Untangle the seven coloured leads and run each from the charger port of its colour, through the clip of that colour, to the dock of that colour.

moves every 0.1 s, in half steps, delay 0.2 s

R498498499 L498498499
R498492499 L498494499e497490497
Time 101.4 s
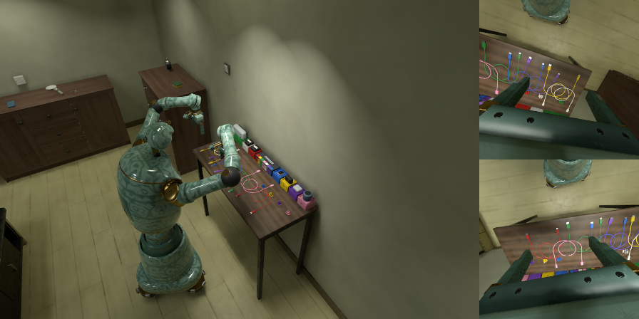C539 R474761556499600500443500582110e481721486 L421759644501600501442500582110e354723662

R497480497e493478496 L497480497e491468489
R497464497501500498500e485460493 L497462497501500498500e489446484
R495450496e483448494 L495448496e488436479
R496442499e480444498 L497440497e490432478
R500450500e484448499 L500450500e494442481
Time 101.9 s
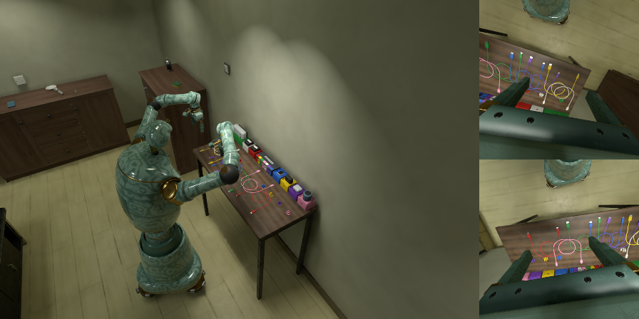C539 R474755556500600500443500582110e480717486 L421753644501600501443500582110e352717659

R500456500e486452498 L500458500e496450486
R500458500e486452498 L500458500e496450486
R500458500e486454498 L500458500e498452487
R500462500e488458498 L500462500e498456487
R502468501e490462499 L502470501e499460489
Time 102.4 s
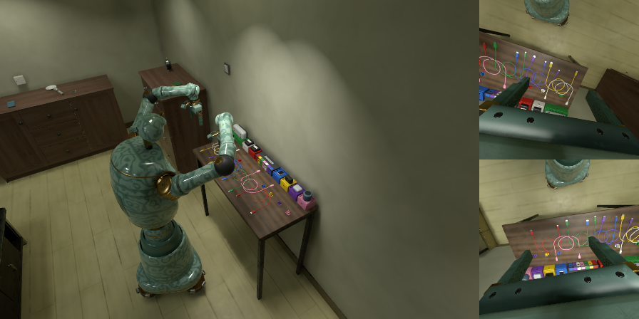C539 R474742556500600500442500582110e475702485 L421740644501600501442500582110e350701655

R502480501e494468500 L502480501e500466494
R502492501499500502500e498484499 L501492503500500500500
R500500500
R500502500500500500500
hold
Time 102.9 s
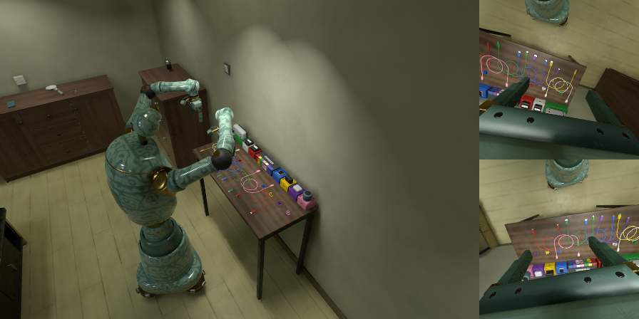C539 R474737556499600500443500582110e473694485 L421734644501600500442500582110e350692652

R498496499 L497496497
hold
R497500501499500502500
R496506501501500504500
R489514503499498508500
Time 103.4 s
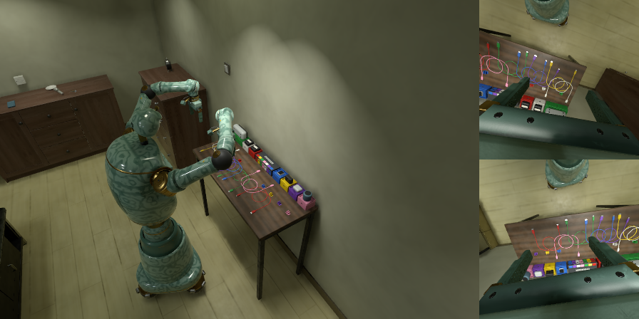C539 R474737556499600500443500582110e473694485 L421734644501600501443500582110e350692652

R484520503498496512500
R481524506499496515500
R476530509500496519500
R470536507498496525500
R464540507499496529500e520546511
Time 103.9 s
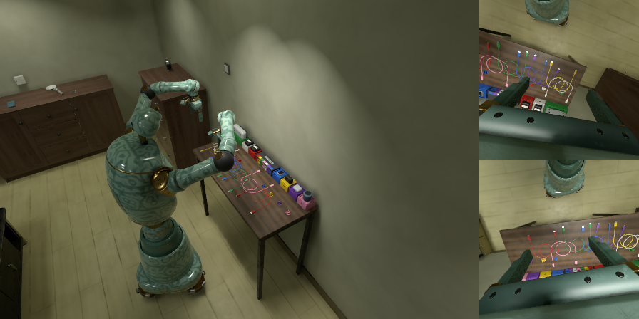C539 R471742558489599499441494580110e475697487 L421734644501600501443500582110e350692652

R461542508498496531500e521556513
R457544509500496534500
R451546507498496537500
R446544505499496542500e516568509
R442542504500498546500e514576509
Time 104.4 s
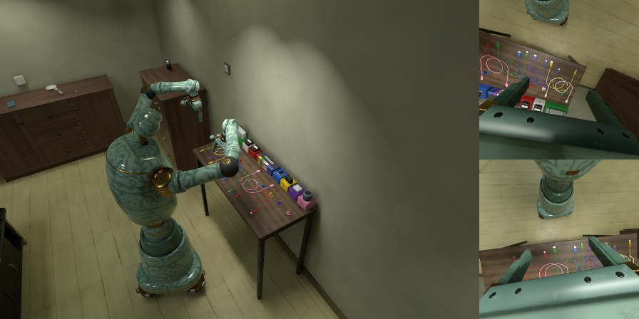C539 R461754560462592497441479578110e480709490 L421734644501600501443500582110e350692652

R442540502499500548500e510580508
R442538502498500552500e506588502
R441534502499502554500e502594501
R441528500498504556500e496596494
R444522496498506558500e489598490
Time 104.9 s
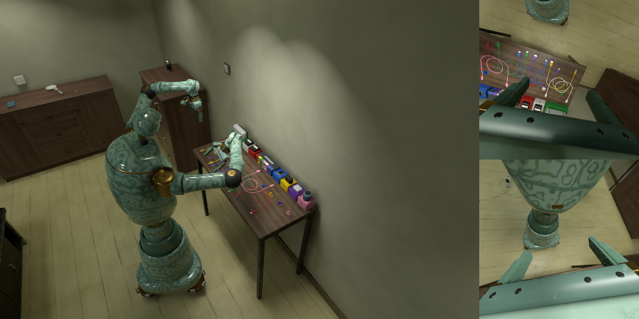C539 R445765561426567495455456578110e483730492 L421734644501600501443500582110e350692652

R451520496497510560500e482598486
R455516496496512562500e475600479
R461514496496514562500e466600474
R470514494494516563500e457598469
R479514493493520565500e451594463
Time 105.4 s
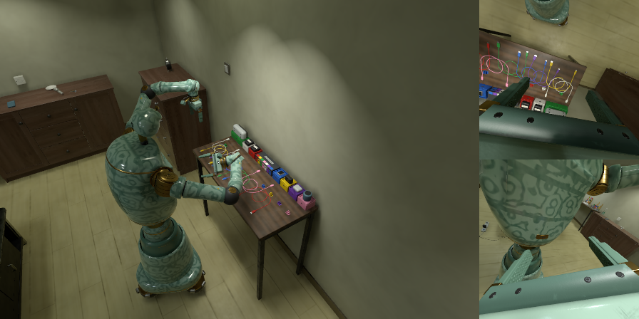C539 R432771561402518501491443581110e479756489 L421734644501600501443500582110e350692652

R486516491492522563500e443590456
R495518490490524562500e436584452
R502522486488526563500e429576447
R510530482488528563500e424568443
R518536478486530561500e419558440
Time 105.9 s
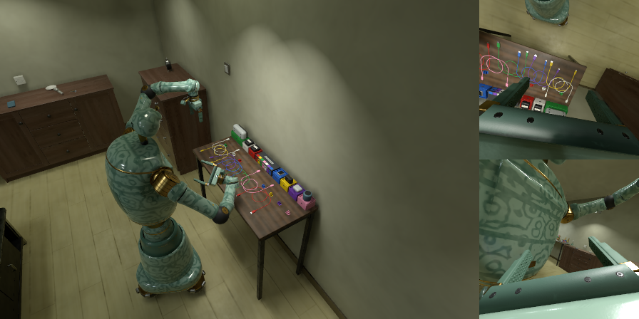C539 R428775559410462522538457582110e465780479 L421734644501600500443500582110e350692652

R521544473483532558500e415548438
R522552465481532557500e414536436
R522560459481532557500e412528435
R522566452481532553500e412518435
R521570444477534549500e412508435
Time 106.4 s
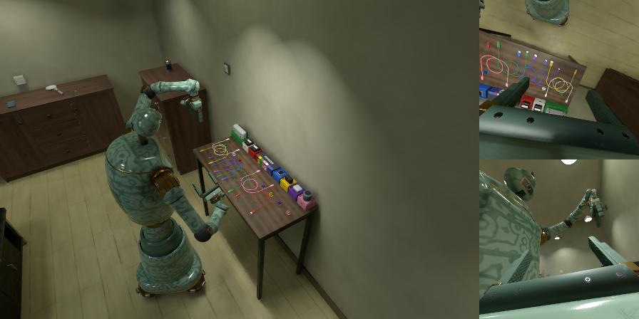C539 R434787551453428551573500568110e444795463 L421734644501600500443500582110e350692652

R519574437476534549500e414496436
R512576430476532547500e417488439
R507576422476532542500e420480442
R502574418474530540500e426474444
R497570413475530538500e431468448
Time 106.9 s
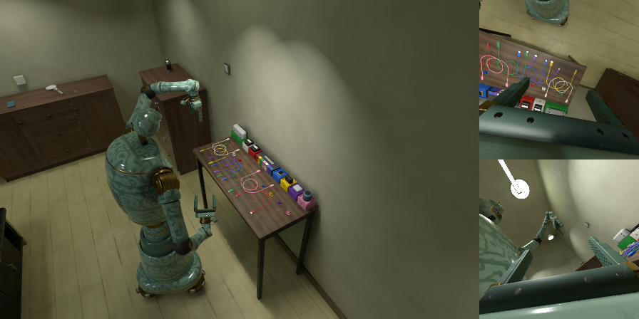C539 R438807534505433574579547538110e421796445 L421734644501600500443500582110e350692652

R491566411476528534500e435464453
R489562406477526532500e440460457
R484556394482526534500e445458461
R479548384488526536500e451456465
R477538383491524533500e455456470
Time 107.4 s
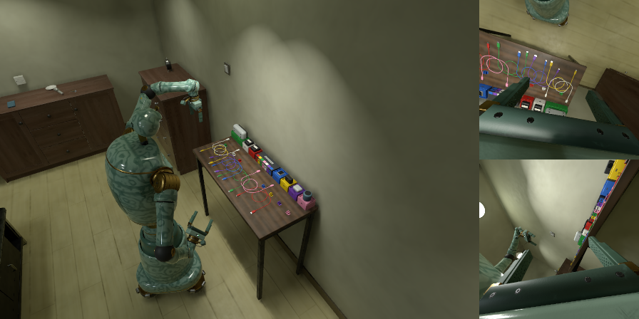C539 R437825510544459580564577504110e403787432 L421734644501600501443500582110e350692652

R477530385493524529500e460458474
R474522393494524525500e468460477
R475516403493522521500
R477510415494518517500
R479504424495516515500
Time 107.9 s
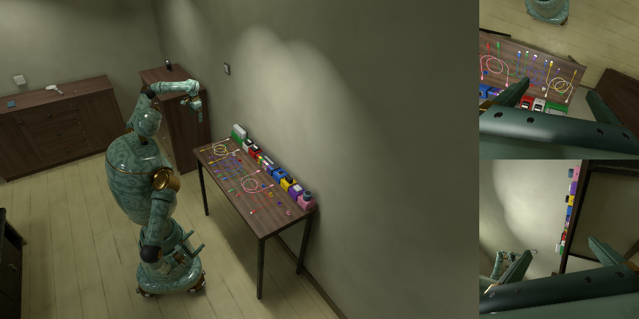C539 R431833479569482570539591484110e392775423 L421734644501600501443500582110e350692652

R481502435496514511500
R485500449498512508500
R489498463496510505500
R493498477499506504500
R496500488499502502500
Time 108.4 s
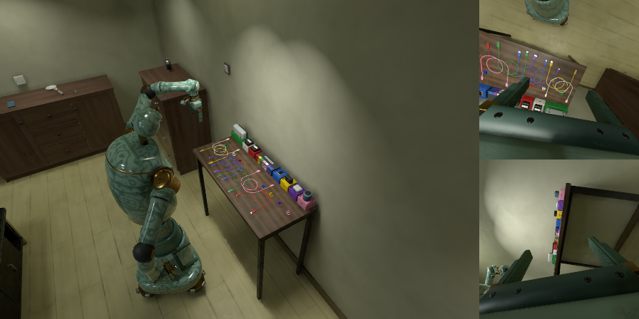C539 R426834461579494561526593476110e387767420 L421734644501600501443500582110e350692652

hold
hold
hold
B501499500
B504494499
B509487498
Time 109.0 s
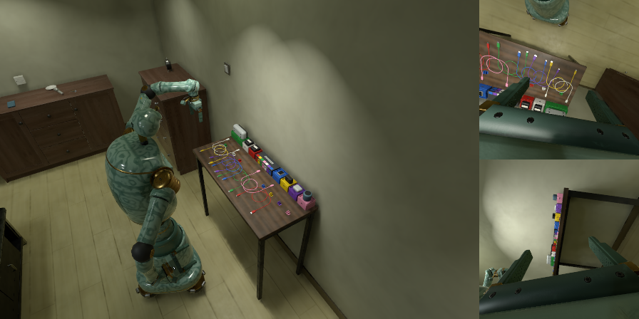C539 R425834459580495560525593474110e386766419 L421734644501600501443500582110e350692652

B514479497
B518472496
B522466495
B526461494
B529456493
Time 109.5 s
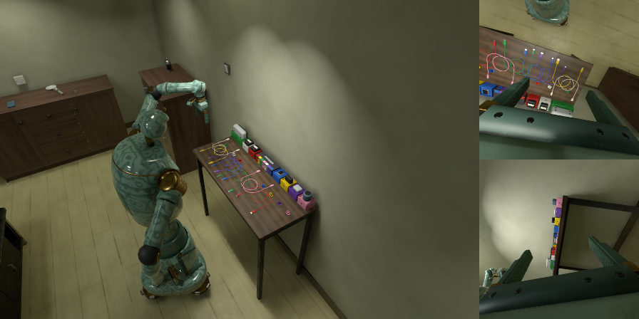C539 R436834454581495559525593474110e394766416 L434734639501600500443500582110e360692649

B532452493
B534449492
B534447492
B534447492
B534447492
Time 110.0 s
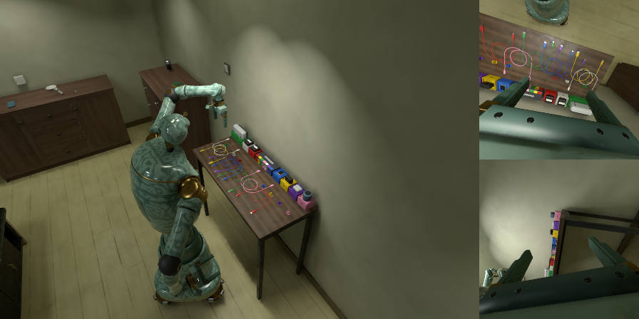C539 R462834441582495557524593473110e418766404 L465734626501600501446500584110e390692638

B534449492
B532452493
B529456493
B526460494
L496498501500500500500 B523466495
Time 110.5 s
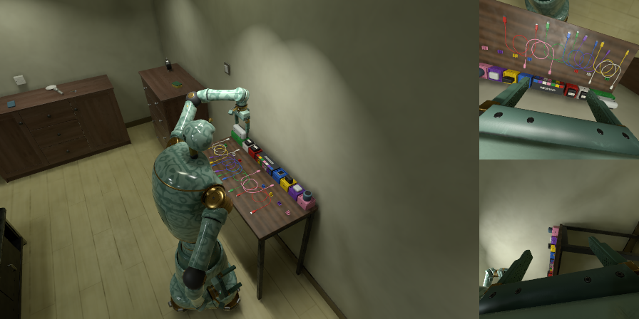C539 R490834425584495554523593473110e445766390 L498734610501600501448500585110e424692624

B519472496
B514479497
B509486498
hold
R497498501
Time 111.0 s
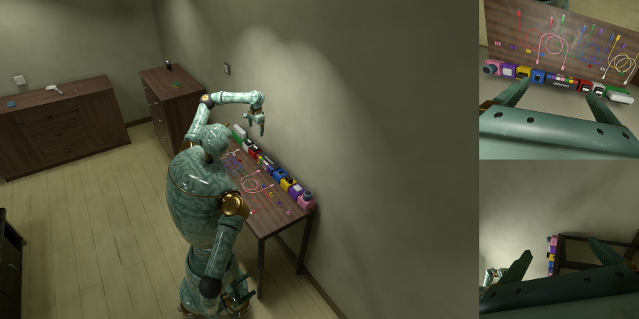C539 R505834416585495553522593473110e462766381 L517734601501600501449500586110e445692616

L497500501
hold
hold
hold
hold
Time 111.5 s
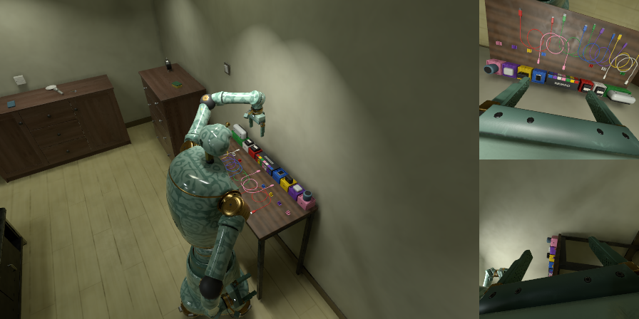C539 R506834416585495553523593472110e463766380 L517734601501600500449500586110e447692615

hold
L501502498500502500500
L504508495502508501500
L508518490501518503500
L512530483503530505500e520506496
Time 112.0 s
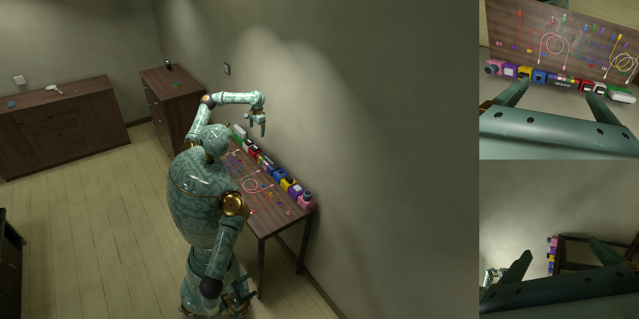C539 R506834416585495553523593472110e463766380 L517735600501600501451500587110e447692615

L516544476502542507500e529510495
L518554470502552507500e538514494
L521566463501562509500e542520493
L521574454499572510500e549526491
L520582446497582510500e552528488
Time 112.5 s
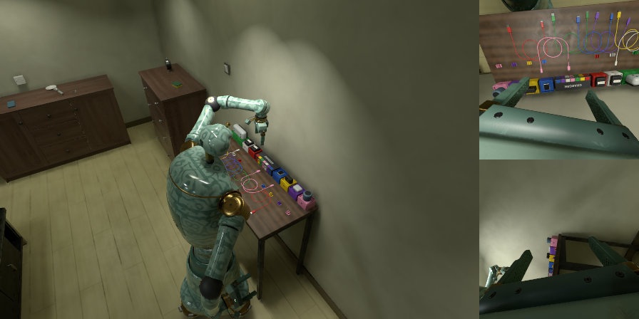C539 R506834416585495553523593472110e463766380 L521746594496600504485496599110e454695614

L516590438496590511500e555536486
L510594432492594510500e555544486
L504596423488598511500e554548484
L498598417486602510500e555550480
L494594410482604509500e555552474
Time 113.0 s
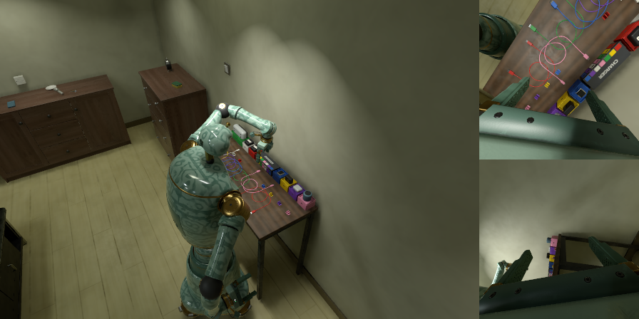C539 R506834416585495553522593472110e463766380 L526770578489599506562502579110e468704610

L487590405481606506500e548556476
L479586405477604505500e545556473
L472578405475598505500e538556473
L468568405476592503500e535556471
L465558408475586500500e527554475
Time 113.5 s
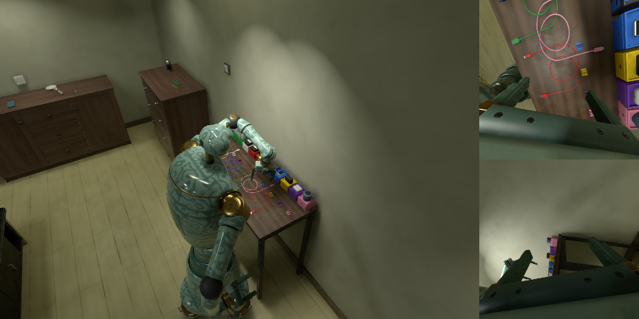C539 R506834416585495553523593472110e463765380 L524793556485599504599515502110e482718603

L467548415475578500500e523548476
L467538426477566499500e518540478
L470530438480556498500e515534480
L474522450482544496500e509528486
L481516462488532498500e509520486
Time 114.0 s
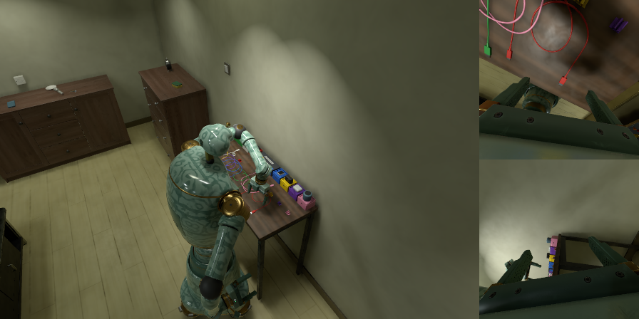C539 R506834416585495553523593472110e463766380 L514809531483598494568507427110e490732596

L487508477492520499500
L495502490
hold
hold
L499520502500498500468
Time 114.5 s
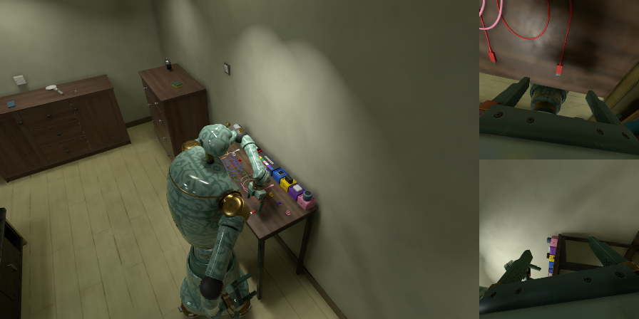C539 R506834416585495553523593472110e463766380 L511812524482598490550500414110e492736593

L501542504500496500460
L502560507500494500460
L502568507500494500460
L501560504500496500464
L500542500
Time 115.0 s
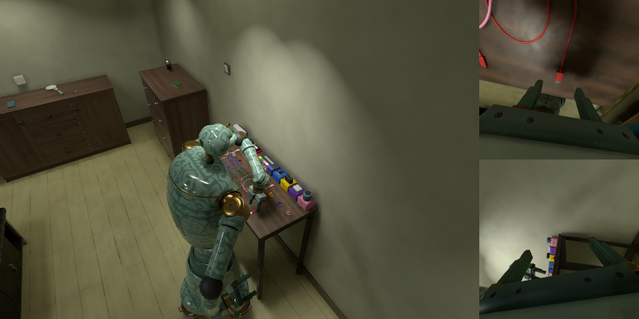C539 R506834416585495553523593472110e463766380 L511822525482598489553500415048e492742593

L498526499
L500514500
L500506500
hold
hold
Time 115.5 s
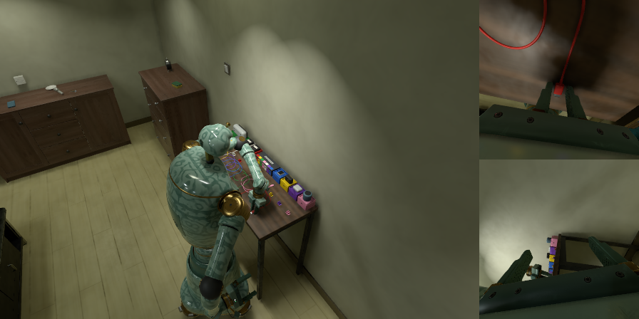C539 R506834416585495553523593472110e463766380 L511830525482598489554500416026e491750591

hold
hold
L500504500500500500474
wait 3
L501492503
L507472504
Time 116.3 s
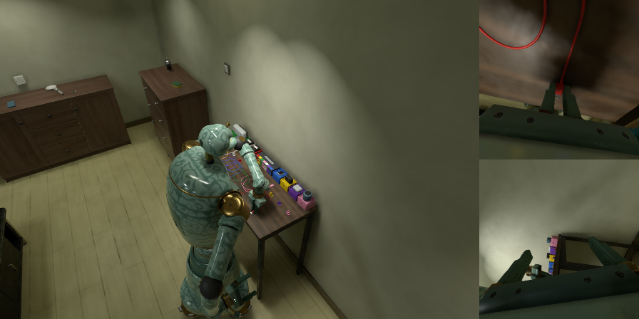C539 R506834416585495553523593472110e463766380 L511830525482598489554500416015e491750591

L511444504496490499500
L516422503494472500500
L518410502489452501500
L521404499484434499500
L523400499482424496500
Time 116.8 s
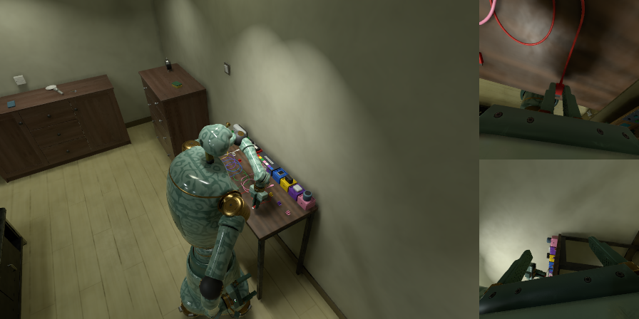C539 R506834416585495553523593472110e463766380 L514817526485597483565497424015e490743595

L525396500481420494500e463432541
L528398499482420492500
L529398501484420491500
L528398503487420489500
L530398506488420486500
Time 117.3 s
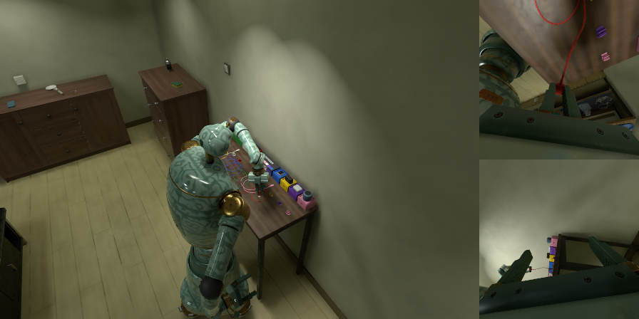C539 R506834416585495553523593472110e463766380 L520790526511593465598484487015e481726606

L529398507490418484500
L529398509492418485500
L528398511495418484500
L525398513497418482500
L525396514499418483500
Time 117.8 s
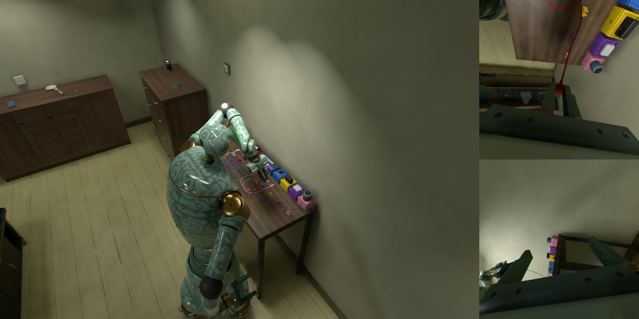C539 R506834416585495553523593472110e463766380 L527765528544586475581473552015e473701605

L522392516501420484500
L519380513502434482500
L515366507499454479500e450434441
L511356499495480477500e457470490
L508352494490506478500e469500530
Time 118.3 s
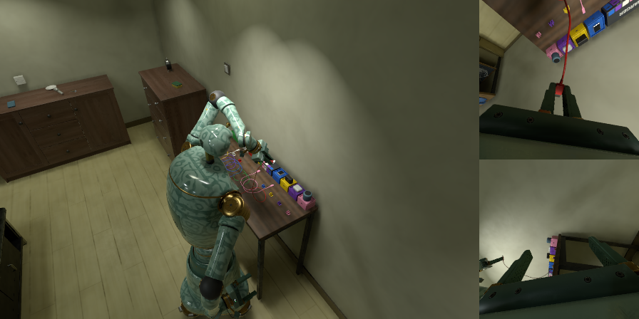C539 R506834416585495553523593473110e463766380 L534732531564575517518464592015e464671583

L507352492488522479500e479518552
L506352489486528479500e484520549
L504354487486530479500
L505352485486532479500
L504352487483534480500
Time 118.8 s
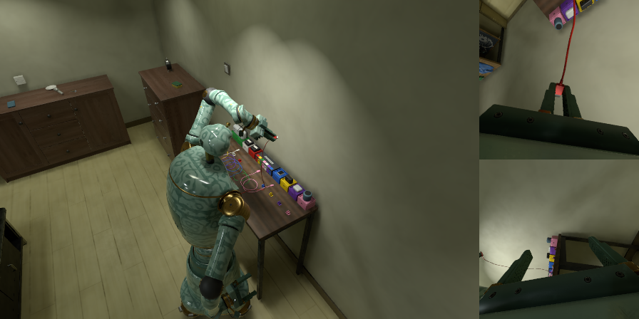C539 R506834416585495553523593472110e463766380 L535693528578563502521471593015e456670588

L504352487482532479500
L502352486481532481500
L501354485481532481500
L502366488482530484500
L503386490483524486500
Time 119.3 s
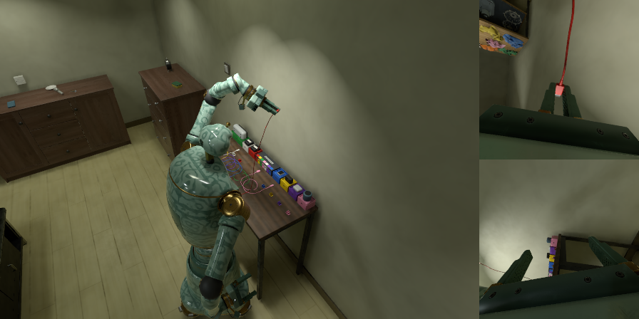C539 R506834416585495553523593472110e463766380 L535654524582548469544480587015e457672590

L501424498489516490500
L494476511497504495500
L489522528505492497500
L482554542511484499500
L476570547516482503500e457514553
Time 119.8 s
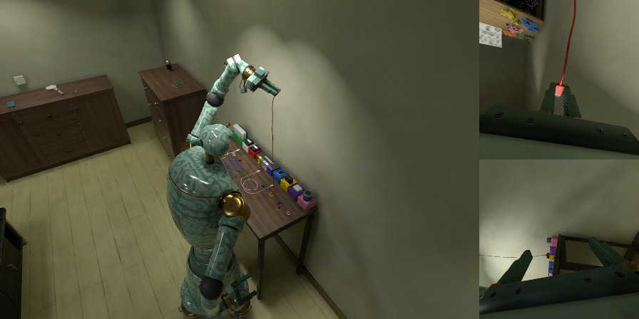C539 R506834416585495553523593472110e463766380 L533634523581538454554483582015e461670584

L474576546517480506500
L473576550517480506500
L469580555517480506500
L464584566518480510500
L456588576518482514500
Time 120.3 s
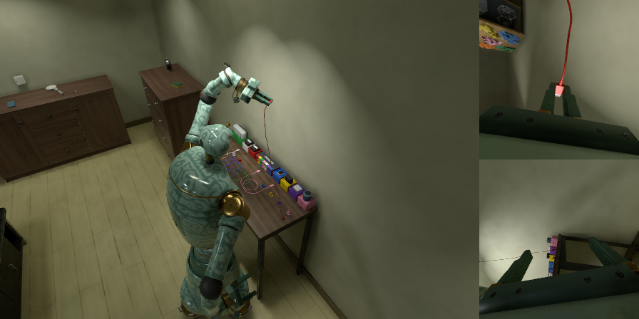C539 R506834416585495553523593472110e463766380 L527654536586544475540472587015e451674597

L447590586518482521500
L440590594517482525500
L436590599515482526500
L435592603514482528500
L433592602513482530500
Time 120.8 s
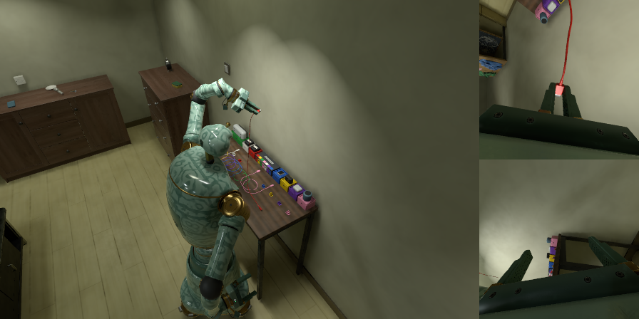C539 R506834416585495553523593472110e463766380 L514678559581558498529463588015e435682610

L433590600511482531500
L433590600508480532500
L433590600506480532500
L432590600506480532500
L432590600505480531500
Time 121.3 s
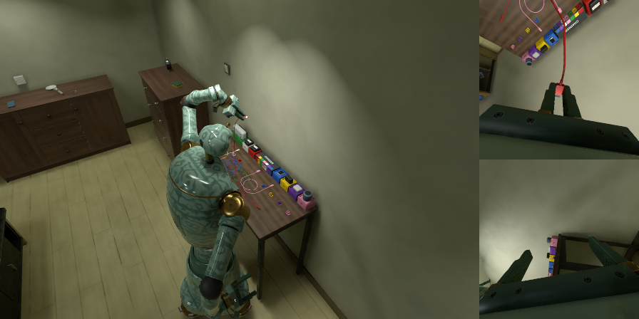C539 R506834416585495553523593472110e463766380 L497702586562577516524462589015e418695619

L435592596503478530500
L438598591501476530500
L451606579495472528500
L470618560491468522500
L489628541487466515500
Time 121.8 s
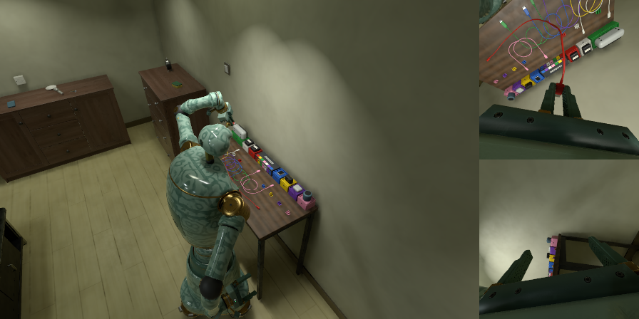C539 R506834416585495553523593472110e463766380 L480728611536589527516466593015e404713623

L503632522485466508500
L511632510483466501500
L517632506484464499500
L519632506484464497500
L521634507482466496500e510516508
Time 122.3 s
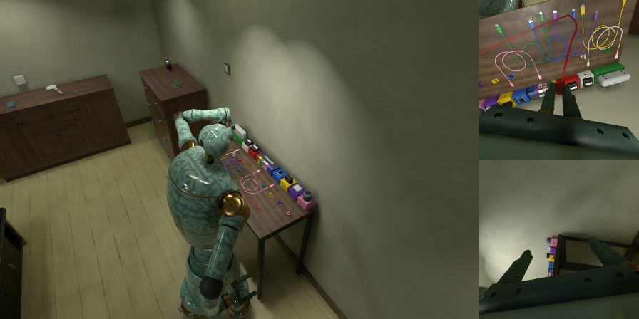C539 R506834416585495553523593472110e463766380 L479763619519596522488480597015e400725624

L521632507483466494500e518510508
L522630509485466493500
L533624515488470492500
L551612525490478492500
L568594537494486494500
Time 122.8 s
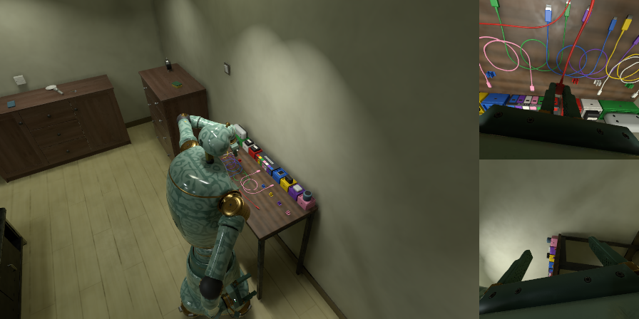C539 R506834416585495553523593472110e463766380 L484799621516598513458495590015e405729626

L578576545
L582558546501498498500e595510506
L578540545
L569524540
L555510531
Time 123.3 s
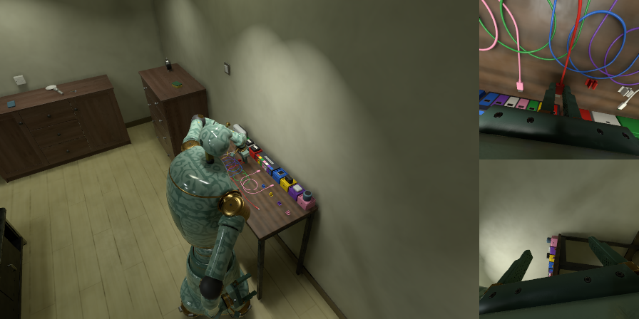C539 R506834416585495553523593472110e463766380 L502820631517598510449500586015e426733629

L539502521
L523498514
L513498506
hold
hold
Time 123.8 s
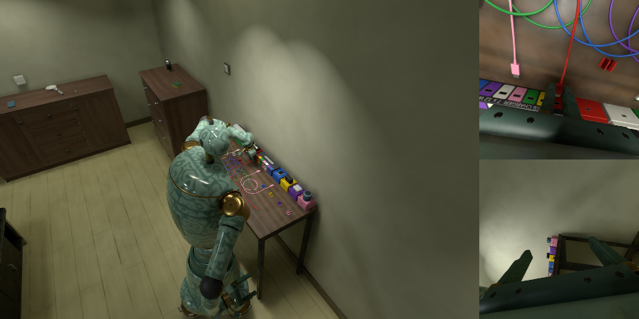C539 R506834416585495553523593472110e463766380 L513822637518598511449500586015e439736628

hold
hold
hold
hold
hold
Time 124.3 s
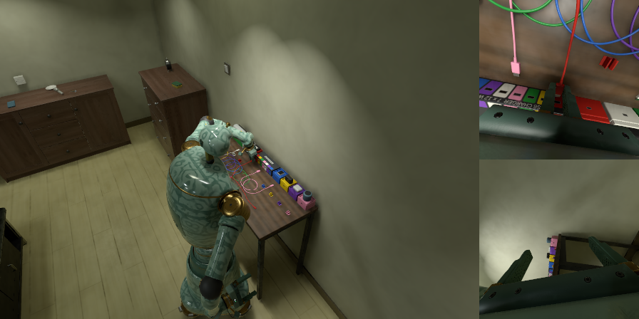C539 R506834416585495553523593472110e463766380 L513822637518598511449500586015e439736628

hold
hold
hold
hold
L500500500
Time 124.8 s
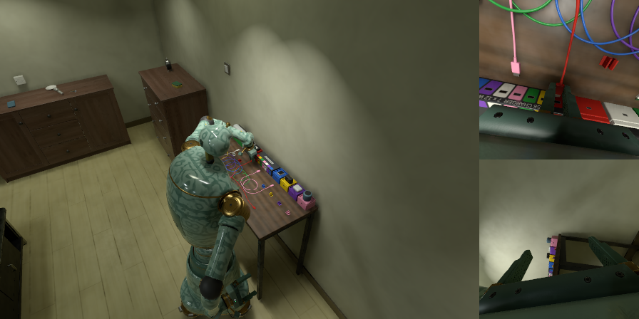C539 R506834416585495553523593472110e463766380 L513822637518598511449500586015e439736628

hold
hold
hold
hold
hold
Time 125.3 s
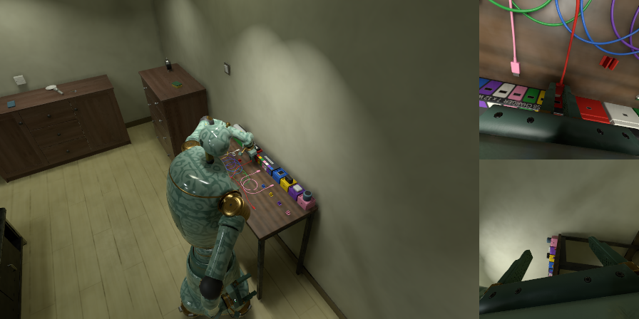C539 R506834416585495553523593472110e463766380 L513822637518598511449500586015e439736628

hold
hold
L504498508501502498500
L508498515499502496500
L512500514
L513500511
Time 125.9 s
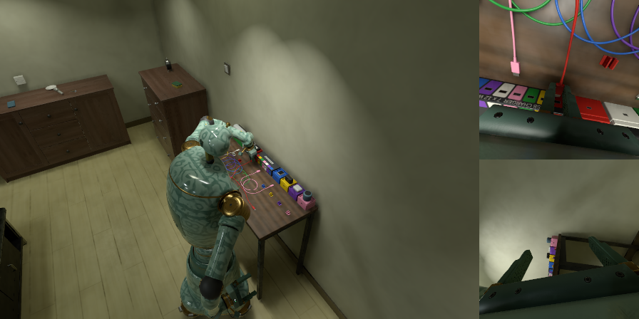C539 R506834416585495553523593472110e463766380 L514822638518598511450500586015e439736628

L514500509
L514500509
L514498509
L516500509
L519500513
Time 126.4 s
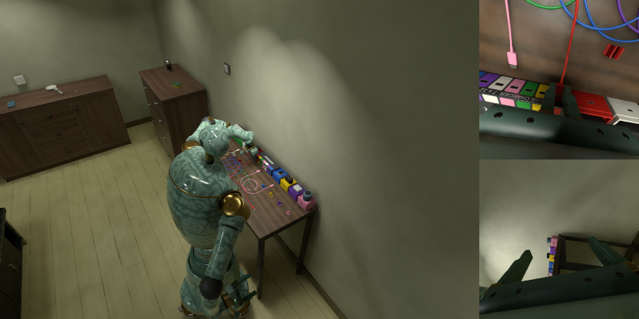C539 R506834416585495553523593472110e463766380 L517822641520598510450501587015e442737627

L519500513
L513500511
hold
hold
hold
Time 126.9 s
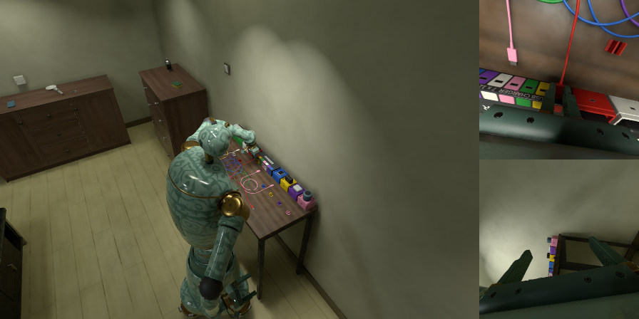C539 R505834416585495553523593473110e463766380 L518822642519598509450501587015e444738626

L508500507
L503500503
L501500503
L499498502501500498510
L500498500500500500504
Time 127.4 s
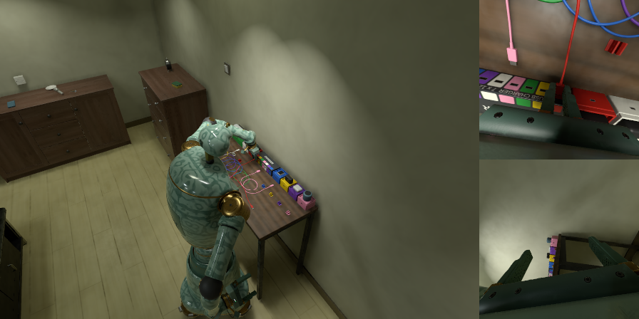C539 R506834416585495553523593472110e463766380 L518822642519598510450501587015e444738627

L498496499
L493482496
L484464491
L463450477e455466508
L446442459500504500511
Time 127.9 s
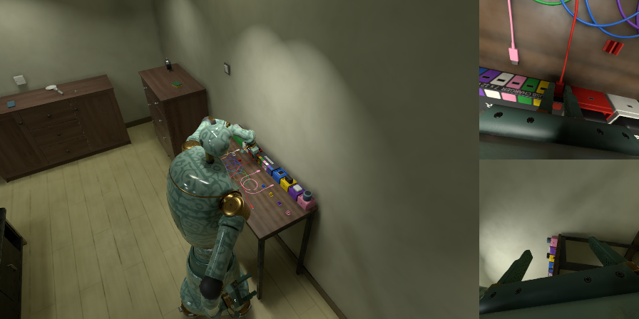C539 R506834416585495553523593472110e463766380 L518820641520598510450501587019e442737627

L454438434500518500500
L474442413499534502506
L493454399501544503500
L500468391499550502500
L502486385499554502500
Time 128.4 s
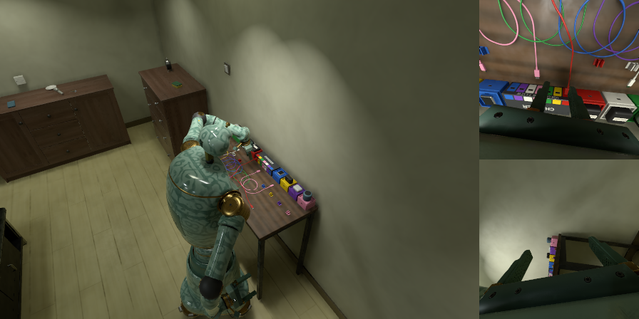C539 R506834416585495553523593472110e463766380 L508805625521597507466500594036e428729629

L503498381499556502500
L502504379497556501500e546494496
L502504379497556501500
L502504379498556499500
L501504380498554499500
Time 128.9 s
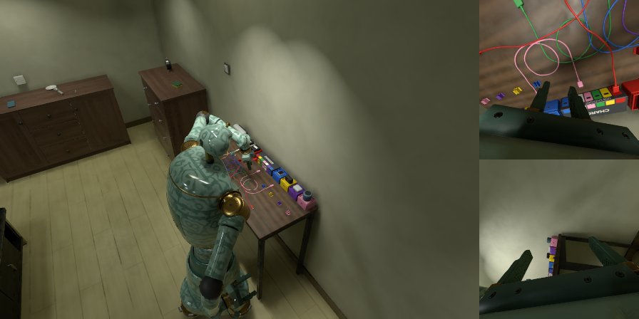C539 R506834416585495553523593472110e463766380 L508803594521598497515500599036e435727628

L501504380498554499500
L501504380498556499500
L501504380498556499500
L500508384498554499500
L500522392498550499500
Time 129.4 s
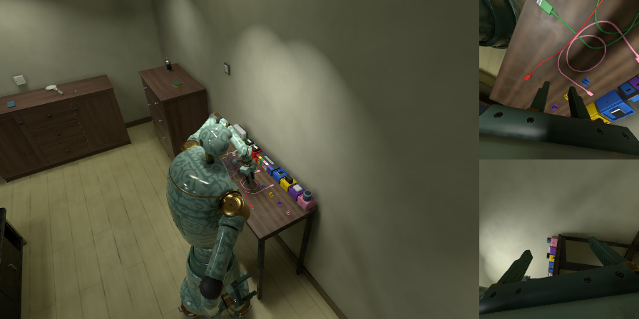C539 R506834416585495553523593472110e463766380 L509804562517598487562500579036e454728624

L500538405498546499500
L498556430498536499500
L497566457500526500500
L499558477500516500500
L500540487498510499500
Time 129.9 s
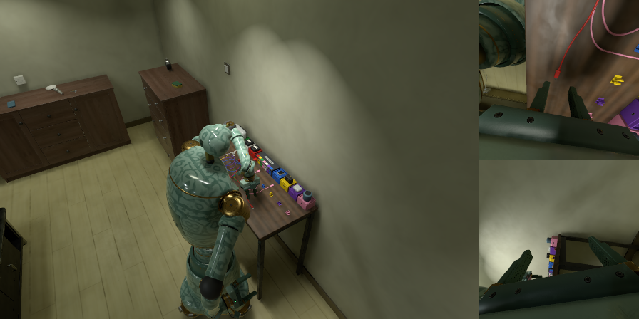C539 R506834416585495553522593472110e463766380 L509814538510598482588500548036e475736612

L498524493
L499514496500502500500
hold
L500500500
hold
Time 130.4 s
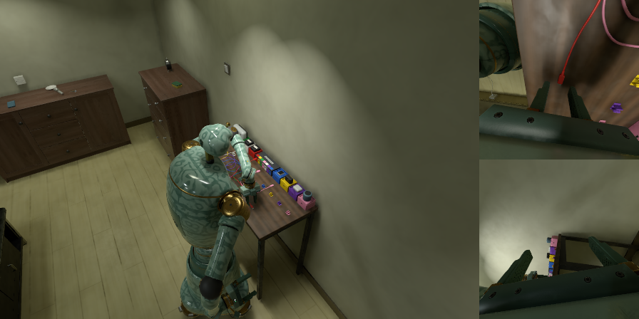C539 R506834416585495553523593472110e463766380 L509823535508598481591500541036e478744608

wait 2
L501516504500500500486
L500530506500502500500
L498532506
L499528502
L500520500
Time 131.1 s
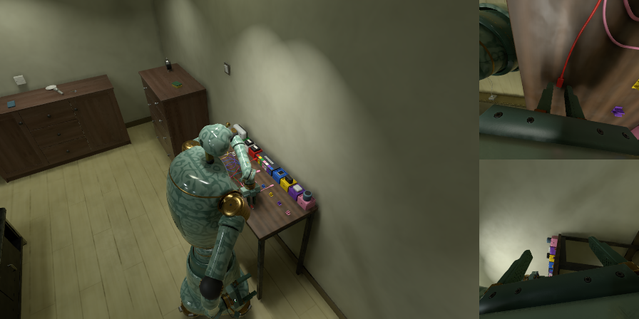C539 R506834416585495553523593472110e463766380 L509826536508598481591500541022e477746608

L500512500
hold
hold
hold
hold
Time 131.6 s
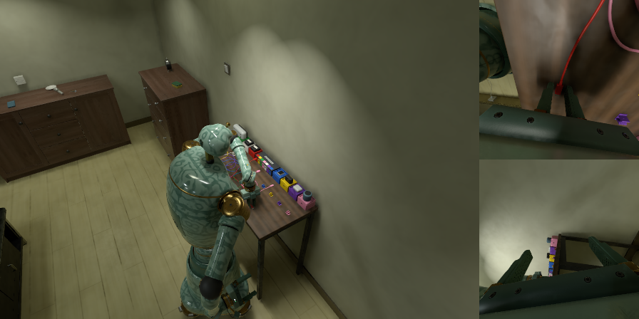C539 R506834416585495553523593472110e463766380 L509830536509598481592500540022e477749608

hold
L500504500500500500478
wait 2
L496504499
L496492501
L494472506
L494446517497492503500
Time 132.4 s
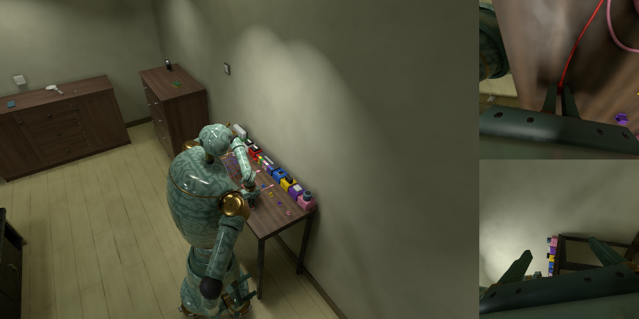C539 R506834416585495553523593472110e463766380 L509830536509598481592499540011e477749608

L493424529494482504500
L493408542489470507500
L491398554486458512500
L491392560482450511500
L493392561480448508500
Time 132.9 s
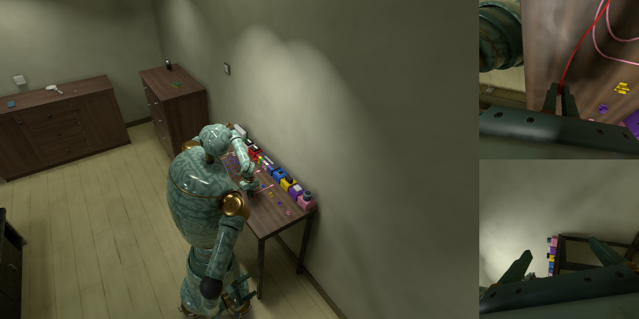C539 R506834416585495553523593472110e463766380 L507815542509597478586504552011e470738615

L493392561479450508500
L495392559479450506500
L496392562480450504500
L496390562479450499500
L496390564480450498500
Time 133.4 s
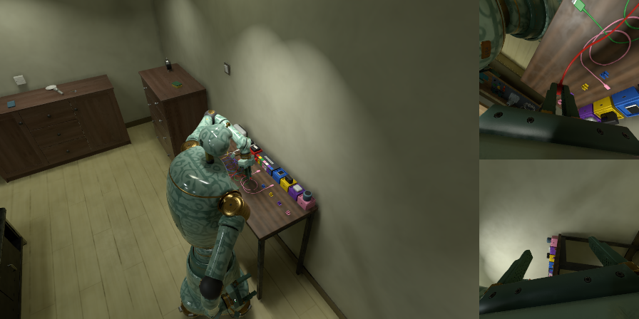C539 R506834416585495553523593472110e463766380 L505786558516593465553522582011e445723626

L496392564480450496500e404480498
L498390565479452493500
L496388564480454489500
L492388563481456487500
L486388563482458484500
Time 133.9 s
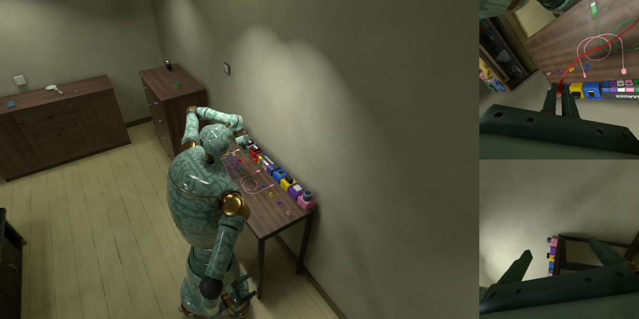C539 R506834416585495553523593472110e463766380 L504757575536584460514538591011e418717627

L480386561484462478500
L474384559487464475500
L472384558488468473500
L471386558490470472500
L470386560495470471500
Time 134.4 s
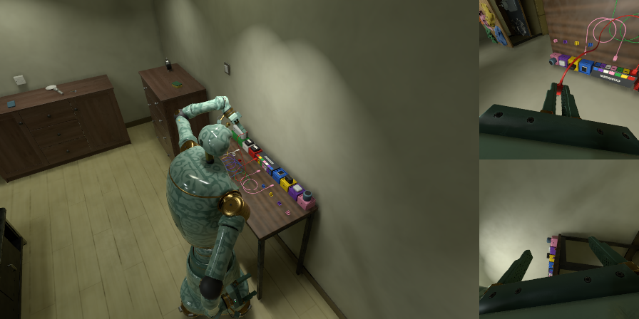C539 R506834416585495553523593472110e463766380 L499726591564569466489552585011e401721624

L468384559497472472500
L467384561501472473500
L467384561503472472500
L467384561505472472500
L465386562509474473500
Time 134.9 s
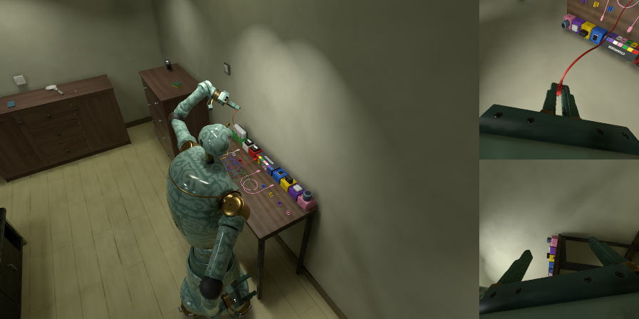C539 R506834416585495553523593472110e463766380 L490695607586548483482561578011e394723621

L464428558508476484500
L464500551503478497500
L470570541496484511500
L478614522493494523500
L485634508493500529500
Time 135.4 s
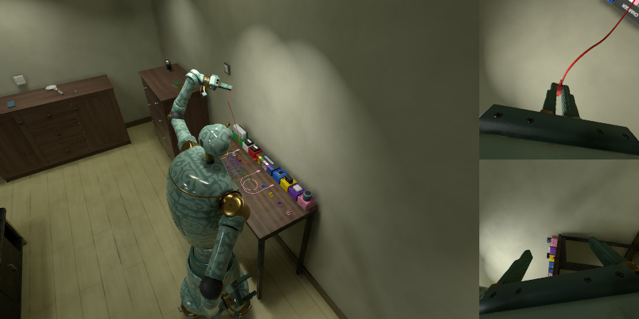C539 R506834416585495553523593472110e463766380 L481674621595532504477561576011e393721621

Re500498500 L486640504494502532500e468552483
L486642504494502532500
L486640504496504532500
L484640505497504535500
L484638505499506535500e480528483
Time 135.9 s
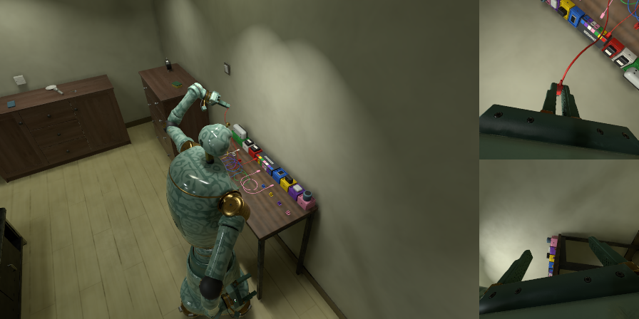C539 R506834416585495553523593472110e463765380 L476710626584554505459557571011e383735616

L484636503501506534500e484524484
L484636505503506535500e484518484
L482636505504508533500e489510488
L482636505506508533500e494504494
L483636507508510534500e500500500
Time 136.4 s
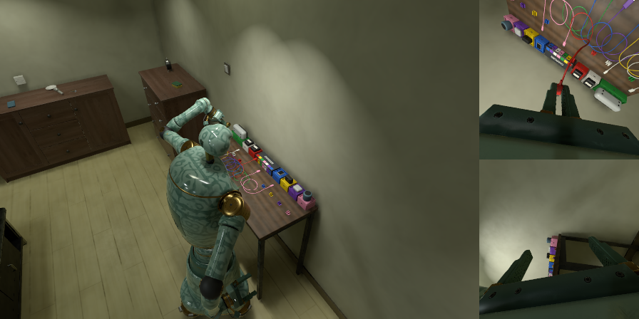C539 R506834416585495553523593472110e463765380 L472748628563577502447542574011e377743611

L483632507510510535500e504492506
L479634508512510533500e513490511
L480632508514512534500e521484520
L495626515515512530500e543470535
L520616528513512525500e575456554
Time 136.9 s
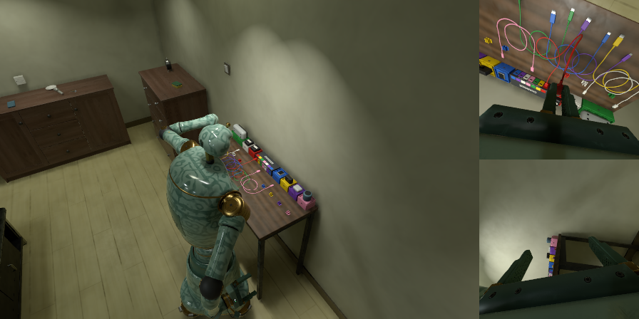C539 R506834416585495553523593472110e463765380 L468785630537593504444519581011e378742611

L553594543510508516500e604456562
L584564551506504506500e619472554
L600544556
L604536555501500496500
L600528554
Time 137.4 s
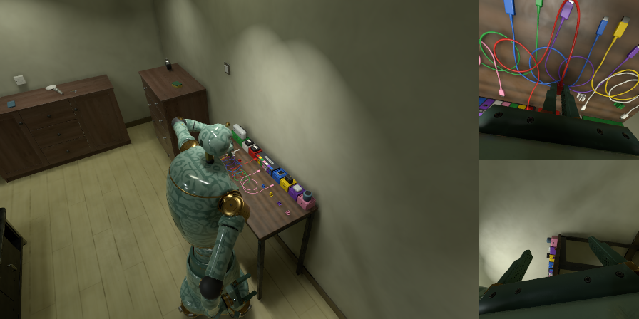C539 R506834416585495553523593472110e463766380 L476812639518598511450500586011e399733624

L589524548
L575520540
L556514529
L538506519
L523500512
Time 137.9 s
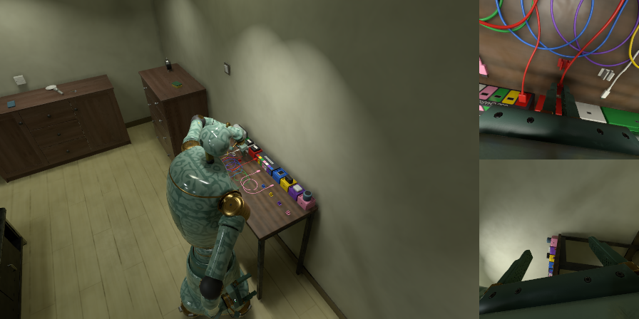C539 R506834416585495553523593472110e463766380 L500821651518598511450500587011e427735629

L513498506
L508498502
hold
hold
hold
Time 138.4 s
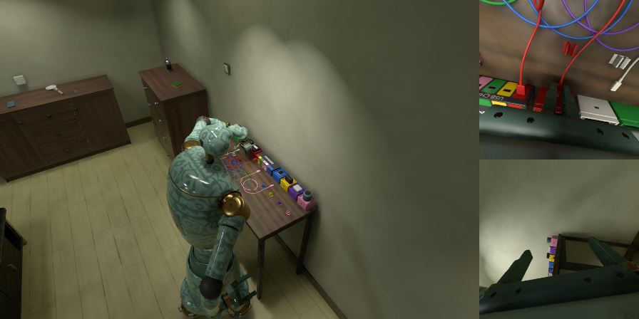C539 R506834416585495553523593472110e463766380 L506823654519598511450500586011e434736628

hold
hold
hold
hold
L504498506
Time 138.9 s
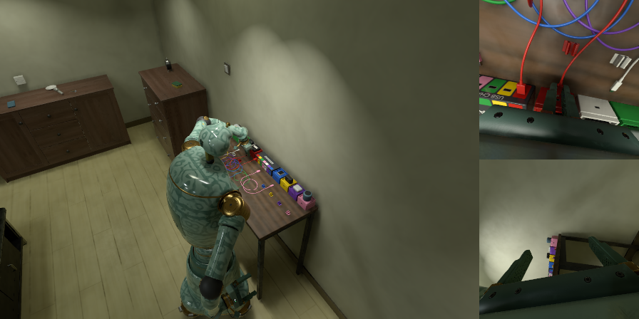C539 R506834416585495553523593472110e463766380 L506823654519597511450500586011e434736628

L511498512499500502500
L511498510
L510500508
L513500506
L514500509
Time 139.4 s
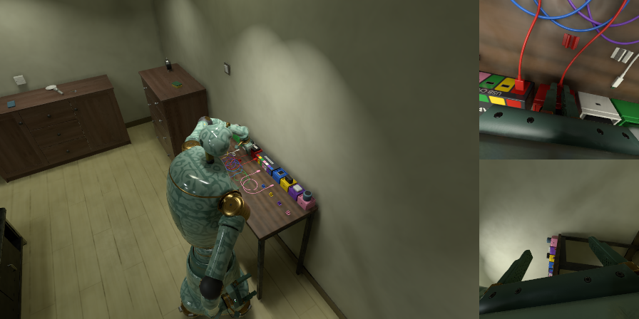C539 R506834416585495553523593472110e463766380 L508822656518598510450500586011e436737628

L518500510503500499500
L519500513
hold
L512500508
hold
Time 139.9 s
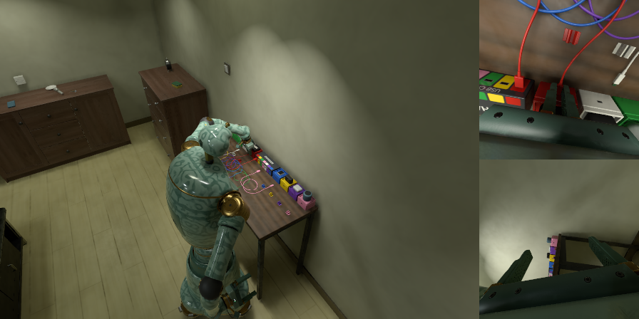C539 R506834416585495553523593473110e463766380 L509822657517598510450500586011e439738627

hold
L509500505
L504498501
L500498500
L499498497501500498510
L499498497501500498508
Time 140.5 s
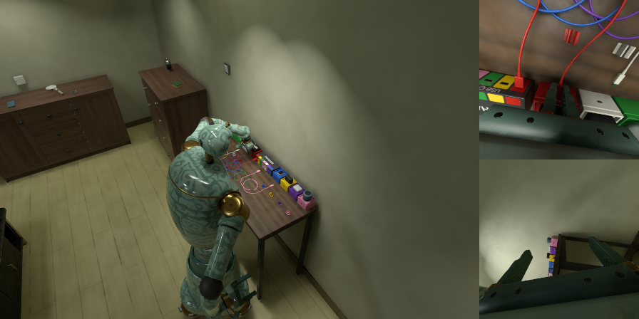C539 R506834416585495553523593472110e463766380 L509822657517598511450499586011e439737628

hold
hold
L500496500
L495482496e493484502
L486464491
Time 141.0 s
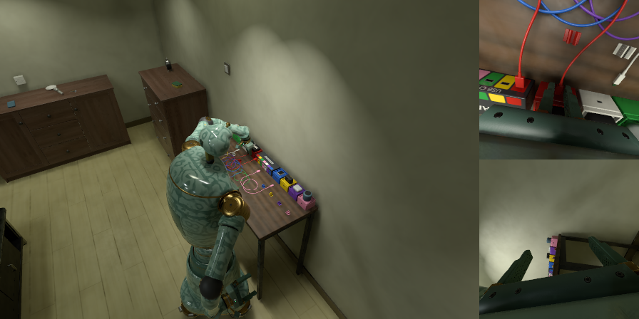C539 R506834416585495553523593472110e463766380 L509822657519598511450500586019e438737628

L463450477
L449440462500500500521
L474430443499500502500
L516428425
L553458408
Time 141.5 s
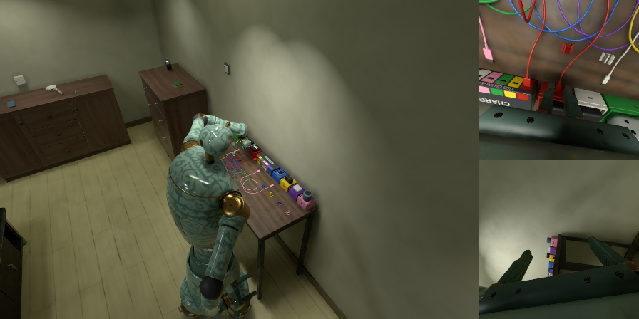C539 R506834416585495553523593472110e463766380 L502812652519597512449500586030e427731629

L572498395e571480496
L575528394
L569544405
L548564431498500499500
L528570459
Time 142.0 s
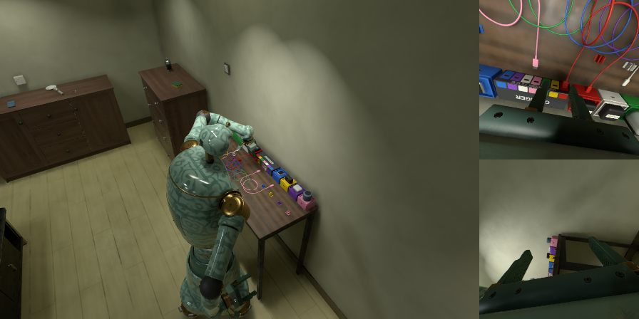C539 R506834416585495553523593472110e463765380 L514805628518598512449499586040e437726628

L514558477
L508540488
L504524493
L501514496
hold
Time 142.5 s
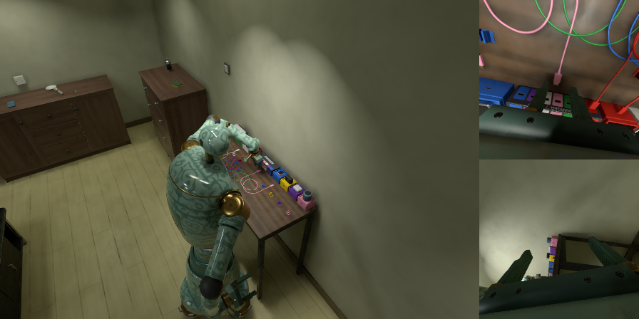C539 R506834416585495553523593472110e463766380 L522821617518598511449499586040e450733625

hold
hold
L500500500
hold
hold
L500498500
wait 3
L501514498500500500486
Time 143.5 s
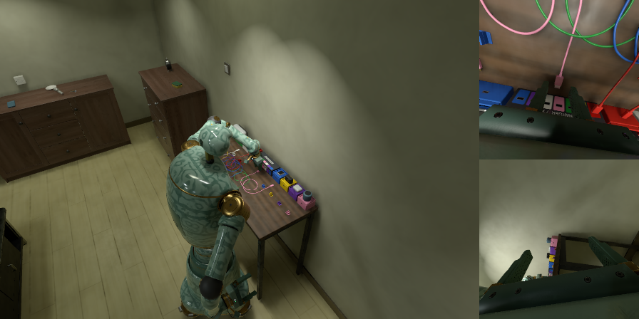C539 R506834416585495553523593472110e463766380 L523823617518598511449500586040e451734625

L501528498
L500530500
L500524500
L500516500
L500512500
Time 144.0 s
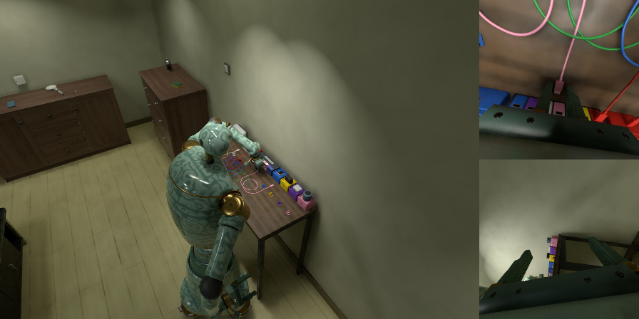C539 R506834416585495553523593472110e463766380 L523828617518598511449500586026e452737624

hold
hold
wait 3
L500502500500498500474
hold
L500502500500500500500
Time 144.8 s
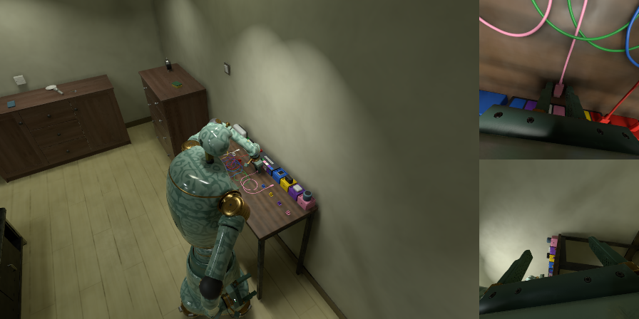C539 R506834416585495553523593472110e463766380 L523830617518598511449500586026e453738624

hold
L498492499e499488502
L493472496
L492442493498494499500
L489414488496484499500
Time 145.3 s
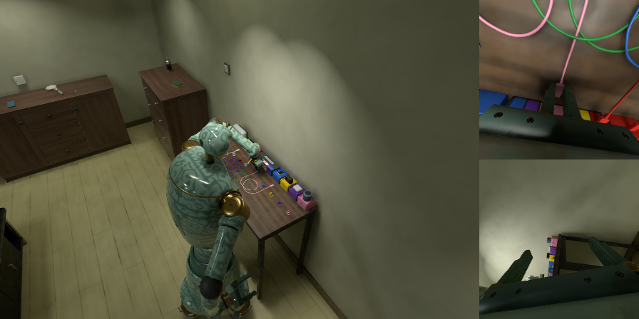C539 R506834416585495553523593472110e463766380 L523828616518598511449500586015e453738624

L489392484494472498500
L489378482491462495500
L490370480489456494500e466432501
Re497500501 L490368480489454494500e470426496
L490366480490454492500
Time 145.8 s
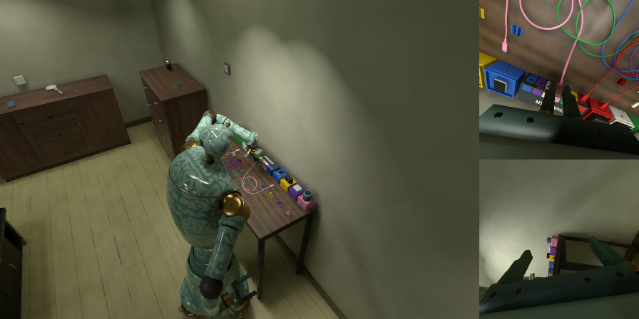C539 R506834416585495553523593472110e463766380 L520806613519598511434505575015e445725626

L490368480492454493500
L492366480492454491500
L492366480493454489500
L492366480495456490500
L491362482497458491500
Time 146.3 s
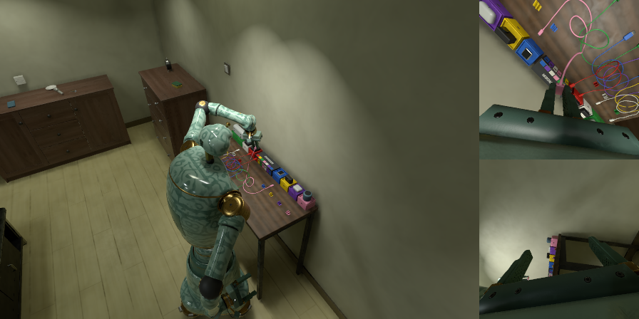C539 R506834416585495553523593472110e463766380 L517770608523597511410516541015e437707624

L491358482502468492500
L489354484509484497500e492432460
L488356486519504500500e497438459
L487362487526526504500e504454468
L489368490532540506500e506462470
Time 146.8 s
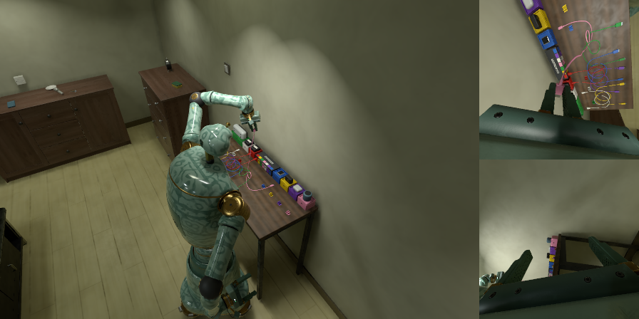C539 R506834416585495553523593472110e463766380 L514730603526594520404524513015e432689616

L492374493532544504500e503466472
L492376493534544500500e505476478
L492376491535544497500e504480482
L494376492533544494500e500480481
L495374490533544490500e498480480
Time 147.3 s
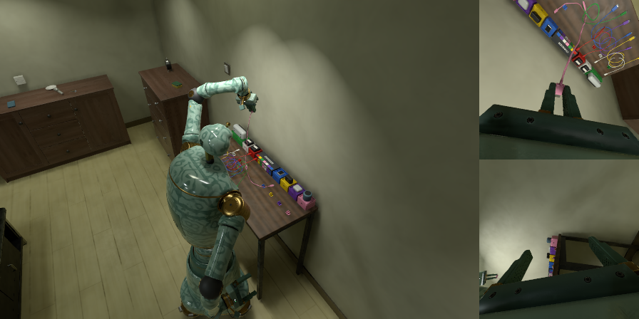C539 R506834416585495553523593472110e463765380 L511696600535587536416512552015e432679608

L495374490530542485500e501486484
L497372489529542482500
L497374489528542480500
L496374486525540476500
L497372484521540473500
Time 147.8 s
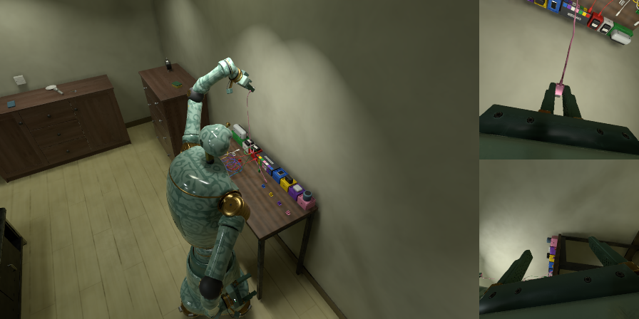C539 R506834416585495553523593472110e463766380 L509662597559570540444501583015e433674603

L497370484520540471500
L502382473514538471500
L514402452506534475500
L527434431498526480500
L538470418494518487500
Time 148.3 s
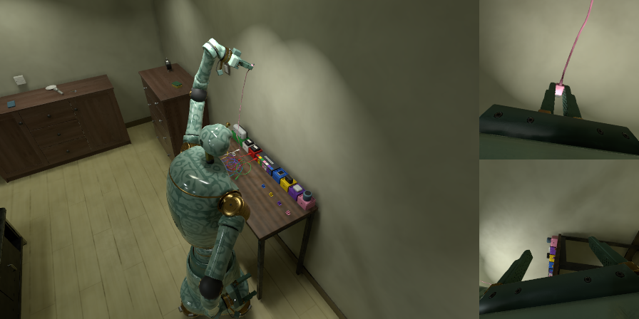C539 R506834416585495553523593472110e463766380 L508630590585548523476495597015e437670597

L541492413490512492500
L542500411489512494500
L540502410491512495500
L540500410490512497500
L540500410489512496500
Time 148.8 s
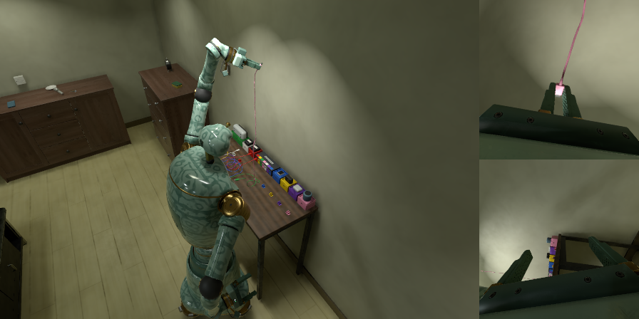C539 R506834416585495553523593472110e463766380 L518624568591541507491503600015e445666589

L539500412489510494500
L538500411491510495500
L538498411491512495500
L538498411491512495500
L539498412492512493500
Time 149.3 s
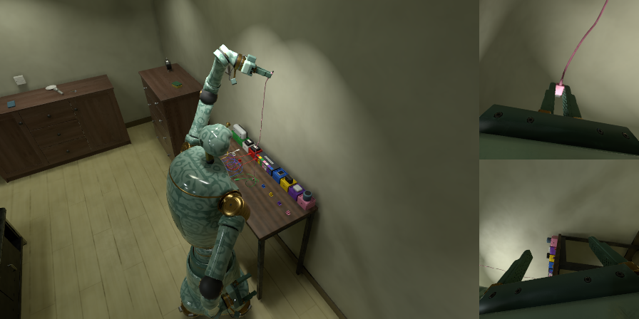C539 R506834416585495553523593472110e463766380 L529624544592538494501512599015e453664580

L539500412492512493500
L539500412491512495500
L534508421492508498500
L527522431494502498500
L512540464499494504500
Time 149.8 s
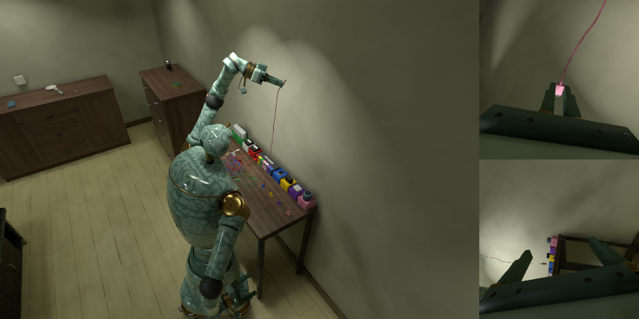C539 R506834416585495553523593472110e463766380 L539624520593533482512520597015e462664567

L491558508503484511500
L477566537505478516500
L472570546506476519500
L470570545508476521500
L470572545508476521500
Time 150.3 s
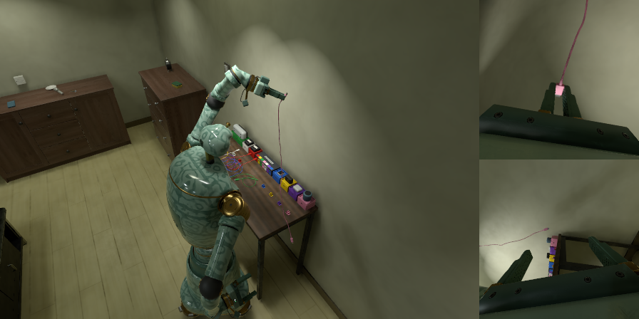C539 R506834416585495553523593472110e463766380 L539638518591540493499519598015e463665568

L465578554508476521500
L460584565505476523500
L452590575500476525500e471512558
L443596584496476526500e467518569
L438600591494478525500
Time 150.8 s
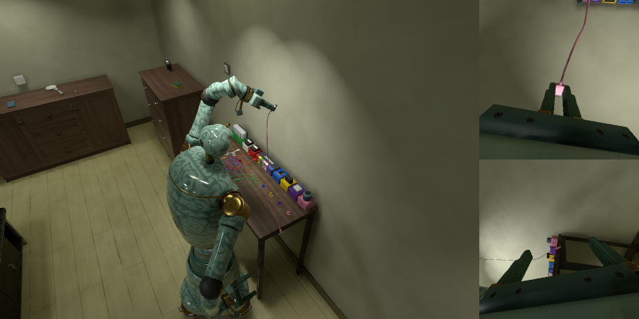C539 R506834416585495553523593472110e463766380 L530659533582556515475511596015e456665578

L436600593489478526500
L436600593489478526500
L436598593488478523500
L436598593488478523500
L434598592487476525500e443554563
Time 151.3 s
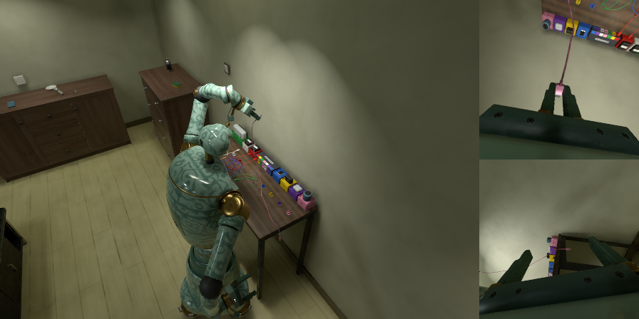C539 R506834416585495553523593472110e463766380 L514686558563573525453511588015e443672598

L434598592486476523500
L437598591486478523500
L437600589485480520500
L440604586485480520500
L452612577487486519500
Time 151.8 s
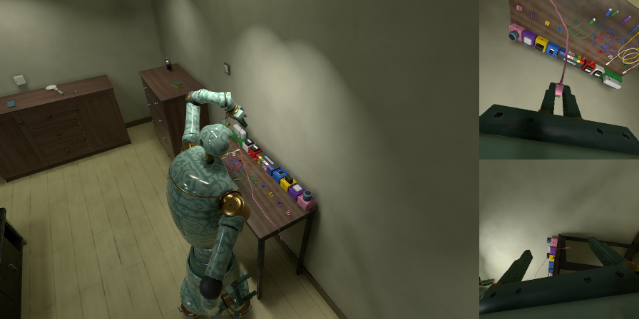C539 R506834416585495553523593472110e463766380 L497713582542587526434510575015e427687615

L467624563490494518500
L483634545491502514500
L499638529494510511500
L510640516497514510500
L518638510499518508500
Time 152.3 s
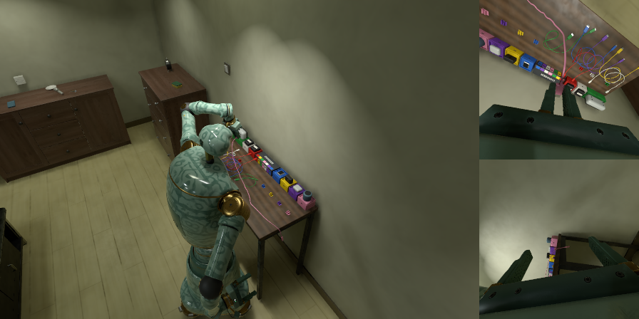C539 R506834416585495553523593472110e463765380 L488746599527595518428507570015e414710625

L520640509500520506500
L518640508500520506500
L520638509500518506500
L524638510500518506500
L520606509499516504500
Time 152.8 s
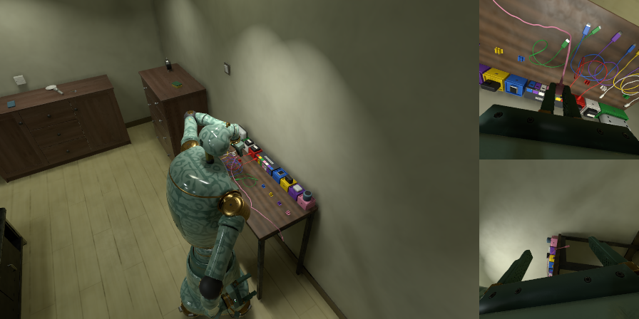C539 R506834416585495553523593472110e463765380 L492781602521597514439502579015e416726628

L511552504500508500500
hold
hold
L502498501
hold
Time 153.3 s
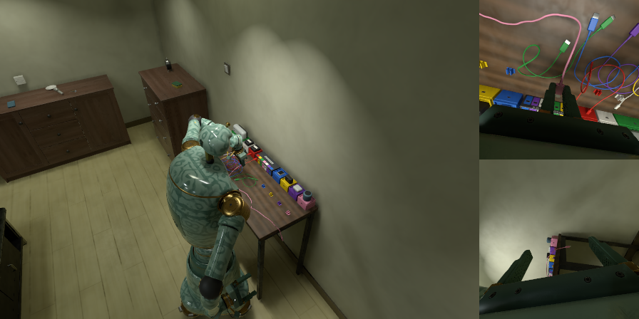C539 R506834416585495553523593472110e463765380 L496802604519597512447500585015e422734629

hold
L502498501
hold
L502498501
hold
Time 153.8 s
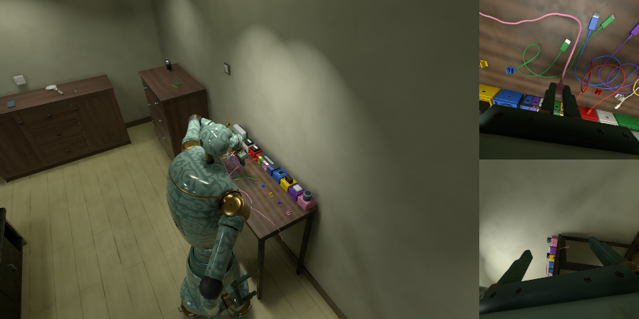C539 R506834416585495553523593472110e463766380 L496802604519597512447500585015e422734629

hold
L529540516502504501500e527508502
L556578533502506501500e557524500
L572584543503504499500e566532497
L576568544504502495500e563532493
L574548543e558526492
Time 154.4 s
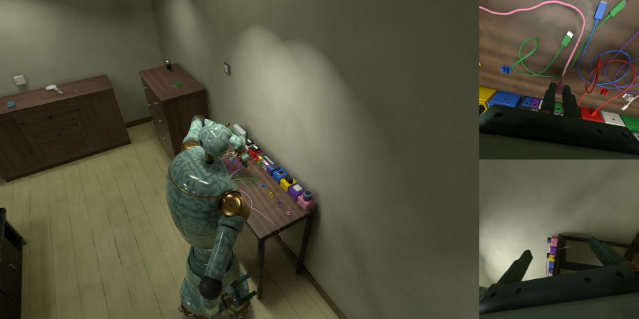C539 R506834416585495553523593472110e463765380 L502810607519598512449500586015e428736629

L569532540502500494500e552520490
L556518533
L541508524
L525500514
L514500509
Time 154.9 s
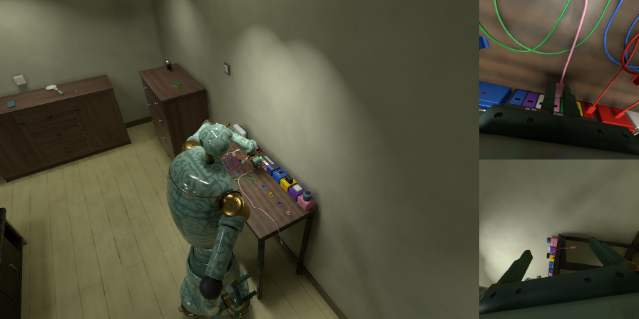C539 R506834416585495553523593472110e463765380 L521822618522597513449500586015e443742626

L507500504
hold
hold
hold
hold
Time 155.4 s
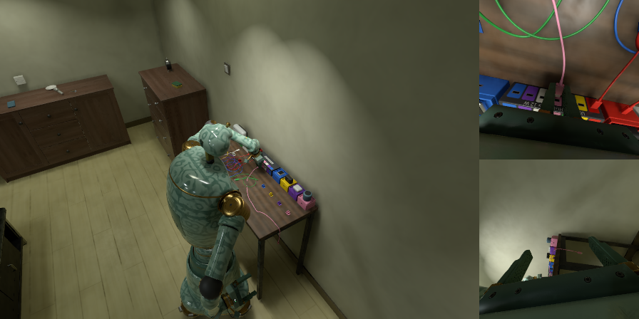C539 R506834416585495553523593472110e463766380 L525823620522597513449500586015e446743625

hold
hold
L498500499
hold
hold
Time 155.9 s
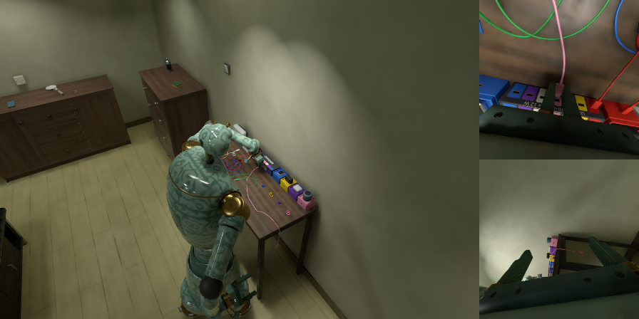C539 R506834416585495553523593472110e463766380 L525822620522597513449500586015e446743625

hold
hold
hold
hold
hold
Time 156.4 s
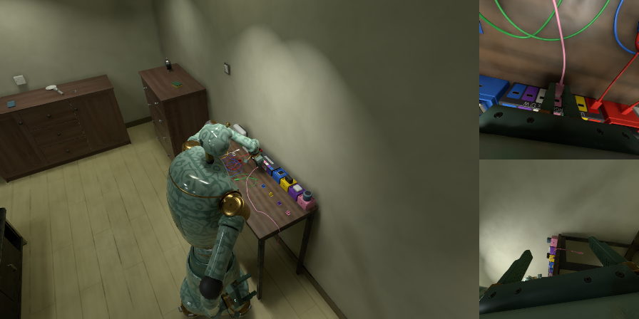C539 R506834416585495553523593472110e463766380 L524823620522597513449500586015e446743626

hold
hold
hold
hold
hold
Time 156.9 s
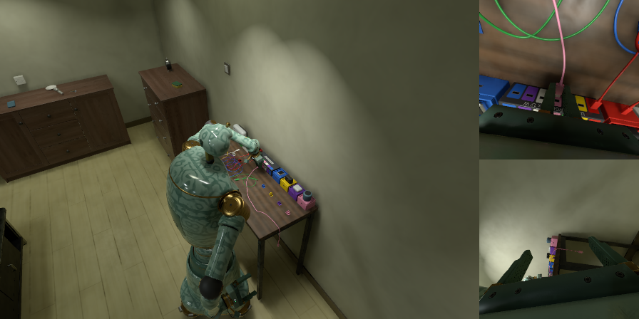C539 R506834416585495553523593472110e463766380 L524823620522597513449500586015e446743626

hold
hold
L500498500498500506500
L501498503495500509500
L508498507496502507500
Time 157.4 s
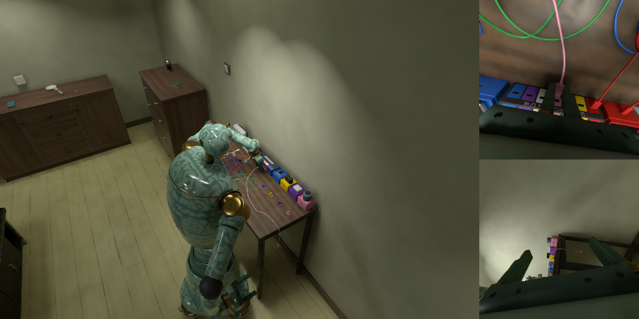C539 R506834416585495553523593472110e463766380 L524823620522597513449500586015e446743625

L512500508496502505500
L512500508
L511500506
L511498506
L512498508
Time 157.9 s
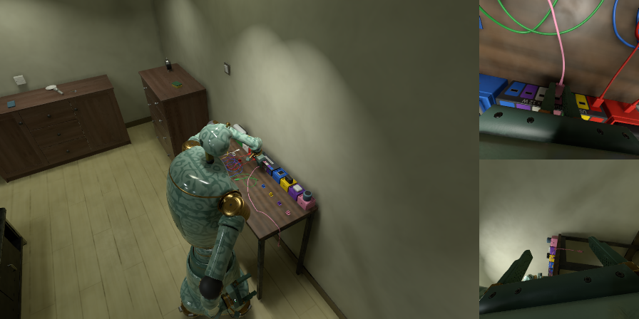C539 R506834416585495553523593472110e463766380 L526823622517598510450500587015e450743624

L514500509
L516500509
L518500510
L516500509
L514500509
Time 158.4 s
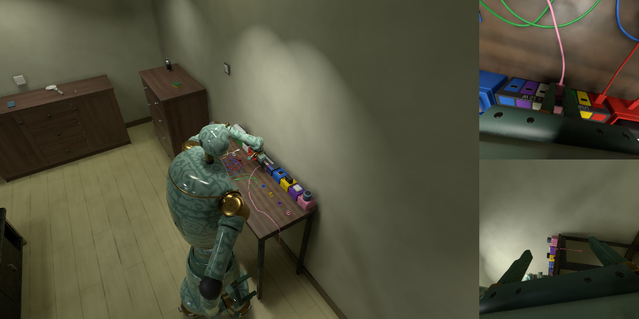C539 R506834416585495553523593473110e463766380 L529822623516598509450500587015e452743623

hold
hold
L507500504
L501500503
L500498500
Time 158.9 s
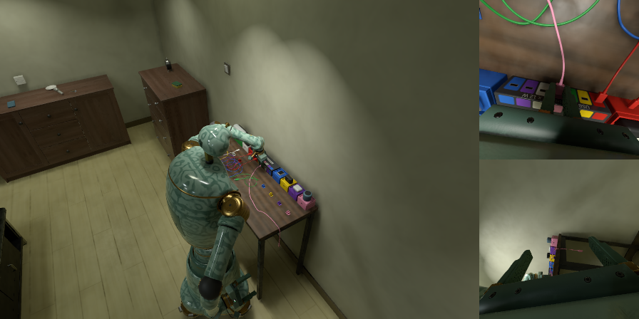C539 R505834416585495553523593473110e463766380 L529822623515598509450500587015e453743623

L499498497501500498510
L499498497501500498504
L497496497
L493480496
L484462491
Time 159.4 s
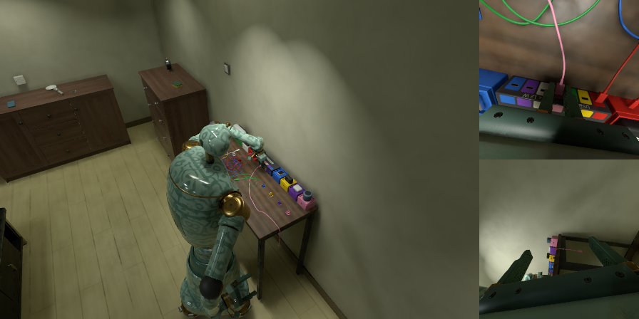C539 R506834416585495553523593472110e463766380 L529822623517598510450500587019e452743624

L462448475
L445442455500504500512
L459438432500520500500
L488440410500534500509e499464502
L508454391500544500500
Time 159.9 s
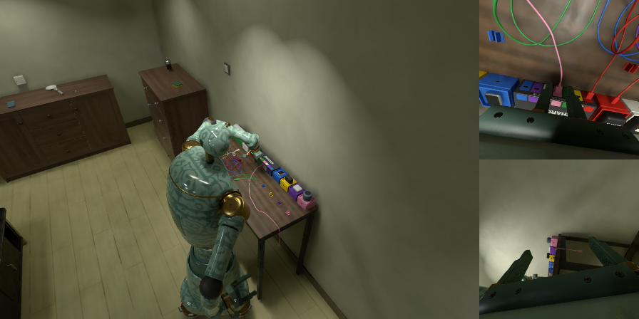C539 R506834416585495553523593472110e463766380 L520810616518598510453500588031e444738627

L515472383500550500500
L517490379498552499500
L518500375497554501500
L517506373497554501500
L516506375498552499500
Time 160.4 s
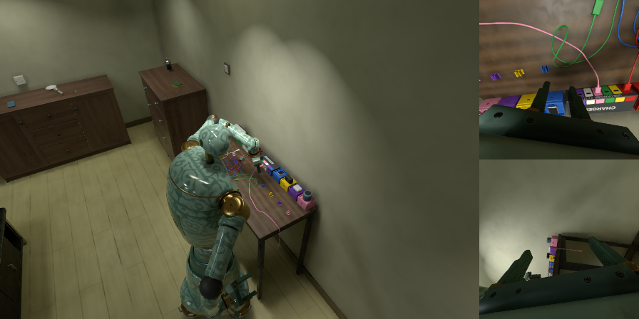C539 R506834416585495553523593472110e463766380 L522802586521598502494499600036e450733625

L515504377498552499500
L515504377498552499500
L515504377498552499500
L515506377498552499500
L515510379499552497500
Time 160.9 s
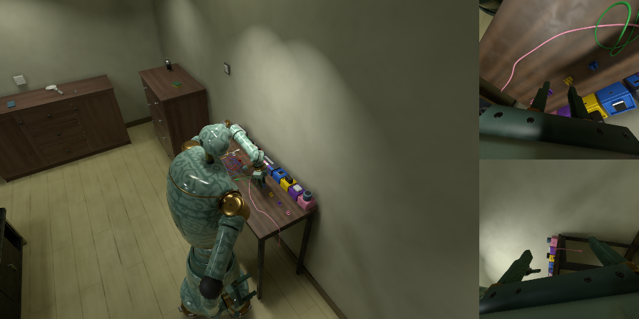C539 R506834416585495553523593472110e463765380 L527804553518598492542500591036e471736615

L513520389499550497500
L510540413500542500500
L507554439500532500500
L505552466498522499500
L504538482499512497500
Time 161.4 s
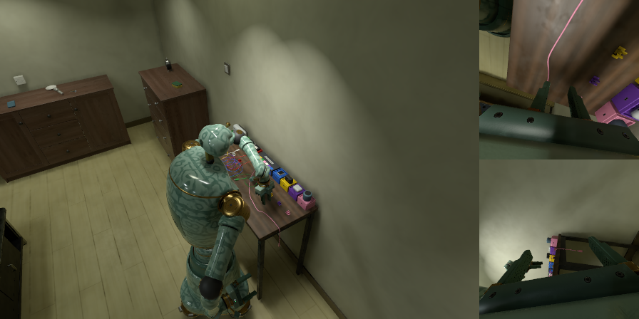C539 R506834416585495553522593472110e463765380 L530811524513598485577500564036e489743597

L501524492499506497500
L499514496500504500500
L501506498500502500500
L500502500
hold
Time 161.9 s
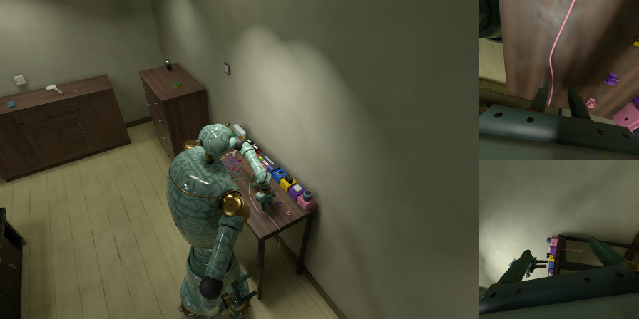C539 R506834416585495553523593472110e463765380 L531819520511598483583500556036e490750592

hold
hold
B500493500
B500483500
B499472500
B499467500
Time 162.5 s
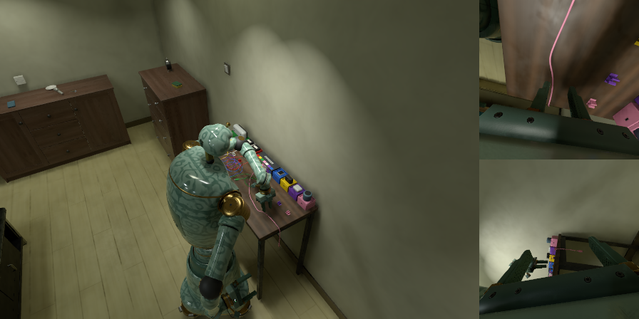C539 R506834416585495553523593472110e463766379 L531819520512598483583500556036e491750591

B499467500
B500473500
B500483500
hold
hold
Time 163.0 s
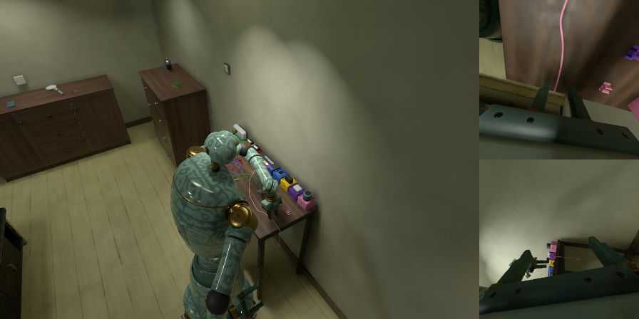C539 R514834401585495553522593473110e471765365 L539819505512598483583500556036e498750577

hold
hold
hold
hold
hold
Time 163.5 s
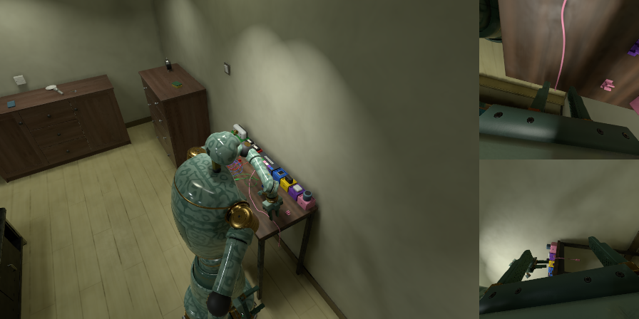C539 R515834400585495553523593472110e472766364 L540819505512598483583500556036e499750576

L497510501507502504493
L495522503515502511483
L492532504522504516500
L492536506524504516500
L494534504516502509500
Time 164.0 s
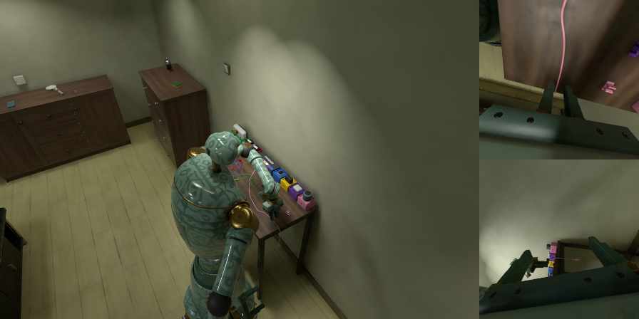C539 R515834400585495553523593472110e472766364 L539821505508599488583500556019e501750573

L497530501507502504500
L499520502
L500512500
L500506500
hold
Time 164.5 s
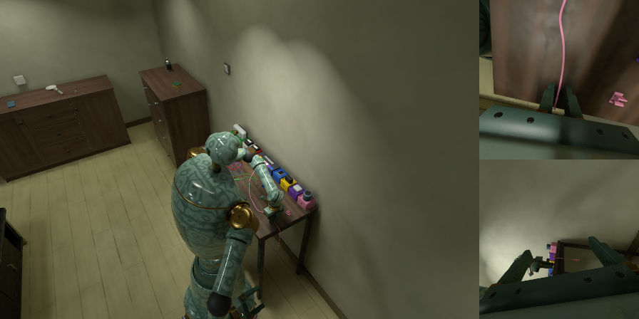C539 R515834400585495553523593472110e472766364 L538830506499600500584500554019e504752565

hold
L500498500501500498481
hold
hold
hold
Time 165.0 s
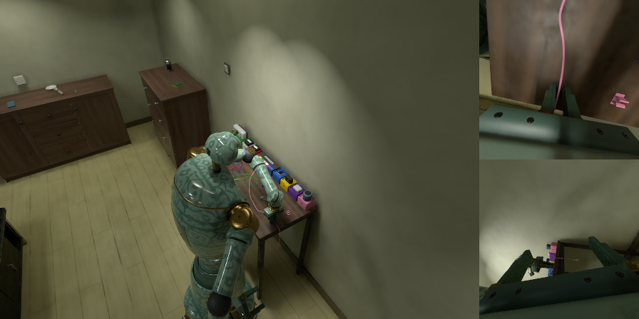C539 R515834400585495553523593472110e472766364 L538830506500600500584500554002e504753565

L500496500
L497480501500498500500
L496460505500496500500
L496434507499494502500
L497414510499494502500
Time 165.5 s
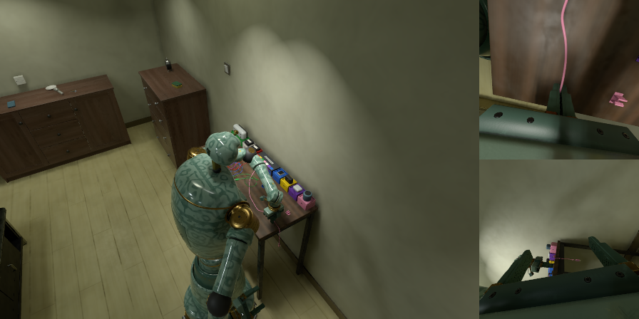C539 R515834400585495553523593472110e472766364 L538829506501600500584499554001e505751566

L494406511500494500500
L491408514500492500500
L478422529499492502500
L462444546499492502500
L450472563501492503500
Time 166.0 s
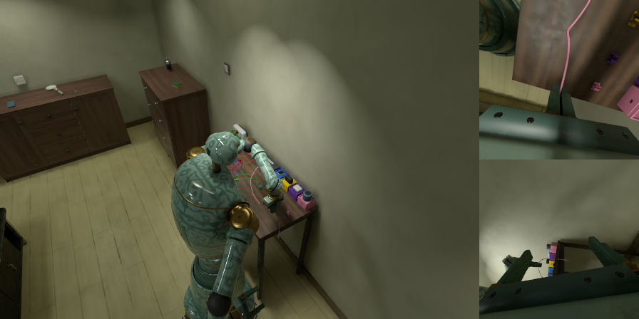C539 R515834400585495553523593472110e472766364 L537807508501600500581499559001e504736571

L441494571501494503500
L438506574500494500500
L435508576500494500500
L435512576501494503500
L438520572501494503500e426518560
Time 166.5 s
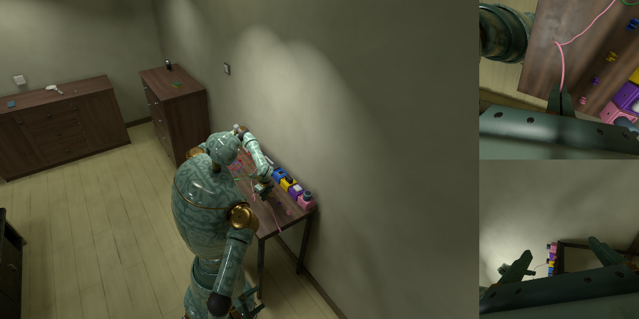C539 R515834400585495553523593472110e472766364 L524800524501600500577499564001e493729588

L447542567501494503500
L453560558500492500500
L457570553500492500500
L460572550502494501500
L461570548502494501500
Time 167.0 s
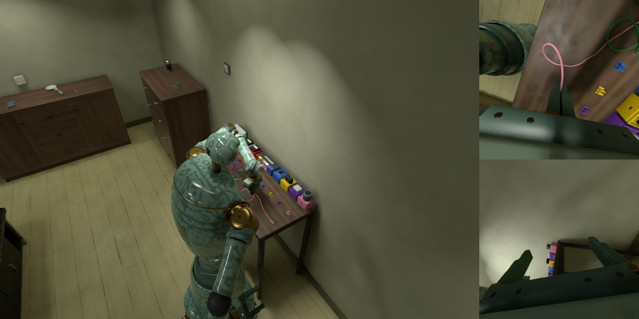C539 R515834400585495553523593472110e472766364 L509809543500600500572500569001e473735603

L465564543500494500500
L474550534
L484534524
L489520513502498501500
L493510508500498500510
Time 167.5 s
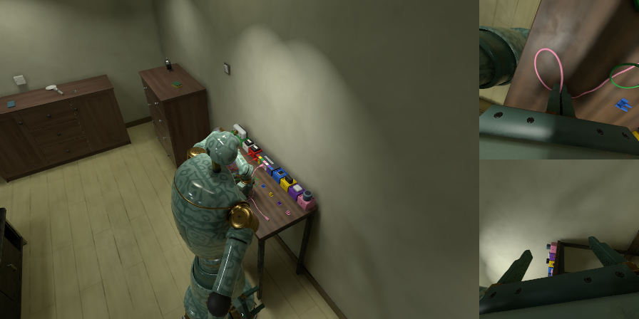C539 R515834400585495553523593472110e472765364 L500826555500600500569500572001e458746608

hold
hold
L500500500
L500498500
L500484500
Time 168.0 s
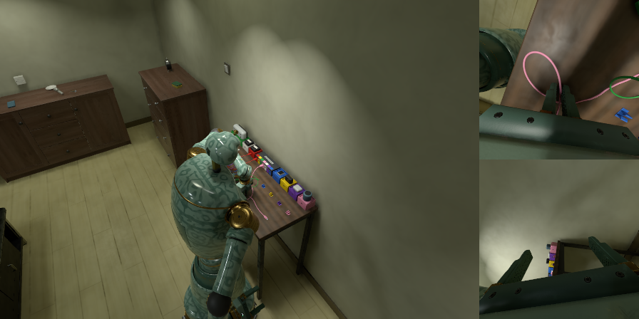C539 R515834400585495553523593472110e472765364 L498829557500600500568500573011e455747609

L500468500
L501454498
L500450500
L500458500
L500470500
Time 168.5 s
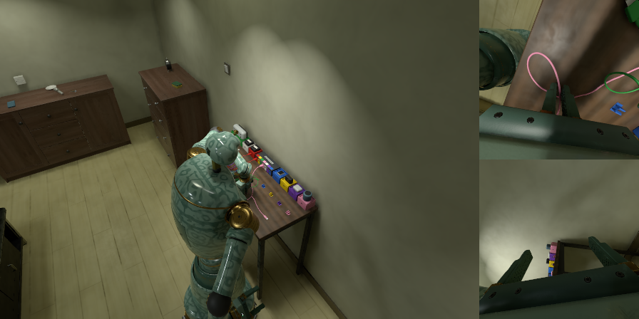C539 R515834400585495553523593472110e472766364 L498823557500600500568500573011e455744610

L500480500
L500488500
L500494500
hold
hold
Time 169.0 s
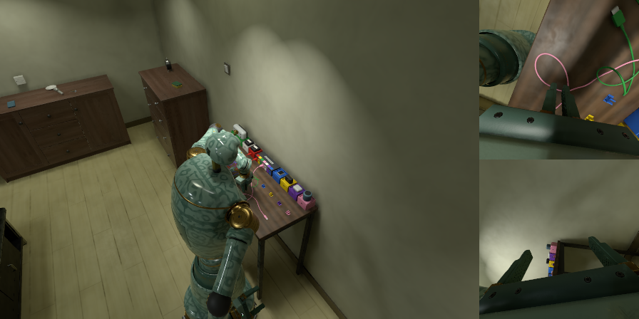C539 R515834400585495553523593472110e472766364 L498816557500600500568500573011e454739610

hold
hold
L503484497496500494508
L509466490491502489521
L518446477485506482500
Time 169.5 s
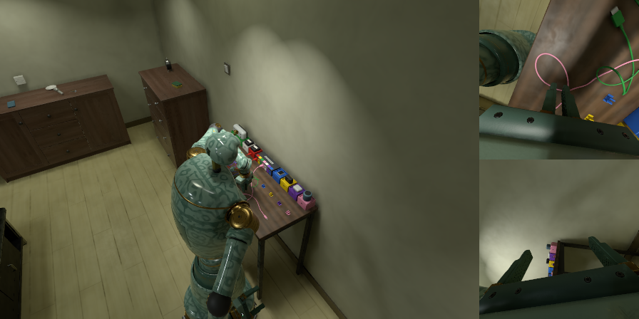C539 R515834400585495553523593472110e472765364 L498816557500600500568500573011e454739610

L531438457481510481504
L550456432483520486500
L566482408490528492500
L575500394495532496500
L574510392499534497500
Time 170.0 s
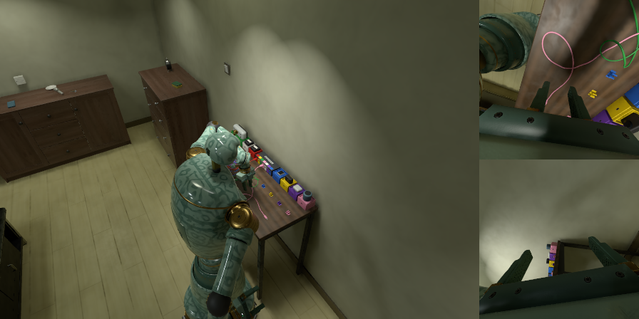C539 R514834400585495553523593472110e472765364 L505804548512598486574500567036e454735611

L568526400498530499500
L560544412498524499500
L543562434499516497500
L526570460
L513560479
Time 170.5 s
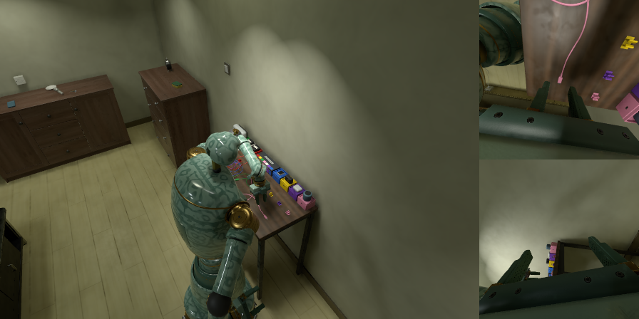C539 R515834400585495553522593472110e472765364 L522807523509598481589501546036e485741594

L508542490
L504526495
L503516497500500500500
hold
hold
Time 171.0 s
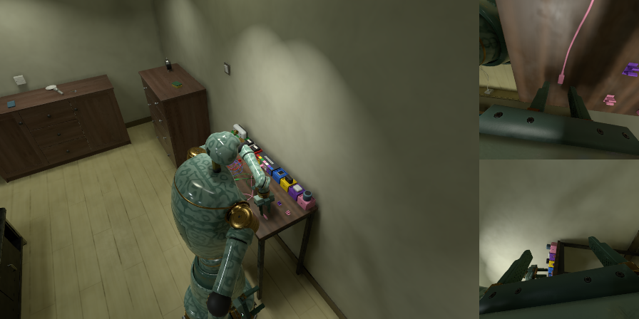C539 R515834400585495553523593472110e472765364 L528821515509598481591500541036e490751587

L498500499
hold
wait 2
L501514503500496500486
L501528504500490500500
L499532502
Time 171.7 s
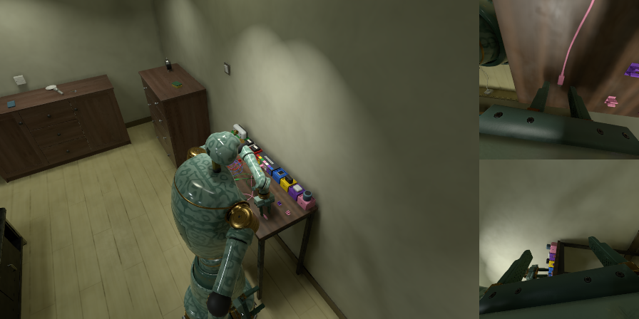C539 R515834400585495553523593472110e472766364 L528823515509598481591500541036e490752587

L499528502
L500522500
L500514500
hold
hold
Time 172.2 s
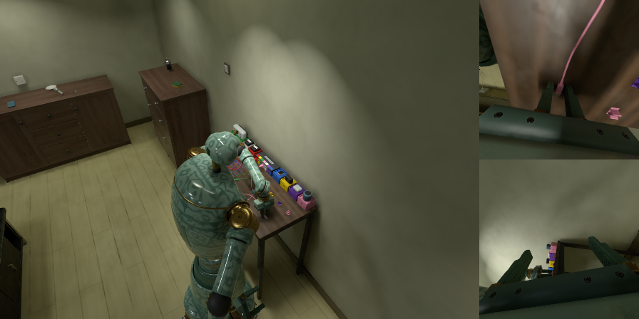C539 R515834400585495553523593472110e472765364 L528830515509598481589500545022e489757586

hold
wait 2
L500504500500500500478
hold
L496504499499500502500
hold
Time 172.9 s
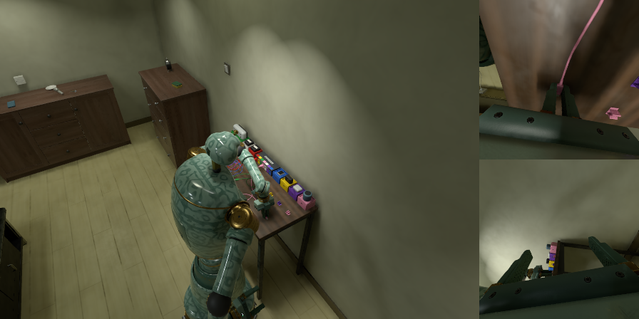C539 R515834400585495553523593472110e472766364 L529830515510598482589499545011e489757586

L496494501
L494474504
L494444506499492502500
L491418501499482504500
L489398494498468506500
L488384486498454508500
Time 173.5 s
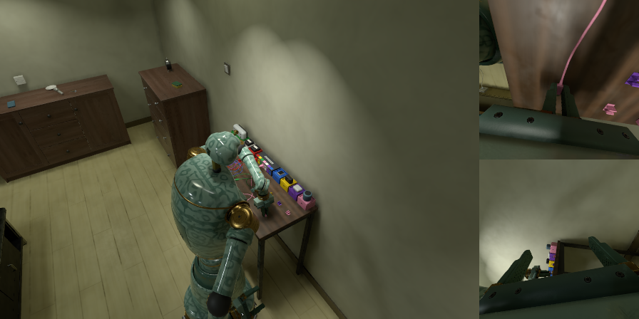C539 R515834400585495553523593472110e472766364 L528824516510598481588500547011e489753588

L487376481495448509500
L485376480495446509500
L486376479493444508500
L486376479494444506500
L486374479492446506500
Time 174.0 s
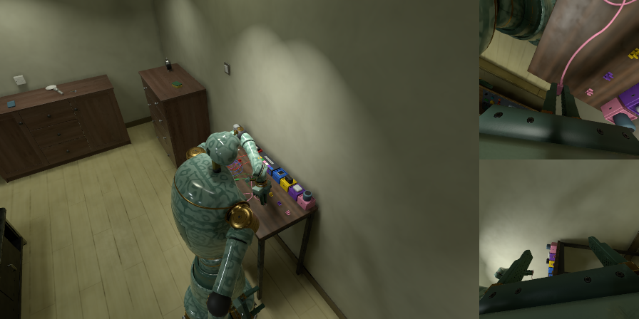C539 R515834400585495553523593472110e472766364 L524794512512598482562506578011e492729589

L486374479492446506500
L492392479492440504500
L502422480495430503500
L517484487499434502500
L531562495506450502500
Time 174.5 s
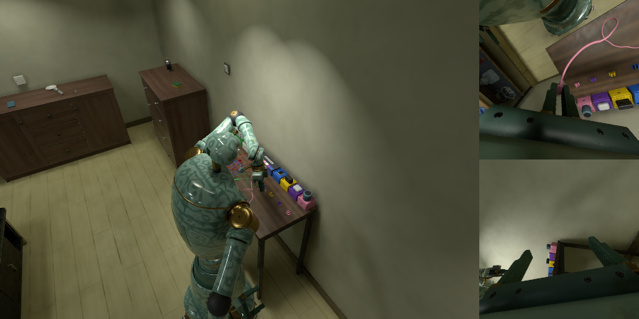C539 R515834400585495553523593472110e472766364 L521762507517597483514514598011e487699584

L541614503510462501500
L542632507511468499500e564554452
L540634507512472502500
L539634509512474502500
L548626514510476501500
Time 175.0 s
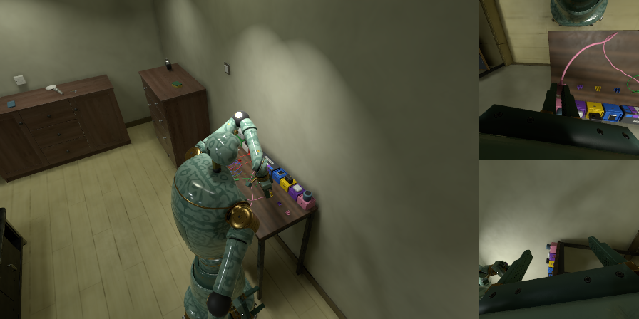C539 R515834400585495553522593472110e472765364 L529778506521598498469509595011e496698571

L563612525508480501500
L580590537506488500500
L595564550503494497500
L600546556
L599540558
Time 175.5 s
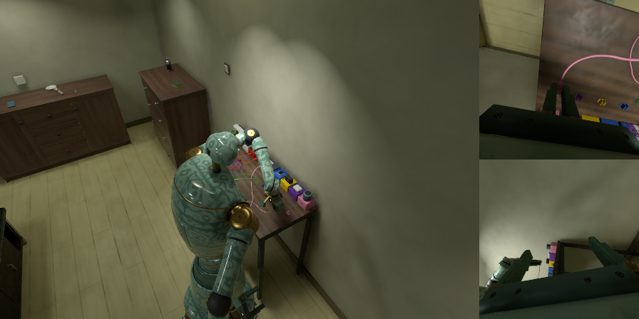C539 R515834400585495553522593472110e472765364 L545809512518598510450500587011e508718561

L594536552503502499500
L586532547
L569524540
L551518531
L533512521
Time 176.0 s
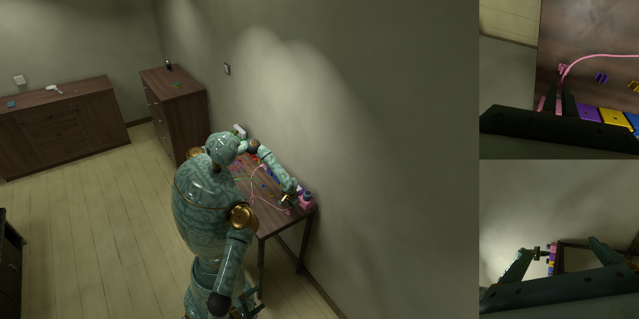C539 R515834400585495553522593472110e472765364 L570819525518598512449499586011e509734560

L517508512
L509504505
hold
hold
hold
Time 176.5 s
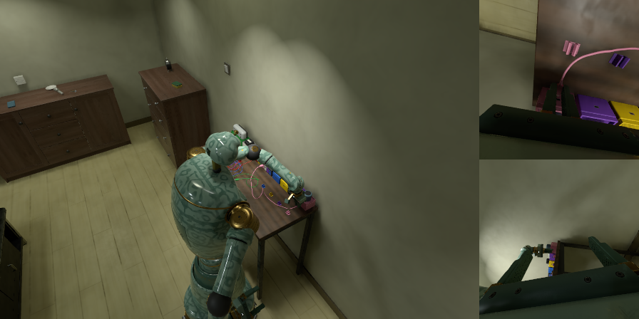C539 R515834400585495553523593472110e472765364 L578822530519597512449500586011e510741556

hold
hold
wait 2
L504498508
L508498515498500499500
L510500514
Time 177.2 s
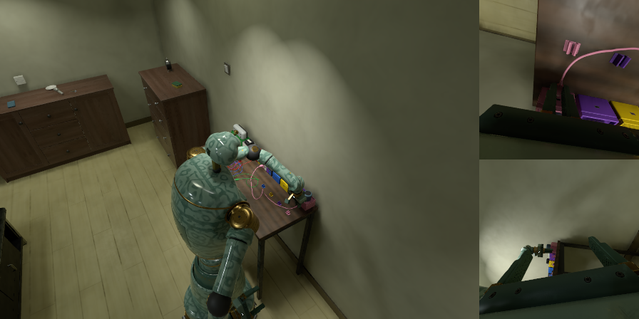C539 R515834400585495553523593472110e472766364 L579822530519597512450500586011e510741556

L510500509
L511500506
L516500509
L519500513
L519500513
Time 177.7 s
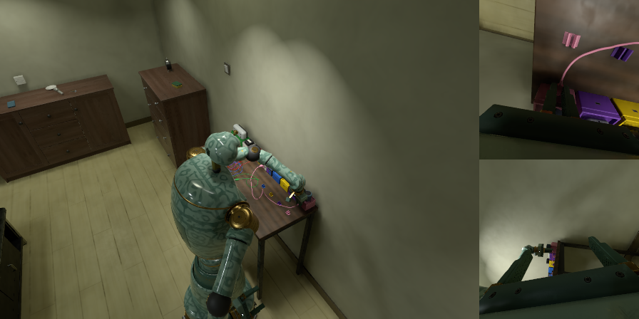C539 R514834400585495553523593472110e472766364 L580822532518598510450500586011e510742556

L519500513
L513500511
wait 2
L508500507
L503500503
L499500502
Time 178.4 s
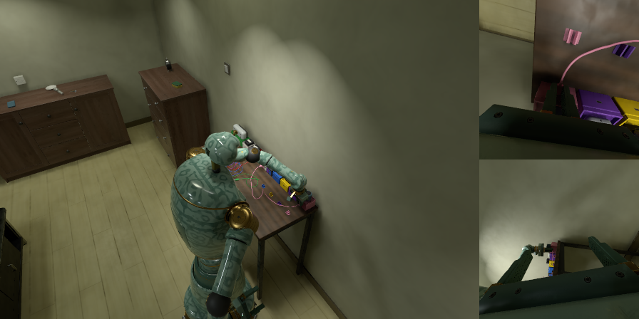C539 R514834400585495553523593473110e472766364 L581822533518598510450500586011e510743555

L498498499501500498510
L498498499500500500508
L498496499
L493480496
L484462491
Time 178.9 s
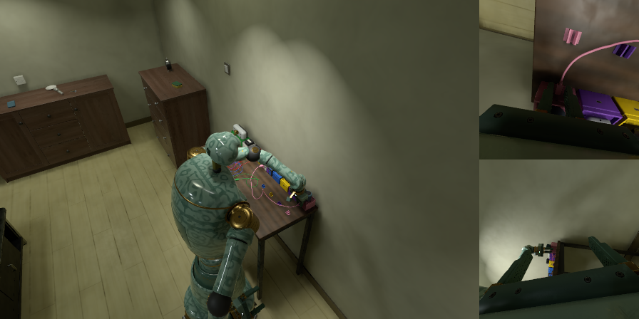C539 R515834400585495553523593472110e472766364 L581822533519598511450500586021e510742556

L461448479500504500500e494442532
L440448472499510502503e489434539
L444468490498532508500
L463494517496554511500
L477508532496564513500
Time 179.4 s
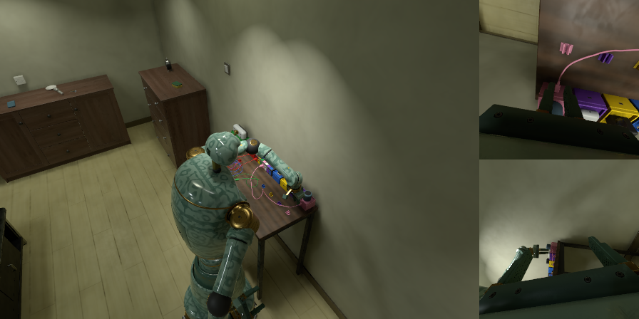C539 R515834400585495553523593472110e472766364 L574812529519598510453500588022e509731562

L481512538496566513505
L483512539498568512500
L485514539500566513500
L485512539503562511500
L486510535504558512503
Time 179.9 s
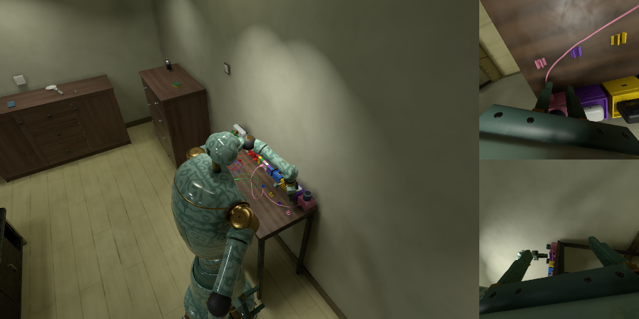C539 R515834400585495553523593472110e472766364 L566813536511599499507501600027e503736574

L489508528504546508500
L492506518503530505500
L494502511503518503500
L498502506501510503500
hold
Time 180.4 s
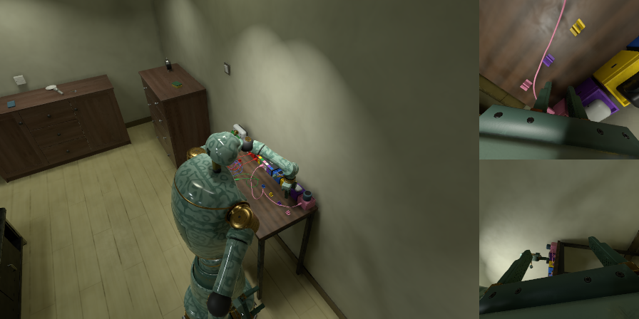C539 R515834400585495553523593472110e472766364 L563816545501600499551501586030e501741577

hold
hold
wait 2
L487506487496500492496
L476514471492500485490e479500531
L464522457488500479500e470506539
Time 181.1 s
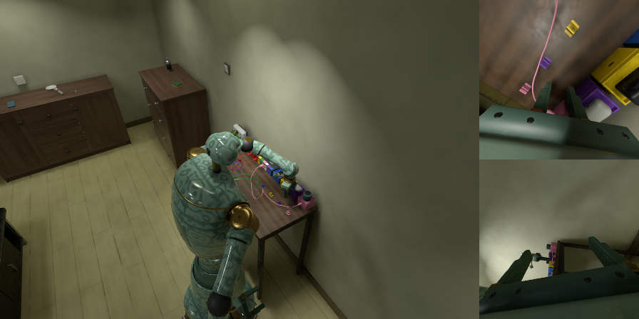C539 R515834400585495553523593472110e472766364 L563816545500600499554501584030e501741576

L458528448485500476500
L467532460485500482500
L482532479490500491500
L492526493
L498518499501500498480
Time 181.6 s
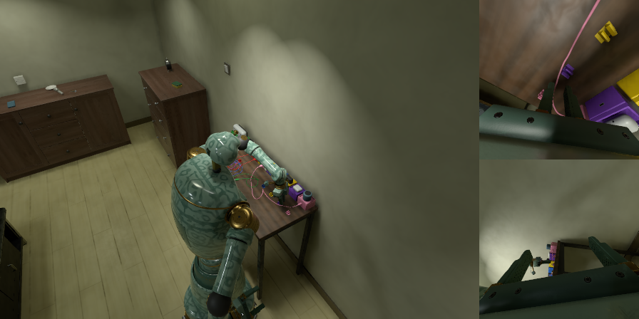C539 R515834400585495553523593472110e472766364 L555822536516598490555500584020e494745585

L500508500500500500500
hold
hold
L500498500
L499490496502492501500
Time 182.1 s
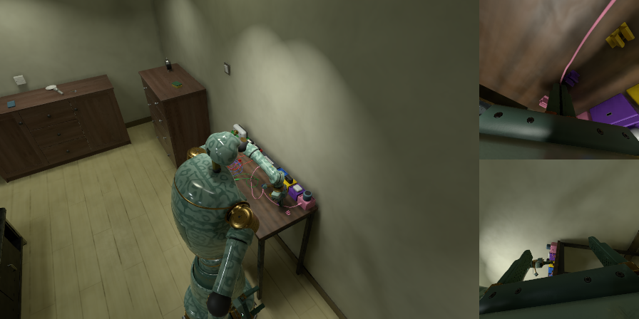C539 R515834400585495553523593472110e472766364 L554827534518598487555501584002e493748585

L501484490501482503500
L501488484503470503500
L501496477503462505500
L502498475502458507500
L502498475502456507500
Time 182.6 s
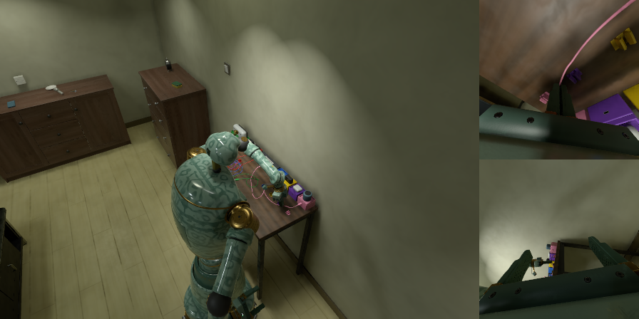C539 R515834400585495553523593472110e472766364 L554825532518598491543500590002e495746584

L502498475502456507500
L502500475500456506500
L502500475500456506500
L501498477500456506500
L500498475500456506500
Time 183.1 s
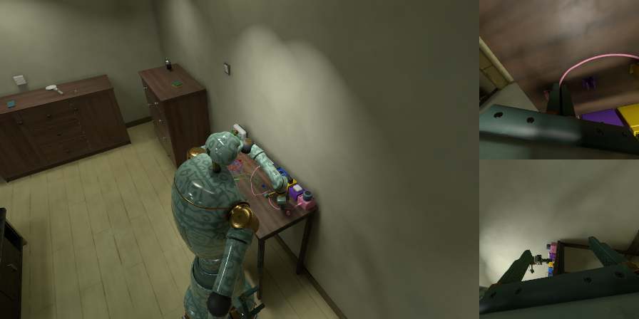C539 R515834400585495553523593472110e472766364 L555825526515599498508500600002e501744575

L500500475500458506500
L500502475496460511500
L501506479492466518500
L501512490487480532500
L503516499482494541500
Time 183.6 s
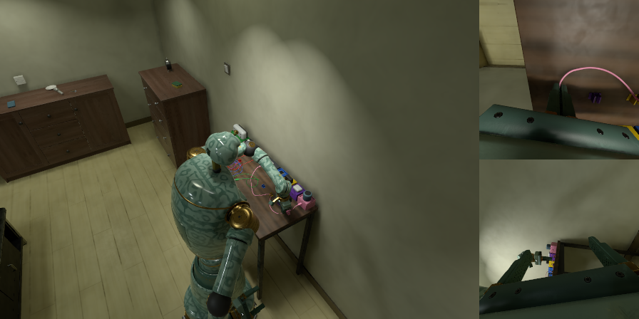C539 R515834400585495553523593472110e472766364 L555825519507600502465500594002e506742567

L500516500482500536500
L500510500487500525500
L500506500493500515500
L500504500496502507500
L499500504497512503500
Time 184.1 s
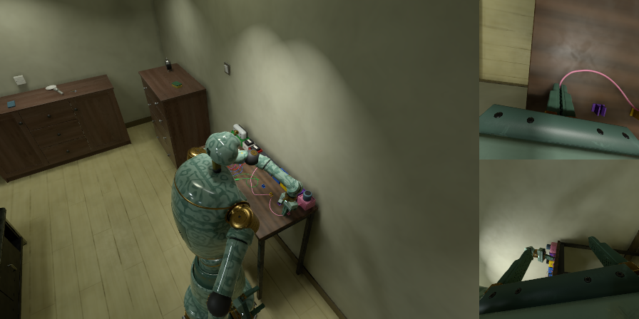C539 R515834400585495553522593472110e472765364 L556828518478597489457500590002e508751557

L498500508499524502500
L496500511500540500500
L496500513500554500500
L495498515500556500500
L496498513501550498500
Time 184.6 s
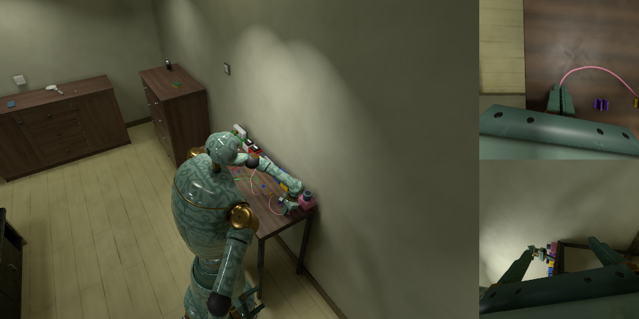C539 R515834400585495553523593472110e472766364 L555829519472596491473501596002e508753553

L497500510501538498500e504494495
L499500508500524500500
L498498506500514500500
L499500504500508500520
L499500502
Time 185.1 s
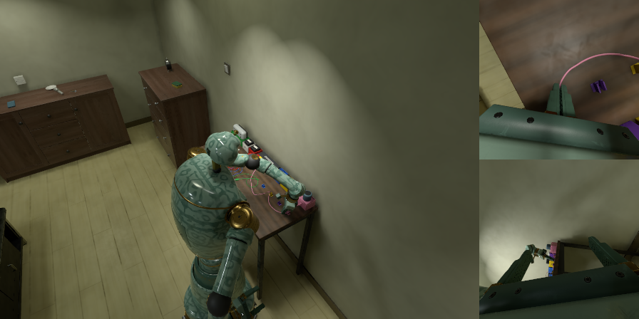C539 R515834400585495553523593472110e472765364 L555829522471596503513501599002e509753551

L498500499500502500500
hold
L498496499
L494486500501500498500
L491472501499500491500
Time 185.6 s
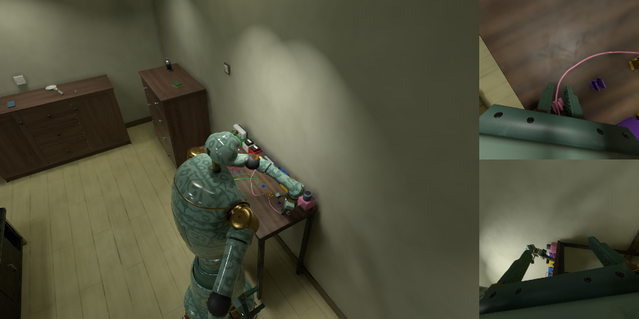C539 R515834400585495553523593472110e472766364 L554829523471596504517501599022e509753551

L497464503495498475500
L509462505493496464500
L534474513495488465500
L558492523497480472500
L563510527497480478500
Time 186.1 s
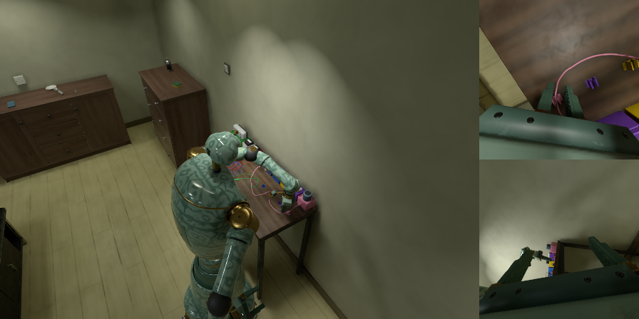C539 R515834400585495553523593472110e472766364 L554822523487599502516500599022e506746564

L553520526497486482500
L528526518499492489500
L510528508
L501524503
L500514500
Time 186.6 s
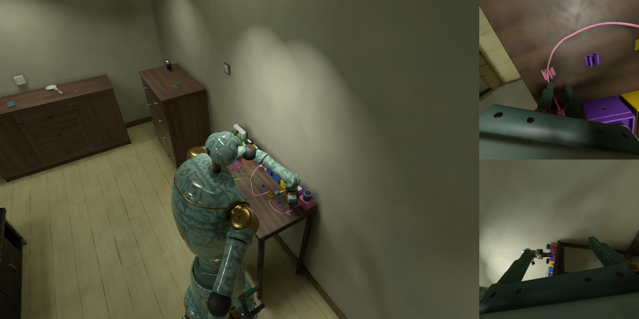C539 R515834400585495553523593472110e472766364 L567824529506600499503501600022e505749566

L499508497
L501500496
L501482496
L496466494500502500509
L471456491501506504500
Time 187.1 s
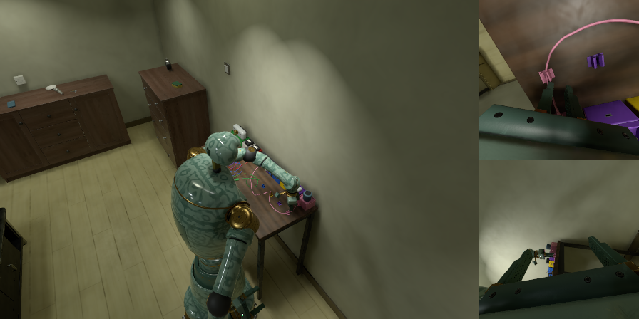C539 R515834400585495553523593472110e472765364 L568828529507600499502501600022e505751565

L447454483500512506508
L437460479500516506500e491462533
L439468480500516506503
L452476486500512506500
L467484491501508504500
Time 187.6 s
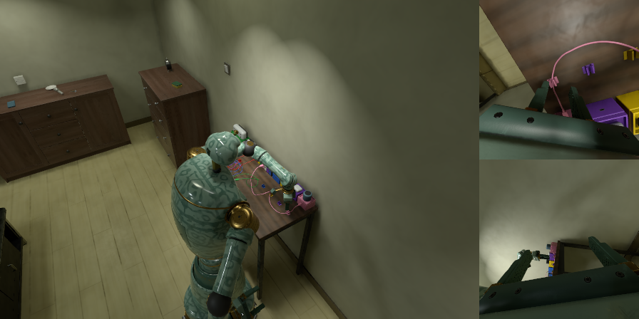C539 R515834400585495553523593472110e472766364 L559818525504600499510500600039e504743571

L481490494
L489494496501502503500
hold
hold
hold
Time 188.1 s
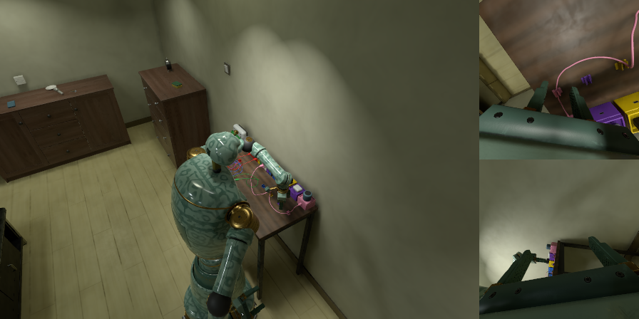C539 R515834400585495553523593472110e472766364 L551814523501600500516500599042e503739574

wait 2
L496498505499512497500
L492500512497526495500
L487500521496542492500
L483500526496556488496
L477500532492568487500
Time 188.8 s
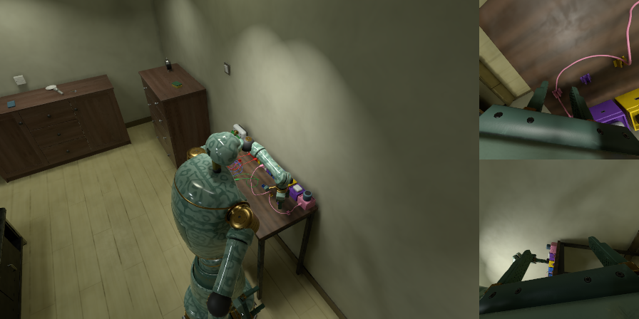C539 R515834400585495553523593472110e472766364 L550814524501600499523500597042e501740576

L474502536490578486500
L472504539487582487500
L470508539487578489500
L471522537492564493500
L473534531495546496497
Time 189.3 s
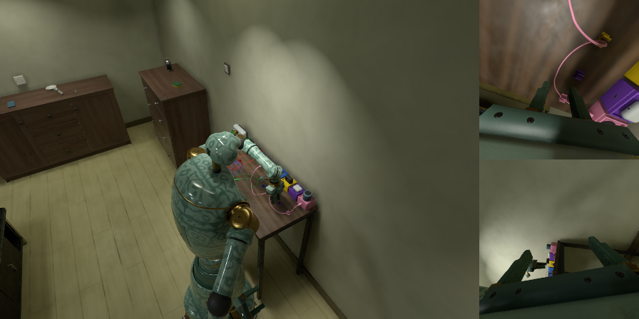C539 R515834400585495553523593472110e472766364 L544814533509599487579501562038e489746590

L480532523498530499500
L486524517500518500500
L492516510500508500500
L496510507500504500500
hold
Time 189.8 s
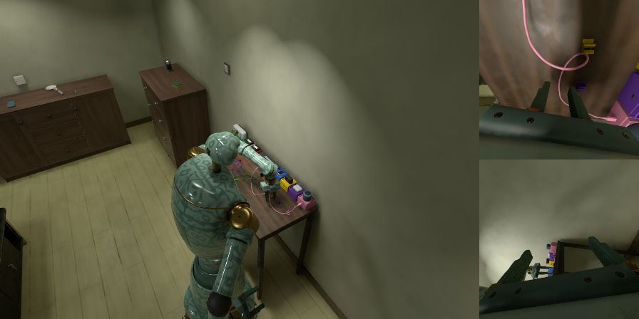C539 R515834400585495553523593472110e472766364 L538821540506598480596500528035e479753596

L500500500
hold
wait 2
L499504502510504503492
L501510504520508504481
L502516507525512506500
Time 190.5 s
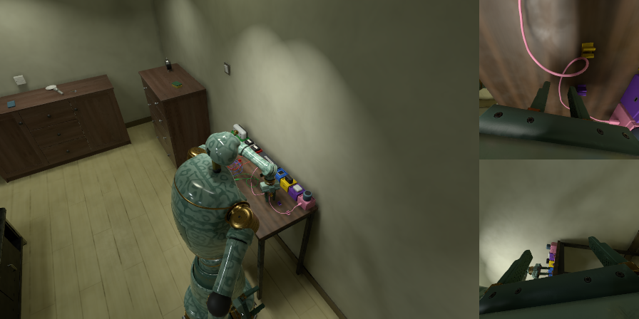C539 R515834400585495553523593472110e472766364 L537822541505598480597500525035e479754596

L499522508527514507500
L500524506520508504500
L499524502
L498518499
L500512500
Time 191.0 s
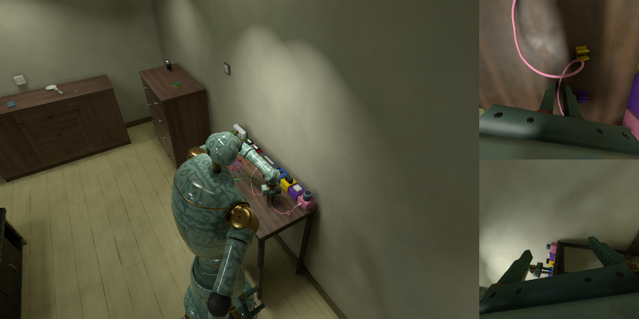C539 R515834400585495553523593472110e472766364 L538827543499600499599501516016e486753590

hold
hold
L498500499500500500484
hold
hold
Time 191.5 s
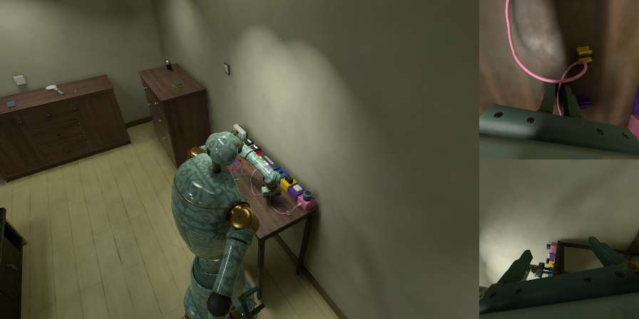C539 R515834400585495553523593472110e472766364 L538830543499600500599501516016e487755589

hold
L499498497
L491498489500492500500
L480498477500484500500
L470496463500476500500
L462496454500468500500
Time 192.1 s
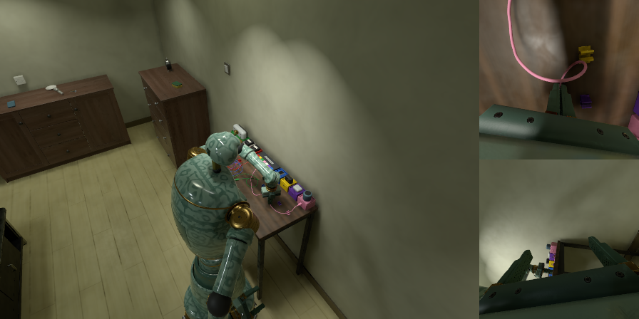C539 R515834400585495553523593472110e472766364 L537830542499600500598501519002e487755589

L460496449500464500500
L461498445500462500500
L467500445500464500500
L472502451499466502500
L475502460499474502500
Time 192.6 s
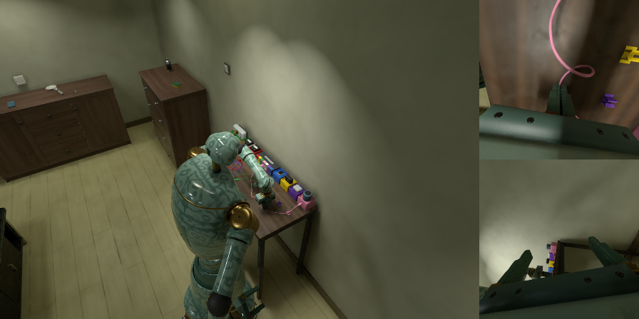C539 R515834400585495553523593472110e472766364 L527830530500600500589500546002e489754587

L478502472499482504500
L478502482499490504500
L481502487499494504510
L482502492
hold
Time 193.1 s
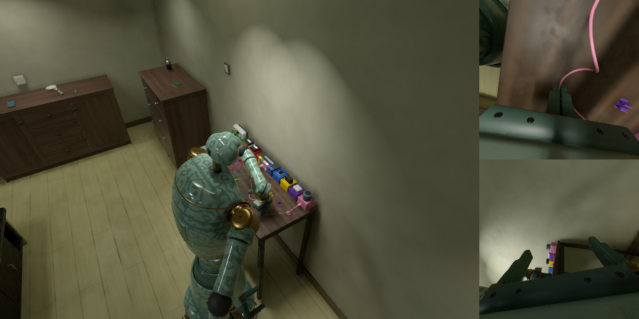C539 R515834400585495553522593472110e472766364 L524830521502600500576498565002e492755583

hold
L502498501
L500484500
L500468500
L499454502
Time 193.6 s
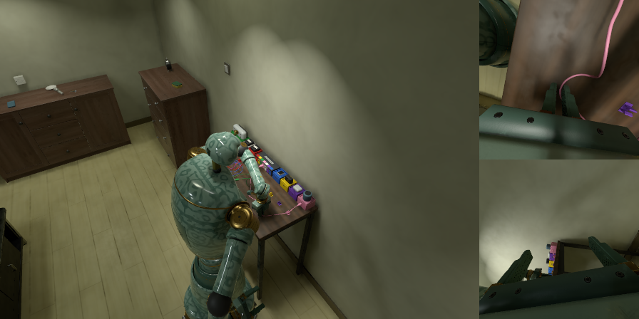C539 R515834400585495553523593472110e472766364 L522830520500600499576500565012e493755583

L499448502
L500456500
L500470500
L500482500
L500488500
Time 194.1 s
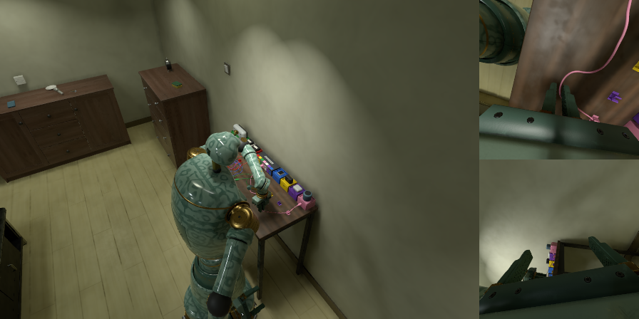C539 R515834400585495553523593472110e472766364 L522819520500600499576500565012e494747585

hold
hold
hold
hold
L497484503495502496508
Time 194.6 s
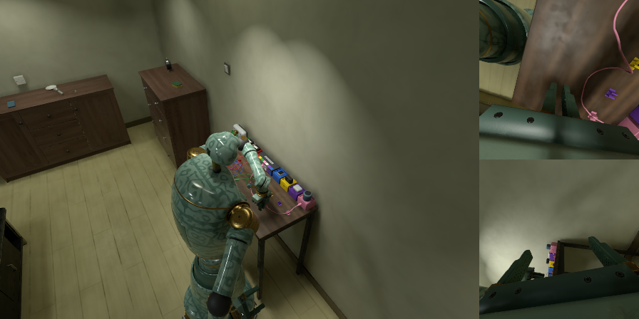C539 R515834400585495553523593472110e472766364 L522817520500600499576500565012e494745585

L496466507490506492523
L490446518483514486500
L480438529480522485505
L462448551483534488500
L447468573487546494500
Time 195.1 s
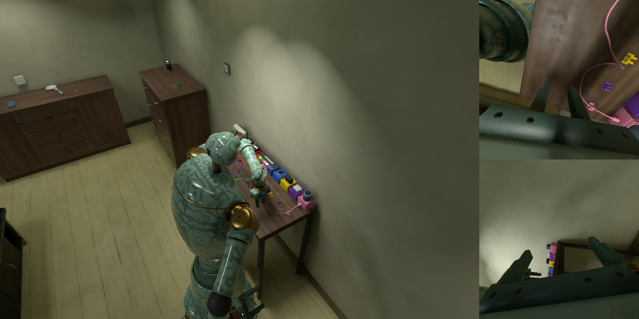C539 R515834400585495553523593472110e472766364 L520808522507599490580500559040e489743591

L436488586492554498500
L433500589496556499500
L432504591500556500500
L432506591502556501500
L431506593501558503500
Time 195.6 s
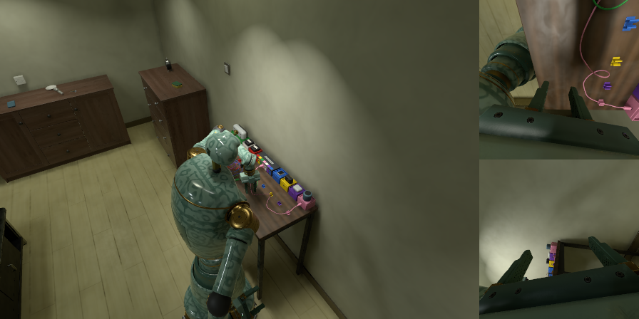C539 R515834400585495553523593472110e472766364 L505802543504598479598500519040e460742609

L431506593501558503500
L431506595500556500500
L431506595500556500500
L431506595501556503500
L433506594501556503500
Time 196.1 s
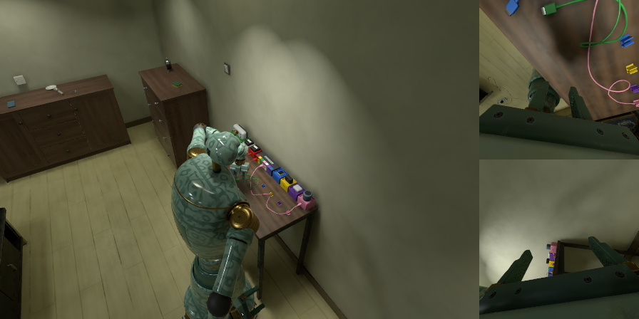C539 R515834400585495553523593472110e472766364 L488804567494598480595499467040e431740613

L434508592502556501500
L435512588502554501500
L446520575499548502500
L460528558499540502500
L475528538502528501500
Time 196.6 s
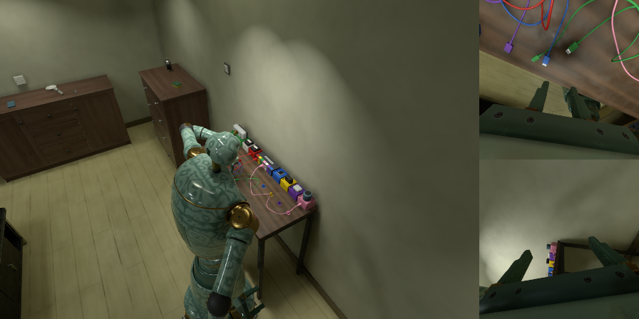C539 R514834400585495553523593472110e472766364 L470806591485598486567500426040e410736609

L484522522502516501500
L489514513502510501500
L494508506
L497504503500502500500
L500500500
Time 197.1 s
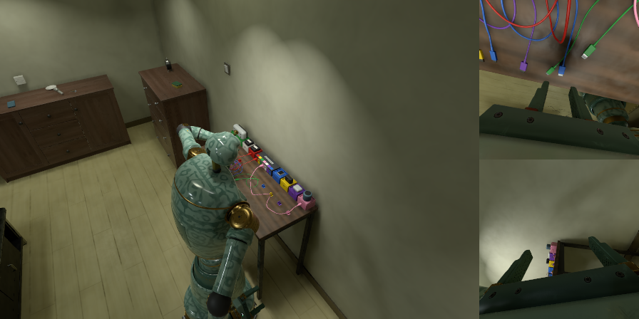C539 R515834400585495553523593472110e472766364 L465812599482598489551500414040e406736607

hold
hold
L500500500
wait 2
L497518495500498500494
L493538489500498500483
L490556486500496500500
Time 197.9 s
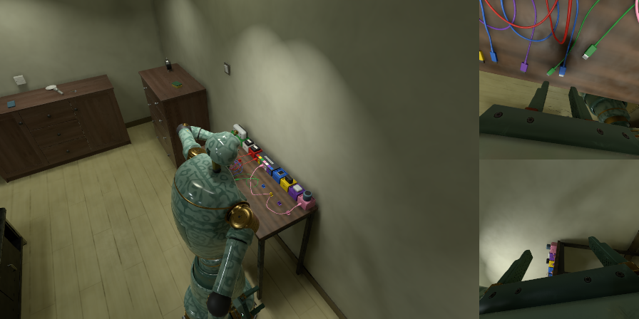C539 R515834400585495553523593472110e472766364 L465812599481598490551500414040e406736607

L490564486500494500500
L493560489
L499548496
L511526506
L521510513
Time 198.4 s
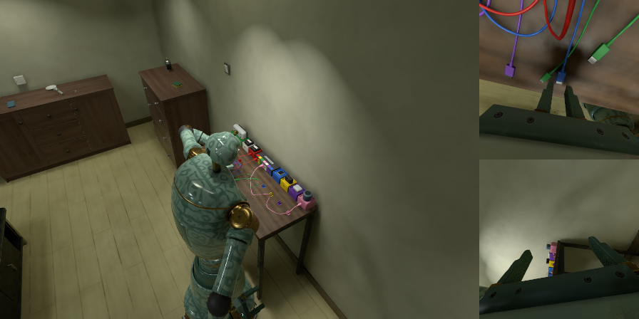C539 R515834400585495553523593472110e472766364 L463825596481598489554500416023e409740608

L519506513501500498500
L510504508
hold
hold
hold
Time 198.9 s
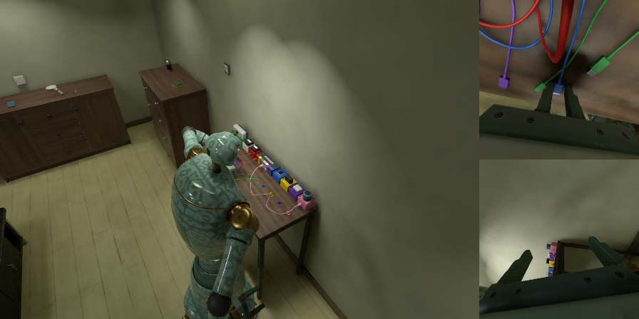C539 R515834400585495553523593472110e472765364 L466830598482598489554500416023e413742609

hold
hold
hold
L501502503502500501477
hold
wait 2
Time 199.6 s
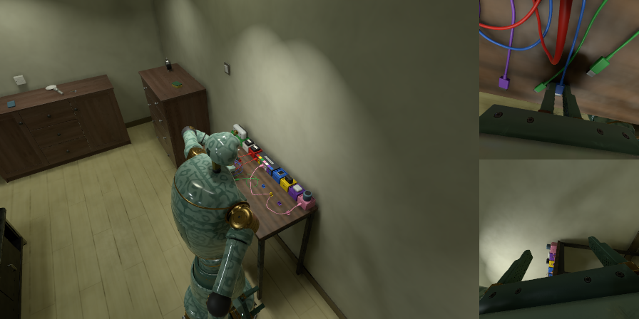C539 R515834400585495553523593472110e472766364 L466830598481598489553501415015e413742609

L504492501
L507472504
L511444506496492499500
L515420507493476496500
L518402508489460494500
L522390509486446491500
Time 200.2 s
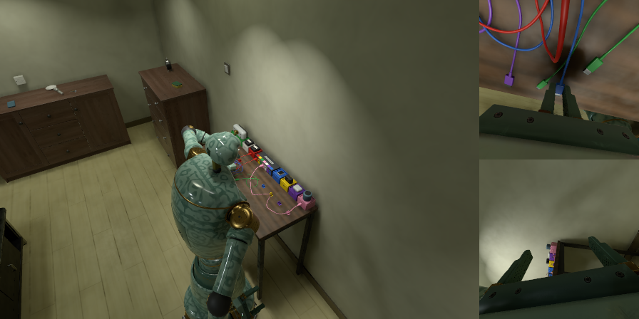C539 R515834400585495553523593472110e472766364 L468824599482598488555500417015e412741609

L524386510483438488500
L526382511483436486500
L526382511486436485500
L528380511489434482500
L529380514490434480500
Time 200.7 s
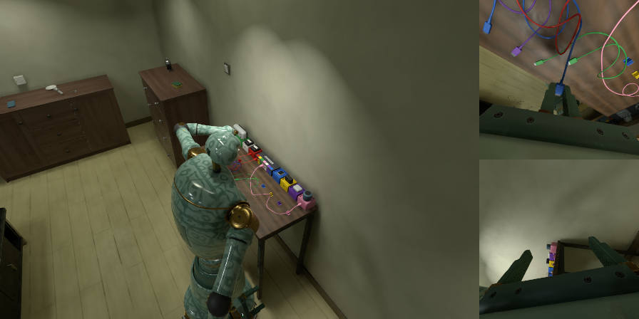C539 R515834400585495553523593472110e472766364 L474795602502596472587484453015e402733605

L529380516492434480500e470492484
L527380519494434479500e475500486
L529380522497434478500
L527378521499434477500
L525376521501438477500
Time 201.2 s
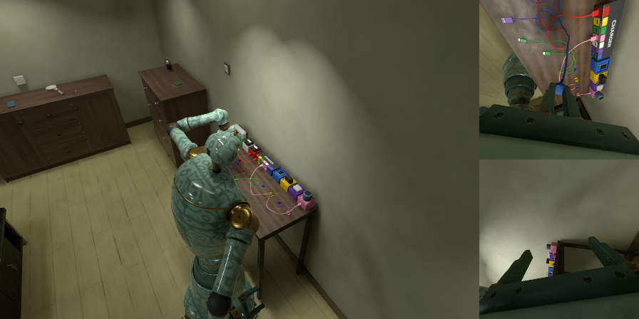C539 R515834400585495553523593472110e472766364 L480767605532591475595468505015e393730601

L521368520502446475500
L516360516504456474500
L510356509505468472500
L504352506504480470500
L501348503504490468500
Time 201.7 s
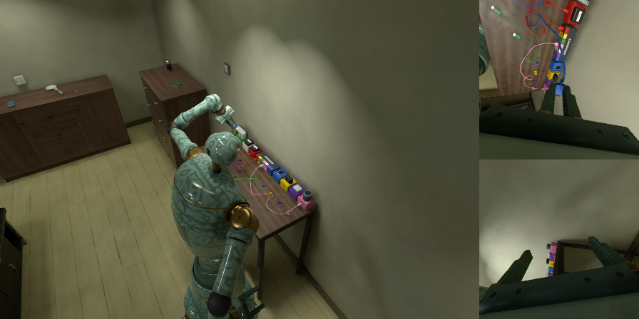C539 R515834400585495553523593472110e472766364 L486729611561579502566448553015e395728602

L500348500504494468500e556470521
L498350499502494469500e561460520
L498348499502494469500e563450514
L498348499504492470500e563436506
L498346499504492470500e559432498
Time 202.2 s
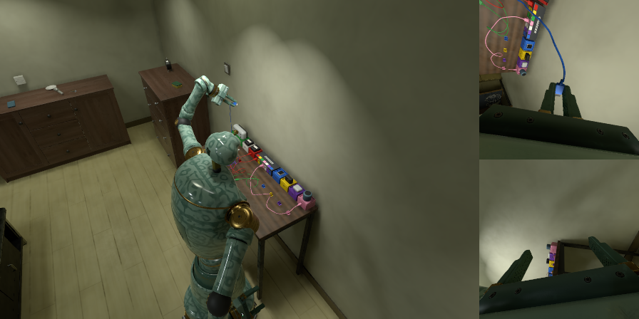C539 R515834400585495553523593472110e472765364 L486690611579560512543431558015e409721608

L496348499502492469500e560424490
L494348498502490469500
L506366483501490473500
L525398456497490478500
L541440432494492485500
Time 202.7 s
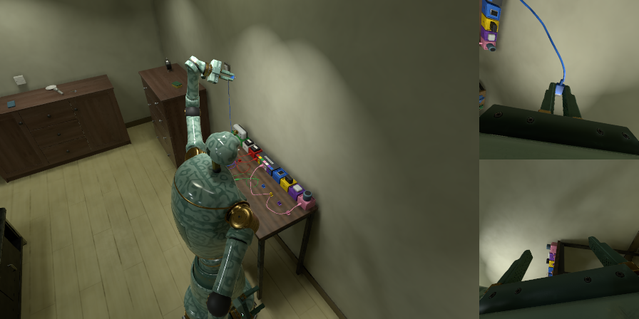C539 R515834400585495553523593472110e472766364 L484650611591536518519422559015e425702606

L550474418494494494500
L551494414492496498500
L554502412492498499500
L554502412492498499500
L552500412494498500500
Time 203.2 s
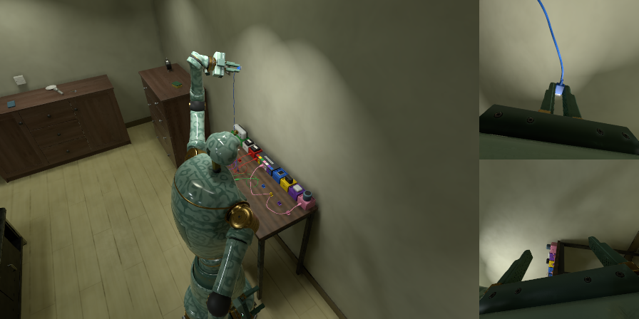C539 R515834400585495553523593472110e472766364 L494635593593527523506424564015e434690601

L553500410494498500500
L553502410492498499500
L552502412492498499500
L551500414492498499500
L552500412492498499500
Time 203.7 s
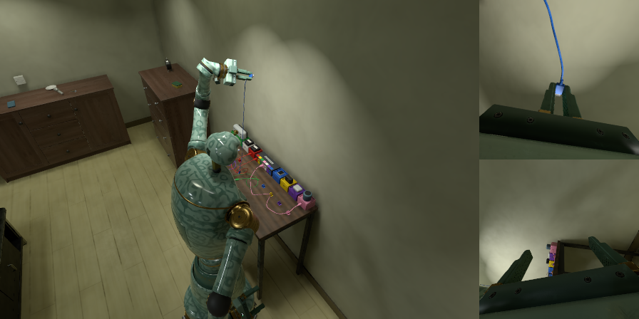C539 R515834400585495553523593472110e472765364 L509636569593529524504429570015e442681594

L552500412492498498500e547468452
L551504414492498498500
L551508416492498499500
L535522438489496503500
L509544480485494506500
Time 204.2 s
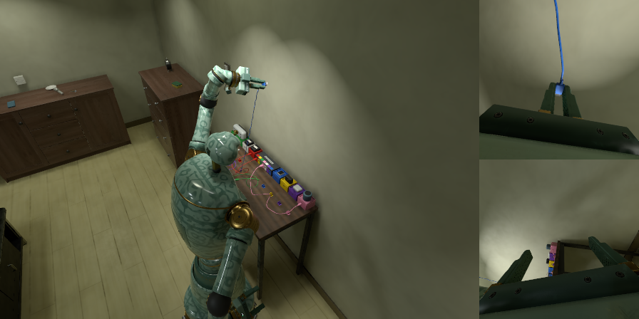C539 R515834400585495553523593472110e472765364 L523636546592530524502434575015e453671581

L489560515484492510500
L479566533484492511500
L476564534484494511500
L475564532482494509500
L474566536484492510500
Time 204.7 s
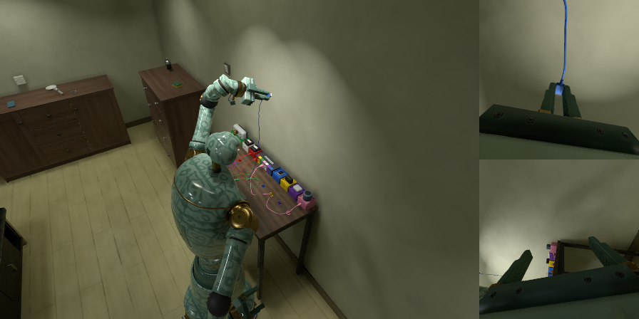C539 R515834400585495553523593472110e472766364 L525648542589538525500444583015e453671581

L472570539484492511500
L472578541485490514500
L469588544486488518500
L465600548488486523500e467538536
L462608551486484529500
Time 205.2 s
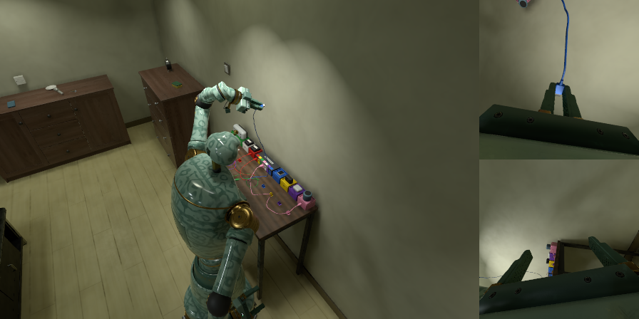C539 R515834400585495553523593472110e472765364 L519667551583549525499457590015e443679592

L462614553485482533500
L460614552483482532500
L458614551481480532500
L458612550477478530500
L461614548474476527500
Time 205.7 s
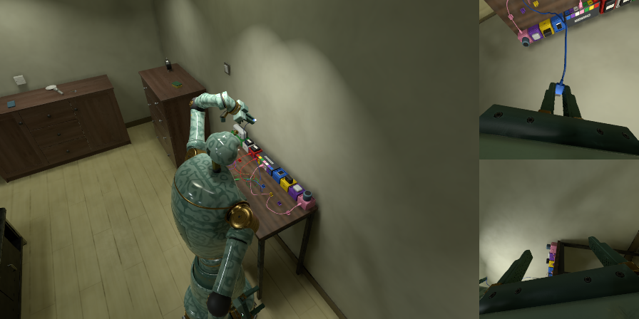C539 R515834400585495553523593472110e472765364 L509697565564572527494469595015e433690601

L464616545473476525500
L470622539474476521500
L483628532480478517500
L494634523485480514500
L505638516488482511500
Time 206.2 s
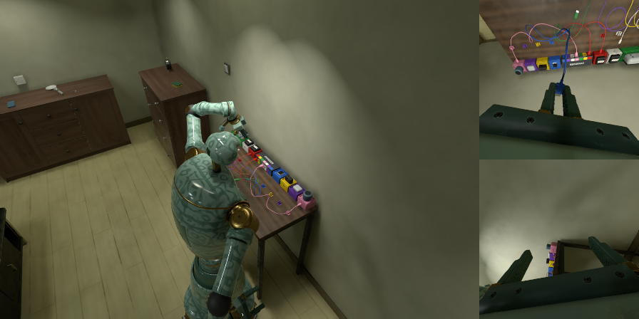C539 R515834400585495553523593472110e472765364 L499729578540590519478489597015e424706608

L513640513491484510500
L516640509493486508500
L516640508494486506500
L518640508494486506500
L520638509494486504500
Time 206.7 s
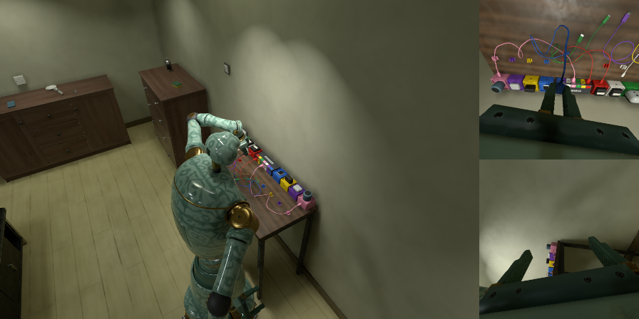C539 R515834400585495553523593472110e472765364 L501766583527595514463496593015e424721612

L524636510494486504500
L536626518495488503500
L553608530496492499500e553540498
L569588540500494494500e558532496
L582570546504498493500
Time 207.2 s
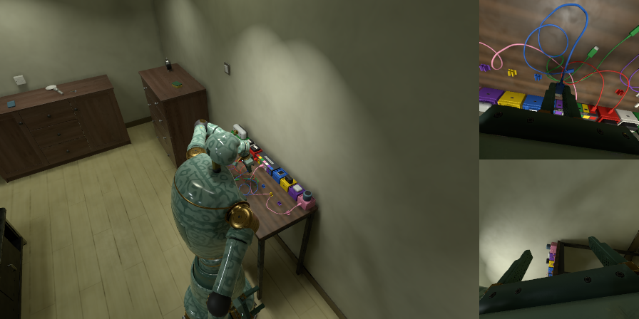C539 R515834400585495553523593472110e472765364 L507803586519598511452499588015e434734613

L582550546504500493500
L578534545504500493500
L560518535
L532506517
hold
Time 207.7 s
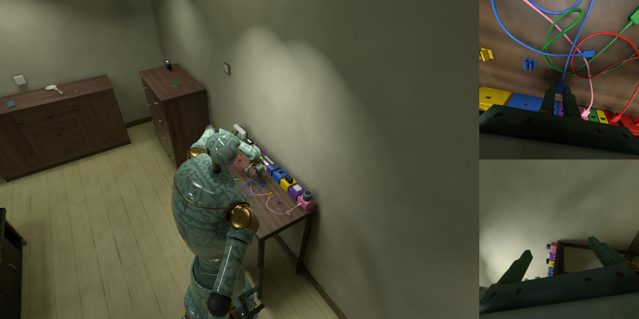C539 R515834400585495553523593472110e472765364 L526821597522597513449500586015e450742611

hold
L503496499
L510498503
L523500512
L527502515
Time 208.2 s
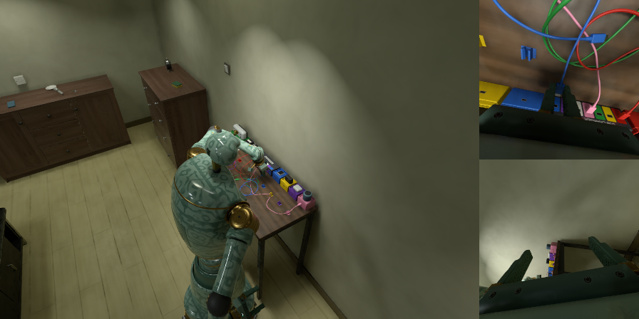C539 R515834400585495553523593472110e472766364 L530822599523596514449500586015e453743610

L519500513
L510500508
hold
hold
hold
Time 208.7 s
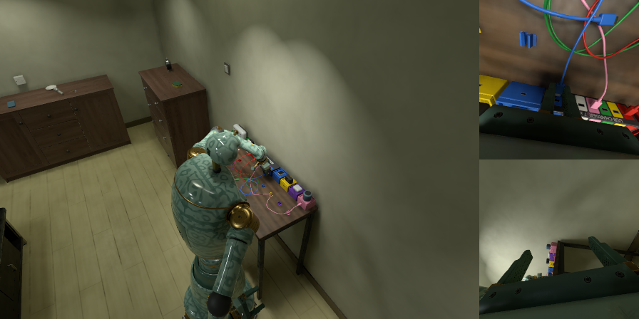C539 R515834400585495553523593472110e472766364 L535823602523596513449500586015e456744609

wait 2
L506498506501500498500
L511498512501500496500
L511500510
L512500508
L513500506
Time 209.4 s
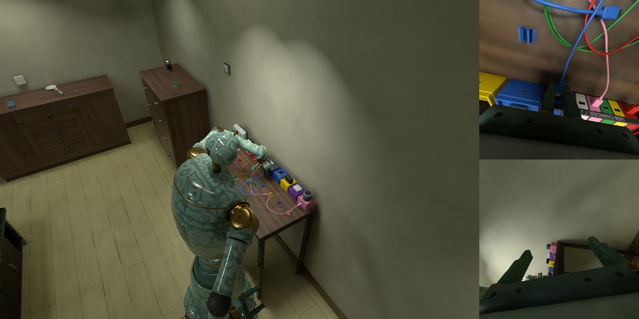C539 R515834400585495553523593472110e472766364 L537822603525596514449500586015e457744609

L513500506
L514498509
L518500510503500499500
L520500511
L519500513
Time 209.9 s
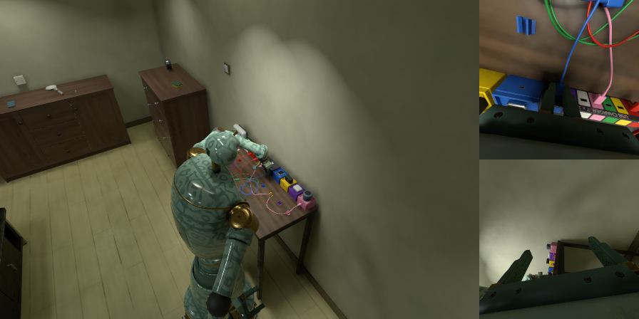C539 R514834400585495553523593472110e472766364 L539823605524596514449501586015e459745608

L516500509
hold
hold
hold
L509498505
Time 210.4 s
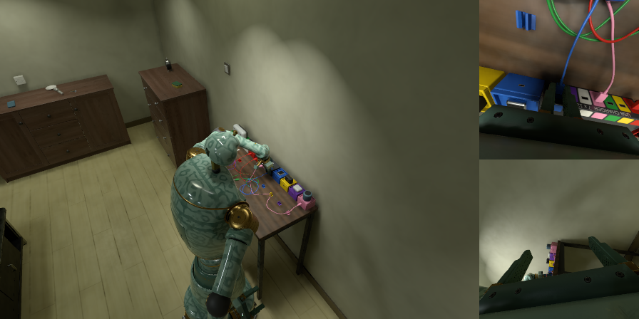C539 R514834400585495553523593473110e472766364 L540823605523596514449500586015e460745608

L504498501
L503498499
L501498498501500498510
L501498498501500498504
L499496497
L493482496
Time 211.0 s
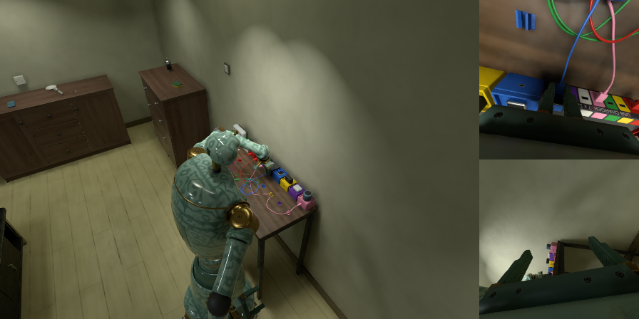C539 R515834400585495553523593472110e472766364 L540823605524596515449500586017e460745608

L486464491
L466450481
L447444468497500503508e457462515
L442438458491500514500
L449436450486500525510
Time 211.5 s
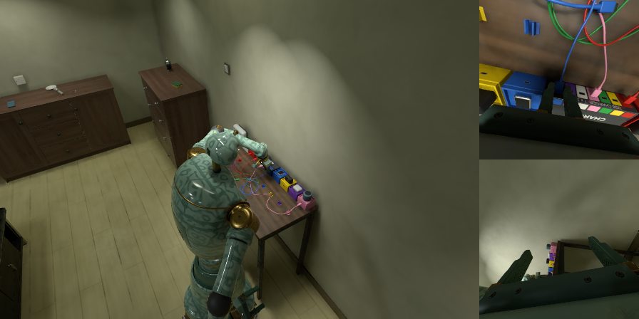C539 R515834400585495553523593472110e472766364 L537816603525596515449500586019e455742610

L452458434483498526500
L449484418486496523506
L444506408491492516500
L446516407492492510505
L452520415493492508500
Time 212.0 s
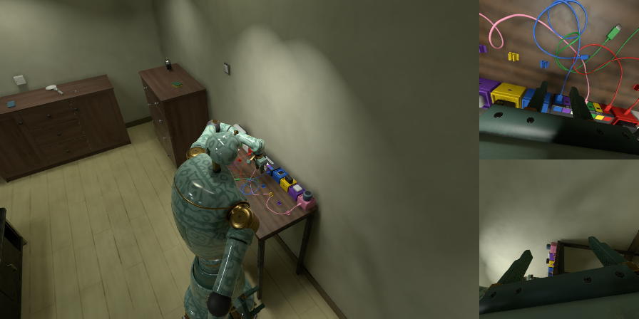C539 R515834400585495553523593472110e472766364 L522804587509600505448500585042e452733611

L459516427495492509500
L469512446
L481508462497498503503
L489504477
L492502487497498501500
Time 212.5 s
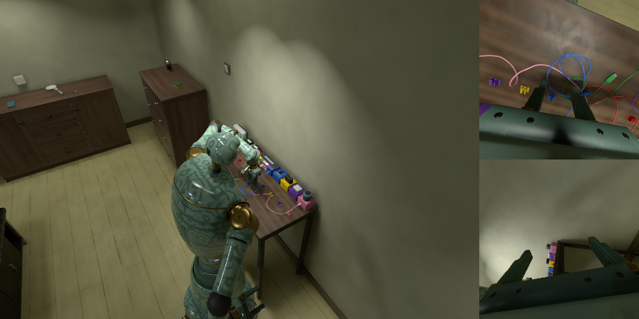C539 R515834400585495553523593472110e472766364 L511808567501600501442500582047e456734610

L496502494
hold
hold
hold
hold
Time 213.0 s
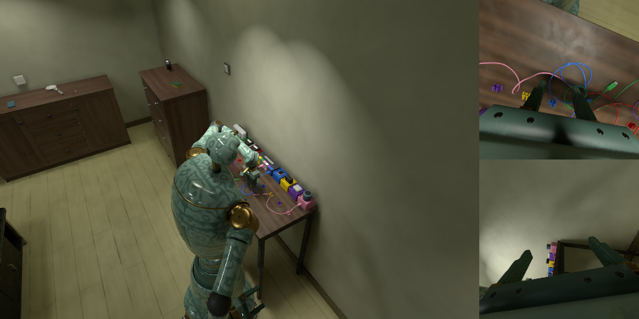C539 R515834400585495553523593472110e472765364 L509809564501600500441501581050e456734610

L511516497500500500488
L524536497500498500469
L535556495
L540566494500498500500
L527560496
L509546499
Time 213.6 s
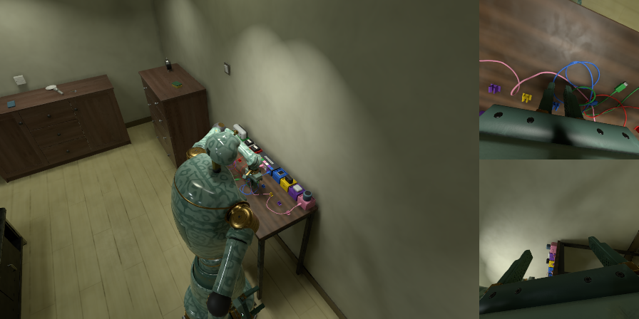C539 R515834400585495553523593472110e472765364 L513816563500600500441500580019e461738608

L500530500
L498516499501500498481
L500506500
hold
hold
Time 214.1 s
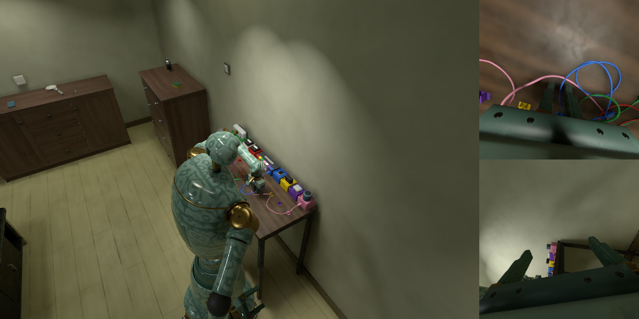C539 R515834400585495553523593472110e472765364 L517827563500600500440500580011e465745606

L499498497
L488490486
L473480472500502500500
L456470454500506500500e504480501
L446462440499508502500
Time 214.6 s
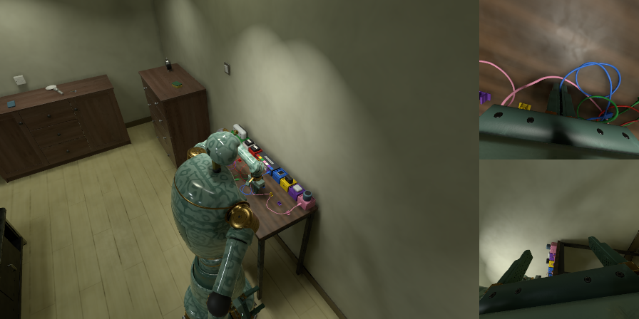C539 R515834400585495553523593472110e472766364 L516827562501600500440501580002e465745606

L442456433499508502500
L447450430499512502500
L471440434499522502500
L501428439499532502500
L523422444500540500500
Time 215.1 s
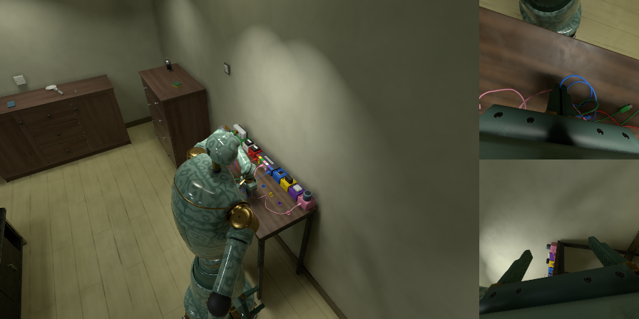C539 R515834400585495553523593472110e472766364 L503817546501600500446500584002e468739606

L530422447498544499500
L534422448497544501500
L536420449500544500500
L535420451500544500500
L533426452498544499500e534464461
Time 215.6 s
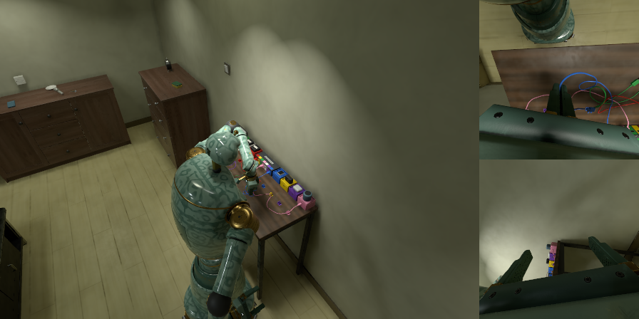C539 R515834400585495553523593472110e472766364 L507797531500600500479500598002e482725597

L520452464498546499500e523486474
L508484482500546500500e517512487
L494516498500540500500e505532504
L484540511498532499500
L478550522498526499500
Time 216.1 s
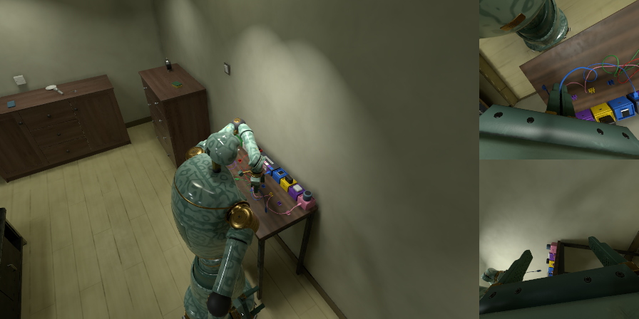C539 R515834400585495553523593473110e472766364 L514782521500600500522500598002e490718589

L475556525500524500500
L471562530501522498500
L465568535501520498500
L462572540500516500500
L460574544500516500500
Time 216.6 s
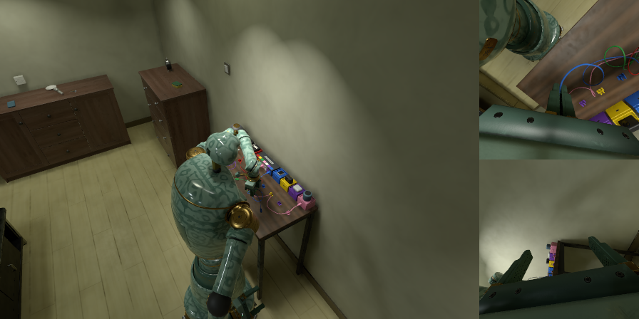C539 R515834400585495553523593472110e472765364 L508795526500600499546501589002e485732595

L460576546500516500500
L460576546502514501500
L460574544502514501500
L463568541501514498500e427548518
L470552532501512498500e439536512
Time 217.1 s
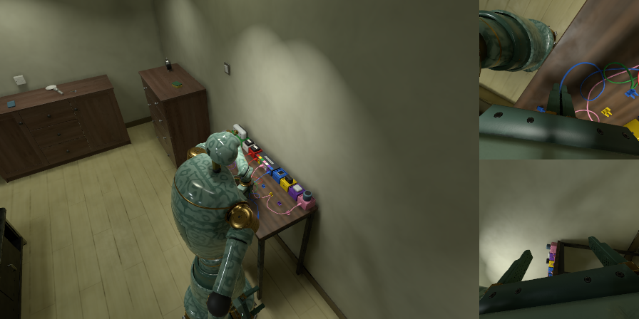C539 R515834400585495553523593472110e472765364 L498816538500600499559501581002e469748603

L480534521
L489520513500504500500
L494512506500502500514
L497506503
L499502502500500500500
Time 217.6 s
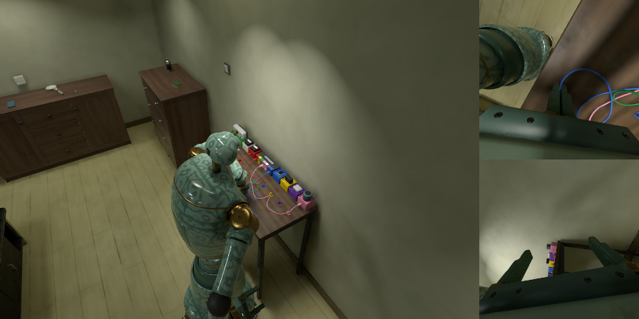C539 R515834400585495553523593472110e472765364 L491828546500600500566500575002e456756606

L500498500
L500496500500500500504
L500480500
L500460500500500500506
L500440500
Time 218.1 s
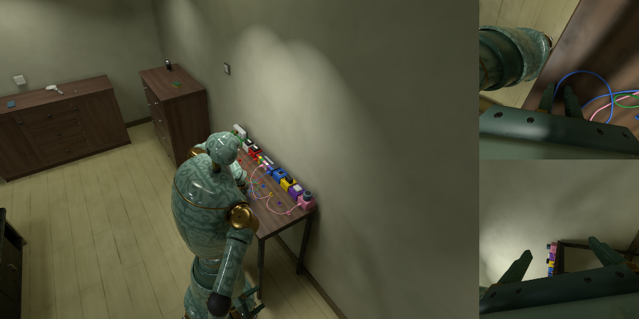C539 R515834400585495553523593472110e472766364 L491829546500600500566500575020e455756607

L500428500500500500503
L500438500
L500458500
L502474501
L500484500
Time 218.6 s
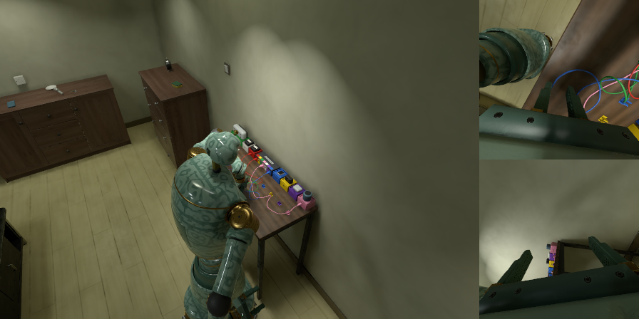C539 R515834400585495553523593472110e472766364 L491814546500600499566500575029e456747609

L500492500
L500498500
hold
hold
hold
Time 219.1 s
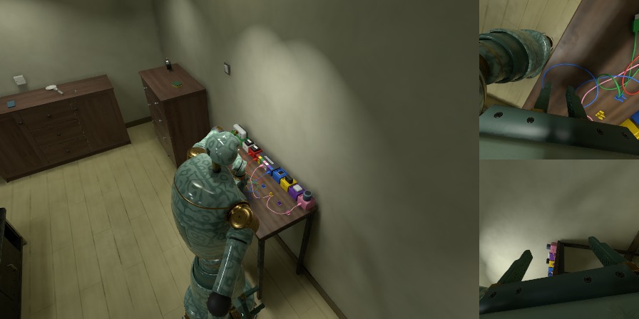C539 R515834400585495553523593472110e472766364 L491810546500600499566500575029e457744609

hold
hold
hold
hold
hold
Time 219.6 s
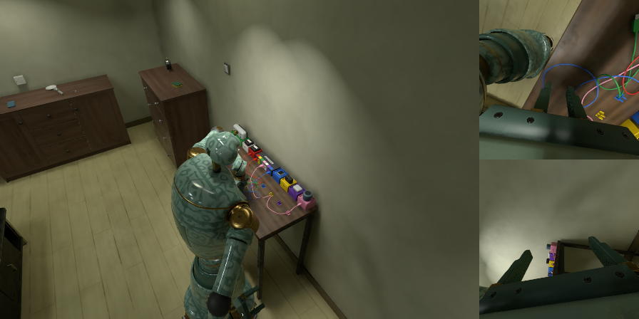C539 R515834400585495553523593472110e472766364 L491810546500600499566500575029e457744609

hold
L512500508496504494504
L527500519490510491509
L538500531483522486500
L543500542480536483500
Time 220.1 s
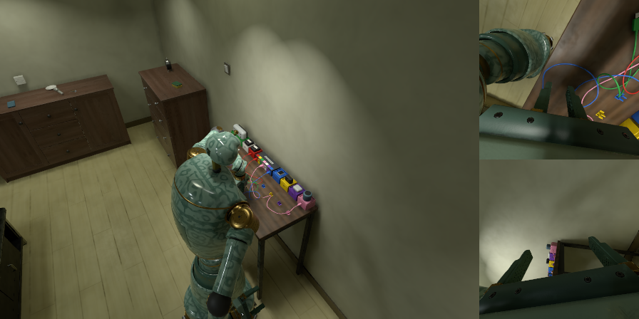C539 R515834400585495553523593472110e472766364 L492810547502600498567500574032e455744609

L528500549484556484500
L507498551489574490500
L491498547493586496500
L481500546497590497503
L477500545501590498500
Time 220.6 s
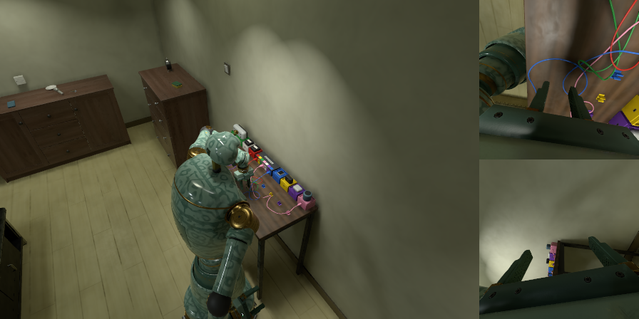C539 R515834400585495553523593472110e472766364 L499810558508598481591501541038e439744612

L476500547500590500500
L476500547500588500500
L477500549500588500500
L477500549500588500500
L478500548500590500500
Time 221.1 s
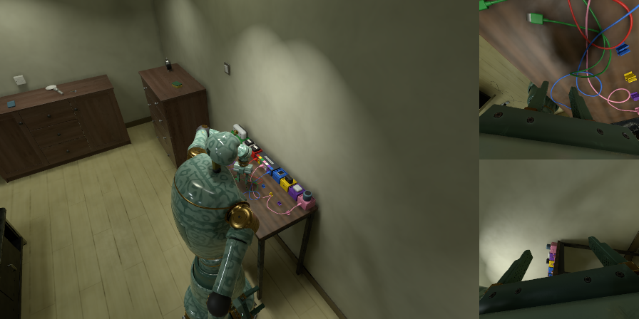C539 R515834400585495553523593472110e472766364 L494810570492598480592500460041e434743612

L478500548500590500500
L479500550500588500500
L481506553501586498500
L483516551501580498500
L487534546500562500500
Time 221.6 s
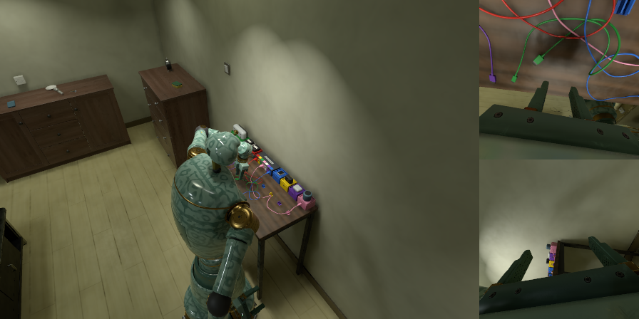C539 R515834400585495553523593472110e472766364 L489810582480598491541500409041e432744612

L491548539500542500500
L497544528500526500500
L498532518500514500500
L499520510501508498500
L498512506
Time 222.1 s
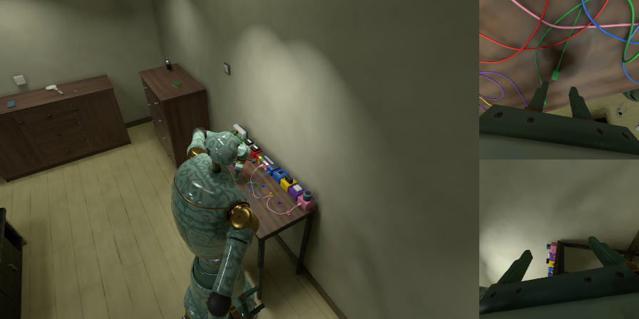C539 R515834400585495553523593472110e472766364 L485819595479598503483500401041e429747611

hold
hold
hold
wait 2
L504514501500504500486e510500501
L505530504
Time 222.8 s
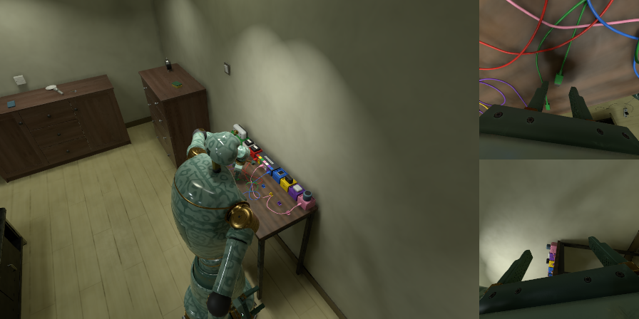C539 R515834400585495553523593472110e472766364 L485822597480598504480500402041e428748611

L505534504500504500500
L500528500
L498518499
L501512498
hold
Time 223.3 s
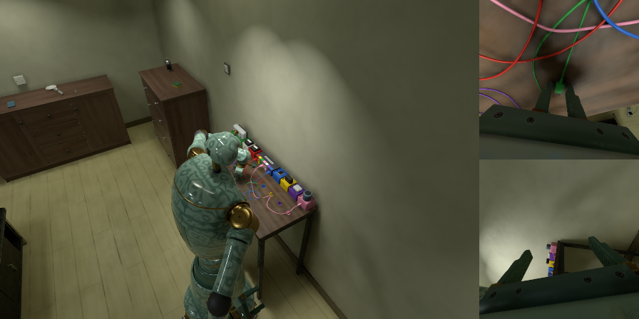C539 R515834400585495553523593472110e472766364 L486829597480598505477500403027e431750611

hold
hold
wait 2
L500504500500500500473
hold
hold
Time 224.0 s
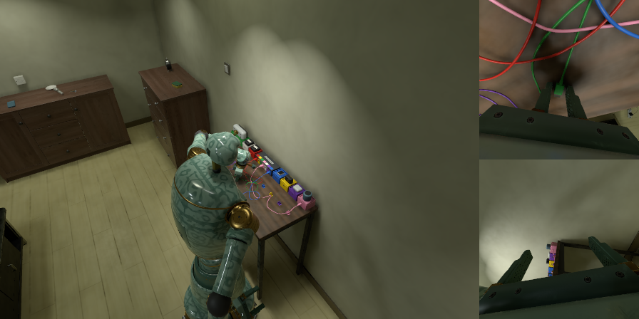C539 R515834400585495553523593472110e472766364 L486830597480598505477501403025e431751611

hold
L503492499
L507474498
L507454498500488500500
L501440496501468498500
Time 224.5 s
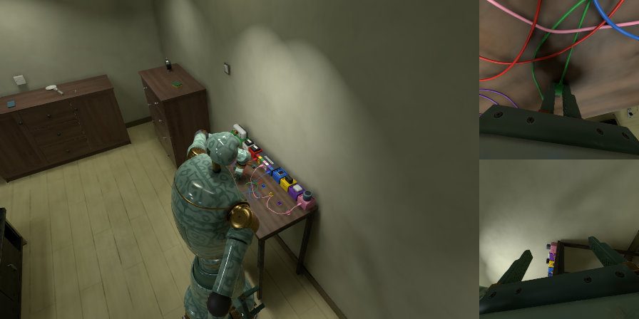C539 R515834400585495553523593472110e472766364 L486829597480598505477501403015e431751611

L496440494501450496500
L490448492501438496500
L487454494501430496500
L485456495504428495500
L485456495504428495500
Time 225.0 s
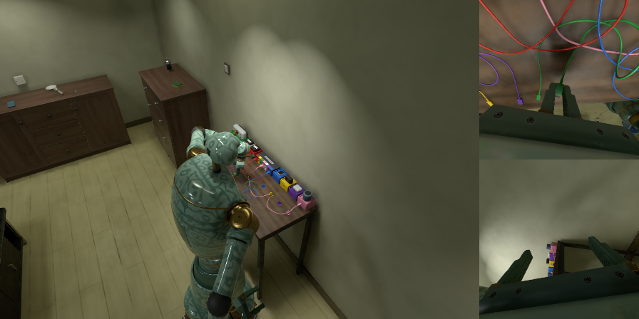C539 R515834400585495553523593472110e472766364 L486816596482598500510501401015e427744612

L487456496504428495500
L487456496505428497500
L487456496504428499500
L487456496506428500500
L486456498506428500500
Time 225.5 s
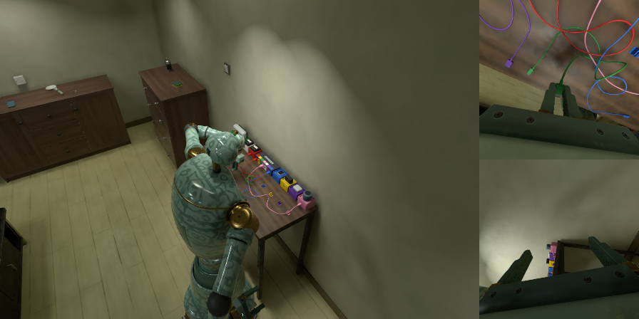C539 R515834400585495553523593472110e472766364 L481803594490599493575503434015e417738611

L484456497506428500500
L484456497506428500500
L486454498506428502500
L486450498506428500500
L488438498506432496500
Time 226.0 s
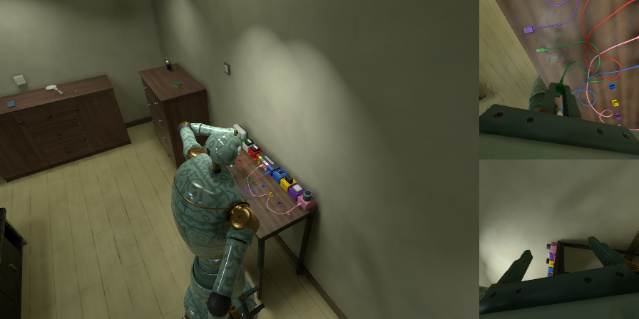C539 R515834400585495553523593472110e472766364 L477791593496600494600504495015e409734608

L492418499506438487500
L497400501507450477500
L506384502511464468500
L510372501514476463500
L511366504515484461500
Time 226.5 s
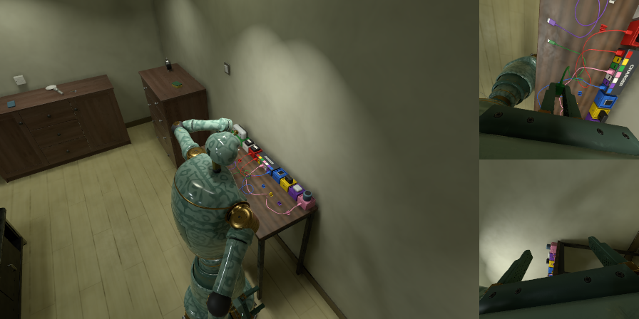C539 R515834400585495553523593472110e472766364 L475769593512599500587490548015e400730605

L513364504516486459500
L513364506518486458500
L513362506520486458500
L513362504520486458500
L511374504519486462500e539476517
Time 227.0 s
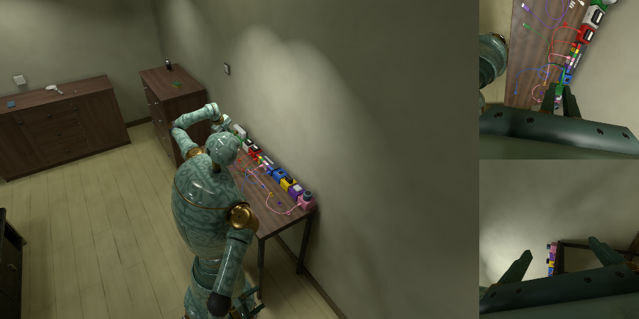C539 R515834400585495553523593472110e472766364 L478734594546587519567452556015e396728602

L509392505516486470500e538472512
L507416504512490477500e527474509
L506442502509494484500
L504464501508496490500
L501480503504496493500
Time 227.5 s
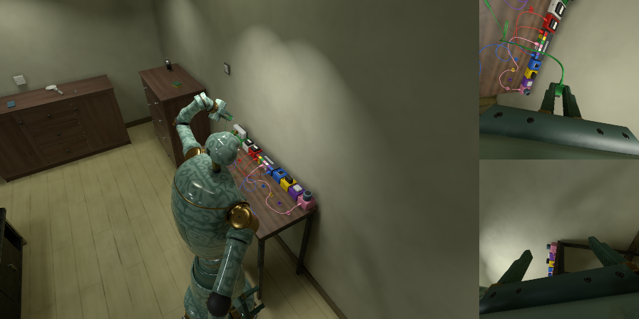C539 R515834400585495553523593472110e472766364 L479706595565567536544428554015e404722606

L502490501
hold
L500498500
hold
hold
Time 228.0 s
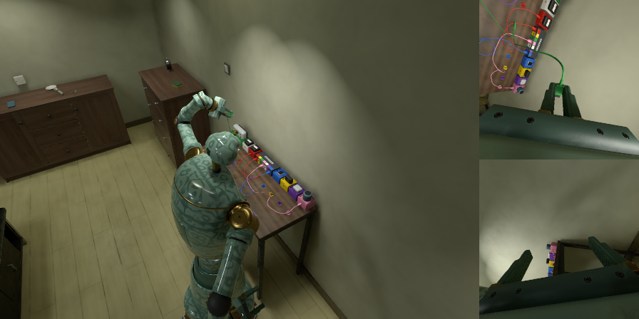C539 R515834400585495553523593472110e472766364 L480702595566563540540425553015e407720607

hold
hold
hold
hold
hold
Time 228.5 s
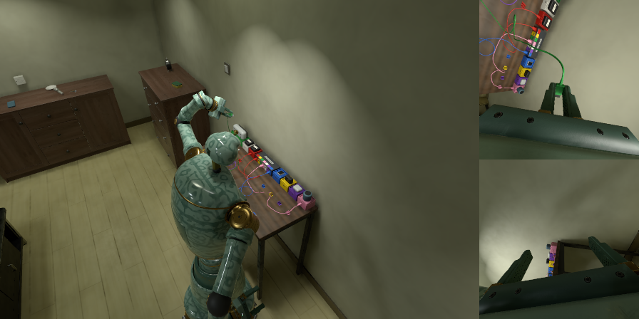C539 R515834400585495553523593472110e472766364 L480702595566563540540425553015e407720607

hold
hold
hold
hold
hold
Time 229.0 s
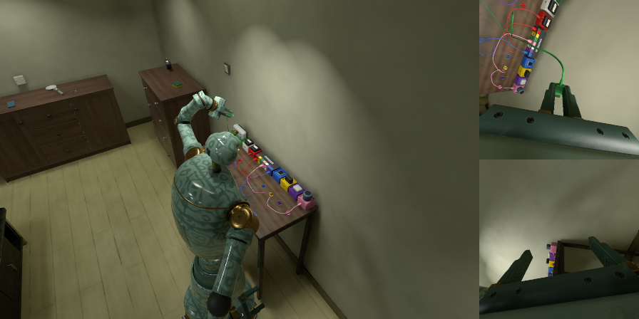C539 R515834400585495553523593472110e472766364 L480702595566563540540425553015e407720607

hold
hold
hold
hold
L501518496496504505500
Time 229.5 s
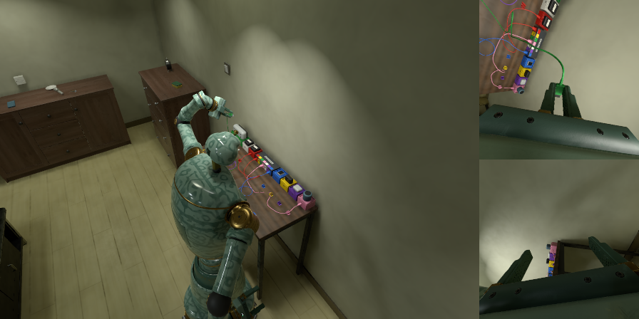C539 R515834400585495553523593472110e472766364 L480702595566563540540425553015e407720607

L502542492490508511500
L502570486483514520500
L504594482479518527500
L503616478474522534500
L502628475470526539500
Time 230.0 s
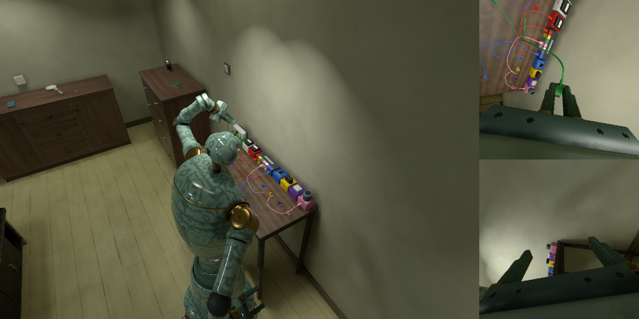C539 R515834400585495553523593472110e472766364 L481713593562573529551435556015e404722606

L502632475470528541500
L501630477472524541500
L502630482474516540500
L504630489477504537500
L507622504481480527500
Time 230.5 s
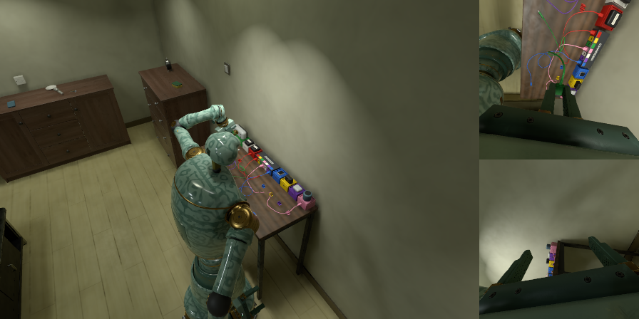C539 R515834400585495553523593472110e472765364 L482748587533594496581474553015e400728604

L513608519486454518500
L517592531493434508500
L520580540499424504500
L520572542502420501500
L521570545502416501500
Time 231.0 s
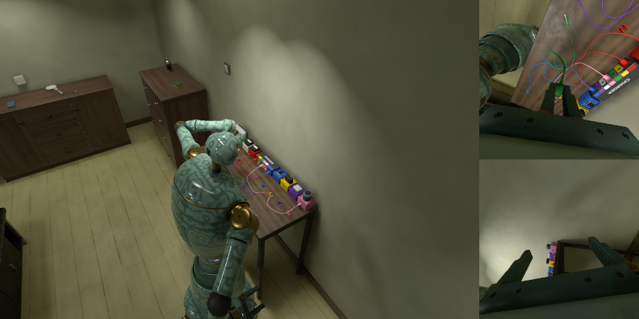C539 R515834400585495553523593472110e472765364 L485778591518598488560498580015e404731606

L521570545500416500500
L521570545501418498500
L521570545501418498500
L527570547501422498500e540516513
L542572552500438500500
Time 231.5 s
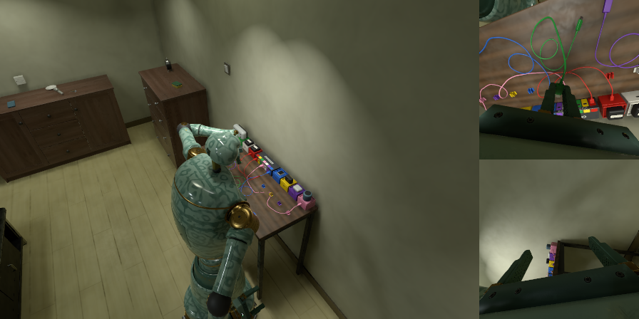C539 R515834400585495553523593472110e472765364 L490798602520598502490500599015e407735608

L560568555502456501500
L572564555502476501500
L579554553
L579542549501498498500
L574526543501498498500
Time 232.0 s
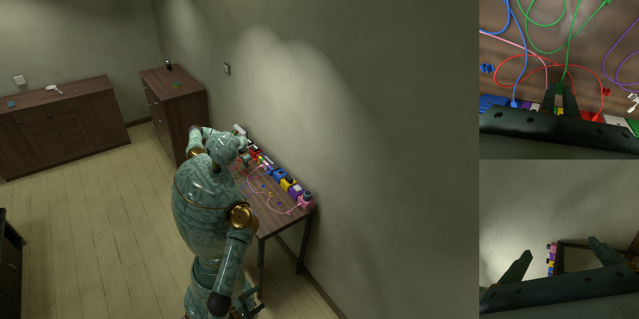C539 R515834400585495553523593472110e472766364 L504817616516598509451500587015e423742612

L560512536
L546502528
L530496516
L518494510
L509496505
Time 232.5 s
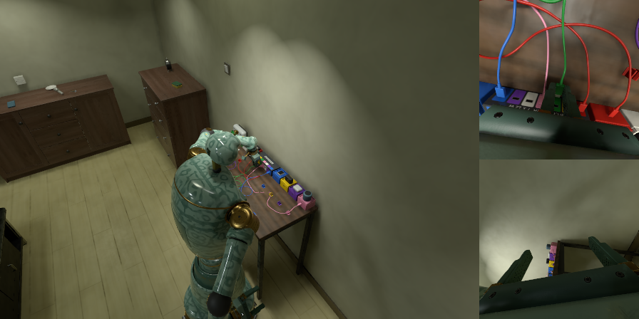C539 R515834400585495553523593472110e472765364 L519823625516598509450500587015e440748611

hold
hold
L500498500
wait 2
L506498506
L511496512
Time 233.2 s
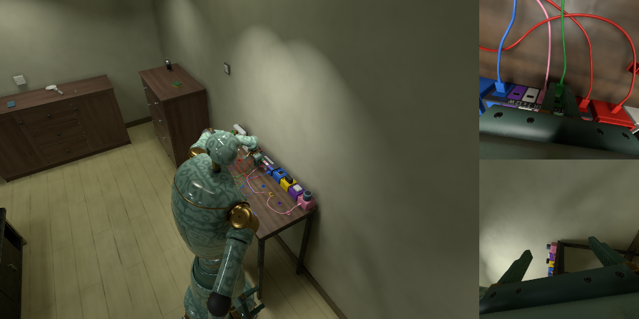C539 R515834400585495553523593472110e472766364 L521822626517598509450500587015e443748611

L513498513
L511498510e515494499
L510500508
L513498506
L515498507
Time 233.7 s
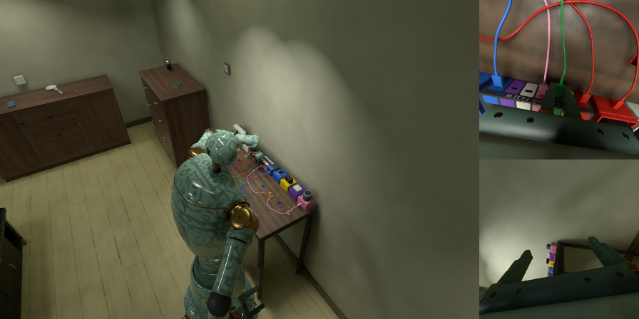C539 R515834400585495553523593472110e472765364 L523822628517598509450500587015e445748611

L518498510
L518498510
L519498513
hold
hold
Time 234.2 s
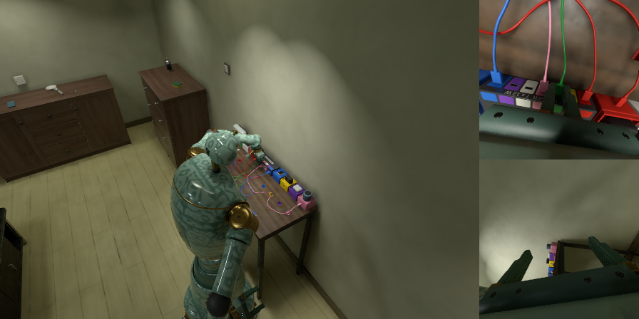C539 R514834400585495553523593473110e472766364 L525822629515598508450500587015e449748610

hold
L509498505
L503498503
L502498501
L500498500501500498510
L500498500501500498504
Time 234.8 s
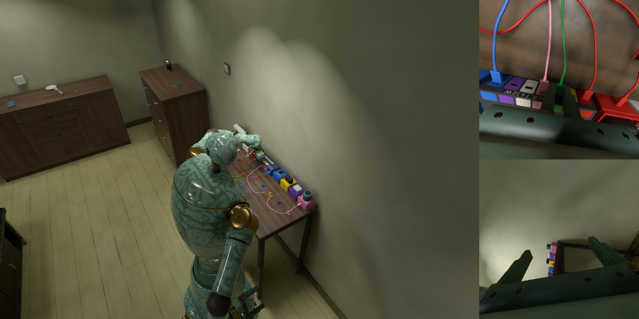C539 R514834400585495553523593472110e472766364 L525822629516598509450500587015e449748610

L499494496
L494478492
L484458491
L460446474
L442438452500506500513
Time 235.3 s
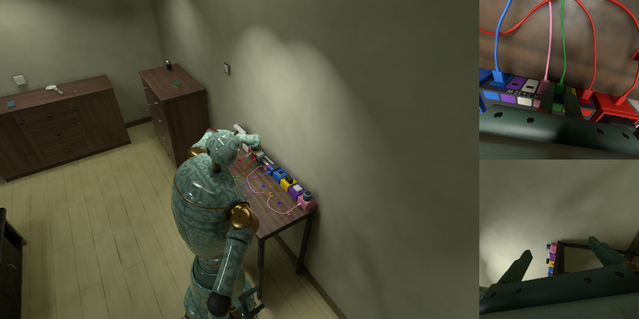C539 R515834400585495553522593472110e472766364 L525820629517598509450500587019e447747611

L452436423500520500500
L476440400499536497506
L492460384498546499500
L496478377500550500500
L497492368500552500500
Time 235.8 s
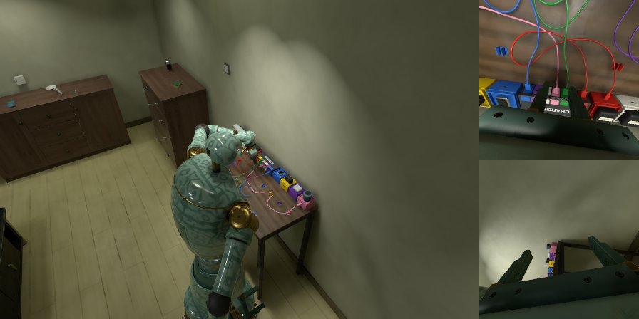C539 R514834400585495553523593472110e472766364 L515805613519598508463500593036e432740613

L496502364497552501500
L496506364497552501500e544506500
L496506364497554501500
L496504366498554499500
L496506366498554499500
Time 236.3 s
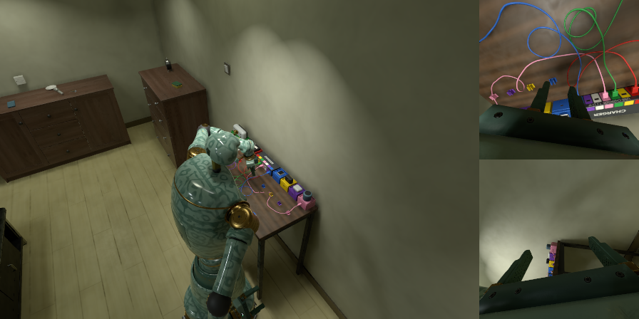C539 R515834400585495553523593472110e472766364 L514803579521598499508499600036e438741612

L496506366497552501500
L496508366497552501500
L495516374498550499500
L494528384498548499500
L495552412498540499500
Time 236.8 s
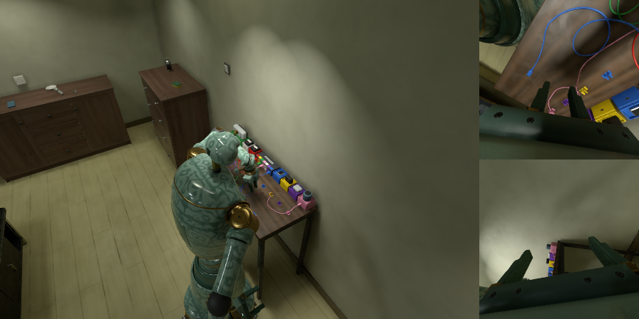C539 R515834400585495553523593472110e472765364 L513805544517598489554500584036e460746608

L496570442498530499500
L496564467498520499500
L497546484500512500500
L501528492500506500500
L500516494
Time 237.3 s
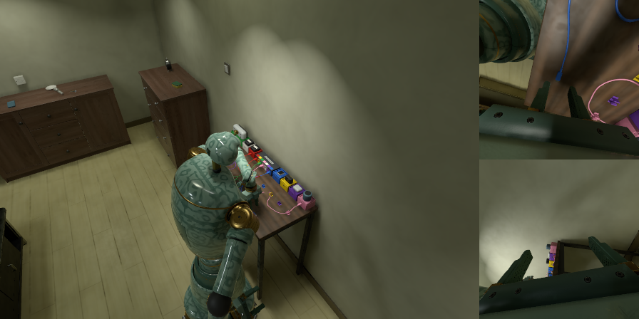C539 R515834400585495553522593472110e472765364 L511818523512598484579500562036e474759597

hold
hold
hold
hold
hold
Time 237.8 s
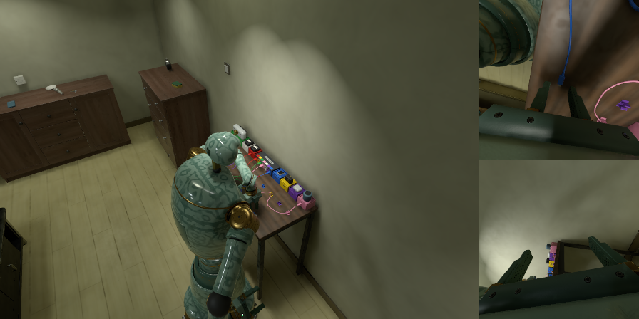C539 R515834400585495553523593472110e472765364 L511823521512598483580500560036e474762596

L501516504500502500487
L503530505500504500500
L501532504
L500528500
L500520500
L500512500
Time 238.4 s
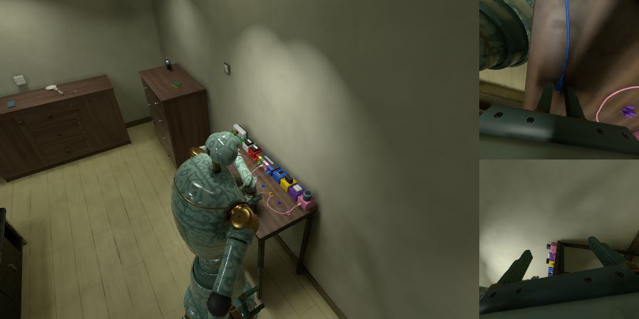C539 R515834400585495553523593472110e472766364 L512828522511598483581501558023e473765595

hold
L500502500
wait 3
L500502500500500500477
hold
hold
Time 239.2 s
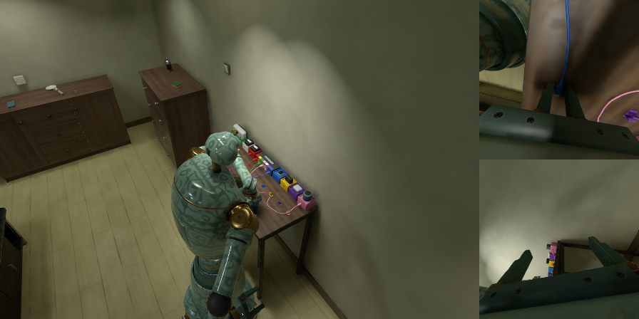C539 R515834400585495553523593472110e472766364 L512830522512598483581500558022e472766595

hold
L496492501
L494472504
L503446505498492499500
L513426500497476501500
L525414494496458505500
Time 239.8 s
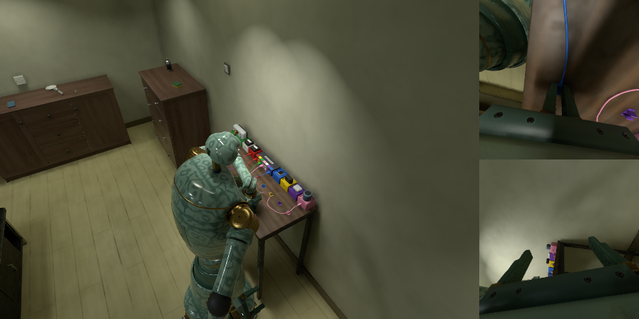C539 R515834400585495553523593472110e472766364 L511828523512598483581500558011e472765596

L538408487494444506500
L546404481490436505500
L549404480490432505500
L548404482491432503500
L550404483489432501500
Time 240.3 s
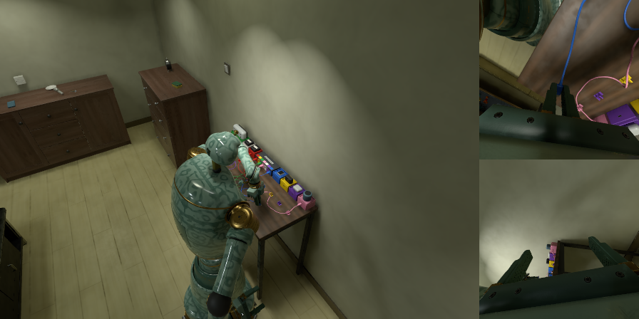C539 R515834400585495553523593472110e472766364 L519805521516597484551506586011e481750596

L550404483490432499500
L550404483490430497500e528414471
L549400478489434496500e523416468
L546396475484440499500
L542390468479450499500
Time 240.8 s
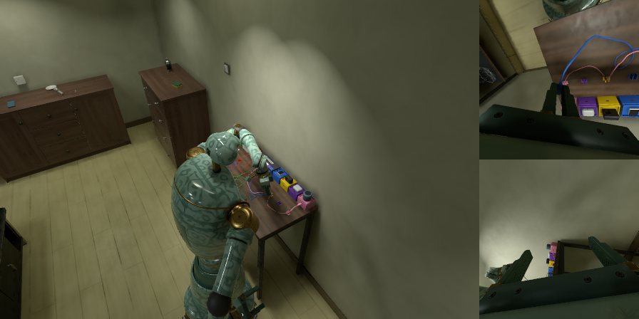C539 R515834400585495553523593472110e472766364 L532779516526596488490515598011e491727590

L540382461473462499500
L536376453469472498500
L532374447463480496500e500464481
L530374447461484496500e504478482
L532372447460486495500e502474480
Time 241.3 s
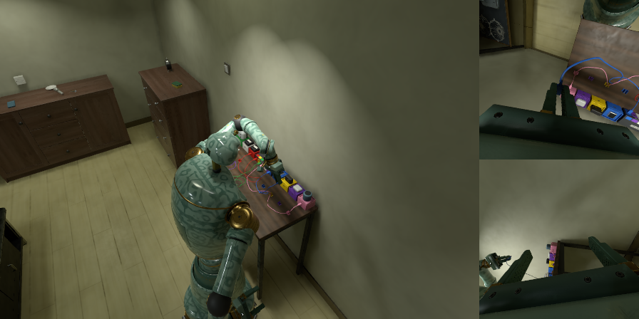C539 R515834400585495553523593472110e472766364 L542752507532593482453532582011e493706581

L516412476468488496500e494486498
L484486522485494499500
L462552565503500505500
L452590583514504509500
L449608586522508511500
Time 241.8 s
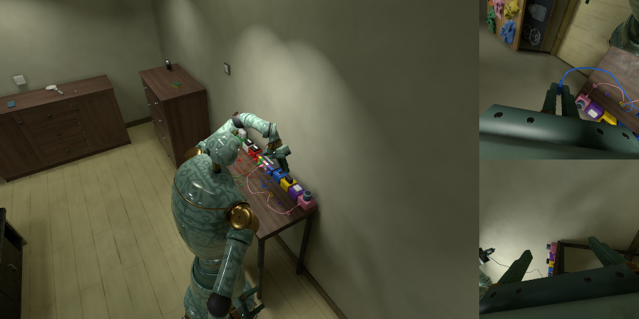C539 R515834400585495553523593473110e472766364 L548724497538583459444556562011e491702581

L447612586524508510500
L446610588525508508500
L448610588525508508500e452556550
L448610588524508510500
L449610586524506510500
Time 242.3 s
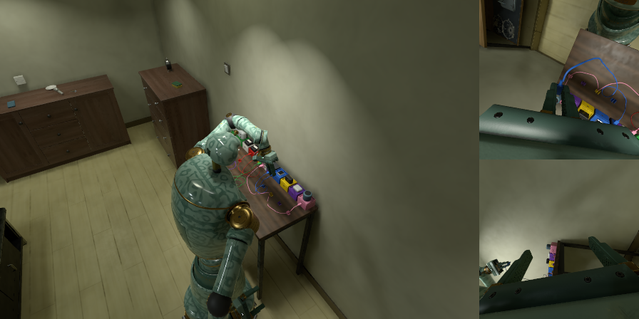C539 R515834400585495553523593472110e472766364 L534751521530591472444541572011e479714597

L448608588525506508500
L448606588525506506500
L449606586523506506500
L449606586523504506500
L457604587523504506500
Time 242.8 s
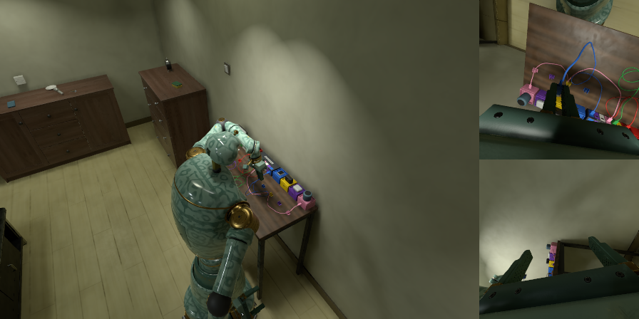C539 R515834400585495553523593472110e472766364 L520781545522597491447520582011e464729607

L475602589522504505500
L510590583518502504500
L554570572510502501500
L586554564
L597542557503500497500
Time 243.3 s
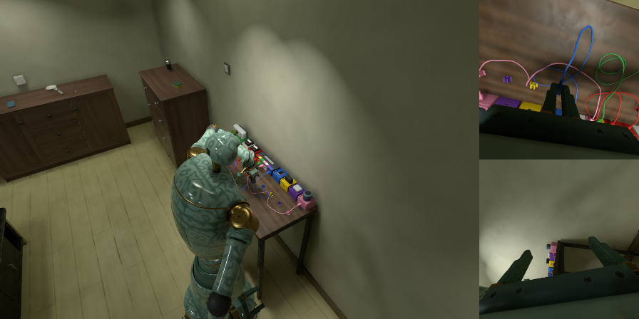C539 R514834400585495553523593472110e472765364 L513808568518598508449502586011e450743611

L595534550
L589528544
L573522534
L555514526
L537506516
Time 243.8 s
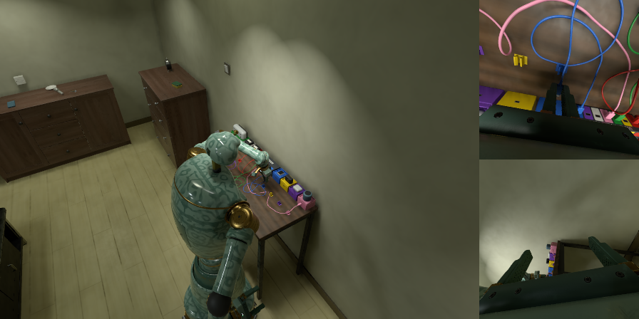C539 R515834400585495553523593472110e472765364 L536820583517598511450499586011e462750606

L522502509
L511500504
hold
L503498499
hold
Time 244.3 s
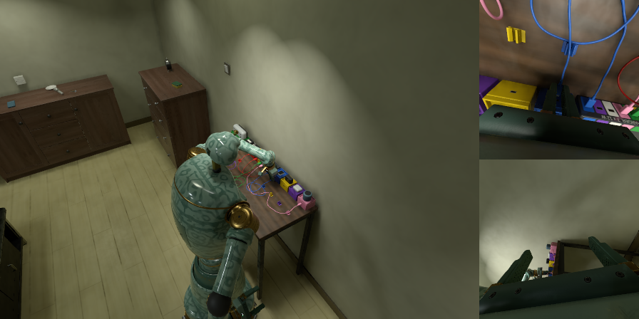C539 R515834400585495553523593472110e472765364 L545823587518598511450500586011e467752603

hold
hold
L504498506499500502500
L511498510
L514498509
L510498508
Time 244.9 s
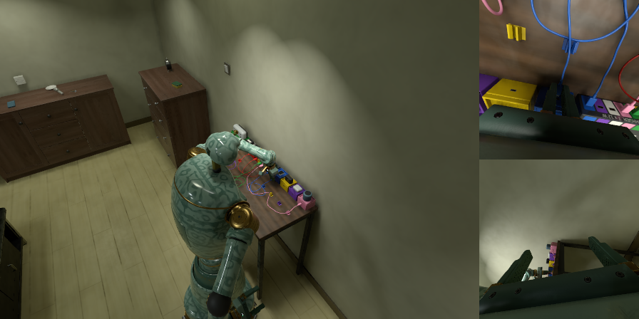C539 R515834400585495553523593472110e472766364 L546822588518598511450500586011e468752603

L510498508500500500500
L515500511
L518500510
L518500510
L514500509
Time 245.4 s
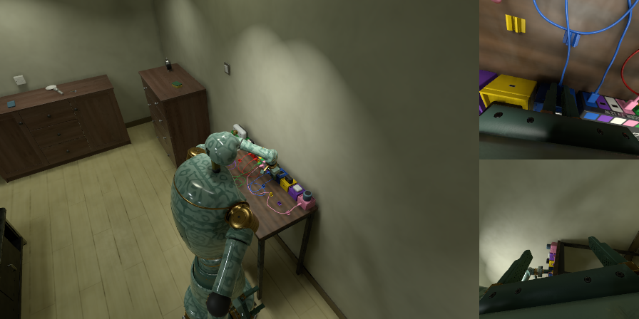C539 R514834400585495553523593472110e472765364 L548822590516598510450500586011e470752602

hold
hold
L509500505
L503498503
L502498501
L500498500501500498510
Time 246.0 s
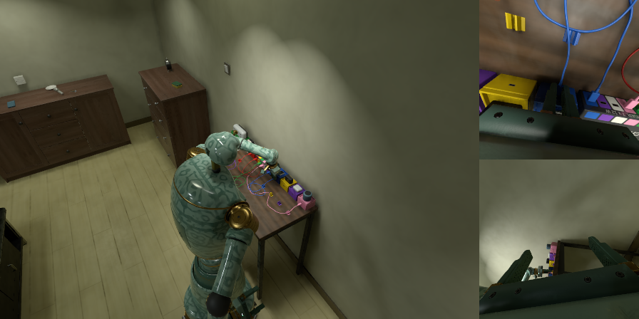C539 R514834400585495553523593472110e472766364 L548822590516598510450500586011e471752601

L501498498501500498508
hold
L498500499
L496496499
L492482498
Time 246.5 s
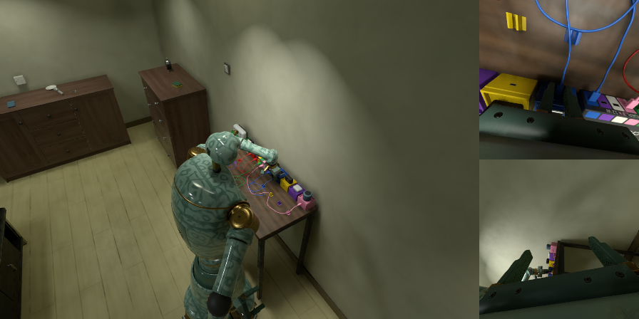C539 R515834400585495553523593472110e472765364 L548822590517598510450500586019e470752602

L485464493
L465452478
L447452462499496502505
L446472446493482508500
L457496438489468515504
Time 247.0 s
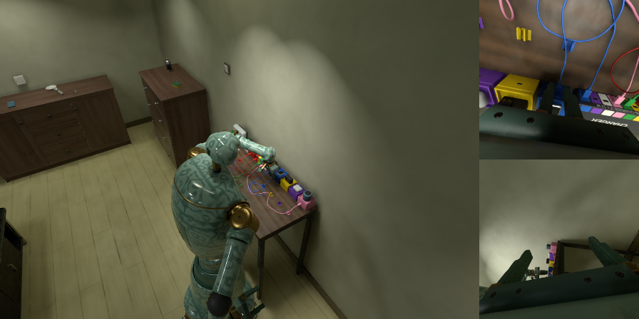C539 R515834400585495553523593472110e472766364 L543814586518598511449500586019e467748604

L473514436486462518500
L483518442486464517500
L489514456489472513500
L490510472491480508500
L495506484494488504500
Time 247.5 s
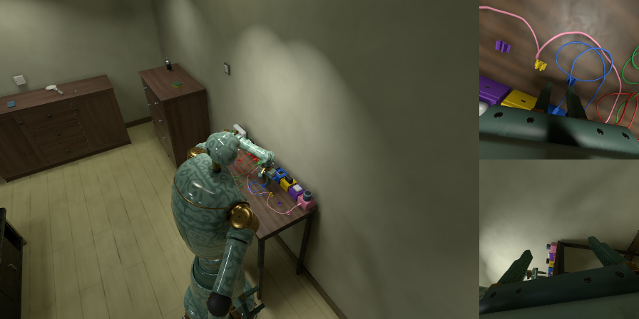C539 R515834400585495553523593472110e472766364 L534815571503600503427500569028e469746604

L497504491497494503503
hold
hold
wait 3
L490508505509500492495
L480520510518500485488
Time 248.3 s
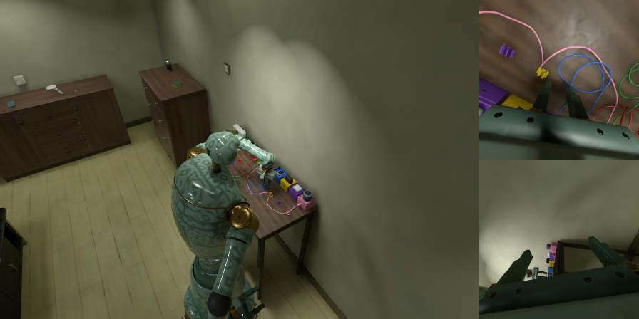C539 R515834400585495553523593472110e472765364 L533816568500600500422500563031e471747603

L468530515526500479500
L465536518531500476500
L474536515523500482500
L485534506509500490500
L495526503503500497500
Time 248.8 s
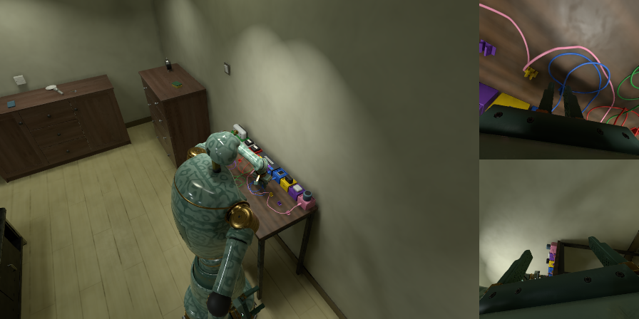C539 R515834400585495553523593472110e472766364 L527822571514597517422500563019e465750605

L498516499503500499481
L501508498500500500500
hold
hold
L497496501
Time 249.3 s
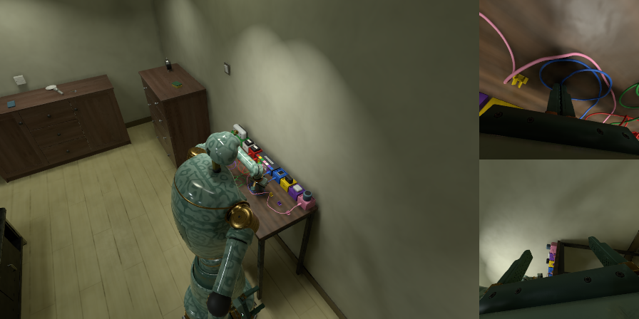C539 R515834400585495553523593472110e472765364 L526828572518596522422500562001e464754604

L497486503497504501500
L496476505494510504500
L491480508490522511500
L486492510484532516500
L486502512479534520500
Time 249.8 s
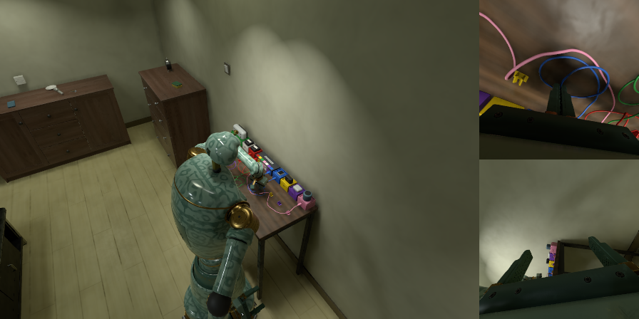C539 R515834400585495553523593472110e472766364 L525826572517597519424500565001e462752606

L487506513476528528500
L493512508474516536500
L499516502472506541500
L502512501476502534500
L501506498482500523500
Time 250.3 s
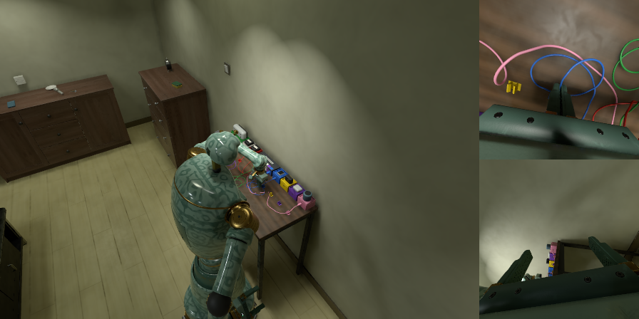C539 R515834400585495553523593472110e472766364 L522826575497600498442500582001e462750606

L498504499489500515500
L498504499494498511500
L501502496498488506500
L502500494499474502500
L505500491500458500500
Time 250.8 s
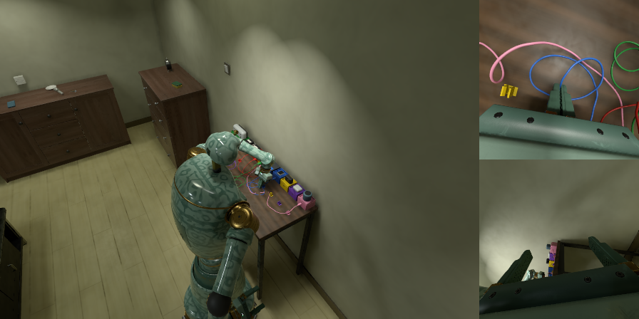C539 R515834400585495553523593472110e472765364 L523828575476596483442500582001e470751602

L508500490500446500500
L510500489500446500500
L509500490500450500500
L507500492500462500500
L504500495500474500500
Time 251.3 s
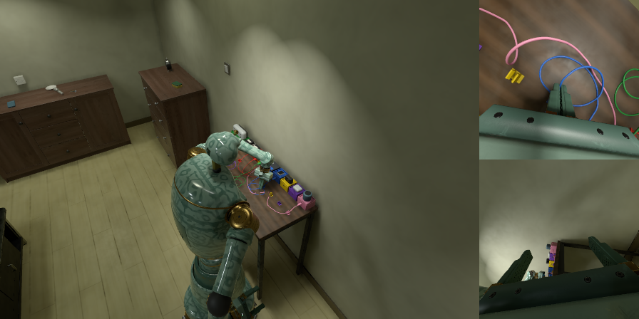C539 R515834400585495553523593472110e472766364 L525829573484595475416500554001e468751603

L503498497500486500500
L501498496500492500521
L501500496
hold
hold
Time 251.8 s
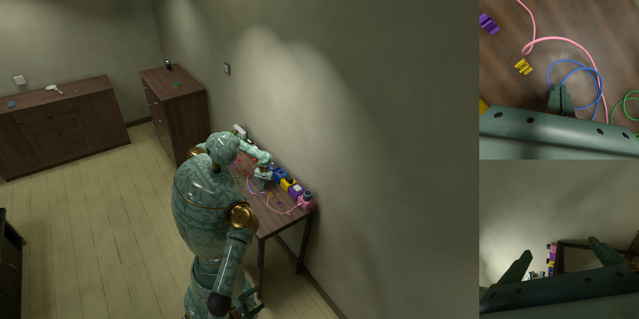C539 R515834400585495553523593472110e472766364 L526828572490596472406500534010e466751604

L500496500
L497484495503500499500
L495472490508500496500
L499464496522502490500
L506464506536504487500
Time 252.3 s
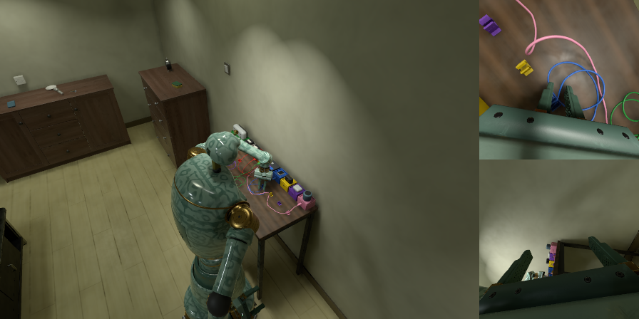C539 R515834400585495553523593472110e472766364 L526827571490596473406500533022e466750605

L530476525536512487500
L551494538527518490500
L554512541520518492500
L546522534515516492500
L528526518
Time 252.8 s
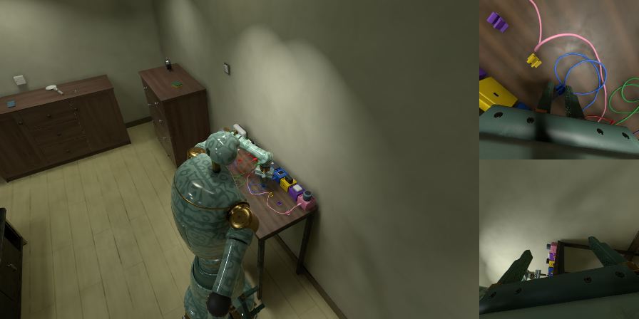C539 R515834400585495553523593472110e472766364 L531821575500600498409500540022e469744604

L511526506503504499500
L502522501
L500514500
L497506501
L495500503
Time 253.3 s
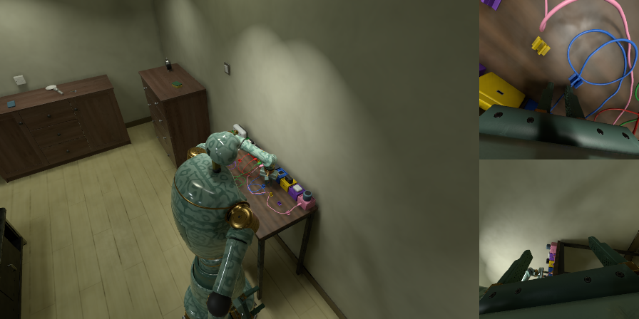C539 R515834400585495553523593472110e472765364 L538827580503600505412500547022e473748601

L497484503e498484506
L494466498500498500509
L477456480497492501500
L457456463495486503508
L451462457495484503500
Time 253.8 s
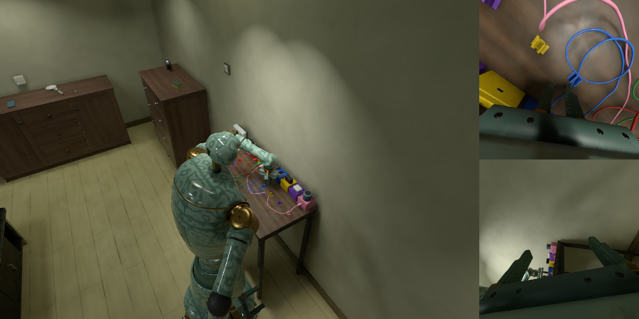C539 R515834400585495553523593472110e472766364 L537824580503600505412500547032e472745602

L455468458495486503503
L464476467495488503500
L476484477497492503500
L485490487497496501500
L490494491497498501500
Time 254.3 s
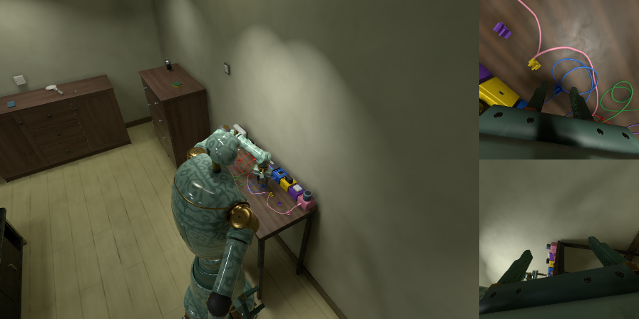C539 R515834400585495553523593472110e472766364 L526815570501600501407501536043e467739606

L495496496499498502500
hold
hold
hold
hold
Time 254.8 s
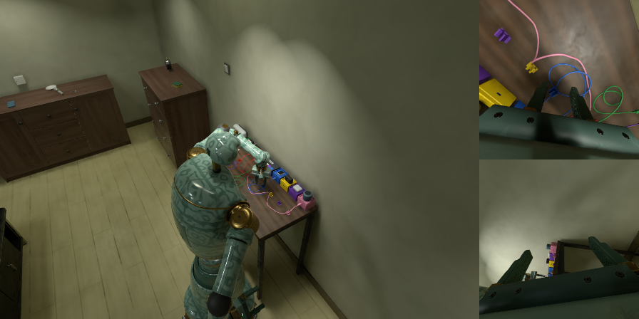C539 R515834400585495553523593472110e472766364 L524814568500600500406500533043e466738606

L497486503508506496500
L493470508515516494497
L484452516520532490500
L478446522523546487500
L466458527516566489500
L457478528509582492500
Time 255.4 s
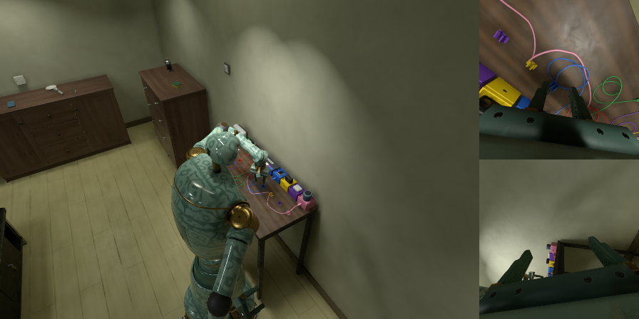C539 R515834400585495553523593472110e472766364 L523808570505599509411500545040e464734608

L453494529503588497500
L451500526501590498500
L451504526500592500500
L450502526500592500500
L448502525500592500500
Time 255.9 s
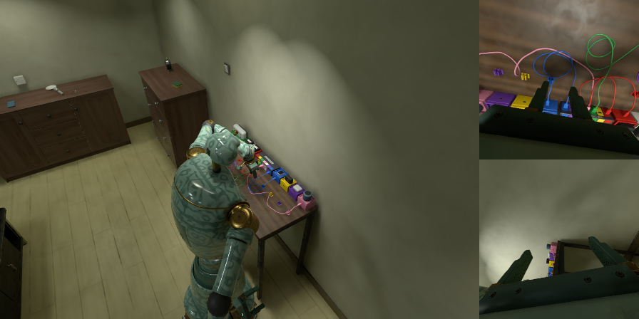C539 R515834400585495553523593472110e472766364 L511802577520598507464500593040e442735613

L447504527500592500500
L447504527500592500500
L447504527500594500500
L446502529500594500500
L444502528500592500500
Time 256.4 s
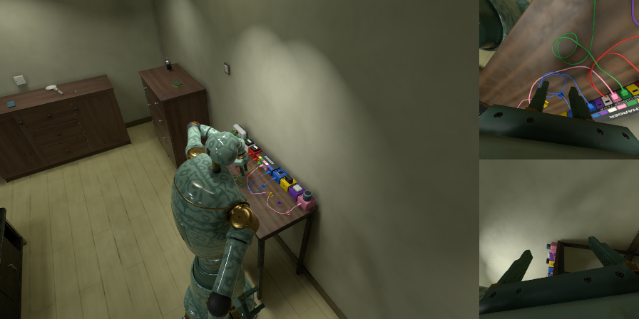C539 R515834400585495553523593472110e472766364 L499803583519598492538500593040e420736611

L444504528500592500500
L444504528500594500500
L444502530500594500500
L444502530500592500500
L443502532500592500500
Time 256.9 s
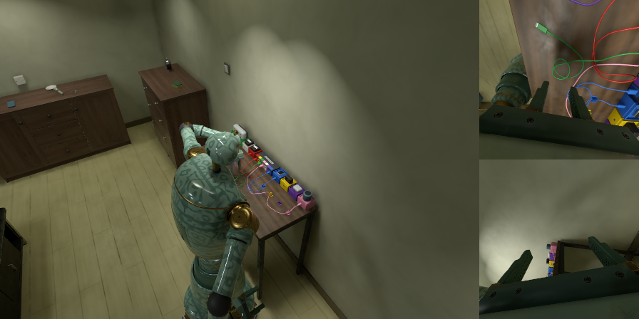C539 R515834400585495553523593472110e472766364 L483804592505598480597500523040e409735609

L443504532500592500500
L445508533500590500500
L445516533500586500500
L451536528500568500500
L460554525500548500500
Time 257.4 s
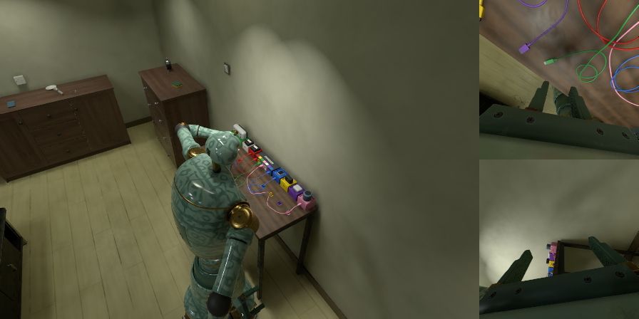C539 R515834400585495553523593472110e472766364 L468805600488598483582500443040e404735606

L473552518500528500500
L482540511502516501500
L490524505502508501500
L494512504500504500500
L497506501
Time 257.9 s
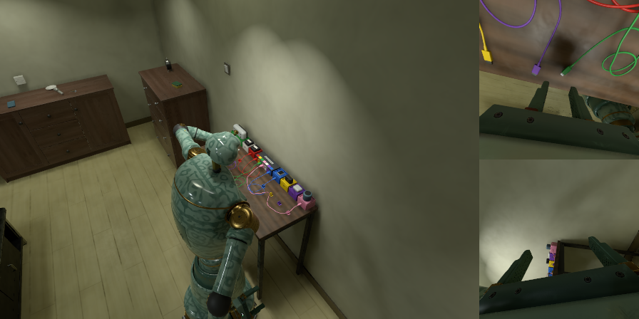C539 R515834400585495553523593472110e472766364 L458817606482598489552500415040e402735605

hold
hold
L500498500
hold
B500505500
B500515500
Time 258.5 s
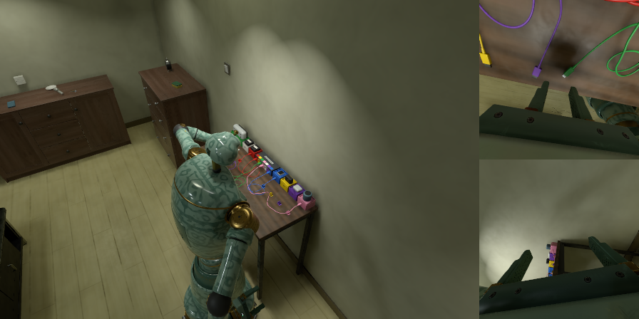C539 R515834400585495553523593472110e472766364 L458819606482598489551500414040e402735605

B500525500
B501534500
B501541500
B500545500
B500546499
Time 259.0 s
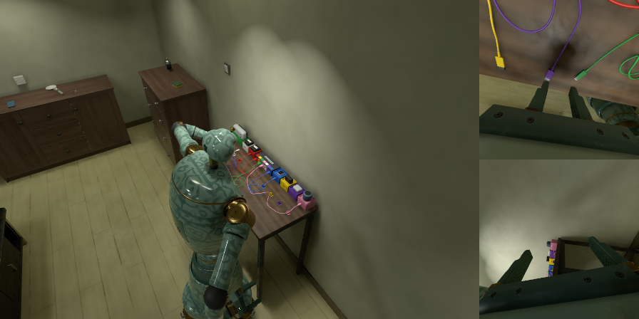C539 R510834408585495553523593473110e467766372 L453819615482598490551500414040e397735614

B501544499
B501541500
B500534500
B500526500
B500517500
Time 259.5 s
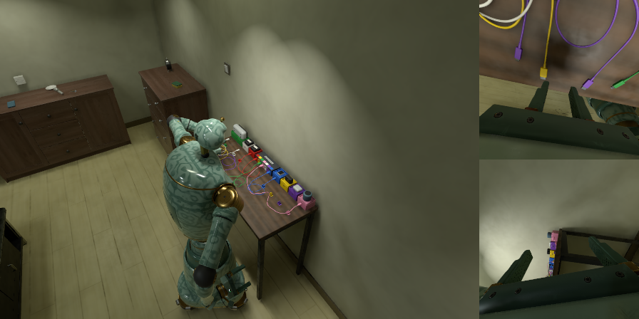C539 R498834429585495553523593472110e455766393 L441819636482598489551500414040e385735634

hold
hold
hold
hold
hold
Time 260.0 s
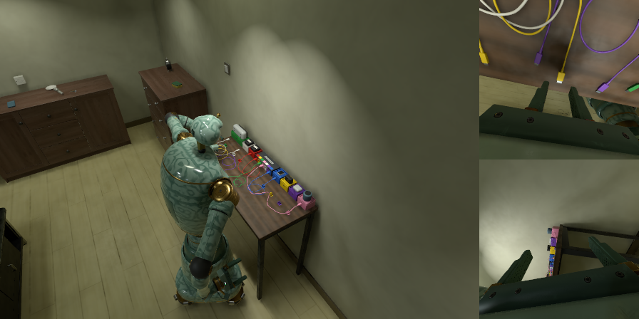C539 R494834436585495553523593472110e451766400 L437819642482598489551500414040e381735641

L500522500500500500488
L503542499500498500486
L503548499
L500544500
L498532499
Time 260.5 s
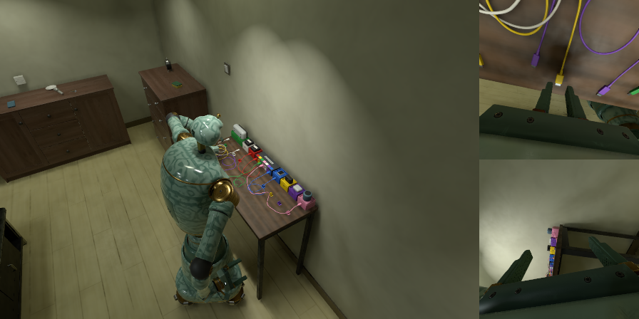C539 R494834436585495553523593472110e451766400 L437822642482598489551500414026e383737642

L501518498
L500506500
hold
hold
hold
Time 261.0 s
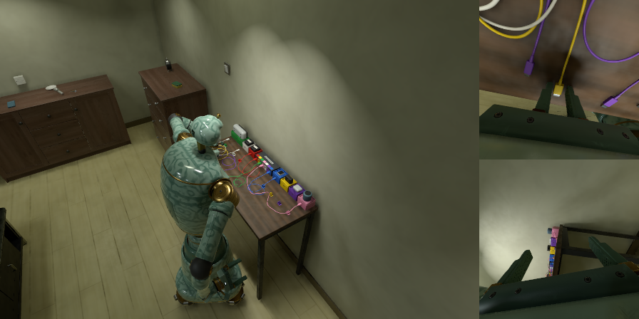C539 R494834436585495553523593472110e451765400 L438830642482598489551500414026e386739643

hold
L500504500500500500474
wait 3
L501492503
L505472504
L511444506499494497500
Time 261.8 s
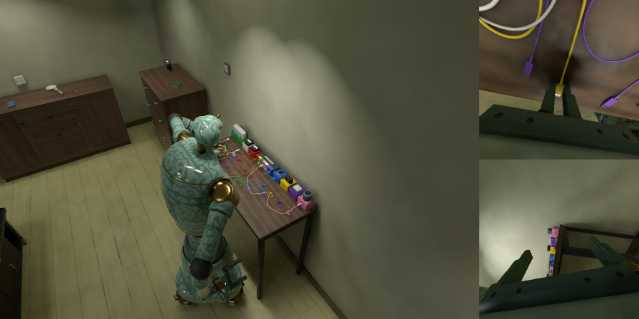C539 R494834436585495553523593472110e451766400 L438830642482598489551500414015e386739643

L516416508498484493500
L523394507496472486500
L527378509495462482500
L527370509495454477500
L527368509495454475500
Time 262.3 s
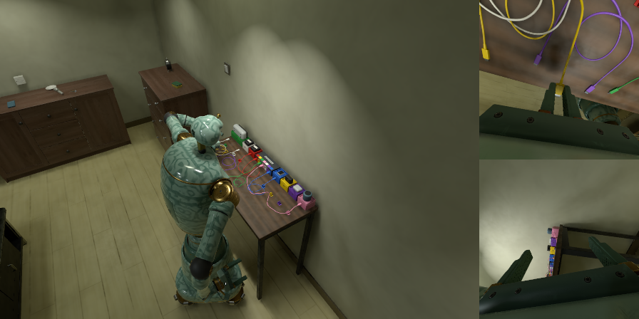C539 R494834436585495553523593472110e451766400 L442810644492599486563494423015e380734640

L528368511499454477500e463490477
L529366514502454475500
L529368514502456475500
L527366513504456476500
L527364515506458477500
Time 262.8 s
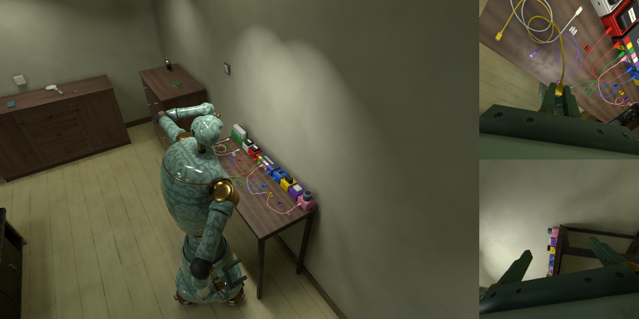C539 R494834436585495553523593472110e451766400 L449775647520597487586476455015e369730634

L527364515506460475500
L523364512504466474500
L518364508503472472500
L515362505502480469500
L512362502498486468500
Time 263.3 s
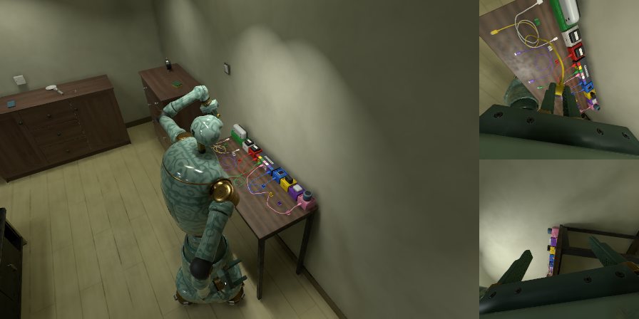C539 R494834436585495553523593472110e451766400 L455739650544590502589457485015e370727634

L510364501497490465500
L508364501497492463500
L507364498499494464500e560482524
L507362498499494466500e563468521
L507362498499494466500
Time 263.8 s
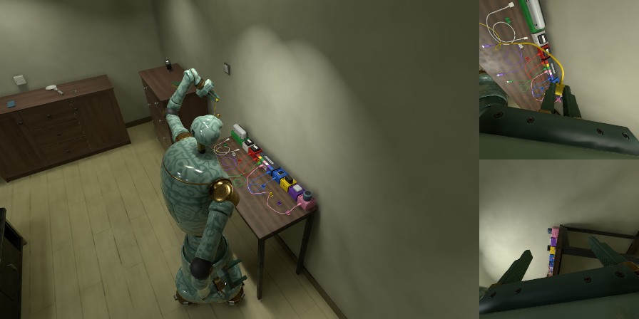C539 R494834436585495553523593472110e451766400 L457703650568573507573432495015e381726641

L507362498499492464500
L505362497502492463500
L504360499502492463500
L504360499502492463500
L504360499504492463500
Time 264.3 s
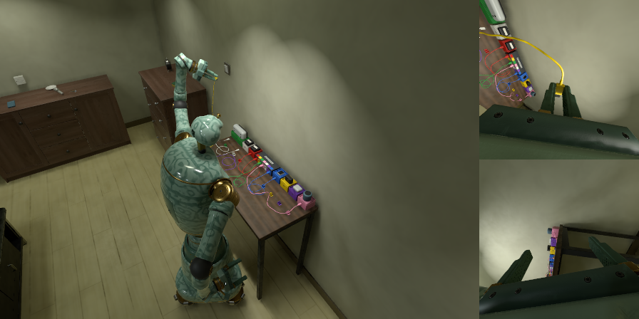C539 R494834436585495553523593472110e451766400 L458667650587548511548413498015e398714644

L503368499503492465500
L503384499502492469500
L501408498504494476500
L501434498504496482500
L500458500502496488500
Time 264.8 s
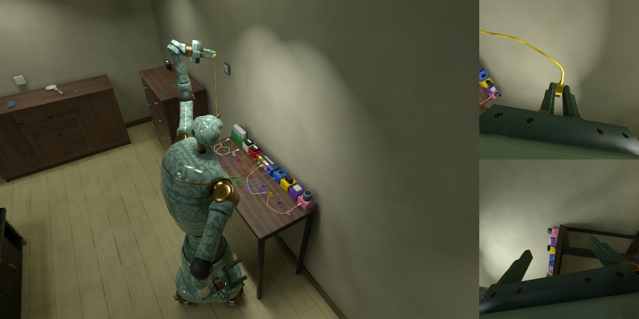C539 R494834436585495553523593472110e451766400 L458634649596521517522402499015e411696640

L502476501501498492500
L502486501
L500494500
hold
hold
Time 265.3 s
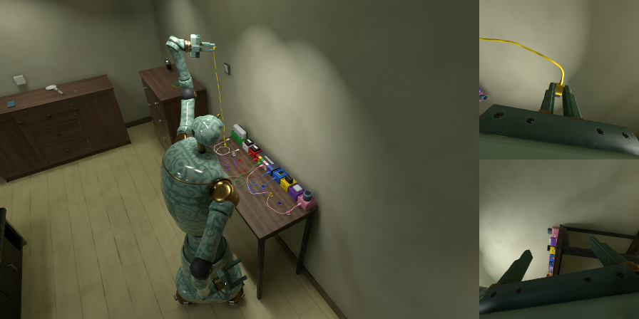C539 R494834436585495553523593472110e451766400 L458625649597513519514401498015e415690637

hold
hold
hold
hold
hold
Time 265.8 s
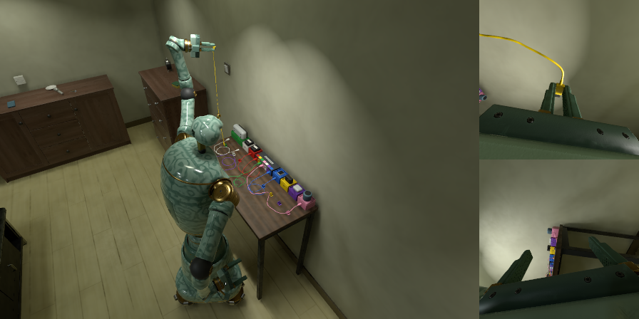C539 R494834436585495553523593472110e451766400 L458625649597513519514401498015e415690636

hold
hold
hold
hold
hold
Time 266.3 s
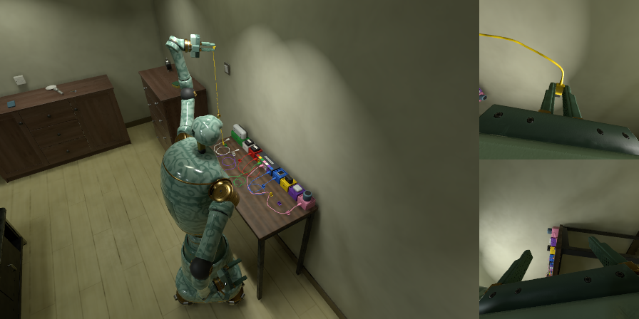C539 R494834436585495553523593472110e451766400 L458625649597513519514401498015e415690636

hold
hold
hold
hold
hold
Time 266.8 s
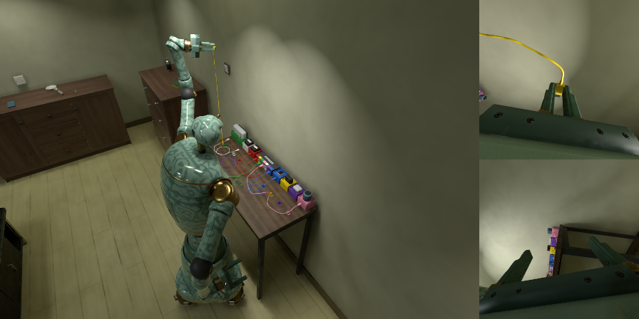C539 R494834436585495553523593472110e451766400 L458625649597513519514401498015e415690636

hold
hold
hold
hold
hold
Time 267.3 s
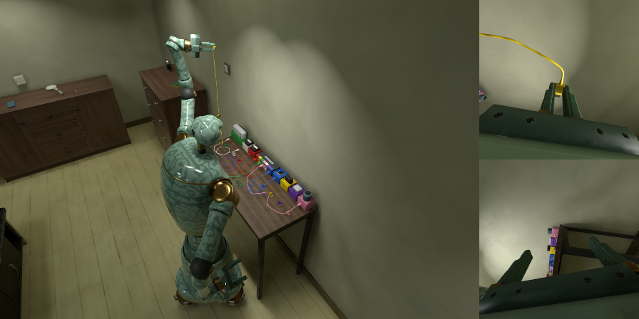C539 R494834436585495553523593472110e451766400 L458625649597513519514401498015e415690636

hold
hold
hold
hold
hold
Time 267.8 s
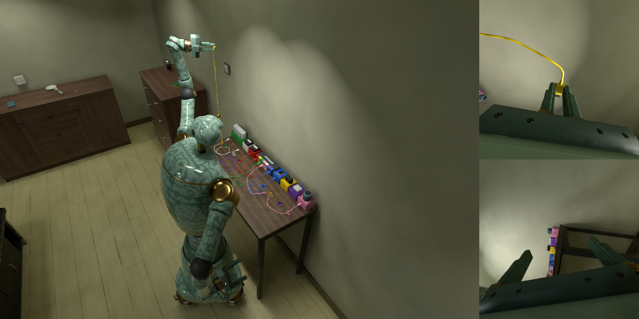C539 R494834436585495553523593472110e451766400 L458625649597513519514401498015e415690636

hold
hold
hold
hold
hold
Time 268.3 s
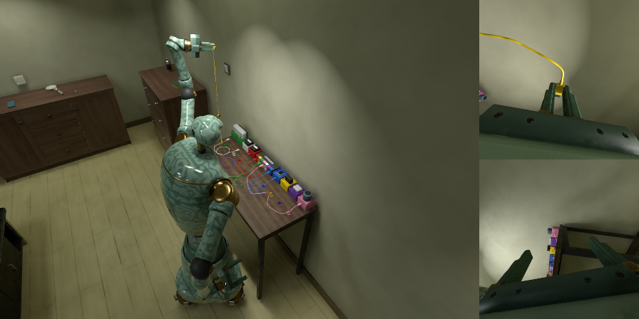C539 R494834436585495553523593472110e451766400 L458625649597513519514401498015e415690636

hold
hold
hold
hold
hold
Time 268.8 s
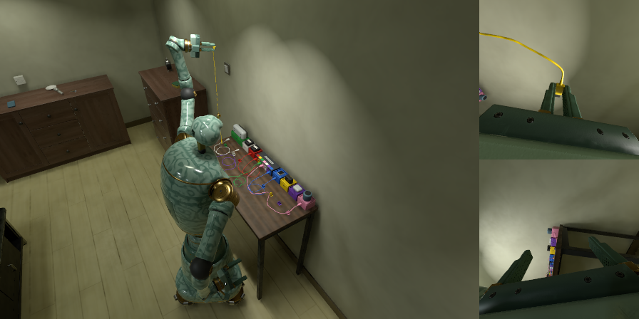C539 R494834436585495553523593472110e451766400 L458625649597513519514401498015e415690636

hold
hold
hold
hold
hold
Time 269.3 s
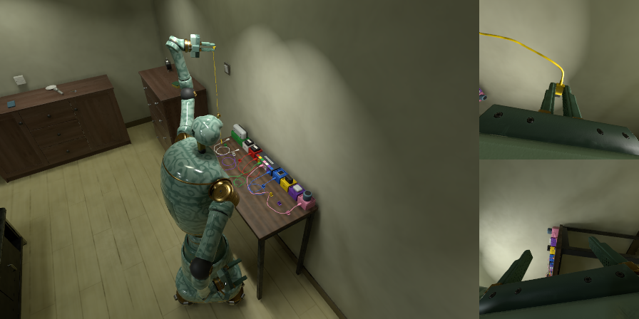C539 R494834436585495553523593472110e451766400 L458625649597513519514401498015e415690636

L501500498
L502500494
L504500489498500499500
L509500480
L511502472496502499500
L517504461494502498500
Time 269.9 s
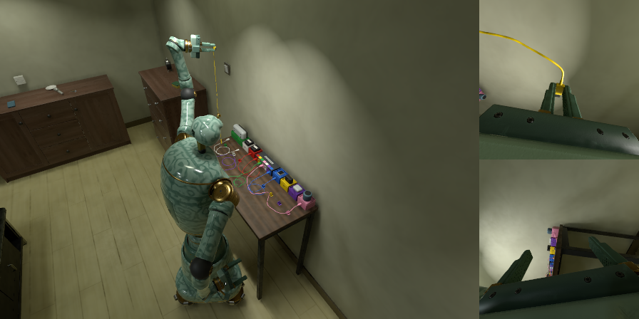C539 R494834436585495553523593472110e451766400 L459626648597513519514401499015e415690637

L521504450494502500500e515504501
L528506435492504499500e515500501
L534506423490504499500
L538508409488504498500
L543508396486506498500
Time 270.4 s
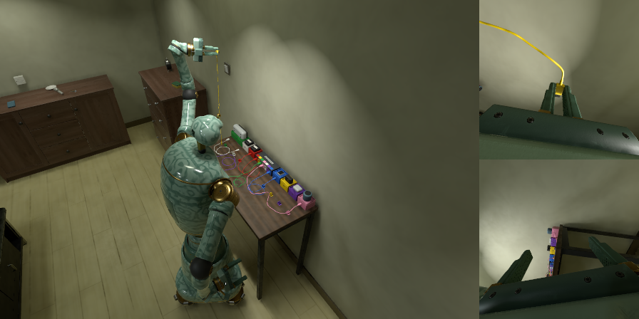C539 R494834436585495553523593472110e451765400 L464627637598513517513401504015e417691637

L547510383484506499500
L552510374484506499500
L556510367484506499500e539468471
L558512361482506498500e548462463
L560512356480506498500
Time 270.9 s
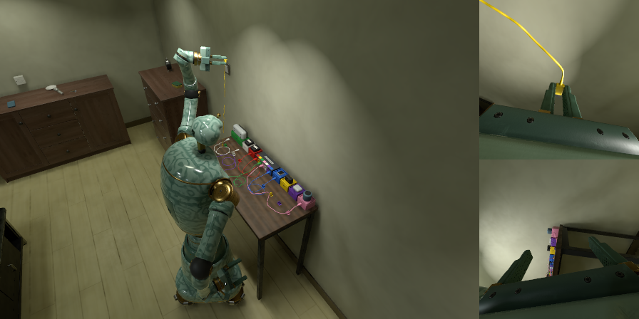C539 R494834436585495553522593472110e451765400 L477630605598514511511402518015e421687634

L561512354480508498500
L558512355482508498500
L558512357482506498500
L558512363482506498500e557462424
L553510370482506498500e557470422
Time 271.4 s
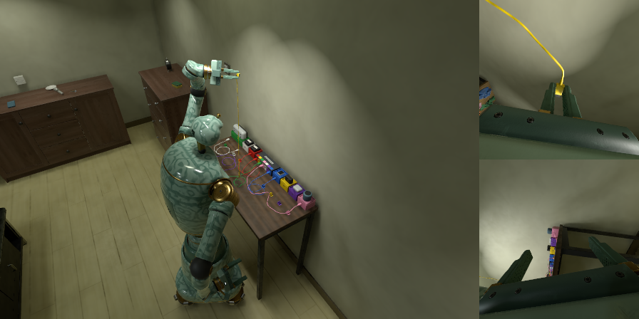C539 R494834436585495553522593472110e451765400 L494634567599514504512407535015e434675621

L549508382484506497500
L544508392486506498500
L539506406486506498500
L533506418488504498500
L528504433490502499500
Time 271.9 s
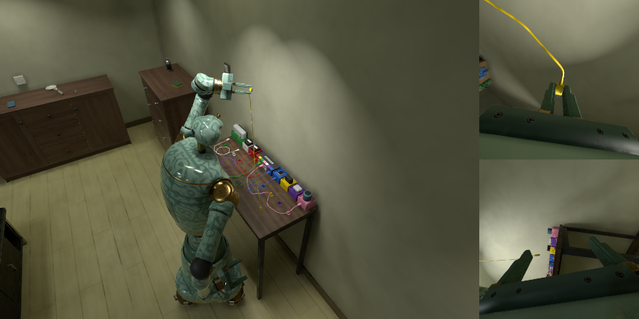C539 R494834436585495553522593472110e451766400 L507637534599513497513413548015e447667600

L523504444492502499500
L516502457
L513500468496502499500
L509500480
L506502487498502499500
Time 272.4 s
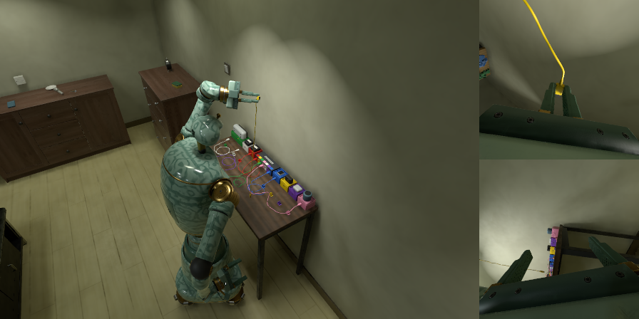C539 R494834436585495553522593472110e451766400 L514638518599512495513417554015e452665587

L502500494
L501502498
L497516503
L496532507
L496544511
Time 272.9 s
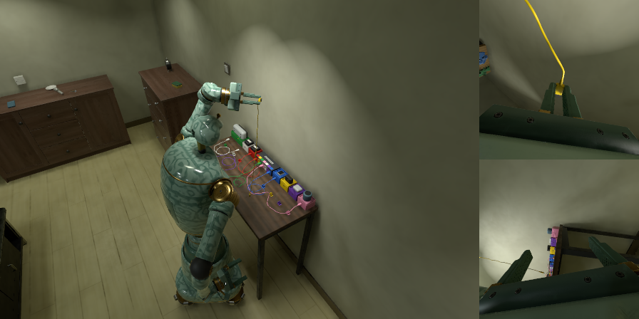C539 R494834436585495553523593472110e451766400 L515639516599512493514417555015e454665584

L495550515501500503500
L491554520502498507500e503512530
L488558530504496512500
L486558542507496517500
L484558549510496522500
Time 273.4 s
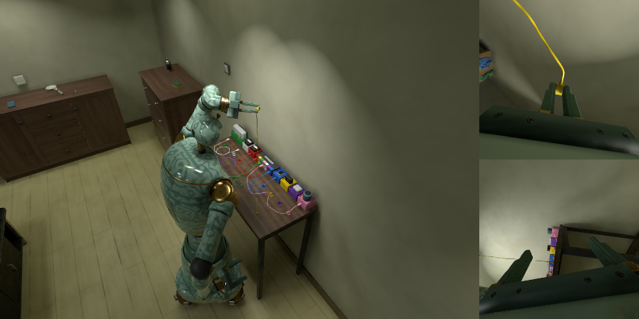C539 R494834436585495553522593472110e451766400 L513652520599514494515417554015e454668591

L483558553511494525500
L480558554510492527500
L479560558508492528500
L476564566508492528500
L473572577508490528500
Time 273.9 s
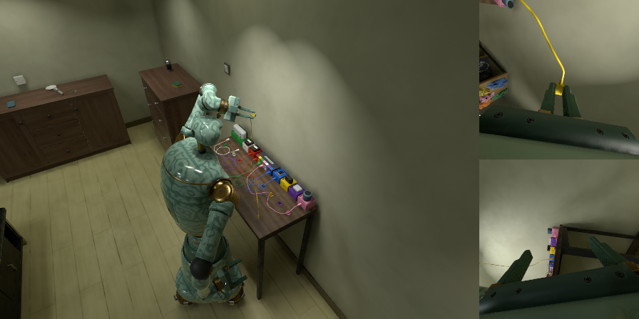C539 R494834436585495553523593472110e451766400 L509668534594534501529417548015e450669602

L467576588507490530500e468522559
L463582599506490532500e465534568
L461586607506488532500e457540572
L457588610506488532500e449546572
L455588612505488531500e443552570
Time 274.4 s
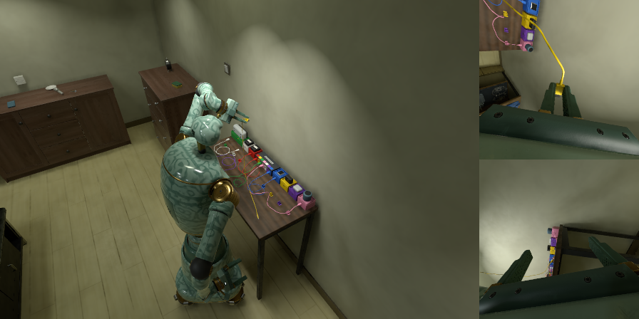C539 R494834436585495553523593472110e451766400 L501688557582557511546424546015e442675617

L455588612503486530500e443560565
L455586612503486530500
L455586612502486532500
L456586608500484532500
L460592603496478530500
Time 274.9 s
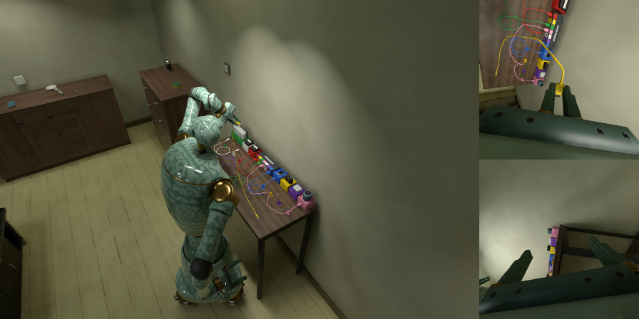C539 R494834436585495553523593472110e451766400 L490709584564574520559436550015e427691636

L466600592493472527500
L476606572490462524500
L488610549486454518500
L501614528483448513500
L508614515480444508500
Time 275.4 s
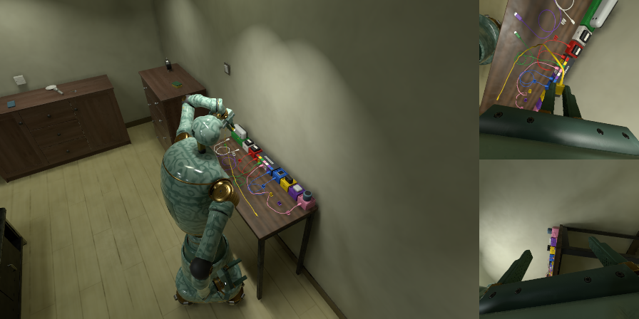C539 R494834436585495553523593472110e451766400 L481738610534590527558457570015e413707645

L510610508480442502500
L511610504479444499500
L513610504480444498500
L515610505478444495500
L516610503480444491500
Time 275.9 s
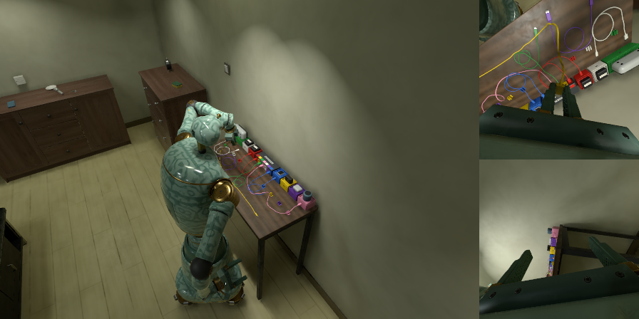C539 R494834436585495553522593472110e451765400 L483769614516596522516476596015e418718647

L515612505482444490500
L521610507483446488500
L528606511485450487500
L546598521489460488500
L561588533493474489500
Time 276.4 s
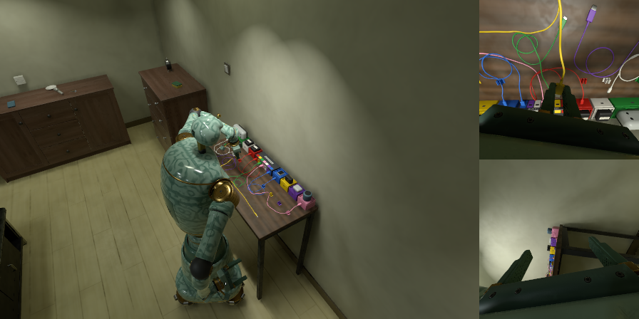C539 R494834436585495553522593472110e451765400 L488799616514598512465493593015e420733649

L575574541498488493500
L580560545499496496500
L578542545
L573528541
L558514534
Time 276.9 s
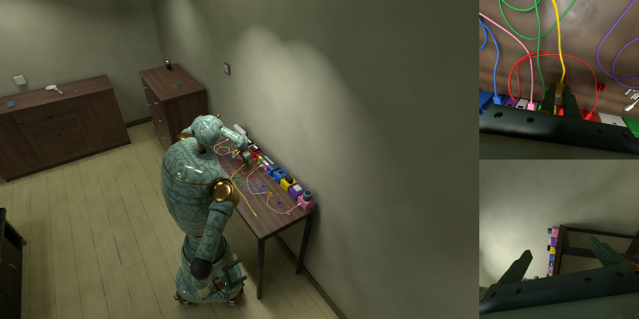C539 R494834436585495553522593472110e451765400 L505820625517598510449500586015e430744646

L544504525
L529498516
L516498508
L507498504
hold
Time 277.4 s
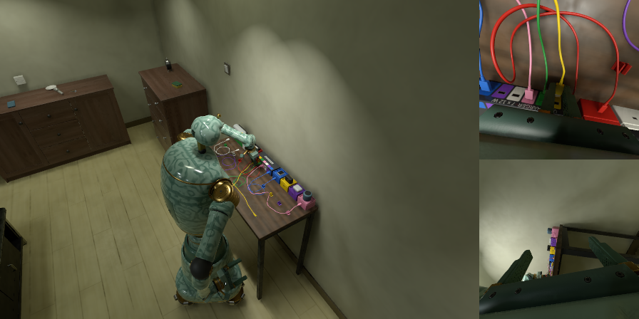C539 R494834436585495553522593472110e451766400 L516823632518598510449500586015e439748643

hold
hold
hold
hold
hold
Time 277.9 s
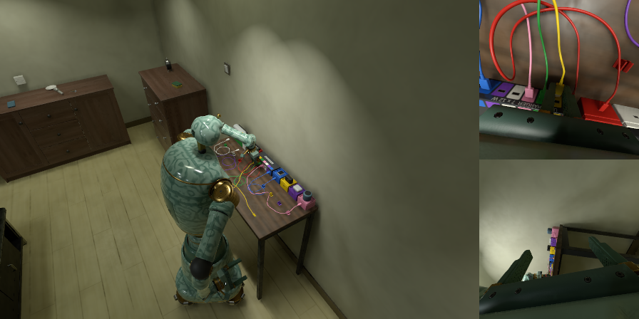C539 R494834436585495553523593472110e451766400 L517823632518598510450500586015e440748643

hold
hold
hold
hold
hold
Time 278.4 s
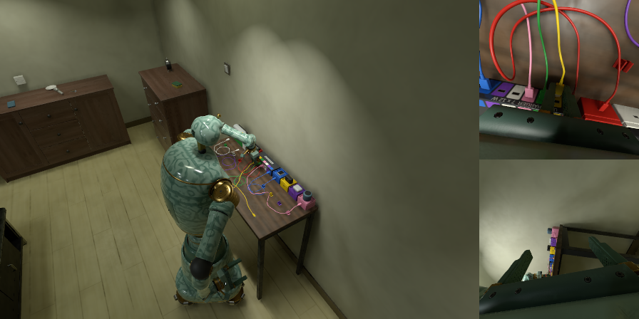C539 R494834436585495553523593472110e451766400 L517823632518598510450500586015e440748643

hold
hold
L506498506499500502500
L513498511499500504500
L514498509
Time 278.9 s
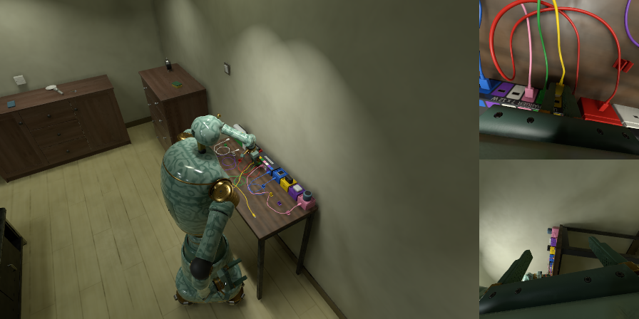C539 R494834436585495553523593472110e451766400 L517823632518598510450500586015e440748643

L512498508
L512498508
L512500508
L514500509
L516500509
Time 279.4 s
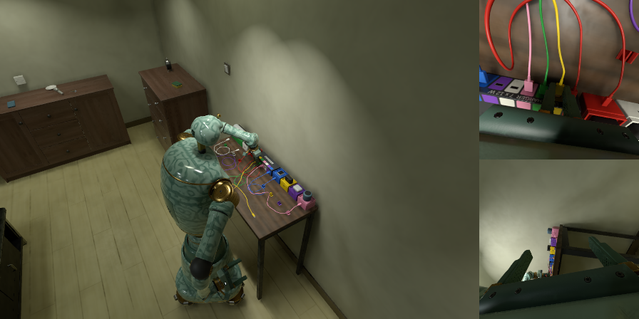C539 R494834436585495553523593472110e451766400 L520822634516598510450500586015e443748642

L517500512
L516500509
L514500509
hold
hold
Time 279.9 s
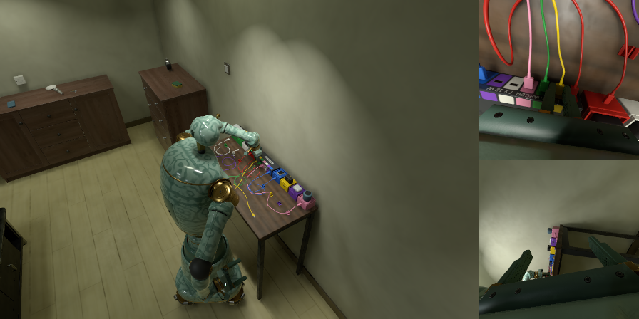C539 R494834435585495553523593473110e451766400 L522822635515598509450500586015e445748641

L508500507
L503500503
L502500501
L500498500501500498510
L500498500501500498504
L500496500
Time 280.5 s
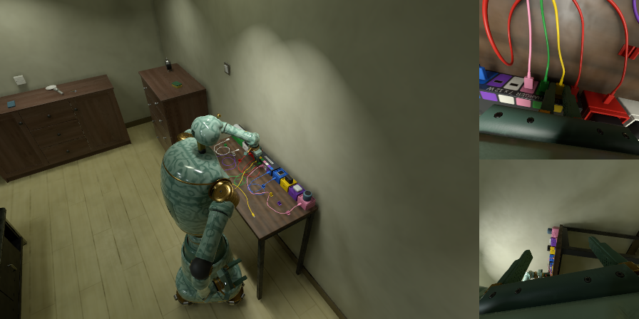C539 R494834436585495553523593472110e451766400 L522822635516598509450500586015e444748641

L493480496
L484460491
L463446473500502500500
L444442452500506500511
L454440428500520500500
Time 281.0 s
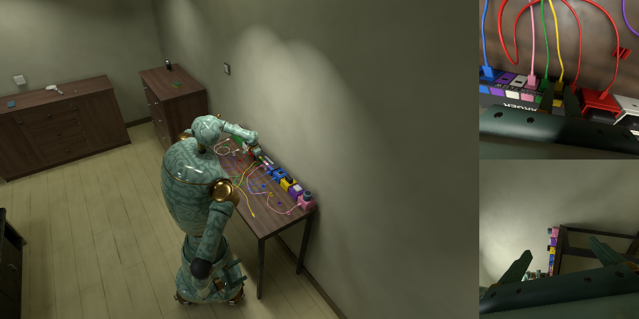C539 R494834436585495553522593472110e451766400 L520818635517598510450500586019e442746643

L474442405500534500507
L493456388500544500500
L499472380500550500500
L501488376500554500500
L499498374498554499500
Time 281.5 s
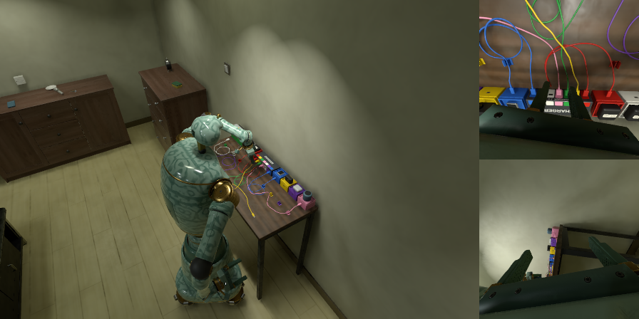C539 R494834436585495553523593472110e451766400 L511803611520598506475499597036e438739645

L498504371497552501500
L498504371498552499500
L498504373498554499500
L499504375498554499500
L498504373498554499500
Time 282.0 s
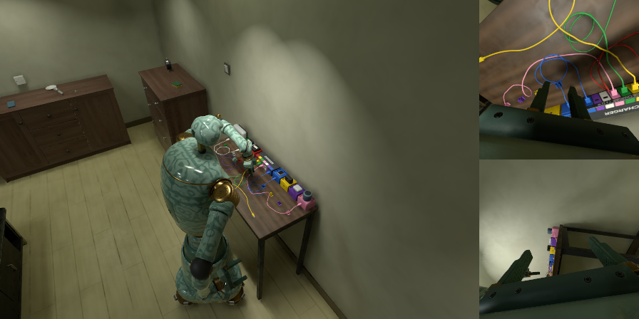C539 R494834436585495553522593472110e451766400 L511803577520598496524499597036e454741637

L498504373498552499500
L498504373500552500500
L499506375500554500500
L497516381498552499500
L497532394496548499500
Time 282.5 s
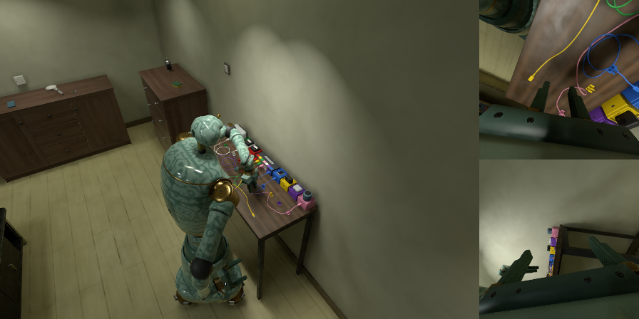C539 R494834436585495553522593472110e451766400 L511805543515598487568499574036e475745620

L496554421498538499500
L497570451498526499500
L499562472498516499500
L501544485498510499500
L500526494500506500500
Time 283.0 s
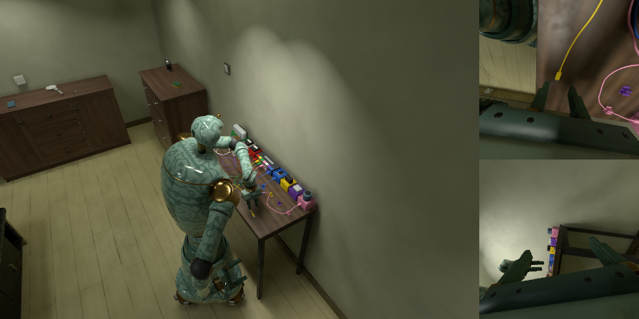C539 R494834436585495553522593472110e451766400 L510817521509598482589500545036e484756600

L499514497501504498500
L498508499
hold
hold
hold
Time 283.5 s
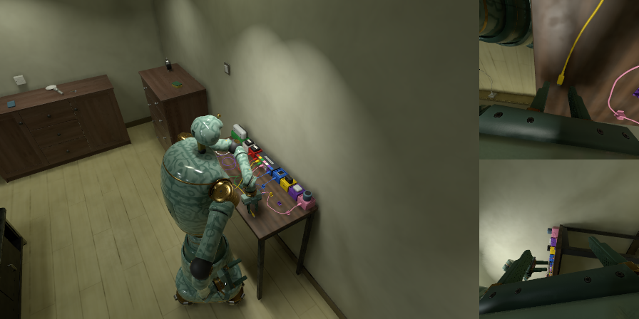C539 R494834436585495553523593472110e451766400 L510823519509598482591499541036e483761598

L500498500
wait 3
L501514503500504500486
L501530503500506500500
L501534503
L500528500
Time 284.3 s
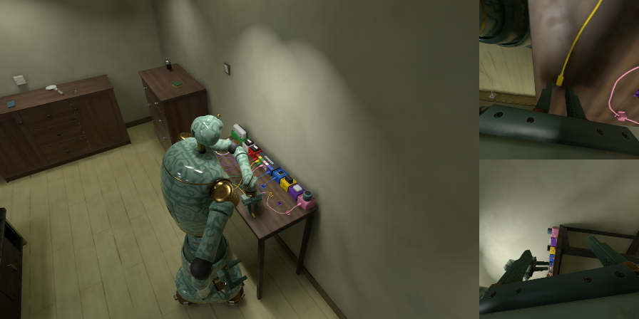C539 R494834436585495553523593472110e451766400 L510825519509598482592499539022e482761598

L500520500
L498512499
L500506500
hold
hold
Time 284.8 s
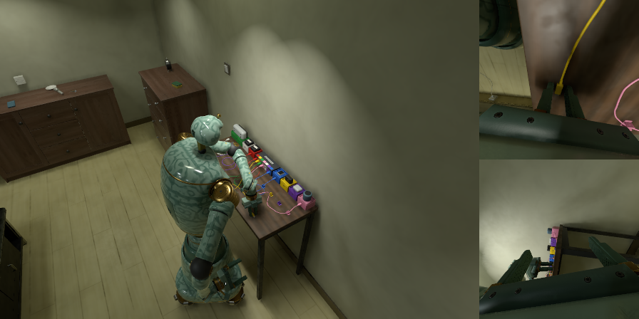C539 R494834436585495553523593472110e451766400 L510830520509598481592499539022e481766597

hold
hold
L500502500499500502478
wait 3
L497492503
L496472507
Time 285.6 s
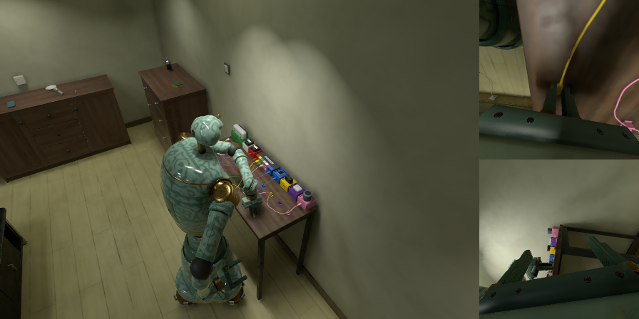C539 R494834436585495553523593472110e451766400 L511830520508598481592500539011e481766597

L501444511498490499500
L509424511497472503500
L519414513494452504500e511450518
L528408511490436505500
L530406510488428504500
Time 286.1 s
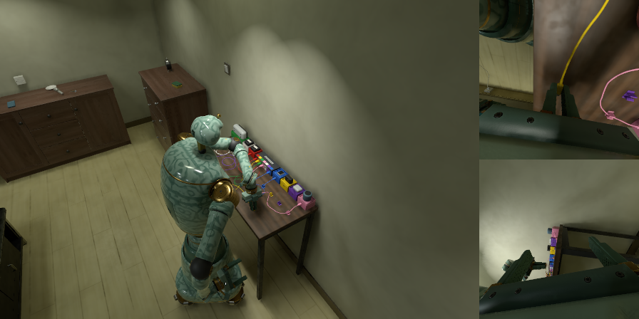C539 R494834436585495553523593472110e451766400 L511818522510598481586501551011e482759600

L532406511489424503500
L534406511487424500500
L534406511487424500500
L534404513488424498500
L534404513489424496500
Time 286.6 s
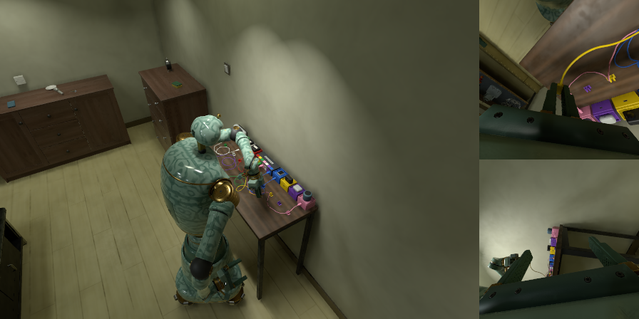C539 R494834436585495553523593472110e451766400 L520792525522595480535511593011e485741604

L532400513487430494500
L529392509486436491500e490412492
L523382507483444488500e482414498
L518376504479452487500e477422499
L516370503478460484500
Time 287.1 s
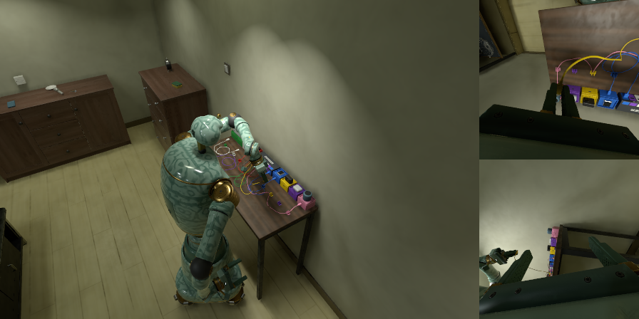C539 R494834436585495553523593472110e451766400 L528765528539591488473524593011e484717603

L516366503478466482500
L509380505481468481500
L499410508484470484500
L487476515493480496500
L477564520504494512500e504520514
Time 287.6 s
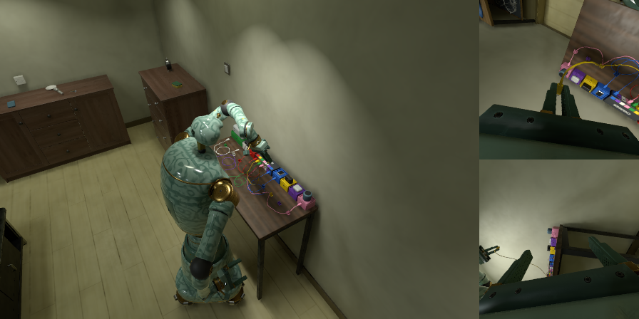C539 R494834436585495553523593472110e451766400 L531732529556582488449546573011e476696603

L470624522510504522500e521554520
L467642523513510525500e525560514
L463640522515512524500e524560510
L462638521515510524500e526566504
L463638522515510524500e524572504
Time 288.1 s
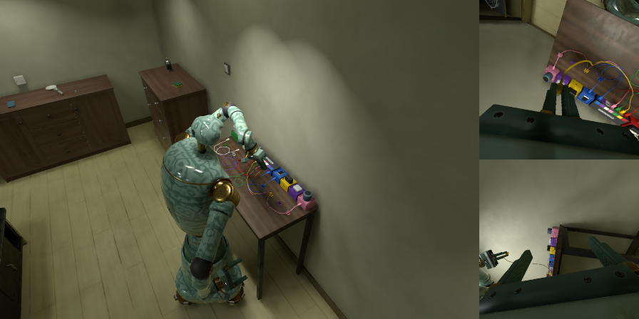C539 R494834436585495553522593472110e451765400 L525750534547588493443537573011e477701607

L467638523516512522500
L467636523516512522500
L467636523518512521500
L491624533517510518500e513578492
L531604546513506513500
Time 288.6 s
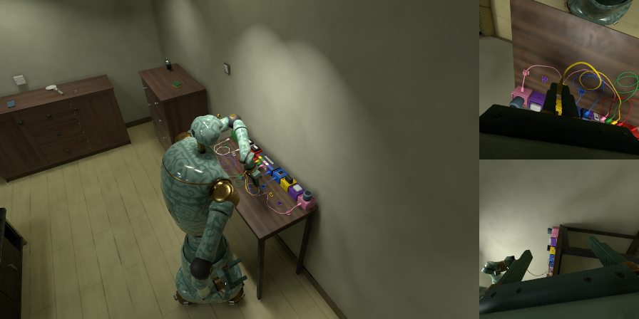C539 R494834436585495553522593472110e451765400 L516792540525597504446511583011e483720607

L568576556506504506500
L592550560
L603536559501500498500
L605530560501500496500
L598528553
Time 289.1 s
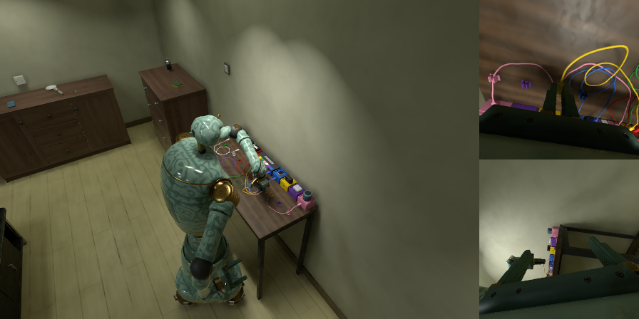C539 R494834436585495553522593472110e451765400 L530814554517598511449499586011e484738607

L589526548
L575520541
L556514529
L536508518
L522502509
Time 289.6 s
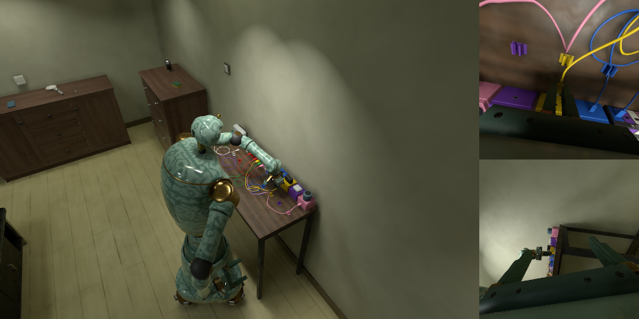C539 R494834436585495553522593472110e451765400 L552822566518598511450499586011e485748601

L513498506
hold
hold
hold
hold
hold
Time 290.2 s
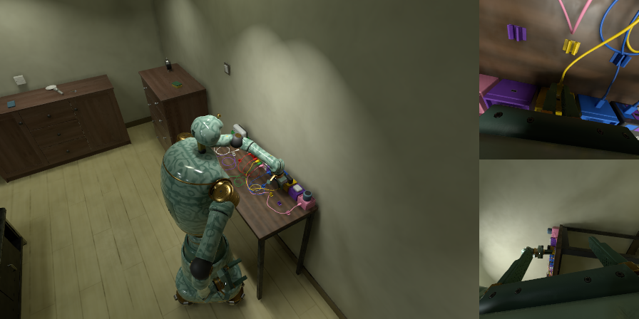C539 R494834436585495553523593472110e451766400 L556823569519598511450500586011e486750598

L504496506499500502500
L509496511
L510498509
L510498508
L512498508
L516498509
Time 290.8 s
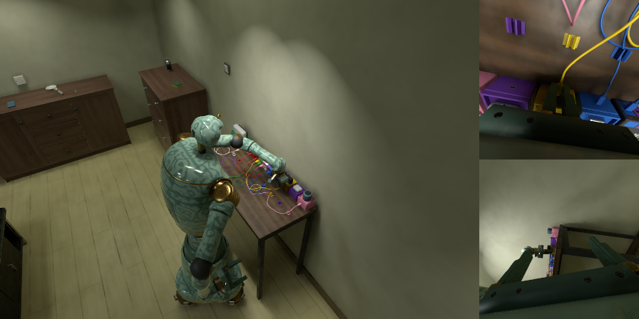C539 R494834436585495553523593472110e451766400 L558822570518598511450500586011e486750597

L517498512
L519498513
L516498509
L514498509
hold
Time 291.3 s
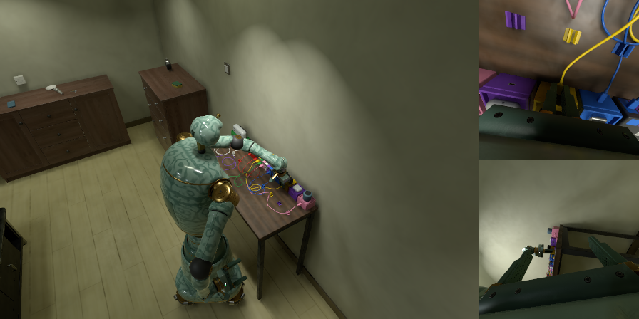C539 R494834436585495553523593472110e451766400 L559822571516598510450500586011e487751595

hold
L509498505
L503498503
L502498501
L500496500501500498510
L501496498501500498508
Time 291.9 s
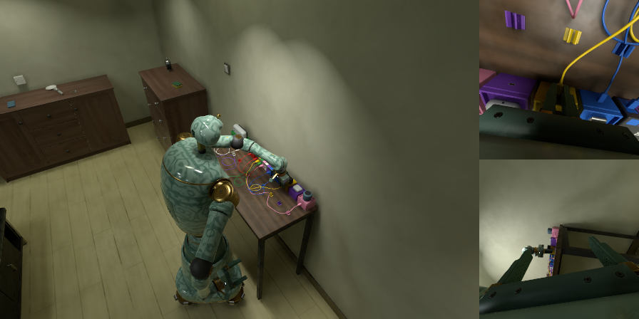C539 R494834436585495553523593472110e451766400 L559822571517598510450500586011e487750596

L499498497
L498500499
L497496501
L492480498
L484462491
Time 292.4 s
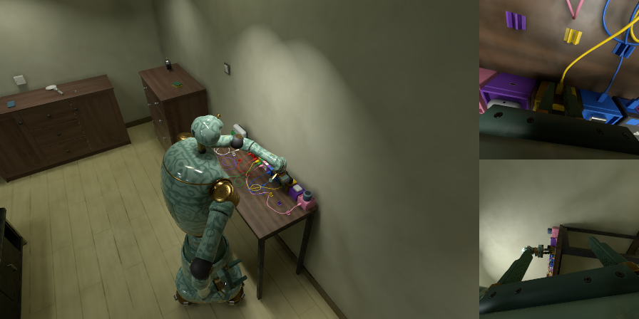C539 R494834436585495553523593472110e451766400 L559822571518598511450500586019e487750596

L460448481499502502500
L437450473499510504504
L438472496498528508500
L450496526496548513505
L460510544494558517500
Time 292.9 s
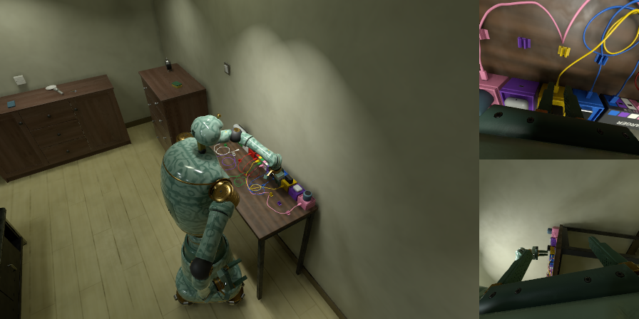C539 R494834436585495553523593472110e451766400 L550811567517598509455499589023e485744604

L465516548494560517503
L468516546497556516500
L471514543499552515500
L476510534501540511500
L484506524502526507500
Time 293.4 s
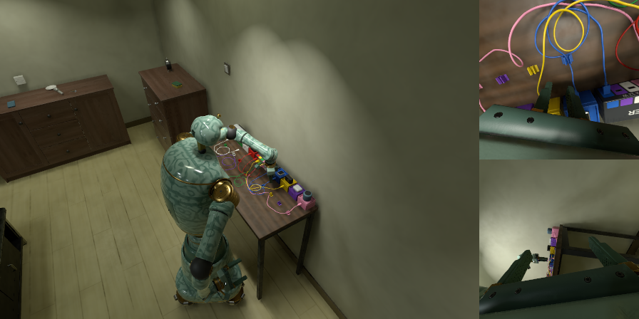C539 R494834436585495553523593472110e451766400 L540814578505600500505500600028e477747616

L491504514501516504500
L495502509501510503500
hold
hold
hold
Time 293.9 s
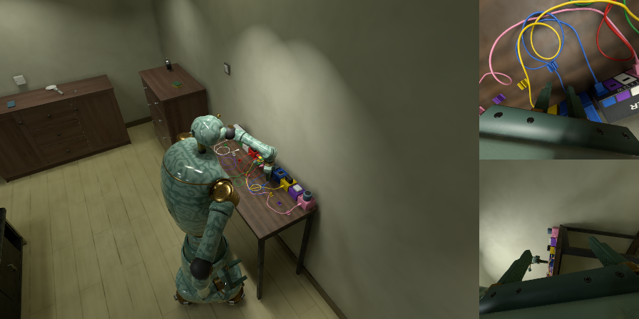C539 R494834436585495553522593472110e451766400 L537816583500600500524500597028e475748619

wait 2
L497500482500490500500
L496500461500480500500
L495500437500470500500
L494498422500462500500e529486463
L494498416500458500500e531484457
L495498420500460500500
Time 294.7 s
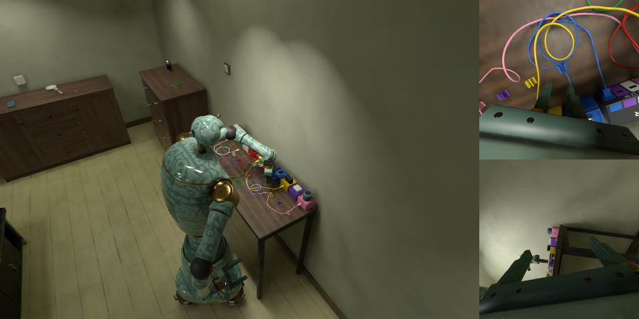C539 R494834436585495553523593472110e451766400 L536816578500600501514499599028e477747615

L495500437499468502500
L497500457500478500500
L498498474498488499500
L498498487498494499500
L499498496500496500500
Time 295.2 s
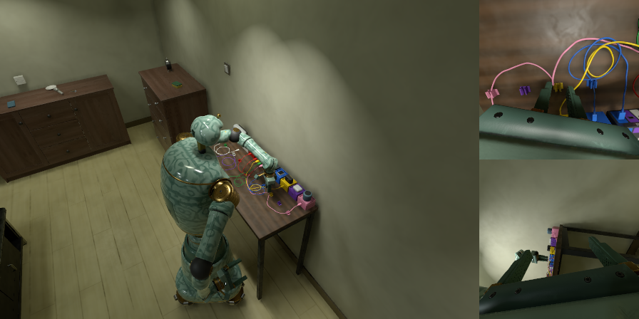C539 R494834436585495553522593472110e451766400 L535816558500600501479499598028e484745605

L501500498
L500500500
hold
hold
L498500508499512502500
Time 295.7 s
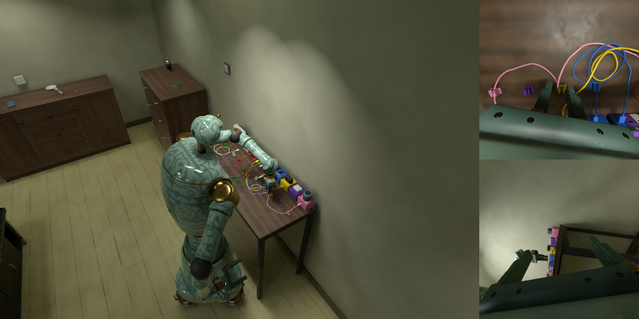C539 R494834436585495553522593472110e451766400 L535816556500600501476499597028e484745604

L494500517499524504495
L490498530498536508500
L486498537499546510492
L487500540501550511500
L489504534501546509500
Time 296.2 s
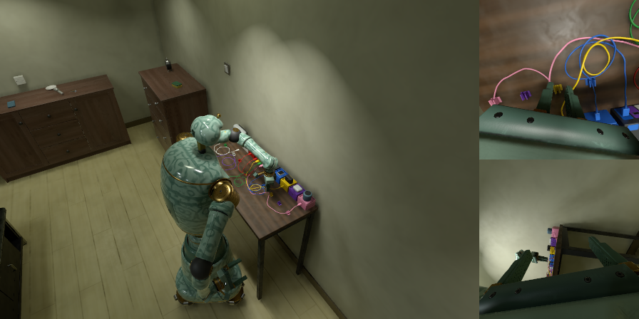C539 R494834436585495553523593472110e451766400 L533816560496600500496500600019e483745607

L493512523501530504500
L496518511501514503500
L499518504
L498512499500500500481
L498506499500500500500
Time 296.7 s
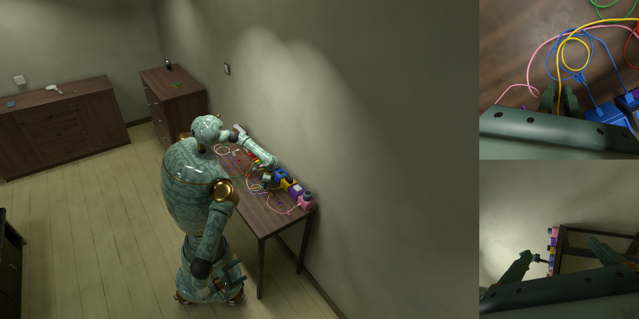C539 R494834436585495553523593472110e451766400 L531819567490599503525500597019e481748609

hold
hold
L501498498500498500500
L502498494501488498500
L502500488501478498500
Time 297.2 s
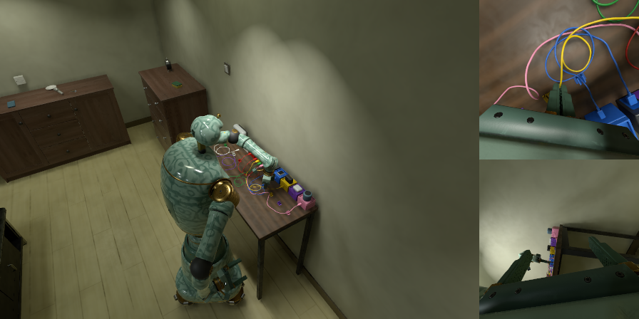C539 R494834436585495553522593472110e451766400 L531820567490599503525500597002e481749609

L504500482499468497500
L505500478499460496500
L504498476499458496500
L504498476499458496500
L504500476501458496500
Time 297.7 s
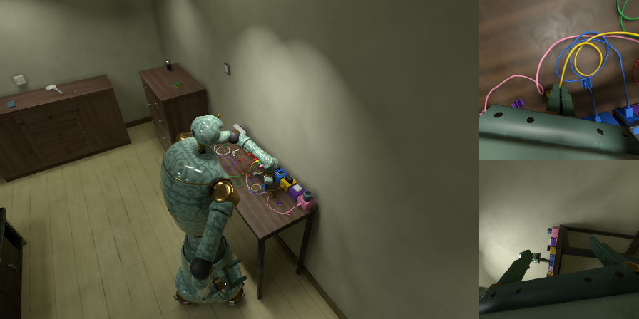C539 R494834436585495553523593472110e451766400 L532820563492600501502499600002e482748607

L506500477501460498500
L504504480499462502500
L504512482498466508500
L503526490492480518500
L503536497487494527500
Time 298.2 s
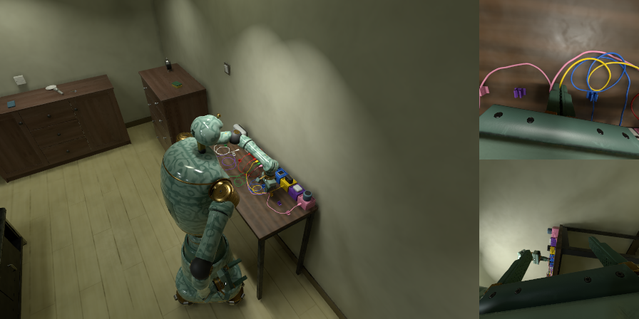C539 R494834436585495553523593472110e451766400 L533821557493600498462499592002e484747604

L500534500487500525500
L498524499492502518500
L496514499494502511500
L496508499496502507500
L496504501497512503500
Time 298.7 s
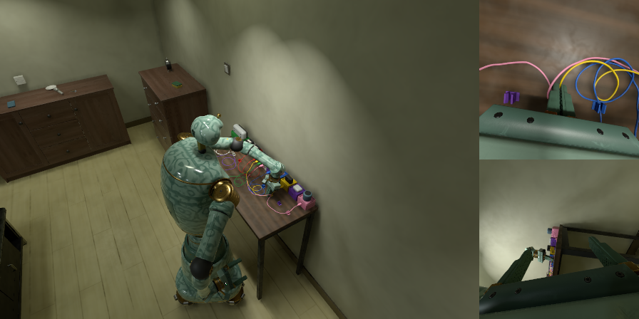C539 R494834436585495553522593472110e451765400 L534828556475596489456499590002e486754594

L495502503497526501500
L493502508500542500500
L492502512500556500500
L491502514499558502500
L494502513499552502500
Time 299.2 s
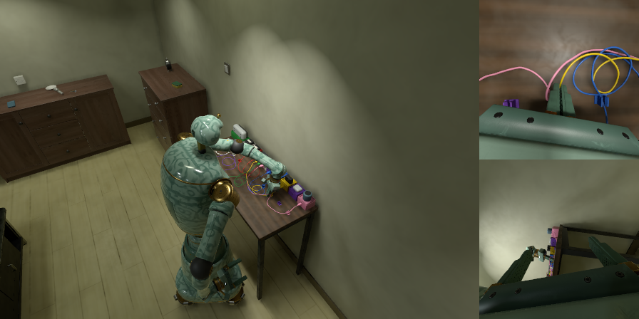C539 R494834436585495553522593472110e451766400 L534829558472596494477500597002e487756591

L494502511500540500500
L495502509500528500500
L496502507500518500500
L494502504499510502520
L495502503501506503500
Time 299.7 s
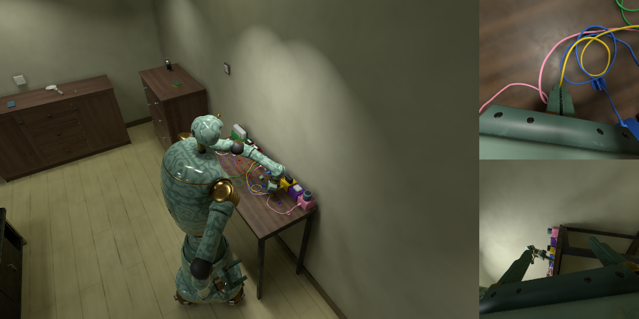C539 R494834436585495553522593472110e451766400 L533829560471596504514500599002e487756589

hold
hold
L499496502
L495484503499500496500
L489472503499500491500
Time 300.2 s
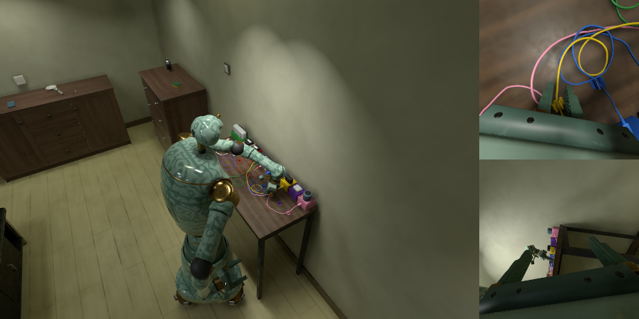C539 R494834436585495553523593472110e451766400 L533829560471595506517499599022e487757589

L495464503495498475500
L508462502493496464500
L534474513493488464500
L557494525495482471500
L562510529499482479500e497504503
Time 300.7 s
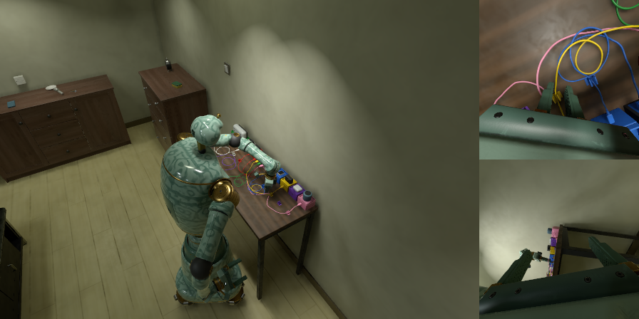C539 R494834436585495553523593472110e451766400 L533821561490599502515499599022e484752602

L551520525501484484500
L529526516499490489500
L508528507
L501522503
L500514500
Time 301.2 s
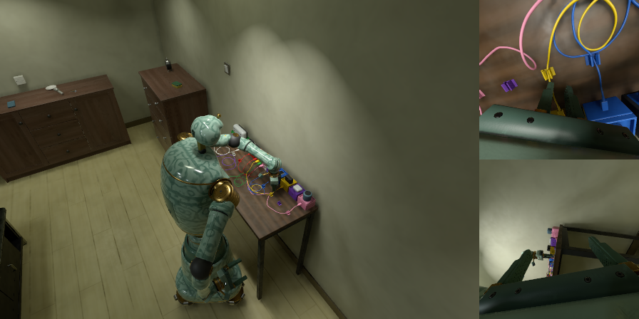C539 R494834436585495553523593472110e451766400 L545825567506600500502500600022e482754604

L501506496
L502500494
L501484496
L494466498502502501510
L471456493501508503500
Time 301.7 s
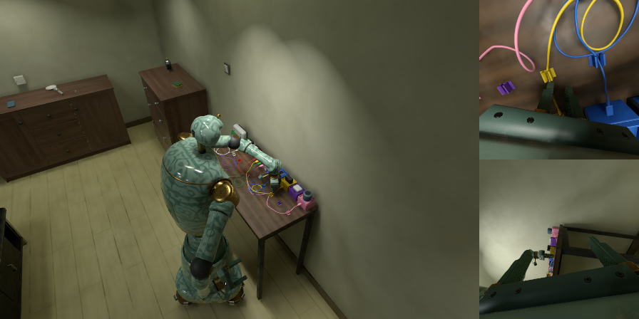C539 R494834436585495553522593472110e451766400 L546827566506600500502500600022e482756603

L447456483500514506518
L437460479500516506500
L439466480500514506503
L452476484500512506500
L468484489501508504500
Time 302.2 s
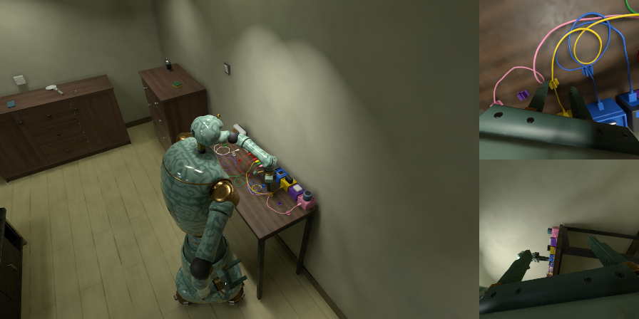C539 R494834436585495553523593472110e451766400 L537818563504600500510499599040e481749609

L481492494501504504500
L489494496499502502500
hold
hold
hold
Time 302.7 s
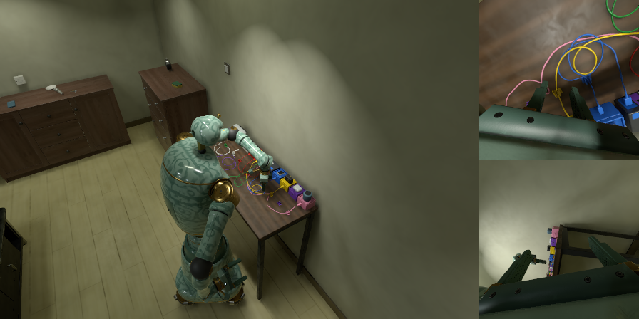C539 R494834436585495553523593472110e451766400 L528814561500600500517500599043e480746612

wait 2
L496498513501494498500
L491494529499486496494
L487492546500474494500
L482490561499466491494
L479488571499460489500
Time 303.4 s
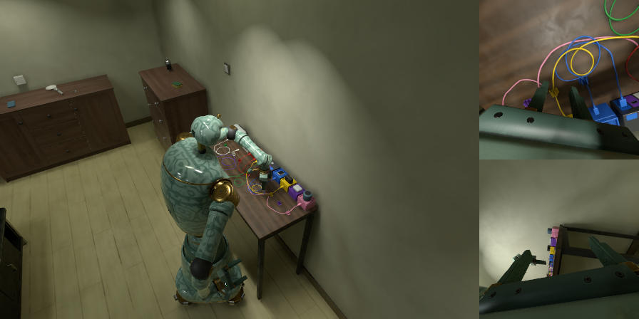C539 R494834436585495553522593472110e451766400 L528813564502600500512499599037e478746615

L477488577502458488494
L478488581504458489500
L476488579504458489496
L479488571504462489500
L483490558505468491500
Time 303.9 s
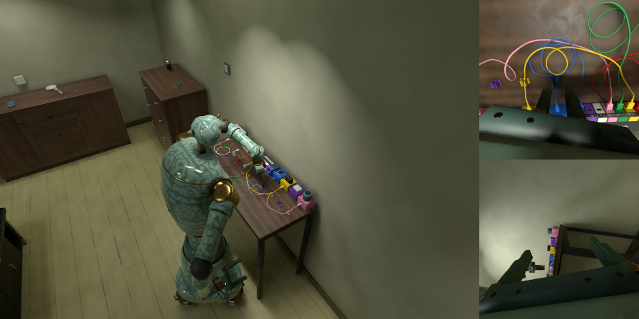C539 R494834436585495553523593472110e451766400 L522810582512599503476500597025e465742630

L488492542504478495500
L493494529503484497497
L494496517
L497498510500496500500
L499500504500498500500
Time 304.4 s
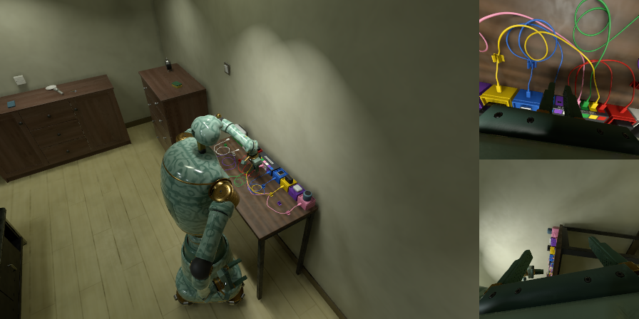C539 R494834436585495553523593472110e451766400 L518808596518598510453500588018e455739637

hold
hold
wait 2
L493486502500510500511
L486476504500522500522
L474470508500542500500
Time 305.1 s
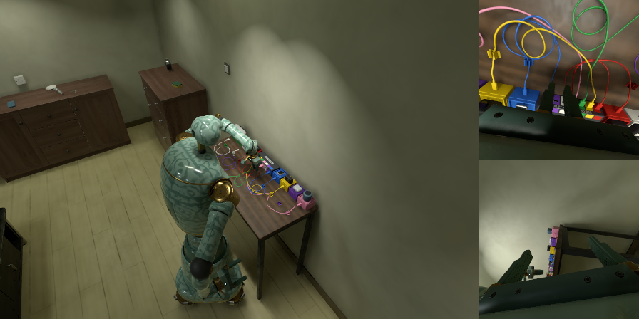C539 R494834436585495553523593472110e451766400 L518808598518598511450500586018e454739638

L461474508500560500500
L452484512500574500500
L448496512498584499500
L445502514498590499500
L443504515500590500500
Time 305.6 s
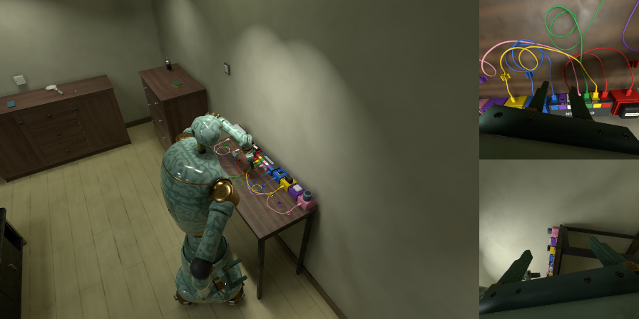C539 R494834436585495553523593472110e451766400 L510802600521598502491499600040e443738643

L441504514500590500500
L441504512500592500500
L441504514500592500500
L442502517500590500500
L440502516500590500500
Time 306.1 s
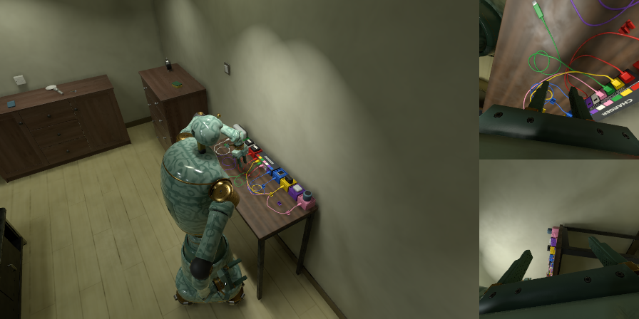C539 R494834436585495553523593472110e451766400 L494803603516598486568500573040e424741648

L440504516500592500500
L440504516500592500500
L439504518500590500500
L439502520500590500500
L439502520500590500500
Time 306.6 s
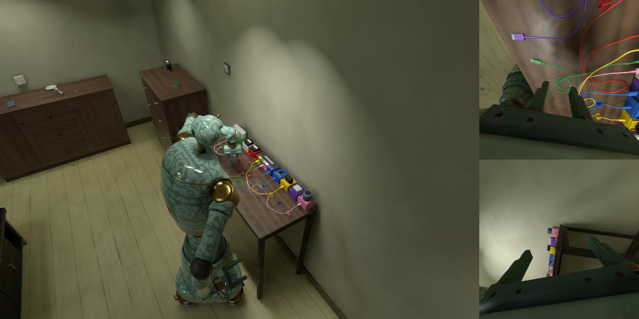C539 R494834436585495553523593472110e451766400 L478804608500598479600499498040e412741648

L441504519500590500500
L441506521499590502500
L443516521499586502500
L445532520500576500500e468496496
L453554516500556500500e472504495
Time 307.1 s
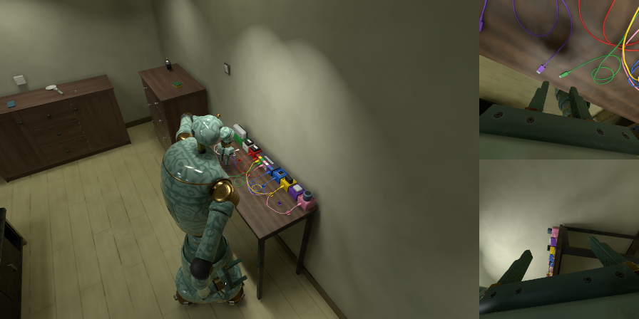C539 R494834436585495553523593472110e451766400 L462805613485598486565500424040e404741647

L464566513500536500500
L476560509500520500500
L485542506500510500500
L491524501500506500500
L496514501
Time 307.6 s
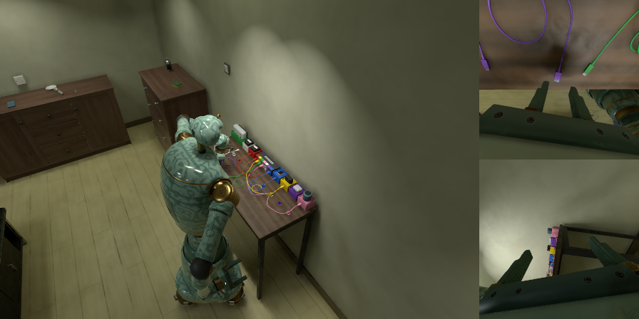C539 R494834436585495553523593472110e451766400 L451819617480598495524500403040e398743646

hold
hold
hold
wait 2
L502514501500496500487
L504528501500490500486
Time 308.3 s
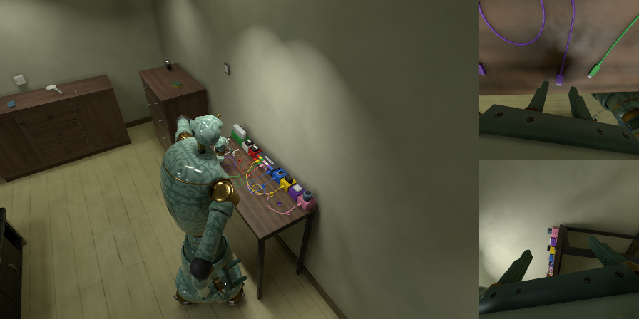C539 R494834436585495553523593472110e451766400 L450823618480598495522500402040e398744646

L502532501
L500530500
L501522498
L500512500
hold
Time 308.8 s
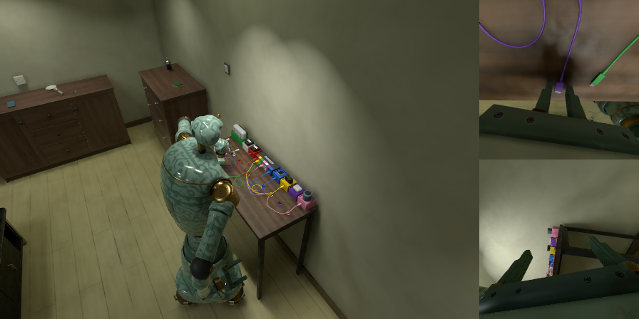C539 R494834436585495553523593472110e451766400 L451829618480598494526500403026e400747646

hold
L498502499500498500500
hold
hold
L497502501500500500474
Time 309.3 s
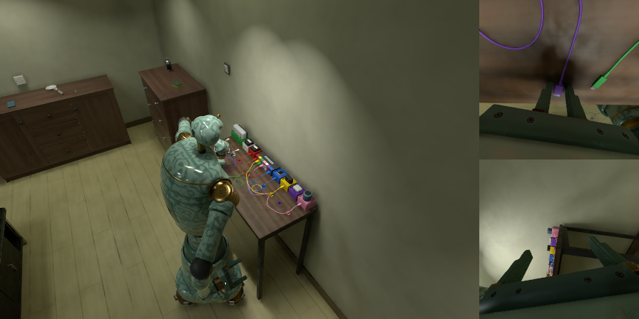C539 R494834436585495553523593472110e451766400 L451830618480598494527500404026e400748646

hold
hold
hold
L501500498
L504482499
L510458501498498499500
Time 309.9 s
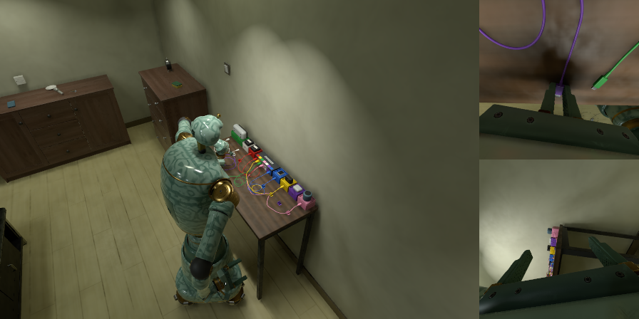C539 R494834436585495553523593472110e451766400 L451830618480598495527500404015e400748646

L523434499501482498500
L538418494501464496500
L549408491501448496500
L557404487502436494500
L561402486504430495500
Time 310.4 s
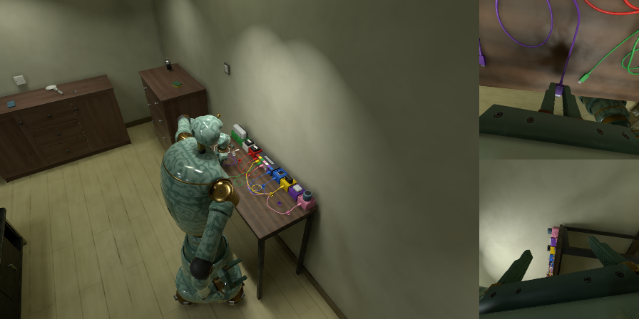C539 R494834436585495553523593472110e451766400 L457815617484598491544499410015e400744646

L561402486506428496500
L561402486506428496500
L561406486506426496500e544458506
L560420484505420497500
L556440478504416499500
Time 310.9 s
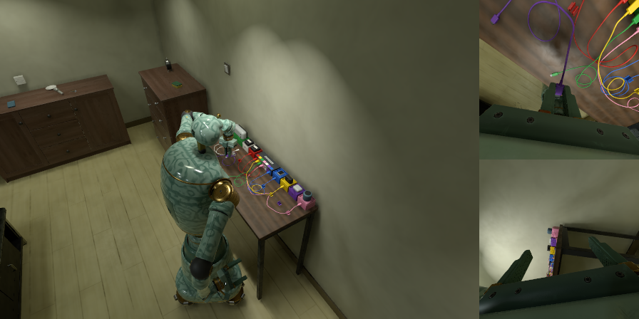C539 R494834436585495553523593472110e451766400 L471792614495599489586499448015e407736648

L549472472502410501500
L542502468498408499500
L537526464496406499500
L533538463496408499500
L531544462497408497500
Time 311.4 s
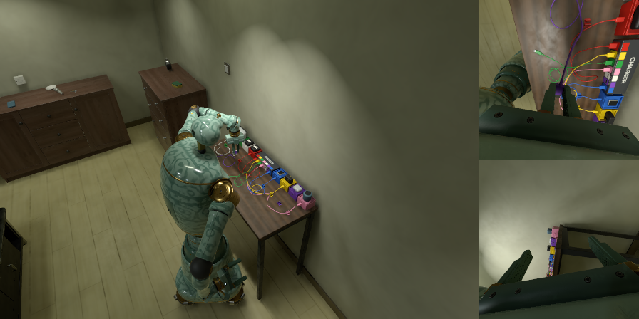C539 R494834436585495553522593472110e451766400 L485780608504600491597499525015e420728648

L531544462496410494500
L530544461496410494500
L529544463497408495500
L531544464497408495500
L530546466497408495500
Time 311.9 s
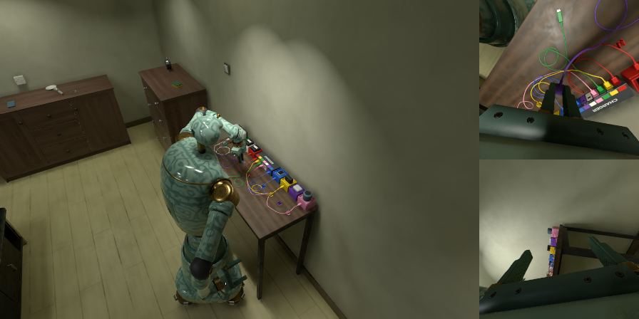C539 R494834436585495553523593472110e451765400 L494791598514599495545499589015e431731647

L531548468500410494500
L537550476502416494500
L554556501501438496500
L571562528499464497500
L578562545499484497500
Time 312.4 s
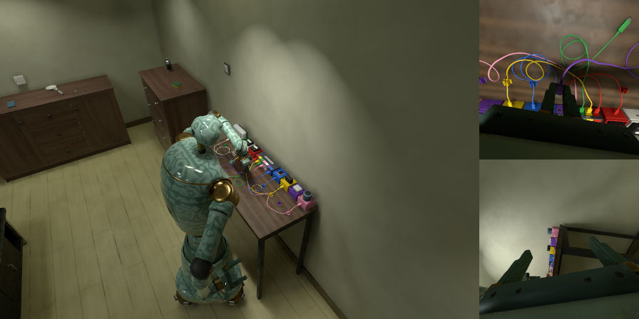C539 R494834436585495553522593472110e451765400 L504805589518598509459499591015e449734641

L578558551
L569546552
L560532549
L547518543
L536510533
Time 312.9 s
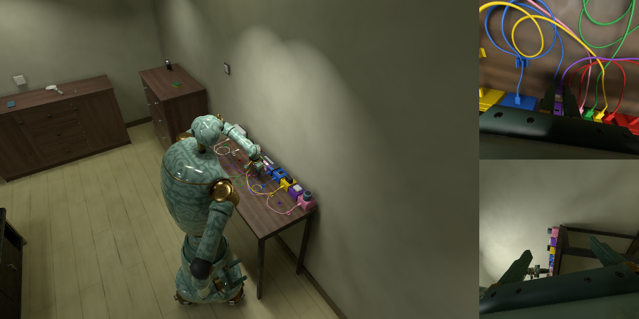C539 R494834436585495553522593472110e451765400 L524820601517598511449500586015e457744635

L524502523500500500500
L512502514
hold
hold
L500498500
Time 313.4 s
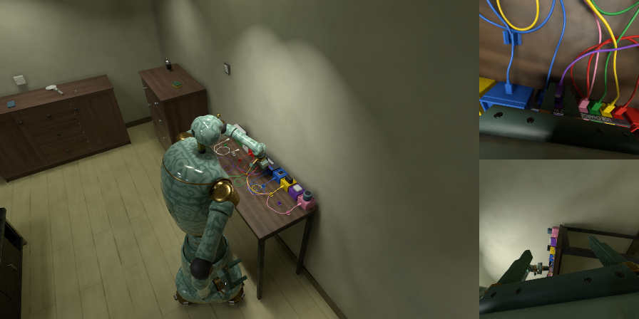C539 R494834436585495553522593472110e451765400 L531823608517598510449500586015e460747633

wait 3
L504498508
L510498514e505494497
L513498513501500498500
L514500509
L513500506
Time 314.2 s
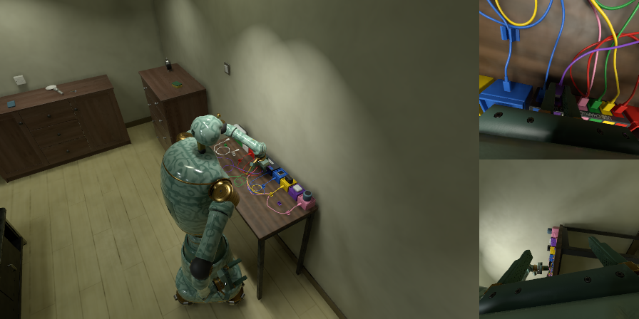C539 R494834436585495553523593472110e451765400 L532822609517598510449500586015e460746632

L512498508
L512498508
L516500509
L518500510503500499500
L518500510
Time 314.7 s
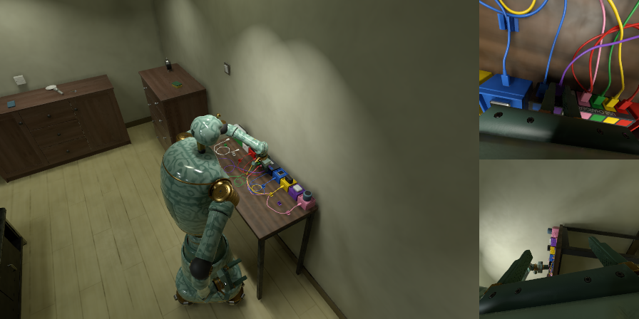C539 R494834436585495553523593472110e451766400 L535822611517598510449500586015e462747631

hold
hold
hold
L508500507
L503500503
L500500500
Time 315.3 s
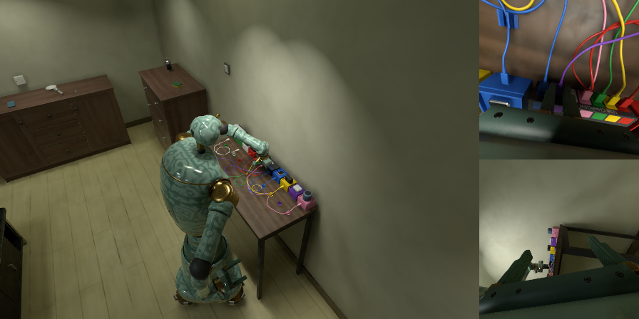C539 R494834436585495553523593472110e451766400 L536822611516598510450499586015e463747630

L498498499501500498510
L498498499501500498504
L499496496
L496480492
L486462491
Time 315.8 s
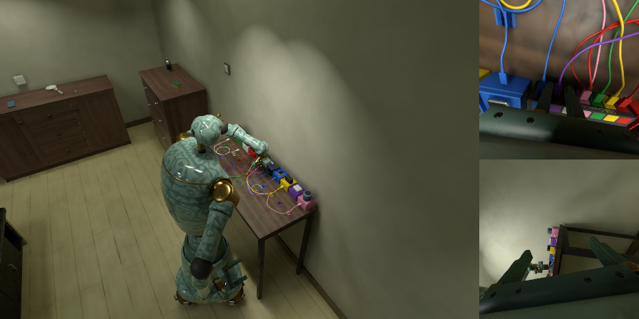C539 R494834436585495553523593472110e451766400 L535822612517598511449499586023e462747631

L461450479
L438446471499508502508
L432446482499530502500
L437452500498554499507
L443460515498570499500
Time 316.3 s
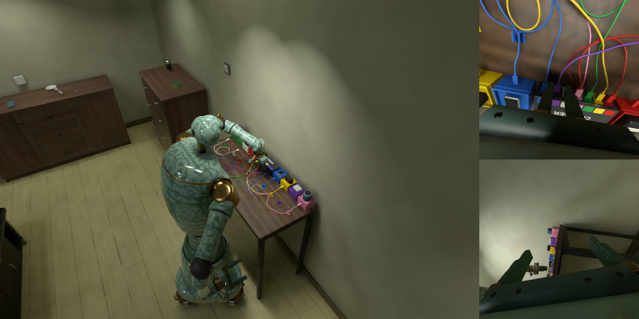C539 R494834436585495553523593472110e451766400 L528813607518598511451499587027e457740636

L444466522499578502500
L444476524499582502500
L441488525498584499500
L441496527498584499500
L441500525500584500503
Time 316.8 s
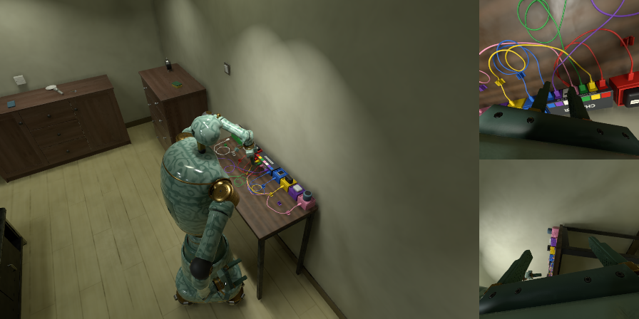C539 R494834436585495553523593472110e451766400 L512802610521598498512499599034e438737645

L441504525500586500500
L439504524500586500500
L439504526500586500500
L439502526500586500500
L438502528500586500500
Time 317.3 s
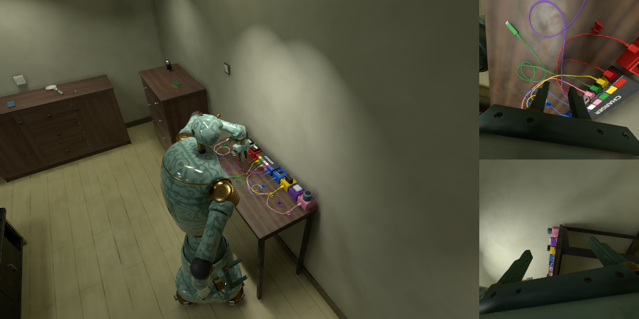C539 R494834436585495553523593472110e451766400 L496803617514598483579500562037e420739648

L438502528500588500500e468494500
L438504530500586500500
L439504531500586500500
L439504531500586500500
L439502531500586500500
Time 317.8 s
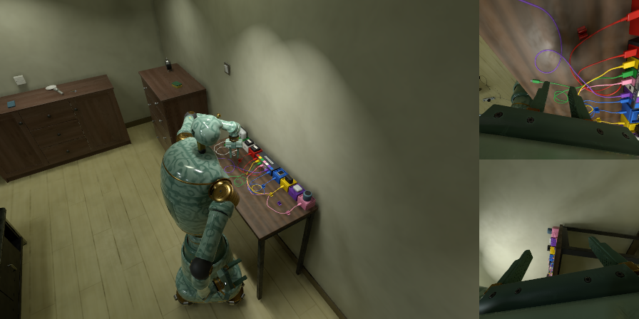C539 R494834436585495553523593472110e451766400 L481803624500598479600499494037e410739648

L439502531500586500500
L439502533500586500500
L439502533500586500500
L441504533500584500500
L443512534500582500500
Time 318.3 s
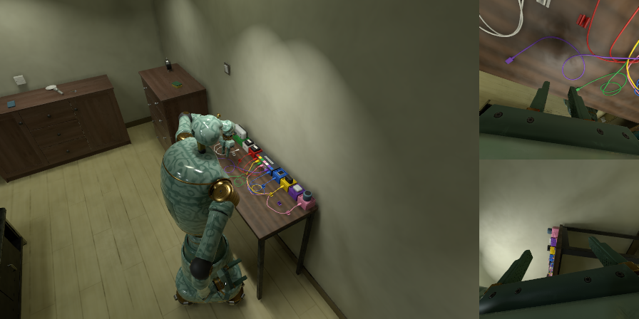C539 R494834436585495553523593472110e451766400 L463804633484598487559499419037e401739647

L444522530499578502500
L454540525499560502500
L463554522500540500500
L474550515500522500500
L483536507500512500500
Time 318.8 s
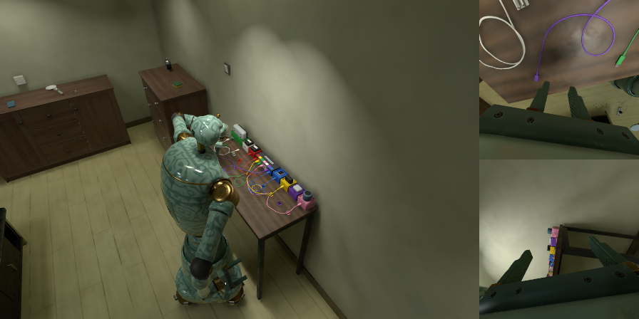C539 R494834436585495553523593472110e451766400 L449810641479598501493499400037e390738644

L491520503501508498500
L495510503
L497504501
L500502500
hold
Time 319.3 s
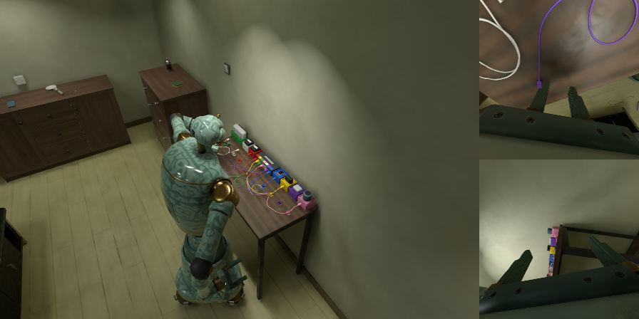C539 R494834436585495553523593472110e451766400 L444819644480598504480500402037e388739643

hold
B500501500
B500507500
B501519500
B502529500
B502533500
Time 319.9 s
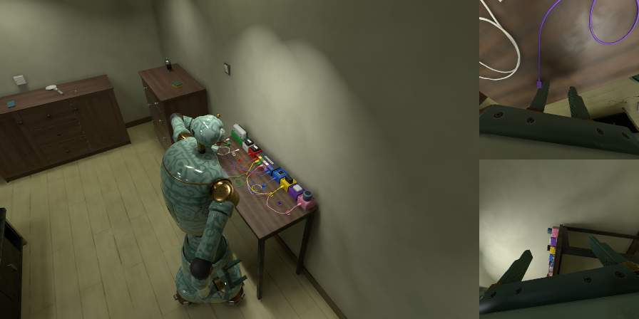C539 R494834436585495553522593472110e451766401 L444819644480598504480500402037e387739644

B501528500
B501517500
hold
hold
hold
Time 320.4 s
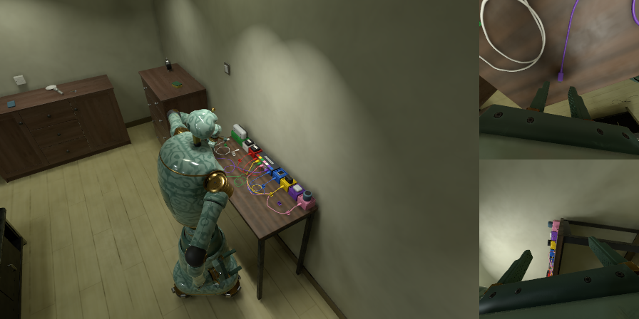C539 R487834450585495553523593472110e444766413 L437819658480598504480499402037e381739657

hold
hold
hold
hold
L500512500500494500492
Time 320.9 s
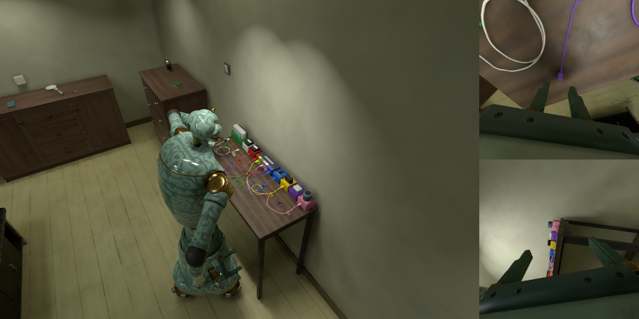C539 R487834449585495553523593472110e445766413 L437819657480598504480500402037e381739657

L500526500500488500485
L500536500500484500500
L499542497502486501500
L499536497502492501500
L498526499
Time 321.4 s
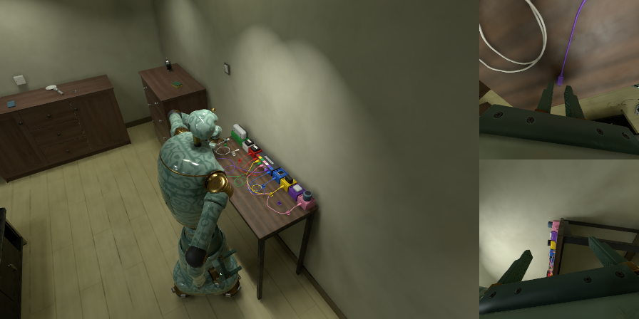C539 R487834449585495553523593472110e445766413 L438824657479598502487500401022e383740657

L500516500
L500510500
L500506500
hold
hold
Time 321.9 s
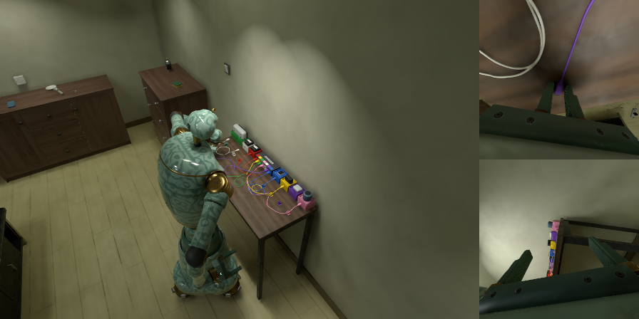C539 R487834449585495553523593472110e445765413 L438830657479598502491500400022e385743658

hold
hold
L500504500500500500478
hold
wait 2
L502494501
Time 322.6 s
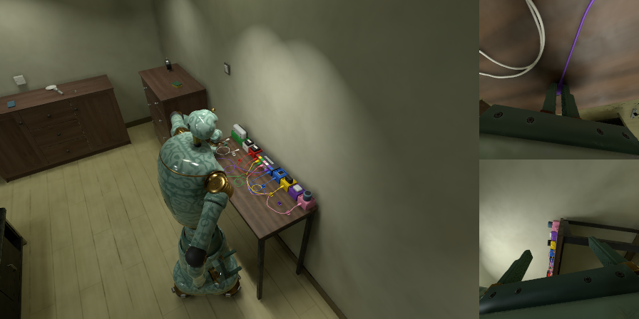C539 R487834449585495553523593472110e445766413 L438830657479598502491500400011e385743658

L506474500
L515454492500488500500
L525444481501466498500
L533446469503444499500
L541452459505426497500
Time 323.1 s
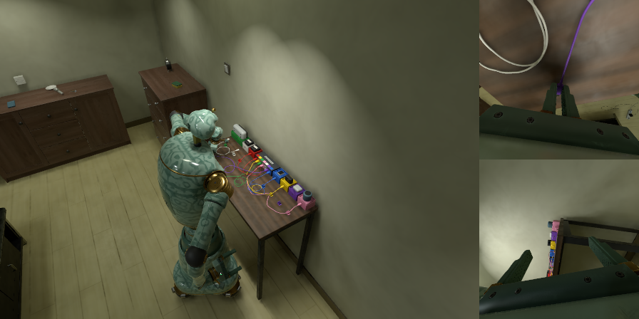C539 R487834449585495553523593472110e445766413 L440824656479598501498501400011e384742658

L545456452505416497500
L545456452504412499500
L545458452504412501500
L545458454506410502500
L545458452506410502500e531488508
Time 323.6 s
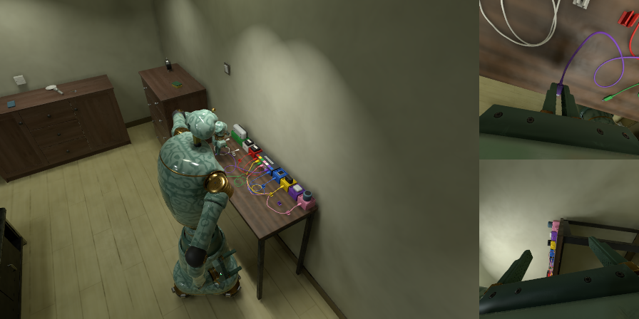C539 R487834449585495553523593472110e445766413 L451811644484598492564504423011e389741659

L545458452506412502500
L547458454505412504500
L547458454504410506500
L545458454503410505500
L545458454503410505500
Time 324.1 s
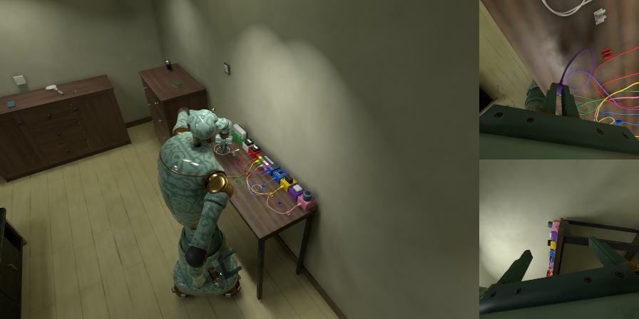C539 R487834449585495553523593472110e445766413 L463800632492599487600508495011e398739661

L545458454503410505500
L545458454501410504500
L547458454498412506500
L547458454498412506500
L545456454498412506500e553456492
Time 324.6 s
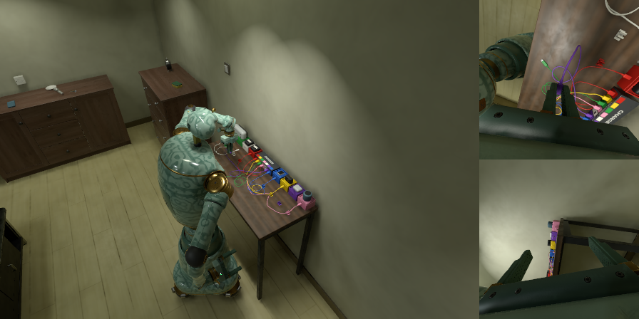C539 R487834449585495553523593472110e445766413 L475788619500599485570511570011e410734662

L545456454496410505500
L547454448495414503500
L552452437492420499500
L557450422487430494500
L560446406485442489500
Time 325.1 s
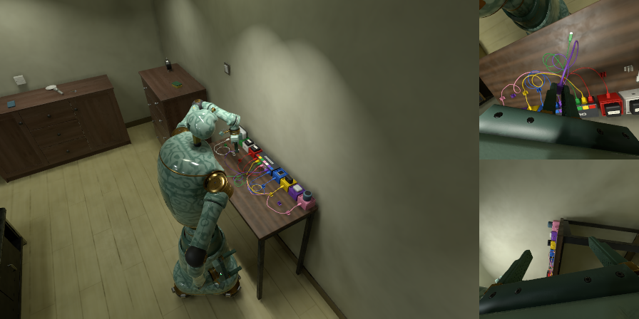C539 R487834449585495553523593472110e444766413 L488776606509598485498516599011e425723660

L560442395485454482500
L561442390486462479500
L563442386487468477500
L563440386487470475500
L562440388490470473500
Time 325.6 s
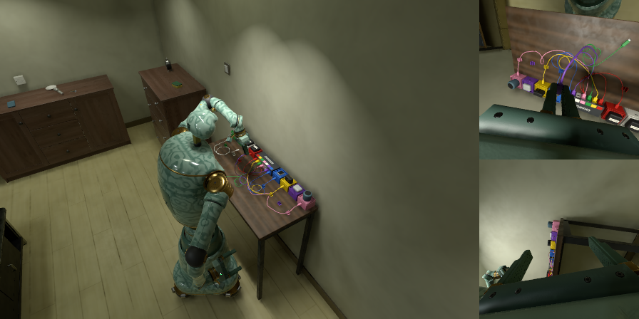C539 R487834449585495553523593472110e445765413 L504762579530594481457531585011e443710650

L561440390492472474500
L557446397494474475500
L548452411495478477500
L536462434497484482500
L525474456497490489500
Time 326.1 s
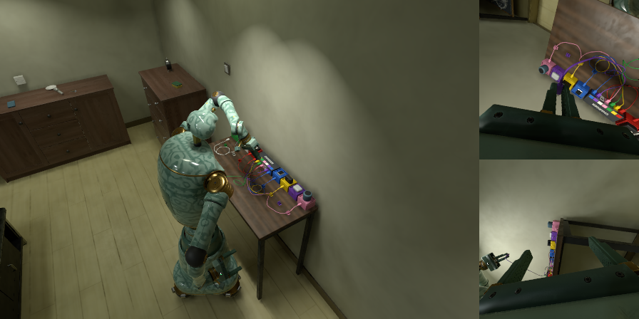C539 R487834449585495553522593472110e444765413 L520747551554583486445547569011e461694627

L518484472498492493500
L509490484499496496500
L504494493
L501496498499500497500
hold
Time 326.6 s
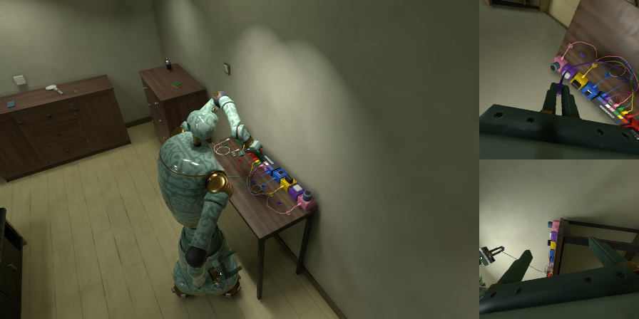C539 R487834449585495553522593472110e445765413 L525742541561579490444552564011e465687614

hold
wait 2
B500498500
B500493500
B500486500
B500478500
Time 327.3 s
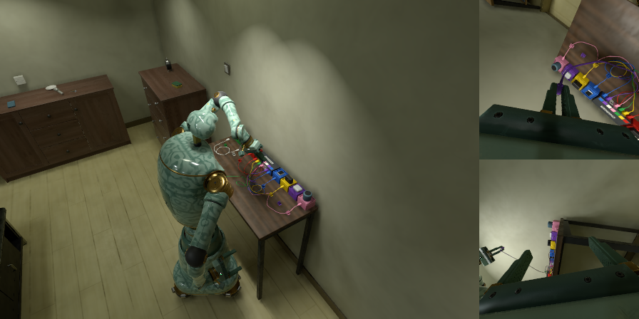C539 R487834449585495553523593472110e445765413 L525742541562578489444553564011e465687613

B500470500
B499464500
B499460500
B500457500
B500455500
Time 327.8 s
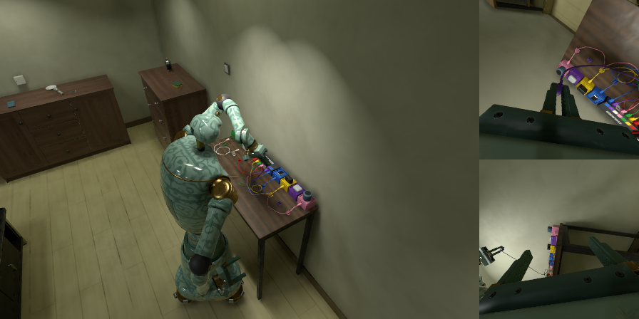C539 R494834438585495553522593472110e451765402 L531742530562578489444553564011e472687602

B499454500
B499455500
B500457500
B500461500
B500465500
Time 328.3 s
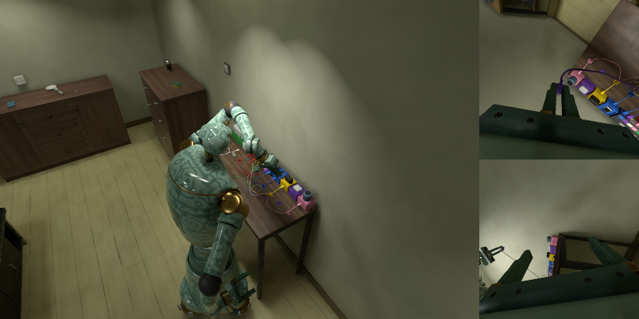C539 R506834417585495553522593472110e463765381 L543742509562578489444553564011e484687582

B500471499
B500478499
B499486500
L499498504500500500500 B499493501
hold
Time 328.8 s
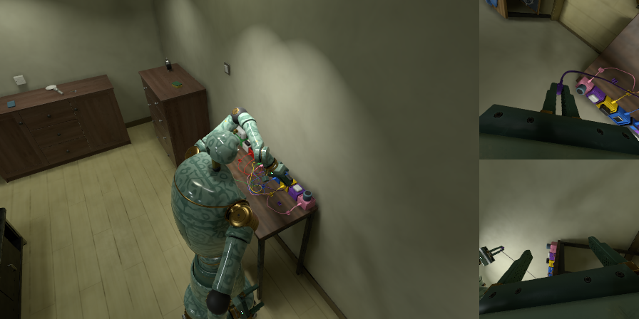C539 R514834402585495553522593473110e471765366 L552742494562578489444553564011e492687566

hold
hold
hold
hold
hold
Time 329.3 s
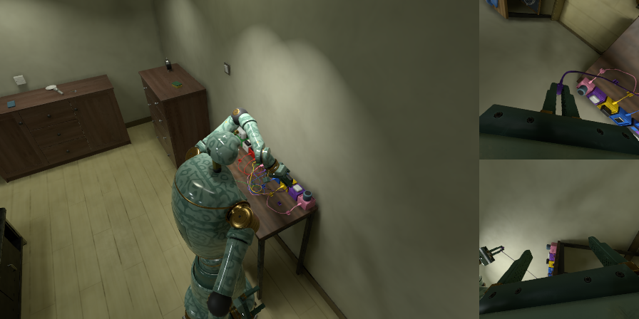C539 R515834400585495553523593472110e472766364 L553742492562578489444553564011e493687565

hold
hold
hold
hold
hold
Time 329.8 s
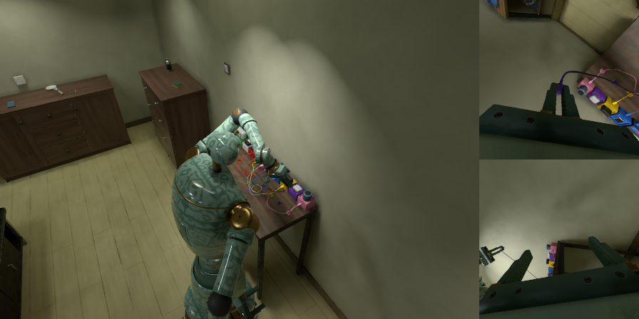C539 R515834400585495553523593472110e472765364 L553742492562578489444553564011e493687565

L493516508501502503500
L484534516504504508500
L474558527506506515500
L467578537509506518500
L459596548510508520500
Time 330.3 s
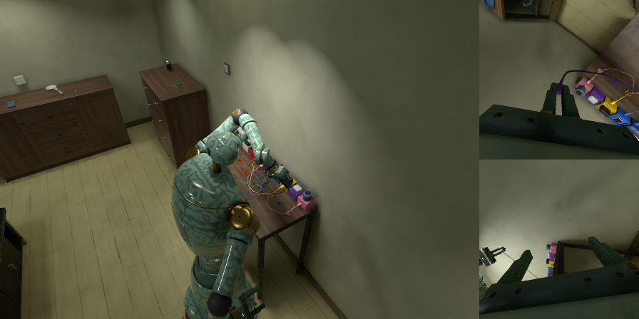C539 R515834400585495553523593472110e472766364 L551745494560580490444551566011e493689566

L455606555513512523500
L452612558515512526500
L452612558517512526500
L452612558517512525500
Re500500500 L452610556518512523500e510560520
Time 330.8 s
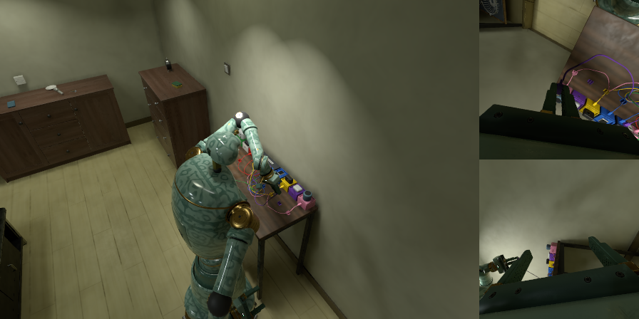C539 R515834400585495553523593472110e472765364 L541771507542590494442532575011e495700575

L453610558520512521500e511564518
L465606560519512519500e508560513
L504592564514510515500e504560512
L545574567511506510500
L576556563
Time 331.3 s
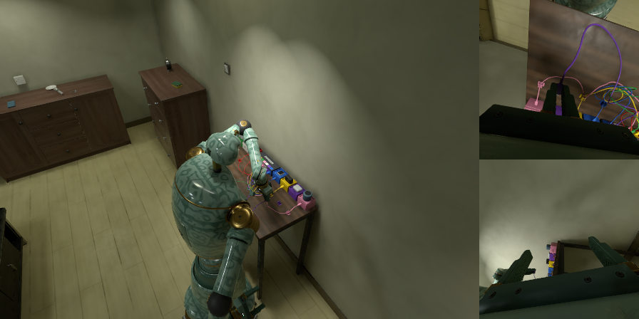C539 R515834400585495553523593472110e472765364 L530801523523597506447507585011e497716581

L593540558503502499500
L596532555
L591530551501500496500
L584526545
L576522538
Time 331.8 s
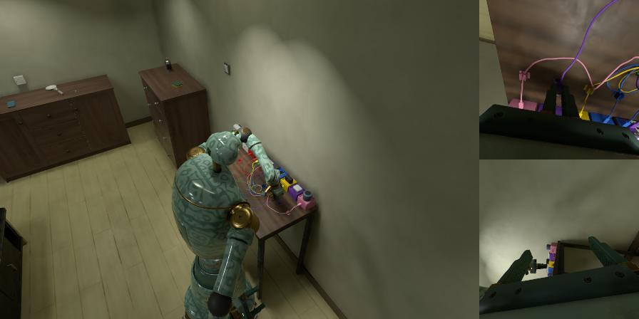C539 R515834400585495553522593472110e472765364 L546816538518598511450500587011e498729583

L558516528
L538510519
L524502510
L515500507
hold
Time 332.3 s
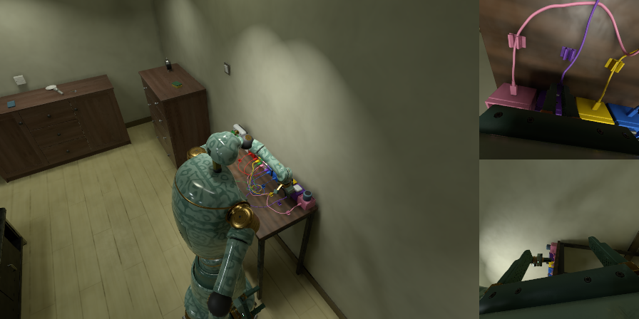C539 R515834400585495553522593472110e472765364 L565822549519598511450500586011e501738578

hold
hold
hold
hold
L506498506
L511496512
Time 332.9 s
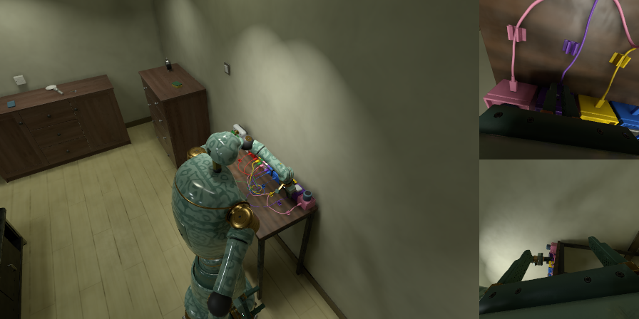C539 R515834400585495553523593472110e472766364 L567823550519598511450500586011e501739578

L511498510
L510498508
L510498508
L516500509
L517500512
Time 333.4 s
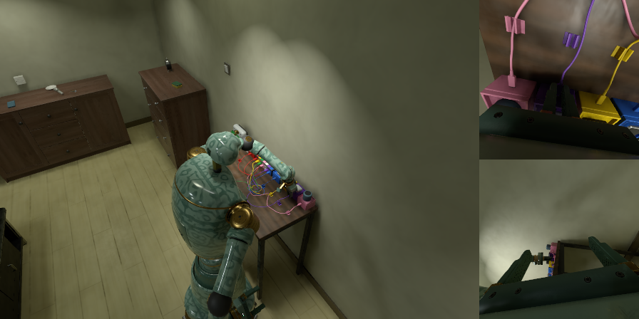C539 R515834400585495553523593472110e472766364 L569822551519598511450500586011e501740577

L519500513
hold
L514500509
hold
hold
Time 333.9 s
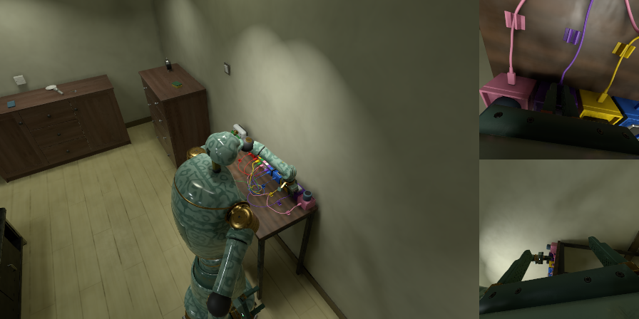C539 R515834400585495553523593472110e472766364 L570822552518598510450500586011e502741576

L509500505
L503498503
L502498501
L501498498501500498510
L501498498500500500508
hold
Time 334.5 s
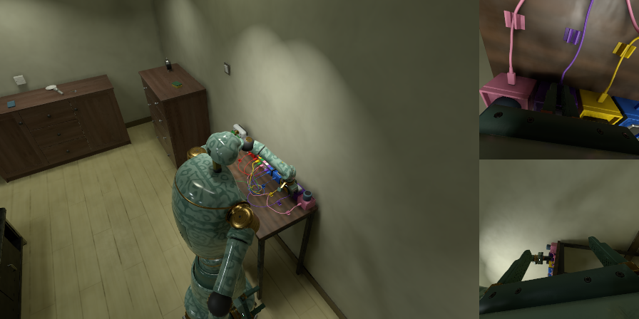C539 R515834400585495553523593472110e472766364 L570822552518598511450500586011e501740577

L498500499
L498496499
L494482498
L484464491
L461452479
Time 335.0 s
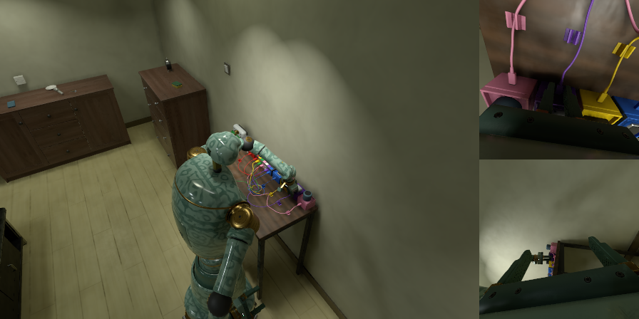C539 R515834400585495553522593472110e472766364 L570821552518598511450500586019e501740577

L437450473499498502505e483444526
L417472483495494509500
L405496500490492518504
L406514516487490521500
L420518520487490519500
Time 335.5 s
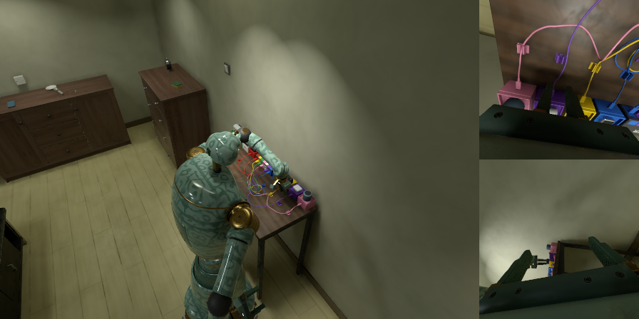C539 R515834400585495553523593472110e472765364 L558812547517598510448500585024e497729583

L438518515491492516500
L458512512492496510500
L475506506496498507500
L486504504498498506503
L493502502
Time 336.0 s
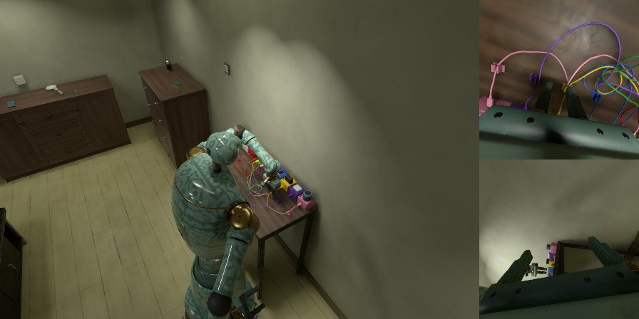C539 R515834400585495553523593472110e472766364 L539816551502600501442501582028e488730593

hold
hold
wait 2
L506506489502500492497
L511512478509500486491
L518520464515500480500
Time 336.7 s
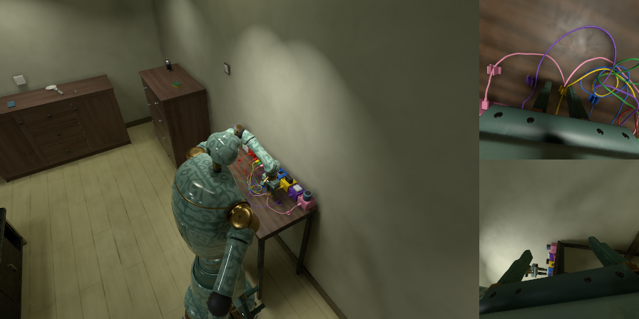C539 R515834400585495553523593472110e472765364 L537816552500600500442500581031e488730593

L525526456519498475496
L523530455519498475500
L521528463516500478500
L512526477509502486500
L503526490
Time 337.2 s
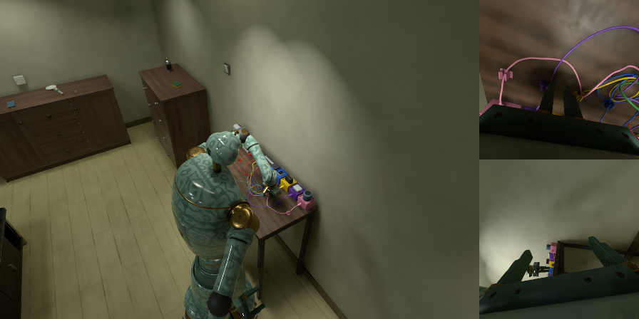C539 R515834400585495553522593472110e472765364 L543822543518597514441500581018e496732585

L500520500501500498500
L500512500501500498482
L500504500
hold
hold
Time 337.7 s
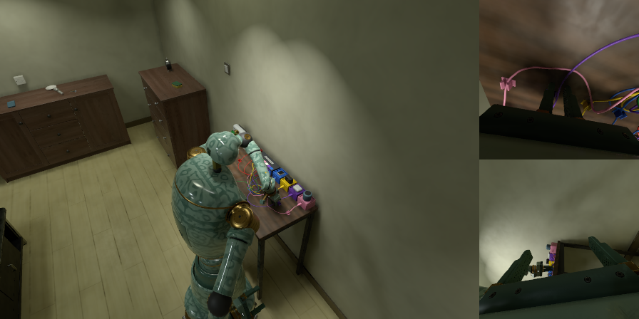C539 R515834400585495553522593472110e472765364 L544828540524595518441500581016e499737581

L498498499
L499486497497502503500
L501476496496506507500
L503480490491516516500
L502494486486524525500
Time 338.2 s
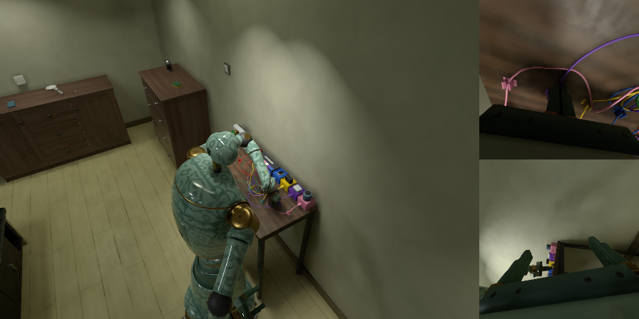C539 R515834400585495553523593472110e472766364 L544827539524596516442500582002e498736582

L502504488481520534500
L502512494479514539500
L503514497478508541500
L501514498479502539500
L498512499484500530500
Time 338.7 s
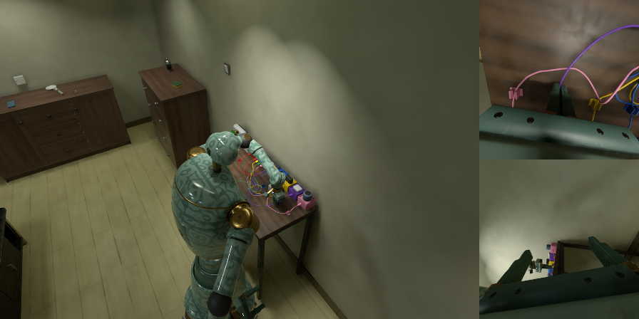C539 R515834400585495553522593472110e472766364 L545827537497600499456500590002e499738581

L498508499489500522500
L498504499493500515500
L498502499497502510500
L497502501499512504500
L496502505499524502500
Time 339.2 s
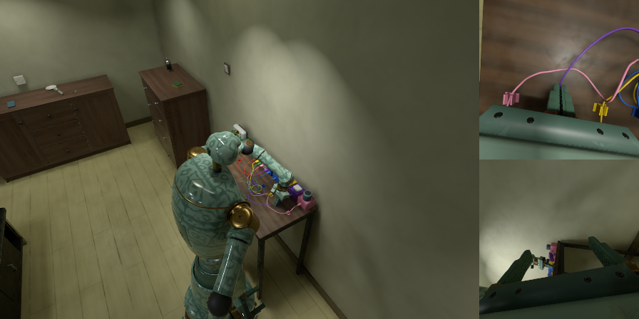C539 R515834400585495553522593472110e472765364 L545829537475596487456500590002e501746575

L494500511500542500500
L493500515500554500500
L495500515500556500500
L496500513500550500500
L497500510500536500500
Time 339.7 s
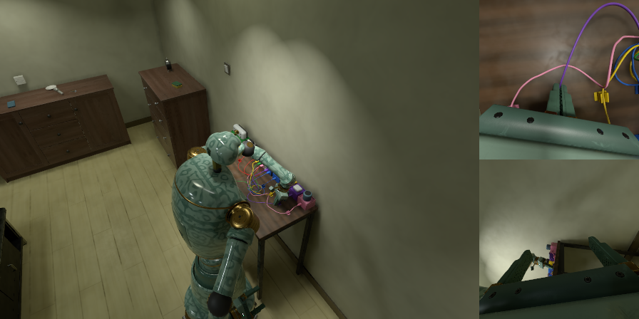C539 R515834400585495553522593472110e472766364 L544829539471596496489500599002e502747573

L498500506500524500500
L498500506500516500500
L499500504502510501520
hold
hold
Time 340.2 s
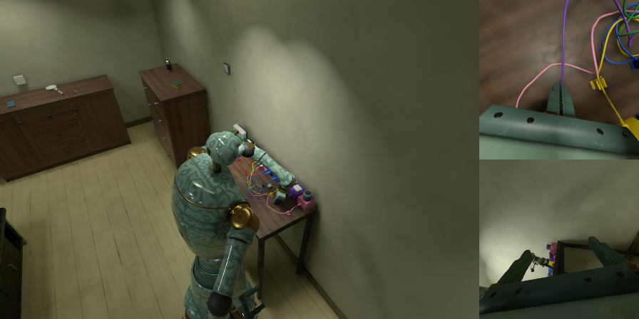C539 R515834400585495553522593472110e472766364 L544829541471596504516501599005e503748572

hold
L498496499499500497500
L494486500499500496500
L489474503499500491500
L495464503497498478500e476462549
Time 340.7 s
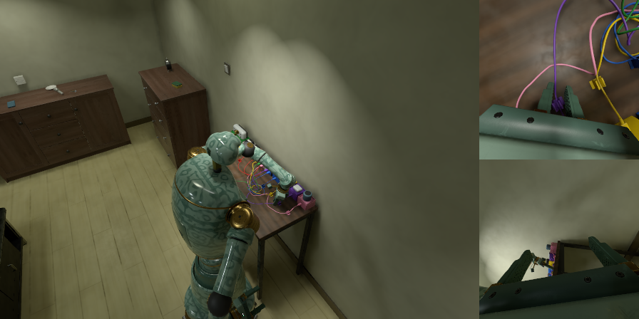C539 R515834400585495553522593472110e472765364 L544829541472596505517500599022e503748572

L510462503493496464500
L534474513494488462500
L557492525495482469500
L560510528499482479500
L549520523499484485500
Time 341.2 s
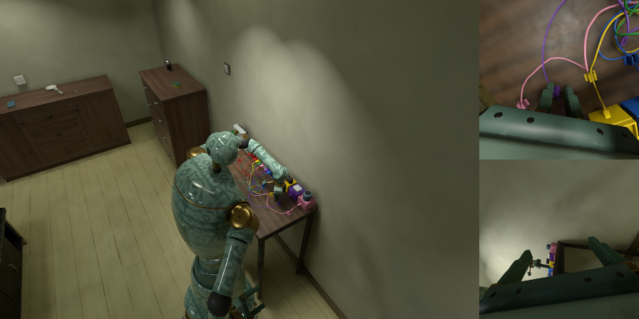C539 R515834400585495553523593472110e472766364 L548821544496600500511500599022e496741584

L529526514
L510526508
L501522503501500498500
L499514502
L501506498
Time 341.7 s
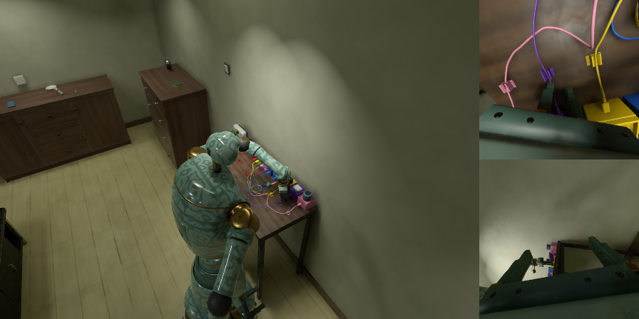C539 R515834400585495553522593472110e472765364 L557826548505600499502500600022e496746583

L502498494
L502482494
L495466496500502500509
L471458491499508502500
L446456484500512506508
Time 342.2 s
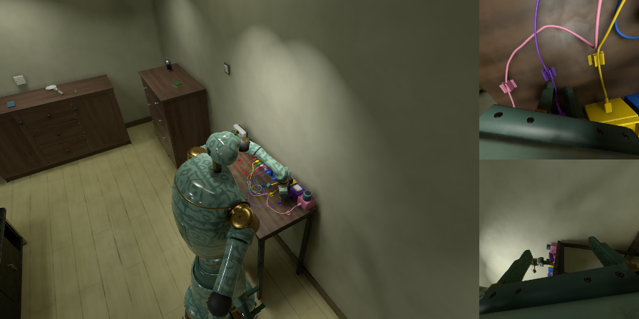C539 R515834400585495553522593472110e472766364 L557825547506600500502500600023e496746583

L435460479499514508500
L439466480500514506503
L454476485501512504500
L468484489501508504500
L481490494501506504500
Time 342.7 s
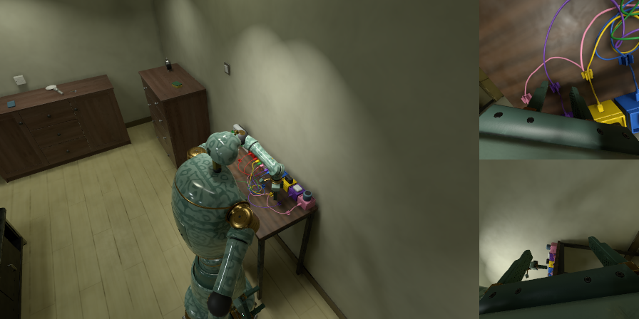C539 R515834400585495553523593472110e472766364 L545816543503600499512500599042e492738589

L489494496
hold
hold
hold
hold
hold
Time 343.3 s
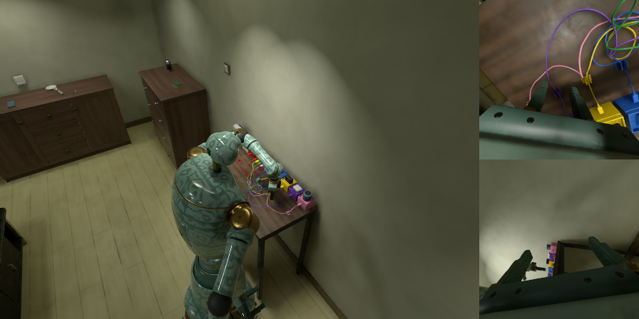C539 R515834400585495553523593472110e472766364 L540814542500600500517500599042e491736590

L510502482500496500500
L523504461500490500494
L538506437500484500500
L549506421500478500497
L551506416500478500500
L550506419500478500500
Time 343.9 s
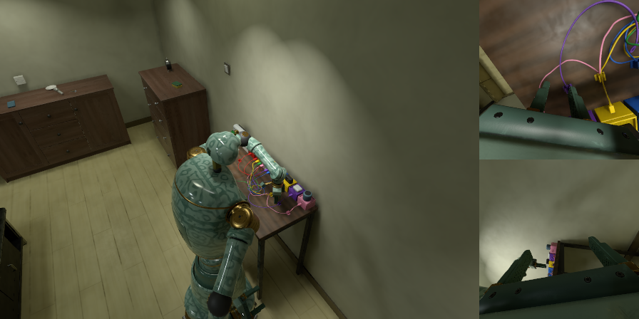C539 R515834400585495553522593472110e472765364 L544814534500600500510500600036e497736583

L538506437501482498500
L527504456499488497497
L517502474499494497500
L509500486500496500500
L504500493500498500500
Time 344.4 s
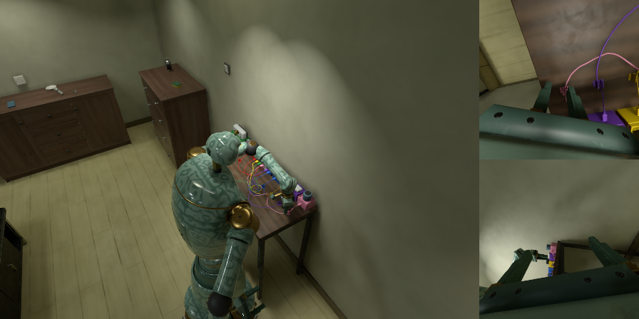C539 R515834400585495553522593472110e472765364 L556816515500600500492500600030e508739565

hold
hold
hold
hold
L497510510500506494496
L493524521501512485489
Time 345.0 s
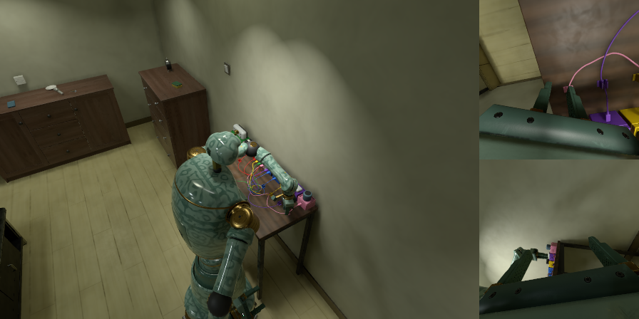C539 R515834400585495553523593472110e472765364 L557816514500600500491500600030e509739563

L489536532501518479500e479512544
L491542535499520477500
L493542523499516483500
L494536511501508492500
L499524504
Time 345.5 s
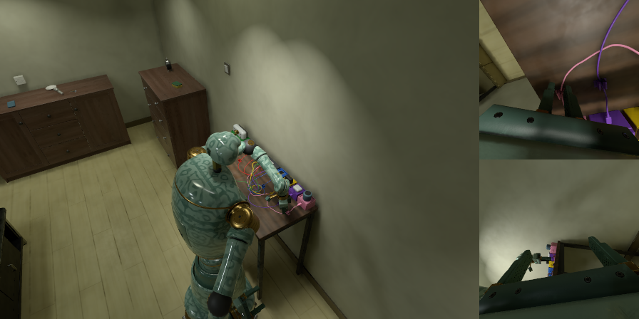C539 R515834400585495553523593472110e472766364 L555825520515599499504500600019e505742571

L500514500501500498481
L500506500
hold
hold
L498500499499498502500
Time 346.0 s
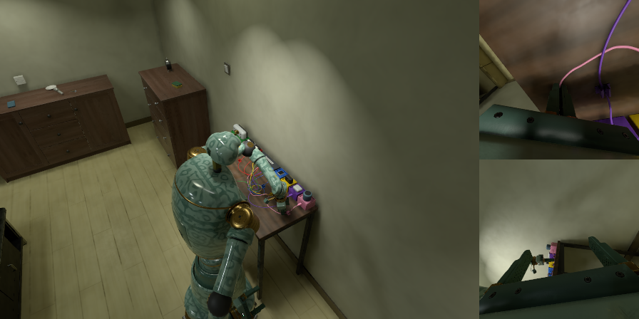C539 R515834400585495553523593472110e472765364 L555830521518598499506500600002e503746572

L499500497499488504500
L499500496499474508500
L501498492500458513500
L501498490499448516500
L500498487496444518500
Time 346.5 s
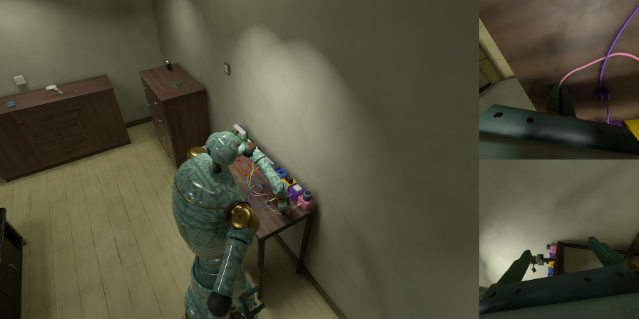C539 R515834400585495553523593472110e472766364 L555830521515599500497500600002e504746571

L499498489494444519500
L500500494489462528500
L501500496482480536500
L499500496481492534500
L499500497483498526500
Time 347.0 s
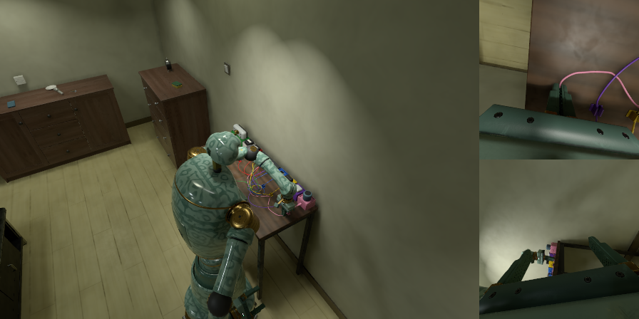C539 R515834400585495553522593472110e472765364 L556829518492600496451500587002e507747563

L498500499488502517500
L496500501494504511500
L497500503499514504500
L496502505499528502500
L495502509500546500500
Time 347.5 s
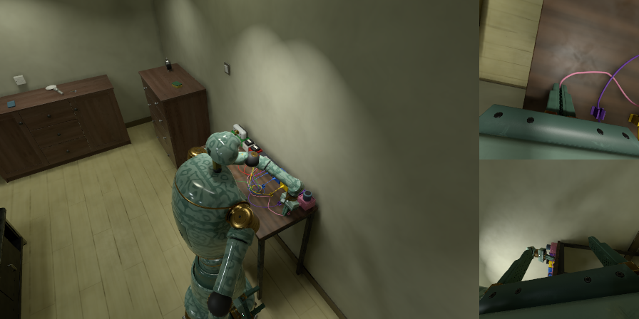C539 R515834400585495553522593472110e472765364 L556829518475596486451500587002e508752556

L494502513500560500500
L494500517500564500500
L494500517500560500500
L496502513500546500500
L498502508501532498500
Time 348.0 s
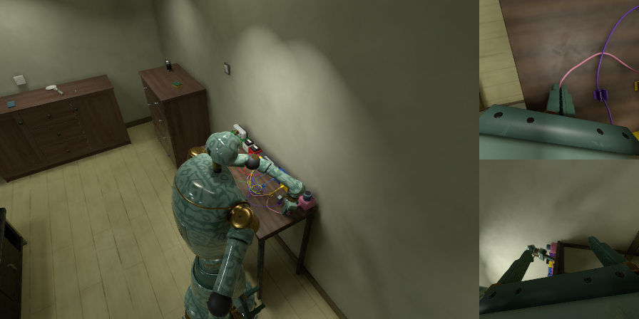C539 R515834400585495553522593472110e472766364 L555829521470595498495501600002e509754552

L498500506503520499500
L498500506502510501519
hold
L497500501500502500500
hold
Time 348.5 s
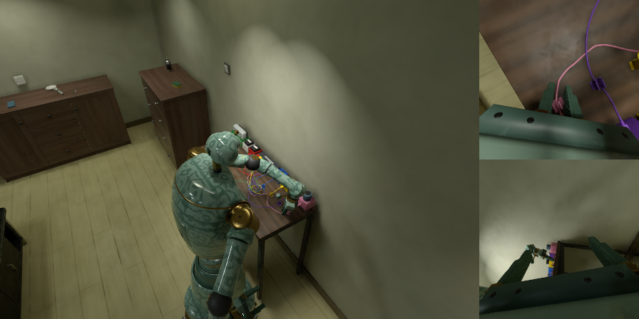C539 R515834400585495553522593472110e472766364 L555829523471596505516500599021e509754551

L499498502
L495486503499500497500e500482519
L491472501499500491500
L497464503497498476500
L507462504494496462500
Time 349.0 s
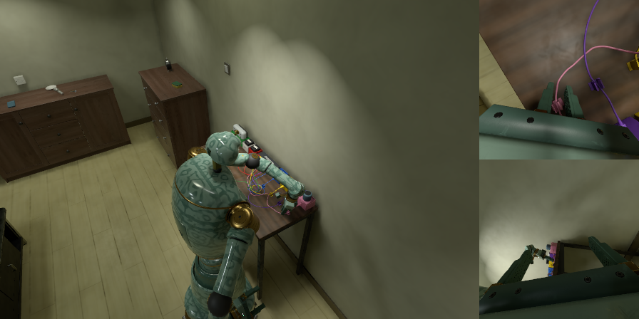C539 R515834400585495553522593472110e472765364 L554828523472596505517500599021e509753553

L534474513493490464500
L558492523495482471500
L563510527499480479500
L553518524499484483500
L531524514
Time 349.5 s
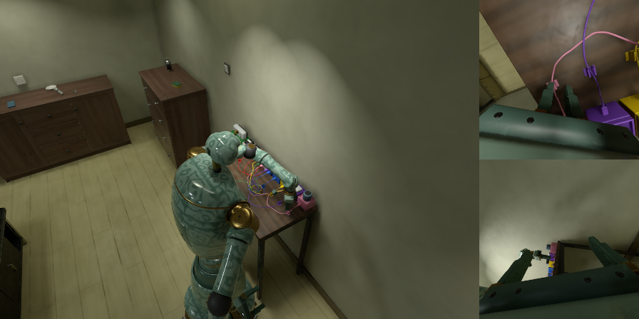C539 R515834400585495553523593472110e472766364 L562822526500600500507500600021e506747567

L510528508
L501522503501500498500
L498514499
L501506498
L501500496
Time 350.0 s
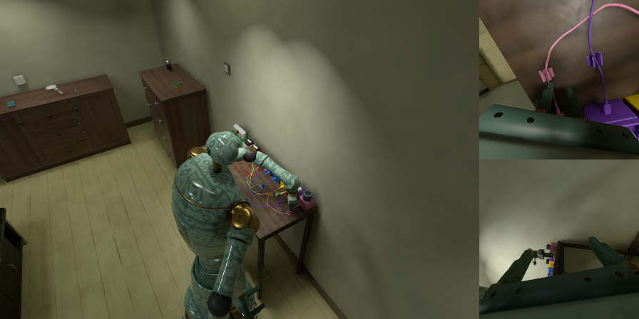C539 R515834400585495553522593472110e472765364 L568827529506600500502500600021e505751565

L501484496
L495466496500500500510
L471456491499506502500
L447456483500514506510
L437460479499516508500
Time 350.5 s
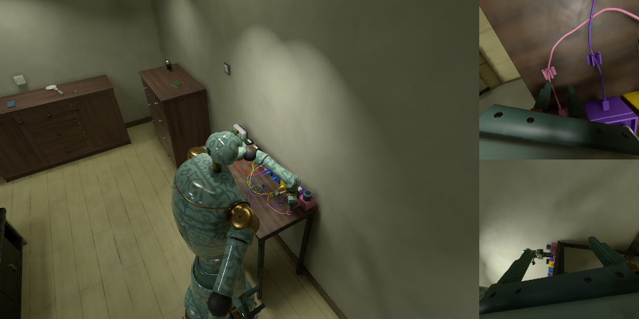C539 R515834400585495553522593472110e472765364 L567823528506600500503500600031e505749566

L439466480502514507504
L452476484500512506500
L468484489501508504500
L481492494501504504500
L489494496499502502500
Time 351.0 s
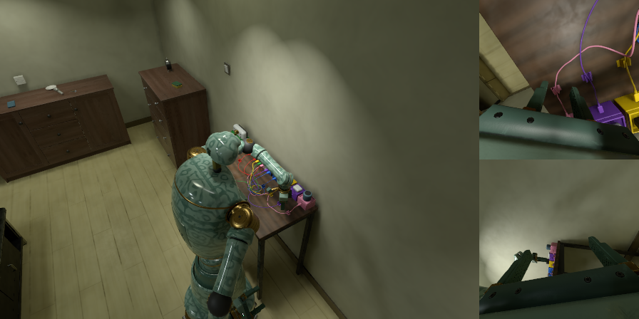C539 R515834400585495553523593472110e472766364 L553815523501600500515500599043e503742573

L494496498499502502500
hold
hold
hold
hold
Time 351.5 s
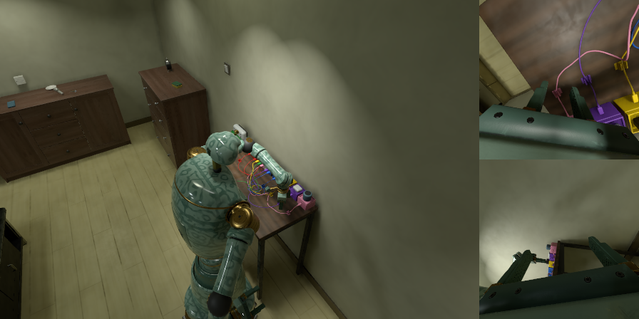C539 R515834400585495553522593472110e472766364 L551814523500600500517500599043e503741574

L499486502499498491497
L501468509497496484500
L501452528497492478497
L498448550496484473496
L490464581499474479500
L483486608499466489500
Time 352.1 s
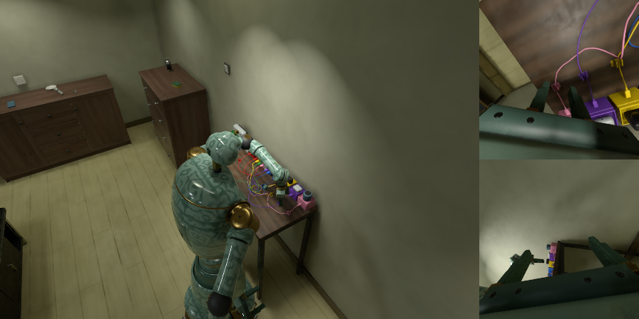C539 R515834400585495553523593472110e472765364 L551809524507600499515500599037e500737580

L481502622501462496500
L478508623502460501500
L477510621502460501500
L479514615500460500500
L482522593500464500500
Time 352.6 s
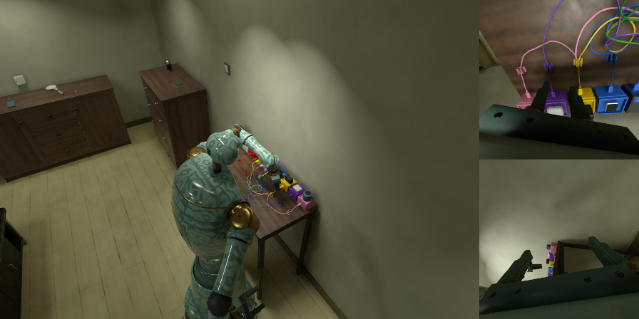C539 R515834400585495553523593472110e472766364 L547804553521598503483500599036e483734598

L485526571502470501500
L491522547502478501500e487502506
L493518527500484500500
L498512514500490500500
L499508508502494501500
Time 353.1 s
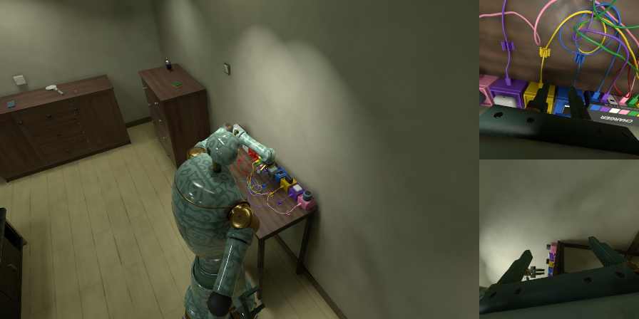C539 R515834400585495553523593472110e472765364 L543809576519598509454500589036e472735604

hold
hold
hold
B500502500
B500507500
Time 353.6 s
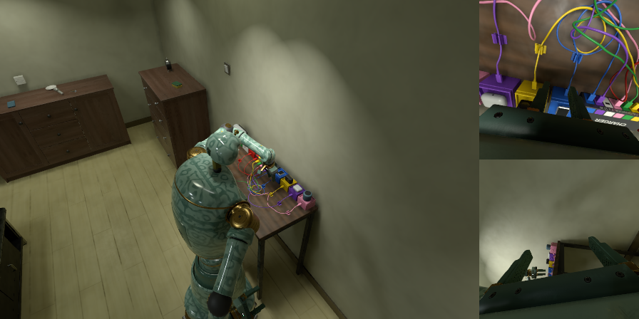C539 R515834400585495553523593472110e472765364 L542811578518598511450500586036e471736604

B500515500
L497500503 B500524500
B500531500
B500538500
B500544500
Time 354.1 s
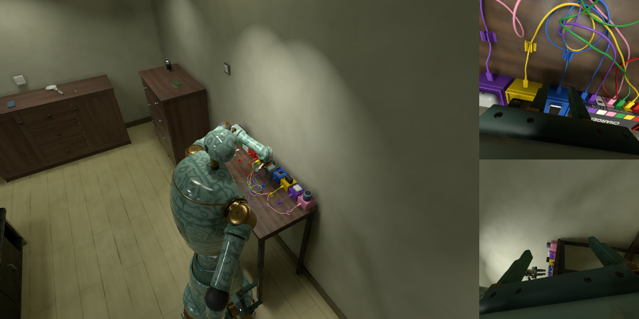C539 R511834407585495553522593473110e469765370 L539811584518598511450500586036e468736610

B500549500
B500552500
B500555500
B500558500
B500558500
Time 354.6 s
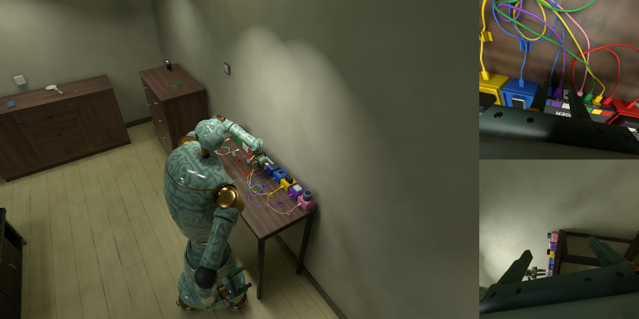C539 R498834429585495553523593472110e457766390 L526811606518598511450500586036e456736630

B500557500
B500554500
B500551500
B500547500
B500542500
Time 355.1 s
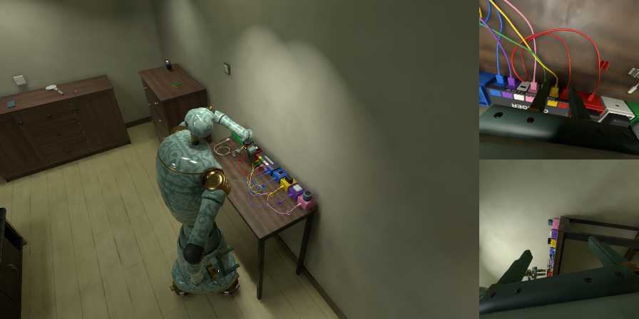C539 R483834455585495553523593472110e442766417 L510811633518598511450500586036e441736657

B500536500
B500528500
B500521500
B500513500
hold
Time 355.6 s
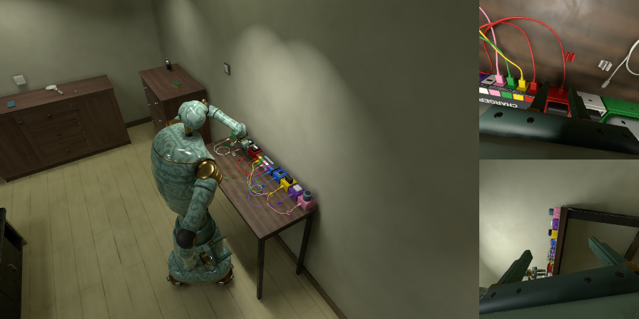C539 R473834472585495553523593472110e431766435 L500811650518598511450500586036e430736675

hold
hold
hold
hold
L497502491497488503500
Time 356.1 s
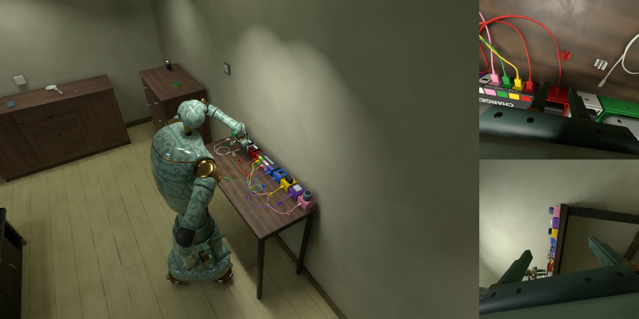C539 R472834473585495553522593472110e429765438 L499811651518598511450500586036e428736678

L495506477496474507497
L495512465492460510500
L492514455489448513500
L490514453487444515500
L492512453486446510497
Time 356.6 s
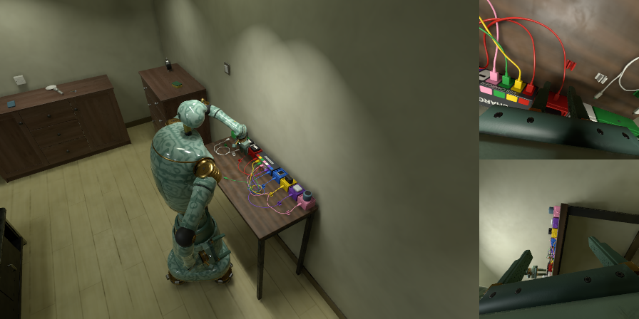C539 R472834474585495553523593472110e429765438 L498813646510599509432500573033e432736676

L493512464487458506500
L495508475490472505500
L497504484495484503500
L499502491497490501500
L499500496
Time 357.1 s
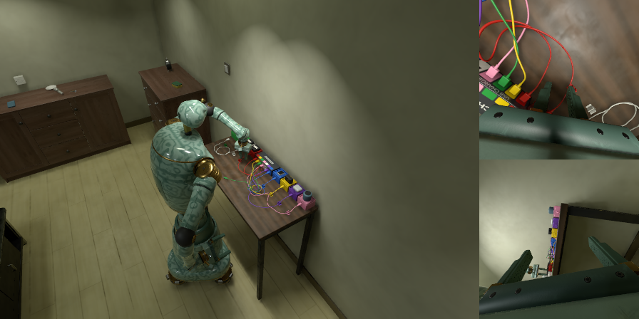C539 R472834474585495553523593472110e429765438 L497816636500600501409500542030e439736672

hold
hold
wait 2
L489510503508500496496
L477522505517500493488
L466532508527500490500
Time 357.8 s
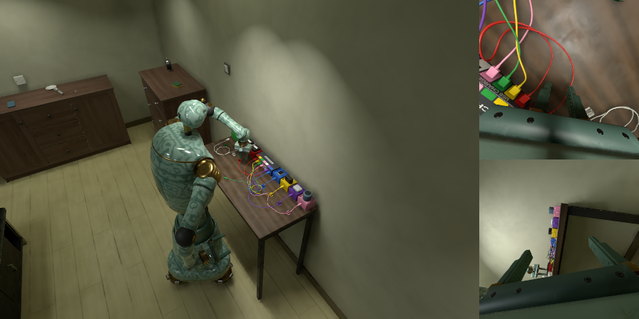C539 R472834474585495553523593472110e429765438 L497816635500600500408500539030e439736671

L462538506529500488500
L472540503520500490500
L487536502510500495500
L496524501
L498514499500500500482
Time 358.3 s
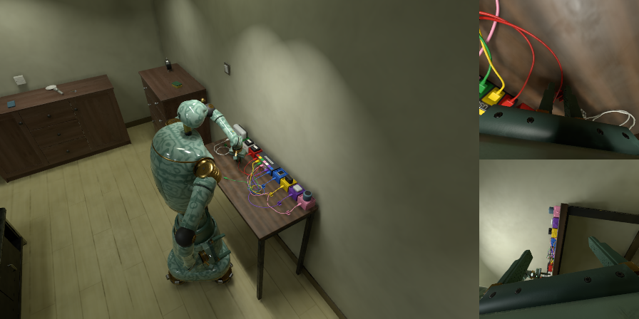C539 R472834474585495553523593472110e429765438 L489825637509598520408500539018e439738671

L500506500
hold
L500500500
L500496500
L497484501500502500500
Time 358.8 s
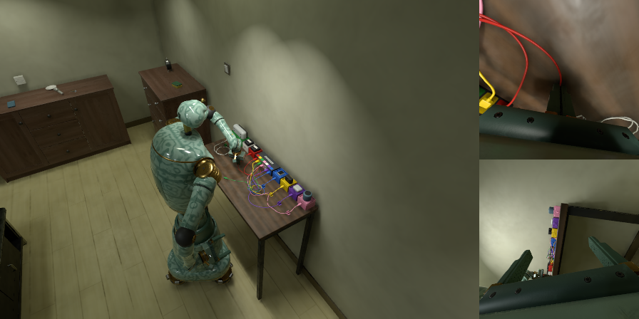C539 R472834474585495553523593472110e429765438 L489829637509597521408500539001e439741671

L497472503499506502500
L494478506495520503500
L489490509492534504500
L486498512490540505500
L485500514489542507500
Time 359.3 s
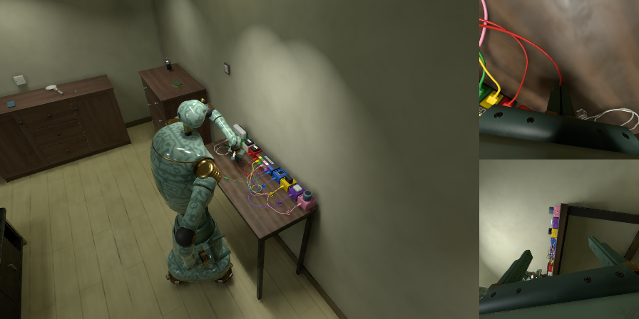C539 R472834473585495553523593472110e429765438 L488825638510598518412500548001e437739672

L485500514491542508500
L486500512491540510500
L488504511487532515500
L491510510482524523500
L496514507477514530500
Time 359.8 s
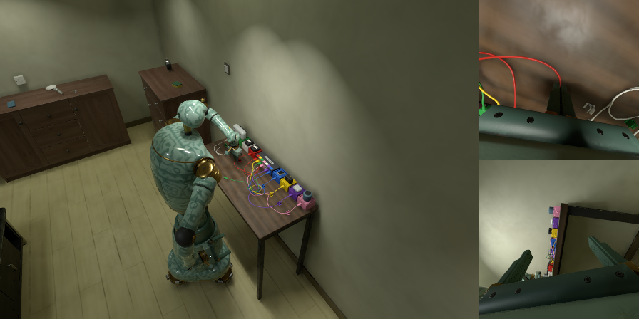C539 R472834474585495553523593472110e429766438 L484825641506600505436500577001e429739677

L499516502476504534500
L501512498480500529500
L501508498485500520500
L500504500492500512500
L498502499496498507500
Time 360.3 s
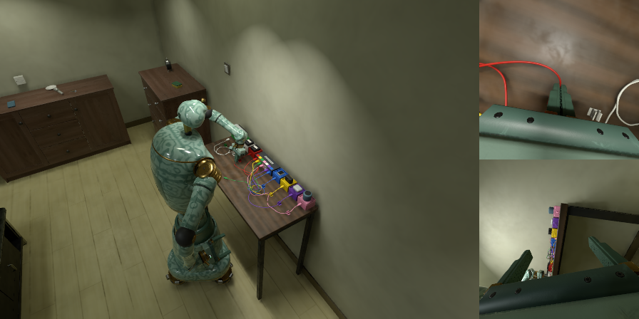C539 R472834474585495553522593472110e429765438 L483828642481597486443500582001e433743674

L501502498497488503500
L504502495499476502500
L505500491502458501500
L508498490500446500500
L509498490500446500500
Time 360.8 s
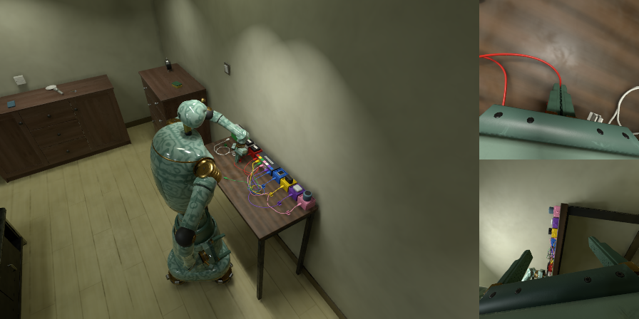C539 R472834474585495553522593472110e429765438 L484829642477595481436500577001e435744673

L509500490500450500500e494490506
L509500492500462500500
L504500495500474500500
L501498496500484500500
L501500498500492500521
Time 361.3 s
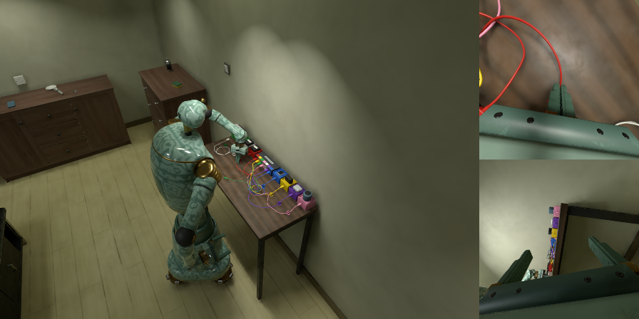C539 R472834474585495553522593472110e429766438 L487829640489596473408500539001e433742675

L501500498
hold
hold
L500496500
L497486495503500499500
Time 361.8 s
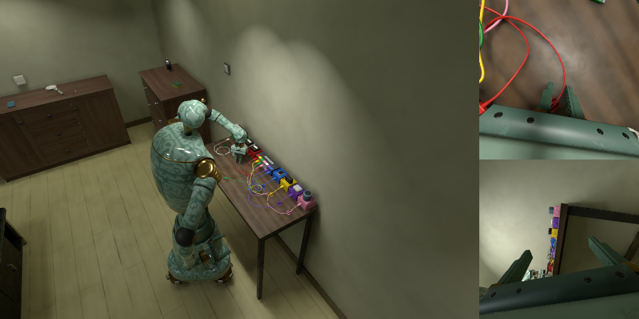C539 R472834474585495553523593472110e429765438 L487829639490596472406500534022e432742675

L497472491508500496500
L497464495521500492500
L506462506536504487500
L530476523534512486500
L551494536527518490500
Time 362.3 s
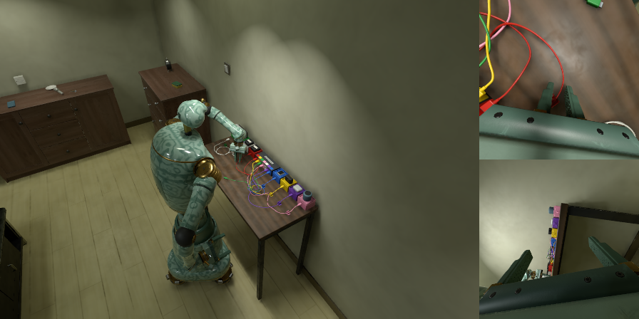C539 R472834474585495553523593472110e429765438 L486823638494598484406500534022e432737676

L554510541521520492500
L544520533515516492500
L526526517508508494500
L511526506
L504520501
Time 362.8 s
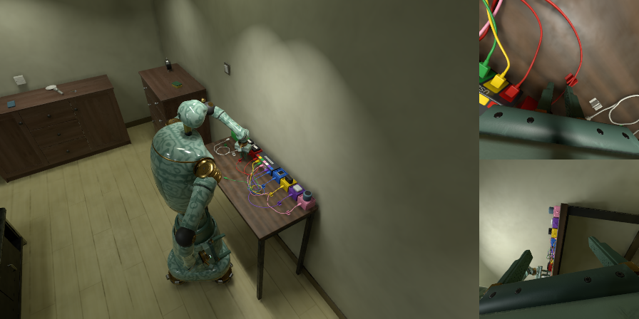C539 R472834474585495553522593472110e429766438 L498824647502600505412500547022e439734672

L502514501
L497506501
L495500503
L497482503
L494466498500500500509
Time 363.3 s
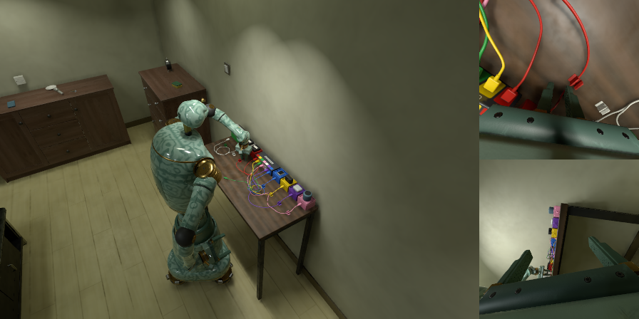C539 R472834474585495553522593472110e429765438 L499828647503600505412500547022e440738671

L477456480497494501500
L457456463495486503508
L451460457494484504500
L455468458494486504503
L464478467495488503500
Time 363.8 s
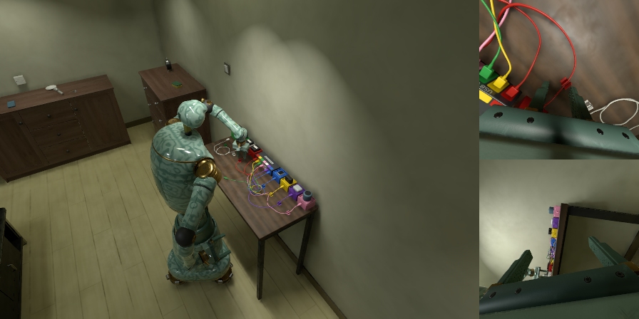C539 R472834474585495553523593472110e429766438 L492819642502600503409501541040e437731673

L473484479497492503500
L485490487497496501500
L492494491
L495498496500498500500
hold
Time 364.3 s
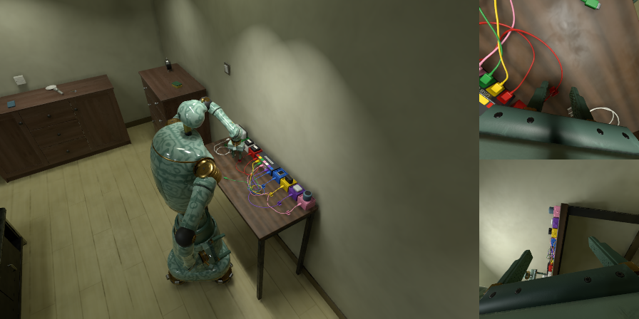C539 R472834474585495553523593472110e429766438 L485814636500600500406500534043e434727675

hold
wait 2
L501486498505508497500
L501470498512518496495
L499454497520532492500
L497448495521548486500e498456493
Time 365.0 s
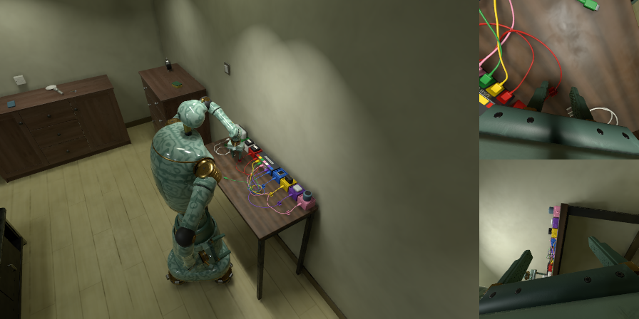C539 R472834474585495553522593472110e429766438 L485813635501600502407500536043e434725675

L497458489517568487500
L495474482509584490500
L492490479504592495500
L491498476501596498500
L491502476500596500500
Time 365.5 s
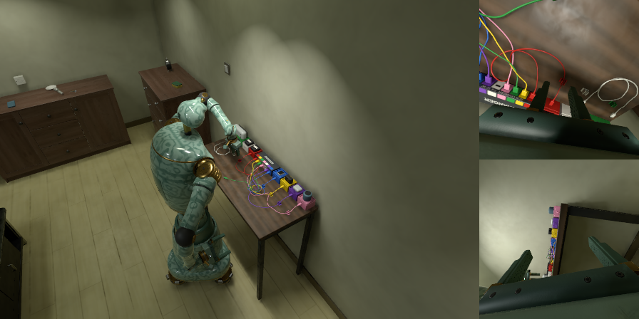C539 R472834473585495553523593472110e429766438 L484802633516598512437500577038e432718675

L489502475498596499500
L489502475498596499500
L487502475500596500500
L487502475501596498500
L487502477499596497500
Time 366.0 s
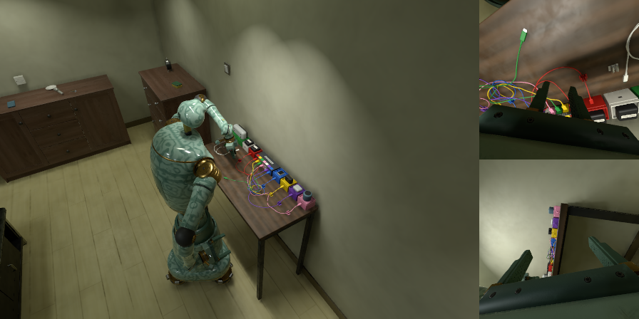C539 R472834474585495553523593472110e429765438 L481803626520598495520500598038e425724679

L484502478498598499500
L484502478500598500500
L484504478500596500500
L484502478498596499500
L483502480498598499500
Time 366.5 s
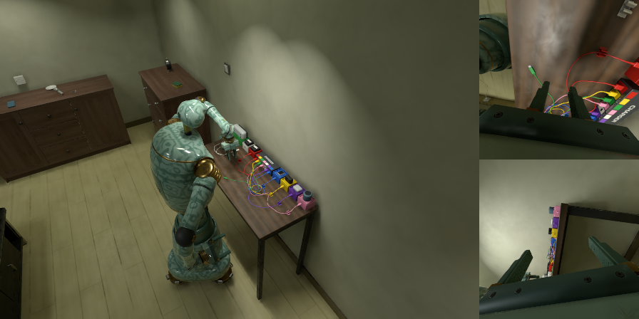C539 R472834474585495553523593472110e429765438 L478803620509598482589500545038e424729680

L485502482501598498500
L485502482501596498500
L485502482498596499500
L485502482498596499500
L486502485500596500500
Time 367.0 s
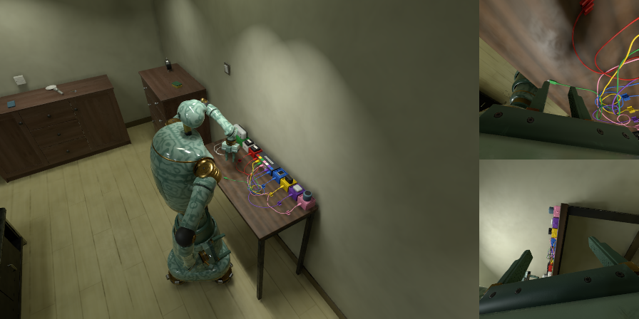C539 R472834474585495553522593472110e429765438 L473804615491598481591500458038e431733677

L486502485501596498500
L486502485498596499500
L486502485498596499500
L488506486501594498500
L487518481501588498500
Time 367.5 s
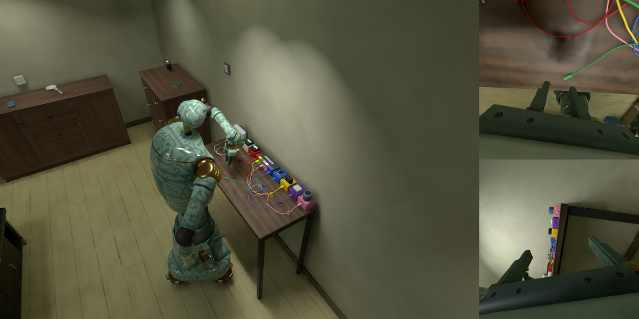C539 R472834474585495553522593472110e429765438 L470805610480598495524500403038e439736671

L486532479500580500500
L487554477500558500500
L487568477500534500500
L489558482498518499500
L492540487498510499500
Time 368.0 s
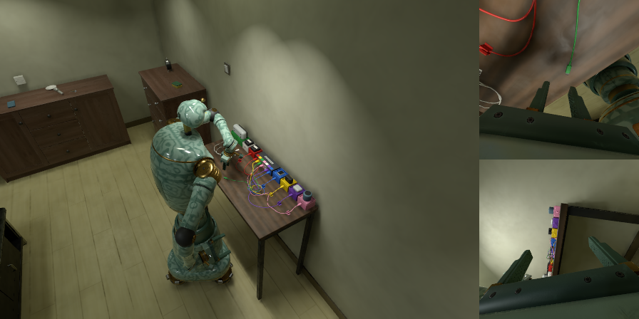C539 R472834474585495553522593472110e429765438 L466812605482598511451501413038e446745664

L494524492500506500500
L497514495
hold
hold
hold
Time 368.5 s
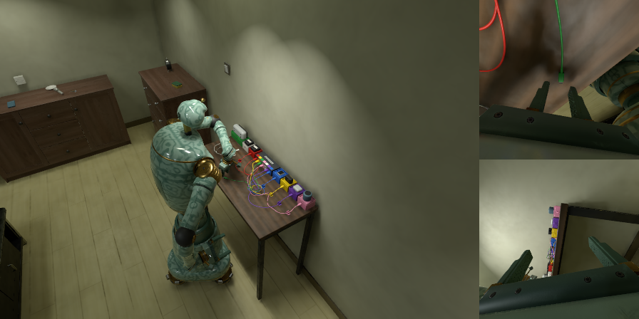C539 R472834474585495553522593472110e429765438 L465823602483598513442500419038e447753660

hold
hold
L501504498500490500492
L503510497500482500484
L506520496500476500500
L506526494500476500500
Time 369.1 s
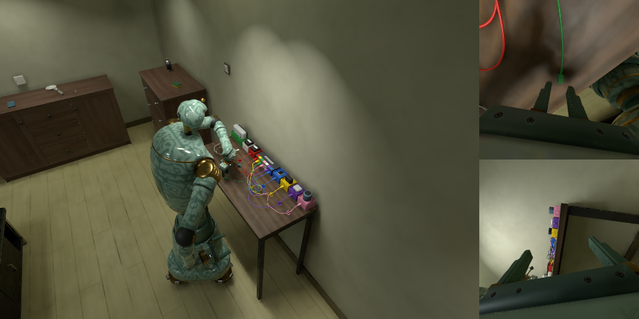C539 R472834474585495553523593472110e429765438 L465823602482598512446500416021e447754660

L501526496500484500500
L500524500
L500518500
L500510500
L500504500
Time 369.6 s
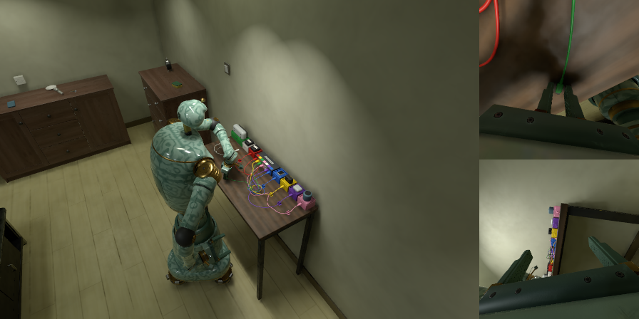C539 R472834474585495553523593472110e429765438 L466830601481598509458500409022e446758659

hold
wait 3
L500504500500500500478
hold
hold
hold
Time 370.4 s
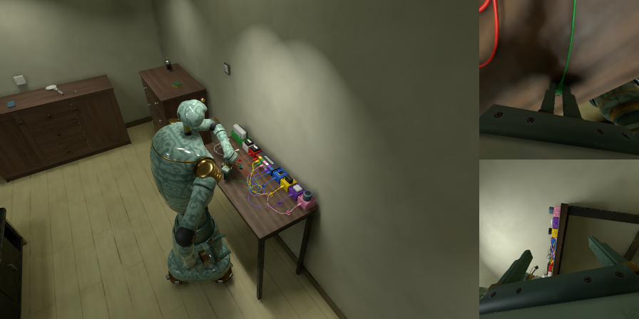C539 R472834474585495553523593472110e429766438 L466830601481598510458501409011e446758659

L496494499
L493476502
L485458520498500499500
L467454542
L455464561500502500500
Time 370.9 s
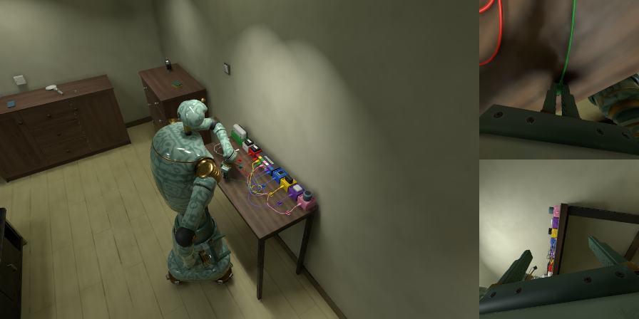C539 R472834474585495553522593472110e429766438 L465827602481598509458500409011e446757660

L448478574
L445486579501504503500
L442488580
L444488581502504501500
L446486581
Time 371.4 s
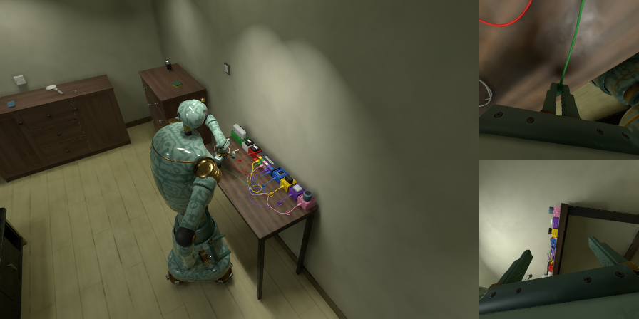C539 R472834474585495553523593472110e429765438 L452820619482598509456500410011e431749674

L448486582
L450486582500498500500
L452484583500496500500
L452482583502494501500
L454482584501494503500
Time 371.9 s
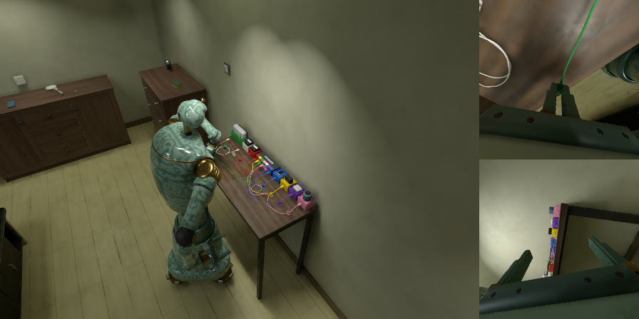C539 R472834474585495553523593472110e429766438 L438816641482598509456500410011e401743685

L454482584501494503500
L456482582502494501500
L458482577502494501500
L464486564
L474490546500498500500
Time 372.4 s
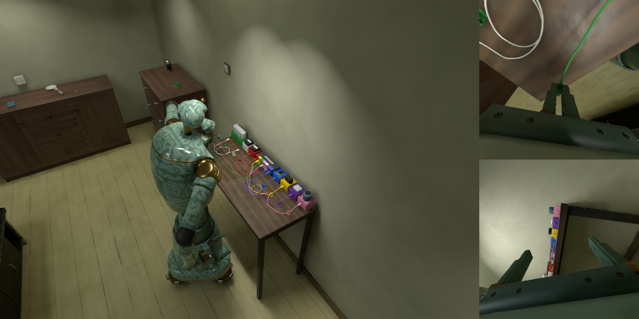C539 R472834474585495553523593472110e429765438 L426811664481598508461500408011e373737684

L484494530500498500500
L490496518
L495498509
hold
hold
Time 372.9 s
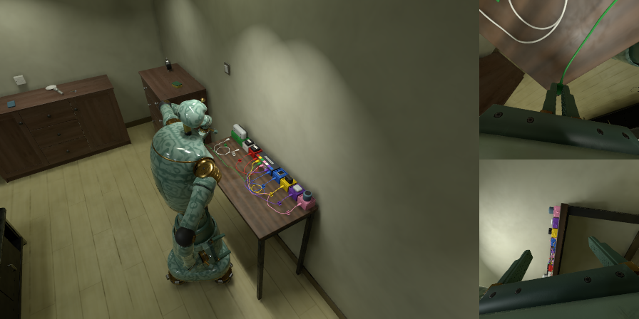C539 R472834474585495553523593472110e429765438 L421809673481598508462500407011e363735680

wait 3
L501482503499494496500
L504462506496488492500
L508444507496482488500
L510432509495478484500
L511426510495478482500
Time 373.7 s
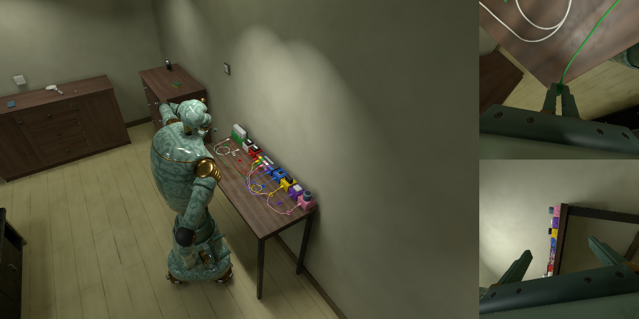C539 R472834474585495553523593472110e429765438 L421805674484598506466500406011e360734679

L511424510495478482500
L511424510495476484500
L513422513495476482500
L513422513498476480500e480502489
L513424513498478480500e486506491
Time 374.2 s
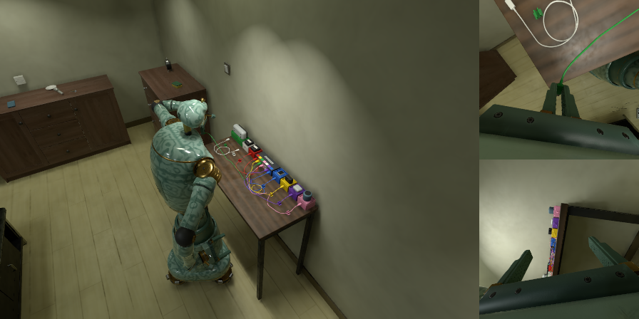C539 R472834474585495553523593472110e429765438 L424786676499600499487499401011e352731675

L513424513497478482500
L512424514499476483500
L512424514502476482500
L512422514502478480500
L510424514502478482500
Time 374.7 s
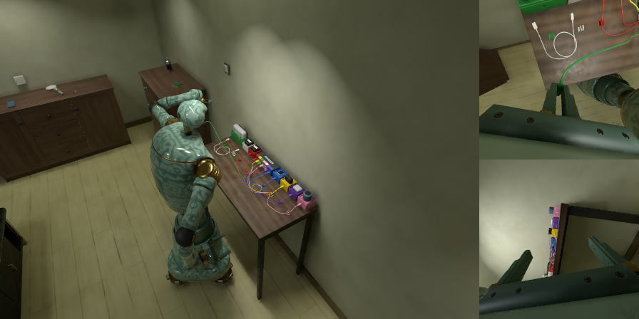C539 R472834474585495553523593472110e429765438 L427765680517598499508498400011e348731672

L510430514504478482500
L509444511502484486500
L506460508501490490500
L504476506502492494500
L503486503
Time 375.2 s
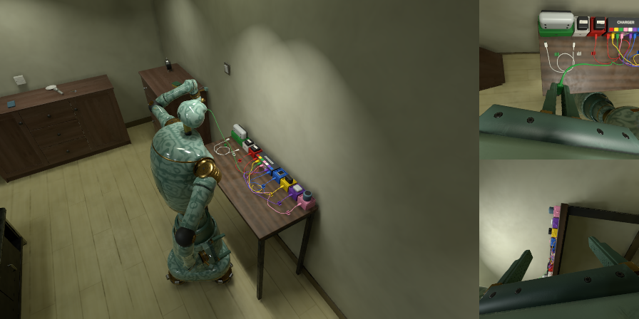C539 R472834474585495553523593472110e429766438 L429747683532595506526497403011e349730673

hold
hold
hold
hold
hold
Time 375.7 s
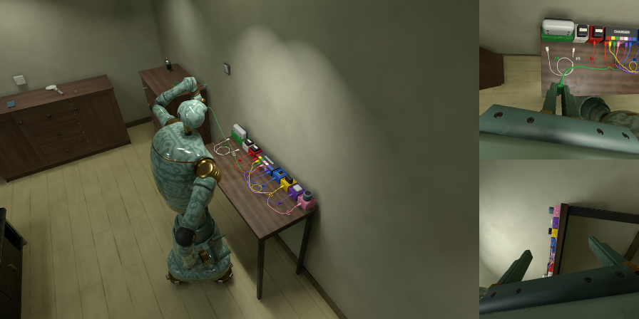C539 R472834474585495553523593472110e429765438 L430742684535593508530497405011e350729673

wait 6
L486510504499498504500
L472520510497498510500
L462528513496498513500
L458532513498496514500
L456534513497496516500e483510488
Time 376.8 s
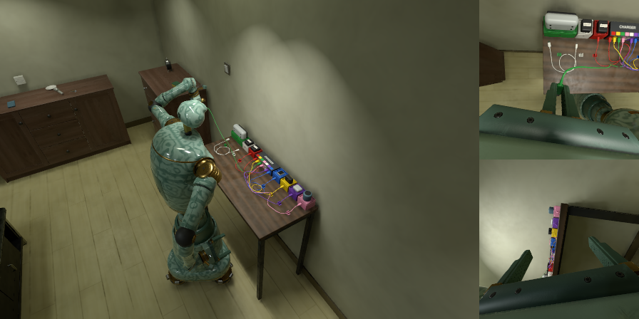C539 R472834474585495553523593472110e429765438 L426745685531595507531497405011e348730672

L458532513497496516500
L458532513495496515500
L458532513495498515500
L458532513495498515500
L458532513497496516500
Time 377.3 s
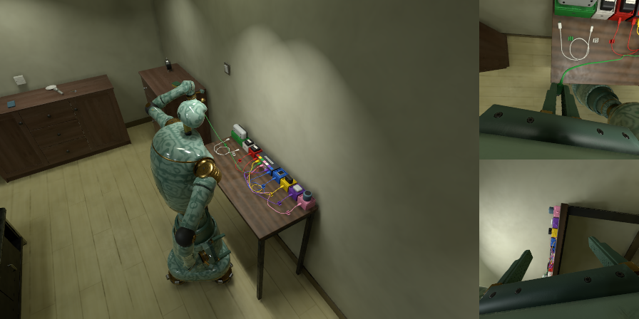C539 R472834474585495553523593472110e429765438 L415755689517598504534498406011e343731669

L457532515497496516500
L457532515495498515500
L456532513495498515500
L456530513495496515500
L458530513495496515500
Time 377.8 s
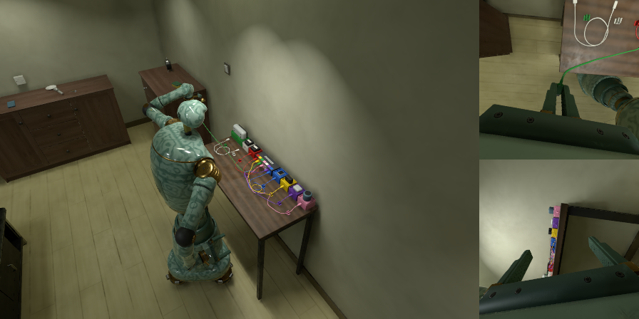C539 R472834474585495553523593472110e429765438 L404764693503600500537498407011e339731665

L458530513495498515500
L458532513497498516500
L458530513497496516500
L465526512496496513500
L472520510496498511500
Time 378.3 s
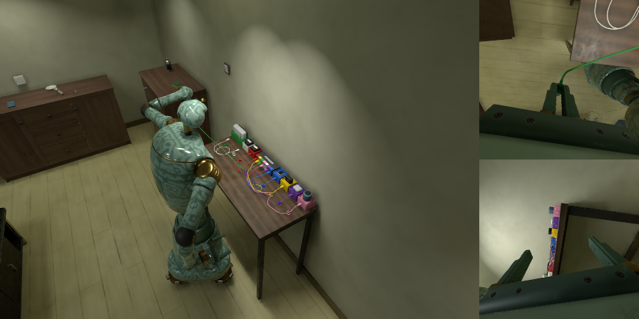C539 R472834474585495553523593472110e429765438 L392772696489599495539500408011e337731663

L479514506498500508500e500508500
L488508504499500504500
hold
L498500499
hold
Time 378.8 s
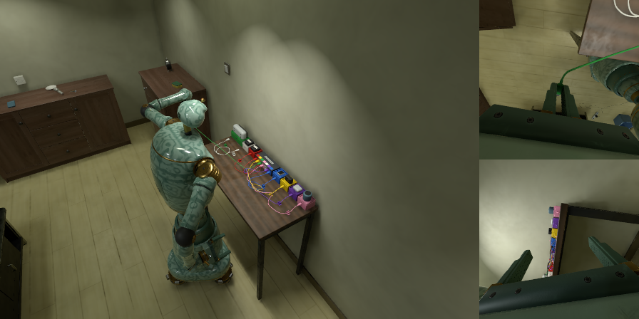C539 R472834474585495553523593472110e429765438 L386777699482598492541500409011e337731663

hold
hold
L513508492500506500500
L528518480500512500500
L540528467500518500500
L549534459500522500500
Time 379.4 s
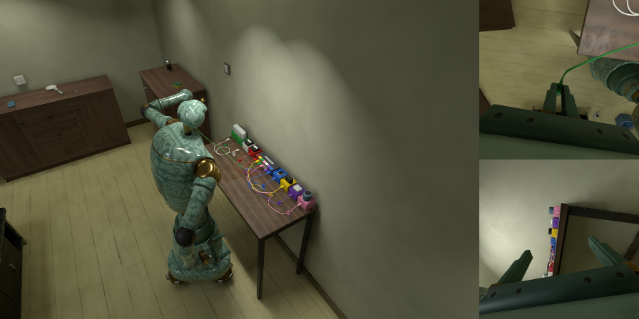C539 R472834474585495553523593472110e429765438 L387777698482598492539500408011e337732663

L554536457500526500500
L557538455498526499500
L556542457498526499500
L553546461500528500500
L547552465500528500500
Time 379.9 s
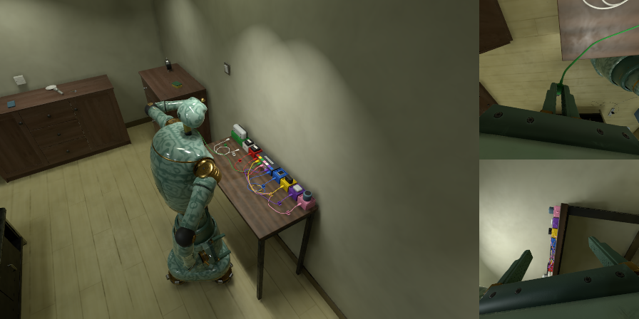C539 R472834474585495553523593472110e429765438 L402788686480598497517500401011e342732668

L542558469499526497500
L538564475499526497500
L535566476501526498500
L534566480501526498500
L532564481498526499500
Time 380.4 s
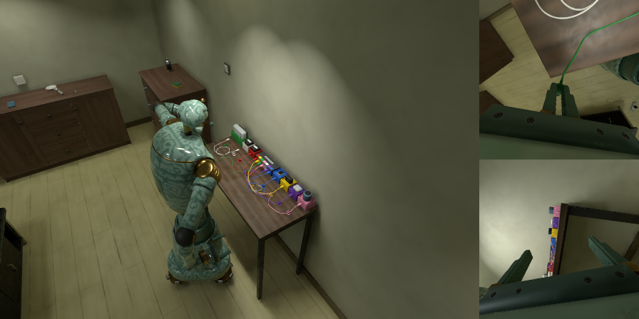C539 R472834474585495553523593472110e429765438 L413802679479598501494500400011e353733676

L524550485498520499500
L518534489501514498500
L511520493501508498500
L506510496
L503504499500502500500
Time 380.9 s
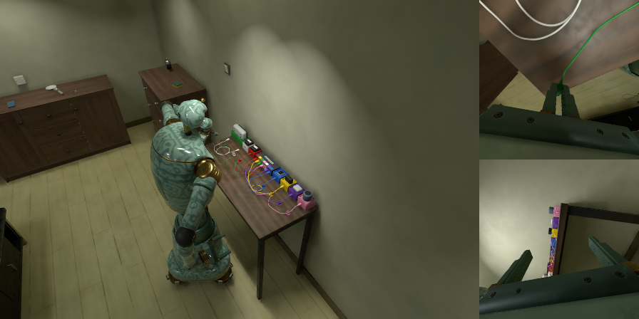C539 R472834474585495553523593472110e429765438 L421817674480598506473500404011e365736681

hold
hold
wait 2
L517502493500502500500
L535508488500504500500e544500514
L542528487500504500500
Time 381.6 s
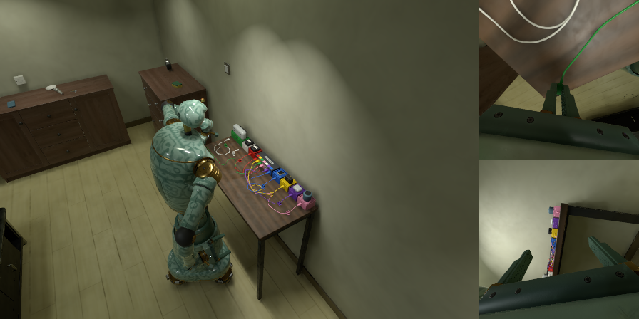C539 R472834474585495553523593472110e429765438 L421818674480598506472500404011e366736682

L538546487500504500500
L522548490
L508538496
L500524500
L498514499
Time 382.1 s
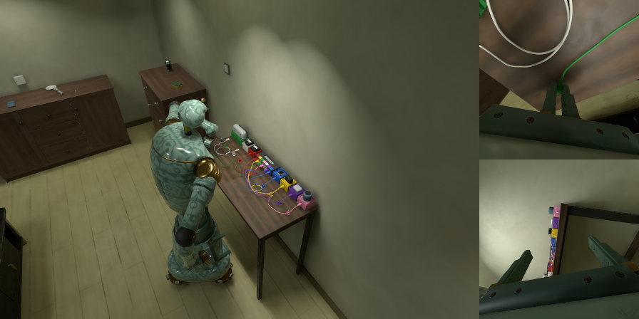C539 R472834474585495553522593472110e429766438 L430826671479598507469500405011e379739685

L500506500
hold
hold
hold
L500498500500500500510
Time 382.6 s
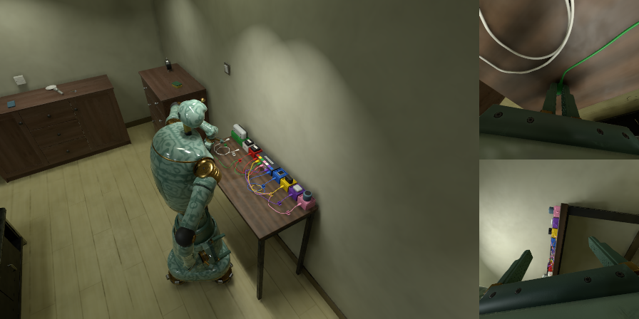C539 R472834474585495553523593472110e429765438 L430830671480598506469500405011e381740685

L500498500500500500508
hold
hold
L500488500
L500466500
L500452500
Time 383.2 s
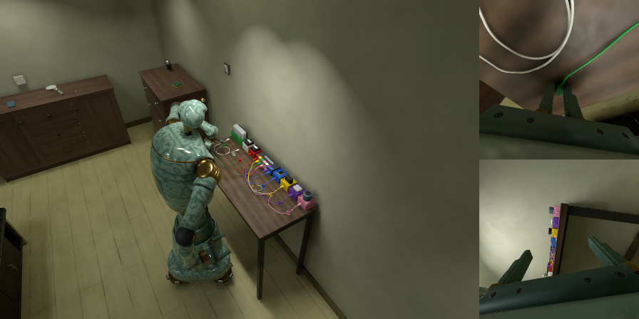C539 R472834474585495553523593472110e429765438 L430830671480598506469500405019e381740685

L498450499
L500458500
L500474500
L500488500
L500494500
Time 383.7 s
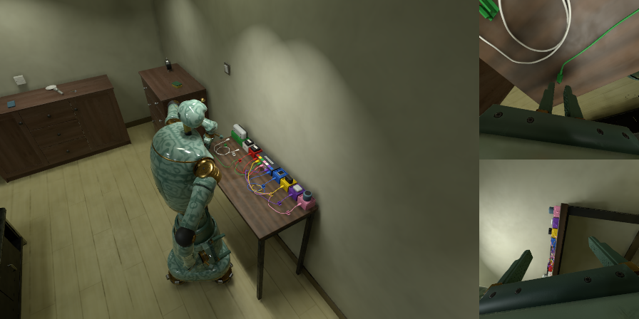C539 R472834474585495553523593472110e429765438 L430820671480598507469500405019e376737684

hold
hold
hold
hold
hold
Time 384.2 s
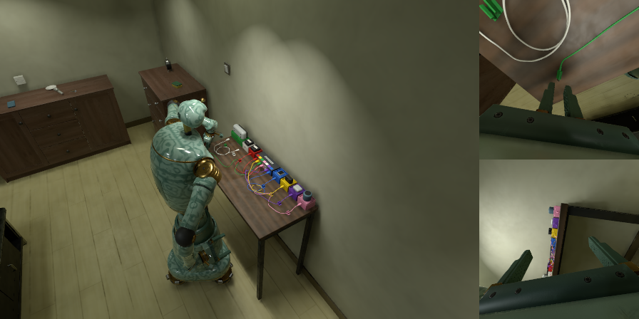C539 R472834474585495553523593472110e429765438 L430817671480598506469500405019e376736684

hold
hold
hold
hold
hold
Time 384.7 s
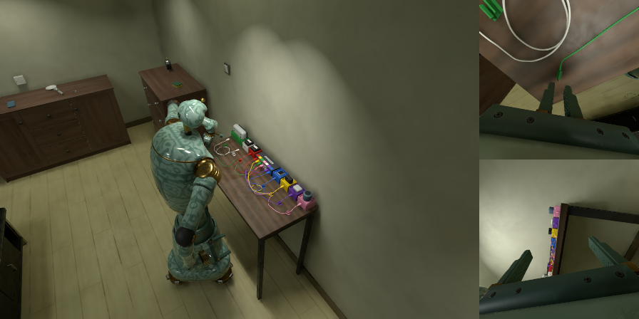C539 R472834474585495553523593472110e429765438 L430817671480598506469500405019e376736684

hold
L501498498500498500500
L504488493500490500500
L513472487500480500500
L520454477500466500500
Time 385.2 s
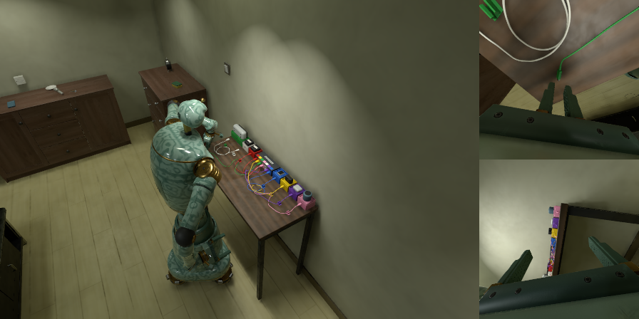C539 R472834474585495553523593472110e429765438 L430817670480598506470500405019e376736684

L528438467500454500503
L537428457500442500500e536470506
L544426449502434501500
L552442439501430503500
L559466429499430502500
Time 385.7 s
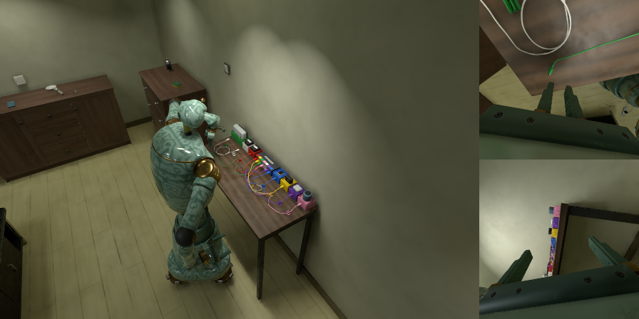C539 R472834474585495553523593472110e429765438 L436804663480598499504500400022e381732685

L565484423500430500500
L569494417500430500500
L572500416498430499500e585482490
L571500418498430499500
L571500418501432498500
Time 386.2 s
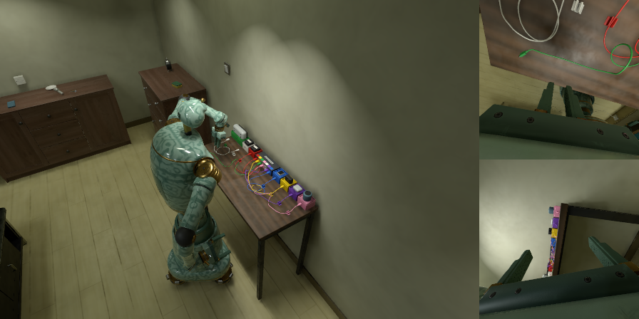C539 R472834474585495553523593472110e429766438 L452795644483598488564501423022e400726686

L571502418501432498500
L571502418498430499500
L571500418498430499500
L572504421503434499500
L572508423507438498500e591474441
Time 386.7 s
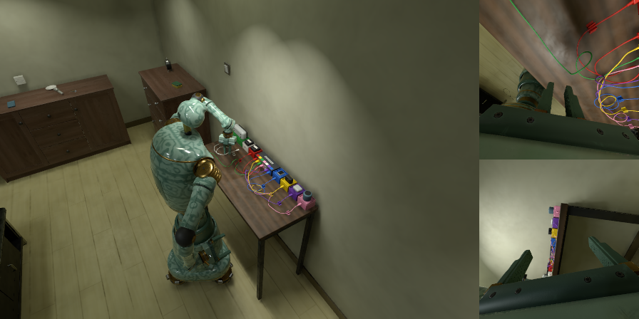C539 R472834474585495553522593472110e429765438 L469795625493598481595501470022e423722680

L572516429511444499500e596476424
L570524435516450503500e596480412
L563528443518460504500
L554528452518468504500
L541520465513476504500
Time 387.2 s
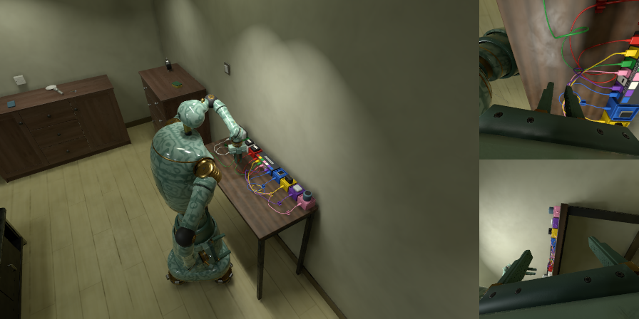C539 R472834474585495553522593472110e429765438 L490799603503599488595501531022e448716662

L526514477510484503500
L515508486506490502500
L509504492504494501500
hold
hold
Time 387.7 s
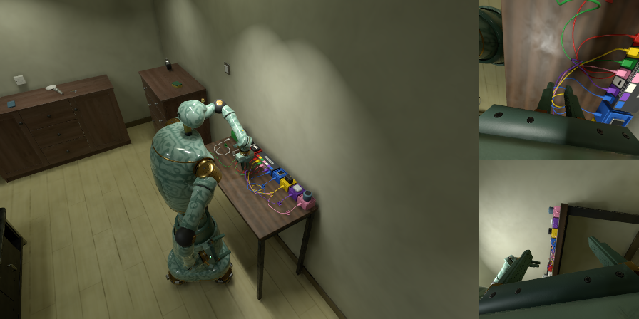C539 R472834474585495553522593472110e429765438 L499803594500600499587501550022e460716645

L500500500
hold
hold
hold
L499506504500512500500
L499514508500524500500
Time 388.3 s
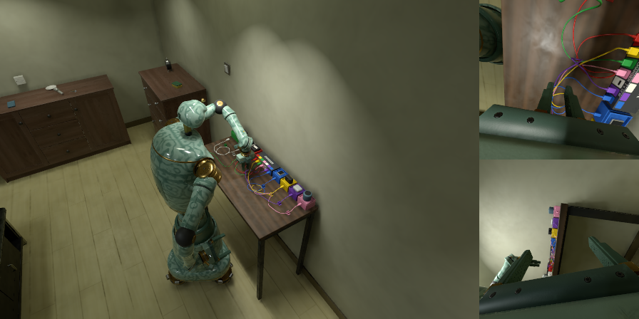C539 R472834474585495553523593472110e429766438 L500804593500600500586500551022e461717644

L499522515498536499500
L498528518498546499500
L498532518501552498500
L498534518501554498500
L499536516500548500500
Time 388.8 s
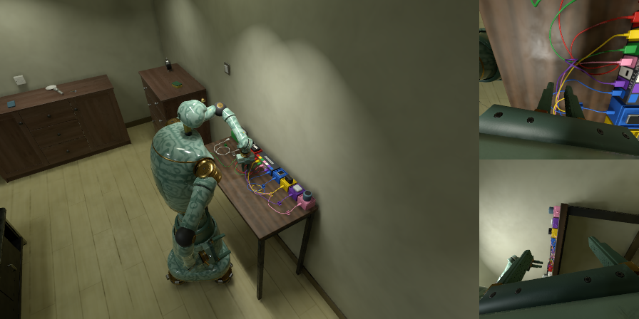C539 R472834474585495553523593472110e429766438 L500809597499600500597501522022e460722647

L499538515500538500500
L499536508500522500500
L499530502
L500520500
L500512500501500498478
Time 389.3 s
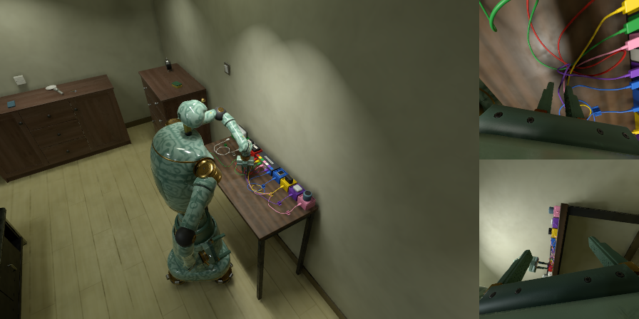C539 R472834474585495553522593472110e429765438 L500819600499600500599501489022e459732650

L498506499
hold
hold
L500496500
L499480496
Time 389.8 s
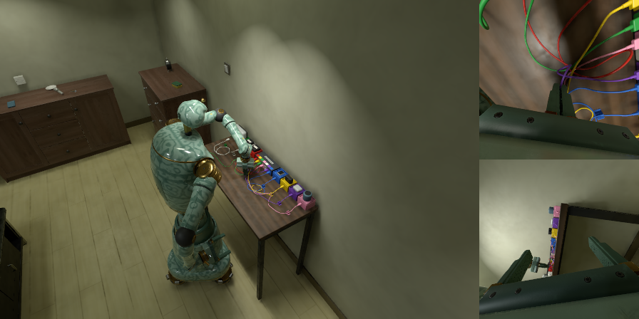C539 R472834474585495553523593472110e429765438 L500821600500600500599500489002e459735650

L500462487
L500460468
L497472446e520476464
L492490434500504500500e523486457
L488506429500508500500
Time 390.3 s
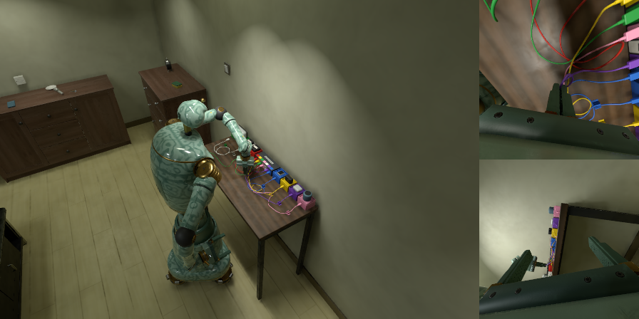C539 R472834474585495553523593472110e429765438 L500815595500600500599500489002e460731649

L484518427497510501500
L483524429497510501500
L485530436500510500500
L485536443501510498500
L490534455499508497500
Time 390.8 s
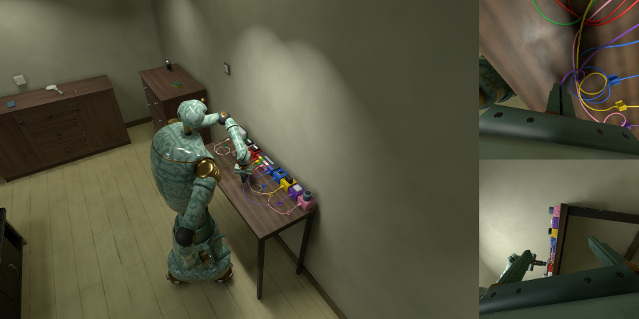C539 R472834474585495553522593472110e429766438 L497818578499600500598501482002e466732636

L494530468498506499500
L495520482500504500500
L496512488500502500514
hold
hold
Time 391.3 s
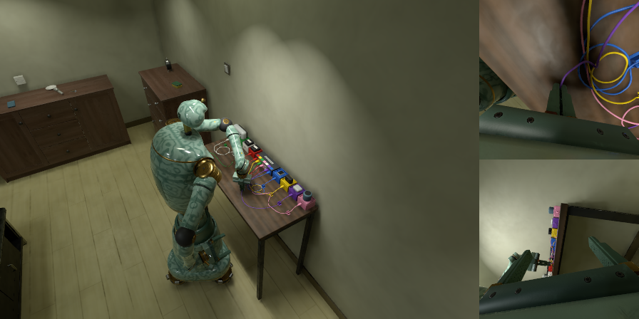C539 R472834474585495553522593472110e429765438 L494826567500600500597500475005e469739626

L500500500
L500496500500500500504
L500478500
L500454500500500500506
L501428503
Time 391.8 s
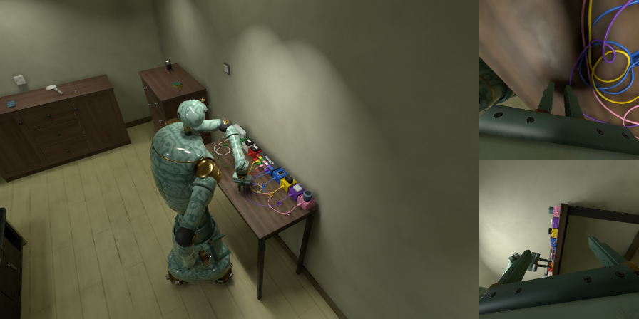C539 R472834474585495553522593472110e429765438 L494826567500600500597500475020e469739626

L502414501500500500503
L500426500
L498446499
L499468502
L500482500
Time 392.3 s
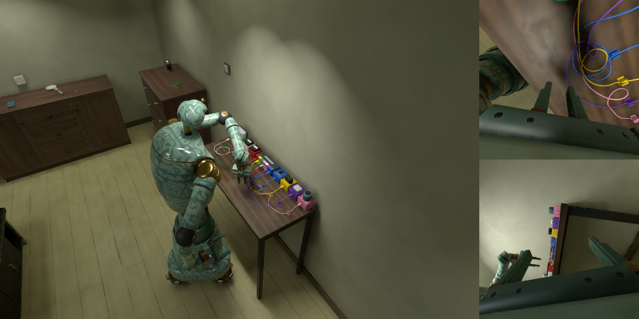C539 R472834474585495553523593472110e429766438 L494808567500600500597500475029e468727628

L500492500
hold
hold
L490494511496506501503
L476490522489514503500
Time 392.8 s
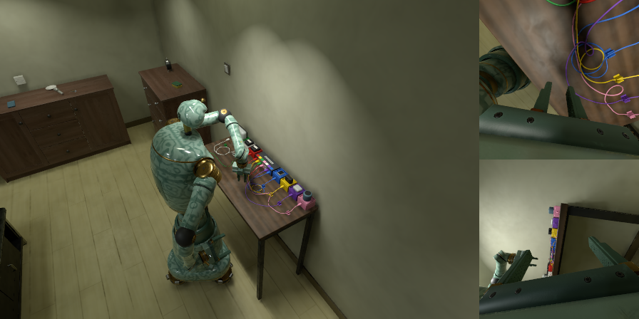C539 R472834474585495553523593472110e429766438 L494804567500600500597500475029e468724629

L461484536483522507500
L448482550479530508500
L437482570480538508500
L431486587484542510500
L430494597491544508503
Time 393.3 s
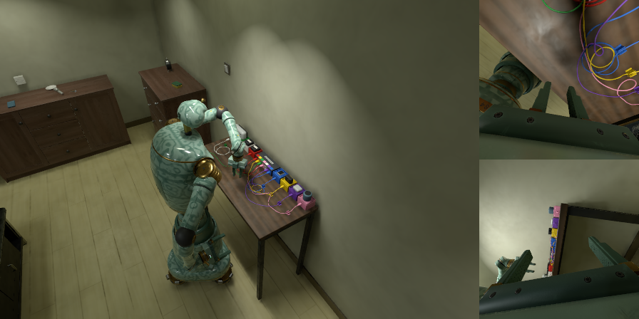C539 R472834473585495553523593472110e429765438 L487801574495599489592500460032e462726644

L432500604497544503500
L433504608499544502500
L434504611499544502500
L434504611502544501500
L434504611502544501500
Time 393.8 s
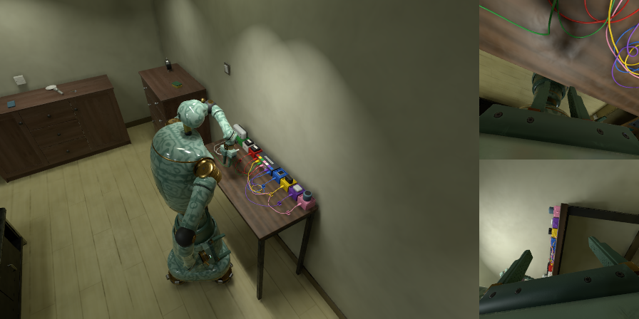C539 R472834474585495553523593472110e429766438 L469800600486598485569499428035e442730669

L435504609502544501500
L437504610502544501500
L436504612502546501500
L436504612501546503500
L437508610501544503500
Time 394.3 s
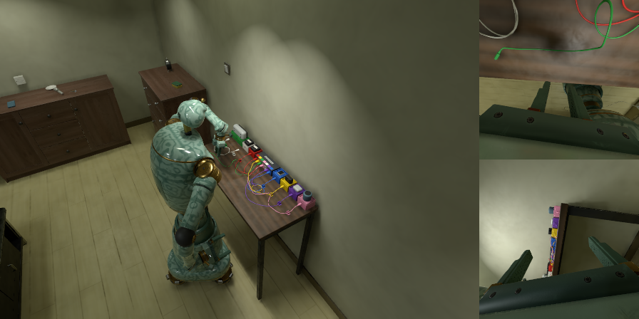C539 R472834474585495553523593472110e429766438 L450801632481598493531499405035e413732684

L440516607502542501500
L450538593502538501500
L462558578502532501500
L473568563502526501500e470514494
L480566548502520501500
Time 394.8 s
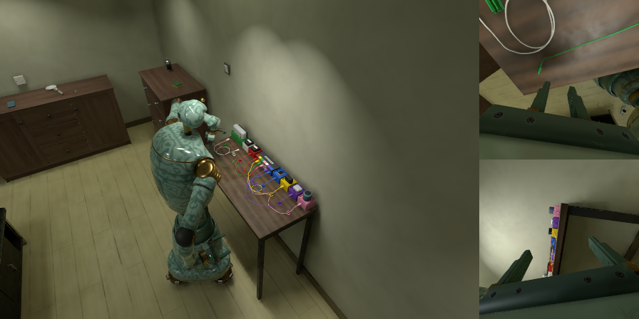C539 R472834474585495553523593472110e429765438 L435807658480598500494499400035e383735686

L487552534502514501500
L491536522503510499500
L496520513
L498510508500502500500
L499504504
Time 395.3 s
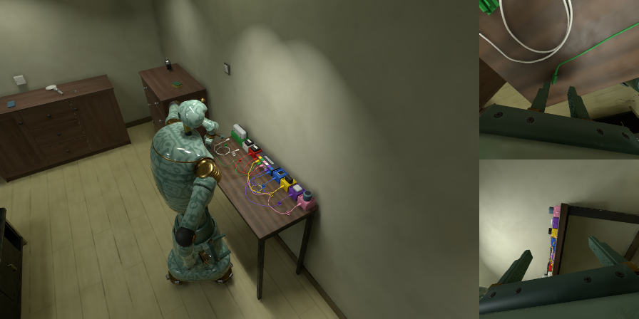C539 R472834474585495553523593472110e429765438 L431821668480598504479500402035e378738685

hold
hold
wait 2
L501508504497502489486
L501518511495504477483
L501528511496504480500
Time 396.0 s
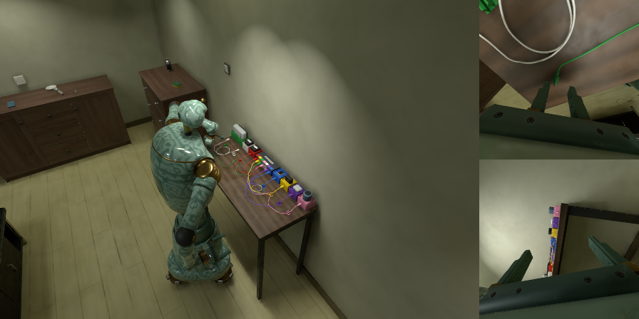C539 R472834474585495553523593472110e429765438 L431822669480598504479500402035e378739685

L500534506499502489500
L502528501
L500516500
L500506500
hold
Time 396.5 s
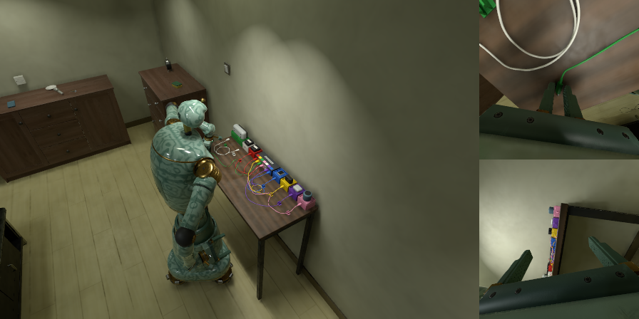C539 R472834474585495553522593472110e429766438 L431829671492600502477500403018e373740683

hold
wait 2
L498500499498500499482
hold
hold
L500500500
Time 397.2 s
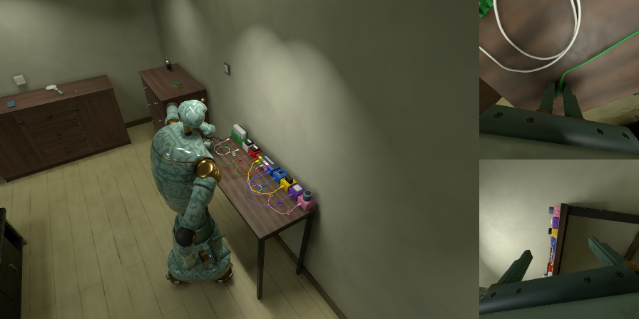C539 R472834474585495553523593472110e429765438 L431830671492600502477500403017e373740683

L500490500503500503500
L497472501503500509500
L497454501503490516500
L497440503502470520500
L499436504501446515500
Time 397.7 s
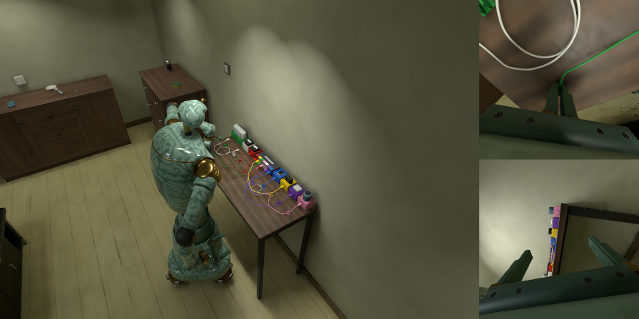C539 R472834474585495553523593472110e429766438 L431827671489599503477500403006e374740684

L501438504501424509500
L501440503501410504500
L503442503501406503500
L505444504499404502500
L507444504499404502500
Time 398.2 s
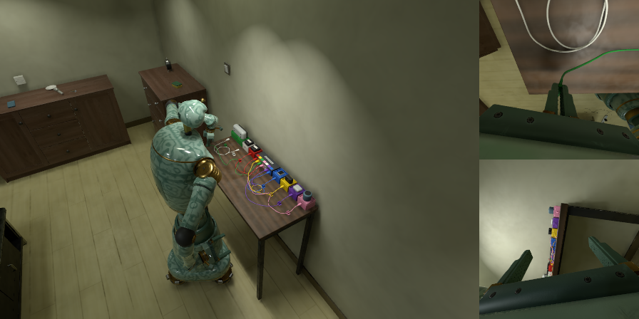C539 R472834474585495553523593472110e429766438 L430813672480598496522500403006e373736684

L505444504499406502500
L506442506499406502500
L506442506499404502500
L508444507499406502500
L508442509499406502500
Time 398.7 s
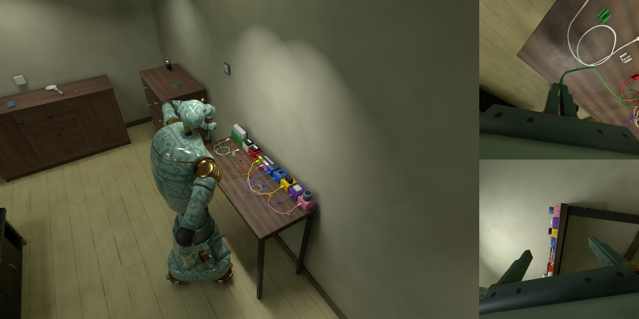C539 R472834474585495553523593472110e429766438 L432795673492598479593500464006e365733681

L508442509499406502500
L507444511500406500500
L509444511498404499500
L509442511498404499500e480502489
L506442513500406500500e485504493
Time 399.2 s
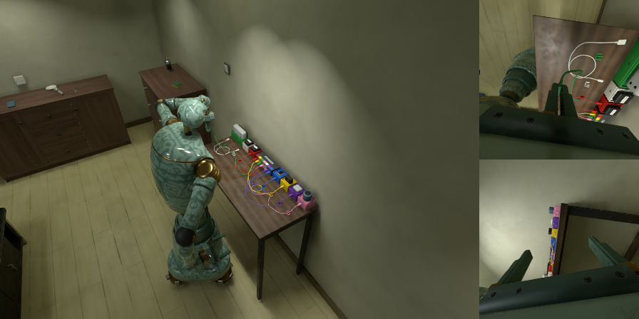C539 R472834474585495553523593472110e429766438 L434780675511597480588501548006e356731677

L506444513500406500500e490500497
L506442515498404499500e497496501
L504442514498404499500
L504444514500406500500
L502448513502406501500
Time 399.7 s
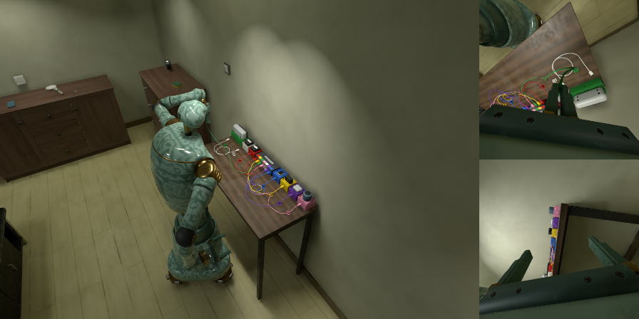C539 R472834474585495553523593472110e429765438 L435766678523597493527501596006e353731675

L500456513502404501500
L494494504506410502500
L489552494511426506500
L484594484512440508500
L482610479511450510500
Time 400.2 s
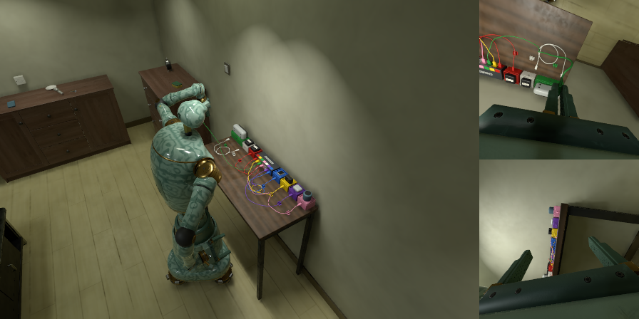C539 R472834474585495553523593472110e429766438 L436753682521597514443501582006e358729678

L482614479513454513500
L483614482510456516500e542510520
L485610487508460521500e559512526
L484604497504464527500e572512524
L487596506502470532500e579520522
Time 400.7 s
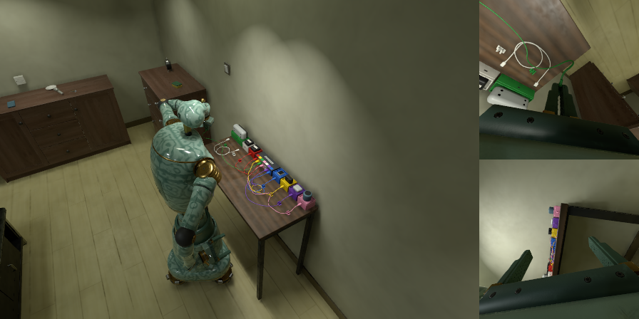C539 R472834474585495553523593472110e429765438 L431783677497595532409484538006e364732681

L490588511496474537500
L489584513493476540500
L491580516493478540500
L494578519493482535500
L495572522492486531500
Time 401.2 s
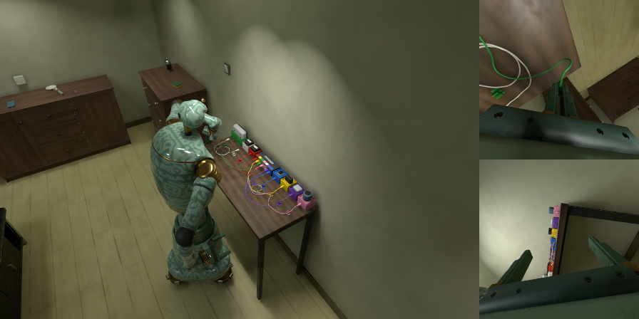C539 R472834474585495553522593472110e429765438 L428809679459587526412455513006e385737686

L498558527494490523500
L501538530
L503520528499498502500
L502510520
L501504511
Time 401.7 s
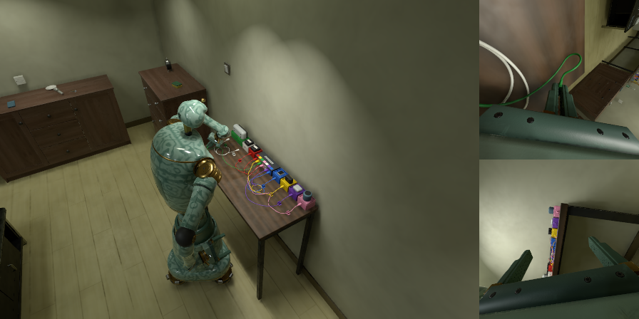C539 R472834474585495553522593472110e429765438 L427826686436575515425434506006e401746685

L501500504
hold
hold
L500500500500500500510
L500500500500500500509
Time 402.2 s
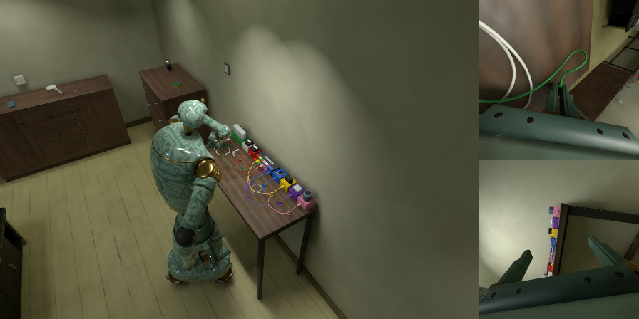C539 R472834474585495553523593472110e429765438 L428827689436575515425434506006e402747684

hold
hold
L507490498
L521476494
L532462500502506488509
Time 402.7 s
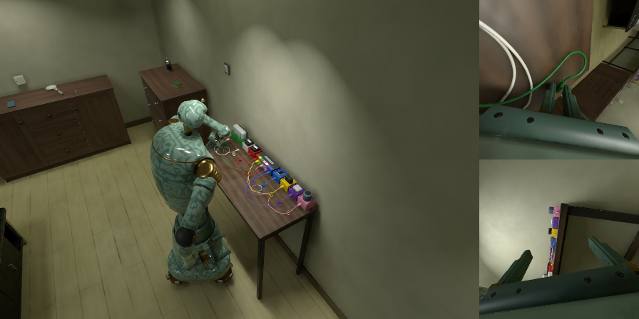C539 R472834474585495553523593472110e429766438 L428827689436575515425434506015e402747684

L538452512502516467500
L539448523500522449510
L539446530499528439500
L546454538497534438506
L558472548493542445500
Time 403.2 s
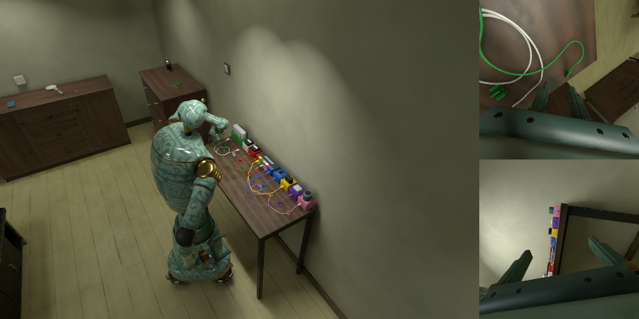C539 R472834474585495553523593472110e429766438 L437816691460589522411457516034e394742686

L569496560490548459500
L574518569492550474500
L571534565493546483500
L565540557492538487500
L555538545494526492500
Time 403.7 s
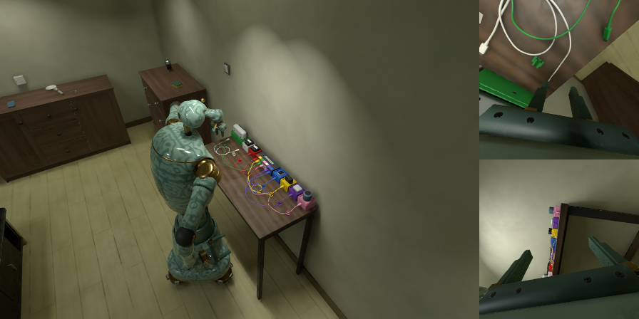C539 R472834474585495553523593472110e429766438 L454813706506598520416494554040e380740685

L539534528
L525526514500504500500
L515516507
L508508502
hold
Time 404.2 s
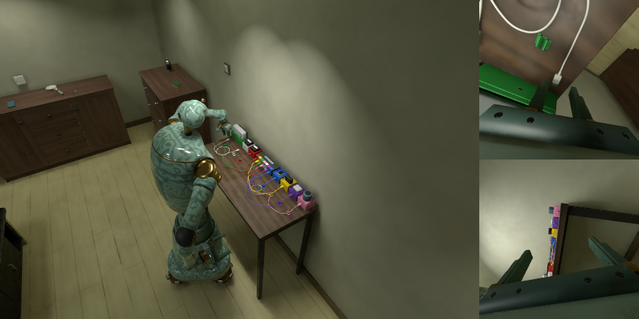C539 R472834474585495553522593472110e429765438 L465821715514598515426500567040e391745685

L500502500
hold
L500500500
hold
hold
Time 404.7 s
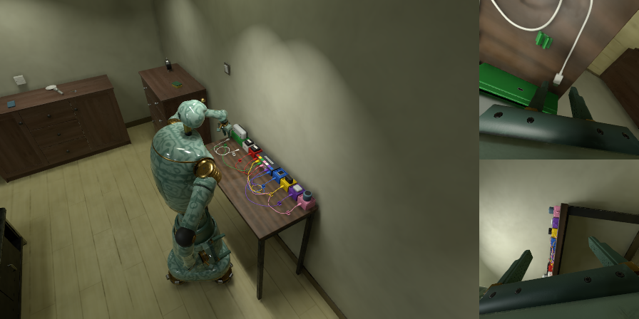C539 R472834474585495553523593472110e429765438 L466822715514598515426500567040e392746685

hold
hold
hold
hold
hold
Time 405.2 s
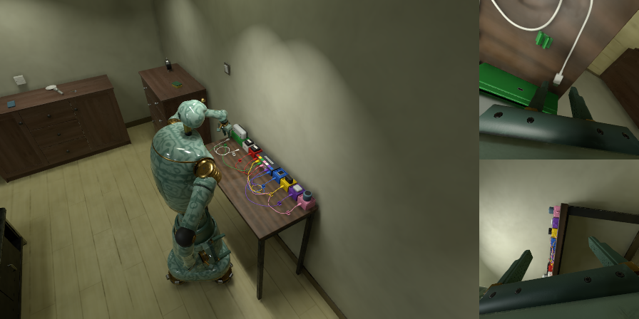C539 R472834474585495553523593472110e429766438 L466822715514598515426500567040e392746685

hold
hold
hold
hold
hold
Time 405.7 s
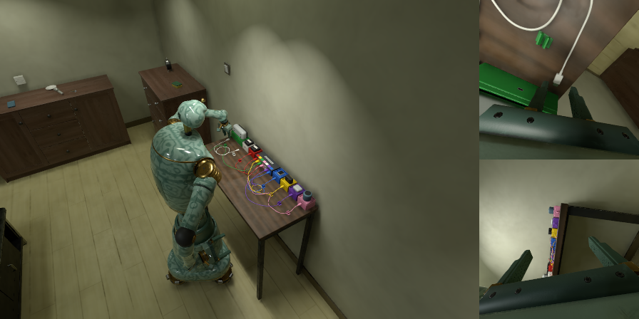C539 R472834474585495553523593472110e429766438 L466822715514598515426500567040e392746685

L495488490500508500497
L491476476500516500500
L487460462500528500500
L483448448498538499489
L478438438498546499500
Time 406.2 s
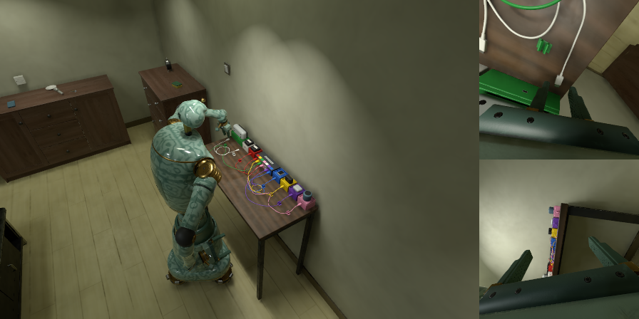C539 R472834474585495553523593472110e429766438 L464818712515598514431500573037e390745685

L477434429498552499497
L482444420498558499500
L488462416497564501500
L495482414497566501500
L502496412497568501500
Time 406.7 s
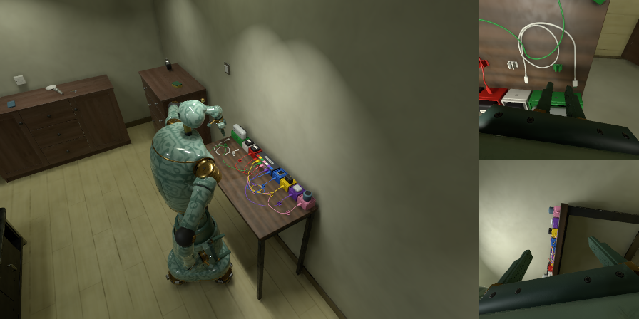C539 R472834474585495553523593472110e429765438 L459803694520598506472500596023e377739685

L504504411498568499500
L504504411498568499497e516498503
L504504411500568500500e524502504
L503504413500568500500
L502506412497568501500
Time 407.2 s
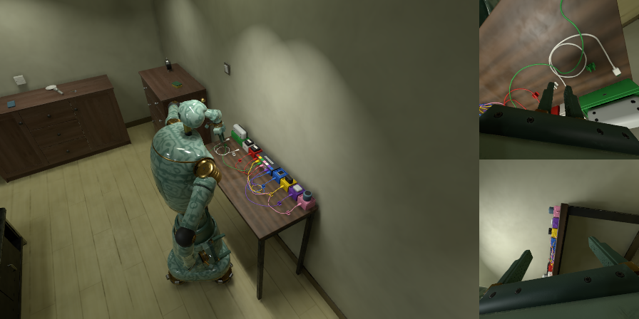C539 R472834474585495553523593472110e429765438 L460803670520598493534500594020e377739685

L503506415497566501500
L505516422504562506500
L505530432510556508500
L506540449516544509500
L506544464520534511500
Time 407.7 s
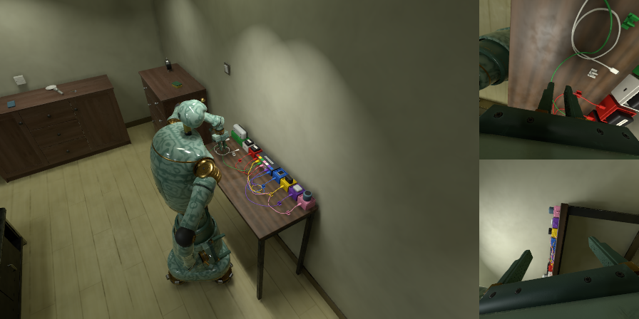C539 R472834474585495553523593472110e429765438 L461806648510599486582500558020e388742685

L506536477516524508500
L505524485511514506500
L501514492508508502500
L501508496504506501500
L499504497
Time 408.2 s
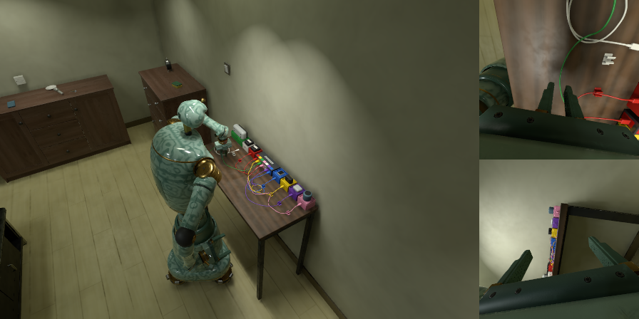C539 R472834474585495553522593472110e429765438 L462815640500600499593500536020e404749684

hold
L500500500
hold
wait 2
L499514504502496501500
L498532508502492501497
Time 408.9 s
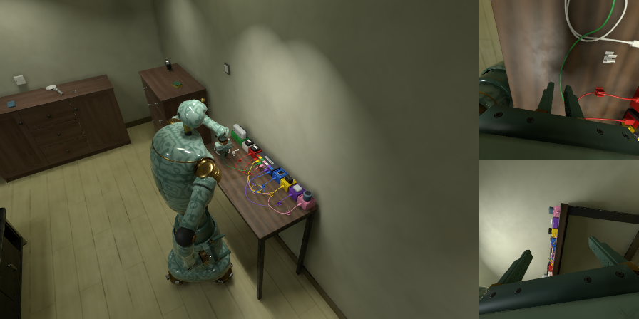C539 R472834474585495553523593472110e429765438 L462816640500600500594500534020e405750683

L496546511500490500500
L496552511500490500500
L496546507
L497532501
L500520500
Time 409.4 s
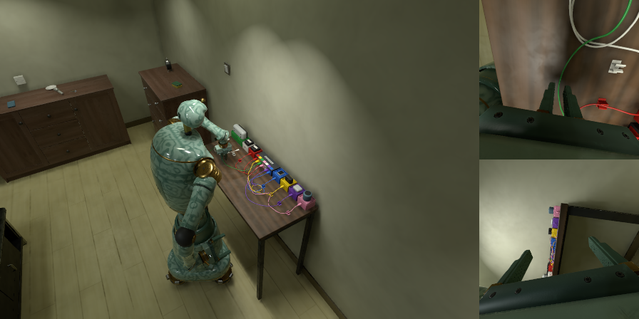C539 R472834474585495553523593472110e429765438 L462825642499600500592501540017e404754682

L500512500
hold
hold
L500500500500500500482
hold
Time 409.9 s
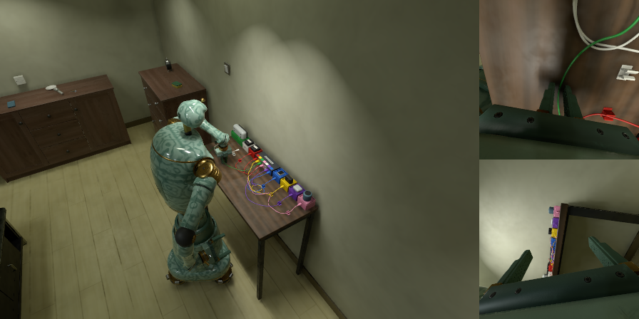C539 R472834474585495553523593472110e429765438 L462830642499600500591501541017e404756681

hold
hold
L499500496
L492498485500492500500
L483494469500484500500
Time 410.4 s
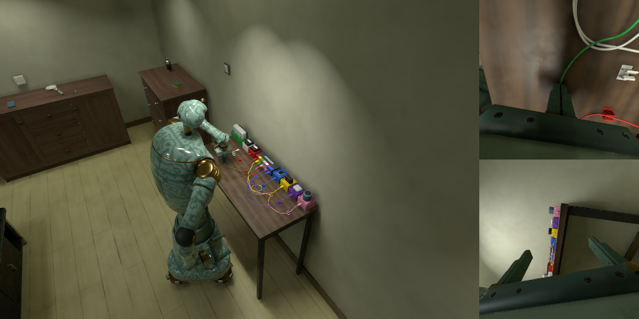C539 R472834474585495553523593472110e429765438 L462831642499600500591501541001e404756681

L479492455500476500500
L478494444500472500500
L483498437500470500500
L485500436500470500500
L487502437500470500500
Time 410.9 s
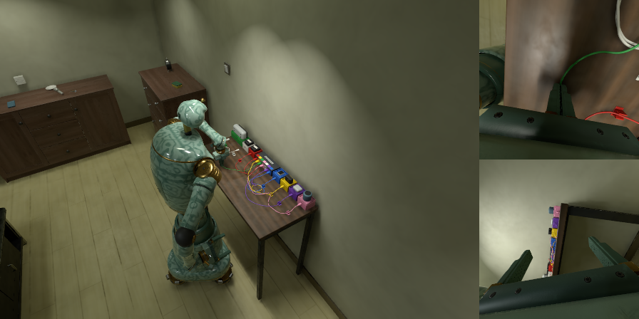C539 R472834474585495553523593472110e429765438 L457829632500600500582500557001e406758681

L488502439498472499500
L490502448497478501500
L492500461499482502500
L495500475500488500500
L498500487500494500514
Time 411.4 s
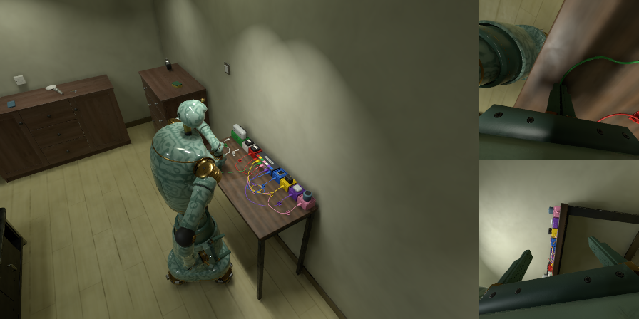C539 R472834474585495553523593472110e429765438 L454830616500600500566501575001e414763677

L498500493500498500500
hold
hold
L500496500500500500503
L500480500
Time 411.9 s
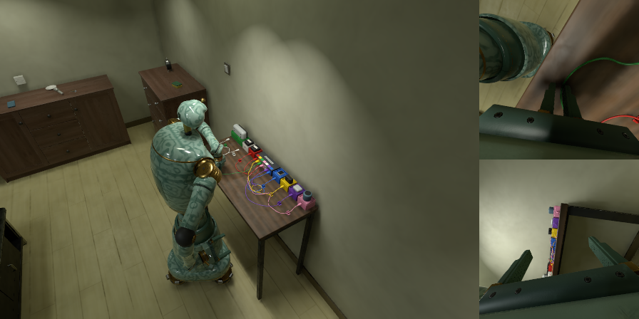C539 R472834474585495553523593472110e429765438 L453830614500600500562500578015e417765675

L500462500500500500505
L501438503
L502418501500500500504
L500414500
L500422500
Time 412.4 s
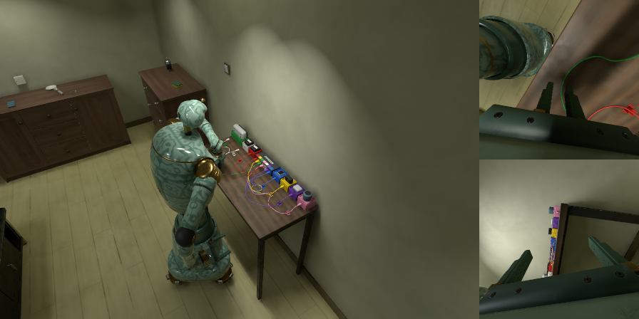C539 R472834474585495553523593472110e429766438 L454820614500600500562500578028e418760677

L500440500
L500460500
L500476500
L502486501500500500503
L500494500
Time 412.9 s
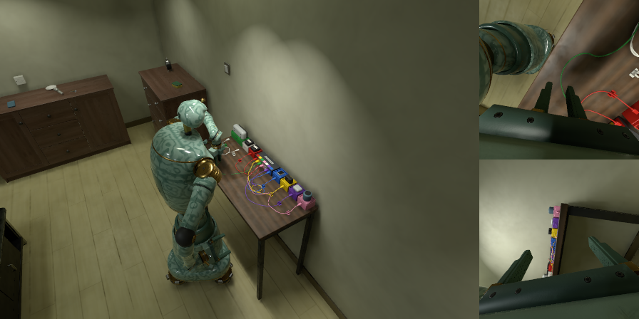C539 R472834474585495553523593472110e429766438 L453804614500600500562500578027e422747679

hold
hold
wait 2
L503500518500492500500
L504500539498484499500
L508502566497472497500
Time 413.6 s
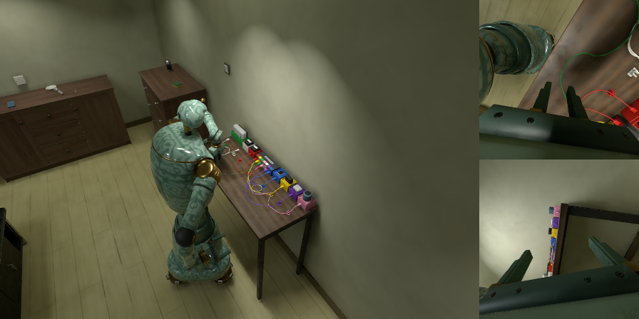C539 R472834474585495553522593472110e429765438 L454803614500600500562500578030e423745679

L511504588497464495503
L513504607498456493500
L515502621498450493504
L514504625500448494500
L513504626501448492500
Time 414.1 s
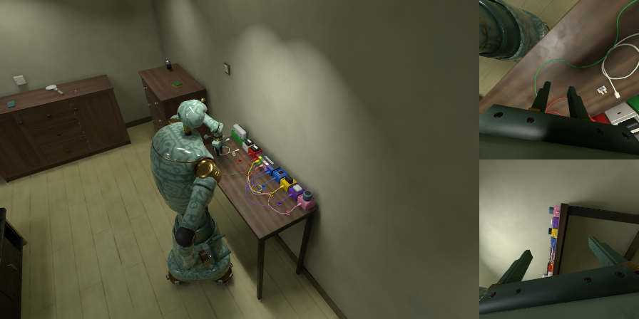C539 R472834474585495553523593472110e429765438 L457803636505600498534501594034e403743685

L515504627501448492500
L515504627502448492503
L517504628502448492500
L515504627504448493500
L515504627505448491500
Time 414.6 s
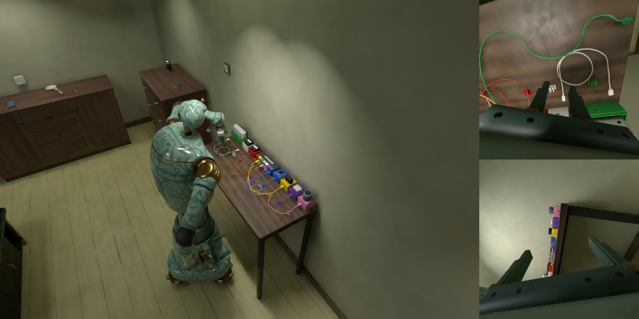C539 R472834474585495553523593472110e429765438 L461804670512599501486501599037e385740685

L516506625505448491500
L515514621506448494500
L513528609506452496503
L511554582503462497500
L507572551503472497500
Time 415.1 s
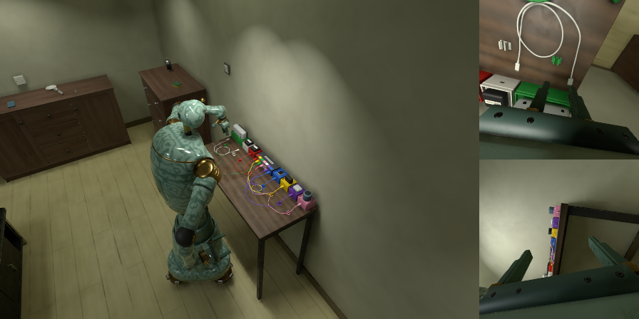C539 R472834474585495553523593472110e429765438 L464807704515598511442500581037e384741685

L504564527503482499500
L504544514502488501500e520512498
L504528506
L503516503503496499500
hold
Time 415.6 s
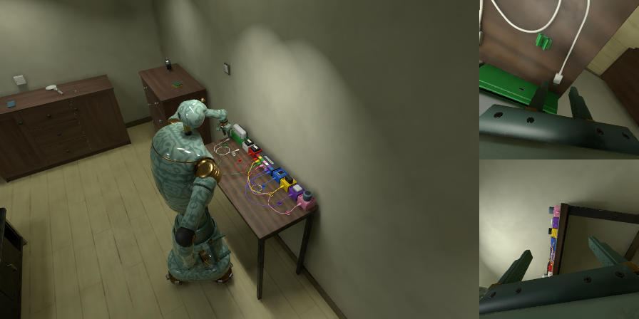C539 R472834474585495553523593472110e429765438 L465820715514598514427500568040e391746685

L500502500500500500500
hold
L501498498
hold
hold
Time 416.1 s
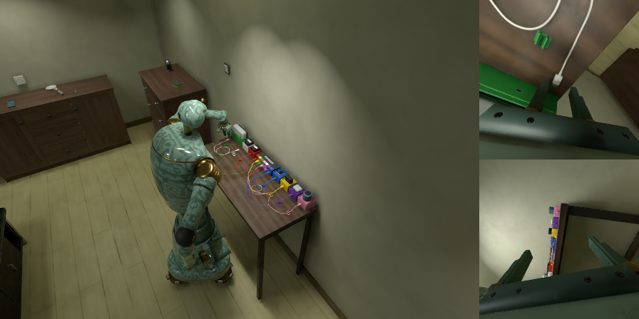C539 R472834474585495553523593472110e429765438 L466823715514598515426500567040e392747685

L500500500
hold
L501502498500502500488
L501508496500512500500
L504516495500522500487
L501528496500520500500
L501534496500510500500
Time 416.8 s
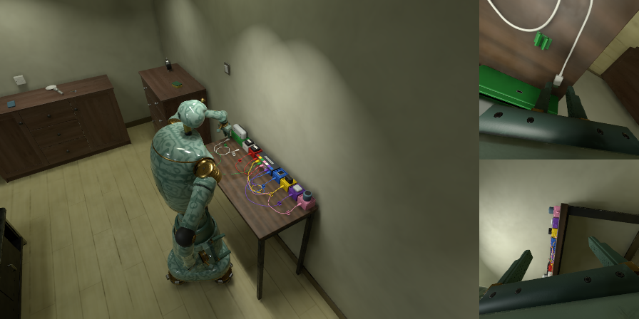C539 R472834474585495553523593472110e429765438 L466823715514598515428500569028e392747685

L501526498500504500500
L500516500
hold
hold
hold
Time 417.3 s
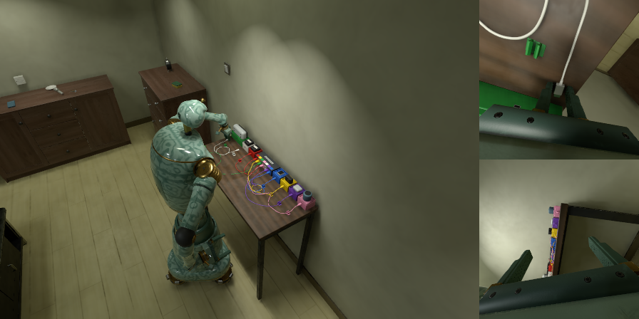C539 R472834474585495553523593472110e429765438 L466830714516598513435500576026e394750684

hold
hold
L498506499500500500474
hold
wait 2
L498496499
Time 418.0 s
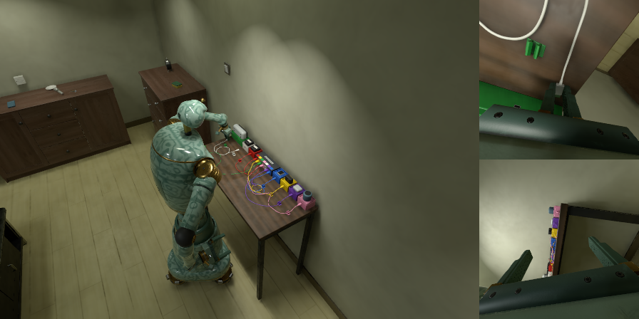C539 R472834473585495553523593472110e429766438 L466830714516598513435500576015e394750684

L495476496
L495446482
L497420459498502499500
L503404434498506499500
L510394413496510499500
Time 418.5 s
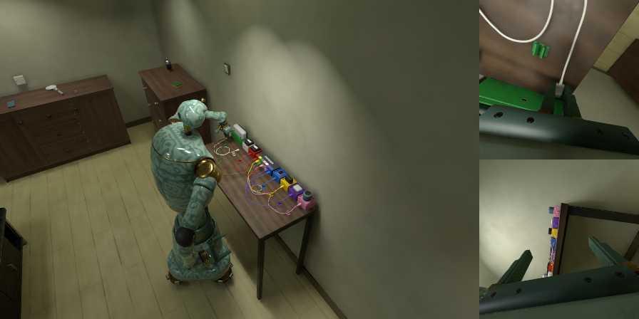C539 R472834474585495553523593472110e429765438 L465822711516598513435500576015e391748685

L512388399496510499500
L513388395494510498500
L515390391494510500500e511464504
L520396389496512501500e528462505
L530418382498510499500e551468504
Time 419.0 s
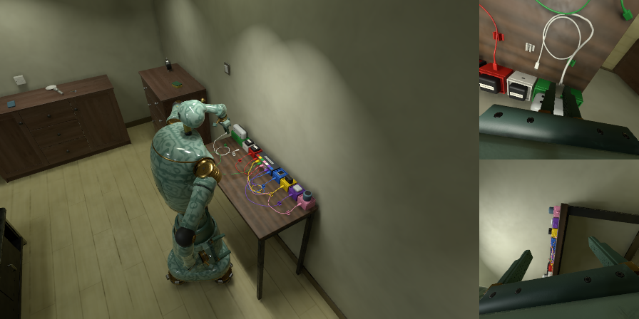C539 R472834474585495553523593472110e429765438 L468794687519598510442504581015e385739686

L544450371497508501500
L560484368497506501500
L569516373499504502500
L572536376502502501500
L573546379502502501500
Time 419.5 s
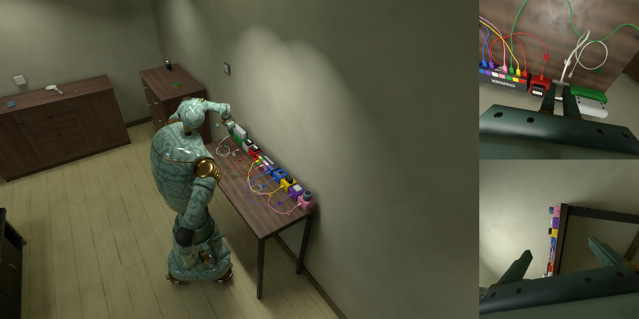C539 R472834474585495553522593472110e429765438 L479780655519598507448504585015e402731686

L575548379
L575548379503502499500
L577550388
L584550405
L591552435501500498500
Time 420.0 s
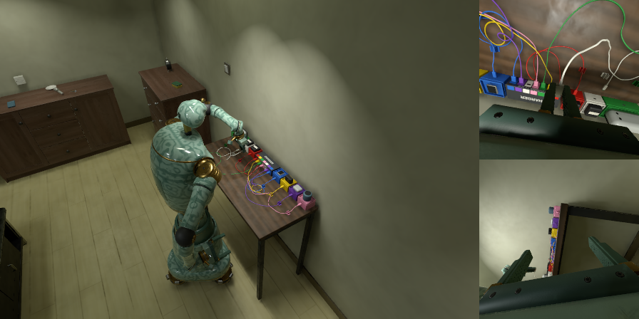C539 R472834474585495553522593472110e429765438 L499792623518598510449501586015e437735673

L593550472504502495500
L589552500
L579554515502500494500
L556558514502500494500
L529560507
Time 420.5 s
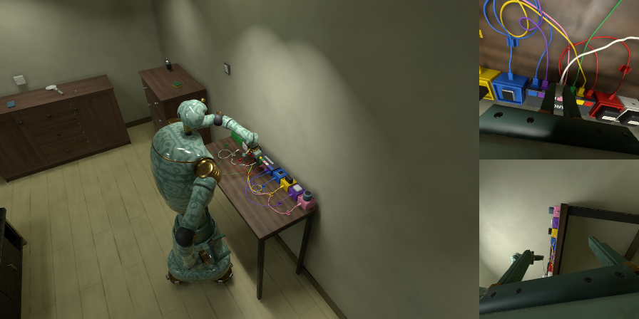C539 R472834474585495553522593472110e429765438 L522806612519597512450500587015e455744653

L509556505
L499548504
L497536501
L498524499
L500512500
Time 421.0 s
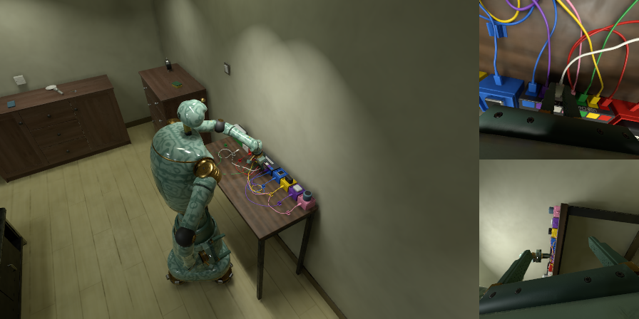C539 R472834474585495553522593472110e429765438 L528819614521597512450500587015e457754647

hold
hold
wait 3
L499500504499500504500
L502500507496500507500
L508500509496500505500
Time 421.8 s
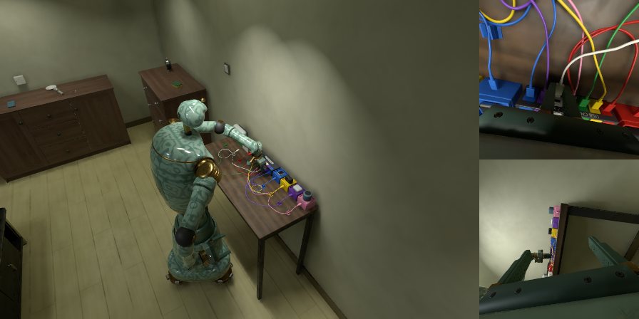C539 R472834474585495553523593472110e429765438 L528823614521597512450500587015e457756646

L511500510499500504500
L510498508
L510498508
L510500508
L512502508
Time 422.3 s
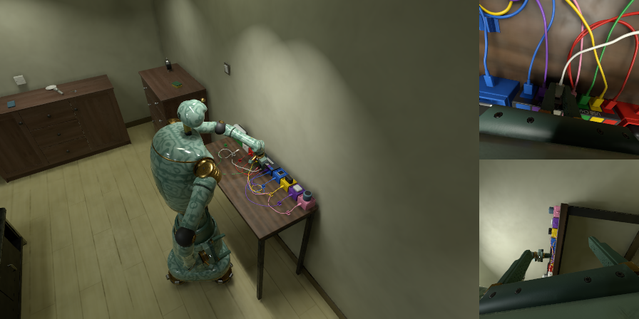C539 R472834474585495553522593472110e429765438 L530823616517598510450499587015e458756644

L514502509
L517502512
L518502514
L520502515
hold
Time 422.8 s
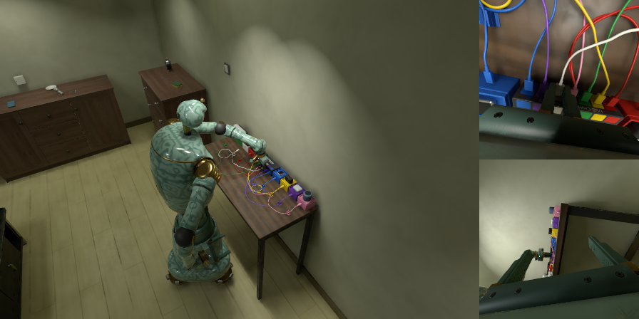C539 R472834473585495553523593472110e429765438 L531822617516598510450500587015e459756642

hold
hold
L508502507
L503500503
L499500502
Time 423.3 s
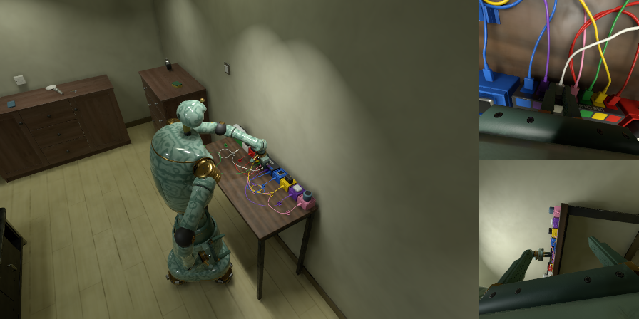C539 R472834473585495553523593472110e429766438 L532822617515598509450500587015e459756641

L498500499501500498510
L498500499501500498504
L498496499
L492480498
L482458492
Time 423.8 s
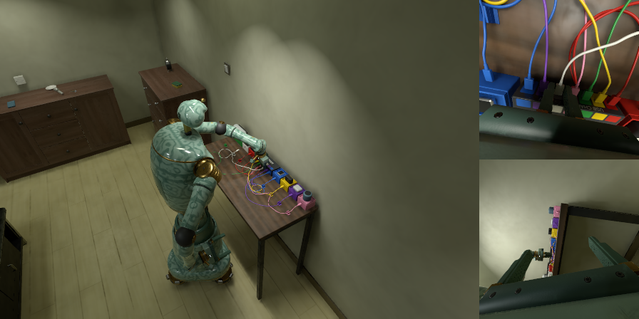C539 R472834474585495553523593472110e429765438 L532822617517598510450500587019e459756643

L458442480
L435434481500500500516
L427430522500502500500
L431436574500504500517
L433462613500504500500
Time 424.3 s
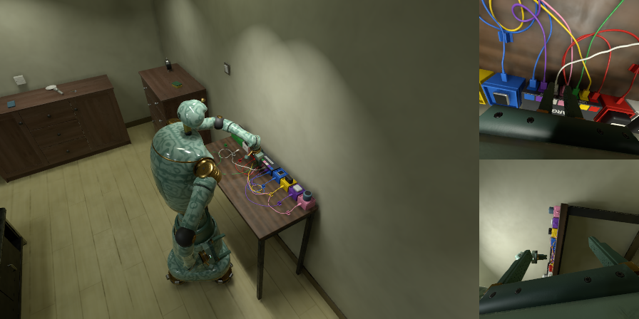C539 R472834473585495553523593472110e429765438 L522809614518598511451500587032e456750651

L430488629499506502500
L429504634499506502500
L429510634499506502500
L431510633499506502500
L432510629500506500500
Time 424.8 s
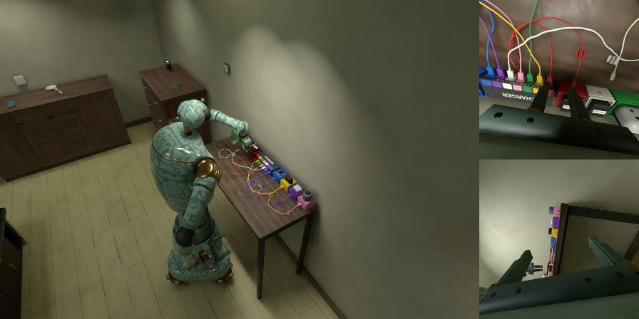C539 R472834474585495553523593472110e429766438 L504803645519598509455500589036e433745674

L439518615502504501500
L450528593
L467530563
L479528537500500500500
L489520522
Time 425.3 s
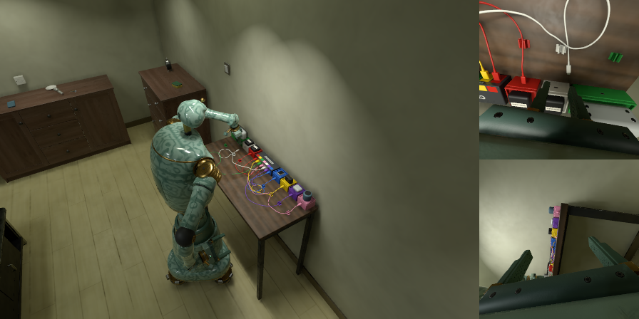C539 R472834474585495553523593472110e429765438 L489808673519598509458500591036e408746683

L494512511
hold
hold
L500500500
hold
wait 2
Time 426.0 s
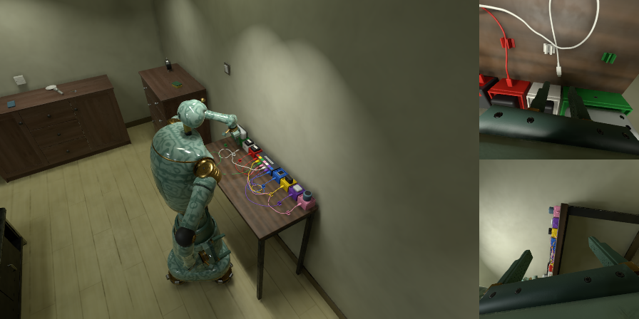C539 R472834474585495553523593472110e429765438 L486812679519598508458500591036e404748684

L501510498500494500497
L499524497500484500490
L499538496500474500500
L499546496500468500496
L499550496500468500500
L499548496502474501500
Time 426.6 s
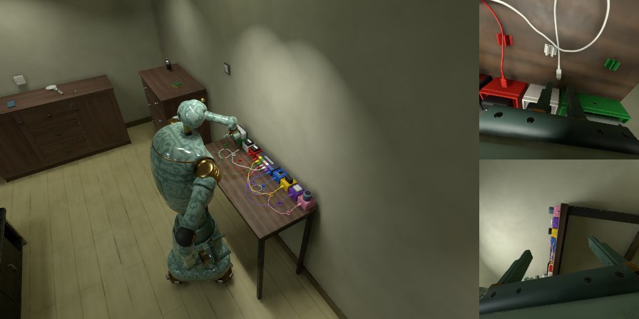C539 R472834474585495553523593472110e429765438 L486817679518598510449500586026e406750683

L499540497502486501500
L500530500
L500520500
L498510499
L498506499
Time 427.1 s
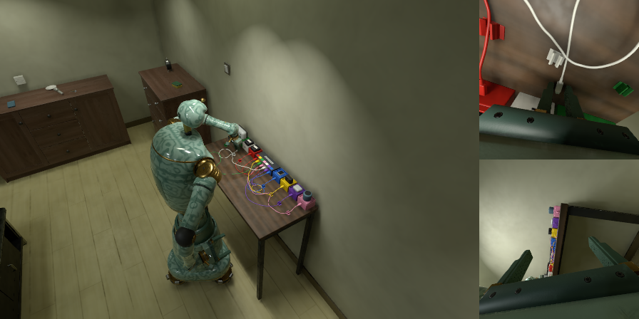C539 R472834474585495553522593472110e429765438 L486829678516598514434500575022e409755681

hold
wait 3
L498506499500500500478
hold
hold
hold
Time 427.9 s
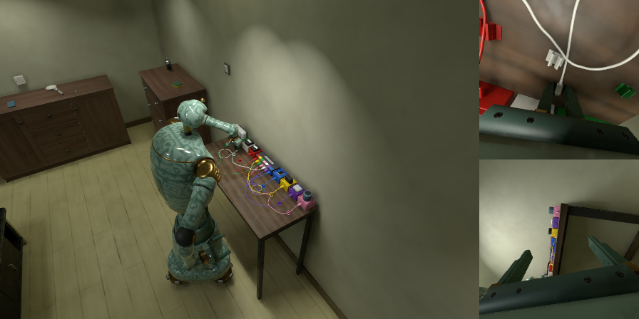C539 R472834474585495553523593472110e429766438 L486830678516598514434500575022e409756681

L498496499
L495476496
L485446495498496499500
L466420493494490500500
L448404498492484499500
L432392501489478496500
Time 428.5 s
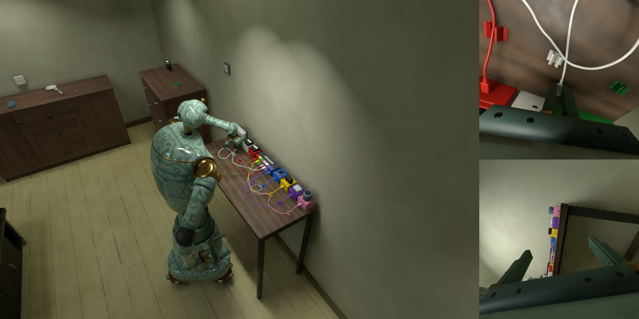C539 R472834474585495553522593472110e429765438 L485824677516598514433501574011e406753682

L422384502487472496500
L418382500487470496500
L420382501487472496500
L425380505487472494500
L432376509489472490500
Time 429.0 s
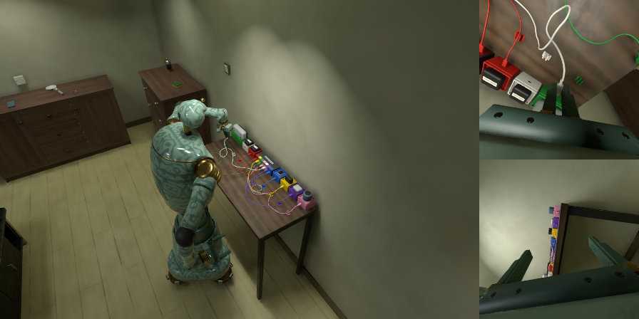C539 R472834474585495553523593472110e429765438 L467796677518598508419510558011e386739686

L439372512489474488500
L450368517492476487500
L461366523493476483500
L468362525495478482500
L470360528496480480500
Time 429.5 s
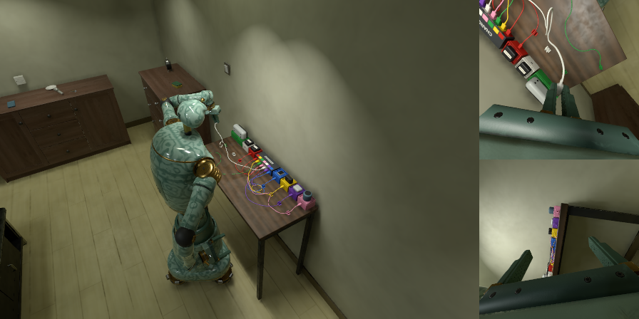C539 R472834474585495553523593472110e429766438 L449763680527596504410524535011e365729681

L470362526498480480500
L469362524498482480500
L482418505500496487500
L502520475504518501500
L517594455506530513500
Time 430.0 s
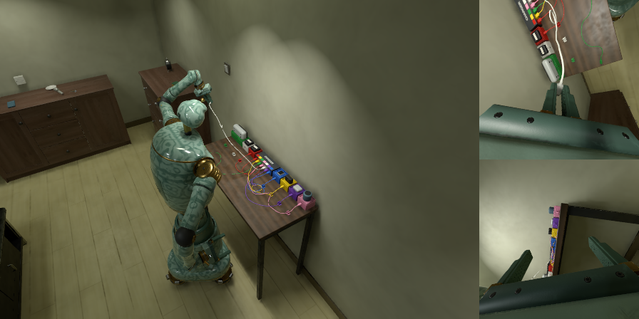C539 R472834474585495553523593472110e429766438 L441727686543590508411541517011e363725680

L523618451507534517500
L523620451507534517500
L523622451508536515500
L523620451508536513500
L523620451510534514500
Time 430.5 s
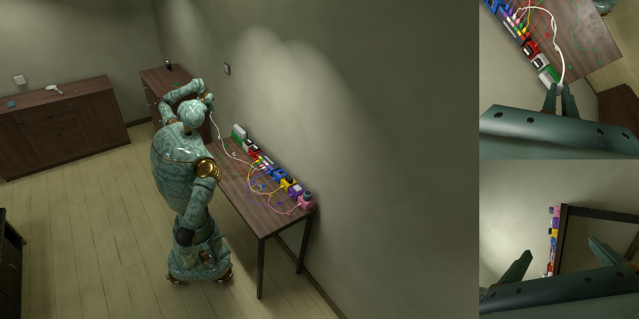C539 R472834474585495553522593472110e429765438 L445747676536593503414531540011e360728679

L523620451513534513500
L524620453513534513500e551518519
L524618453513534511500
L523616455516534509500
L531616462514532509500
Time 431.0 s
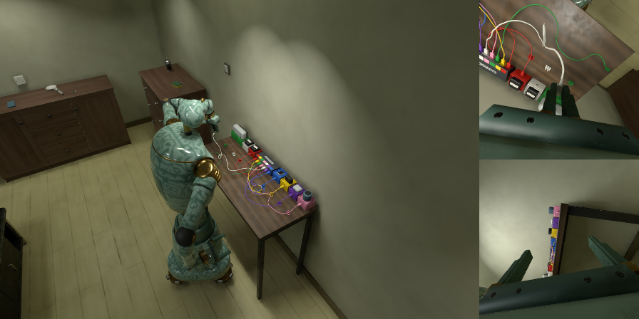C539 R472834474585495553522593472110e429765438 L450776665525597503426517565011e369732683

L548612476513528506500
L569596502510520503500
L587570531506512500500
L596550548e573526495
L596540553e575520491
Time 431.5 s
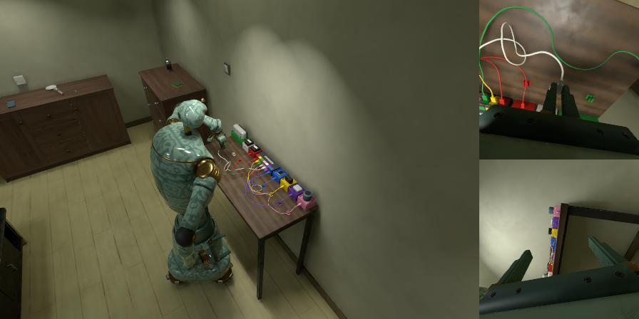C539 R472834474585495553522593472110e429765438 L462809657518598510448501585011e389744685

L591534551
L583528548
L569520540
L551514529
L533508521
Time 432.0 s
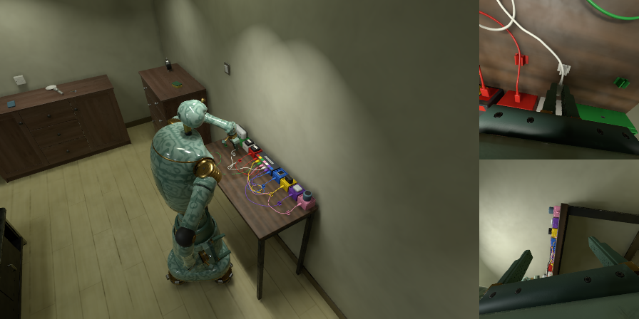C539 R472834474585495553522593472110e429765438 L486820669518598510450500586011e408751682

L521504513
L510502508
L503500503
hold
L500498500
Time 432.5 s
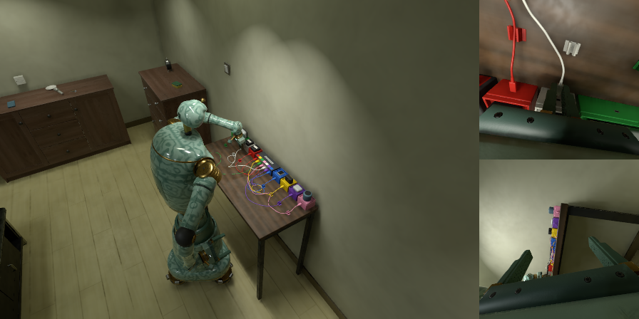C539 R472834474585495553523593472110e429765438 L495823674519598510450501586011e415753680

hold
hold
hold
hold
hold
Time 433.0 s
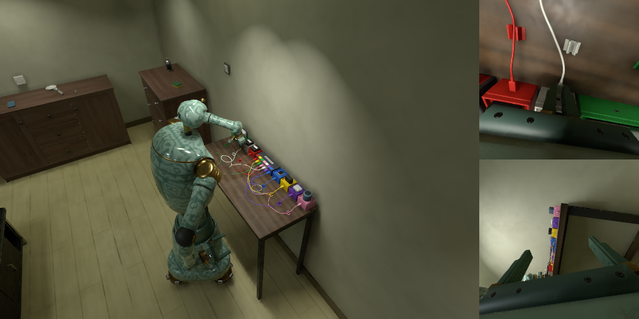C539 R472834474585495553523593472110e429765438 L495823674519598511449500586011e415753680

hold
hold
L504498508499500502500
L506498513501500504500
L509498511
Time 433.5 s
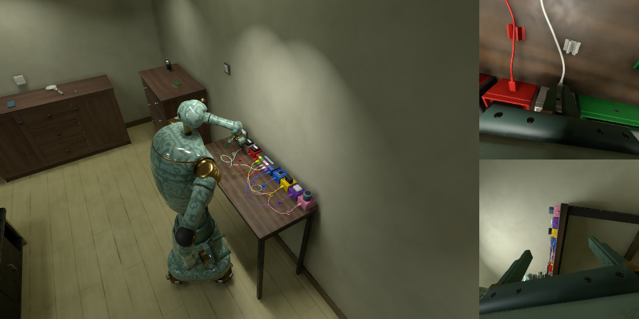C539 R472834474585495553523593472110e429765438 L495823674519598511449500586011e415753680

L511500506
L513498506
L516500509
L517500512
L517500512
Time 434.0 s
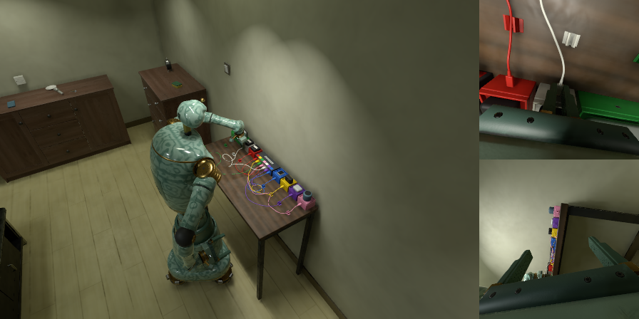C539 R472834473585495553523593472110e429765438 L497822676516598510449499586011e418753679

L515500511
hold
hold
hold
L509500505
L503500503
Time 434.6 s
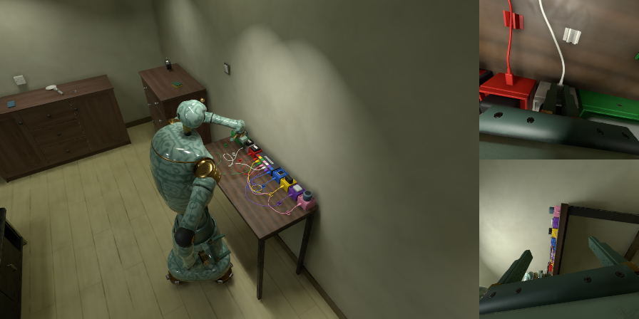C539 R472834473585495553523593473110e429766438 L498822677516598510450499586011e419753679

L500498500501500496500
L498498499501500498510
L501498498501500498508
L498496499
L494484498
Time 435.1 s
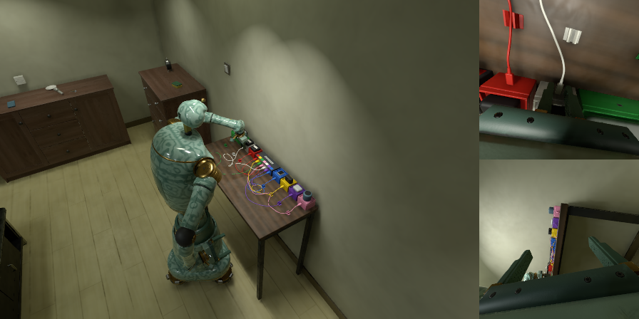C539 R472834474585495553522593472110e429766438 L498822677517598511450499586020e418753679

L487466494
L468454481
L451452465497496501503
L455468452496482507500
L469488439492468512507
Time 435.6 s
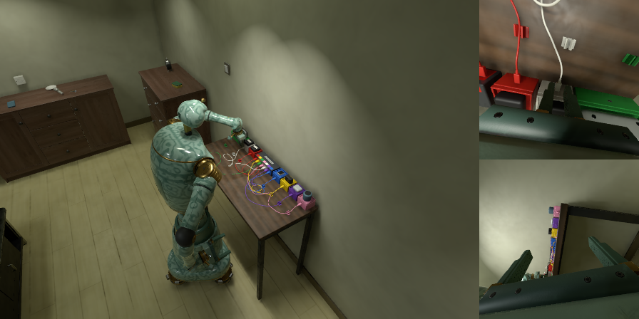C539 R472834474585495553523593472110e429765438 L493815674518598511449500586019e414750681

L490504436489458513500
L501514439489452513510
L504516444487456513500
L503514453488462511500
L503510465491472508500
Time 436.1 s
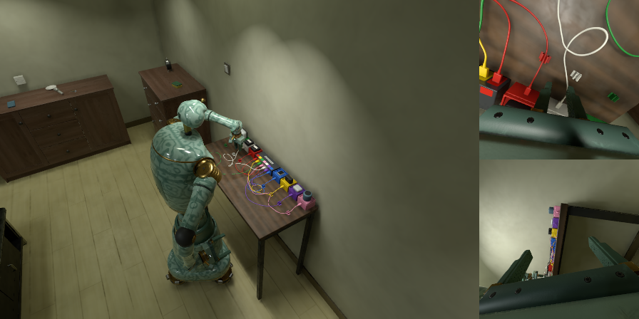C539 R472834474585495553522593472110e429766438 L488814658505600507424500564029e417747681

L504506476494482504500
L501502485496490501500
L501502492498494499500
L499502496498496499500
hold
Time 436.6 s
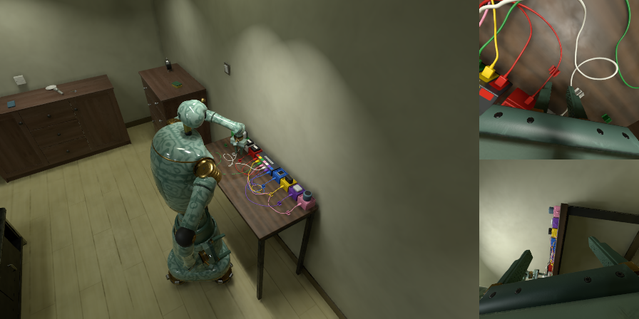C539 R472834474585495553522593472110e429765438 L489816651500600501412500548029e423748678

hold
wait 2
L480498508500496500500
L458498518500490500500
L434498527500482500500
L423500529500480500500
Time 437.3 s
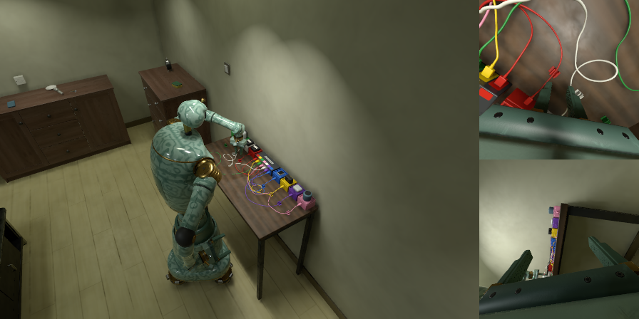C539 R472834474585495553522593472110e429765438 L487816651500600500411500546029e422748679

L434500527500482500500
L451498520499488502500
L471498512499492502500
L484500505
hold
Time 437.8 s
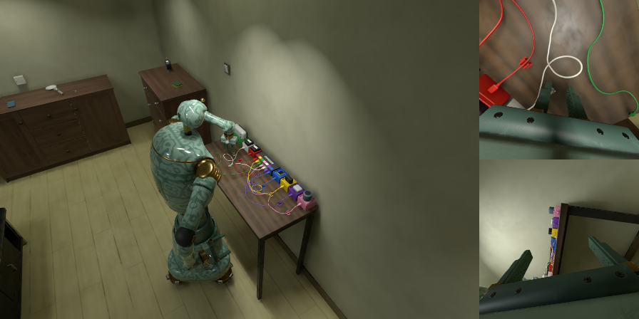C539 R472834474585495553523593472110e429765438 L471816658500600500405500532029e405746684

hold
L500500500
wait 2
L515510492504502499497
L532522485509504497500
L549534478514508496494
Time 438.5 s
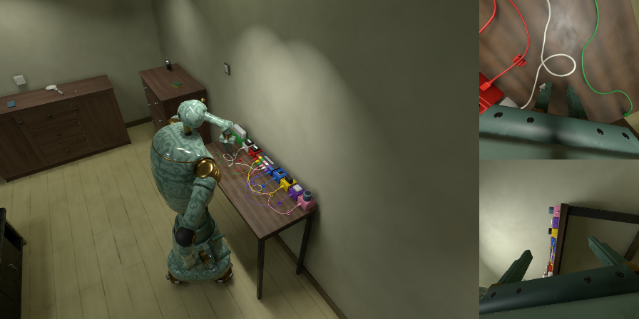C539 R472834474585495553523593472110e429765438 L469816659500600500405500531029e403746684

L557542474515510494492
L542542480510506495500e551522481
L522538490506502496500
L507526498503502497500
L501516498501502498482
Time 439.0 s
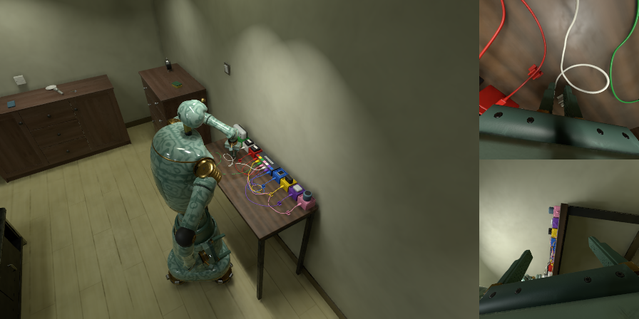C539 R472834474585495553522593472110e429765438 L480825654503600509407499536018e416751680

L500506500500500500500
L500498500
L500484500500502500500
L497470503500506500500
L489474509497518501500
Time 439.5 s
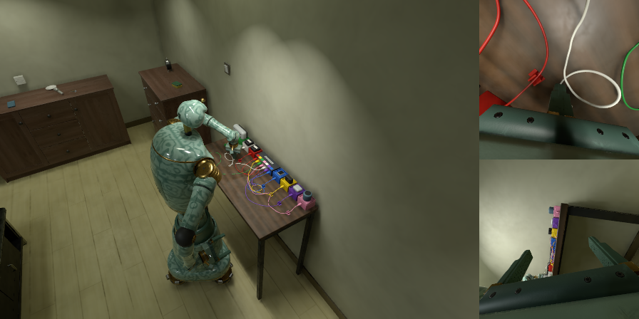C539 R472834474585495553523593472110e429765438 L481829653504599511407500537000e418753679

L480488515495532503500
L477498520495540503500
L477500520495540503500
L475500519495540503500
L475500519496540505500
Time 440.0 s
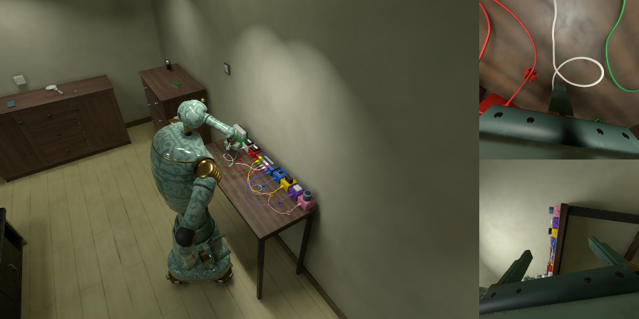C539 R472834474585495553523593472110e429766438 L478825656504600507417500555000e412751682

L477502518493536508500
L482506515489530513500
L490514511481518525500
L496518505476506534500
L503514499480502529500
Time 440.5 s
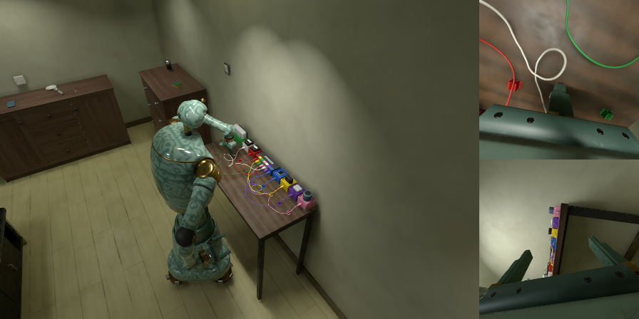C539 R472834474585495553523593472110e429766438 L472825661499600500440500580000e406750683

L503508499485500520500
L500504500492500512500
L500502500496498507500
L503502497499488504500
L504500495499474502500
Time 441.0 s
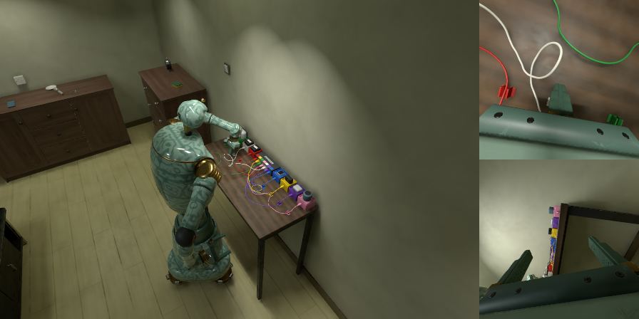C539 R472834474585495553523593472110e429765438 L472829662477596484443500582000e417752680

L507498492500458500500
L509498490500446500500
L512500489500446500500
L512500489500450500500
L506500494500462500500
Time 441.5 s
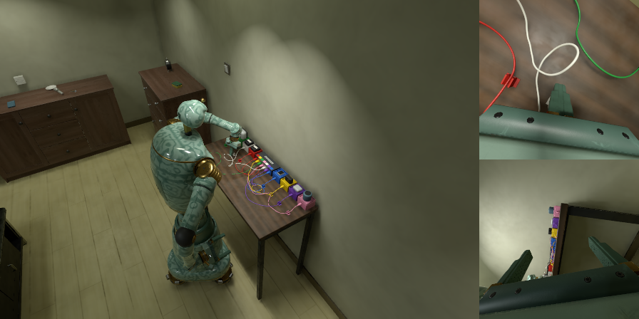C539 R472834474585495553523593472110e429765438 L473829660481595477422499562000e416752680

L503500497500474500500
L503500497501486498500
L503498497501492498522
L501498498500496500500
hold
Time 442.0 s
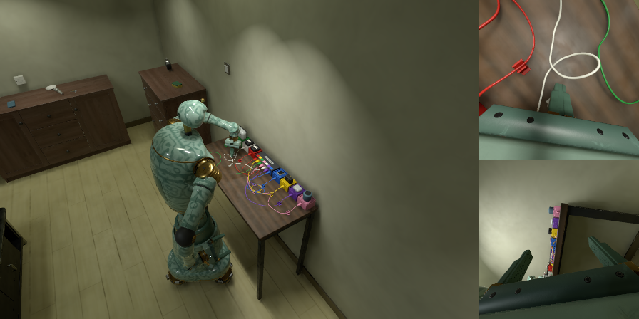C539 R472834474585495553523593472110e429766438 L475829658489595472406500535000e414752681

hold
L500498500
L497486495504500499500
L497472491509500497500
L499462496522502490500
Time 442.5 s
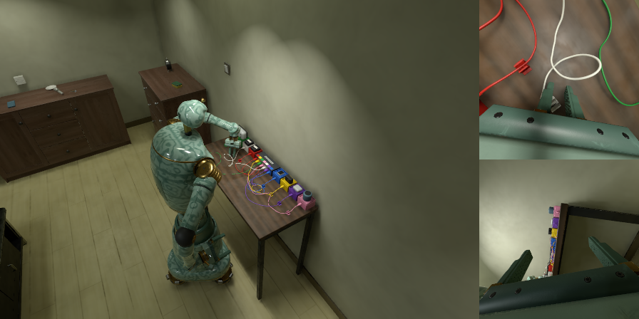C539 R472834474585495553523593472110e429766438 L475829658490596472406499534022e413752681

L506462506534504486500
L528476524534510486500
L551494538528518490500
L554510541521520492500
L546520534515516494500
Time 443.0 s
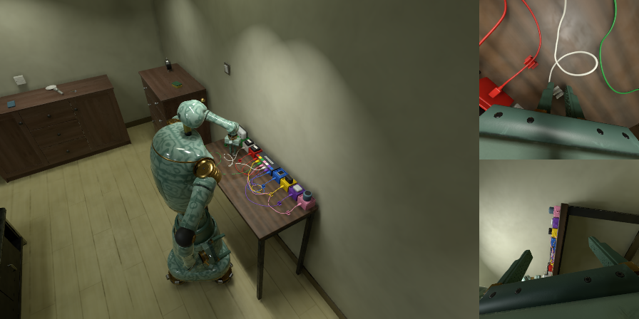C539 R472834473585495553523593472110e429765438 L479821661499600496408500538022e412746683

L527526519508508496500
L511528506
L503522499
L500514500
L499506502
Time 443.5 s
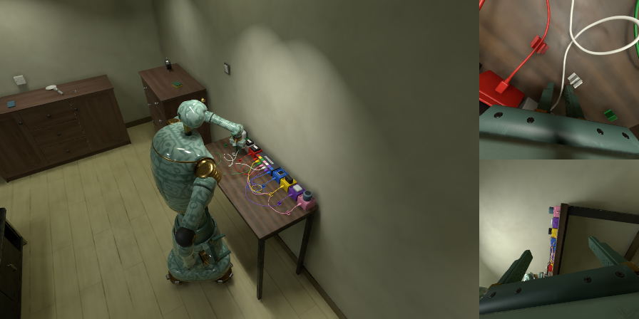C539 R472834474585495553522593472110e429765438 L487827666502600505412499547022e419750680

L497498503
L497480503
L494464498500500500509
L477456480497494501500
L457456463495486503508
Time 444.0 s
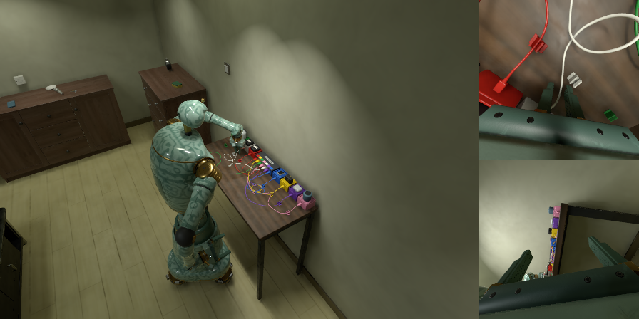C539 R472834474585495553523593472110e429766438 L487826667502600505412499547022e419750680

L451462457495484503500
L453468457495486503504
L463478467495488503500e483478507
L476484477495492503500e488486504
L485490487497496503500e495492503
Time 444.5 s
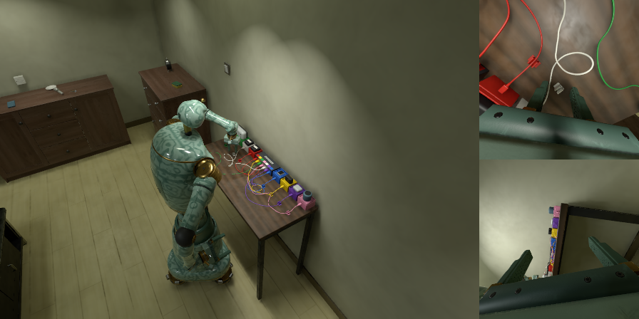C539 R472834474585495553523593472110e429766438 L477816658501600502407500538043e412744683

L490496492499496502500
hold
L499498497
hold
hold
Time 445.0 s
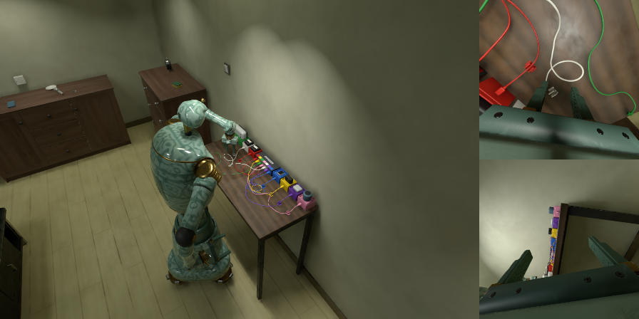C539 R472834474585495553523593472110e429766438 L474814655500600501406499533043e410741684

hold
L509516499503502499492
L520534496508504496477
L532550494512506496500
L536558493515504494500
L527552496512504496500
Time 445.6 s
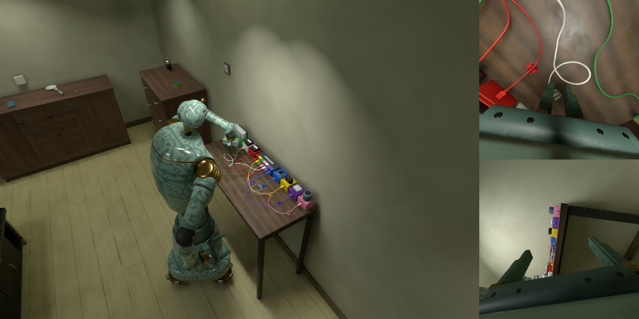C539 R472834474585495553523593472110e429765438 L477818654501600504406500535020e412743683

L511540497
L503526499
L500516500501500498480
hold
hold
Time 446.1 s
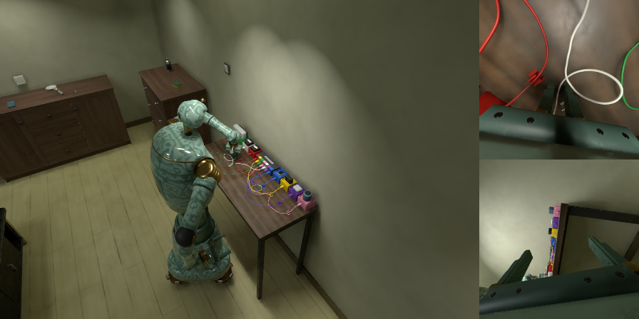C539 R472834474585495553523593472110e429765438 L481830654503599511407499537020e419750679

hold
L500498500
L500482500
L497466501500504500500
L489472509497518501500
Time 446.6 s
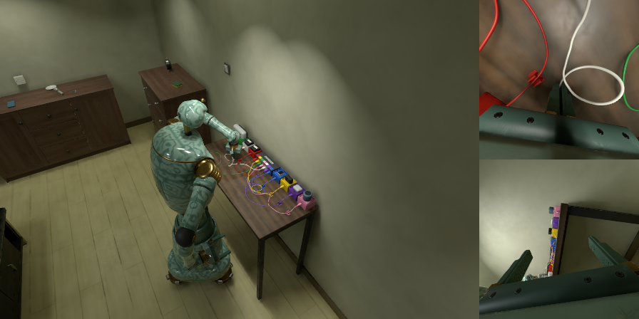C539 R472834474585495553523593472110e429766438 L481830653504599511407499537002e419751679

L482486517495534503500
L476496522495540503500
L474500521495542503500
L475500519497542503500
L475500519497540503500
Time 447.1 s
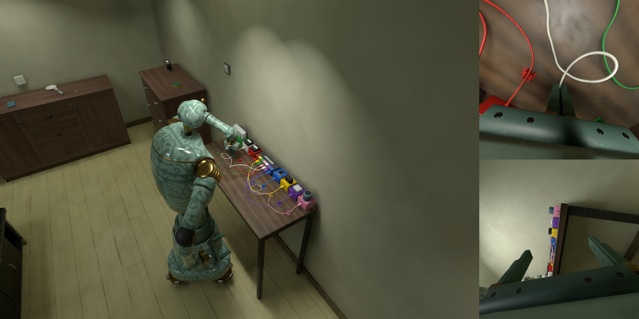C539 R472834474585495553523593472110e429766438 L477825657504600507419500559002e413748682

L480500517497532503500
L486500512497524503500
L489498507499516502500
L494498504499510502500
L497500503
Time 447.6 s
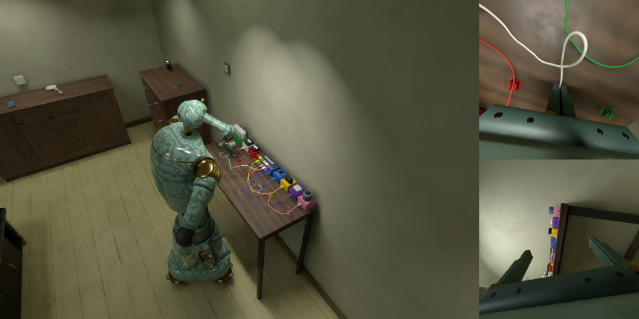C539 R472834474585495553523593472110e429766438 L472825661503600503440500580002e406747684

hold
L500500500
hold
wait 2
L500504500495500509500
L500510500488500517500
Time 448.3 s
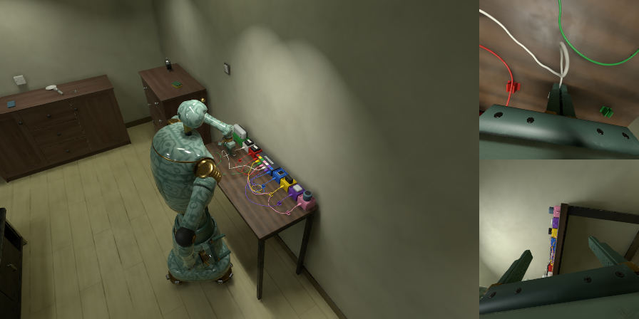C539 R472834474585495553523593472110e429765438 L471825662502600502442499582002e405747684

L502514501481500525500
L502514501480500529500
L502512501483500526500
L500508500487500519500
L498504499492500510500
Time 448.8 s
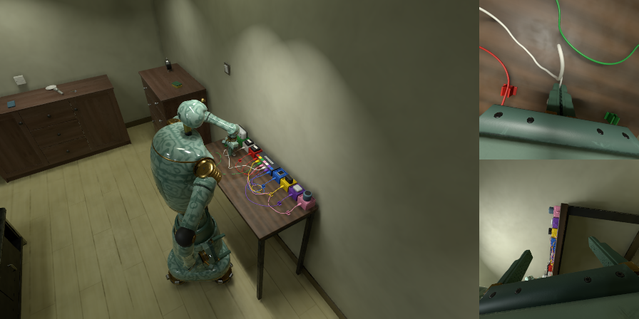C539 R472834474585495553522593472110e429765438 L472828662483598489443499582002e413749682

L500502500496498505500
L501502498499488504500
L504500495499476502500
L508500490500460500500
L510498489500446500500
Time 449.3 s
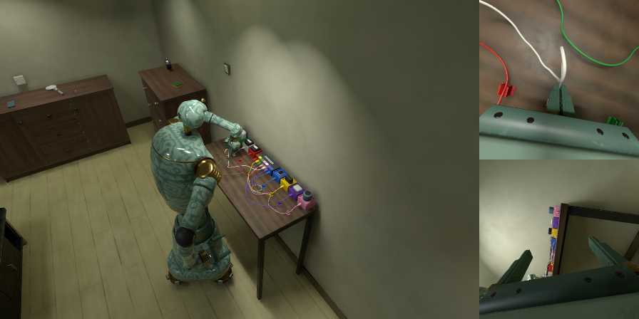C539 R472834474585495553522593472110e429765438 L472829661476596482438499578002e418750680

L510498489500444500500
L511498491500450500500
L508500494500464500500
L506500496501476498500
L503500497501484498500
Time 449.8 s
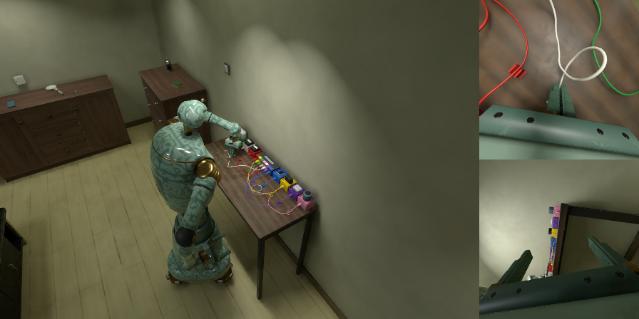C539 R472834474585495553523593472110e429766438 L475829659486595474410499543002e416750681

L501498496500490500520
hold
L500500500
hold
L500498500
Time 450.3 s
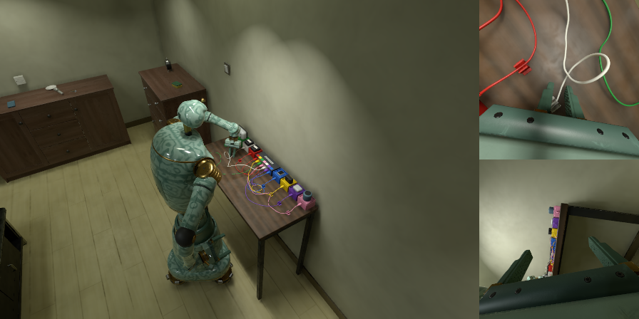C539 R472834474585495553523593472110e429766438 L475829658489596473406499533022e415749681

L498486493503500499500
L497472491508500496500
L499462496522502490500
L506460506536504487500
L528476524534512486500e515472501
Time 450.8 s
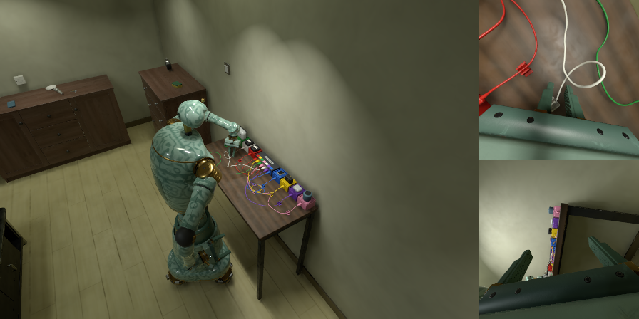C539 R472834474585495553523593472110e429766438 L475825657491597477406500534022e413748682

L550494540527518490500e534488492
L556510541520518492500
L546520534515516492500
L525526519
L511526506
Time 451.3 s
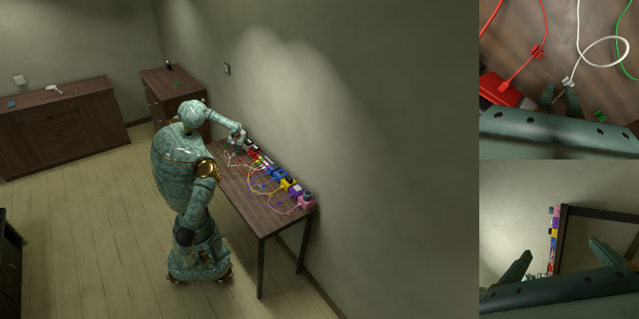C539 R472834474585495553522593472110e429766438 L485822665501600503411500545022e418743682

L504522499
L501514498
L497506501
L494500504
L496484505
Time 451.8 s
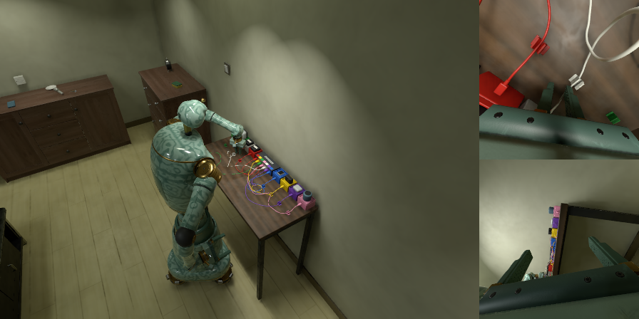C539 R472834474585495553522593472110e429765438 L488828666502600505412500547022e421747680

L494468498500500500509
L477456480499494502500
L458454461497486503513
L451460457495484503500
L452468459493484502503
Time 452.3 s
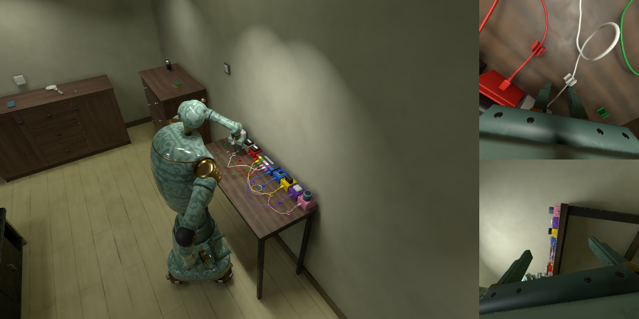C539 R472834474585495553523593472110e429766438 L484821664502600505410499544040e418744681

L464476467495488503500
L476484477497492503500
L485490487497496503500
L492494491497498501500
L496498494
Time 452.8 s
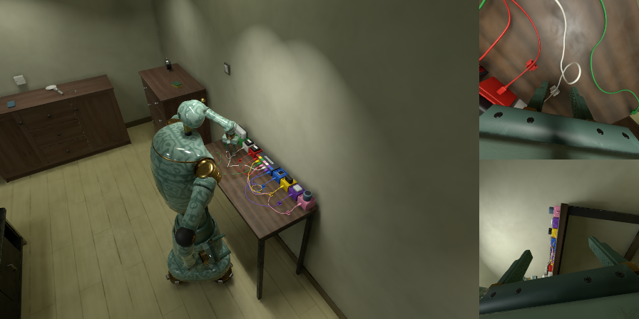C539 R472834474585495553523593472110e429766438 L475814656500600501406500535042e411739684

hold
hold
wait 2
L501480504500496500497
L501460511500494500487
L491440522499490504500
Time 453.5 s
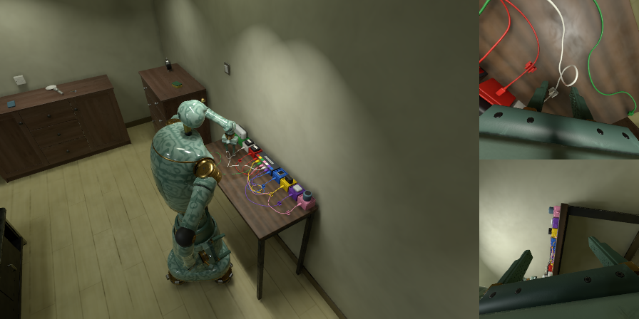C539 R472834474585495553523593472110e429766438 L474814655500600500406500534042e411739684

L474434534498486508500
L443454553496478513500
L412484568493472521496
L395502575492470525500
L395506575489472526500
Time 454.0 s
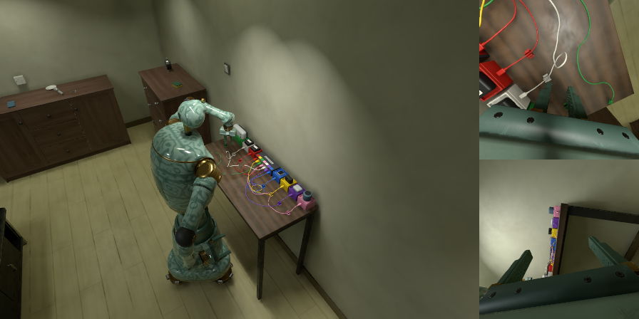C539 R472834473585495553523593472110e429765438 L468801662495600498403495522029e403731686

L399514570488474523500
L407526564487476521500
L416542557487478519500
L427552550486480517497
L440554541487484515500
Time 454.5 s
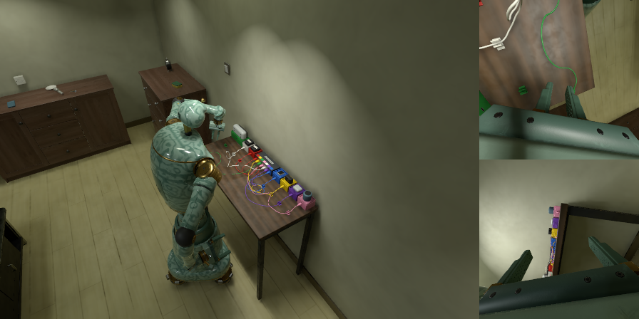C539 R472834474585495553523593472110e429766438 L441804681477596484403476499025e384732686

L451550534490488511500
L464536526493492508500
L475524517494494504500
L484514510
L492508506499498502500
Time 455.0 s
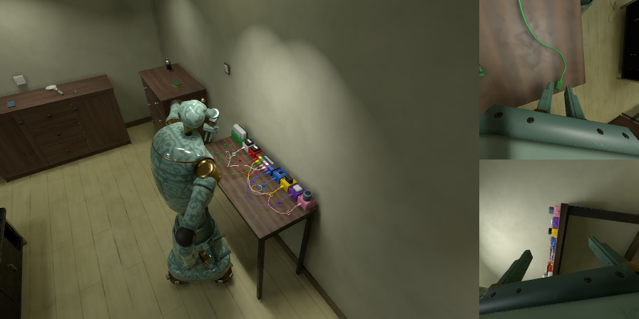C539 R472834474585495553523593472110e429765438 L427816691469590470407465490022e382737685

hold
L500500500
hold
hold
L500500500
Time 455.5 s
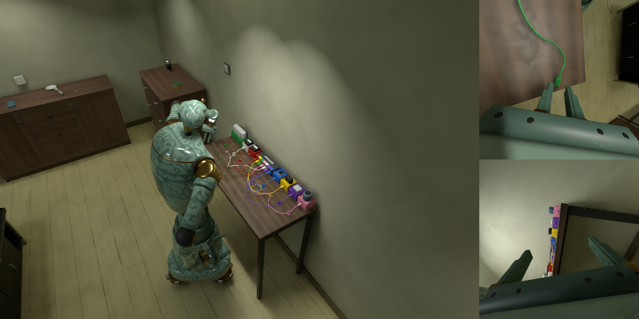C539 R472834474585495553523593472110e429765438 L424819693468589467408463488022e382738685

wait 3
L495516496497502501496
L491534495497504503500
L487538494497504503500
L488530492
L492522491
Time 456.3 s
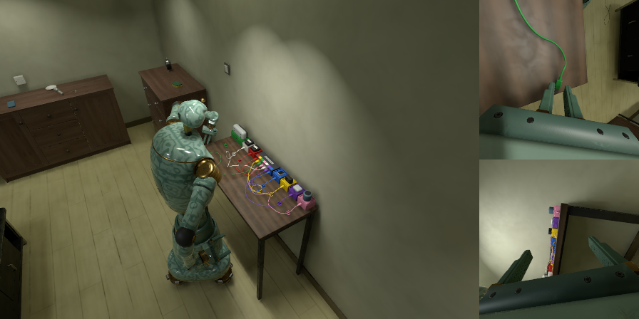C539 R472834474585495553523593472110e429766438 L423824693466588466408461490018e384739686

L496514494
hold
L498500499
hold
hold
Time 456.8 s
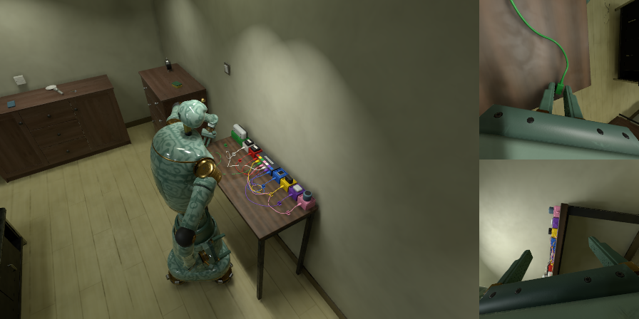C539 R472834474585495553523593472110e429765438 L421828691466588466408461491018e384741685

hold
L500500500
L500502500500500500482
hold
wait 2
L500498500
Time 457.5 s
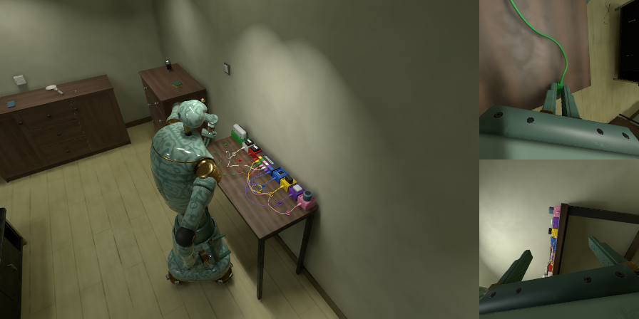C539 R472834474585495553523593472110e429766438 L421828691466588466408461491011e384741685

L504486506505502497500
L511470512510504495500
L513456511518514489500
L515448505526528483500
L513450494531542476500
L510454482531554470500
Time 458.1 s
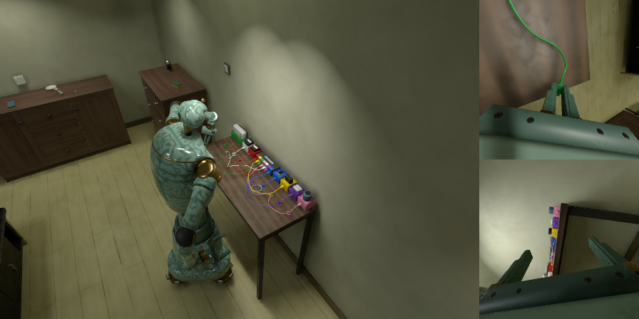C539 R472834474585495553523593472110e429766438 L423823693468591475406466493011e380738685

L520462477526566466500
L535470476519572466500
L552482477514576471500
L565492481508576475500
L578504492504568480500
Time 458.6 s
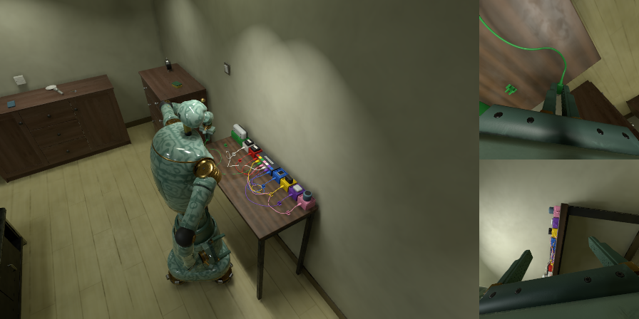C539 R472834474585495553523593472110e429766438 L428811689492599511408489537011e364735681

L590514507501558484500e549500518
L595524525499542489500e575500522
L597530538499526496500
L593532543501516498500
L589530544501510498500
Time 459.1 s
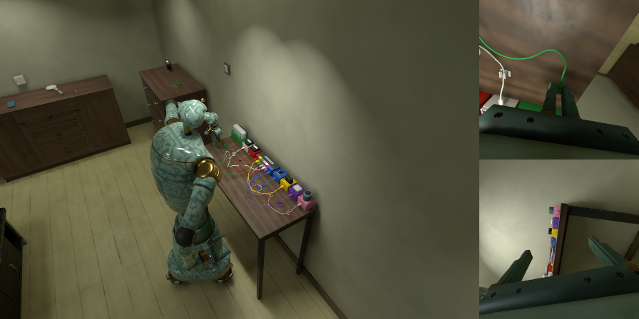C539 R472834474585495553523593472110e429765438 L452814690516598512444500583011e373735684

L579528541
L568526537
L551518529
L535512522
L521506513
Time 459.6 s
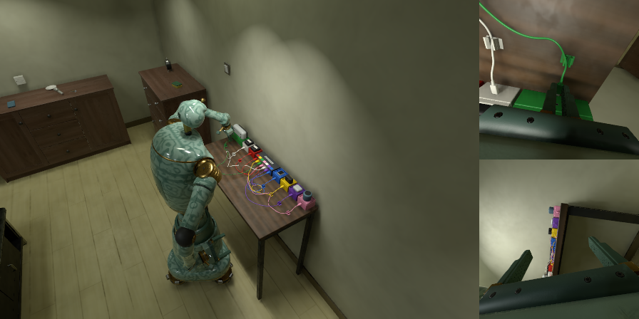C539 R472834474585495553522593472110e429765438 L474821700518598510450500587011e396739686

L510504508
L505502504
hold
hold
hold
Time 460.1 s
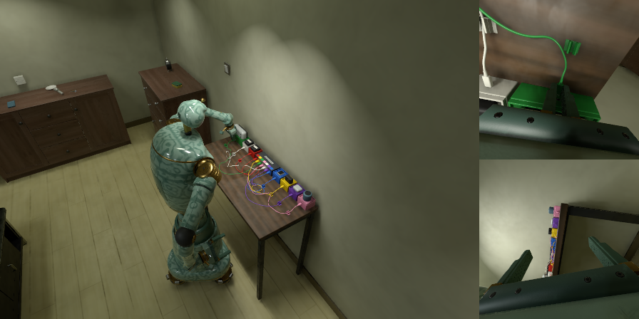C539 R472834474585495553523593472110e429765438 L478823703518598511449500586011e402741685

hold
L499498504499502504500
L499496508496502507500
L505496510
L510498509497500501500
L510500508
L511500506
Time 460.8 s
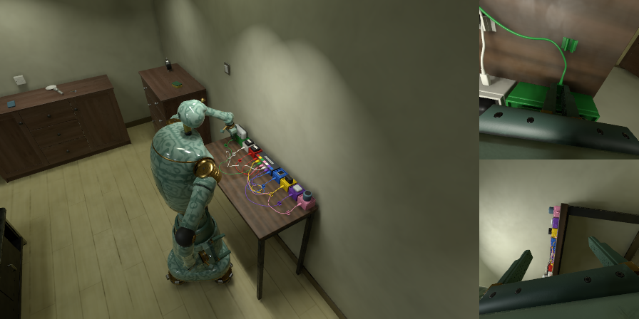C539 R472834474585495553523593472110e429765438 L478822704515598509450500587011e405741685

L512500508
L516500509
L519500513
L519500513
L517500512503500497500
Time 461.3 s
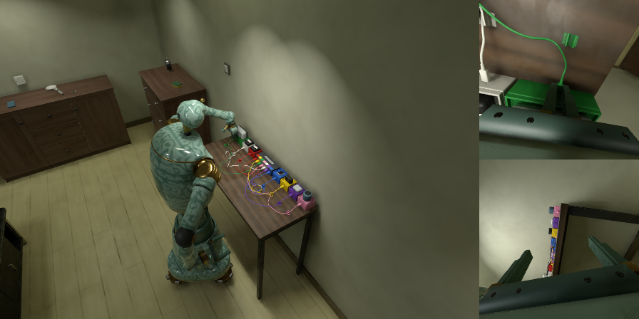C539 R472834473585495553523593473110e429765438 L480822705514599507450501587011e408742684

hold
hold
hold
L507500504
L501500503
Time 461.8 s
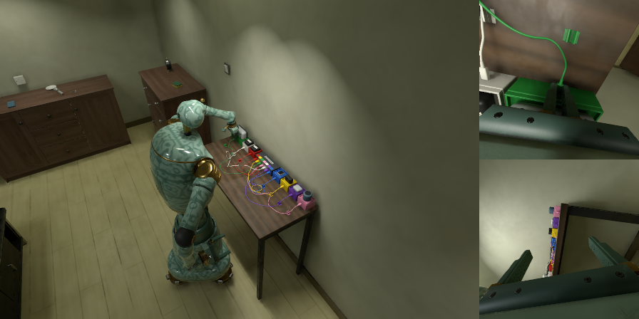C539 R472834473585495553523593473110e429766438 L481822706513599507450501587011e409742684

L500498500
L498498499501500498510
L498498499501500498508
hold
hold
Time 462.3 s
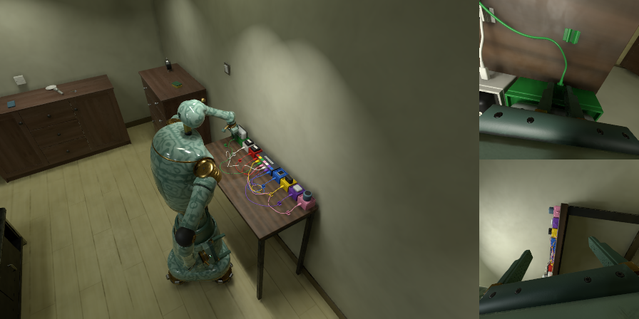C539 R472834474585495553522593472110e429765438 L481822706515599508450501587021e408742684

L498496499
L493480496
L486462491
L465452478500498500500e457466509
L448450466499492502503
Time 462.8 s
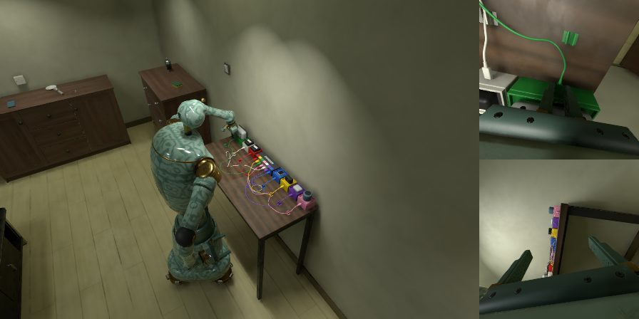C539 R472834474585495553522593472110e429765438 L480819705515599508450501587019e406741685

L457466465497470503500
L480488470496446505500
L501502477494434506500
L511508480494432506500
L513508481494430504500
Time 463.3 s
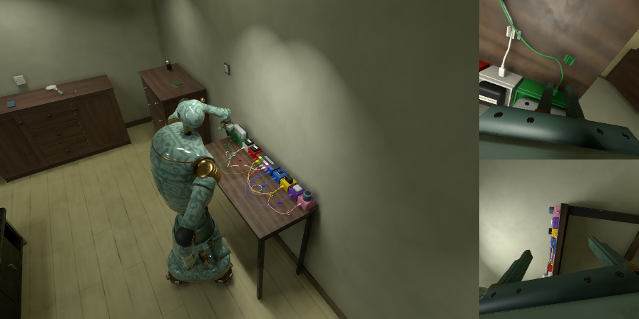C539 R472834474585495553523593472110e429766438 L471811698510599510428501570022e396734686

L513508481494430504504
L514510482492430504500
L514510482493430502500e535494495
L514510482494432500500e529492495
L514508482494432500503
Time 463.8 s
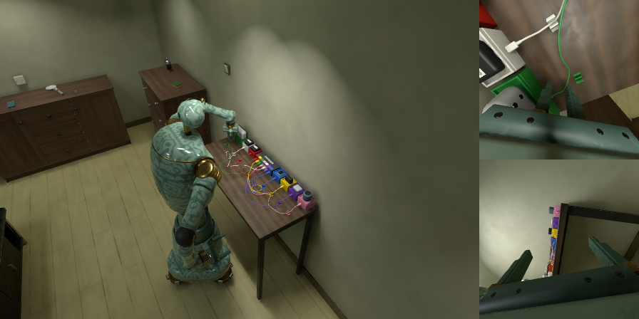C539 R472834474585495553523593472110e429765438 L474813693501600507402500519026e406734685

L513508481494436500500
L511506485494442498500
L510504489497456497500
L507502492498472499500
L504502495498484499500
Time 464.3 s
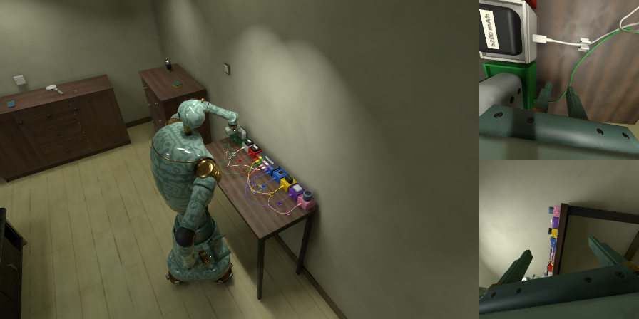C539 R472834474585495553522593472110e429765438 L478816689499600501409499460029e412733684

L503502497498490499500
hold
hold
hold
hold
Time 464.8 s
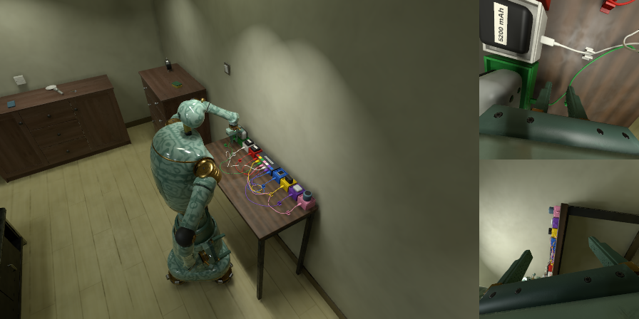C539 R472834474585495553523593472110e429765438 L480816687500600499416499446029e413733684

hold
L489510496494498494497
L479522493485498489491
L468534489476498484500
L465540484472500482500
L473538487480500485500
L485532493488498492500
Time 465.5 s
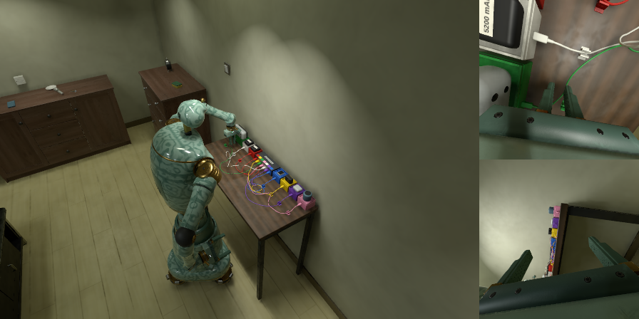C539 R472834474585495553523593472110e429765438 L476821686507599489417500445020e406736685

L494522498
L498514499498500499480
hold
hold
L500500500
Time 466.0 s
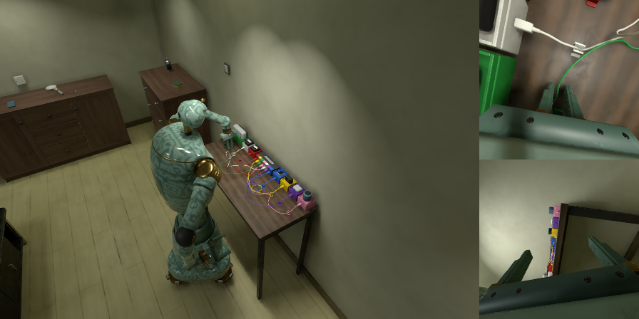C539 R472834474585495553522593472110e429765438 L472828684514597479417500444020e401742685

L500498500500502500500
L499488497506508502500
L499476496511516506500
L496470494514526509500
L491468495514538509500
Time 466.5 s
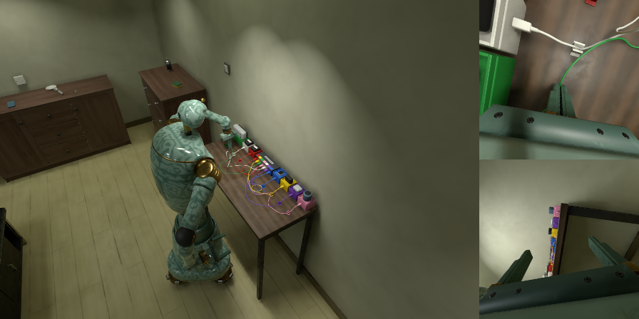C539 R472834474585495553523593472110e429765438 L472828684513597480416500447002e401741685

L482478498513550506500
L474490502511556504500
L473494504510560501500e489492503
L473494504508562501500e487492502
L475496505508560501500
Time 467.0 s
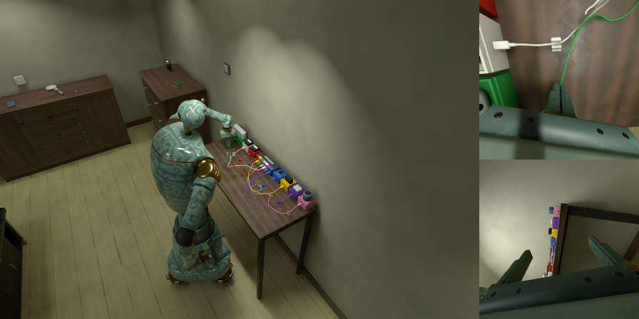C539 R472834474585495553523593472110e429765438 L468822683502599490402500482002e401738686

L477500507507556498500
L475504511503554499500
L477506513500552500500
L479506514499550502500
L480506517499548502500
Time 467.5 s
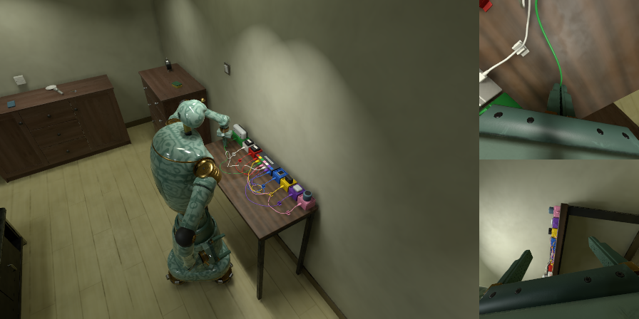C539 R472834474585495553523593472110e429766438 L461822685499600497407500536002e396737686

L480506515497548501500
L480508515498546499500
L484506511500536500500
L489504507500526500500
L494502504500516500500
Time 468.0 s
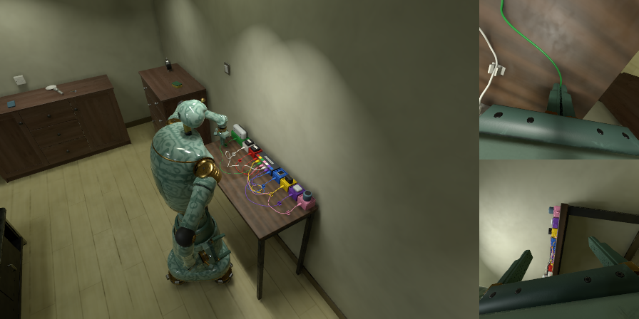C539 R472834474585495553523593472110e429765438 L456824689496600497432500573002e392739686

L495500503500508500500
L497500501500504500500
hold
hold
hold
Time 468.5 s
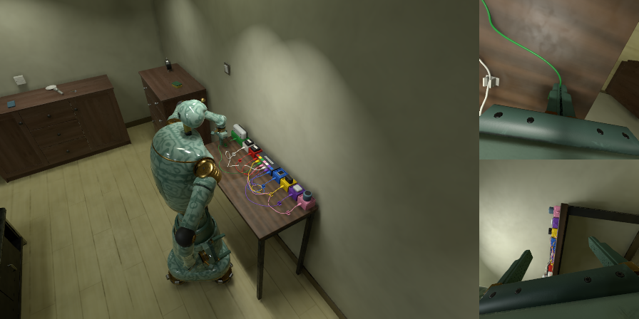C539 R472834474585495553523593472110e429765438 L454824691496600497443500582002e391739686

L500508500492500510500
L500516500487500521500
L502520501484500524500
L500518500487500521500
L500512500491500514500
L501506498495498509500
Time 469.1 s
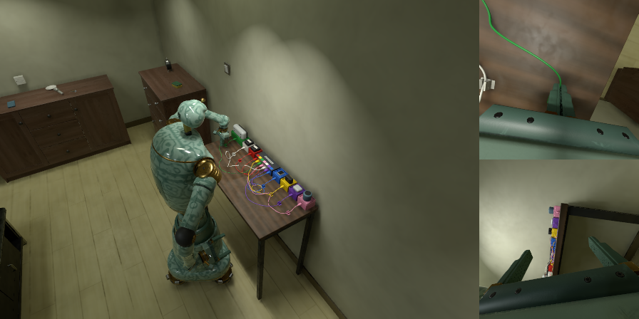C539 R472834474585495553522593472110e429765438 L454827691486599491443500582002e399741686

L501502496497488503500e511496499
L504500495499476502500
L507498492500460500500
L510500489500446500500
L510500489500444500500
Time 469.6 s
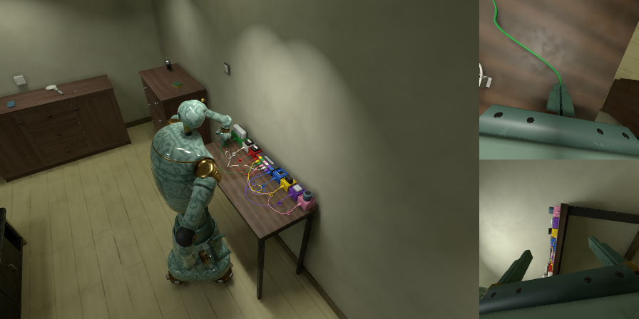C539 R472834474585495553522593472110e429766438 L455829690478596483436499577002e405742685

L509500490500450500500
L506500494500462500500
L506500496500474500500
L504498495500486500500
L501498496500492500520
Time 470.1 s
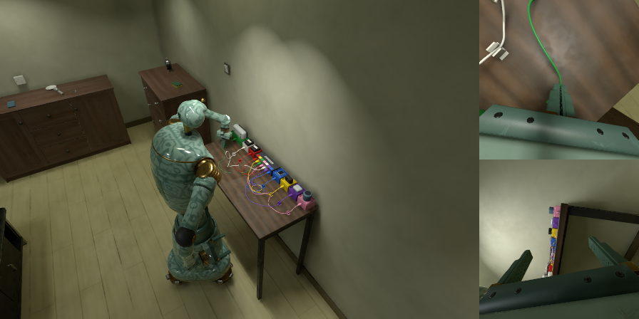C539 R472834474585495553523593472110e429765438 L458829688487596475410499544002e403742685

hold
hold
L500500500
L500498500
L497486495503500499500
L497472491508500496500
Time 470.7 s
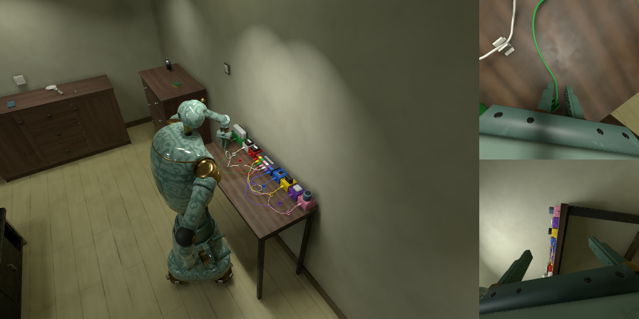C539 R472834474585495553523593472110e429765438 L458829687490596474406499534022e402742685

L499462496521502492500
L508462507533504488500
L532474525532512485500
L550494540525518489500e528492499
L554512541520518492500
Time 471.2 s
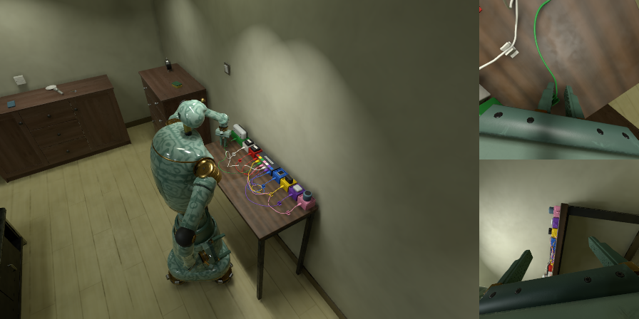C539 R472834474585495553523593472110e429765438 L459822687495599489406499535022e396737686

L546520532515516494500
L525524519508508496500
L511526506503502497500
L502522501
L500514500
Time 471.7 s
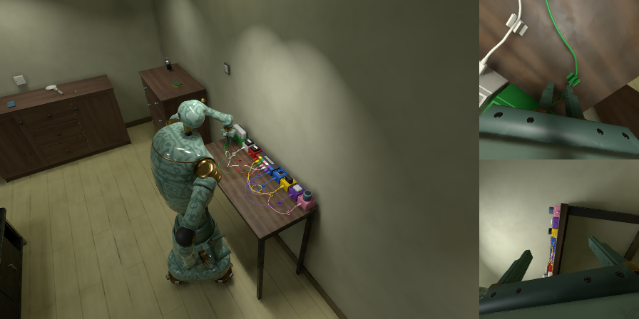C539 R472834474585495553522593472110e429765438 L470824695502600505412499547022e404738685

L497506501
L497498503
L497482503
L494466498500500500510
L477458480497494501500
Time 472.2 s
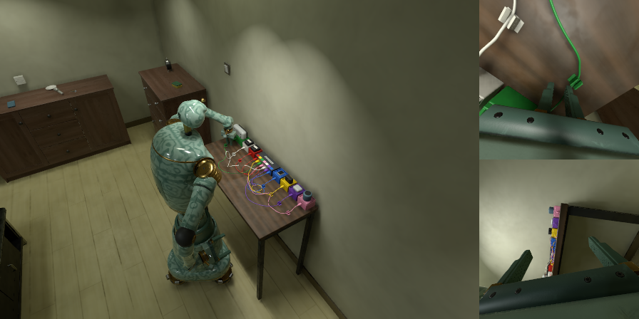C539 R472834474585495553522593472110e429765438 L470828696503600505412500547021e405740685

L457456463495486503510
L450460454492484504500
L453468457492484504503
L464478467495488503500
L476484477497492501500
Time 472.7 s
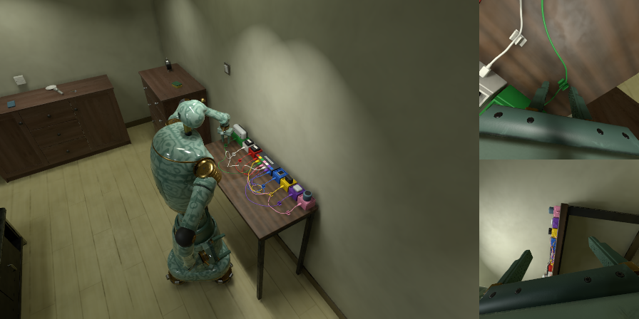C539 R472834474585495553523593472110e429766438 L463817690501600503409500540039e395735686

L485490487497496501500
L492494493497498501500
L497496497499498502500
L499498497
hold
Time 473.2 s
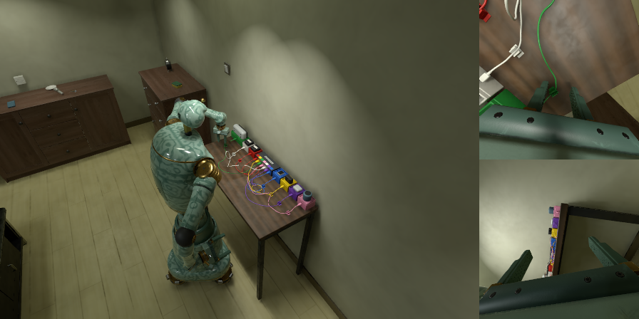C539 R472834474585495553523593472110e429766438 L457814684500600500406500534042e389733686

hold
hold
L518498489500502500496
L540496475501504498485
L567492457503508499500e566490498
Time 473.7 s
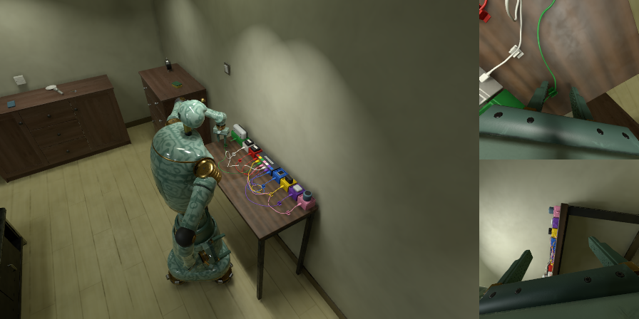C539 R472834474585495553523593472110e429766438 L456814684499600500406499534042e389733686

L587492440504510499495e593488493
L600496421505512497500e611492484
L601504409503512497500
L598510402503512497500
L591520402503510497500
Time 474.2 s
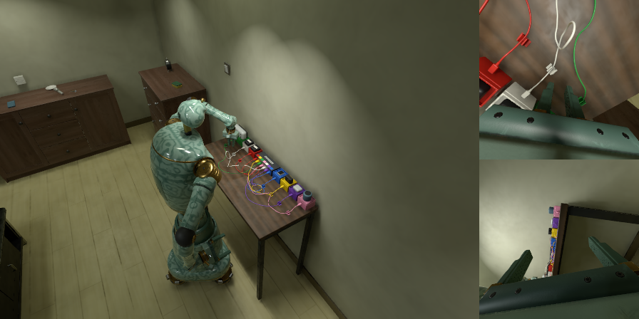C539 R472834474585495553522593472110e429765438 L478812668501600503409499542022e409731685

L574538417
L554556438501504498500
L531556468
L514546490
L504530501
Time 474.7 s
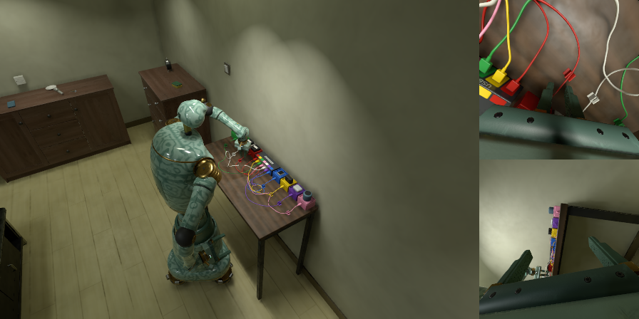C539 R472834474585495553522593472110e429765438 L498822647502600505412499548022e436737673

L500518500
L497508503
L496500507
L496482505
L494466498500498500509
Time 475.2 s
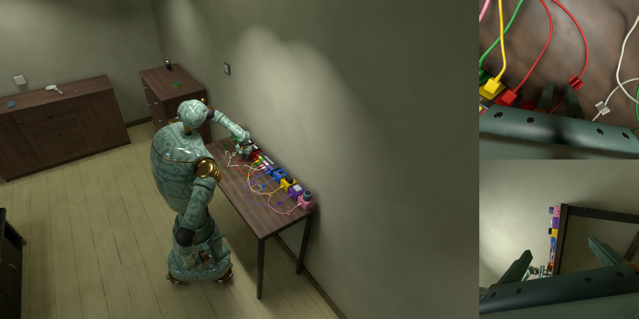C539 R472834474585495553522593472110e429765438 L499828647502600505412500548022e438742671

L477458480497492501500
L459456463495486503508
L451460457494484504500
L453466457494486504503
L463476465495488503500
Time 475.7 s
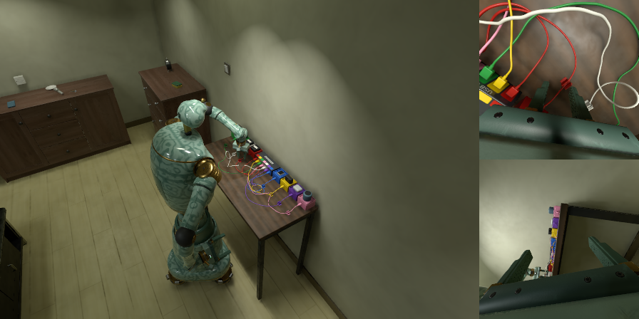C539 R472834474585495553523593472110e429766438 L493819642502600503409500541040e435736674

L475484479497492501500
L485492487497496501500
L490496491497498501500
hold
L498498499
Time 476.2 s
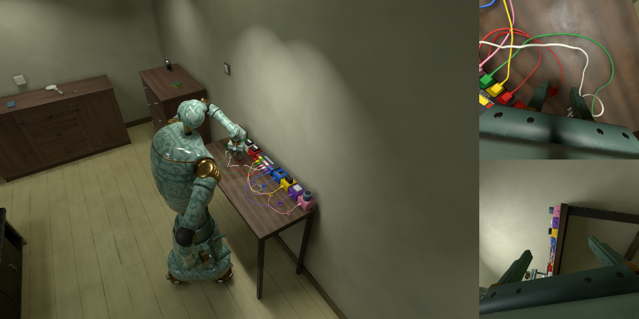C539 R472834474585495553523593472110e429766438 L485814636500600500406500534043e432732676

L500498500
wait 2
L499494508500512500500
L501490517500528500500
L503482528500544500500
L503478537500556500500
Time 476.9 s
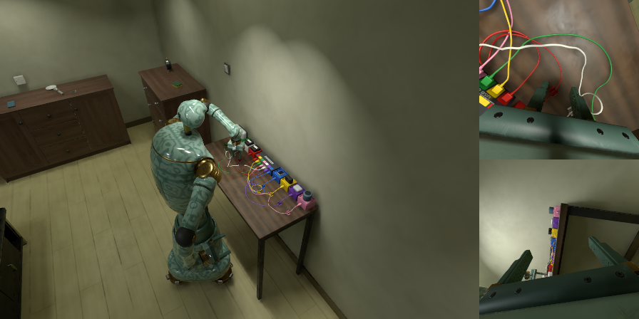C539 R472834474585495553522593472110e429765438 L485813636500600500408500540043e431731676

L502478539500562500500
L503480537500558500500
L501482528500546500500
L502488520500532500500
L500492513500518500500
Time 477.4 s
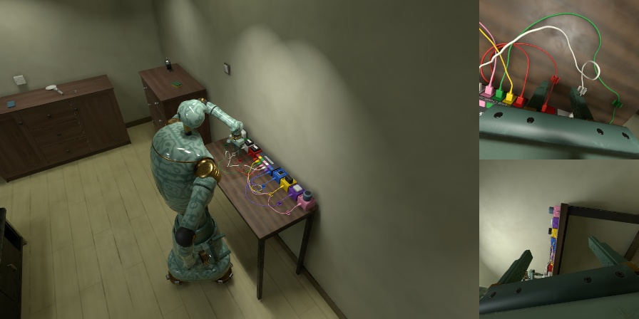C539 R472834474585495553523593472110e429765438 L486808645500600500439500579043e426731679

L500496506500510500500
hold
hold
hold
B500496500
B500490500
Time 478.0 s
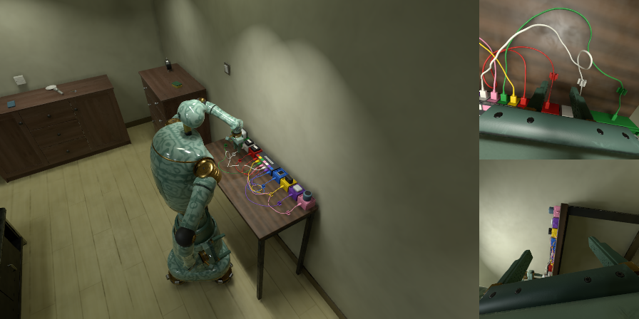C539 R472834474585495553523593472110e429765438 L486806648499600500450500586043e424731680

L501498498 B500482500
B500475500
B500469500
B500464500
B500458500
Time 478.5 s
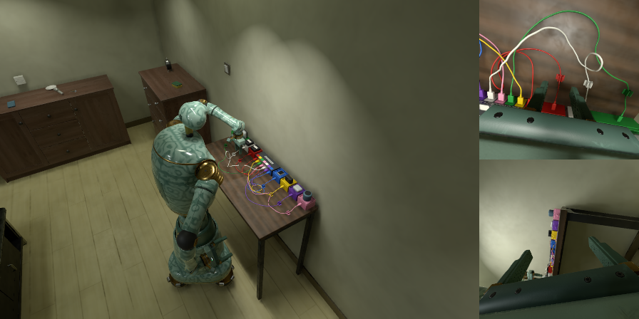C539 R476834468585495553523593472110e433765432 L489806642500600500450500586043e428731674

B500453500
B500450500
B500448500
B500447500
B500446500
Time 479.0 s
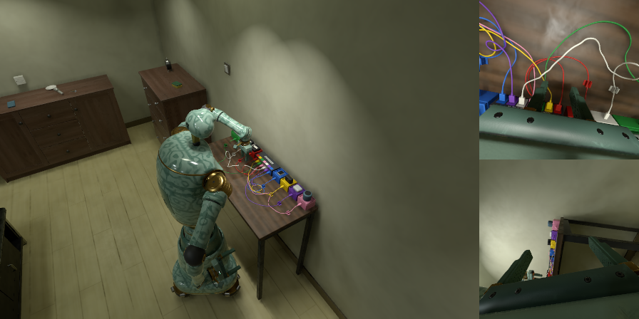C539 R487834448585495553522593472110e444765412 L501806622499600500450500586043e440731654

B500446500
B500448500
B500451500
B500455500
B500459500
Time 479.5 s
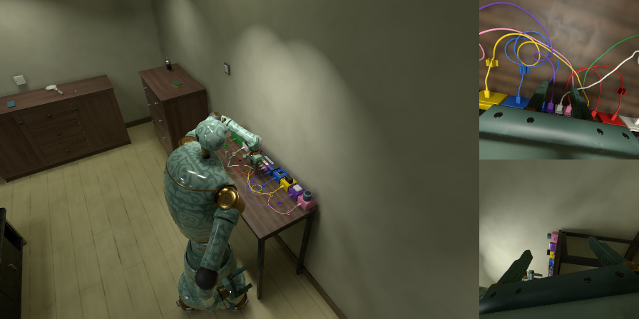C539 R502834423585495553522593472110e459765387 L516806597499600500450500586043e454731629

B500464500
B500470500
B500476500
B500483500
B500491500
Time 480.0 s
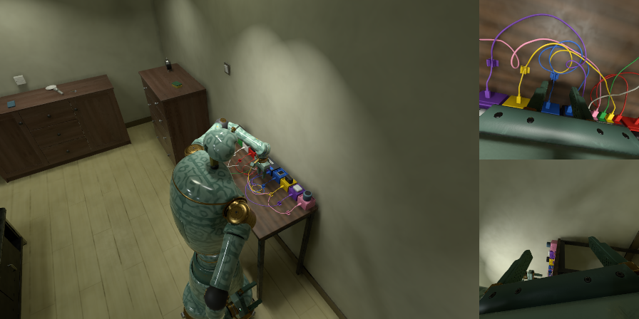C539 R512834405585495553522593473110e470765369 L526806579499600500450499586043e465731611

hold
hold
hold
hold
hold
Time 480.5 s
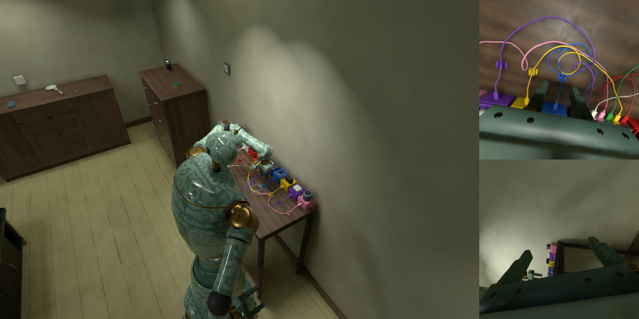C539 R515834401585495553523593472110e472765365 L528806575499600500450500586043e467731607

hold
hold
L506508502501490498497
L511518506501480498491
L516532509503468497500
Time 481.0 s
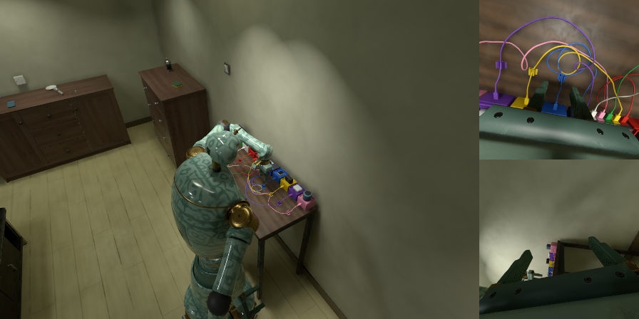C539 R515834401585495553523593472110e472765365 L528806575499600500450500586043e467731607

L522540511503458497492
L525544513504454495500
L525546513506454496496
L523548512505460497500
L520548511503468497500
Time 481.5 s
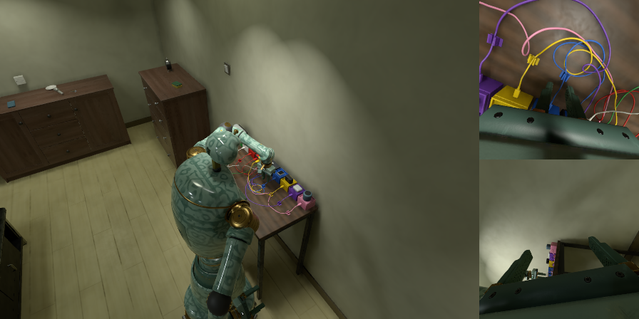C539 R515834401585495553522593472110e472765365 L533815578502600502425500567026e471735605

L512540508501482496500
L506530502501494498500
L503520499
L501514498
L497506503
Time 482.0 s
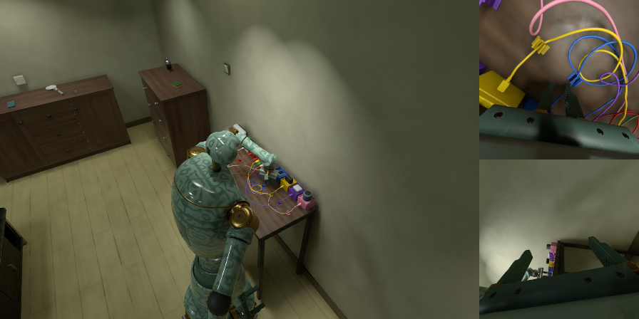C539 R515834401585495553523593472110e472765365 L538826580503600505412500547022e475741602

L496498505
L497480503500502500500
L499460497500506500500
L503450484500524500500
L505452472500544500500
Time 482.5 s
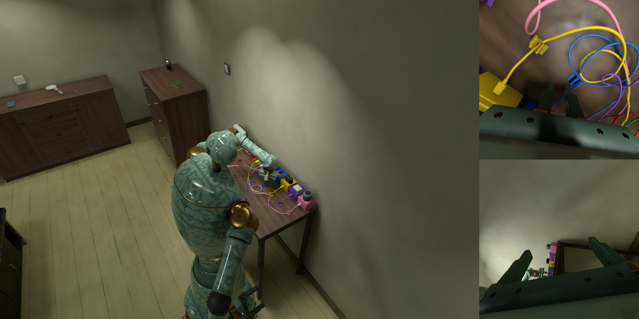C539 R515834401585495553523593472110e472765365 L537827580503600505412500548022e475742602

L511464468500560500500
L513480468500568500500
L516492470498570499500
L518498472498570499500
L515500473500568500500
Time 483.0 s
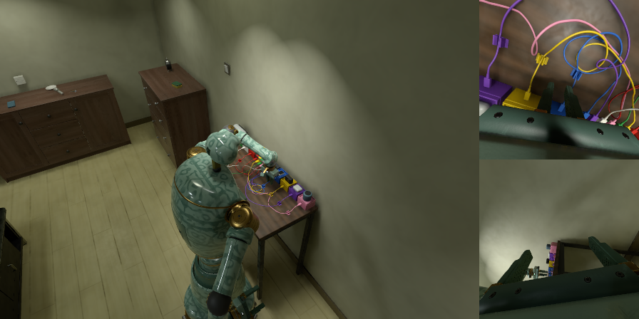C539 R515834401585495553523593472110e472765365 L539816574505600504439500579022e476738602

L514498475500562500500
L512498483500546500500
L508500488500530500500
L504500493500520500500
L501498496500512500500
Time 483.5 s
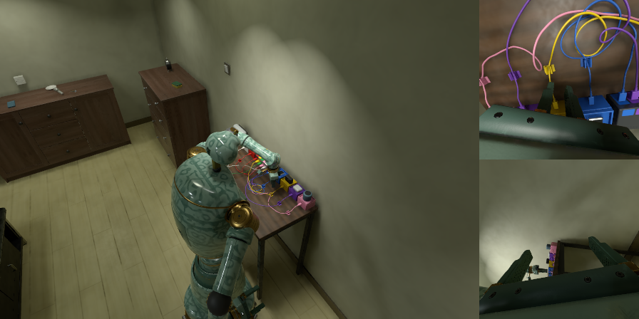C539 R515834401585495553522593472110e472765365 L543816567506600500492500600022e479741600

hold
hold
L500500500
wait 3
L502522501
L504544501
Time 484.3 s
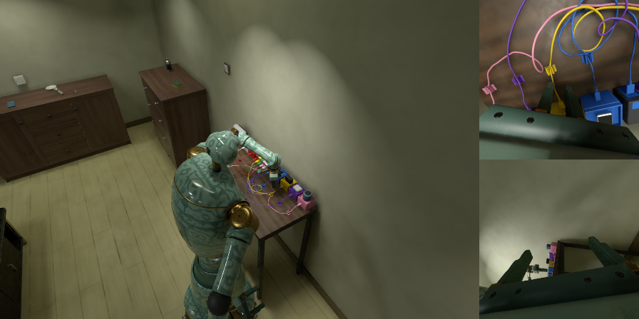C539 R515834401585495553523593472110e472765365 L544816566506600500502500600022e480741599

L503552503
L504544506
L503530503
L500518500
L501508498
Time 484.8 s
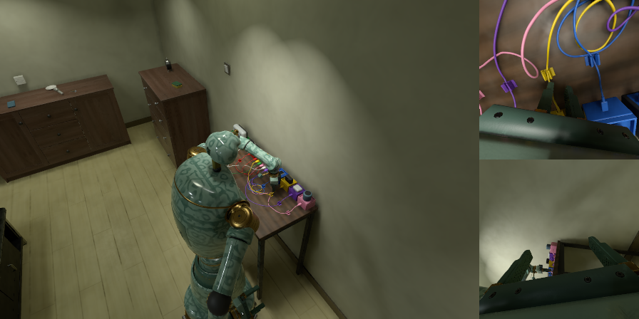C539 R515834401585495553522593472110e472765365 L545825567506600500502500600022e481747597

L501500496
L501486496
L501472498
L500472500e501476504
L500480500
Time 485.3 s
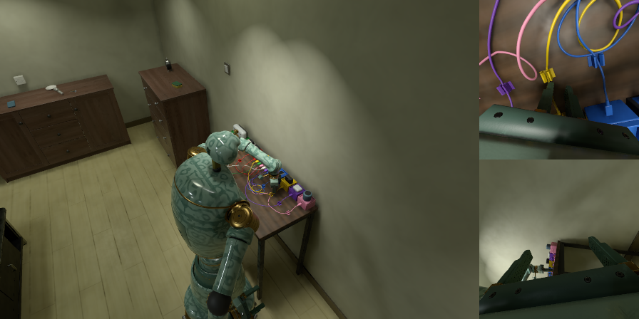C539 R515834401585495553522593472110e472765365 L546827567506600500502500600022e481748597

hold
L500496500
hold
hold
L487498496494498504496
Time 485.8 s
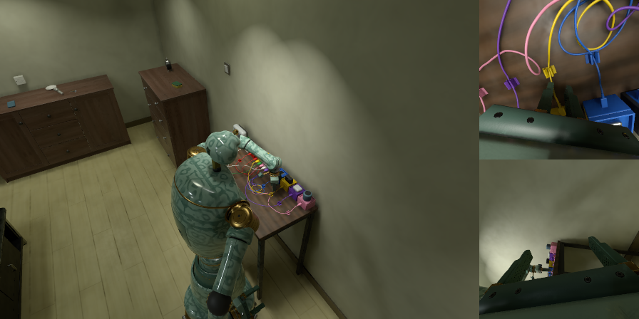C539 R515834401585495553523593472110e472766365 L546823567506600500502500600022e481745597

L472496489490496511491
L460496481487492519500
L452498474486490525500
L452506472487492527500
L460514474491496527500
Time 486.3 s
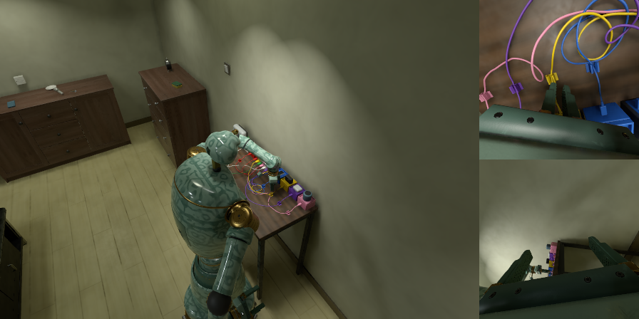C539 R515834401585495553523593472110e472765365 L541822564498600494499506600013e480744598

L476522484496498518500
L490524492
L497518497
L499510497
L500504500
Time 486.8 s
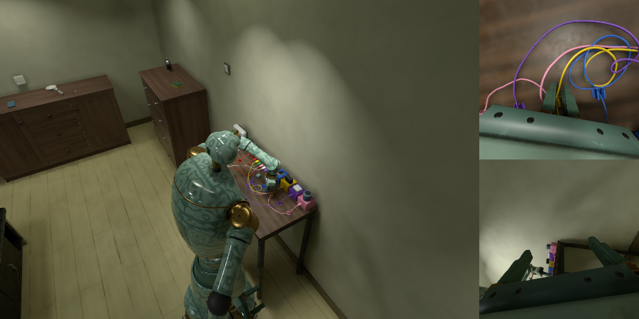C539 R515834401585495553522593472110e472765365 L532826559481597487493512599013e482747596

hold
hold
L500500500500500500487
hold
hold
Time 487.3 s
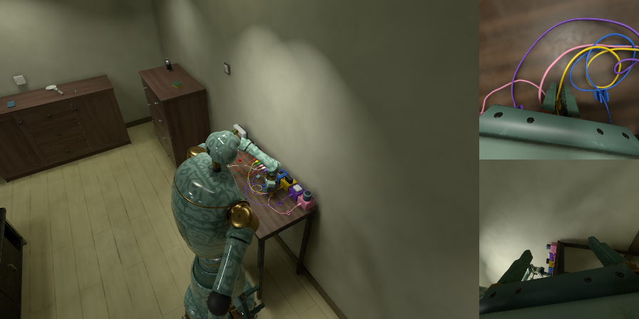C539 R515834401585495553523593472110e472765365 L532828559481597487493512599013e482748596

hold
hold
L500500500502502494500
L502502501504502489500
L501502503504502487500
L500502500504502487500
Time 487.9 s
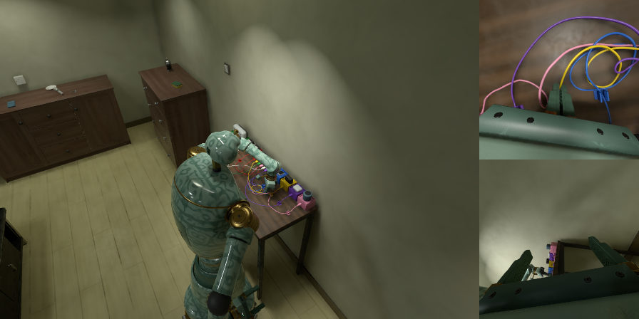C539 R515834401585495553522593472110e472765365 L532828559484598488494511599002e482748596

L500504500504502487500
L502504501502502486500
L502502501502502486500
L500502500504502487500
L500502500504502487500
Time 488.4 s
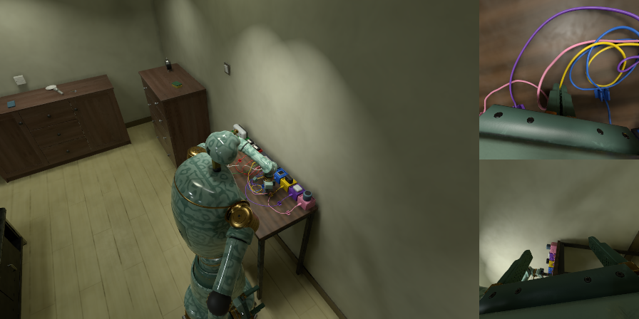C539 R515834401585495553523593472110e472765365 L533829559496600492497508600002e478748599

L502502501502502486500
L502500501502502488500
L500500500502502492500
L500500500501500496500
hold
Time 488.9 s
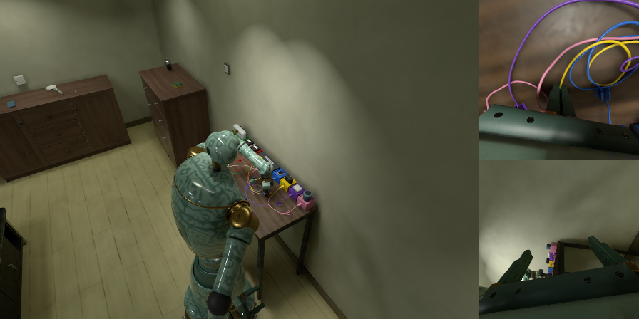C539 R515834401585495553523593472110e472765365 L533830559507600495499505600002e474749601

hold
L500498500500500500511
hold
L500496500
L499480504
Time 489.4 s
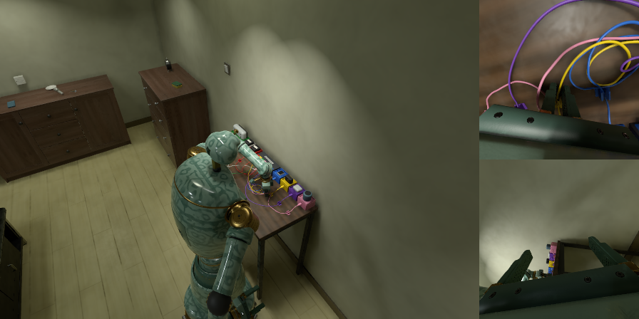C539 R515834401585495553523593472110e472765365 L533830559508600495499505600013e474749601

L501460509500498500505
L520448515505484497500
L544448521508468494503
L560462524508460494500
L567478526507458492500
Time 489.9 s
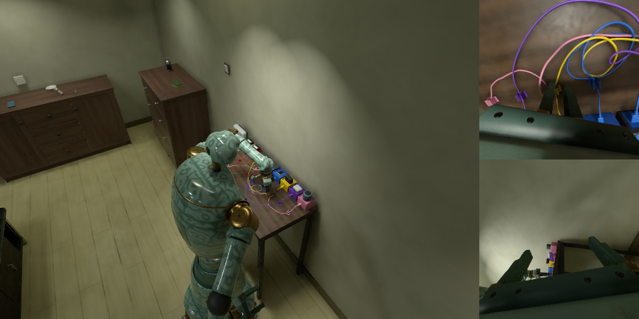C539 R515834401585495553523593472110e472765365 L535822561509600497495504600018e474745602

L569492527507460492500
L567500526505464491500
L554504522505472491500
L537504516502480492500
L522502511501488496500
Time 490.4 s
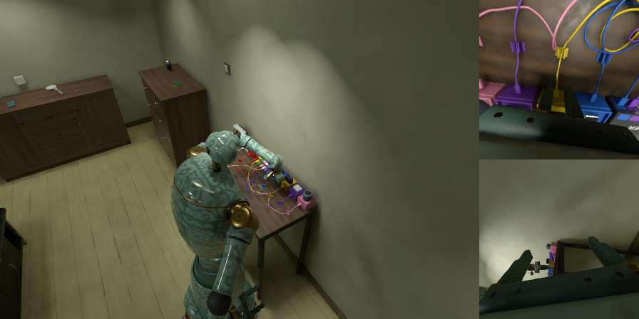C539 R515834401585495553522593472110e472765365 L554817568516598508457500590021e483741597

L513500506501494496500
L506500502
hold
hold
hold
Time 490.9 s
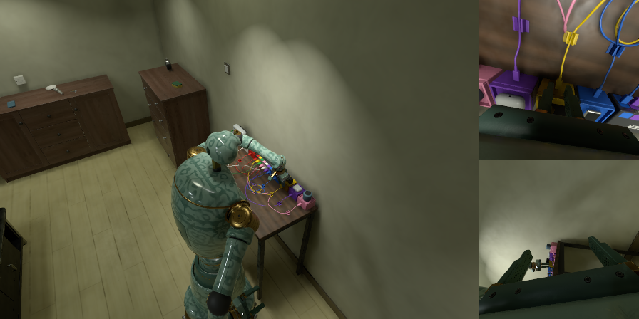C539 R515834401585495553523593472110e472765365 L558818570519598510450500586021e486742594

hold
L504510501
L507518504
L505520504e509506492
L502516501
L501512498
L500508500
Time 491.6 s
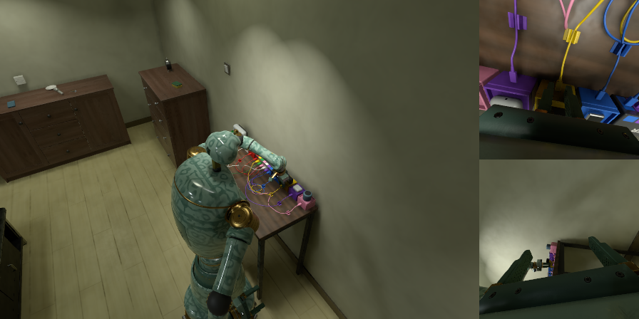C539 R515834401585495553522593472110e472765365 L559821571518598510450500586021e486744593

L500504500
hold
L498500499500500500479
hold
hold
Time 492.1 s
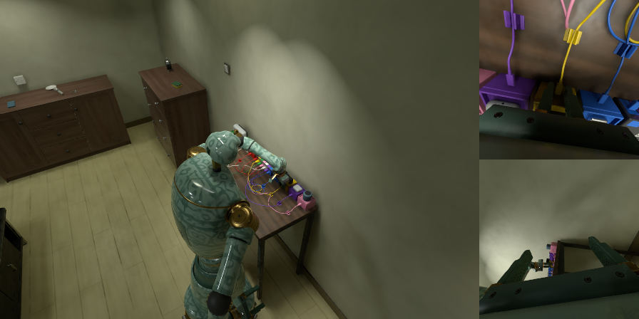C539 R515834401585495553522593472110e472765365 L559823571519598510450500586021e487745593

hold
L500500500
L504500501
L507500504
L509498505
L510498508
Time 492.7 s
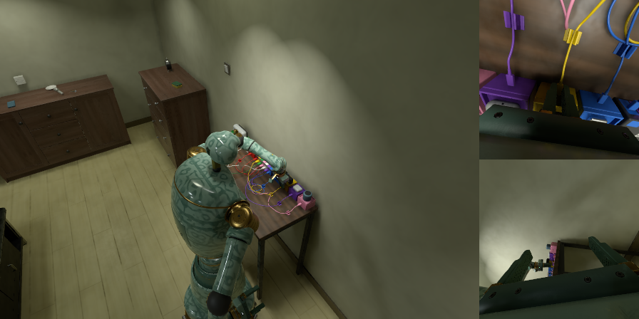C539 R515834401585495553523593472110e472765365 L559823571518598510450500586011e487745593

L512500508
hold
hold
hold
L507500504
L503500503
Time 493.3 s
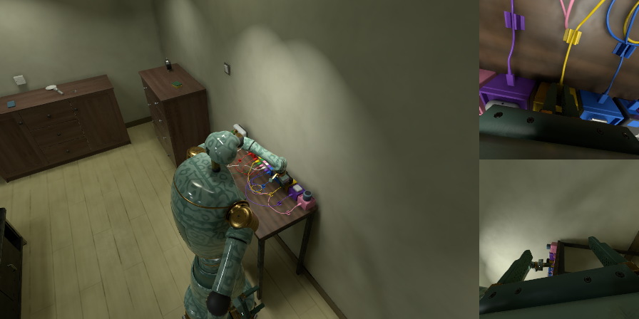C539 R514834401585495553523593472110e472765365 L559823571517598509450500587011e487745592

L500500500
L498500499501500498510
L498498499500500500508
hold
hold
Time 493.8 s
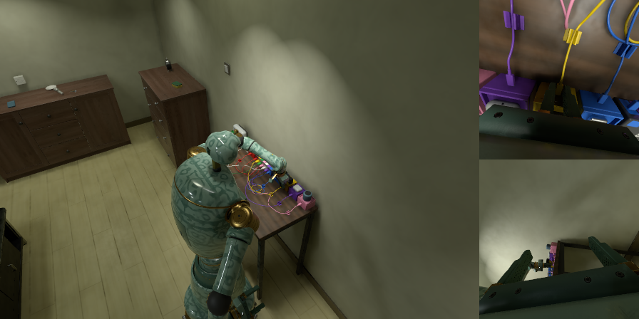C539 R515834401585495553522593472110e472765365 L559823571518598510450500587015e487745593

L498498499
L495484496
L488466492
L469452479
L456448462
L478460434
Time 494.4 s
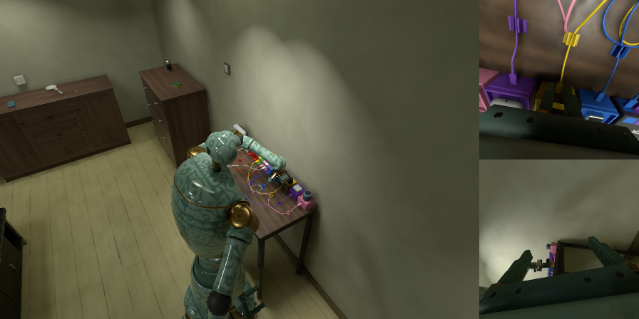C539 R515834401585495553522593472110e472765365 L558819570518598510450500587019e486743594

L514478408500500500503
L546494397
L565500404
L575502413
L576504424500500500500
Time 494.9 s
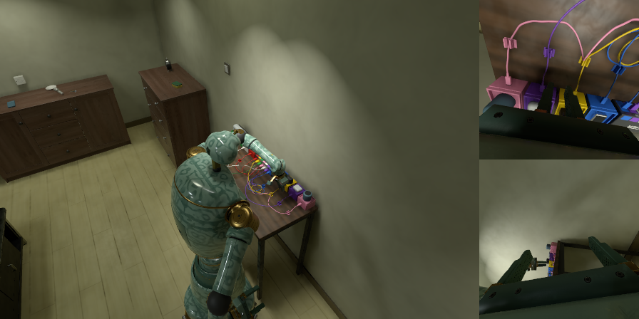C539 R515834401585495553523593472110e472765365 L555811554519598510450500587022e492737589

L571512439
L561518457
L543522478
L525522494
L514518502
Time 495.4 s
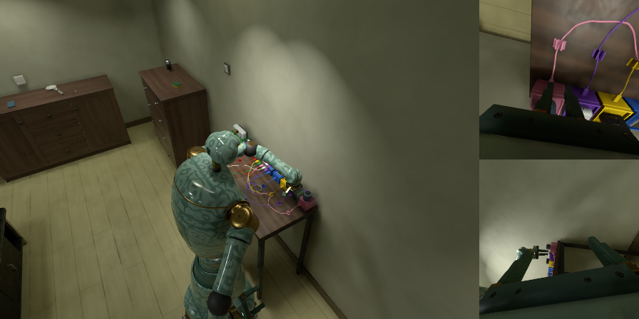C539 R515834401585495553522593472110e472765365 L576814533517598511450500586022e507743565

L508512502
hold
hold
hold
hold
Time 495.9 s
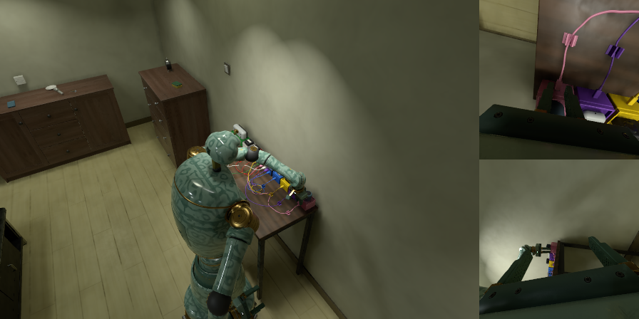C539 R515834401585495553522593472110e472765365 L580818532518598510450500586022e508746560

hold
L503510503
L507518504
L507522504
L504518501
L500512500
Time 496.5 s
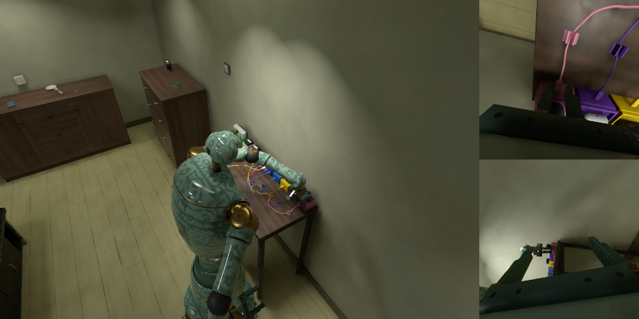C539 R515834401585495553522593472110e472765365 L581820533518598510450500586022e508747559

L498508499
hold
L500502500
L500500500500500500478
hold
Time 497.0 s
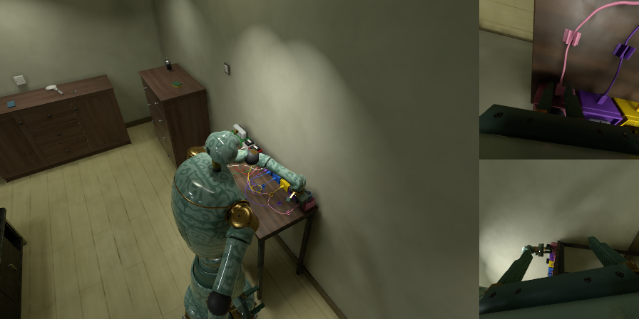C539 R515834401585495553522593472110e472765365 L581823533518598510450500586022e508750557

hold
hold
hold
L505498504
L510498508
L513498511
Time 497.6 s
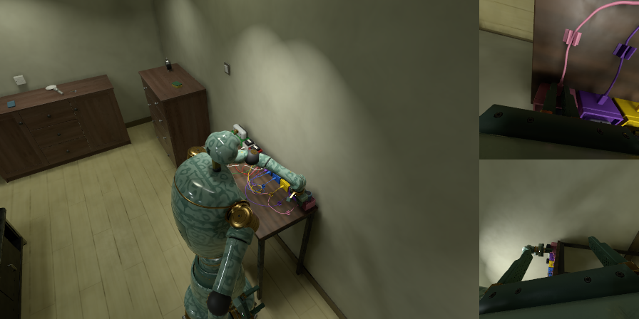C539 R515834401585495553522593472110e472765365 L581823533518598510450500587011e508750557

L517498512
hold
hold
hold
L508498507
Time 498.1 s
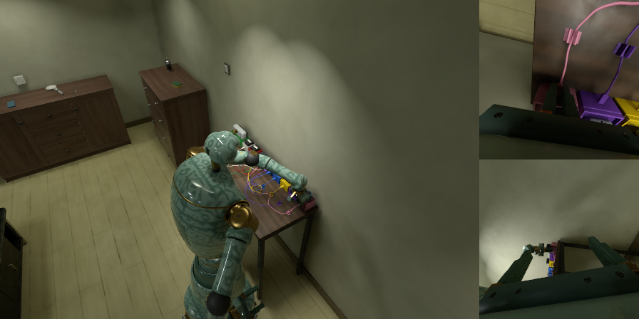C539 R514834401585495553523593472110e472765365 L582823533516598509450500586011e509750555

L503498503
L499498502
L498498499501500496510
L498498499501500498508
hold
hold
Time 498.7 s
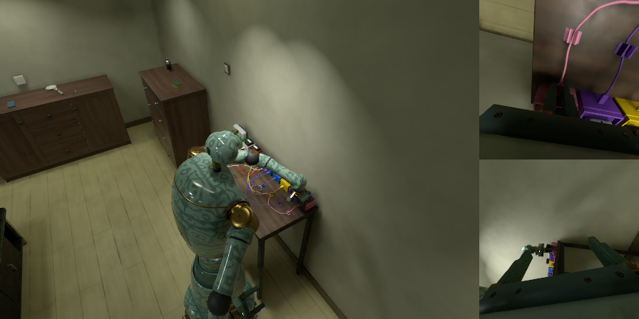C539 R515834401585495553522593472110e472765365 L582823533518598510450500586019e508750557

L500496500
L495480496e503480509
L484462491
L460450481
L433446474500500500508
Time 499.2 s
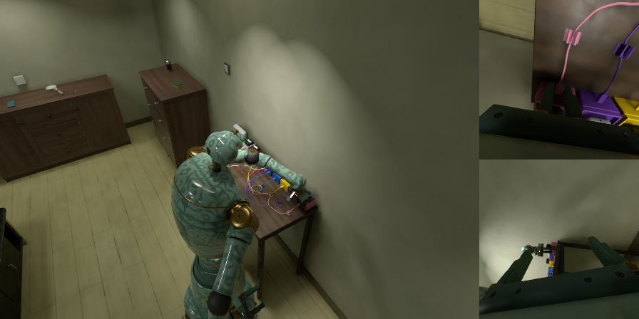C539 R515834401585495553522593472110e472766365 L581821533518598510450500587019e508748558

L406452497
L388460526499500502508
L381466549
L380470557499498502508
L381472560
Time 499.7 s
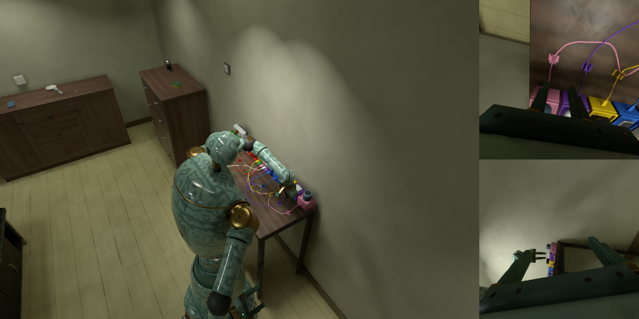C539 R515834401585495553523593472110e472766365 L562809532519598511450501587035e502736576

L381472560501500503508
L381474560
L384474559499500504506
L397478552
L414480545
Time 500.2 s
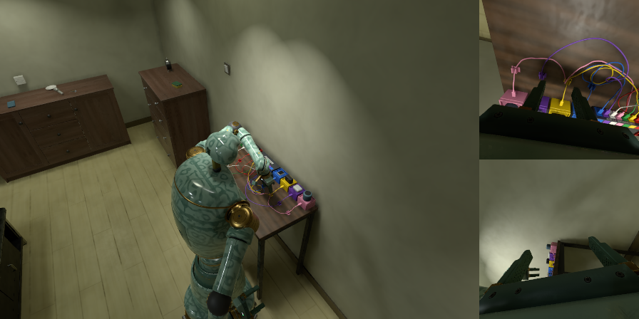C539 R515834401585495553523593472110e472766365 L530801547520597511450501586051e481727599

L437486532
L457490522501500503503
L475494513
L485496508
hold
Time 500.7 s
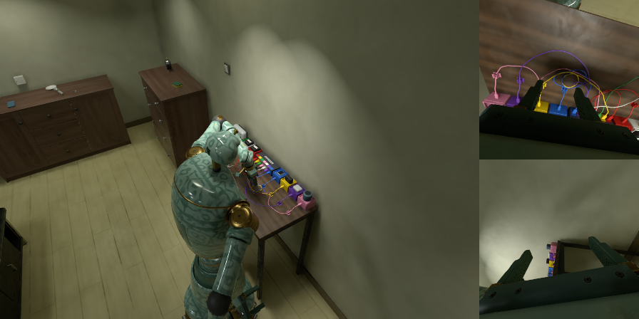C539 R515834401585495553523593472110e472766365 L510797557518598510450501586060e460724609

hold
hold
hold
hold
hold
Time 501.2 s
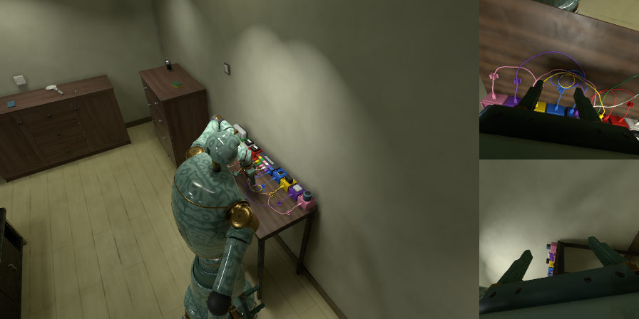C539 R515834401585495553523593472110e472765365 L508797558518598510450500586060e458723610

hold
hold
hold
hold
hold
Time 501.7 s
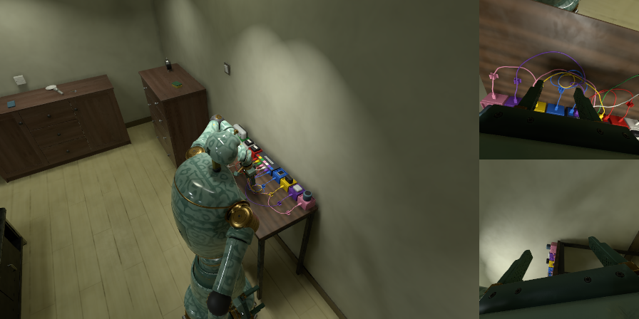C539 R515834401585495553523593472110e472765365 L508797558518598510450500586060e458723610

done
